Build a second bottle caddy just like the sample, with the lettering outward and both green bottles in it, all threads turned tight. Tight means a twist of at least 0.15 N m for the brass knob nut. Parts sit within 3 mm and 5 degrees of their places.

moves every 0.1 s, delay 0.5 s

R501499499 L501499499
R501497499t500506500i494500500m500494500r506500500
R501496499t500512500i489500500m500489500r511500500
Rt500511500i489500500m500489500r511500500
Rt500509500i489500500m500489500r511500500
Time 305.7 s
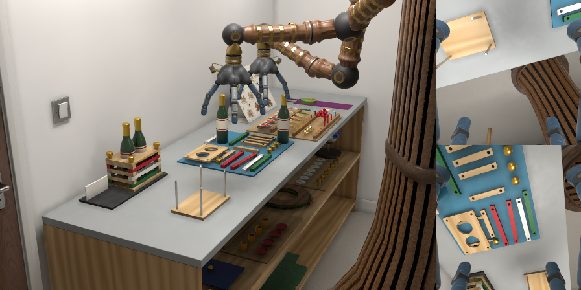C520 R546655837500600500503500400196t500390679i609500679m500609679r391500679e624618776 L512643732500600500497500600195t500610679i610500679m500390679r390500679e616566740

Rt500506500i489500500m500489500r511500500
Rt500505500i489500500m500489500r511500500
Rt500505500i489500500m500489500r511500500
Rt500507500i489500500m500489500r511500500
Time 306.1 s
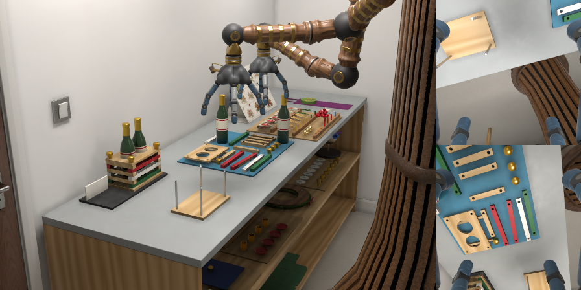C520 R546654837500600500503500400182t500399679i601500679m500601679r399500679e624618776 L512643732500600500497500600195t500610679i610500679m500390679r390500679e616566740

R502498498t500508500i489500500m500489500r511500500
R502498498501500501500t500508500i489500500m500489500r511500500
R502498498t500508500i489500500m500489500r511500500
R502499498500500500500t500509500i489500500m500489500r511500500
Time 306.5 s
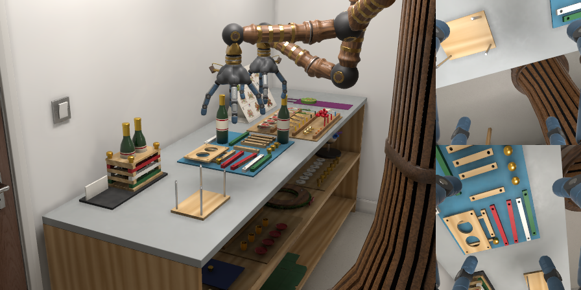C520 R546654837500600500503500400161t500408679i588500679m500588679r412500679e624618776 L512643732500600500497500600195t500610679i610500679m500390679r390500679e616566740

Rt500509500i488500500m500488500r512500500
Rt500509500i488500500m500488500r512500500
Rt500509500i488500500m500488500r512500500
Rt500511500i487500500m500487500r513500500 L501500498
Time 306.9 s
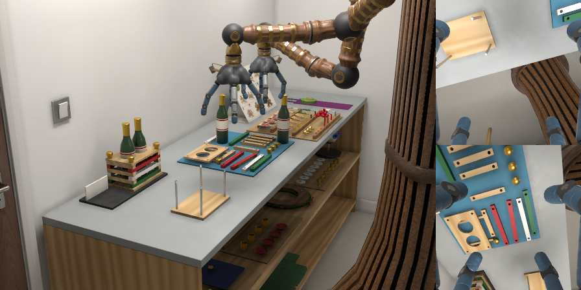C520 R546654837499600500503501400139t500417679i575500679m500575679r425500679e624618776 L512643732500600500497500600195t500610679i610500679m500390679r390500679e616566740

Rt500512500i487500500m500487500r513500500 L501501494
Rt500512500i487500500m500487500r513500500 L500502487500498500500
Rt500513500i487500500m500487500r513500500 L498505479500497499500
Rt500513500i487500500m500487500r513500500 L496508472500496499500
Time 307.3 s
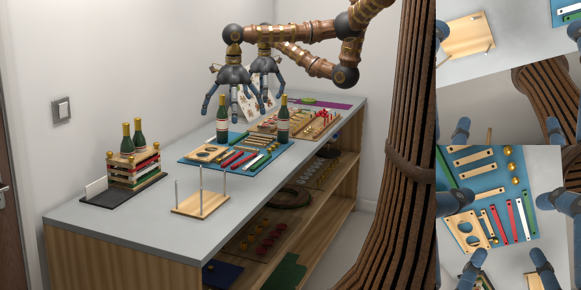C520 R547654837500600500503500400114t500428679i562500679m500562679r438500679e624618775 L512643732500600500497500600195t500610679i610500679m500390679r390500679e616566740

Rt500513499i487500499m500487499r513500499 L496510464500495498500
Rt500513499i486500499m500486499r514500499 L496511456499494498500
Rt500513500i494500500m500494500r506500500 L497513448499493498500e483516483
Rt500512500i495500500m500495500r505500500 L499514441500492498500e482518480
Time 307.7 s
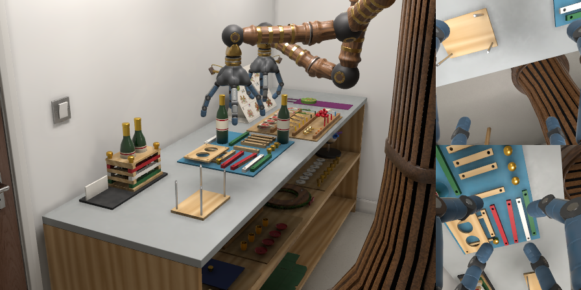C520 R547654837500600500503500400085t500442679i547500679m500547679r453500679e624618775 L512644729501600499495501600195t500610679i610500679m500390679r390500679e615566739

Rt500511500i497500500m500497500r503500500 L501515435500491498500e480517479
Rt500503499i493500498m500493498r507500498 L504515429499490497500e479518477
Rt500511494i479500490m500479490r521500490 L508516424499489497500e479520473
Rt500503500i499500500m500499500r501500500 L511515420499489497500e480520471
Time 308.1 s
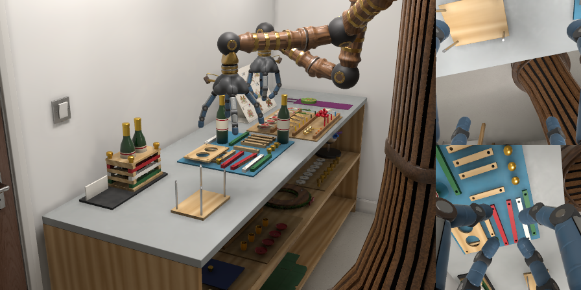C520 R546654837500600500503500400053t500459679i531500679m500531679r469500679e624618775 L510649712504600499487502599195t500610679i610500679m500390679r390500679e610570735

Rt500507498i493500497m500493497r507500497 L517514416499488498500e481520468
R501499499t500495503i510500505m500510505r490500505 L523513414499487498500e483521466
Rt500498501i504500502m500504502r496500502 L529511413499487498500e485521463
Rt500498502i507500503m500507503r493500503 L535509413499487498500e487522461
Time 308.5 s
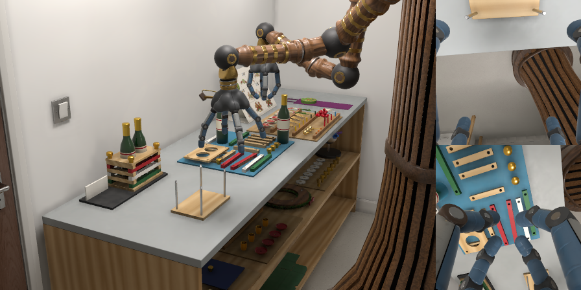C520 R547654837500600500503500400037t500470678i526500678m500526678r474500678e624618775 L511655683508600499473503596195t500610679i610500679m500390679r390500679e602578726

L541507415499486498500e490521460
L546506417499485499500e493521460
L550504421499484499500e497520459
L555502425499484500500e500519459
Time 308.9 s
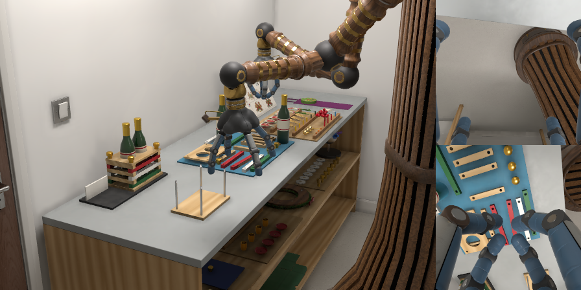C520 R546654837500600500503500400028t500474677i521500677m500521677r479500677e624618776 L520662646512599500455505589195t500610679i610500679m500390679r390500679e595587712

L558500431499484501500e504518460
L560499437499483501500e507517461
L560498443498483501500e510516462
L561496448498483502500e513515465
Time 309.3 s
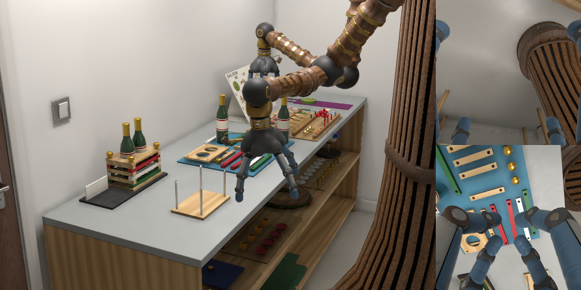C520 R546654837500600500503500400033t500473679i526500678m500526678r474500678e624618776 L539665610514599503437507577195t500610679i610500679m500390679r390500679e591597694

L561495454498483502500e515513467
L560493461498483502500e516512470
L557492466498484502500e517511473
L555491471498485502500e518509475
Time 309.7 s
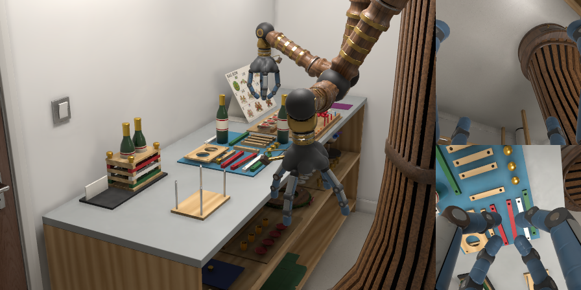C520 R547654837500600500503500400033t500473679i526500678m500526678r474500678e624618776 L565665581512599505419507559195t500610679i610500679m500390679r390500679e593605677

L552491475498486502500e519507478
L549491480498488502500e518506482
L544491484498489502500e516506485
L539491487498490502500e515505487
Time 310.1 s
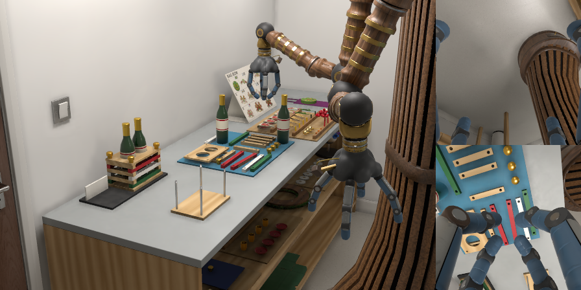C520 R547654836500600500503500400033t500473679i526500678m500526678r474500678e624618776 L592662563507600505407505536195t500610679i610500679m500390679r390500679e600611662

L534491490498492501500e514504490
L529493493498494501500e511503492
L524494495498495501500e509502494
L517495496499496500500e507501495
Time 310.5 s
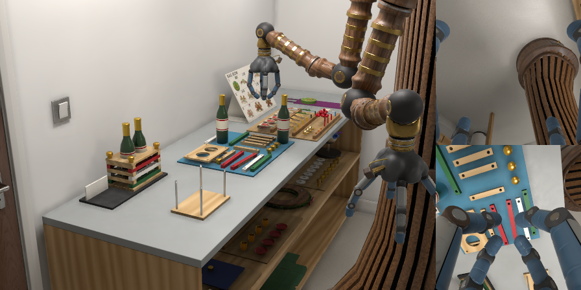C520 R547653836500600500503500400033t500473679i526500678m500526678r474500678e624618776 L614658553503600504401502516195t500610679i610500679m500390679r390500679e608614652

L511497498500497500500e504500497
L506499499500499500500
hold
hold
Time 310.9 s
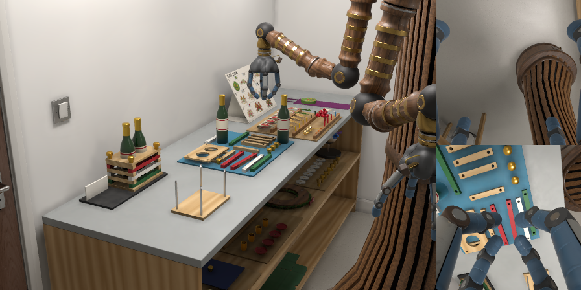C520 R547654836500600500503500400033t500473679i526500678m500526678r474500678e624618776 L628655549501600501400500504195t500610679i610500679m500390679r390500679e615616647

hold
hold
hold
L502499501
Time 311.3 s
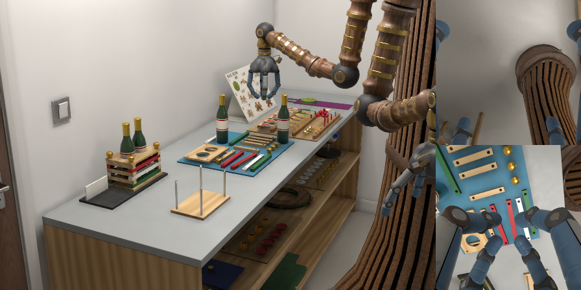C520 R546653836500600500503500400033t500473679i526500678m500526678r474500678e624618776 L632654548500600500400500501195t500610679i610500679m500390679r390500679e617617645

hold
hold
L501500500
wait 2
R500499499
R498500498499499501500
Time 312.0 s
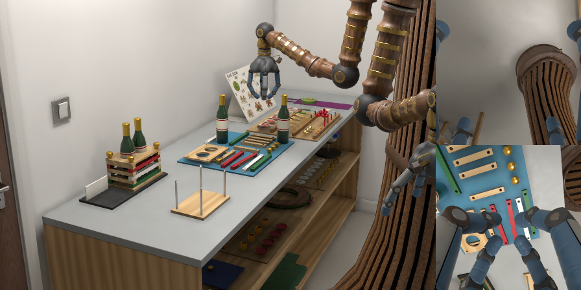C520 R547653836500600500503500400033t500473679i526500678m500526678r474500678e624618776 L632654549501600500400501501195t500610679i610500679m500390679r390500679e617616646

R495500496
R492500494498498502500
R488500491498497503500
R485500489497496503500
R482499486496495503500
R479499484495494504500
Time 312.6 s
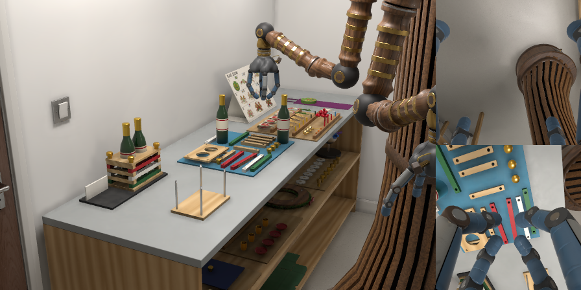C520 R546654836499600499504500400033t500473679i526500678m500526678r474500678e624618776 L632654549501600500400501501195t500610679i610500679m500390679r390500679e617616646

R477499481495494505500
R476498478494494505500
R474497475494493505500
R473497473493492506500
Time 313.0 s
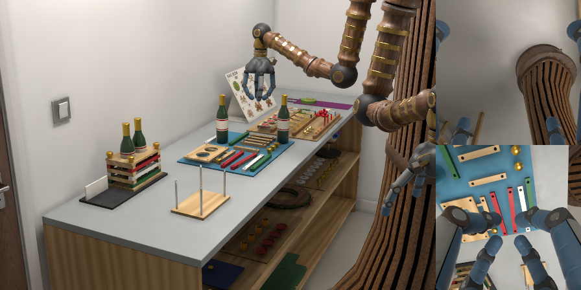C520 R539654831496600495509496400033t500473679i526500678m500526678r474500678e622618776 L632654549501600500400501501195t500610679i610500679m500390679r390500679e617616646

R472496471492491506500e492498507
R472495469491491506500e491498509
R473494467491491506500e490498508
R474493463491490506500e490497508
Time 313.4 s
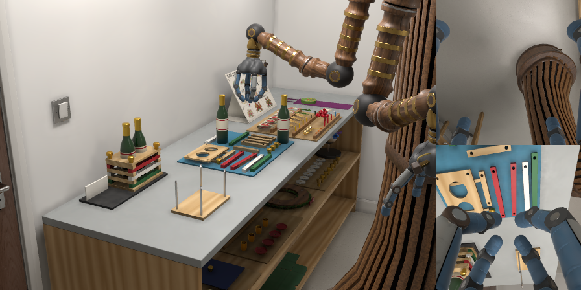C520 R528653821491599487519489402033t500473679i526500678m500526678r474500678e619617777 L632654549501600500400501501195t500610679i610500679m500390679r390500679e617616646

R476492462490490505500e490497509
R478492461489490505500e489496509
R480491460488490505500e490496510
R483490459488489504500e490496511
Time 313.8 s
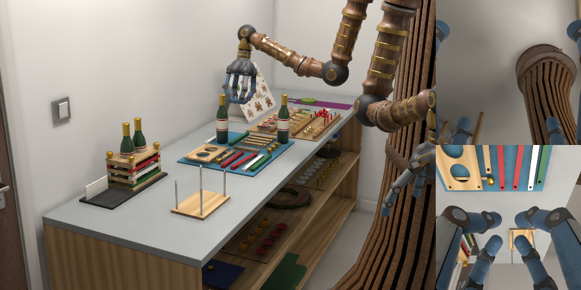C520 R516652807486595473533479408033t500473679i526500679m500526679r474500679e614616780 L632654549501600500400501501195t500610679i610500679m500390679r390500679e617617646

R487491459488489503500e489496512
R490490459488489502500e490495513
R493490461488490501500e490494514
R496489464489490501500e491494515
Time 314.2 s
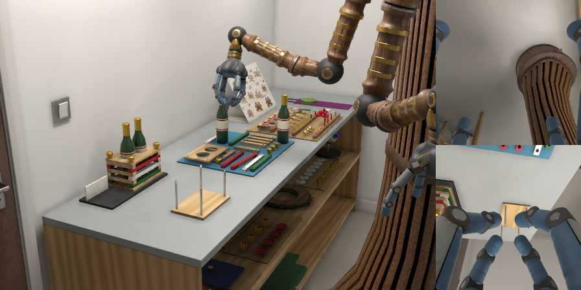C520 R505648789485589458549469418033t500473679i526500679m500526679r474500679e610615783 L632654549501600500400501501195t500610679i610500679m500390679r390500679e617617646

R498488468491490501500e491493517
R499487474493491501500e490492519
R499487480496491501500e489490521
R500487486500491501500e488489524
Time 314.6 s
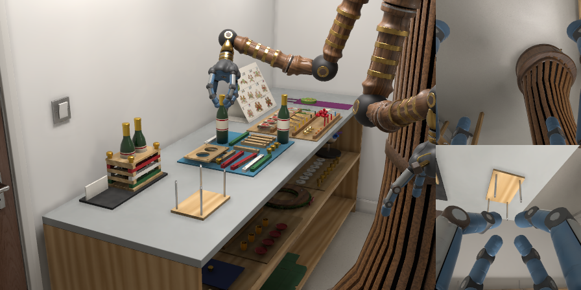C520 R500644770492580441562458434033t500473679i526500679m500526679r474500679e605613788 L632654549501600500400501501195t500610679i610500679m500390679r390500679e617617645

R500487491503492502500e488487527
R500488496506492503500e488485529
R502489500509492504500e488483530
R504492503511492504500e490482531
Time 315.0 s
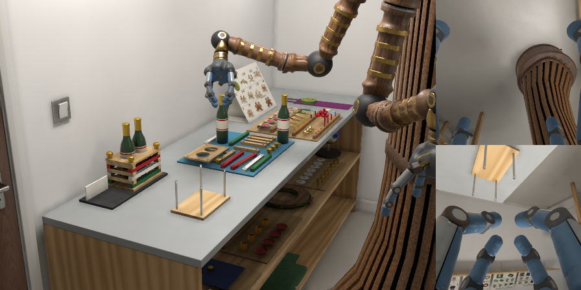C520 R499639756501573432571452449033t500473679i526500679m500526679r474500679e601610795 L632654549501600500400501501195t500610679i610500679m500390679r390500679e617617645

R507495505511492503500e490480532
R509497506511493503500e492479532
R511499507512494502500e493478532
R512499508511495502500e493476531
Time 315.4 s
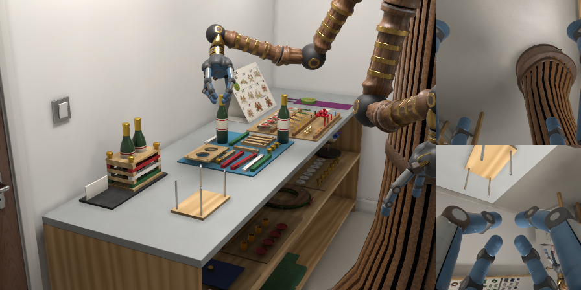C520 R499634752507578438579458455033t500473679i526500679m500526679r474500679e596605806 L632654549501600500400501501195t500610679i610500679m500390679r390500679e617617645

R511499508510497502500e493475530
R511498507510500501500e493475528
R511498505509502501500e492474526
R510497505508502502500e493473525
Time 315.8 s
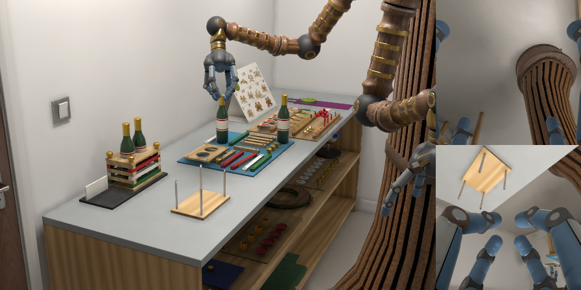C520 R501633755508588454586470458033t500473679i526500679m500526679r474500679e592597819 L632654549501600500400501501195t500610679i610500679m500390679r390500679e617617645

R511496504508503502500e493473523
R512497504507504501500e493473521
R513497504506504501500e493473520
R514498503505505502500e494473519
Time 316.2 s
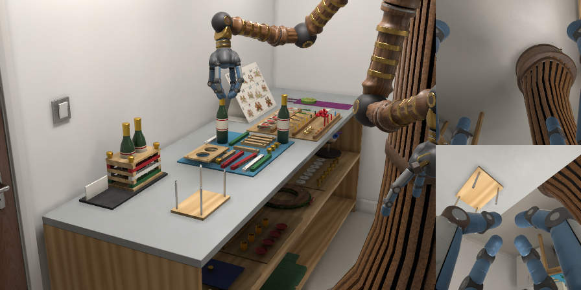C520 R506633759506595469587480456033t500473679i526500679m500526679r474500679e589586833 L632654549501600500400501501195t500610679i610500679m500390679r390500679e617617645

R515498503504505501500e495473518
R516499505504505501500e495473516
R517500505504505501500e496474515
R518500505503504500500e496475513
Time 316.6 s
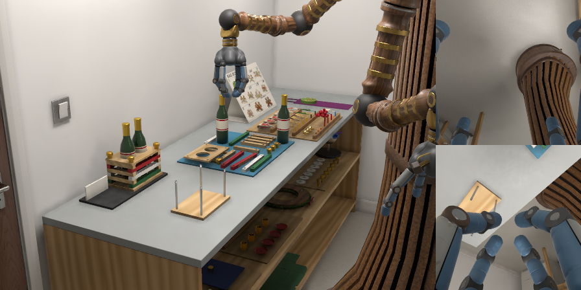C520 R510632761502598480585488449033t500473679i526500679m500526679r474500679e587574843 L632654549501600500400501501195t500610679i610500679m500390679r390500679e617616646

R518500506503504500500e496475512
R519501507503505500500e497475511
R519501507502505499500e497477509
R519501507502504499500e498478509
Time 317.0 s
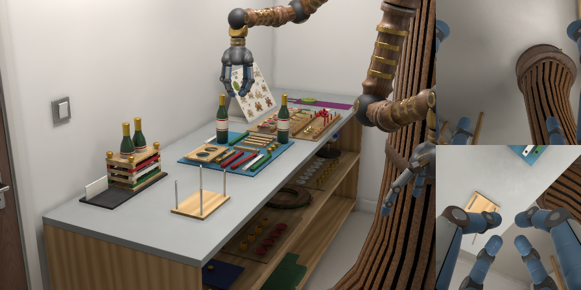C520 R516632763498599488581495442033t500473679i526500679m500526679r474500679e585563851 L632654549501600500400501501195t500610679i610500679m500390679r390500679e617617645

R519501507502504499500e498479508
R519501508502504499500e498479507
R518501507502504499500e498481506
R517500506502504498500e498484505
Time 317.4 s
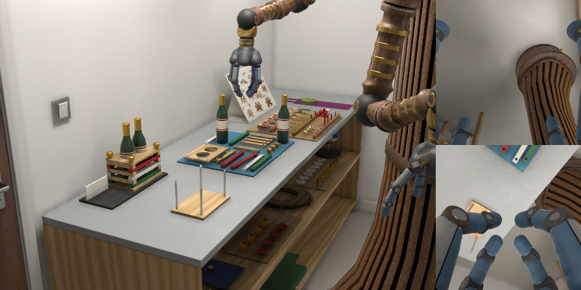C520 R524633767497600493577498436033t500473679i526500679m500526679r474500679e584552857 L632654549501600500400501501195t500610679i610500679m500390679r390500679e617617645

R516500506501503498500e498484504
R515501506501503499500e499485504
R514500506501503499500e499487503
R512500505501502499500e499490502
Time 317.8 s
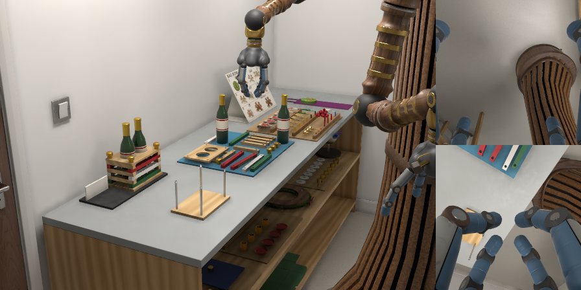C520 R532634770497600496573500431033t500473679i526500679m500526679r474500679e584542861 L632654549501600500400501501195t500610679i610500679m500390679r390500679e617617646

R511500504501502499500e499491502
R509499503501502499500e498492501
R507499503e499494501
R505500502500501499500e499496500
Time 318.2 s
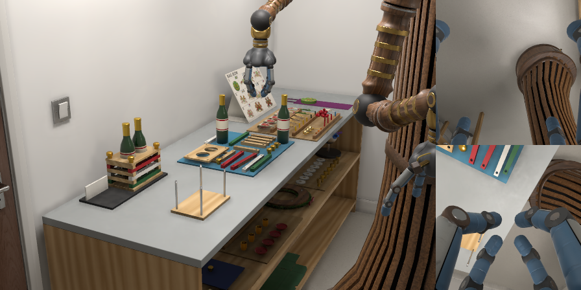C520 R538634773498600498569500427033t500473679i526500679m500526679r474500679e584535864 L632654549501600500400501501195t500610679i610500679m500390679r390500679e617617646

R504500501e499499499
Re498499499
hold
hold
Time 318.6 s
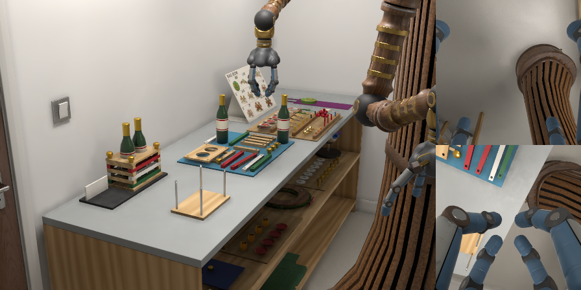C520 R542634776499600500566500425033t500473679i526500679m500526679r474500679e584531865 L632654549501600500400501501195t500610679i610500679m500390679r390500679e617617646

hold
B501500497
B506501487
B514503472
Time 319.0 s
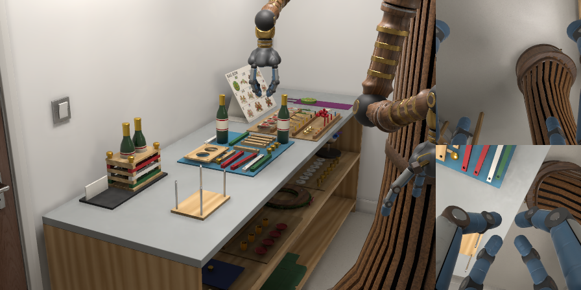C520 R543634776500600500566500425033t500473679i526500679m500526679r474500679e584530865 L632654549501600500400501501195t500610679i610500679m500390679r390500679e617617645

B522504457
B529504445
R498501500500500500500 B533505437
B535505433
B534505433
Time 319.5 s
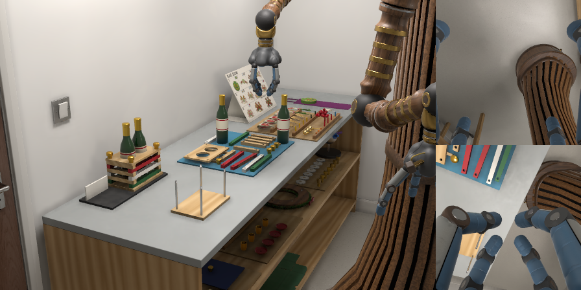C520 R544634779500600500564500423033t500473679i526500679m500526679r474500679e585529866 L626654549500600500400500504195t500610679i610500679m500390679r390500679e615617646

B531504438
B525504448
R504498499 B518503461
B511502477
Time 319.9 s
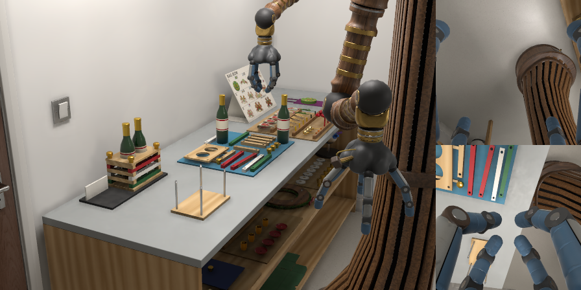C520 R544635795500600500549500413033t500473679i526500679m500526679r474500679e600529874 L585654555500600500402500521195t500610679i610500679m500390679r390500679e594617651

hold
hold
hold
hold
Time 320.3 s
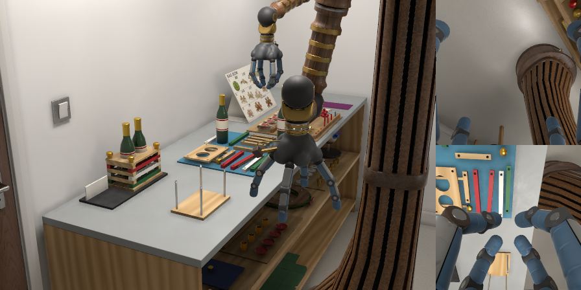C520 R548635812500600500534500406033t500473679i526500679m500526679r474500679e618529879 L547654568501600500407501538195t500610679i610500679m500390679r390500679e571617662

hold
hold
hold
hold
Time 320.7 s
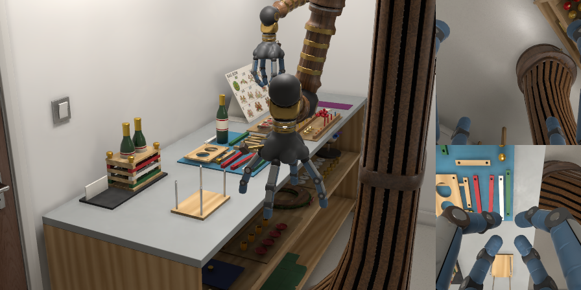C520 R550634814500600500531500405033t500473679i526500679m500526679r474500679e623529880 L542654570501600500408501540195t500610679i610500679m500390679r390500679e566617665

hold
hold
R501501499 L501502499
R500505499e498506500 L500506499e500506501
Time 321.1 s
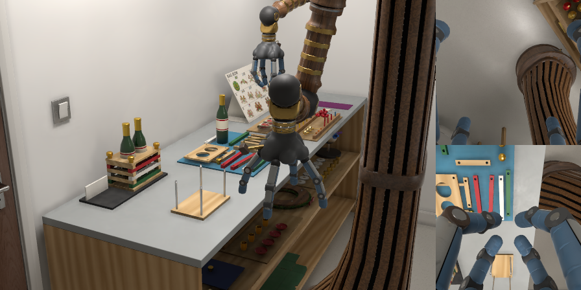C520 R549634814500600500531500405033t500473679i526500679m500526679r474500679e622529880 L542654570501600500408501540195t500610679i610500679m500390679r390500679e566617665

R500510499e499511500 L500510500e500512500
R501514499e499516500 L501514500e500516500
R501518499e499519500 L501519499e500518501
R501522499e499522500 L501523499e499520502
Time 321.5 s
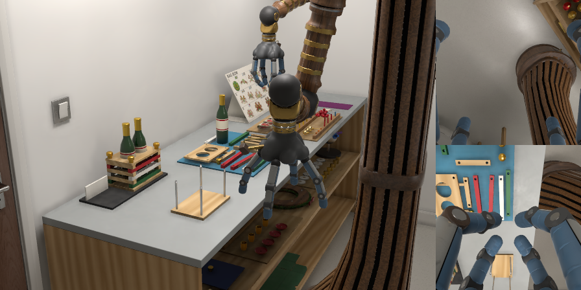C520 R549634814500600500531500405033t500473679i526500679m500526679r474500679e622529880 L542654570501600500408501540195t500610679i610500679m500390679r390500679e566617665

R501525499e499524499 L501526499e497520503
R501523499e499522500 L501524499e498520502
R501520499e499520500 L501520499e500520500
R501518499e499520500 L501519499e500520500
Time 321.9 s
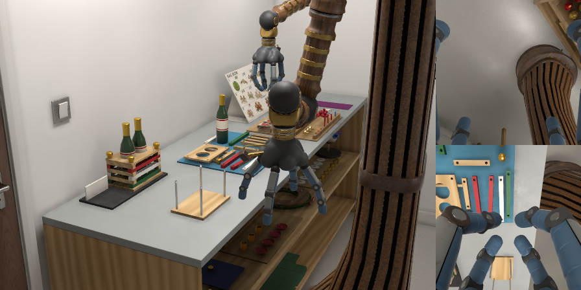C520 R549640814500600500531500405033t500473679i526500679m500526679r474500679e622534880 L542659570501600500408501540195t500610679i610500679m500390679r390500679e566621665

R501519499e499520500 L501520499e500520500
R501520500e499521500 L501521499e499520501
R501519500e499520500 L501519499e500520500
R501520499e499520500 L501520499e500520500
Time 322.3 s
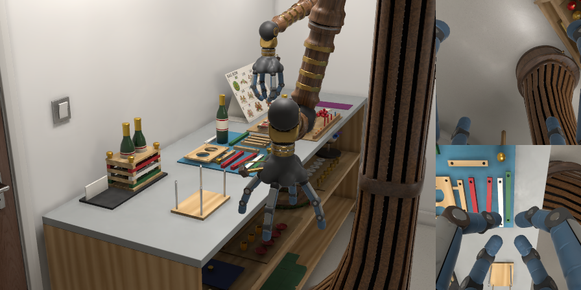C520 R549651814500600500531500405033t500473679i526500679m500526679r474500679e622544880 L542670570501600500408500540195t500610679i610500679m500390679r390500679e565630666

R501519499e499520500 L501520499e500520500
R501518499e499520500 L501519499e500520500
R501519499e499520500 L500519499e499520501
R501519499e499520500 L501520499e500520500
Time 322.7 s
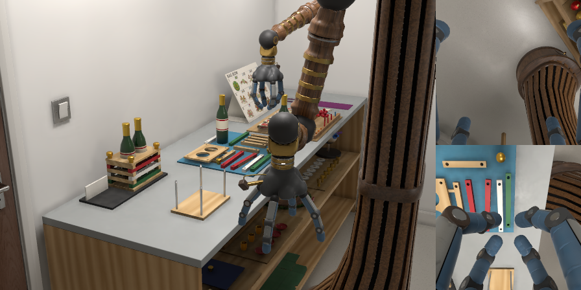C520 R549660814500600500531500405033t500473679i526500679m500526679r474500679e622553880 L542679570501600500408501540195t500610679i610500679m500390679r390500679e565639666

R500520499e499521500 L501521500e500520501
R501518499e499520500 L501519500e500520500
R501519499e499520500 L500519499e500520500
R501519500e499520500 L501519499e500520500
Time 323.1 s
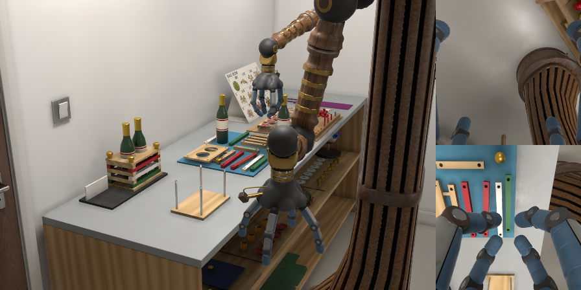C520 R549668814500600500531500405033t500473679i526500679m500526679r474500679e622562880 L542688570501600500408501540195t500610679i610500679m500390679r390500679e566648666

R501520499e499521500 L501521499e499520501
R501519499e499520500 L501520499e500520500
R501519499e499519500 L501519499e500520500
R500519499e499520500 L501519499e500520500
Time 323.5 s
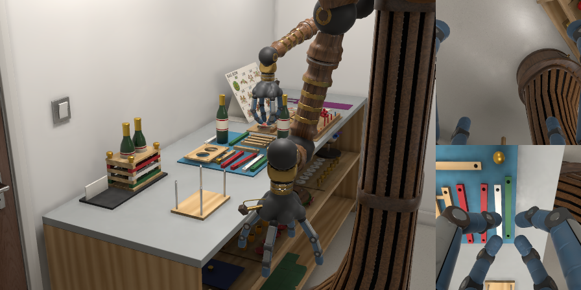C520 R549677814500600500531500405033t500473679i526500679m500526679r474500679e622571880 L542697570501600500408501540195t500610679i610500679m500390679r390500679e566657666

R500519499e499520500 L500520500e500520500
R501518499e499519500 L500519500e500520500
R501515500e499518501 L501517499e501520499
R501511500e500515501 L501512499e502519497
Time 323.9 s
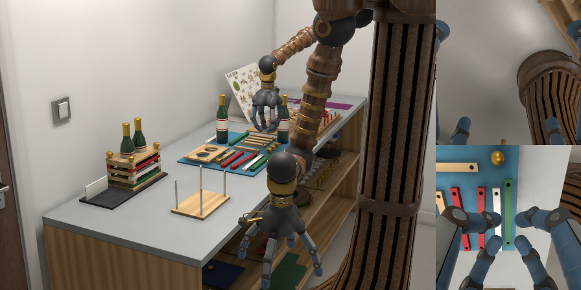C520 R549686814500600500531500405033t500473679i526500679m500526679r474500679e622580880 L542705570501600500408501540195t500610679i610500679m500390679r390500679e566666666

R501507499 L501507499e501511498
Le500503500
hold
hold
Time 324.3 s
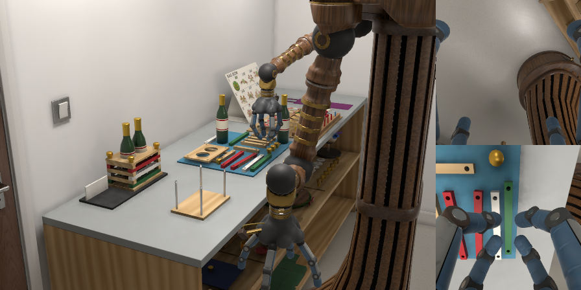C520 R549695814500600500531500405033t500473679i526500679m500526679r474500679e622588880 L542714570501600500408501540195t500610679i610500679m500390679r390500679e566674666

L500501500
hold
R500499499
R499496496
R499494494
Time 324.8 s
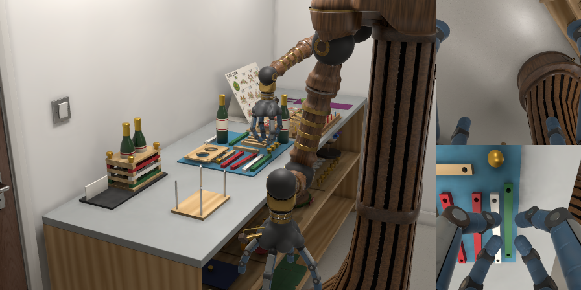C520 R549697814500600500531500405033t500473679i526500679m500526679r474500679e622592880 L542716570501600500408501540195t500610679i610500679m500390679r390500679e566680665

R499500496
R500506498
R501505499
hold
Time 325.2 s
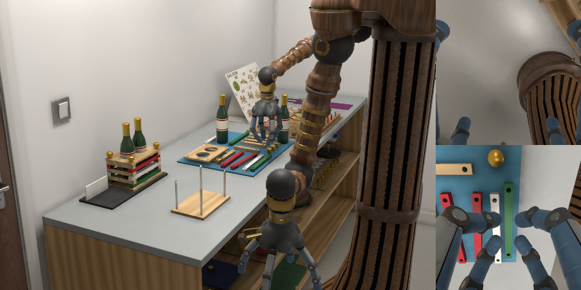C520 R549697814500600500531500405033t500473679i526500679m500526679r474500679e622592880 L542717570501600500408501540195t500610679i610500679m500390679r390500679e566680665

hold
hold
hold
hold
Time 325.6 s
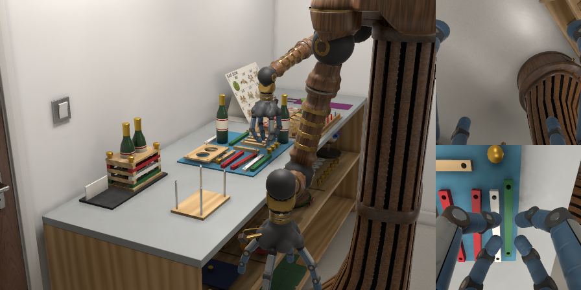C520 R549697813500600500531500405033t500473679i526500679m500526679r474500679e620593880 L542717570501600500408501540195t500610679i610500679m500390679r390500679e566680665

R501500500
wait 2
R500498499t500499500i502500500m500502500r498500500
R500488500t500497500i504500500m500504500r496500500
R500476503
R498466516
R494462531
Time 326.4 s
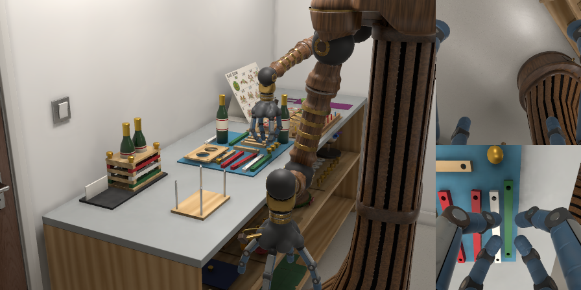C520 R549698813500600500531500405033t500473679i526500679m500526679r474500679e621593880 L542717570501600500408501540195t500610679i610500679m500390679r390500679e566680665

R490468546
R488476557
R487482562
R487486563
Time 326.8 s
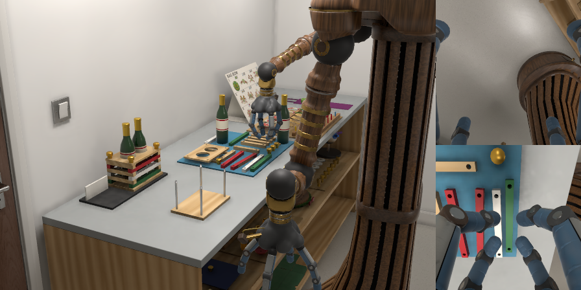C520 R548691814500600500531500405039t500471679i529500678m500529678r471500678e621590881 L542717570501600500408501540195t500610679i610500679m500390679r390500679e566679665

R487491564e505487500
R487494563
R487498563
R487502563
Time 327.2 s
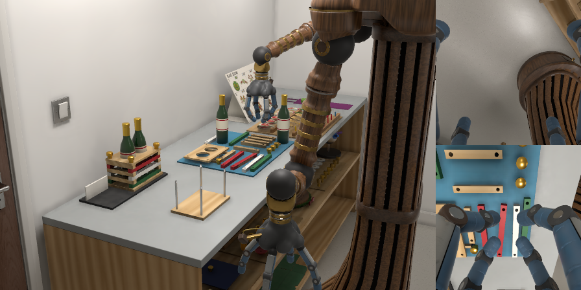C520 R543678836500600500531500405040t500470679i530500679m500530679r470500679e629576883 L542717570501600500408501540195t500610679i610500679m500390679r390500679e566680665

R487510562502501501500e489510500
R488519559e482513500
R490534548e479522499
R493547535
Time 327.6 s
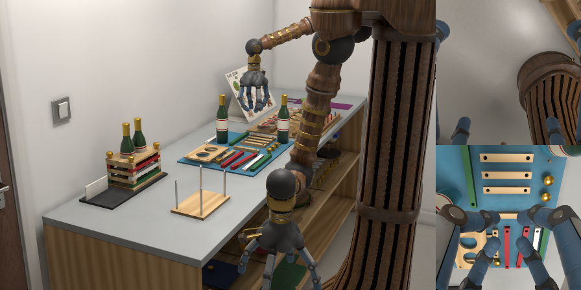C520 R536674864501600499531499405040t500470679i530500679m500530679r470500679e633571883 L542717570501600500408501540195t500610679i610500679m500390679r390500679e566680665

R496553519
R499551508e485532495
R500539500502500500500
R500525497
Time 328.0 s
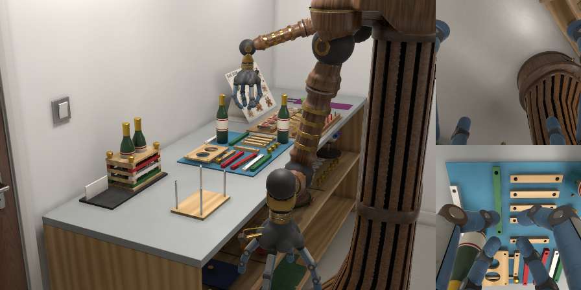C520 R529681891500600499531499405040t500470679i530500679m500530679r470500679e629575883 L542717570501600500408501540195t500610679i610500679m500390679r390500679e566680665

R500513496
hold
hold
hold
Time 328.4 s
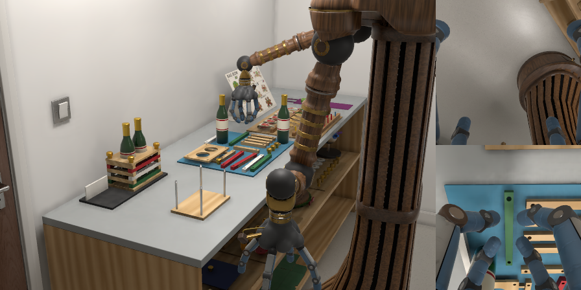C520 R528703900500600499530499405040t500470679i530500679m500530679r470500679e622589881 L542716571501600500408501540195t500610679i610500679m500390679r390500679e566680665

hold
hold
hold
R500498498
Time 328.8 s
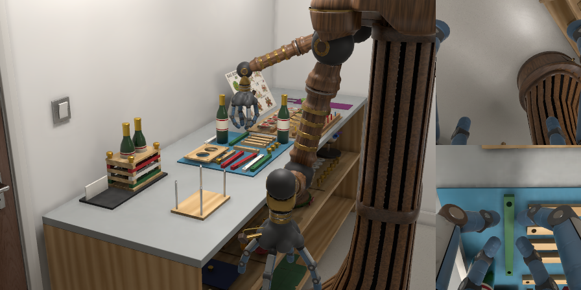C520 R527708899500600500530500405040t500470679i530500679m500530679r470500679e620594880 L542717570501600500408501540195t500610679i610500679m500390679r390500679e566680665

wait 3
R498507495
R496515492
R497517493
R498515496
R500513497e495507497
R501510498e495505498
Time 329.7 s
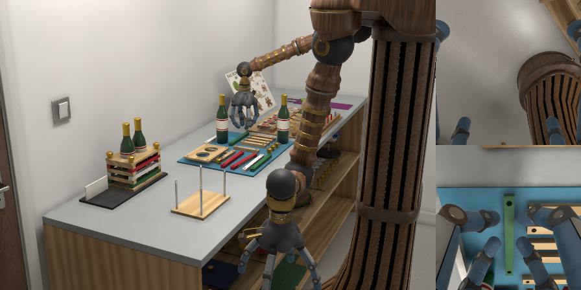C520 R527708899500600500530500405040t500470679i530500679m500530679r470500679e620594880 L542717570501600500408501540195t500610679i610500679m500390679r390500679e566680665

R501507499e496505498
R500506498e496505498
hold
R500500499
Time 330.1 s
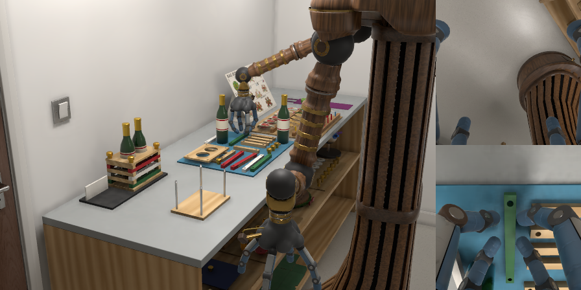C520 R526715897500600500530500405040t500470679i530500679m500530679r470500679e618598878 L542717570501600500408501540195t500610679i610500679m500390679r390500679e566680665

Rt500502500i498500500m500498500r502500500
Rt500504500i496500500m500496500r504500500
Rt500504500m500496500
Rt500504500i496500500m500495500r505500500
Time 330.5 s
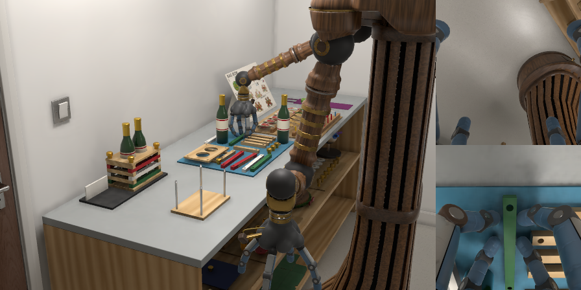C520 R526719897500600500530500405040t500470679i530500679m500530679r470500679e616600878 L542716570501600500408501540195t500610679i610500679m500390679r390500679e566679665

Rt500504500i496500500m500495500r505500500
Rt500504500i496500500m500495500r505500500
Rt500499500i501500500m500500499r505500500
Rt500502499i496500498m500495498r503500498
Rt500505497i492499496m500491495r507501496
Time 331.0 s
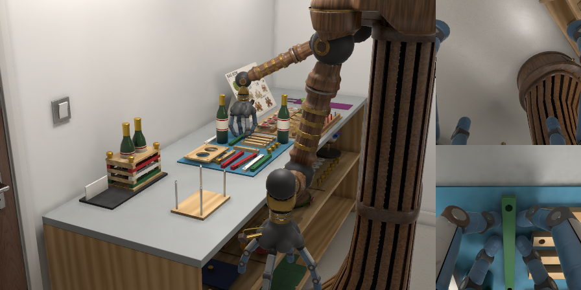C520 R526720897500600500531500405034t500474679i527500679m500527679r472500679e616601877 L542717570501600500408501540195t500610679i610500679m500390679r390500679e566679665

Ri492500496r506500496
Ri494499497m499493497r506501497
Rm497495498
Ri496497498
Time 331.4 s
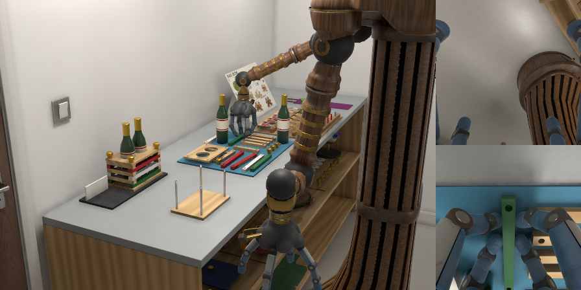C520 R526719896500600500531500405030t500476679i525500679m500526680r476500680e616601877 L542717570501600500408501540195t500610679i610500679m500390679r390500679e566679665

Rr505502497
hold
R501497499
R501487499i496496498m496496498r506503497
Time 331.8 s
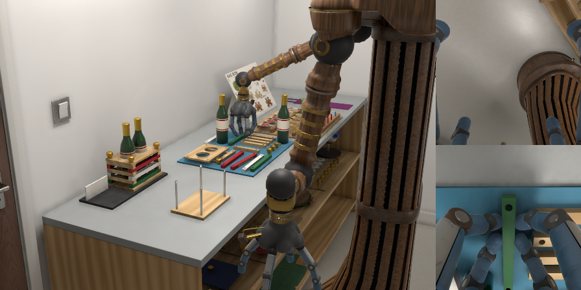C520 R526720897500600500530500405026t500477678i523502677m502522677r478499678e616601877 L542717570501600500408501540195t500610679i610500679m500390679r390500679e566680665

R501474498
R503459495e510476507
R507450490e514469508
R512446480t500504498i496495498m496496498e521467507
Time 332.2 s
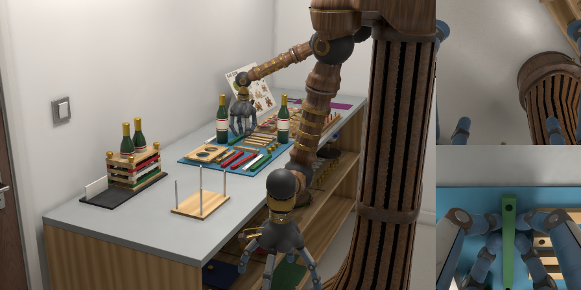C520 R526720897500600500530500405026t500477678i523502678m502522678r478499678e616601877 L542717570501600500408501540195t500610679i610500679m500390679r390500679e566680665

R515447468e523468505
R516455456e520470504
R515465446e516476502 Le501502500
R511474439e509484501
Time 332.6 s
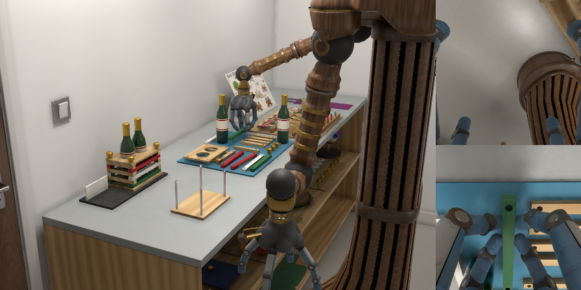C520 R526710896500600501530501405026t500477678i523501677m501522678r478499678e620594880 L542717571501600500408501540195t500610679i610500679m500390679r390500679e566680665

R506479436m495496499r506504498e500488501
R503485434e491494501
R499487433e481500500
R495490432e473503500 Le498497502
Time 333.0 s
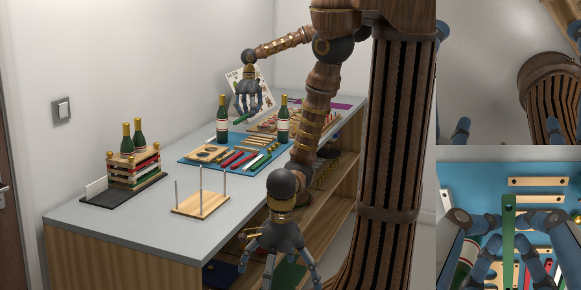C520 R532688884499600501530502405026t500477678i523501677m501522678r478499678e630579882 L542717570501600500408500540195t500610679i610500679m500390679r390500679e566680665

R492493432e465506499
R490495433e460508498
R488494434e454509495
R486495435499501500500e448511491
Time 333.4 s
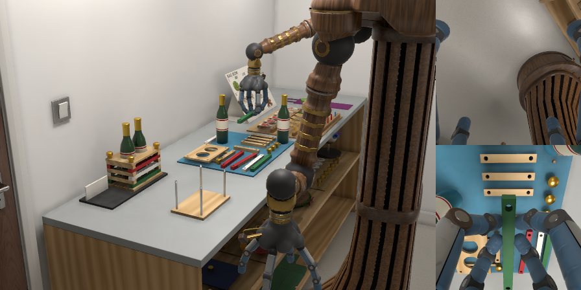C520 R536678857499600501530502405026t500477678i523501677m501522678r478499678e631573883 L542717570501600500408501540195t500610679i610500679m500390679r390500679e567680665

R483496435e443512487
R482497435
R480498437
R478498438
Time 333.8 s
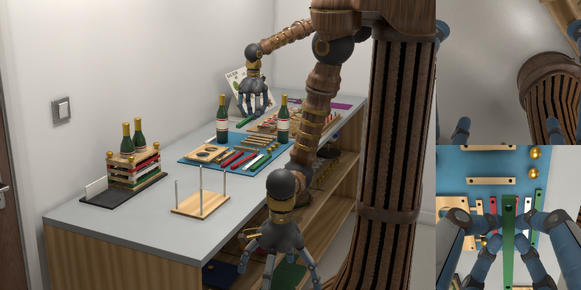C520 R534675828500600501530501405026t500477678i523501677m501522678r478499678e617575882 L542717570501600500408501540195t500610679i610500679m500390679r390500679e566680665

R476498439e438511467
R474499439e440510463
R472500440i497495499m495495497r506505497e443510459
R471501441e447509456
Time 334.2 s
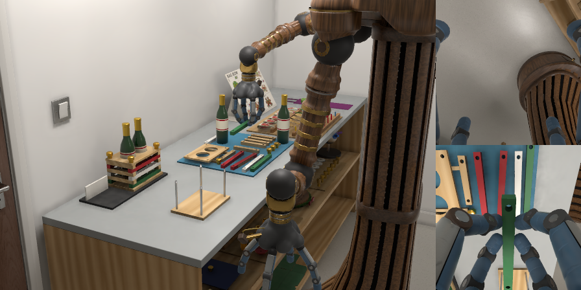C520 R527673799500600501529501404026t500477678i523501677m501522678r478499678e593580876 L542717570501600500408501540195t500610679i610500679m500390679r390500679e566680665

R470501442e451508453
R468501444e456507452
R465503446e460509449
R463505448e464509447
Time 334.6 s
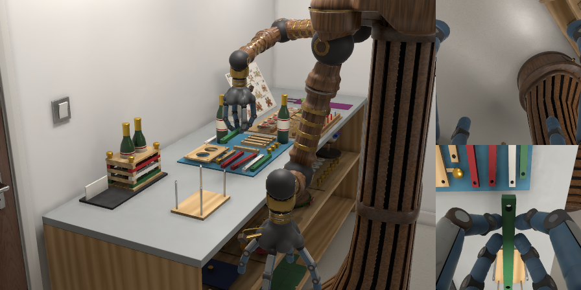C520 R517673772500600501529501404026t500477678i523501677m501522678r478499678e566585861 L542717570501600500408501540195t500610679i610500679m500390679r390500679e566679665

R463508450e469507448
R465511458e476506454
R469516468
R480519482
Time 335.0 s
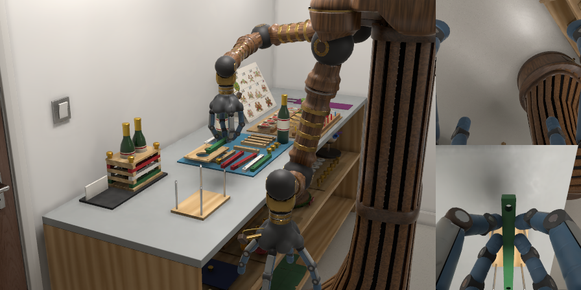C520 R503674745501600501529501404026t500477678i523501678m501522678r478499678e544589839 L542717570501600500408501540195t500610679i610500679m500390679r390500679e566680665

R492517494
R498510501
hold
hold
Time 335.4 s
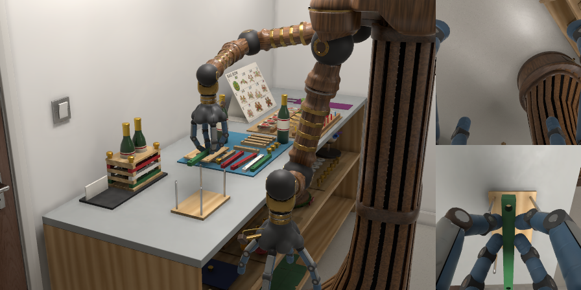C520 R488678723502600501529500404026t500477678i523501678m501522678r478499678e530592816 L542717570501600500408501540195t500610679i610500679m500390679r390500679e566679665

hold
hold
hold
R502499502
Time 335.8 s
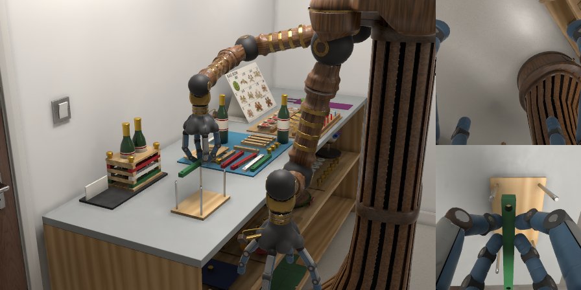C520 R482685717501600500530500404026t500477678i523501678m501522678r478499678e528596808 L542717570501600500408501540195t500610679i610500679m500390679r390500679e566679665

R502499503
hold
hold
hold
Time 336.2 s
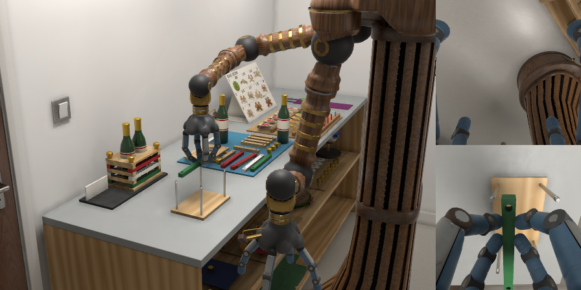C520 R482685717500600500530500404026t500477678i523501678m501522678r478499678e528596809 L542717570501600500408501540195t500610679i610500679m500390679r390500679e566680665

R495500503
R489502505
R487505506499500500500
R489507505499499501500
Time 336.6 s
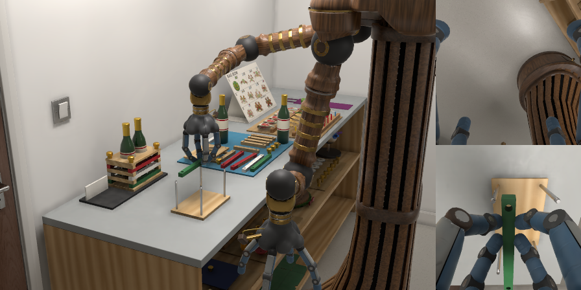C520 R482685718500600500529500404026t500477678i523501678m501522678r478499678e529596809 L542717570501600500408501540195t500610679i610500679m500390679r390500679e566679665

R495508503
R500508501e499502497
hold
R501500500
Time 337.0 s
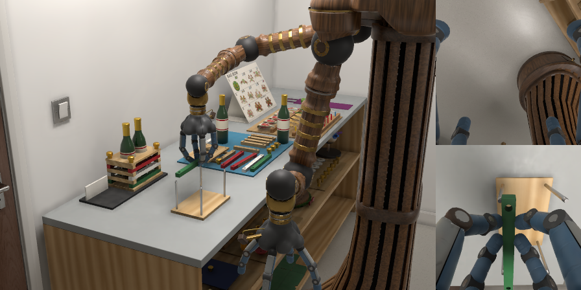C520 R478686719500600500530500404026t500477678i523501678m501522678r478499678e528596809 L542717570501600500408501540195t500610679i610500679m500390679r390500679e566679665

hold
hold
hold
R502501501
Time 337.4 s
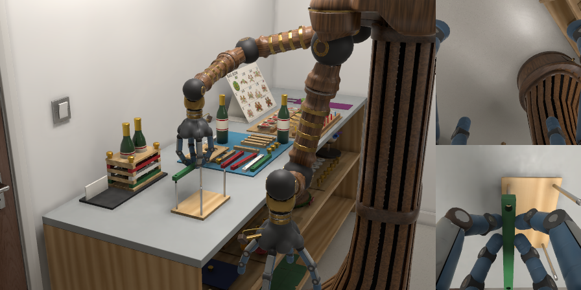C520 R476690720500600500530500405026t500477678i523501678m501522678r478499678e529598808 L542717570501600500408501540195t500610679i610500679m500390679r390500679e566680665

R502503500500501500500
R502504500
R502505500
R502505501
R501505501
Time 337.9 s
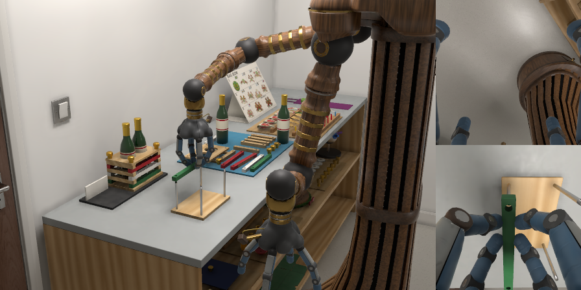C520 R476690720499600499530500405026t500477678i523501678m501522678r478499678e529598808 L542717570501600500408501540195t500610679i610500679m500390679r390500679e566680665

R501504501
R501499501
hold
hold
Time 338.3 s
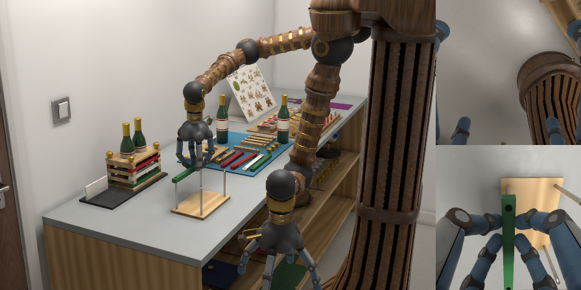C520 R476692719500600499529500404026t500477678i523501678m501523678r478499678e529599807 L542717570501600500408501540195t500610679i610500679m500390679r390500679e566680665

hold
hold
hold
hold
R503500500
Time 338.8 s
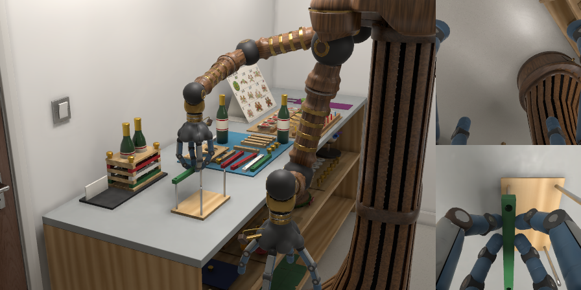C520 R476693719500600499529500404026t500477678i523501678m501523678r478499678e529600807 L542717570501600500408501540195t500610679i610500679m500390679r390500679e566680665

hold
R502500501
R500500502
R501500501
hold
R501501500
hold
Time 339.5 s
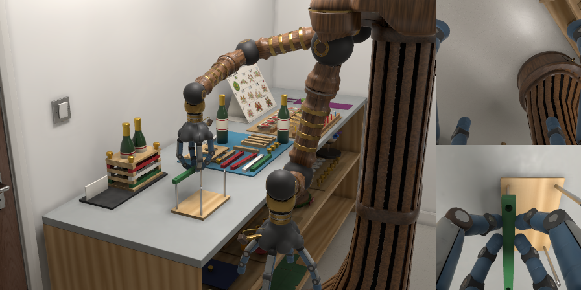C520 R476693719500600499529500404026t500477678i523501678m501523678r478499678e529600807 L542717570501600500408501540195t500610679i610500679m500390679r390500679e566680665

R502501501
R502502502
hold
R502502501
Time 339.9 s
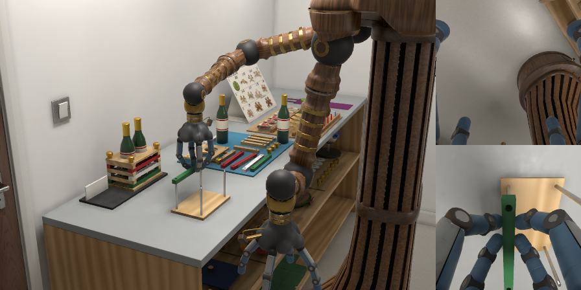C520 R476693719500600499529500404026t500477678i523501678m501523678r478500678e529600807 L542717570501600500408501540195t500610679i610500679m500390679r390500679e566680665

hold
Rr505504498
hold
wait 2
R501504501
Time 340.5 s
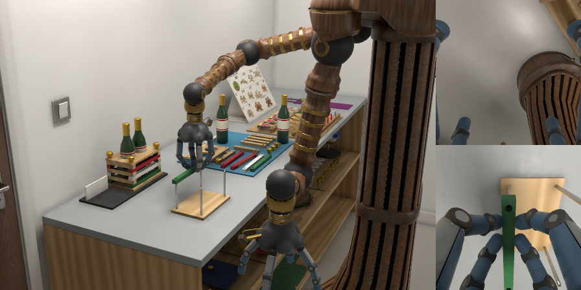C520 R476693719499600499529500404026t500477678i523501678m501523678r478499678e529600807 L542717570501600500408501540195t500610679i610500679m500390679r390500679e566680665

R501506501
R502507501
R502507501
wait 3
R501512500
R501521500
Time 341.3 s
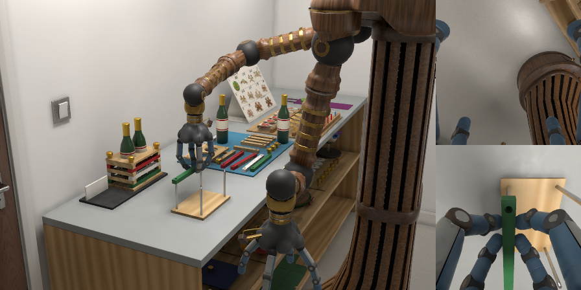C520 R476694720499600499529499404025t500478678i523501678m501522677r478499678e529601807 L542717570501600500408501540195t500610679i610500679m500390679r390500679e566680665

R502527501
R502526501i496503498m502497499r503498498e502512494
R502525501e502511494
R501524500e503513493
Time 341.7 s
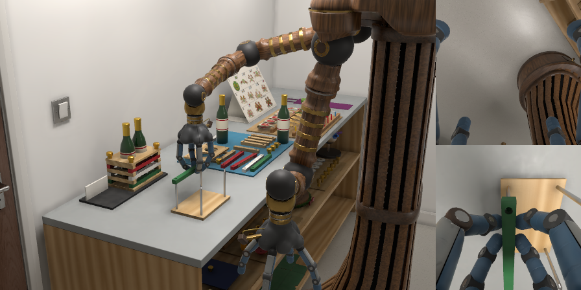C520 R476695720499600499529500404025t500478678i523501678m501522677r478499678e529601807 L542717570501600500408501540195t500610679i610500679m500390679r390500679e566680665

R502519500t500500503i501501503m501502504r498499504e502511493
R501508501r498499504
Rt500501502i501500503m500500503r499499503
Rt500504500i497500501m500496500r504500500
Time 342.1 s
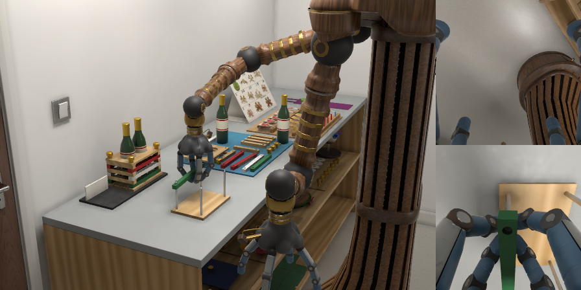C520 R476707720500600500530500404017t500481676i519498676m498518675r483502676e530607805 L542717570501600500408501540195t500610679i610500679m500390679r390500679e566680665

Rt500505500i495500500m500494500r505500500
Rt500505500i495500500m500494500r505500500
Rt500505500i494500500m500494500r505500500
Rt500505500i495500500m500494500r506500500
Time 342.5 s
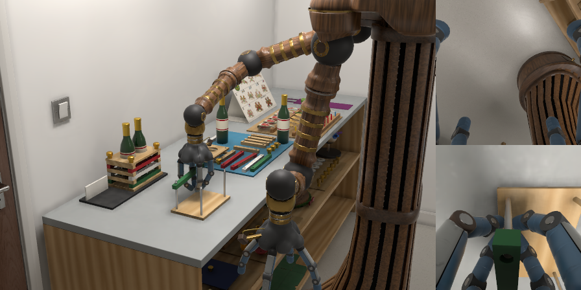C520 R476714720500600500529500404019t500481679i520500678m500519679r481500679e531611803 L542717570501600500408501540195t500610679i610500679m500390679r390500679e566680665

Rt500505500i494500499m500493499r506500499
Ri496500499m500496499r504500499
R501498499500500499500t500494499i504500499m500506498r495500498
R500495497t500485501i510500499m500512498r489500498
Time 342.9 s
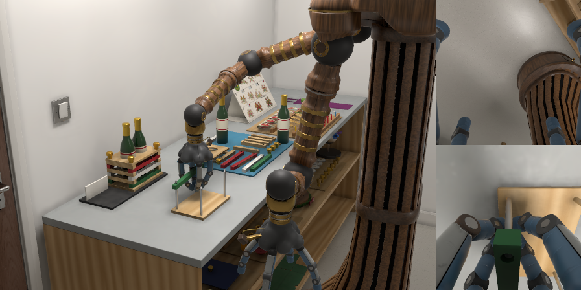C520 R476713720500600499529500404008t500486679i515500679m500514680r486500679e531611803 L542717570501600500408501540195t500610679i610500679m500390679r390500679e566680665

R499493495501500498500t500484500i515500499m500517499r484500499
R498493495501500498500t500484499i517500500m500518500r482500500
R498493495501500498500
R499493496501500498500
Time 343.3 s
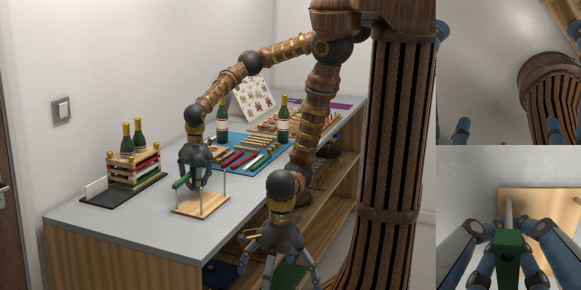C520 R476713720500600499529500404003t500489680i513500680m500511681r488500680e531611803 L542717570501600500408501540195t500610679i610500679m500390679r390500679e566680665

R499493496501500498500t500498500
R498492496501500498500
R498492495501500498500i501500500
R499493495501500498500
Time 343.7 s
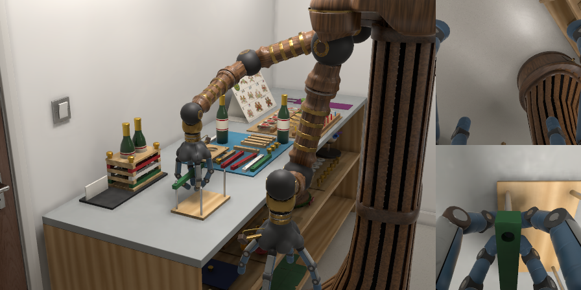C520 R475711717503600501529500404038t500471679i528500679m500528679r472500678e530609800 L542717570501600500408501540195t500610679i610500679m500390679r390500679e566680665

R499493496501500498500
R499492496501500498500
R499491496
R499490498501500499500
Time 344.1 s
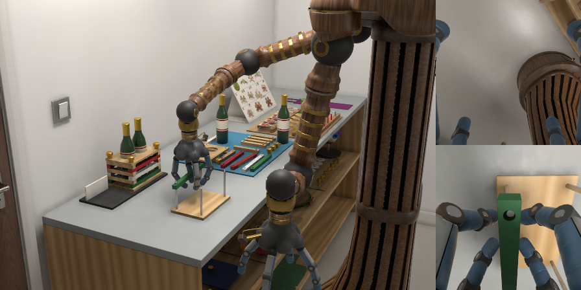C520 R474708715506600502529500404046t500467679i532500679m500533679r467500678e528608796 L542717570501600500408501540195t500610679i610500679m500390679r390500679e566680665

R500490499
R500490499
R500489500e497491499
R500488500e497491499
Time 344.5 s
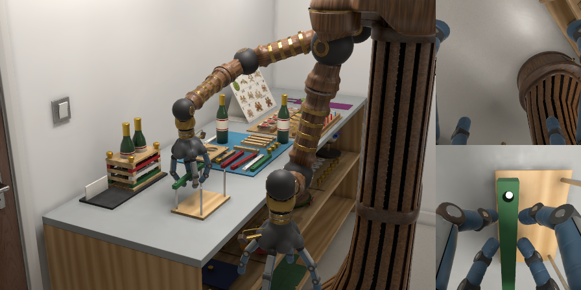C520 R473705713509599504530501404046t500467679i533500679m500533679r467500678e527607792 L542717570501600500408501540195t500610679i610500679m500390679r390500679e566680665

R500488500
R501489500
R501491501
hold
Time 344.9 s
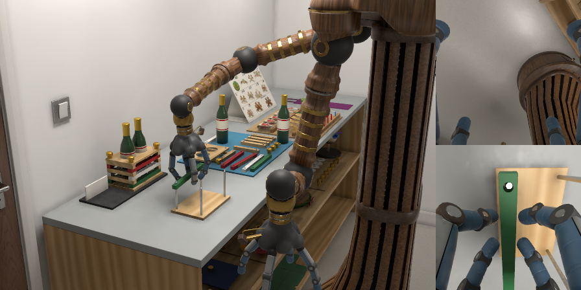C520 R472701712510599505530501404046t500467679i533500679m500533679r467500678e526605791 L542717570501600500408501540195t500610679i610500679m500390679r390500679e566680665

hold
Rt500503500i497500500m500497500r502500500
Rt500505500i495500500m500496500r504500500
Ri495500500m500496500
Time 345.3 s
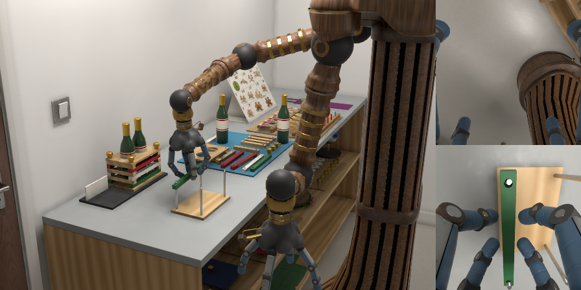C520 R472696712510599505530502404046t500467679i533500679m500533679r467500678e525601791 L542717570501600500408501540195t500610679i610500679m500390679r390500679e566680665

Rt500505500i495500500m500495500r504500500
Rt500505500i495500500m500495500r504500500
Rt500505500i495500500m500495500r504500500
Rt500505500i495500500m500495500r504500500
Rt500500499i499500500m500499500r504500501
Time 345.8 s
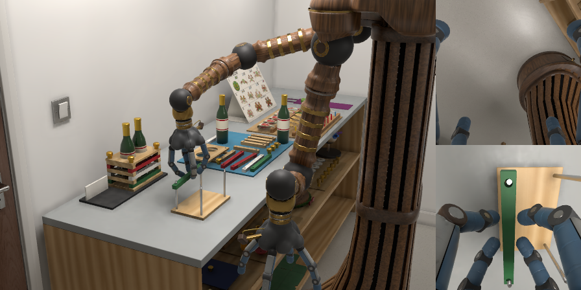C520 R472696712510599505530501404040t500470679i530500679m500530679r469500679e525601791 L542717570501600500408501540195t500610679i610500679m500390679r390500679e566680665

Rt500499499r504500500
Rm500501499r505500500
Rt500503499i494499498m500495498r503500498
Rt500507498i490499496m500490496r507500496
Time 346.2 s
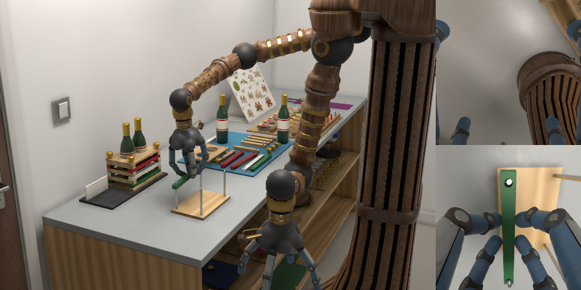C520 R472696712510599505530501404031t500475679i525500679m500526679r473500679e525601791 L542717570501600500408501540195t500610679i610500679m500390679r390500679e566680665

Rt500509497i487499494m499487495r510501494
Rm499489495
Rm497492496
Ri492496496m496493497r507503497
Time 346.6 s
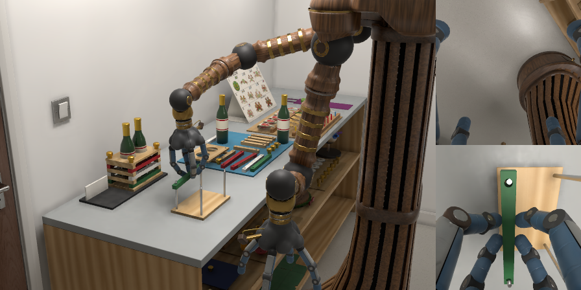C520 R472696712510599505530501404032t500475679i525501680m501526679r476499680e525601791 L542717570501600500408501540195t500610679i610500679m500390679r390500679e566680665

Ri492494497m495493497r506504497
hold
hold
hold
R501499499i492493495m494493496r506505497
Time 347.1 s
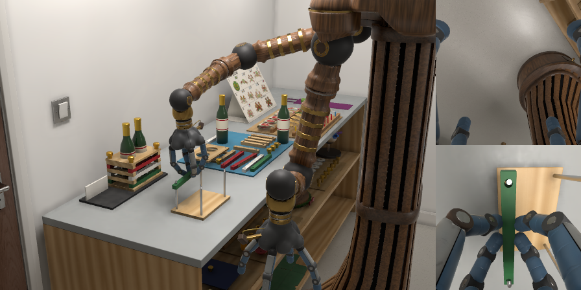C520 R472696712510599505530501404024t500478678i520503678m503521678r479498677e525601791 L542717570501600500408501540195t500610679i610500679m500390679r390500679e566680665

hold
Rt500507496i492492496m493493496r506506497
R502498500
hold
R502498500499500501500
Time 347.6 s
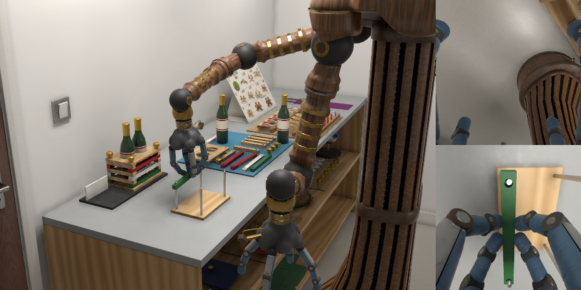C520 R472696712510599505530502405024t500478679i521503678m503521678r479498677e525601791 L542717570501600500408501540195t500610679i610500679m500390679r390500679e566680665

R502497501498500503500
R503496501498500505500t500508496i493492496m492493496r506507497
R503495502498500505500
R503496501498500504500
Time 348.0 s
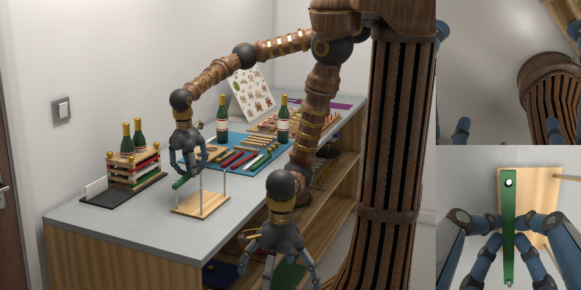C520 R472696712510599505530502405024t500477678i521502678m503521678r479498677e525601791 L542717570501600500408501540195t500610679i610500679m500390679r390500679e566680665

R502496502498500504500
R502497501499500503500
Rr505507498
hold
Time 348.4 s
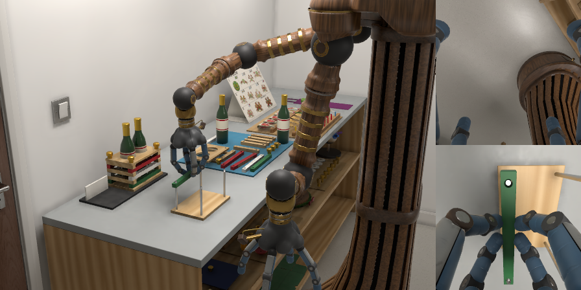C520 R472695712505600502530501405024t500477678i521502678m502521678r479498677e525601794 L542717570501600500408501540195t500610679i610500679m500390679r390500679e566680665

hold
Rm492493497r506507497
hold
hold
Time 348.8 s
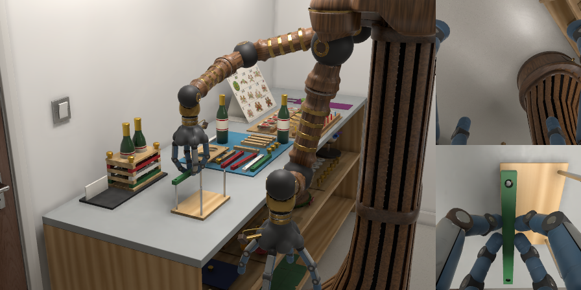C520 R472694712500600500530500405024t500478678i521503678m502521677r479498677e526601799 L542717570501600500408501540195t500610679i610500679m500390679r390500679e566680665

R501500501
hold
R502499501
hold
hold
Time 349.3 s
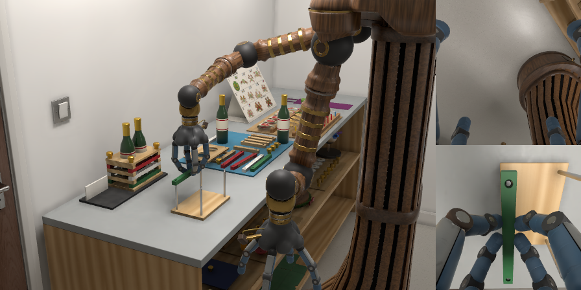C520 R472694712500600500530500405024t500478678i521503678m502521678r479498678e526601799 L542717570501600500408501540195t500610679i610500679m500390679r390500679e566680665

R501501501
R501503501
R502504501
R502505501
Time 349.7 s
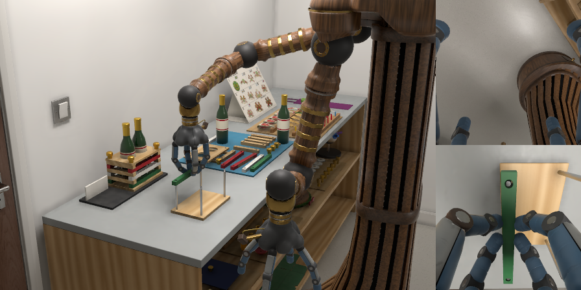C520 R472694712500600500530500405024t500478678i521503678m502521678r479498678e526601799 L542717570501600500408501540195t500610679i610500679m500390679r390500679e566680665

hold
R501501501
hold
hold
R502501501
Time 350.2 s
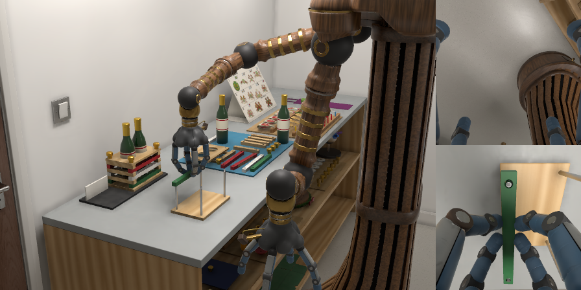C520 R472695712500600500530500405024t500478678i521503678m502521678r479498678e527602799 L542717570501600500408501540195t500610679i610500679m500390679r390500679e566680665

R502509501
R502517501e501507495
R502522501e502509494
R501523501e502512492
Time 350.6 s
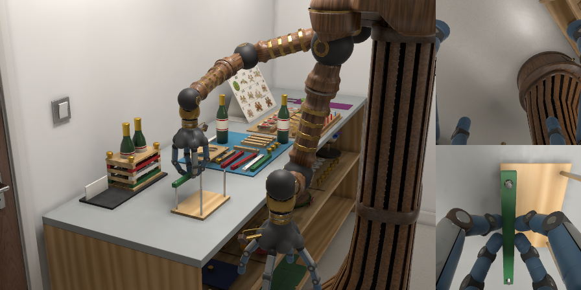C520 R472696712500600500530500405024t500478678i521503678m502521678r479498678e527602798 L542717570501600500408501540195t500610679i610500679m500390679r390500679e566680665

R501524500500500501500e503513492
R501524500e503513492
R501523500e502512491
R501521501e502511492
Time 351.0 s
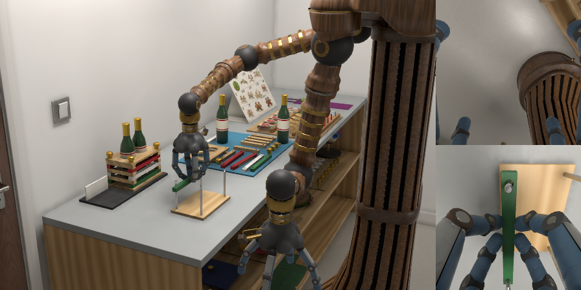C520 R472702712500600500530500405024t500478678i521503678m502521678r479498678e527604798 L542717570501600500408501540195t500610679i610500679m500390679r390500679e566680665

R502515501
R501509500
R502504500
hold
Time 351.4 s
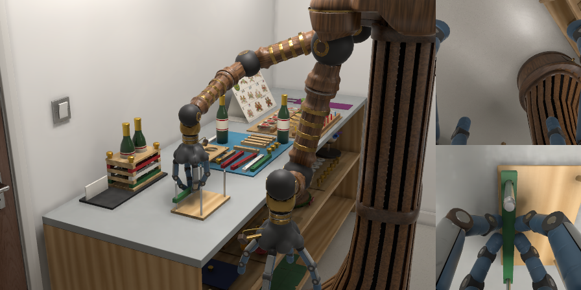C520 R472713712500600500530500405024t500478678i521503678m502521678r479498678e528609795 L542717570501600500408501540195t500610679i610500679m500390679r390500679e566680665

R501500501
hold
Rt500506497i495496498m496494497r504504498
Rt500502499i498498499m498498499r501502499
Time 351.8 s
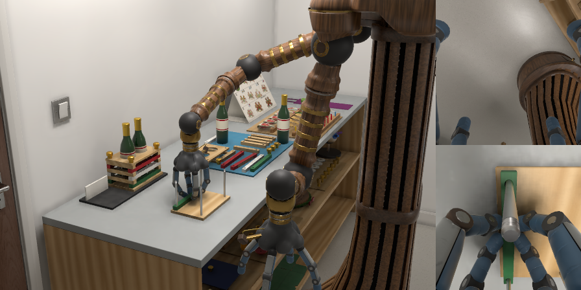C520 R472719712500600500530500405024t500478678i521503678m502521678r479498678e529613793 L542717570501600500408501540195t500610679i610500679m500390679r390500679e566680665

Rt500499500i501500500m500501500r499500500
Rt500498500i501499500
Rt500498500i502499500m499502500r498500500
Rt500497500i503499500m499503500r497501500
Rt500493500i508498500m498508500r493501500
Rt500492501i509497501m497509501r493502501
Rt500492501i510496501m497509501
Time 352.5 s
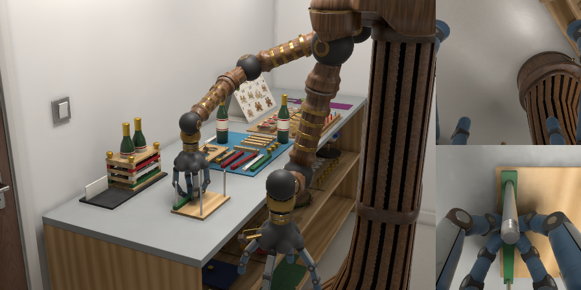C520 R472719713500600500530500405025t500477678i521504678m503522678r479498677e529613793 L542717570501600500408501540195t500610679i610500679m500390679r390500679e566680665

Rt500497501i506497501r497501501
Rt500500501i504498501m498504501r497501501
Rt500502500i502499501
Ri502499502m499502502r497501502
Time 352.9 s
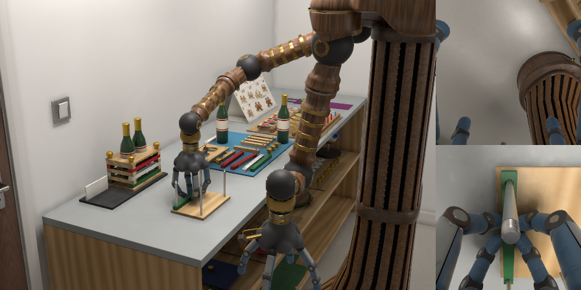C520 R472719712500600500530500405031t500474678i524503678m503525678r475498677e529613793 L542717570501600500408501540195t500610679i610500679m500390679r390500679e566680665

hold
Rr497501502
R502500500r497501501
hold
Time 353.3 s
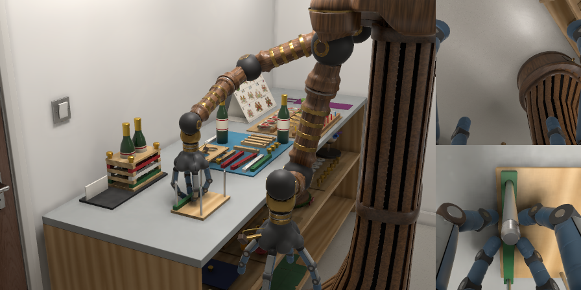C520 R472719713500600500530500405044t500468679i531500678m500532678r471500678e530613793 L542717570501600500408501540195t500610679i610500679m500390679r390500679e566680665

R501498500m500501501
R501488500i501500501
R501475500r501500500
R502462501i498501499m501498499r501499499e495481509
R501453501t500502500i495501499m501495499r504499499e494476510
R501450501i495501498m501495498r504499498e494475509
R504451504t500504498i492500497m500492497r508500497e496476512
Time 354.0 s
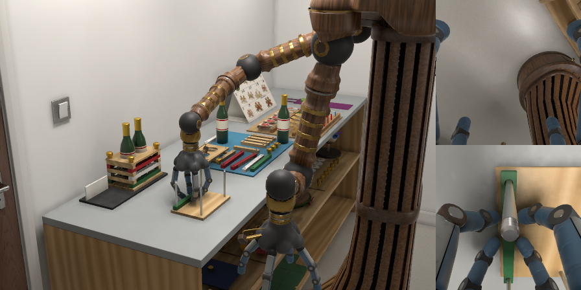C520 R472718712500600500530500405044t500469679i533499680m499532680r468501680e529613793 L542717570501600500408501540195t500610679i610500679m500390679r390500679e566680665

R515457518t500501500i499500500m500499500r500501500e503479527
R528466533t500502499i497500499m500496499r503500499e511483542
R537479546t500499501i501500501m500501501r498500501e520490552
R542490552t500501500i499500500m500499500r501500500e527496555
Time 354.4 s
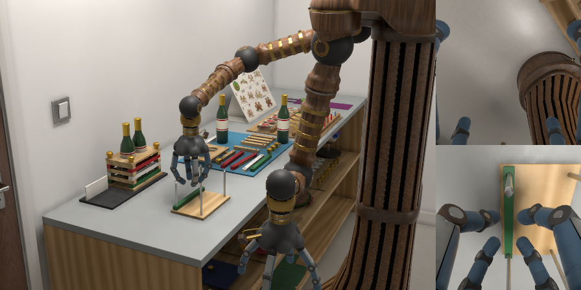C520 R472701712499600500530500405040t500470679i530500679m500530679r470500679e528605797 L542717570501600500408501540195t500610679i610500679m500390679r390500679e566680665

R544497553t500503499i495500498m500495498r505500498e532499555
R544501552t500499500i501500500m500501500r499500500e535500552
R543503552t500502499i497500499m500496499r503500499e538499549
R544504553t500499501i503500502m500503502r498500502e542498547
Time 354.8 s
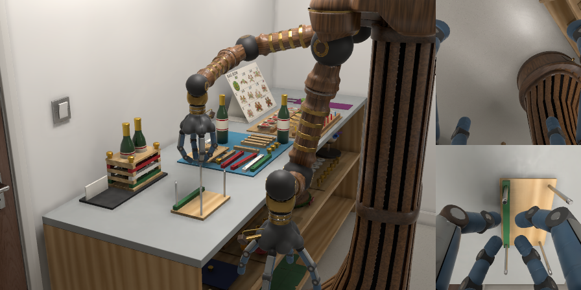C520 R480684722498600500530500405034t500473678i526500678m500526678r473500677e529596810 L542717570501600500408501540195t500610679i610500679m500390679r390500679e566680665

R544506553t500501500i499500500m500499500r500500501e546497546
R544508553t500503499i495500498m500495498r504500498e549496543
R543508553t500500501i502500501m500502501r499500501
R543509552500499499500
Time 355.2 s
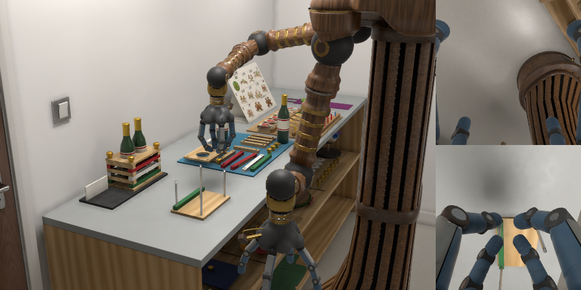C520 R498683746498600500530500405031t500473678i524500677m500524677r475500677e542595835 L542717570501600500408501540195t500610679i610500679m500390679r390500679e566680665

R543511551m500505502
R543513551e558491528
R542516550
R540520547
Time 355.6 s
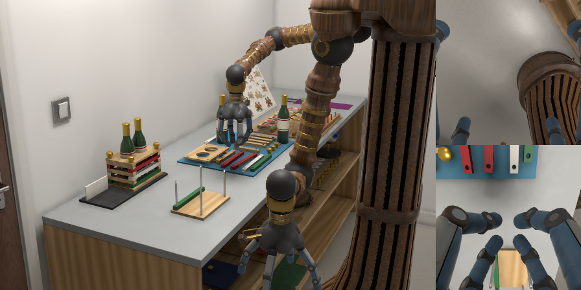C520 R516686769499600500530500405027t500475677i522500677m500522677r476500677e562593857 L542717570501600500408500540195t500610679i610500679m500390679r390500679e566680665

R534526540
R526531531
R514529517
R505522505
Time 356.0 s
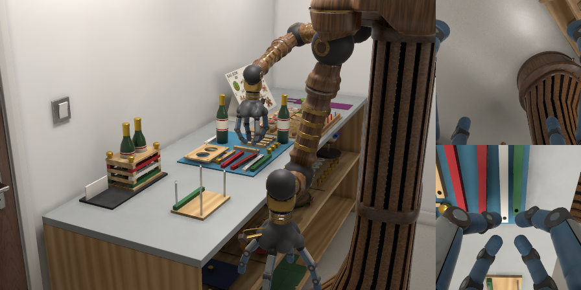C520 R534691793499600499531500405033t500473679i526500679m500526679r474500679e589591873 L542717570501600500408500540195t500610679i610500679m500390679r390500679e566680665

R501512500
hold
hold
hold
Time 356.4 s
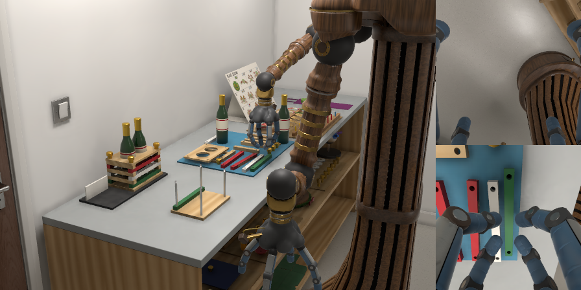C520 R547704809499600499531499405034t500473679i527500679m500526679r474500679e611591879 L542717570501600500408500540195t500610679i610500679m500390679r390500679e566680665

hold
R500499499
R499499498
R499499497
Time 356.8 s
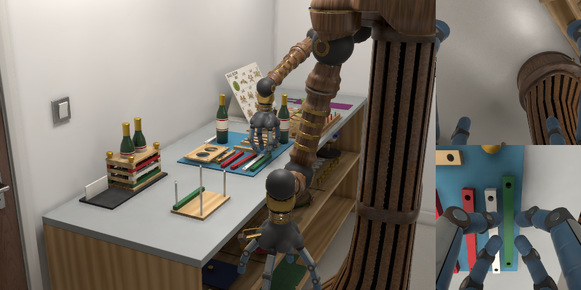C520 R547708810500600500531500405034t500473679i527500679m500526679r474500679e612594879 L542717570501600500408501540195t500610679i610500679m500390679r390500679e566680665

hold
hold
hold
R500500498500505498500
R500501496500511497500
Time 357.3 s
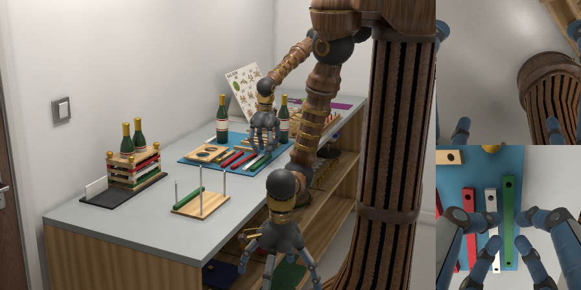C520 R547708809500600500531500405034t500473679i527500679m500526679r474500679e612594879 L542717570501600500408501540195t500610679i610500679m500390679r390500679e566680665

R499502495500516495500
R499503494499520494500
R498503492499523493500
R499503492500525493500
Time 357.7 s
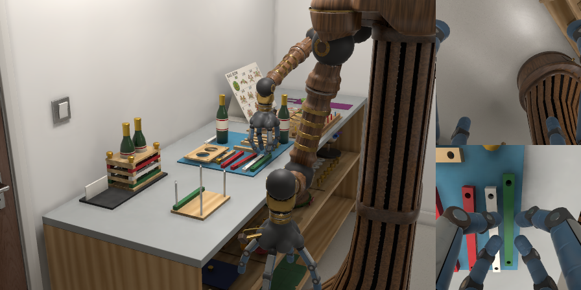C520 R547708809500600500530500405034t500473679i527500679m500526679r474500679e611594878 L542717570501600500408501540195t500610679i610500679m500390679r390500679e566680665

R499502492500525493500
R499503493499524493500e496515494
R498503494499521494500
R499503495500516495500
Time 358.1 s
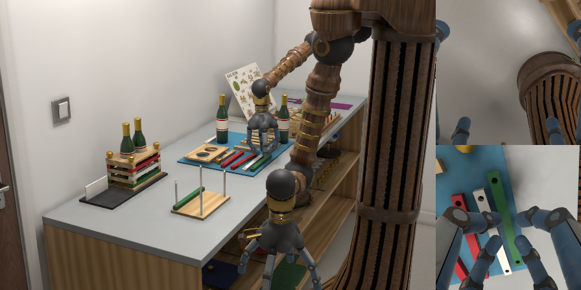C520 R546709807508600498503498400034t500473679i527500679m500526679r474500679e610600877 L542717570501600500408501540195t500610679i610500679m500390679r390500679e566680665

R500505497500509497500
R501507498500504499500
R501508499
R501507500
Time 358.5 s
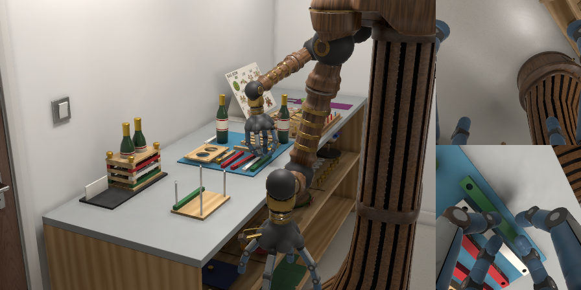C520 R546711804517598493466499406034t500473679i527500679m500526679r474500679e608607874 L542717570501600500408501540195t500610679i610500679m500390679r390500679e566680665

hold
hold
R501500499
hold
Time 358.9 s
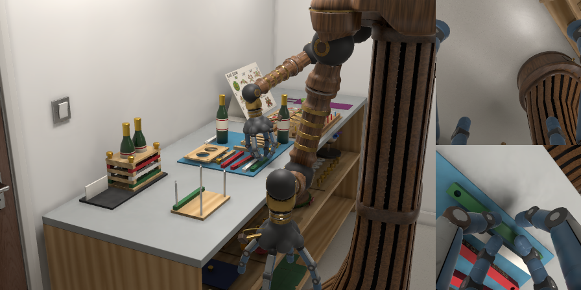C520 R546714802520598490454500411034t500473679i527500679m500526679r474500679e608612872 L542717570501600500408501540195t500610679i610500679m500390679r390500679e566680665

hold
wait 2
R501500500r498500501
hold
hold
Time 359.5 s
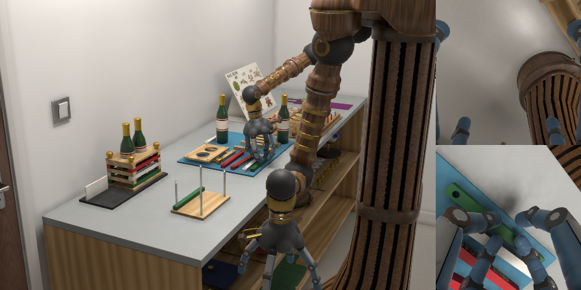C520 R546715802520598490454500411034t500473679i527500679m500526679r474500679e608613872 L542717570501600500408501540195t500610679i610500679m500390679r390500679e566680665

R503500499
R505500497
R506500497
R506500497
R506500497
R506500496
R505500497
R505498497
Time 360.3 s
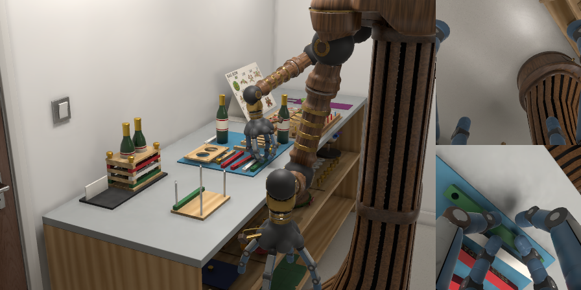C520 R547715802519598490454500411034t500473679i527500679m500526679r473500679e608613872 L542717570501600500408501540195t500610679i610500679m500390679r390500679e566680665

R503494498
R501491500500499501500r501500499
R501490502500493502500
R501491504500486504500
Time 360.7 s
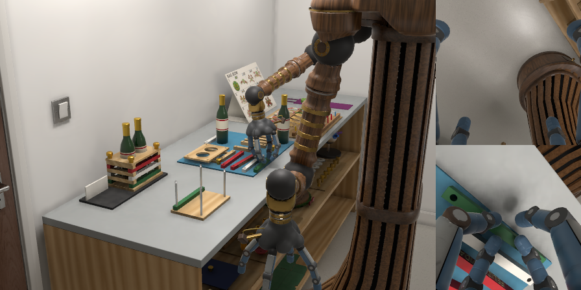C520 R549715801519598490454500411034t500473679i527500679m500526679r472500679e610613872 L542717570501600500408501540195t500610679i610500679m500390679r390500679e566680665

R501493506501480506500
R501495508501475507500
R502495508501473507500
R503496508501474507500
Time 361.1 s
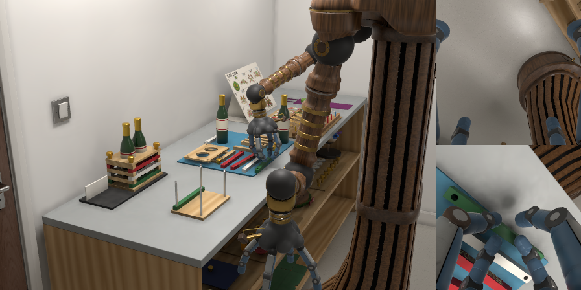C520 R550713801519598491456500410034t500473679i527500679m500526679r473500679e611612873 L542717570501600500408501540195t500610679i610500679m500390679r390500679e566680665

R502496507500476507500e502478507
R502496507500478507500
R502496505501483505500
R502497503500489503500
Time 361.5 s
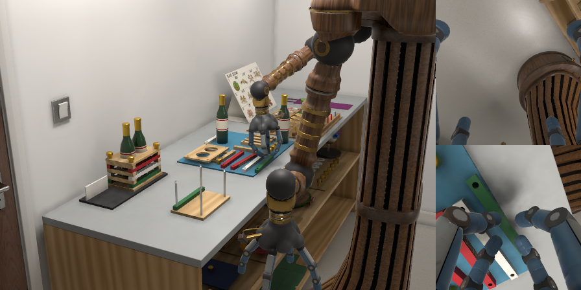C520 R550710804512599497488498401034t500473679i527500679m500526679r473500679e610605875 L542717570501600500408501540195t500610679i610500679m500390679r390500679e566680665

R501498501500495502500
hold
hold
hold
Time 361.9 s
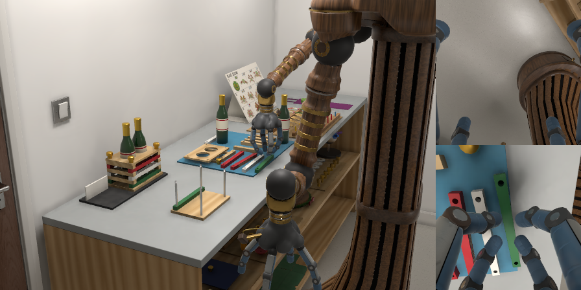C520 R550709807502600500524499403034t500473679i527500679m500526679r473500679e611596878 L542717570501600500408501540195t500610679i610500679m500390679r390500679e566680665

R499508495500497500500t500497500i503500500m500503500r497500500
R499516491500495500500
R499517492500496500500
R500515495
R501513497
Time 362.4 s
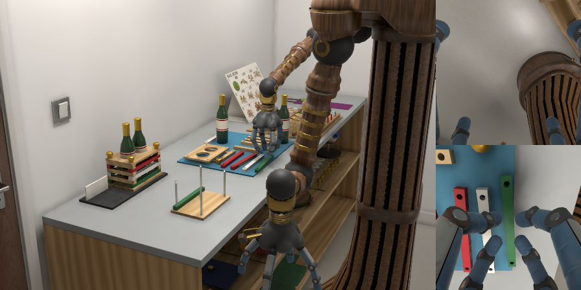C520 R550708808500600500531500405034t500473679i527500679m500526679r473500679e612594879 L542717570501600500408501540195t500610679i610500679m500390679r390500679e566680665

R501510499
R501508499
R502506499
R502503499
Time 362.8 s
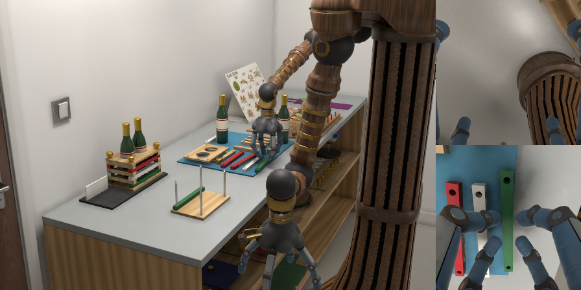C520 R549714805500600500535500407039t500470679i529500679m500529679r471500678e609597877 L542717570501600500408501540195t500610679i610500679m500390679r390500679e566680665

hold
hold
Rt500503500i497500500m500497500r502500500
Rt500506500i495500500m500495500r504500500
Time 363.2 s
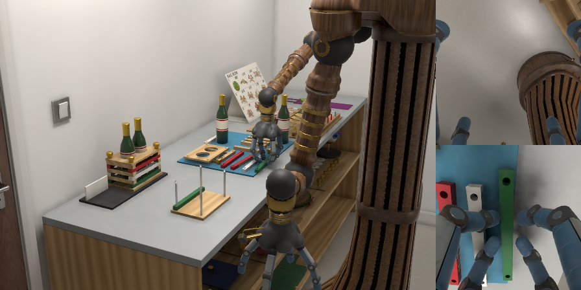C520 R549719805500600500536500407040t500470679i530500679m500529679r470500679e608601876 L542717570501600500408501540195t500610679i610500679m500390679r390500679e566680665

Ri495500500m500495500
Rt500507499i494500500m500494500r505500500
Rt500506499i494500500m500494500r505500500
Rt500501499i499500499m500499499r502500500
Rt500504498i495499497m499495497r504500498
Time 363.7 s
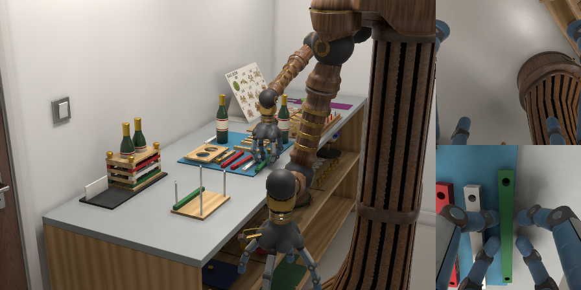C520 R550720805500600500536500407039t500470679i529500679m500529679r471500679e608602876 L542717570501600500408501540195t500610679i610500679m500390679r390500679e566680665

Rt500507496i492499495m499492495r507501496
Rt500507497
Rm499493497
Rt500505498i494498497
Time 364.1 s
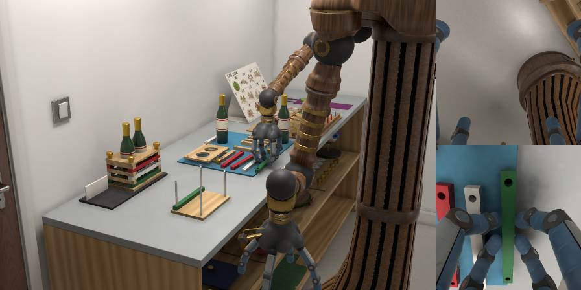C520 R550720805500600500536500407029t500475680i524500680m500524680r475500679e608601876 L542717570501600500408501540195t500610679i610500679m500390679r390500679e566680665

hold
hold
R501489499i494497497m498494497r505502497
R500477498
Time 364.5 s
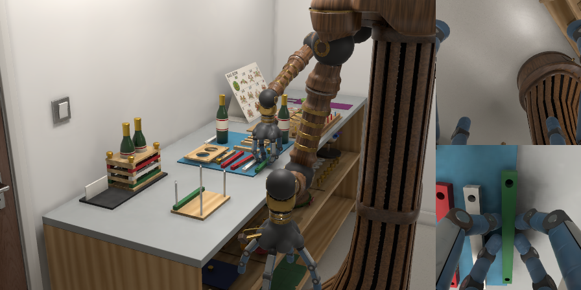C520 R550720805500600500536500407026t500477679i523501678m501522678r476499678e608602876 L542717570501600500408501540195t500610679i610500679m500390679r390500679e566680665

R494467490
R487461479
R479462466i494496498r505503498
R473466456
R470471451500501500500
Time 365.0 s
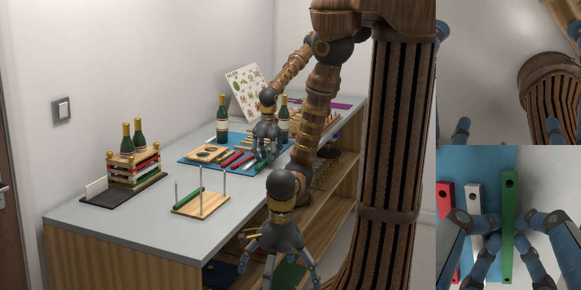C520 R550717805500600500536500407026t500477679i523501678m501522678r476499678e609601876 L542717570501600500408501540195t500610679i610500679m500390679r390500679e566680665

R469475449500502500500
R469477448i494495497m497495498
R469479448500501500500
R468480448e445502464
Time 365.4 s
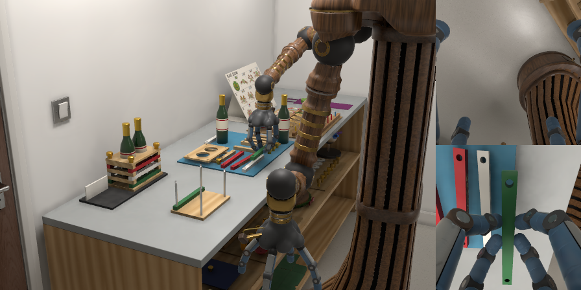C520 R543701794500600500536500407026t500477679i523501678m501522678r476499678e600595876 L542717570501600500408501540195t500610679i610500679m500390679r390500679e566680665

R468481448500501501500e448501461
R468483449500501501500e452500459
R469484449499501500500e455499456
R468485448499501501500e458498454
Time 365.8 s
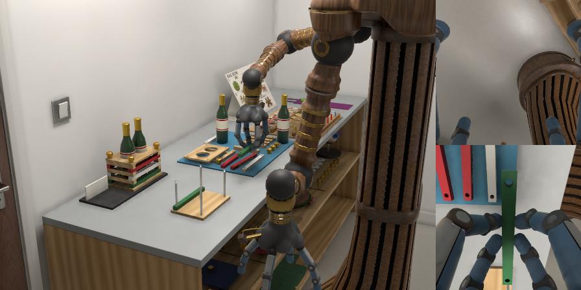C520 R529690771500600500534500406026t500477679i523501679m501522678r476499678e576598865 L542717570501600500408501540195t500610679i610500679m500390679r390500679e566680665

R468487448500501501500e462498454
R469490448500501501500e465498451
R469494449499501501500e470500450
R473504456499501501500e478504456
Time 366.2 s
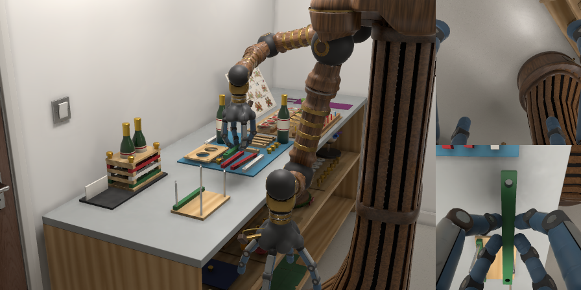C520 R516682748501600501532500405026t500477679i523501679m501522678r476499678e553599847 L542717570501600500408501540195t500610679i610500679m500390679r390500679e566680665

R478513466m496495497r506504497e485507463
R488518481e493509478
R497517494
R501511501
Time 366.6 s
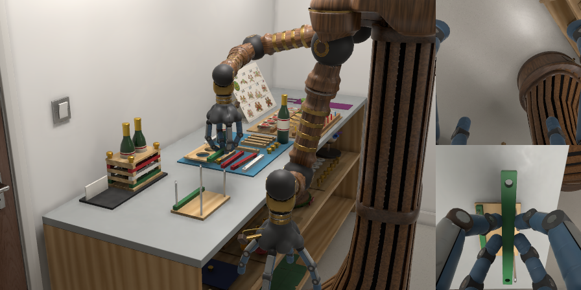C520 R502677724501600501530501405026t500477679i523501679m501522678r476499678e536598824 L542717570501600500408501540195t500610679i610500679m500390679r390500679e566680665

hold
hold
hold
hold
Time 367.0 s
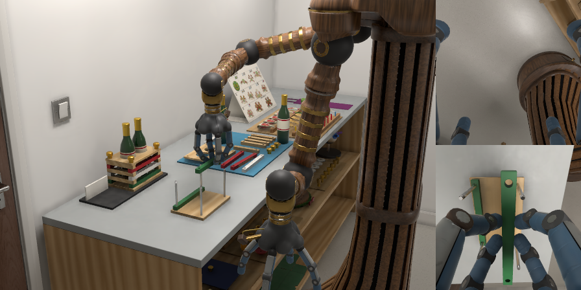C520 R494683710501600501530500404026t500477679i523501679m501522678r476500678e529600808 L542717570501600500408501540195t500610679i610500679m500390679r390500679e566680665

hold
R501499502
hold
R502499502
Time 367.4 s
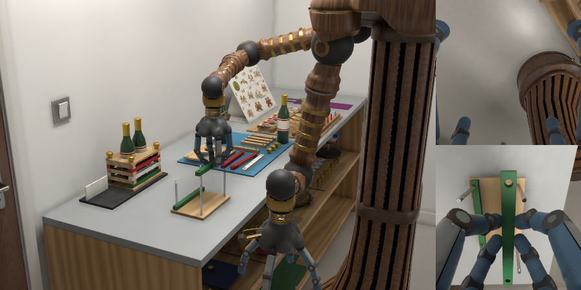C520 R494685711500600500530500405026t500477679i523501679m501522678r476500678e529601808 L542717570501600500408501540195t500610679i610500679m500390679r390500679e566680665

R502499501
hold
hold
R503500491
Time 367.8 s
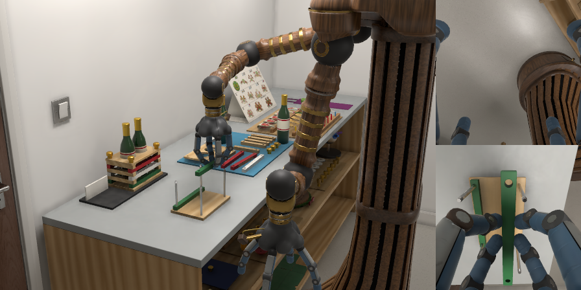C520 R494685711500600500530500405026t500477679i523501679m501522678r476500678e529601808 L542717570501600500408501540195t500610679i610500679m500390679r390500679e566680665

R504501481501500500500
R505504476502499500500
R504506477502499500500
R504508486
R503509496
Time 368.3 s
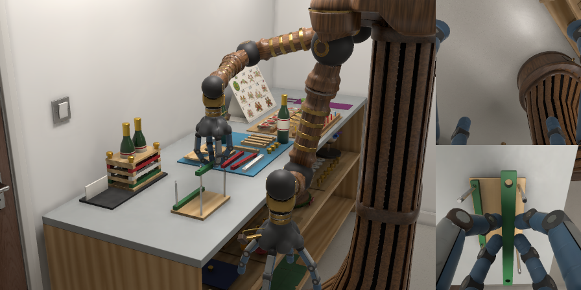C520 R494685711500600500530500405026t500477679i523501679m501522678r476500678e530601808 L542717570501600500408501540195t500610679i610500679m500390679r390500679e566680665

R502506501
hold
R501499500
hold
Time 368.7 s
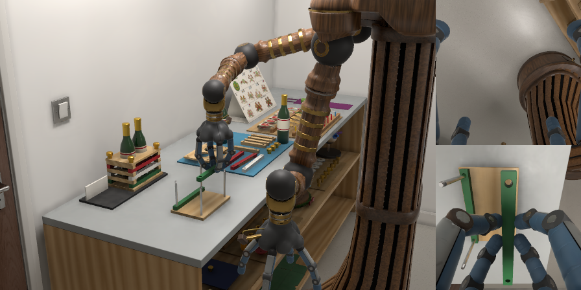C520 R495687702501600502531502405026t500477679i523501679m501522678r476500678e527603798 L542717570501600500408501540195t500610679i610500679m500390679r390500679e566680665

hold
hold
R502500501
R502503501
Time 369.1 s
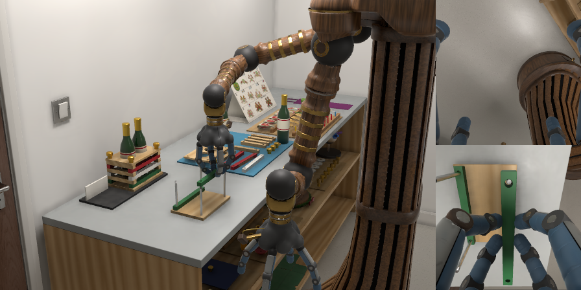C520 R495690701501600502530502405026t500477679i523501679m501522678r476500678e527604797 L542717570501600500408501540195t500610679i610500679m500390679r390500679e566680665

R501504500e499499498
R501504500
R501504500
R502505501t500506497i493495496m496495498r505504498
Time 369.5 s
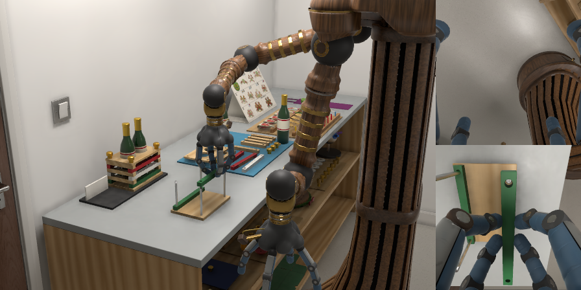C520 R495690700501600502531502405026t500477679i523501679m501522678r476500678e527604797 L542717570501600500408501540195t500610679i610500679m500390679r390500679e566680665

R502504501
R501504501
R501504501
R502505501
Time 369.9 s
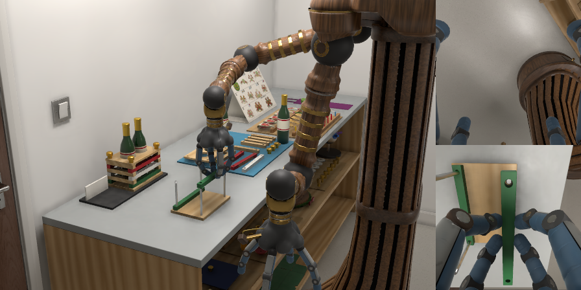C520 R495691700500600502531502405026t500477679i523501679m501522678r476500678e527604797 L542717570501600500408501540195t500610679i610500679m500390679r390500679e566680665

R502503500
R501501500
hold
hold
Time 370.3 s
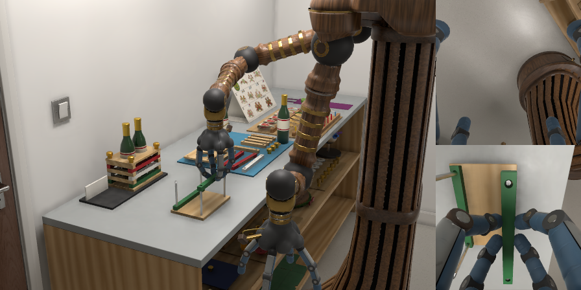C520 R495694700501600502530502405026t500477679i523501678m501523678r476500678e527606796 L542717570501600500408501540195t500610679i610500679m500390679r390500679e566680665

hold
R502508501
R502518501
R502523500
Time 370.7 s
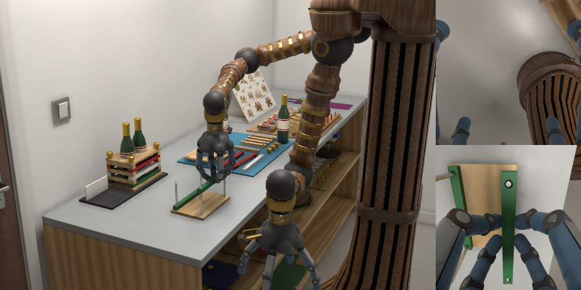C520 R495695700500600502530502405026t500477679i523501678m501523678r476500678e528607796 L542717570501600500408501540195t500610679i610500679m500390679r390500679e566680665

R501524501e503510494
R501526501e503510494
R501525501
R502523500
R501521501
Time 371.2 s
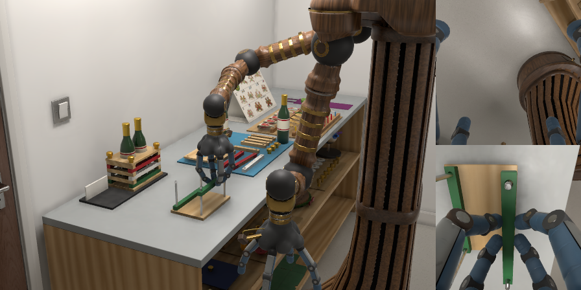C520 R496700700501600502531502405026t500477679i523501678m501523678r476500678e528609795 L542717570501600500408501540195t500610679i610500679m500390679r390500679e566680665

R501515501
R502509500
R502504500
hold
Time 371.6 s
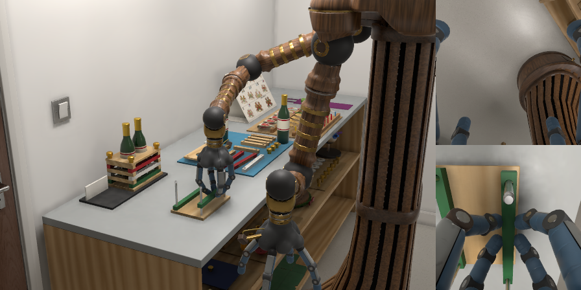C520 R495711700501600503530502405026t500477679i523501678m501523678r476500678e530614793 L542717570501600500408501540195t500610679i610500679m500390679r390500679e566680665

hold
Rt500504498i495496498m497496498r504503498
Rt500501499i498499499m499499499r502501499
Rt500499500i501500500m500501500r499500500
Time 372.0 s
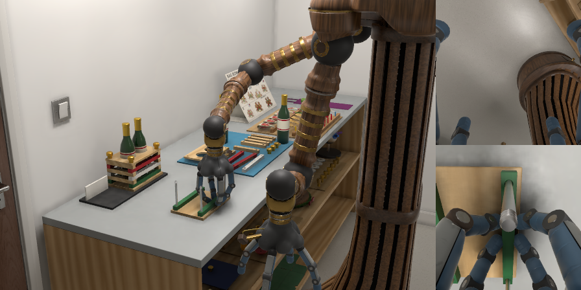C520 R496718700501600502531502405026t500477679i523501678m501523678r476500678e532618792 L542717570501600500408501540195t500610679i610500679m500390679r390500679e566680665

Rt500499500i501500500r498500500
Rt500498500i502499500m499502500r498501500
Rt500497500i503499500m499503500r497501500
Rt500494500i506499500m499507500r494501500
Rt500494500m499508501r493501501
Rm499506501r495500501
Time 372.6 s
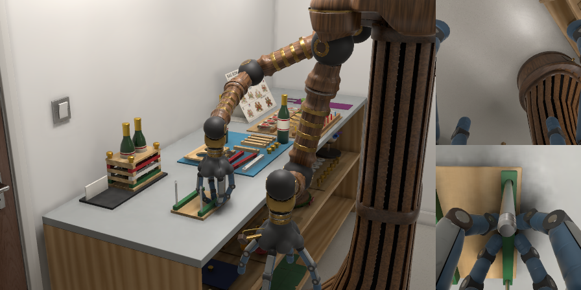C520 R496719700500600502531502405028t500476679i524502679m501523678r476499678e532618792 L542717570501600500408501540195t500610679i610500679m500390679r390500679e566680665

Rt500499500r498500501
hold
Rm500502501r498500501
R501499500
Ri501499500r498499501
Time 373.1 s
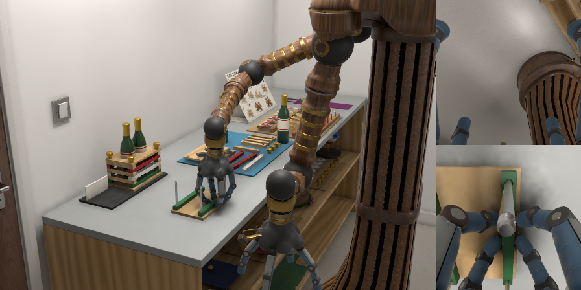C520 R496719700500600502531502405038t500470679i529501678m501528678r470500678e532618792 L542717570501600500408501540195t500610679i610500679m500390679r390500679e566680665

Rm500502501
R501499501m500500501
Rm500499500
R501497501
R501488501
R501476500r501500500e494486503
R501463500
R502455501
R502452501
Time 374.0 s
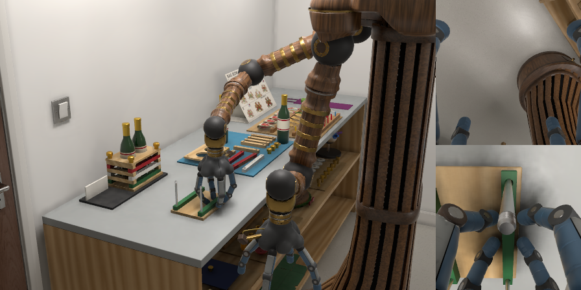C520 R496719700500600502531502405043t500469679i531500679m500532680r468500679e532618792 L542717570501600500408501540195t500610679i610500679m500390679r390500679e566680665

R502453505e494476510
R507459522500504500500e500479524
R512467541500510500500e509486540
R516479556500514499500e519494552
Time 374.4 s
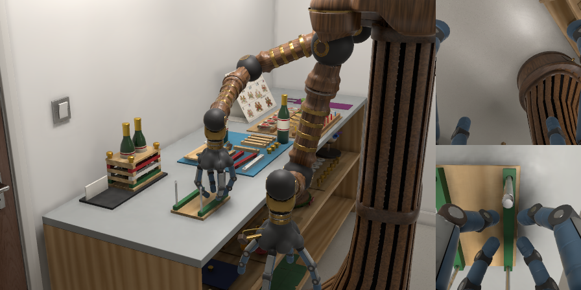C520 R495709700500600502531502405042t500469679i531500679m500531679r468500679e530613794 L542717570501600500408501540195t500610679i610500679m500390679r390500679e566680665

R519489563500517499500e526500555
R519496565500519499500e532503555
R519499564501520499500e536504553
R519501563501521499500e540504551
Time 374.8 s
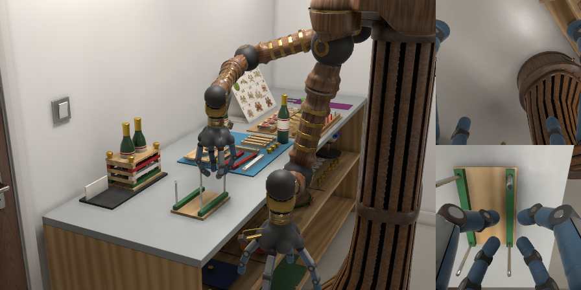C520 R496689704499600502528502404042t500469679i531500679m500531679r469500679e528604801 L542717570501600500408501540195t500610679i610500679m500390679r390500679e566680665

R520503563500522499500e545506549
R519504564500523499500e548505546
R519504565501523500500e550503542
R519505564501523500500e552503538
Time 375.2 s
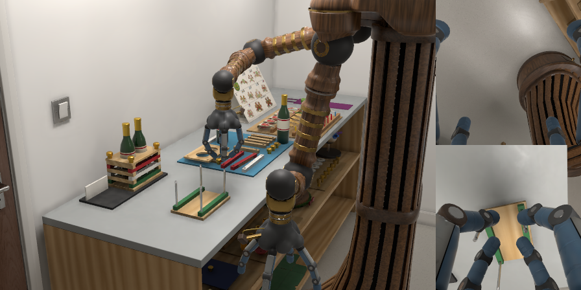C520 R503683730499600501504501400042t500469679i531500679m500531679r469500679e539602826 L542717570501600500408501540195t500610679i610500679m500390679r390500679e566680665

R519506563500523499500e555503534
R518506563500523500500e556502530
R518507563501523500500e556501526
R518508562500522500500e556502521
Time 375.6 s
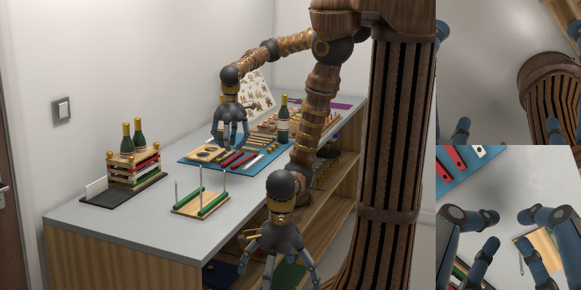C520 R510684758500600501471501404042t500469679i531500679m500531679r469500679e558604849 L542717570501600500408501540195t500610679i610500679m500390679r390500679e566680665

R518508562500521500500e554501516
R518510562500521500500e551501512
R518512561500520500500
R518514560501518500500
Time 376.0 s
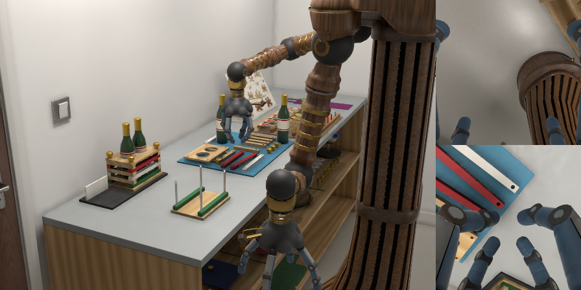C520 R517686786500600501439500420042t500469679i531500679m500531679r469500679e583606866 L542717570501600500408501540195t500610679i610500679m500390679r390500679e566680665

R517518558501516500500
R514524549500512500500e529505500
R511528537500507500500
R507526521501503500500
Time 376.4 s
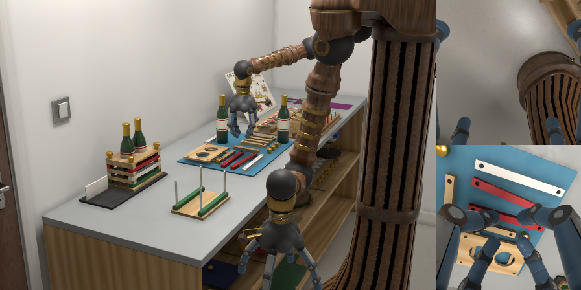C520 R524690814500600500417500445042t500469679i531500679m500531679r469500679e608606874 L542717570501600500408500540195t500610679i610500679m500390679r390500679e566680665

R503521506
R501511499
R500502498
hold
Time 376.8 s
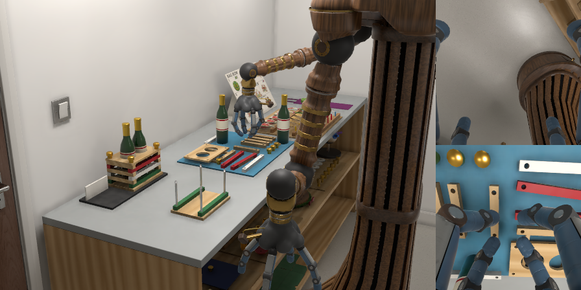C520 R530699839500600499406500466042t500469679i531500679m500531679r469500679e626609876 L542717570501600500408500540195t500610679i610500679m500390679r390500679e566680665

hold
hold
hold
R500499498
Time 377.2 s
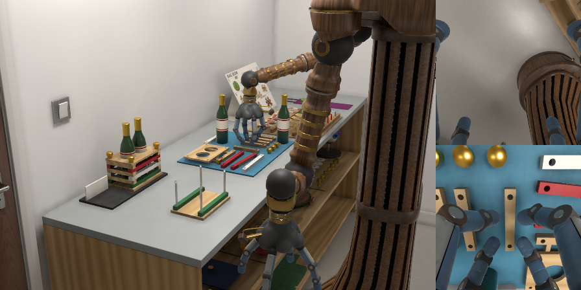C520 R532709845500600499405500469042t500469679i531500679m500531679r469500679e628612874 L542717570501600500408501540195t500610679i610500679m500390679r390500679e566680665

hold
hold
hold
R496507501
R493514503
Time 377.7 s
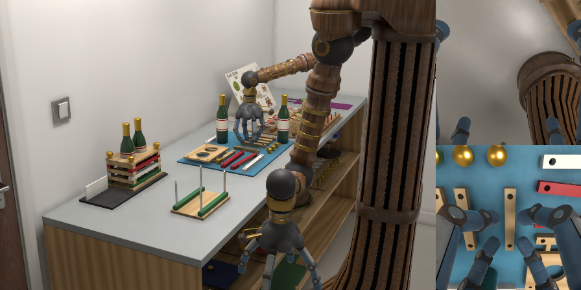C520 R532708845500600500405500469042t500469679i531500679m500531679r469500679e628612874 L542717570501600500408501540195t500610679i610500679m500390679r390500679e566680665

R494517502500501500500
R496515501
R499512500
R501510500
R501508499
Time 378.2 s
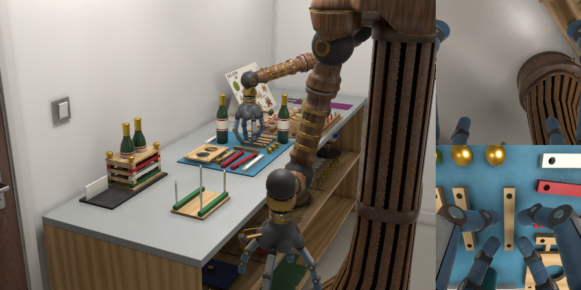C520 R531710845500600500405500469042t500469679i531500679m500531679r469500679e627613874 L542717570501600500408501540195t500610679i610500679m500390679r390500679e566680665

R501506499
R501503499
hold
hold
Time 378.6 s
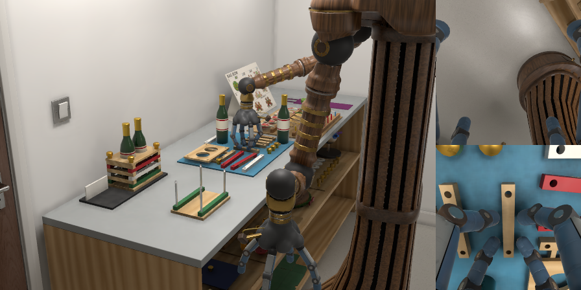C520 R528717846500600499405500470042t500469679i531500679m500531679r469500679e625617872 L542717570501600500408501540195t500610679i610500679m500390679r390500679e566680665

Rt500503500i498500500m500497500r503501500
Rt500505500i496500500m500495500r505500500
Ri496500500m500495500r506500500
Rt500505500i495500500m500494499r506500499
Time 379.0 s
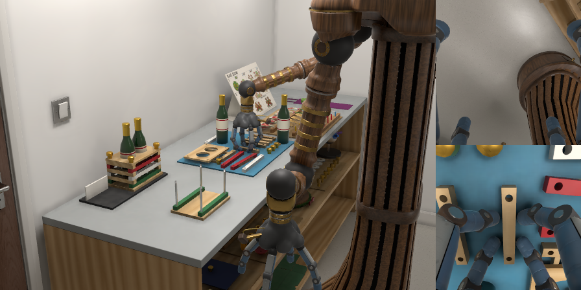C520 R529720846500600500405500470042t500469679i531500679m500531679r469500679e625618872 L542717570501600500408501540195t500610679i610500679m500390679r390500679e566680665

Rt500505500i495500500m500494499r507500499
Rt500505500i495500500m500495500r506500500
Rt500499500i500501500m500501500r502500500
R500500499t500503498i495500498m499496498r504501498
Rt500505496i492499495m499492495r507501495
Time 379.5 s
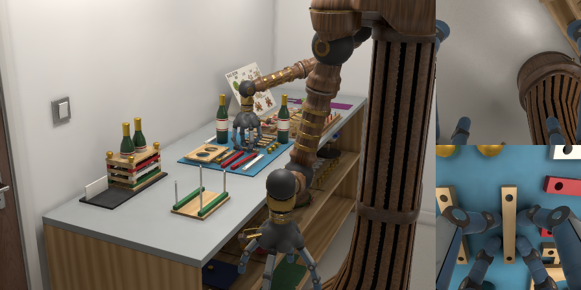C520 R529720846500600500405500470034t500473679i528500679m500527679r471500680e625618872 L542717570501600500408501540195t500610679i610500679m500390679r390500679e566680665

Rt500506497i492499496m499492496r507501496
Ri494498497
Rr504502498
Ri495496498m497495498
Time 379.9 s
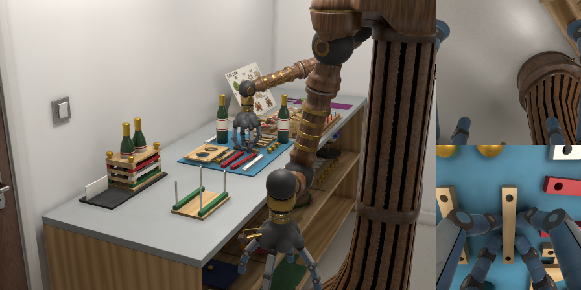C520 R529719846500600500405500470029t500476679i526501679m501525679r476499680e625618872 L542717570501600500408501540195t500610679i610500679m500390679r390500679e566680665

R501497499
R500487499e498491504
R499475496
R495467482i495495498m496496498r505503498
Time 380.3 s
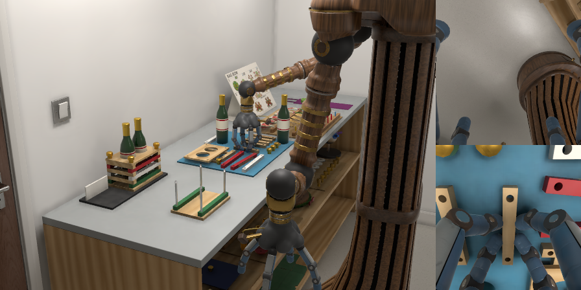C520 R529720846500600500405500470025t500478678i523502678m502522678r478499678e625619872 L542717570501600500408501540195t500610679i610500679m500390679r390500679e566680665

R490464467
R483467453e471495500
R480472444e461499496
R479477439e455503492
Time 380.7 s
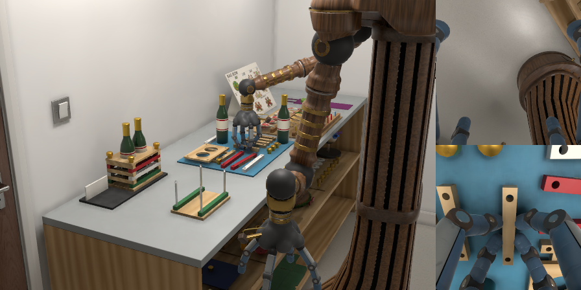C520 R528716846500600500405500470025t500478678i523502678m502522678r478499678e625617872 L542717570501600500408501540195t500610679i610500679m500390679r390500679e566680665

R479480438500500500500r505504498e452504489
R479482437
R479483437
R479484438e447506477
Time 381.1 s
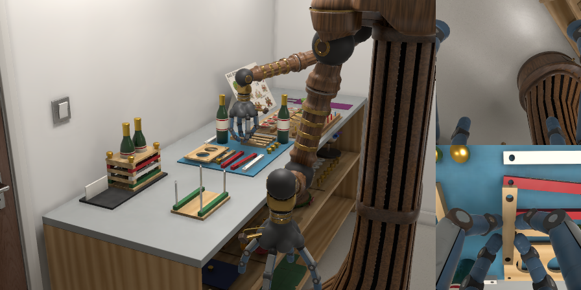C520 R523702830500600500405500470025t500477678i523501678m501522678r477499678e619613873 L542717570501600500408501540195t500610679i610500679m500390679r390500679e566680665

R479484438e446503474
R478486438e447503470
R479487438i496495498m495495498r505505497e448503466
R479487438e449501462
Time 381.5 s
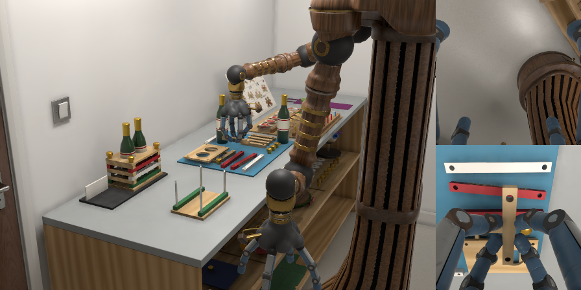C520 R514693803500600500405500470025t500478678i523501678m501522678r477499678e598615868 L542717570501600500408501540195t500610679i610500679m500390679r390500679e566680665

R479487438e451500459
R479487438e453498456
R479488438e456496454
R479489438e459495451
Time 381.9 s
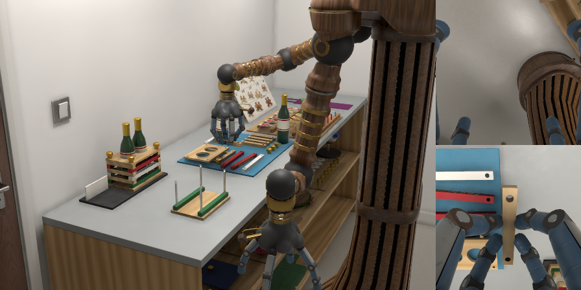C520 R505687775500600500405500470025t500478678i523501678m501522678r477499678e575617856 L542717570501600500408501540195t500610679i610500679m500390679r390500679e566680665

R479490438e462494448
R479492438e466492447
R479493438e469491444
R478495438499501501500e473491442
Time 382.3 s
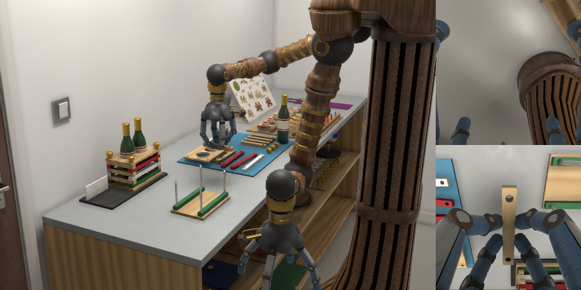C520 R496681747501600501405501470025t500478678i523501678m501522678r477499678e553616837 L542717570501600500408501540195t500610679i610500679m500390679r390500679e566680665

R478498439e478492441
R481506446e484495445
R485513456e491499454
R491517474e497503471
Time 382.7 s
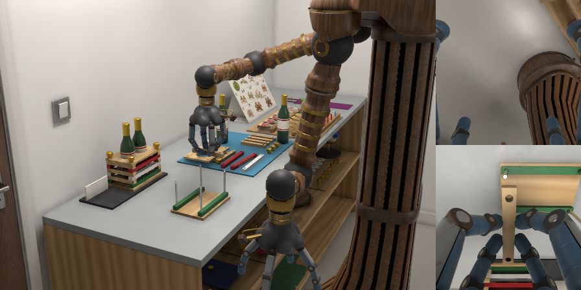C520 R487678719501600501405501470025t500478678i523501678m501522678r477499678e536613813 L542717570501600500408501540195t500610679i610500679m500390679r390500679e566680665

R496517491
R499511500
hold
hold
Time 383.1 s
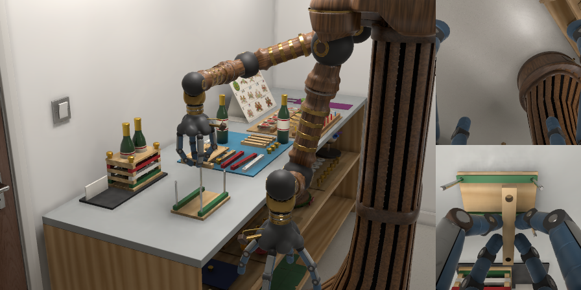C520 R478679692502600501404502471025t500478678i523501678m501522678r477499678e527609787 L542717570501600500408501540195t500610679i610500679m500390679r390500679e566680665

R501499501500500501500
R501500499
R496500496499499501500
R492502492
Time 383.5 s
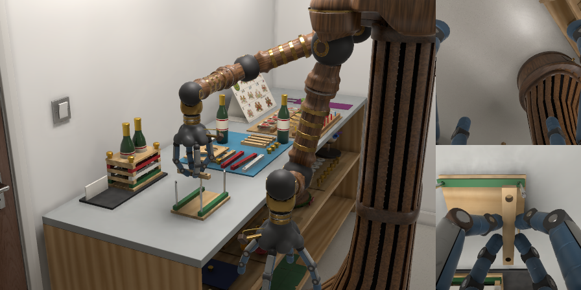C520 R476685687501600500404501471025t500478678i523501678m501522678r477499678e527611778 L542717570501600500408501540195t500610679i610500679m500390679r390500679e566679666

R491505491499499501500
R492507491499499501500
R496508495
R500508499
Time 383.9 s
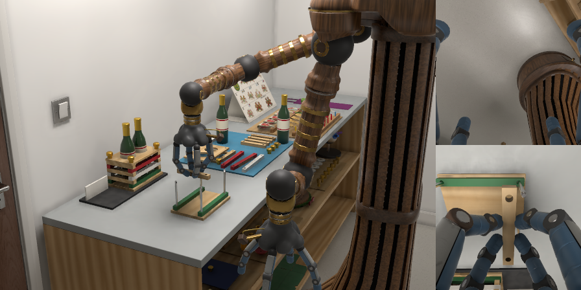C520 R476685687500600500404500470025t500478678i523501678m501522678r477499678e527611779 L542717570501600500408501540195t500610679i610500679m500390679r390500679e566680665

hold
hold
hold
hold
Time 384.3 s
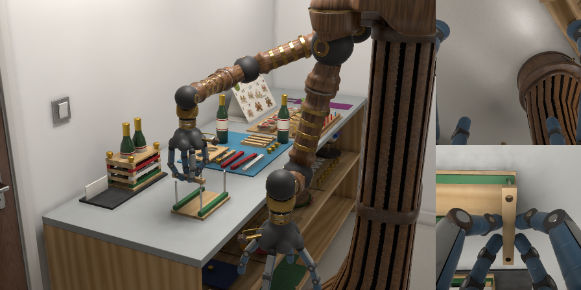C520 R472688683500600499405499469025t500478678i523501678m501522678r477499678e526611774 L542717570501600500408501540195t500610679i610500679m500390679r390500679e566680665

hold
hold
R502499502
hold
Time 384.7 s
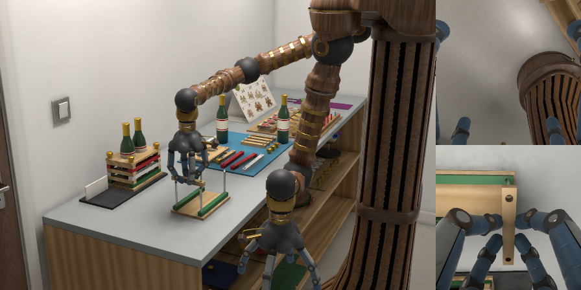C520 R472690683499600498405499469025t500478678i523501678m501522678r477499678e527612773 L542717570501600500408501540195t500610679i610500679m500390679r390500679e566680665

R502499501
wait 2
R501501500
R501503500
R502504500
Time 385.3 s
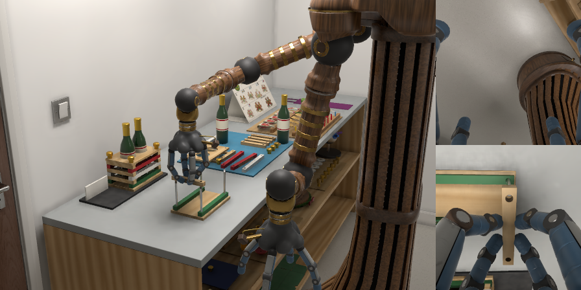C520 R472690683499600498405499469025t500478678i523501678m501522678r477499678e527612773 L542717570501600500408501540195t500610679i610500679m500390679r390500679e566680665

R502504501
R502504501t501504498i495495497r504504498
R501504501
R501504500
R501504500
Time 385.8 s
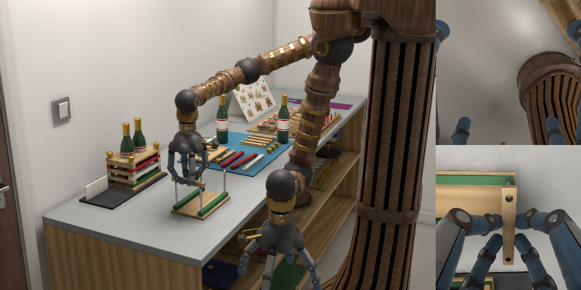C520 R472691683499600498405499469025t500478678i523501678m501522678r477499678e527613773 L542717570501600500408501540195t500610679i610500679m500390679r390500679e566680665

R501504500
R502504501
R502503501
hold
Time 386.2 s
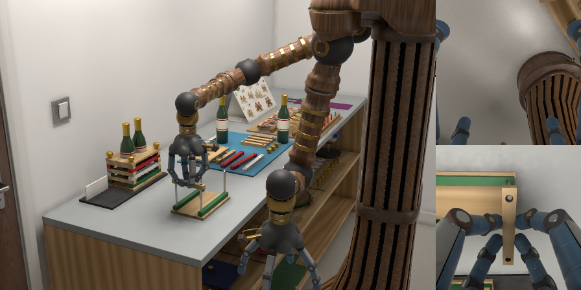C520 R472693683499600498405499469025t500478678i523501678m501522678r477499678e527614773 L542717570501600500408501540195t500610679i610500679m500390679r390500679e566680665

hold
hold
R501509501e500501496
R501520501e502505494
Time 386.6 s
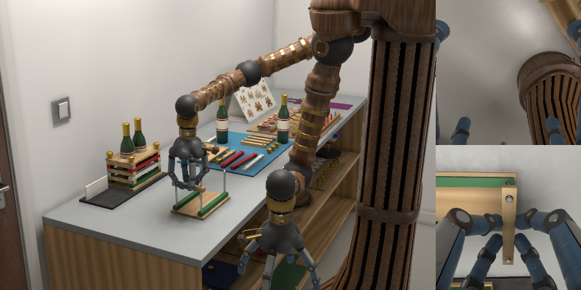C520 R472696683499600498405499469025t500478678i523501678m501522678r477499678e528615772 L542717570501600500408501540195t500610679i610500679m500390679r390500679e566680665

R502526500e504509492
R502526501
R502526501
R501523501
R501517500
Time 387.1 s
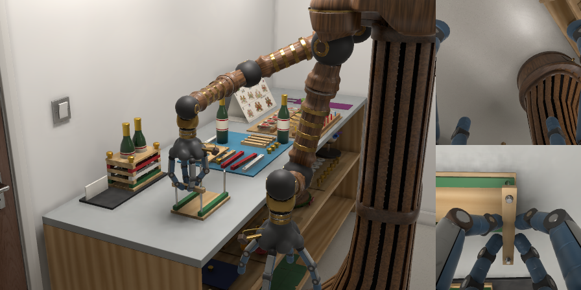C520 R472697683499600498405499469025t500478678i523501678m501522678r477499678e528615772 L542717570501600500408501540195t500610679i610500679m500390679r390500679e566680665

R501510500
R501504501
R502501501
hold
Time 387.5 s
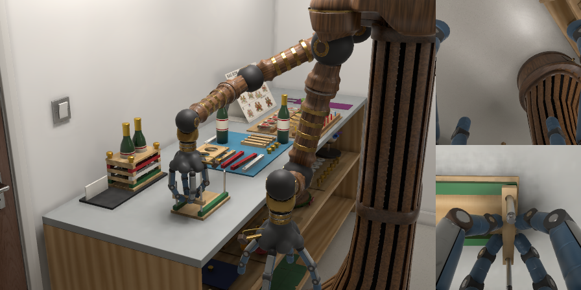C520 R472709683500600498405499469025t500478678i523501678m501522678r477499678e530620769 L542717570501600500408501540195t500610679i610500679m500390679r390500679e566680665

hold
Rt501503499i496496499m496496498r503503499
Rt500501500i499499500m499499500r501501500
Rt500499500i501500500m500501500r499500500
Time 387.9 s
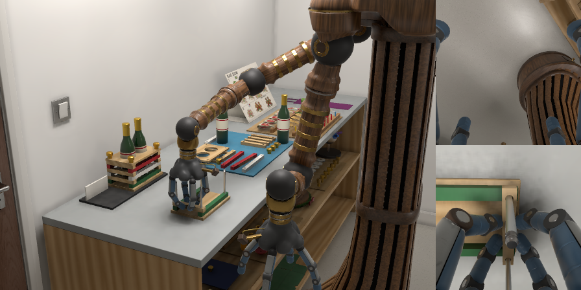C520 R472715683499600498405499469025t500478678i523501678m501522678r477499678e532622767 L542717570501600500408501540195t500610679i610500679m500390679r390500679e566680665

Rt500499500i501500500m500501500r499500500
Rt500498500i502499500m499502500r498500500
Rt500497500i503499500m499503500r497501500
Rt500494500i505499500m499506500r494501500
Rt500494500i506499500m499506500
Ri504499501r496500501
Rm499502501r498500501
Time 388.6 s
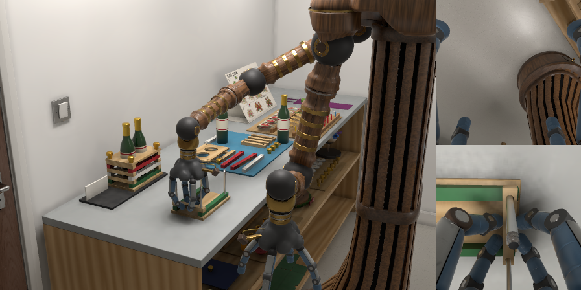C520 R472715683499600498405499469028t500476678i525502678m502524678r476499678e532622768 L542717570501600500408501540195t500610679i610500679m500390679r390500679e566680665

hold
R501498500
hold
hold
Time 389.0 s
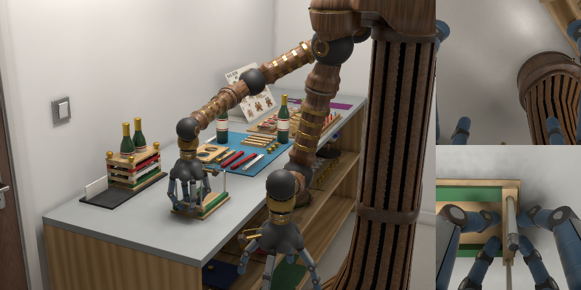C520 R472715683499600498405499469039t500470678i530501678m501529678r471500678e532623768 L542717570501600500408501540195t500610679i610500679m500390679r390500679e566680665

hold
R501486501
R501473501e493488505
R501461501e491482508
R503454502t500501501i499500500e491481508
R505451508500500499500t500502499i495500498m500495498r504500498e493482514
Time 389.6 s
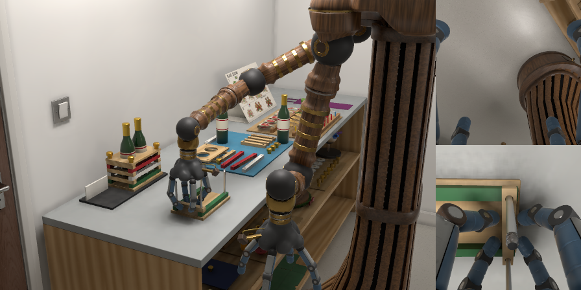C520 R472715683499600498405499469042t500469678i531500679m500530679r470500679e532622767 L542717570501600500408501540195t500610679i610500679m500390679r390500679e566680665

R508454517t500501500i499500500m500499500r501500500e495485523
R516466536e501493540
R523479554e510502555
R526489563e517506561
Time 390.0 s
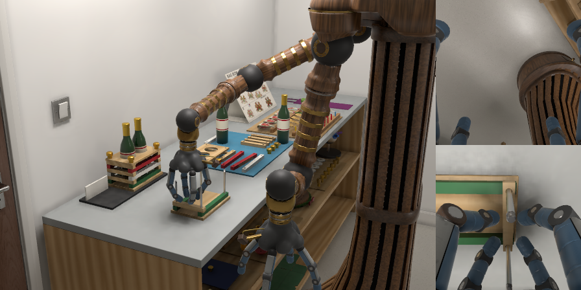C520 R472705683499600498405498469042t500469678i531500679m500530679r470500679e529618771 L542717570501600500408501540195t500610679i610500679m500390679r390500679e566680665

R527494564e521507558
R528497563e525507556
R528499562e529506554
R527501563e532505552
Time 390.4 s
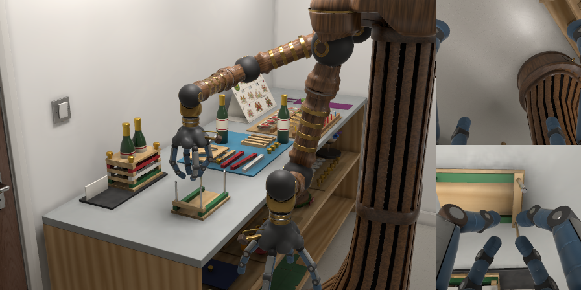C520 R475686691498600498405498469038t500471678i529500678m500529679r471500678e528612784 L542717570501600500408501540195t500610679i610500679m500390679r390500679e566680665

R527501564e536504550
R528502564501500498500e539503548
R528503564e542501546
R527504564e545499544
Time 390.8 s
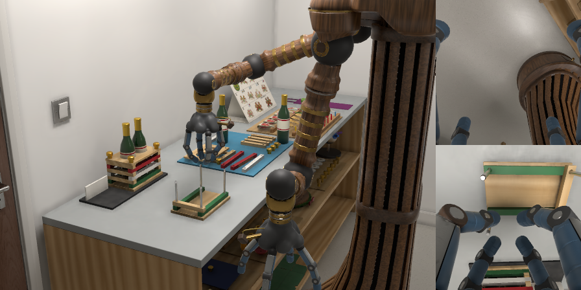C520 R485683719498600497405497469039t500470678i529500679m500529679r471500679e537616812 L542717570501600500408501540195t500610679i610500679m500390679r390500679e566680665

R527504563501500499500e547497541
R528504563e550496538
R527505563e551494535
R527505564e553493531
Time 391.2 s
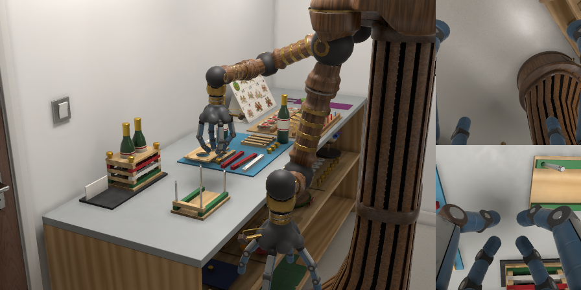C520 R496683746498600498405498469039t500470678i529500679m500529679r471500679e553618836 L542717570501600500408501540195t500610679i610500679m500390679r390500679e566680665

R527506563e553492527
R527506562501500499500e552490523
R527506562e552490519
R526506562e551489516
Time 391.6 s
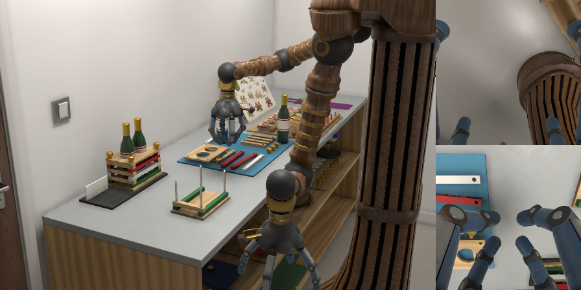C520 R507685774498600498405498469039t500470678i529500679m500529679r471500679e574617856 L542717570501600500408501540195t500610679i610500679m500390679r390500679e566680665

R526508562e549489512
R526509562e546489509
R526511560e543490506
R526513560
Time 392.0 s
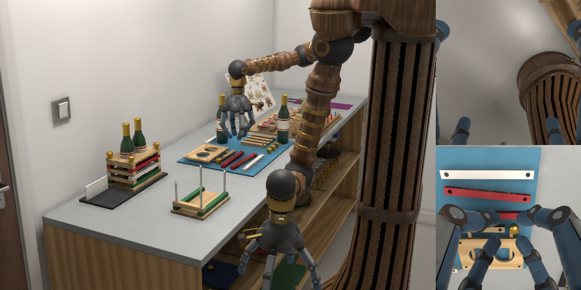C520 R517688802499600499405499469039t500470678i529500679m500529679r471500679e599614869 L542717570501600500408500540195t500610679i610500679m500390679r390500679e566680665

R525515558
R522521550
R518526540e517501498
R511526523502500500500e506505497
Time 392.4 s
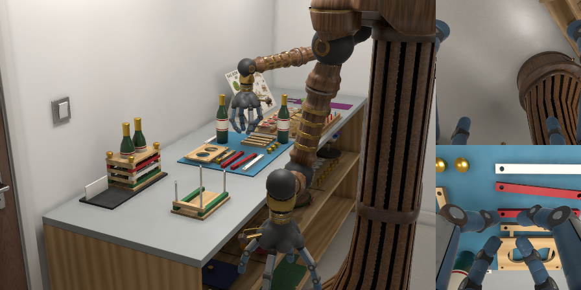C520 R528691830499600499405499469039t500470678i529500679m500529679r471500679e622609875 L542717570501600500408500540195t500610679i610500679m500390679r390500679e566680665

R504521508
R500511499
R500502498
hold
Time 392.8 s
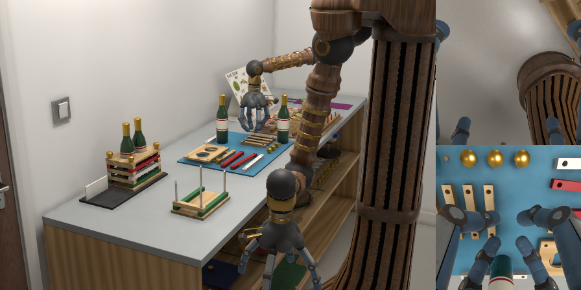C520 R538699856500600499405499469039t500470678i529500679m500529679r471500679e638607876 L542717570501600500408500540195t500610679i610500679m500390679r390500679e566680665

hold
hold
hold
R499499498
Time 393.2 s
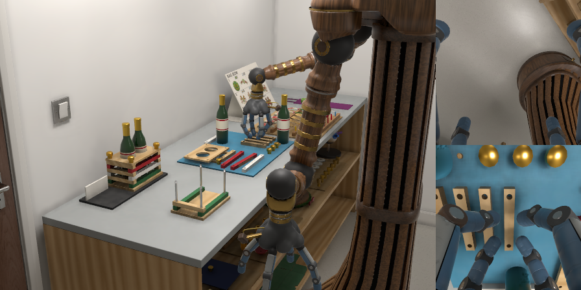C520 R540709863500600500405500469039t500470678i529500679m500529679r471500679e640610875 L542717570501600500408501540195t500610679i610500679m500390679r390500679e566679665

hold
hold
hold
R496507501500501500500
R492515503
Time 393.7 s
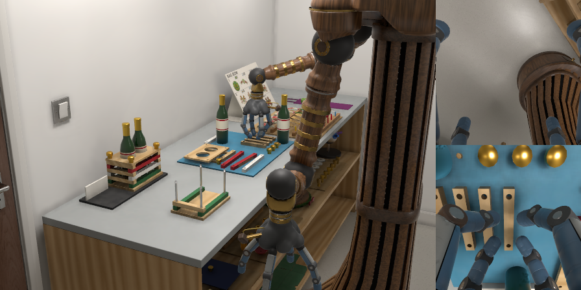C520 R541708862500600500405500469039t500470678i529500679m500529679r471500679e640610875 L542717570501600500408501540195t500610679i610500679m500390679r390500679e566679665

R493517502
R497515501
R500512500
R501510498
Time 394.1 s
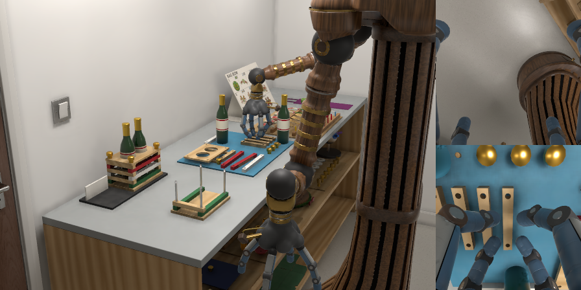C520 R540708862500600500405500469039t500470678i529500679m500529679r471500679e640610875 L542717570501600500408501540195t500610679i610500679m500390679r390500679e566679665

R500508497
R499505496
R499502497r499500500
hold
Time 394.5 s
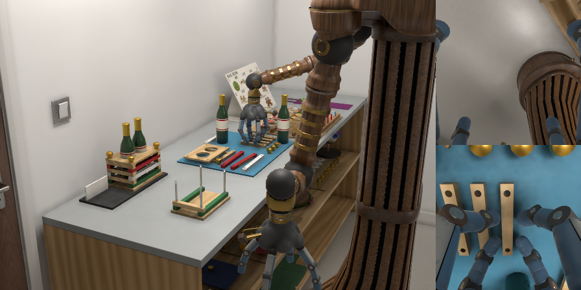C520 R537716864500600500405500469039t500470678i529500679m500529679r471500679e637614873 L542717570501600500408501540195t500610679i610500679m500390679r390500679e566679665

hold
Rt500504500i495500500m500495500r504500500
hold
Rt500504500i495500500m500495500r504500500
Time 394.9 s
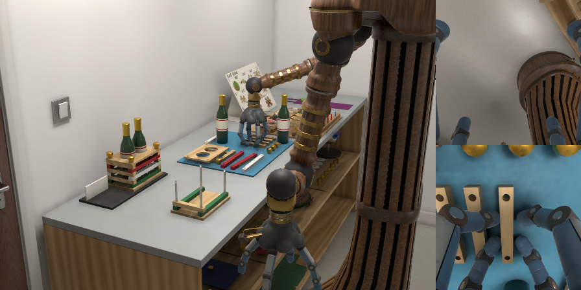C520 R537719863500600500405500469039t500470678i529500679m500529679r471500679e636616872 L542717570501600500408501540195t500610679i610500679m500390679r390500679e566679665

Rt500504500i494500500m500494500r505500500
Rt500504500i495500500r505500500
Rt500501500i498500499m500498499r501500500
Rt500503498i494500496m500494496r505501497
Rt500504497i492500495m499492495r507501496
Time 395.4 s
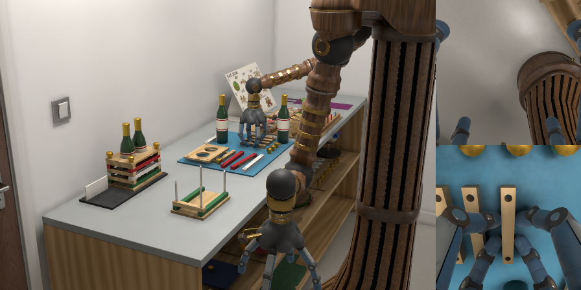C520 R537720862500600500405500469032t500474679i526500679m500525679r474500679e636617872 L542717570501600500408501540195t500610679i610500679m500390679r390500679e566679665

Ri493499496
Ri495498498
R501499499i496497498m498495498
Rr506502497
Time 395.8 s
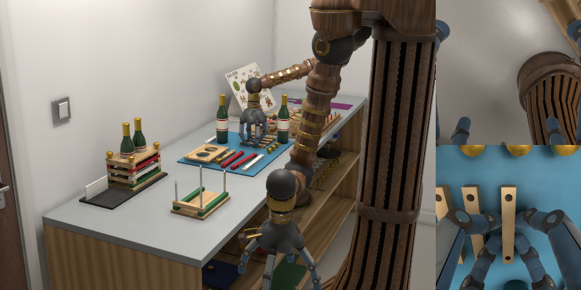C520 R537719862500600500405500469029t500475679i524500680m501524680r475499680e636616872 L542717570501600500408501540195t500610679i610500679m500390679r390500679e566679665

Ri496496498m497495498
R500493499
R500482499
R498472492e498486507
R494466479e493485507
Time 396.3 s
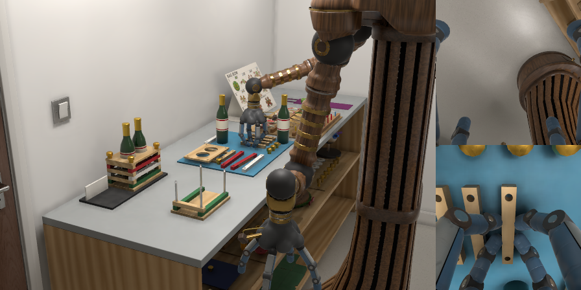C520 R537720863500600500405500469026t500476678i522502678m502522678r477499678e636617872 L542717570501600500408501540195t500610679i610500679m500390679r390500679e566680665

R489465464t500504498i496496498m496496498r505503497e486490505
R485468453e478495503
R482474445e471500501
R481478442e464504498
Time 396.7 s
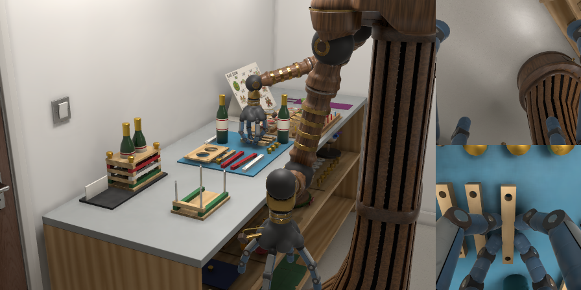C520 R537715862500600500405500470026t500476678i522501678m502521678r477499678e636615873 L542717570501600500408501540195t500610679i610500679m500390679r390500679e566680665

R481481441e461506496
R480482441e458506494
R481483441i496495498m496496498r506504497e454506491
R481484441e453508488
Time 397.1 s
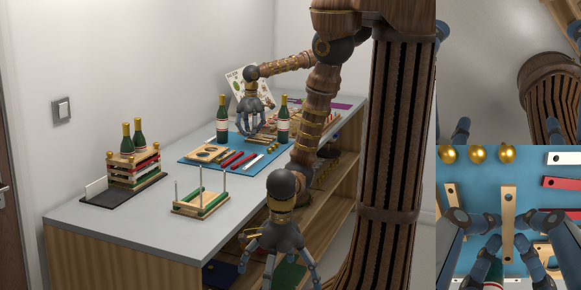C520 R532701846499600501405499470026t500476678i522501678m501521678r477499678e631610875 L542717570501600500408501540195t500610679i610500679m500390679r390500679e566680665

R481485441e450508484
R481486441e449507481
R481486441e448506478
R481487440e447506474
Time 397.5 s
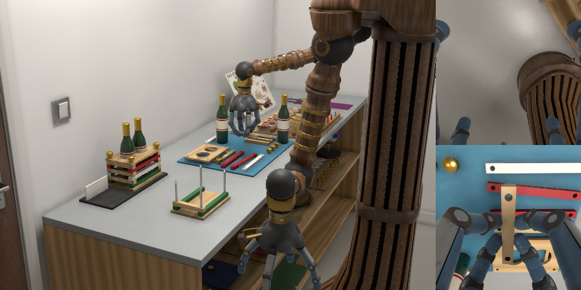C520 R523692820500600501405500470026t500476678i522501678m501521678r477499677e615612873 L542717570501600500408501540195t500610679i610500679m500390679r390500679e566680665

R481488440m495495498r505505498e448505471
R481488441499501500500e449503467
R481488441e451501465
R481490441e452500461
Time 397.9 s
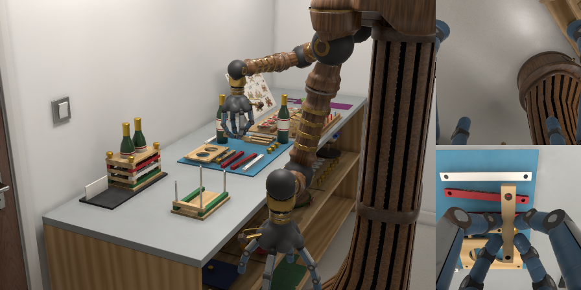C520 R515686794500600501405500470026t500476678i523501678m501522678r477499677e593615866 L542717570501600500408501540195t500610679i610500679m500390679r390500679e566680665

R481491441e455500458
R481492441e457498455
R481494441e460497453
R481497441e464497451
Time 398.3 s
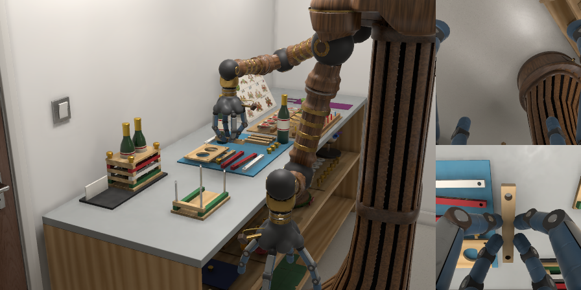C520 R507681767501600500404501471026t500476678i523501678m501522678r477499677e570617853 L542717570501600500408501540195t500610679i610500679m500390679r390500679e566680665

R483503446e471499453
R485510454e479502459
R490516468
R496518485
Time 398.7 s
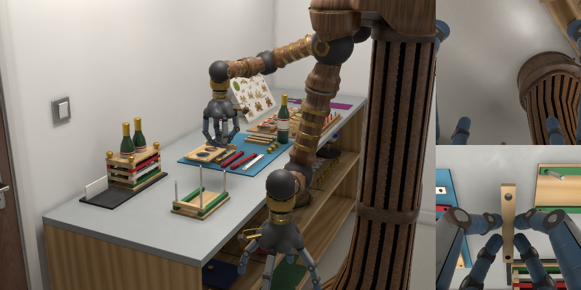C520 R499677740501600501404501470026t500476678i523501678m501522678r477499678e550616833 L542717570501600500408501540195t500610679i610500679m500390679r390500679e566680665

R499514498
R501506502
hold
hold
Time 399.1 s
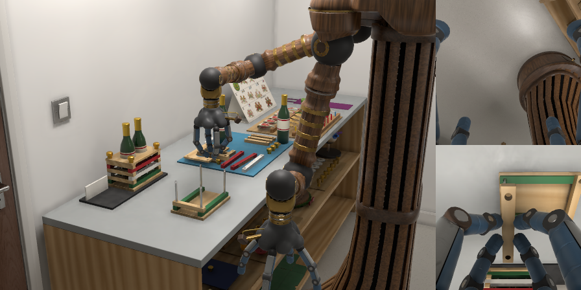C520 R492680717501600501404501470026t500476678i523501678m501522678r477499678e537615812 L542717570501600500408501540195t500610679i610500679m500390679r390500679e566680665

hold
hold
hold
R502499503
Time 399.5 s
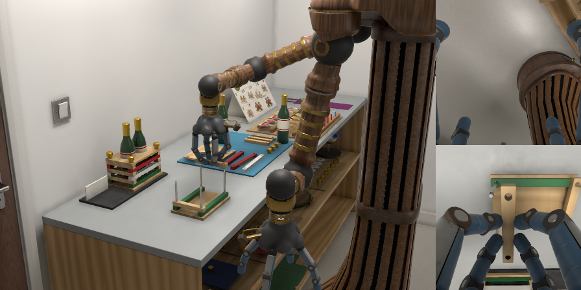C520 R491685715500600500404500470026t500476678i523501678m501522678r477499678e537618808 L542717570501600500408501540195t500610679i610500679m500390679r390500679e566680665

hold
hold
hold
R502501507500500501500
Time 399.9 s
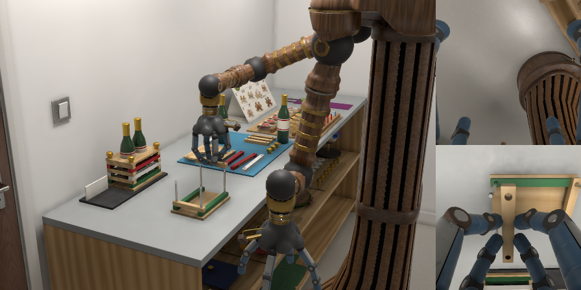C520 R491685715500600500404500470026t500476678i523501678m501522678r477499678e537618808 L542717570501600500408501540195t500610679i610500679m500390679r390500679e566680665

R503503515501499502500
R504505517
R503507514500500501500
R502509508500500501500e504502506
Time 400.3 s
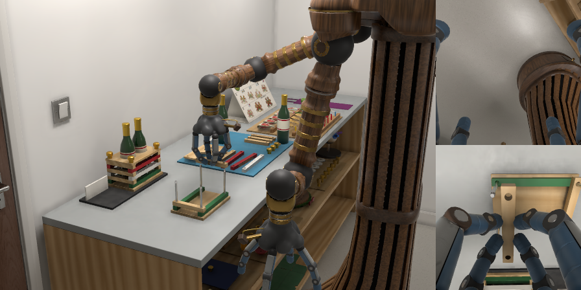C520 R491685715500600500404500470026t500476678i523501678m501522678r477499678e537618809 L542717570501600500408501540195t500610679i610500679m500390679r390500679e566680665

R502508503e501501502
R501504500
hold
hold
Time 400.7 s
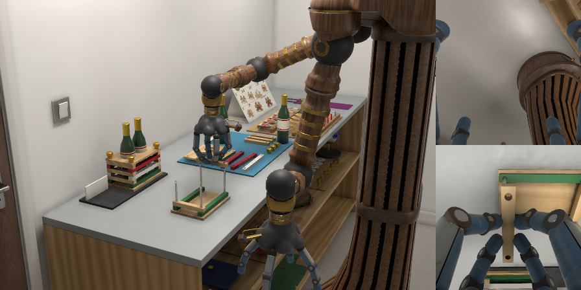C520 R491687721498600500405498470026t500476678i523501678m501522678r477499678e539619813 L542717570501600500408501540195t500610679i610500679m500390679r390500679e566680665

hold
R502501501
R502503501
R502504501
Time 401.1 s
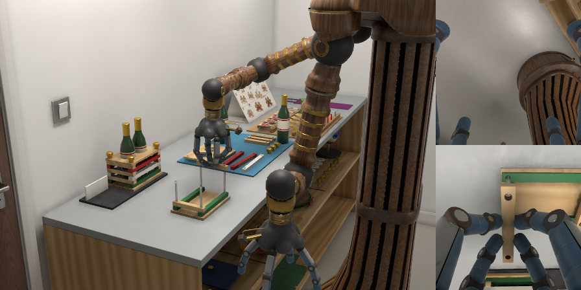C520 R491690722498600501405498470026t500476678i523501678m501522678r477499678e540620815 L542717570501600500408501540195t500610679i610500679m500390679r390500679e566680665

R501505501
R501505501
R502504501
R502505501
R501499501
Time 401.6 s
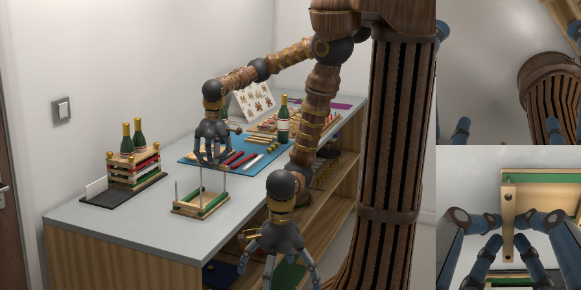C520 R492691722498600501405498470026t500476678i523501678m501522678r477499678e541621815 L542717570501600500408501540195t500610679i610500679m500390679r390500679e566680665

hold
hold
hold
hold
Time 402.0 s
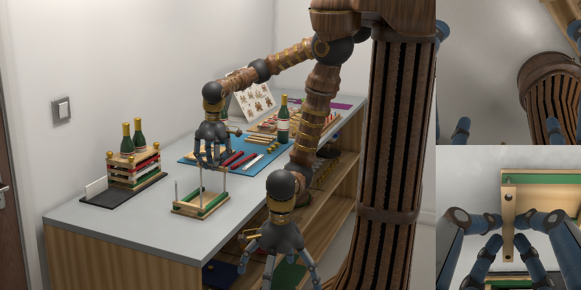C520 R492692722498600501405498470026t500477678i522501678m501522678r477499678e541622815 L542717570501600500408501540195t500610679i610500679m500390679r390500679e566680665

hold
R502499500t501504498m495494497r504505498
hold
R501500500
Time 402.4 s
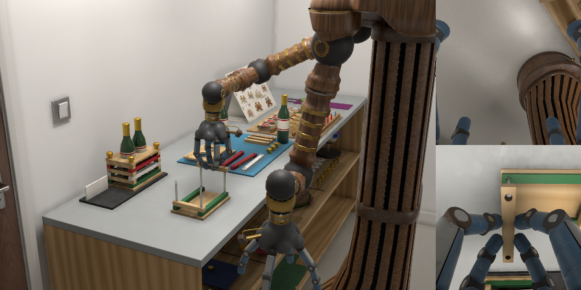C520 R492692722498600501405498470026t500476678i523501678m501522678r477499678e541622814 L542717570501600500408501540195t500610679i610500679m500390679r390500679e566680665

R500500501
R501500501
hold
R501500500
hold
R502500501
R502501502
R502501501
hold
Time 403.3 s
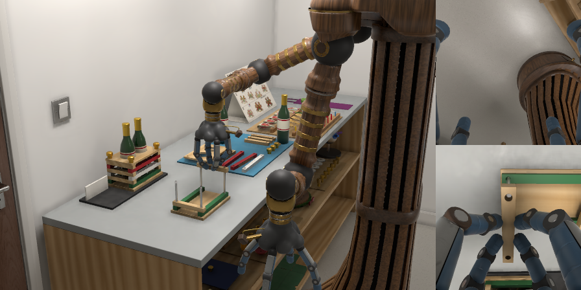C520 R492693722498600501405498470026t500477677i523501678m501522678r477499677e541622814 L542717570501600500408501540195t500610679i610500679m500390679r390500679e566680665

hold
R501502500
R501503500
R502505501
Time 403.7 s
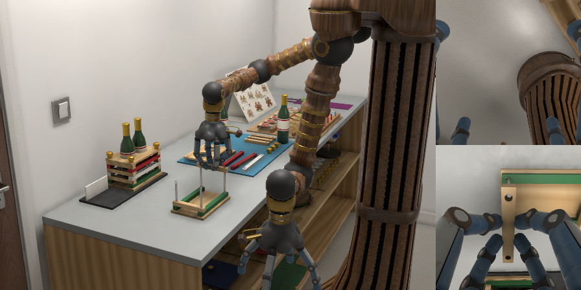C520 R492693722497600501405498470026t500477677i523501678m501522678r477499677e541622814 L542717570501600500408501540195t500610679i610500679m500390679r390500679e566680665

R502506501
R501499500
hold
hold
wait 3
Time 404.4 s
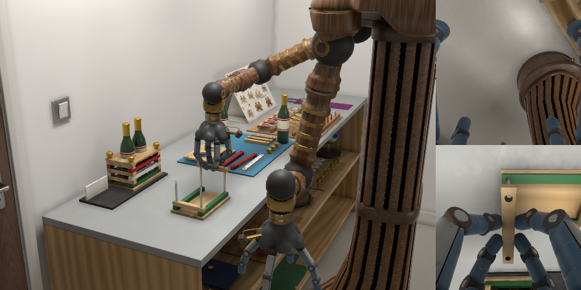C520 R492693722497600500405498470025t500477677i522501677m501521678r477499677e542622814 L542717570501600500408500540195t500610679i610500679m500390679r390500679e566680665

R502499502
hold
R502500500
R501500499
hold
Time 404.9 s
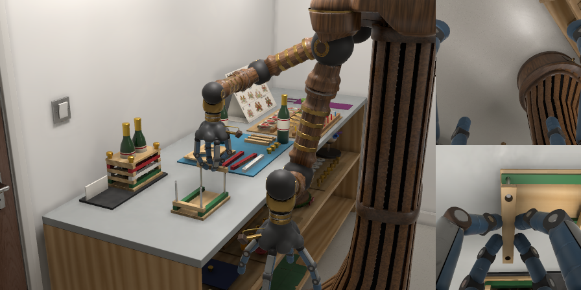C520 R492693722498600501405498470025t500477677i523501678m501522678r477499677e541622814 L542717570501600500408501540195t500610679i610500679m500390679r390500679e566680665

R501500501
R502500501
hold
hold
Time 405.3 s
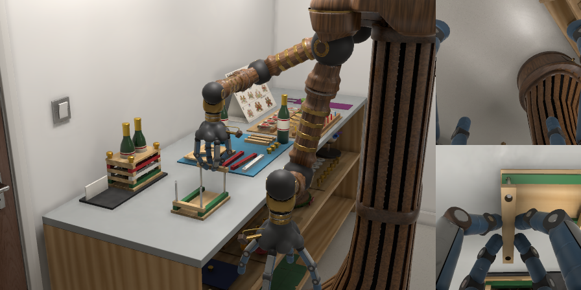C520 R492693722497600501405498470025t500477677i523501678m501522678r477499677e542622814 L542717570501600500408501540195t500610679i610500679m500390679r390500679e566680665

R500500502
hold
R502500500
hold
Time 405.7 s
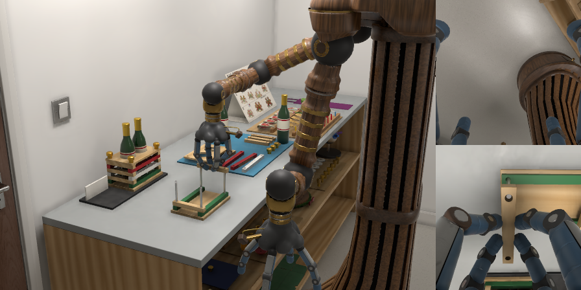C520 R492693722498600501405498470025t500477677i523501678m501522678r477499677e542623814 L542717570501600500408501540195t500610679i610500679m500390679r390500679e566680665

hold
R501499501
hold
hold
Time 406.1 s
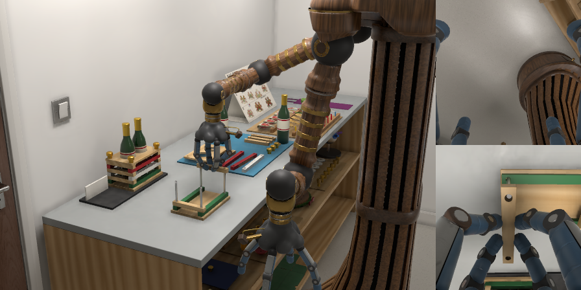C520 R492693722498600501405498470025t500477677i523501678m501522678r477499677e542623814 L542717570501600500408501540195t500610679i610500679m500390679r390500679e566680665

R501501500
R501502500
R502503501
R502503501
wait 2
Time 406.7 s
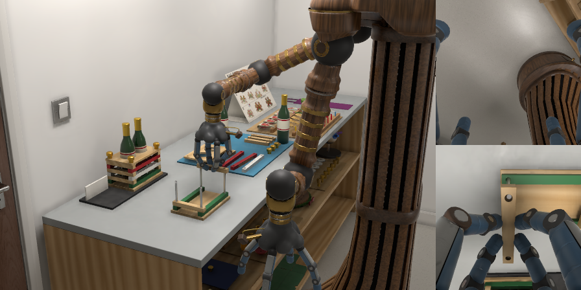C520 R492694722497600501405498470025t500477677i523501678m501522678r477499677e542623814 L542717570501600500408501540195t500610679i610500679m500390679r390500679e566680665

hold
R502510500
R502520500
R501525500e504509496
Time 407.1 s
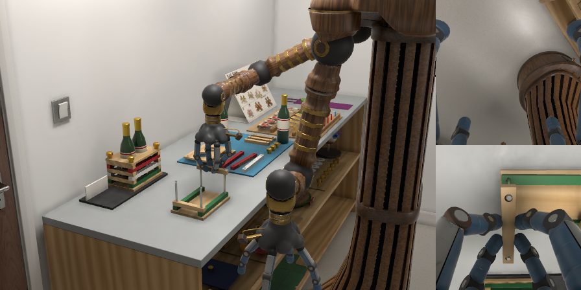C520 R492695722497600501405498470025t500477677i523501678m501522678r477499677e542624814 L542717570501600500408501540195t500610679i610500679m500390679r390500679e566680665

R501526501e504508496
R502527501e504510496
R502524501e504510496
R501517501
R501510501
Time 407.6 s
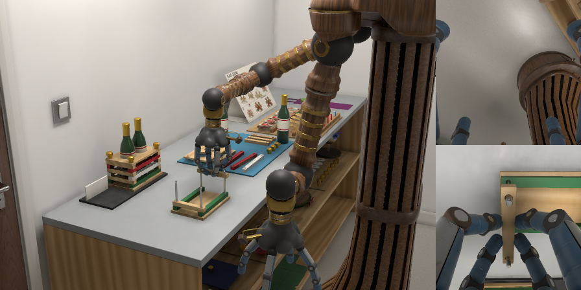C520 R492700722498600501405498470025t500477677i523501678m501522678r477499677e543626813 L542717570501600500408501540195t500610679i610500679m500390679r390500679e566680665

R502505501
hold
hold
Rt501502499i496496498m496495498r503503499
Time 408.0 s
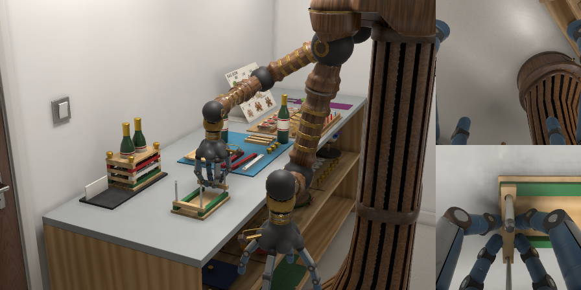C520 R492712722498600501405498469025t500477677i523501678m501522678r477499677e545630812 L542717570501600500408501540195t500610679i610500679m500390679r390500679e566680665

Rt500501500i499499500m499498500r501501500
Rt500499500i501500500m500501500r499500500
R501499500t500499500i501500500m500501500
R501499500t500498500i502499500m499502500r498500500
Rt500497500i503499500m499503500r497501500
Rt500496500i504499500m499504500r495501500
hold
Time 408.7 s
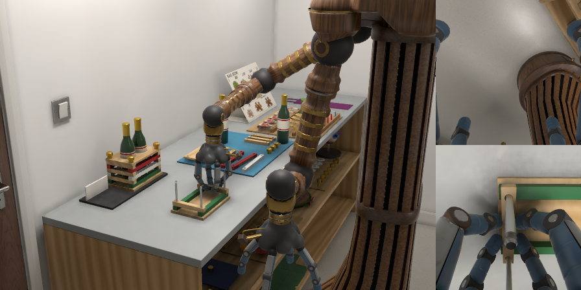C520 R492715722497600501405498470026t500476678i523501678m502522679r477499678e546631811 L542717570501600500408501540195t500610679i610500679m500390679r390500679e566680665

Ri503500500m499505500
Rt500498501i503500500m499504500r498500501
Rr498500501
Ri502499501m499502500
hold
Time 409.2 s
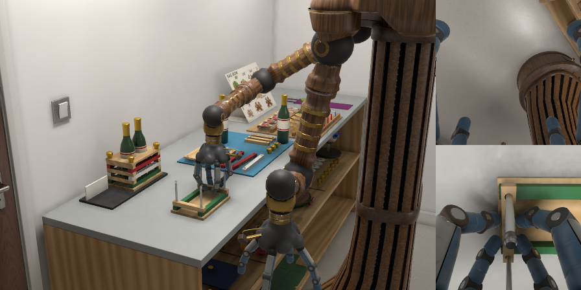C520 R492715722498600501405498470034t500472678i527501678m502526679r473499678e546631811 L542717570501600500408501540195t500610679i610500679m500390679r390500679e566680665

Rt500499500
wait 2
R501488501
R501475501
R501465500e493485505
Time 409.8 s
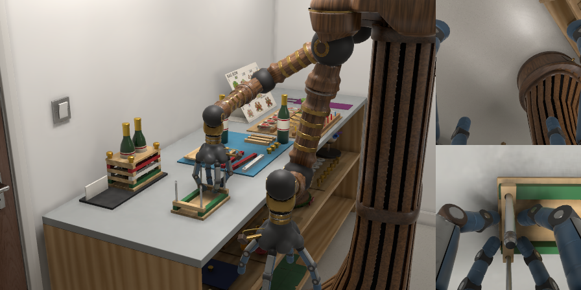C520 R492715722498600501405498470042t500469679i531500679m500531679r470500678e546631811 L542717570501600500408501540195t500610679i610500679m500390679r390500679e566680665

R502458500i499500499e490481505
R502454502t500503499i494500498m500496499r504500499e491481506
R504455506500503500500t500501500i499500500m500499500r501500500e494483509
R513462521500512499500t500502499i496500499m500497499r503500499
R523471538500521499500t500499501i502500501m500501501r499500501
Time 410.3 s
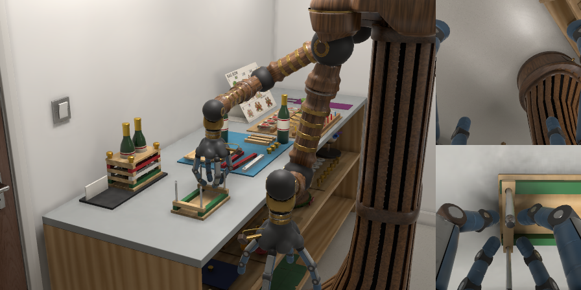C520 R492708722497600500405498470042t500469679i531500679m500531679r470500678e545630812 L542717570501600500408501540195t500610679i610500679m500390679r390500679e566680665

R529484546499526500500e532511537
R529495548499528500500t500499501e535511536
R528501546500528499500e532500536
R526504543500528498500e532499533
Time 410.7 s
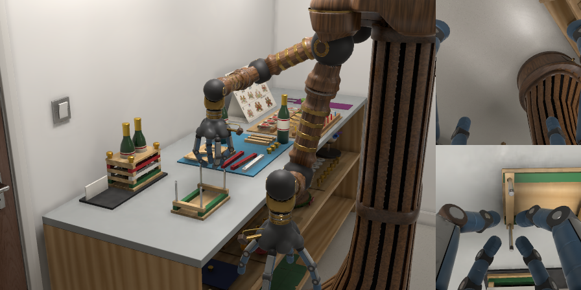C520 R493688724497600500404497474039t500471678i528500678m500529678r472500678e542622816 L542717570501600500408501540195t500610679i610500679m500390679r390500679e566680665

R525506541500528498500e536505529
R525507541500528499500e536499531
R525507542500527499500e538498530
R526509542500527499500e544507524
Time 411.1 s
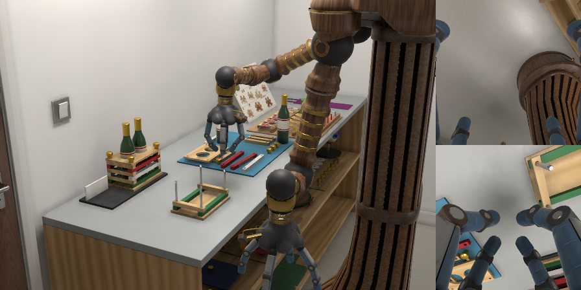C520 R504682744496600500401496513040t500470679i529500679m500530679r471500679e555625832 L542717570501600500408501540195t500610679i610500679m500390679r390500679e566680665

R526511541499527499500e549514519
R526512542500527499500e552515515
R527517544500527499500e555515512
R526523543500526499500e556514509
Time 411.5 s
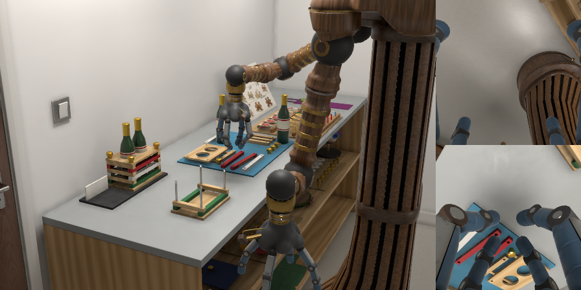C520 R514685763497600501415497553040t500470679i530500679m500530679r471500679e570625847 L542717570501600500408501540195t500610679i610500679m500390679r390500679e566680665

R522529535500521499500e547513503
R516532525500514499500
R508529513501507499500
R503521504
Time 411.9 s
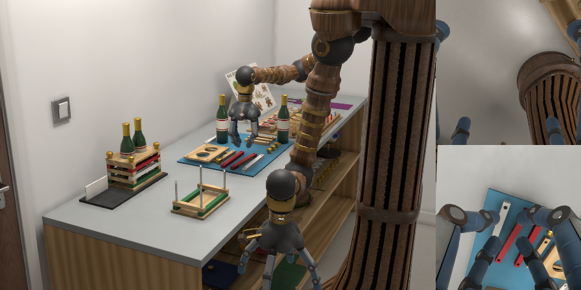C520 R525690782499600500444499583040t500470679i530500679m500530679r471500679e592630857 L542717570501600500408500540195t500610679i610500679m500390679r390500679e566680665

R501510500
R501503499
hold
hold
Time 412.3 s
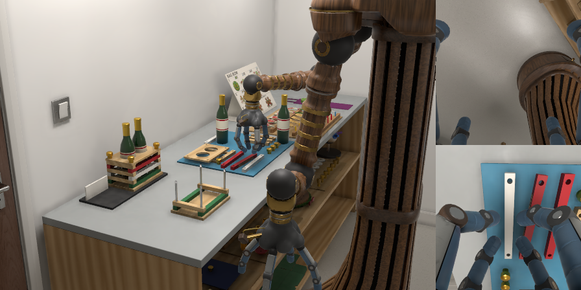C520 R533704796500600499469501595040t500470679i530500679m500530679r471500679e614636860 L542717570501600500408500540195t500610679i610500679m500390679r390500679e566680665

hold
hold
R500499499
R500499498
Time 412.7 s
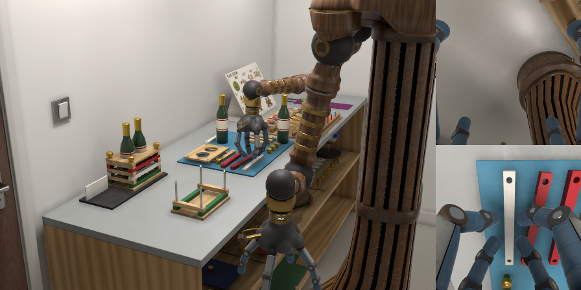C520 R533708796500600500470500595040t500470679i530500679m500530679r471500679e616638859 L542717570501600500408501540195t500610679i610500679m500390679r390500679e566680665

hold
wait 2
R503508504
R504516507
R504518505
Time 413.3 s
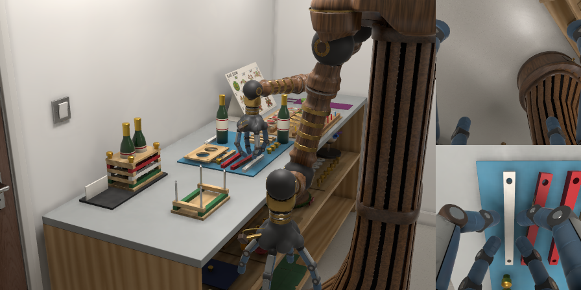C520 R532708796500600500469500595040t500470679i530500679m500530679r471500679e615638858 L542717570501600500408501540195t500610679i610500679m500390679r390500679e566680665

R503516503e505501500
R501513501
R501510500
R501508499
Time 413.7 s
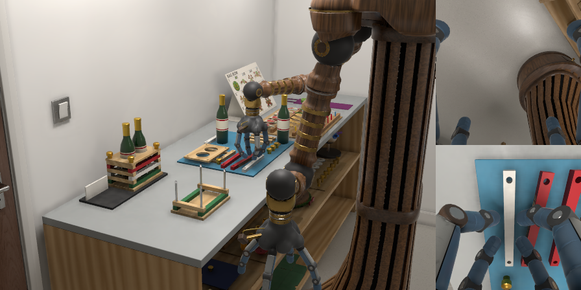C520 R533710797500600501469499595040t500470679i530500679m500530679r471500679e616638858 L542717570501600500408501540195t500610679i610500679m500390679r390500679e566680665

R501507500
hold
hold
R501500500t500503500i497500500m500497500r503500500
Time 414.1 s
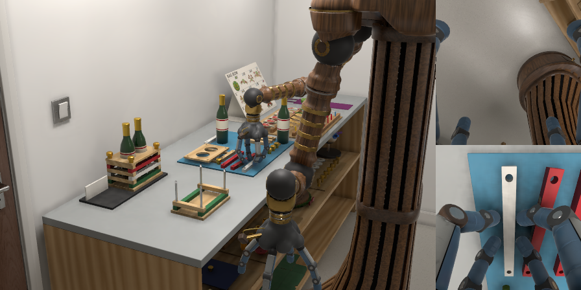C520 R533717798500600501469500595040t500470679i530500679m500530679r471500679e618639858 L542717570501600500408501540195t500610679i610500679m500390679r390500679e566680665

Rt500505500i495500500m500495500r505500500
hold
Rt500506500i495500500m500494500r505500500
Rt500506500i495500500m500494500r505500500
Ri499500500m500497500r501501500
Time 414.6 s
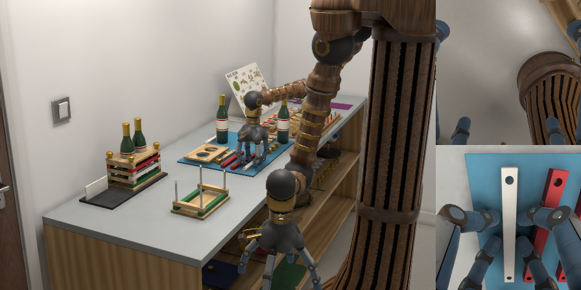C520 R533720798500600500469500595040t500470679i530500679m500530679r471500679e619640857 L542717570501600500408501540195t500610679i610500679m500390679r390500679e566680665

Rt500503498i496500498m500495498r504501498
Rt500506496i492499495m500491495r508501495
Ri491499495r509501495
Ri492499496r508501496
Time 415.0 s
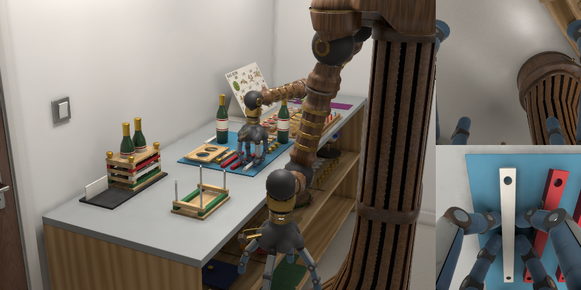C520 R534720798500600500469500595032t500474680i525500679m500525680r475499679e619640857 L542717570501600500408501540195t500610679i610500679m500390679r390500679e566680665

Rt500504498i494497497m497494497r506502497
hold
hold
R501489500i495495498m496495497r506503497
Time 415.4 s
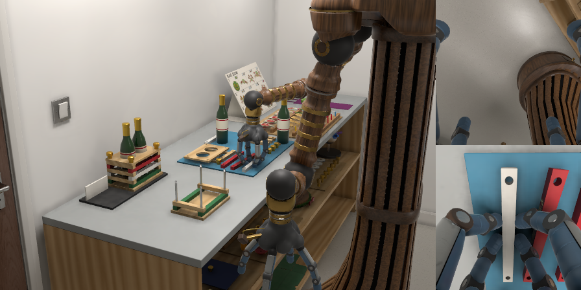C520 R533720798500600500469500595026t500477679i523501678m501523679r477499678e619640857 L542717570501600500408501540195t500610679i610500679m500390679r390500679e566680665

R500477498
R494467489e486494503
R487463478499500500500e472496499
R479464467i495494498m495495498r506504498e458500492
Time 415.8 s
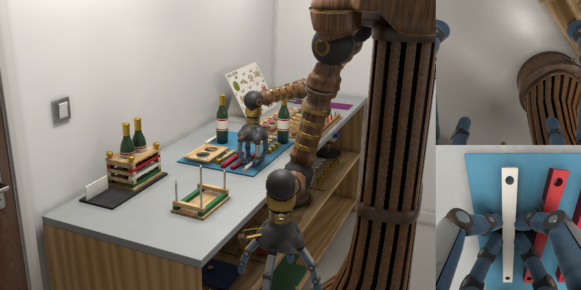C520 R534720798500600500469500595025t500477678i522502678m502522678r478499678e619640857 L542717570501600500408501540195t500610679i610500679m500390679r390500679e566680665

R473468457e448504484
R470473451e442505477
R469476450e441503473
R469478449e442500470
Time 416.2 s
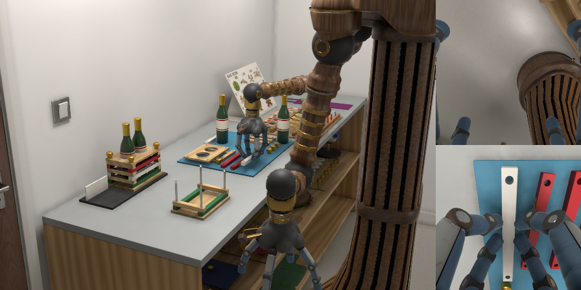C520 R532709795500600500469500595025t500477678i522502678m502521678r478498678e616639858 L542717570501600500408501540195t500610679i610500679m500390679r390500679e566680665

R470480450m494495498r506505497e443493470
R470482450e440478475
R469483450e442476472
R468483450e449483465
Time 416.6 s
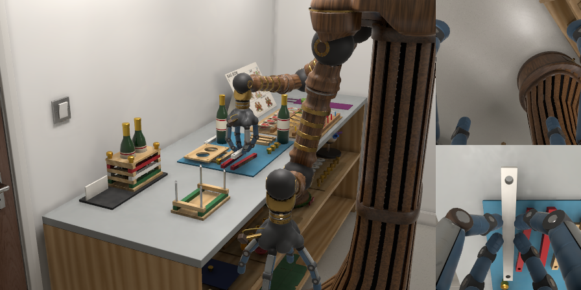C520 R520696776500600500469500595025t500477678i522501678m502522678r478498678e595639851 L542717570501600500408501540195t500610679i610500679m500390679r390500679e566680665

R468484449e454487460
R468484449e458486457
R468486450500501502500e461484456
R468488450e464482454
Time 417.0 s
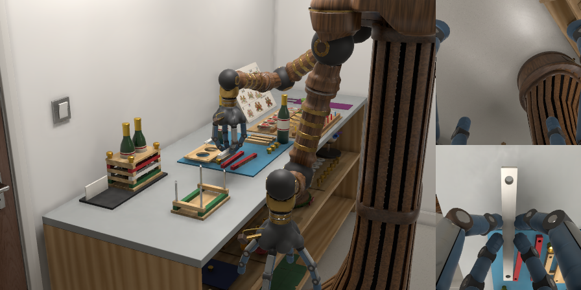C520 R506687754501600500470500595025t500477678i522501678m502522678r478498678e569635838 L542717570501600500408501540195t500610679i610500679m500390679r390500679e566680665

R467489450e468482452
R467491450e471482450
R468496451e476483450
R472505457e483487454
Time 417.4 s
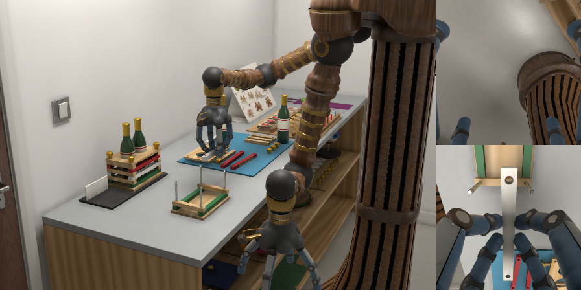C520 R492680730501600500470500595025t500477678i522501678m502522678r478498678e548628820 L542717570501600500408501540195t500610679i610500679m500390679r390500679e566680665

R478513467e490493462
R487517482e497501478
R495517495e501505492
R499511502
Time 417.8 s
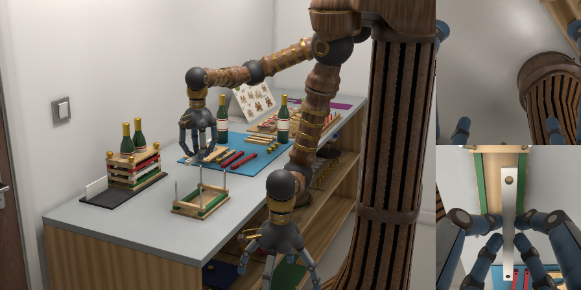C520 R478677707501600501470499595025t500477678i522501678m502522678r478498678e534620797 L542717570501600500408501540195t500610679i610500679m500390679r390500679e566680665

R500503503499500501500
hold
hold
hold
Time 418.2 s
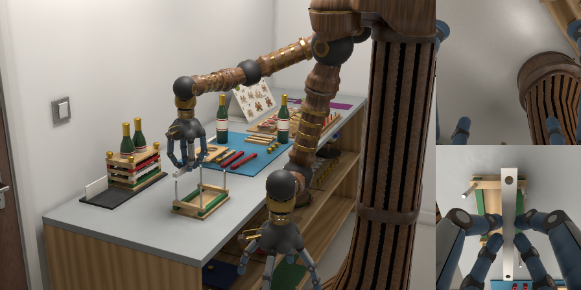C520 R471682694501600501470499595025t500477678i522501678m502522678r478498678e529616780 L542717570501600500408501540195t500610679i610500679m500390679r390500679e566680665

hold
hold
R502499502
hold
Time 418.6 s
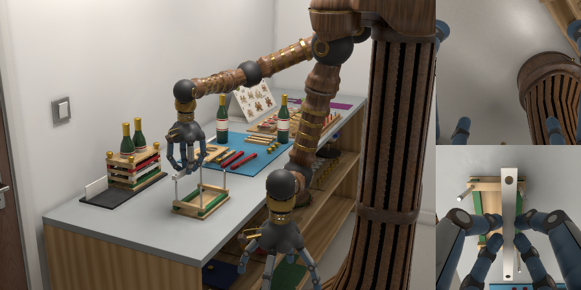C520 R470684694500600500470500596025t500477678i522501678m502522678r478498678e529617780 L542717570501600500408501540195t500610679i610500679m500390679r390500679e566680665

hold
hold
R501500510501500500500
R499502520502499500500
R498504525502499499500
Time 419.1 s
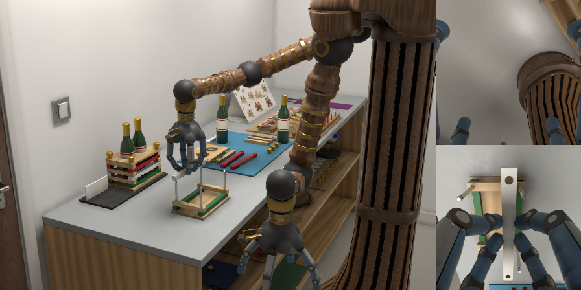C520 R470684694500600500470500595025t500477678i522501678m502522678r478498678e529617780 L542717570501600500408501540195t500610679i610500679m500390679r390500679e566680665

R499506523
R500509515501500499500
R501510506501500500500
R502506501
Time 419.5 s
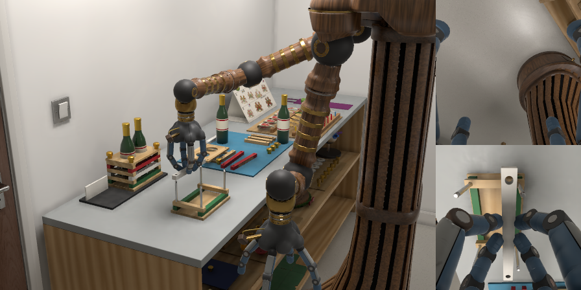C520 R470685697500600501470499595025t500477678i522501678m502522678r478498678e530618781 L542717570501600500408501540195t500610679i610500679m500390679r390500679e566680665

hold
R501499501
hold
hold
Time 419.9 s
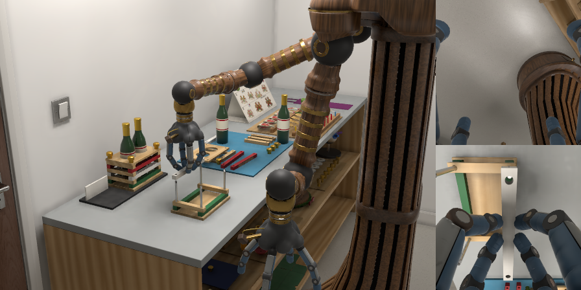C520 R469689705501600503469498595025t500477678i522501678m502522678r478498678e531619786 L542717570501600500408501540195t500610679i610500679m500390679r390500679e566680665

R501501500
R500503500
R501504500e498497498
R502504501e498498498
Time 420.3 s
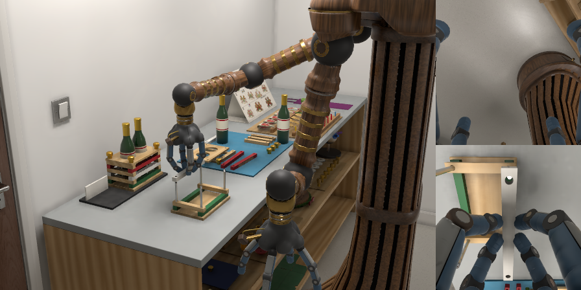C520 R469690705501600503469497595025t500477678i522501678m502522678r478498678e531620786 L542717570501600500408501540195t500610679i610500679m500390679r390500679e566680665

R501504501
R501504501
R502504500
R502499500
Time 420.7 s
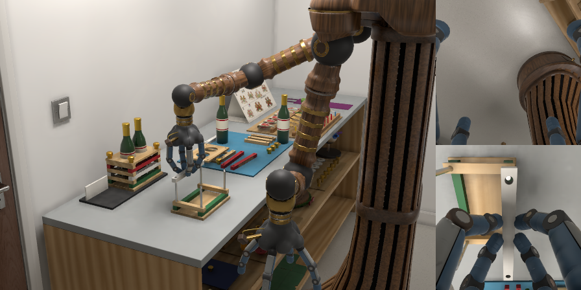C520 R468691705501600503469497595025t500477678i522501678m502522678r478498678e532620786 L542717570501600500408501540195t500610679i610500679m500390679r390500679e566680665

hold
hold
hold
hold
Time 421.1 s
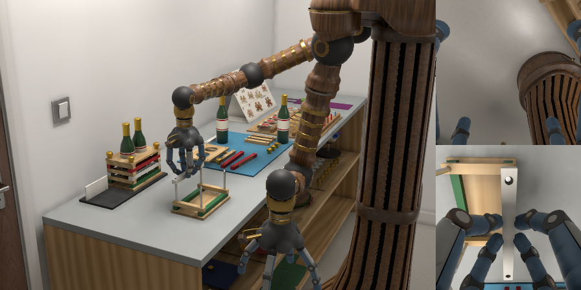C520 R468693705501600503469497595025t500477678i522501678m502522678r479499678e531620786 L542717570501600500408501540195t500610679i610500679m500390679r390500679e566680665

hold
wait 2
R501499501
R500500501
R501500501
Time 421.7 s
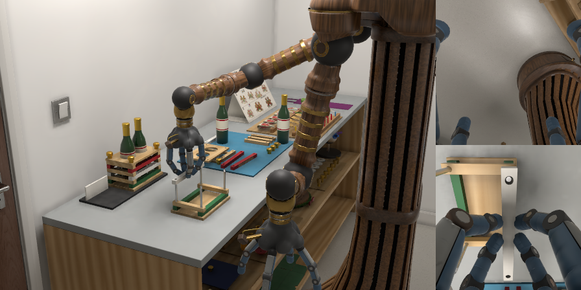C520 R469693705501600503469497595025t500477678i522501678m502522678r479499678e532621786 L542717570501600500408501540195t500610679i610500679m500390679r390500679e566680665

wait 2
R501500500
hold
R502500502
hold
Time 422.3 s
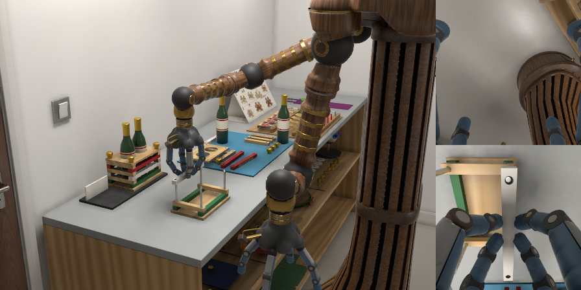C520 R468693705501600503469497595025t500477678i522501678m502522678r479498678e532621786 L542717570501600500408501540195t500610679i610500679m500390679r390500679e566680665

R501499500
hold
hold
hold
R502501501t501504498i494495497r505506498
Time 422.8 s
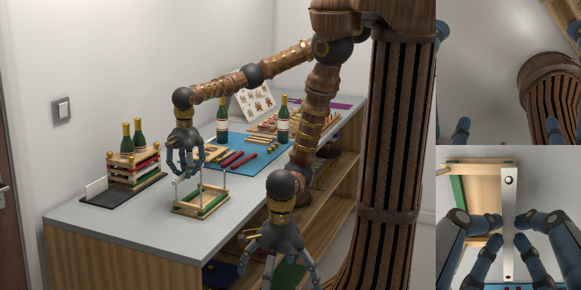C520 R468693705501600503469497595025t500477678i523501678m502522678r479498678e532621786 L542717570501600500408501540195t500610679i610500679m500390679r390500679e566680665

R502503501
R502505501
R502505501
R502504501
R502503501
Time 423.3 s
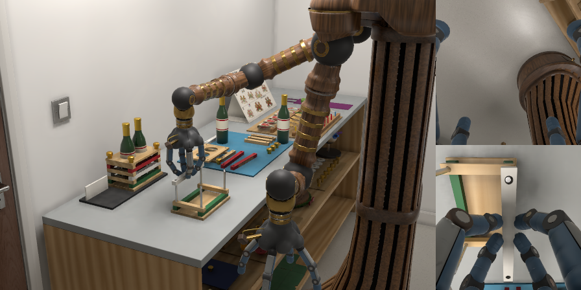C520 R468693705501600504469497595025t500477678i523501678m502521678r479498678e532621786 L542717570501600500408501540195t500610679i610500679m500390679r390500679e566680665

hold
hold
hold
R501507501
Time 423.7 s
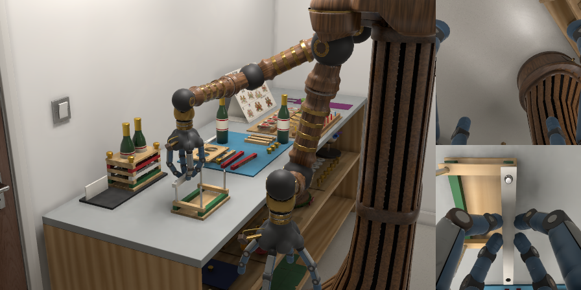C520 R468695705501600504469497595025t500477679i523501678m502521678r479498678e532621785 L542717570501600500408501540195t500610679i610500679m500390679r390500679e566680665

R501516501
R501521500
R501522500e502505494
R502520501
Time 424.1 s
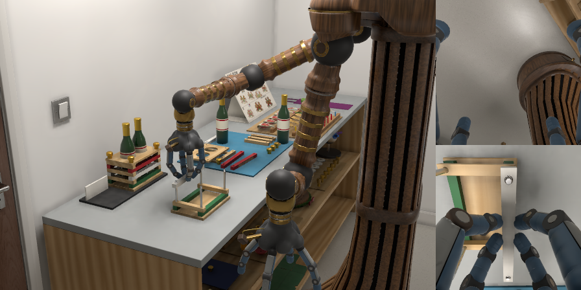C520 R469696705501600503469497595025t500477678i522501678m502522678r478499678e532622785 L542717570501600500408501540195t500610679i610500679m500390679r390500679e566680665

R502517501
R502513501
R501508501
hold
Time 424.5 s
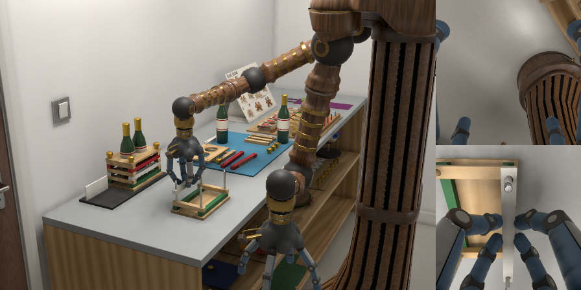C520 R468703705501600503469497595025t500477678i522501678m502522678r478499678e533625784 L542717570501600500408501540195t500610679i610500679m500390679r390500679e566680665

R501501501
hold
hold
R501499501
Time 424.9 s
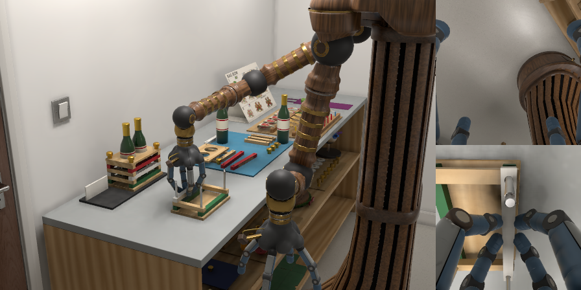C520 R469711705501600503469497595025t500477678i522501678m502522678r478499679e535627782 L542717570501600500408501540195t500610679i610500679m500390679r390500679e566680665

Rt501504498r507505496
hold
hold
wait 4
Rt501503499i496496499m496496498r505504498
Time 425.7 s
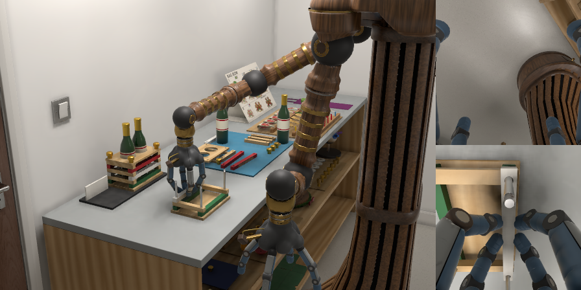C520 R468711705501600503469497595025t500477678i522501678m502522678r478499678e535627782 L542717570501600500408501540195t500610679i610500679m500390679r390500679e566680665

Rt500501500i499499500m499499500r501501500
R501501500t500499500i501500500m500501500r499500500
Rt500498500i501500500m500501500r499500500
Rt500498500i502499500m499502500r498500500
Rt500497500i503499500m499503500r497501500
Rt500494500i506499500m499507500r493501500
R502499501t500494500i506499500m499507500
Rt500496500m499505500r495501500
Rt500499500
hold
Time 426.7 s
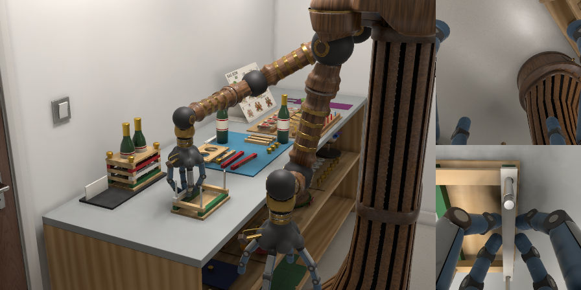C520 R468711705501600503469497595029t500475679i524502678m502523679r476498679e535627782 L542717570501600500408501540195t500610679i610500679m500390679r390500679e566680665

Ri501499500
hold
hold
R501487500m499500500
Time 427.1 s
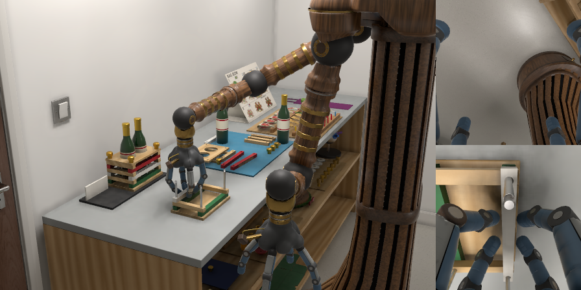C520 R468711705501600503469497595042t500469679i529501678m501530679r470499679e535628782 L542717570501600500408501540195t500610679i610500679m500390679r390500679e566680665

R501473500
R501462501
R502456503t500498500i502500500m500502500r498500500e491482508
R504453513500499499500e493481517
R507454526500498499500e498485526
R510461541500497499500e505490538
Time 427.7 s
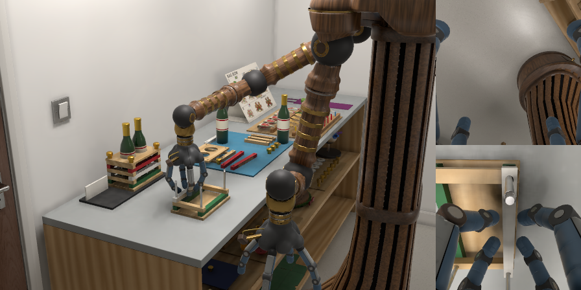C520 R468707705501600503469497595042t500469679i531500678m500530679r469500679e535627782 L542717570501600500408501540195t500610679i610500679m500390679r390500679e566680665

R512468553500496499500e511493546
R514474560500495499500e516496549
R514477562500495499500e518492549
R514480562500495499500e518480553
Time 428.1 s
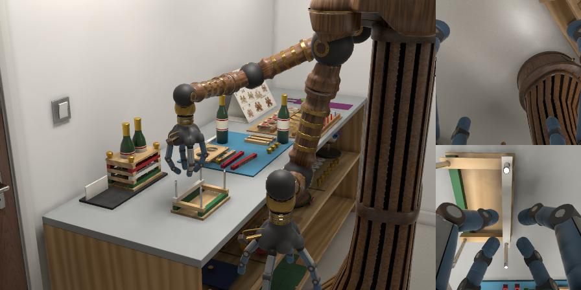C520 R469688709500600503468497595045t500467679i532500678m500532679r468499679e532621788 L542717570501600500408501540195t500610679i610500679m500390679r390500679e566680665

R515481562500494498500e520478551
R515483563500494498500e525485547
R514483563500494499500e526476548
R514484564500494499500e528473547
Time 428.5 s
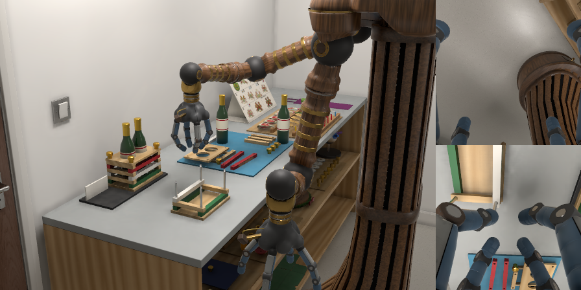C520 R473675732500600503462497593046t500467679i533500678m500532679r467499679e537618809 L542717570501600500408501540195t500610679i610500679m500390679r390500679e566680665

R515484565500494499500e531481541
R515485564500494499500e534488536
R515485564500494499500e535490532
R514486564500494499500e535490529
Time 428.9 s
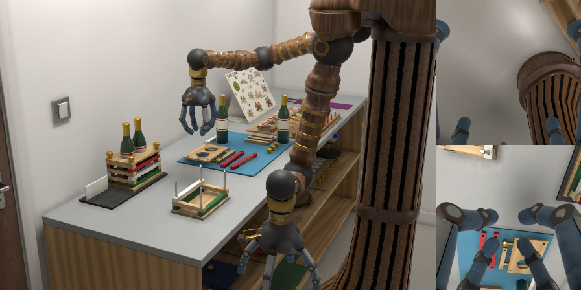C520 R478667759500600502454498589046t500467679i533500678m500532679r467499679e546611832 L542717570501600500408501540195t500610679i610500679m500390679r390500679e566680665

R514486563499494499500e535489527
R514487563500494499500e534488524
R514488563500494500500e533488521
R514488562500494500500e533489519
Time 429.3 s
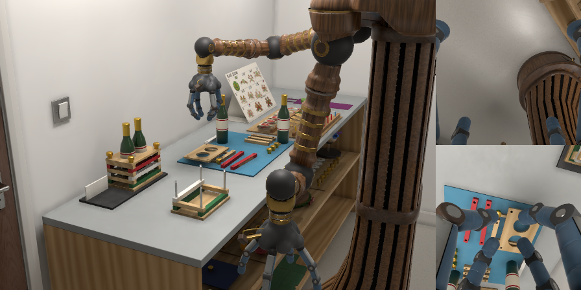C520 R484660787499600502446498584046t500467679i533500678m500532679r467499679e560603852 L542717570501600500408501540195t500610679i610500679m500390679r390500679e566680665

R515488563500495500500e531490516
R515489563500495499500e528490513
R514491563500495500500e526491511
R514494563501495500500e525490510
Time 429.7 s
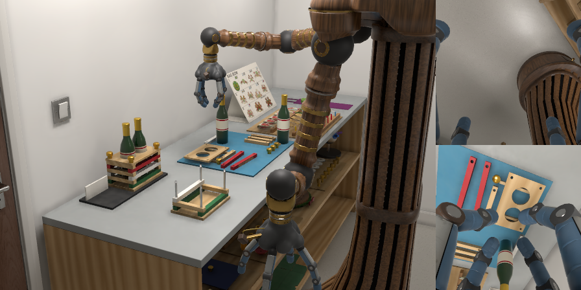C520 R489655816500600501438499578046t500467679i533500678m500532679r467499679e577598865 L542717570501600500408501540195t500610679i610500679m500390679r390500679e566680665

R514497562501496500500e521491508
R513502556501497500500e516496505
R511509547501498500500e513500503
R507515530
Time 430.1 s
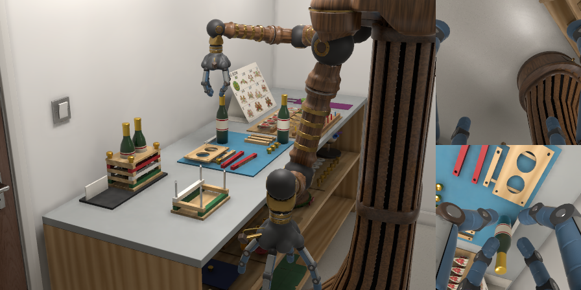C520 R494650844500600500431500573046t500467679i533500678m500532679r467499679e592594873 L542717570501600500408501540195t500610679i610500679m500390679r390500679e566680665

R504516513501500500500
R501510503
R500503499
hold
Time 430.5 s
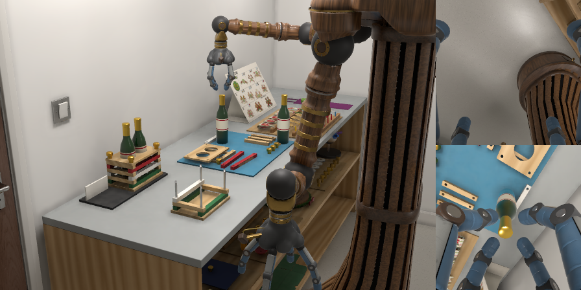C520 R499650870500600499427500569046t500467679i533500678m500532679r467500679e602591877 L542717570501600500408501540195t500610679i610500679m500390679r390500679e566680665

hold
hold
hold
R501498498
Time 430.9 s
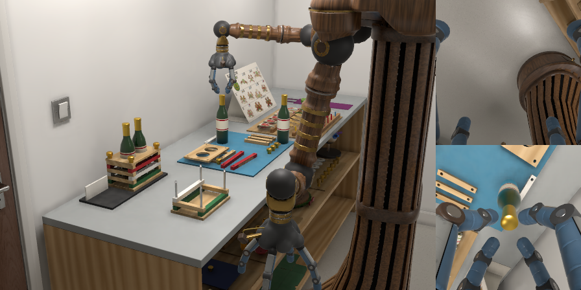C520 R500656877500600500427500568046t500467679i533500678m500532679r467499679e604593877 L542717570501600500408501540195t500610679i610500679m500390679r390500679e566680665

R500498497
hold
R501499498
hold
hold
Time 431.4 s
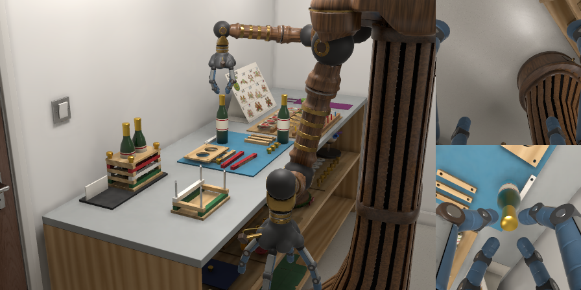C520 R500656877500600500427500568046t500467679i533500678m500532679r467499679e604593877 L542717570501600500408501540195t500610679i610500679m500390679r390500679e566680665

R500508500
R500517501
R500520500
R501518499
R501517499e499507498
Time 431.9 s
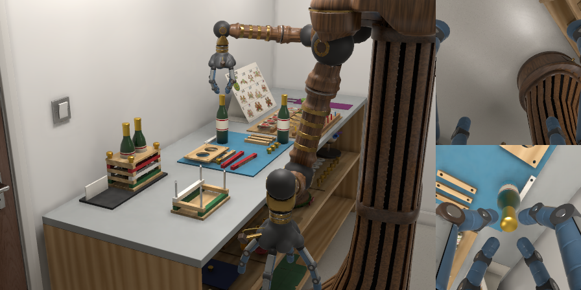C520 R500656876500600500427500568046t500467679i533500678m500532679r467499679e604593877 L542717570501600500408501540195t500610679i610500679m500390679r390500679e566680665

R501515499e499505498
R501507499
R501502499
R501499499
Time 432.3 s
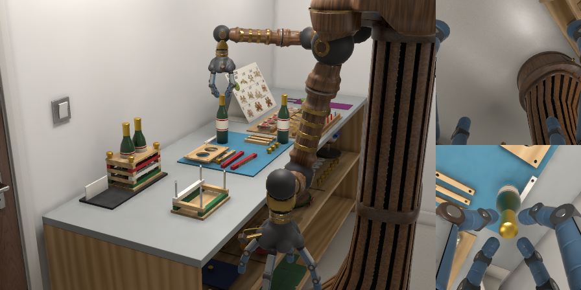C520 R499662877500600500427500568046t500467679i533500678m500532679r467499679e604596876 L542717570501600500408501540195t500610679i610500679m500390679r390500679e566680665

Rt500504500i496500500m500496500r504501500
hold
Rt500504500m500495500r504500500
Rt500504500i496500500m500495500r505500500
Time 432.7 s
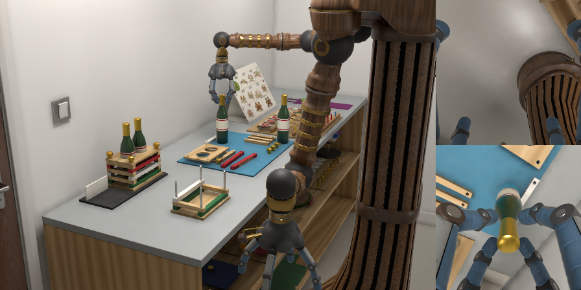C520 R499669877500600500427500568046t500467679i533500678m500532679r467499679e604599876 L542717570501600500408501540195t500610679i610500679m500390679r390500679e566680665

Rt500504500i496500500m500495500
Rt500504500m500495500r505500500
Rt500504500i496500500m500495500r505500500
Rt500504500i496500500m500495500r505500500
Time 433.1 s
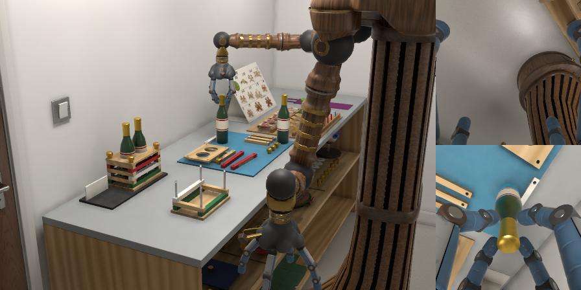C520 R500669877500600500427500568041t500470679i530500678m500530679r470500679e604599876 L542717570501600500408501540195t500610679i610500679m500390679r390500679e566680665

Rt500504500i496500500m500499500r505500500
Rt500502500i496500500r500500499
Ri499500500m500497499r502500499
Rt500507496i490500495m500486494r512500494
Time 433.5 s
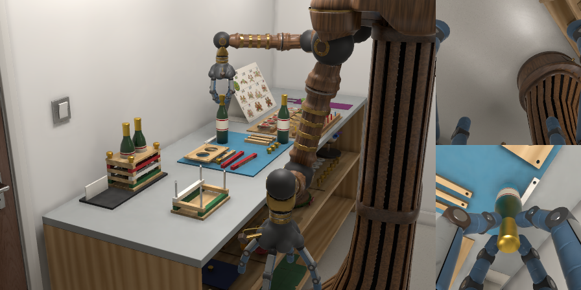C520 R500669877500600500427500568031t500474679i526500678m500525679r474500679e604599876 L542717570501600500408501540195t500610679i610500679m500390679r390500679e566680665

Rt500513493i482500490m500478488r521500489
hold
Rm500480489
hold
hold
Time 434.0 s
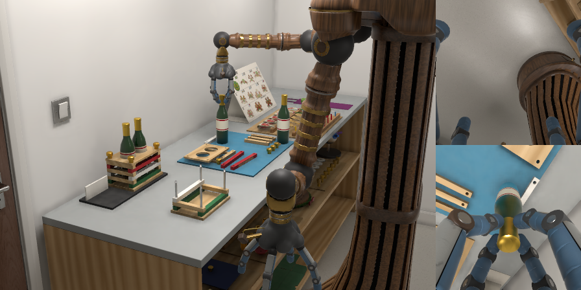C520 R500669877500600500427500568025t500478679i522500679m500522679r478500679e604599876 L542717570501600500408501540195t500610679i610500679m500390679r390500679e566680665

R501488499r518500490
R499476497
R493467488t500514492i481500489m499479488r521500488
R484463476t500516491i478500487m499476486r523501487e480483499
R473471461t500517490i476500485m499474484r526501485e469485495
R464481451e458491489
R460490446m500474484e453497484
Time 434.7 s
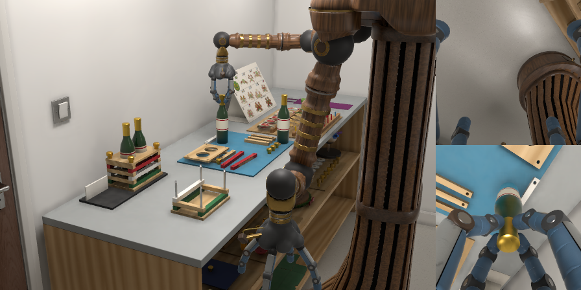C520 R500668877500600500427500568023t500479679i522500678m500521679r479500679e604599876 L542717570501600500408501540195t500610679i610500679m500390679r390500679e566680665

R460493446e452497481
R461496445e453498478
R461496445e453498475
R461498445e454498472
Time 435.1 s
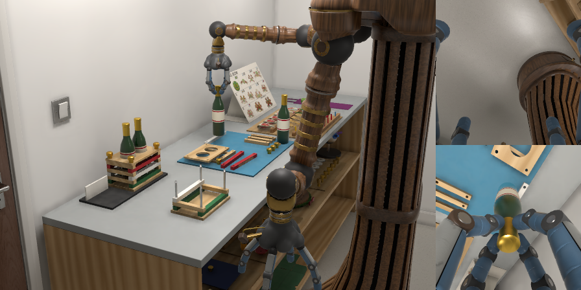C520 R493655867500600500427500568023t500479678i521500678m500521679r479500678e597592875 L542716570501600500408501540195t500610679i610500679m500390679r390500679e566680665

R461499446e453498468
R461500446e455498465
R461502446e455498461
R462506448e458498459
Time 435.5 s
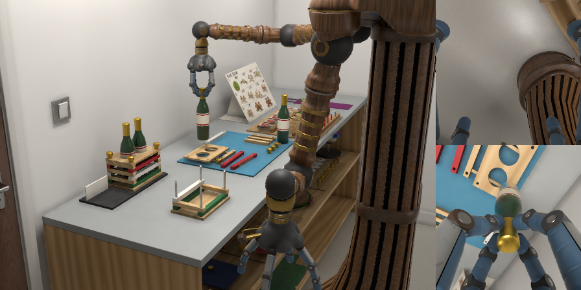C520 R475653843501600500427500568022t500479678i521500678m500521679r479500679e577591867 L542717570501600500408501540195t500610679i610500679m500390679r390500679e566680665

R465511452e461502457
R475519464e473508465
R485525478e484512475
R494524492e493511486
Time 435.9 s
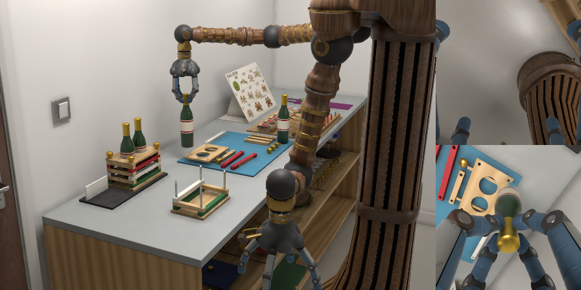C520 R458654819501600500427501568022t500479678i521500678m500521679r479500679e557590852 L542717570501600500408501540195t500610679i610500679m500390679r390500679e566680665

R500518499e498509494
R503508502e500506498
R502500502e500501499
hold
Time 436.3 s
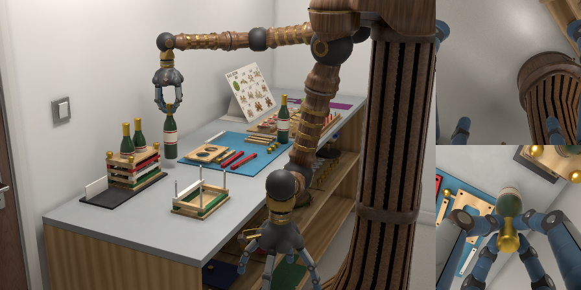C520 R443660798501600500427501568022t500479678i521500678m500521679r479500679e541591835 L542717570501600500408501540195t500610679i610500679m500390679r390500679e566680665

hold
hold
R502497501
R503497502
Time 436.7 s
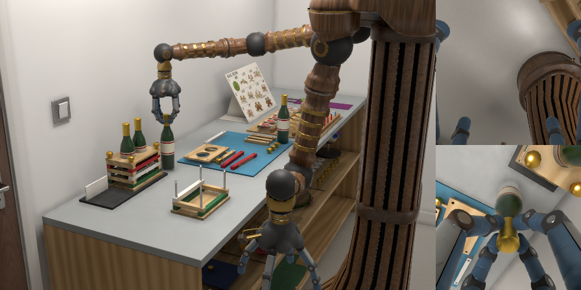C520 R441670795501600500427500568022t500479678i521500678m500521679r479500679e540596831 L542717570501600500408501540195t500610679i610500679m500390679r390500679e566680665

R503497503
hold
hold
hold
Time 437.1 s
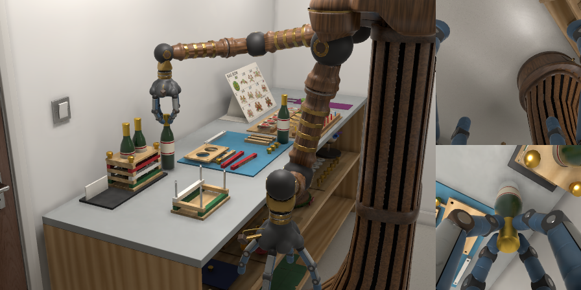C520 R441669795500600500427500568022t500479678i521500678m500521679r479500679e540595831 L542717570501600500408501540195t500610679i610500679m500390679r390500679e566680665

R502497500
R502498500
R502500500i477499486r526502484
R502501500
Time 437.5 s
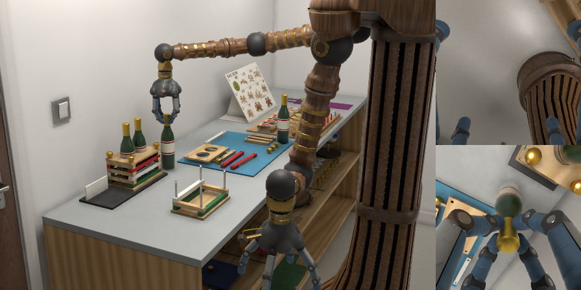C520 R441670796500600500427500568022t500479678i521500678m500521679r479500679e540596832 L542717570501600500408501540195t500610679i610500679m500390679r390500679e566680665

R502500500
hold
hold
R502501501t500511494i485499492m500482491r518501491
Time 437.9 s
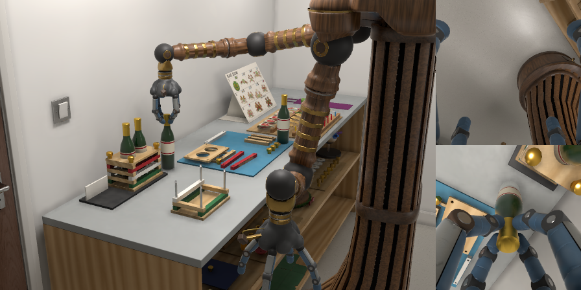C520 R441670796500600500427500568022t500479678i521500678m500521679r479500679e540596832 L542717570501600500408501540195t500610679i610500679m500390679r390500679e566680665

Rt500503499i496500498m500496498r504500498
R502500501t500499500i501500500m500501500r499500500
Rt500499500i501500500m500501500r499500500
Rt500498500i501500500m500502500r498500500
Rt500498500i502500500r498500500
Rt500493500i507500500m500508500r492500500
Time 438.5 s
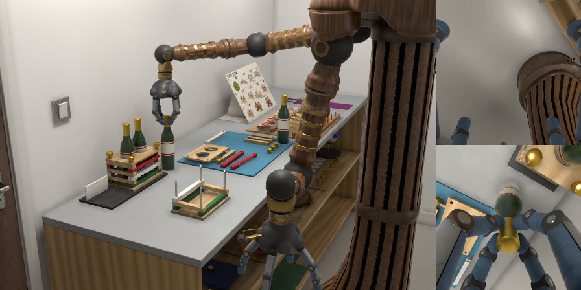C520 R441671796500600500427500568023t500479678i521500678m500521679r479500679e540596831 L542717570501600500408501540195t500610679i610500679m500390679r390500679e566680665

Rt500493500i509500500
Rt500495500i509500500
R502499500i504500500
Ri500500501
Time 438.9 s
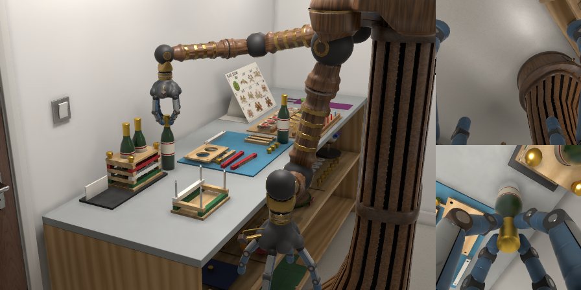C520 R441671796500600500427500568028t500476679i524500678m500524679r477500679e540596831 L542717570501600500408501540195t500610679i610500679m500390679r390500679e566680665

Ri498500501
hold
hold
hold
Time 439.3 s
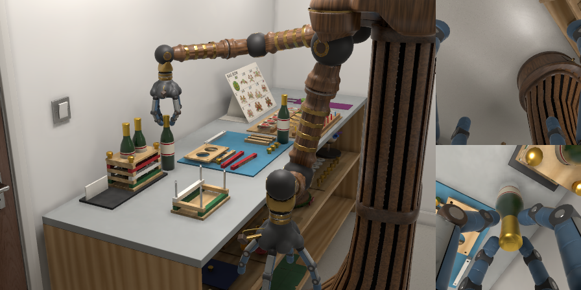C520 R441671796500600500427500568041t500470679i533500678m500531679r470500679e540596831 L542717570501600500408501540195t500610679i610500679m500390679r390500679e566680665

R502487500
R502474501
R504463505e498481505
R508460512500501500500e503479511
R518474530499504500500e515491522
R528495548499506500500e527502532
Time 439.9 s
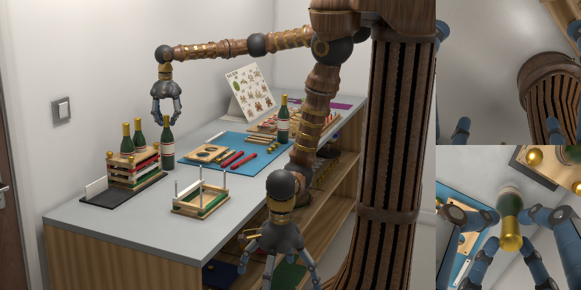C520 R442671796500600500427500568042t500470679i531500679m500531679r469500679e540596831 L542717570501600500408501540195t500610679i610500679m500390679r390500679e566680665

R532511556500508500500
R532518555500508499500
R531522552499509499500e534515525
R531524551500509500500e533514523
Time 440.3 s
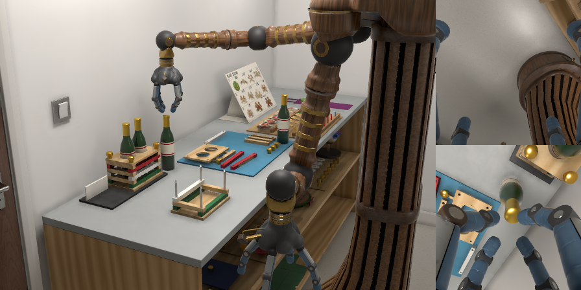C520 R443655799499600500428499569042t500470679i531500679m500531679r469500679e541589835 L542717570501600500408501540195t500610679i610500679m500390679r390500679e566680665

R531525551500509500500e532514520
R530526550500510500500e530516516
R530527550500510500500e530515514
R530528549500509499500e527514511
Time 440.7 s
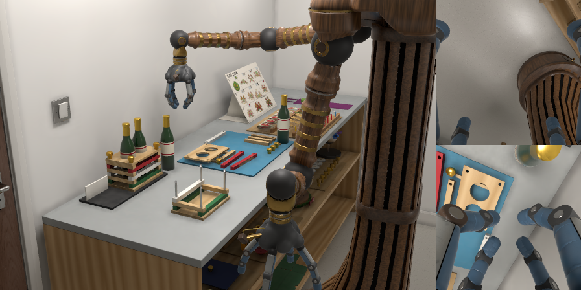C520 R456661824500600500437500577042t500470679i531500679m500531679r469500679e555593850 L542717570501600500408501540195t500610679i610500679m500390679r390500679e566680665

R529530549501509500500e526514509
R528532547501509500500e523515506
R528535545500508500500e520515504
R526537542500508500500e516516501
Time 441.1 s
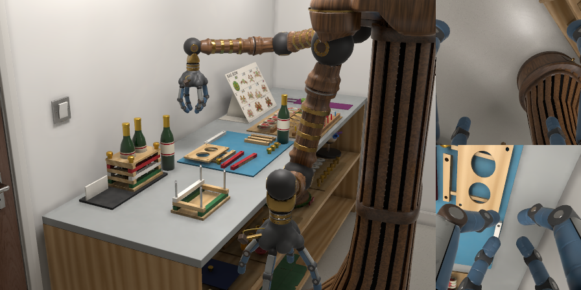C520 R468672846499600499449500586042t500470679i531500679m500531679r469500679e571600861 L542717570501600500408500540195t500610679i610500679m500390679r390500679e566680665

R520539534501506500500e510517497
R514538524501504500500e503516494
R508532511e499513493
R503522503
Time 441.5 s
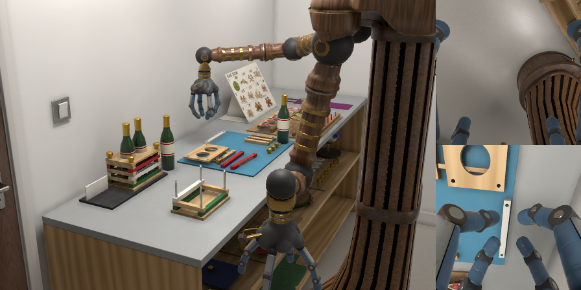C520 R480687868500600499461501592042t500470679i531500679m500531679r469500679e583606866 L542717570501600500408501540195t500610679i610500679m500390679r390500679e566680665

R501511499
hold
hold
hold
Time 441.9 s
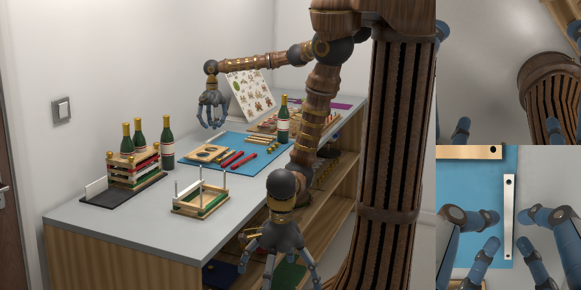C520 R488704883500600499469501595042t500470679i531500679m500531679r469500679e589613865 L542717570501600500408501540195t500610679i610500679m500390679r390500679e566680665

hold
R499498498
R499498497
hold
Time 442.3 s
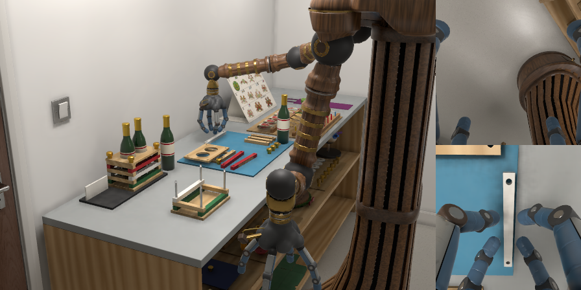C520 R488709883500600499468501595042t500470679i531500679m500531679r469500679e589616864 L542717570501600500408501540195t500610679i610500679m500390679r390500679e566680665

hold
R503507503
R505514507500501500500
R505517506
R503515503
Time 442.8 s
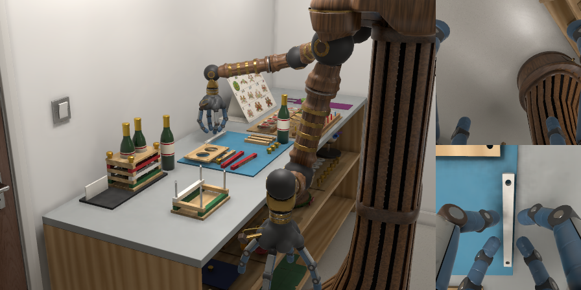C520 R488708882500600500468500595042t500470679i531500679m500531679r469500679e588616864 L542717570501600500408501540195t500610679i610500679m500390679r390500679e566680665

R502513500
R501509499
R500507499
R500506499
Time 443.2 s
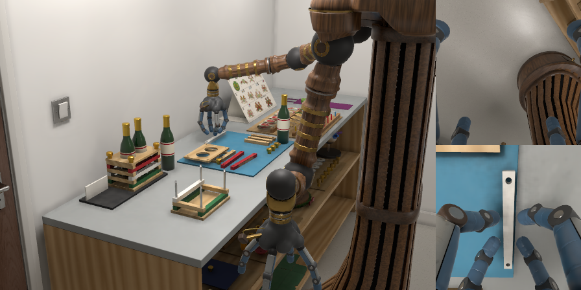C520 R489712884500600499469501595042t500470679i531500679m500531679r469500679e588617863 L542717570501600500408501540195t500610679i610500679m500390679r390500679e566680665

hold
R501500499
hold
Rt500505500i494500500m500494500r505500500
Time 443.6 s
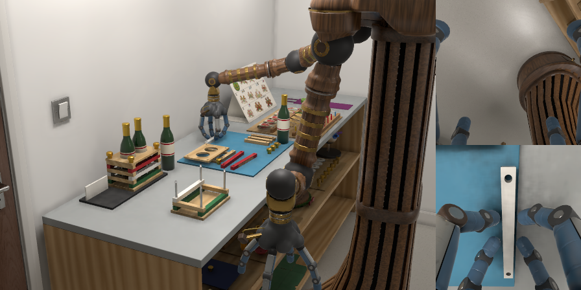C520 R489718885500600499469501595042t500470679i531500679m500531679r469500679e587620861 L542717570501600500408501540195t500610679i610500679m500390679r390500679e566680665

hold
Rt500505500i494500499m500494499r505500500
R501500499t500505500i494500499m500493499r506500499
Rt500505500i494500499m500498499r506500499
Rt500499500i499500500
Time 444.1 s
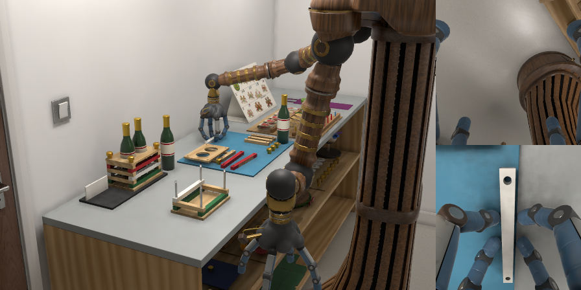C520 R489720885500600500469501595042t500470679i531500679m500531679r469500679e587621860 L542717570501600500408501540195t500610679i610500679m500390679r390500679e566680665

Rt500501499i498499499m500496498r502500499
Rt500504497i493499496m499491496r505501497
Rt500507497i492499496m499490496r506501497
hold
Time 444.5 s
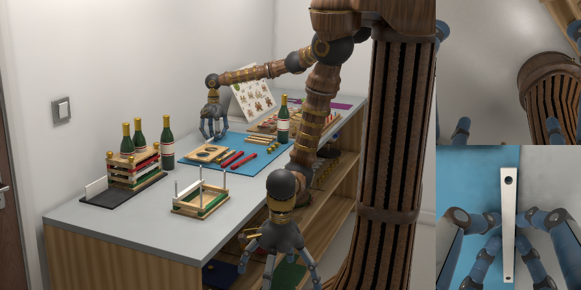C520 R489720885500600500469500595031t500475679i526500679m500526679r473500679e587621860 L542717570501600500408501540195t500610679i610500679m500390679r390500679e566680665

Ri492498497
Rt500504499
Ri493497497
Rr504502498
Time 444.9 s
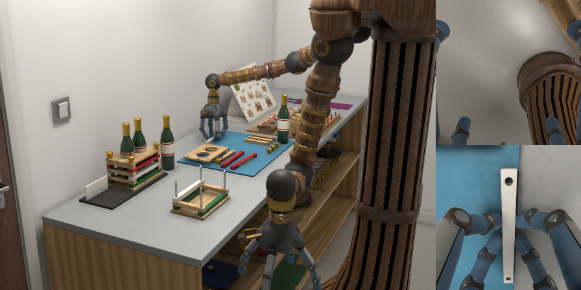C520 R489720885500600500469500595029t500476679i524501679m501525679r477499679e587621860 L542717570501600500408501540195t500610679i610500679m500390679r390500679e566680665

hold
R501493498e499495501
R501481497t500504498i493496497e502489506
R501470489500497500500
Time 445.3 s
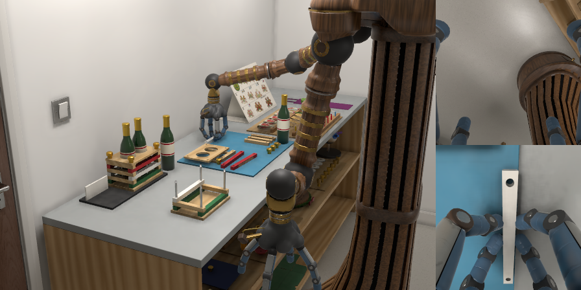C520 R489720885500600500469500595026t500478678i523502679m501524679r478499678e587621860 L542717570501600500408501540195t500610679i610500679m500390679r390500679e566680665

R501464474500491500500
R501465458500484500500i493496496m498494497
R500470446500476500500e505491506
R500476441500471499500e499490504
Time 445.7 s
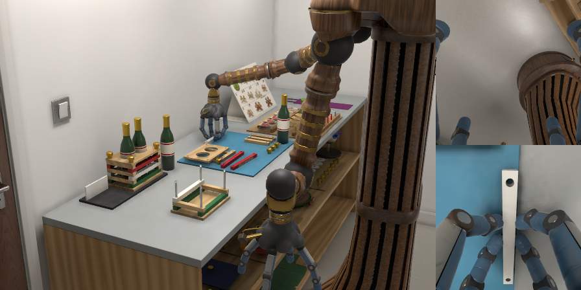C520 R489719885500600500469500595026t500478679i523502679m501523679r478499678e587620861 L542717570501600500408501540195t500610679i610500679m500390679r390500679e566680665

R500480441499471499500i493495497r505504498e495491502
R500483442499471499500e492493500
R501484445499470499500e489493499
R501486447499470499500e486493498
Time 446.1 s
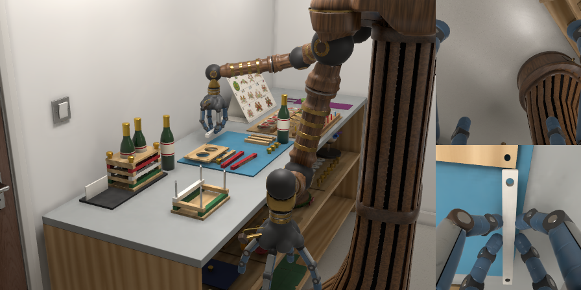C520 R489705875499600500457499590025t500478679i523502679m501523678r478499678e593616866 L542717570501600500408501540195t500610679i610500679m500390679r390500679e566680665

R500487447499470499500e483492497
R500488448499470499500e482491496
R500489450499470500500e480492494
R501489451499470500500m496494498r504504498e479493493
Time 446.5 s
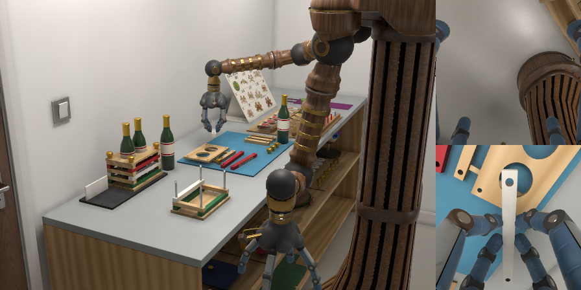C520 R490696849499600501423499563026t500478679i523501678m502523678r478499678e593612867 L542717570501600500408501540195t500610679i610500679m500390679r390500679e566680665

R501490451500471500500e477492492
R501490452500471500500e475492490
R501490452499471499500e474492489
R501490452499471499500e473492487
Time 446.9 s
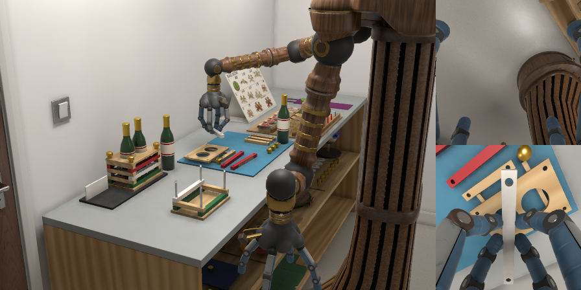C520 R491690826500600501403500522026t500478679i523501678m502523678r478499678e586609866 L542717570501600500408501540195t500610679i610500679m500390679r390500679e566680665

R500491452500470500500e472492485
R501491451500470500500e471493483
R502491450499471500500e470493481
R501491450499471500500e470493479
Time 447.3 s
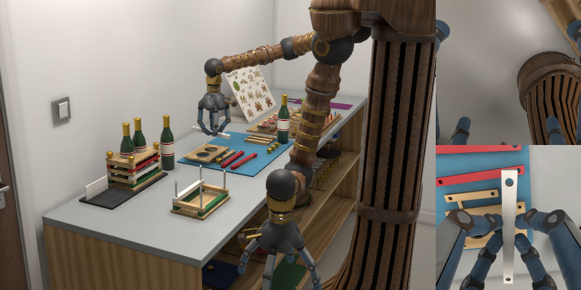C520 R491686805499600501403499477026t500478679i523501678m501523679r478499678e577605863 L542717570501600500408501540195t500610679i610500679m500390679r390500679e566680665

R501492450499471500500e469493476
R501492449500471500500e468493473
R501492447500471500500e468493470
R501493445499471500500e468493467
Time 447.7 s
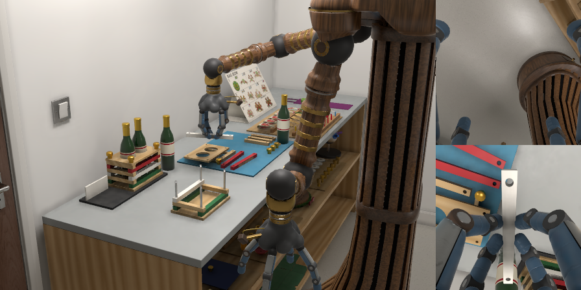C520 R492683784500600501423500436026t500478679i523501678m501523679r478499678e565601856 L542717570501600500408501540195t500610679i610500679m500390679r390500679e566680665

R501494443499471500500e468494463
R501495440499471500500e468496458
R501497437499472501500e469497453
R502503440500476501500e473500453
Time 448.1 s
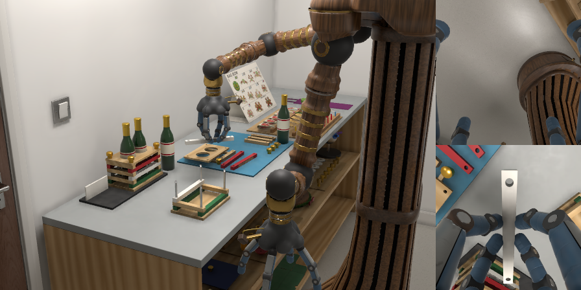C520 R492679761500600500459500409026t500478679i523501678m501523679r478499678e552597846 L542717570501600500408501540195t500610679i610500679m500390679r390500679e566680665

R502509446500484501500e478505454
R501515461499491501500e487510466
R501518481e495511481
R502514496
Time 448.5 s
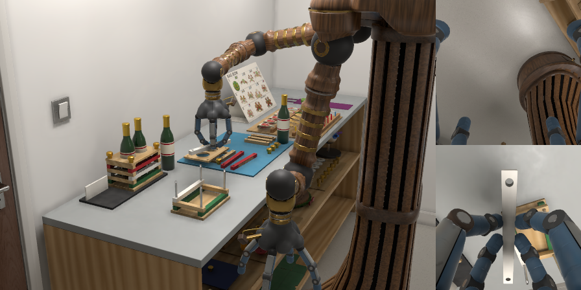C520 R493677735501600500503500400026t500478679i523501678m501523679r478499678e538594828 L542717570501600500408501540195t500610679i610500679m500390679r390500679e566680665

R502506501
hold
hold
hold
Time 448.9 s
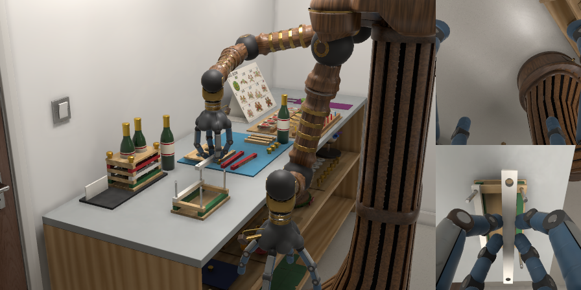C520 R493681712500600501530501405026t500478679i523501678m501523679r478499678e528596809 L542717570501600500408501540195t500610679i610500679m500390679r390500679e566680665

hold
hold
R502500502
hold
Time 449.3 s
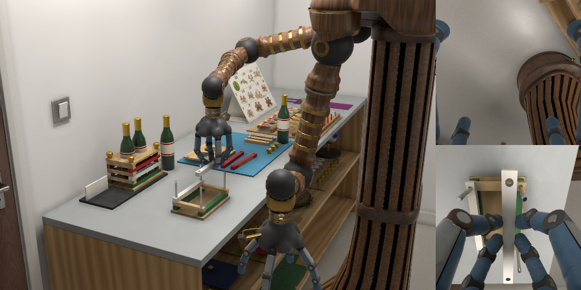C520 R493685711500600500530500405026t500478679i523501678m501523679r478499678e528598807 L542717570501600500408501540195t500610679i610500679m500390679r390500679e566680665

hold
hold
R503500491t501505497i493495497m495494497
R504502482500499500500
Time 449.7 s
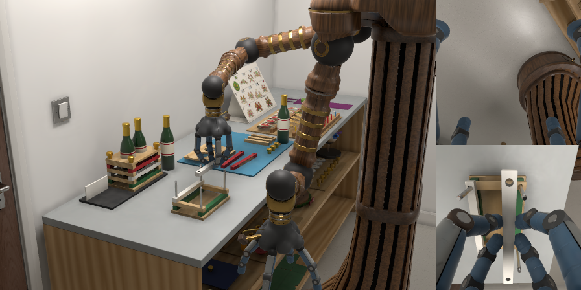C520 R493685710500600500530500405026t500478679i523501678m501523679r478499678e528598808 L542717570501600500408501540195t500610679i610500679m500390679r390500679e566680665

R505504477
R504505478
R503508487
R503510496
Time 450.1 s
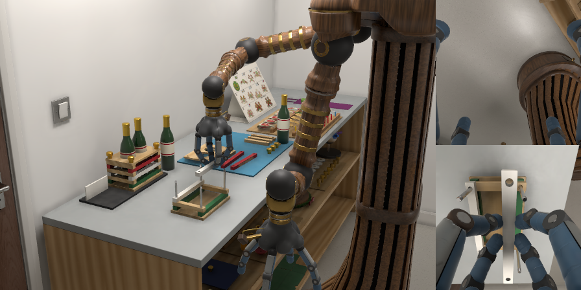C520 R493685711500600500530500405026t500478679i523501678m501523679r478499678e529598808 L542717570501600500408501540195t500610679i610500679m500390679r390500679e566680665

R502507501
hold
hold
hold
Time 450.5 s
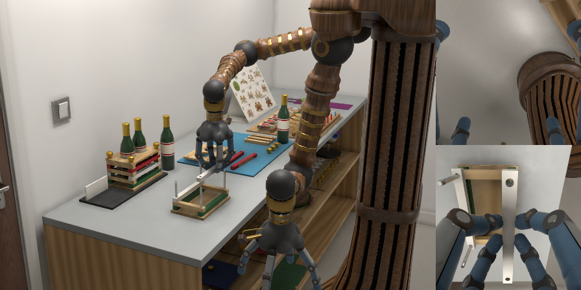C520 R495687702500600500531500405026t500478678i523501679m501523679r477499678e526600800 L542717570501600500408501540195t500610679i610500679m500390679r390500679e566680665

R501499500
R500501500500499500500
R500503500
R501504500
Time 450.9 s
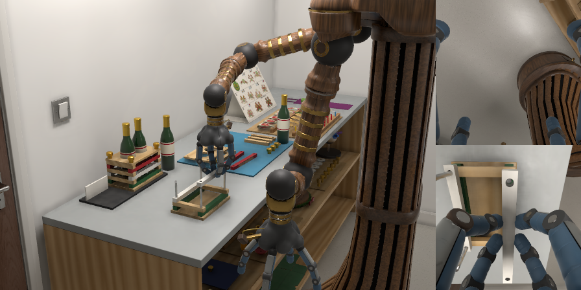C520 R495690700500600500531500405026t500478678i523501679m501523679r477499678e527602799 L542717570501600500408501540195t500610679i610500679m500390679r390500679e566680665

R501504500
R501504500e499499498
R501504501
R501504501
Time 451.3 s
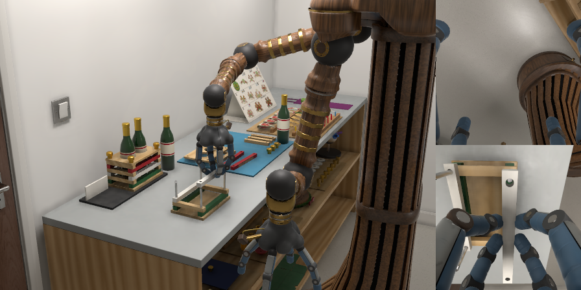C520 R495690700500600500531500405026t500478678i523501679m501523679r477499678e527602798 L542717570501600500408501540195t500610679i610500679m500390679r390500679e566680665

R502505501
R501499501
hold
hold
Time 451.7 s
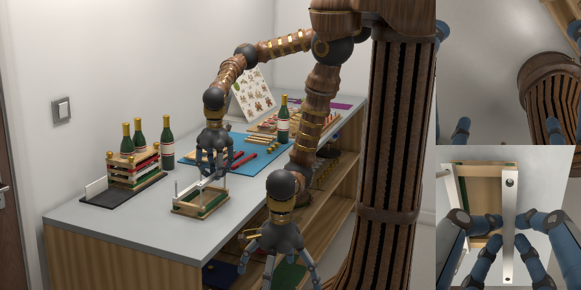C520 R495693700500600500531500405026t500478678i523501679m501523679r477499678e527603798 L542717570501600500408501540195t500610679i610500679m500390679r390500679e566680665

hold
hold
hold
R502499500
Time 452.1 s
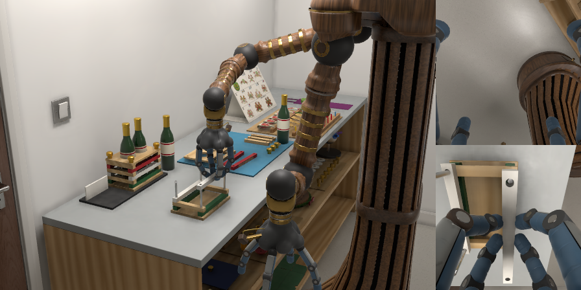C520 R495693700500600500531500405025t500478678i523501679m501523679r477499678e527603798 L542717570501600500408501540195t500610679i610500679m500390679r390500679e566680665

R502500500
hold
R501500501
hold
hold
R501501500
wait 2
R502501501
R502502501
hold
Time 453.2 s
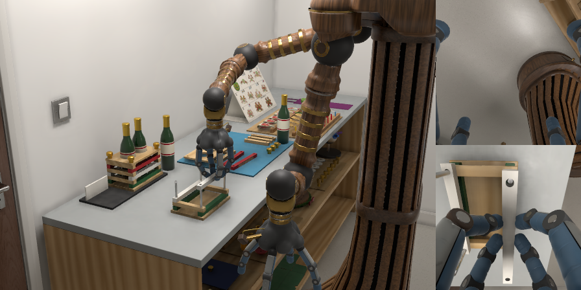C520 R495693700500600500531500405025t500478678i523501679m501523679r478499678e527603798 L542717570501600500408501540195t500610679i610500679m500390679r390500679e566680665

hold
R502500501
hold
R501500500
R500499499
hold
R502499500
hold
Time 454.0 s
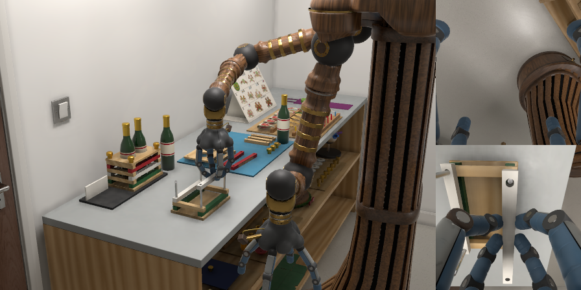C520 R495693700500600500531500405025t500478678i523501679m501523679r477499678e527603798 L542717570501600500408501540195t500610679i610500679m500390679r390500679e566680665

R502500500
R501500501
R500500502
hold
R501499501
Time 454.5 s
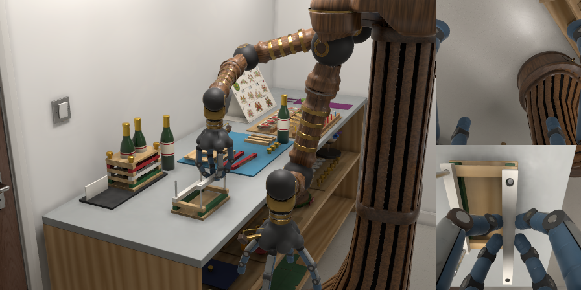C520 R495693700500600500531500405026t500478678i523501679m501523679r477499678e527603798 L542717570501600500408501540195t500610679i610500679m500390679r390500679e566680665

hold
hold
R501501500
R502502500
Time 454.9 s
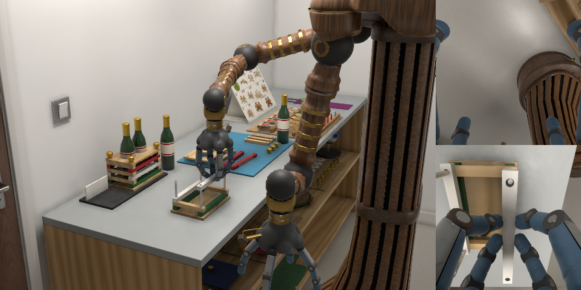C520 R495693700500600500532500405026t500478678i523501679m501523679r477499678e527603798 L542717570501600500408501540195t500610679i610500679m500390679r390500679e566680665

R502503501
R501504501
R501503501
hold
hold
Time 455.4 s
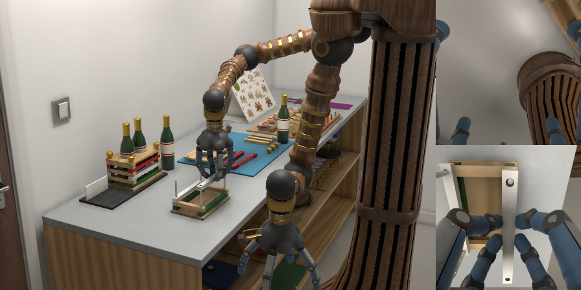C520 R495694700500600500531500405026t500478678i523501679m501523679r477499678e527604797 L542717570501600500408501540195t500610679i610500679m500390679r390500679e566680665

R501507500
R501516500
R501522501e502509495
R501522501
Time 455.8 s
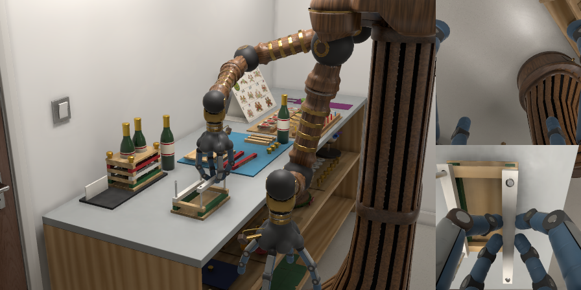C520 R495696700500600500531500405026t500478678i523501679m501523679r477499678e527605797 L542717570501600500408501540195t500610679i610500679m500390679r390500679e566680665

R501520501t501504498i492495496
R501518501
R501513500
R501508501
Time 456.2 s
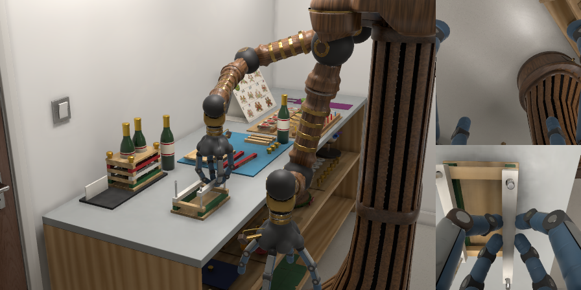C520 R495700700500600500532500405026t500478678i523501679m501523679r477499678e528607797 L542717570501600500408501540195t500610679i610500679m500390679r390500679e566680665

R501503501
R501500501500500501500
hold
hold
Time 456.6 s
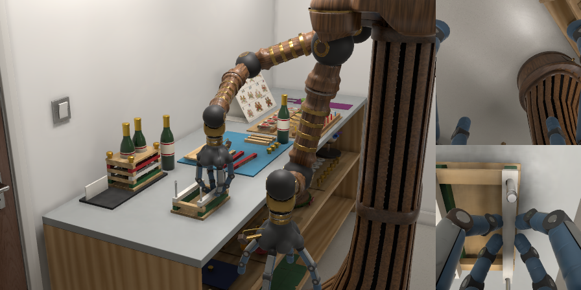C520 R495709700500600500531500405026t500478678i523501678m501523679r477499678e529611795 L542717570501600500408501540195t500610679i610500679m500390679r390500679e566680665

Rt500502499i496497498m498497499r502502499
Rt500499500i499500500m500499500r501500500
Ri501500500m500501500r499500500
Rt500498500i502500500m499502500r498500500
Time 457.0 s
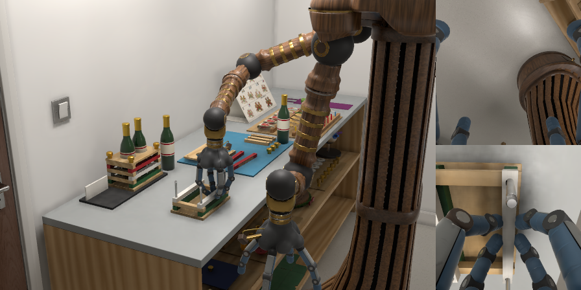C520 R495711700499600500531500405026t500478678i523501678m501523679r477499678e529612795 L542717570501600500408501540195t500610679i610500679m500390679r390500679e566680665

Rt500498500i502499500m499503500r497501500
Rt500497500i503499500m499503500r496501500
Rt500495500i506498500m499507500r494501500
Rt500495501i507498500
Ri504498500m499504500
Rt500498500r498500501
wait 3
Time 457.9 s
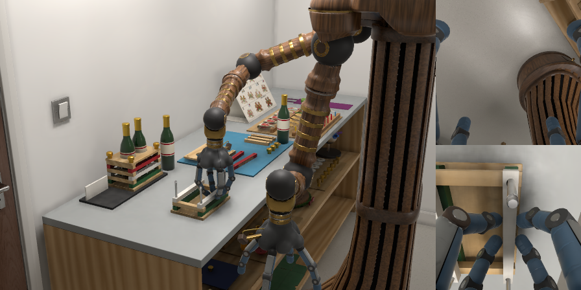C520 R495711700499600500531500405035t500473678i527502679m501527679r473500678e530612795 L542717570501600500408501540195t500610679i610500679m500390679r390500679e566680665

hold
R502487500
R502474500e495486503
R501463501e493479505
R502457502t500502500i497500500m500497500r503500500e494478507
R503455513t500501500i498500499m500497499r503500499e497478515
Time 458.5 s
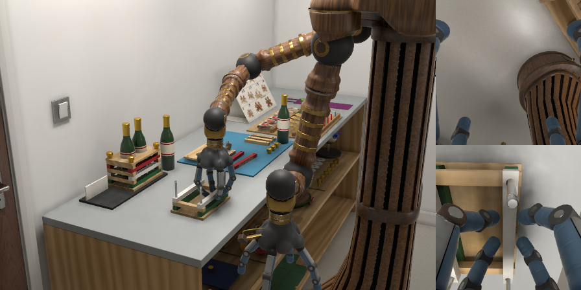C520 R495711700499600500532500405042t500469679i531500679m500531679r469500679e530612795 L542717570501600500408501540195t500610679i610500679m500390679r390500679e566680665

R504459528t500504498i493500497m500493497r507500497e503479529
R507472546500500499500t500501500i500501500m500499500r501500500e511485542
R509484559t500502499i497500499m500496499r504500499e519490551
R509493565t500503499i496500498m500495498r505500498e525494553
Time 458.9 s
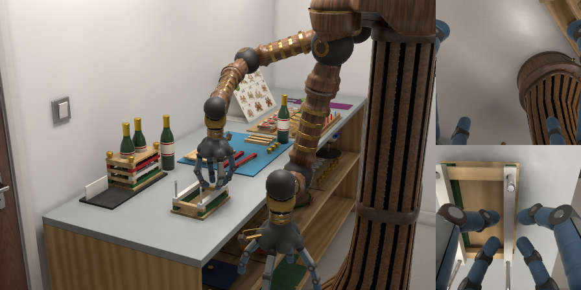C520 R495699700499600500531500405042t500469679i531500679m500531679r469500679e528607797 L542717570501600500408501540195t500610679i610500679m500390679r390500679e566680665

R510498566t500500501i500500501m500500501r500500501e529495552
R510502565501501499500t500499500i501500500m500501500r500501500e532496550
R510503564t500502499i497500499m500497499r503500499e534494547
R510504564t500499501i502500501m500501501r499500501e537494545
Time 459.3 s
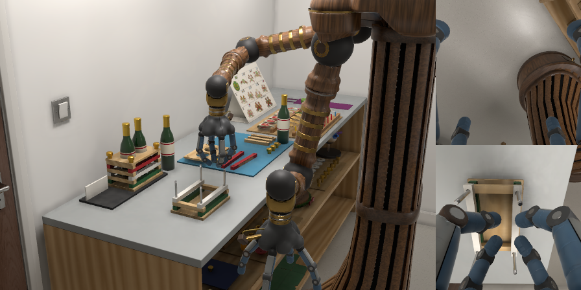C520 R496684715499600500532500405035t500472678i527500677m500527678r473500678e529598810 L542717570501600500408501540195t500610679i610500679m500390679r390500679e566680665

R509504565500501499500t500502500i497500500m500497499r503500499e539496541
R509506565t500502499i497500499m500496498r504500498e540495538
R509507564t500500501i501500501m500502501r497500501e540495534
R510508563m500504502e541496531
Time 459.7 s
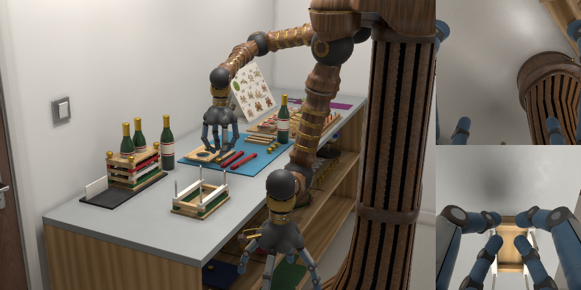C520 R499683743499600500531500405033t500473678i526500677m500526678r475500678e542595834 L542717570501600500408501540195t500610679i610500679m500390679r390500679e566680665

R510508564e540495527
R509509563501501500500e539495524
R509512562e537497520
R508516561e536500517
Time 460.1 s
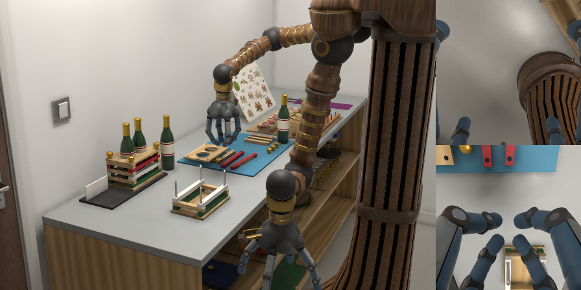C520 R502686772500600499530500405027t500475677i523500677m500522676r479500676e559593854 L542717570501600500408501540195t500610679i610500679m500390679r390500679e566680665

R509520559e532502513
R508526549e523508507
R506529537e515512503
R503527520e506514499
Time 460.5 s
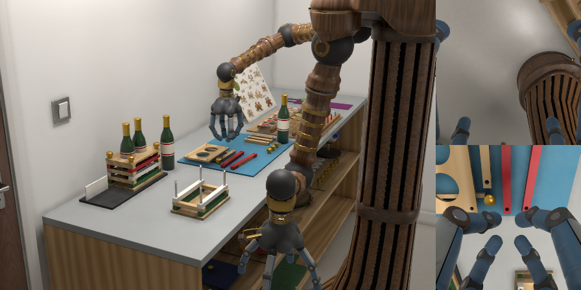C520 R505690800500600500530500404034t500473679i526500678m500526679r474500679e577591867 L542717570501600500408500540195t500610679i610500679m500390679r390500679e566680665

R501521506e500512497
R500511499e497507497
hold
R501499499
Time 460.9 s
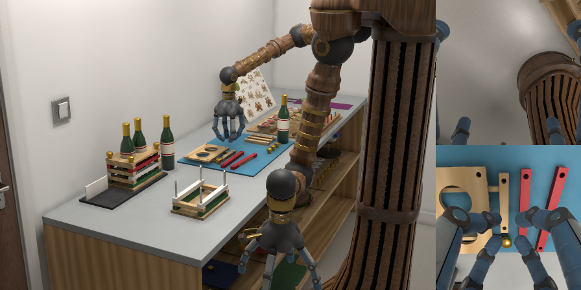C520 R508701824500600499529499404034t500473679i526500678m500526679r474500679e591592873 L542717570501600500408501540195t500610679i610500679m500390679r390500679e566680665

R502499499500501500500
hold
R500500499
R498505496
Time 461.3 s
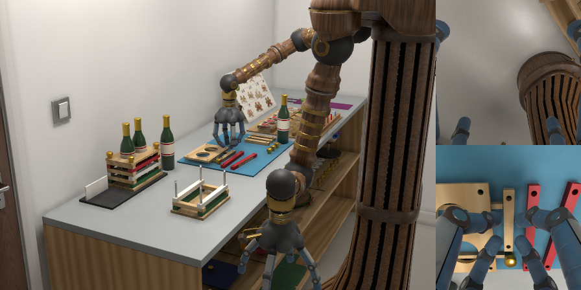C520 R508708828500600500529500404034t500473679i527500678m500526679r474500679e593597873 L542717570501600500408501540195t500610679i610500679m500390679r390500679e566680665

R497510493
R497513492
R498514494
R499511496
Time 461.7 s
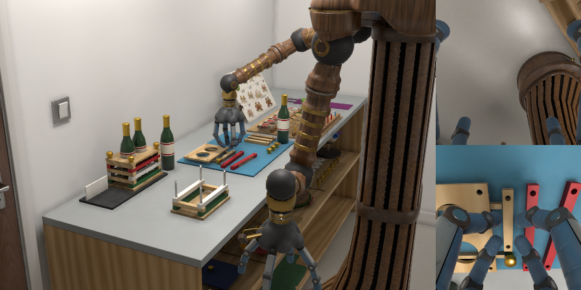C520 R508708827500600500528500404034t500473679i527500678m500526679r474500679e593597873 L542717570501600500408501540195t500610679i610500679m500390679r390500679e566680665

R500507499
R501503500
hold
hold
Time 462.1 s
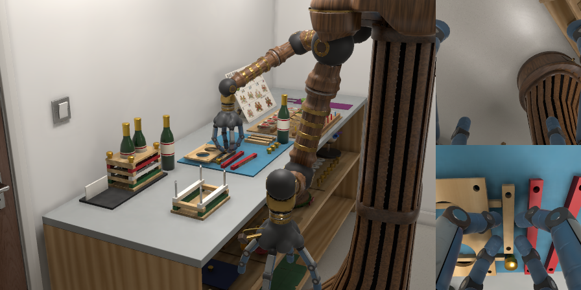C520 R506713825500600500528500404034t500473679i527500678m500526679r474500679e591600871 L542717570501600500408501540195t500610679i610500679m500390679r390500679e566680665

Rt500503499i498500500m500498500r502500500
Rt500506499i496500500m500495500r504500500
Rt500505500
Rt500504500i496500500m500495500r505500500
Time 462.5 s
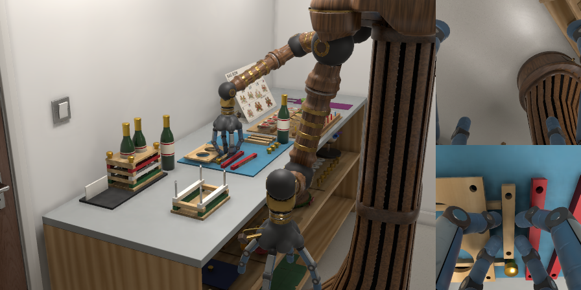C520 R506716824500600500528500404034t500473679i527500678m500526679r474500679e590603870 L542717570501600500408501540195t500610679i610500679m500390679r390500679e566680665

Rt500504500i496500500m500495500r505500500
Rt500505500i496500500m500495500r505500500
Ri496500500m500495500r505500500
Rt500504500i495500500m500500499r500500499
Rt500501499i498500499m499497498r503501498
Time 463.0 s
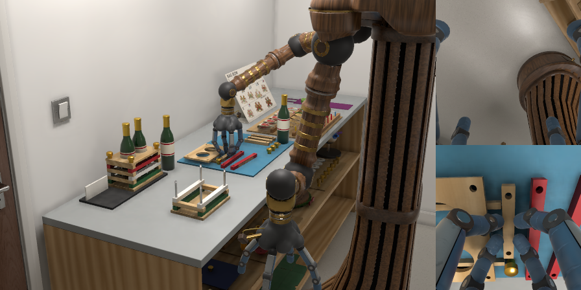C520 R506716824500600500528500404025t500478679i523500678m500522679r477500679e590603870 L542717570501600500408501540195t500610679i610500679m500390679r390500679e566680665

Rt500504498i494500497m499492496r507501496
R501500499t500504497i493499495m499490496r509501496
Ri493499496
hold
hold
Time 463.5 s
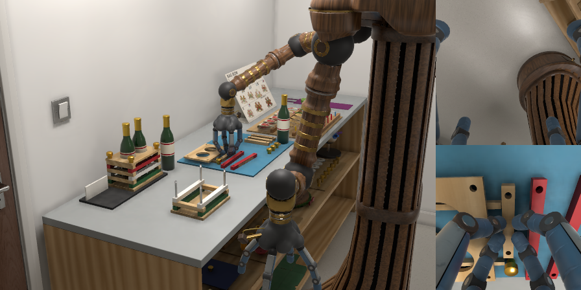C520 R506716824500600500528500404017t500483679i519501680m501520679r480499679e590603870 L542717570501600500408501540195t500610679i610500679m500390679r390500679e566680665

hold
hold
hold
R500500499
hold
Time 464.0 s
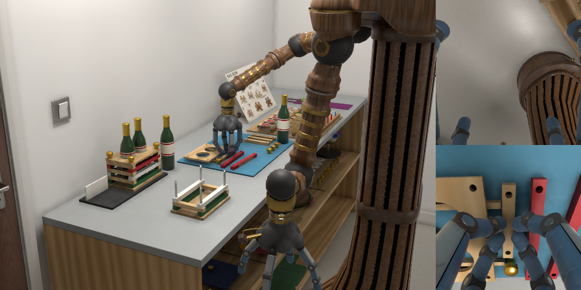C520 R506716824500600500528500404015t500483678i519502678m502517679r482498678e590603870 L542717570501600500408501540195t500610679i610500679m500390679r390500679e566680665

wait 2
R501489499
R501476497e499486504
R499466488500495500500e492479503
R496461475500489500500e486476501
R492462461500483500500
R490466449500479500500
R489471444500476499500
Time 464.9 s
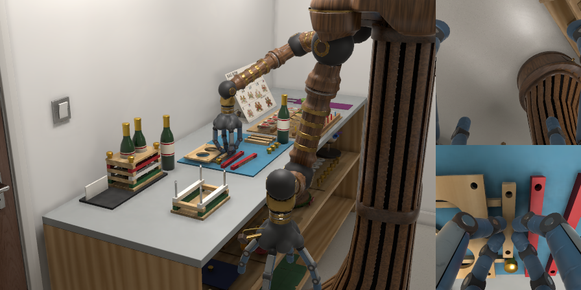C520 R506713824500600500528500404015t500483678i519502678m503517679r482497678e590602870 L542717570501600500408501540195t500610679i610500679m500390679r390500679e566680665

R489475442500474499500e457484480
R489477442500472500500
R489479442500472500500
R490481442499472500500
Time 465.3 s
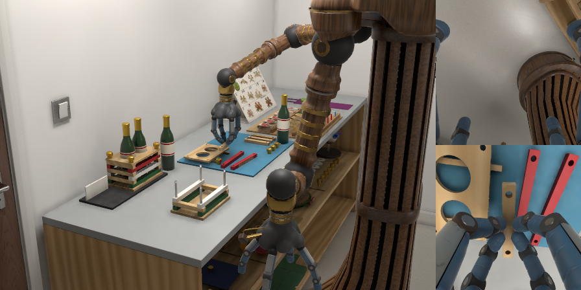C520 R504697811499600500547500412015t500483678i519502678m503517679r482498678e584592870 L542717570501600500408501540195t500610679i610500679m500390679r390500679e566680665

R489482443499472500500e460490469
R489483443500473500500e459491464
R489483441500473500500e460493460
R489485440499473500500e463493459
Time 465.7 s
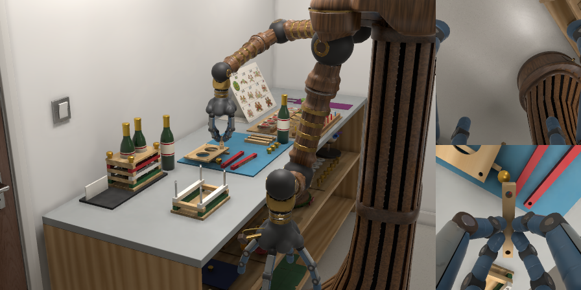C520 R499686786500600501578501437015t500483678i519502678m503517679r482498678e567586862 L542717570501600500408501540195t500610679i610500679m500390679r390500679e566680665

R489487440499473500500e465496456
R489490439499475500500e467499453
R489494441499478501500e470500451
R491504448499483501500
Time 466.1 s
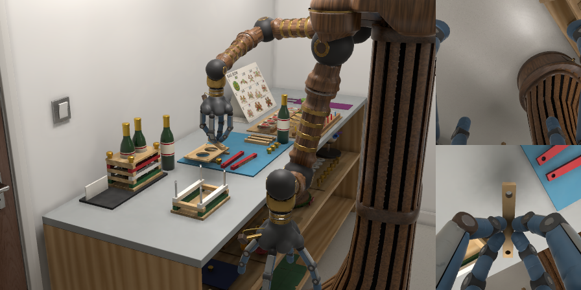C520 R494679760500600501597500475015t500483678i519502678m503517679r482498678e549582847 L542717570501600500408501540195t500610679i610500679m500390679r390500679e566680665

R493513459500489501500
R497518477500494501500
R499517492
R501510501
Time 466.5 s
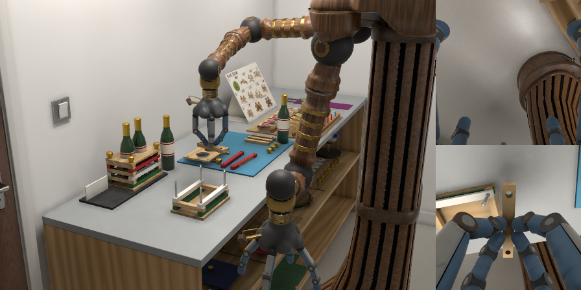C520 R490674732501600500599499515015t500483678i519502678m503517679r482498678e534579827 L542717570501600500408501540195t500610679i610500679m500390679r390500679e566680665

R502503502499501501500
hold
hold
R506500505500499500500
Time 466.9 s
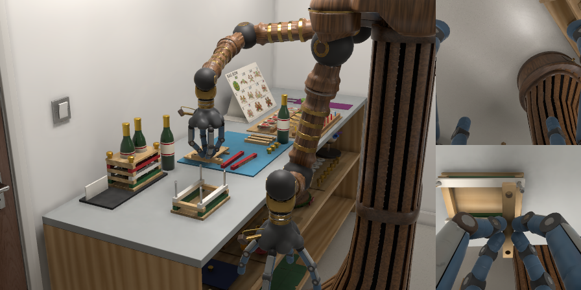C520 R487680717501600501595499530015t500483678i519502678m503517679r482497678e526583810 L542717570501600500408501540195t500610679i610500679m500390679r390500679e566680665

R512501510501499499500
R513503511501499499500e503497508
R511506509e502499505
R507507505e501504501
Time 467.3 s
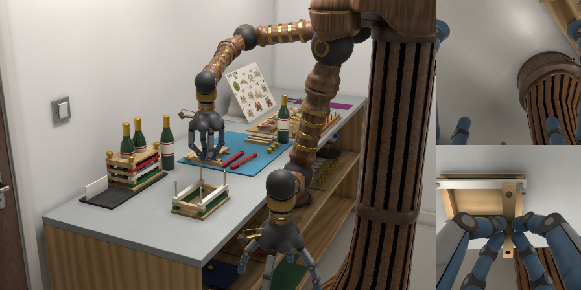C520 R487682717500600500596500530015t500483678i519502678m503517679r482498678e527585810 L542717570501600500408501540195t500610679i610500679m500390679r390500679e566680665

R503508502
R501505500501500500500
hold
hold
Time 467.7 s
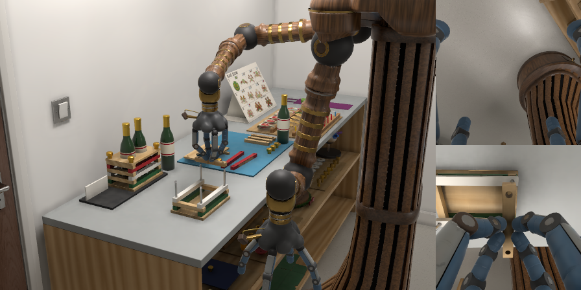C520 R491683721501600501595499531015t500483678i519502678m503517679r482498678e528585813 L542717570501600500408501540195t500610679i610500679m500390679r390500679e566680665

hold
hold
hold
R501499501
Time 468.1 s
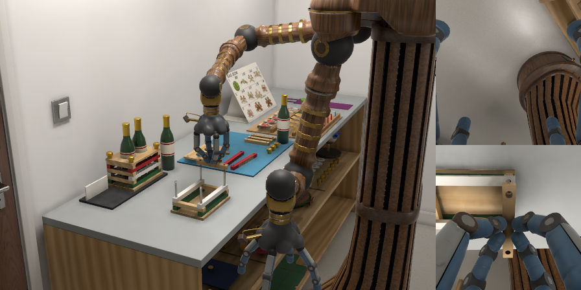C520 R492686721501600502595498531015t500483678i519502678m503517679r482498678e528586813 L542717570501600500408501540195t500610679i610500679m500390679r390500679e566680665

hold
R502499501
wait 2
R501499501
R501500501
R501502501
R502504501
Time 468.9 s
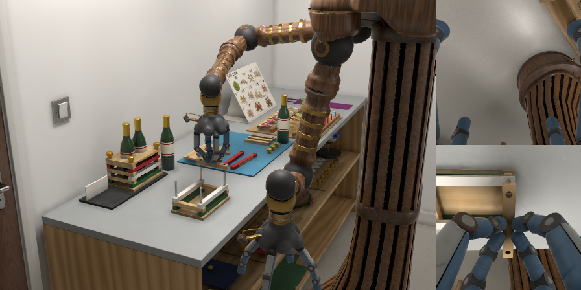C520 R492686722501600502595498531015t500483678i519502678m503517679r482498678e528586813 L542717570501600500408501540195t500610679i610500679m500390679r390500679e566680665

R502505500
R501505500
R501504501
R502504501
R502505501
R501499501
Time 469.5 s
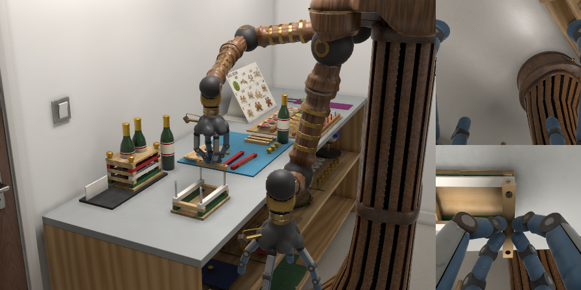C520 R492687722501600502595498531015t500483678i519502678m503517679r482498678e528587813 L542717570501600500408501540195t500610679i610500679m500390679r390500679e566680665

hold
hold
hold
hold
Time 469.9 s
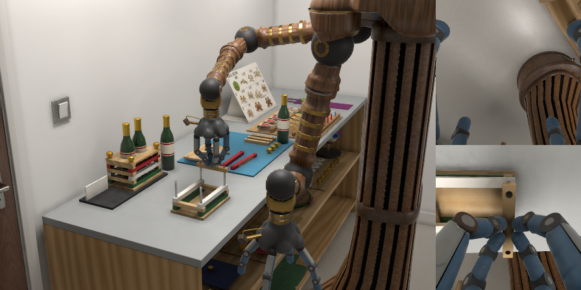C520 R492689722501600502595498531015t500483678i519502678m503517679r482497678e528588813 L542717570501600500408501540195t500610679i610500679m500390679r390500679e566680665

hold
R502499500
hold
R502500500
hold
R501500501
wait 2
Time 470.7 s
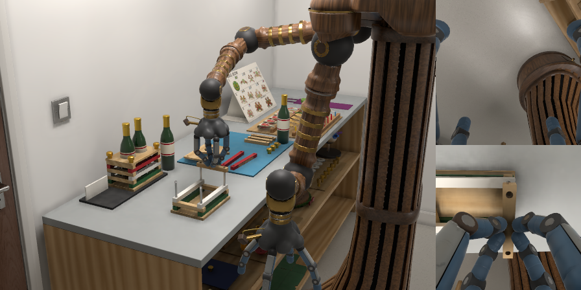C520 R492689722501600502595498531014t500483678i518503678m503517679r483497678e528588813 L542717570501600500408501540195t500610679i610500679m500390679r390500679e566680665

R501500500
hold
R502500501
R502500502
hold
R501500501
R501500500
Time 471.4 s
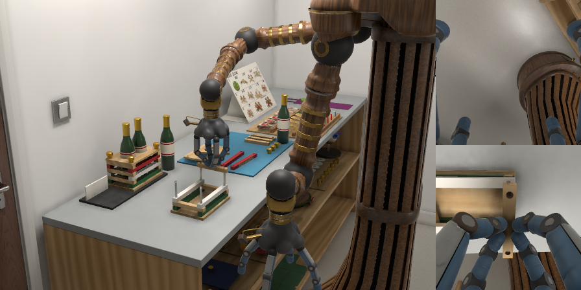C520 R492690722501600502595498531014t500483678i518503678m503517679r483497678e528588813 L542717570501600500408501540195t500610679i610500679m500390679r390500679e566680665

hold
hold
R502500501
R502501501
R501503501
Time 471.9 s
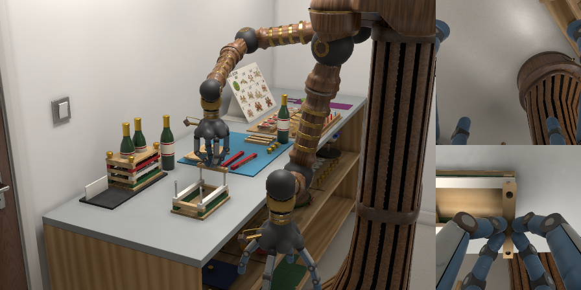C520 R492690722501600502595499531014t500483678i518503678m503517679r483497678e528589813 L542717570501600500408501540195t500610679i610500679m500390679r390500679e566680665

R501504501
hold
R501501500
hold
hold
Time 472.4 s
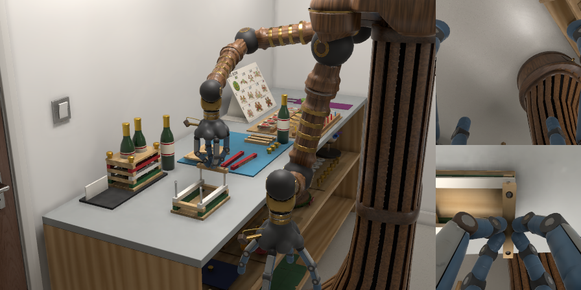C520 R492691722501600502595499531014t500483678i518503678m503517679r483497678e528589813 L542717570501600500408501540195t500610679i610500679m500390679r390500679e566680665

R502499501
R502504501
R501513501
R501519501
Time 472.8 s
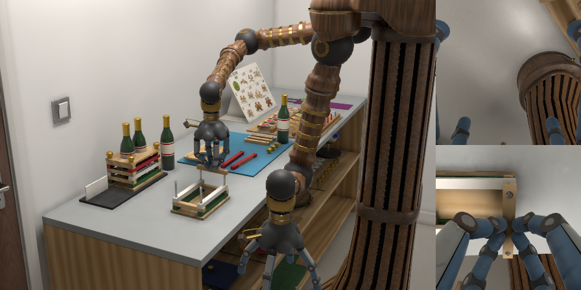C520 R492692722501600502595498531014t500483678i518503678m503517679r483497678e528590812 L542717570501600500408501540195t500610679i610500679m500390679r390500679e566680665

R501521500
R502518500e500509495
R502512501
R501506501
hold
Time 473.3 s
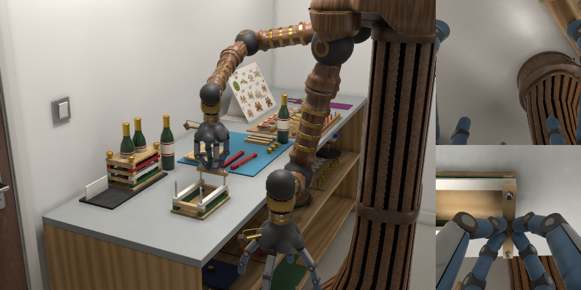C520 R492695722501600502595498531014t500483678i518503678m503517679r483497678e529592812 L542717570501600500408501540195t500610679i610500679m500390679r390500679e566680665

hold
hold
Rt500503498i495497497m497494496r505503497
Rt500499500i499497499m497499498r500503499
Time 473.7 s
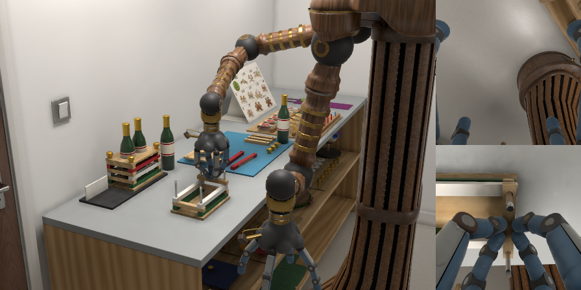C520 R492703722501600502595498531014t500483678i518503678m503517679r483497678e529596810 L542717570501600500408501540195t500610679i610500679m500390679r390500679e566680665

Rt500494500i504497500m497505499r495503500
Rt500493501i506497501m497507501r494503501
Rt500493501m497507501r494503501
Rt500497501
Rm500501500r499500500
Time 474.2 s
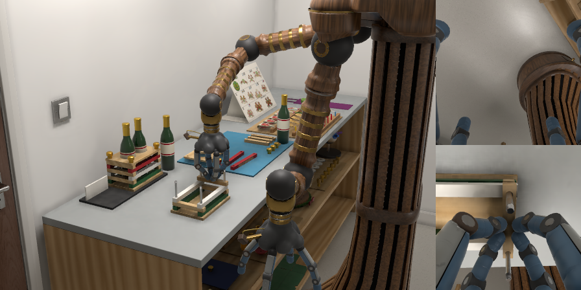C520 R492703722501600502595498531014t500483678i518503678m503517679r483497678e529596810 L542717570501600500408501540195t500610679i610500679m500390679r390500679e566680665

hold
hold
hold
R502487500
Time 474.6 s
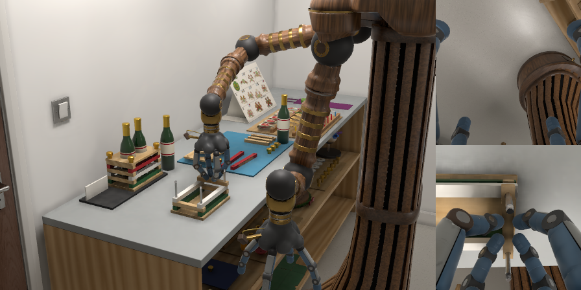C520 R492703722501600502595498531026t500477679i523500678m500523679r477500679e529596810 L542717570501600500408501540195t500610679i610500679m500390679r390500679e566680665

R502474501t500497500i503500500m500503500r497500500
R504464507500501500500t500495500i506500500m500506500r494500500e501478513
R507460516500504500500t500495500
R512467533500514500500
R518480549500523499500e524490546
R520489554500527499500e529494548
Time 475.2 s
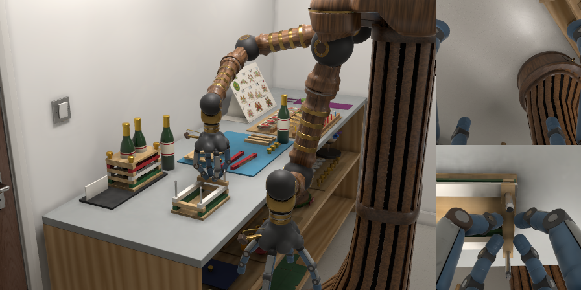C520 R492701722501600502595498531029t500476679i524500679m500524679r476500679e529595811 L542717570501600500408501540195t500610679i610500679m500390679r390500679e566680665

R520494552500529499500e530497543
R519498549500529499500e531500539
R518499547501529499500e533503537
R518500545501528499500e533504533
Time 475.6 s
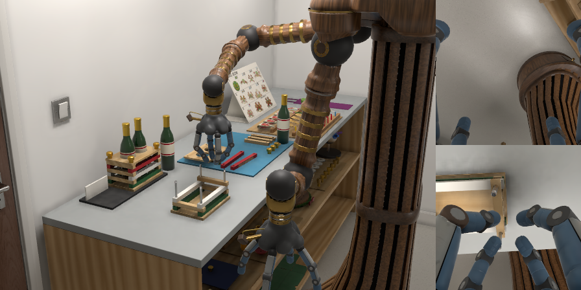C520 R494686729500600502598499522039t500471679i529500679m500529679r471500679e532586821 L542717570501600500408501540195t500610679i610500679m500390679r390500679e566680665

R518501544500528499500e534502531
R517501543500528500500e535502529
R516501542501528500500e535504526
R516502541501528499500e535503524
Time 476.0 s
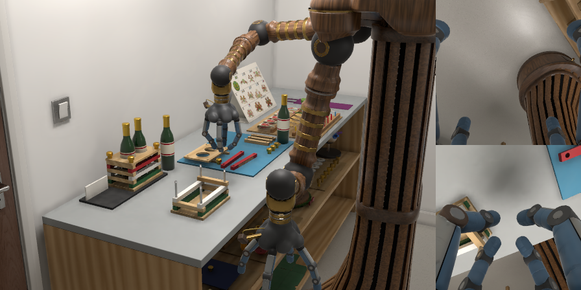C520 R502683752501600501598499479040t500470679i530500679m500530679r470500679e545584842 L542717570501600500408501540195t500610679i610500679m500390679r390500679e566680665

R515502541501528499500e535502522
R515502540501528500500e537503521
R516503539500528500500e539506519
R516503539500528500500e538506516
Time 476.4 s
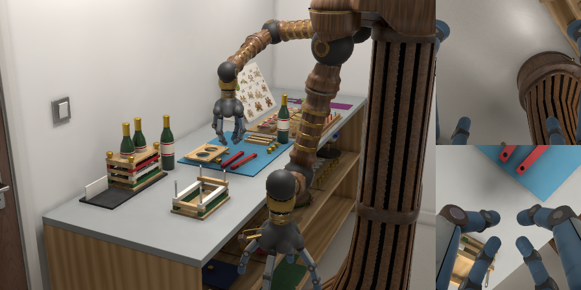C520 R509683771502600500580499440040t500470679i530500679m500530679r470500679e561585857 L542717570501600500408501540195t500610679i610500679m500390679r390500679e566680665

R515503539501528500500e536504514
R515504539501528500500e536504512
R516504539501528500500e538505511
R516504540501528500500e537505509
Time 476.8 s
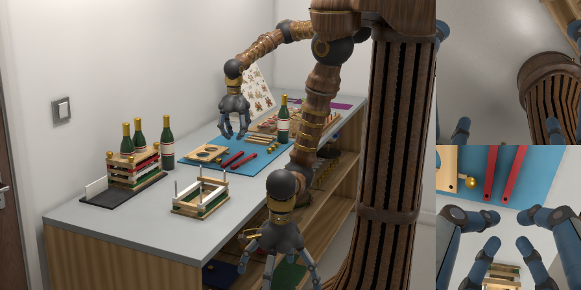C520 R515684790502600500546499411040t500470679i530500679m500530679r470500679e577587868 L542717570501600500408501540195t500610679i610500679m500390679r390500679e566680665

R516504540500528500500e536504507
R516504541500528500500
R516505542501528500500
R516506542501528500500
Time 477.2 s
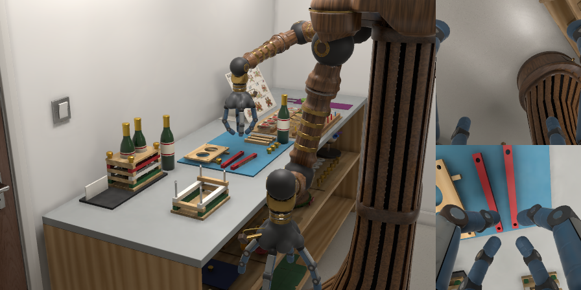C520 R520686807501600499504499400040t500470679i530500679m500530679r470500679e595589875 L542717570501600500408501540195t500610679i610500679m500390679r390500679e566680665

R516507543501528500500
R517508545501528500500e532505500
R518510547501528500500e530505499
R519513549501528500500e529508497
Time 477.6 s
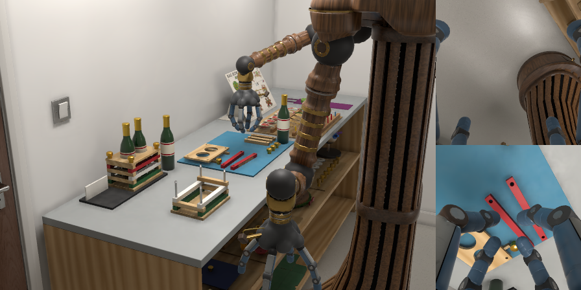C520 R527688826501600499462499408040t500470679i530500679m500530679r470500679e612591879 L542717570501600500408501540195t500610679i610500679m500390679r390500679e566680665

R519516549501526500500e527510496
R517522544501519500500
R514527534501512500500
R508525519
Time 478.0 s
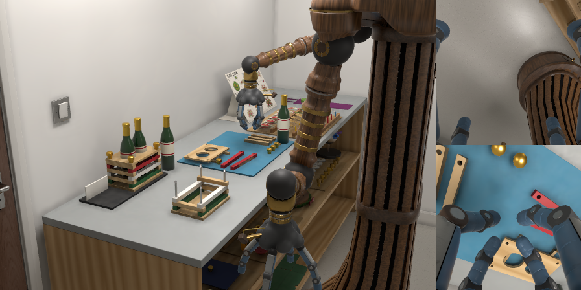C520 R533691846500600499426500433040t500470679i530500679m500530679r470500679e628594880 L542717570501600500408500540195t500610679i610500679m500390679r390500679e566680665

R503520506
R500511499
hold
R501499498501500501500
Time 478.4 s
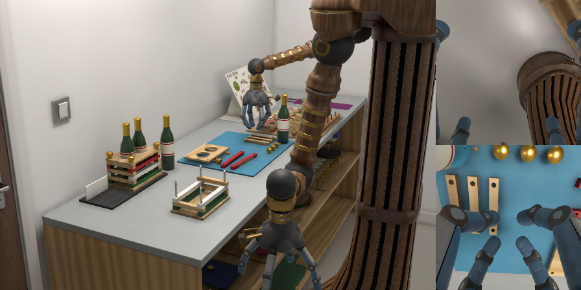C520 R540699867500600499406500465040t500470679i530500679m500530679r470500679e639599879 L542717570501600500408500540195t500610679i610500679m500390679r390500679e566680665

hold
hold
hold
hold
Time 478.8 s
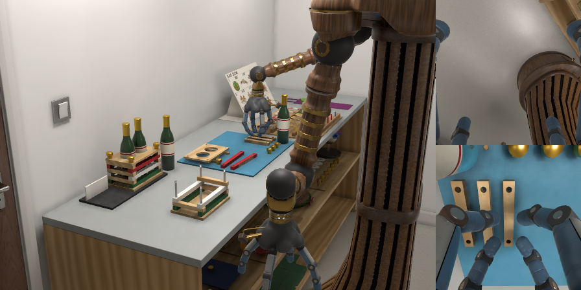C520 R542709873500600499405500469040t500470679i530500679m500530679r470500679e641604877 L542717570501600500408501540195t500610679i610500679m500390679r390500679e566680665

R499498498
R499498497
hold
hold
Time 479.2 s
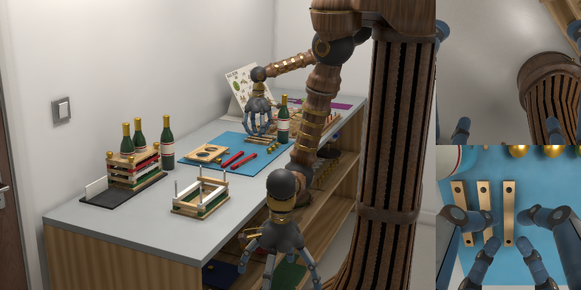C520 R542709873500600500405500469040t500470679i530500679m500530679r470500679e641604877 L542717570501600500408501540195t500610679i610500679m500390679r390500679e566680665

hold
R500508499
R500516500500501500500e493508498
R500517499e493507498
R501514500
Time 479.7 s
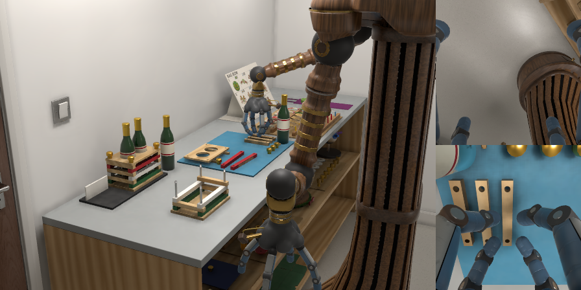C520 R542708872500600500405500469040t500470679i530500679m500530679r470500679e641604877 L542717570501600500408501540195t500610679i610500679m500390679r390500679e566680665

R501512499
R501509499
R500507497
R499505496
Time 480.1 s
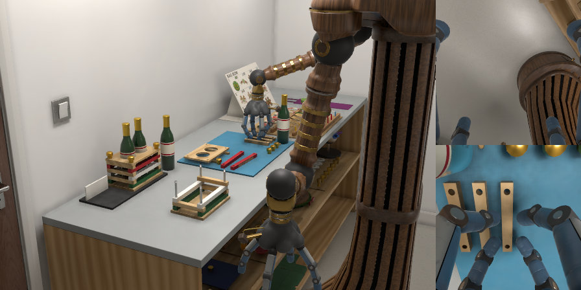C520 R542713872500600500405500470040t500470679i530500679m500530679r470500679e640606876 L542717570501600500408501540195t500610679i610500679m500390679r390500679e566680665

R500503498
hold
Rt500503500i497500500m500498500r502499500
Rt500505500i495500500m500496500r504499500
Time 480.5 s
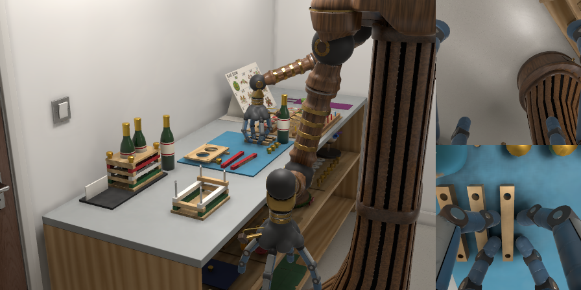C520 R542718872500600500405500470040t500470679i530500679m500530679r471501678e639609875 L542717570501600500408501540195t500610679i610500679m500390679r390500679e566680665

hold
R500500499500500500500t500506500i495500500m500495500r504500500
R499500499t500506499i495500500m500495500r504500500
Rt500504499i495500500m500495500r504500500
Ri498500499m500498499r501500499
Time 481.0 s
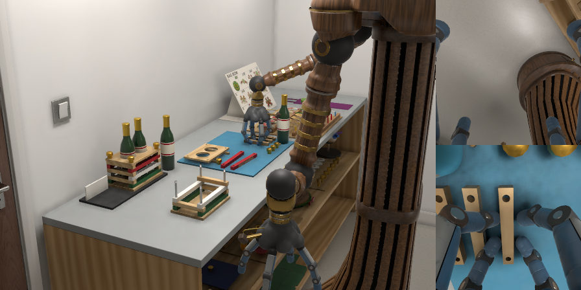C520 R542720872500600500405500470039t500471679i530500679m500530679r471500678e638610875 L542717570501600500408501540195t500610679i610500679m500390679r390500679e566680665

Rt500505497i494500496m500495497r505501497
Rt500507497i492500495m499493496r507501496
Rt500506497
Ri493498497
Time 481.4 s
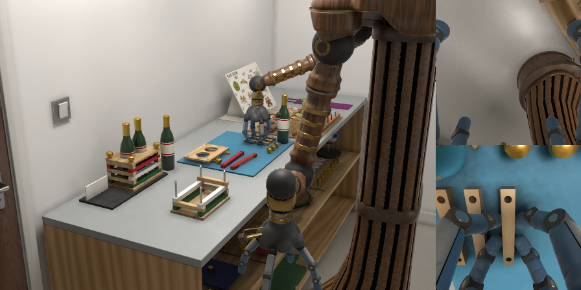C520 R542719872501600500405501470031t500475680i525500679m500525679r475500679e638610875 L542717570501600500408501540195t500610679i610500679m500390679r390500679e566680665

Rr506502497
hold
R500497499
R500488498
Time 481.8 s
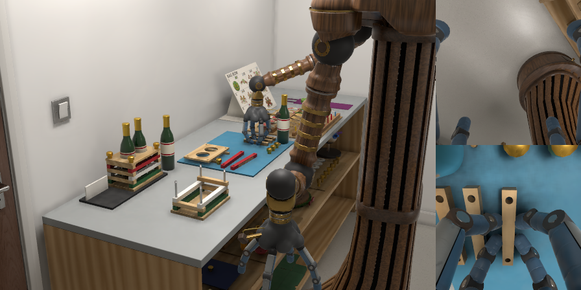C520 R542720872500600500405500470027t500477679i523501678m501523678r476499678e638610875 L542717570501600500408501540195t500610679i610500679m500390679r390500679e566680665

R499476495i493496497
R494467482
R489465467e490486506
R483469453e480491505
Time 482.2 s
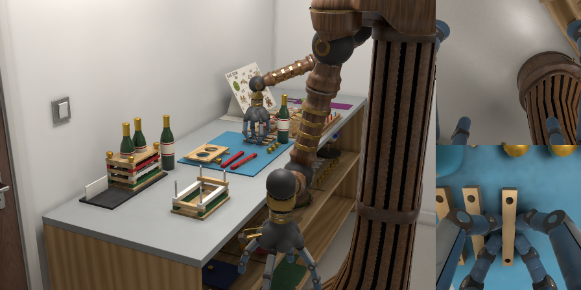C520 R542720872500600500405500470026t500477679i523502678m501523678r477499678e638610875 L542717570501600500408501540195t500610679i610500679m500390679r390500679e566680665

R479475444i493496497m497495498r506503498e472499502
R477479440e466503500
R477481439e461504498
R477483438e458506496
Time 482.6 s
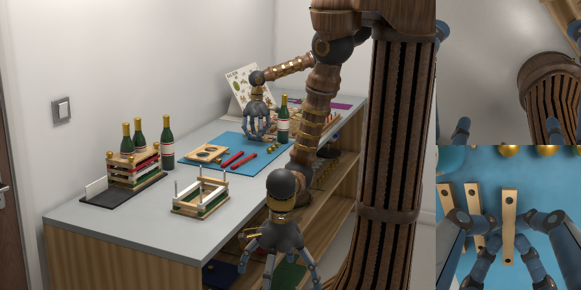C520 R540711868500600500405500470026t500477679i523501678m501523678r477499678e639606876 L542716570501600500408501540195t500610679i610500679m500390679r390500679e566680665

R477484438e453508493
R477486438e450509490
R477486438e449509487
R477487438e447508484
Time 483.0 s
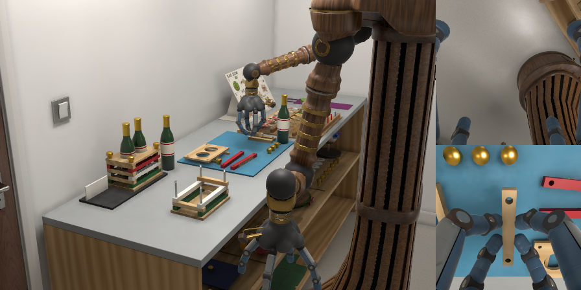C520 R532699846500600500405500470026t500477679i523501678m501523678r477499678e628604877 L542717570501600500408501540195t500610679i610500679m500390679r390500679e566680665

R478488438e446508480
R477488439i493495497m496494497r506504497e446508476
R477488439e446507472
R478489438e446505468
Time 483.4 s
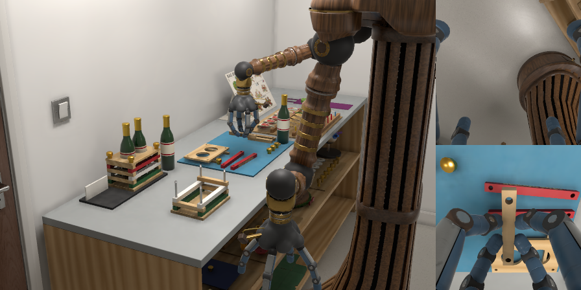C520 R522692818500600500405500470026t500477679i523501678m501523678r477499678e609607874 L542717570501600500408501540195t500610679i610500679m500390679r390500679e566680665

R478489438e447503465
R477489438e448503461
R477490439e451502458
R478491439e454499455
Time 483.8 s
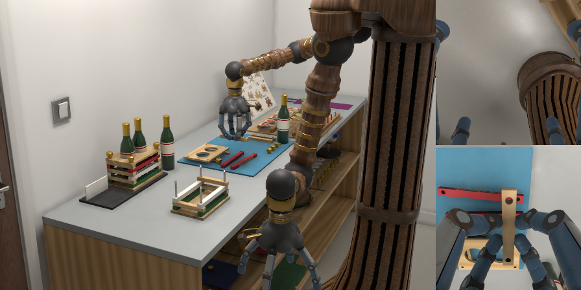C520 R513687791500600500405500470026t500477679i523501678m501523678r477499678e585610865 L542717570501600500408501540195t500610679i610500679m500390679r390500679e566680665

R478491439e457498452
R477491439e460497450
R477492439499501501500e463495448
R477494439e467494446
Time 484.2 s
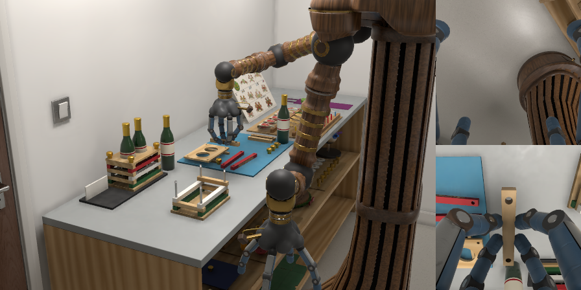C520 R503682763501600500405501470026t500477679i523501678m501523678r477500678e562612849 L542717570501600500408501540195t500610679i610500679m500390679r390500679e566680665

R477495439e471494444
R478497440e474493442
R478500441e478493441
R480506447e485497445
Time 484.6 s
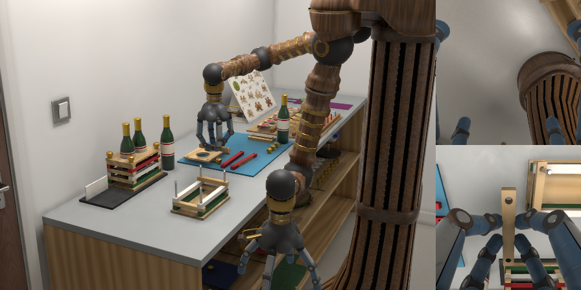C520 R493679736501600501405501470026t500477679i523501678m501523678r477500678e542611827 L542717570501600500408501540195t500610679i610500679m500390679r390500679e566680665

R483512457e490499452
R489517474e497504470
R496517490
R499511500
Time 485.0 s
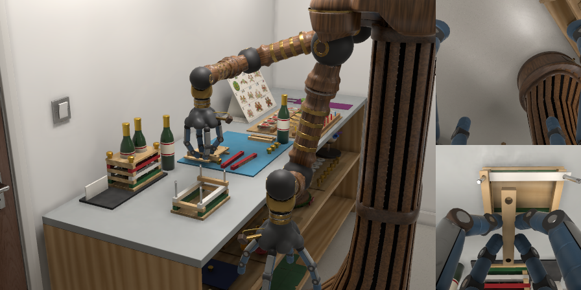C520 R483677708502600501404502471026t500477679i523501678m501523678r477500678e529608801 L542717570501600500408501540195t500610679i610500679m500390679r390500679e566680665

hold
Rt500504499m495494497
hold
hold
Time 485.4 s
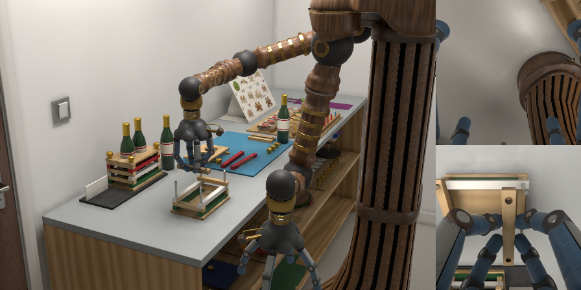C520 R476682688502600501404502471026t500477679i523501678m501523678r477500678e525607780 L542717570501600500408501540195t500610679i610500679m500390679r390500679e566680665

hold
R502499502
R502499503
R502499502
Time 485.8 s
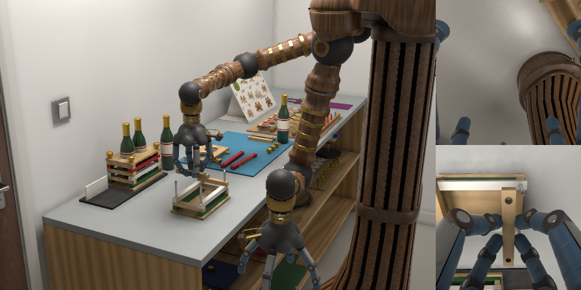C520 R476685688501600500404500471026t500477679i523501678m501523678r477500678e526609779 L542717570501600500408501540195t500610679i610500679m500390679r390500679e566680665

hold
hold
R497500495
R493501490501499499500
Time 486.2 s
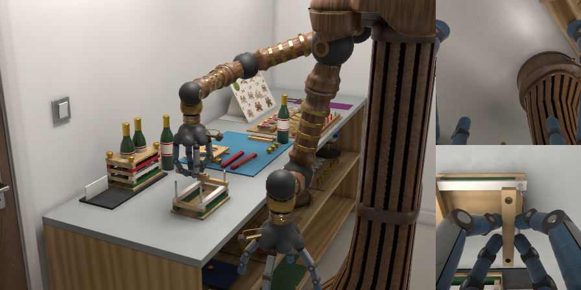C520 R476685688500600500404500471026t500477679i523501679m501523678r477500678e526609780 L542717570501600500408501540195t500610679i610500679m500390679r390500679e566680665

R492504488
R494506489500499500500
R497508494
R500507499
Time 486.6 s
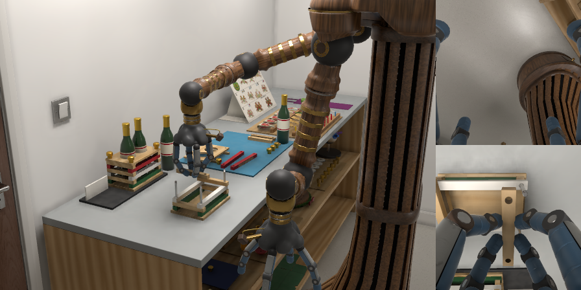C520 R476685688500600500404500471026t500477679i523501679m501523678r477500678e526609780 L542717570501600500408501540195t500610679i610500679m500390679r390500679e566680665

R501504502500500500500
hold
R502499500
hold
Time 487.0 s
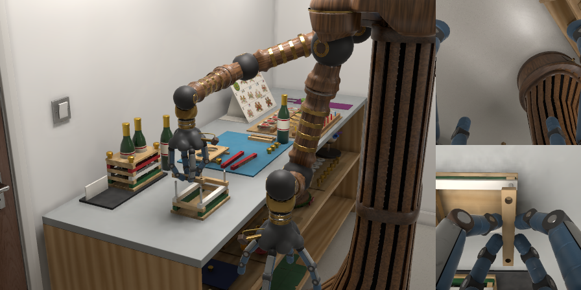C520 R472688682502600501405502469026t500477679i523501679m501523678r477500678e525608772 L542717570501600500408501540195t500610679i610500679m500390679r390500679e566680665

hold
hold
R501500501
R501502501
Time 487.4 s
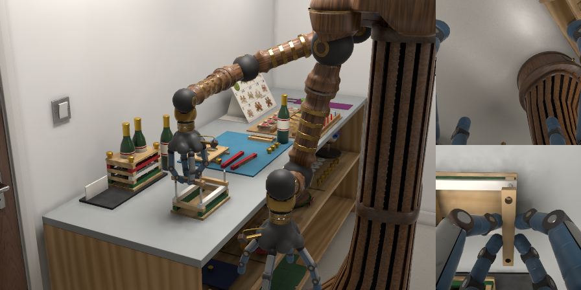C520 R472689683502600501405502469026t500477679i523501679m501523678r477500678e525609771 L542717570501600500408501540195t500610679i610500679m500390679r390500679e566680665

R502504501
R502505501
R501505501
R501504500
R502504500
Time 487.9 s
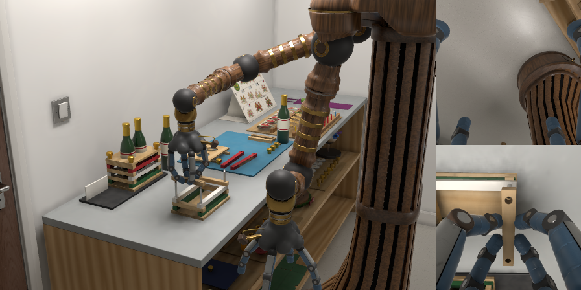C520 R472690682502600501405502469026t500477679i523501679m501523678r477500678e525609771 L542717570501600500408501540195t500610679i610500679m500390679r390500679e566680665

R502504500
R502504501e499499498
R502504501
R501503501
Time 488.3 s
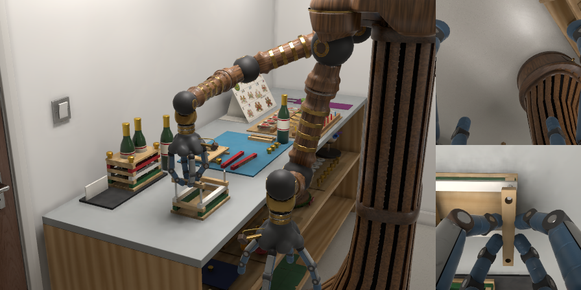C520 R472692683502600501405502469026t500477679i523501679m501523678r477500678e526611770 L542717570501600500408501540195t500610679i610500679m500390679r390500679e566680665

hold
hold
hold
R502508500
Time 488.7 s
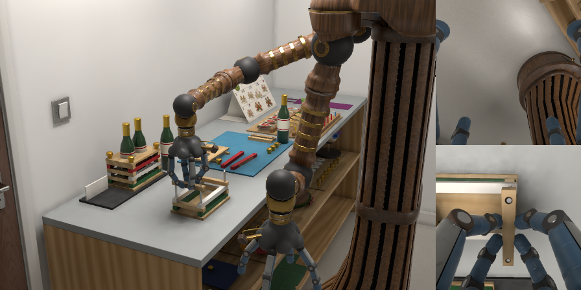C520 R472694683502600501405502469026t500477679i523501679m501523678r477500678e526611770 L542717570501600500408501540195t500610679i610500679m500390679r390500679e566680665

R502517500
R502521501
R501519501
R501515501
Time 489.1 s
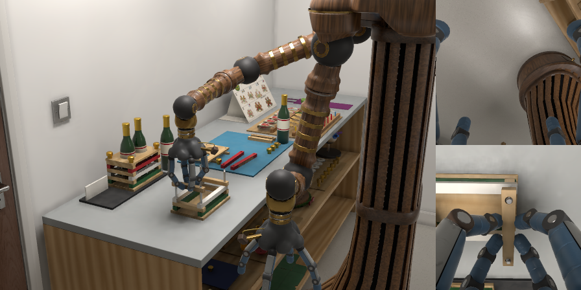C520 R472696683502600501405502469026t500477679i523501679m501523678r477500678e526611770 L542717570501600500408501540195t500610679i610500679m500390679r390500679e566680665

R501509501
hold
R502500501
hold
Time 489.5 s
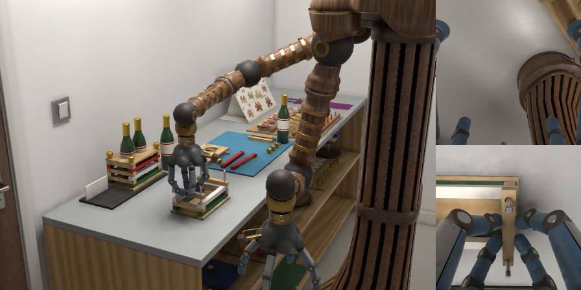C520 R472703683502600501405502469026t500477679i523501679m501523678r477499678e527614768 L542717570501600500408501540195t500610679i610500679m500390679r390500679e566680665

hold
Rt501503498i495496497m497496498r505503497
Rt500501499i498499499m499499499r502501499
R501499500t500499500i501500500m500501500r499500500
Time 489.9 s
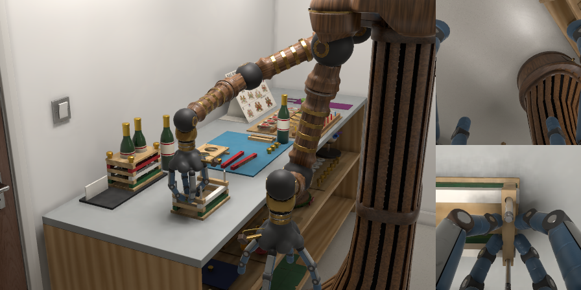C520 R472707683502600501405502469026t500477679i523501679m501523678r477499678e528617767 L542717570501600500408501540195t500610679i610500679m500390679r390500679e566680665

Rt500499500i501500500m500501500
Rt500498500i502499500m499502500r498501500
Rt500497500i503499500m499503500r497501500
Rt500493500i506499500m499506500r493501500
Ri507499500m499507500r492501500
Ri504499501m499504501r495500501
Rt500499500r499500501
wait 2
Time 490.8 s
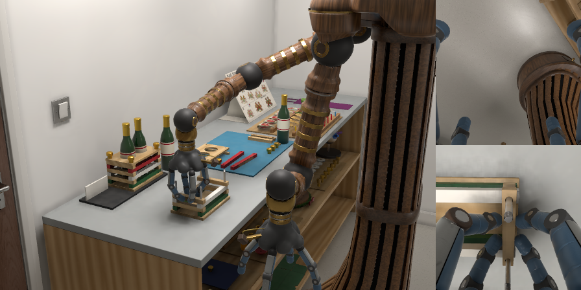C520 R472707683502600501405502469031t500474679i525501679m501525678r475499678e528617767 L542717570501600500408501540195t500610679i610500679m500390679r390500679e566680665

hold
hold
R502486501e497492501
R502472501e494486505
R502460503e493483509
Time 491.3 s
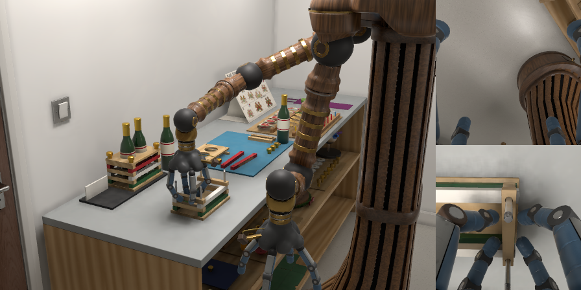C520 R472707682502600501405502469042t500469679i531500680m500531679r469500679e528617767 L542717570501600500408501540195t500610679i610500679m500390679r390500679e566680665

R505456508500499500500e494483515
R513460527500494500500e497487534
R522472547500488499500e504494554
R527484559500484499500e511500562
R529492562500481499500e516500562
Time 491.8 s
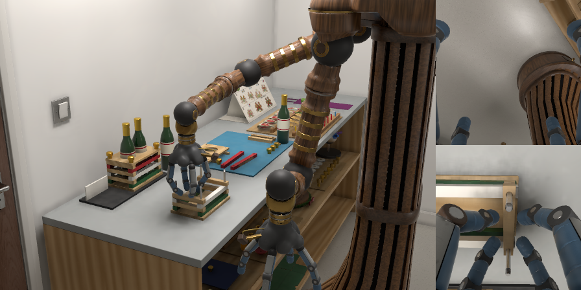C520 R472699683502600501405502469042t500469679i531500680m500531679r469500679e527614769 L542717570501600500408501540195t500610679i610500679m500390679r390500679e566680665

R531498562500480498500e520500561
R530500562500479498500e524499559
R530502562501478499500e527498556
R530503562501477499500e531496555
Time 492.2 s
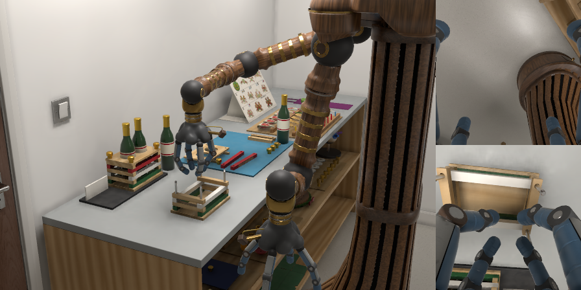C520 R478684697500600500409501458042t500469679i531500680m500531679r470500679e526609786 L542717570501600500408501540195t500610679i610500679m500390679r390500679e566680665

R530505562500477498500e534495553
R530506563500477498500e537491552
R530506563501477499500e540490549
R530507562501477499500e544488548
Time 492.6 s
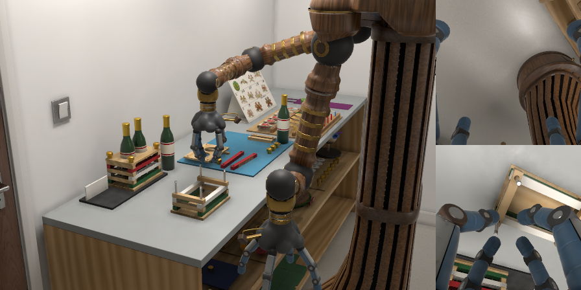C520 R490683724500600500427500432042t500469679i531500680m500531679r470500679e535609815 L542717570501600500408501540195t500610679i610500679m500390679r390500679e566680665

R530508561500477499500e546486544
R530509562500477499500e549485541
R529510562500479500500e551484537
R529512560500480500500
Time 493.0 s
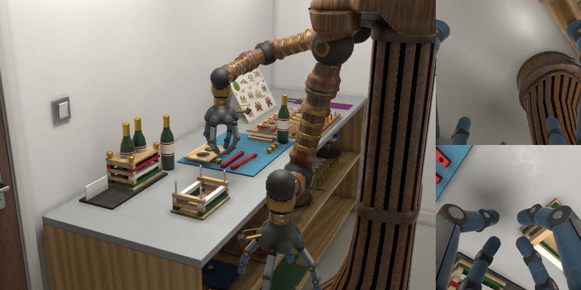C520 R502685752500600500455500411042t500469679i531500680m500531679r470500679e550606840 L542717570501600500408501540195t500610679i610500679m500390679r390500679e566680665

R529515559500481500500
R528518557500483500500
R524524550501488500500e539491515
R518529538501492499500e526499508
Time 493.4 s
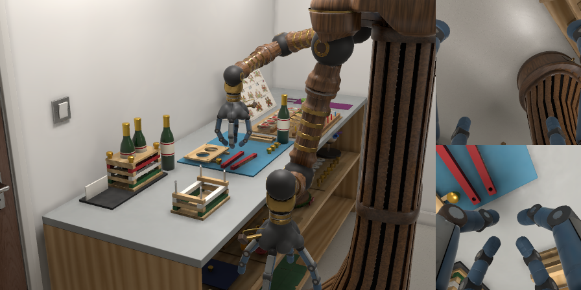C520 R514689779500600500489500401042t500469679i531500680m500531679r470500679e570600860 L542717570501600500408501540195t500610679i610500679m500390679r390500679e566680665

R510528521e513508502
R504522507
R501512500
R501503499
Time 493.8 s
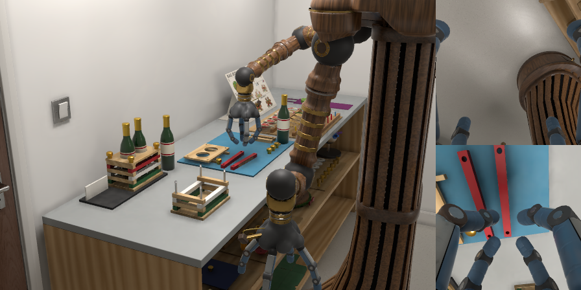C520 R525697805499600499516499401042t500469679i531500680m500531679r470500679e594595874 L542717570501600500408500540195t500610679i610500679m500390679r390500679e566680665

hold
hold
hold
hold
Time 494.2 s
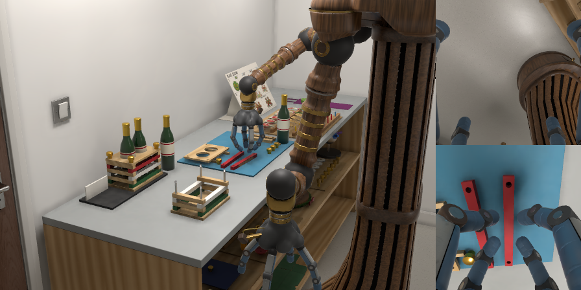C520 R529708814500600500521499402042t500469679i531500680m500531679r470500679e602597876 L542717570501600500408501540195t500610679i610500679m500390679r390500679e566680665

R500499499
R500499498
hold
hold
hold
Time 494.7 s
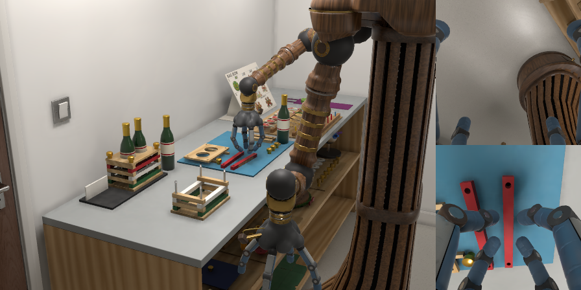C520 R529708814500600500520500402042t500469679i531500680m500531679r470500679e602597876 L542717570501600500408501540195t500610679i610500679m500390679r390500679e566680665

R498508496
R495515492
R496517493
R499516496
R500513498
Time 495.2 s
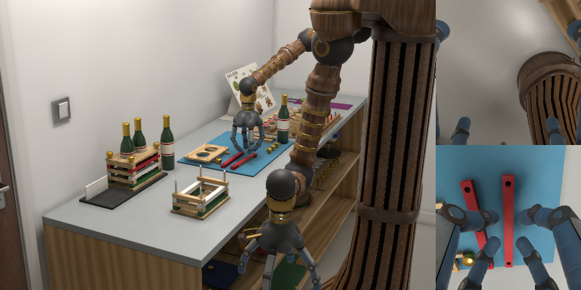C520 R528708813500600500520500402042t500469679i531500680m500531679r470500679e601597875 L542717570501600500408501540195t500610679i610500679m500390679r390500679e566680665

R500510499
R501508499
R501506499
R501503500
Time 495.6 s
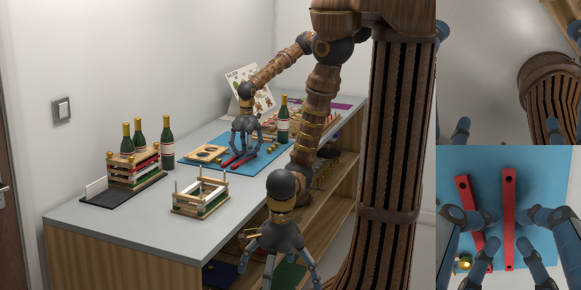C520 R527714811501600500520500402042t500469679i531500680m500531679r470500679e599602873 L542717570501600500408501540195t500610679i610500679m500390679r390500679e566680665

hold
Rt500504500i496500500m500497500r503500500
Rt500506500i494500500m500495500r505500500
Rm500494500r505500500
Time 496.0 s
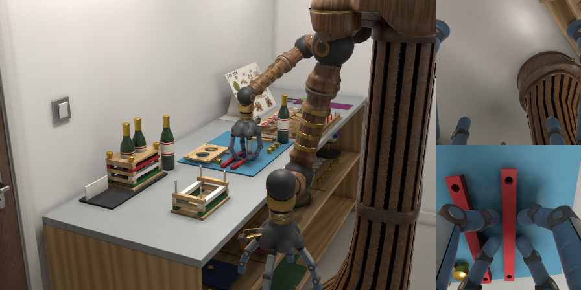C520 R527719811501600500520500402042t500469679i531500680m500531679r470500679e598605872 L542717570501600500408501540195t500610679i610500679m500390679r390500679e566680665

Rt500506500i493500499m500494500r506500500
Rt500506500i492500499m500494500r506500500
Rt500501500i492500499m500499500r506500500
Rt500502499i497500499m499497499r502500499
R500502500500500501500t500505497i493499496m499493496r505501497
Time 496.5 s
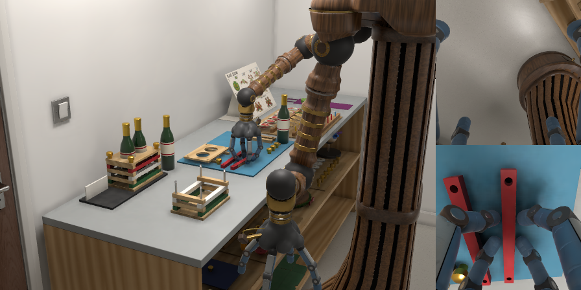C520 R527720811501600500520500402037t500472679i529500680m500529679r471500679e598605872 L542717570501600500408501540195t500610679i610500679m500390679r390500679e566680665

Rt500508496i491499495m499490495r508501495
Rt500507497i490499495
Rm498492497
Rm497492497
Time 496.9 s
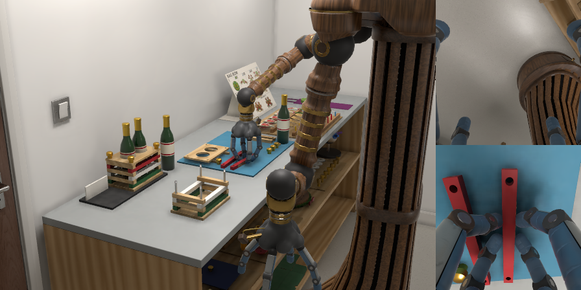C520 R527719811501600500520500402029t500476680i525501681m501525680r477500680e598605872 L542717570501600500408501540195t500610679i610500679m500390679r390500679e566680665

Rr505503498
R501498499r505504498
R501490499
R500478498i493496497
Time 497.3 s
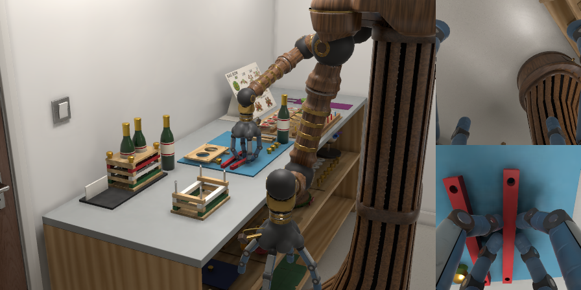C520 R527720811501600500521500402024t500479678i524501679m502523679r479498678e598605872 L542717570501600500408501540195t500610679i610500679m500390679r390500679e566680665

R497467490
R493462478500499500500e483482500
R488463465i493495497m496492496r506505497e470486494
R484466454500499500500e461492488
R482471448500498500500
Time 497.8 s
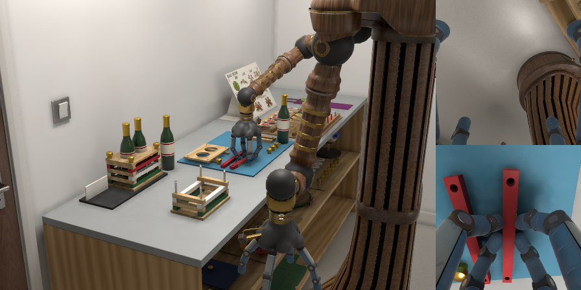C520 R527718810500600500521500402024t500479679i523502678m501522679r479498678e598605872 L542717570501600500408501540195t500610679i610500679m500390679r390500679e566680665

R481474446i493494497r506506497
R481477445500498500500
R481478445
R481480444499498500500e452499467
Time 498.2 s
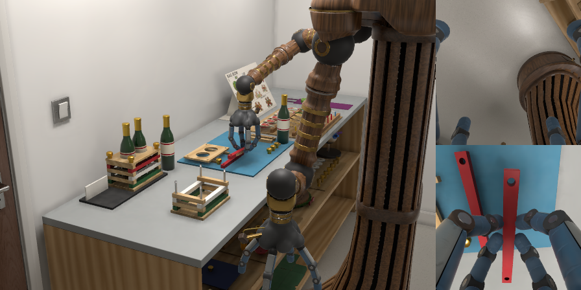C520 R524703802500600500521500402024t500479679i523502679m501522679r479498678e592598872 L542717570501600500408501540195t500610679i610500679m500390679r390500679e566680665

R482481444e454499464
R481482444500498500500e456500461
R481484444e458498459
R481486444499498500500e461497457
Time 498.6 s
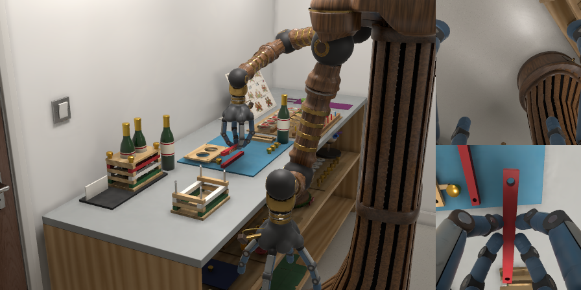C520 R516691778500600501524501403024t500479679i523502679m501522679r479499678e572597862 L542717570501600500408501540195t500610679i610500679m500390679r390500679e566680665

R481487444m495492496e464498454
R481489443499499501500e467499452
R481494445500499501500e470501449
R484504453500499501500e478505455
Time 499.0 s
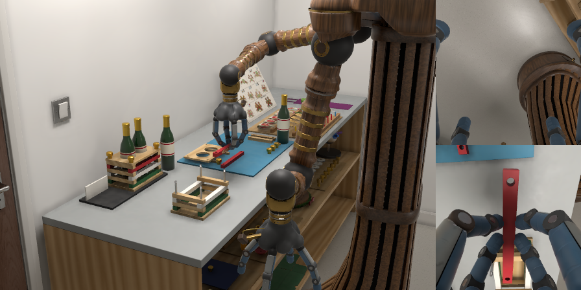C520 R508683753500600501526501404024t500479679i523502679m501522679r479499678e552597846 L542717570501600500408501540195t500610679i610500679m500390679r390500679e566680665

R488514463499499501500e486509464
R494518480
R499517494
R500510501
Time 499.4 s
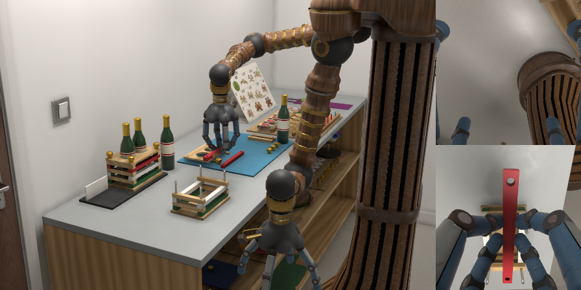C520 R499677727501600500528500404024t500479679i523502679m501522679r479499678e535596824 L542717570501600500408501540195t500610679i610500679m500390679r390500679e566680665

hold
hold
hold
hold
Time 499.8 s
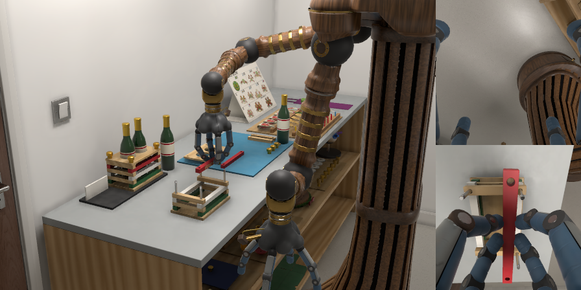C520 R494682710501600501530500405024t500479679i523502679m501523679r479499678e529599807 L542717570501600500408501540195t500610679i610500679m500390679r390500679e566680665

hold
R502499502
R503499502
hold
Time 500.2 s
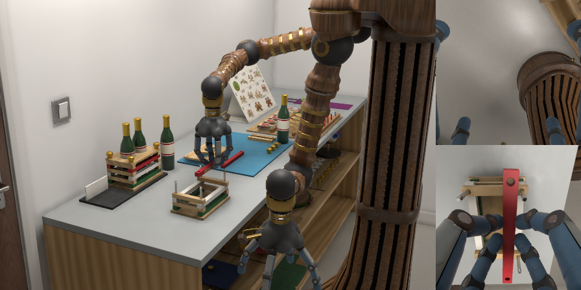C520 R493685710500600500530500404024t500479679i523502679m501523679r479499678e529600807 L542717570501600500408501540195t500610679i610500679m500390679r390500679e566680665

hold
hold
R502500491500499500500
R503502482
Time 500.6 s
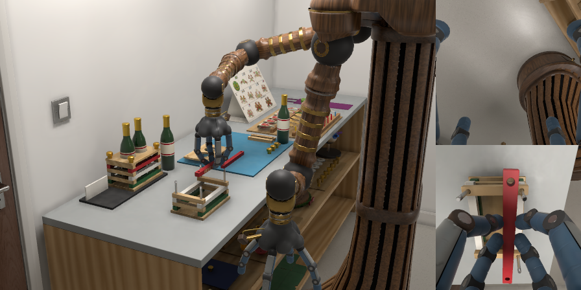C520 R493685710500600500530500404024t500479679i523502679m501523679r479499678e529600808 L542717570501600500408501540195t500610679i610500679m500390679r390500679e566680665

R503504477500498499500
R503505478499498499500
R503508486e497503488
R502510496
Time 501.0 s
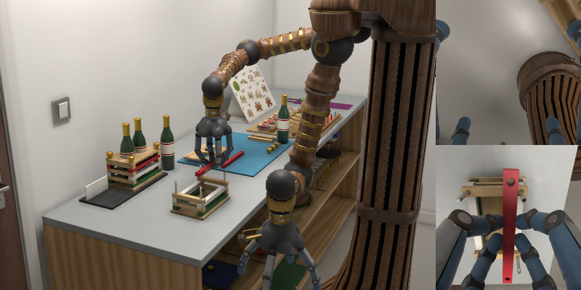C520 R494685710500600500530500405024t500479679i523502679m501522679r479499678e529600808 L542717570501600500408501540195t500610679i610500679m500390679r390500679e566680665

hold
R502501501
hold
hold
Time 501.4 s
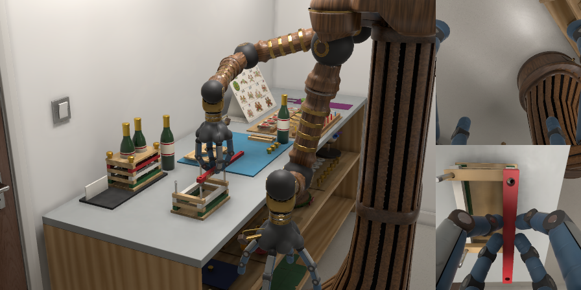C520 R495687701502600500532499405024t500479679i523502679m501523679r479499678e527602800 L542717570501600500408501540195t500610679i610500679m500390679r390500679e566680665

hold
hold
R501500501
R501503500
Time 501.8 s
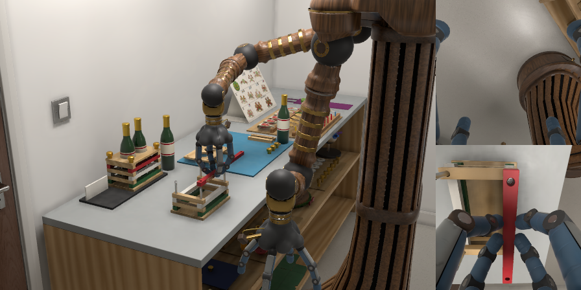C520 R495690700502600499532499405024t500479679i523502679m501523679r479499678e527603798 L542717570501600500408501540195t500610679i610500679m500390679r390500679e566680665

R501504500
R501504500
R501504501
R502505501
R501505501
R501504501
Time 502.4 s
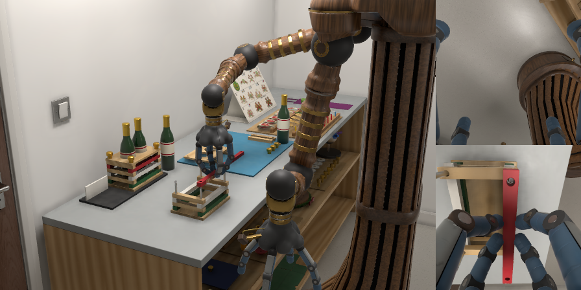C520 R495690700502600499532499405024t500479679i523502679m501523679r479499678e527604798 L542717570501600500408501540195t500610679i610500679m500390679r390500679e566680665

R502504500
R502504500
R501504500
R501504500
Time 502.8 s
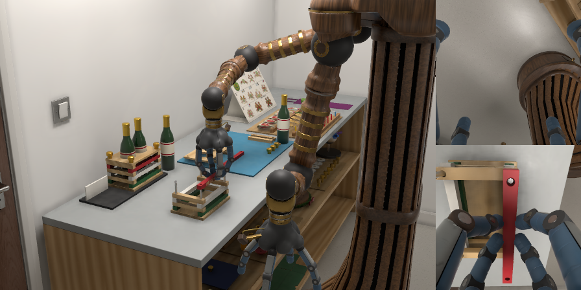C520 R495693700502600499532499405024t500479679i523502679m501523679r479499678e527605798 L542717570501600500408501540195t500610679i610500679m500390679r390500679e566680665

R502505500
R502505501
R501504501
R501504501
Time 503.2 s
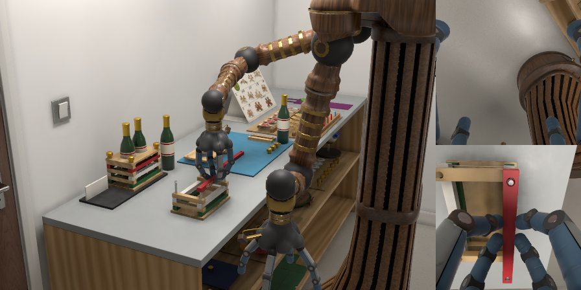C520 R495695700502600499532499405024t500479679i523502679m501523679r479499678e528606798 L542717570501600500408501540195t500610679i610500679m500390679r390500679e566680665

R501504501
R501504501
R501504500
R502505500
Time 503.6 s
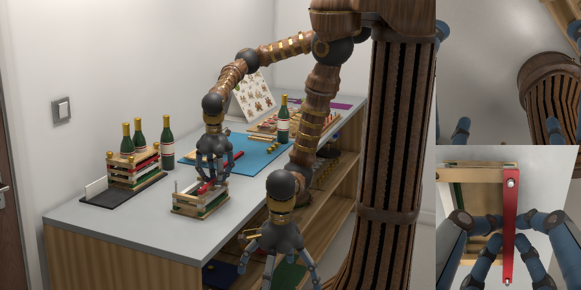C520 R495698700502600499532499405024t500479679i523502679m501523679r479499678e528608797 L542717570501600500408501540195t500610679i610500679m500390679r390500679e566680665

R502505501
R502504501
R501503500
hold
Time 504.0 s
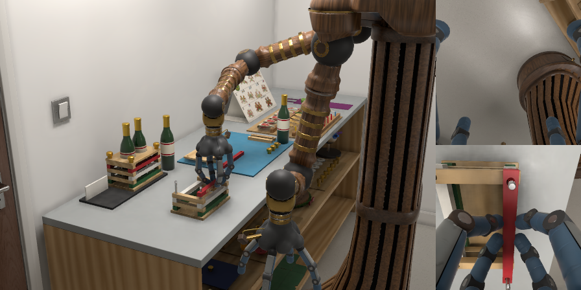C520 R495700700502600499532499405024t500479679i523502679m501523679r479499678e529609797 L542717570501600500408501540195t500610679i610500679m500390679r390500679e566680665

hold
hold
Rt500503499i497497499m497496498r503503499
Rt500499500i499500500m500499500r500500501
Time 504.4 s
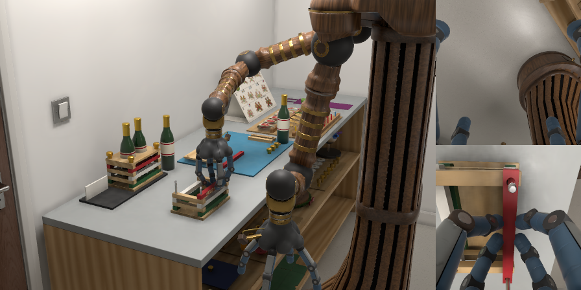C520 R495702700502600499532499405024t500479679i523502679m501523679r479499678e529610797 L542717570501600500408501540195t500610679i610500679m500390679r390500679e566680665

Ri501500500m500501500r499500500
Rt500498500i502500500m500502500r498500500
Rt500498500i502499500m499502500r497501500
Rt500497500i503499500m499503500r497501500
R502499501t500492500i507498500m499507500r492501500
Rt500493500m499506500r493501500
Rt500496500i503499500m499504500
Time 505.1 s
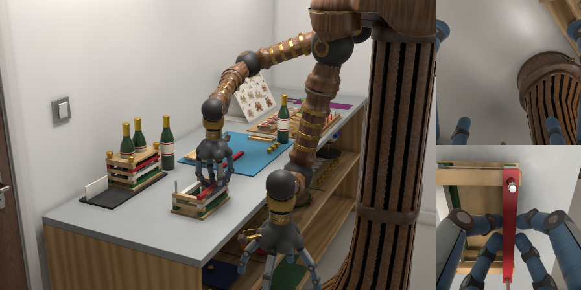C520 R495703700501600499532499405027t500477679i525503679m502524679r478498678e529610796 L542717570501600500408501540195t500610679i610500679m500390679r390500679e566680665

hold
hold
Ri500499500r500501500
hold
hold
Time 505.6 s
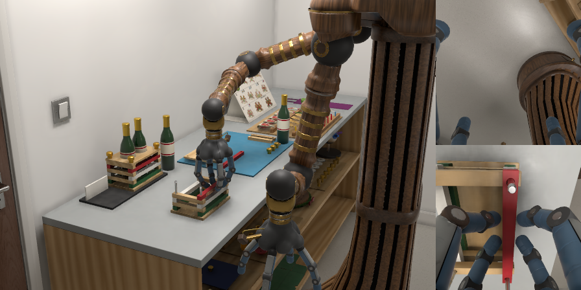C520 R495703700501600499532499405040t500470679i530501679m501529679r471499678e529610797 L542717570501600500408501540195t500610679i610500679m500390679r390500679e566680665

R501488500e497491501
R501476501
R502467503
R503465510
R506469528e504483528
R510476547e511485542
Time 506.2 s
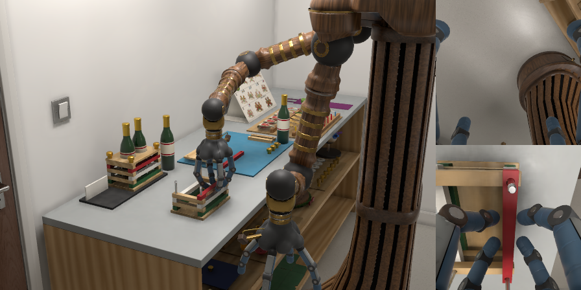C520 R495702700502600499532499405042t500469679i531500679m501530679r469500679e529610797 L542717570501600500408501540195t500610679i610500679m500390679r390500679e566680665

R513485559e520491552
R514493564e526494555
R514499565e530495553
R514502564e533496550
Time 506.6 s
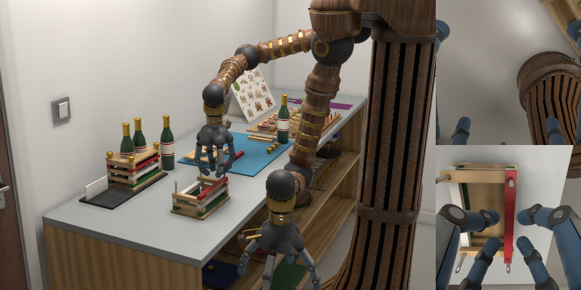C520 R495688703501600499532499405042t500469679i531500679m501531679r469500679e528604800 L542717570501600500408501540195t500610679i610500679m500390679r390500679e566680665

R514504564501500500500e536496548
R514504565e539495546
R514505565e541495542
R514507564501501499500e542494539
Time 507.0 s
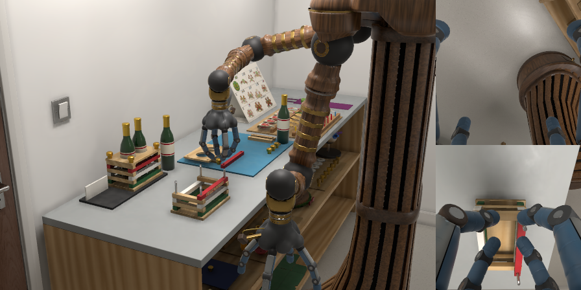C520 R500683729500600499532498405042t500469679i531500679m501531679r469500679e536599823 L542717570501600500408501540195t500610679i610500679m500390679r390500679e566680665

R514508563e543494535
R514509563501501500500e544493532
R514511563
R514513562
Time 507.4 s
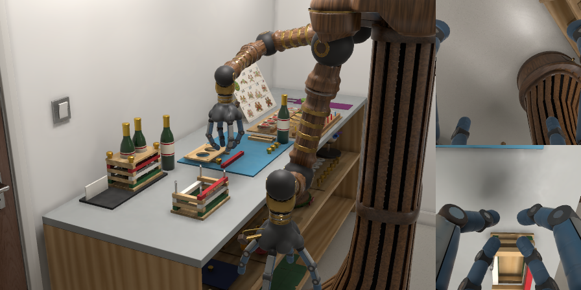C520 R504684757500600499532499405042t500469679i531500679m501531679r469500679e552597846 L542717570501600500408501540195t500610679i610500679m500390679r390500679e566680665

R513515561
R513520559e538498516
R510526549
R508530537
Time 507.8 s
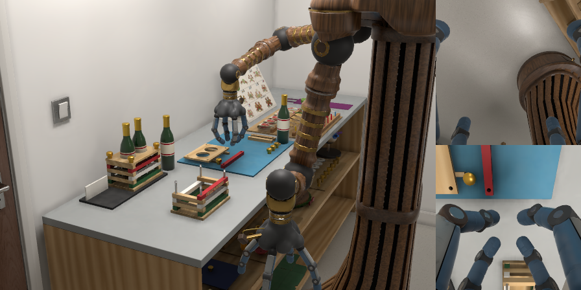C520 R509689786500600500531500405042t500469679i531500679m501531679r469500679e571594863 L542717570501600500408501540195t500610679i610500679m500390679r390500679e566680665

R505528519
R502521505
R501511500
hold
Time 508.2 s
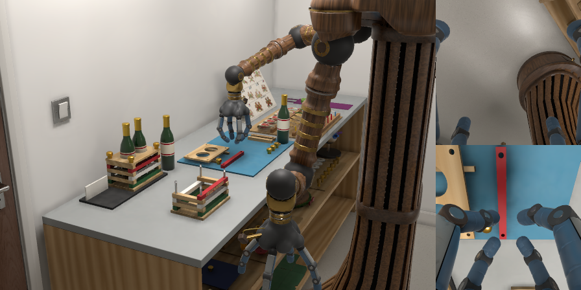C520 R514697812500600499531499405042t500469679i531500679m501531679r469500679e590593873 L542717570501600500408500540195t500610679i610500679m500390679r390500679e566680665

hold
hold
hold
hold
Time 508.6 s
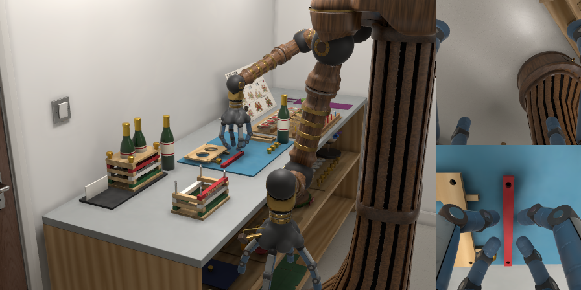C520 R515708820501600500531499405042t500469679i531500679m501531679r469500679e596598873 L542717570501600500408501540195t500610679i610500679m500390679r390500679e566680665

R500499498
R499499498
hold
R501500499
hold
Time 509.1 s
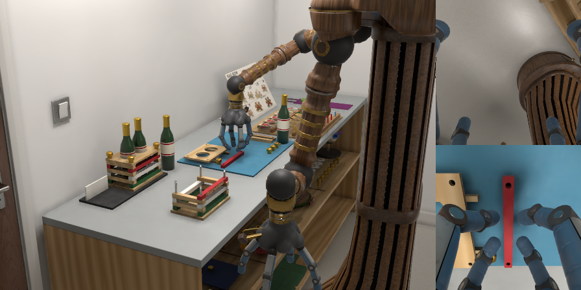C520 R515708820500600500531500405042t500469679i531500679m501531679r469500679e596599873 L542717570501600500408501540195t500610679i610500679m500390679r390500679e566680665

R501499499
R499503497
R498511493
R497516492
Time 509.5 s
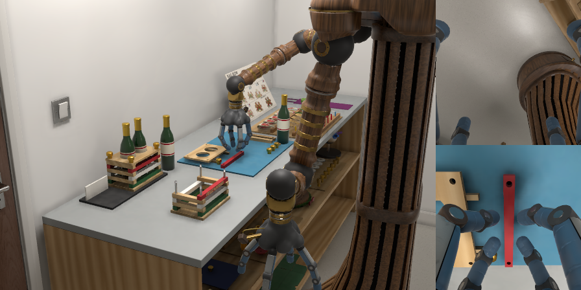C520 R515708819500600500531500405042t500469679i531500679m501531679r469500679e595599873 L542717570501600500408501540195t500610679i610500679m500390679r390500679e566680665

R498516495
R500514497e495508496
R501511499e497504498
R501509500
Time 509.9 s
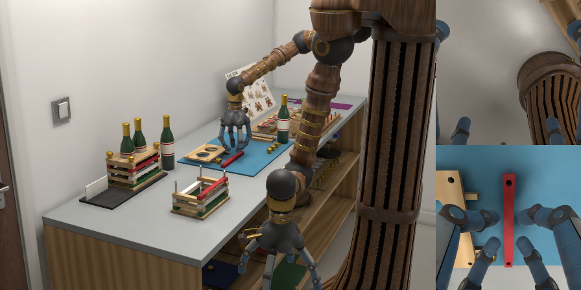C520 R515710819500600500531500405042t500469679i531500679m501531679r469500679e595600873 L542717570501600500408501540195t500610679i610500679m500390679r390500679e566680665

R501507500
R501505499
hold
R501500499
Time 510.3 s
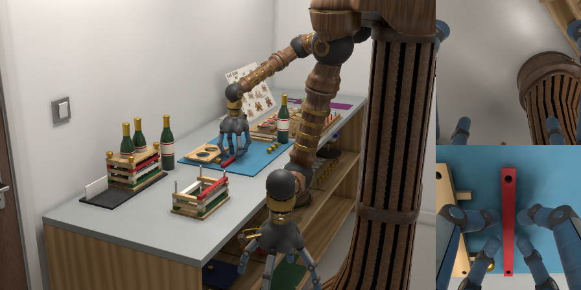C520 R514717817501600500531500405042t500469679i531500679m501531679r469500679e593604870 L542717570501600500408501540195t500610679i610500679m500390679r390500679e566680665

Rt500503500i497500500m499497500r502500500
Rt500505500i495500500m499495500r504500500
Rt500506500i495500500r504500500
Rt500506499i494500499m500494499r505500500
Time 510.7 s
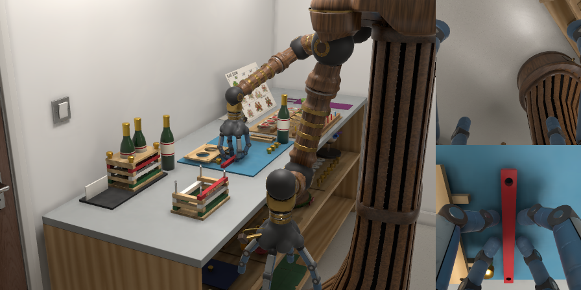C520 R514720817500600500531500405041t500470679i531500679m501530679r469500679e592606870 L542717570501600500408501540195t500610679i610500679m500390679r390500679e566680665

Rt500506499i494500499m500494499r505500500
Rt500504499i495500500m500495500r505500500
Rt500502499i498500499m500498499r502500499
Rt500505498i494500497m500495497r506500497
Rt500506497i493500496m499494496r507501496
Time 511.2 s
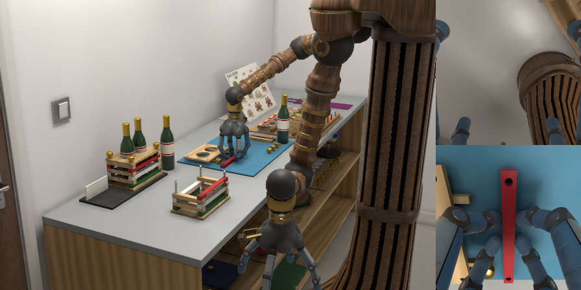C520 R514720817500600500531500405034t500473680i527500679m500526679r472500679e592606870 L542717570501600500408501540195t500610679i610500679m500390679r390500679e566680665

Ri493499496
Ri494498497
hold
hold
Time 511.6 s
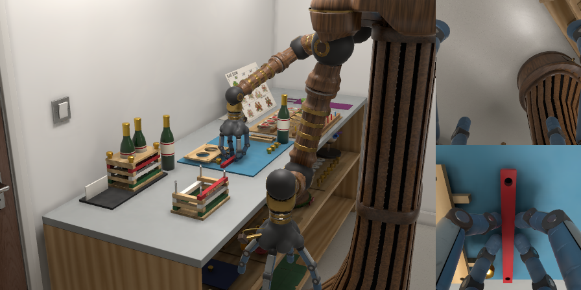C520 R514720817500600500531500405029t500475679i524500679m500524679r475500679e592606870 L542717570501600500408501540195t500610679i610500679m500390679r390500679e566680665

R501489499i495497498m498495498r505502498
R500477498
R497467490
R493462479
R489463465500501500500i495496498m497495498r505503498e476486495
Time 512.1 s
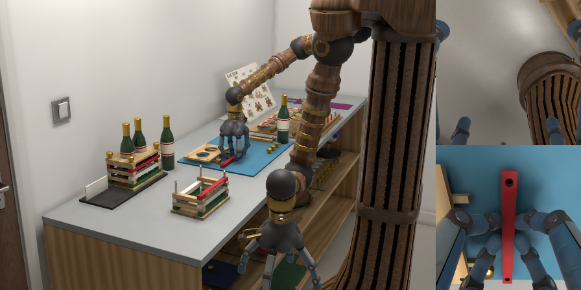C520 R514720817500600500531500405027t500476679i523501678m501522678r476499678e592606870 L542717570501600500408501540195t500610679i610500679m500390679r390500679e566680665

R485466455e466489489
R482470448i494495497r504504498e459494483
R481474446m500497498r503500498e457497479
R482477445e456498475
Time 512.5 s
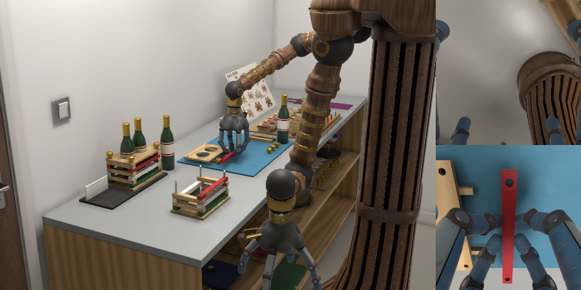C520 R513711815500600500531500405026t500477679i523501678m501522678r477499678e592602871 L542717570501600500408501540195t500610679i610500679m500390679r390500679e566680665

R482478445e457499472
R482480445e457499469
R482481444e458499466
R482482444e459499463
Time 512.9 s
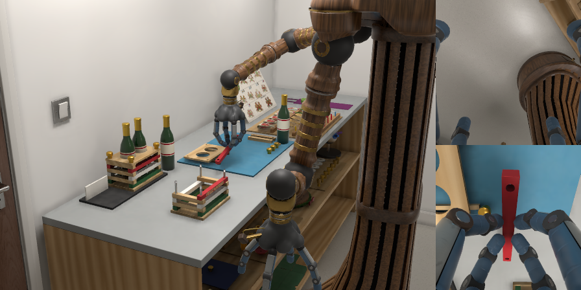C520 R507696796500600500530500405022t500477678i523501678m499519677r480501677e579597866 L542717570501600500408501540195t500610679i610500679m500390679r390500679e566680665

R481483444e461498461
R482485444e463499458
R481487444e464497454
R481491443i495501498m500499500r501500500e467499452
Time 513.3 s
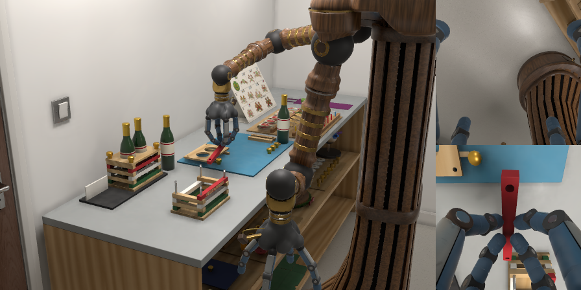C520 R499687772500600500530500405021t500477678i523501678m500517675r481500676e560596854 L542717570501600500408501540195t500610679i610500679m500390679r390500679e566680665

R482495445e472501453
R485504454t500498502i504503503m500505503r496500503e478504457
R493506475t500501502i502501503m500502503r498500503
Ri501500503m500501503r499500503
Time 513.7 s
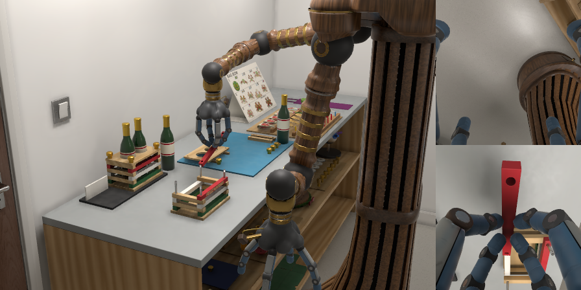C520 R491679747500600500530500405020t500478678i521499677m500517675r481500676e543595836 L542717570501600500408501540195t500610679i610500679m500390679r390500679e566680665

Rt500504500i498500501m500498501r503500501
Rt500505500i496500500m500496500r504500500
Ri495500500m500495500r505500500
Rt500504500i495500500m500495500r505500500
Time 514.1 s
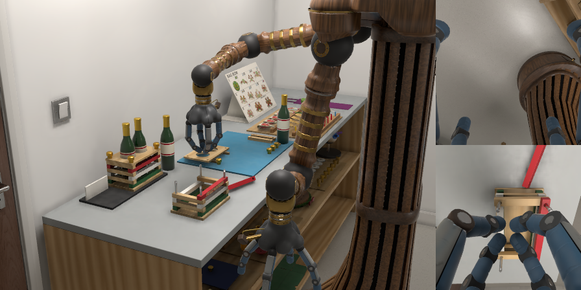C520 R484678722501600501530500405017t500481677i517500676m500517676r481500676e530595814 L542717570501600500408501540195t500610679i610500679m500390679r390500679e566680665

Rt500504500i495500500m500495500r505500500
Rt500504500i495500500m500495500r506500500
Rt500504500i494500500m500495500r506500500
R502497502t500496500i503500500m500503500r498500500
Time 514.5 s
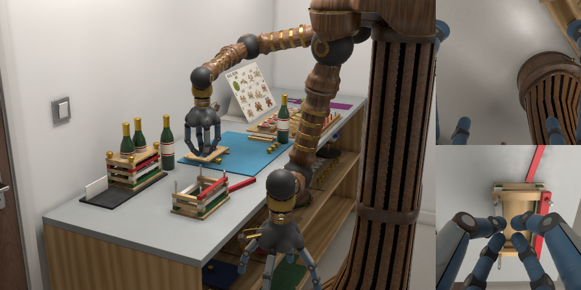C520 R483679721500600500530500405015t500484678i518500679m500518679r481500679e530595813 L542717570501600500408501540195t500610679i610500679m500390679r390500679e566680665

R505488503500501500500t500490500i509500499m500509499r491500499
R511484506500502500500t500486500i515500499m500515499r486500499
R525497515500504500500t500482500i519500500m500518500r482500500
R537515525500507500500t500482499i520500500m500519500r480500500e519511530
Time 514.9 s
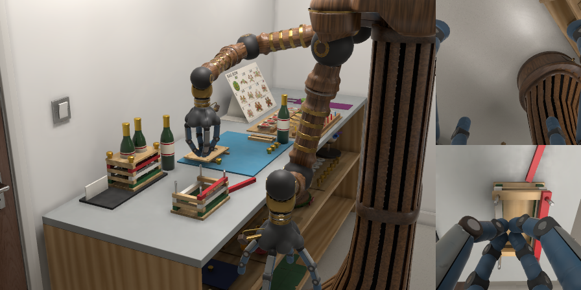C520 R483679721500600500530500405005t500488679i513500680m500513679r486500679e530595813 L542717570501600500408501540195t500610679i610500679m500390679r390500679e566680665

R542531529500509500500t500481499i520500500m500519500r480500500e524519532
R542540529500510500500t500487500m500515500r485500500e527526529
R540546526500511499500e528529526
R536548523500510499500e528529521
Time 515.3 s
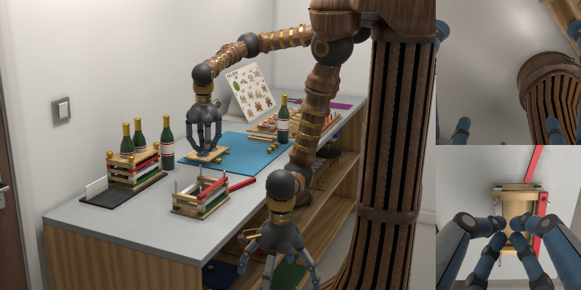C520 R485675722500600500529500404020t500480679i519500679m500519678r481500679e531594816 L542717570501600500408501540195t500610679i610500679m500390679r390500679e566680665

R529547518500508500500e525528515
R522543513500507500500e520524509
R513533508
R505522504500501500500
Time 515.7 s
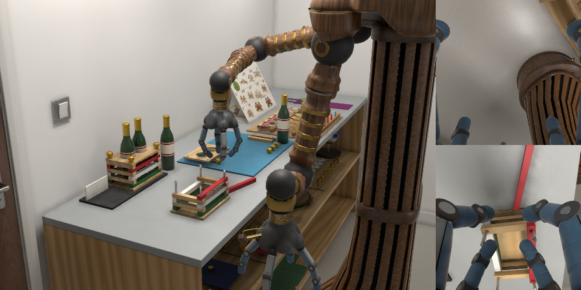C520 R502687734499600500516500401063t500458679i541500679m500541678r459500679e541602830 L542717570501600500408500540195t500610679i610500679m500390679r390500679e566680665

R502511502
hold
hold
hold
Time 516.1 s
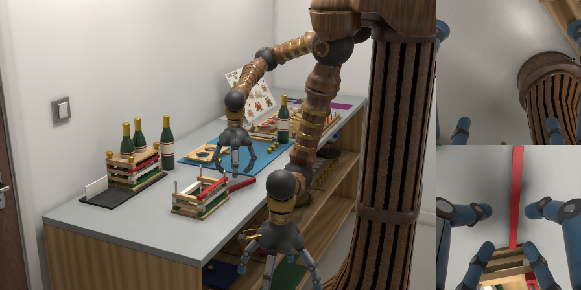C520 R514708743500600500503500400070t500456679i544500679m500545679r455500679e551614837 L542717570501600500408501540195t500610679i610500679m500390679r390500679e566680665

hold
hold
R502499501
hold
hold
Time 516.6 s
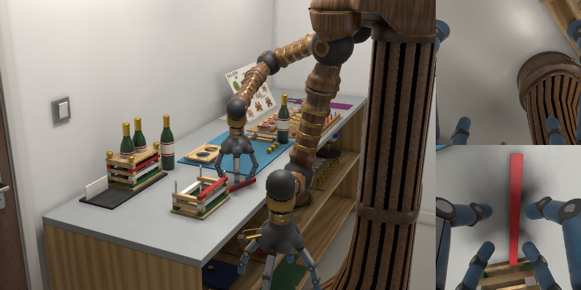C520 R515714744500600500502500400070t500456679i544500679m500545679r455500679e553617837 L542717570501600500408501540195t500610679i610500679m500390679r390500679e566680665

R501501501
R501507501
R501513501
R501515500
R501514500
R499509502
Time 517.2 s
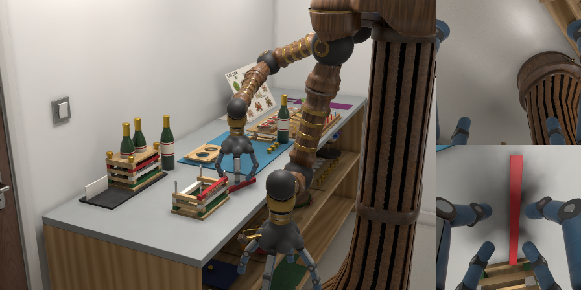C520 R515714744500600500502500400070t500456679i544500679m500545679r455500679e553617837 L542717570501600500408501540195t500610679i610500679m500390679r390500679e566680665

R498502504
R498498504500501500500
R498496504
R498496504 L501499501
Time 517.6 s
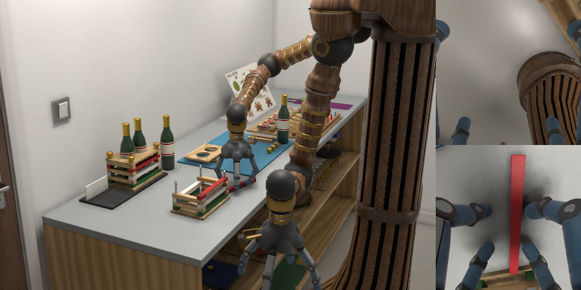C520 R515720744500600500502500400070t500456679i544500679m500545679r455500679e554619836 L542717570501600500408501540195t500610679i610500679m500390679r390500679e566680665

R498496504
R498496503
R498496503
R498496503
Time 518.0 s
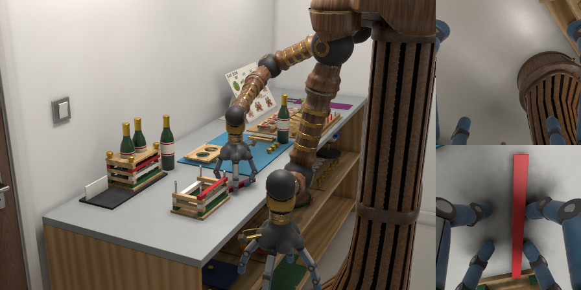C520 R514721745500600500501500400070t500456679i544500679m500545679r455500679e554620836 L542717570501600500408501540195t500610679i610500679m500390679r390500679e566680665

R498496504
R498497504
R498498504
R498498504
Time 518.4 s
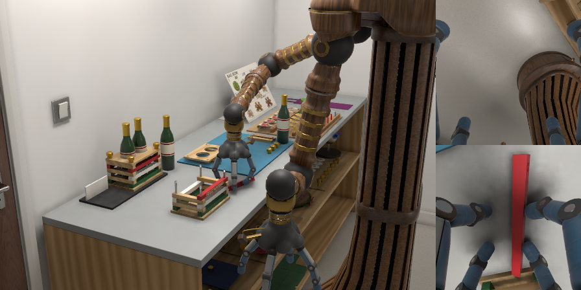C520 R512719746500600500501500400070t500456679i544500679m500545679r455500679e554619837 L542717570501600500408501540195t500610679i610500679m500390679r390500679e566680665

R498498504
R498498504
R498498504
R501495501
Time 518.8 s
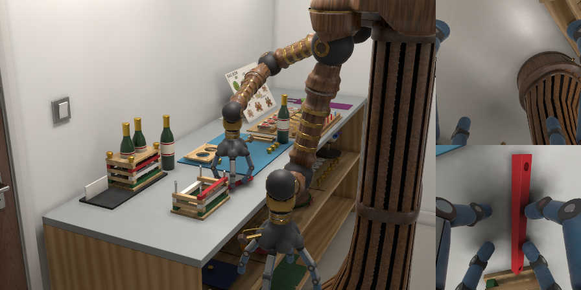C520 R511718748500600500501500400070t500456679i544500679m500545679r455500679e554618838 L542717570501600500408501540195t500610679i610500679m500390679r390500679e566680665

R503491498e497493501
R504485498
R503480499
R502479500
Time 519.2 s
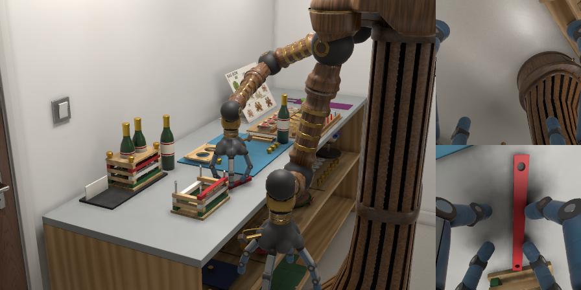C520 R510717749500600500501500400070t500456679i544500679m500545679r455500679e555617838 L542717570501600500408501540195t500610679i610500679m500390679r390500679e566680665

R501481500
R501489500
R501496500
hold
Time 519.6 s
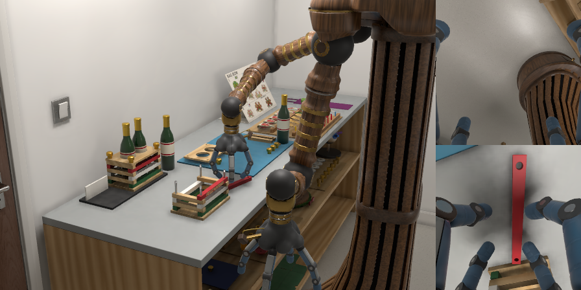C520 R510713749500600500501500400070t500456679i544500679m500545679r455500679e554615839 L542717570501600500408501540195t500610679i610500679m500390679r390500679e566680665

hold
R507497503t500503500i497500500m500498500r503500500
R514496505t500509500i491500500m500492500r509500500
R517501506t500512500i488500500m500488500r512500500
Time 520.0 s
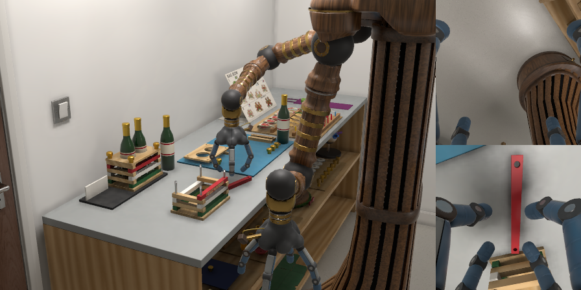C520 R510706749500600500501500400070t500456679i544500679m500545679r455500679e553612840 L542717570501600500408501540195t500610679i610500679m500390679r390500679e566680665

R517508505t500508500i489500500m500488500r511500500
R511511503t500506500i494500500m500495500r506500500
R505510501t500501500i499500500r501500500
R502506501t500505498i495500498m500496498r505500498
R501502501t500501500i499500500m500497500r502500500
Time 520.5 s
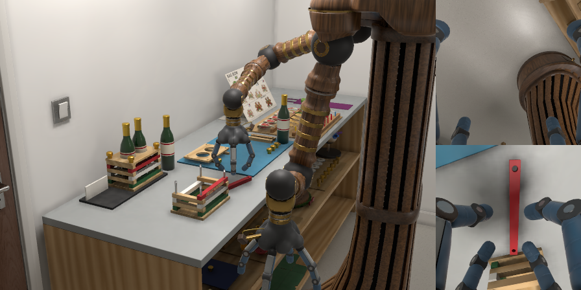C520 R513705750500600500501500400065t500459679i542500679m500543679r458500679e555611842 L542717570501600500408501540195t500610679i610500679m500390679r390500679e566680665

Ri499500500
hold
R500501500
R497507497
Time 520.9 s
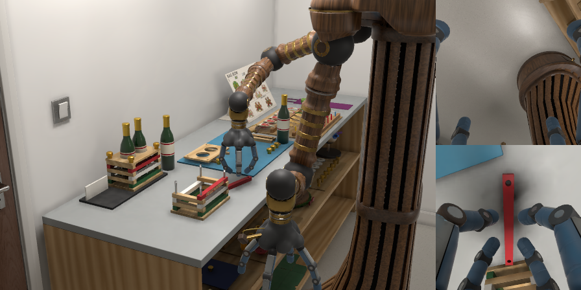C520 R517710751500600500501500400046t500468679i532500679m500533679r468500679e558614844 L542717570501600500408501540195t500610679i610500679m500390679r390500679e566680665

R495514494500499501500e493505491
R497516494
R498515497
R500513499500500500500
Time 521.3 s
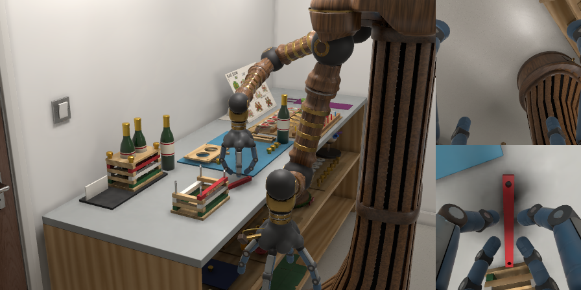C520 R517710751500600500501500400042t500469679i531500679m500531679r469500679e558614844 L542717570501600500408501540195t500610679i610500679m500390679r390500679e566680665

R501510501
R502508501
R501507501
R501504500
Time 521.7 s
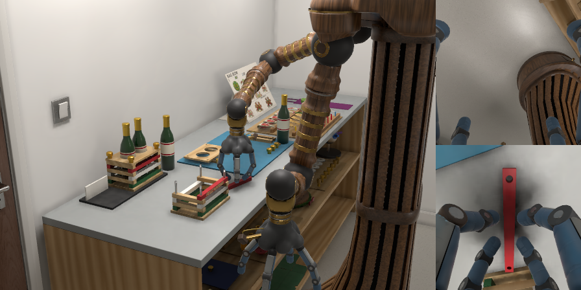C520 R515716749500600500502500400042t500469679i531500679m500531679r469500679e556616841 L542717570501600500408501540195t500610679i610500679m500390679r390500679e566680665

hold
hold
Rt500503500i497500500m500497500r503500500
Rt500505500i495500500m500495500r505500500
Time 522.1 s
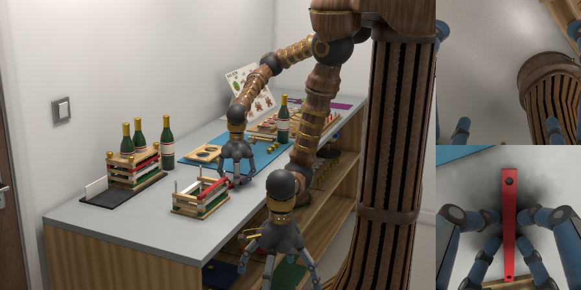C520 R515721749500600500502500400042t500469679i531500679m500531679r469500679e556619839 L542717570501600500408501540195t500610679i610500679m500390679r390500679e566680665

Rt500506500
Rt500506500i495500500m500495500r506500500
Rt500506500i495500500m500495500r506500500
Rt500506500i495500500m500495500r506500500
Rt500503499i498500499m500497499r503500499
Rt500505497i493499496m499493496r507500496
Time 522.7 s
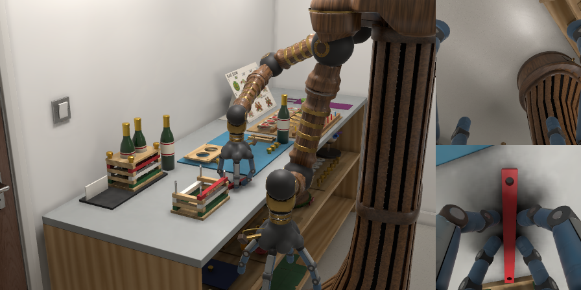C520 R515722749500600500502500400038t500471679i529500679m500529679r471500679e556619839 L542717570501600500408501540195t500610679i610500679m500390679r390500679e566680665

Rt500506496i492499495m499491495r508501495
Rm499492496
Rt500505497i494498497m498494497
Ri495496498
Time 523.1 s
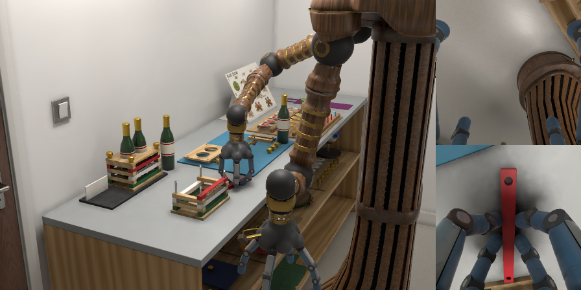C520 R515721749500600501502501400029t500476680i525501680m500525680r476500680e556619839 L542717570501600500408501540195t500610679i610500679m500390679r390500679e566680665

hold
Rt500504498m497495498r506503497
hold
R502494501
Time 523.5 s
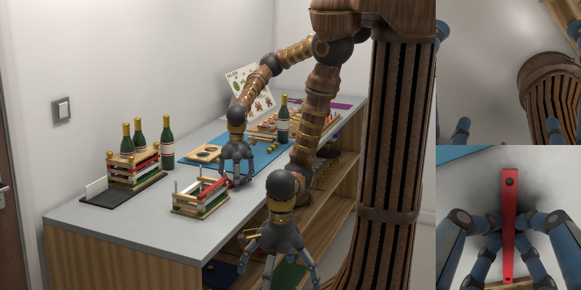C520 R515722749500600501502501400025t500477679i523502678m502522678r478499678e556619839 L542717570501600500408501540195t500610679i610500679m500390679r390500679e566680665

R503484502i495495497m496495497r505504497
R505472505
R509464508
R509458508e501476515
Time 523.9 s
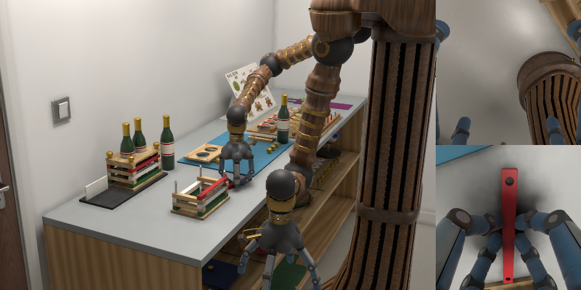C520 R515722749500600500502500400025t500477678i523502678m502522678r478499678e556619839 L542717570501600500408501540195t500610679i610500679m500390679r390500679e566680665

R506453505e497473511
R501450501i495494498m495495498r506505497e494474507
R497449497500499499500e491474503
R488458488500497499500
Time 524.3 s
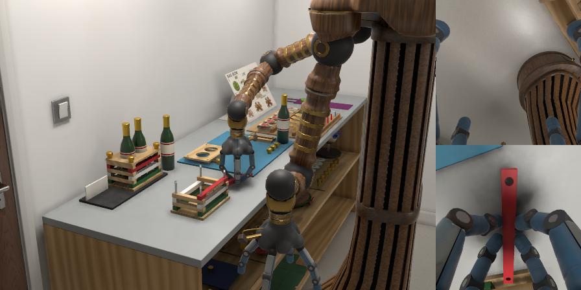C520 R516715750500600500502500400025t500477678i523502678m502522678r478499678e557616841 L542717570501600500408501540195t500610679i610500679m500390679r390500679e566680665

R475473476500494500500
R466488468500492500500
R463496465500492500500
R463498464500492500500e468495460
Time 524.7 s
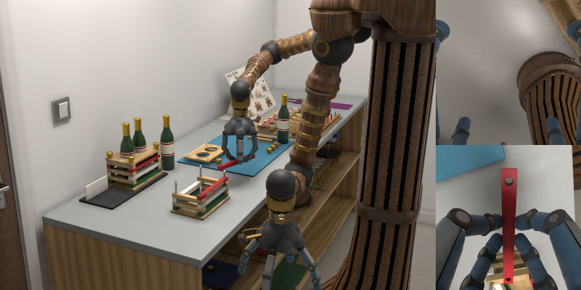C520 R518695752499600500502500400025t500477678i523502677m502522678r478499678e556606847 L542717570501600500408501540195t500610679i610500679m500390679r390500679e566680665

R463499464500492500500e470494459
R463499466500492501500e474497459
R465499467500492501500e478498461
R471501473499493502500e483498467
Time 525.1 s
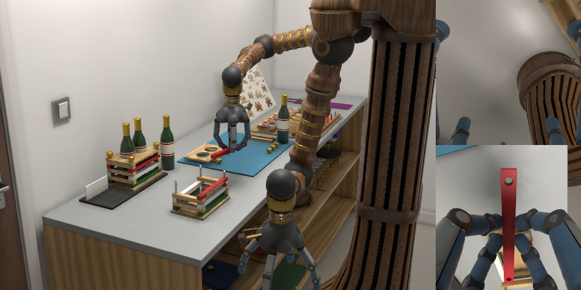C520 R508683743500600500510500400026t500477678i523501678m502523678r478499678e546599839 L542717570501600500408501540195t500610679i610500679m500390679r390500679e566680665

R481506482499495502500
R490507491
R497504497
R500500501500500501500
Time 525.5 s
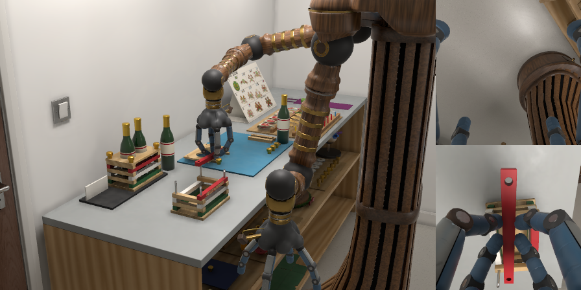C520 R492682726501600501522500402026t500477678i523501678m502523678r478499678e534597820 L542717570501600500408501540195t500610679i610500679m500390679r390500679e566680665

hold
hold
R492500497
R483501493
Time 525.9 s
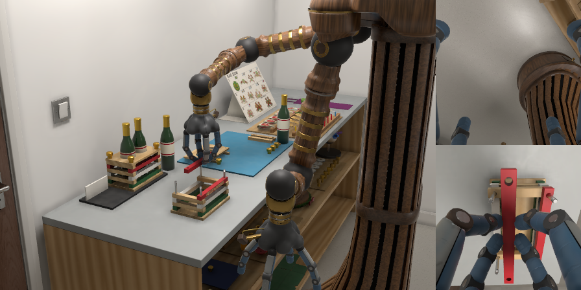C520 R482685717501600500530500404026t500477678i523501678m502523678r478499678e529598809 L542717570501600500408501540195t500610679i610500679m500390679r390500679e566680665

R479503490
R480505490500500500500
R488508494
R496510499
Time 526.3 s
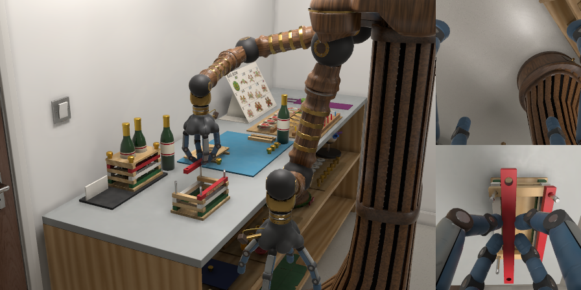C520 R482685717500600500530500404026t500477678i523501678m502523678r478499678e529598809 L542717570501600500408501540195t500610679i610500679m500390679r390500679e566680665

R500507501
hold
hold
hold
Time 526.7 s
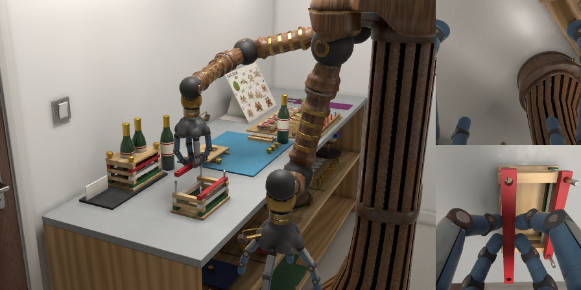C520 R473687713501600500530500404026t500477678i523501678m502523678r478499678e526598800 L542717570501600500408501540195t500610679i610500679m500390679r390500679e566680665

R502500500
R502502500
R502504500
R502504500
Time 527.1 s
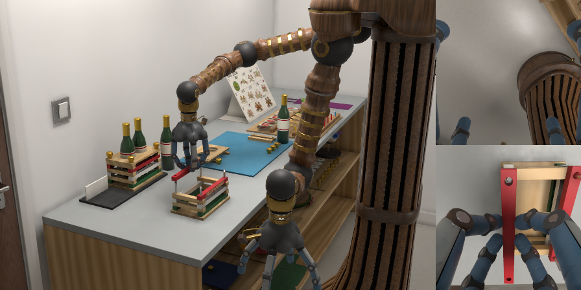C520 R472690712501600500530500404026t500477678i523501678m502523678r478499678e526600799 L542717570501600500408501540195t500610679i610500679m500390679r390500679e566680665

R502504501
R501505501e499500497
R501505501
R502504500
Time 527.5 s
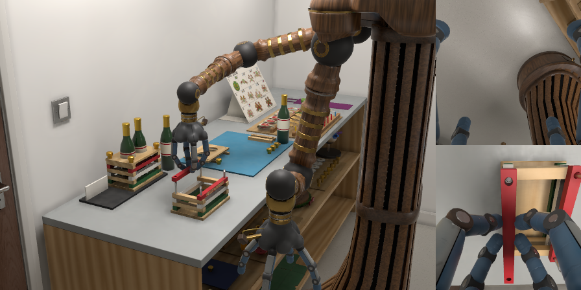C520 R472691712500600500530500404026t500477678i523501678m502523678r478499678e526601799 L542717570501600500408501540195t500610679i610500679m500390679r390500679e566680665

R502504500
R501504500
R501504500
R502504501
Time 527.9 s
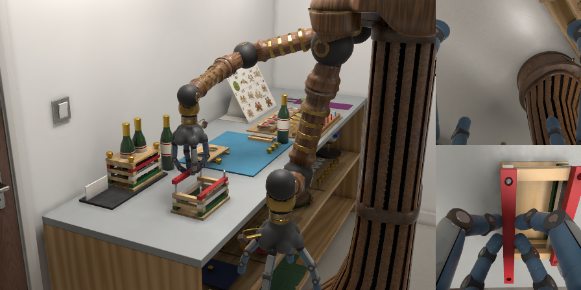C520 R472693712500600500530500404026t500477678i523501678m502523678r478499678e526601798 L542717570501600500408501540195t500610679i610500679m500390679r390500679e566680665

R502505501
R501505501
R501504500
R501504500
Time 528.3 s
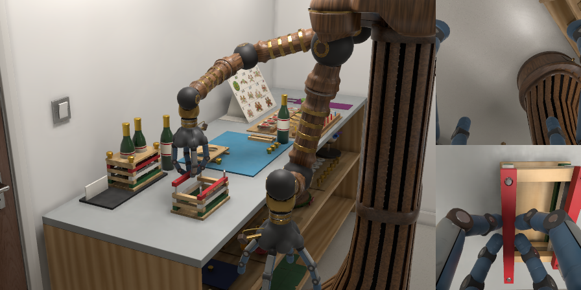C520 R472695712500600500530500404026t500477678i523501678m502523678r478499678e527602798 L542717570501600500408501540195t500610679i610500679m500390679r390500679e566680665

R502505501
R502504501
R501504501
R501504500
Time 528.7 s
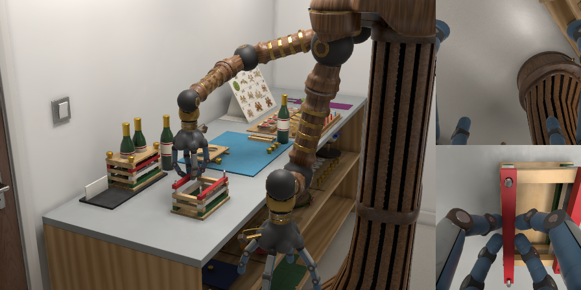C520 R472698712500600500530500404026t500477678i523501678m502523678r478499678e527604797 L542717570501600500408501540195t500610679i610500679m500390679r390500679e566680665

R502505500
R502505500
R502503501
hold
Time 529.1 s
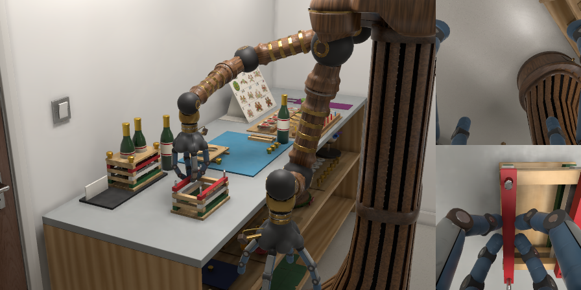C520 R472700712500600500530500404026t500477678i523501678m502523678r478499678e527605797 L542717570501600500408501540195t500610679i610500679m500390679r390500679e566680665

hold
R501499500
hold
Rt500502499i497497499m497497499r503502499
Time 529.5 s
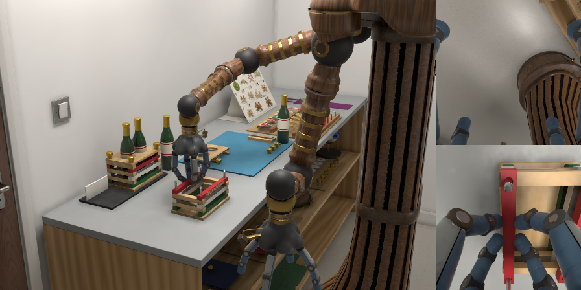C520 R472703712500600500530500404026t500477678i523501678m502523678r478499678e528607796 L542717570501600500408501540195t500610679i610500679m500390679r390500679e566680665

Rt500501500i499500500m500500501r500501500
Rt500499500i501500500m500501500r499500500
Rt500498500i502500500m500502500r498500500
Rt500497500i503499500m499503500r497500500
Rt500497500i503499500m499503500r497501500
Rt500494500i506499500m499506500r494501500
Ri505499500m499505500
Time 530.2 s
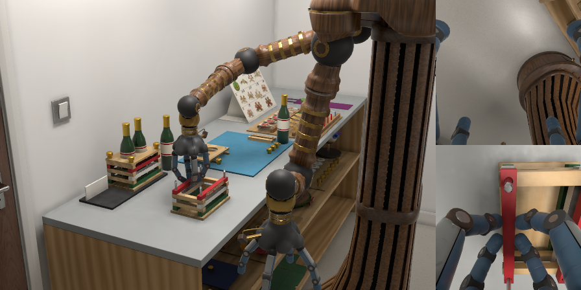C520 R472703712500600500530500404027t500477679i523502678m502523679r478499678e528607796 L542717570501600500408501540195t500610679i610500679m500390679r390500679e566680665

Ri503499501
Ri502499501m499502501r498500501
hold
hold
Rm499500500r499500500
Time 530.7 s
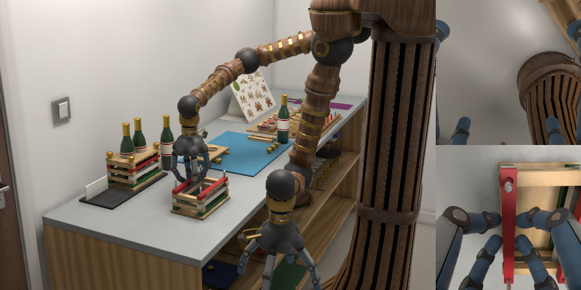C520 R472703712500600500530500404035t500473679i527502678m502527678r474499678e528607796 L542717570501600500408501540195t500610679i610500679m500390679r390500679e566680665

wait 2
R502486501e497492500
R502473502m500499500e497485506
R505463510500502500500t500503499i495500498m500495498r505500498e499482515
R510461521500506499500t500501500i499500500m500499500r501500500e502482524
R515469535500515499500t500503499i496500498m500496498r504500498e510488537
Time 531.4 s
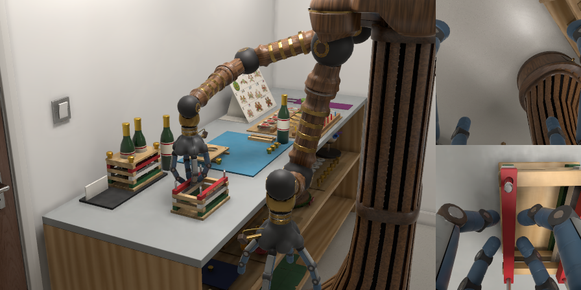C520 R472703712500600500530500404042t500469679i531500679m500531679r469500679e528607796 L542717570501600500408501540195t500610679i610500679m500390679r390500679e566680665

R520482545499525499500t500499501i501500501m500502501r499500501e518498545
R521491547499529499500e522504544
R520494546500530499500m500502501e523505540
R520497543500530499500e524506537
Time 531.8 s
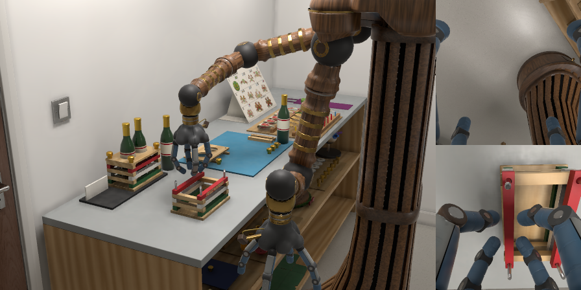C520 R473691715500600500527500404039t500470678i529500678m500529678r471500678e527601800 L542717570501600500408501540195t500610679i610500679m500390679r390500679e566680665

R519498542500530499500
R519499541500530499500
R518499540500530499500
R517500539500530499500e527506527
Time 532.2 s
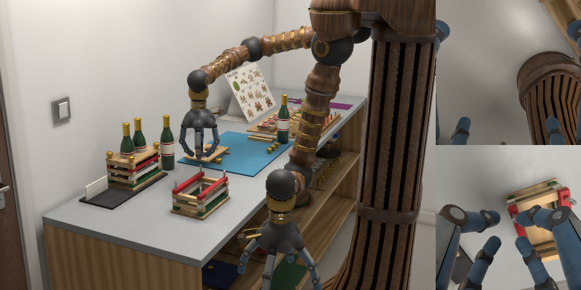C520 R480683733500600499491499400040t500470679i529500679m500529679r471500679e534599819 L542717570501600500408501540195t500610679i610500679m500390679r390500679e566680665

R517500537500530499500
R517500536500530499500
R516501536500529499500
R516501536501529500500e529508520
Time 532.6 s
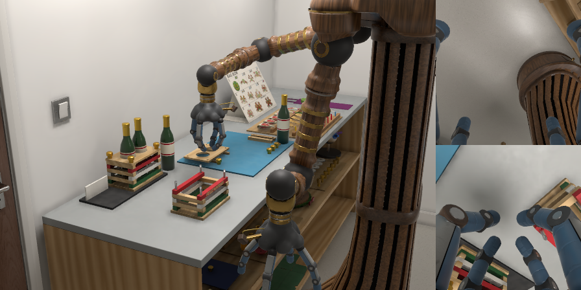C520 R488683752500600498447499415040t500470679i529500679m500529679r470500679e545602836 L542717570501600500408501540195t500610679i610500679m500390679r390500679e566680665

R516501535501530500500e529507518
R516501534500530499500e530509516
R515501534500529499500e531510515
R515501534500529500500e531511513
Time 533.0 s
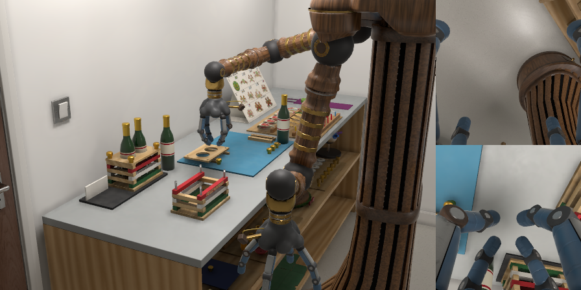C520 R494683768500600498415499448040t500470679i529500679m500529679r470500679e559606849 L542717570501600500408500540195t500610679i610500679m500390679r390500679e566680665

R515501533500529500500e531510512
R516502533500529499500e531510510
R516502533500530499500e531510508
R515502533500530500500
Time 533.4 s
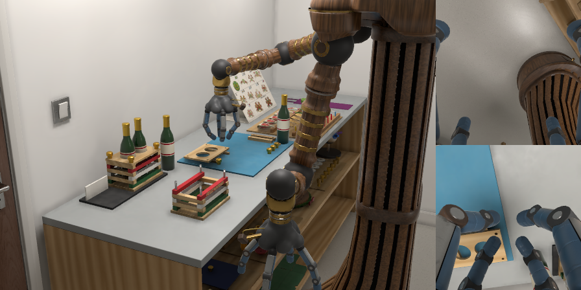C520 R500684784500600498400499491040t500470679i529500679m500529679r470500679e573610858 L542717570501600500408501540195t500610679i610500679m500390679r390500679e566680665

R515502533501529500500
R515502533501529499500
R515502532500529499500e527509503
R515502533500530500500e528508502
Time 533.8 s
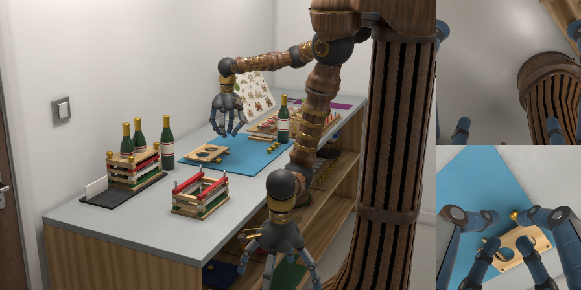C520 R506685799499600498407500536040t500470679i529500679m500529679r470500679e587615864 L542717570501600500408501540195t500610679i610500679m500390679r390500679e566680665

R515502534501530500500
R515502533500529500500
R515503533500529500500
R515503534501529499500e523509498
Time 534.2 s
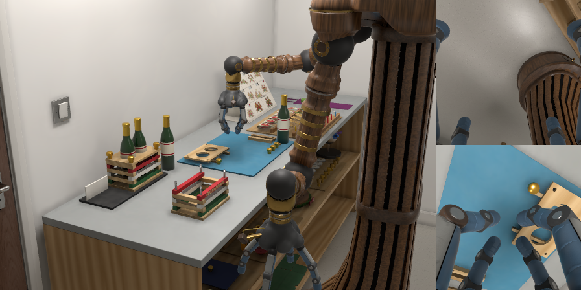C520 R512686814499600498432500574040t500470679i529500679m500529679r470500679e602620867 L542717570501600500408500540195t500610679i610500679m500390679r390500679e566680665

R515503535501530499500e521507498
R516503535500530500500e521509496
R517504535500529500500e521510494
R517504536501529499500e518509494
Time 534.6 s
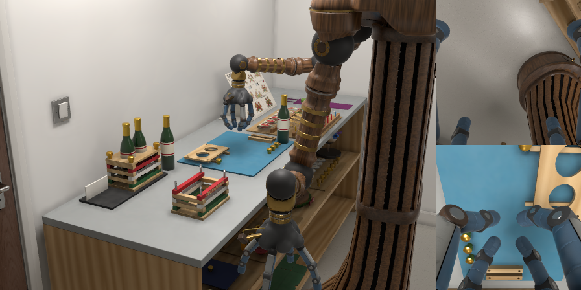C520 R518687829498600498472501596040t500470679i529500679m500529679r470500679e615625867 L542717570501600500408501540195t500610679i610500679m500390679r390500679e566680665

R516504536501529499500e516509494
R516505538501530500500e515508494
R517506539500530500500e514508493
R519507541500529500500e513508493
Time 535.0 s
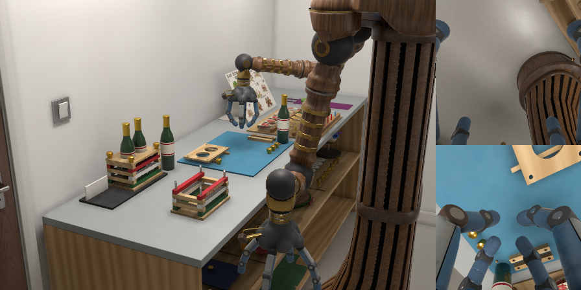C520 R524689845498600499518501598040t500470679i529500679m500529679r470500679e626630866 L542717570501600500408501540195t500610679i610500679m500390679r390500679e566680665

R519508542501529499500e511507494
R519510543501529499500e508507494
R520513544501528500500e507506495
R519519542501520500500e506504496
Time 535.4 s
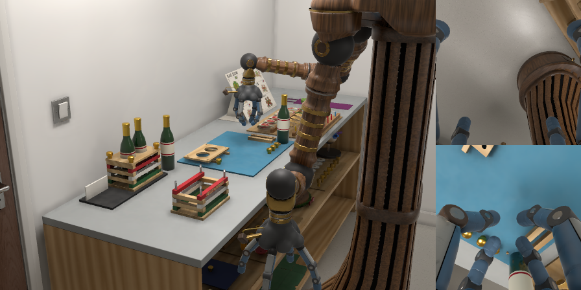C520 R531691862499600499560501580040t500470679i529500679m500530679r470500679e634634863 L542717570501600500408501540195t500610679i610500679m500390679r390500679e566680665

R517524537501511500500e503502498
R510525523501505500500e501503497
R504521507
R500512499
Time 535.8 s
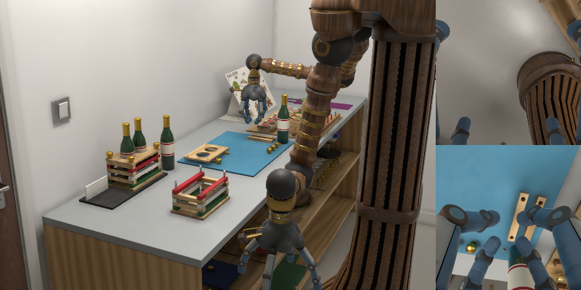C520 R539696882500600499589501546040t500470679i529500679m500530679r470500679e639637860 L542717570501600500408501540195t500610679i610500679m500390679r390500679e566680665

hold
hold
hold
hold
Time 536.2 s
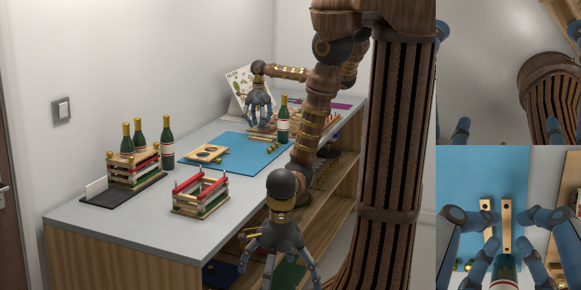C520 R544707896500600499595501530040t500470679i529500679m500530679r470500679e641639859 L542716571501600500408501540195t500610679i610500679m500390679r390500679e566680665

hold
R500499498
R500498497
hold
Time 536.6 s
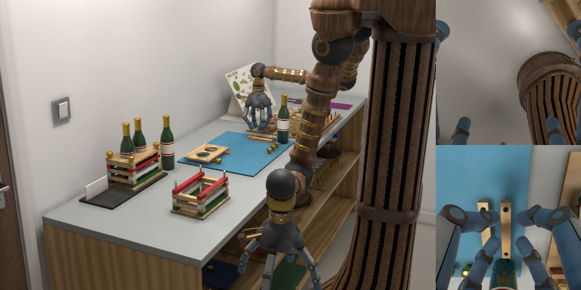C520 R544708896500600500595500531040t500470679i529500679m500530679r470500679e641640858 L542717570501600500408501540195t500610679i610500679m500390679r390500679e566680665

hold
hold
R505508497
R508516495
R507518495500501500500
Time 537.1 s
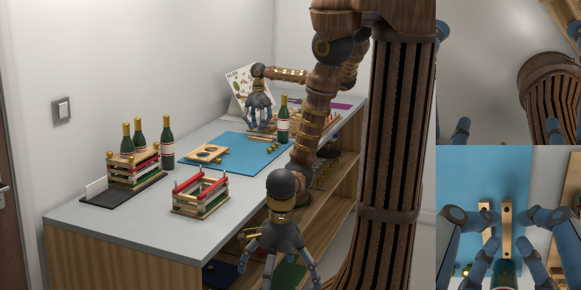C520 R544708895500600500595500531040t500470679i529500679m500530679r470500679e641640858 L542717571501600500408501540195t500610679i610500679m500390679r390500679e566680665

R504515497e501504496
R502512498
R501509499
R501508501
R502505503
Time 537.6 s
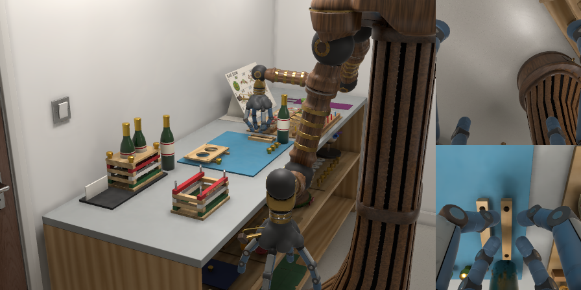C520 R545712894500600499595500531040t500470679i529500679m500530679r470500679e643642856 L542717571501600500408501540195t500610679i610500679m500390679r390500679e566680665

R502502501
hold
Rr499500500
Rt500503499i497500500m500497500r502500500
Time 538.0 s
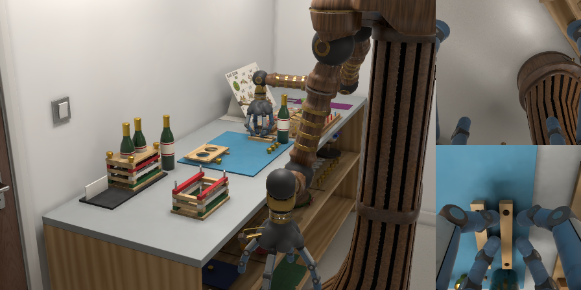C520 R546718894500600500595500530040t500470679i529500679m500530679r470500679e643644854 L542717571501600500408501540195t500610679i610500679m500390679r390500679e566680665

Rt500506500i495500500m500495500r504500500
hold
Rt500505500i494500500m500495500r505500500
Rt500505500i494500500m500494500r505500500
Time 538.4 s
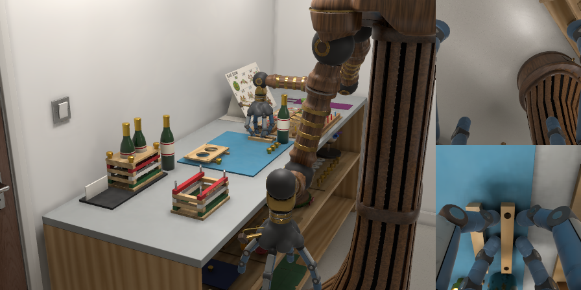C520 R547720895500600499595501530040t500470679i529500679m500529679r471500679e643644854 L542717570501600500408501540195t500610679i610500679m500390679r390500679e566680665

Rt500501500i499500500m500497500r505500500
Rt500503498i495500497m500495497r504501498
Rt500505497i491499495m500492495r507501496
Rt500506497r506501496
R501500499i493498497
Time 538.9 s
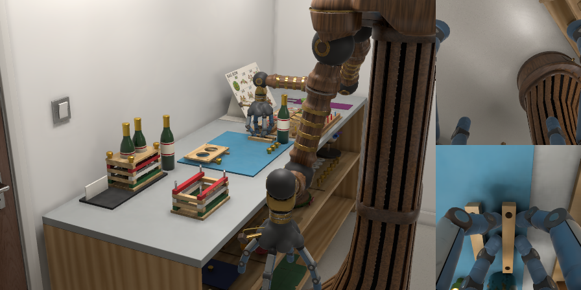C520 R547720895500600500595500530031t500475679i526500679m500526679r474500679e643644854 L542717571501600500408501540195t500610679i610500679m500390679r390500679e566680665

Rt500504498m498495498r504503498
Ri494497497
hold
R501498499
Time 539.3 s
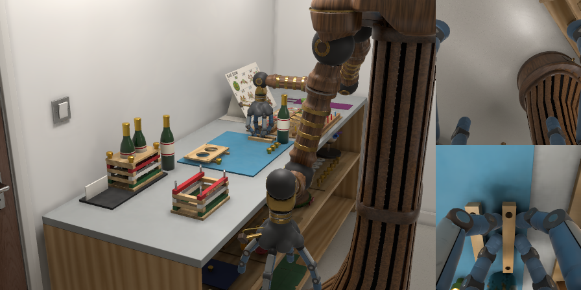C520 R547720895500600500595500530027t500477679i524501679m501524679r477499679e643644854 L542717571501600500408501540195t500610679i610500679m500390679r390500679e566680665

R500488499
R498476497501499500500e500492507
R487469488500495500500i494496497m497495497r504504498e495489511
R475467477500491500500e485489512
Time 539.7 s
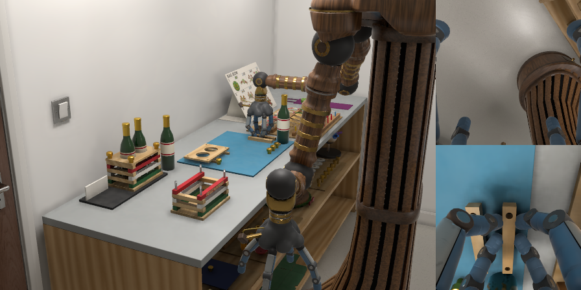C520 R547720895500600500595501530026t500478678i523501678m501523678r478498678e643644854 L542717570501600500408501540195t500610679i610500679m500390679r390500679e566680665

R465470466500484500500e477489512
R460475458500477500500e472488512
R460479454500474499500e468488511
R461481452500473500500i494495497m496495498r504505498e467488510
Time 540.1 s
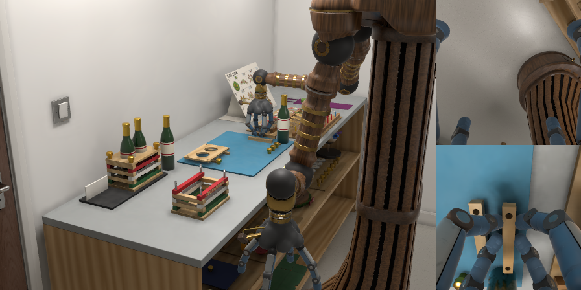C520 R546715895500600500595500531025t500478678i523501678m501523678r478498678e643643855 L542716571501600500408501540195t500610679i610500679m500390679r390500679e566680665

R464483451499472500500e467489508
R467484452499471500500e466489506
R469486452500471500500e466489505
R471487452499472500500e466489503
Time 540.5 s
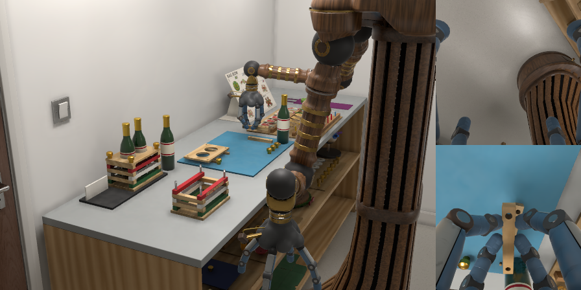C520 R533703881499600501585500553025t500478678i523501678m501523678r478499678e635638860 L542717571501600500408501540195t500610679i610500679m500390679r390500679e566680665

R473488452499472500500e466489501
R475488453499472501500e466488500
R478489452499472501500e466489499
R479489452500472500500e465489497
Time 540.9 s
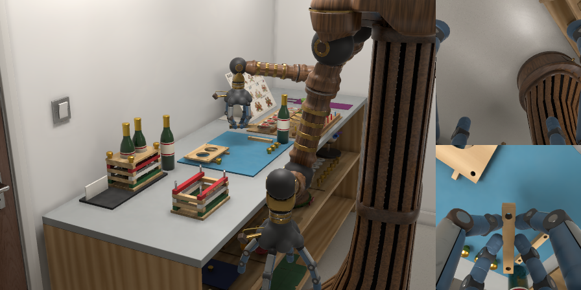C520 R517695859500600501555499583026t500478678i523501678m501523678r478499678e621633863 L542717570501600500408501540195t500610679i610500679m500390679r390500679e566680665

R480490452500472500500e464489495
R481490452499471500500e465489493
R484490451499471500500e465489491
R485490451500472501500e464488490
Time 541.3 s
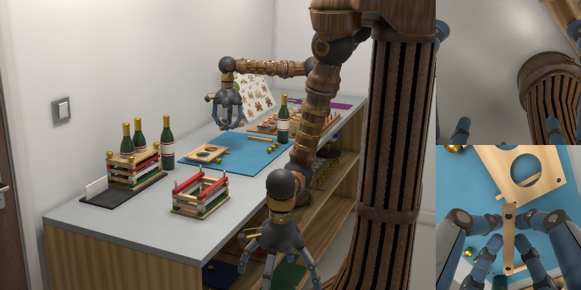C520 R505690838500600500514500599025t500478678i523501678m501523678r478499678e606628864 L542717570501600500408501540195t500610679i610500679m500390679r390500679e566680665

R486491449499472501500e464489487
R488491449499472500500e464490485
R489491448500472500500e463490482
R490492447500472500500e463490480
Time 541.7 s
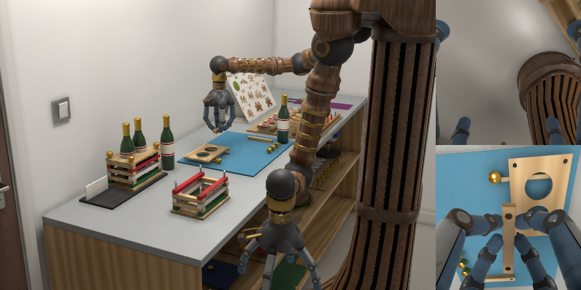C520 R496686816500600500471500596025t500478678i523501678m501523678r478500678e590622861 L542717570501600500408501540195t500610679i610500679m500390679r390500679e566680665

R491492446499472500500e464489478
R494493444499472500500e465491475
R496493442499472501500e465491472
R497493441500471501500e465490470
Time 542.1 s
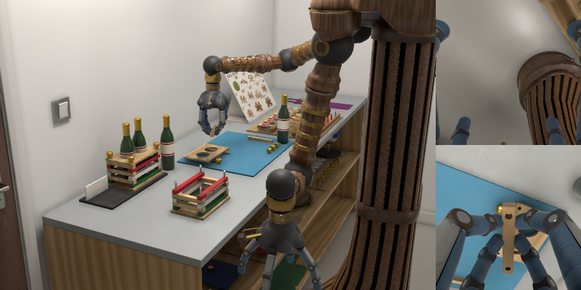C520 R490682794500600500433500574025t500478678i523501678m501523678r478500678e574617855 L542717570501600500408501540195t500610679i610500679m500390679r390500679e566680665

R499494439500472500500e465491465
R501496437499473500500e467493462
R504498436499474500500e469495459
R507502437499477500500e472497458
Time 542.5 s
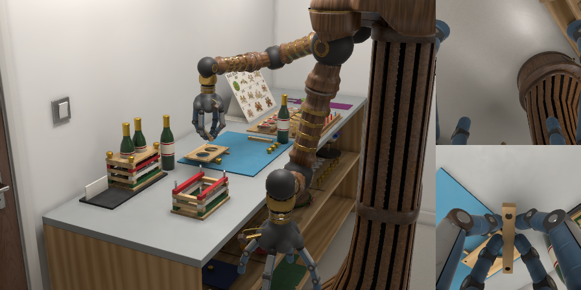C520 R487679770500600501408500539025t500478678i523501678m501523678r478500678e558612845 L542717570501600500408501540195t500610679i610500679m500390679r390500679e566680665

R509507445499484501500
R509513456499491501500
R507516474
R505516490
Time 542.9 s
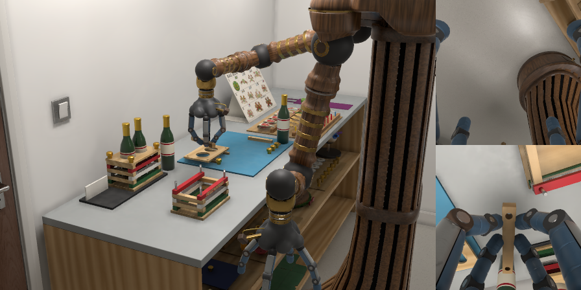C520 R486677742500600501400500496026t500478678i523501678m501523678r478500678e543608829 L542717570501600500408501540195t500610679i610500679m500390679r390500679e566680665

R503510499
hold
hold
R501499500500500500500
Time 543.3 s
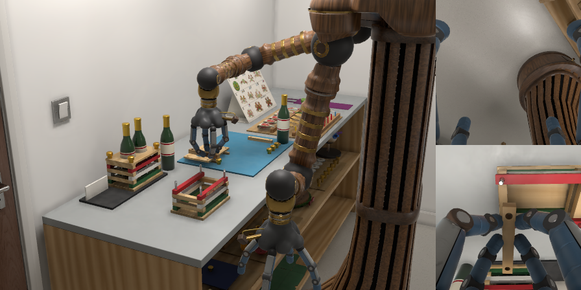C520 R490680718500600501404500471026t500478678i523501678m501523678r478500678e534609812 L542717570501600500408501540195t500610679i610500679m500390679r390500679e566680665

hold
R502499501
R508500505500499500500
R514502508500498500500e504500509
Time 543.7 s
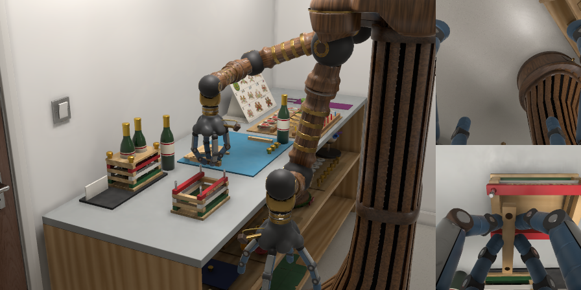C520 R491685715500600500405500470026t500478678i523501678m501523678r478500678e534612810 L542717570501600500408501540195t500610679i610500679m500390679r390500679e566680665

R517505509500498501500
R515507508
R510509505500499500500
R504508502
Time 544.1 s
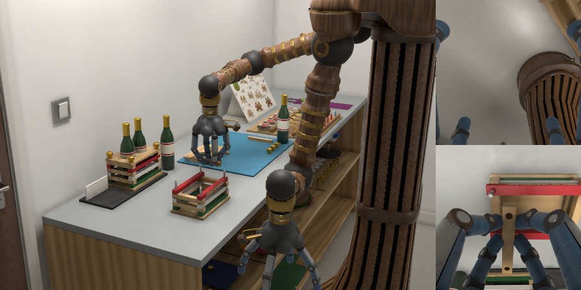C520 R491685715500600500405500470026t500478678i523501678m501523678r478500678e534612810 L542717570501600500408501540195t500610679i610500679m500390679r390500679e566680665

R501505501
hold
hold
hold
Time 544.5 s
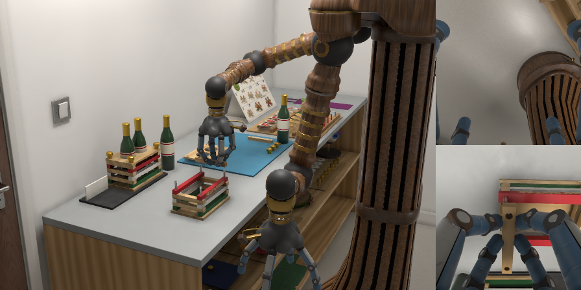C520 R496687719499600500405499468025t500478678i523501678m501523678r478500678e537613815 L542717570501600500408501540195t500610679i610500679m500390679r390500679e566680665

hold
hold
R502499502
Rt501505498i495495498m496496499r504502498
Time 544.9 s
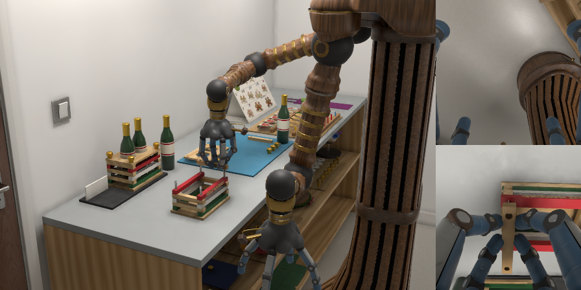C520 R497690719500600500405500467025t500478678i523501678m501522678r478500678e537614815 L542717570501600500408501540195t500610679i610500679m500390679r390500679e566680665

hold
hold
R502501500
R501503500
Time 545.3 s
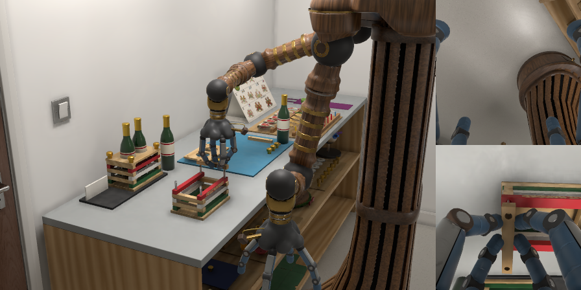C520 R497690719500600500405500467025t500478678i523501678m501522678r478500678e537614815 L542717570501600500408501540195t500610679i610500679m500390679r390500679e566680665

R501504500500501500500
R501504500
R502504500
R502504501
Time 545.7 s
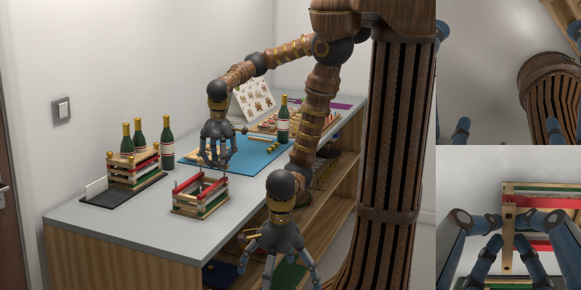C520 R497690719500600500405500467025t500478679i523501678m500522678r478500678e538614815 L542717570501600500408501540195t500610679i610500679m500390679r390500679e566680665

R502505501
R501505500
R501499501
hold
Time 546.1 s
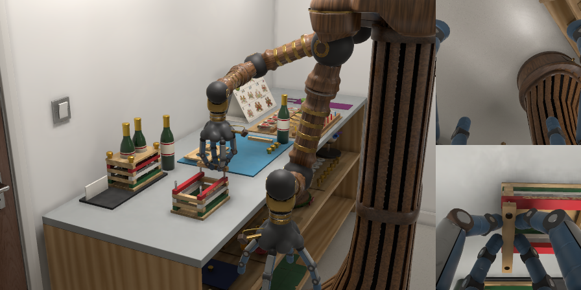C520 R497692719500600500405500468025t500478679i523501678m501522678r477499678e538615815 L542717570501600500408501540195t500610679i610500679m500390679r390500679e566680665

hold
R502499500
hold
hold
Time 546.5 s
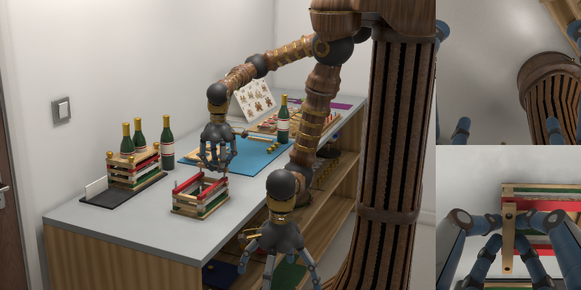C520 R497693719500600500405500468025t500478679i523501678m501522678r477499678e538616815 L542717570501600500408500540195t500610679i610500679m500390679r390500679e566680665

R502499500
hold
R501500500t501505497i494495497m495495497r504505498
R501500501
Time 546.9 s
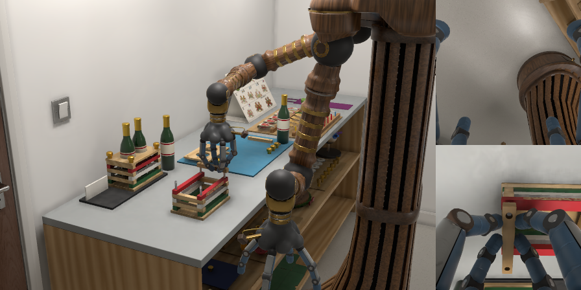C520 R497693719500600500405500468025t500478679i523501678m501523678r477499678e538616815 L542717570501600500408501540195t500610679i610500679m500390679r390500679e566680665

hold
hold
R501500500
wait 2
R502500502
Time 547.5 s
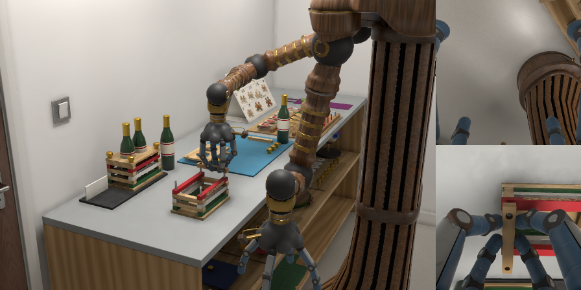C520 R497693719500600500405500468025t500478678i523501678m501523678r477499678e538616815 L542717570501600500408501540195t500610679i610500679m500390679r390500679e566680665

hold
R502499500
R501499500
hold
hold
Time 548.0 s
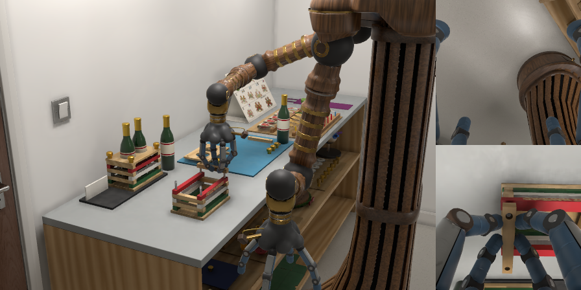C520 R497693719500600500405500468025t500478678i523501678m501523678r477499678e538617814 L542717570501600500408501540195t500610679i610500679m500390679r390500679e566680665

hold
R502501500
R501503500
R501504501
R502504501
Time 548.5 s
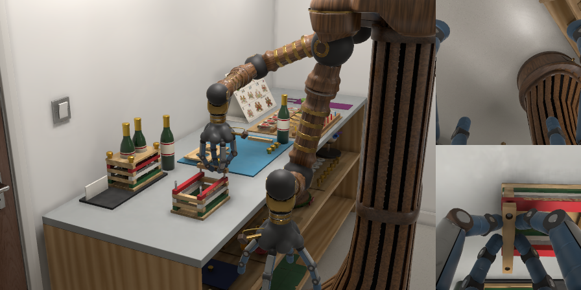C520 R497694719500600500405500468025t500478678i523501678m501523678r477499678e538617815 L542717570501600500408501540195t500610679i610500679m500390679r390500679e566680665

R502504501
R501504500
R501504500
R501504500
R502504501
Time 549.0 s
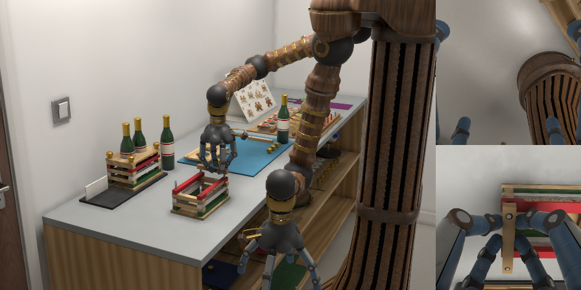C520 R497695719500600500405500468025t500478678i523501678m501523678r477499678e539617814 L542717570501600500408501540195t500610679i610500679m500390679r390500679e566680665

R502504501
R502503501
hold
R501500500
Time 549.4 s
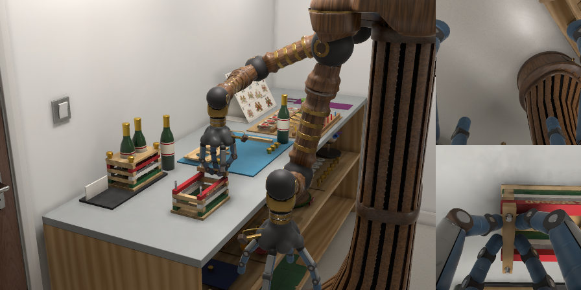C520 R497697719500600500405500468025t500478678i523501678m501523678r477499678e539619814 L542717570501600500408501540195t500610679i610500679m500390679r390500679e566680665

hold
hold
Rt500502499i497497499m498497499r502502499
Rt500499500i499500500m500499500r501500500
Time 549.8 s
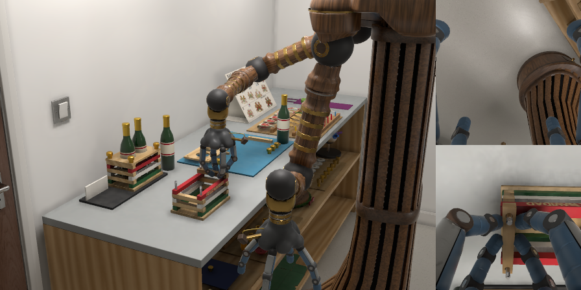C520 R497699719500600500405500468025t500478678i523501678m501523678r477499678e540620814 L542717570501600500408501540195t500610679i610500679m500390679r390500679e566680665

Ri501500500m500501500r499500500
Rt500498500i502500500m500502500r498501500
Rt500498500i503499500m499503500r497501500
Rt500497500i504499500m499503500r497501500
Rt500494500i507498500m499505500r493501500
Ri508498501m499505500r495501501
Ri509498502
Ri507498502
hold
Ri505499502
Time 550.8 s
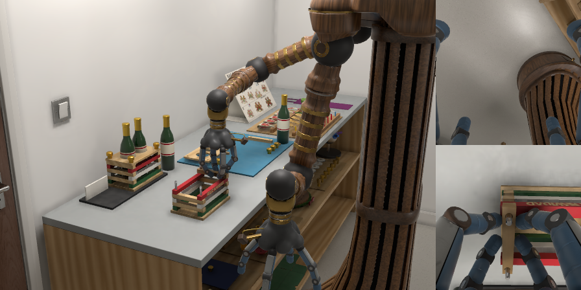C520 R497699719500600500405500468032t500475678i525502678m501526678r474499678e540620814 L542717570501600500408501540195t500610679i610500679m500390679r390500679e566680665

hold
R502499501
Ri504500502
Ri503500502
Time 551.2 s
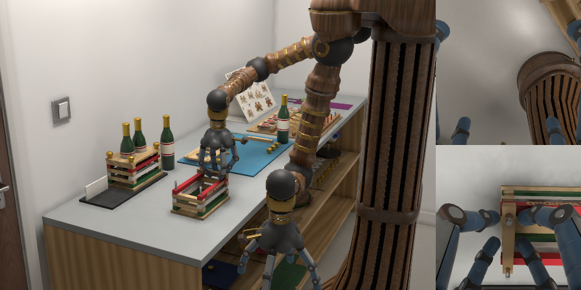C520 R497699719500600500405500468041t500470678i532500678m500530678r469500679e540620814 L542717570501600500408501540195t500610679i610500679m500390679r390500679e566680665

R501500500i502500502
Re494490499
Ri501500501e489479500
Re487473500
Re486470498
Ri501501501e487471497
Re488472496
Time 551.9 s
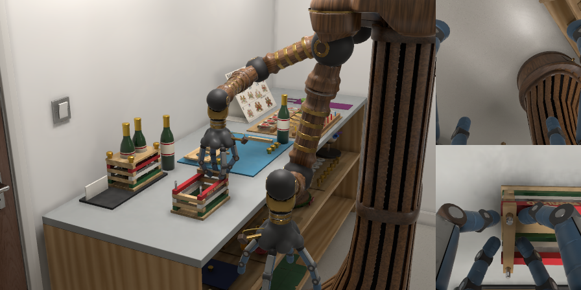C520 R497699719500600500405500468042t500469678i533499679m500530678r469500679e540620814 L542717570501600500408501540195t500610679i610500679m500390679r390500679e566680665

Re488470495
Re488470493
Ri501501501e489472491
Re490471491
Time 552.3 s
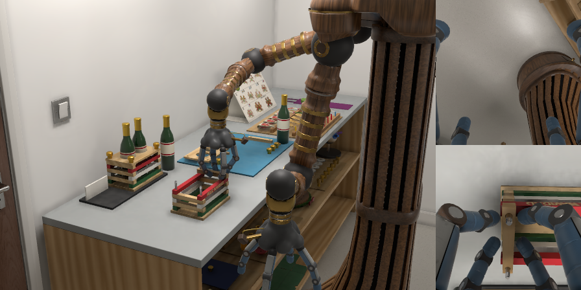C520 R497699719500600500405500468042t500469678i532499679m500530678r469500679e535608814 L542717570501600500408501540195t500610679i610500679m500390679r390500679e566680665

Re490470489
Re490471486
Ri501501501e492475487
hold
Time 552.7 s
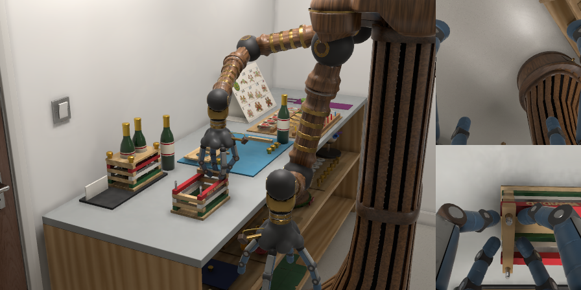C520 R497699719500600500405500468042t500469678i532499679m500530678r469500679e530595813 L542717570501600500408501540195t500610679i610500679m500390679r390500679e566680665

Ri501502501e498494496
hold
hold
hold
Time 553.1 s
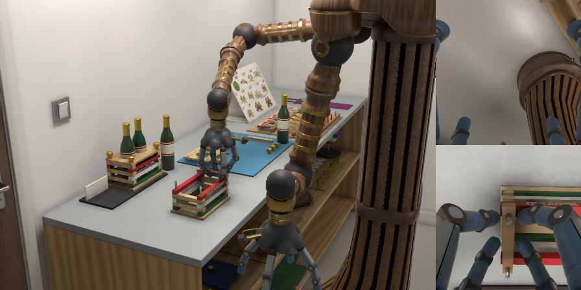C520 R497699719500600500405500468042t500469678i532500679m500530678r469500679e525582808 L542717570501600500408501540195t500610679i610500679m500390679r390500679e566680665

R501490501i501501500
R502478503
R505470513501504500500i499500499
R509470527501509500500i498499499e510477527
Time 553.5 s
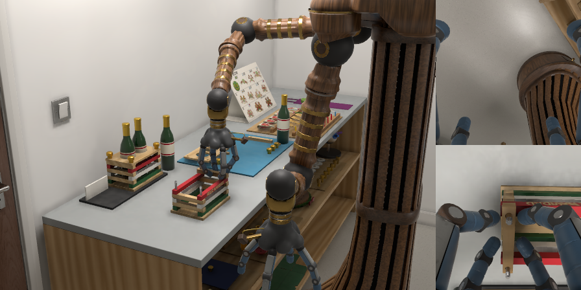C520 R497699719500600500405500468042t500469678i532500679m500530678r469500679e524578806 L542717570501600500408501540195t500610679i610500679m500390679r390500679e566680665

R514477543500517500500e518477539
R517485555500524500500i499499500e525484547
R518492557500528500500e529489549
R517495554500528500500e530492545
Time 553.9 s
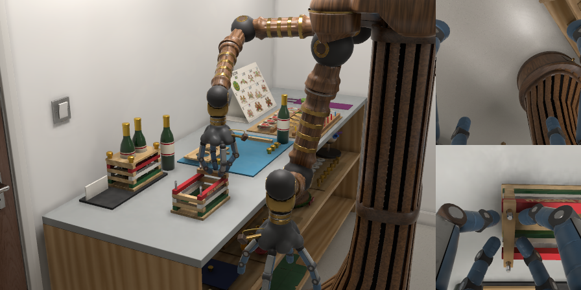C520 R497694720500600500405500468042t500469678i532501680m500530678r469500679e525575808 L542717570501600500408501540195t500610679i610500679m500390679r390500679e566680665

R516498551500528499500e530495540
R516500550500528499500e531497537
R515499548500528500500e533496536
R515500547500528500500e532497531
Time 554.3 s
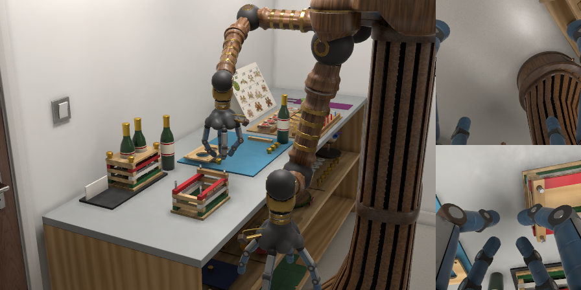C520 R502684737499600501400499492042t500469678i531500679m500531678r469500679e532566824 L542717570501600500408500540195t500610679i610500679m500390679r390500679e566680665

R515502546500528500500e533500529
R514501545500528500500e534498528
R514501544500528500500e534500525
R514502544501528500500e534499524
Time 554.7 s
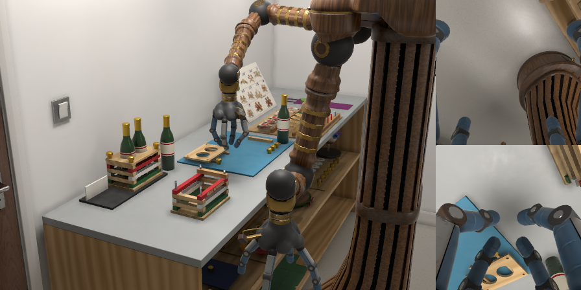C520 R508683760500600500406499535042t500469678i531500679m500531678r469500679e546563844 L542717570501600500408501540195t500610679i610500679m500390679r390500679e566680665

R514503543501528500500e534500522
R513502543500528500500e534501519
R514503543500528500500e537502519
R514502543500528500500e537503517
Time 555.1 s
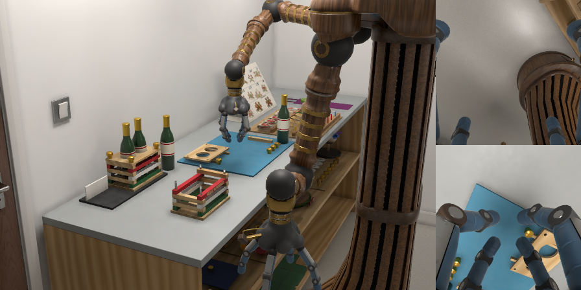C520 R514683781499600500430499571042t500469678i531500679m500531678r469500679e561561858 L542717570501600500408501540195t500610679i610500679m500390679r390500679e566681665

R514503543500528500500e536502515
R513503543501528500500e532501512
R513504543501528500500e532501511
R514504543500528500500e534504510
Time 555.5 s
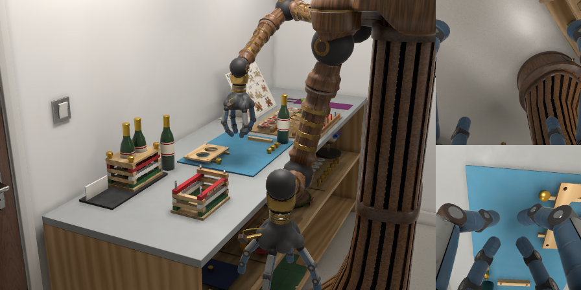C520 R519685800500600500467499594042t500469678i531500679m500531678r469500679e576561869 L542717570501600500408500540195t500610679i610500679m500390679r390500679e566680665

R514505544500528500500e534504509
R514505545501528500500e531504507
R514505547501528500500e530502506
R515506548500527501500e528505504
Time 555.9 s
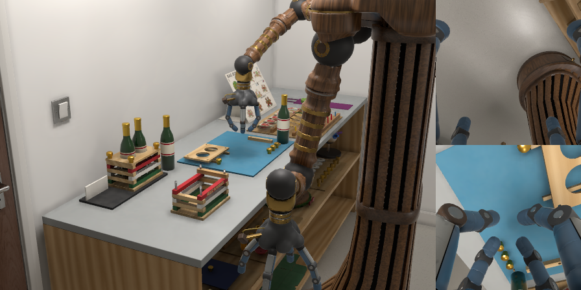C520 R524686820500600501510499599042t500469678i531500679m500531678r469500679e593561876 L542717570501600500408501540195t500610679i610500679m500390679r390500679e566680665

R516507550501527501500e527506503
R516509551501528500500e526509503 Le500500501
R516512554500528500500e523512502
R517517554500526500500e519516502
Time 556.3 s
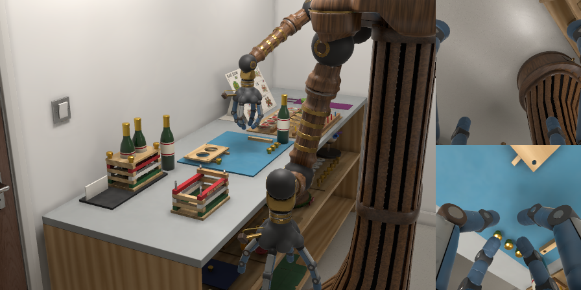C520 R529688840500600500551500586042t500469678i531500679m500531678r469500679e608563880 L542717570501600500408501540195t500610679i610500679m500390679r390500679e566680665

R515523547501518500500e513518501
R511526536501509500500e506520500 Le499501500
R507524520501504500500e500519499
R502519506e497514499 Le499496502
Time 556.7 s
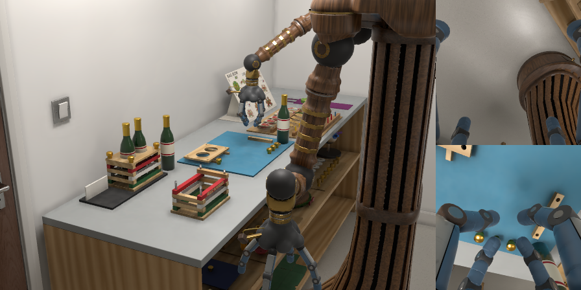C520 R535692862500600500583500556042t500469678i531500679m500531678r469500679e621566882 L542717570501600500408501540195t500610679i610500679m500390679r390500679e566681665

R500512498e495509500
Le501504499
R501496499
R501499499
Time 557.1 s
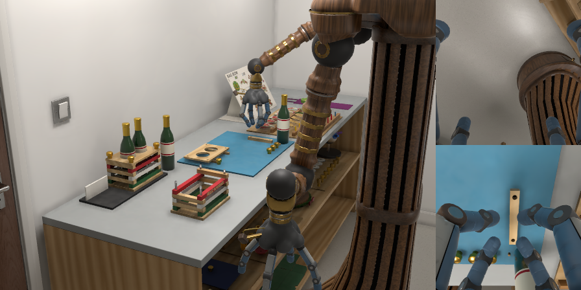C520 R541702883500600499595500531042t500469678i531500679m500531678r469500679e627574883 L542717571501600500408501540195t500610679i610500679m500390679r390500679e566681665

hold
hold
R500498498
R499498497
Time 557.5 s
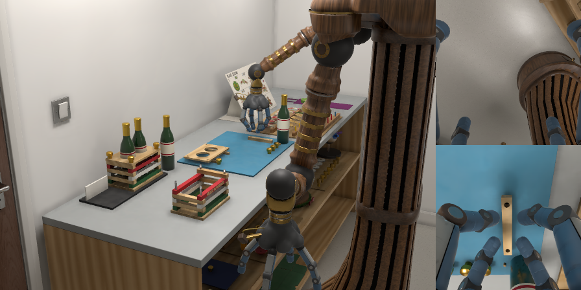C520 R541708885500600500596500530042t500469678i531500679m500531678r469500679e627577883 L542717571501600500408501540195t500610679i610500679m500390679r390500679e566681665

R499498497
hold
hold
R505507497e507514499
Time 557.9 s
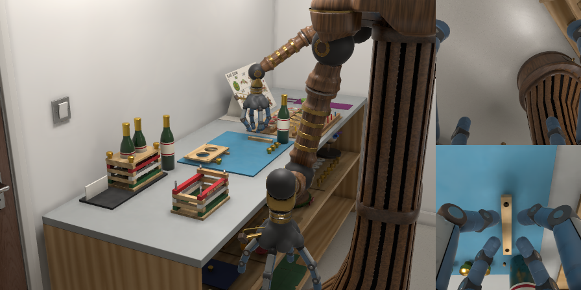C520 R541708886500600500595500530042t500469678i531500679m500531678r469500679e626577883 L542716571501600500408501540195t500610679i610500679m500390679r390500679e566680665

R510515495500499500500e517529497
R510518495e515532496
R505517497e511530495
R502515497e507527495
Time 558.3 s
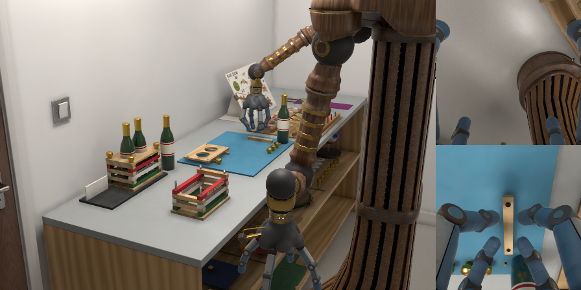C520 R541708885500600500595500530042t500469678i531500679m500531678r469500679e626577883 L542717571501600500408501540195t500610679i610500679m500390679r390500679e566680665

R501511498e505522495
R500508499e504516496
R501507499e503515496
hold
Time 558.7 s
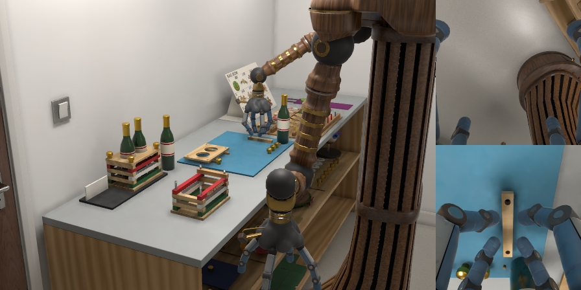C520 R544713884500600500595500530042t500469678i531500679m500531678r469500679e631586882 L542716571501600500408501540195t500610679i610500679m500390679r390500679e566680665

hold
Rt500504501i495500500m500496501r505500500
hold
Rt500504500i494500500m500496500r505500500
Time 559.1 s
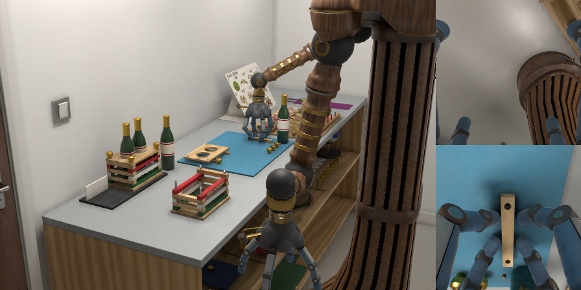C520 R544719884500600500595500531042t500469678i531500679m500531678r469500679e634596880 L542717571501600500408501540195t500610679i610500679m500390679r390500679e566680665

Rt500506500i494500500m500494500r506500500
Ri494500500m500494500r506500500
Rt500506500i494500500m500494500r506500500
Rt500502499i497500499m500497499r503500499
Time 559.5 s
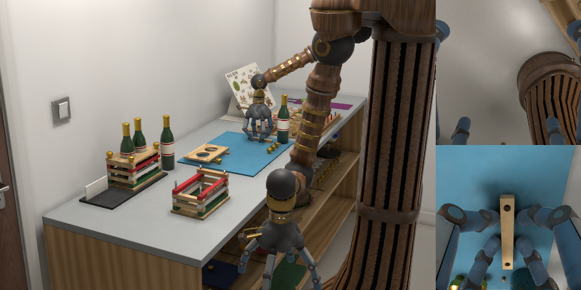C520 R544720884500600500595500530041t500470679i531500679m500530679r469500679e635598879 L542717571501600500408501540195t500610679i610500679m500390679r390500679e566680665

Rt500505497i493500496m500493496r507500496
Rt500507496i490499494m499491495r510500494
Rr509500495
Ri492498496r507502497
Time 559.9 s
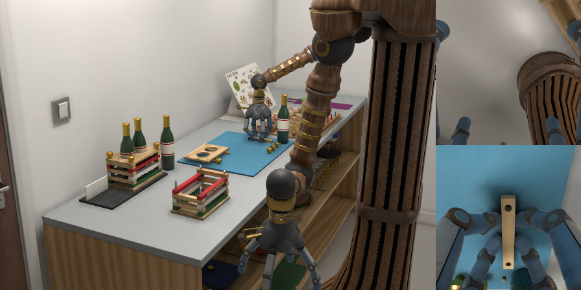C520 R544719883500600500595500531030t500476680i525500680m500525680r474500680e635598879 L542717570501600500408501540195t500610679i610500679m500390679r390500679e566680665

Ri493496497m497494497
hold
hold
R501488498i493495497r506504497
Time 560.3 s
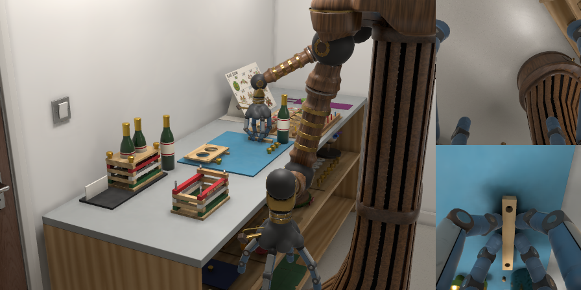C520 R544720884500600500595500531025t500477679i523502679m501522679r477499678e635598879 L542717571501600500408501540195t500610679i610500679m500390679r390500679e566680665

R499476495500499500500
R494468483500496500500i493494497m496494497r506505497e498480505
R488466467500491500500e492479505
R483469453500484500500e484483504
R480475444500478500500e475487503
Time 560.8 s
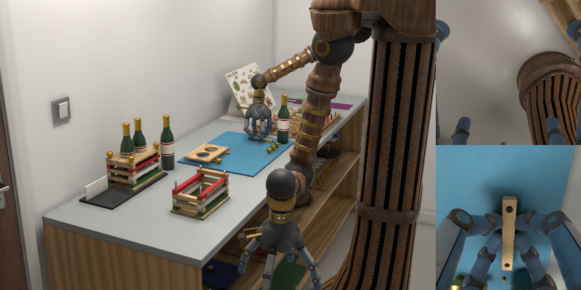C520 R544720883500600500595500531025t500477679i522502678m502522678r478498678e635598879 L542717571501600500408501540195t500610679i610500679m500390679r390500679e566680665

R478480440500475499500e468487503
R478481440500473499500e463490501
R478484440500472499500e460493499
R479485440499471500500m495494497e458493497
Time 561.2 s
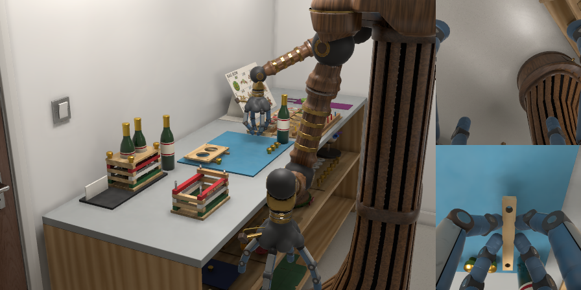C520 R542708876499600500593500537025t500478679i522502679m502522678r478499678e635591881 L542716571501600500408501540195t500610679i610500679m500390679r390500679e566680665

R479486442499471500500e456493495
R480487444499471500500e454495492
R480489444500472500500e453496490
R480489445500472500500e452497487
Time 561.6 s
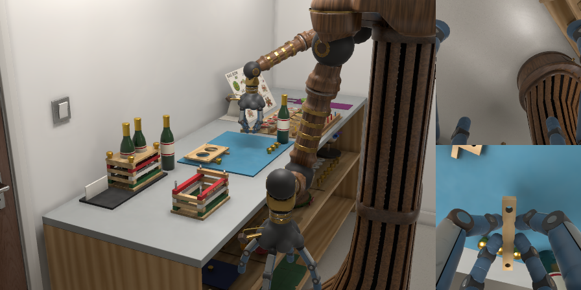C520 R533698851500600501573499568025t500478679i522502679m502522678r478499678e623585882 L542717571501600500408501540195t500610679i610500679m500390679r390500679e566680665

R481489447499471499500e451495484
R482490448499471499500e451495481
R481490448500471500500e451496478
R481490447500471500500e453498476
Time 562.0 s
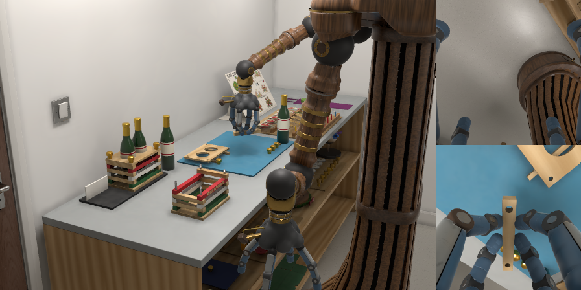C520 R524692825500600501536499593025t500478679i522502679m502522678r478499678e604582879 L542717570501600500408501540195t500610679i610500679m500390679r390500679e566680665

R482490447499472500500e454496473
R482492448499472500500e456497471
R481492448499471500500e457498468
R481491447500471500500e457498464
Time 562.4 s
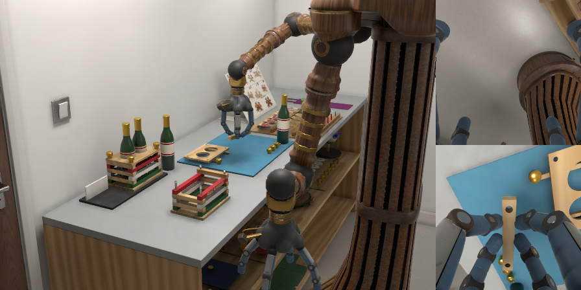C520 R516688801500600501492499600025t500478679i522502679m502522678r478499678e582579871 L542717570501600500408501540195t500610679i610500679m500390679r390500679e566680665

R481492447500472501500e459500461
R482492446499472501500e463499461
R481492446499471500500e463499456
R480492445500471500500e464500452
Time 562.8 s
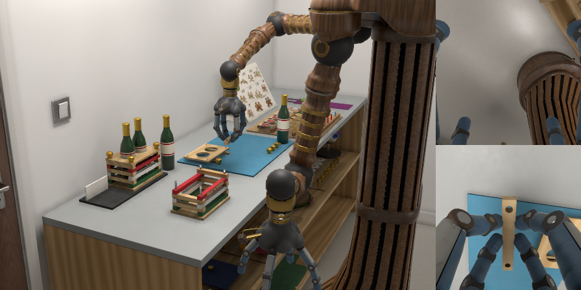C520 R508684778500600501450499587025t500478679i522502679m502522678r478499678e561577859 L542717570501600500408501540195t500610679i610500679m500390679r390500679e566680665

R479493442500472501500e467502450
R479493441499472501500e470501448
R479495441499472501500e473502446
R478495440499473501500e476505443
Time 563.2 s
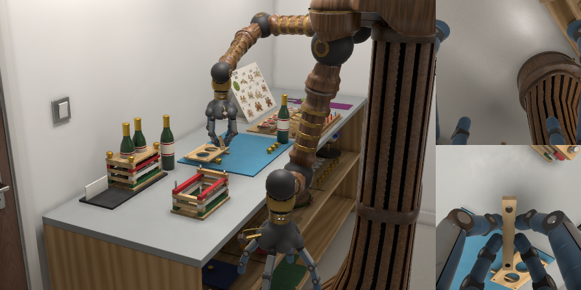C520 R499681754500600501418500557025t500478679i522502679m502522678r478499678e544576841 L542717570501600500408501540195t500610679i610500679m500390679r390500679e566680665

R479497439500475501500e479508439
R480501441500478501500e483510438
R482508447499485501500e488513443
R484513457499492501500e493513452
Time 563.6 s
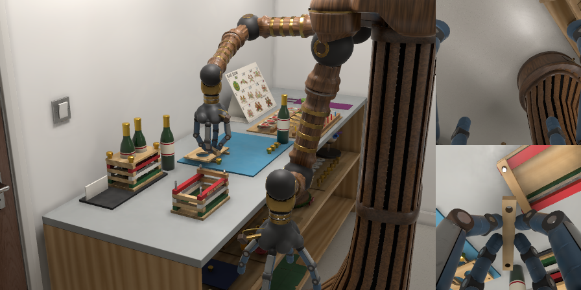C520 R490678728500600501401500516025t500478679i522502679m502522678r478499678e529576819 L542717570501600500408501540195t500610679i610500679m500390679r390500679e566680665

R491517475
R497516491499499502500
R500510500499500502500
hold
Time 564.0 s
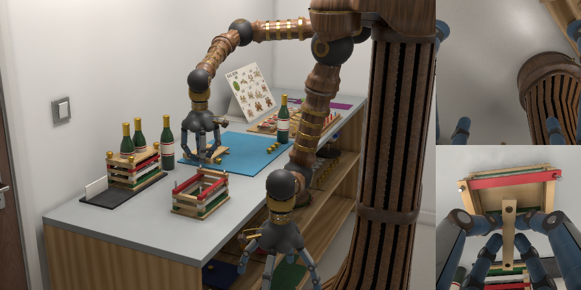C520 R481678701501600501403501477025t500478679i522502679m502522678r478499678e521579792 L542717570501600500408501540195t500610679i610500679m500390679r390500679e566680665

hold
R501499500
hold
hold
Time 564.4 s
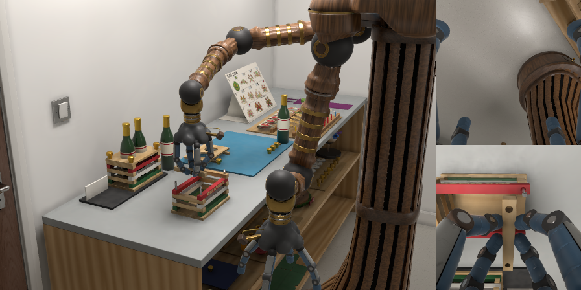C520 R476684687501600501405501470025t500478679i522502679m502522678r478499678e519584778 L542717570501600500408501540195t500610679i610500679m500390679r390500679e566680665

R502499502
R503499502
R503499502
hold
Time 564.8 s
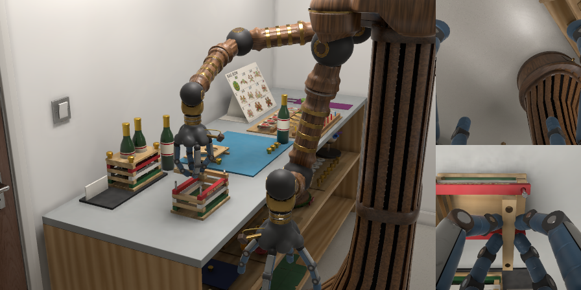C520 R476685687500600500405500470025t500478679i522502679m502522678r478499678e519585778 L542717570501600500408501540195t500610679i610500679m500390679r390500679e566680665

hold
hold
R500500493500499500500
R498500487
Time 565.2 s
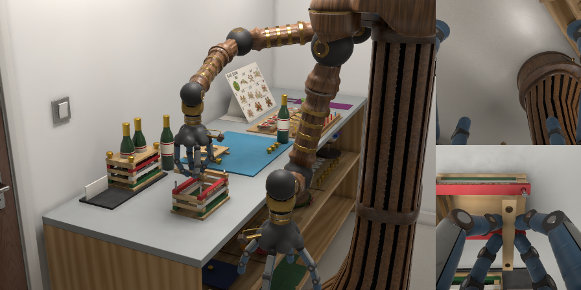C520 R476685688500600500405500470025t500478679i522502679m502522678r478499678e519585778 L542717570501600500408501540195t500610679i610500679m500390679r390500679e566680665

R498503485500499500500
R498505487500499500500
R499508492e501504488
R500508499
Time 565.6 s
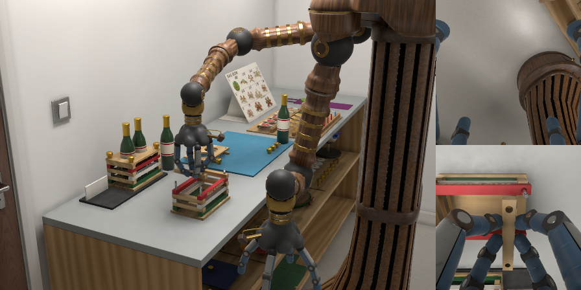C520 R476685687500600500405500470025t500478679i522502679m502522678r478499678e520585778 L542717570501600500408501540195t500610679i610500679m500390679r390500679e566680665

R502504501
hold
hold
hold
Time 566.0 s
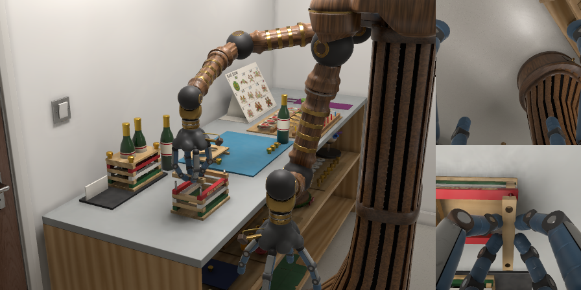C520 R475687681500600500405500468025t500478679i522502679m502522678r478499678e520587771 L542717570501600500408501540195t500610679i610500679m500390679r390500679e566680665

R501500500
R501501500
R501503501499499500500
R501504501
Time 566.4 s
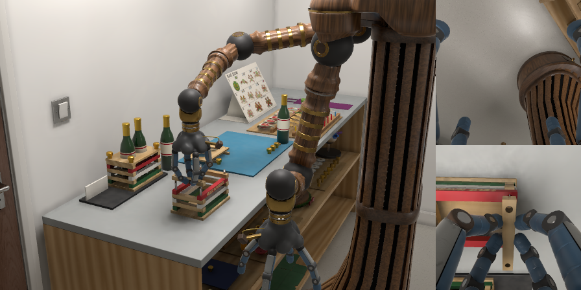C520 R475689681500600500405500468025t500478679i522502679m502522678r478499678e520588770 L542717570501600500408501540195t500610679i610500679m500390679r390500679e566680665

R501504501500500500500
R501504500
R502504500
R502504500
R502505501
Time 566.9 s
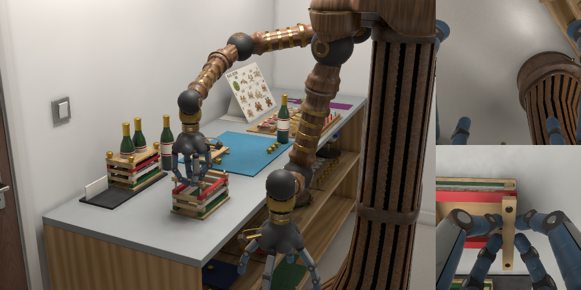C520 R475691681500600500405500467025t500478679i522502679m501522678r478499678e520588770 L542717570501600500408501540195t500610679i610500679m500390679r390500679e566680665

R502499501
hold
hold
hold
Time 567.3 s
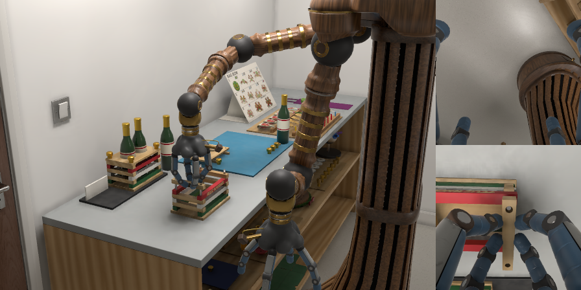C520 R475693681500600500405500468025t500478679i522502679m501522678r478499678e520590770 L542717570501600500408501540195t500610679i610500679m500390679r390500679e566680665

hold
hold
hold
R502500500
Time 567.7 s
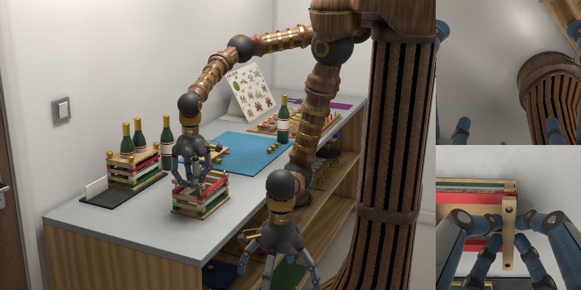C520 R475693681500600500405500468025t500478679i522502679m501522678r478499678e520590770 L542717570501600500408501540195t500610679i610500679m500390679r390500679e566680665

R501500500
R500500501
R501500501
R502500500
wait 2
R502500501
R502500502
R502500501
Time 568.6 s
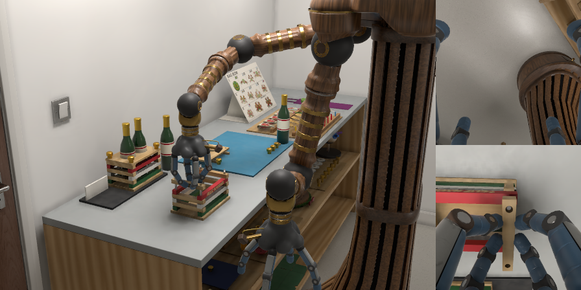C520 R475693681500600500405500468025t500478679i522502679m501522678r478499678e520590770 L542717570501600500408501540195t500610679i610500679m500390679r390500679e566680665

R501500500
hold
hold
hold
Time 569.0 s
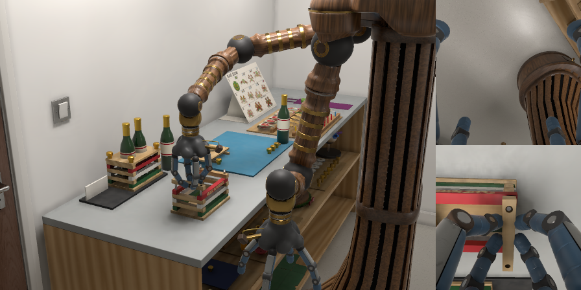C520 R475693681500600500405500468025t500478679i522502679m502522678r478499678e520590770 L542717570501600500408501540195t500610679i610500679m500390679r390500679e566680665

hold
R501502501
R501504501
R502505500
R501504500
R501505501
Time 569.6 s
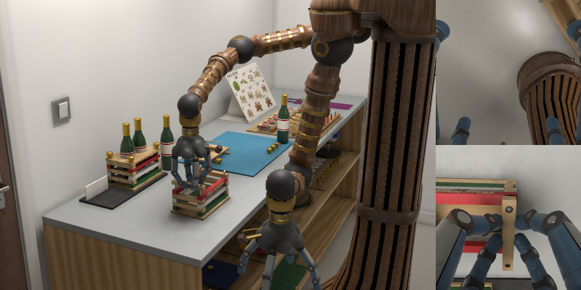C520 R475694681500600500405500468025t500478679i522502679m501522678r478499678e520591770 L542717570501600500408501540195t500610679i610500679m500390679r390500679e566680665

R502505501
R502504501
R502503501
hold
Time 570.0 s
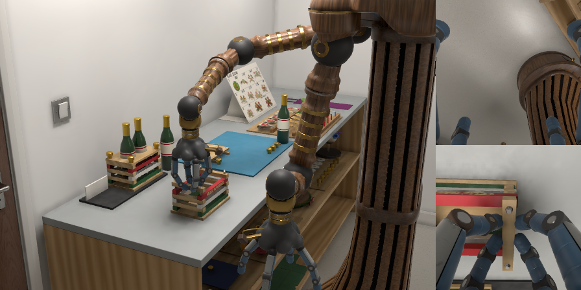C520 R475696681500600500405500468025t500478679i522502679m501522678r478499678e520592769 L542717570501600500408501540195t500610679i610500679m500390679r390500679e566680665

hold
hold
Rt500503498i496497498m497497499r503502499
Rt500499500i499500500m500499500r501500500
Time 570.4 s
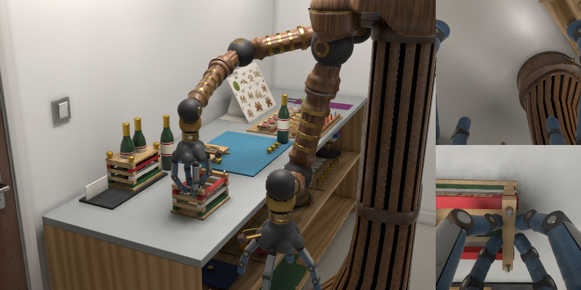C520 R475698681500600500405500468025t500478679i522502679m501522678r478499678e521594769 L542717570501600500408501540195t500610679i610500679m500390679r390500679e566680665

Ri501500500m500501500r499500500
R501499500t500498500i502499500m500502500r498500500
Rt500498500i503499500m499503500r497501500
Rt500497500i503499500m499503500r497501500
Rt500493500i508498500m499506500r493501500
Rt500495500i506498500r494501500
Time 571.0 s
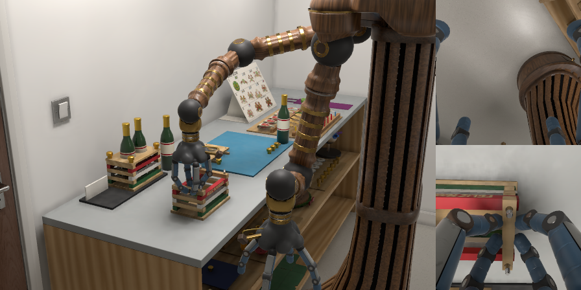C520 R475698681500600500405500468026t500477679i522502679m502522679r477498678e521594769 L542717570501600500408501540195t500610679i610500679m500390679r390500679e566680665

Rm499504500r496501500
hold
Rm499501500
hold
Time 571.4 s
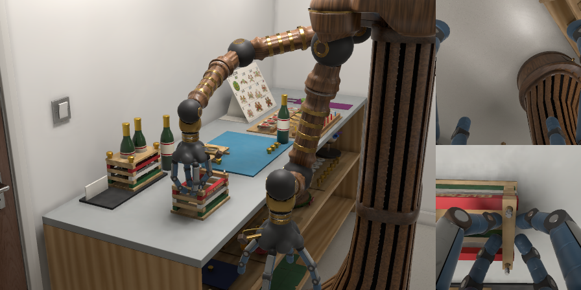C520 R475698681500600500405500468031t500474679i525502679m501525679r475499678e521594769 L542717570501600500408501540195t500610679i610500679m500390679r390500679e566680665

hold
Rm500501500
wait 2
R502490501
R502482501e498489502
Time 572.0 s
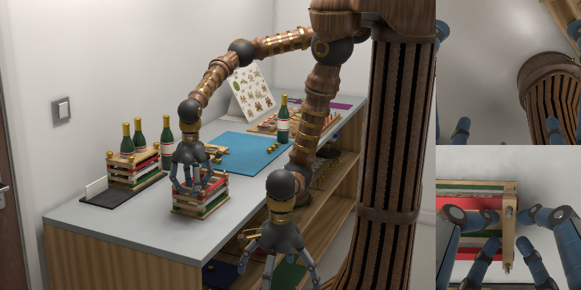C520 R475698681500600500405500468041t500469679i531500679m500530679r470500678e521594769 L542717570501600500408501540195t500610679i610500679m500390679r390500679e566680665

R501481500e498487501
R501485500
R501491500
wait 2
R502499501
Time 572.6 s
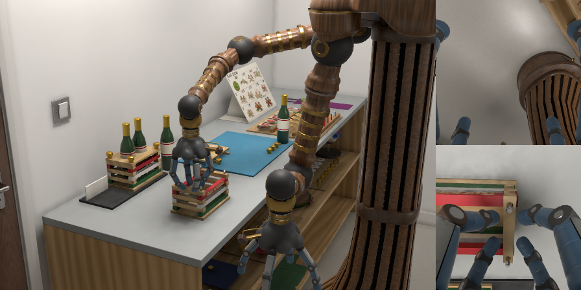C520 R475694681500600500405500468042t500469679i531500679m500531679r470500678e520592770 L542717570501600500408501540195t500610679i610500679m500390679r390500679e566680665

Rt500499500r499500501
Rt500488504i517500505m500511504r484500505
Rt500465507i551500507m500537507r449500508
Rt500441505i593500492m500562504r407500492
Rt500439498i593500478m500566497r407500478
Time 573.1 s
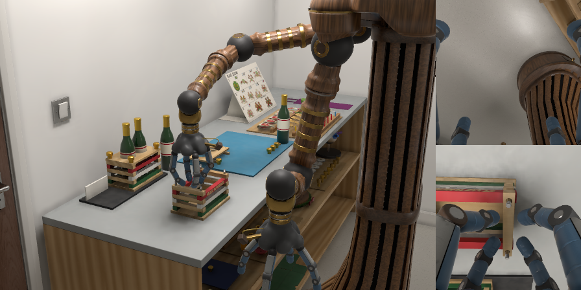C520 R475691681500600500405500468042t500469679i531500679m500531679r470500678e520589770 L542717570501600500408501540195t500610679i610500679m500390679r390500679e566680665

Rt500455493i562500477m500547493r438500476
Rt500476493i527500483r473500484
Ri510500492m500509497r487500490
Rr491500493
hold
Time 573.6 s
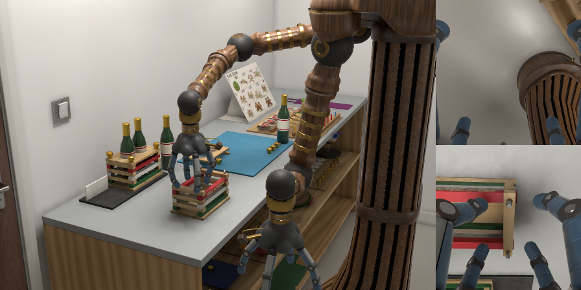C520 R475691681500600500405500468107t500436686i577500687m500562686r423500687e520589770 L542717570501600500408501540195t500610679i610500679m500390679r390500679e566680665

R501498501t500506500i509500493m500498500r496500497
R502489503t500515500m500492500
R505480507t500513500m500489500
R511477522500498500500t500509500m500489500
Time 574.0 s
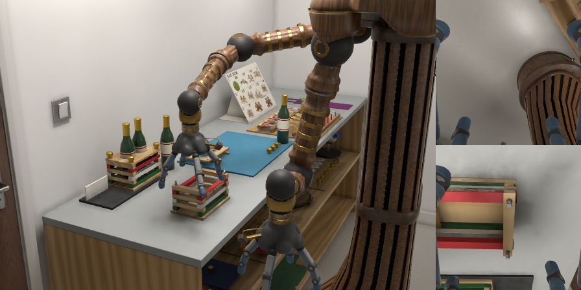C520 R475691681500600500405500468196t500391679i637500665m500608679r361500663e520589770 L542717570501600500408501540195t500610679i610500679m500390679r390500679e566680665

R517479539500495500500t500505500m500490499e502483543
R521484554500493500500t500504500m500490500e506485554
R522491562500492499500t500505500m500489500e511489559
R520497565500491499500t500506500m500488500e515493558
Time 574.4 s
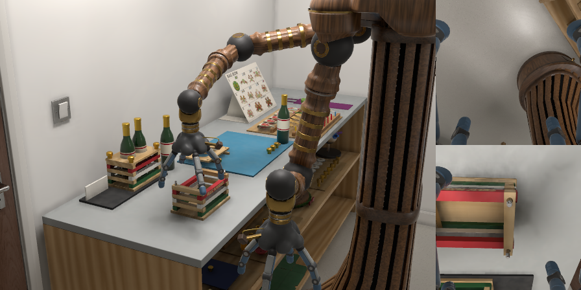C520 R475689681500600500405500468191t500396679i643500660m500606679r354500658e520588771 L542717570501600500408501540195t500610679i610500679m500390679r390500679e566680665

R518500565500490499500t500507500m500489500e519495557
R516502566501490499500t500507500m500489500e522496554
R514503567501490499500t500507500m500489500e525496552
R512504567500489499500t500507500m500489500e527494549
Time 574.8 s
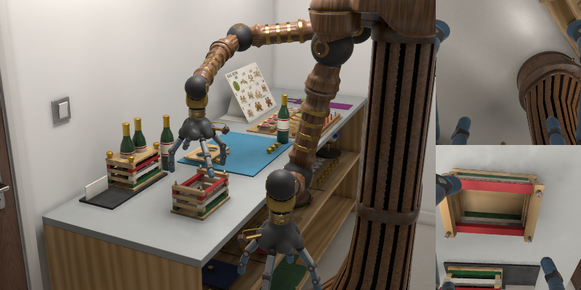C520 R481680697499600500408499461166t500407679i646500657m500592679r354500657e520581790 L542717570501600500408501540195t500610679i610500679m500390679r390500679e566680665

R511506567500489499500t500508500m500488500e529494546
R508506567501489499500t500508500m500488500e530495542
R506506567501489499500t500508500m500488500e532495540
R504507567501490500500t500508500m500488500e532497536
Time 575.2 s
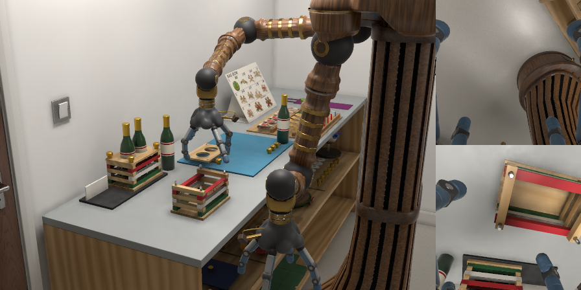C520 R487680725499600500414499448145t500415679i646500657m500579679r354500657e528578816 L542717570501600500408501540195t500610679i610500679m500390679r390500679e566680665

R502508567501490500500t500511500m500487500e532497533
R500508566500490500500t500512500m500487500e531499528 Le499500501
R499509566500490500500t500512500m500487495e529501525
R496511566501490500500t500512500m500487489e526504520
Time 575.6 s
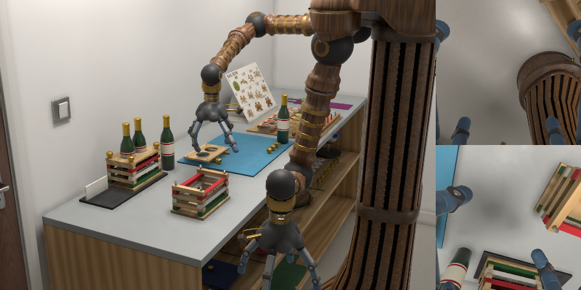C520 R491683755500600500425499434122t500424679i646500657m500566679r354500657e541575838 L542717570501600500408501540195t500610679i610500679m500390679r390500679e566680665

R494513565501490500500t500513500m500489487e522505516
R492515563501491500500t500513497m500489489e518508512
R490519561501492500500t500513491m500489493e515513509
R490524553501495501500t500512488m500489497e506518503
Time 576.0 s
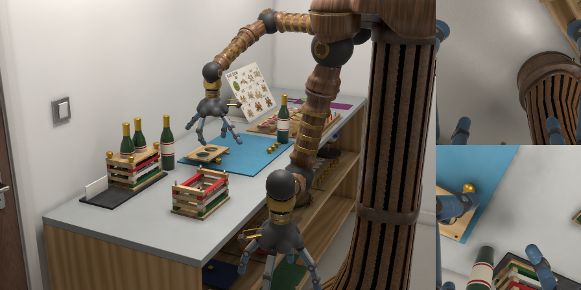C520 R490686784500600500437499423095t500436679i646500657m500551679r354500657e556573854 L542717570501600500408501540195t500610679i610500679m500390679r390500679e566681665

R491528542501497501500t500512487m500493499e502521499
R494527524t500512492m500494500e498520496
R498523509e496517495
R500513500t500506499
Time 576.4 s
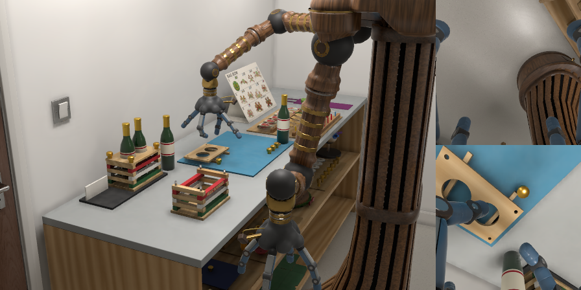C520 R487692813500600500449500414064t500452679i646500657m500535666r354500657e566576862 L542717570501600500408501540195t500610679i610500679m500390679r390500679e566680665

Rt500504499
Rt500504500
Rt500498499m500499499
Rt500502500m500500499
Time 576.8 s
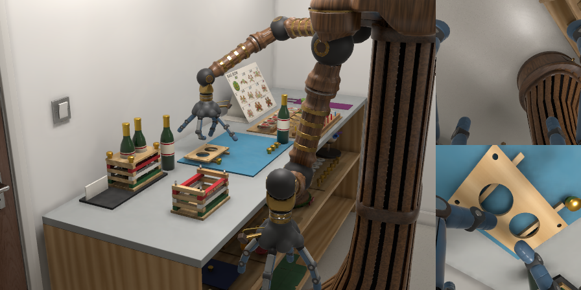C520 R482704832500600499455500411038t500468664i646500657m500525663r354500657e568584863 L542717570501600500408501540195t500610679i610500679m500390679r390500679e566680665

hold
R500500499
R500500498
hold
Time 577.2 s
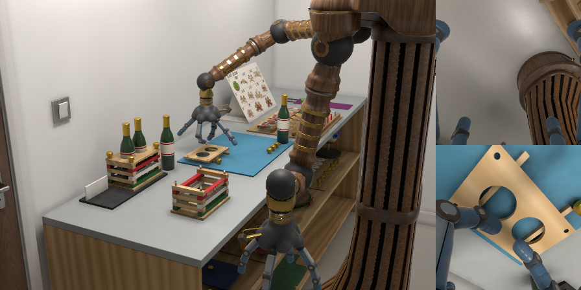C520 R482707832500600500454500411028t500475663i646500657m500523663r354500657e568586863 L542717570501600500408501540195t500610679i610500679m500390679r390500679e566680665

hold
hold
R502506497
R503513494
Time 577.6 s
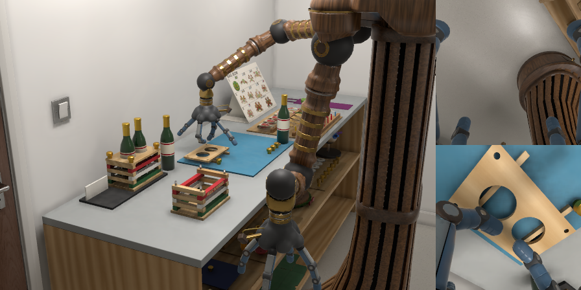C520 R482708832500600501454500411027t500477663i646500657m500523662r354500657e568586862 L542717570501600500408501540195t500610679i610500679m500390679r390500679e566680665

R503515495501500499500
R502513498
R502513499500500500500
R501512499e495507495
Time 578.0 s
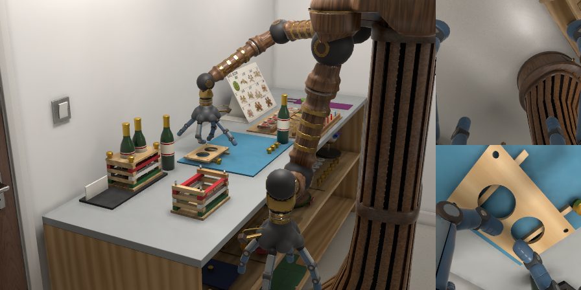C520 R482708831500600501454500411026t500477663i646500657m500523662r354500657e568586862 L542717570501600500408501540195t500610679i610500679m500390679r390500679e566680665

R501509500e496505496
R500507500
R501507500
R501506499
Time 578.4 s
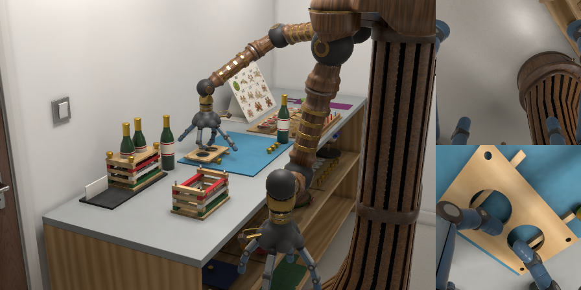C520 R482715830501600501454501411026t500477663i646500657m500523662r354500657e566590860 L542717570501600500408501540195t500610679i610500679m500390679r390500679e566680665

R502503500
hold
hold
Rt500503500m500498500
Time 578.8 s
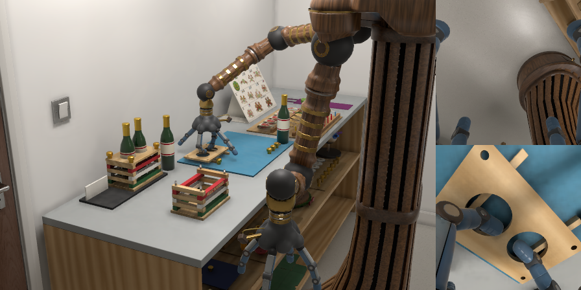C520 R482719830501600501454501411026t500477663i646500657m500523662r354500657e566593859 L542717570501600500408501540195t500610679i610500679m500390679r390500679e566680665

Rt500505500m500496500
Rt500505500
Rt500505500m500496500
Rt500505500m500495500
Rt500505500
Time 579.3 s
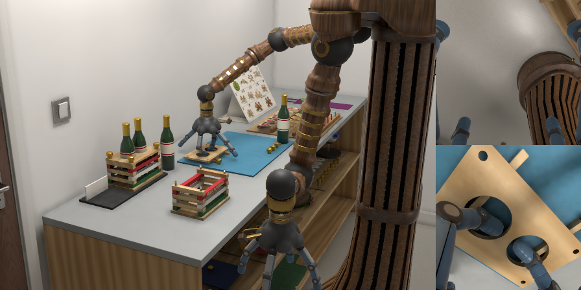C520 R483721830500600501454501411026t500477663i646500657m500523662r354500657e566594859 L542717570501600500408501540195t500610679i610500679m500390679r390500679e566680665

Rt500505500m500495500
Rt500505500m500501500
Rt500504496i497500502m500493495r503500502
Rt500502496i494500505m500494495r506500505
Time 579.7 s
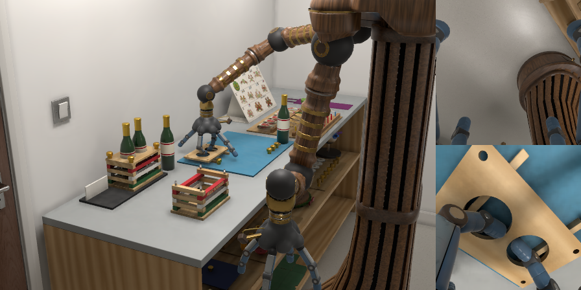C520 R483721830500600501454501411016t500483663i646500657m500519663r354500657e566594859 L542717570501600500408501540195t500610679i610500679m500390679r390500679e566680665

Rt500502497m500492496r507500506
Rt500502499
Ri496500503m500494497r504500503
Rt500503499
hold
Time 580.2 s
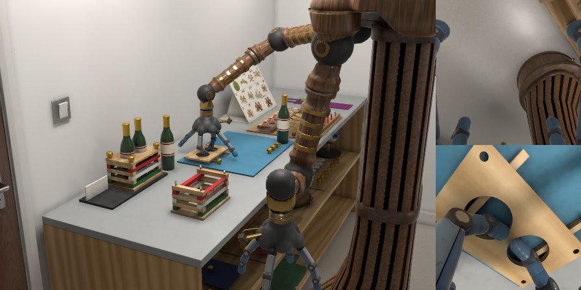C520 R483720830500600501454501411008t500488662i644500659m500516663r356500659e566594859 L542717570501600500408501540195t500610679i610500679m500390679r390500679e566680665

R501499500
R501492500
R501484499
R503476496t500504497i499500501m500494496r501500501e501485504
R505472491i498500502r502500501e502481505
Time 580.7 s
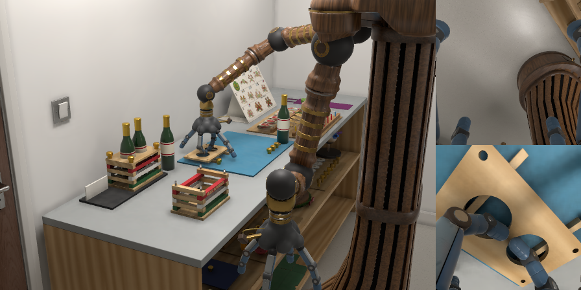C520 R482720830500600501455501411008t500487662i638500664m500515663r363500665e566594859 L542717570501600500408501540195t500610679i610500679m500390679r390500679e566680665

R507471483t500505496i497500503m500493495r503500502e501482504
R509474475e499484502
R510476469t500506495i496500503m500491494r503500502e495484499
R511477466
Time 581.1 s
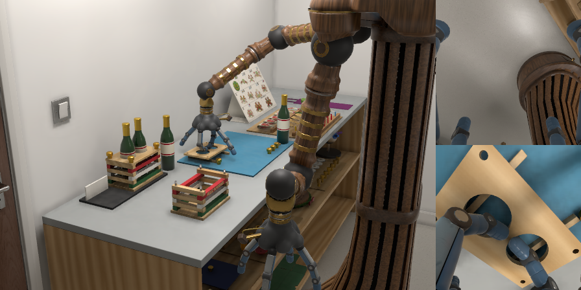C520 R483716830500600501454501411008t500487663i638500664m500515663r363500665e566592860 L542717570501600500408501540195t500610679i610500679m500390679r390500679e566680665

R510479463t500507495i498500501m500490493r504500503
R509481462t500508494i498500501m500489492
R508482461i497500502m500488491r504500502e487491492
R507483462t500509493i496500503m500487490r503500502e485491490
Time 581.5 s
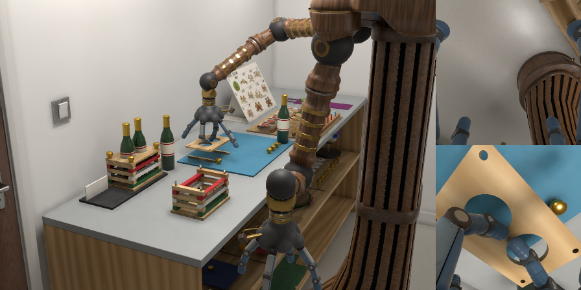C520 R486704821500600501454501411008t500487663i635500666m500515663r366500666e567583862 L542717570501600500408501540195t500610679i610500679m500390679r390500679e566680665

R506484461i495500503m500486490r503500502e486493490
R505484460e484495488
R504485460499500500500t500510492i498500501m500485489r503500502e482495486
R503485460t500511492i497500501m500484488r504500502 Le500501500
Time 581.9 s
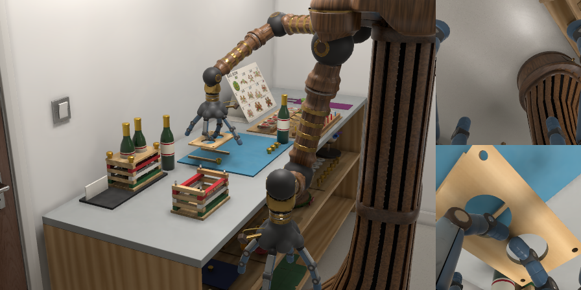C520 R490695805500600501454501411008t500488663i632500668m500515663r369500669e565578861 L542717570501600500408501540195t500610679i610500679m500390679r390500679e566680665

R501485460t500511491i497500502m500483487r504500502
R500486460t500512491i496500502m500482486r504500502
R499487460
R498486460t500512490i496500502m500481485r503500502
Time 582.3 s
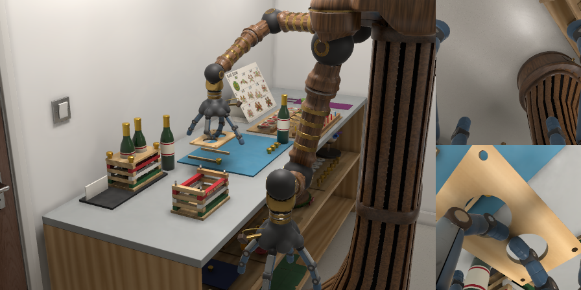C520 R493688788500600501454501411008t500488663i627500672m500515663r373500671e558574856 L542717570501600500408501540195t500610679i610500679m500390679r390500679e566680665

R496487460t500513489m500480484r503500502e478497476
R495488460i496500502m500479483r504500502e477496473
R494488460e478499472
R493489460t500514488i496500502m500478482r504500501e480501473
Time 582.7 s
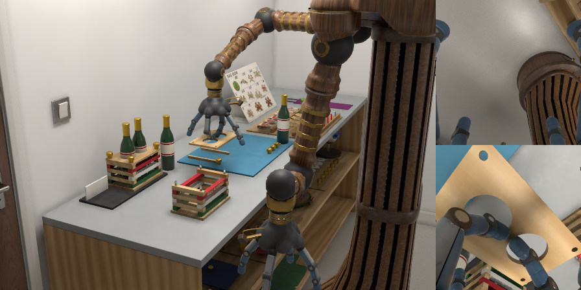C520 R493682770500600501454501411007t500488663i623500673m500515663r377500673e550572849 L542717570501600500408501540195t500610679i610500679m500390679r390500679e566680665

R491490461e479502469
R490491461e480501468
R489492461e481503467
R488494462e483503468
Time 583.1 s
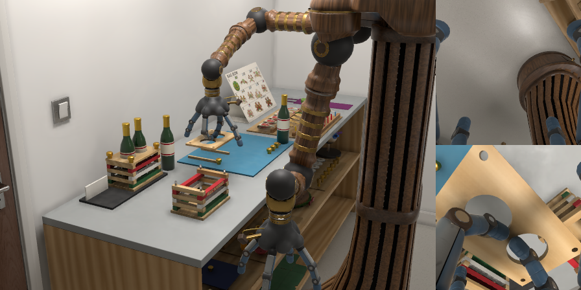C520 R491677752500600501454501411007t500488663i620500675m500515663r380500675e541571838 L542717570501600500408501540195t500610679i610500679m500390679r390500679e566680665

R488498466499500501500e485505469 Le500498501
R488500470e487506471
R490505476i499500500r501500501 Le499498501
R492510482
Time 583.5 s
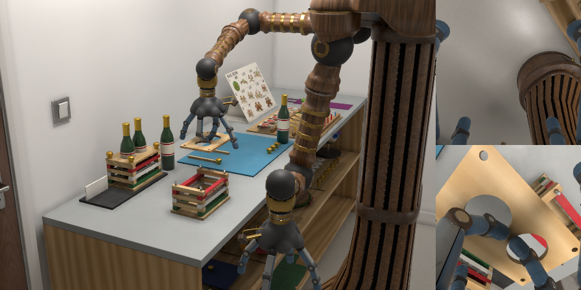C520 R487673734501600501454501411007t500488663i617500677m500515663r384500676e532571824 L542717570501600500408501540195t500610679i610500679m500390679r390500679e566680665

R494511489
R499513495
R500506499
hold
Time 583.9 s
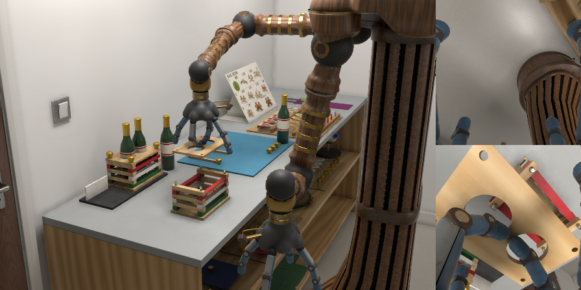C520 R482673719500600500454501411007t500488663i617500677m500515663r384500676e526572810 L542717570501600500408501540195t500610679i610500679m500390679r390500679e566681665

hold
hold
hold
hold
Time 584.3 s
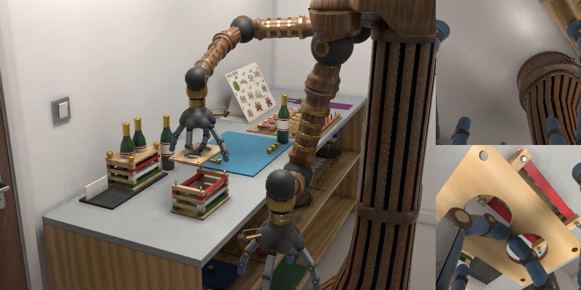C520 R479678714500600500454500411007t500488663i615500677m500515663r385500677e523576804 L542717570501600500408501540195t500610679i610500679m500390679r390500679e566680665

R502499501
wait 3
R503504494
R504510487
R505515481
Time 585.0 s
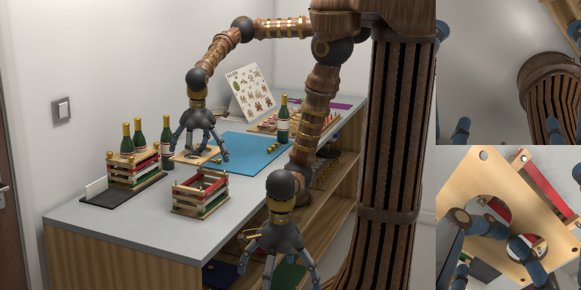C520 R479678714500600500454500411007t500488663i615500677m500515663r385500677e523576804 L542717570501600500408501540195t500610679i610500679m500390679r390500679e566680665

R506516479
R506517481
R505517486
R503515493e498508488
R503513498
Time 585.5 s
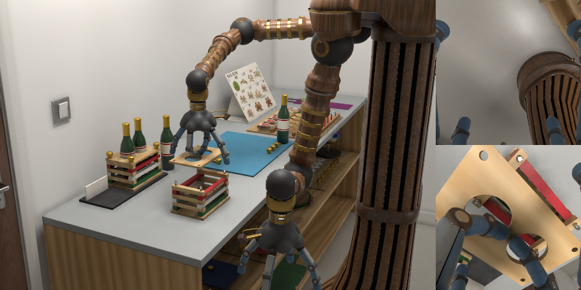C520 R480681712500600500454500411007t500488663i615500677m500515663r385500677e523578801 L542717570501600500408501540195t500610679i610500679m500390679r390500679e566680665

R501509500
R502507500
R501505500
R502505501
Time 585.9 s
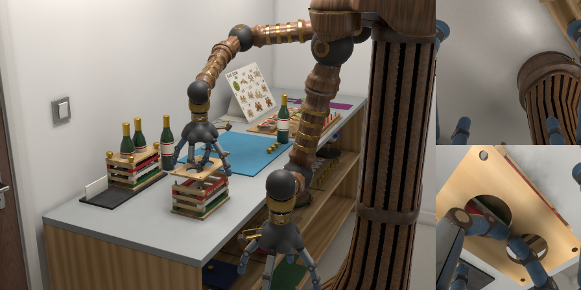C520 R482689703500600500454500411007t500488663i615500677m500515663r385500677e522584794 L542717570501600500408501540195t500610679i610500679m500390679r390500679e566680665

R502503501
hold
hold
R501500500
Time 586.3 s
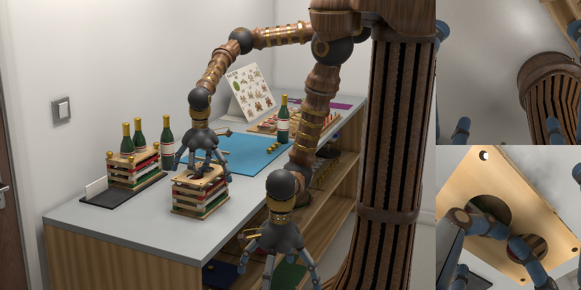C520 R482694703500600500454500411007t500488663i615500677m500515663r385500677e522586792 L542717570501600500408501540195t500610679i610500679m500390679r390500679e566680665

R501501500
R501502500
R501503500
R502504501
R502503501
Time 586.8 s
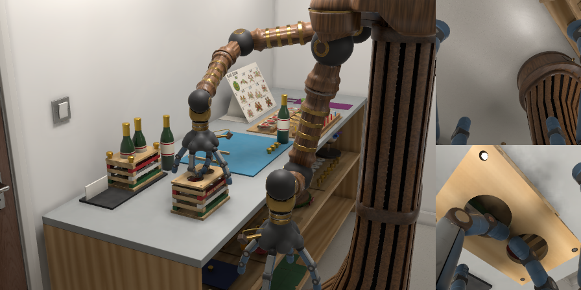C520 R482695703500600500454500411007t500488663i615500677m500515663r385500677e522588792 L542717570501600500408501540195t500610679i610500679m500390679r390500679e566680665

R501501501
hold
hold
Rt500507494m500488491
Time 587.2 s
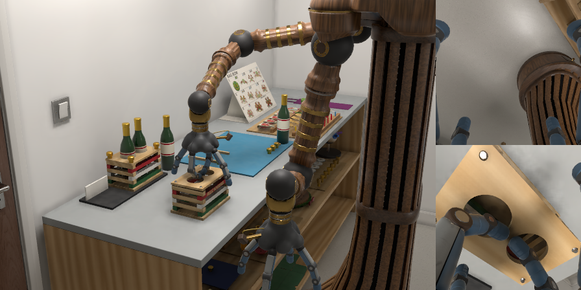C520 R482697702500600500454500411007t500488663i615500677m500515663r385500677e522589791 L542717570501600500408501540195t500610679i610500679m500390679r390500679e566680665

Rt500501500m500499500
Rt500499500m500501500
Rt500498500m500502500
Rt500497500m500503500
Rt500496500m500504500
Rt500491500i513500494m500508500r487500494
Ri520500489m500506500r480500489
Ri520500488m500504500r476500485
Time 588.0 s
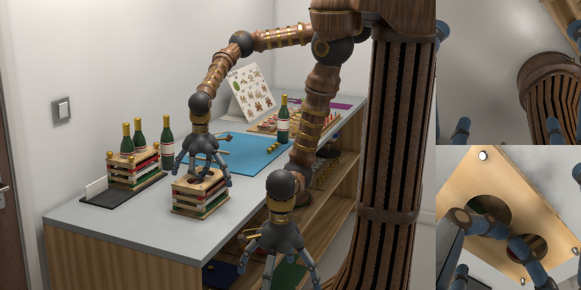C520 R482698703500600500454500411008t500488663i615500677m500515664r385500677e522589791 L542717570501600500408501540195t500610679i610500679m500390679r390500679e566680665

Ri515500489r482500487
Ri512500490r488500491
Ri509500493r493500494
Ri506500495
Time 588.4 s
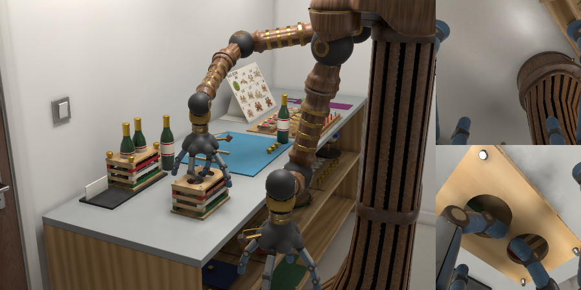C520 R482698703500600500454500411017t500483663i618500676m500519663r383500676e522589791 L542717570501600500408501540195t500610679i610500679m500390679r390500679e566680665

hold
hold
R502491500
R502483500
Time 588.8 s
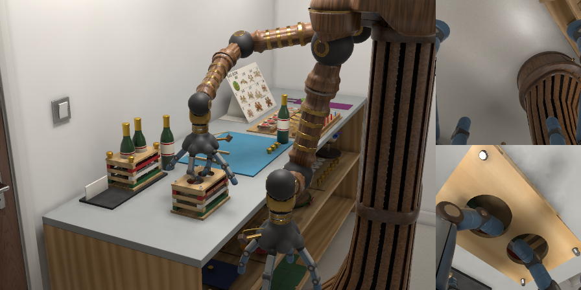C520 R482698703500600500454500411026t500477663i639500662m500523663r358500661e522589791 L542717570501600500408501540195t500610679i610500679m500390679r390500679e566680665

R501481501e498487501
R501484500
R501490500
hold
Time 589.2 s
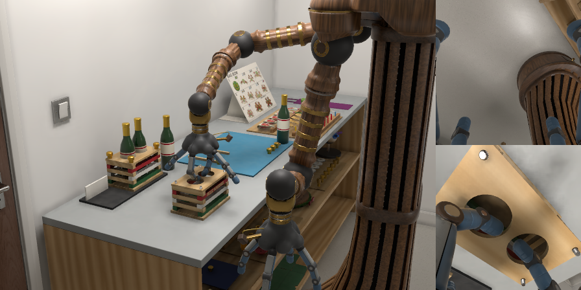C520 R482698703500600500454500411026t500477663i645500658m500523663r355500658e522589791 L542717570501600500408501540195t500610679i610500679m500390679r390500679e566680665

hold
hold
Rt500489507i496500504m500510507r505500504
Rt500466517i484500512m500534517r516500512
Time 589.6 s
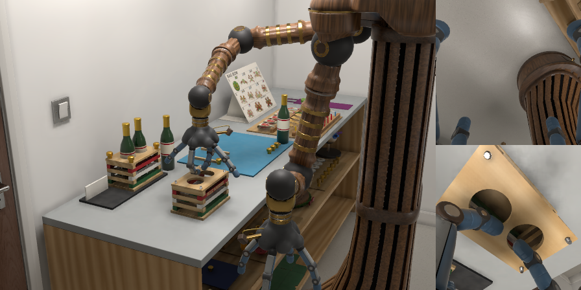C520 R482691702500600500454500411026t500477663i645500658m500523663r354500658e521584792 L542717570501600500408501540195t500610679i610500679m500390679r390500679e566680665

Rt500439518i472500518m500567518r528500517
Rt500429508i469500517m500573509r530500517
Rt500448499i478500511m500552500r522500511
Rt500471496m500529495
hold
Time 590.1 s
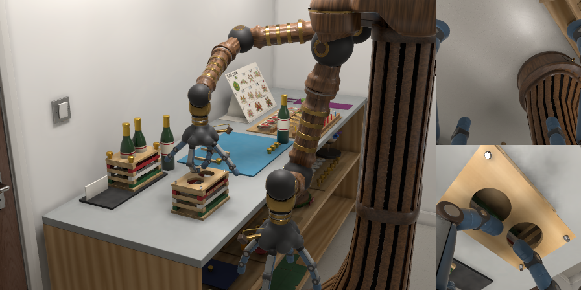C520 R482690703500600500454500411030t500475665i645500658m500524664r355500658e521584793 L542717570501600500408501540195t500610679i610500679m500390679r390500679e566680665

hold
R503488503t500506500i497500500m500498499r504500500
R506478509t500513500i491500500m500491500r509500500
R515476524501498500500i488500500m500488500r512500500
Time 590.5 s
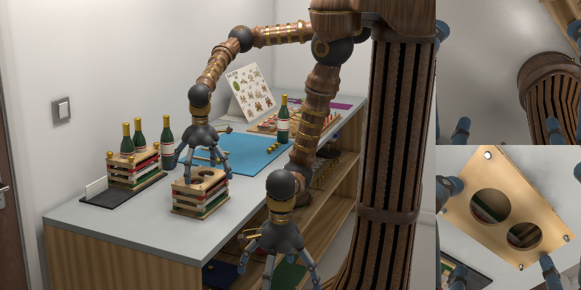C520 R482690702500600500454500411178t500401681i614500677m500598682r386500677e521584793 L542717570501600500408501540195t500610679i610500679m500390679r390500679e566680665

R524480540501495500500t500508500i489500500m500488500r511500500e511481541
R530487551500493500500t500505500i489500500m500489500r511500500e517482551
R534494557500491499500t500504500i489500500m500489500r511500500e522488554
R535499559500491499500t500504500i489500500m500489500r511500500e526492553
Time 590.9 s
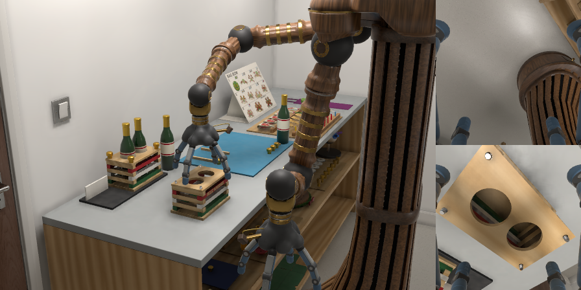C520 R482689703500600500454500411196t500392679i609500679m500609679r391500679e521583793 L542717570501600500408501540195t500610679i610500679m500390679r390500679e566680665

R534501558500490499500t500506500i489500500m500489500r511500500e530491553
R535503558500490499500t500507500i489500500m500488500r511500500e532492548
R535505558501490499500t500508500i489500500m500488500r511500500e535492547
R535506557501489499500t500508500i489500500m500488500r511500500e538492545
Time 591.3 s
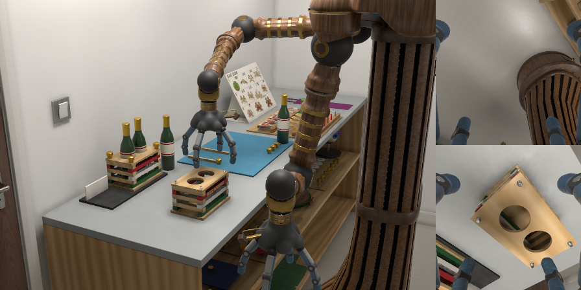C520 R490680718499600500460500408169t500405679i595500679m500594679r405500679e526575811 L542717570501600500408501540195t500610679i610500679m500390679r390500679e566680665

R535506558500489499500t500509500i489500500m500488500r512500500e542491543
R534506558500489499500t500509500i489500500m500488500r512500500e544488540
R534507557501489499500t500509500i488500500m500488500r512500500e544488535
R534509557501489499500t500509500i488500500m500488500r512500500e547487534
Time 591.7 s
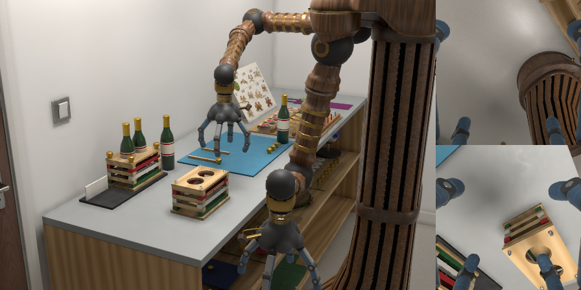C520 R504681744499600500474500403149t500412679i582500679m500581679r418500679e539571835 L542717570501600500408501540195t500610679i610500679m500390679r390500679e566680665

R534509557500489499500t500510500i488500500m500488500r512500500e550487531
R533510557500490499500t500511500i487500500m500488500r513500500e550486527
R534511556501490499500t500512500i487500500m500487500r513500500e548487522
R534512556501490500500t500513500i487500500m500487500r513500500e549487519
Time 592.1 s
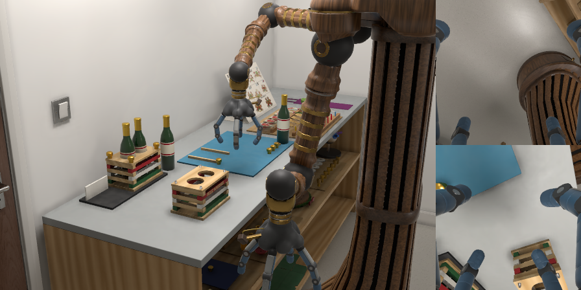C520 R519683770499600500491500400124t500423679i569500679m500566679r432500679e557566855 L542717570501600500408501540195t500610679i610500679m500390679r390500679e566680665

R533514555500491500500t500513500i487500500m500487500r513500500e547489515
R533516554500492500500t500514500i487500500m500487500r513500500e545491512
R532519553501492500500t500514499i487500499m500489499r513500499e542497510
R527525546501494500500t500514499i493500499m500494499r506500499e546520511
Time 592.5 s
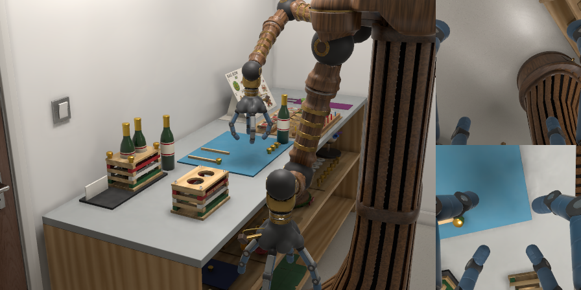C520 R532688796500600500508500400098t500435679i555500679m500552679r446500679e579561870 L542717570501600500408500540195t500610679i610500679m500390679r390500679e566680665

R521529536501497500500t500513500i494500500m500496500r505500500e551542511
R513527520t500501499i497500499m500497499r503500499e539547507
R505521506501500500500t500506497i485500495m500486495r515500495e523540502
R500511499t500504500i499500500m500499500r501500500e509525500
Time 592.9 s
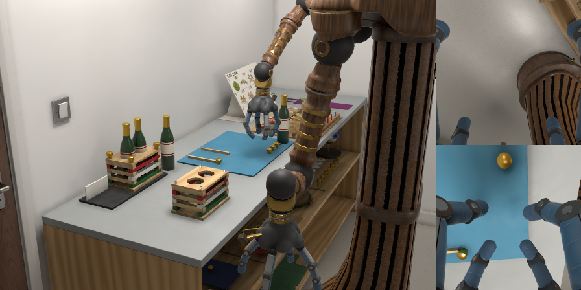C520 R546694821500600499523500403067t500451680i540500680m500537679r461500679e601555878 L542717570501600500408501540195t500610679i610500679m500390679r390500679e566680665

R499503498t500507498i493500497m500494497r506500497
Rt500512496i486500493m500486493r513500493
Rt500501501i504500502m500505502r496500502
R501499499t500501500i499500500m500499500r501500500
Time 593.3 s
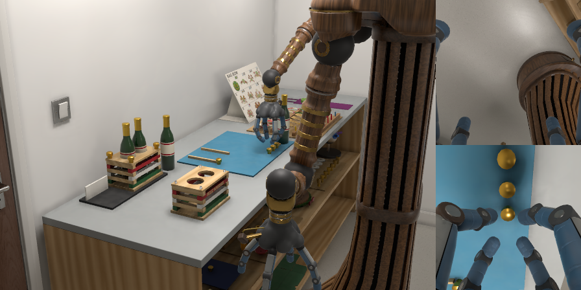C520 R555706837500600500529500404045t500466679i531500679m500530679r469500679e621569882 L542716571501600500408500540195t500610679i610500679m500390679r390500679e566680665

Rt500495504i512500506m500513506r488500506
Rt500497502
R500499498
hold
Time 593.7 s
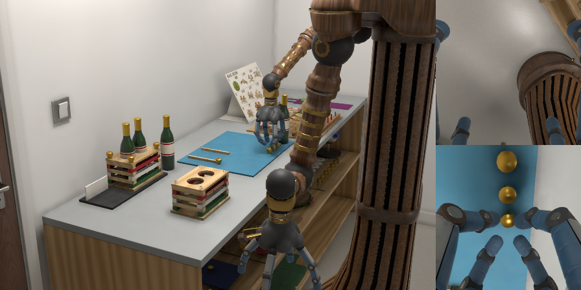C520 R555709837500600500529500404029t500472676i522500675m500521675r478500675e624575883 L542717570501600500408501540195t500610679i610500679m500390679r390500679e566680665

Rm500501500
Ri501500500
hold
R501503500
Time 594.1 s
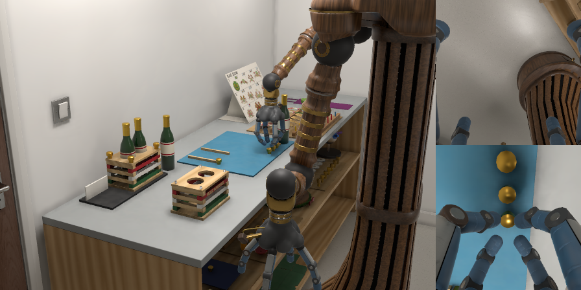C520 R555709837500600500529500404037t500471679i527500678m500527678r473500678e624575883 L542717571501600500408501540195t500610679i610500679m500390679r390500679e566680665

R501510501
R501514502
R501514501
R501512500
R501510499e504514499
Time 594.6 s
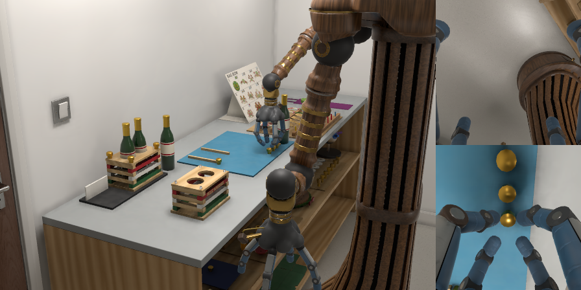C520 R555709837500600500529500404040t500470679i529500679m500530679r471500679e623575883 L542717570501600500408501540195t500610679i610500679m500390679r390500679e566680665

R501507499e507514499
R501503499500500500500e503508499
hold
hold
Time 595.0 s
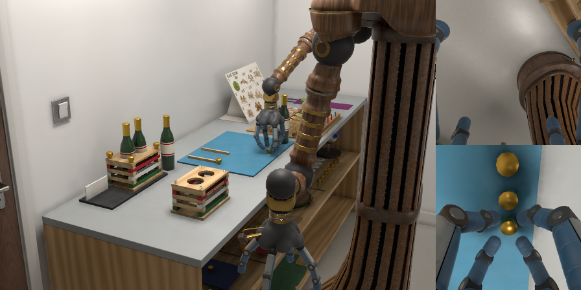C520 R555715838500600500529500404040t500470679i530500679m500530679r471500679e623579882 L542717571501600500408501540195t500610679i610500679m500390679r390500679e566680665

Rt500504500i496500500m500497500r503500500
Rt500506500i494500500m500495500r506500500
hold
Rt500506500i494500500m500495500r506500500
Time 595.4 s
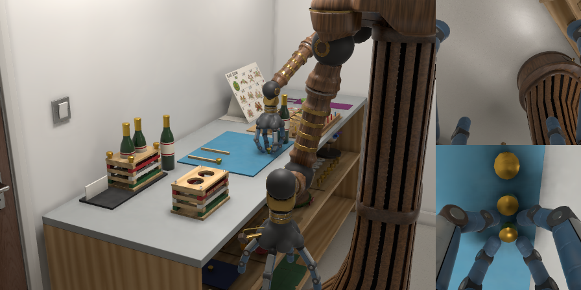C520 R555718838500600500529500404040t500470679i530500679m500530679r471500679e625584882 L542717570501600500408501540195t500610679i610500679m500390679r390500679e566680665

Rt500506500i494500500m500495500r506500500
Rt500506500i494500500m500495500r506500500
Rt500506499i493500499m500494499r501500499
Rt500503498i495500497m500496498r505500497
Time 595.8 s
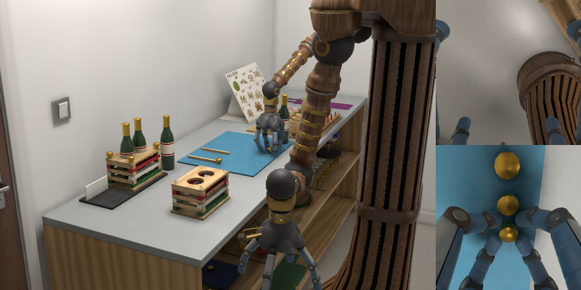C520 R555718838500600500529500404033t500474679i526500679m500527679r474500679e625584882 L542717570501600500408501540195t500610679i610500679m500390679r390500679e566680665

Rt500506496i491500494m500491495r510500494
Ri491500494r512500494
Rm500491495
hold
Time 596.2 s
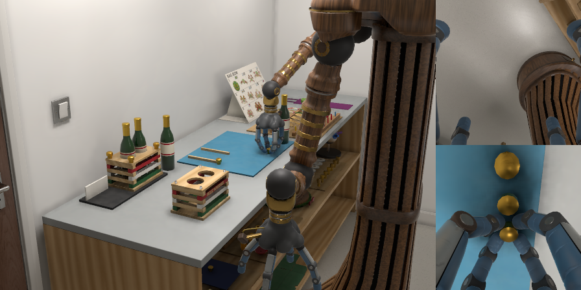C520 R555718838500600500529500404024t500480680i521500680m500523680r478500680e625584882 L542717570501600500408501540195t500610679i610500679m500390679r390500679e566680665

Rr510501496
hold
hold
R500487498
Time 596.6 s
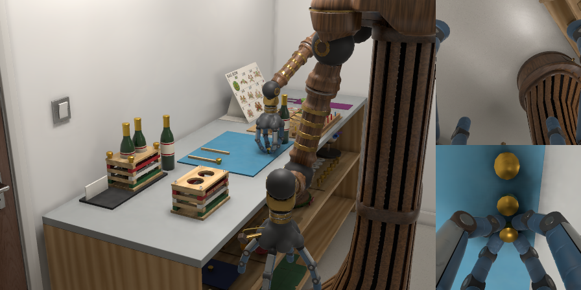C520 R555718838500600500529500404022t500481679i520500679m500522679r478500679e625584882 L542717571501600500408501540195t500610679i610500679m500390679r390500679e566680665

R499475496500499500500
R492466487500494500500
R483462474500488500500t500506497r511500495
R474465461500481500500t500507496i489500495m499490495r512500494
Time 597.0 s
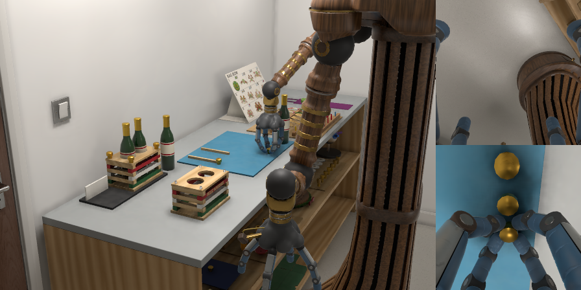C520 R555718838500600500529500404022t500481679i520500679m500522679r479500680e625584882 L542717570501600500408501540195t500610679i610500679m500390679r390500679e566680665

R467470453500476500500t500508496i488500494m499488494r513500493
R465475450500473499500r514500493
R466478449500471499500e435487484
R465480448500470500500r513500493e436488480
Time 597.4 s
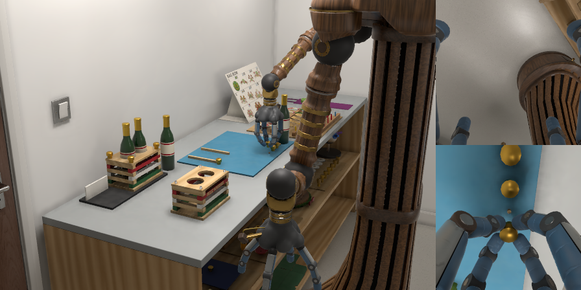C520 R553707834500600500535500406022t500481679i520500679m500522679r479500680e624578882 L542716571501600500408501540195t500610679i610500679m500390679r390500679e566680665

R465481448500469500500e438490476
R465482448499469500500e441491472
R464482448499468500500
R465484448500468500500
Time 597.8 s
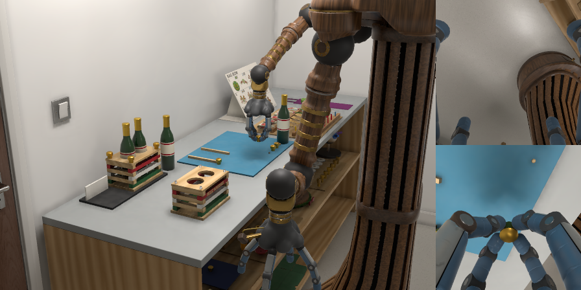C520 R539695813500600500567500426022t500481679i520500679m500522679r479500679e602570879 L542717570501600500408501540195t500610679i610500679m500390679r390500679e566680665

R465485449500468501500e450497463
R464486448499468501500e454496462
R464487448499469500500e456498459
R465488448499470500500e460501458
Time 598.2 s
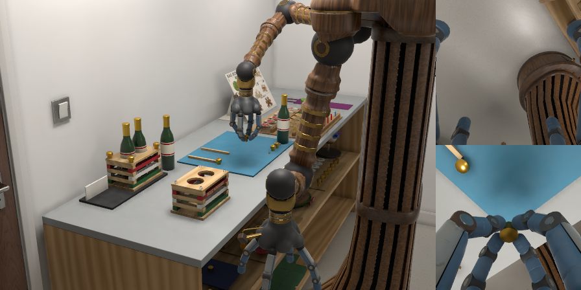C520 R524687790500600500594500465022t500481679i520500679m500522679r479500679e575565868 L542717570501600500408501540195t500610679i610500679m500390679r390500679e566680665

R465490448499471501500e463504456
R464492448500473501500e465507454
R465495448500476501500e468509453
R469504454499481501500e473515456
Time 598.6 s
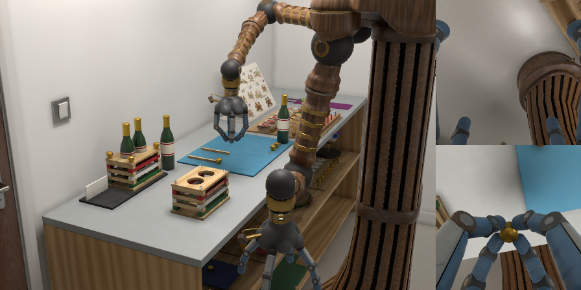C520 R508681767500600501599500514022t500481679i520500679m500522679r479500679e553563851 L542717570501600500408501540195t500610679i610500679m500390679r390500679e566680665

R474512461499486501500e479518461 Le500500500
R484517477e486516473
R494518491500498502500
R499510499
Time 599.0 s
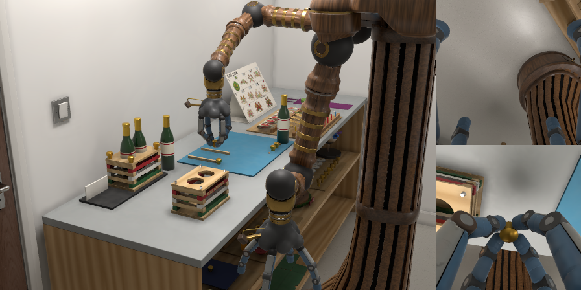C520 R492677743501600501584499554022t500481679i520500679m500522679r479500679e536564830 L542717570501600500408501540195t500610679i610500679m500390679r390500679e566680665

hold
hold
hold
hold
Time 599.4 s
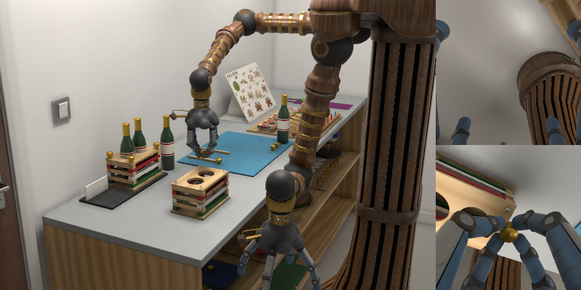C520 R482683728501600501573499568022t500481679i520500679m500522679r479500679e527570813 L542717570501600500408501540195t500610679i610500679m500390679r390500679e566680665

hold
R502499502
hold
hold
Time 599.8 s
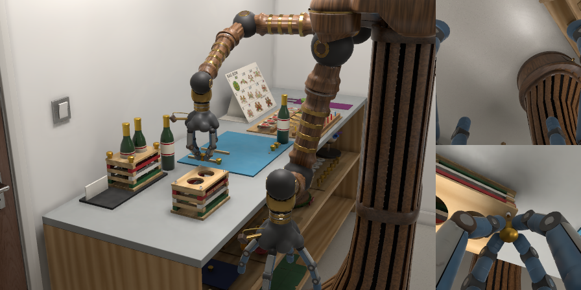C520 R482685728500600500573500568022t500481679i520500679m500522679r479500679e526572812 L542717570501600500408501540195t500610679i610500679m500390679r390500679e566681665

hold
R501499501
R500501501
R499503500
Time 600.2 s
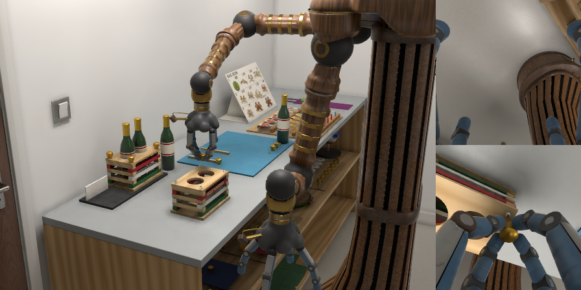C520 R482685728500600500573500568022t500481679i520500679m500522679r479500679e526572812 L542717570501600500408501540195t500610679i610500679m500390679r390500679e566681665

R499504500
R498504500
R498503500
R498503500
R499504501
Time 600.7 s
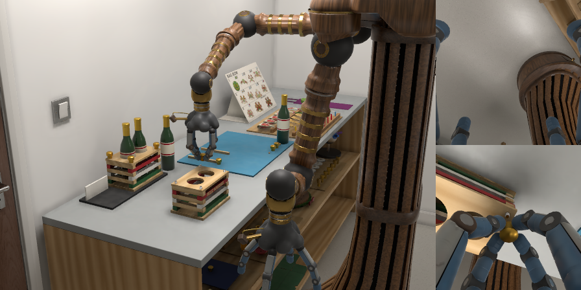C520 R482685728500600500573500568022t500481679i520500679m500522679r479500679e526572812 L542717570501600500408501540195t500610679i610500679m500390679r390500679e566681665

R501504501
R501504500m500487494r513501493
R501504500
R501504500
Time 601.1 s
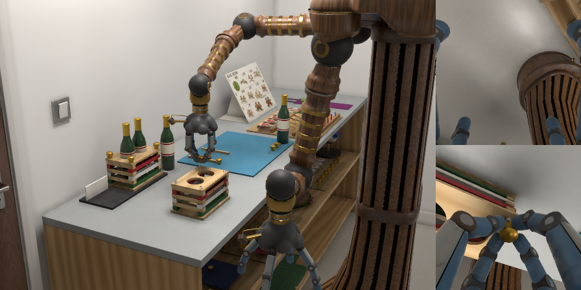C520 R481687728500600500573500568022t500481679i520500679m500522679r479500679e526574811 L542717570501600500408501540195t500610679i610500679m500390679r390500679e566681665

R501502501
hold
hold
R501500501500514500500t500511494i484500491m499483491r518501491e500501499
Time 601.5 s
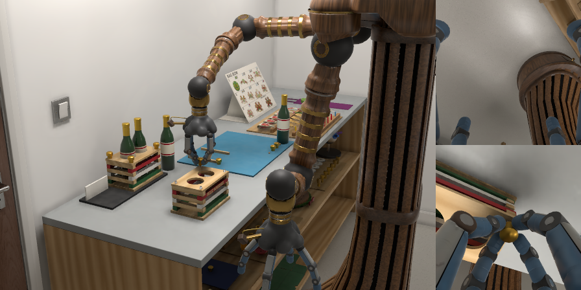C520 R480689728500600500573500568022t500481679i520500679m500522679r479500679e526576811 L542717570501600500408501540195t500610679i610500679m500390679r390500679e566681665

R501500501500529500500i483500491m499482490r519501490
R501500501500539500500t500512494e500503499
R502500501500544500500i482500491e499502498
R502500500500547500500
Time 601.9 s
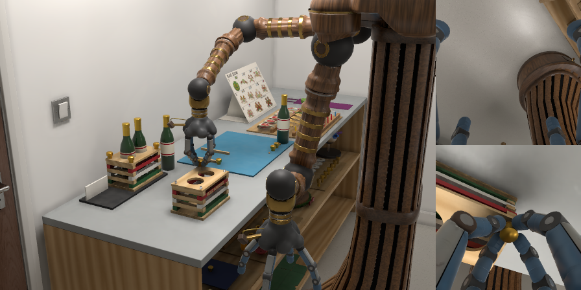C520 R480691728500600500573500568022t500481679i520500679m500522679r479500679e526576811 L542717570501600500408501540195t500610679i610500679m500390679r390500679e566681665

R502500500500547501500e500503500
R502500500500547501500
R502500500500547500500e500505499
R501500500500547500500e500503499
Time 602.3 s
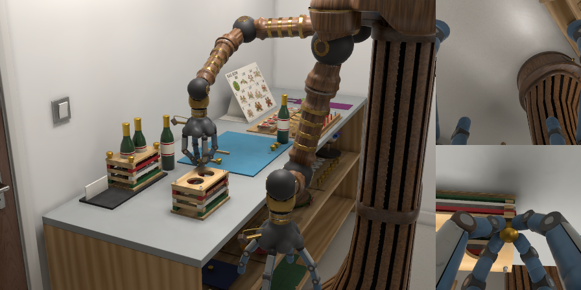C520 R480691728500600500596500528021t500481679i520500679m501522679r479500679e526577811 L542717570501600500408501540195t500610679i610500679m500390679r390500679e566679665

R501500499500547500500
R501500499499547500500e499504498
R501500499499547500500
R501500499500547501500i482501490m497482490r518499490e500505499
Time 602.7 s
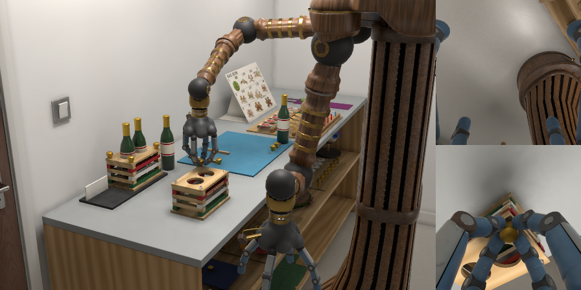C520 R480691728500600500591501458021t500481679i520500679m501522679r480500679e526578811 L542717570501600500408501540195t500610679i610500679m500390679r390500679e566680665

R501500499500547501500
R500500499500547500500e500504499
R500500499499547500500
R500500499499547501500e501505501
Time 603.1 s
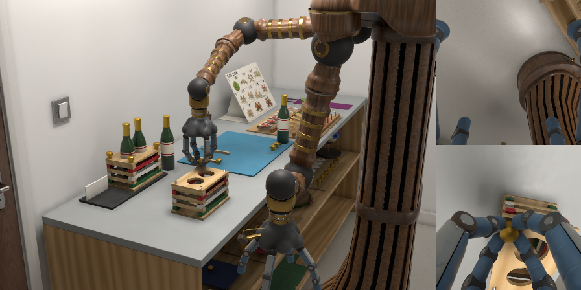C520 R480691728500600500540500408021t500481679i520500679m501522678r480500679e526579811 L542717570501600500408501540195t500610679i610500679m500390679r390500679e566680665

R500500499500547501500
R500500499500547500500e501506500
R500500499499547500500e505524504
R500500500500547501500e511540509
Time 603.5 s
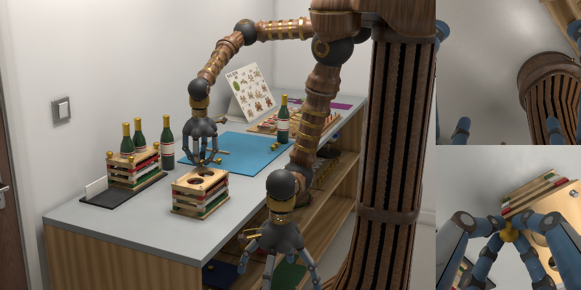C520 R480691728500600501469501405021t500481679i520500679m501521678r480500679e527580812 L542717570501600500408501540195t500610679i610500679m500390679r390500679e566680665

R501500500500547501500
R501500500500547501500
R501500500500547501500
R501500501500547501500e504511502
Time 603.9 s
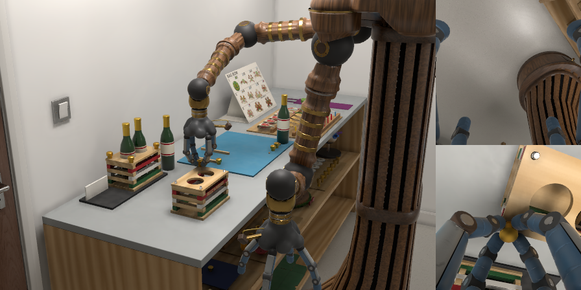C520 R480691728501600501414501449021t500481679i520500679m500521678r479499679e527582812 L542717570501600500408501540195t500610679i610500679m500390679r390500679e566680665

R501500501500547501500
R501500501500547500500e503510500
R501500501500547500500
R502500501500547501500e504512500
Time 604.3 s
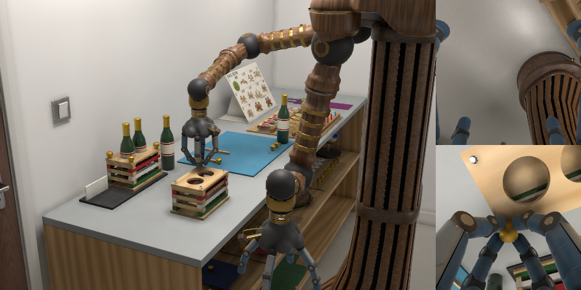C520 R480691727500600500402500519021t500481679i520500679m500522678r479499679e530595815 L542717570501600500408501540195t500610679i610500679m500390679r390500679e566680665

R502500501500544501500
R502500501500538500500e503510499
R502500501500528500500
R502500501501513500500
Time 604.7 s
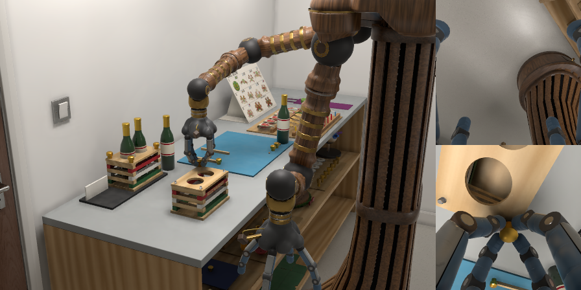C520 R480691727501600500439500579021t500481679i520500679m500521678r479499679e532599815 L542717570501600500408501540195t500610679i610500679m500390679r390500679e566680665

R503500501501503500500
hold
hold
R502499501500500500500
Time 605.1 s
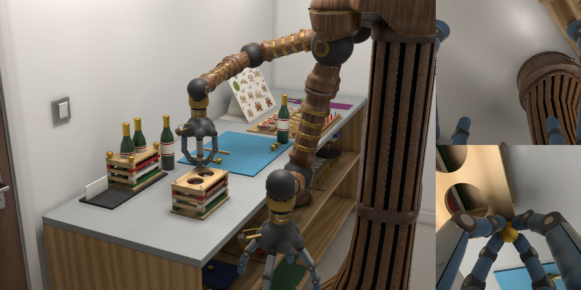C520 R480691727500600500497500600021t500481679i520500679m500521678r479499679e534604816 L542717570501600500408501540195t500610679i610500679m500390679r390500679e566680665

hold
hold
hold
R501499501500500500500
hold
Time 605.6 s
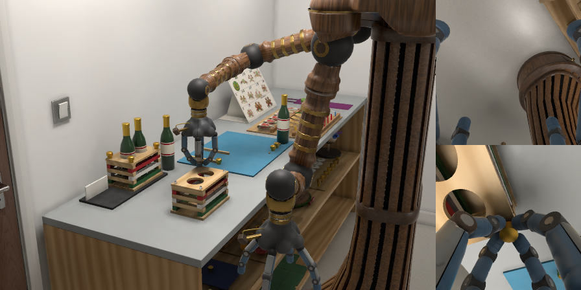C520 R480691727500600500505500600021t500481679i520500679m500521678r479499679e534605815 L542717570501600500408501540195t500610679i610500679m500390679r390500679e566680665

hold
hold
R502500501500501500500t500510494i487501493m499487493r514500493
R503500501501502500500t500503498i495500498m500496498r505500498
Rt500499500i501500500m500501500r499500500
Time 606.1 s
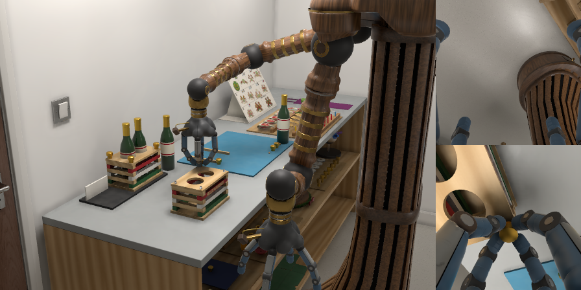C520 R480691727500600500506500600021t500481679i520500679m500521678r479499679e534606816 L542717570501600500408501540195t500610679i610500679m500390679r390500679e566680665

R503500501500496500500t500499500i501500500
R502501501500483500500t500498500i501500500m499502500r498500500
R502500501500469500500t500498500i502500500m499502500r498500500e496491499
R502499500500460500500t500495500i504500499m500505500r495500500
R501499500500455500500t500495499i504500499m500504500r496501500e495488498
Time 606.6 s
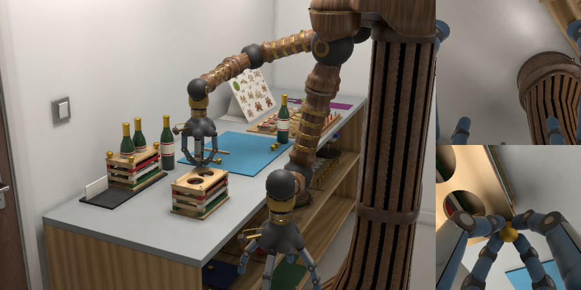C520 R480691727500600500507500600022t500480679i521500679m501522678r479499679e534606815 L542717570501600500408501540195t500610679i610500679m500390679r390500679e566680665

R502499500500453500500t500497499m500501500
R501498500499453500500i501500500r499501500e496488499
R501499501500454500500
R501499501500454500500e496490498
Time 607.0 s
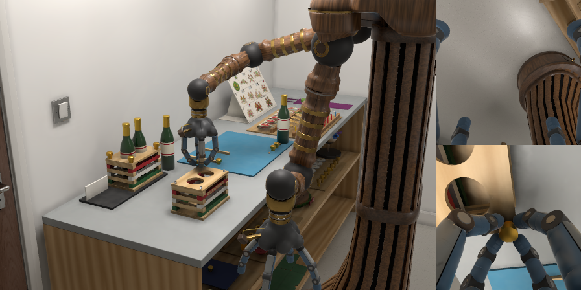C520 R480691728500600500474500597028t500477679i523500680m500524679r477499679e533604816 L542717570501600500408501540195t500610679i610500679m500390679r390500679e566680665

R501499501500453500500
R501499501500453500500e497491498
R501499500500454500500
R501499501500454500500e497491498
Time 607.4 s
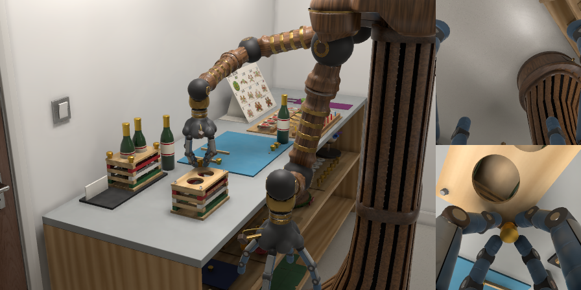C520 R480691728500600500417500556034t500473678i526500679m500526679r473500679e532599815 L542717570501600500408501540195t500610679i610500679m500390679r390500679e566680665

R502500501500453499500
R502499500500453499500e497492497
R501498500500453500500
R501499500500453500500e497492497
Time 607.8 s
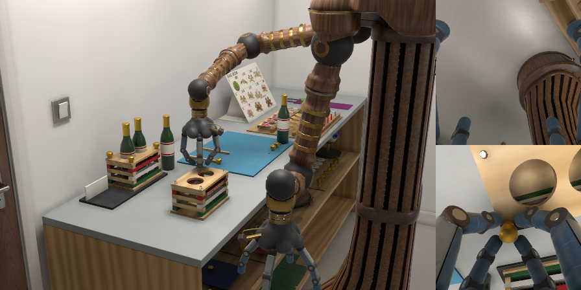C520 R480691728500600500401500488033t500473678i526500679m500526679r473500679e530595815 L542717570501600500408501540195t500610679i610500679m500390679r390500679e566680665

R502500500500454500500
R501499501500454500500e498494498
R501499501500453500500
R502499501500453500500e497494496
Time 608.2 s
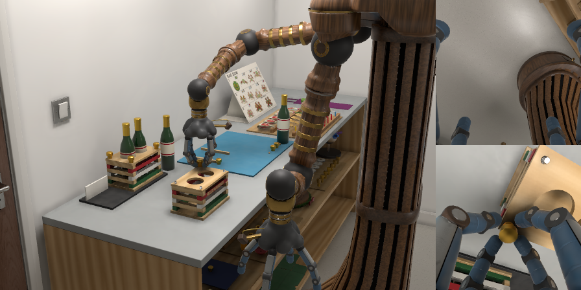C520 R480691728500600500434500425033t500473678i526500679m500526679r473500679e529591814 L542717570501600500408501540195t500610679i610500679m500390679r390500679e566680665

R502499501500454500500
R501498501500454500500e499494499
R501499500500453500500
R501499500500453500500e498495497
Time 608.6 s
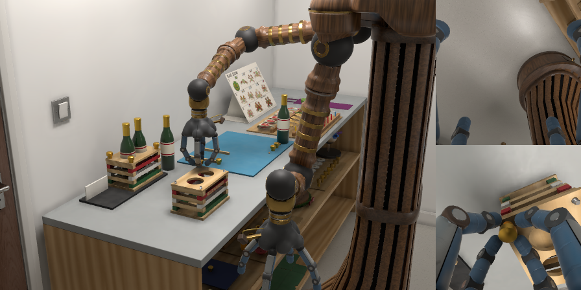C520 R480691728500600500499500400033t500473678i526500679m500526679r473500679e528587814 L542717570501600500408501540195t500610679i610500679m500390679r390500679e566680665

R502500500500454500500
R502499501500454500500e498496497
R502499501500453500500
R501498501499453500500e498496497
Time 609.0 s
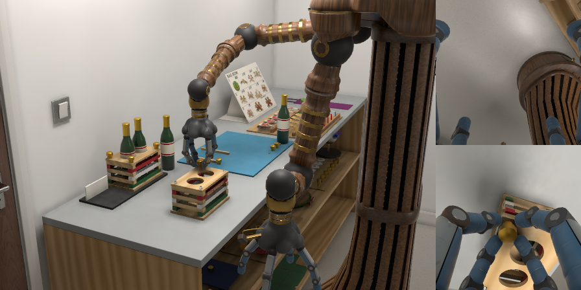C520 R480691728500600500565500424033t500473678i526500679m500526679r473500679e528585813 L542717570501600500408501540195t500610679i610500679m500390679r390500679e566680665

R501499500499457500500
R501499500500463500500r501500499
R502500501500475500500t500504500i495500500m500496500r506500499
Rr505500500e500498500
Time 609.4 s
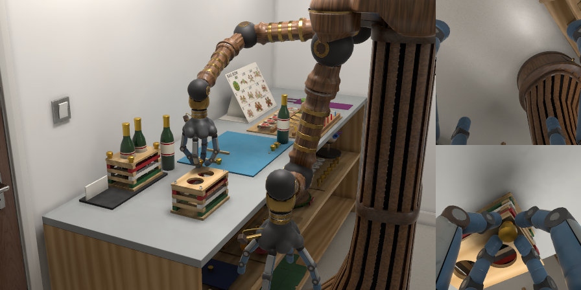C520 R480691728500600501599500486033t500473678i526500679m500526679r473500679e527583812 L542717570501600500408501540195t500610679i610500679m500390679r390500679e566680665

R502499501500502500500t500504500i495500500m500496500
R502499500500507500500t500504500i496500500m500495500r504500500
R501499500500515500500t500499500i499500499m500499500r501500499
R501499500500526500500t500503498i492500496m500494497r507500497
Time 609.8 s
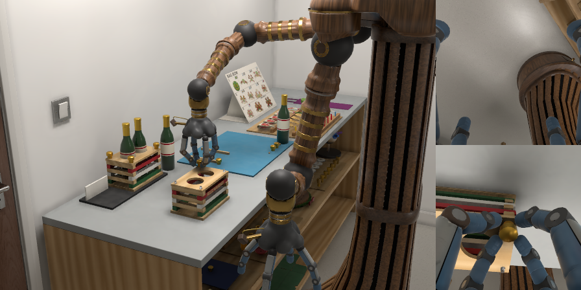C520 R480691728500600500589500545033t500473678i526500679m500526679r474500679e527581812 L542717570501600500408501540195t500610679i610500679m500390679r390500679e566680665

R502500501500535501500t500507495i487501492m500489493r512499493e500502500
R502499501500542501500t500511494i482501490m500483490r518499490
R501499500500546500500m500485492e500503499
R501498500500547500500
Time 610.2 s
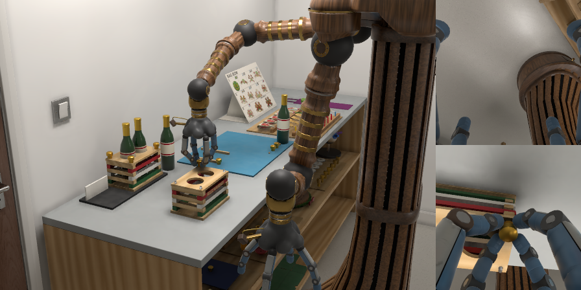C520 R480691728500600500591500542025t500478679i522500680m500522679r478500679e527581812 L542717570501600500408501540195t500610679i610500679m500390679r390500679e566680665

R501498501500547500500r516499491
R501498501500547500500e501507500
R502498501500546500500
R502498501500546500500e500504499
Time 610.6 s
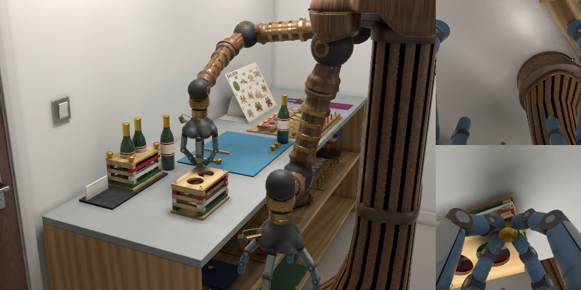C520 R480691728500600500599500487022t500478677i521499678m500520677r480501678e527582813 L542717570501600500408501540195t500610679i610500679m500390679r390500679e566681665

R502498501500547500500
R501498501500547501500e500505499
R501498501500546501500
R501498501500546500500e500507498
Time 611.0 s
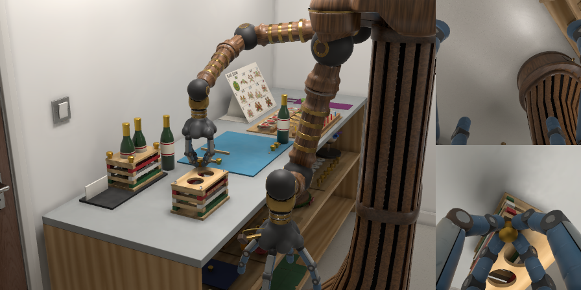C520 R480691728500600500566500425022t500479677i521499678m500520678r480501678e528585813 L542717570501600500408501540195t500610679i610500679m500390679r390500679e566680665

R502498500500547500500
R502498500500547500500e501508499
R502498500500546500500
R501498500500546500500e501507499
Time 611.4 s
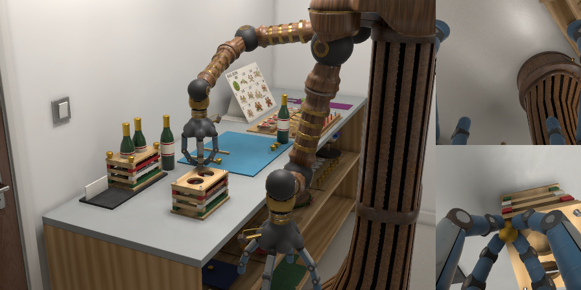C520 R480691728500600500500500400022t500479677i521499678m500520678r480501678e528587814 L542717570501600500408501540195t500610679i610500679m500390679r390500679e566680665

R501499500500547500500
R501498500500547500500e502508500
R502498500500546501500
R502499500500546501500i483503491m499486492r517498491e502508500
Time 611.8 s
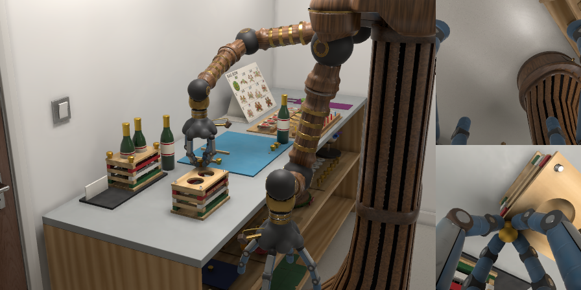C520 R480691728500600500434500425022t500479677i521499678m500520678r480501678e529590814 L542717570501600500408501540195t500610679i610500679m500390679r390500679e566680665

R502499500500547500500
R502498500500547500500e502510499
R502498500500546500500
R502498500500546501500e503510500
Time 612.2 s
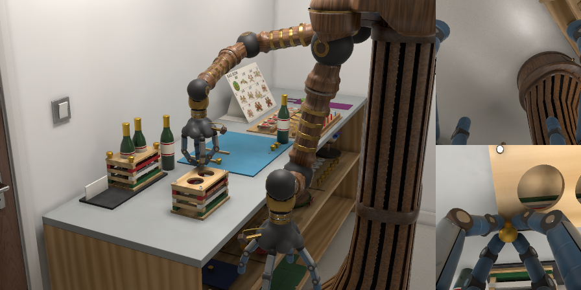C520 R480691728500600500401500486022t500479677i521499678m500520678r480501678e530593815 L542717570501600500408501540195t500610679i610500679m500390679r390500679e566680665

R501498500500547501500
R501499500500547500500e503511499
R501499500499545500500
R502498500500540501500e503510499
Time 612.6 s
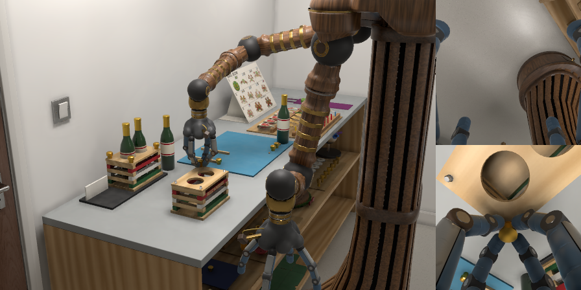C520 R480692728500600501416500555022t500479677i520500678m500520678r480501678e531597815 L542717570501600500408501540195t500610679i610500679m500390679r390500679e566680665

R502498500500531501500
R502498499500516500500
hold
hold
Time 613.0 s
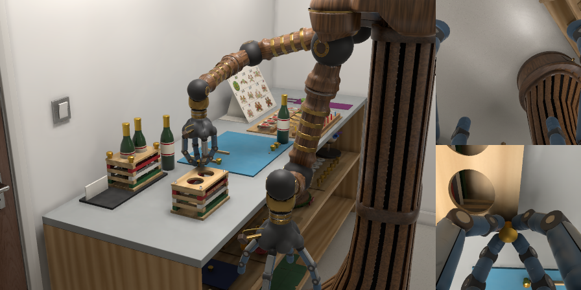C520 R480692728501600500473500596022t500479677i520500678m500520678r480501678e533602815 L542717570501600500408501540195t500610679i610500679m500390679r390500679e566680665

R501498500500502501500t500508496i485501492m500487493r516498491
R501498500500503501500t500504498i493500497m500494497r507499496
Rt500499500i501500500m500501500r499500500
R502498500500496500500t500499500
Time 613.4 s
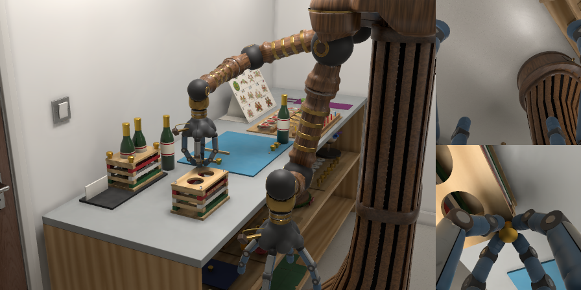C520 R480692728501600500510500599022t500479677i521500678m500520678r480501678e534606815 L542717570501600500408501540195t500610679i610500679m500390679r390500679e566680665

R502499500500483500500t500498500i501500500m500501500r498500500e497493499
R502499500500469500500t500498500i501500500m500501500r498500500
R501499501500460500500t500497500i502500499m500502499r497500500e495488499
R501499501500455500500t500499500m500502499r498500500
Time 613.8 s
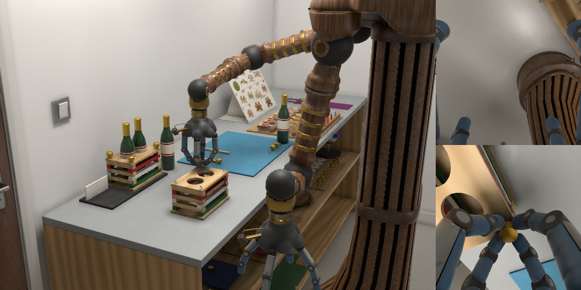C520 R480692728500600500513500599023t500479677i521500678m500521678r479501678e534607815 L542717570501600500408501540195t500610679i610500679m500390679r390500679e566680665

R501499501500454500500e496488500
R501499500500454499500t500499500i503500500m500503500r497499500
R501499501500453499500t500498501m500502501e496489498
R501499501499453500500i502500501m500502501
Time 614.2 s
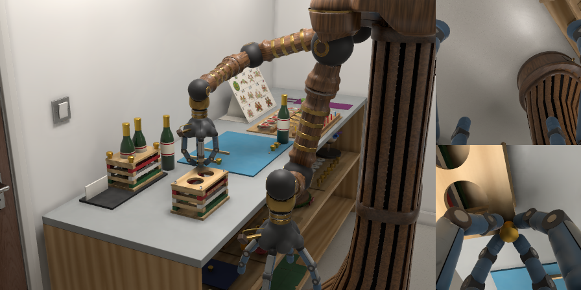C520 R480691727500600500480500598028t500476678i524500679m500523679r477501678e534604815 L542717570501600500408501540195t500610679i610500679m500390679r390500679e566680665

R501498501500453500500t500498501e497490499
R502500501500453500500i501500501
R501499500500454500500m500501500e497491498
R502499501500454500500
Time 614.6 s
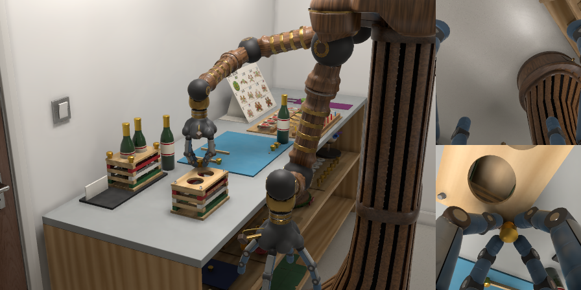C520 R480691727500600501421500561031t500475678i526500678m500525678r475501678e532599815 L542717570501600500408501540195t500610679i610500679m500390679r390500679e566680665

R502499501500453500500e497491498
R501499501500453499500i499500500
R501498500500454500500t500503498i494500497m500496498r504500498e497492497
R502500500500454500500t500501500i499500500m500499500r501500500
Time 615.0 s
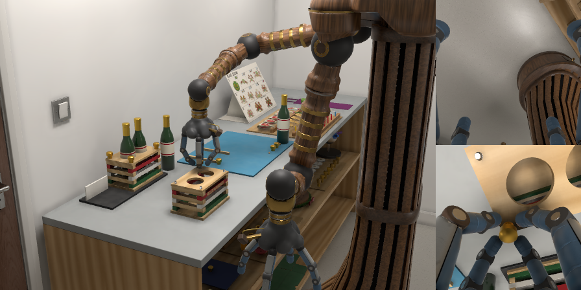C520 R480692728500600500400500493034t500473679i527500679m500527678r473500678e531595815 L542717570501600500408501540195t500610679i610500679m500390679r390500679e566680665

R501499500500453500500t500503499i495500498m500496499r504500499e497494496
R501499501500453500500t500506497i491500496m500491496r509500496
R501499501500453500500t500510495i485500492m500485493r515500493e498493498
R502499501500453500500t500498502i504500502m500503502r497500502
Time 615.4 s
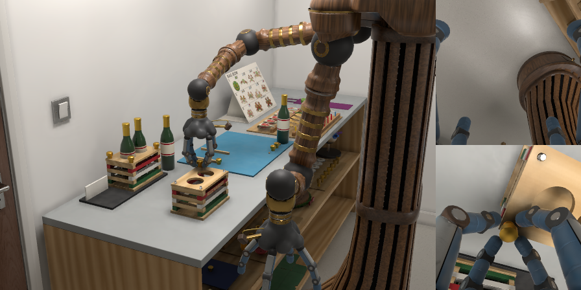C520 R480691728500600500429500429035t500473679i527500679m500528678r473500678e529591815 L542717570501600500408501540195t500610679i610500679m500390679r390500679e566680665

R502498501500454500500t500495503i507499503m501506503r494500503e497494496
R501499501500454500500t500494503i508499504m501507504
R501499500500453500500t500497501i504500502e498495497
R502499500500453500500t500499500i501500500m500501500r499500500
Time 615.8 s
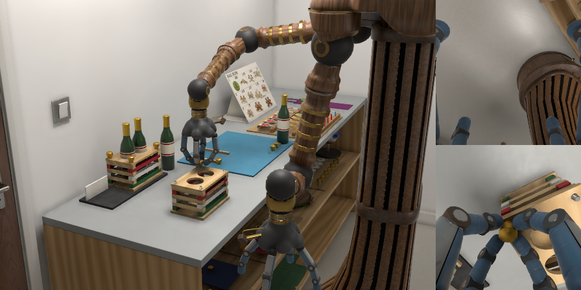C520 R480692728500600500493500400025t500478676i521501676m499522676r478500676e529588814 L542717570501600500408501540195t500610679i610500679m500390679r390500679e566680665

R502499500500453500500t500501500i499500499r501500500e498494497
R502500501500453500500m500499499r501500500
R501499501500454500500e499498498
R501499501500454500500e499497498
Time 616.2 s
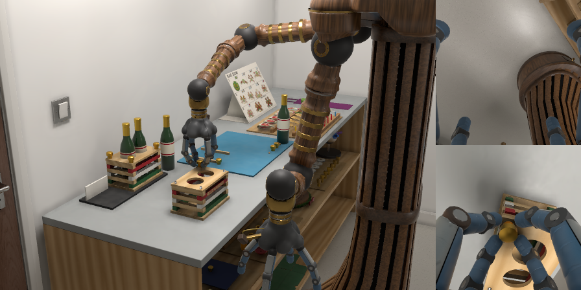C520 R480692728500600500561500421034t500473679i527500679m500527679r473500679e528585813 L542717570501600500408501540195t500610679i610500679m500390679r390500679e566680665

R501498500499457500500
R501499500499462500500t500501500r501500500e498497497
R502500501500475500500t500506500i495500500m500495500r505500500
hold
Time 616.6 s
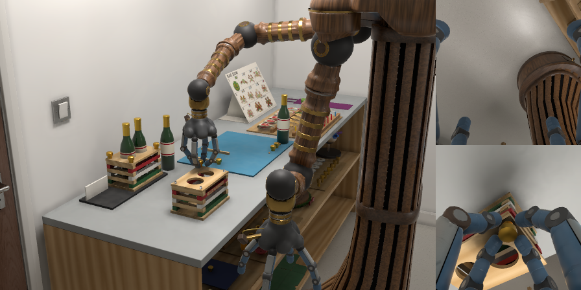C520 R480692728500600501598500481034t500474679i527500679m500527679r474500679e527583812 L542717570501600500408501540195t500610679i610500679m500390679r390500679e566680665

R501498500500502501500t500506500m500495500r506500500
R501499501500507501500t500500499i495500500m500495500
R502499501500515500500t500505497i494500497m500494497r506500497
R502499501500525500500t500509495i489500494m500490494r511500494
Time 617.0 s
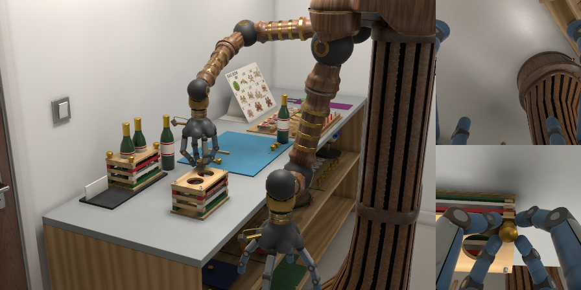C520 R480692728500600500591500541033t500474679i527500679m500527679r474500679e527581812 L542717570501600500408501540195t500610679i610500679m500390679r390500679e566680665

R501500500500535500500t500511495i488501493m499488493r513500492e500503499
R501499500500542500500t500511495i487501493m499487493r514500492
R502498501500545500500t500512493i485501491m499485491r516499490e501503501
R502498501500546500500t500512494i484500491
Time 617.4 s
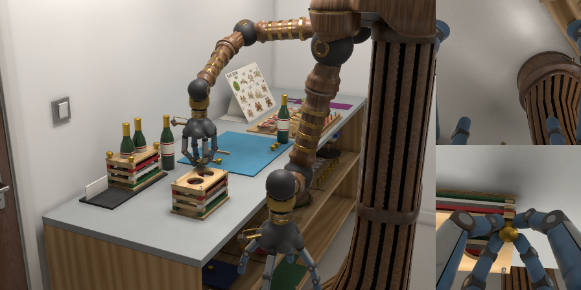C520 R480691728500600500593500537025t500478680i522499679m500522679r479500680e527581812 L542717570501600500408501540195t500610679i610500679m500390679r390500679e566680665

R502498500500547500500i485500491e501507500
R501498500500547501500t500511494
R501498500500546501500e500504499
R502498500500546500500
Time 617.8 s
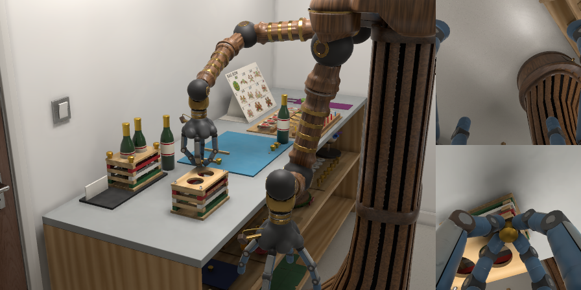C520 R480692728500600500598500482022t500480679i521500678m500521678r480500678e527582812 L542717570501600500408501540195t500610679i610500679m500390679r390500679e566680665

R501498500500546500500e501505500
R501498500500546500500
R501498500500546500500e501506500
R502498500499546501500
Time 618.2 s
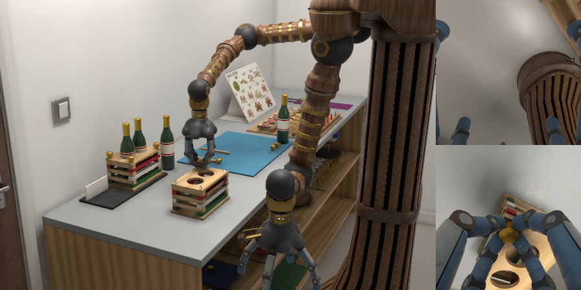C520 R480692728500600500562500422021t500480678i521500678m500521678r480500678e528585813 L542717570501600500408501540195t500610679i610500679m500390679r390500679e566680665

R502498500499546501500e502506502
R502498500500546500500
R501498500500546500500e501508499
R501498500500546500500
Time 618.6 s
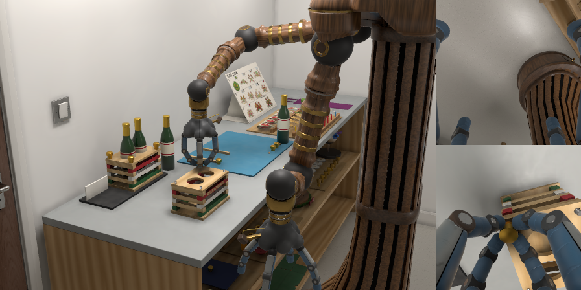C520 R480692728500600501496501400021t500480678i521500678m500521678r480500678e528587813 L542717570501600500408501540195t500610679i610500679m500390679r390500679e566680665

R501498500500546500500e502507501
R502498500500546501500
R502498500500546501500e502509500
R502498500500547501500
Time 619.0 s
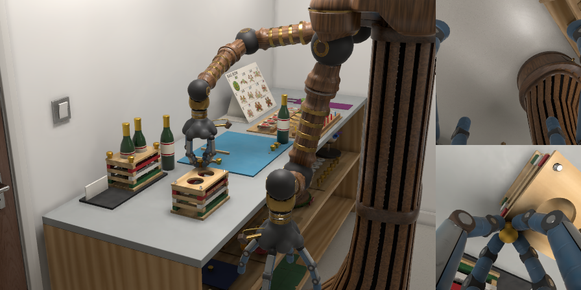C520 R480692728500600501432501427021t500480678i521500678m500521678r480500678e529590814 L542717570501600500408501540195t500610679i610500679m500390679r390500679e566680665

R501499501500547500500e503509501
R501498501499548500500
R501498500500548501500e503509501
R502498501500548501500
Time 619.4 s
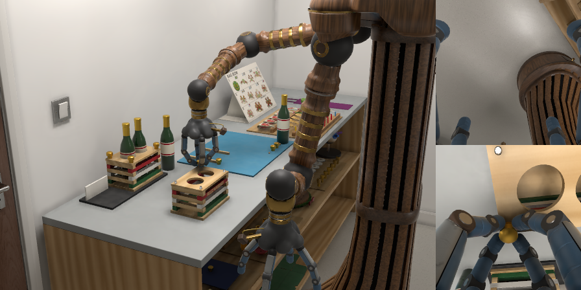C520 R480692728500600501401500489021t500480678i520500678m500521678r480500678e530593814 L542717570501600500408501540195t500610679i610500679m500390679r390500679e566680665

R502498500500548501500r517498491e503511499
R502499501500548500500
R501498500500545500500e502510497
R501498500500539501500
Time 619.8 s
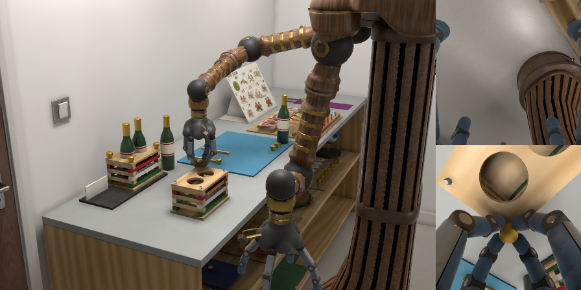C520 R480692728501600500419501558021t500480678i520500678m500521678r480500678e531598815 L542717570501600500408501540195t500610679i610500679m500390679r390500679e566680665

R501498500501527501500
R502498501500512500500
hold
Rt500509496i488500494m500487494r514498493
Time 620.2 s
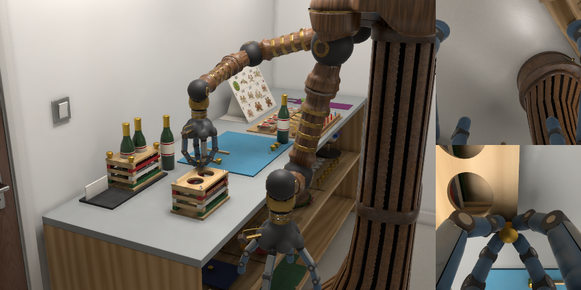C520 R480692728501600500478500598021t500480678i521500678m500521678r480500678e533603816 L542717570501600500408501540195t500610679i610500679m500390679r390500679e566680665

Rt500507496i491500495m500490495r511498494
hold
hold
R502497500
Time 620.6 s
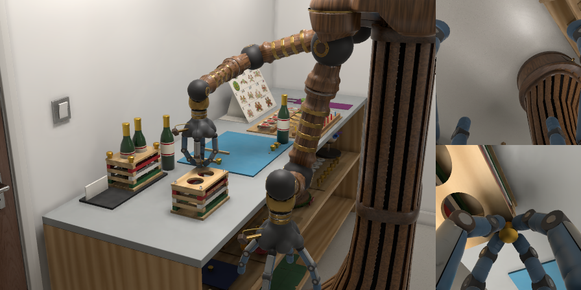C520 R480692728500600500511500599021t500480678i521500678m500521678r480500678e534606815 L542717570501600500408501540195t500610679i610500679m500390679r390500679e566680665

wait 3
R501498501500502500500t500504498i495500497m500495497r506499497
R501498501500504500500t500499500i499500500m500499500r501500500e498497499
R501497501500502500500i501500500m500501500r499500500
R501497500500497500500t500499500i502500500m500502500r498500500
R502498500500484500500t500498499i502500499m500502499r498500499
R502499500500470500500t500497500i503500500m500503500r498500500
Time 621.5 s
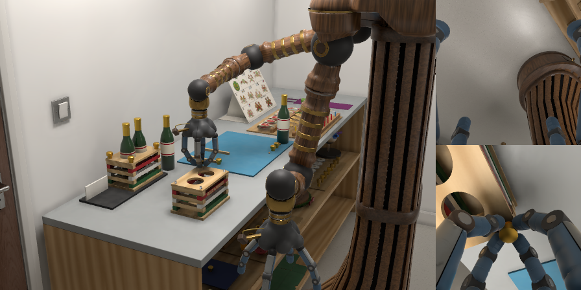C520 R480692728500600500511500599022t500479678i521500678m500521678r479500678e534606816 L542717570501600500408501540195t500610679i610500679m500390679r390500679e566680665

R501499501500460500500r498500500e496489499
R501499501500455500500m500501500r498500500
R501499501500454500500t500499500m500501500r498500500e496487500
R502500500499453500500t500499500r498500500
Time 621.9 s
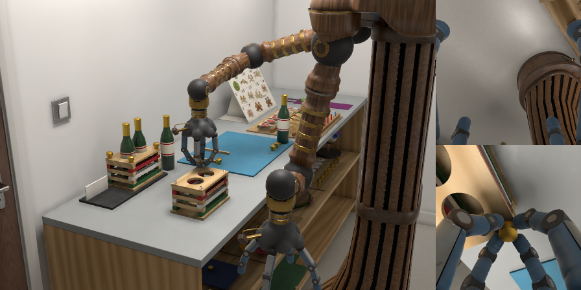C520 R480691728500600500512500599026t500478679i522500678m500523678r477500679e534605816 L542717570501600500408501540195t500610679i610500679m500390679r390500679e566680665

R501499501500453500500t500499500i501500501m500502501e497489500
R501499501500453500500t500499500
R501498501500453500500e496489498
R502500501500453500500i501500500
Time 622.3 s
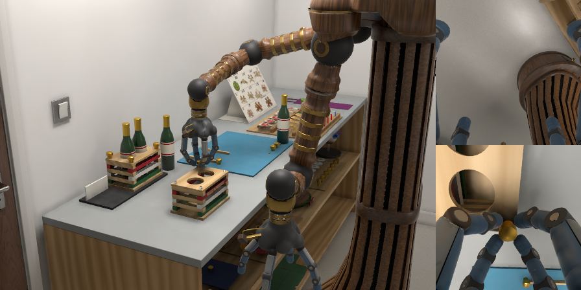C520 R480691728500600501456500590031t500475679i525500678m500525678r475500679e533601815 L542717570501600500408501540195t500610679i610500679m500390679r390500679e566680665

R501499500500453500500e497490498
R502499500500454499500
R501499501500454500500e495486496
R501499501500453500500i499500500e495484496
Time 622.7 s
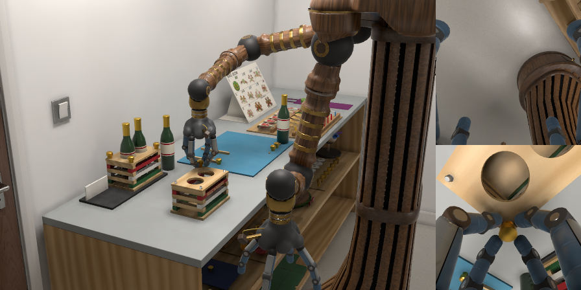C520 R480691728500600500408500539033t500474679i526500679m500526679r474500679e531596815 L542717570501600500408501540195t500610679i610500679m500390679r390500679e566680665

R501498500500453500500e496488496
R501499500500453500500
R502499501500453500500e497495496
R502499501500453500500
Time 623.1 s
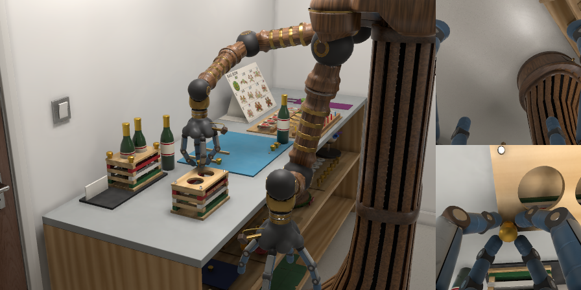C520 R480691728500600500405500468034t500474679i527500679m500527679r474500679e530592815 L542717570501600500408501540195t500610679i610500679m500390679r390500679e566680665

R501499501500453500500e498495497
R501499501500453500500
R501499500500453500500e498495497
R502500500500453500500
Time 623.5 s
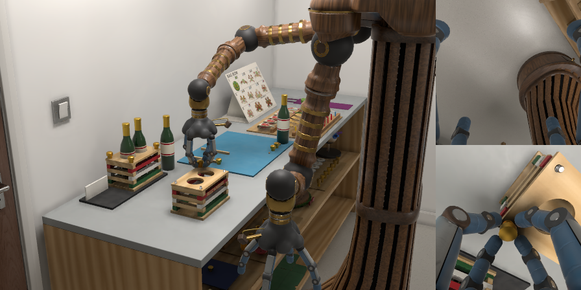C520 R480691728500600500450500413034t500474679i526500679m500527679r474500679e528587814 L542717570501600500408501540195t500610679i610500679m500390679r390500679e566680665

R502499501500453500500e498496497
R502498501500453500500
R501498500500453500500e499496498
R501499500500454500500
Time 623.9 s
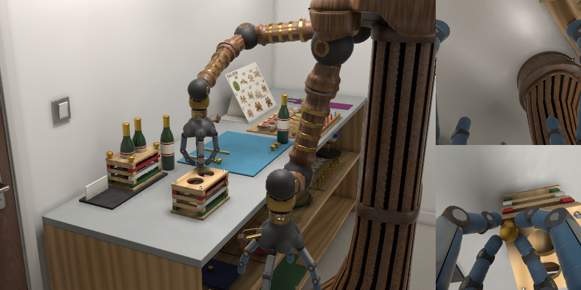C520 R480691728500600500521500402034t500474679i526500679m500527679r474500679e528584813 L542717570501600500408501540195t500610679i610500679m500390679r390500679e566680665

R501499500500454500500e499497498
R502500501500457500500
R502499501500464500500i499500500m500499500r501500500e499498498
R502499501500478500500t500506500i495500500m500495500r506500500
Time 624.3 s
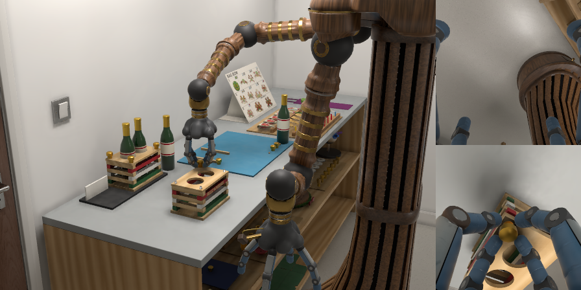C520 R480691728500600500580500440034t500474679i526500679m500527679r474500679e527582812 L542717570501600500408501540195t500610679i610500679m500390679r390500679e566680665

Rt500510500r510500500
R501499500500502500500t500504500i495500500m500495500r505500500
R501499500500507500500t500499500i495500500m500495500
R502500501500516500500t500503499i497500499m500498499r504499498e500501500
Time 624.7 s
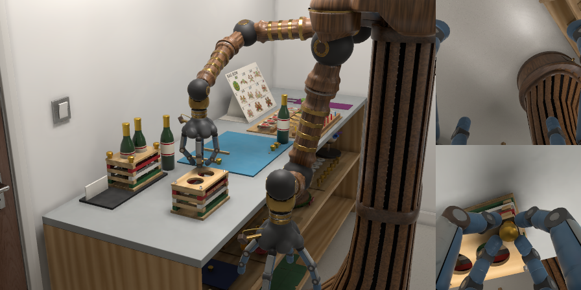C520 R480691728500600500600500506034t500474679i526500679m500527679r474500679e527581812 L542717570501600500408501540195t500610679i610500679m500390679r390500679e566680665

R502500501500527501500t500510496i489500494m500490494r512499494
R501500501500536501500t500516493i482501489m500483490r520499489e501504501
R501499501500542500500t500518490i477501486m500478487r525499486
R502499500500545500500e500504499
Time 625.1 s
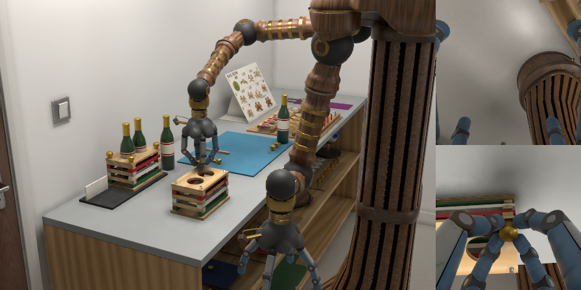C520 R480691728500600501597500524024t500479680i522500679m500523679r479500680e527580811 L542717570501600500408501540195t500610679i610500679m500390679r390500679e566680665

R502499500500546500500m499478487r524498486
R502499500500546500500e500504499
R502499500500546500500
R502499500500546500500e501506500
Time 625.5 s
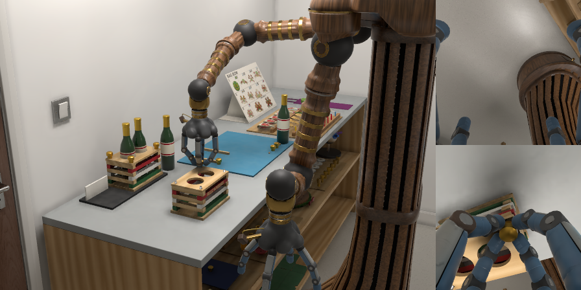C520 R480691728500600500599500486022t500480679i521500679m500521678r479501679e527581812 L542717570501600500408501540195t500610679i610500679m500390679r390500679e566680665

R502499500500546500500
R502499500500546500500e500505499
R502499500500546500500
R502499500500546500500e501507500
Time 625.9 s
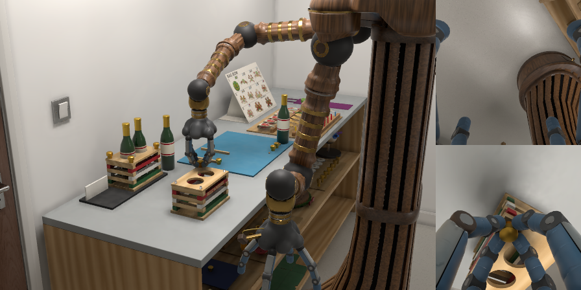C520 R480692728500600500567500425021t500480679i520500679m500521678r480501679e527583812 L542717570501600500408501540195t500610679i610500679m500390679r390500679e566680665

R501499500500546501500
R501499500500545501500e501506500
R501499500499545500500
R501500500499546500500e502508501
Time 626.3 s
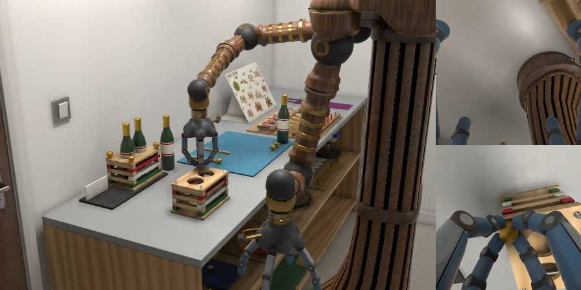C520 R480692728500600500502500400021t500480679i520500678m500521678r480501679e528585813 L542717570501600500408501540195t500610679i610500679m500390679r390500679e566680665

R501500500500548500500
R501499500500548500500e502507501
R501499500500548501500
R501500500500548501500e502508501
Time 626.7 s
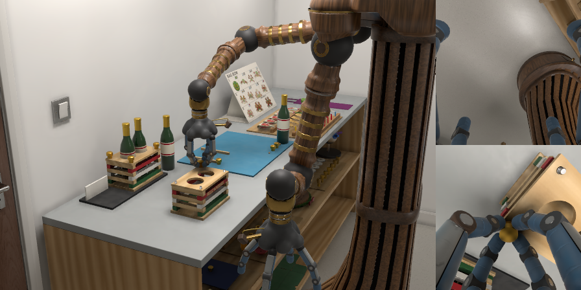C520 R480692728500600501437501422021t500480679i520500678m500521678r480501679e528587813 L542717570501600500408501540195t500610679i610500679m500390679r390500679e566680665

R501500500500543501500
R501499500500537500500i478500487r524497486
R501499501500532500500e502507500
R501500501500530501500
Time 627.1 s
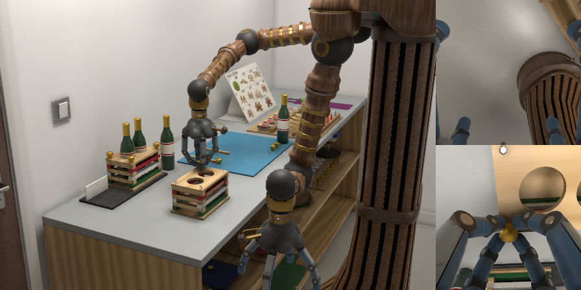C520 R480692728501600500401501484021t500480679i520500678m500521678r480501679e529590814 L542717570501600500408501540195t500610679i610500679m500390679r390500679e566680665

R501500500500529501500e502505501
R501499501500528500500
R501499501500528500500t500514492i480500488m498481489r521496488
R501500500500529501500t500512494i484500491m497485492r517496491e502506500
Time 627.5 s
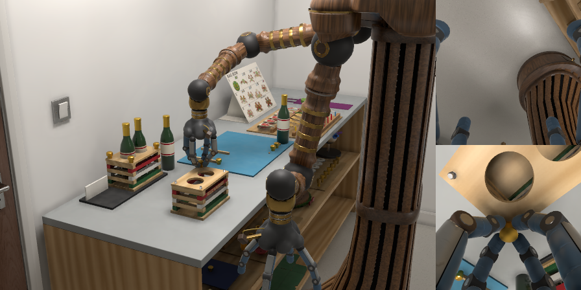C520 R480692728500600501412500548021t500481679i520500678m500521678r480501679e530594815 L542717570501600500408501540195t500610679i610500679m500390679r390500679e566680665

R501500501500529501500t500513493i483500490m497483491r519495490
R501500501500529500500t500515492i480501488m497481489r521495488
R501500500500529500500t500517491i477502487m496479488r523495487e501506499
R501500500500528501500i477502486r523494486
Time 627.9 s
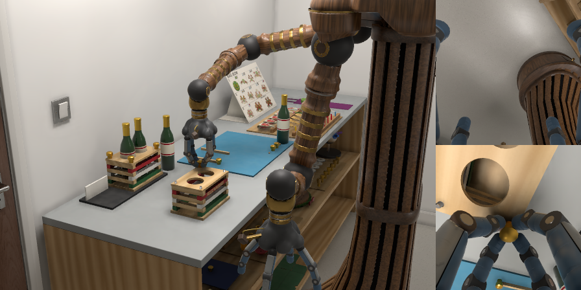C520 R480692728501600500441500581021t500480679i520500678m501521678r480501679e531596815 L542717570501600500408501540195t500610679i610500679m500390679r390500679e566680665

R501500501500520501500
R501499501500509500500i477503486r523492486
Rt500517490i477505486m493479487
hold
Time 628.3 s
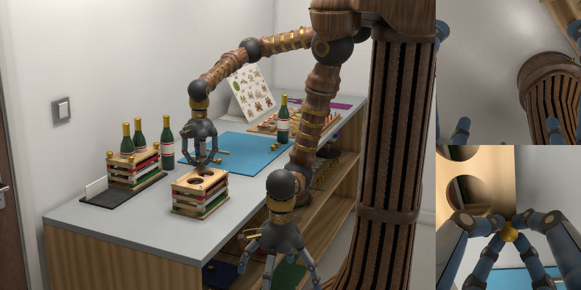C520 R480692728501600500482500598021t500480679i521499678m502521678r480501679e532600815 L542717570501600500408501540195t500610679i610500679m500390679r390500679e566680665

Rt500515491i479504488m496481489r521496488
Rt500507497i490502496m497491496r510496496
Rt500499500i501500500m500500501r500499500
Rt500499500m500501500r499500500
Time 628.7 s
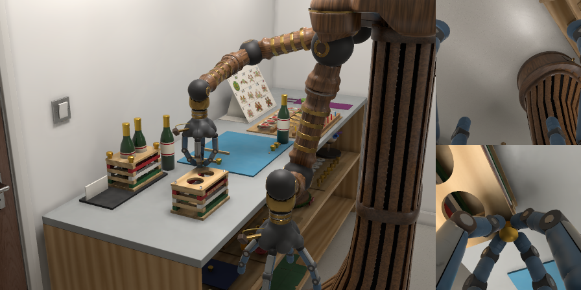C520 R480692728500600500510500599021t500480679i521497678m503520678r481503679e533602816 L542717570501600500408501540195t500610679i610500679m500390679r390500679e566680665

Rt500499499i502500499m500502499r498500499
Rt500498499i502501499m499502499r498499499
Rt500497500i504501500m499504500r497499500
Rt500495500i505502501m498505501r495498500
Ri503502501m498503501r496498500
Rt500498500
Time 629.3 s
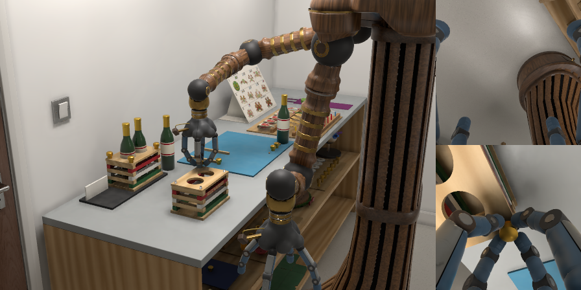C520 R480692728500600500510500599024t500478680i522497679m503522679r479503679e533601816 L542717570501600500408501540195t500610679i610500679m500390679r390500679e566680665

Ri500501500m499500500
Rr500499500
hold
hold
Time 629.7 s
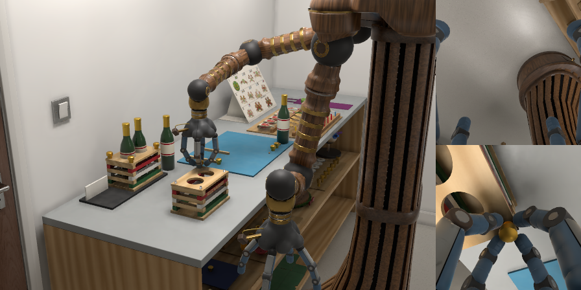C520 R480692728500600500511500599031t500475679i526498678m502525678r476502679e533602816 L542717570501600500408501540195t500610679i610500679m500390679r390500679e566680665

hold
hold
R501500500
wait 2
R502488501
R503476503t500498500i503501500m499503500r497500500e498487504
R509470512500497500500t500497500e502482514
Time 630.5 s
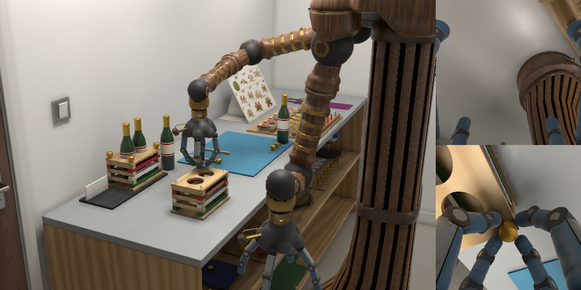C520 R480692728500600500511500599034t500473679i527499679m501527679r473500679e533602816 L542717570501600500408501540195t500610679i610500679m500390679r390500679e566680665

R518471523500492500500e510483527
R528479539500486500500i501500500e520486540
R536489550500480500500e530489549
R539496555500477499500e536492550
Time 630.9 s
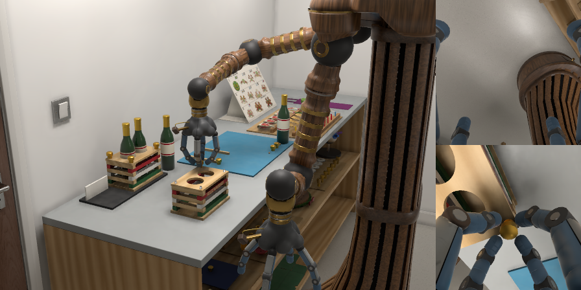C520 R480689728500600500511500599034t500473679i527500679m501527679r473500679e533601816 L542717570501600500408501540195t500610679i610500679m500390679r390500679e566680665

R539501555500475499500e538491546
R539504554501473499500e541491544
R539505553501472499500e544489542
R539507554500471498500e547486540
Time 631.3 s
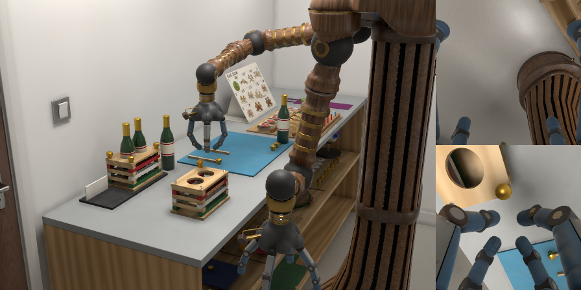C520 R488678740499600500495500600040t500470679i530500679m500529679r471500679e537593828 L542717570501600500408501540195t500610679i610500679m500390679r390500679e566680665

R539508555500471498500e549486536
R539508554500471499500e551483533
R538509554500470499500e552483529
R538510553501470499500e551480525
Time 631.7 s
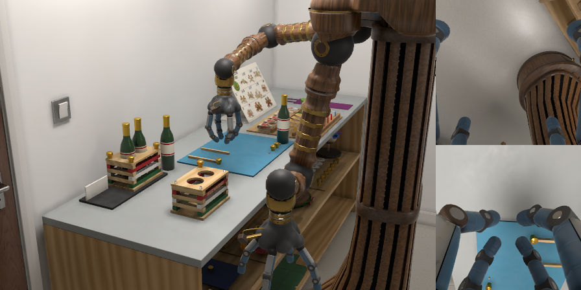C520 R504679764499600500457499590040t500470679i530500679m500530679r470500679e554589851 L542717570501600500408501540195t500610679i610500679m500390679r390500679e566680665

R538510552501471500500e552480521
R538511552500472500500e552478517
R538512552500472499500
R537513552501473499500
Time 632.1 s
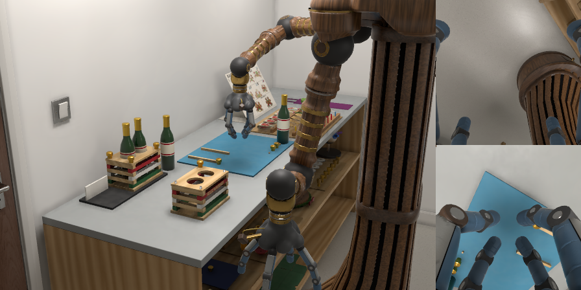C520 R520682789499600500422500562040t500470679i530500679m500530679r470500679e576582868 L542717570501600500408500540195t500610679i610500679m500390679r390500679e566680665

R537515551501475499500e545482507
R537518550500476500500e540483503
R535521548500478500500
R530525541500484500500
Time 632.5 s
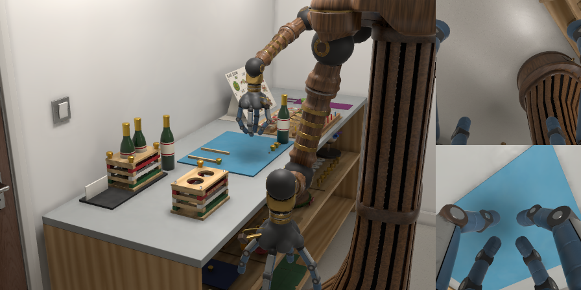C520 R536687813499600500402499522040t500470679i530500679m500530679r470500679e600573879 L542717570501600500408500540195t500610679i610500679m500390679r390500679e566680665

R524529532501490500500e525516500 Le500498500
R514528518e520530500 Le499498501
R504521505e508529499
R500511499e501514500
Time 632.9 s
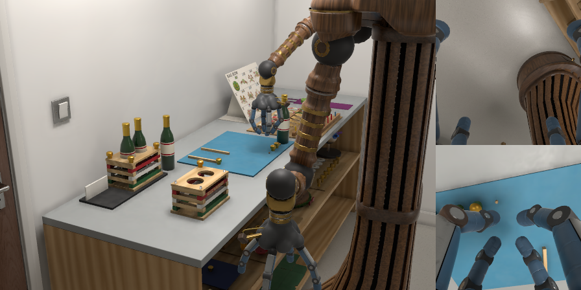C520 R552696836500600500401500484040t500470679i530500679m500530679r470500679e621565882 L542717571501600500408501540195t500610679i610500679m500390679r390500679e566680665

Re498504500
hold
hold
hold
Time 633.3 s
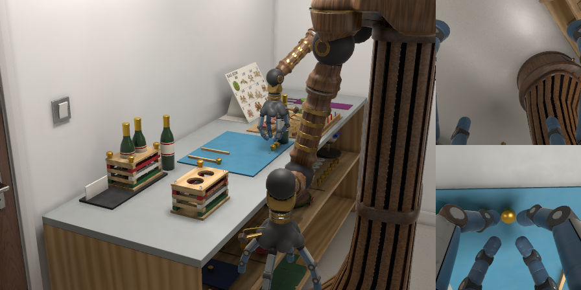C520 R560708848500600499404499471040t500470679i530500679m500530679r470500679e633571883 L542716571501600500408501540195t500610679i610500679m500390679r390500679e566680665

hold
hold
R499499498
hold
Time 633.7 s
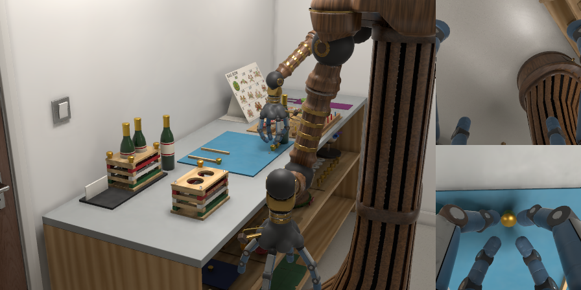C520 R560709848500600500404500471040t500470679i530500679m500530679r470500679e634574883 L542717570501600500408501540195t500610679i610500679m500390679r390500679e566680665

hold
hold
R502506499
R504513499
R503515499e503516499
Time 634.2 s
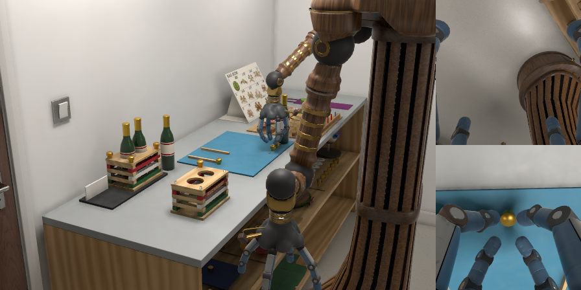C520 R559709848500600500404500471040t500470679i530500679m500530679r470500679e634574883 L542717571501600500408501540195t500610679i610500679m500390679r390500679e566680665

R502513499e505519498
R501511499e505521497
R501509499500500500500e506519497
R501505499e504512498
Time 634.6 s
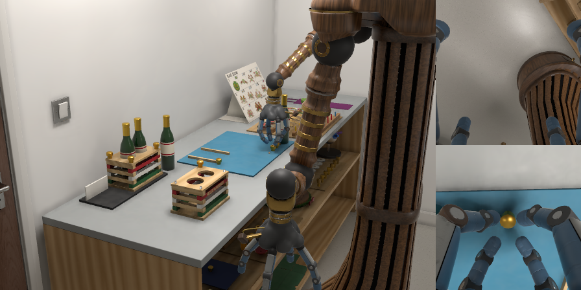C520 R560711848500600500404500471040t500470679i530500679m500530679r470500679e634575883 L542717570501600500408501540195t500610679i610500679m500390679r390500679e566680665

hold
hold
hold
Rt500506500i495500500m500495500r505500500
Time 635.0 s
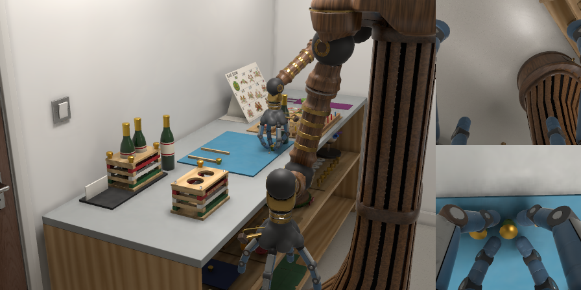C520 R560717848500600500404500471040t500470679i530500679m500530679r470500679e636583882 L542717571501600500408501540195t500610679i610500679m500390679r390500679e566680665

hold
Rt500506500i495500500m500495500
Rt500506500i494500500m500495500r505500500
Rt500506500i495500500m500495500r505500500
Rt500506500i494500500m500495500r505500500
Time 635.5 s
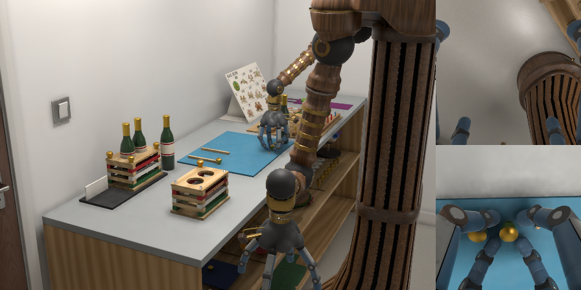C520 R560718848500600500404500471040t500470679i530500679m500530679r470500679e637586881 L542717571501600500408501540195t500610679i610500679m500390679r390500679e566680665

Rt500501500i497500500m500499500r505500500
Rt500503498i496500498m500496498r503500498
Rt500507496i492500495m500491495r507500496
Rt500510495i488500493m500487493r511500493
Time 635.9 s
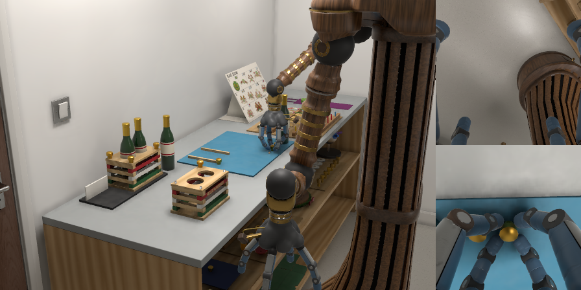C520 R560718848500600500404500471026t500478679i523500679m500524679r476500679e637586881 L542717571501600500408501540195t500610679i610500679m500390679r390500679e566680665

Rt500510495i487500493m501487493r512500494
hold
hold
R500487498
R499475495500499500500
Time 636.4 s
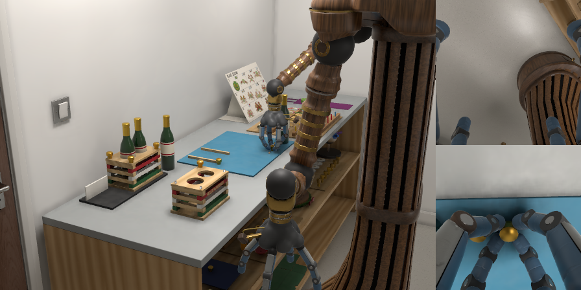C520 R560718848500600500404500471022t500480679i521500679m499522679r479500679e637586881 L542717571501600500408501540195t500610679i610500679m500390679r390500679e566680665

R495468482500494500500
R490467465500487500500
R484470452500479500500e463482503
R480475444500473499500
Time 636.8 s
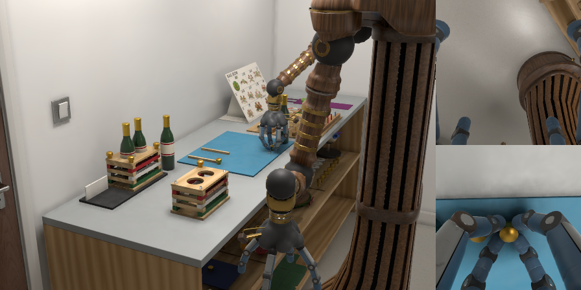C520 R560718847500600500404500471022t500481679i521500679m500522679r479500679e637586881 L542717571501600500408501540195t500610679i610500679m500390679r390500679e566680665

R477479441500470499500
R477481441500468499500
R475483441500466500500e431492488
R474484442499464500500e429492482
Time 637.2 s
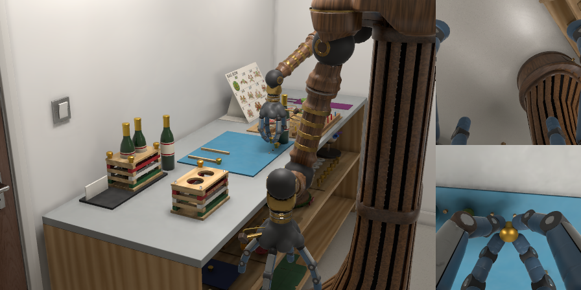C520 R557704837499600500409499458022t500481679i521500679m500522679r479500679e634579882 L542716571501600500408501540195t500610679i610500679m500390679r390500679e566680665

R473486443499463500500e430492477
R472487443499463500500e431492472
R471487445500463500500e434492467
R470488447500463500500e439493464
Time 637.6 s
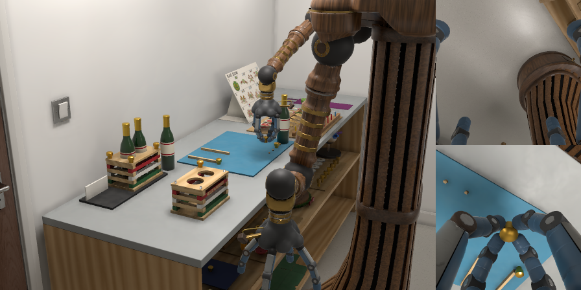C520 R547695812500600501438501421022t500481679i521500679m500522679r479500679e610574881 L542717570501600500408501540195t500610679i610500679m500390679r390500679e566680665

R470488448499463500500e445491462
R470488448499463500500e449492459
R469489449499463500500e453492457
R467489450499463501500e458494456
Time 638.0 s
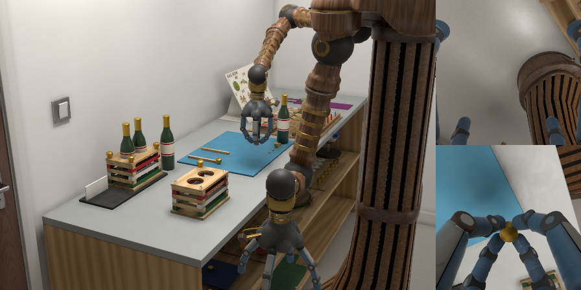C520 R536690786500600501491501400022t500481679i521500679m500522679r479500679e579570870 L542717570501600500408501540195t500610679i610500679m500390679r390500679e566680665

R466491451499463501500e462496455
R466491451499463501500e466498455
R464490451500463501500e469501454
R463491451500463501500e472504453
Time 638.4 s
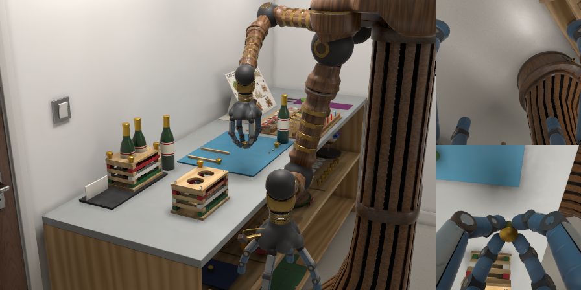C520 R522685762501600501547500412022t500481679i521500679m500522679r479500679e553567852 L542717570501600500408501540195t500610679i610500679m500390679r390500679e566680665

R461492451499463500500e475507453
R460492451499464501500e478507452
R459493452499466501500e480510450
R458495453499468501500e483512449
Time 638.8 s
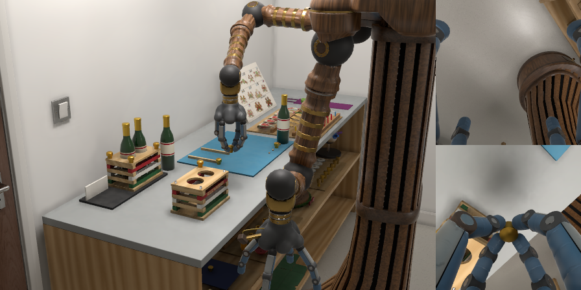C520 R507681740501600501587500451022t500481679i521500679m500522679r479500679e536564831 L542717570501600500408501540195t500610679i610500679m500390679r390500679e566680665

R456496455499469502500e485512446
R456500456500472502500e489518445
R458505461500479502500e492520445
R464512469500487502500e496520450
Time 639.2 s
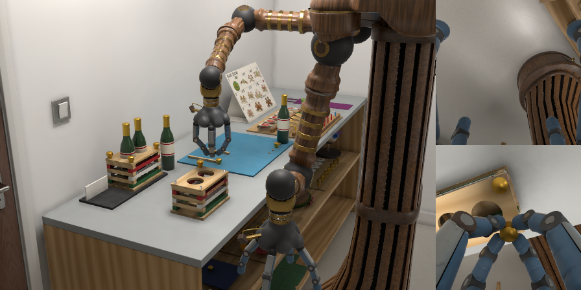C520 R490678717501600501600499505022t500481679i521500679m500522679r479500679e525566809 L542717570501600500408501540195t500610679i610500679m500390679r390500679e566680665

R477516481499494502500e499518466
R489517492
R497511500
hold
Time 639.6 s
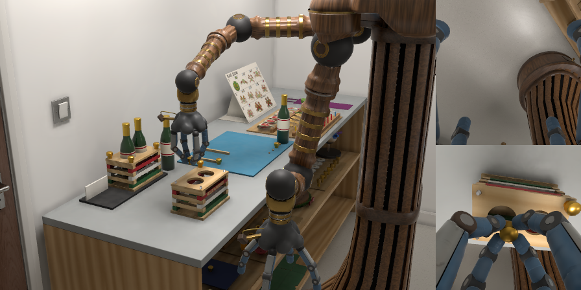C520 R471677696502600501588498547022t500481679i521500679m500522679r479500679e519572785 L542717570501600500408501540195t500610679i610500679m500390679r390500679e566680665

hold
hold
hold
hold
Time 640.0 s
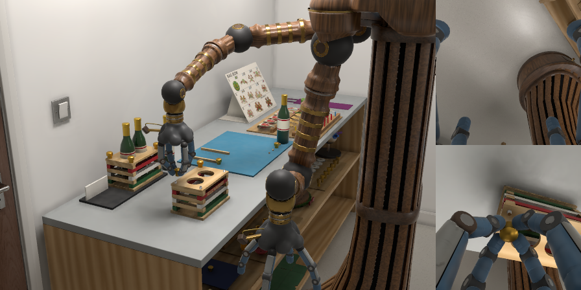C520 R462685688501600500584499555022t500481679i521500679m500522679r479500679e519580769 L542717570501600500408501540195t500610679i610500679m500390679r390500679e565680666

R501499502
hold
R502499502
hold
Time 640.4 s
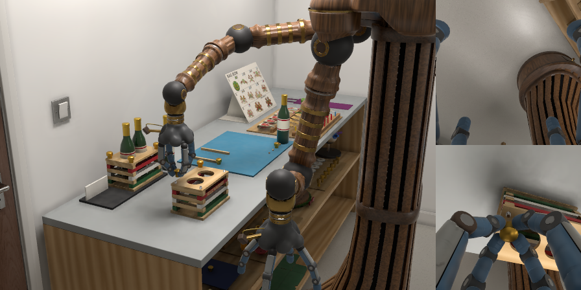C520 R462685688500600500584500555022t500481679i521500679m500522679r479500679e519580769 L542717570501600500408501540195t500610679i610500679m500390679r390500679e566680666

hold
hold
R501499500
R500501501
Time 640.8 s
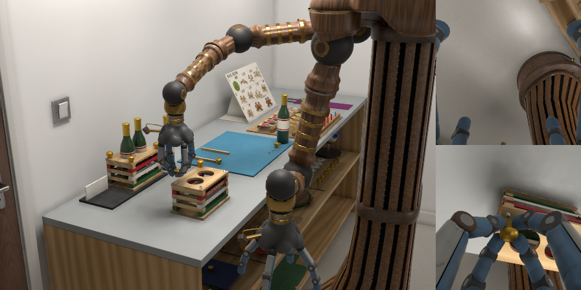C520 R462685688500600500584500555022t500481679i521500679m500522679r479500679e519580770 L542717570501600500408501540195t500610679i610500679m500390679r390500679e566680666

R499503501
R498504500
R498504500
R498503500
R499503500
R501504500
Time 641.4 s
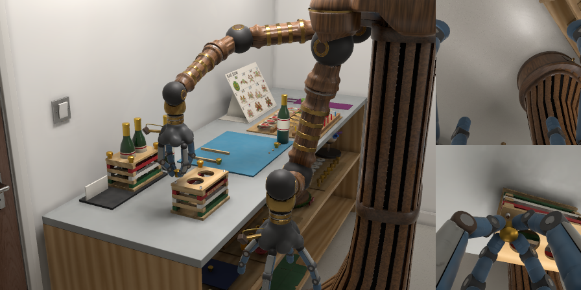C520 R461685689500600500584500555022t500481679i521500679m500522679r479500679e519581769 L542717570501600500408501540195t500610679i610500679m500390679r390500679e566680666

R502504501i488499494m500488494
R502504501
R501504501
hold
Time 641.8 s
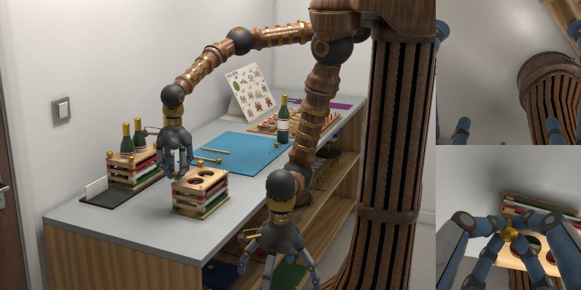C520 R460688688500600500584500554022t500481679i521500679m500522679r479500679e519583768 L542717570501600500408501540195t500610679i610500679m500390679r390500679e566680666

hold
hold
R501500501500514500500t500512493i484499491m500483491r516499491
R501500501500529500500t500513493i483499491m500482491r517499491e500499496
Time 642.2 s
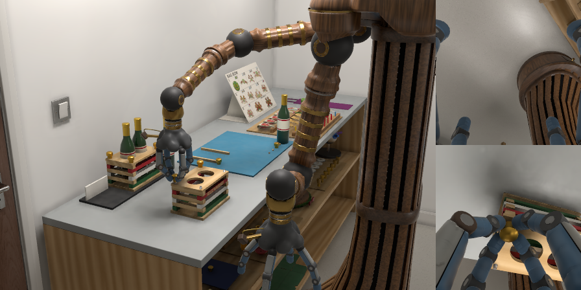C520 R460690688500600500584500555022t500481679i521500679m500522679r479500679e519584767 L542717570501600500408501540195t500610679i610500679m500390679r390500679e566680666

R502500501500539500500
R502499501500544501500i483499491m500482490e499498496
R502499501500546500500
R502500501500547500500e500501496
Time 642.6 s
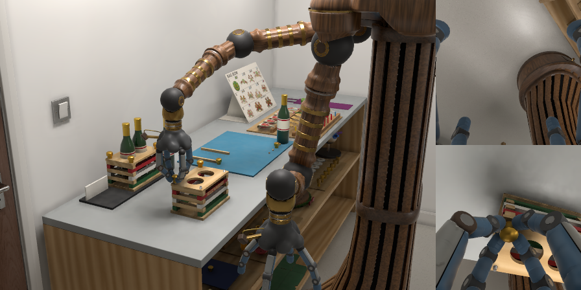C520 R460691688500600500585500552021t500481679i521500679m500522679r479501679e519585767 L542717570501600500408501540195t500610679i610500679m500390679r390500679e566680666

R502499501500547500500
R502499501500547500500e500500496
R502500502500547500500
R502500501500547500500e500500496
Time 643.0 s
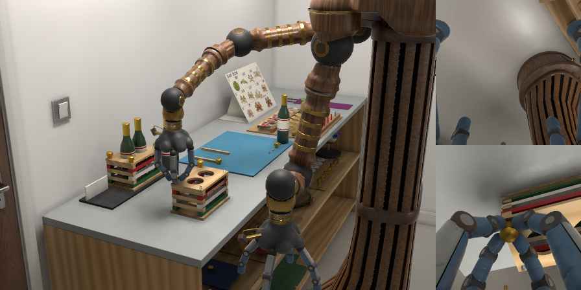C520 R460691689500600500600500494021t500481679i520500679m500521679r480500678e519584767 L542717570501600500408501540195t500610679i610500679m500390679r390500679e566680665

R502499501500547500500
R502499501500547500500e500499496
R502500501500547500500
R503500501500547500500e499499494
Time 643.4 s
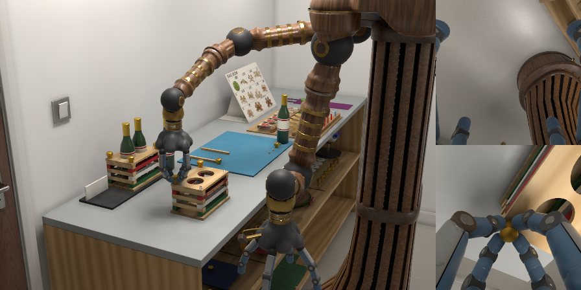C520 R460691689500600500571500429021t500481679i520500679m500521679r480500678e519583767 L542717570501600500408501540195t500610679i610500679m500390679r390500679e566680665

R503499501500547500500
R503499501500547500500e500500497
R503499501500547500500e500499496
R503500500500546500500
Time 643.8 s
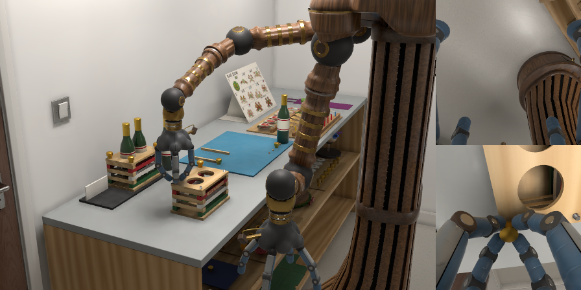C520 R460691689500600500506500400021t500481679i520500679m500521679r480500678e519582767 L542717570501600500408501540195t500610679i610500679m500390679r390500679e566680665

R502499500500546500500e501499496
R502499500500547500500
R502500500500547500500e500499494
R502499500500547501500
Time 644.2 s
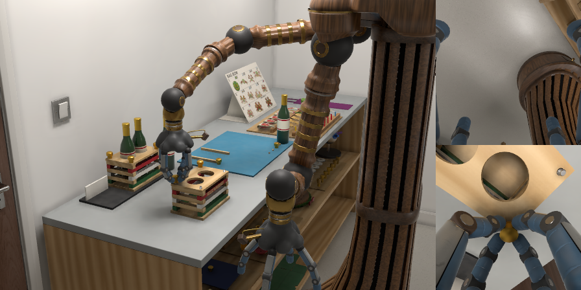C520 R460691689500600500438500421021t500481679i520500679m500522679r480501678e519581766 L542717570501600500408501540195t500610679i610500679m500390679r390500679e566680665

R502499500500547501500e500496495
R502500500499547500500
R502500500500547500500e501499495
R502499500500547500500
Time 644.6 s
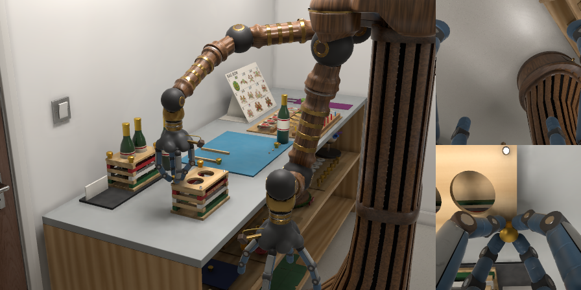C520 R460691689500600500402500482021t500481679i520500679m500522679r480501678e519580765 L542717570501600500408501540195t500610679i610500679m500390679r390500679e566680665

R501499500500547500500e500499493
R501499500500547500500i483500491m499482491
R501499500500547501500e500498494
R501499500500544501500
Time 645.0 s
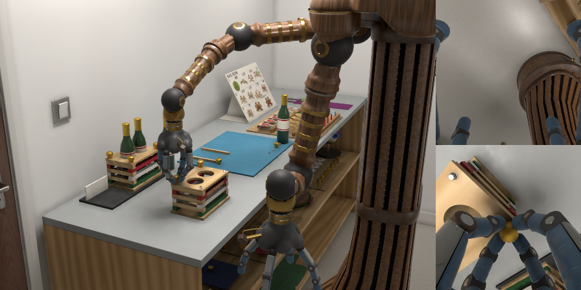C520 R460691688500600500414500551021t500481679i520500679m500521679r480501678e519578764 L542717570501600500408501540195t500610679i610500679m500390679r390500679e566680665

R501500501500538500500e501497494
R501500501500527500500
R502499500500513500500
hold
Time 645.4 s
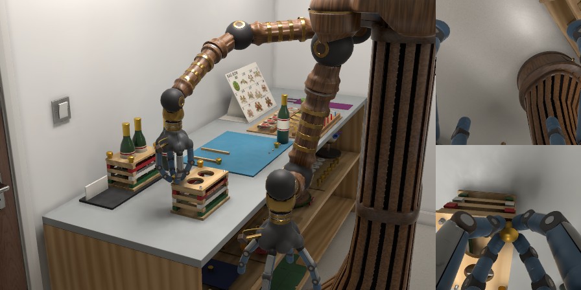C520 R460691688500600500470500595021t500481679i520500679m500522679r480501678e519576763 L542717570501600500408501540195t500610679i610500679m500390679r390500679e566680665

hold
hold
R502499500500502501500t500510495i486500493m499485493r513499493
R502500500500504500500t500504498i495500497m500494497r505500497
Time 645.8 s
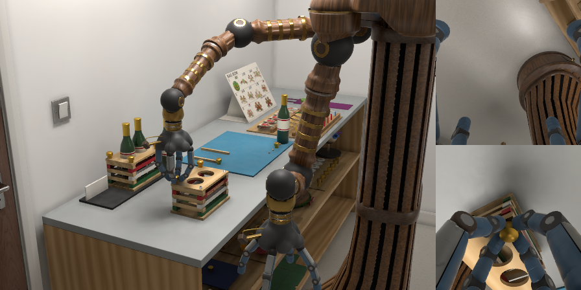C520 R460691688500600500519500598021t500481679i520500679m500522679r480501678e519574761 L542717570501600500408501540195t500610679i610500679m500390679r390500679e566680665

R502500501500502500500t500499500i501500500m500501500r499500500
R502500501500496500500t500499500i501500500m500501500r499500500
R501500501500483500500t500498500i501500500m500502500r498500500
R501500501500469500500t500498500i502500500m500502500r498500500
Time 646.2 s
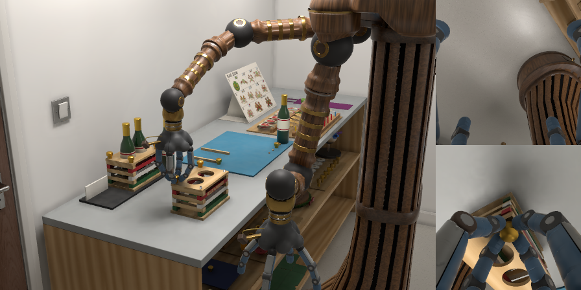C520 R460691688500600500520500598021t500481679i520500679m500522679r480501678e519574761 L542717570501600500408501540195t500610679i610500679m500390679r390500679e566680665

R502499500500460500500t500495500i504500500m500504500r495500500e501522507
R502499501500455500500t500495500r495500500
R501499502499453500500m500502499r497500500
R501499501499453500500i501499500
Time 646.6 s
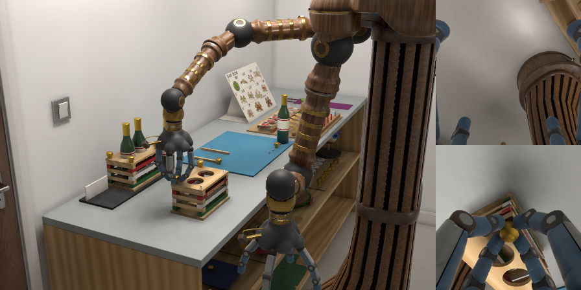C520 R460691688500600500517499599025t500479679i523501679m500524679r478501679e519574761 L542717570501600500408501540195t500610679i610500679m500390679r390500679e566680665

R501499500500453500500m500499500
R501499501500453500500e500504496
R501499501500453500500
R501499501500453500500e501504498
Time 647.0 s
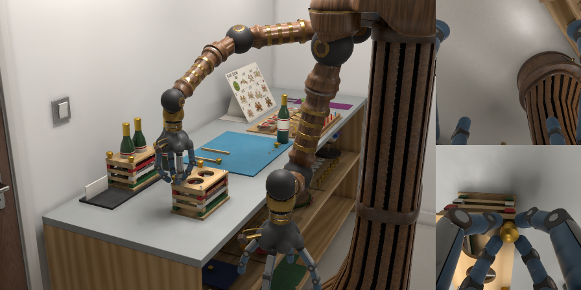C520 R460691688500600501456500590033t500474679i526501679m500527679r474500678e519580765 L542717570501600500408501540195t500610679i610500679m500390679r390500679e566680665

R502499501500453500500
R502499501500453500500e501502498
R502499501500453500500
R501499500500453500500
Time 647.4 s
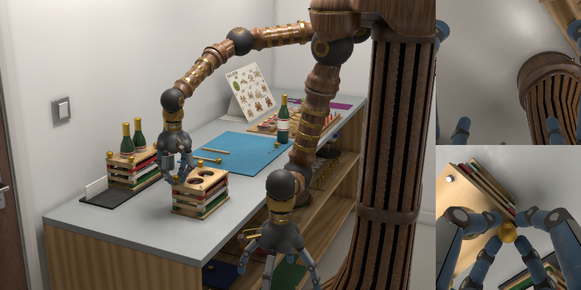C520 R460691688500600500407500538034t500473679i526500679m500527679r473500679e519583766 L542717570501600500408501540195t500610679i610500679m500390679r390500679e566680665

R502499500500453500500e500503496
R502499501500453500500
R501499501500453500500e501503498
R501500501500453500500
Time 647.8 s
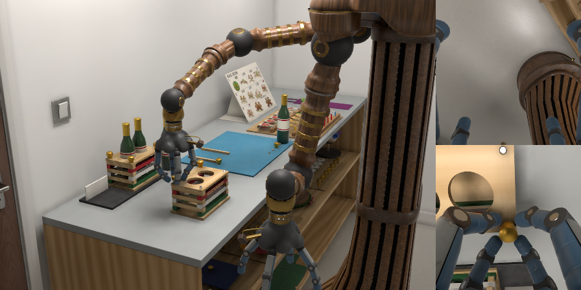C520 R460691688500600500406500466034t500473679i526500679m500526679r473500679e519584766 L542717570501600500408501540195t500610679i610500679m500390679r390500679e566680665

R502499500500453500500e501502497
R502499501500453500500
R501498500500453500500e501502497
R502499501500453500500
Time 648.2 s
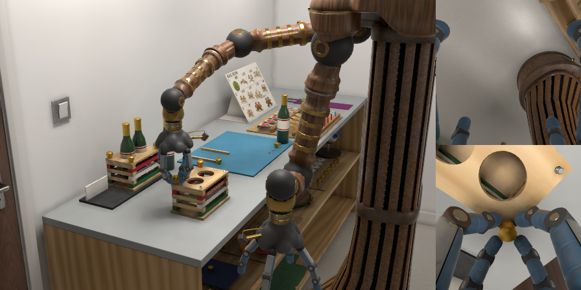C520 R460691688500600500452500412034t500473679i526500679m500526679r473500679e519584767 L542717570501600500408501540195t500610679i610500679m500390679r390500679e566680665

R502498500500453501500e500502498
R501499501500453500500
R501499501500453500500e500502496
R502499501500453500500
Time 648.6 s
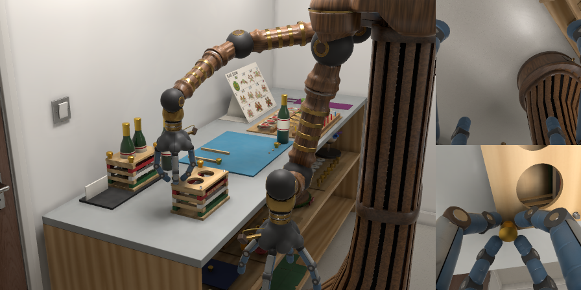C520 R460691689500600500522500403034t500473679i526500679m500526679r473500679e519585767 L542717570501600500408501540195t500610679i610500679m500390679r390500679e566680665

R502499500500453500500e501502498
R501499501500453500500
R501499501500456500500e501502498
R502499501499462500500t500501500i499500500m500499500
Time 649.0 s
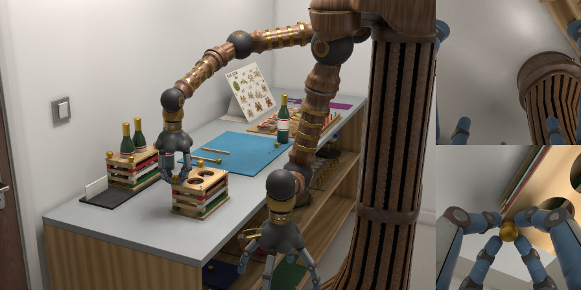C520 R460691689500600500581500442034t500473679i526500679m500526679r473500679e520586767 L542717570501600500408501540195t500610679i610500679m500390679r390500679e566680665

R502499500499475500500t500506500i494500500m500494500r504500501
hold
R502499501500502500500t500506500i494500500m500494500r505500500
R502499501500507500500t500501499i498500499m500498499
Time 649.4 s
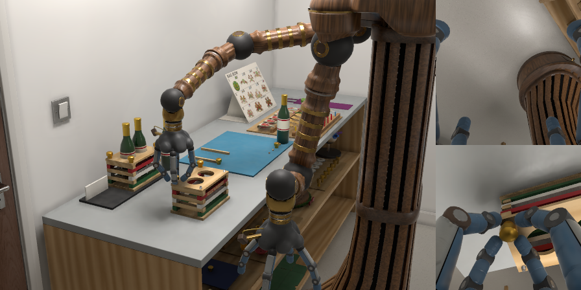C520 R460691689500600501599500510034t500473679i526500679m500526679r473500679e520586767 L542717570501600500408501540195t500610679i610500679m500390679r390500679e566680665

R502499500500515500500t500505497i493500496m500493496r506500496e500498495
R502499500500526501500t500509495i488501493m500488493r511499494
R501499500500536501500t500512494i484501491m500484491r514499492
R501498501500542500500t500513493i483501490m500483490r515499492e500500496
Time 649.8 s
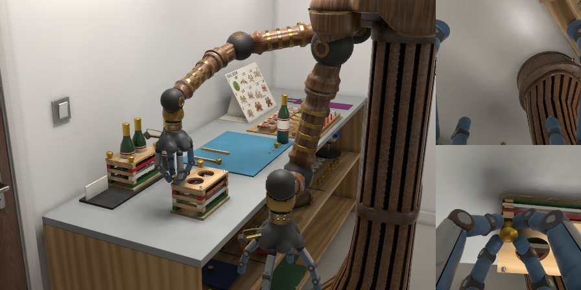C520 R460691689500600500592500539025t500478680i522500680m500522680r476500680e520587768 L542717570501600500408501540195t500610679i610500679m500390679r390500679e566680665

R501498501500546500500m500483491
R501498500500547500500e500500495
R502498501500547500500
R502498501500546500500e500499497
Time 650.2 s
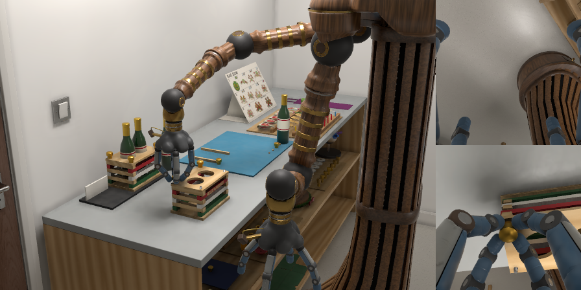C520 R460691689500600500600500509022t500479679i521499679m500521679r479500678e520586768 L542717570501600500408501540195t500610679i610500679m500390679r390500679e566680665

R501498500500546500500
R502498500500547500500e500500496
R502498501500547500500
R501498501500547500500e500500496
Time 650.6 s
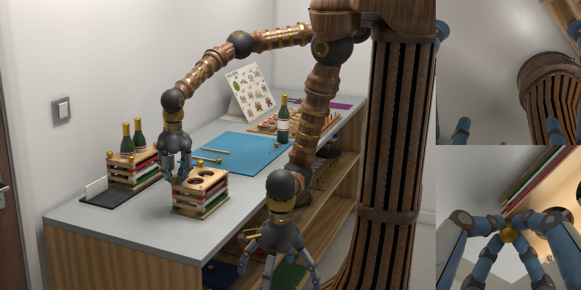C520 R460691689500600500582500443021t500480678i520500678m500520678r479500678e519586767 L542717570501600500408501540195t500610679i610500679m500390679r390500679e566680665

R501498501500547500500
R502498501500546500500e500499496
R502498501500546500500
R501498500500547500500
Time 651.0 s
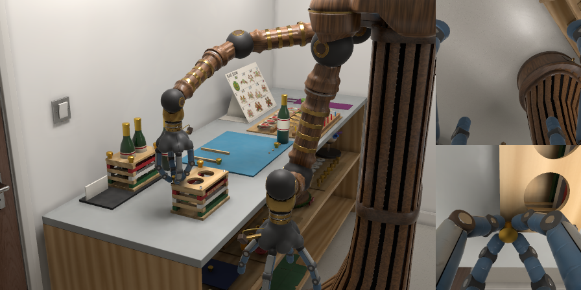C520 R460691689500600500524500403021t500480678i520500678m500520678r479500678e519585767 L542717570501600500408501540195t500610679i610500679m500390679r390500679e566680665

R502498501500547500500e500500497
R502498501500546500500
R501498500500546500500e500498495
R502498500500547500500
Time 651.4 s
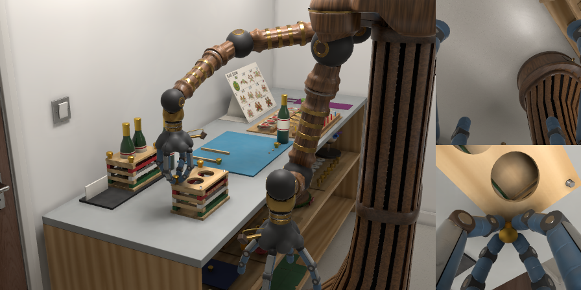C520 R460691689500600500455500411021t500480678i520500678m500520678r479500678e519585767 L542717570501600500408501540195t500610679i610500679m500390679r390500679e566680665

R502498500500547501500e500500497
R502498501500547501500e499499496
R502498501500546500500
R502498501500546500500e500500496
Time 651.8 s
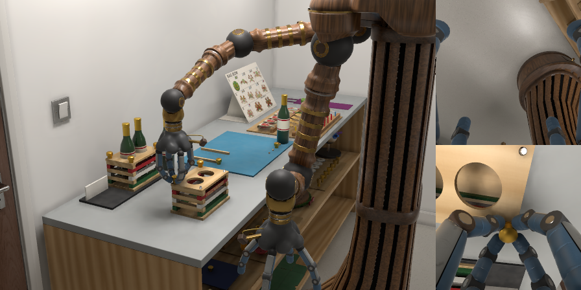C520 R460692689500600500407500463021t500480678i520500678m500520678r479500678e519584767 L542717570501600500408501540195t500610679i610500679m500390679r390500679e566680665

R502498501500547500500i484500491r513499493
R502498501500547500500e500497495
R502498501500547501500
R502498501500546501500
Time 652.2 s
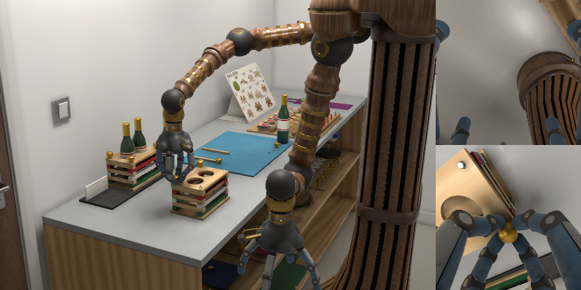C520 R460692689500600500406500533021t500480678i520500678m500520678r479500678e519583766 L542717570501600500408501540195t500610679i610500679m500390679r390500679e566680665

R502498501499545500500e500499498
R502498501500540500500
R502498500500531500500
R502498500500517500500
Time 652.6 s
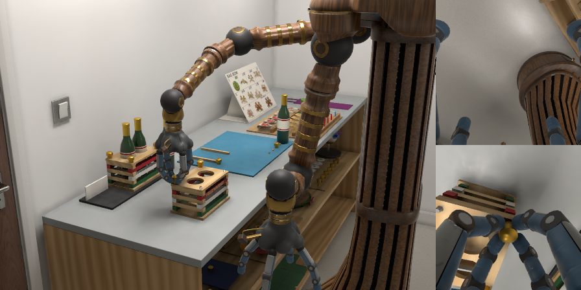C520 R460692689500600500451500587021t500480678i520500678m500520678r479500678e519582766 L542717570501600500408501540195t500610679i610500679m500390679r390500679e566680665

hold
Rt500510495i487500494m500486493r510499496
Rt500509496i489500495m500488494r508499497
Rt500506497i493500497m500492496r505500498
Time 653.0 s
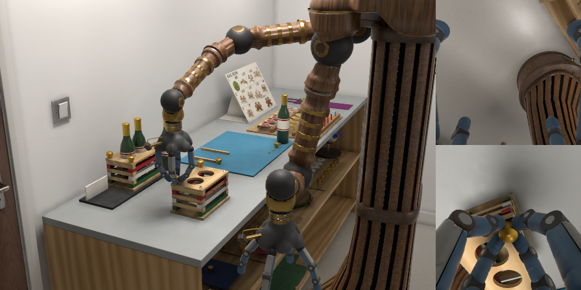C520 R460692689500600500513500599021t500480678i520500678m500520678r479500678e519581765 L542717570501600500408501540195t500610679i610500679m500390679r390500679e566680665

R502498500500502501500t500502499i498500499m500498499r501500499
R502498500500504501500t500499500i500500499m500501500r500500499
R502498501500501500500i501500499r499500499
R502498501500494500500t500498499i501500499m500501499r498499499
R501499501500480500500t500498499i502500499m499502499r497500500e500502496
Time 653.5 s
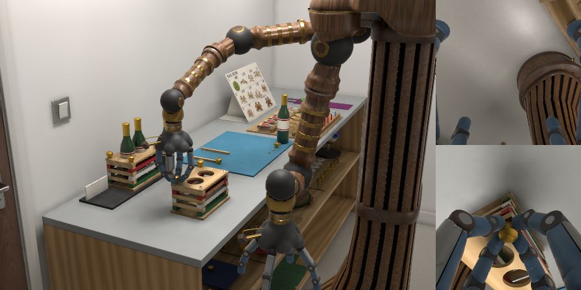C520 R460692689500600500522500598022t500480679i521500679m500521679r479500678e519581765 L542717570501600500408501540195t500610679i610500679m500390679r390500679e566680665

R501499501500467500500t500497499m500503499
R501499500500459500500t500498500i502500500m500502500r499500500e501505498
R502499501500455500500m500502501r499500501
R502499501500453500500t500499501e500503497
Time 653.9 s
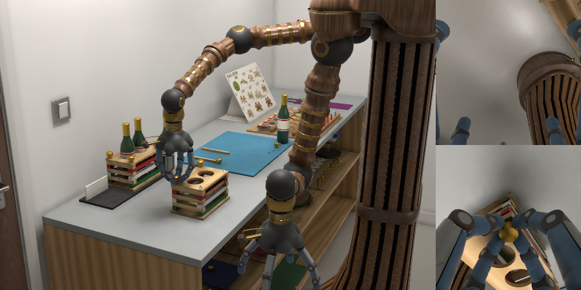C520 R460691689500600500524500597025t500478679i523500679m500522679r478501678e519581765 L542717570501600500408501540195t500610679i610500679m500390679r390500679e566680665

R502499501500453500500i501500501r499500501
R501498501500453500500e500504497
R501500501500453499500r499499500
R501499500500453500500e500505496
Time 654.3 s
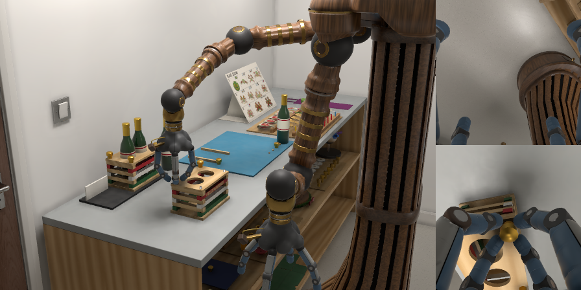C520 R460691688500600500480500598030t500475678i524500678m500525678r476501678e519581766 L542717570501600500408501540195t500610679i610500679m500390679r390500679e566680665

R502499501500453500500
R501498501500453500500e501503499
R501499501500453500500
R502499500500453500500e500503496
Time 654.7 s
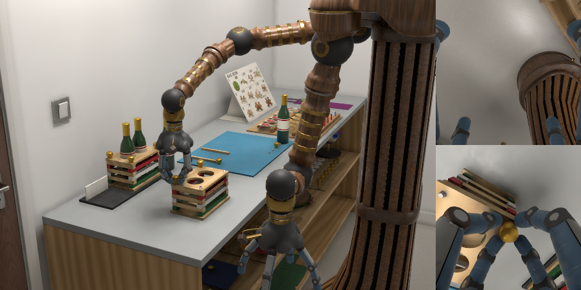C520 R460691689500600500420500560032t500474679i526500679m500526679r475501679e519582766 L542717570501600500408501540195t500610679i610500679m500390679r390500679e566680665

R502499500500453500500
R501499500500453500500e501503497
R502499501500453500500
R502499501500453500500e500503497
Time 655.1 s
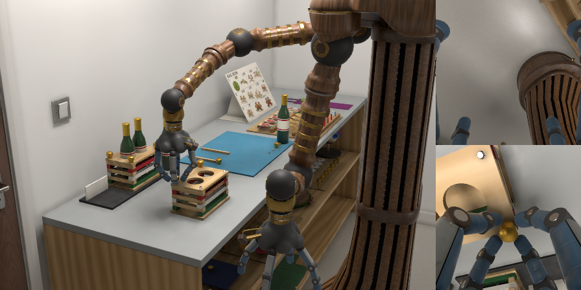C520 R460691689500600500400500492032t500474679i526500679m500526679r474500679e519584767 L542717570501600500408501540195t500610679i610500679m500390679r390500679e566680665

R502500501500453500500
R501499500500453500500e501503497
R502499500500453500500
R501498500500453500500e501502497
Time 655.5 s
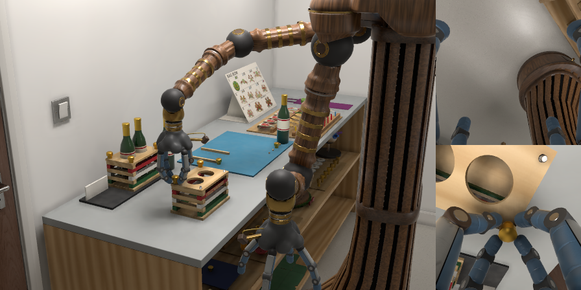C520 R460691689500600500431500428032t500474679i526500679m500526679r474500679e519584767 L542717570501600500408501540195t500610679i610500679m500390679r390500679e566680665

R502499501500454500500
R501498501500454500500e500502496
R502499501500453500500
R501498500500453501500e500502497
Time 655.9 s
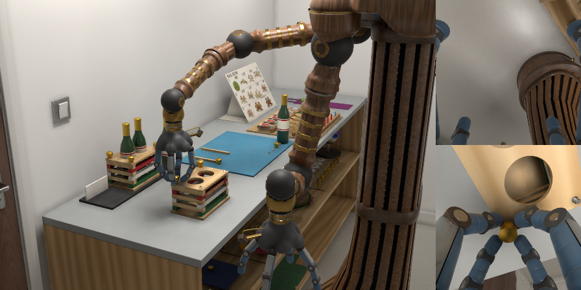C520 R460691689500600500497500400032t500474679i526500679m500526679r474500679e519585767 L542717570501600500408501540195t500610679i610500679m500390679r390500679e566680665

R502499500500453501500
R501499500500453500500e501502496
R501500501500453500500
R501499501500457500500e501501498
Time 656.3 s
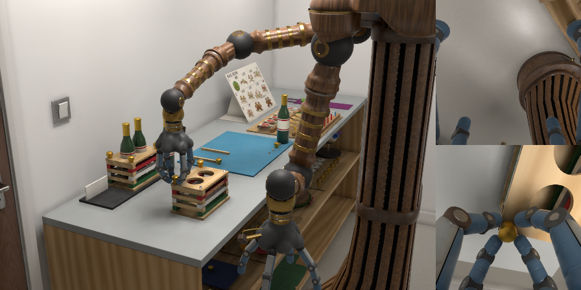C520 R460691689501600500563500422032t500474679i526500679m500526679r474500679e519586767 L542717570501600500408501540195t500610679i610500679m500390679r390500679e566680665

R502499501500464500500t500502500i498500500m500498500r501500500
R502498500500479500500t500505500i495500500m500495500r504500500
Rt500505500i495500500m500494500
R502499501500503500500t500505500i494500500m500494500r505500500
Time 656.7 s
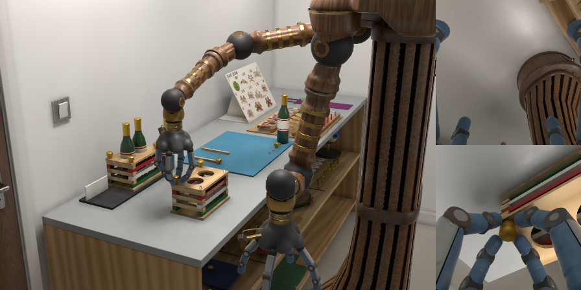C520 R460691689500600500599500484032t500474679i526500679m500526679r474500679e520586767 L542717570501600500408501540195t500610679i610500679m500390679r390500679e566680665

R502499501500508500500t500501499i499500499m500499499r505500500
R502500500500517500500t500505497i494500496m500494496r505500497e501500497
R502500500500527500500t500509495i487501493m500487493r510500494
R501499501500537501500t500513493i482501490m500483490r514500491e500500497
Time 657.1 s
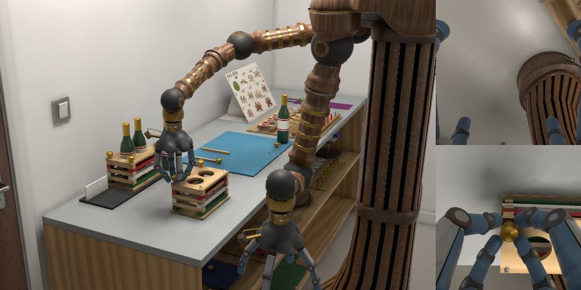C520 R460691689500600501593500536029t500476679i524500679m500524679r475500679e520587767 L542717570501600500408501540195t500610679i610500679m500390679r390500679e566680665

R502499501500543501500i482501491m500482491r514500492
R502498501500546500500r514500492e500499496
R502498501499546500500
R502498500500546500500m501483491
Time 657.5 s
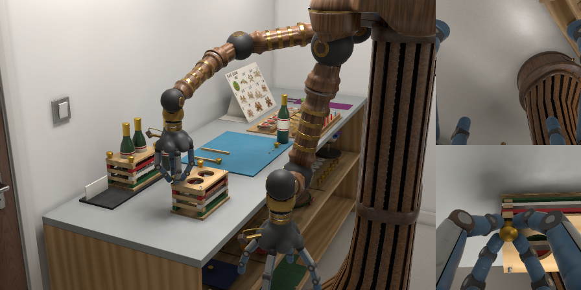C520 R460691689500600500597500523024t500478679i522499679m500522679r479500679e520587767 L542717570501600500408501540195t500610679i610500679m500390679r390500679e566680665

R502498500500546500500e500500495
R501498500500546500500
R501498501500546501500e499500495
R502498501500547501500
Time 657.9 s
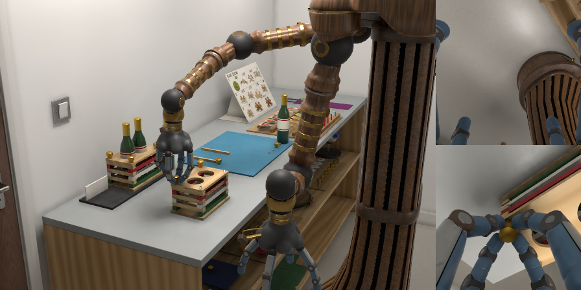C520 R460692689500600500592500461021t500479678i520500678m499520678r479499678e519586767 L542717570501600500408501540195t500610679i610500679m500390679r390500679e566680665

R502498501500547500500e500501497
R501498501500546500500
R502498501500546500500e499499494
R502498501500546500500
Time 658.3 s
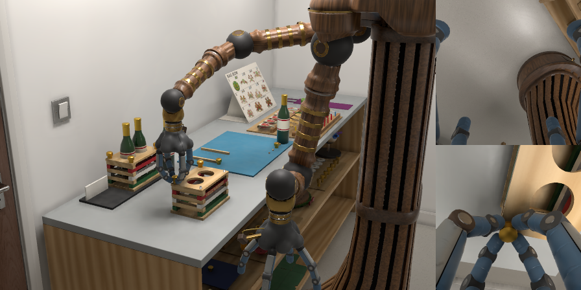C520 R460692689500600500545500411021t500479678i520500678m499520678r479499678e519586767 L542717570501600500408501540195t500610679i610500679m500390679r390500679e566680665

R502499501500546500500e500499496
R502498501500546501500
R502498501500546501500e499499496
R502498501500546500500
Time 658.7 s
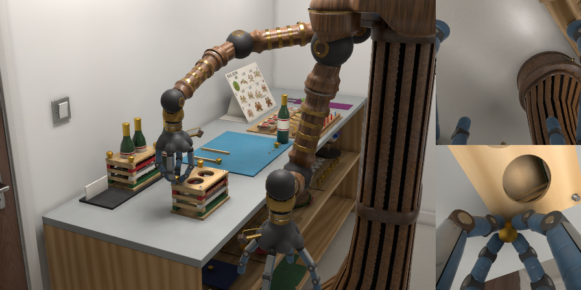C520 R460692689500600500475500403021t500479678i520500678m499520678r479499678e519586767 L542717570501600500408501540195t500610679i610500679m500390679r390500679e566680665

R502498501500546500500e500501496
R502498501500546500500
R502498500500546500500e500500495
R502498501500547500500i484499491m502483491
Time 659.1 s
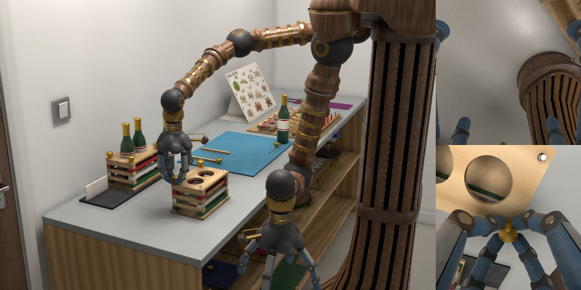C520 R460692689500600500418500443021t500479678i520500678m499520678r479499678e519584767 L542717570501600500408501540195t500610679i610500679m500390679r390500679e566680665

R502498501500546500500e500499496
R502498501500546500500
R502498500500546501500e499498494
R502498500500546501500
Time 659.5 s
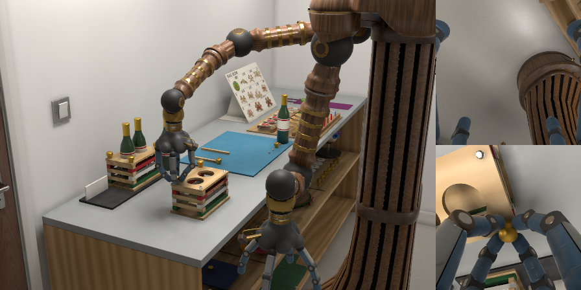C520 R460692689500600500400500510021t500479678i520500678m499520679r479500678e519584767 L542717570501600500408501540195t500610679i610500679m500390679r390500679e566680665

R502498501500546500500e500499496
R501498501500544500500
R501498501500539500500e500499495
R501498501500528500500
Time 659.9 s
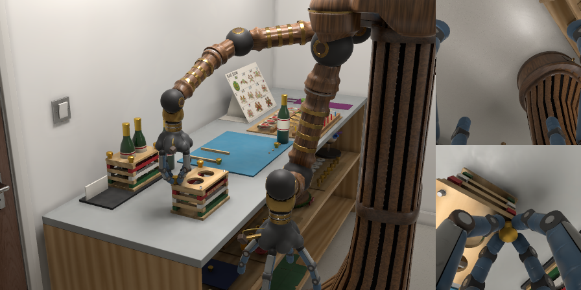C520 R460692689500600500431500573021t500479678i520499678m500520678r479500678e519583766 L542717570501600500408501540195t500610679i610500679m500390679r390500679e566680665

R501498501500513500500
R502498500
Rt500510495i486500493m502486492r512500494
Rt500509496i489500495m502488494r509500496
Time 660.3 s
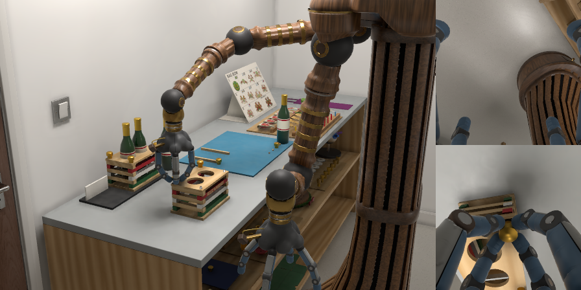C520 R460692689500600500494500600021t500479678i520499678m500520679r479500678e519582766 L542717570501600500408501540195t500610679i610500679m500390679r390500679e566680665

hold
Ri488499494r509500495
R502498500
R503498500
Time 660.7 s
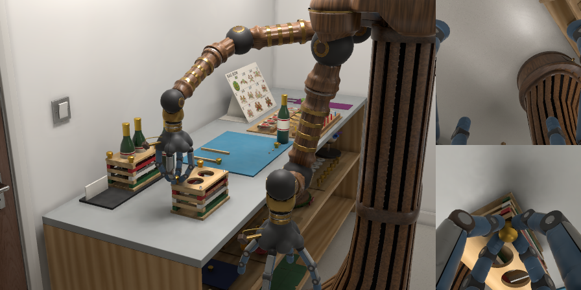C520 R460692689500600500520500598021t500479678i521499678m500520679r479500678e519581765 L542717570501600500408501540195t500610679i610500679m500390679r390500679e566680666

hold
Rt500510494i486499492m502486492r511500494
Rt500511493i484500491m502484491r512500493
Rt500510495i487500493m501487493r511500494
R502497501500502500500t500504499i495500498m500495498r504500498
R502497501500504500500t500500501i501500500m500501500r499500500
Rt500499500i501500500m500502500r498500500
R501498501500498500500t500498500i502500500m500502500r498500500
R501499501500485500500t500498499i502500500m500502500r497500500
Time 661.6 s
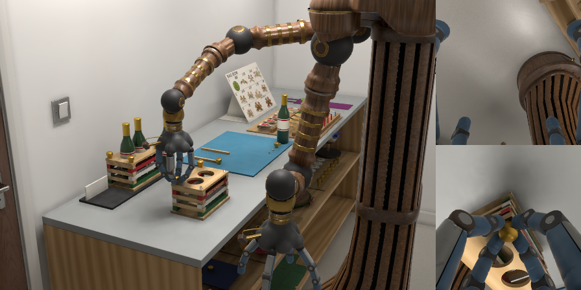C520 R460692688500600500519500598022t500479679i521499678m500520678r479500678e519581765 L542717570501600500408501540195t500610679i610500679m500390679r390500679e566680665

R501499501500473500500t500497499i503500500m500503500r497500500e501502498
R502500501500474500500m500503500
R502499500500480500500i502501500r499500501
R502499500500484500500r499500501
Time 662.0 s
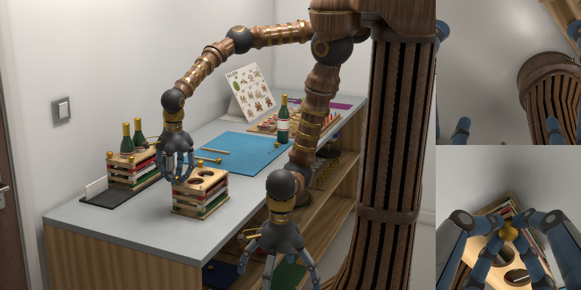C520 R460691688500600500523500597025t500478680i523499679m500522679r478500678e519581765 L542717570501600500408501540195t500610679i610500679m500390679r390500679e566680666

R501499501500485500500
R501499501500485500500e501502498
R501499501500485500500
R502498501500483500500
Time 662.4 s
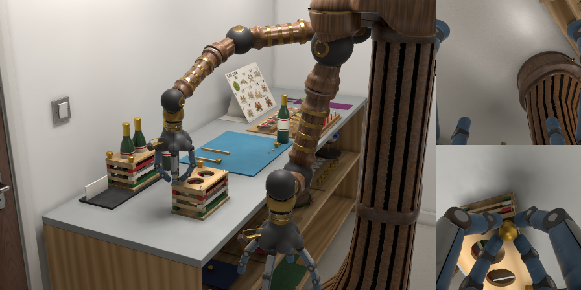C520 R460691688500600500492500600031t500475679i525499679m500525679r475500678e519581765 L542717570501600500408501540195t500610679i610500679m500390679r390500679e566680665

R502499501500473500500e501501498
R501499500499461500500
R501499500499454500500e500503497
R502499501500453500500
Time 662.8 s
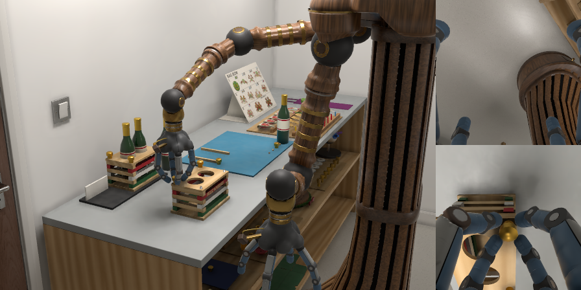C520 R460691688500600500468500595032t500474679i526500679m500526679r474500679e519582766 L542717570501600500408501540195t500610679i610500679m500390679r390500679e566680665

R501498501500453501500
R502499501500453500500e501505499
R502499501500453500500
R501499500500453500500e500503495
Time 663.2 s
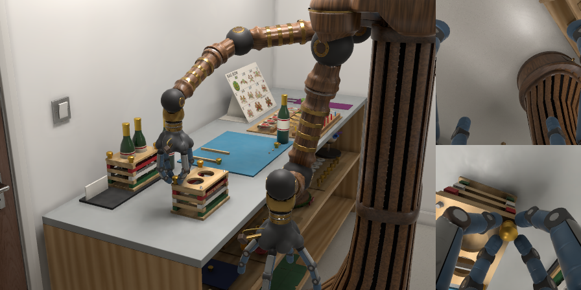C520 R460691688500600500432500573032t500474679i526500679m500526679r474500679e519583766 L542717570501600500408501540195t500610679i610500679m500390679r390500679e566680665

R501499500500453500500
R502499500500453500500e500503496
R502499501500453500500
R501499500500453500500e501504497
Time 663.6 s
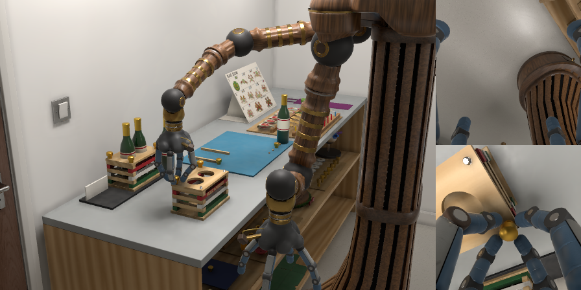C520 R460691689500600500400500509032t500474679i526500679m500526679r474500679e519584767 L542717570501600500408501540195t500610679i610500679m500390679r390500679e566680665

R502499501500453500500
R502499501500453500500e500502496
R502499501500453500500
R501499500500453501500
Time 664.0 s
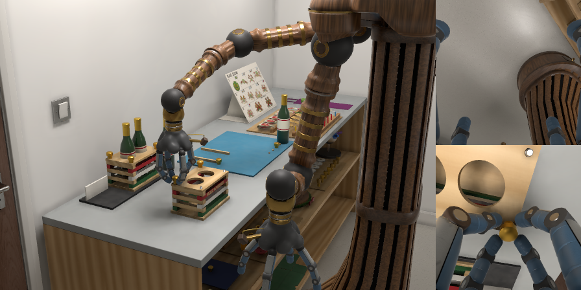C520 R460691688500600500420500441032t500474679i526500679m500526679r474500679e519584767 L542717570501600500408501540195t500610679i610500679m500390679r390500679e566680665

R502500500500453500500e501503497
R501498500500453500500
R501498500500453500500e501501497
R502499501500453500500
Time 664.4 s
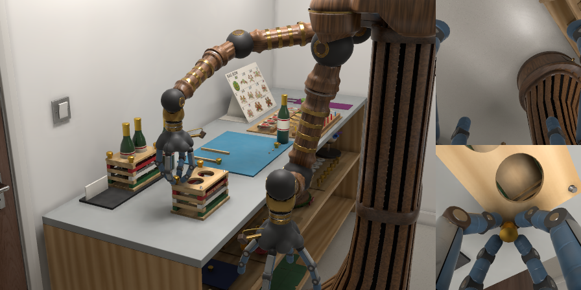C520 R460691689500600500479500402032t500474679i526500679m500526679r474500679e519585767 L542717570501600500408501540195t500610679i610500679m500390679r390500679e566680665

R501499501500453501500e500502498
R501499501500453501500
R501499501500454500500e500502496
R502499500500459500500
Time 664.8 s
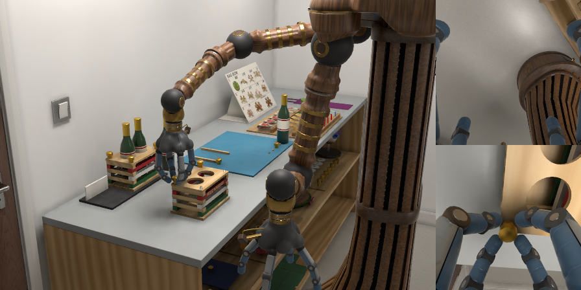C520 R460691688500600500550500413032t500474679i526500679m500526679r474500679e519586767 L542717570501600500408501540195t500610679i610500679m500390679r390500679e566680665

R502499500500466500500t500502500i497500500m500497500r502500500
R502499501500481500500t500504500i494500500m500495500r505500500
R502499501500496500500t500504500m500495500
R502499501500504500500t500504500i494500499m500494499r505500500
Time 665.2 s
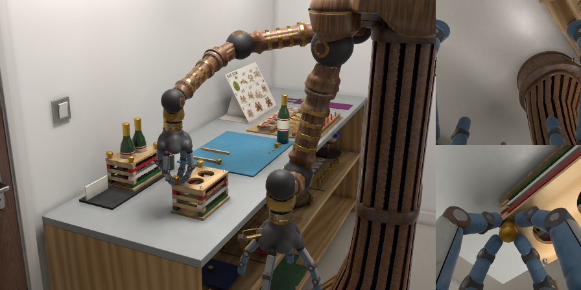C520 R460691688500600500595500468032t500474679i526500679m500526679r474500679e519586768 L542717570501600500408501540195t500610679i610500679m500390679r390500679e566680665

R501499501500508500500t500501500i498500499m500498499r501500499e500499495
R501499501500518500500t500506497i490500495m500491495r509500495
R502499500500528501500t500511493i482500490m500483490r518500490
R502499501500537501500t500515491i476500486m499477486r524500486e500500498
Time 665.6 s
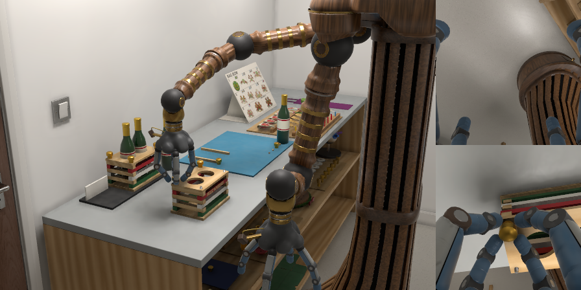C520 R460691688500600500599500517029t500476679i524500679m500524679r476500679e520587768 L542717570501600500408501540195t500610679i610500679m500390679r390500679e566680665

R501498501500543500500
R501498501500546500500i478501487m499479488e500500495
R501498500500546500500r522499487
R501498500500546501500e500499496
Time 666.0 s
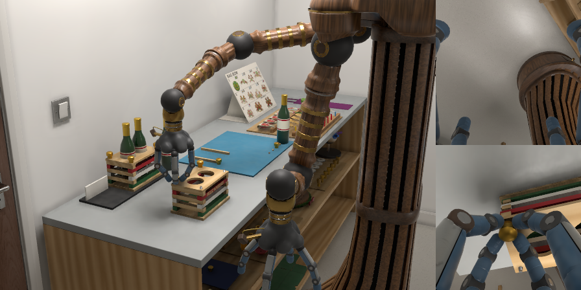C520 R460691688500600500600500502024t500478679i521500679m500521679r478500679e520586767 L542717570501600500408501540195t500610679i610500679m500390679r390500679e566680665

R502498501500546501500
R501498501500546500500e501500498
R501498501500546500500
R501498501500546500500e500499496
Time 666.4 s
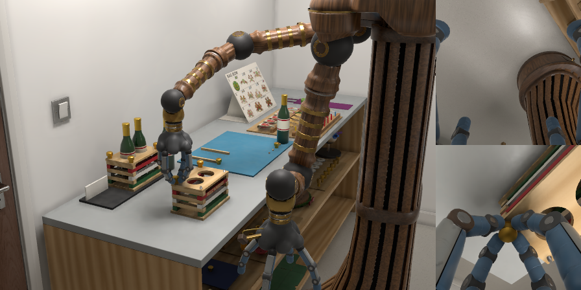C520 R460692688500600500582500443021t500479678i519500678m500520678r479500678e520586767 L542717570501600500408501540195t500610679i610500679m500390679r390500679e566680665

R502499501500546500500
R502499501500546500500e500499496
R502499501500546500500
R502499501500546500500
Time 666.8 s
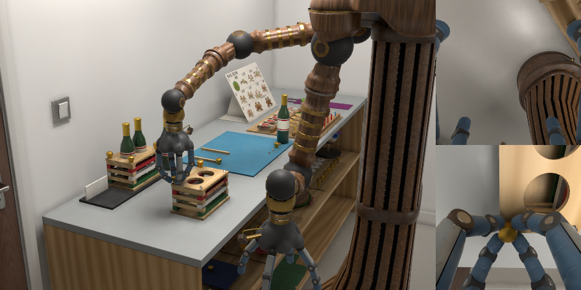C520 R460692688500600500525500403021t500479678i519500678m500520678r479500678e519586767 L542717570501600500408501540195t500610679i610500679m500390679r390500679e566680665

R502499501500546500500e500500496
R502499501500546500500
R502499501500546500500e500499496
R502499501500546500500
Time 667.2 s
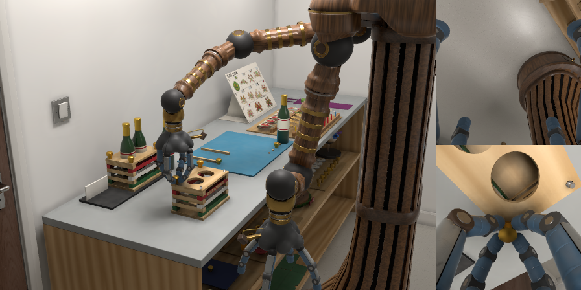C520 R460692688500600500456500410021t500479678i519500678m500520678r479500678e519585767 L542717570501600500408501540195t500610679i610500679m500390679r390500679e566680665

R503499501500546500500
R503499501500546500500e500500497
R503499501500542500500
R503499501500536500500e499498494
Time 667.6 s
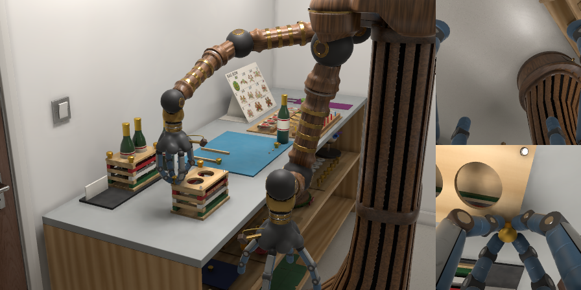C520 R460692688500600500408500461021t500479678i519500678m500520678r479500678e519585767 L542717570501600500408501540195t500610679i610500679m500390679r390500679e566680665

R503499501500532500500
R503499501500530500500m497479488r522497487
R503499501500523500500
R503499500500515500500i478504487m494479488r522494487
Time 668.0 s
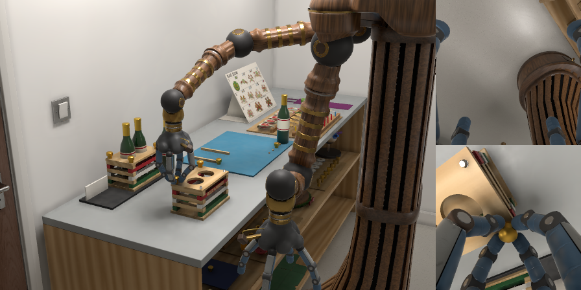C520 R460692688500600500405500530021t500479678i520500678m501520678r479500678e519584766 L542717570501600500408501540195t500610679i610500679m500390679r390500679e566680665

R502499500500511500500
R502499501500496500500i478506487m492479488r521492487
R502499501500492500500
hold
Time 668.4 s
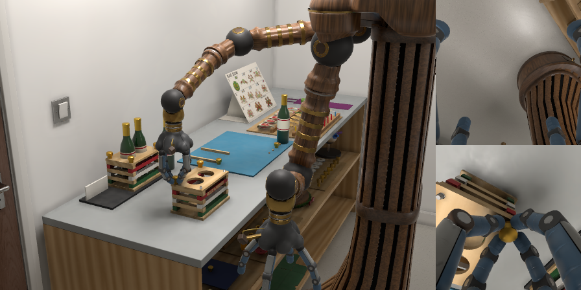C520 R460692688500600500431500573021t500480678i520498678m503520678r480503678e519583766 L542717570501600500408501540195t500610679i610500679m500390679r390500679e566680665

Ri478507487r522492487
hold
R502499501500502500500
R502499501500508500500i478507487m492480488r522491487
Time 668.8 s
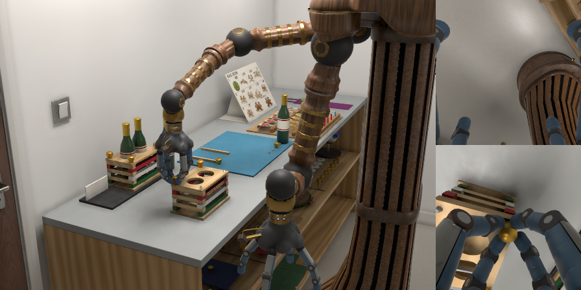C520 R460692688500600500440500580021t500479678i520497678m503520678r480502678e519583767 L542717570501600500408501540195t500610679i610500679m500390679r390500679e566680665

R502499501500513500500
R502499501500515500500e500499496
R502499501500513500500i478509486m491480488r522490486
hold
hold
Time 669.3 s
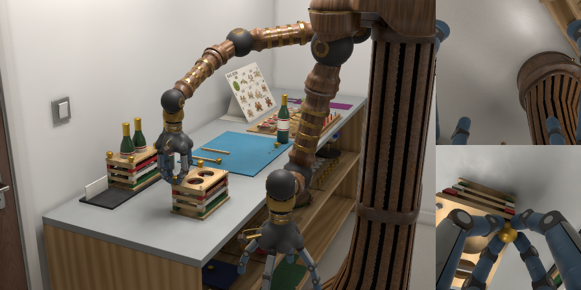C520 R460692688500600500440500580021t500479678i520498678m503520678r479502678e519584767 L542717570501600500408501540195t500610679i610500679m500390679r390500679e566680665

Rt500512494i481507489m493482490r520492489
Rt500505497i492503496m496493496r508496496
Rt500499500i500499500m500501500r499500500
Rt500499500i501500500
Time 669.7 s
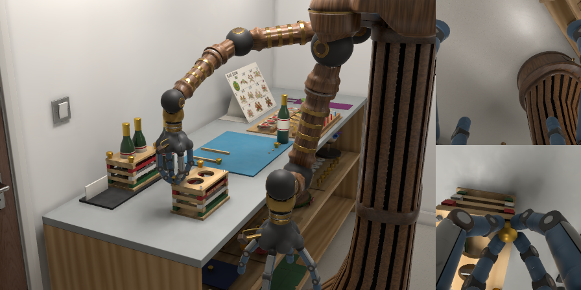C520 R460692688500600500456500590021t500479678i520498678m502520678r479502678e519583766 L542717570501600500408501540195t500610679i610500679m500390679r390500679e566680665

Rt500498500i501500500m500502500r498500500
R502499500t500498500i502501500m499502500r498500500
Rt500496500i503501500m499503500r496500500
Rt500498500i503500499m499503500
Rr498500500
Rt500499500i503501500m499503500r498499500
hold
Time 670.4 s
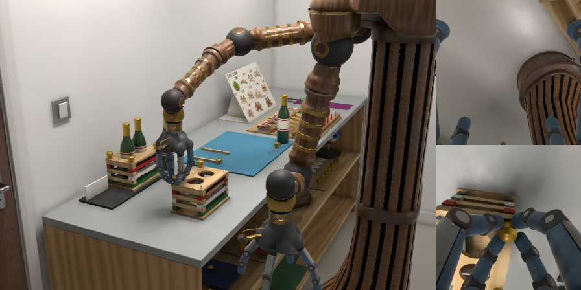C520 R460692689500600500456500590025t500477678i522498679m503522678r477502678e519583766 L542717570501600500408501540195t500610679i610500679m500390679r390500679e566680665

Rt500498501i502501501m498502501r498498501
Rm499502501
hold
Ri501501500
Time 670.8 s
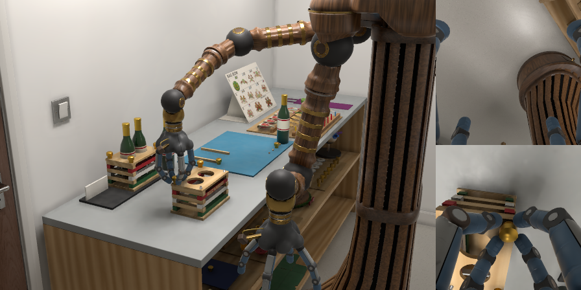C520 R460692688500600500456500590031t500474678i525498678m502525678r474502678e519583766 L542717570501600500408501540195t500610679i610500679m500390679r390500679e566680665

hold
hold
Rm499500500
hold
R501499501
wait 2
R502489501
R503477503t500498500i502500500m500502500r498500500
R505469513500498500500e499479517
R510469526500495500500e500475530
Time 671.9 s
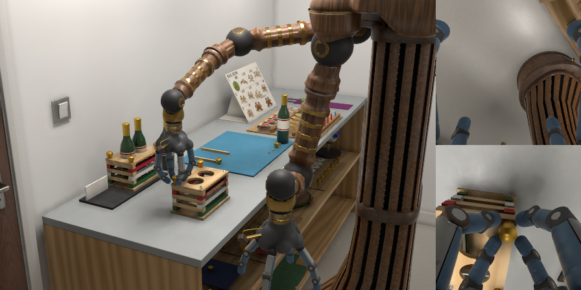C520 R460692688500600500457500590036t500472679i528500679m500528679r472500679e519583766 L542717570501600500408501540195t500610679i610500679m500390679r390500679e566680665

R515476543500492500500e503478546
R520486555500489499500e507484556
R522494561500486499500e511490558
R522498561500485499500e514492555
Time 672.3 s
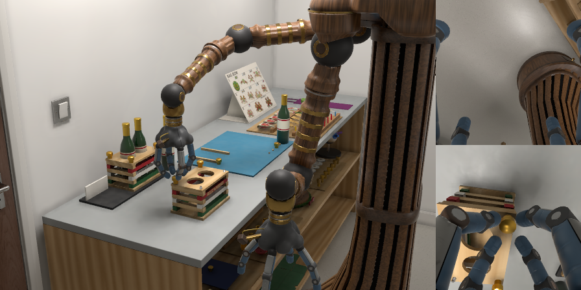C520 R460686689500600500456500590038t500471679i529500679m500528679r471500679e519580768 L542717570501600500408501540195t500610679i610500679m500390679r390500679e566680665

R522501560500484499500e517495553
R522503560500484499500e519496550
R523505561501483499500e521496547
R522507561501483499500e524497546
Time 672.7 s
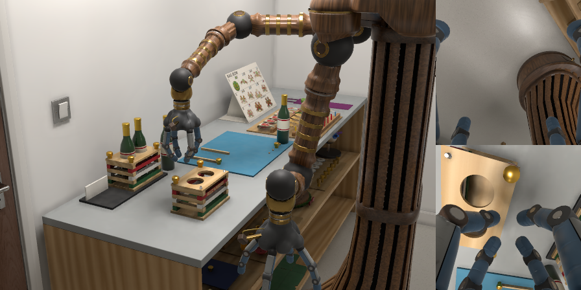C520 R466677709499600500444500583040t500470679i530500679m500530679r470500679e520570788 L542717570501600500408501540195t500610679i610500679m500390679r390500679e566680665

R522509560500483499500e525500543
R522511560500483499500e527501541
R522513559500484499500e528502538
R521514558500484499500e530503537
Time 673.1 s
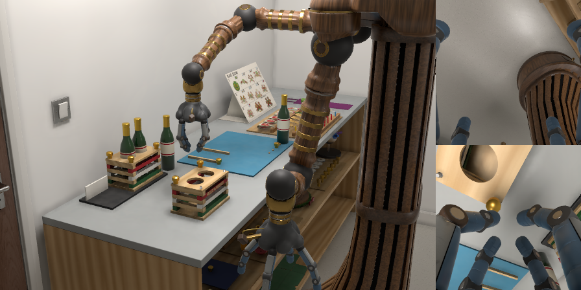C520 R475678736499600499426499567040t500470679i530500679m500530679r470500679e527565813 L542717570501600500408501540195t500610679i610500679m500390679r390500679e566680665

R520516558501485500500e530504534
R521520557501485500500e530506531
R521526555500486499500e527511526
R519529551500488500500e526514523
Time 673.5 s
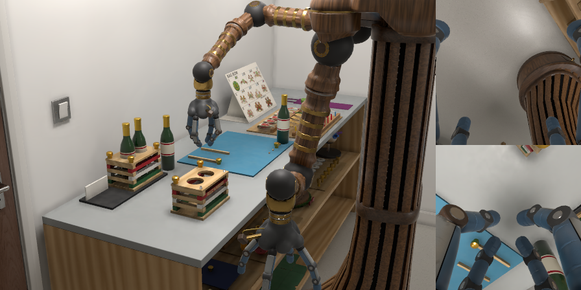C520 R483682763499600500411500545040t500470679i530500679m500530679r470500679e538564834 L542717570501600500408501540195t500610679i610500679m500390679r390500679e566680665

R515533541500491500500e518517516
R511535530501494500500
R506529516
R503521505
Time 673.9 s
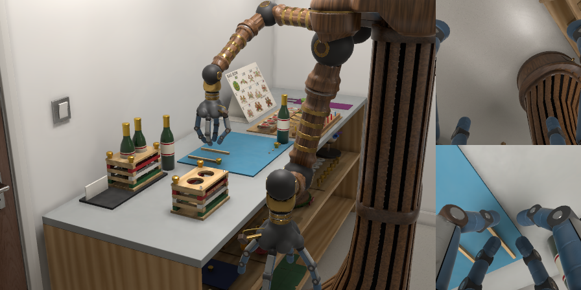C520 R491691788500600500402500522040t500470679i530500679m500530679r470500679e552565850 L542717570501600500408501540195t500610679i610500679m500390679r390500679e566680665

R502510500
R501502499
hold
hold
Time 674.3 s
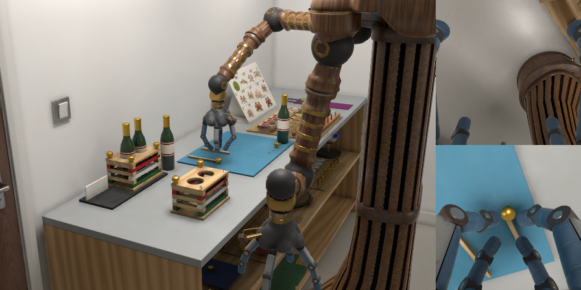C520 R496706805500600500400500510040t500470679i530500679m500530679r470500679e561572858 L542717570501600500408501540195t500610679i610500679m500390679r390500679e566681665

hold
hold
R500499499
hold
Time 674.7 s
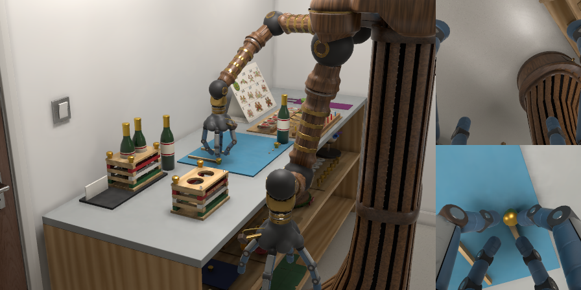C520 R496710805500600500401500510040t500470679i530500679m500530679r470500679e561576858 L542717570501600500408501540195t500610679i610500679m500390679r390500679e566681665

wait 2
R501506498
R502512496
R502513496e495509495
R501511498
R501510499
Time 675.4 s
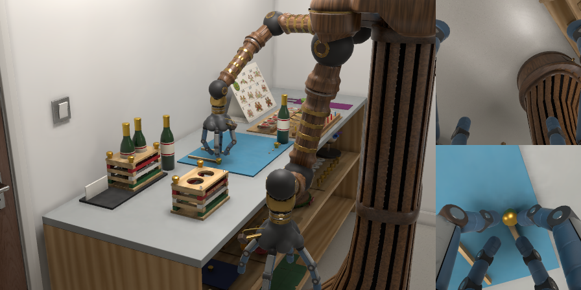C520 R496710805500600500401500510040t500470679i530500679m500530679r470500679e561577858 L542717570501600500408501540195t500610679i610500679m500390679r390500679e566681665

R502509500
R501504501
hold
hold
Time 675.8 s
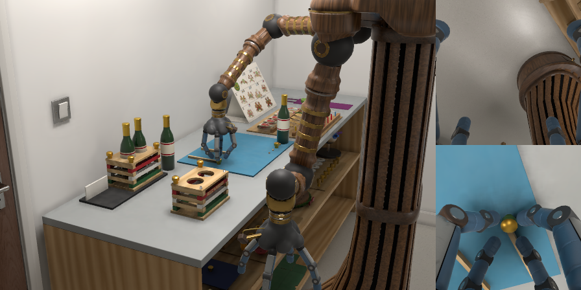C520 R496714804500600500401500510040t500470679i530500679m500530679r470500679e559579857 L542717570501600500408501540195t500610679i610500679m500390679r390500679e566680665

R501499499t500503500i497500500m500497500r504500500
Rt500506500i495500500m500495500r506500500
Rm500495500
Rt500506500i495500500m500494500r506500500
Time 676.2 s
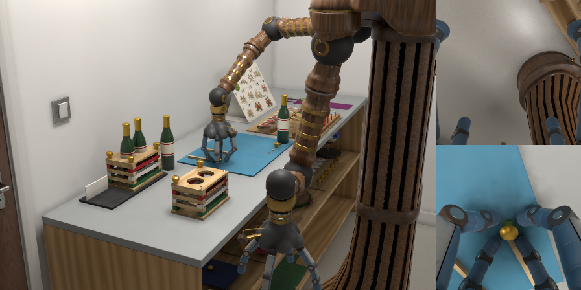C520 R496718804500600500401500510040t500470679i530500679m500530679r470500679e559582856 L542717570501600500408501540195t500610679i610500679m500390679r390500679e566680665

Rt500506500i495500500m500494500r506500500
Rt500505500i495500500m500494500r506500500
Rt500500499i494500499m500494499r507500499
Rt500503498i497500498m500496498r504500498
Rt500507496i492500495m500492495r508500495
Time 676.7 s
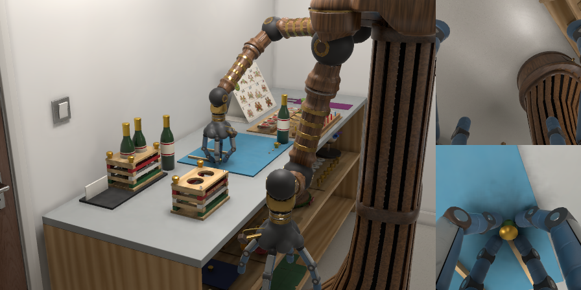C520 R496718804500600500401500510031t500475679i526500679m500526679r474500679e559582856 L542717570501600500408501540195t500610679i610500679m500390679r390500679e566680665

Rt500510495i488500493m500488493r512500492
Rt500510496m500487493r513500493
hold
Rr512500494
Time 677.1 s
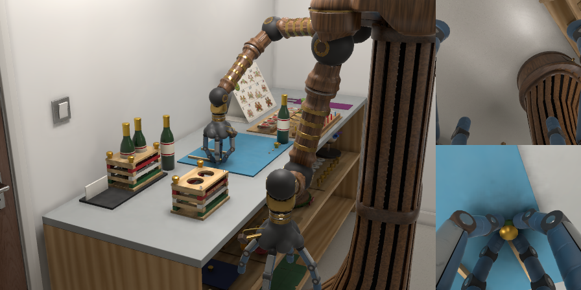C520 R496718804500600500401500510024t500478680i522500680m500521680r479500680e559582856 L542717570501600500408501540195t500610679i610500679m500390679r390500679e566680665

hold
hold
R501487500
R502475497500498500500e501482503
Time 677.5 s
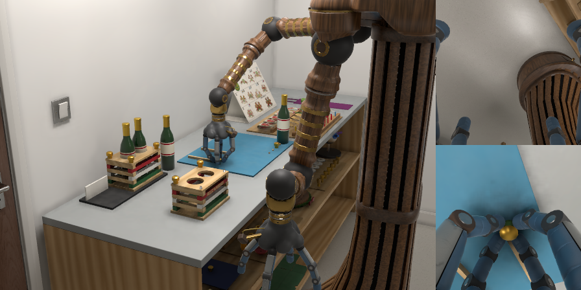C520 R496718804500600500401500510022t500480679i522500679m500521679r480500679e559582856 L542717570501600500408501540195t500610679i610500679m500390679r390500679e566680665

R505468487500489500500e497476500
R509466474500479500500e493475496
R510469464500471499500e487478492
R509475460500465499500e483482486
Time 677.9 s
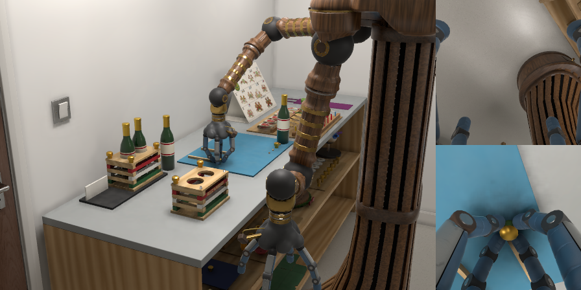C520 R496717803500600500401500510022t500480679i522500679m500521679r480500679e559582856 L542717570501600500408501540195t500610679i610500679m500390679r390500679e566680665

R508480459500463499500e481486483
R506483460500463500500e480488481
R505486461500463500500e480490480
R504486461500463500500e480491479
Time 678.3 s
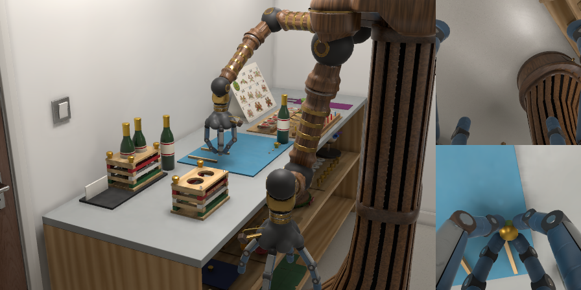C520 R499703796499600500401499488022t500480679i522500679m500521679r480500679e558572857 L542717570501600500408501540195t500610679i610500679m500390679r390500679e566680665

R504487462500463499500e481493479
R503488464499463499500e482493479
R502489464499463499500e481494476
R501489464500463500500e481495475
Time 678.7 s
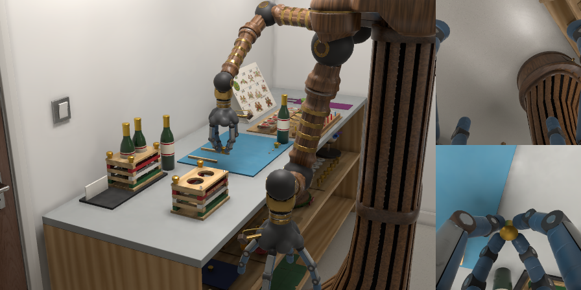C520 R502695778499600500423500436022t500480679i522500679m500521679r480500679e551565849 L542717570501600500408501540195t500610679i610500679m500390679r390500679e566680665

R500490465500463500500e483498476
R499490465499463500500e484497476
R499490466499463500500e485497476
R498490466500463501500e485499475
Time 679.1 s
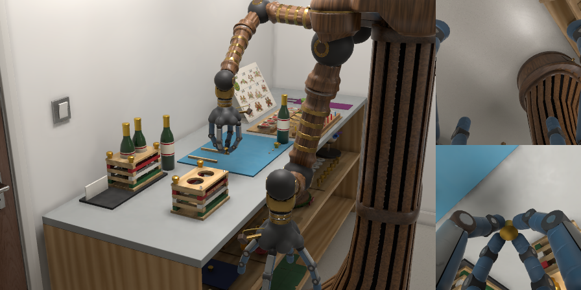C520 R504690761500600500470500405022t500480679i522500679m500521679r480500679e543561840 L542717570501600500408501540195t500610679i610500679m500390679r390500679e566680665

R498491466500463501500e485499472
R497491465500463500500e486500473
R495491465500463500500t500509495i488499494m501488494r511499494e487503474
R494492465499463500500e487503471
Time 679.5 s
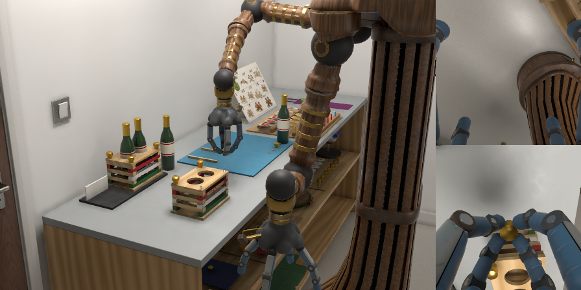C520 R503686745501600500527500404022t500480679i522500679m500521679r480500679e535559828 L542717570501600500408501540195t500610679i610500679m500390679r390500679e566680665

R494492465499463500500e488502471
R493492464500463501500e489503471
R492492463500463501500e489507469
R491493463499463501500e490508469
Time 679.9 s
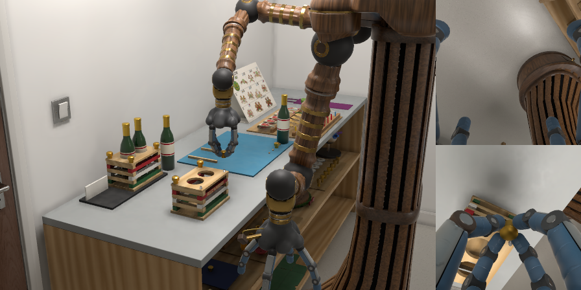C520 R502682730500600500575500434022t500480679i522500679m500521679r480500679e529557816 L542717570501600500408501540195t500610679i610500679m500390679r390500679e566680665

R489493462499463501500e491507468
R488494460500463501500e491511464
R485496458500463500500e492511461
R483499458500464500500e493514458
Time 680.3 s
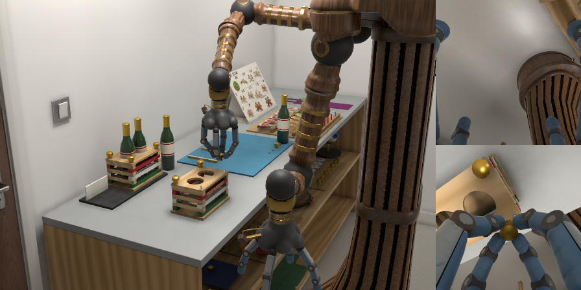C520 R499679714500600500599500485022t500480679i522500679m500521679r480500679e524558803 L542717570501600500408501540195t500610679i610500679m500390679r390500679e566680665

R481504458499469501500e495517459
R483511463499477501500e497520462
R488516477499487501500
R495518491
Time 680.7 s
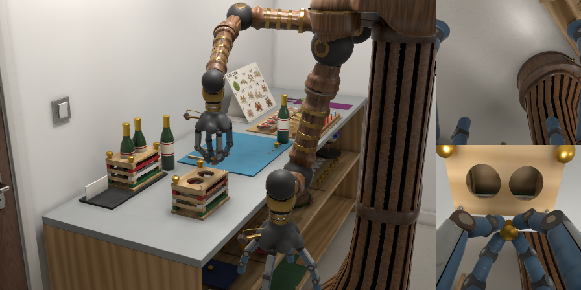C520 R494677696500600500591500541022t500480679i522500679m500521679r480500679e520562789 L542717570501600500408501540195t500610679i610500679m500390679r390500679e566680665

R499511499
R501503501
hold
R502499501500500501500
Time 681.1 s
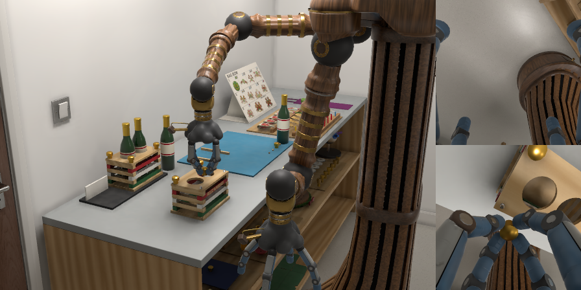C520 R486680678501600500566499575022t500480679i522500679m500521679r480500679e518569770 L542717570501600500408501540195t500610679i610500679m500390679r390500679e566680665

R501499500
R500501500
R499503500
R499504500
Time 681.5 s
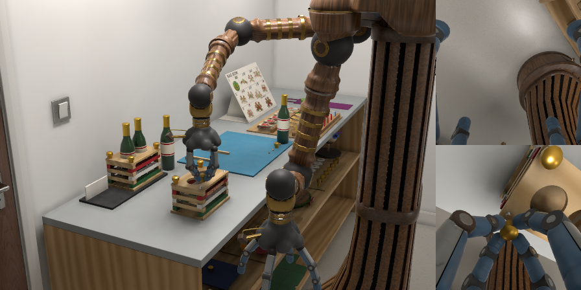C520 R485684677501600500565500576022t500480679i522500679m500521679r480500679e518573767 L542717570501600500408501540195t500610679i610500679m500390679r390500679e565680666

R499504500
R500504500
R500503500
R500504501
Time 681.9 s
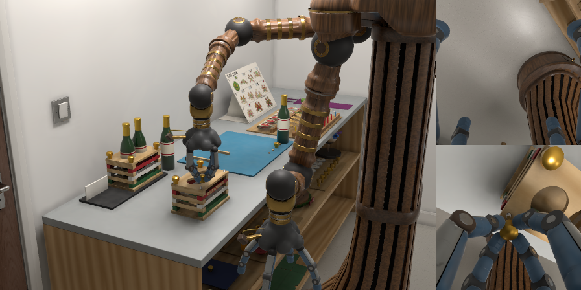C520 R484685677500600500565500576022t500480679i522500679m500521679r480500679e518573767 L542717570501600500408501540195t500610679i610500679m500390679r390500679e566680665

R500504501
R501504501
R502504500e500501495
hold
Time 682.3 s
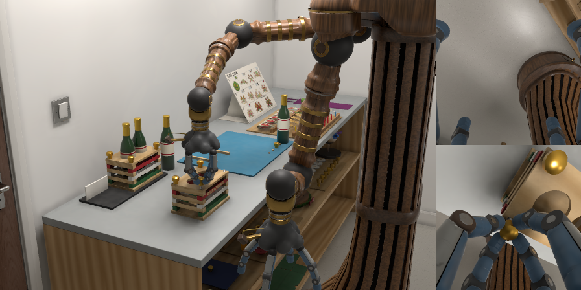C520 R484687676500600500565500576022t500480679i522500679m500521679r480500679e519575766 L542717570501600500408501540195t500610679i610500679m500390679r390500679e566680666

hold
hold
R501500501500513500500t501510495i486499493m501485492r513499494
R501500500500528500500t501512494i483499491m501482490r516499492
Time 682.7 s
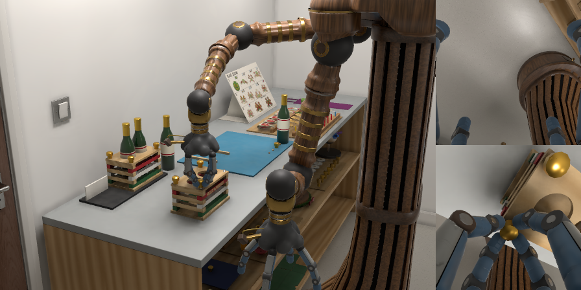C520 R483690676500600500565500576022t500480679i522500679m500521679r480500679e519577766 L542717570501600500408501540195t500610679i610500679m500390679r390500679e566680666

R501500500500539500500t501513493e500499495
R501500501500545500500t501513493i482499490m501481489r516499491
R501500501500547501500t501513493e500499497
R502500501500547500500
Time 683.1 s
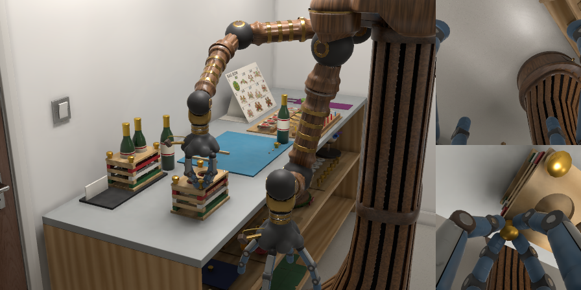C520 R483690676500600500567500574022t500480679i522500679m500521679r480500679e519576765 L542717570501600500408501540195t500610679i610500679m500390679r390500679e566680665

R502499501500547500500e500500497
R502499501500547500500e500498496
R502500500500547500500e500497494
R502500500500547500500
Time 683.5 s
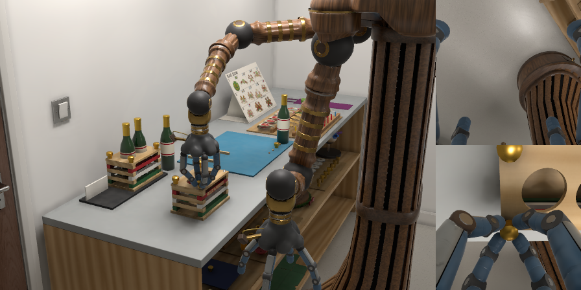C520 R483690676500600500598500522021t500480679i522500678m500521679r481500679e519576765 L542717570501600500408501540195t500610679i610500679m500390679r390500679e566680665

R502499500500547500500e500500495
R502499500499547500500t501513493i482501490m500482490e500498497
R502500500499547500500e500499497
R503499500499547500500e500497497
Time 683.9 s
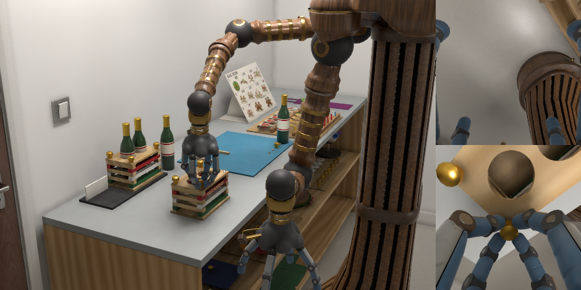C520 R483690676499600500588501452021t500480679i522500678m500521679r481500679e519575764 L542717570501600500408501540195t500610679i610500679m500390679r390500679e566680666

R502499500500546500500
R502500500500546500500e500499494
R502499500499547500500
R502499499499547500500e500498496
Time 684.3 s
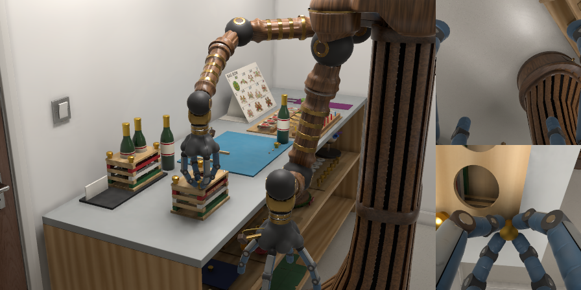C520 R483690676499600500533500406021t500480679i522500678m500520679r481500679e519573763 L542717570501600500408501540195t500610679i610500679m500390679r390500679e566680665

R502499499499547500500
R502499499499547500500e499497494
R502499499500547500500
R501499499500547501500e501495494
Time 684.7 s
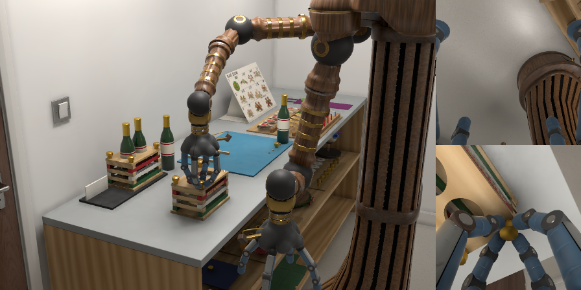C520 R483690677500600501463500407021t500480679i521500678m500521679r480500679e519571762 L542717570501600500408501540195t500610679i610500679m500390679r390500679e566680666

R501499499499547501500
R501499499499547500500e501495496
R501499499499547500500
R501499499500547501500e501494493
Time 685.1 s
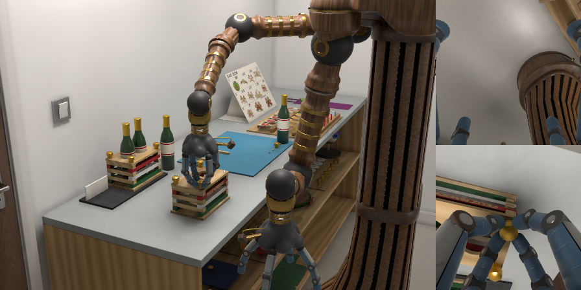C520 R483690677500600500411500455021t500480679i521500678m500521679r480500679e519569761 L542717570501600500408501540195t500610679i610500679m500390679r390500679e566680666

R501499499500547501500
R501499500499546501500e500496493
R500499500499546501500t501512493i483499491e501493492
R500499500500544500500e501499496
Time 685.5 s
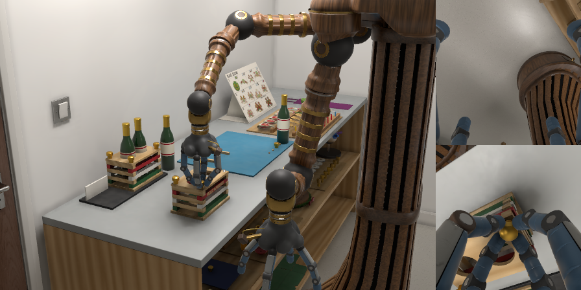C520 R483690677500600500403500525021t500480679i521500678m499521679r480500679e519567759 L542717570501600500408501540195t500610679i610500679m500390679r390500679e566680665

R500499500500539500500e499509501
R500499500499528501500
R500499500499513501500
hold
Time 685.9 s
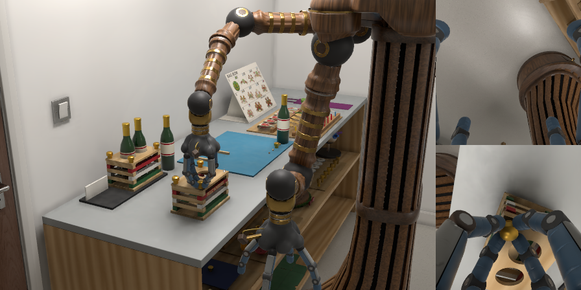C520 R483690676500600500444500583021t500480678i521501678m500521679r480500679e519563757 L542717570501600500408501540195t500610679i610500679m500390679r390500679e566680665

hold
R501499500500500500500
hold
hold
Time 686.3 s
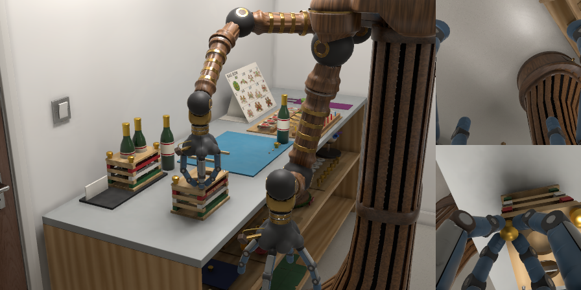C520 R483690676500600500491500600021t500480678i521500678m500521679r480500679e519564757 L542717570501600500408501540195t500610679i610500679m500390679r390500679e566680665

hold
R501499501500501501500t501511494i484500492m501483491r515498492
R500499501500503501500t500505498i493500497m500492497r507499497
R500499501500501500500t500499500i500501500m500501500r499500500
R500500501500496500500i501500500
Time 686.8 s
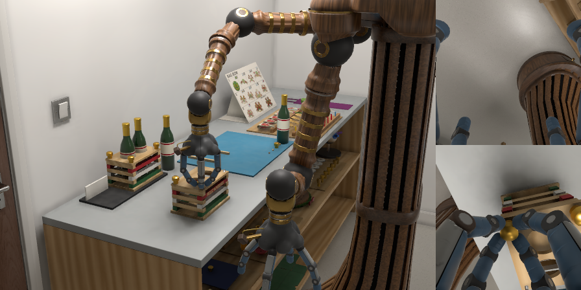C520 R483690676500600500493500600021t500480678i521500678m500521679r480500679e519564757 L542717570501600500408501540195t500610679i610500679m500390679r390500679e566680665

R500500501500483500500t500498499i502500499m500502499r499500499
R501500501500470500500i502500499m501502499r498500499
R502500500500460500500t500497500i504500500m501503500r497500500e498525513
R502499500500454500500i502500500e499541521
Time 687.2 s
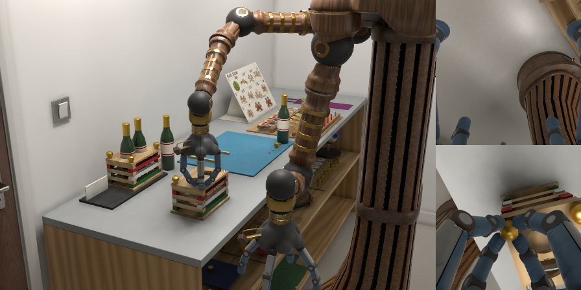C520 R483690676500600500495500600022t500480679i522500679m500521679r480500679e519563757 L542717570501600500408501540195t500610679i610500679m500390679r390500679e566680665

R501499502500453500500m500502500r498501500
R501499502500453500500t500499500
R502500500500453500500t500499500i500499501r499500500e500508498
R501500499500452501500
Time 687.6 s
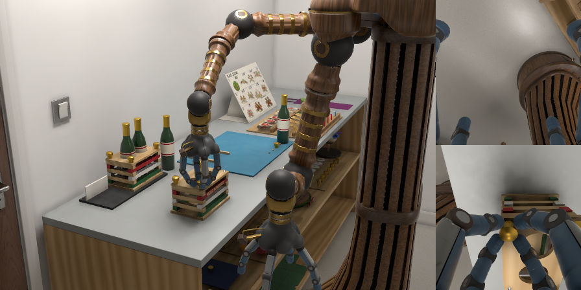C520 R483690676500600500463500593027t500477678i524501678m500524678r477500679e519566758 L542717570501600500408501540195t500610679i610500679m500390679r390500679e566680665

R501499500500452501500t500499500i501500501r499499500e500504499
R502499501500453500500e500502498
R502499501500453500500
R502500501500453500500e500504498
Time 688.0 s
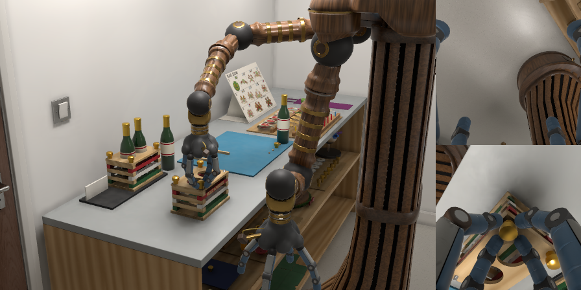C520 R483691677500600500411500545031t500475678i525501678m500526679r475501679e519577765 L542717570501600500408501540195t500610679i610500679m500390679r390500679e566680665

R501500501500453500500
R501499500500452500500e500503497
R502499501501452500500
R501499501501453500500e501502498
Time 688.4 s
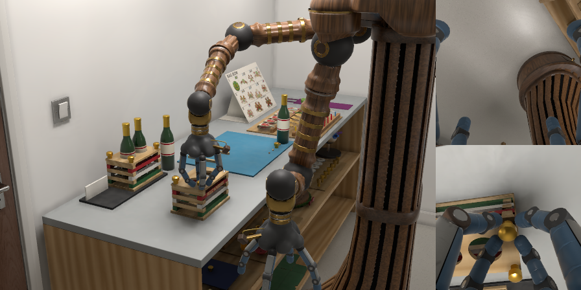C520 R483690676500600500403500474033t500474678i526500679m500526679r474500679e519578765 L542717570501600500408501540195t500610679i610500679m500390679r390500679e566680665

R501499501500453500500
R501499500500452500500e500503497
R502500500500453500500
R501499500500453500500e500501497
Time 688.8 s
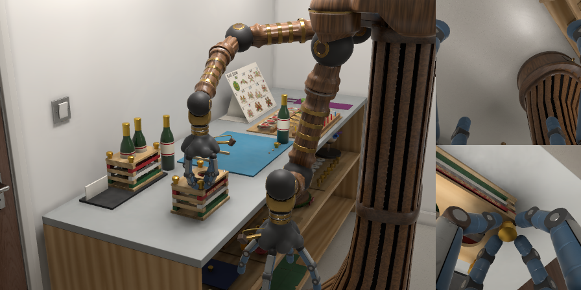C520 R483691676500600500446500416033t500474678i526500679m500526679r474500679e519579766 L542717570501600500408501540195t500610679i610500679m500390679r390500679e566680665

R501498501500453500500
R502499500500454500500e501502500
R502500501500454500500
R501499501500453501500e500500498
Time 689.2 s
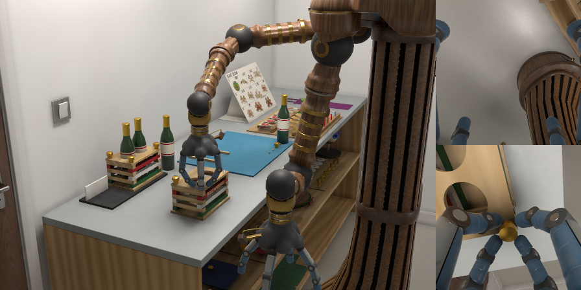C520 R483691676500600500516500401033t500474678i526500679m500526679r474500679e519580766 L542717570501600500408501540195t500610679i610500679m500390679r390500679e566680665

R501499501500453500500
R502499500500454500500e500502498
R502500501500454500500
R501499501500457500500e500503498
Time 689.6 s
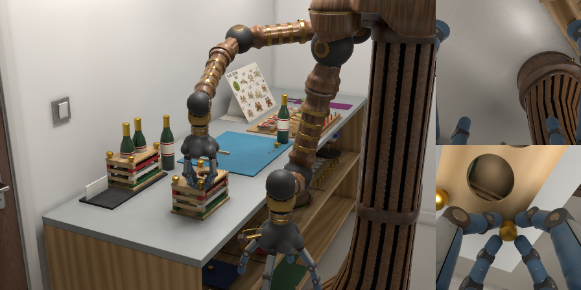C520 R483691676500600500577500436033t500474678i526500679m500526679r474500679e519580766 L542717570501600500408501540195t500610679i610500679m500390679r390500679e566680665

R501499501500463500500
R502499501500475500500t500504500i495500500m500496500r505500500
hold
R501499500499501501500t500504500i494500500m500496500r505500500e500499499
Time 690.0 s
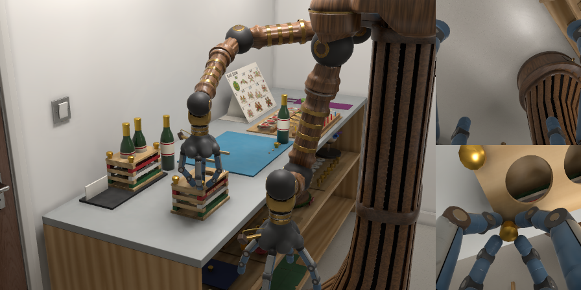C520 R483691676500600500600500503033t500474678i526500679m500526679r474500679e519581766 L542717570501600500408501540195t500610679i610500679m500390679r390500679e566680665

R501499500499506501500t500504500i495500499m500495500r505500499e500498498
R502499501500513500500t500501500i496499498m500498499r503500499
R502500500500524500500t500504498i491500495m500493496r508500496
R501500500500534500500t500507495i487500492m500489493r512500493e500502497
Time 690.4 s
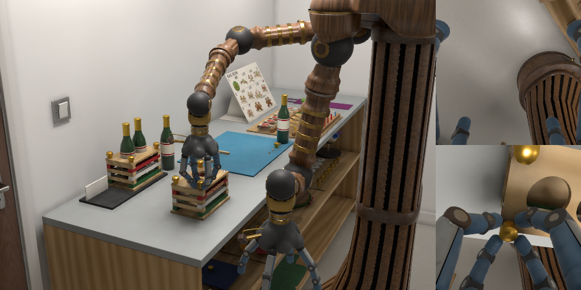C520 R483691676500600501588500548030t500476678i525500679m500525679r475500679e519582766 L542717570501600500408501540195t500610679i610500679m500390679r390500679e566681665

R501499500500542500500t500509495i484501492m499486493r515500492
R502498500500546500500t500510495i483501491m499485492r516500491e500499497
R502498500500547500500i483501491r516499491
R502498500500547500500t500510495e500500497
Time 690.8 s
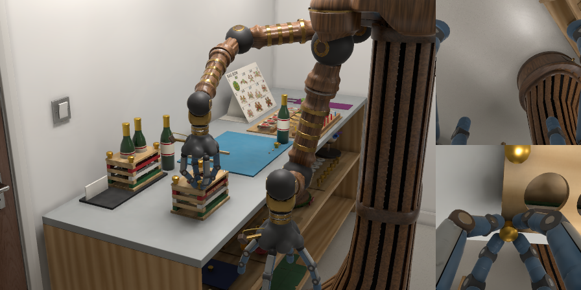C520 R483691676500600500594500534024t500478679i522500679m500522679r478500679e519581767 L542717570501600500408501540195t500610679i610500679m500390679r390500679e565680666

R502498500500547500500
R501498500500547500500e500498496
R501498500499547501500
R502498500500547501500e500500498
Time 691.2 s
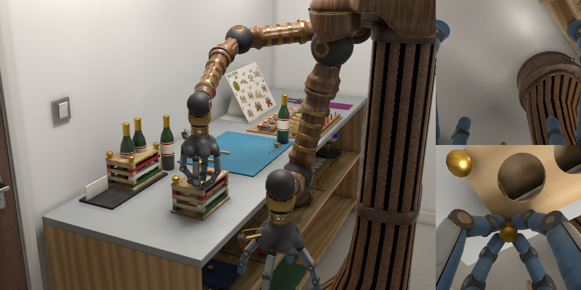C520 R483691676500600500595500470022t500480678i521500679m500521678r480500678e519581766 L542717570501600500408501540195t500610679i610500679m500390679r390500679e566680665

R501498500500547500500e500500496
R501498500499547500500
R501498500499547500500e500500499
R501498500500547500500
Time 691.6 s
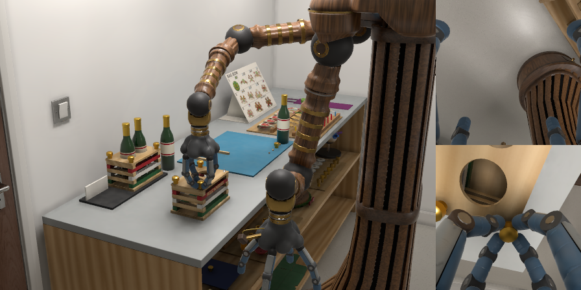C520 R483691676500600500552500414022t500480678i521500679m500521678r480500678e519580766 L542717570501600500408501540195t500610679i610500679m500390679r390500679e566680665

R501498500500547500500e500500497
R501498500500547501500
R501498500500547501500e500498497
R501498500499547500500
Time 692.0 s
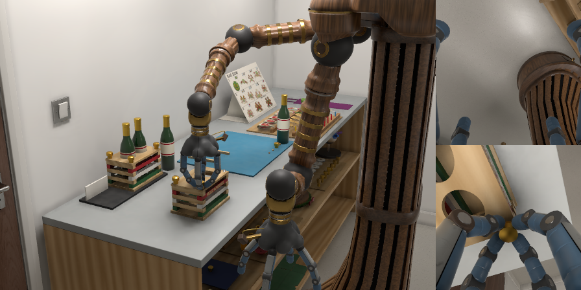C520 R483691676500600500482500402022t500480678i520500678m500521678r480500678e519580766 L542717570501600500408501540195t500610679i610500679m500390679r390500679e566680665

R501498500499547500500e500500499
R502498501500548501500
R502498501500547501500e500497498
R502498500500547500500
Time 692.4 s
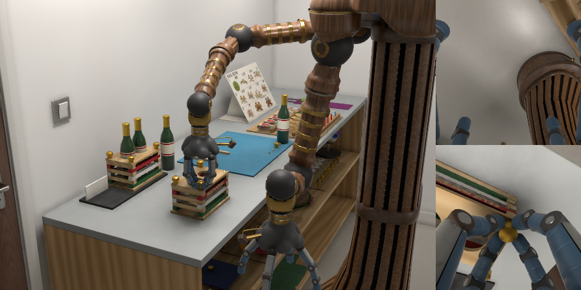C520 R483691676500600501421500438022t500480678i520500678m500521678r480499678e519579765 L542717570501600500408501540195t500610679i610500679m500390679r390500679e566680665

R502498500500547500500e500500496
R502498501500547500500e500498497
R502498501500547500500
R502498501500547501500e500499498
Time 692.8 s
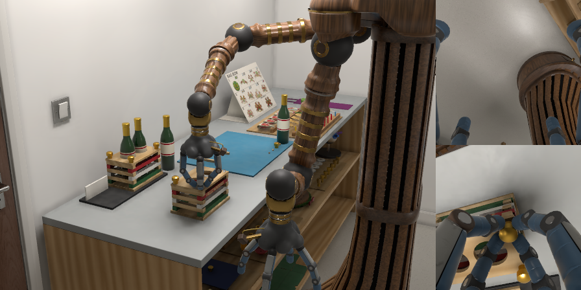C520 R483691676500600500400500507021t500480678i520500678m500521678r480500678e519579765 L542717570501600500408501540195t500610679i610500679m500390679r390500679e566680665

R502498501500545501500e500496497
R502498501500540500500
R502498501500531500500
R502498501500516500500
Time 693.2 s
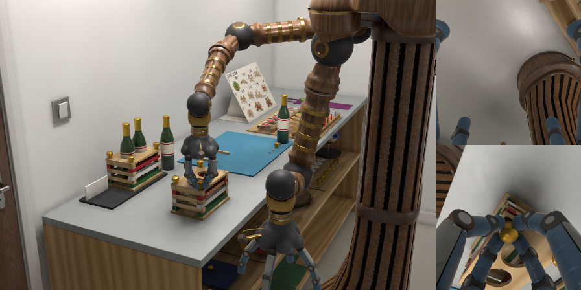C520 R483691676500600500429500571021t500480678i520500678m500521678r480500678e519577764 L542717570501600500408501540195t500610679i610500679m500390679r390500679e566680665

Re500497496
hold
hold
R501498501t500508495i487501493m501489494r513500493
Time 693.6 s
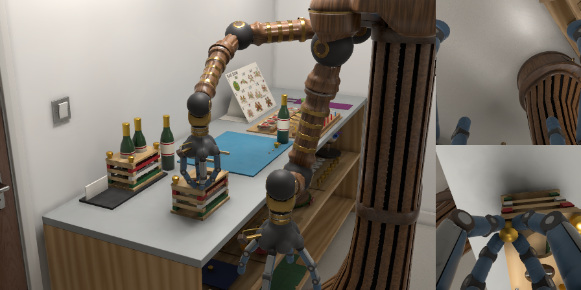C520 R483691676500600500486500599021t500480678i520500678m500521678r480500678e519577764 L542717570501600500408501540195t500610679i610500679m500390679r390500679e566680665

Rt500506496i490501495m501492496r510500495
R501498501500502501500t500503498i496500498m500496498r505500498
R501498501500504501500t500500501i500499500m499500500r501500500
Rt500499500i501500500m500501500r499500500
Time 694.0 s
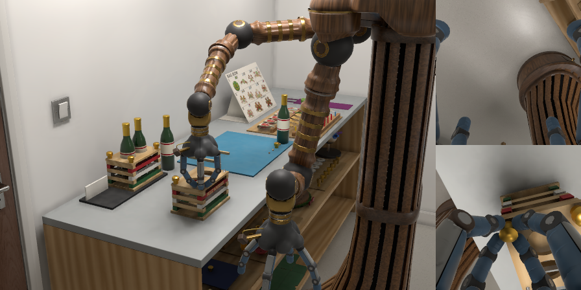C520 R483691676500600500494500600021t500480678i520500678m500521678r480500678e519576764 L542717570501600500408501540195t500610679i610500679m500390679r390500679e566680665

R501499501500499500500t500499500i501500500m500502500r499500500
R501499500500488500500t500498499i502501499m500502499r498500499
R502499500500474500500t500498499i503501499m500503499r498500499
R502499501500463500500t500498500i502500500m500502500r498500499e500504499
R501499501500456500500i503500500r498500500
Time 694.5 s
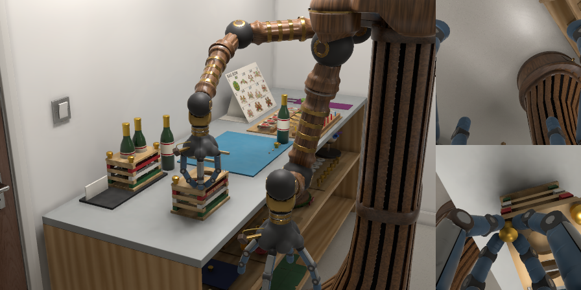C520 R483691676500600500497500600024t500479678i521500679m500522678r479500679e519576764 L542717570501600500408501540195t500610679i610500679m500390679r390500679e566680665

R501499500500453500500t500499501i502500501m500501501e500505498
R502500500500452500500t500499501m500501501r498500501
R502499500500452500500t500499501e500504498
R502499501500454500500t500499500
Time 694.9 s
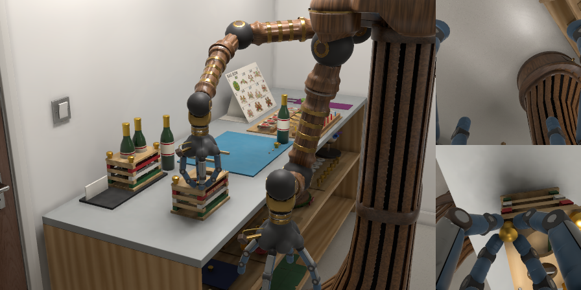C520 R483691676500600500478500598028t500476678i523500678m500524677r477499678e519577764 L542717570501600500408501540195t500610679i610500679m500390679r390500679e566680665

R501499501500454500500e500501497
R502500501500454500500
R501498500500455500500
R502499500500455500500e500504498
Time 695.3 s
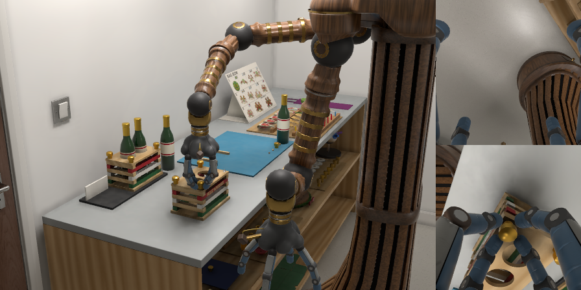C520 R483691676500600500420500560032t500475679i526500679m500526678r475499678e519578765 L542717570501600500408501540195t500610679i610500679m500390679r390500679e566681665

R501499501500455500500
R501499501500454500500e500503498
R501499501500454500500
R501499501500455501500e500501498
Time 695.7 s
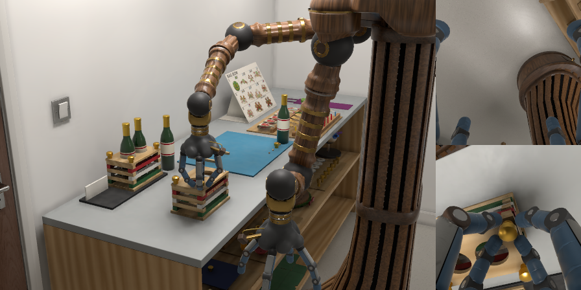C520 R483691676500600500400500493033t500474679i526500679m500526679r474499679e519578765 L542717570501600500408501540195t500610679i610500679m500390679r390500679e566680665

R502500501501455500500
R502499500501454500500e501502498
R502499500500454500500
R501498501500455500500e500502498
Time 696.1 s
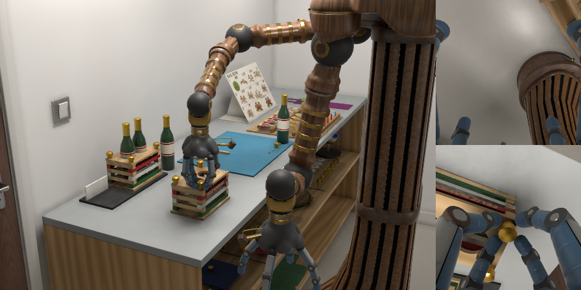C520 R483691676500600500428500430033t500474679i526500679m500526679r474499679e519579766 L542717570501600500408501540195t500610679i610500679m500390679r390500679e566680665

R501499501500455500500
R501499500500455500500e501501499
R502499500500455500500
R501499500500454500500e500502497
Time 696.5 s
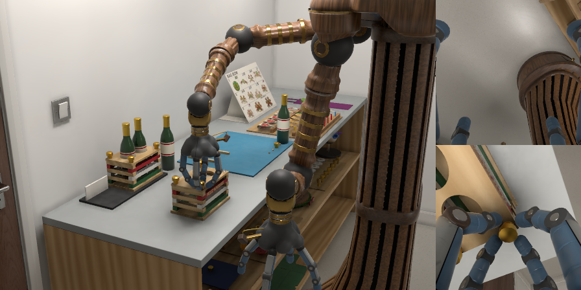C520 R483691676500600500490500400033t500474679i526500679m500526679r474499679e519580766 L542717570501600500408501540195t500610679i610500679m500390679r390500679e566680665

R501500501500454500500
R501499501500455501500e500502499
R502499501500455501500e500500498
R502499501500454500500
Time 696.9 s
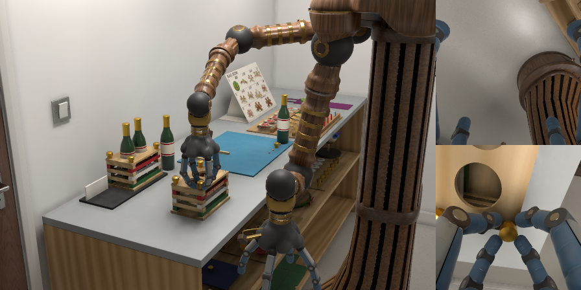C520 R483691676500600500557500418033t500474679i526500679m500526679r474499679e519580766 L542717570501600500408501540195t500610679i610500679m500390679r390500679e566680665

R502499501500457500500e500502499
R501499501500463500500
R501499500500475500500t500505500i495500500m500495500r505501500
hold
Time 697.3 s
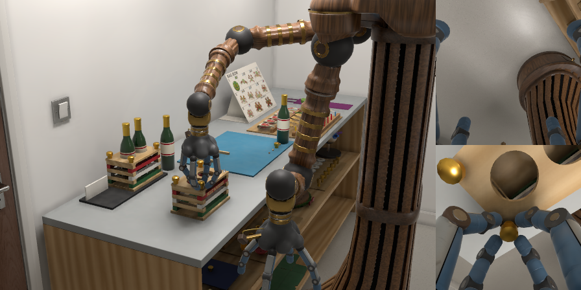C520 R483691676500600500596500474033t500474679i526500679m500526679r474499679e519581766 L542717570501600500408501540195t500610679i610500679m500390679r390500679e566680665

R502499501500501500500i494500500r505500500
R502499501500506500500t500500499i498500499m500499499r501500499
R501499501500513500500t500503498i494500497m500495497r505500497e500499497
R501499501500524500500t500506497i490500494m500490495r510500495
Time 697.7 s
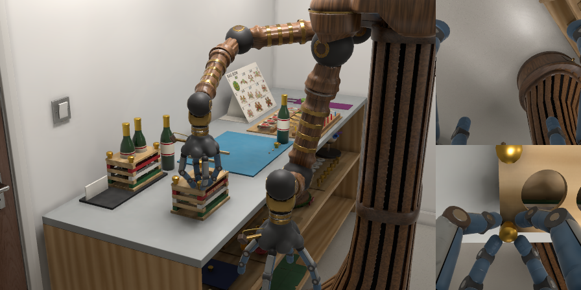C520 R483691676500600500593500537033t500474679i526500679m500526679r474499679e519581766 L542717570501600500408501540195t500610679i610500679m500390679r390500679e566680665

R501499500500534501500t500509496i487500493m500487494r513500493e500500497
R502498500500541501500t500509496i486500493m500486493r514499493
R502498500499545500500t500510495i484501491m499485492r516499491e500500499
R501498500499547500500
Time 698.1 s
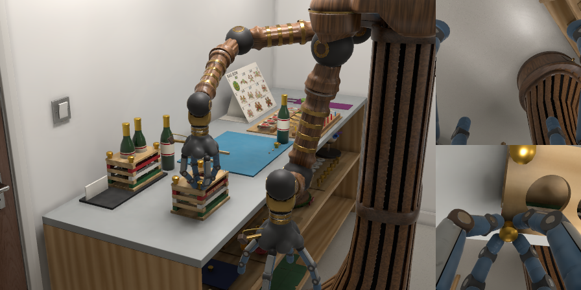C520 R483691676500600500591500542025t500478679i522500680m500522679r478500679e519582766 L542717570501600500408501540195t500610679i610500679m500390679r390500679e566680665

R501498500500547500500e500499496
R501498500500547500500
R501498500500547500500e500500497
R501498500500546500500
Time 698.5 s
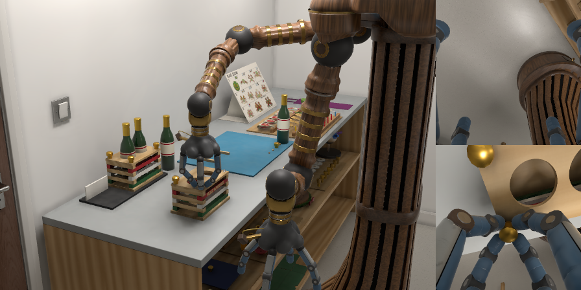C520 R483691676500600501600500495022t500479678i521500678m500521678r479501678e519581766 L542717570501600500408501540195t500610679i610500679m500390679r390500679e566680665

R501498500500546500500e500499496
R501498500500547501500
R501498500500547501500e500498497
R502498501499547500500
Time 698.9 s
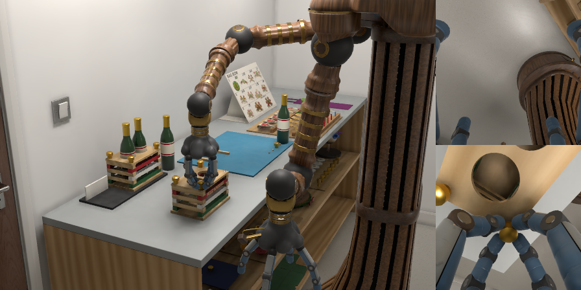C520 R483692676500600500572500430021t500480678i520500678m500521678r479501678e519581766 L542717570501600500408501540195t500610679i610500679m500390679r390500679e566680665

R502498501499546500500r515498492e500499500
R502498501500546500500
R502498500500547500500e500499496
R502498500500547500500
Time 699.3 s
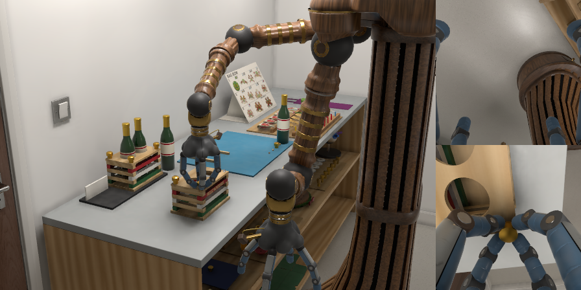C520 R483692676500600501508501400021t500480678i520500678m500521678r479500678e519580765 L542717570501600500408501540195t500610679i610500679m500390679r390500679e566680665

R502498501500546500500e500501498
R502498501500546500500
R501498501500547501500e500499498
R501498501500547501500e500497497
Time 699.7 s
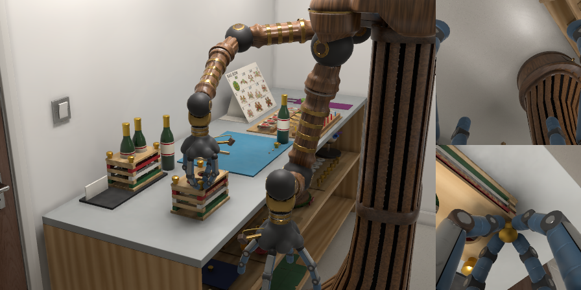C520 R483692676500600500441500420021t500480678i520500678m500521678r479500678e519580765 L542717570501600500408501540195t500610679i610500679m500390679r390500679e566680665

R502498501499547500500
R502498501499547500500e500498499
R502498501500546500500
R502498500500546500500e500497496
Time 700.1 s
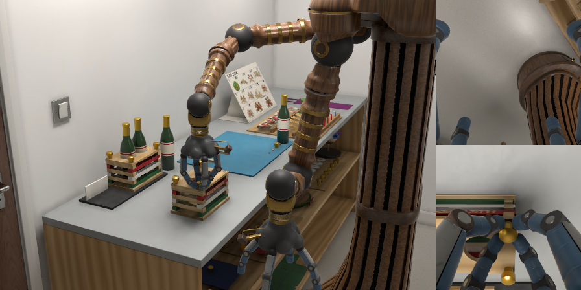C520 R483692676500600500402500478021t500480678i520500678m500521678r479500678e519579765 L542717570501600500408501540195t500610679i610500679m500390679r390500679e566680665

R501498501500547501500
R502498501500545501500
R502498501500539500500e500499497
R501498501500530500500
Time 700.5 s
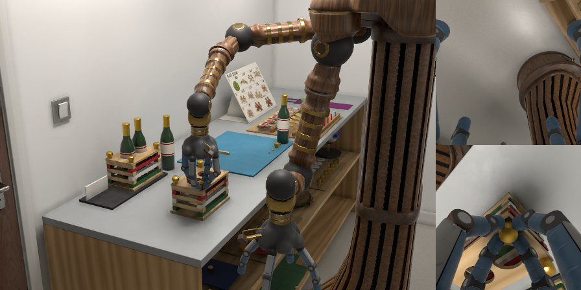C520 R483692676500600500413500549021t500480678i520500678m500521678r479500678e519578765 L542717570501600500408501540195t500610679i610500679m500390679r390500679e566680665

R502498501500516500500i485501492m498486492
hold
Rt500508495i488501493m498488493r514498492
Rt500509495i487501493m499487493
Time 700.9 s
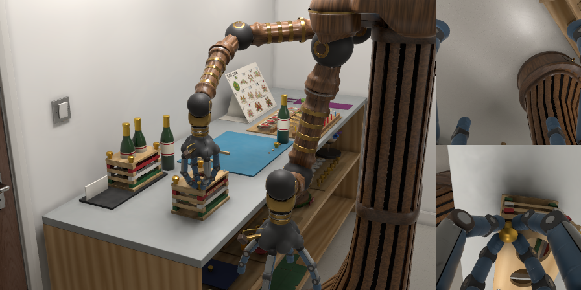C520 R483692676500600500465500594021t500480678i520500678m500521678r479500678e519577765 L542717570501600500408501540195t500610679i610500679m500390679r390500679e566680665

R501498500500500501500t500505497i493501496m499493496r508499496
R501498500500503501500t500501499i498500499m500498499r502500499
R502498500500504500500t500499500i501500500m500501500r499500500
R501498501500501500500t500499500i501500500m500501500r499500500
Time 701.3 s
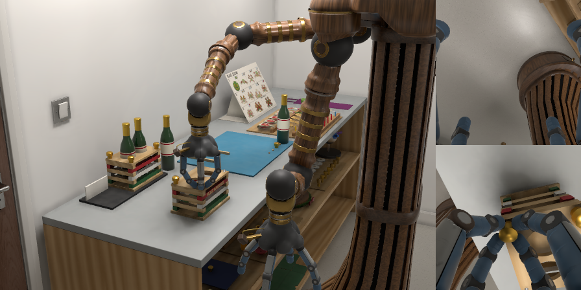C520 R483692676500600500493500600021t500480678i520500678m499520678r479500678e519577764 L542717570501600500408501540195t500610679i610500679m500390679r390500679e566680665

R501498501500494500500t500498500i502500500m500502500r498500500
R502499500500480500500t500498500i502500500m500502500r498500500e500502497
R502499500500467500500t500498500i502500500m500502500
R501499501500458500500i503500500r498500500e500504498
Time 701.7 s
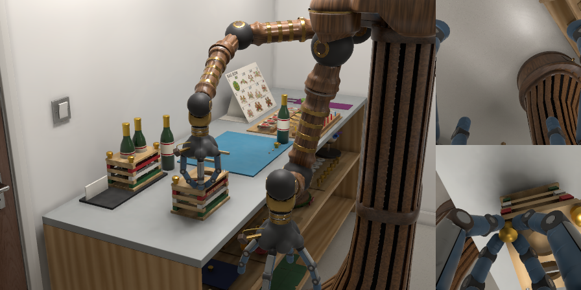C520 R483692676500600500495500600023t500478678i521500678m500521678r478500678e519577764 L542717570501600500408501540195t500610679i610500679m500390679r390500679e566680665

R501499501500454500500t500499500m500501500
R501499501500453500500t500498500i502500500m500502500r498500500e500504498
R502500501500454500500i502500500
R502499500500454500500t500498501m500502501e501503500
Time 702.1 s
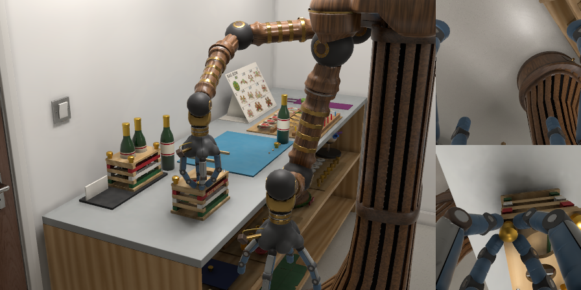C520 R483691676500600500475500597028t500476678i523500678m500524678r476500678e519577764 L542717570501600500408501540195t500610679i610500679m500390679r390500679e566680665

R502499500500454500500
R501499500500455500500i501500501e500502497
R501500501500455500500
R501498501500454500500r499500500e500501498
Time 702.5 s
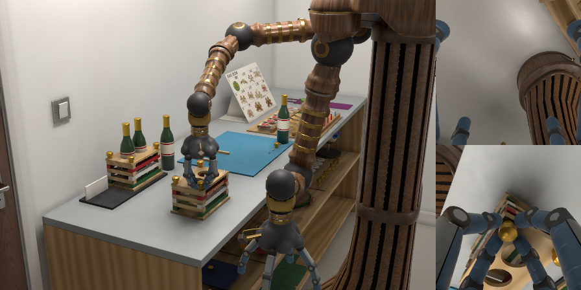C520 R483691676500600500419500558031t500474678i526500678m500525678r474500678e519578765 L542717570501600500408501540195t500610679i610500679m500390679r390500679e566680665

R502499501500454500500t500501500i499500500r500500501
R501499501500455500500
R502500501500455500500r501500500e500502497
R501499501500455501500
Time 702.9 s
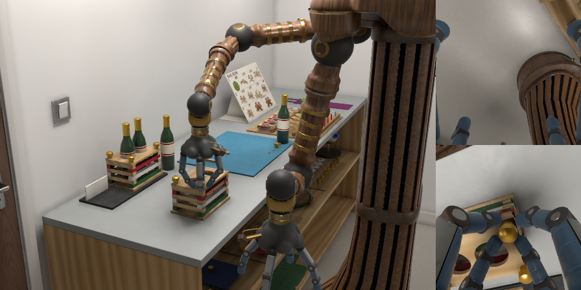C520 R483692676500600500400500492035t500473679i527500679m499527679r474500678e519579765 L542717570501600500408501540195t500610679i610500679m500390679r390500679e566680665

R501499500500454501500
R502499501500454500500e500505499
R501499501500455500500
R501499500500455500500e500501496
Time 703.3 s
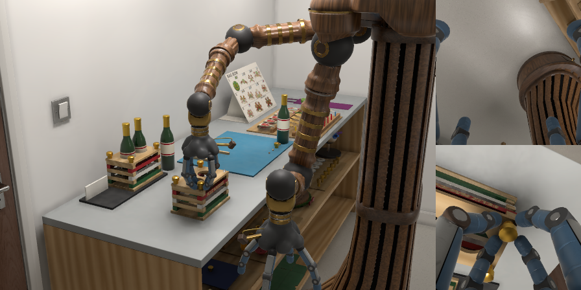C520 R483691676500600500429500429034t500474679i527500679m499527679r473500679e519580766 L542717570501600500408501540195t500610679i610500679m500390679r390500679e566680665

R502499500500454500500
R502498500500454500500e500501497
R502499501500455500500
R501499500500455501500e500501497
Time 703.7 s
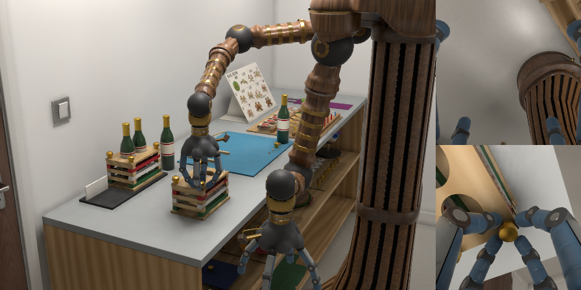C520 R483691676500600500492500400034t500474679i527500679m499527679r474500679e519580766 L542717570501600500408501540195t500610679i610500679m500390679r390500679e566680665

R501500501500455501500
R501499501500454500500e500502498
R502499501500454500500
R502498500500456500500e500502497
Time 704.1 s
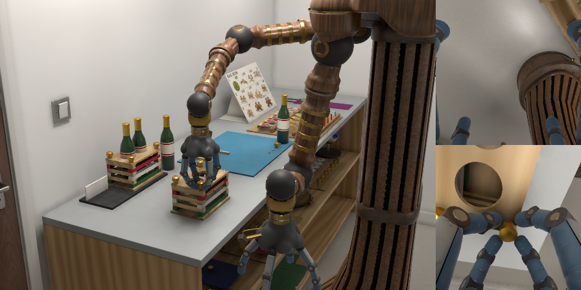C520 R483691676500600500559500419034t500474679i527500679m499527679r474500679e519580766 L542717570501600500408501540195t500610679i610500679m500390679r390500679e566680665

R502499500500461500500
R501499501500471501500t500504500i495500500m500495500r504500500
R501500501500487501500t500505500
R501499501500499500500t500505500i495500500m501494500r505500500
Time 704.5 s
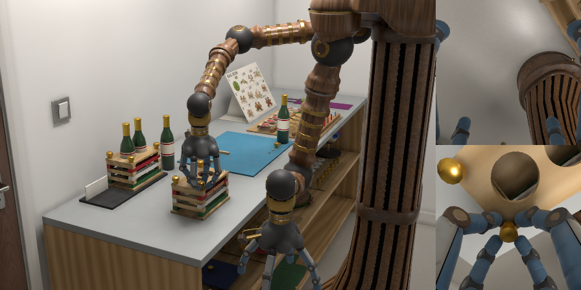C520 R483692676500600500597500476034t500474679i527500679m500527679r474500679e519581766 L542717570501600500408501540195t500610679i610500679m500390679r390500679e566680665

R502499501500505500500t500505500i494500500m501494500r505500500
R502499501500511500500t500501500i499500500m500499500r505500500e500498498
R501499501500521500500t500505497i492500496m500492496r507500496
R501500501500531500500t500511493i484501490m500484490r515500491
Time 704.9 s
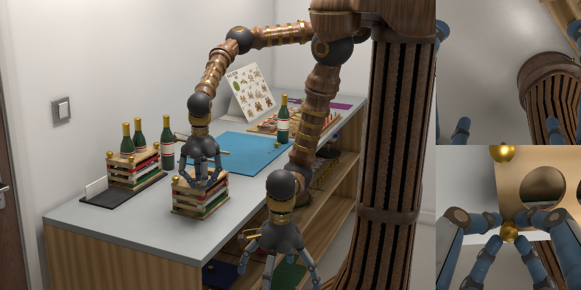C520 R483691676500600500596500527030t500476679i525500679m500525679r475500679e519582766 L542717570501600500408501540195t500610679i610500679m500390679r390500679e566680665

R501500501500540500500t500516490i476501485m499476485r522500485e500500496
R502499501500545500500
R502499500500546501500r522499487e500500497
R502498500500546501500i478502487
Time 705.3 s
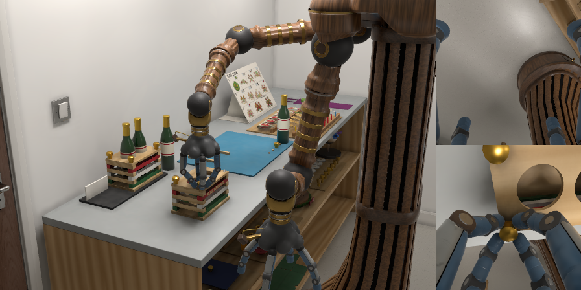C520 R483691676500600500599500515025t500478680i522499680m500522680r479500680e519581766 L542717570501600500408501540195t500610679i610500679m500390679r390500679e566680665

R501498500500546500500e500500496
R501498500499546500500
R501498500500546500500e500501497
R501499500500546500500e500500496
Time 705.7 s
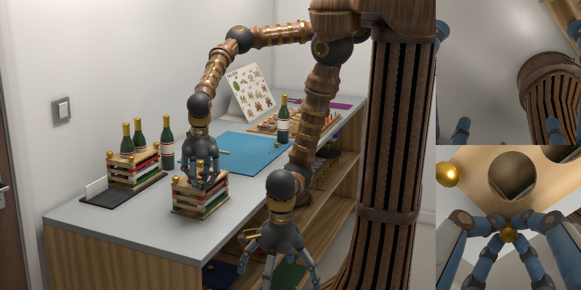C520 R483692676500600500589500454021t500480678i520499678m500521678r480500678e519581766 L542717570501600500408501540195t500610679i610500679m500390679r390500679e566680665

R501499500500545500500
R501499500500545501500e500500497
R501499500500546501500
R501499500499546500500e500499498
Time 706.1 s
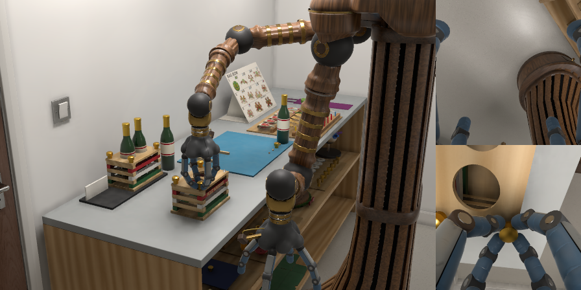C520 R483692676500600500538500407021t500480678i520499678m500521678r480500678e519581766 L542717570501600500408501540195t500610679i610500679m500390679r390500679e566680665

R501499501499546500500
R501499500500546500500e500499496
R501499500500546500500
R501499500500546501500e500501498
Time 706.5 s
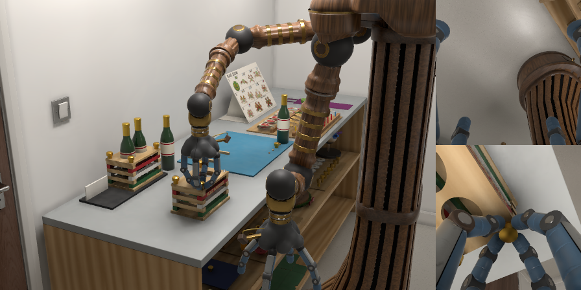C520 R483692676500600501469500405021t500480678i520499678m500520678r480500678e519580765 L542717570501600500408501540195t500610679i610500679m500390679r390500679e566680665

R501499501500546501500e500498498
R501499501500545500500t500515492i478503487m499478487r522498487
R501499500500540500500e500501497
R501499501500535501500
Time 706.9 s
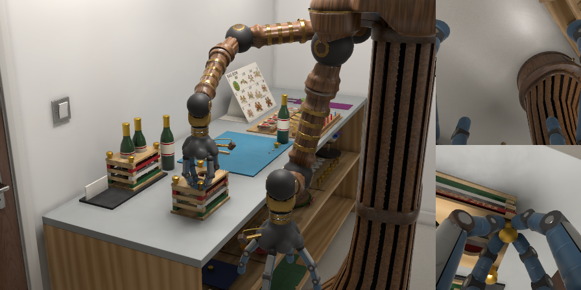C520 R483692676500600500415500448021t500480678i520499678m500520678r480500678e519580765 L542717570501600500408501540195t500610679i610500679m500390679r390500679e566680665

R501499501500531501500e500500498
R501499500500529500500
R501499500500528500500e500500496
R501499501500528500500
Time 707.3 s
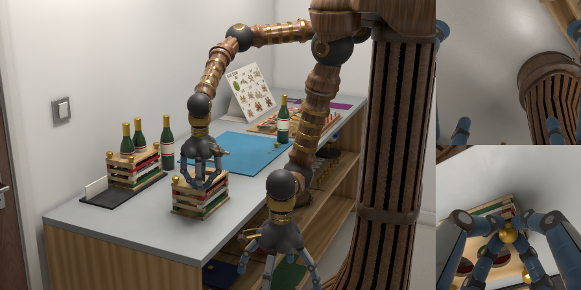C520 R483692676500600500401500514021t500480678i520499678m500520678r480500678e519579765 L542717570501600500408501540195t500610679i610500679m500390679r390500679e566680665

R501499501500529501500e500500498
R501499501500529501500
R501499500500528500500i478505487m497478487r521497487e500500496
R502499501500529500500
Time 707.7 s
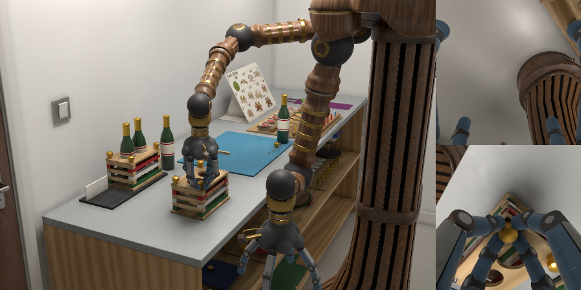C520 R483692676500600500419500558021t500480678i520499678m500520678r480500678e519579765 L542717570501600500408501540195t500610679i610500679m500390679r390500679e566680665

R502499501500529501500i478506487m495478487r521494487e500498497
R501499501500527500500
R501499501500518500500i478508487m493478487r521493488
hold
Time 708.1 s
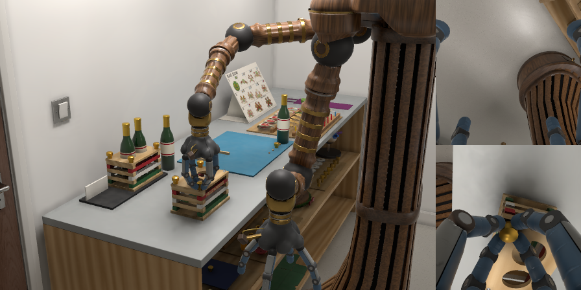C520 R483692676500600500451500587021t500480678i520498678m502520678r480501678e519578765 L542717570501600500408501540195t500610679i610500679m500390679r390500679e566680665

Ri478510487m492478487r521491488
R501499501500501500500
Rt500512494i482505490m496482491r517496491
Rt500504498i493503497m497493497r507497497
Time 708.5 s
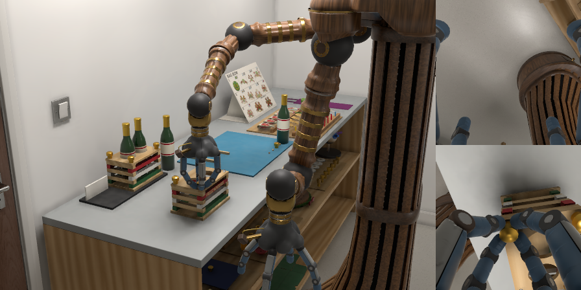C520 R483692676500600500489500599021t500480678i520497678m503520678r480503678e519577764 L542717570501600500408501540195t500610679i610500679m500390679r390500679e566680665

Rt500499500i501500500m500501500r499500500
Rt500499500
Rt500499500i502501500m500502500r498500500
Rt500498499i502501499m500502499r498500499
Rt500497499i504501499m500504499r497500499
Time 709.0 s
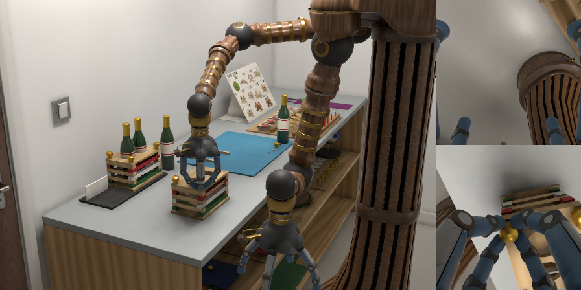C520 R483692676500600500491500600021t500480678i520497678m503520678r480503678e519578764 L542717570501600500408501540195t500610679i610500679m500390679r390500679e566680666

R502499500t500497499i503500500m500503500
Rt500498500m499503500r498499500
Ri502502501m498502501r498498501
Rt500499501r498498501
Rm498501501r498498501
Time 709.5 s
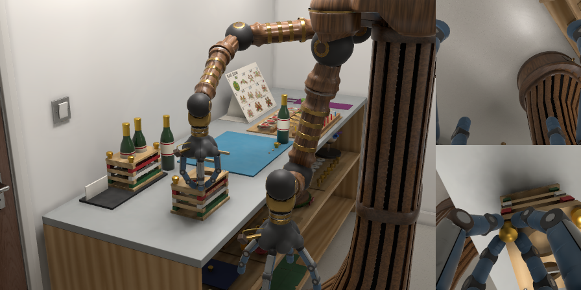C520 R483692676500600500492500600026t500477679i523497678m503523678r477503678e519578764 L542717570501600500408501540195t500610679i610500679m500390679r390500679e566680666

Rt500499501
Ri501501500
hold
hold
hold
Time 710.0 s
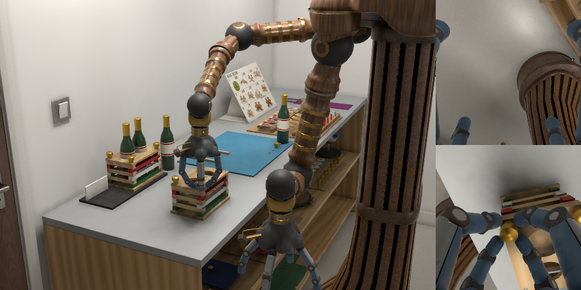C520 R483692676500600500492500600033t500474678i526499679m502526679r474501678e519578764 L542717570501600500408501540195t500610679i610500679m500390679r390500679e566680666

hold
R502499501
hold
R502499501
R502499501
hold
R501498501t500498500i502500501m499502500r497500501
R502489501t500494500i506500501m499506500r494500501
R503478502i505500500e499485502
R507469512m500504500r496500500e499476515
R513466526500501500500e500475529
R520469541500503500500e503474544
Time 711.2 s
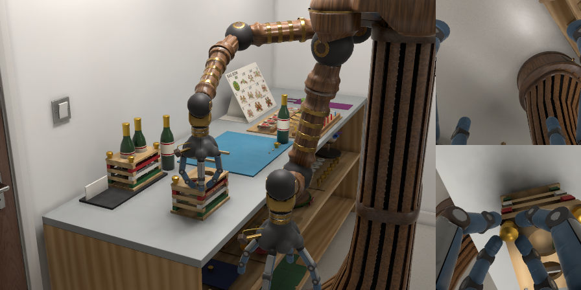C520 R483692676500600500492500600034t500473679i527500679m501527679r474500678e519577765 L542717570501600500408501540195t500610679i610500679m500390679r390500679e566680666

R526474551500504499500e507472552
R528479556500504499500e511474555
R528482556500504499500e514477553
R524486546501504499500e513483541
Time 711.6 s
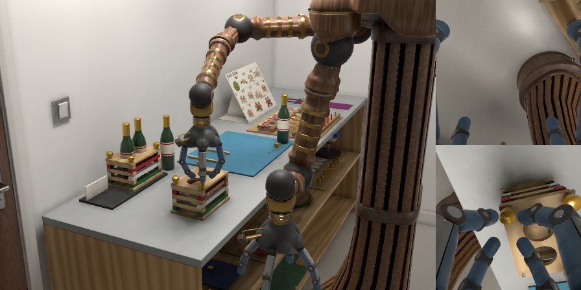C520 R485682680499600500492500600046t500467679i532500679m500532679r468500679e518571768 L542717570501600500408501540195t500610679i610500679m500390679r390500679e566680665

R518491534501503499500e511483527
R515493527500502498500e510467510
R515493527500502498500e512450499
R516491533501503499500e516444496
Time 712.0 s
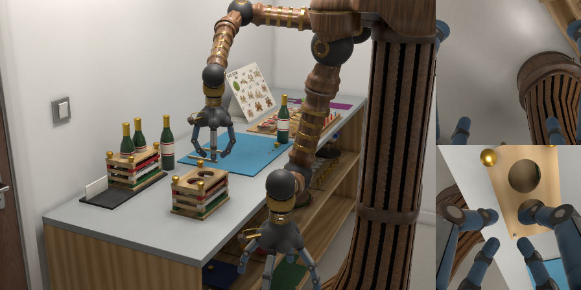C520 R495671702498600499498500600046t500467679i532500679m500532679r467500679e521558791 L542717570501600500408501540195t500610679i610500679m500390679r390500679e566680665

R520490540501504500500e520447500
R522489544500504500500e523453507
R525490550500505499500e526458514
R527490554500505499500e528470526
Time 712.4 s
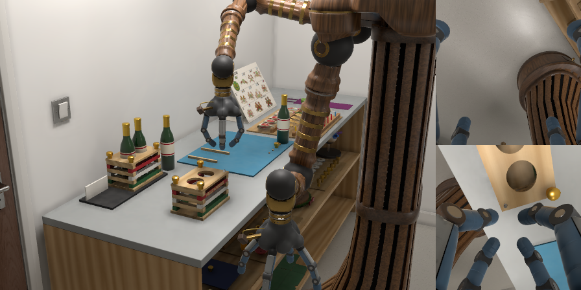C520 R502668718499600499502501600046t500467679i532500679m500532679r467500679e526546804 L542717570501600500408501540195t500610679i610500679m500390679r390500679e566680665

R527489556500505499500e531486545
R527489556500505498500e535497557
R528491556500506499500e539502559
R529491556500506500500e544501556
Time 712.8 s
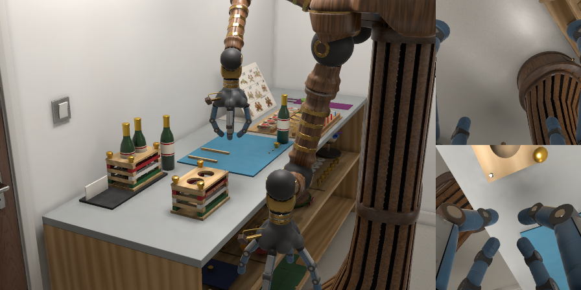C520 R510664735499600500507500600046t500467679i532500679m500532679r467500679e535522804 L542717570501600500408500540195t500610679i610500679m500390679r390500679e566680665

R529491554500506500500e547502552
R529492552501505500500e550503547
R526493550501505500500e552508545
R523494546500505499500e553516544
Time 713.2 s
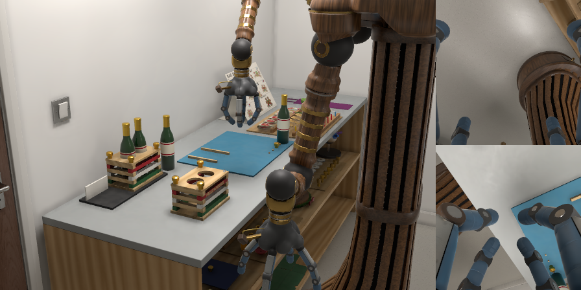C520 R521659760500600500516500599046t500467679i532500679m500532679r467500679e549512822 L542717570501600500408501540195t500610679i610500679m500390679r390500679e566680665

R522494542500504499500e552517539
R521495542501504500500e553516533
R521495543501504500500
R522494543500504500500
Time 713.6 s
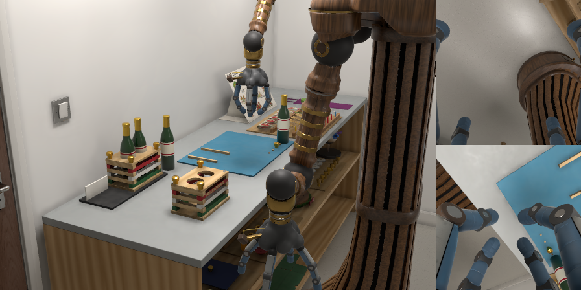C520 R533655784499600500524500597046t500467679i532500679m500532679r467500679e570512845 L542717570501600500408501540195t500610679i610500679m500390679r390500679e566680665

R525493549500505500500e553491506
R528494554501506499500e555490503
R529494557501505499500e555492500
R529494558500505500500e553494497
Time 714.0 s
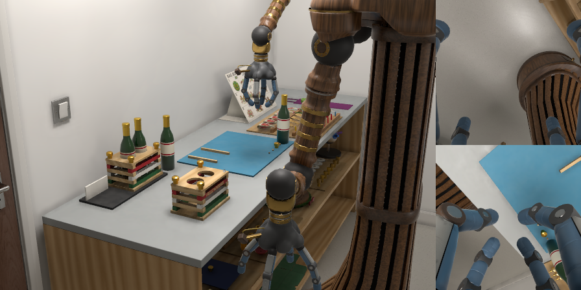C520 R541653804499600500530501595046t500467679i532500679m500532679r467500679e594518863 L542717570501600500408501540195t500610679i610500679m500390679r390500679e566680665

R528495556500505500500e556509502
R527497553501504500500e563533510
R527499554501504500500e567551512
R529501557501504499500e562555508
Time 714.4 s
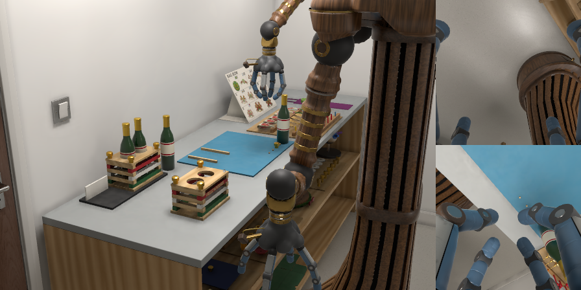C520 R552650826500600500537500593046t500467679i532500679m500532679r467500679e619515868 L542717570501600500408500540195t500610679i610500679m500390679r390500679e566680665

R527506553501503499500e544539502
R523511545501502500500e525520498
R514515530
R507517515
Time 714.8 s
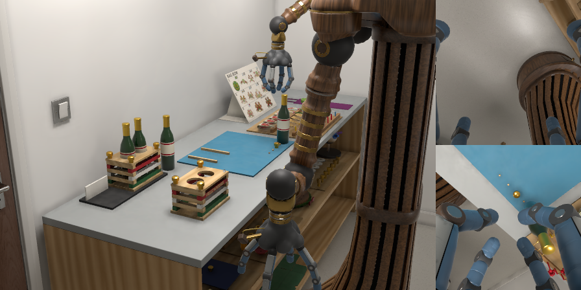C520 R563648852499600499543501590046t500467679i532500679m500532679r467500679e646520870 L542717570501600500408501540195t500610679i610500679m500390679r390500679e566680665

R502512505
hold
hold
hold
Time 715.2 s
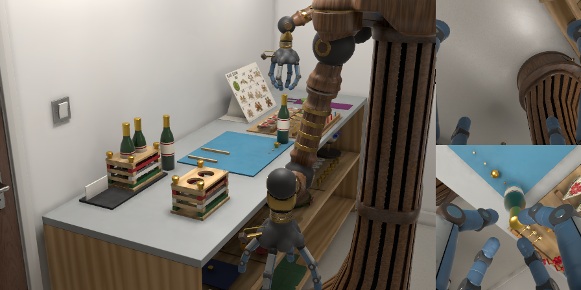C520 R574652874499600499547502588046t500467679i532500679m500532679r467500679e668536871 L542716571501600500408500540195t500610679i610500679m500390679r390500679e566680665

hold
hold
R500499498
R499499497
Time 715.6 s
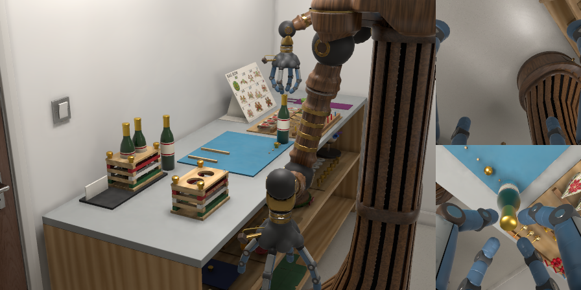C520 R575656877500600499547501588046t500467679i532500679m500532679r467500679e669540872 L542717571501600500408501540195t500610679i610500679m500390679r390500679e566680665

hold
hold
R500500499
R500507500
R500515501
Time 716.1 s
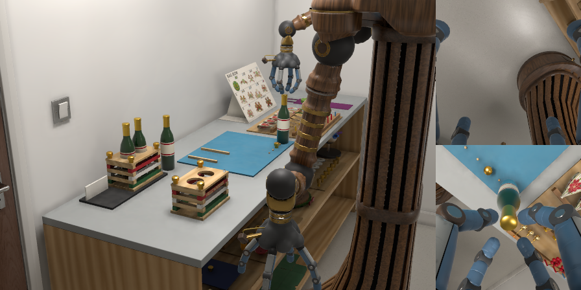C520 R575656877500600500547500588046t500467679i532500679m500532679r467500679e669540872 L542717571501600500408501540195t500610679i610500679m500390679r390500679e566680665

R500519500
R500518499
R501516498e494508504
R501514498
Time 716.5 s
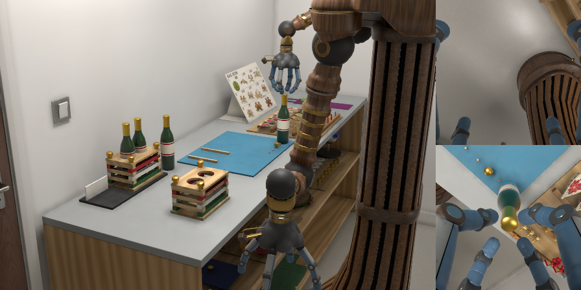C520 R574656877500600500547500588046t500467679i532500679m500532679r467500679e668540872 L542717571501600500408501540195t500610679i610500679m500390679r390500679e566680665

R501508498
hold
R501499499
Rt500503500i498500500m500497500r503500500
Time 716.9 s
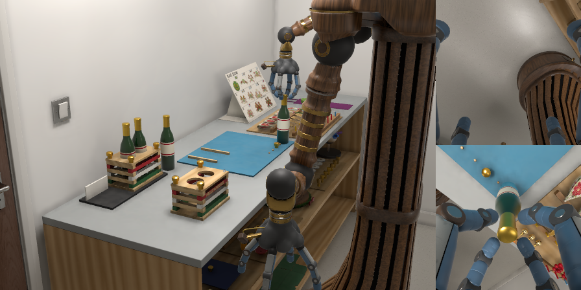C520 R574664877500600499547501588046t500467679i532500679m500532679r467500679e667546874 L542716571501600500408501540195t500610679i610500679m500390679r390500679e566680665

Rt500505500i495500500m500495500r505500500
Rt500505500m500495500r505500500
Rt500505500i495500500m500495500r506500500
Rt500505500i495500500m500495500r506500500
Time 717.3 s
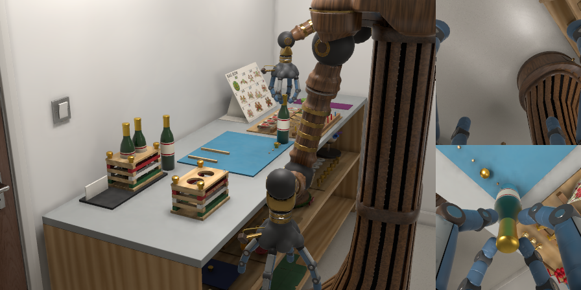C520 R574669877500600500547500588046t500467679i532500679m500532679r467500679e666548875 L542717571501600500408501540195t500610679i610500679m500390679r390500679e566680665

Rt500505500i495500500m500495500r506500500
Rt500505500i495500500m500494500r506500500
Rt500505500i495500500m500494500r501500499
Rt500501500i495500500m500497500
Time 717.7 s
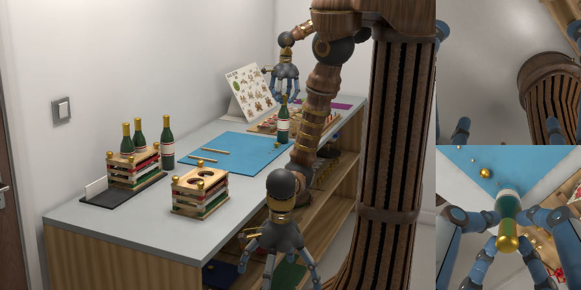C520 R574669877500600500547500588037t500472679i528500679m500528679r472500679e666548875 L542717571501600500408501540195t500610679i610500679m500390679r390500679e566680665

Ri494500500m500499499
Rt500508496i491500495m500488494r513500495
Rt500514492i484500490m501481489r521500490
Rt500515492i483500489m501479489r523500489
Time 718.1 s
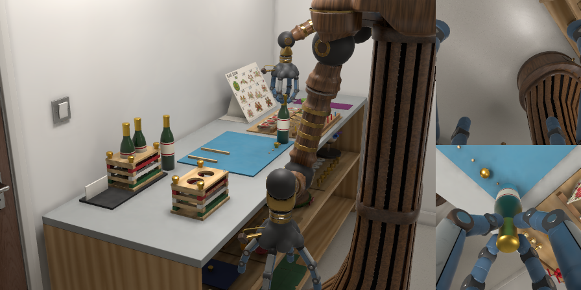C520 R574668877500600500547500588026t500477679i523500679m500523680r477500680e666548875 L542716571501600500408501540195t500610679i610500679m500390679r390500679e566680665

Rr521500489
Rm500480489
Rt500515492i480500488m500477487r523499488
Rt500513493i483500490m500480489r520499490
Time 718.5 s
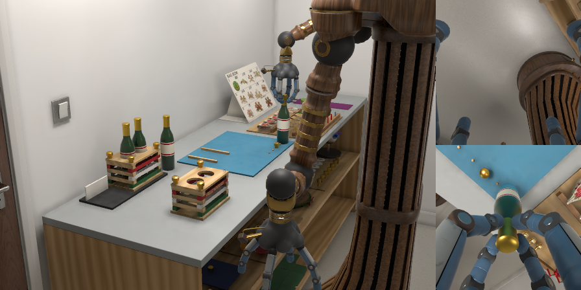C520 R574669877500600500547500588024t500478679i520500679m499522679r477500679e666548875 L542717571501600500408501540195t500610679i610500679m500390679r390500679e566680665

R500497499
R500488499
R498477498t500514492i481500489m499479488r521499488
R489467496t500516491i479501487m499476486r524499486
R478463494t500518490i476501485m499474484r526499484e482481501
R459470492t500519490m499473484r527499484e463487508
R442482491e447499514
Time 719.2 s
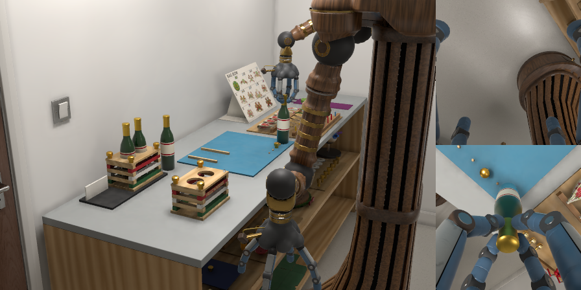C520 R574668877500600500547500588023t500479679i520500679m500521679r478500679e666548875 L542716571501600500408501540195t500610679i610500679m500390679r390500679e566680665

R435493491i475500484e439507515
R435497491e438510512
R439502489e440515509
R444507489e442515505
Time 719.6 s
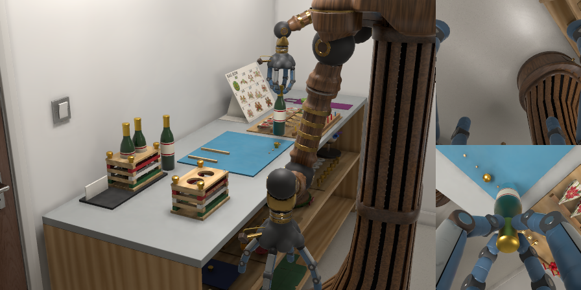C520 R567655876500600500547500588022t500479679i520500678m500521679r478500679e663541874 L542716570501600500408501540195t500610679i610500679m500390679r390500679e566680665

R459517492
R475524495
R490524498
R499518499
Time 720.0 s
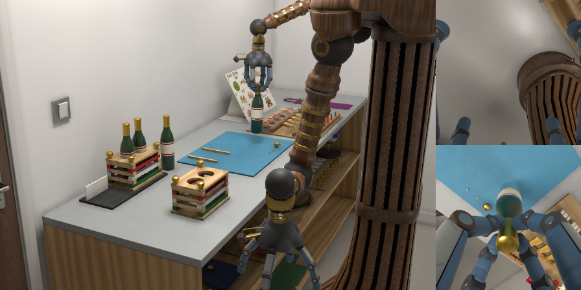C520 R538654872500600499547500588022t500479679i520500678m500521679r478501679e638543879 L542716571501600500408501540195t500610679i610500679m500390679r390500679e566680665

R503508499
R503500499501500500500
R501496498
hold
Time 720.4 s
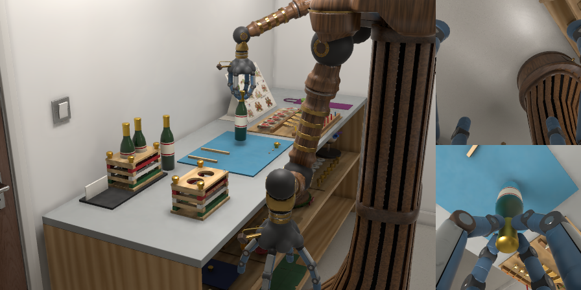C520 R522663868500600499547501588022t500479679i520500678m500521679r478501679e619552881 L542717571501600500408501540195t500610679i610500679m500390679r390500679e566680665

hold
hold
R502497499
hold
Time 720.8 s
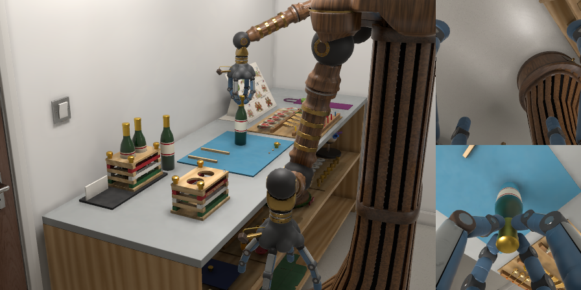C520 R522668869500600500547500588022t500480679i520500678m500521679r478501679e618556881 L542716571501600500408501540195t500610679i610500679m500390679r390500679e566680665

hold
hold
R501497498
R501499498
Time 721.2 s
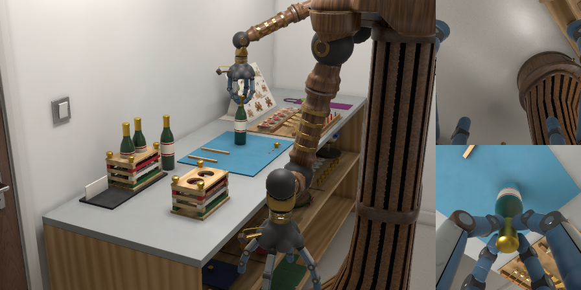C520 R522667869500600500547500588022t500480679i520500678m500521679r478501679e617556881 L542717571501600500408501540195t500610679i610500679m500390679r390500679e566680665

R501500498t500519489i476501485m498473484
R501500498e498501500
Re498500500
R501499498
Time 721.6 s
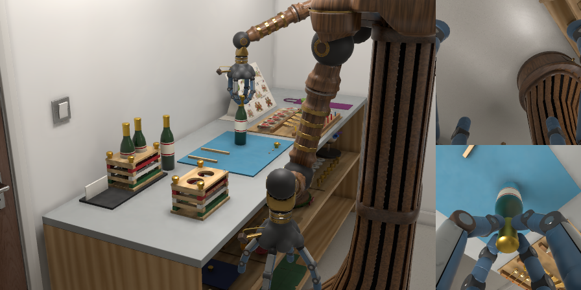C520 R522668869500600500547500588022t500480679i520500678m500521679r478501679e617556881 L542716571501600500408501540195t500610679i610500679m500390679r390500679e566680665

hold
hold
R501497499
hold
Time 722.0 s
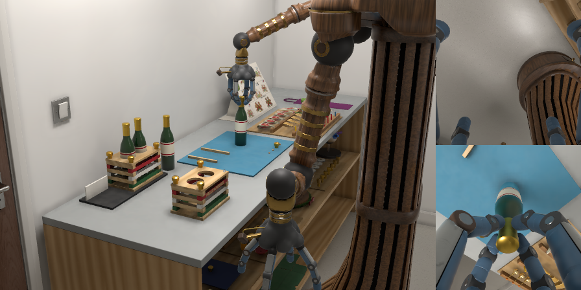C520 R522668869500600500547500588022t500480679i520500678m500521679r478501679e617556881 L542716571501600500408501540195t500610679i610500679m500390679r390500679e566680665

hold
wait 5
Rt499518490i477500486m498474485r526498485
R501499498t500509496i489500494m499487494r513499494
R501500498t500499500i500500501m500500501r501500500
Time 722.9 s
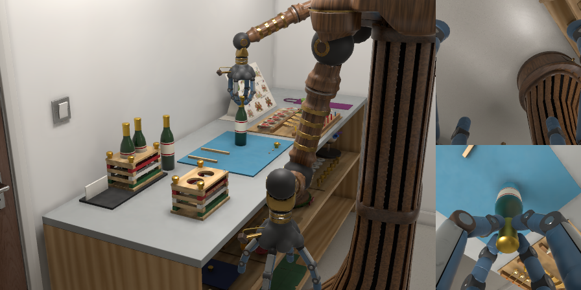C520 R522668869500600500547500588022t500480679i520500678m500521679r478500679e617556881 L542717571501600500408501540195t500610679i610500679m500390679r390500679e566680665

Ri501500500m500501500r499500500
Rt500498500i501500500m500501500r498500500
R500501499t500499499i502500499m500502499r498500499
Rt500497499i503500499m500503499r497500499
Rt500492500i509500500m500509499r492500500
Ri510500500r494500500
Rt500495500i509500500m500505500
Ri503500500
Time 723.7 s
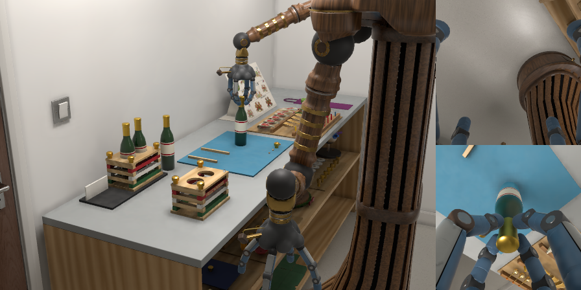C520 R522669869500600500547500588027t500477679i522500679m500523680r476501680e617556881 L542717570501600500408501540195t500610679i610500679m500390679r390500679e566680665

Ri499500500
R501499499
hold
hold
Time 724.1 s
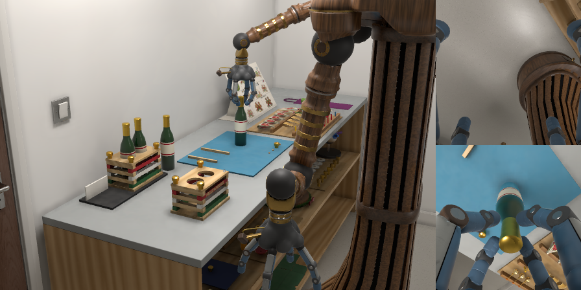C520 R522669869500600500547500588041t500470679i530500679m500531679r470501679e617556881 L542717571501600500408501540195t500610679i610500679m500390679r390500679e566680665

R501486499
R501473499t500501500i499500500m500499500r501499500
R502461498500496500500t500503499i496500499m500495498r505499498e506478497
R506456497500489500500t500501500i499500500m500499500r501500500e509474496
R519467493500478500500e519480497
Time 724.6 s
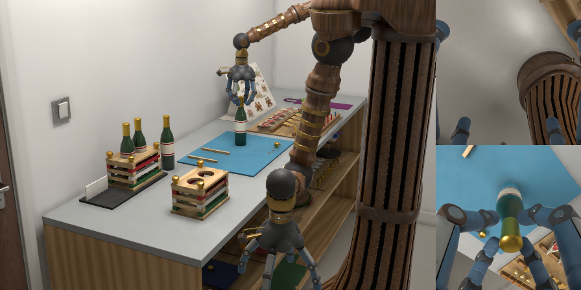C520 R522669869500600500547500588042t500469679i531500678m500531679r469501679e617556881 L542717571501600500408501540195t500610679i610500679m500390679r390500679e566680665

R531485490500467500500i501500501e528492499
R536503490500463500500e531504501
R534515490499462499500e525509501
R530522490499462499500e519511501
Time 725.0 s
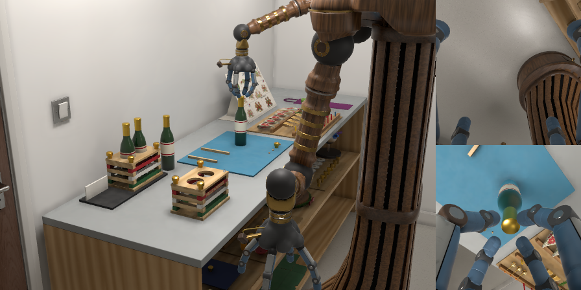C520 R523656868500600500542500591039t500471678i529500678m500529678r471500678e620551881 L542717571501600500408501540195t500610679i610500679m500390679r390500679e566680665

R526524491500462500500
R524524492500462500500
R523525492500463499500e512514501
R521526493500463500500e508511500
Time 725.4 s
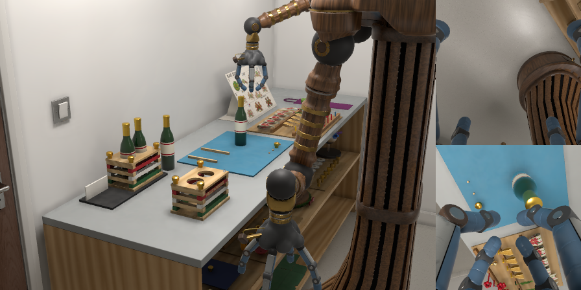C520 R536652865499600501494499600040t500471679i530500679m500530679r471500679e632545880 L542717570501600500408500540195t500610679i610500679m500390679r390500679e566680665

R519528492500462500500e509512501
R518529493500462500500e506513501
R517529494501463500500e504511501
R516531494501463500500e501513501
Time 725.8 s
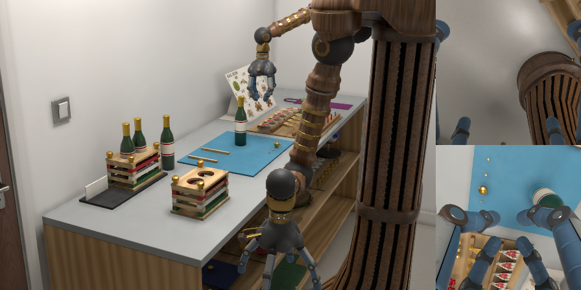C520 R547663862500600500440500580040t500471679i530500679m500530679r471500679e641551881 L542717571501600500408501540195t500610679i610500679m500390679r390500679e566680665

R515533494500462500500e498515501
R514536495500462500500e497514502
R513538496501463500500
R511539496501468500500
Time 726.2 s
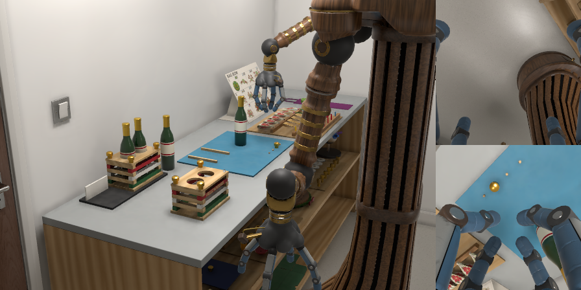C520 R555676860500600500406500534040t500471679i530500679m500530679r471500679e645556881 L542717571501600500408501540195t500610679i610500679m500390679r390500679e566680665

R508539496500475500500
R505532497500485500500
R502522498
R501510499
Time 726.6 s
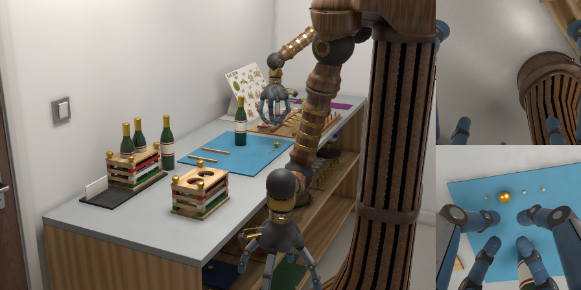C520 R562692858500600500403500476040t500471679i530500679m500530679r471500679e645562882 L542716571501600500408501540195t500610679i610500679m500390679r390500679e566680665

hold
R501499499
hold
R501500499
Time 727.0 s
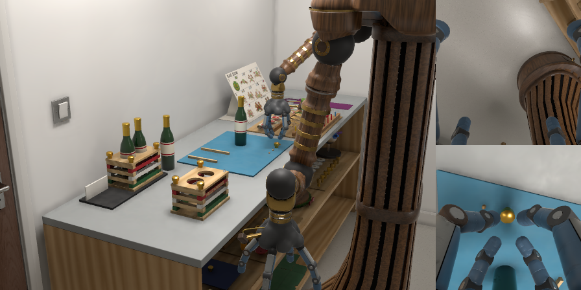C520 R564708857500600499415500447040t500471679i530500679m500530679r471500679e642572882 L542716571501600500408501540195t500610679i610500679m500390679r390500679e566679665

R502506499
R503512500e504514499
R502513500e507520498
R501511499e507521497
R501510499e503515498
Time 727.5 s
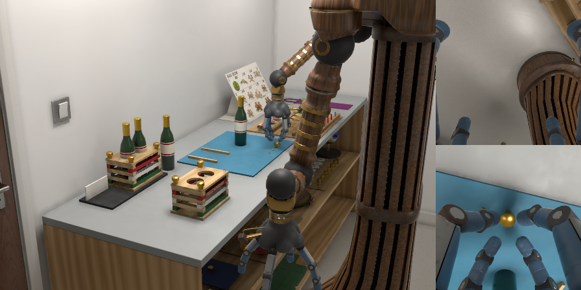C520 R564710857500600500415500447040t500471679i530500679m500530679r471500679e642574882 L542717570501600500408501540195t500610679i610500679m500390679r390500679e566679665

R501509499e499510499
R500505499e499505500
Re498501500
Rt500502500i497500500m500498500r503500500
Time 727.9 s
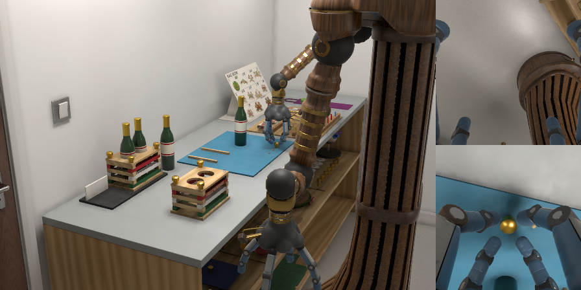C520 R565714858500600499415500447040t500471679i530500679m500530679r471500679e644580882 L542717571501600500408501540195t500610679i610500679m500390679r390500679e566680665

R501499498t500504500i495500500m500495500r505500500
Rt500505500i495500500
Rt500504500i494500500m500495500r505500500
Rt500504500i494500500m500495500r505500500
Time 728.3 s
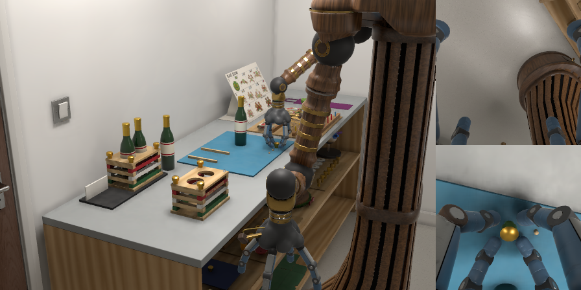C520 R565718858500600500415500447040t500471679i530500679m500530679r471500679e645584881 L542717571501600500408501540195t500610679i610500679m500390679r390500679e566680665

Rt500504500i494500500m500495500r505500500
Rt500504500i494500500m500495500r506500500
Rt500505500i499500499m500499499r501500499
Rt500502499i494500497m500496498r505500498
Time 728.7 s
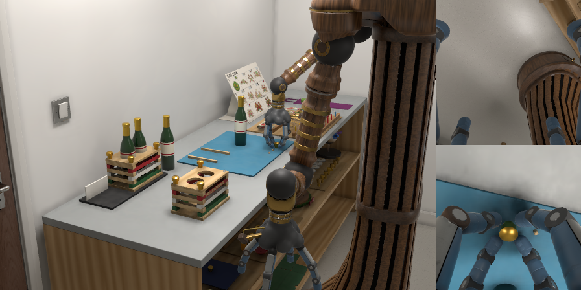C520 R565718858500600500415500447033t500474679i526500679m500526679r474500679e645584881 L542717571501600500408501540195t500610679i610500679m500390679r390500679e566680665

Rt500504497i489500494m500491495r509500495
Rt500506496i487500493m500488494r512499494
Rt500505497i490500495m500491496r509500495
hold
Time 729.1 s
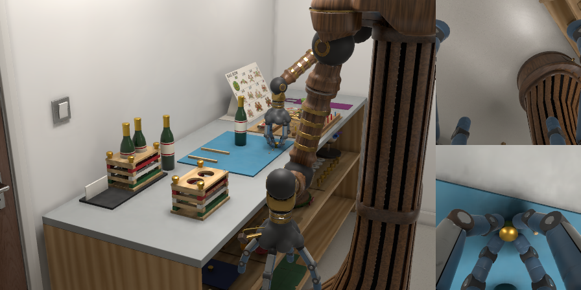C520 R565718858500600500415500447025t500478679i522500680m500522680r478500680e645584881 L542717571501600500408501540195t500610679i610500679m500390679r390500679e566680665

hold
R500486498
R499473495500498500500
R493465482501490500500
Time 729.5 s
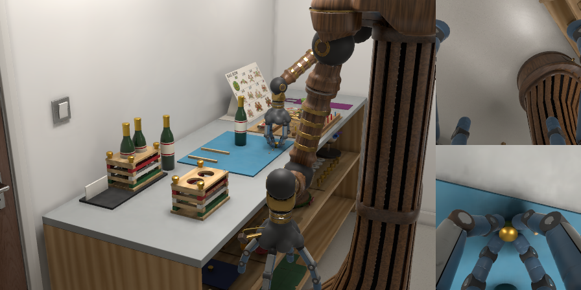C520 R565718858500600500415500447023t500479678i521500679m500521679r479500679e645584881 L542717571501600500408501540195t500610679i610500679m500390679r390500679e566680665

R486463466500480500500
R479467454500471500500t500506497i489500494m501490495r511501494
R476473448500464499500i488500494m501489495r512501494e451481505
R476478446500461499500t500507496i487500493m501489494r513501493e443483501
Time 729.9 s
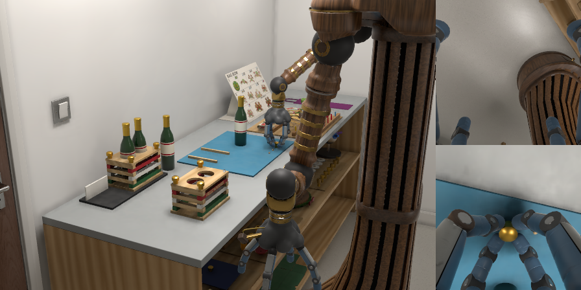C520 R565716857500600500415500447022t500479678i521500679m500521679r479500679e645583881 L542716571501600500408501540195t500610679i610500679m500390679r390500679e566680665

R477482448500461500500r512500494e443484498
R479484450499462500500e445486495
R480485452499462500500e444487491
R480486453500461500500
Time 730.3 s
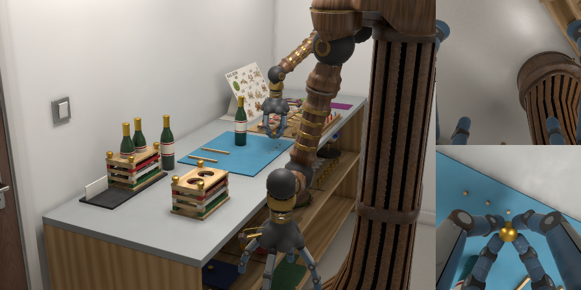C520 R560701845499600500433500426022t500479678i521500679m500521679r479500679e637573883 L542716570501600500408501540195t500610679i610500679m500390679r390500679e566680665

R480487454500461500500
R480488455500462500500
R481489455499462500500
R481489455499461500500
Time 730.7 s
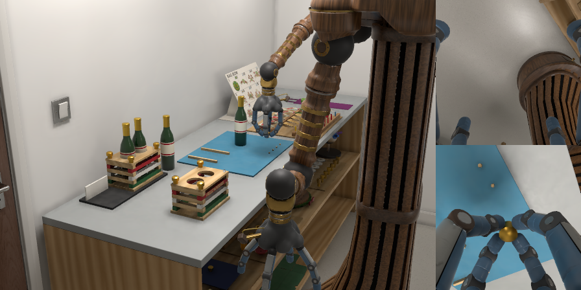C520 R550693822500600500487500401022t500479678i520500679m500521678r479500679e613565881 L542717571501600500408501540195t500610679i610500679m500390679r390500679e566680665

R481489455500461500500e448487472
R481490455500462500500e449488468
R480490456500462500500e454491467
R480490455499461500500e458491466
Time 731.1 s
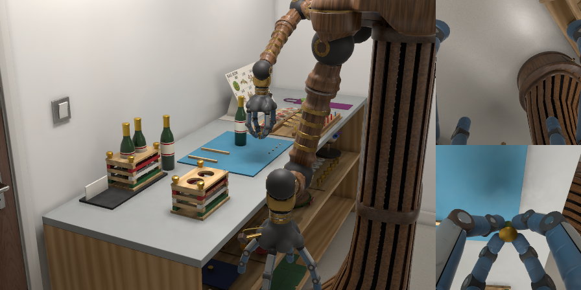C520 R541688801500600501545501411022t500479678i520500679m500521678r479500679e588560874 L542717570501600500408501540195t500610679i610500679m500390679r390500679e566680665

R480491454499461500500
R480491453500462500500
R480492452500462500500
R478492451499461501500e467498459
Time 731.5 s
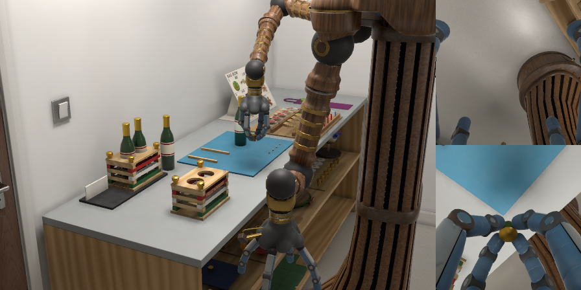C520 R533684781500600501587500452022t500479678i520500679m500521678r479500679e565555861 L542717570501600500408501540195t500610679i610500679m500390679r390500679e566680665

R477493449499461501500e468499456
R476494446500462500500e469504454
R476497444500463500500e471508452
R477504446499469501500e474515452
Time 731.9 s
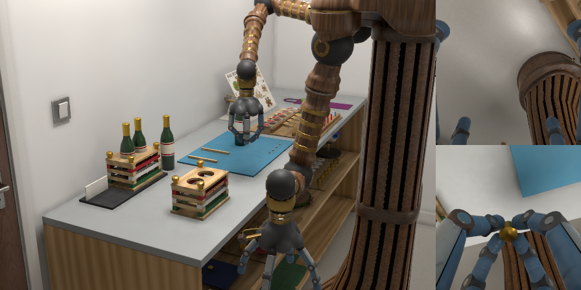C520 R524680761500600501600500509022t500479678i520500679m500521678r479500679e547553844 L542717570501600500408501540195t500610679i610500679m500390679r390500679e566680665

R479511453499478501500r512501494e479519458
R487516471499489501500e487519473
R496518488499497501500e493518485
R500511498
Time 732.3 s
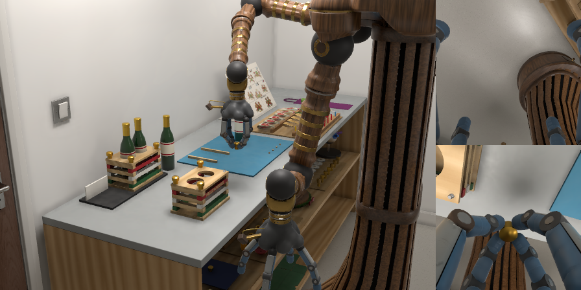C520 R514677737500600501577499564022t500479678i520500679m500521678r479500679e533553823 L542717570501600500408501540195t500610679i610500679m500390679r390500679e566680665

R502504501
hold
hold
hold
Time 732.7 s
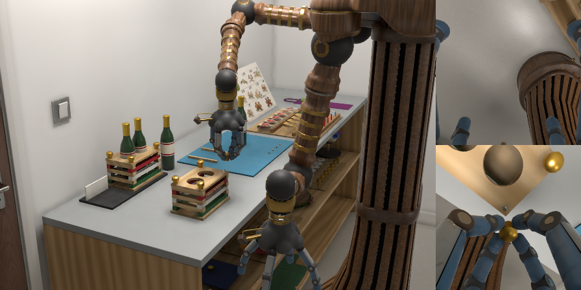C520 R505682717501600501551499586022t500479678i520500679m500521678r479500679e524560805 L542717570501600500408501540195t500610679i610500679m500390679r390500679e566680665

hold
R501499502
R501499503
hold
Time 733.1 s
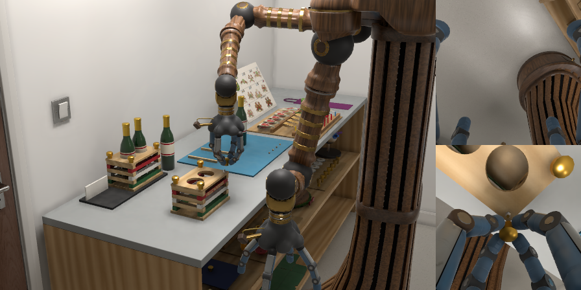C520 R505685716500600500551500586022t500479678i520500679m500521678r479500679e524562804 L542717570501600500408501540195t500610679i610500679m500390679r390500679e565679666

hold
hold
R501500500
R500502499
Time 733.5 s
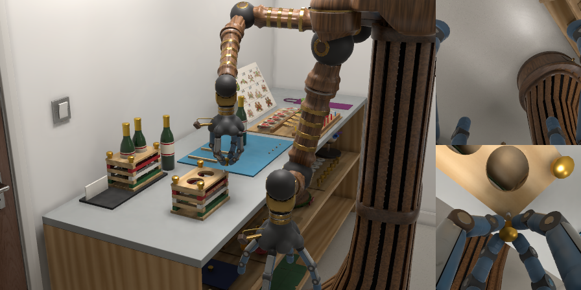C520 R505685716500600500551500586022t500479678i520500679m500521678r479500679e524562804 L542717570501600500408501540195t500610679i610500679m500390679r390500679e566679666

R499504499
R499504499
R499504499
R499504499
R499504499
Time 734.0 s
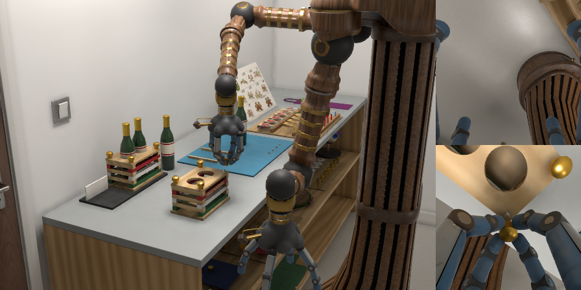C520 R505685716500600500551500586022t500479678i520500679m500521678r479500679e524562804 L542717570501600500408501540195t500610679i610500679m500390679r390500679e565679666

R500504500
R501504500
R501504500
R501504501
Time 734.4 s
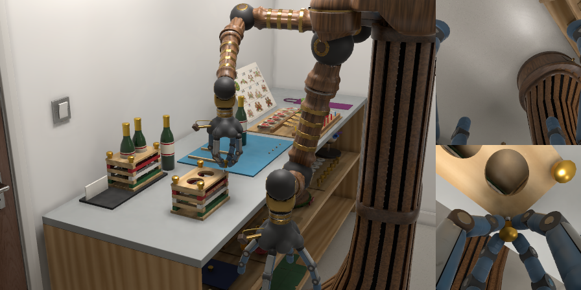C520 R504687716500600500551500586022t500479678i520500679m500521678r479500679e523564803 L542717570501600500408501540195t500610679i610500679m500390679r390500679e565679666

hold
hold
R501499500
hold
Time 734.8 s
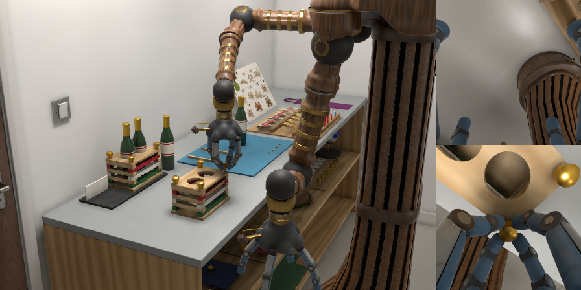C520 R503690715500600500551500586022t500479678i520500679m500521678r479500679e523566803 L542717570501600500408501540195t500610679i610500679m500390679r390500679e565679666

hold
hold
hold
hold
R502499501500513500500t500510495i483499491m501485492r517501491
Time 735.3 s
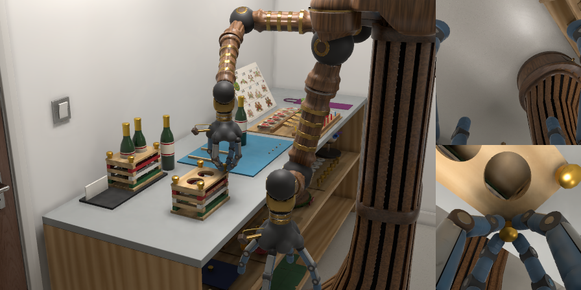C520 R503691715500600500551500586022t500480678i520500679m500521678r479500679e523567803 L542717570501600500408501540195t500610679i610500679m500390679r390500679e565679666

R502499500500528500500i482499490m501483491r518501490
R501499500500539500500e504522511
R501499501500545500500
R501499501500547501500
R502499500500547501500e501508502
R501499500500547500500
R501499500500547500500e502509504
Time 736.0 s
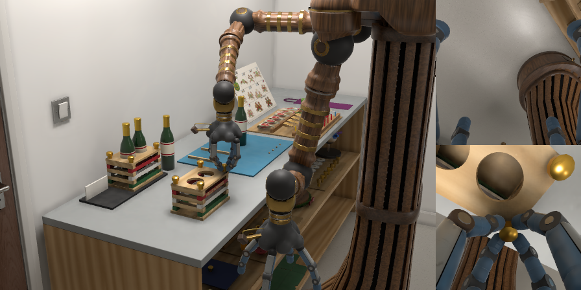C520 R503691715500600500567500574022t500480678i520500679m500521678r480501679e523568803 L542717570501600500408501540195t500610679i610500679m500390679r390500679e566679666

R501499501500547500500
R501499500500547500500e502510503
R501499500500547500500e501507501
R502499500500547501500
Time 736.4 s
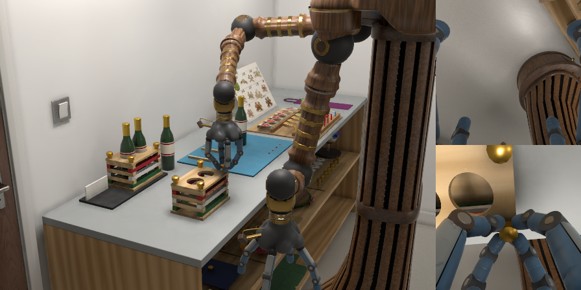C520 R503691715500600500599500513021t500480678i520499679m501521678r480501678e525575807 L542717570501600500408501540195t500610679i610500679m500390679r390500679e565679666

R502499500500547501500t500510494i482501490r518500490e503512504
R501499500500547500500e503511504
R501499500500547500500
R501499500500547500500e503511503
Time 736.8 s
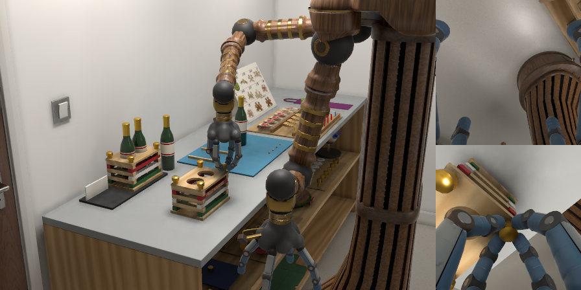C520 R503691715500600500583500444021t500480678i520499679m501521678r480501678e525580809 L542717570501600500408501540195t500610679i610500679m500390679r390500679e566679665

R501499500500547500500
R501499500500547501500e503512502
R502499501500547501500t500511494i482502490m499485492
R502499500500547501500e504513503
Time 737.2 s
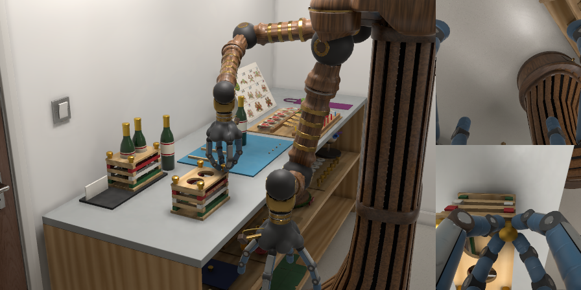C520 R503691715500600500525500403021t500480678i520499679m501520678r480501678e526584810 L542717570501600500408501540195t500610679i610500679m500390679r390500679e566679665

R501499500500547500500e504512503
R501499500499547500500
R501499500500547501500e505515503
R501499500500547501500
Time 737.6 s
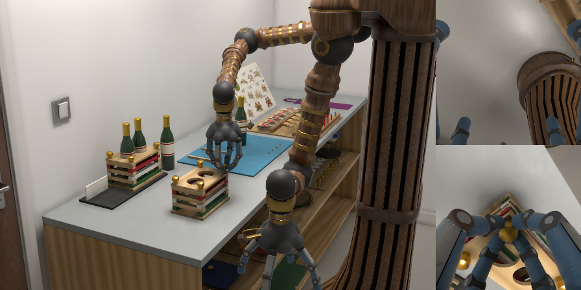C520 R503691715500600501454501411021t500479678i520499679m501520678r480500678e528589811 L542717570501600500408501540195t500610679i610500679m500390679r390500679e565679666

R501499500500547500500e505515501
R501499500500548500500
R501499500500549500500e506517500
R501499500500549501500
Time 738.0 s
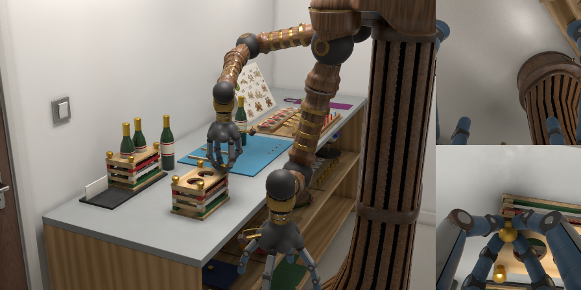C520 R503691715500600500407500464021t500479678i520500679m500520678r480500678e530596813 L542717570501600500408501540195t500610679i610500679m500390679r390500679e565679666

R501499500500549501500e507518500
R501499500500545501500
R501499500500538500500e506515499
R501499500500525500500
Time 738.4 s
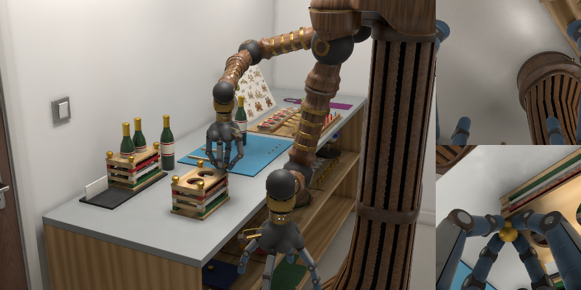C520 R503691715500600500406500535021t500479678i520500679m500520678r480500679e532603813 L542717570501600500408501540195t500610679i610500679m500390679r390500679e566679665

R501499500500510501500
Rm500484491r518499490
hold
Rt500510495i483501491m500484492r517499491
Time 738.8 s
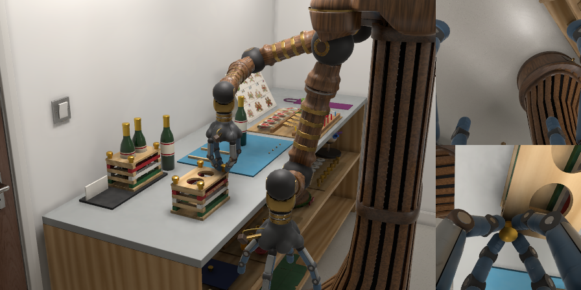C520 R503691715500600500454500589021t500480678i520500679m500521678r480500679e535611813 L542717570501600500408501540195t500610679i610500679m500390679r390500679e566679666

R501499500500501500500t500505498i492500496m500492497r508500496
R501499500500503500500t500499500i500500501m500500501r500501500
Ri501500500m500501500r499500500
Rt500498499i502500499m500501499r499500499
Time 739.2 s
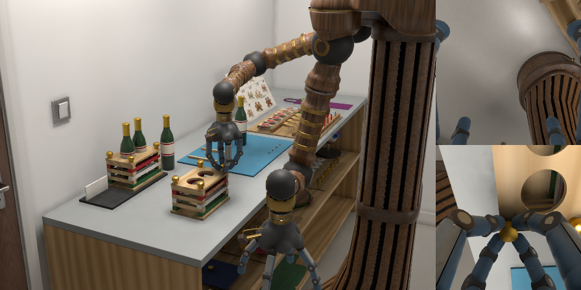C520 R503691715500600500475500597021t500480678i520500679m500521678r480500678e537613813 L542717570501600500408501540195t500610679i610500679m500390679r390500679e566679665

R502500501500490500500t500498500i502500499m500502499r499500499
R502500501500475500500t500497500i503500500m500502499r498500500e495488502
R501499501499463500500t500498500m500502500r498500500
R501499501500456500500t500499500e493481502
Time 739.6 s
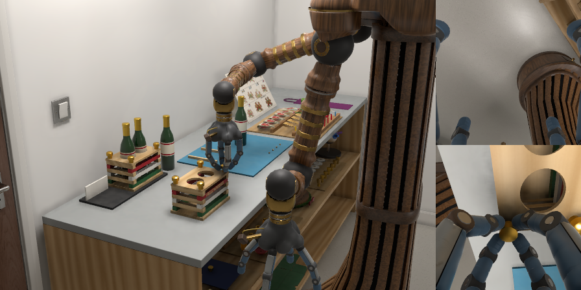C520 R503691715500600501478499598024t500479678i521500680m500522679r478501679e537614813 L542717570501600500408501540195t500610679i610500679m500390679r390500679e566679665

R501499501500452500500i502500500m500502500r498500500
R502499500500451499500t500499501i502500500e493481500
R502499500500452499500r498499500
R501499501500452500500t500499501e493482498
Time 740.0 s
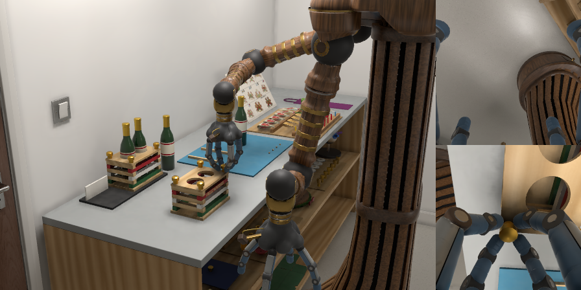C520 R503691715500600500454499589028t500476678i524500679m500524678r476501679e536611813 L542717570501600500408501540195t500610679i610500679m500390679r390500679e566679665

R501499501500451500500
R501499501500451500500t500499500e494483497
R501499500500452500500
R501499500500452500500e495485497
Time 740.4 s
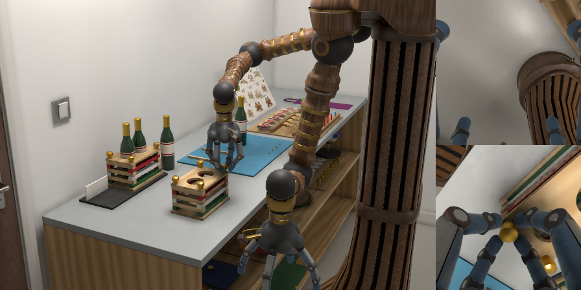C520 R503691715500600500407500535031t500475678i526500679m500526678r474501679e533603814 L542717570501600500408501540195t500610679i610500679m500390679r390500679e566679665

R502499501500453499500
R502499501500454499500e496487497
R501499501500454500500
R501499500500453500500e496487496
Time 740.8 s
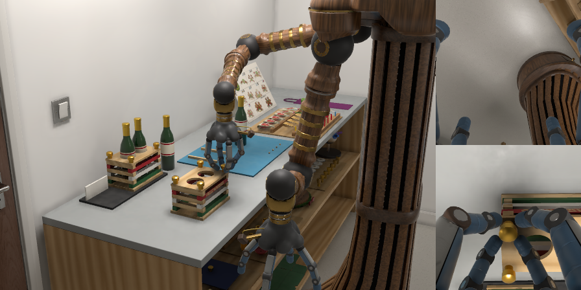C520 R503691715499600501407500462033t500474679i526500679m500526678r473500679e530596813 L542717570501600500408501540195t500610679i610500679m500390679r390500679e566679665

R502499500500453500500
R501499500500454500500e497489497
R501499501500454500500
R501499501500454500500e497489496
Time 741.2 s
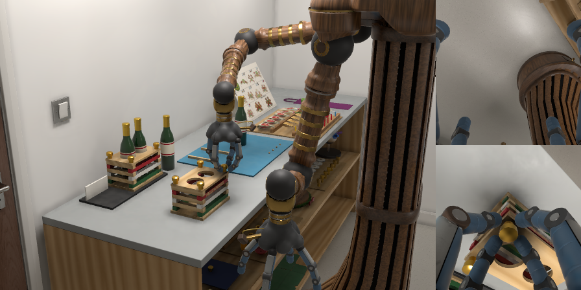C520 R503691715500600500456500410033t500473679i526500679m500526678r473500679e528589811 L542717570501600500408501540195t500610679i610500679m500390679r390500679e566679665

R502499501500453500500
R501499501500453500500e497490495
R502500500500454500500
R501499500500454500500
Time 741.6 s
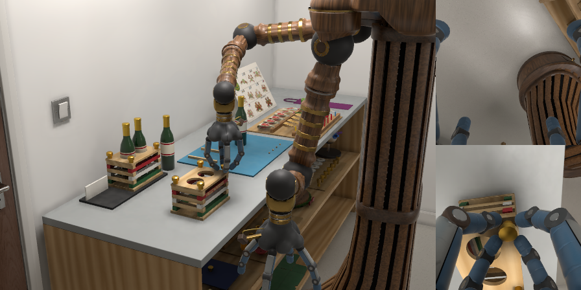C520 R503691715500600500526500403033t500473679i526500679m500526678r473500679e526584810 L542717570501600500408501540195t500610679i610500679m500390679r390500679e566679666

R501499501500454500500e498493496
R501499501500454500500
R502499501500453500500e498491496
R502499501500458500500
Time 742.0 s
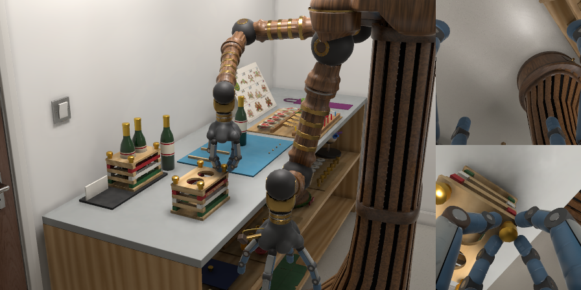C520 R503691715500600500583500444033t500473679i526500679m500526678r473500679e525579808 L542717570501600500408501540195t500610679i610500679m500390679r390500679e566679666

R501499500500464500500t500501500i498500499
R501499500500478500500t500505500i494500499m500496500r504500500
Ri495500500
R502499501500503500500t500505500i496500500r504500500e500500500
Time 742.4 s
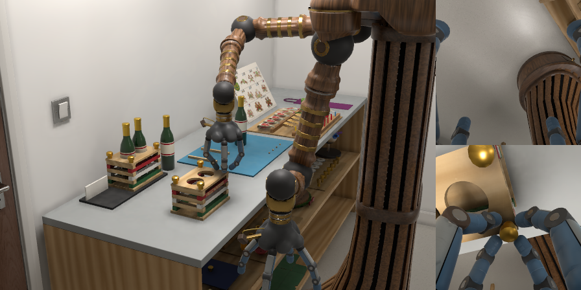C520 R503691715500600500599500512033t500473679i526500679m500526678r473500679e525576807 L542717570501600500408501540195t500610679i610500679m500390679r390500679e566679666

R502500501500507500500t500504500i496500500m500496500r505500500e500500500
R502500500500515500500t500501500i499500500m500498500r502500500
R502500500500526500500t500504498i493500497m500495497r505500497e500504500
R502500501500536500500t500508495i487500493m500489494r510500494
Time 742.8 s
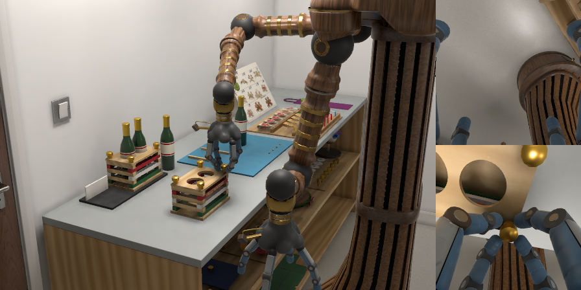C520 R503691715500600501585500553029t500476679i523500678m500525678r475500679e524574806 L542717570501600500408501540195t500610679i610500679m500390679r390500679e565679666

R501499501500543501500t500512493i481501489m500483490r516500490e502509504
R501499500500546501500i483501490m500484491r516500491e502508504
R502499500500547500500e502508504
R502498500500548500500m500485492r515500492e502508504
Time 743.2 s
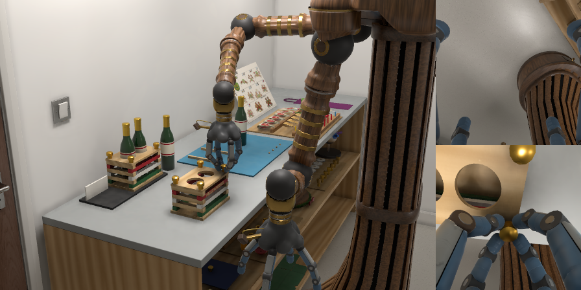C520 R503691715500600501593500538024t500478679i522500679m500522679r478500679e524574806 L542717570501600500408501540195t500610679i610500679m500390679r390500679e565679666

R501498500500547500500
R501498500500547501500e502509503
R501499500500547501500
R501499500500547500500e502509502
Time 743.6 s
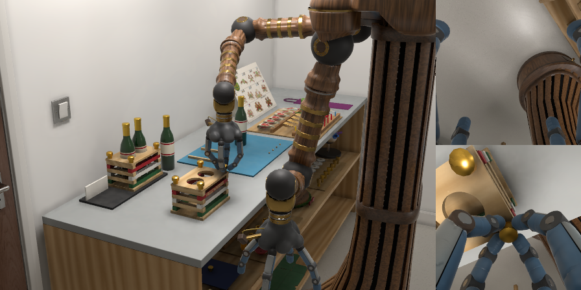C520 R503691715500600501596500473022t500480678i520500678m500521678r479500678e525577807 L542717570501600500408501540195t500610679i610500679m500390679r390500679e565679666

R501498500499547500500
R501499500500547501500e503511503
R501499500500547501500
R501498500500547500500e503511503
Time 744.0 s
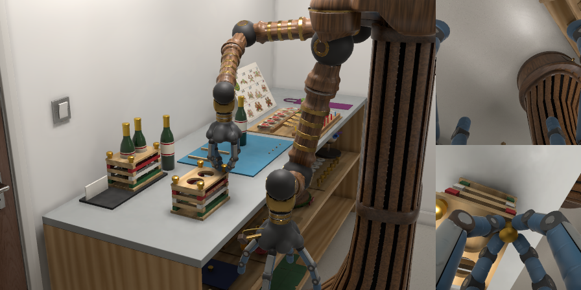C520 R503691715500600501554501416022t500480678i520500678m500521678r479500678e526581809 L542717570501600500408501540195t500610679i610500679m500390679r390500679e566680665

R501498501500547500500
R501499501500547500500e504512504
R501498500500547501500r514499493
R501498500500547501500e504513502
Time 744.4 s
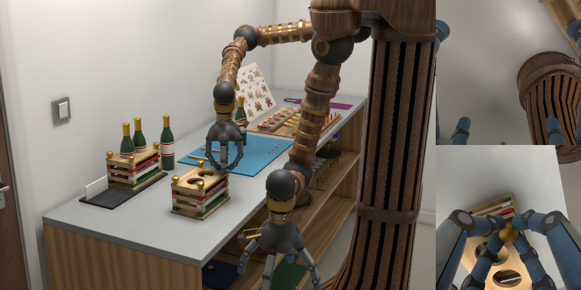C520 R503691715500600501485500401022t500480678i520500678m500521678r479500678e527586810 L542717570501600500408501540195t500610679i610500679m500390679r390500679e566679666

R501499500500547501500
R501499501500547500500e505515502
R501498501500547500500
R501499500500547501500e505515501
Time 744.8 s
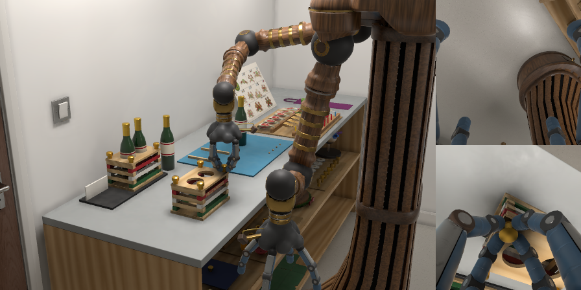C520 R503691715500600500423500436022t500480678i520500678m500521678r479500678e528591812 L542717570501600500408501540195t500610679i610500679m500390679r390500679e566679665

R501499500500548501500
R501498500500549500500e506516501
R502499500500549500500
R502499500500549501500e508519500
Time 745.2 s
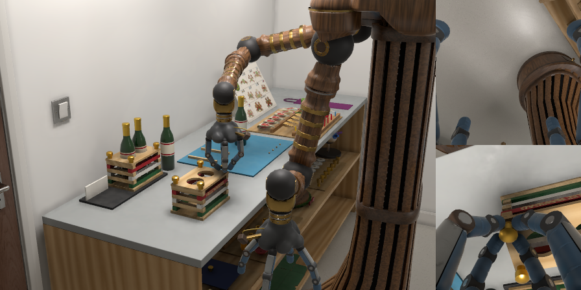C520 R503691715500600500400500503022t500480678i520500678m500521678r479500678e531598813 L542717570501600500408501540195t500610679i610500679m500390679r390500679e566679665

R502498500500545501500
R502499500500538501500e506515499
R502499500500525501500
R502498500500510500500
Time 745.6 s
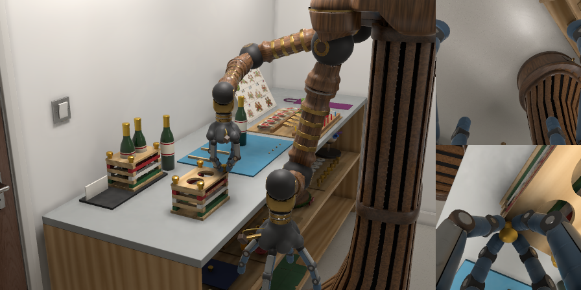C520 R503691715501600500429500570022t500480678i520500678m499521678r479500678e533605813 L542717570501600500408501540195t500610679i610500679m500390679r390500679e566679665

hold
Rt500509496i486500493m501487494r512500494
Rt500506497i490500495m501490496r509500496
R502498500500501501500t500503499i495500498m500495498r504500498
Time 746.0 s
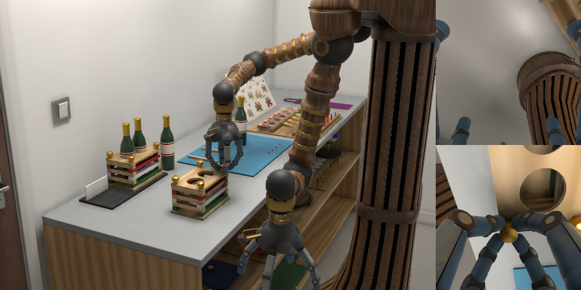C520 R503691715500600500484500599022t500480678i520500678m500521678r479500678e537613813 L542717570501600500408501540195t500610679i610500679m500390679r390500679e565679666

R502499501500503500500t500500499i499500500m500500499r500499500
R502499501500503500500t500499500i501500500m500500499r499500500
R501499500500500500500t500499499i501500499m500501499r498500499
R501499500500489500500t500498500i502500499m500502500
R502499501500475500500t500497500i502500499m500502500r497500500e495488501
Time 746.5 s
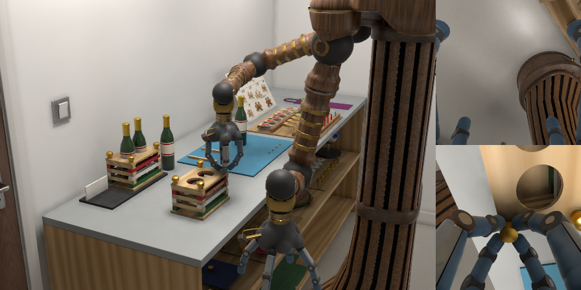C520 R503691715500600500488500599022t500480678i520500678m500522678r479500678e537614813 L542717570501600500408501540195t500610679i610500679m500390679r390500679e566679665

R502499501500463500500m500502500
R501499501500456500500m500501500r499500501e492481501
R501500501500452500500t500499500i502500500r499500500
R501499501499451500500t500498500r499500500e493480501
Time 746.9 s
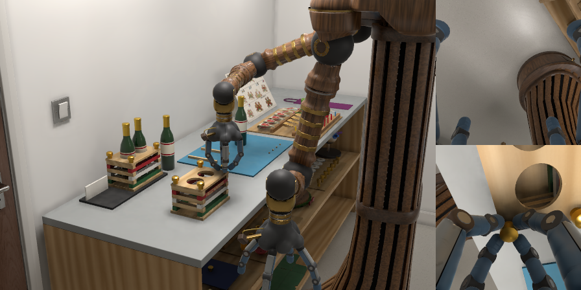C520 R503691715500600500491500600025t500478678i522500679m500523678r477500678e537615813 L542717570501600500408501540195t500610679i610500679m500390679r390500679e566679665

R501499500499451499500i502500501m500501501
R501498501500452500500r499500501e493482498
R501499501500452500500i501500501
R501499500500452500500e494484497
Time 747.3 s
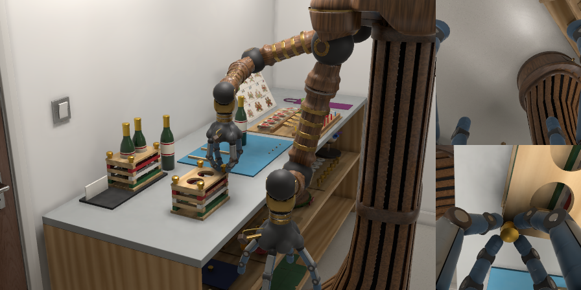C520 R503691715500600501443499582030t500476678i524500678m500525678r475500678e534608814 L542717570501600500408501540195t500610679i610500679m500390679r390500679e566679666

R502499500500453500500
R501499501500453500500e495485497
R501499501500453499500
R501499501500453500500e495486495
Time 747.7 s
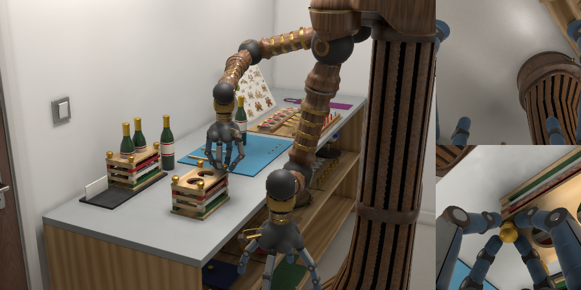C520 R503691715500600500402500521033t500474678i526500679m500526679r474500678e531600813 L542717570501600500408501540195t500610679i610500679m500390679r390500679e566679666

R501499501500453500500
R502499500500453500500e496488496
R502499500500453500500
R501499500500453500500e496488495
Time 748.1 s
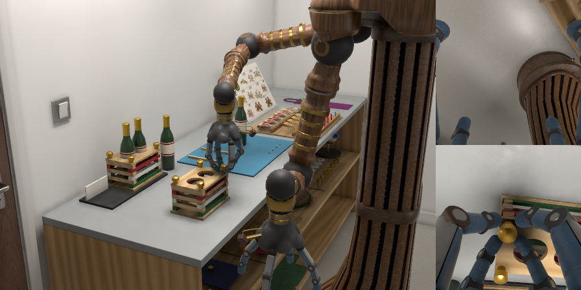C520 R503691715499600500414500450033t500474678i527500679m500526679r473500679e529593812 L542717570501600500408501540195t500610679i610500679m500390679r390500679e566679665

R501499501500453500500
R501499501500453500500e497489496
R502499501500453500500
R501498501500453500500e497490495
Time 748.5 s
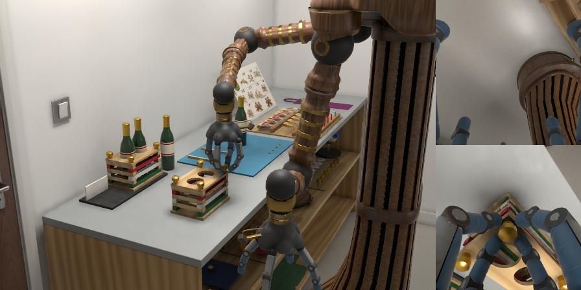C520 R503691715500600500469500405033t500474678i527500679m500526679r473500679e527587811 L542717570501600500408501540195t500610679i610500679m500390679r390500679e565679666

R502499500500453500500
R501499500500453500500e497492494
R501499501500453500500
R501499501500453500500e498492496
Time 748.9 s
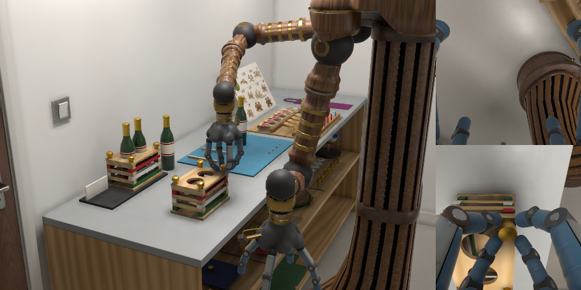C520 R503691715500600500540500408033t500474678i527500679m500526679r473500679e526582809 L542717570501600500408501540195t500610679i610500679m500390679r390500679e566679665

R502500501500453500500
R501499501500456500500e498493496
R501499500500462500500
R502499500500474500500t500504501i495500500m500495500r505500500
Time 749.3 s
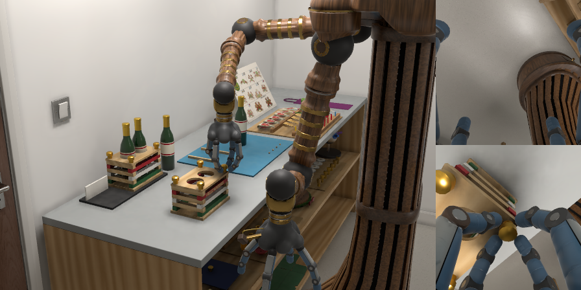C520 R503691715500600500591500458033t500474678i527500679m500526679r473500679e525578807 L542717570501600500408501540195t500610679i610500679m500390679r390500679e566680665

R502499501
R501499501499501500500t500504501i494500500m500494500r506500500
R501499501499506500500t500501499i498500499m500498499r502500499
R502499501500514500500t500504498i494500497m500494497r506500497e500499500
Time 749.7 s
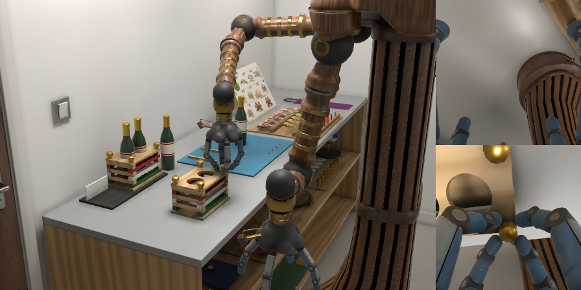C520 R503691715500600501596500527033t500474678i527500679m500526679r473500679e524574806 L542717570501600500408501540195t500610679i610500679m500390679r390500679e566680665

R502500500500524501500t500507496i489500494m500489494r511500494
R501500500500534501500t500509495i487500493m500487493r514500493
R501499500500541500500t500510495i485500492m499486492r514499492e501508502
R501499500500545500500t500511494i483500491m499484491r516499491
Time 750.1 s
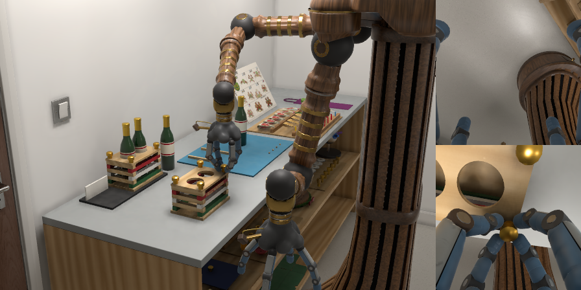C520 R503691715500600500588500547026t500477679i523500679m500523679r478500679e524574806 L542717570501600500408501540195t500610679i610500679m500390679r390500679e566680665

R501499500500547500500e501508501
R501499500500547500500
R501499500500546500500e502509503
R501498500500546501500
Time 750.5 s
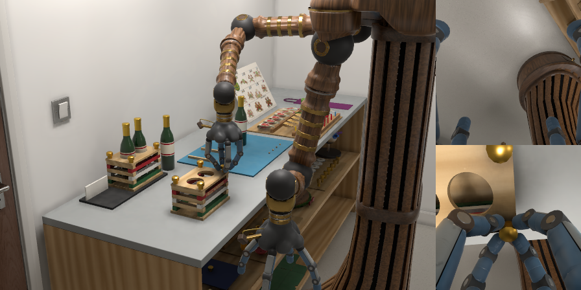C520 R503691715500600500599500514022t500479678i521500678m500521678r479500678e524575807 L542717570501600500408501540195t500610679i610500679m500390679r390500679e566679666

R501499500500547501500e502508503
R501499500500547500500
R501499500500546500500e503511504
R502499500500546500500
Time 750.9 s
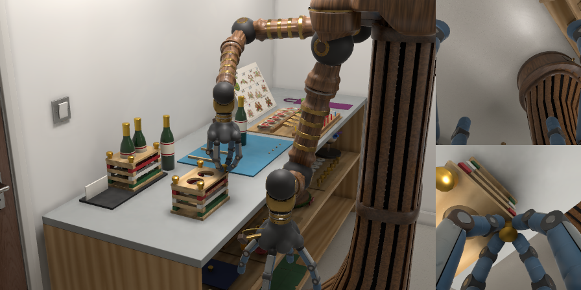C520 R503691715500600500585500447022t500479678i521500678m500520678r480500678e525579808 L542717570501600500408501540195t500610679i610500679m500390679r390500679e566679665

R502499500500547500500e503511503
R502498501500547500500
R502499500500547501500e504513504
R502499500500546501500e503512502
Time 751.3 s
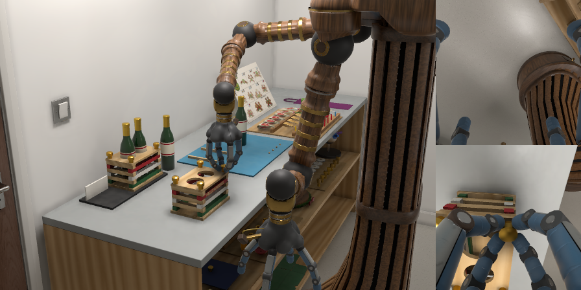C520 R503691715500600500529500404022t500479678i521500678m500520678r480500678e526583809 L542717570501600500408501540195t500610679i610500679m500390679r390500679e566679666

R502498500500546500500
R502499500499547500500e505514504
R501499501500548501500
R501499501500549501500e505515502
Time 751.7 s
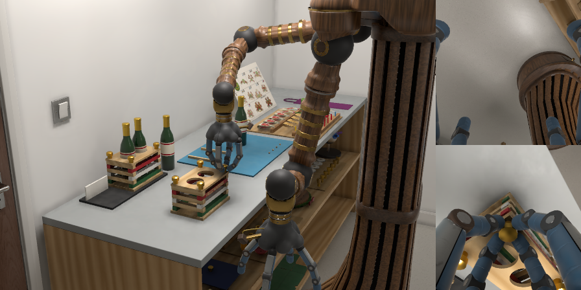C520 R503691715500600500459501409022t500479678i520500678m500520678r480500678e527588811 L542717570501600500408501540195t500610679i610500679m500390679r390500679e565679666

R501499500500549500500
R501499500500548500500e505516501
R501499500500548501500
R502499500500549501500m500485492e506517500
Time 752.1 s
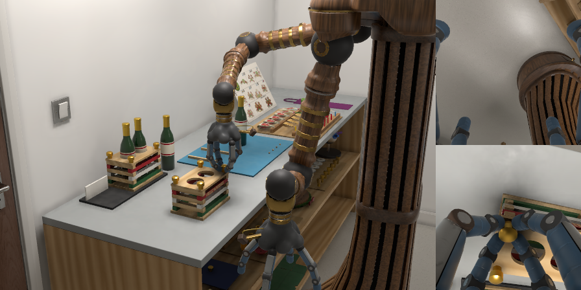C520 R503692715500600500409500459021t500479678i520500678m500520678r479500678e529594812 L542717570501600500408501540195t500610679i610500679m500390679r390500679e566679665

R502499500500549500500
R501499500500549500500e507518500
R501499500500544501500
R502499500500537501500e506514499
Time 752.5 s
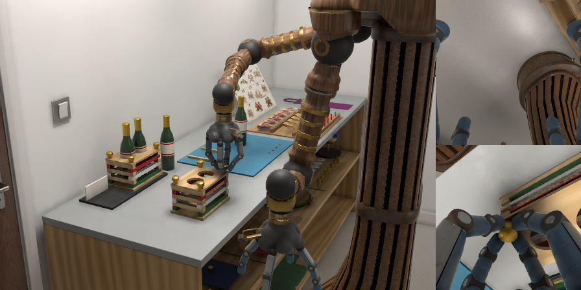C520 R503692715500600500405500532021t500479678i520500678m500520678r479500678e532601813 L542717570501600500408501540195t500610679i610500679m500390679r390500679e566679665

R501498500500525501500
R501499500500510500500
hold
hold
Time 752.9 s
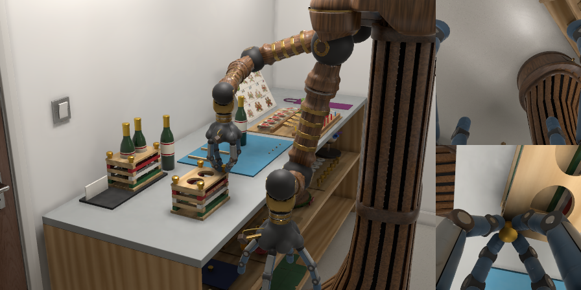C520 R503692715501600500452500588021t500479678i520500678m499520678r479500678e535609814 L542717570501600500408501540195t500610679i610500679m500390679r390500679e566679665

R501498500500502501500t500507496i489499494m501489495r512500494
R501498500500504501500t500502499i497500499m500497499r504500499
R501499500500502500500t500499500i501500500m500501500r499500500
R501499500500496500500t500499500i501500500r499500500
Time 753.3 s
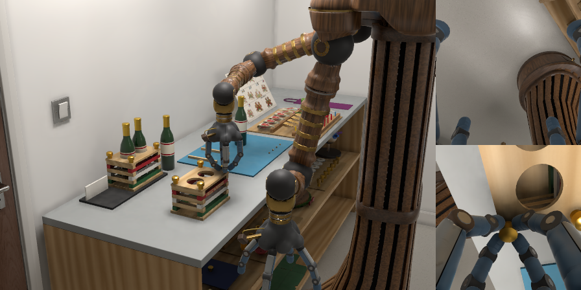C520 R503692715500600500489500599021t500479678i520500678m499520678r479500678e537614813 L542717570501600500408501540195t500610679i610500679m500390679r390500679e566679665

R501499500500483500500t500498499i502500499m500502499r498500499
R501499501500469500500t500498499i502500499m500502499r498500499e494486501
R501499501500459500500t500497500i503500500r497500500
R502499501500453500500m500502500r498500500e492480501
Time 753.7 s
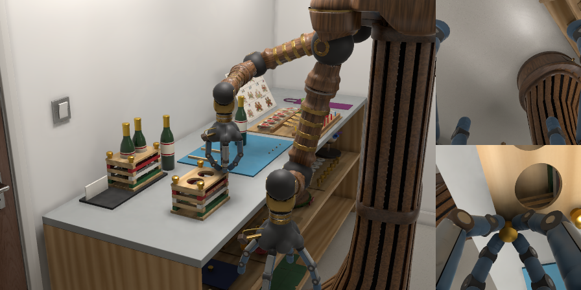C520 R503692715500600500492500600022t500479678i521500678m500521678r479500678e537614813 L542717570501600500408501540195t500610679i610500679m500390679r390500679e566679665

R502499501500451500500
R502499501500452500500t500499501i502500501m501502501e493481499
R501499500500453499500t500499501r499500501
R501499501500453499500t500499501e494483499
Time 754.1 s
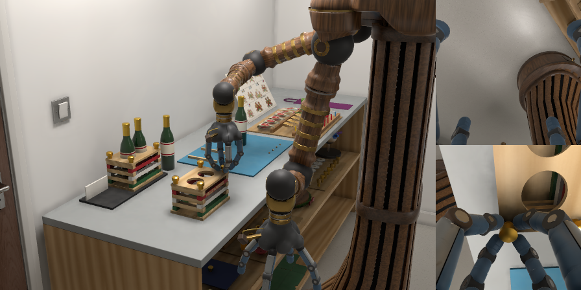C520 R503691715500600500467500594027t500477677i523500678m499523678r476500678e536611813 L542717570501600500408501540195t500610679i610500679m500390679r390500679e566679665

R501500501499452500500t500499500m500501500
R502499501500452500500i501500500e495484499
R501499501500453500500m500501500
R501499500500453499500e494484495
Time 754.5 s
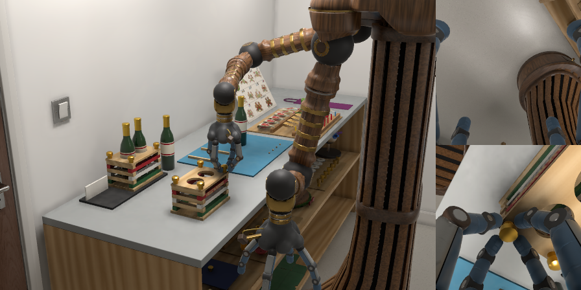C520 R503691715499600501412499548031t500475678i525500678m499525678r474500678e532603813 L542717570501600500408501540195t500610679i610500679m500390679r390500679e565679666

R501499500500453499500
R501499500500453500500e496487497
R502499501500453500500
R502499501500452500500e496487496
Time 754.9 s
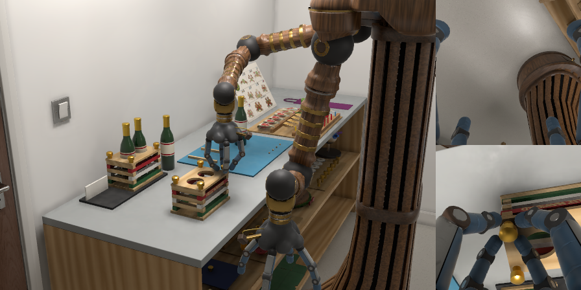C520 R503691715499600500403500477033t500473679i526500679m500526678r473500679e530595813 L542717570501600500408501540195t500610679i610500679m500390679r390500679e565679666

R501499501500452500500
R501499500500453500500e497489497
R501499501500453500500
R502499500500453500500e497489496
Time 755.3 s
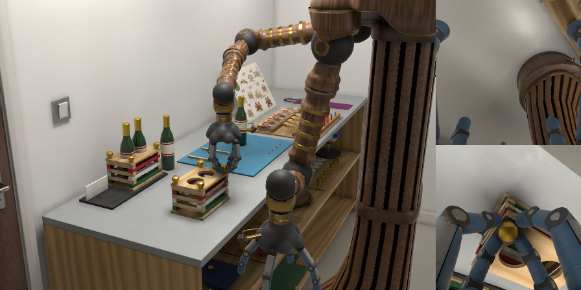C520 R503692715500600500442500418034t500473679i527500679m500527678r473500679e528589811 L542717570501600500408501540195t500610679i610500679m500390679r390500679e565679666

R502499500500453500500
R501499500500452500500e497490495
R501500501500452500500
R501499501500453500500e498491497
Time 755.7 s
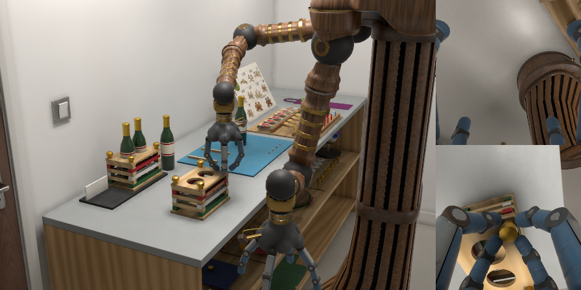C520 R503691715500600500512500401034t500473679i527500679m500527678r473500679e526584810 L542717570501600500408501540195t500610679i610500679m500390679r390500679e565679666

R502499501500453500500
R502499501500454500500e498492496
R501499501500459500500
R501498500500467500500t500503500i497500500m500497500r504500499
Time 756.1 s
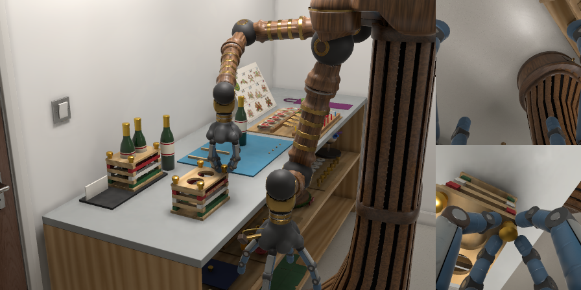C520 R503692715500600500575500434034t500473679i527500679m500527678r473500679e525579808 L542717570501600500408501540195t500610679i610500679m500390679r390500679e565679666

R502499500500483500500t500508500i491500500m500492500r506500499
R501499501500497500500t500510500i495500500m500490500r506500500
R501499501500505500500t500505500i494500500m500495500r505500500
R501500501500510500500t500501499i497500499m500498499r501500499e500501500
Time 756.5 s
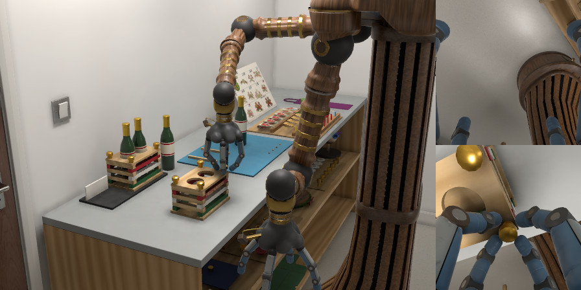C520 R503692715500600500600500500034t500473679i527500679m500527678r473500679e524575806 L542717570501600500408501540195t500610679i610500679m500390679r390500679e565679666

R502500501500519501500t500507495i488500494m500489493r510500494
R502500500500529501500t500513492i480500488m499480488r518499489e501506502
R501500500499539500500t500516491i476501486m499476486r524499486e501508501
R501499500499546500500i478501487r522499487
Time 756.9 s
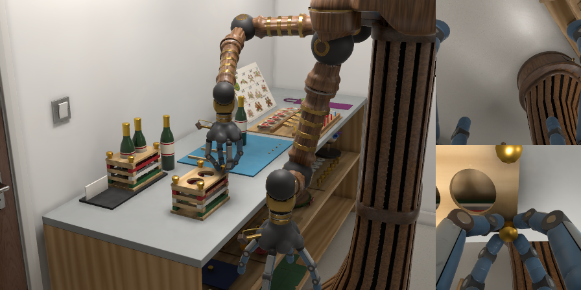C520 R503691715500600501595500530024t500479679i522500680m500522679r478500679e524574806 L542717570501600500408501540195t500610679i610500679m500390679r390500679e565679666

R501499500500548500500e501508501
R501499500500548500500i478501487
R501499500500548500500e502510503
R501499500500548501500
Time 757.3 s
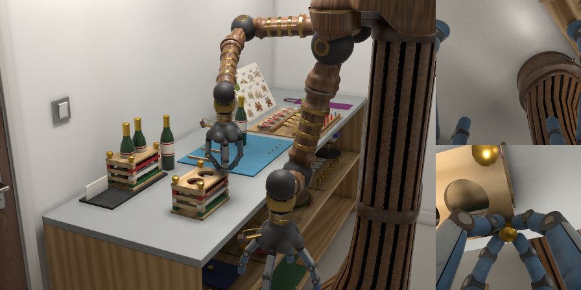C520 R503692715500600501600500502022t500480678i520500679m501521678r479501678e524576806 L542717570501600500408501540195t500610679i610500679m500390679r390500679e565679666

R501499500500548501500e502510502
R501499500500548500500
R501499500500548500500e503512503
R501499500500548501500
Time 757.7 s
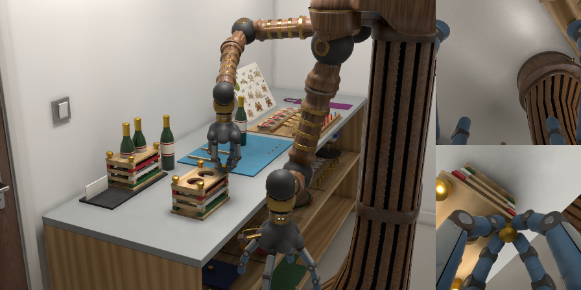C520 R503692715500600500576500435021t500480678i520500678m501520678r479501678e525579808 L542717570501600500408501540195t500610679i610500679m500390679r390500679e566679666

R501500501500547501500i478502487m498478487r521498487e503511503
R501500501499548500500
R501500501500548500500e504514503
R501500501500548501500
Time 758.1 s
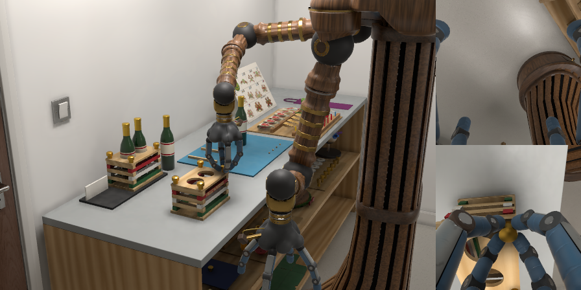C520 R503692715500600501513500401021t500480678i520500678m501520678r479501678e526584809 L542717570501600500408501540195t500610679i610500679m500390679r390500679e566679665

R501500500500548501500e504513502
R501500501500548500500
R501500501500548500500e504514501
R501500501500544501500
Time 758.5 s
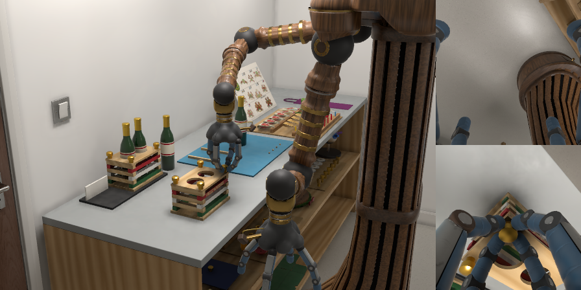C520 R503692715500600500443500418021t500480678i520500678m501520678r479500678e528589811 L542717570501600500408501540195t500610679i610500679m500390679r390500679e566679665

R501500501500537501500
R501500501500532500500i478503487m497478487r521497487e504512500
R501500501500530500500
R501500501500529500500
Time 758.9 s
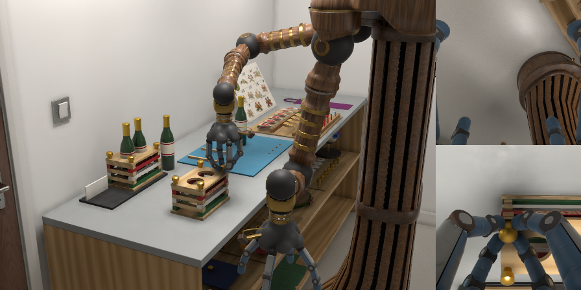C520 R503692715500600500402500478021t500480678i520500678m500520678r479500678e530596813 L542717570501600500408501540195t500610679i610500679m500390679r390500679e565679666

R501500501500528500500e503509500
R502500501501528501500
R502500501501528501500
R502500501500528500500e504511500
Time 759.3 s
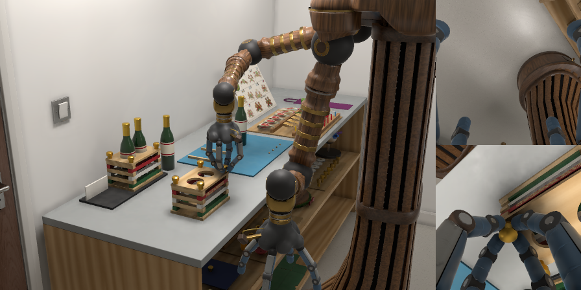C520 R503692715500600500407500537021t500480678i520500678m500520678r479500678e532601813 L542717570501600500408501540195t500610679i610500679m500390679r390500679e565679666

R502500501500528500500
R502500501500529500500
R502500500500529500500e505512499
R501500500500522500500
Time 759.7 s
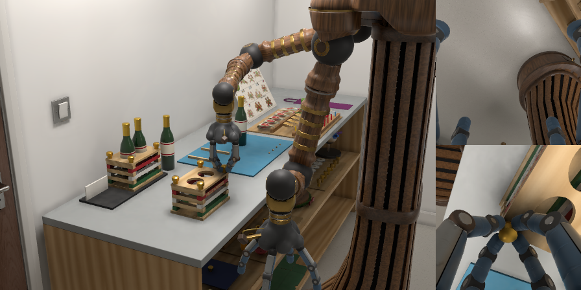C520 R503692715500600500432500573021t500480678i519500678m500520678r479500678e533606814 L542717570501600500408501540195t500610679i610500679m500390679r390500679e565679666

R501500500500510500500
Ri479505487m495478487r521495488
hold
hold
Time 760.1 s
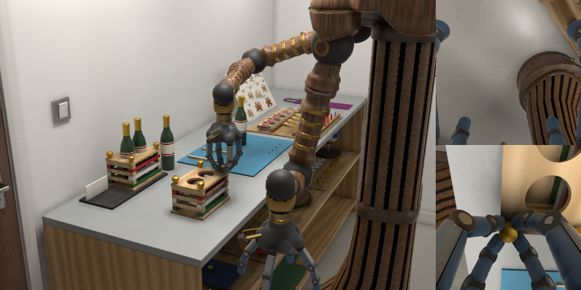C520 R503692715500600500469500595021t500480678i520499678m501520678r479501678e536611814 L542717570501600500408501540195t500610679i610500679m500390679r390500679e565679666

Rt500508496i489503494m497488494r511497494
Rt500499500i500499500m501500500r500501500
Ri501500500m500501500r499500500
Rt500498500i501500500m500501500r499500500
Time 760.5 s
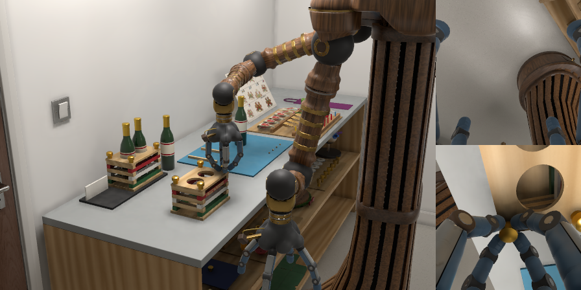C520 R503692715500600500488500599021t500480678i520499678m502520678r480502678e537613814 L542717570501600500408501540195t500610679i610500679m500390679r390500679e565679666

Rt500498500i502500500m500502500r498500500
Rt500498500i502500500m500502500r498500500
R502499501t500497500i503500500m500504500r496500500
Rm500503500r497500500
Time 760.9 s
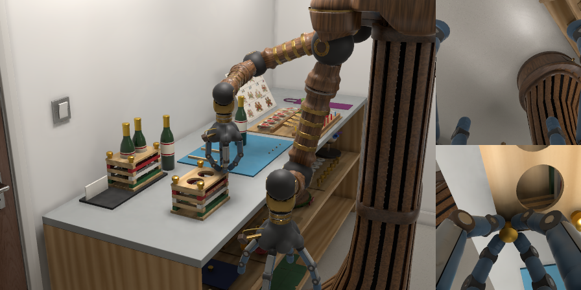C520 R503692715500600500488500599023t500479679i521498679m502521679r478502678e537613814 L542717570501600500408501540195t500610679i610500679m500390679r390500679e566679666

Rt500498500i503501500m499502500r499499500
R501499500t500498500i503501500m499501500r499498500
Rm498501500
hold
Rr499500501
Ri500501500
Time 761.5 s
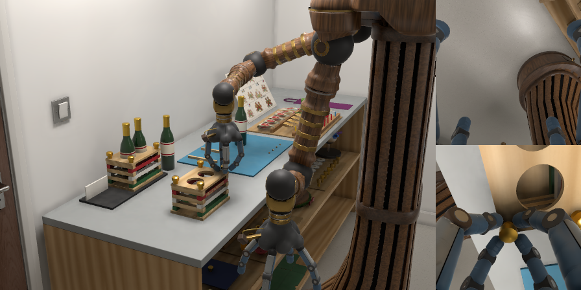C520 R503692715500600500488500599031t500475679i524498679m502525679r474502678e537614814 L542717570501600500408501540195t500610679i610500679m500390679r390500679e566679665

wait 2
R501488501t500494500i506500500m500506500r495500500
R500475502
R495464509500497501500e495479508
R488460519501493500500e495472513
R478460533500489500500e500471521
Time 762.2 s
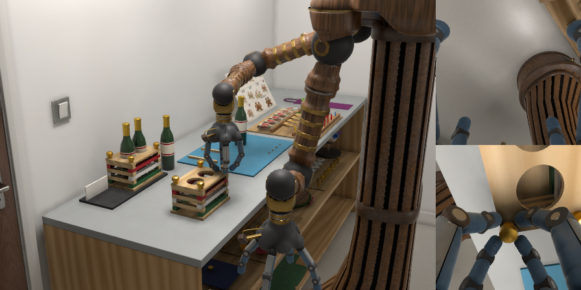C520 R503692715500600500488500599034t500473679i527500679m500527679r473500679e537614814 L542717570501600500408501540195t500610679i610500679m500390679r390500679e566679665

R471465543500486499500e505472526
R467470549500484499500e507474525
R465474550500482500500e507476522
R465476551500481500500e507478520
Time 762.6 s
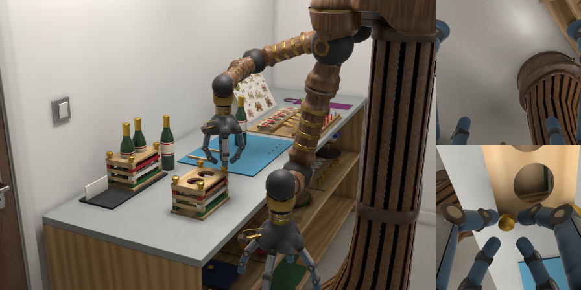C520 R502683717499600500486500599045t500467679i532500679m500532679r468500679e536609816 L542717570501600500408501540195t500610679i610500679m500390679r390500679e565679666

R465477551501481500500e507480517
R464480552501481500500e506480514
R464482552500481500500e505483511
R463483553500481501500e503484508
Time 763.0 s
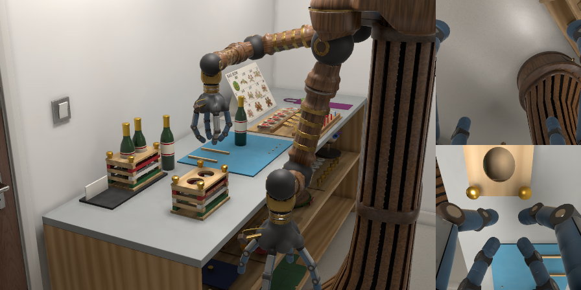C520 R489667734500600500466500594046t500467679i533500679m500533679r468500679e537596826 L542717570501600500408501540195t500610679i610500679m500390679r390500679e565679666

R463484553501481501500e501486504
R464487553501483501500e498488500
R464492552501484501500e496492496
R467501548501487501500e493496492
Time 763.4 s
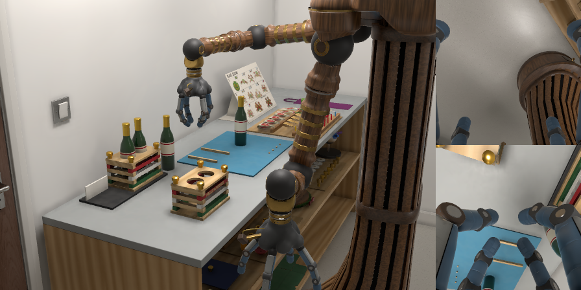C520 R472658755500600500440500580046t500467679i533500679m500533679r468500679e540587835 L542717570501600500408501540195t500610679i610500679m500390679r390500679e566679665

R473510541501490501500e492501490
R483517525
R493519511501498501500
R500513502
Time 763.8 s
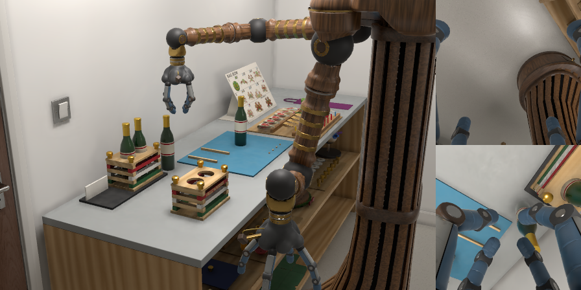C520 R455651778501600500420501560046t500467679i533500679m500533679r468500679e541581837 L542717570501600500408501540195t500610679i610500679m500390679r390500679e566680665

R502504500
hold
hold
hold
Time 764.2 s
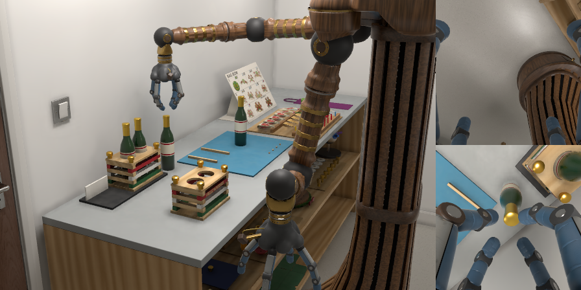C520 R442654795501600499412501548046t500467679i533500679m500533679r468500679e539581834 L542717570501600500408501540195t500610679i610500679m500390679r390500679e566679665

hold
R501508498
R500517496
R500520497
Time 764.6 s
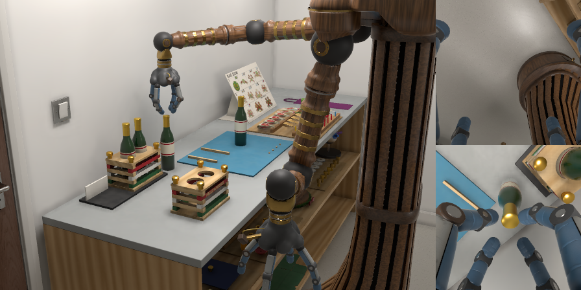C520 R441658796500600500412500547046t500467679i533500679m500533679r468500679e539583834 L542717570501600500408501540195t500610679i610500679m500390679r390500679e566679665

R501518500
R502517501e501509497
R502516500e499506496
R502509501
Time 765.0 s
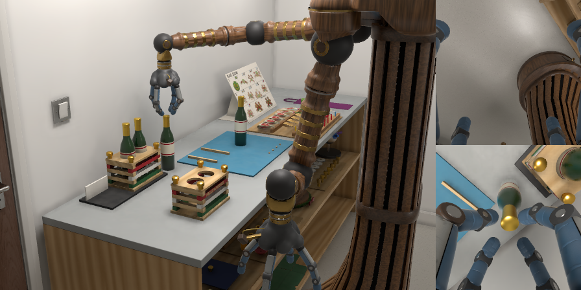C520 R441661795500600500412500547046t500467679i533500679m500533679r468500679e539583833 L542717570501600500408501540195t500610679i610500679m500390679r390500679e566679665

hold
hold
Rt500502500i498500500m500498500r503500500
R501499500t500504500i496500500m500495500r505500500
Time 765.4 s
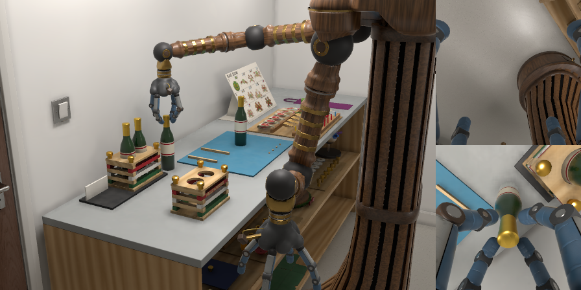C520 R441669795500600500412500547046t500467679i533500679m500533679r468500679e538588832 L542717570501600500408501540195t500610679i610500679m500390679r390500679e566679665

Rt500504500i496500500r505500500
Rt500504500i495500500m500495500r506500500
Rt500504500i495500500m500495500r506500500
Rt500504500i495500500m500495500r506500500
Rt500504500i495500500m500495500r506500499
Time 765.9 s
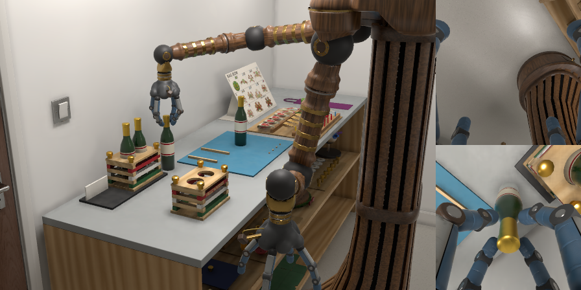C520 R441671795500600501412500547044t500468679i532500679m500532679r469500679e538589831 L542717570501600500408501540195t500610679i610500679m500390679r390500679e566679665

Rt500504500i495500500m500495500r501500499
Rt500504500i495500500m500495500
Rt500504501i499500500m500499500
Rt500503498i494500497m500493496r508500497
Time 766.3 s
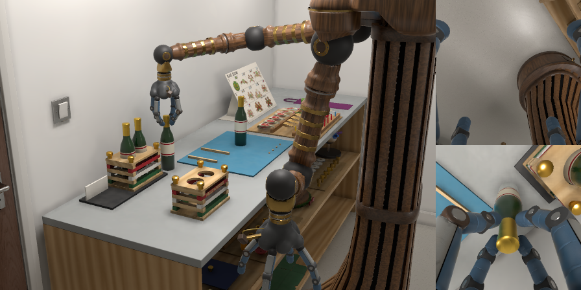C520 R441671795500600501412500547033t500473679i527500679m500526679r475500679e538589831 L542717570501600500408501540195t500610679i610500679m500390679r390500679e566679665

Rt500509494i485500491m500484490r518500491
Rt500512492i481500489m500479488r521500489
Rm500481489
Rr520500490
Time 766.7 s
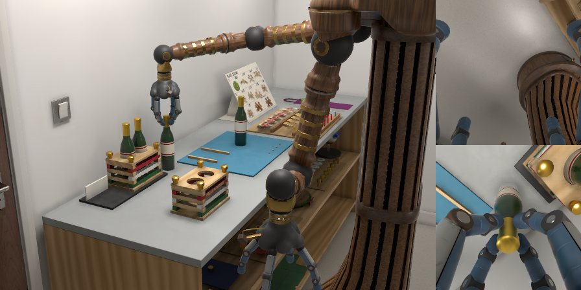C520 R441671795500600501412500547026t500477679i522500679m500522680r476500679e538589831 L542717570501600500408501540195t500610679i610500679m500390679r390500679e566679665

Rm500481489r520500489
Rt500512493i481500489m500480489
Rt500513493r521500489
Ri480500489
R502498500m500479488r522500488
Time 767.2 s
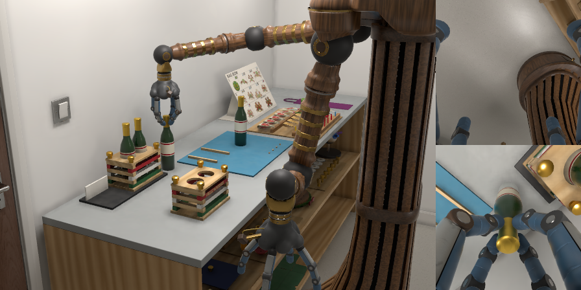C520 R441671795500600501412500547023t500478678i521500678m500521678r479500678e538589831 L542717570501600500408501540195t500610679i610500679m500390679r390500679e566679665

R502497500t500514492i479501488
Rm500478487r523500487
Ri478501487m500477487
Rt500515492
Rt500515491i477500486m500476486r524500486
R502492500t500516491r525500486
R502483500i476501486m500475485r525500485
R504472498499500501500
R509462494499498501500
R516457486500495500500e502481507
R523455477500493499500e502476507
R528457468500491499500e501479505
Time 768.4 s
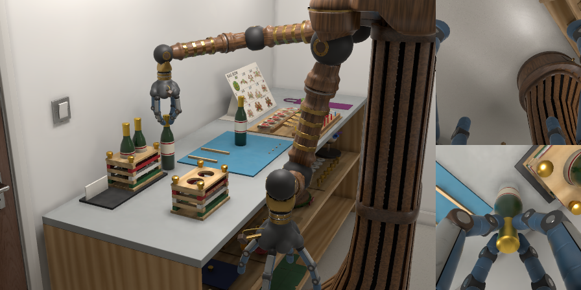C520 R441669795500600501412500547023t500478678i521500678m500521678r479500678e538589832 L542717570501600500408501540195t500610679i610500679m500390679r390500679e566679665

R531459461500489499500e500483502
R531462456499488499500e497484498
R530466452499487499500e494486493 Le499500501
R530471448500486499500e490487488
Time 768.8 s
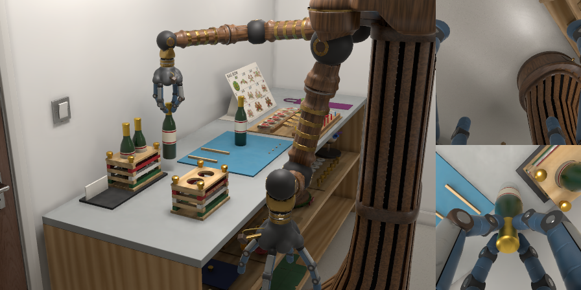C520 R445654790499600500409499542023t500478678i521500678m500521678r479500678e540583836 L542717570501600500408501540195t500610679i610500679m500390679r390500679e566679665

R527473445500486499500e486488482 Le499497502
R525477443499486499500e482491475
R521479442499486499500e482491473
R519484440500486499500e479492466
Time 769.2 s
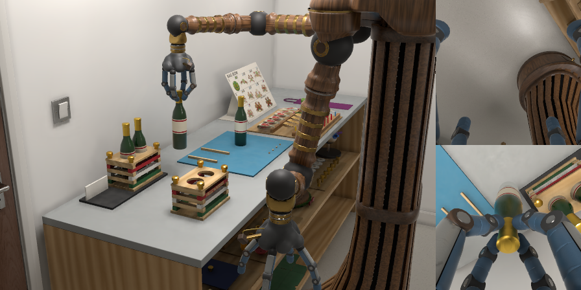C520 R459638773499600500404499527023t500478678i521500678m500521678r479500678e541574838 L542717570501600500408501540195t500610679i610500679m500390679r390500679e566680665

R517486438500486499500e478493461
R513489438499487500500e479495459
R509492437499488500500e479496453
R506496440499489500500e481499451 Le500499501
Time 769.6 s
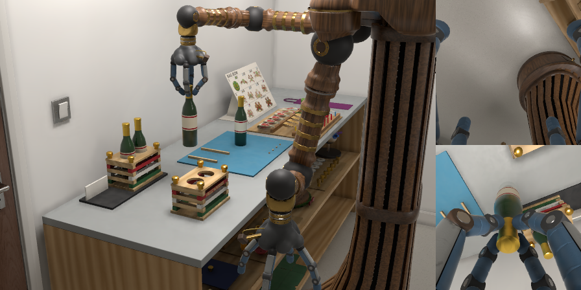C520 R470627749499600500400499506023t500478678i521500678m500521678r479500678e536568832 L542717570501600500408501540195t500610679i610500679m500390679r390500679e566679665

R503501444500490500500e484503453
R500507453499492500500e488503459
R499513464499495501500
R499514478t500517490m499476485
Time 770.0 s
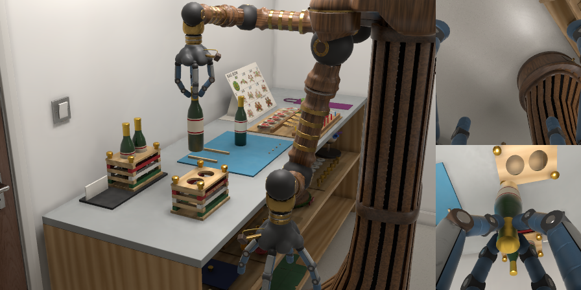C520 R477623722500600500401500485023t500478678i521500678m500521678r479500678e528565815 L542717570501600500408501540195t500610679i610500679m500390679r390500679e566680665

R500513489499499501500
R500509497
R501503500
hold
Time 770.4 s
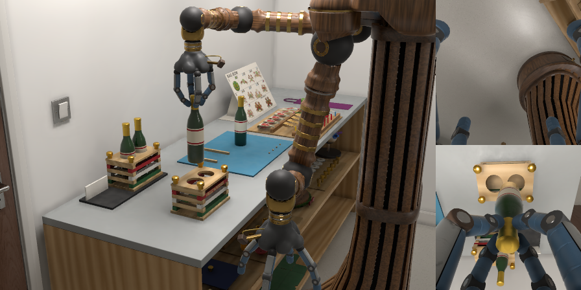C520 R477626698501600501404501472023t500478678i521500678m500521678r479500678e521565794 L542717570501600500408501540195t500610679i610500679m500390679r390500679e566679666

hold
hold
R503502501501500500500
R504508501
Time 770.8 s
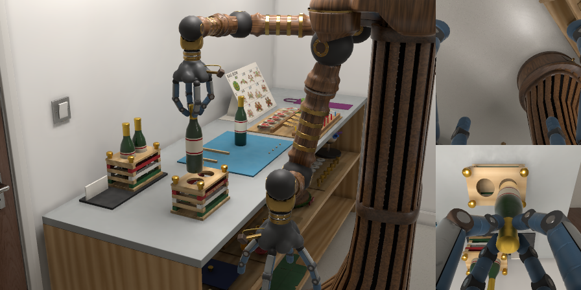C520 R477632693500600500405500470023t500479678i521500678m500521678r479500678e520569788 L542717570501600500408501540195t500610679i610500679m500390679r390500679e566680666

R504511500
R503510500
R502510500e500503499
R502509501
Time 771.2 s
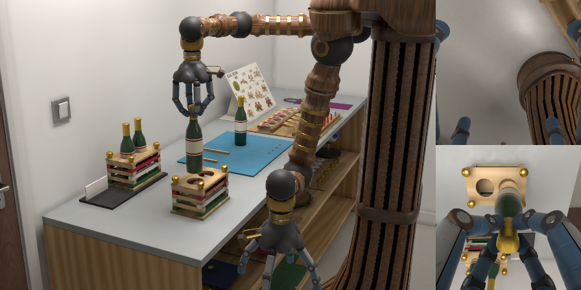C520 R477632693500600500405500470023t500479678i521500678m500521678r479500678e520569788 L542717570501600500408501540195t500610679i610500679m500390679r390500679e566680665

R502503501
hold
hold
hold
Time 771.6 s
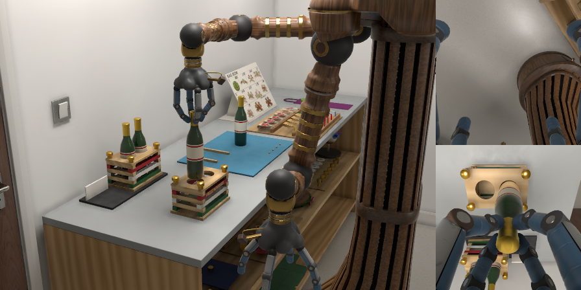C520 R477638693500600501405500470023t500479678i521500678m500521678r479500678e520572788 L542717570501600500408501540195t500610679i610500679m500390679r390500679e566680666

R502498501
R501500502
R500502502
R501502501
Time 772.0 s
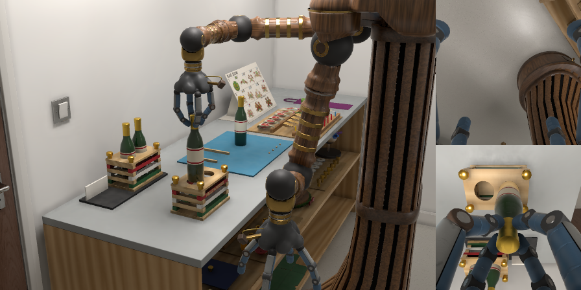C520 R477641693500600501405500470023t500479678i521500678m500521678r479500678e520573788 L542717570501600500408501540195t500610679i610500679m500390679r390500679e566680665

R502501500
R502501500
R502502501
R502502501
R502501501
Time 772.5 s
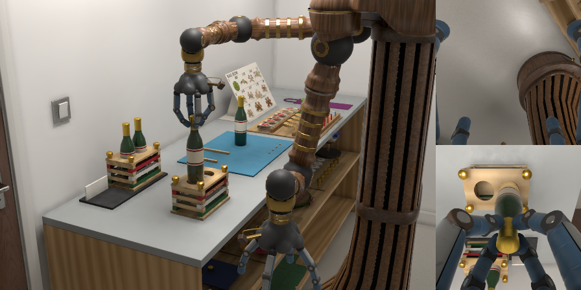C520 R477642693500600501405500470023t500479678i521500678m500521678r479500678e520574788 L542717570501600500408501540195t500610679i610500679m500390679r390500679e566680665

hold
hold
hold
hold
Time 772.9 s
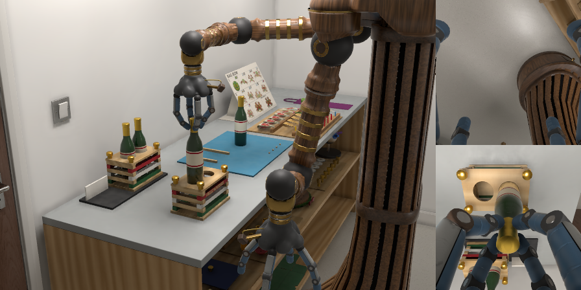C520 R477644693500600501405500470023t500479678i521500678m500521678r479500678e520575788 L542717570501600500408501540195t500610679i610500679m500390679r390500679e566680665

Rt499517490i476500486
hold
R502497501
hold
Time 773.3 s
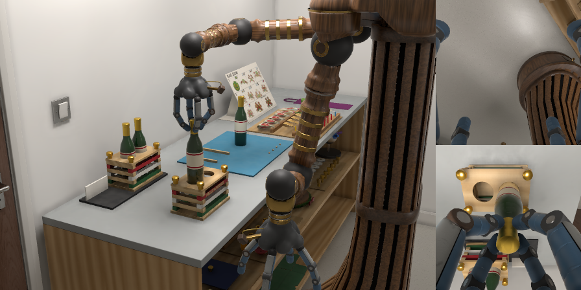C520 R477645693500600501405500470023t500479678i521500678m500521678r479500678e520576788 L542717570501600500408501540195t500610679i610500679m500390679r390500679e566680665

hold
R502508501
R502519500
R502526500e500514495
R502526501e500513495
R502527501500500501500e501514497
R502526501e501514497
R502519500e501512497
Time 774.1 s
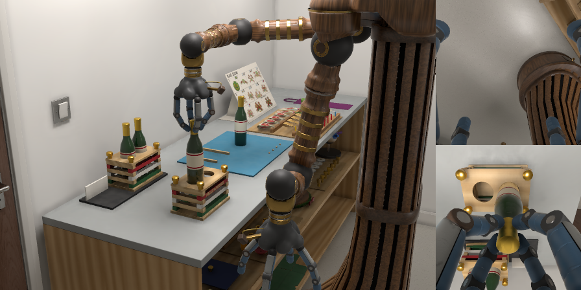C520 R477647693500600501405500470023t500479678i521500678m500521678r479500678e520577789 L542717570501600500408501540195t500610679i610500679m500390679r390500679e566680665

R502512501e501509498
R502507501e500505497
R502504501e500503498
R502501500e500502498
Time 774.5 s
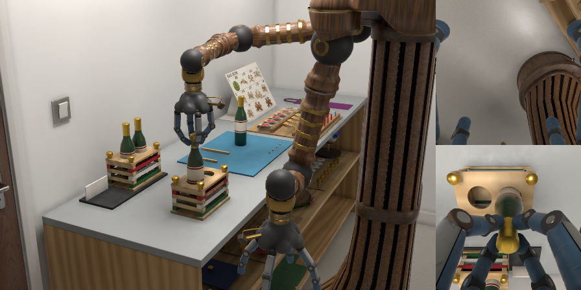C520 R477660694500600501405500470023t500479678i521500678m500521678r479500678e521584788 L542717570501600500408501540195t500610679i610500679m500390679r390500679e566679666

Re500502498
hold
hold
R501497501
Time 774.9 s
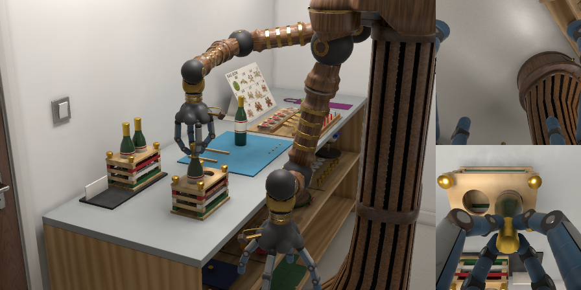C520 R477668694500600501405500470023t500479678i521500678m500521678r479500678e521588787 L542717570501600500408501540195t500610679i610500679m500390679r390500679e566679666

hold
hold
hold
hold
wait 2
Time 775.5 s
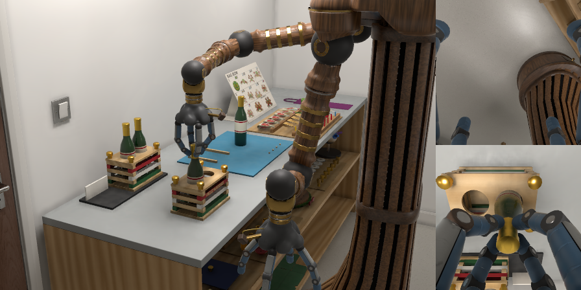C520 R477668693499600501405500470023t500479678i521500678m500521678r479500678e521588787 L542717570501600500408501540195t500610679i610500679m500390679r390500679e566679666

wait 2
R502500501t500509496i487500494m500487494r513501494
R502501500t500501500i499500500m500499500r501500500
R502501500t500499500i501500500m500501500r499500500
R502502501t500498499i501500499m500501499r499500499
Rt500498499i502500499m500502499r498500499
Rt500497500i503500500m500502500r498500500
Rt500494500i507500500m500507500r493500500
Rt500496501i506500501
Rr496500500
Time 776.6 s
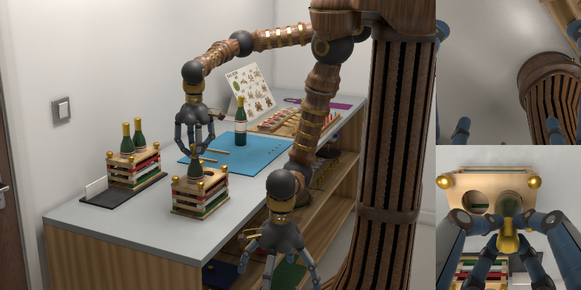C520 R477668693499600501405500470025t500477679i522500679m500522679r477500679e521588787 L542717570501600500408501540195t500610679i610500679m500390679r390500679e566679666

Rt500499501
hold
hold
hold
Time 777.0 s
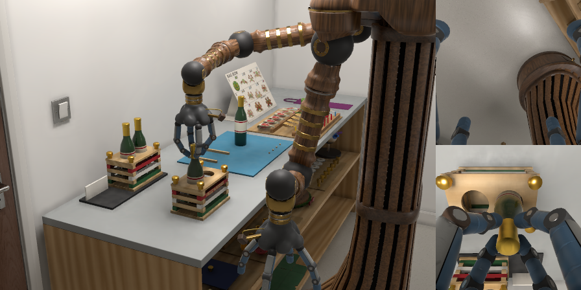C520 R477669693499600501405500470032t500474678i525500678m500525678r475500678e521589787 L542717570501600500408501540195t500610679i610500679m500390679r390500679e566679666

hold
R502486500
R502472501t500497500i503500500m500503500r497500500
R503461507e498480506
R506458517500501500500t500497500i503500500e500477515
R511464536500505500500m500501501e506484533
R517476555500508499500e513491549
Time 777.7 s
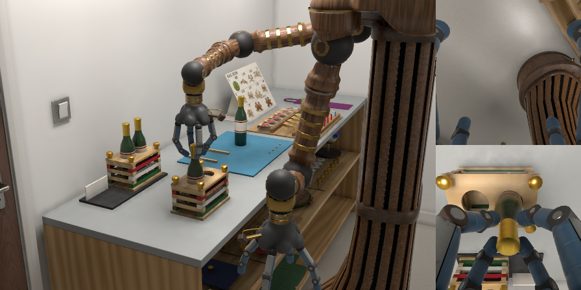C520 R477669694499600501405500470040t500471679i529500679m500530678r470500678e521589787 L542717570501600500408501540195t500610679i610500679m500390679r390500679e566679666

R519486565500510499500e520495559
R520490567500511499500e524498558
R521494566500511499500e528500556
R520496565500512499500e531500553
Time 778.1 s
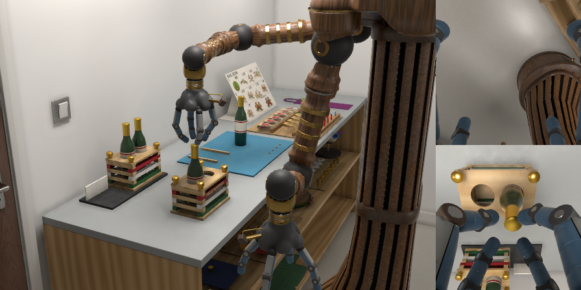C520 R478654697499600501404499471045t500468679i532500679m500532678r468500678e521581792 L542717570501600500408501540195t500610679i610500679m500390679r390500679e566679666

R520497565500513499500e536501553
R521498566501513499500e539503550
R520498567501513499500e541501546
R520499567500514499500e545502544
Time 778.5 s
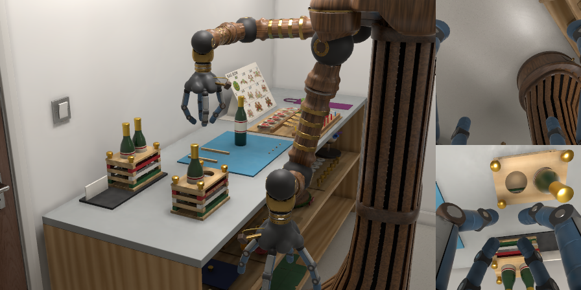C520 R485646723499600501401499484046t500467679i533500679m500533679r468500678e529578817 L542717570501600500408501540195t500610679i610500679m500390679r390500679e566680666

R520499567500514499500e548501542
R521499566500514499500e550501538
R521499566500514499500e550500533
R520499566501513499500e550499529
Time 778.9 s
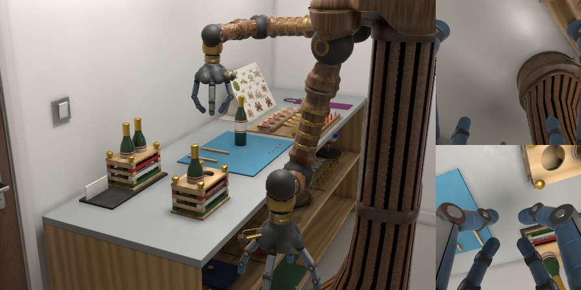C520 R492645751499600501400499503046t500467679i533500679m500533679r468500679e544578842 L542717570501600500408501540195t500610679i610500679m500390679r390500679e566679665

R520500565501513499500e550499525
R519500564500513500500e552500522
R519501565500513500500e551502518
R520501565501513500500e547499514
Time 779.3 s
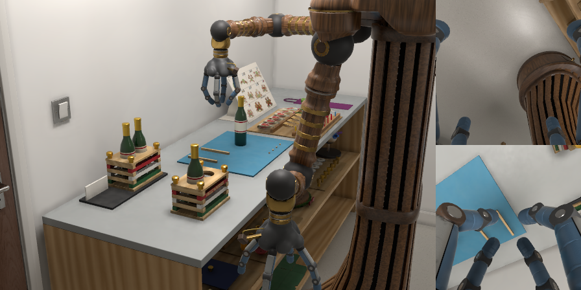C520 R500644781499600500403499524046t500467679i533500679m500533679r468500679e566579862 L542717570501600500408501540195t500610679i610500679m500390679r390500679e566680665

R520502564501512500500e545500511
R519502564501511500500e542501508
R519503564500511499500e539500506
R519507562500510499500e535501504
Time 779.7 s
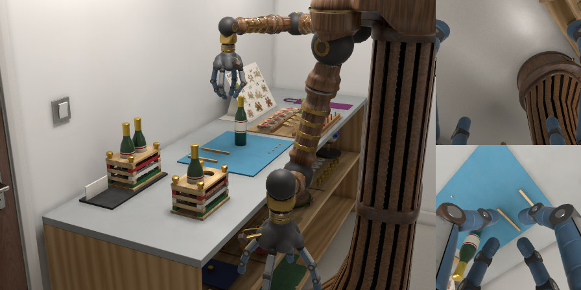C520 R507644810499600500410500543046t500467679i533500679m500533679r468500679e590579875 L542717570501600500408501540195t500610679i610500679m500390679r390500679e566680665

R517512557501508500500
R515516548501505500500
R510519530
R504518513
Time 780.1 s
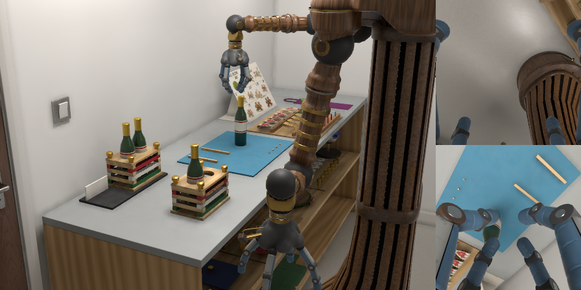C520 R515645839499600500419500559046t500467679i533500679m500533679r468500679e611579881 L542716570501600500408501540195t500610679i610500679m500390679r390500679e566679665

R501511503502500500500
hold
hold
R501499498
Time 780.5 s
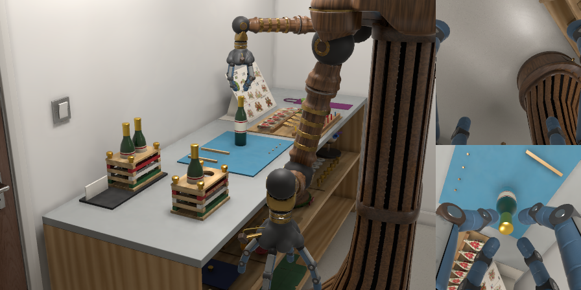C520 R522651865500600499427501568046t500467679i533500679m500533679r468500679e625582882 L542716571501600500408501540195t500610679i610500679m500390679r390500679e566680665

hold
hold
R499499498
R499499496
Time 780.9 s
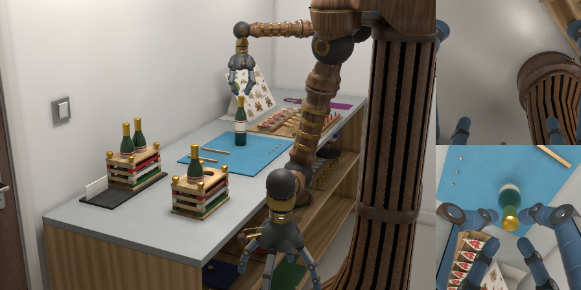C520 R523656869500600500427500568046t500467679i533500679m500533679r468500679e626585882 L542717571501600500408501540195t500610679i610500679m500390679r390500679e566680665

hold
hold
hold
R500508501e498500500
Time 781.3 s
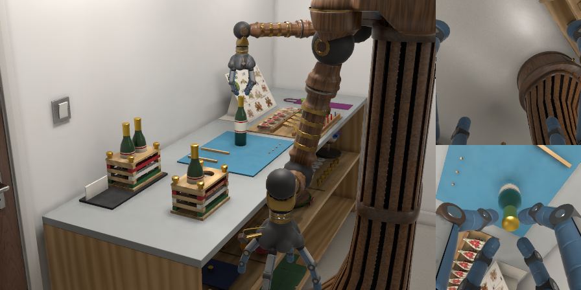C520 R523656869500600500427500568046t500467679i533500679m500533679r468500679e626585882 L542717571501600500408501540195t500610679i610500679m500390679r390500679e566680665

R499516502
R500519501
R501518499
R501517498
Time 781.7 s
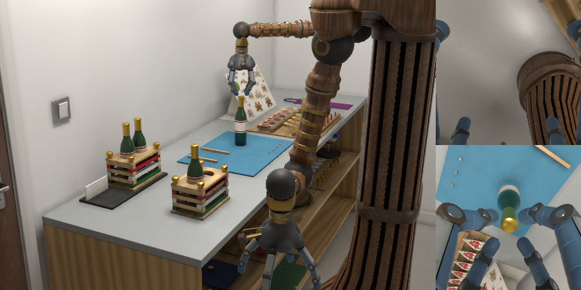C520 R522656868500600500427500568046t500467679i533500679m500533679r468500679e626585882 L542717571501600500408501540195t500610679i610500679m500390679r390500679e566680665

R501514498
R501508499
hold
hold
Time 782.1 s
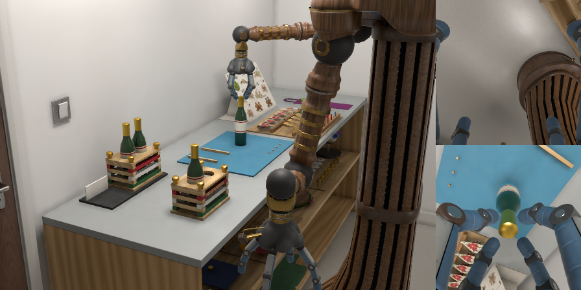C520 R522662869500600500427500568046t500467679i533500679m500533679r468500679e625587881 L542717571501600500408501540195t500610679i610500679m500390679r390500679e566680665

Rt500503500i497500500m500496500r502500501
Rt500505500i495500500m500494500r504500501
Rt500505500i495500500r505500500
Rt500505500i495500500m500494500r506500500
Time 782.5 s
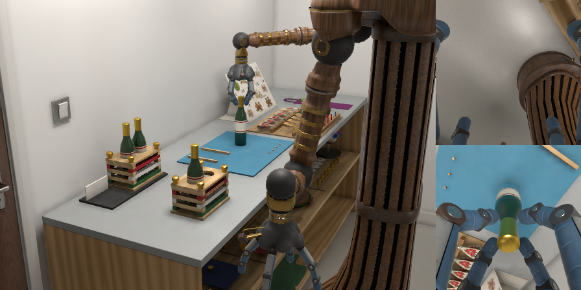C520 R522669869500600500427500568046t500467679i533500679m500533679r468500679e626591881 L542717571501600500408501540195t500610679i610500679m500390679r390500679e566679665

Rt500505500i495500500m500494500r506500500
Rt500505500i495500500m500494500r506500500
Rt500505500i494500500m500494500r506500500
Rt500505500i494500500m500496499r506500499
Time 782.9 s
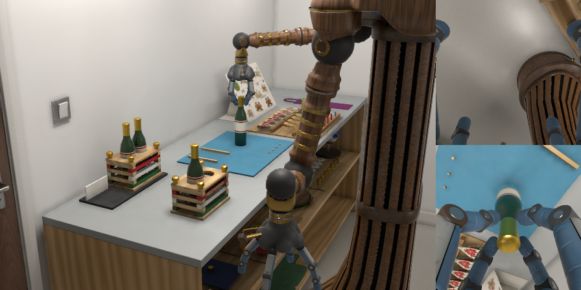C520 R522669869500600500427500568039t500471679i530500679m500529679r470500680e626591881 L542717571501600500408501540195t500610679i610500679m500390679r390500679e566679665

Rt500501500i494500500m500499499r503500500
Rt500505497i493500496m500491495r507500496
Rt500511493i484500490m500481490r517500490
Rt500518490i476500484m500472484r526500484
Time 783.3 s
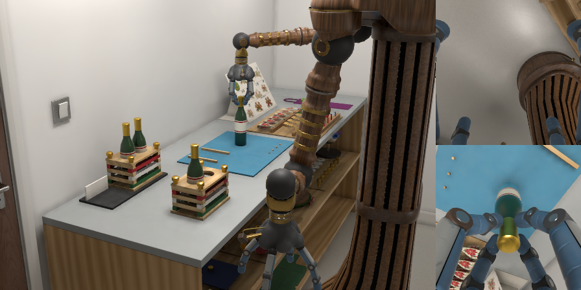C520 R522669869500600500427500568027t500477679i524500679m500523680r476500679e626591881 L542717571501600500408501540195t500610679i610500679m500390679r390500679e566679665

Rt500518490i474500484m500472483r527500484
hold
hold
hold
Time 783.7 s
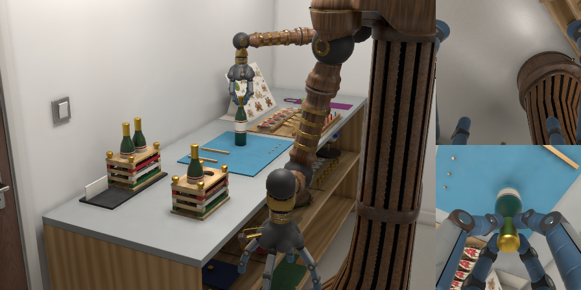C520 R522669869500600500427500568025t500478679i522500680m500522679r478500680e626591881 L542717570501600500408501540195t500610679i610500679m500390679r390500679e566679665

hold
R501497498
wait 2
R501487499
R500477497e497488502
R498468489500499500500e495482503
R495463478500498500500e492481503
R492464464500495500500e483486501
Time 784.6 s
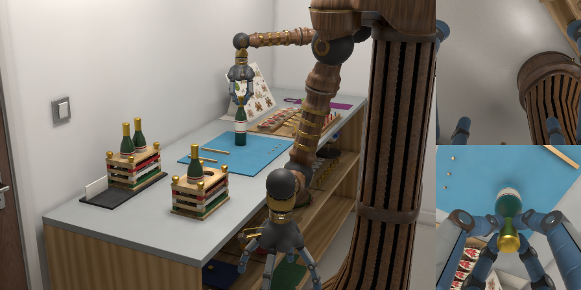C520 R522669869500600500427500568022t500479678i521500679m500521679r479500679e626591881 L542716571501600500408501540195t500610679i610500679m500390679r390500679e566680665

R489468453500492500500e476488500
R486473444500490500500e469487499
R486476440499489500500e464488497
R485478440499488500500e461491495
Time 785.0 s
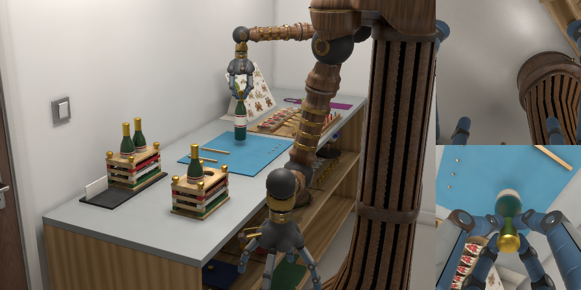C520 R522659867500600500426500568022t500479678i521500679m500521679r479500679e625587881 L542716571501600500408501540195t500610679i610500679m500390679r390500679e566679665

R486480439499487500500e458491493
R486481438500487500500e454493490
R486482438500487500500e452493487
R485483438499486500500e452491485
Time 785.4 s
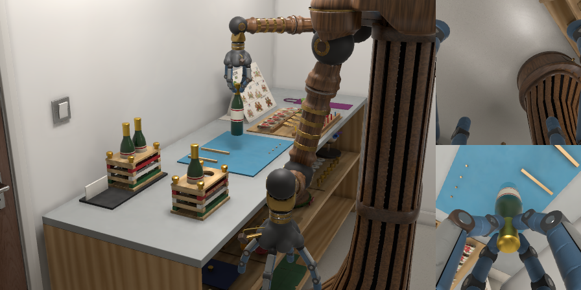C520 R517647845500600501418499558022t500479678i521500679m500521679r479500679e617581881 L542716571501600500408501540195t500610679i610500679m500390679r390500679e566679665

R485484438499486500500e451491482
R486484438499486500500e449492477 Le501503499
R486484439500486500500e450492475
R486485438500486500500e449493470 Le500502500
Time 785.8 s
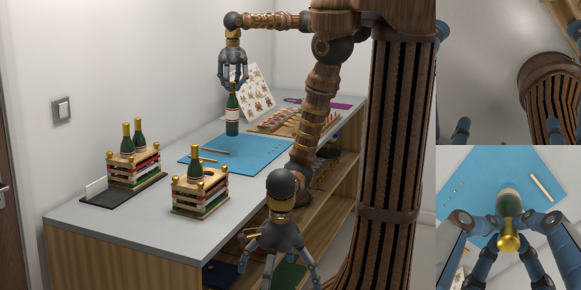C520 R511639818500600501409499541022t500479678i521500679m500521679r479500679e599577878 L542716570501600500408501540195t500610679i610500679m500390679r390500679e566680665

R486486438499486500500e450492467
R486487438499487500500e452494463
R485485439499487501500e455492461
R486488439499487501500e456493456
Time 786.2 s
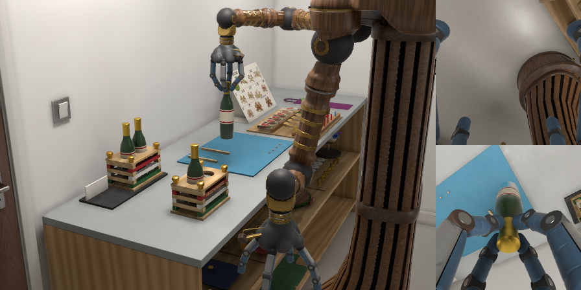C520 R505634791500600501402500520022t500479678i521500679m500521679r479500679e577573869 L542717570501600500408501540195t500610679i610500679m500390679r390500679e566679666

R487490438500488501500e459493454
R486491438500488501500e462495451 Le500502499
R486492440499489500500e466496451
R488495444499490500500i475501484m499474484e471496452
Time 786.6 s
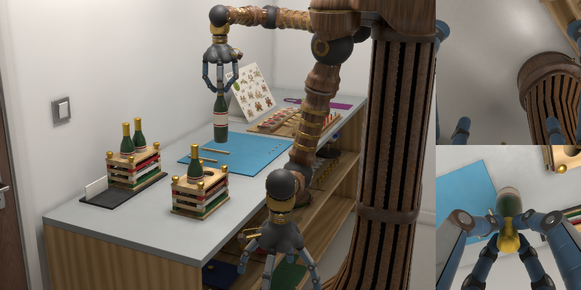C520 R498628764500600501400500500022t500479678i521500679m500521679r479500679e555569854 L542717570501600500408501540195t500610679i610500679m500390679r390500679e566680665

R490500449499492501500e476501456 Le500500500
R491504459499495501500e482503463
R493508469499497501500
R497512482
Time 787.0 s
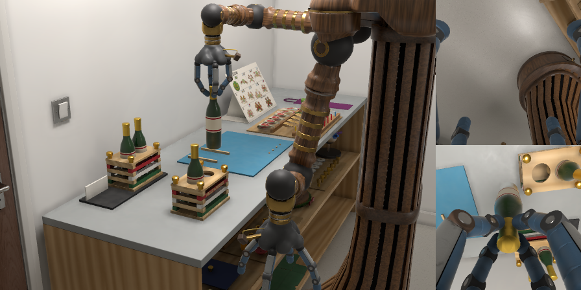C520 R492625736500600501402500481022t500479678i521500679m500521679r479500679e537566832 L542717570501600500408501540195t500610679i610500679m500390679r390500679e566680665

R499511493
R501506499
hold
R502497501500500501500
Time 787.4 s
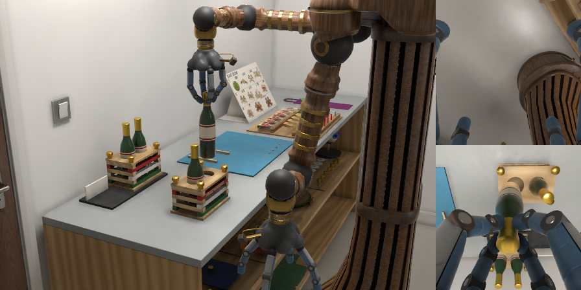C520 R487627714501600501404501471022t500479678i521500678m500521679r479500679e526565812 L542717570501600500408501540195t500610679i610500679m500390679r390500679e566679666

hold
R502498500
R502503501501500501500
R503509501
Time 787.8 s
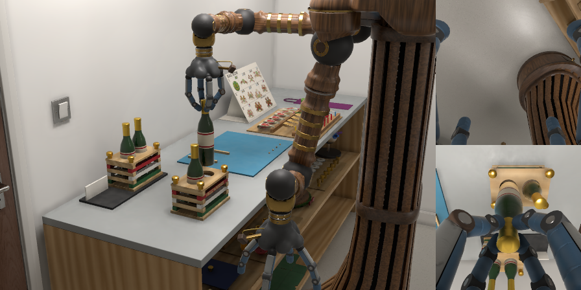C520 R486632710500600500405500470022t500479678i521500678m500521679r479500679e524568807 L542717570501600500408501540195t500610679i610500679m500390679r390500679e566679666

R503511501501500501500
R502511501e500504500
R502510501e500504500
R502508501e500507499
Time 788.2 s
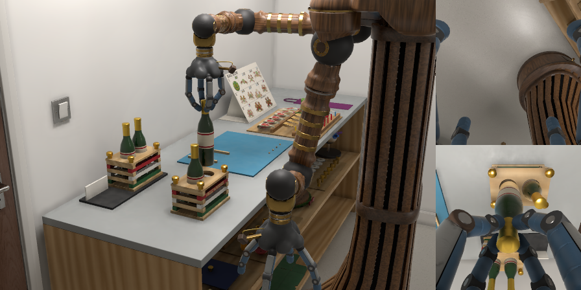C520 R486632710500600500405500470022t500479678i521500678m500521679r479500679e524568807 L542717570501600500408501540195t500610679i610500679m500390679r390500679e566679665

R502504501e500504499 Le500497501
Re500500500
hold
hold
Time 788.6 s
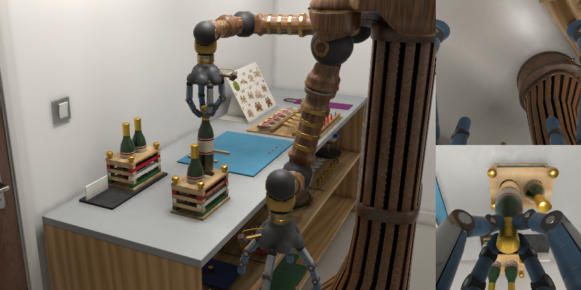C520 R487638710499600502405499470022t500479678i521500678m500521679r479500679e524571807 L542717570501600500408501540195t500610679i610500679m500390679r390500679e566680665

hold
hold
R502498501
R502498502
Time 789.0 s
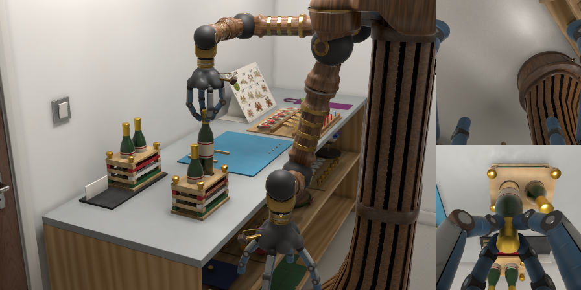C520 R487641711499600502405499470022t500479678i521500678m500521679r479500679e524573807 L542717570501600500408501540195t500610679i610500679m500390679r390500679e566679666

hold
hold
hold
R502497500
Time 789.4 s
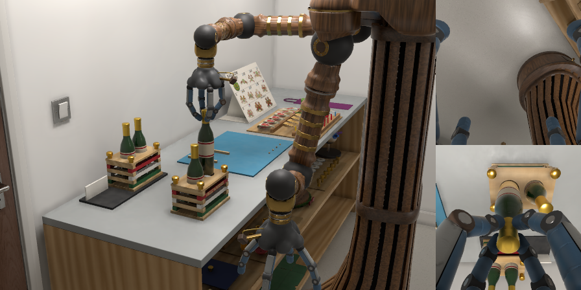C520 R487641711498600502405499470022t500479678i521500678m500521679r479500679e524573807 L542717570501600500408501540195t500610679i610500679m500390679r390500679e566679665

R502499499
R502500498m500474485r527500483
R502501499
R502501500
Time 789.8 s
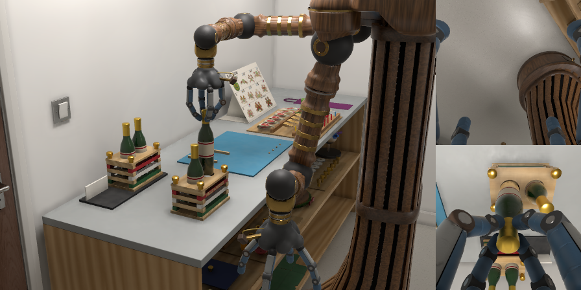C520 R487641711499600502405499470022t500479678i521500678m500521679r479500679e525573807 L542717570501600500408501540195t500610679i610500679m500390679r390500679e566679666

R502502501
R502502501
R502502501
R502500500
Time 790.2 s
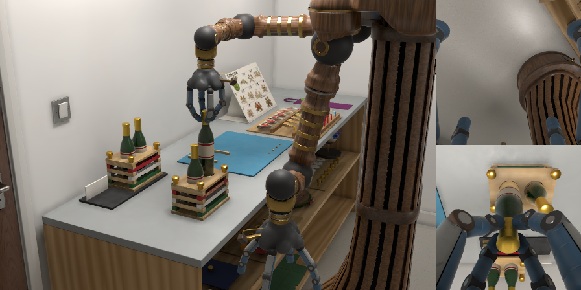C520 R487642710499600502405499470022t500479678i521500678m500521679r479500679e524573807 L542717570501600500408501540195t500610679i610500679m500390679r390500679e566679665

hold
hold
R501497501
hold
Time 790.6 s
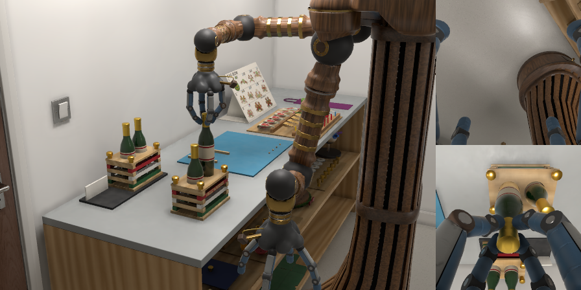C520 R487644710499600502405499470022t500479678i521500678m500521679r479500679e524575807 L542717570501600500408501540195t500610679i610500679m500390679r390500679e566679666

R502497501
R502498501
R502506501
R502516500e500507499
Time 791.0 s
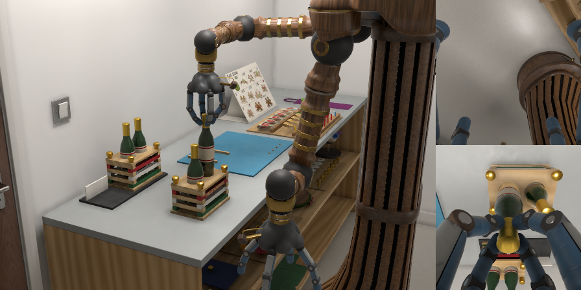C520 R487645710499600502405499470022t500479678i521500678m500521679r479500679e524575807 L542717570501600500408501540195t500610679i610500679m500390679r390500679e566679666

R502523501e500511498
R501527501e501515499
R501528501e501516498
R502527501e501517497
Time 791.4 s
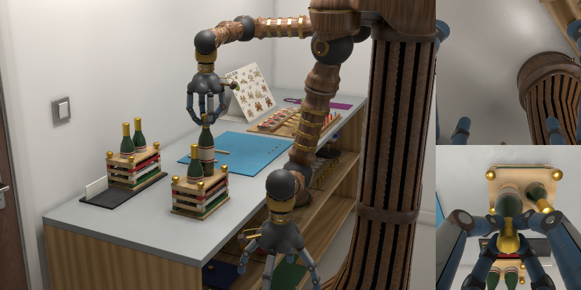C520 R487645710498600502405499470022t500479678i521500678m500521679r479500679e524575807 L542717570501600500408501540195t500610679i610500679m500390679r390500679e566679666

R503521500e501513498
R503513500e501509499
R501507501e500505498
R501505501e500502499
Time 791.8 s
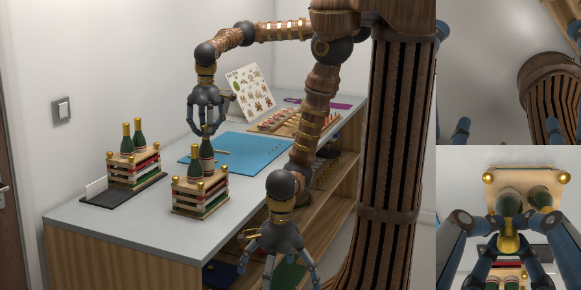C520 R487657710499600502405499470022t500479678i521500678m500521679r479500679e525580806 L542717570501600500408501540195t500610679i610500679m500390679r390500679e566680665

R502502501
hold
hold
R501497501
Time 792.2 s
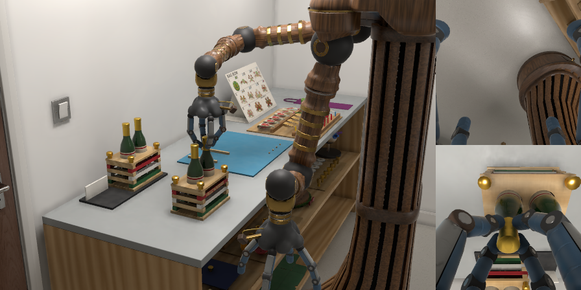C520 R487667710499600502405499470022t500479678i521500678m500521679r479500679e525586806 L542717570501600500408501540195t500610679i610500679m500390679r390500679e566680665

hold
hold
hold
Rt500516490i476500486m500475486r526501484
R502500500t500508496i488500494m500488494r513500493
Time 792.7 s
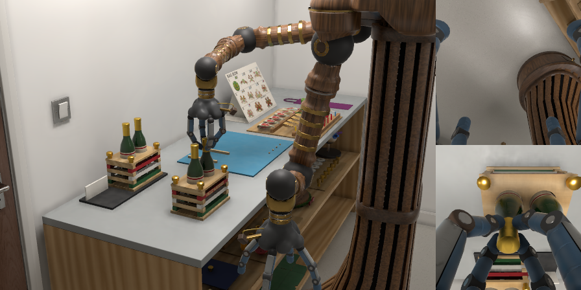C520 R487668710498600502405499470022t500479678i521500678m500521679r479500679e525587806 L542717570501600500408501540195t500610679i610500679m500390679r390500679e566679665

R502501500t500499500i499500500m500499500r501500500
Ri501500500m500501500r499500500
Rt500498500i502500500m500501500r499500500
Ri502500499m500502499r498500499
Rt500497499i503500499m500503499r497500499
Rt500493500i507500500m500508499r492500499
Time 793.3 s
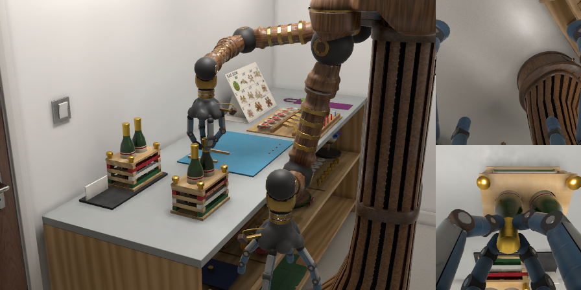C520 R487668710498600502405499470023t500479678i521500679m500521679r479500679e525587806 L542717570501600500408501540195t500610679i610500679m500390679r390500679e566679665

Ri506500501m500507500r493500500
Rt500496501m500504501r496500501
Rm500501500
hold
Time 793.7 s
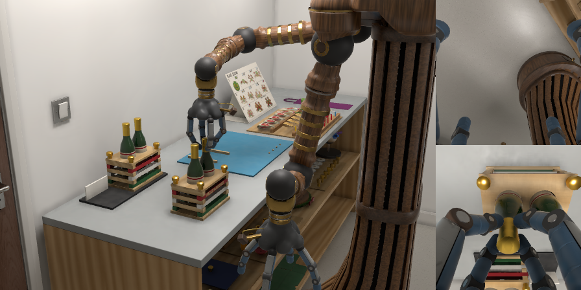C520 R487668710498600502405499470028t500477679i524500678m500524679r476500679e525587806 L542717570501600500408501540195t500610679i610500679m500390679r390500679e566679665

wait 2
R502489500t500497500i503500500m500503500r497500499
R502479500t500491500i509500500m500509501r491500500
R501472501t500490500i510500500m500510501r490500500
R502470501t500493500m500507500e498482501
R509470500
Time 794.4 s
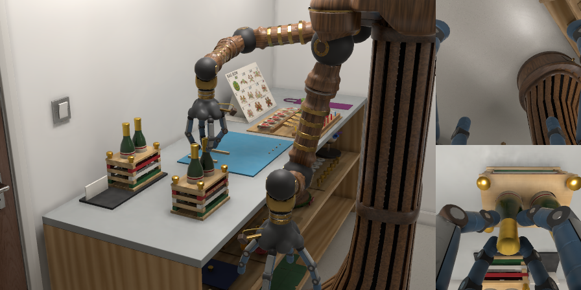C520 R487668710498600502405499470040t500470679i529500679m500530679r470500679e525587806 L542717570501600500408501540195t500610679i610500679m500390679r390500679e566679665

R517471499
R529477499
R537483499e502494506
R540487499e502493506
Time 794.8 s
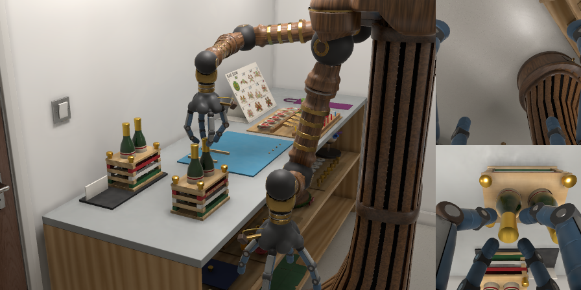C520 R487661710498600502405499470054t500463679i536500679m500536679r464500679e525584806 L542717570501600500408501540195t500610679i610500679m500390679r390500679e566679665

R538489499e502495506
R531491499e501497503
R522494499
R512497500
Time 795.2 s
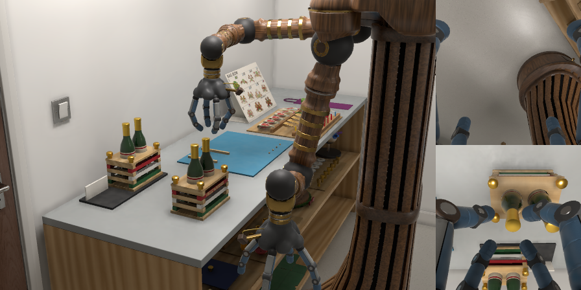C520 R494649710498600502405499470059t500460679i540500679m500539679r460500679e525577809 L542717570501600500408501540195t500610679i610500679m500390679r390500679e566680665

hold
hold
hold
hold
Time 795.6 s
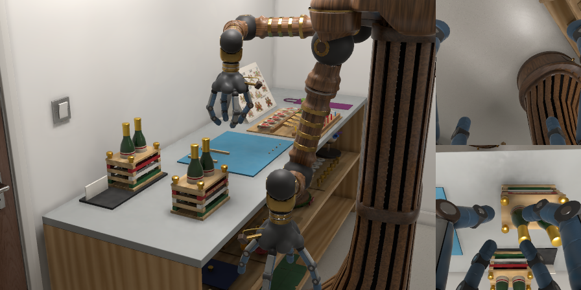C520 R509644710497600502405498470060t500460679i540500679m500539679r460500679e526575812 L542717570501600500408501540195t500610679i610500679m500390679r390500679e566680665

R502499500
hold
hold
hold
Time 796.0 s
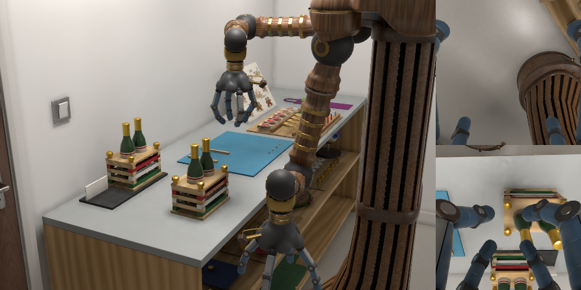C520 R512643710498600502405499470060t500460679i540500679m500539679r460500679e526575812 L542717570501600500408501540195t500610679i610500679m500390679r390500679e566680665

hold
hold
hold
hold
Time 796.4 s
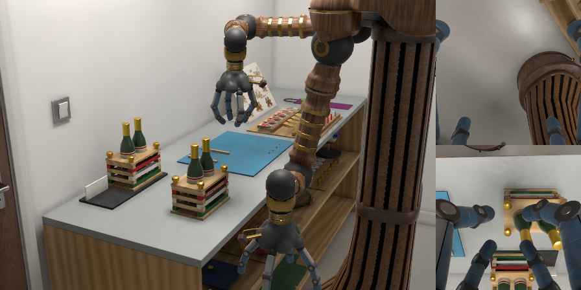C520 R512643710498600502405499470060t500460679i540500679m500539679r460500679e526575812 L542717570501600500408501540195t500610679i610500679m500390679r390500679e566680665

hold
hold
hold
hold
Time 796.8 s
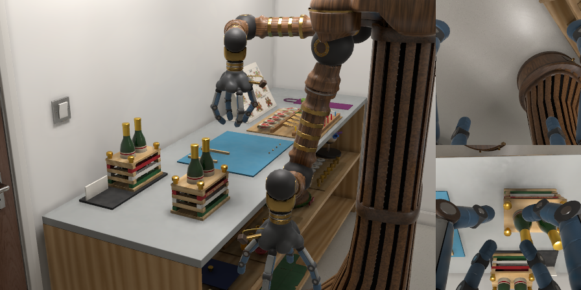C520 R512643710498600502405499470060t500460679i540500679m500539679r460500679e526575812 L542717570501600500408501540195t500610679i610500679m500390679r390500679e566680665

done
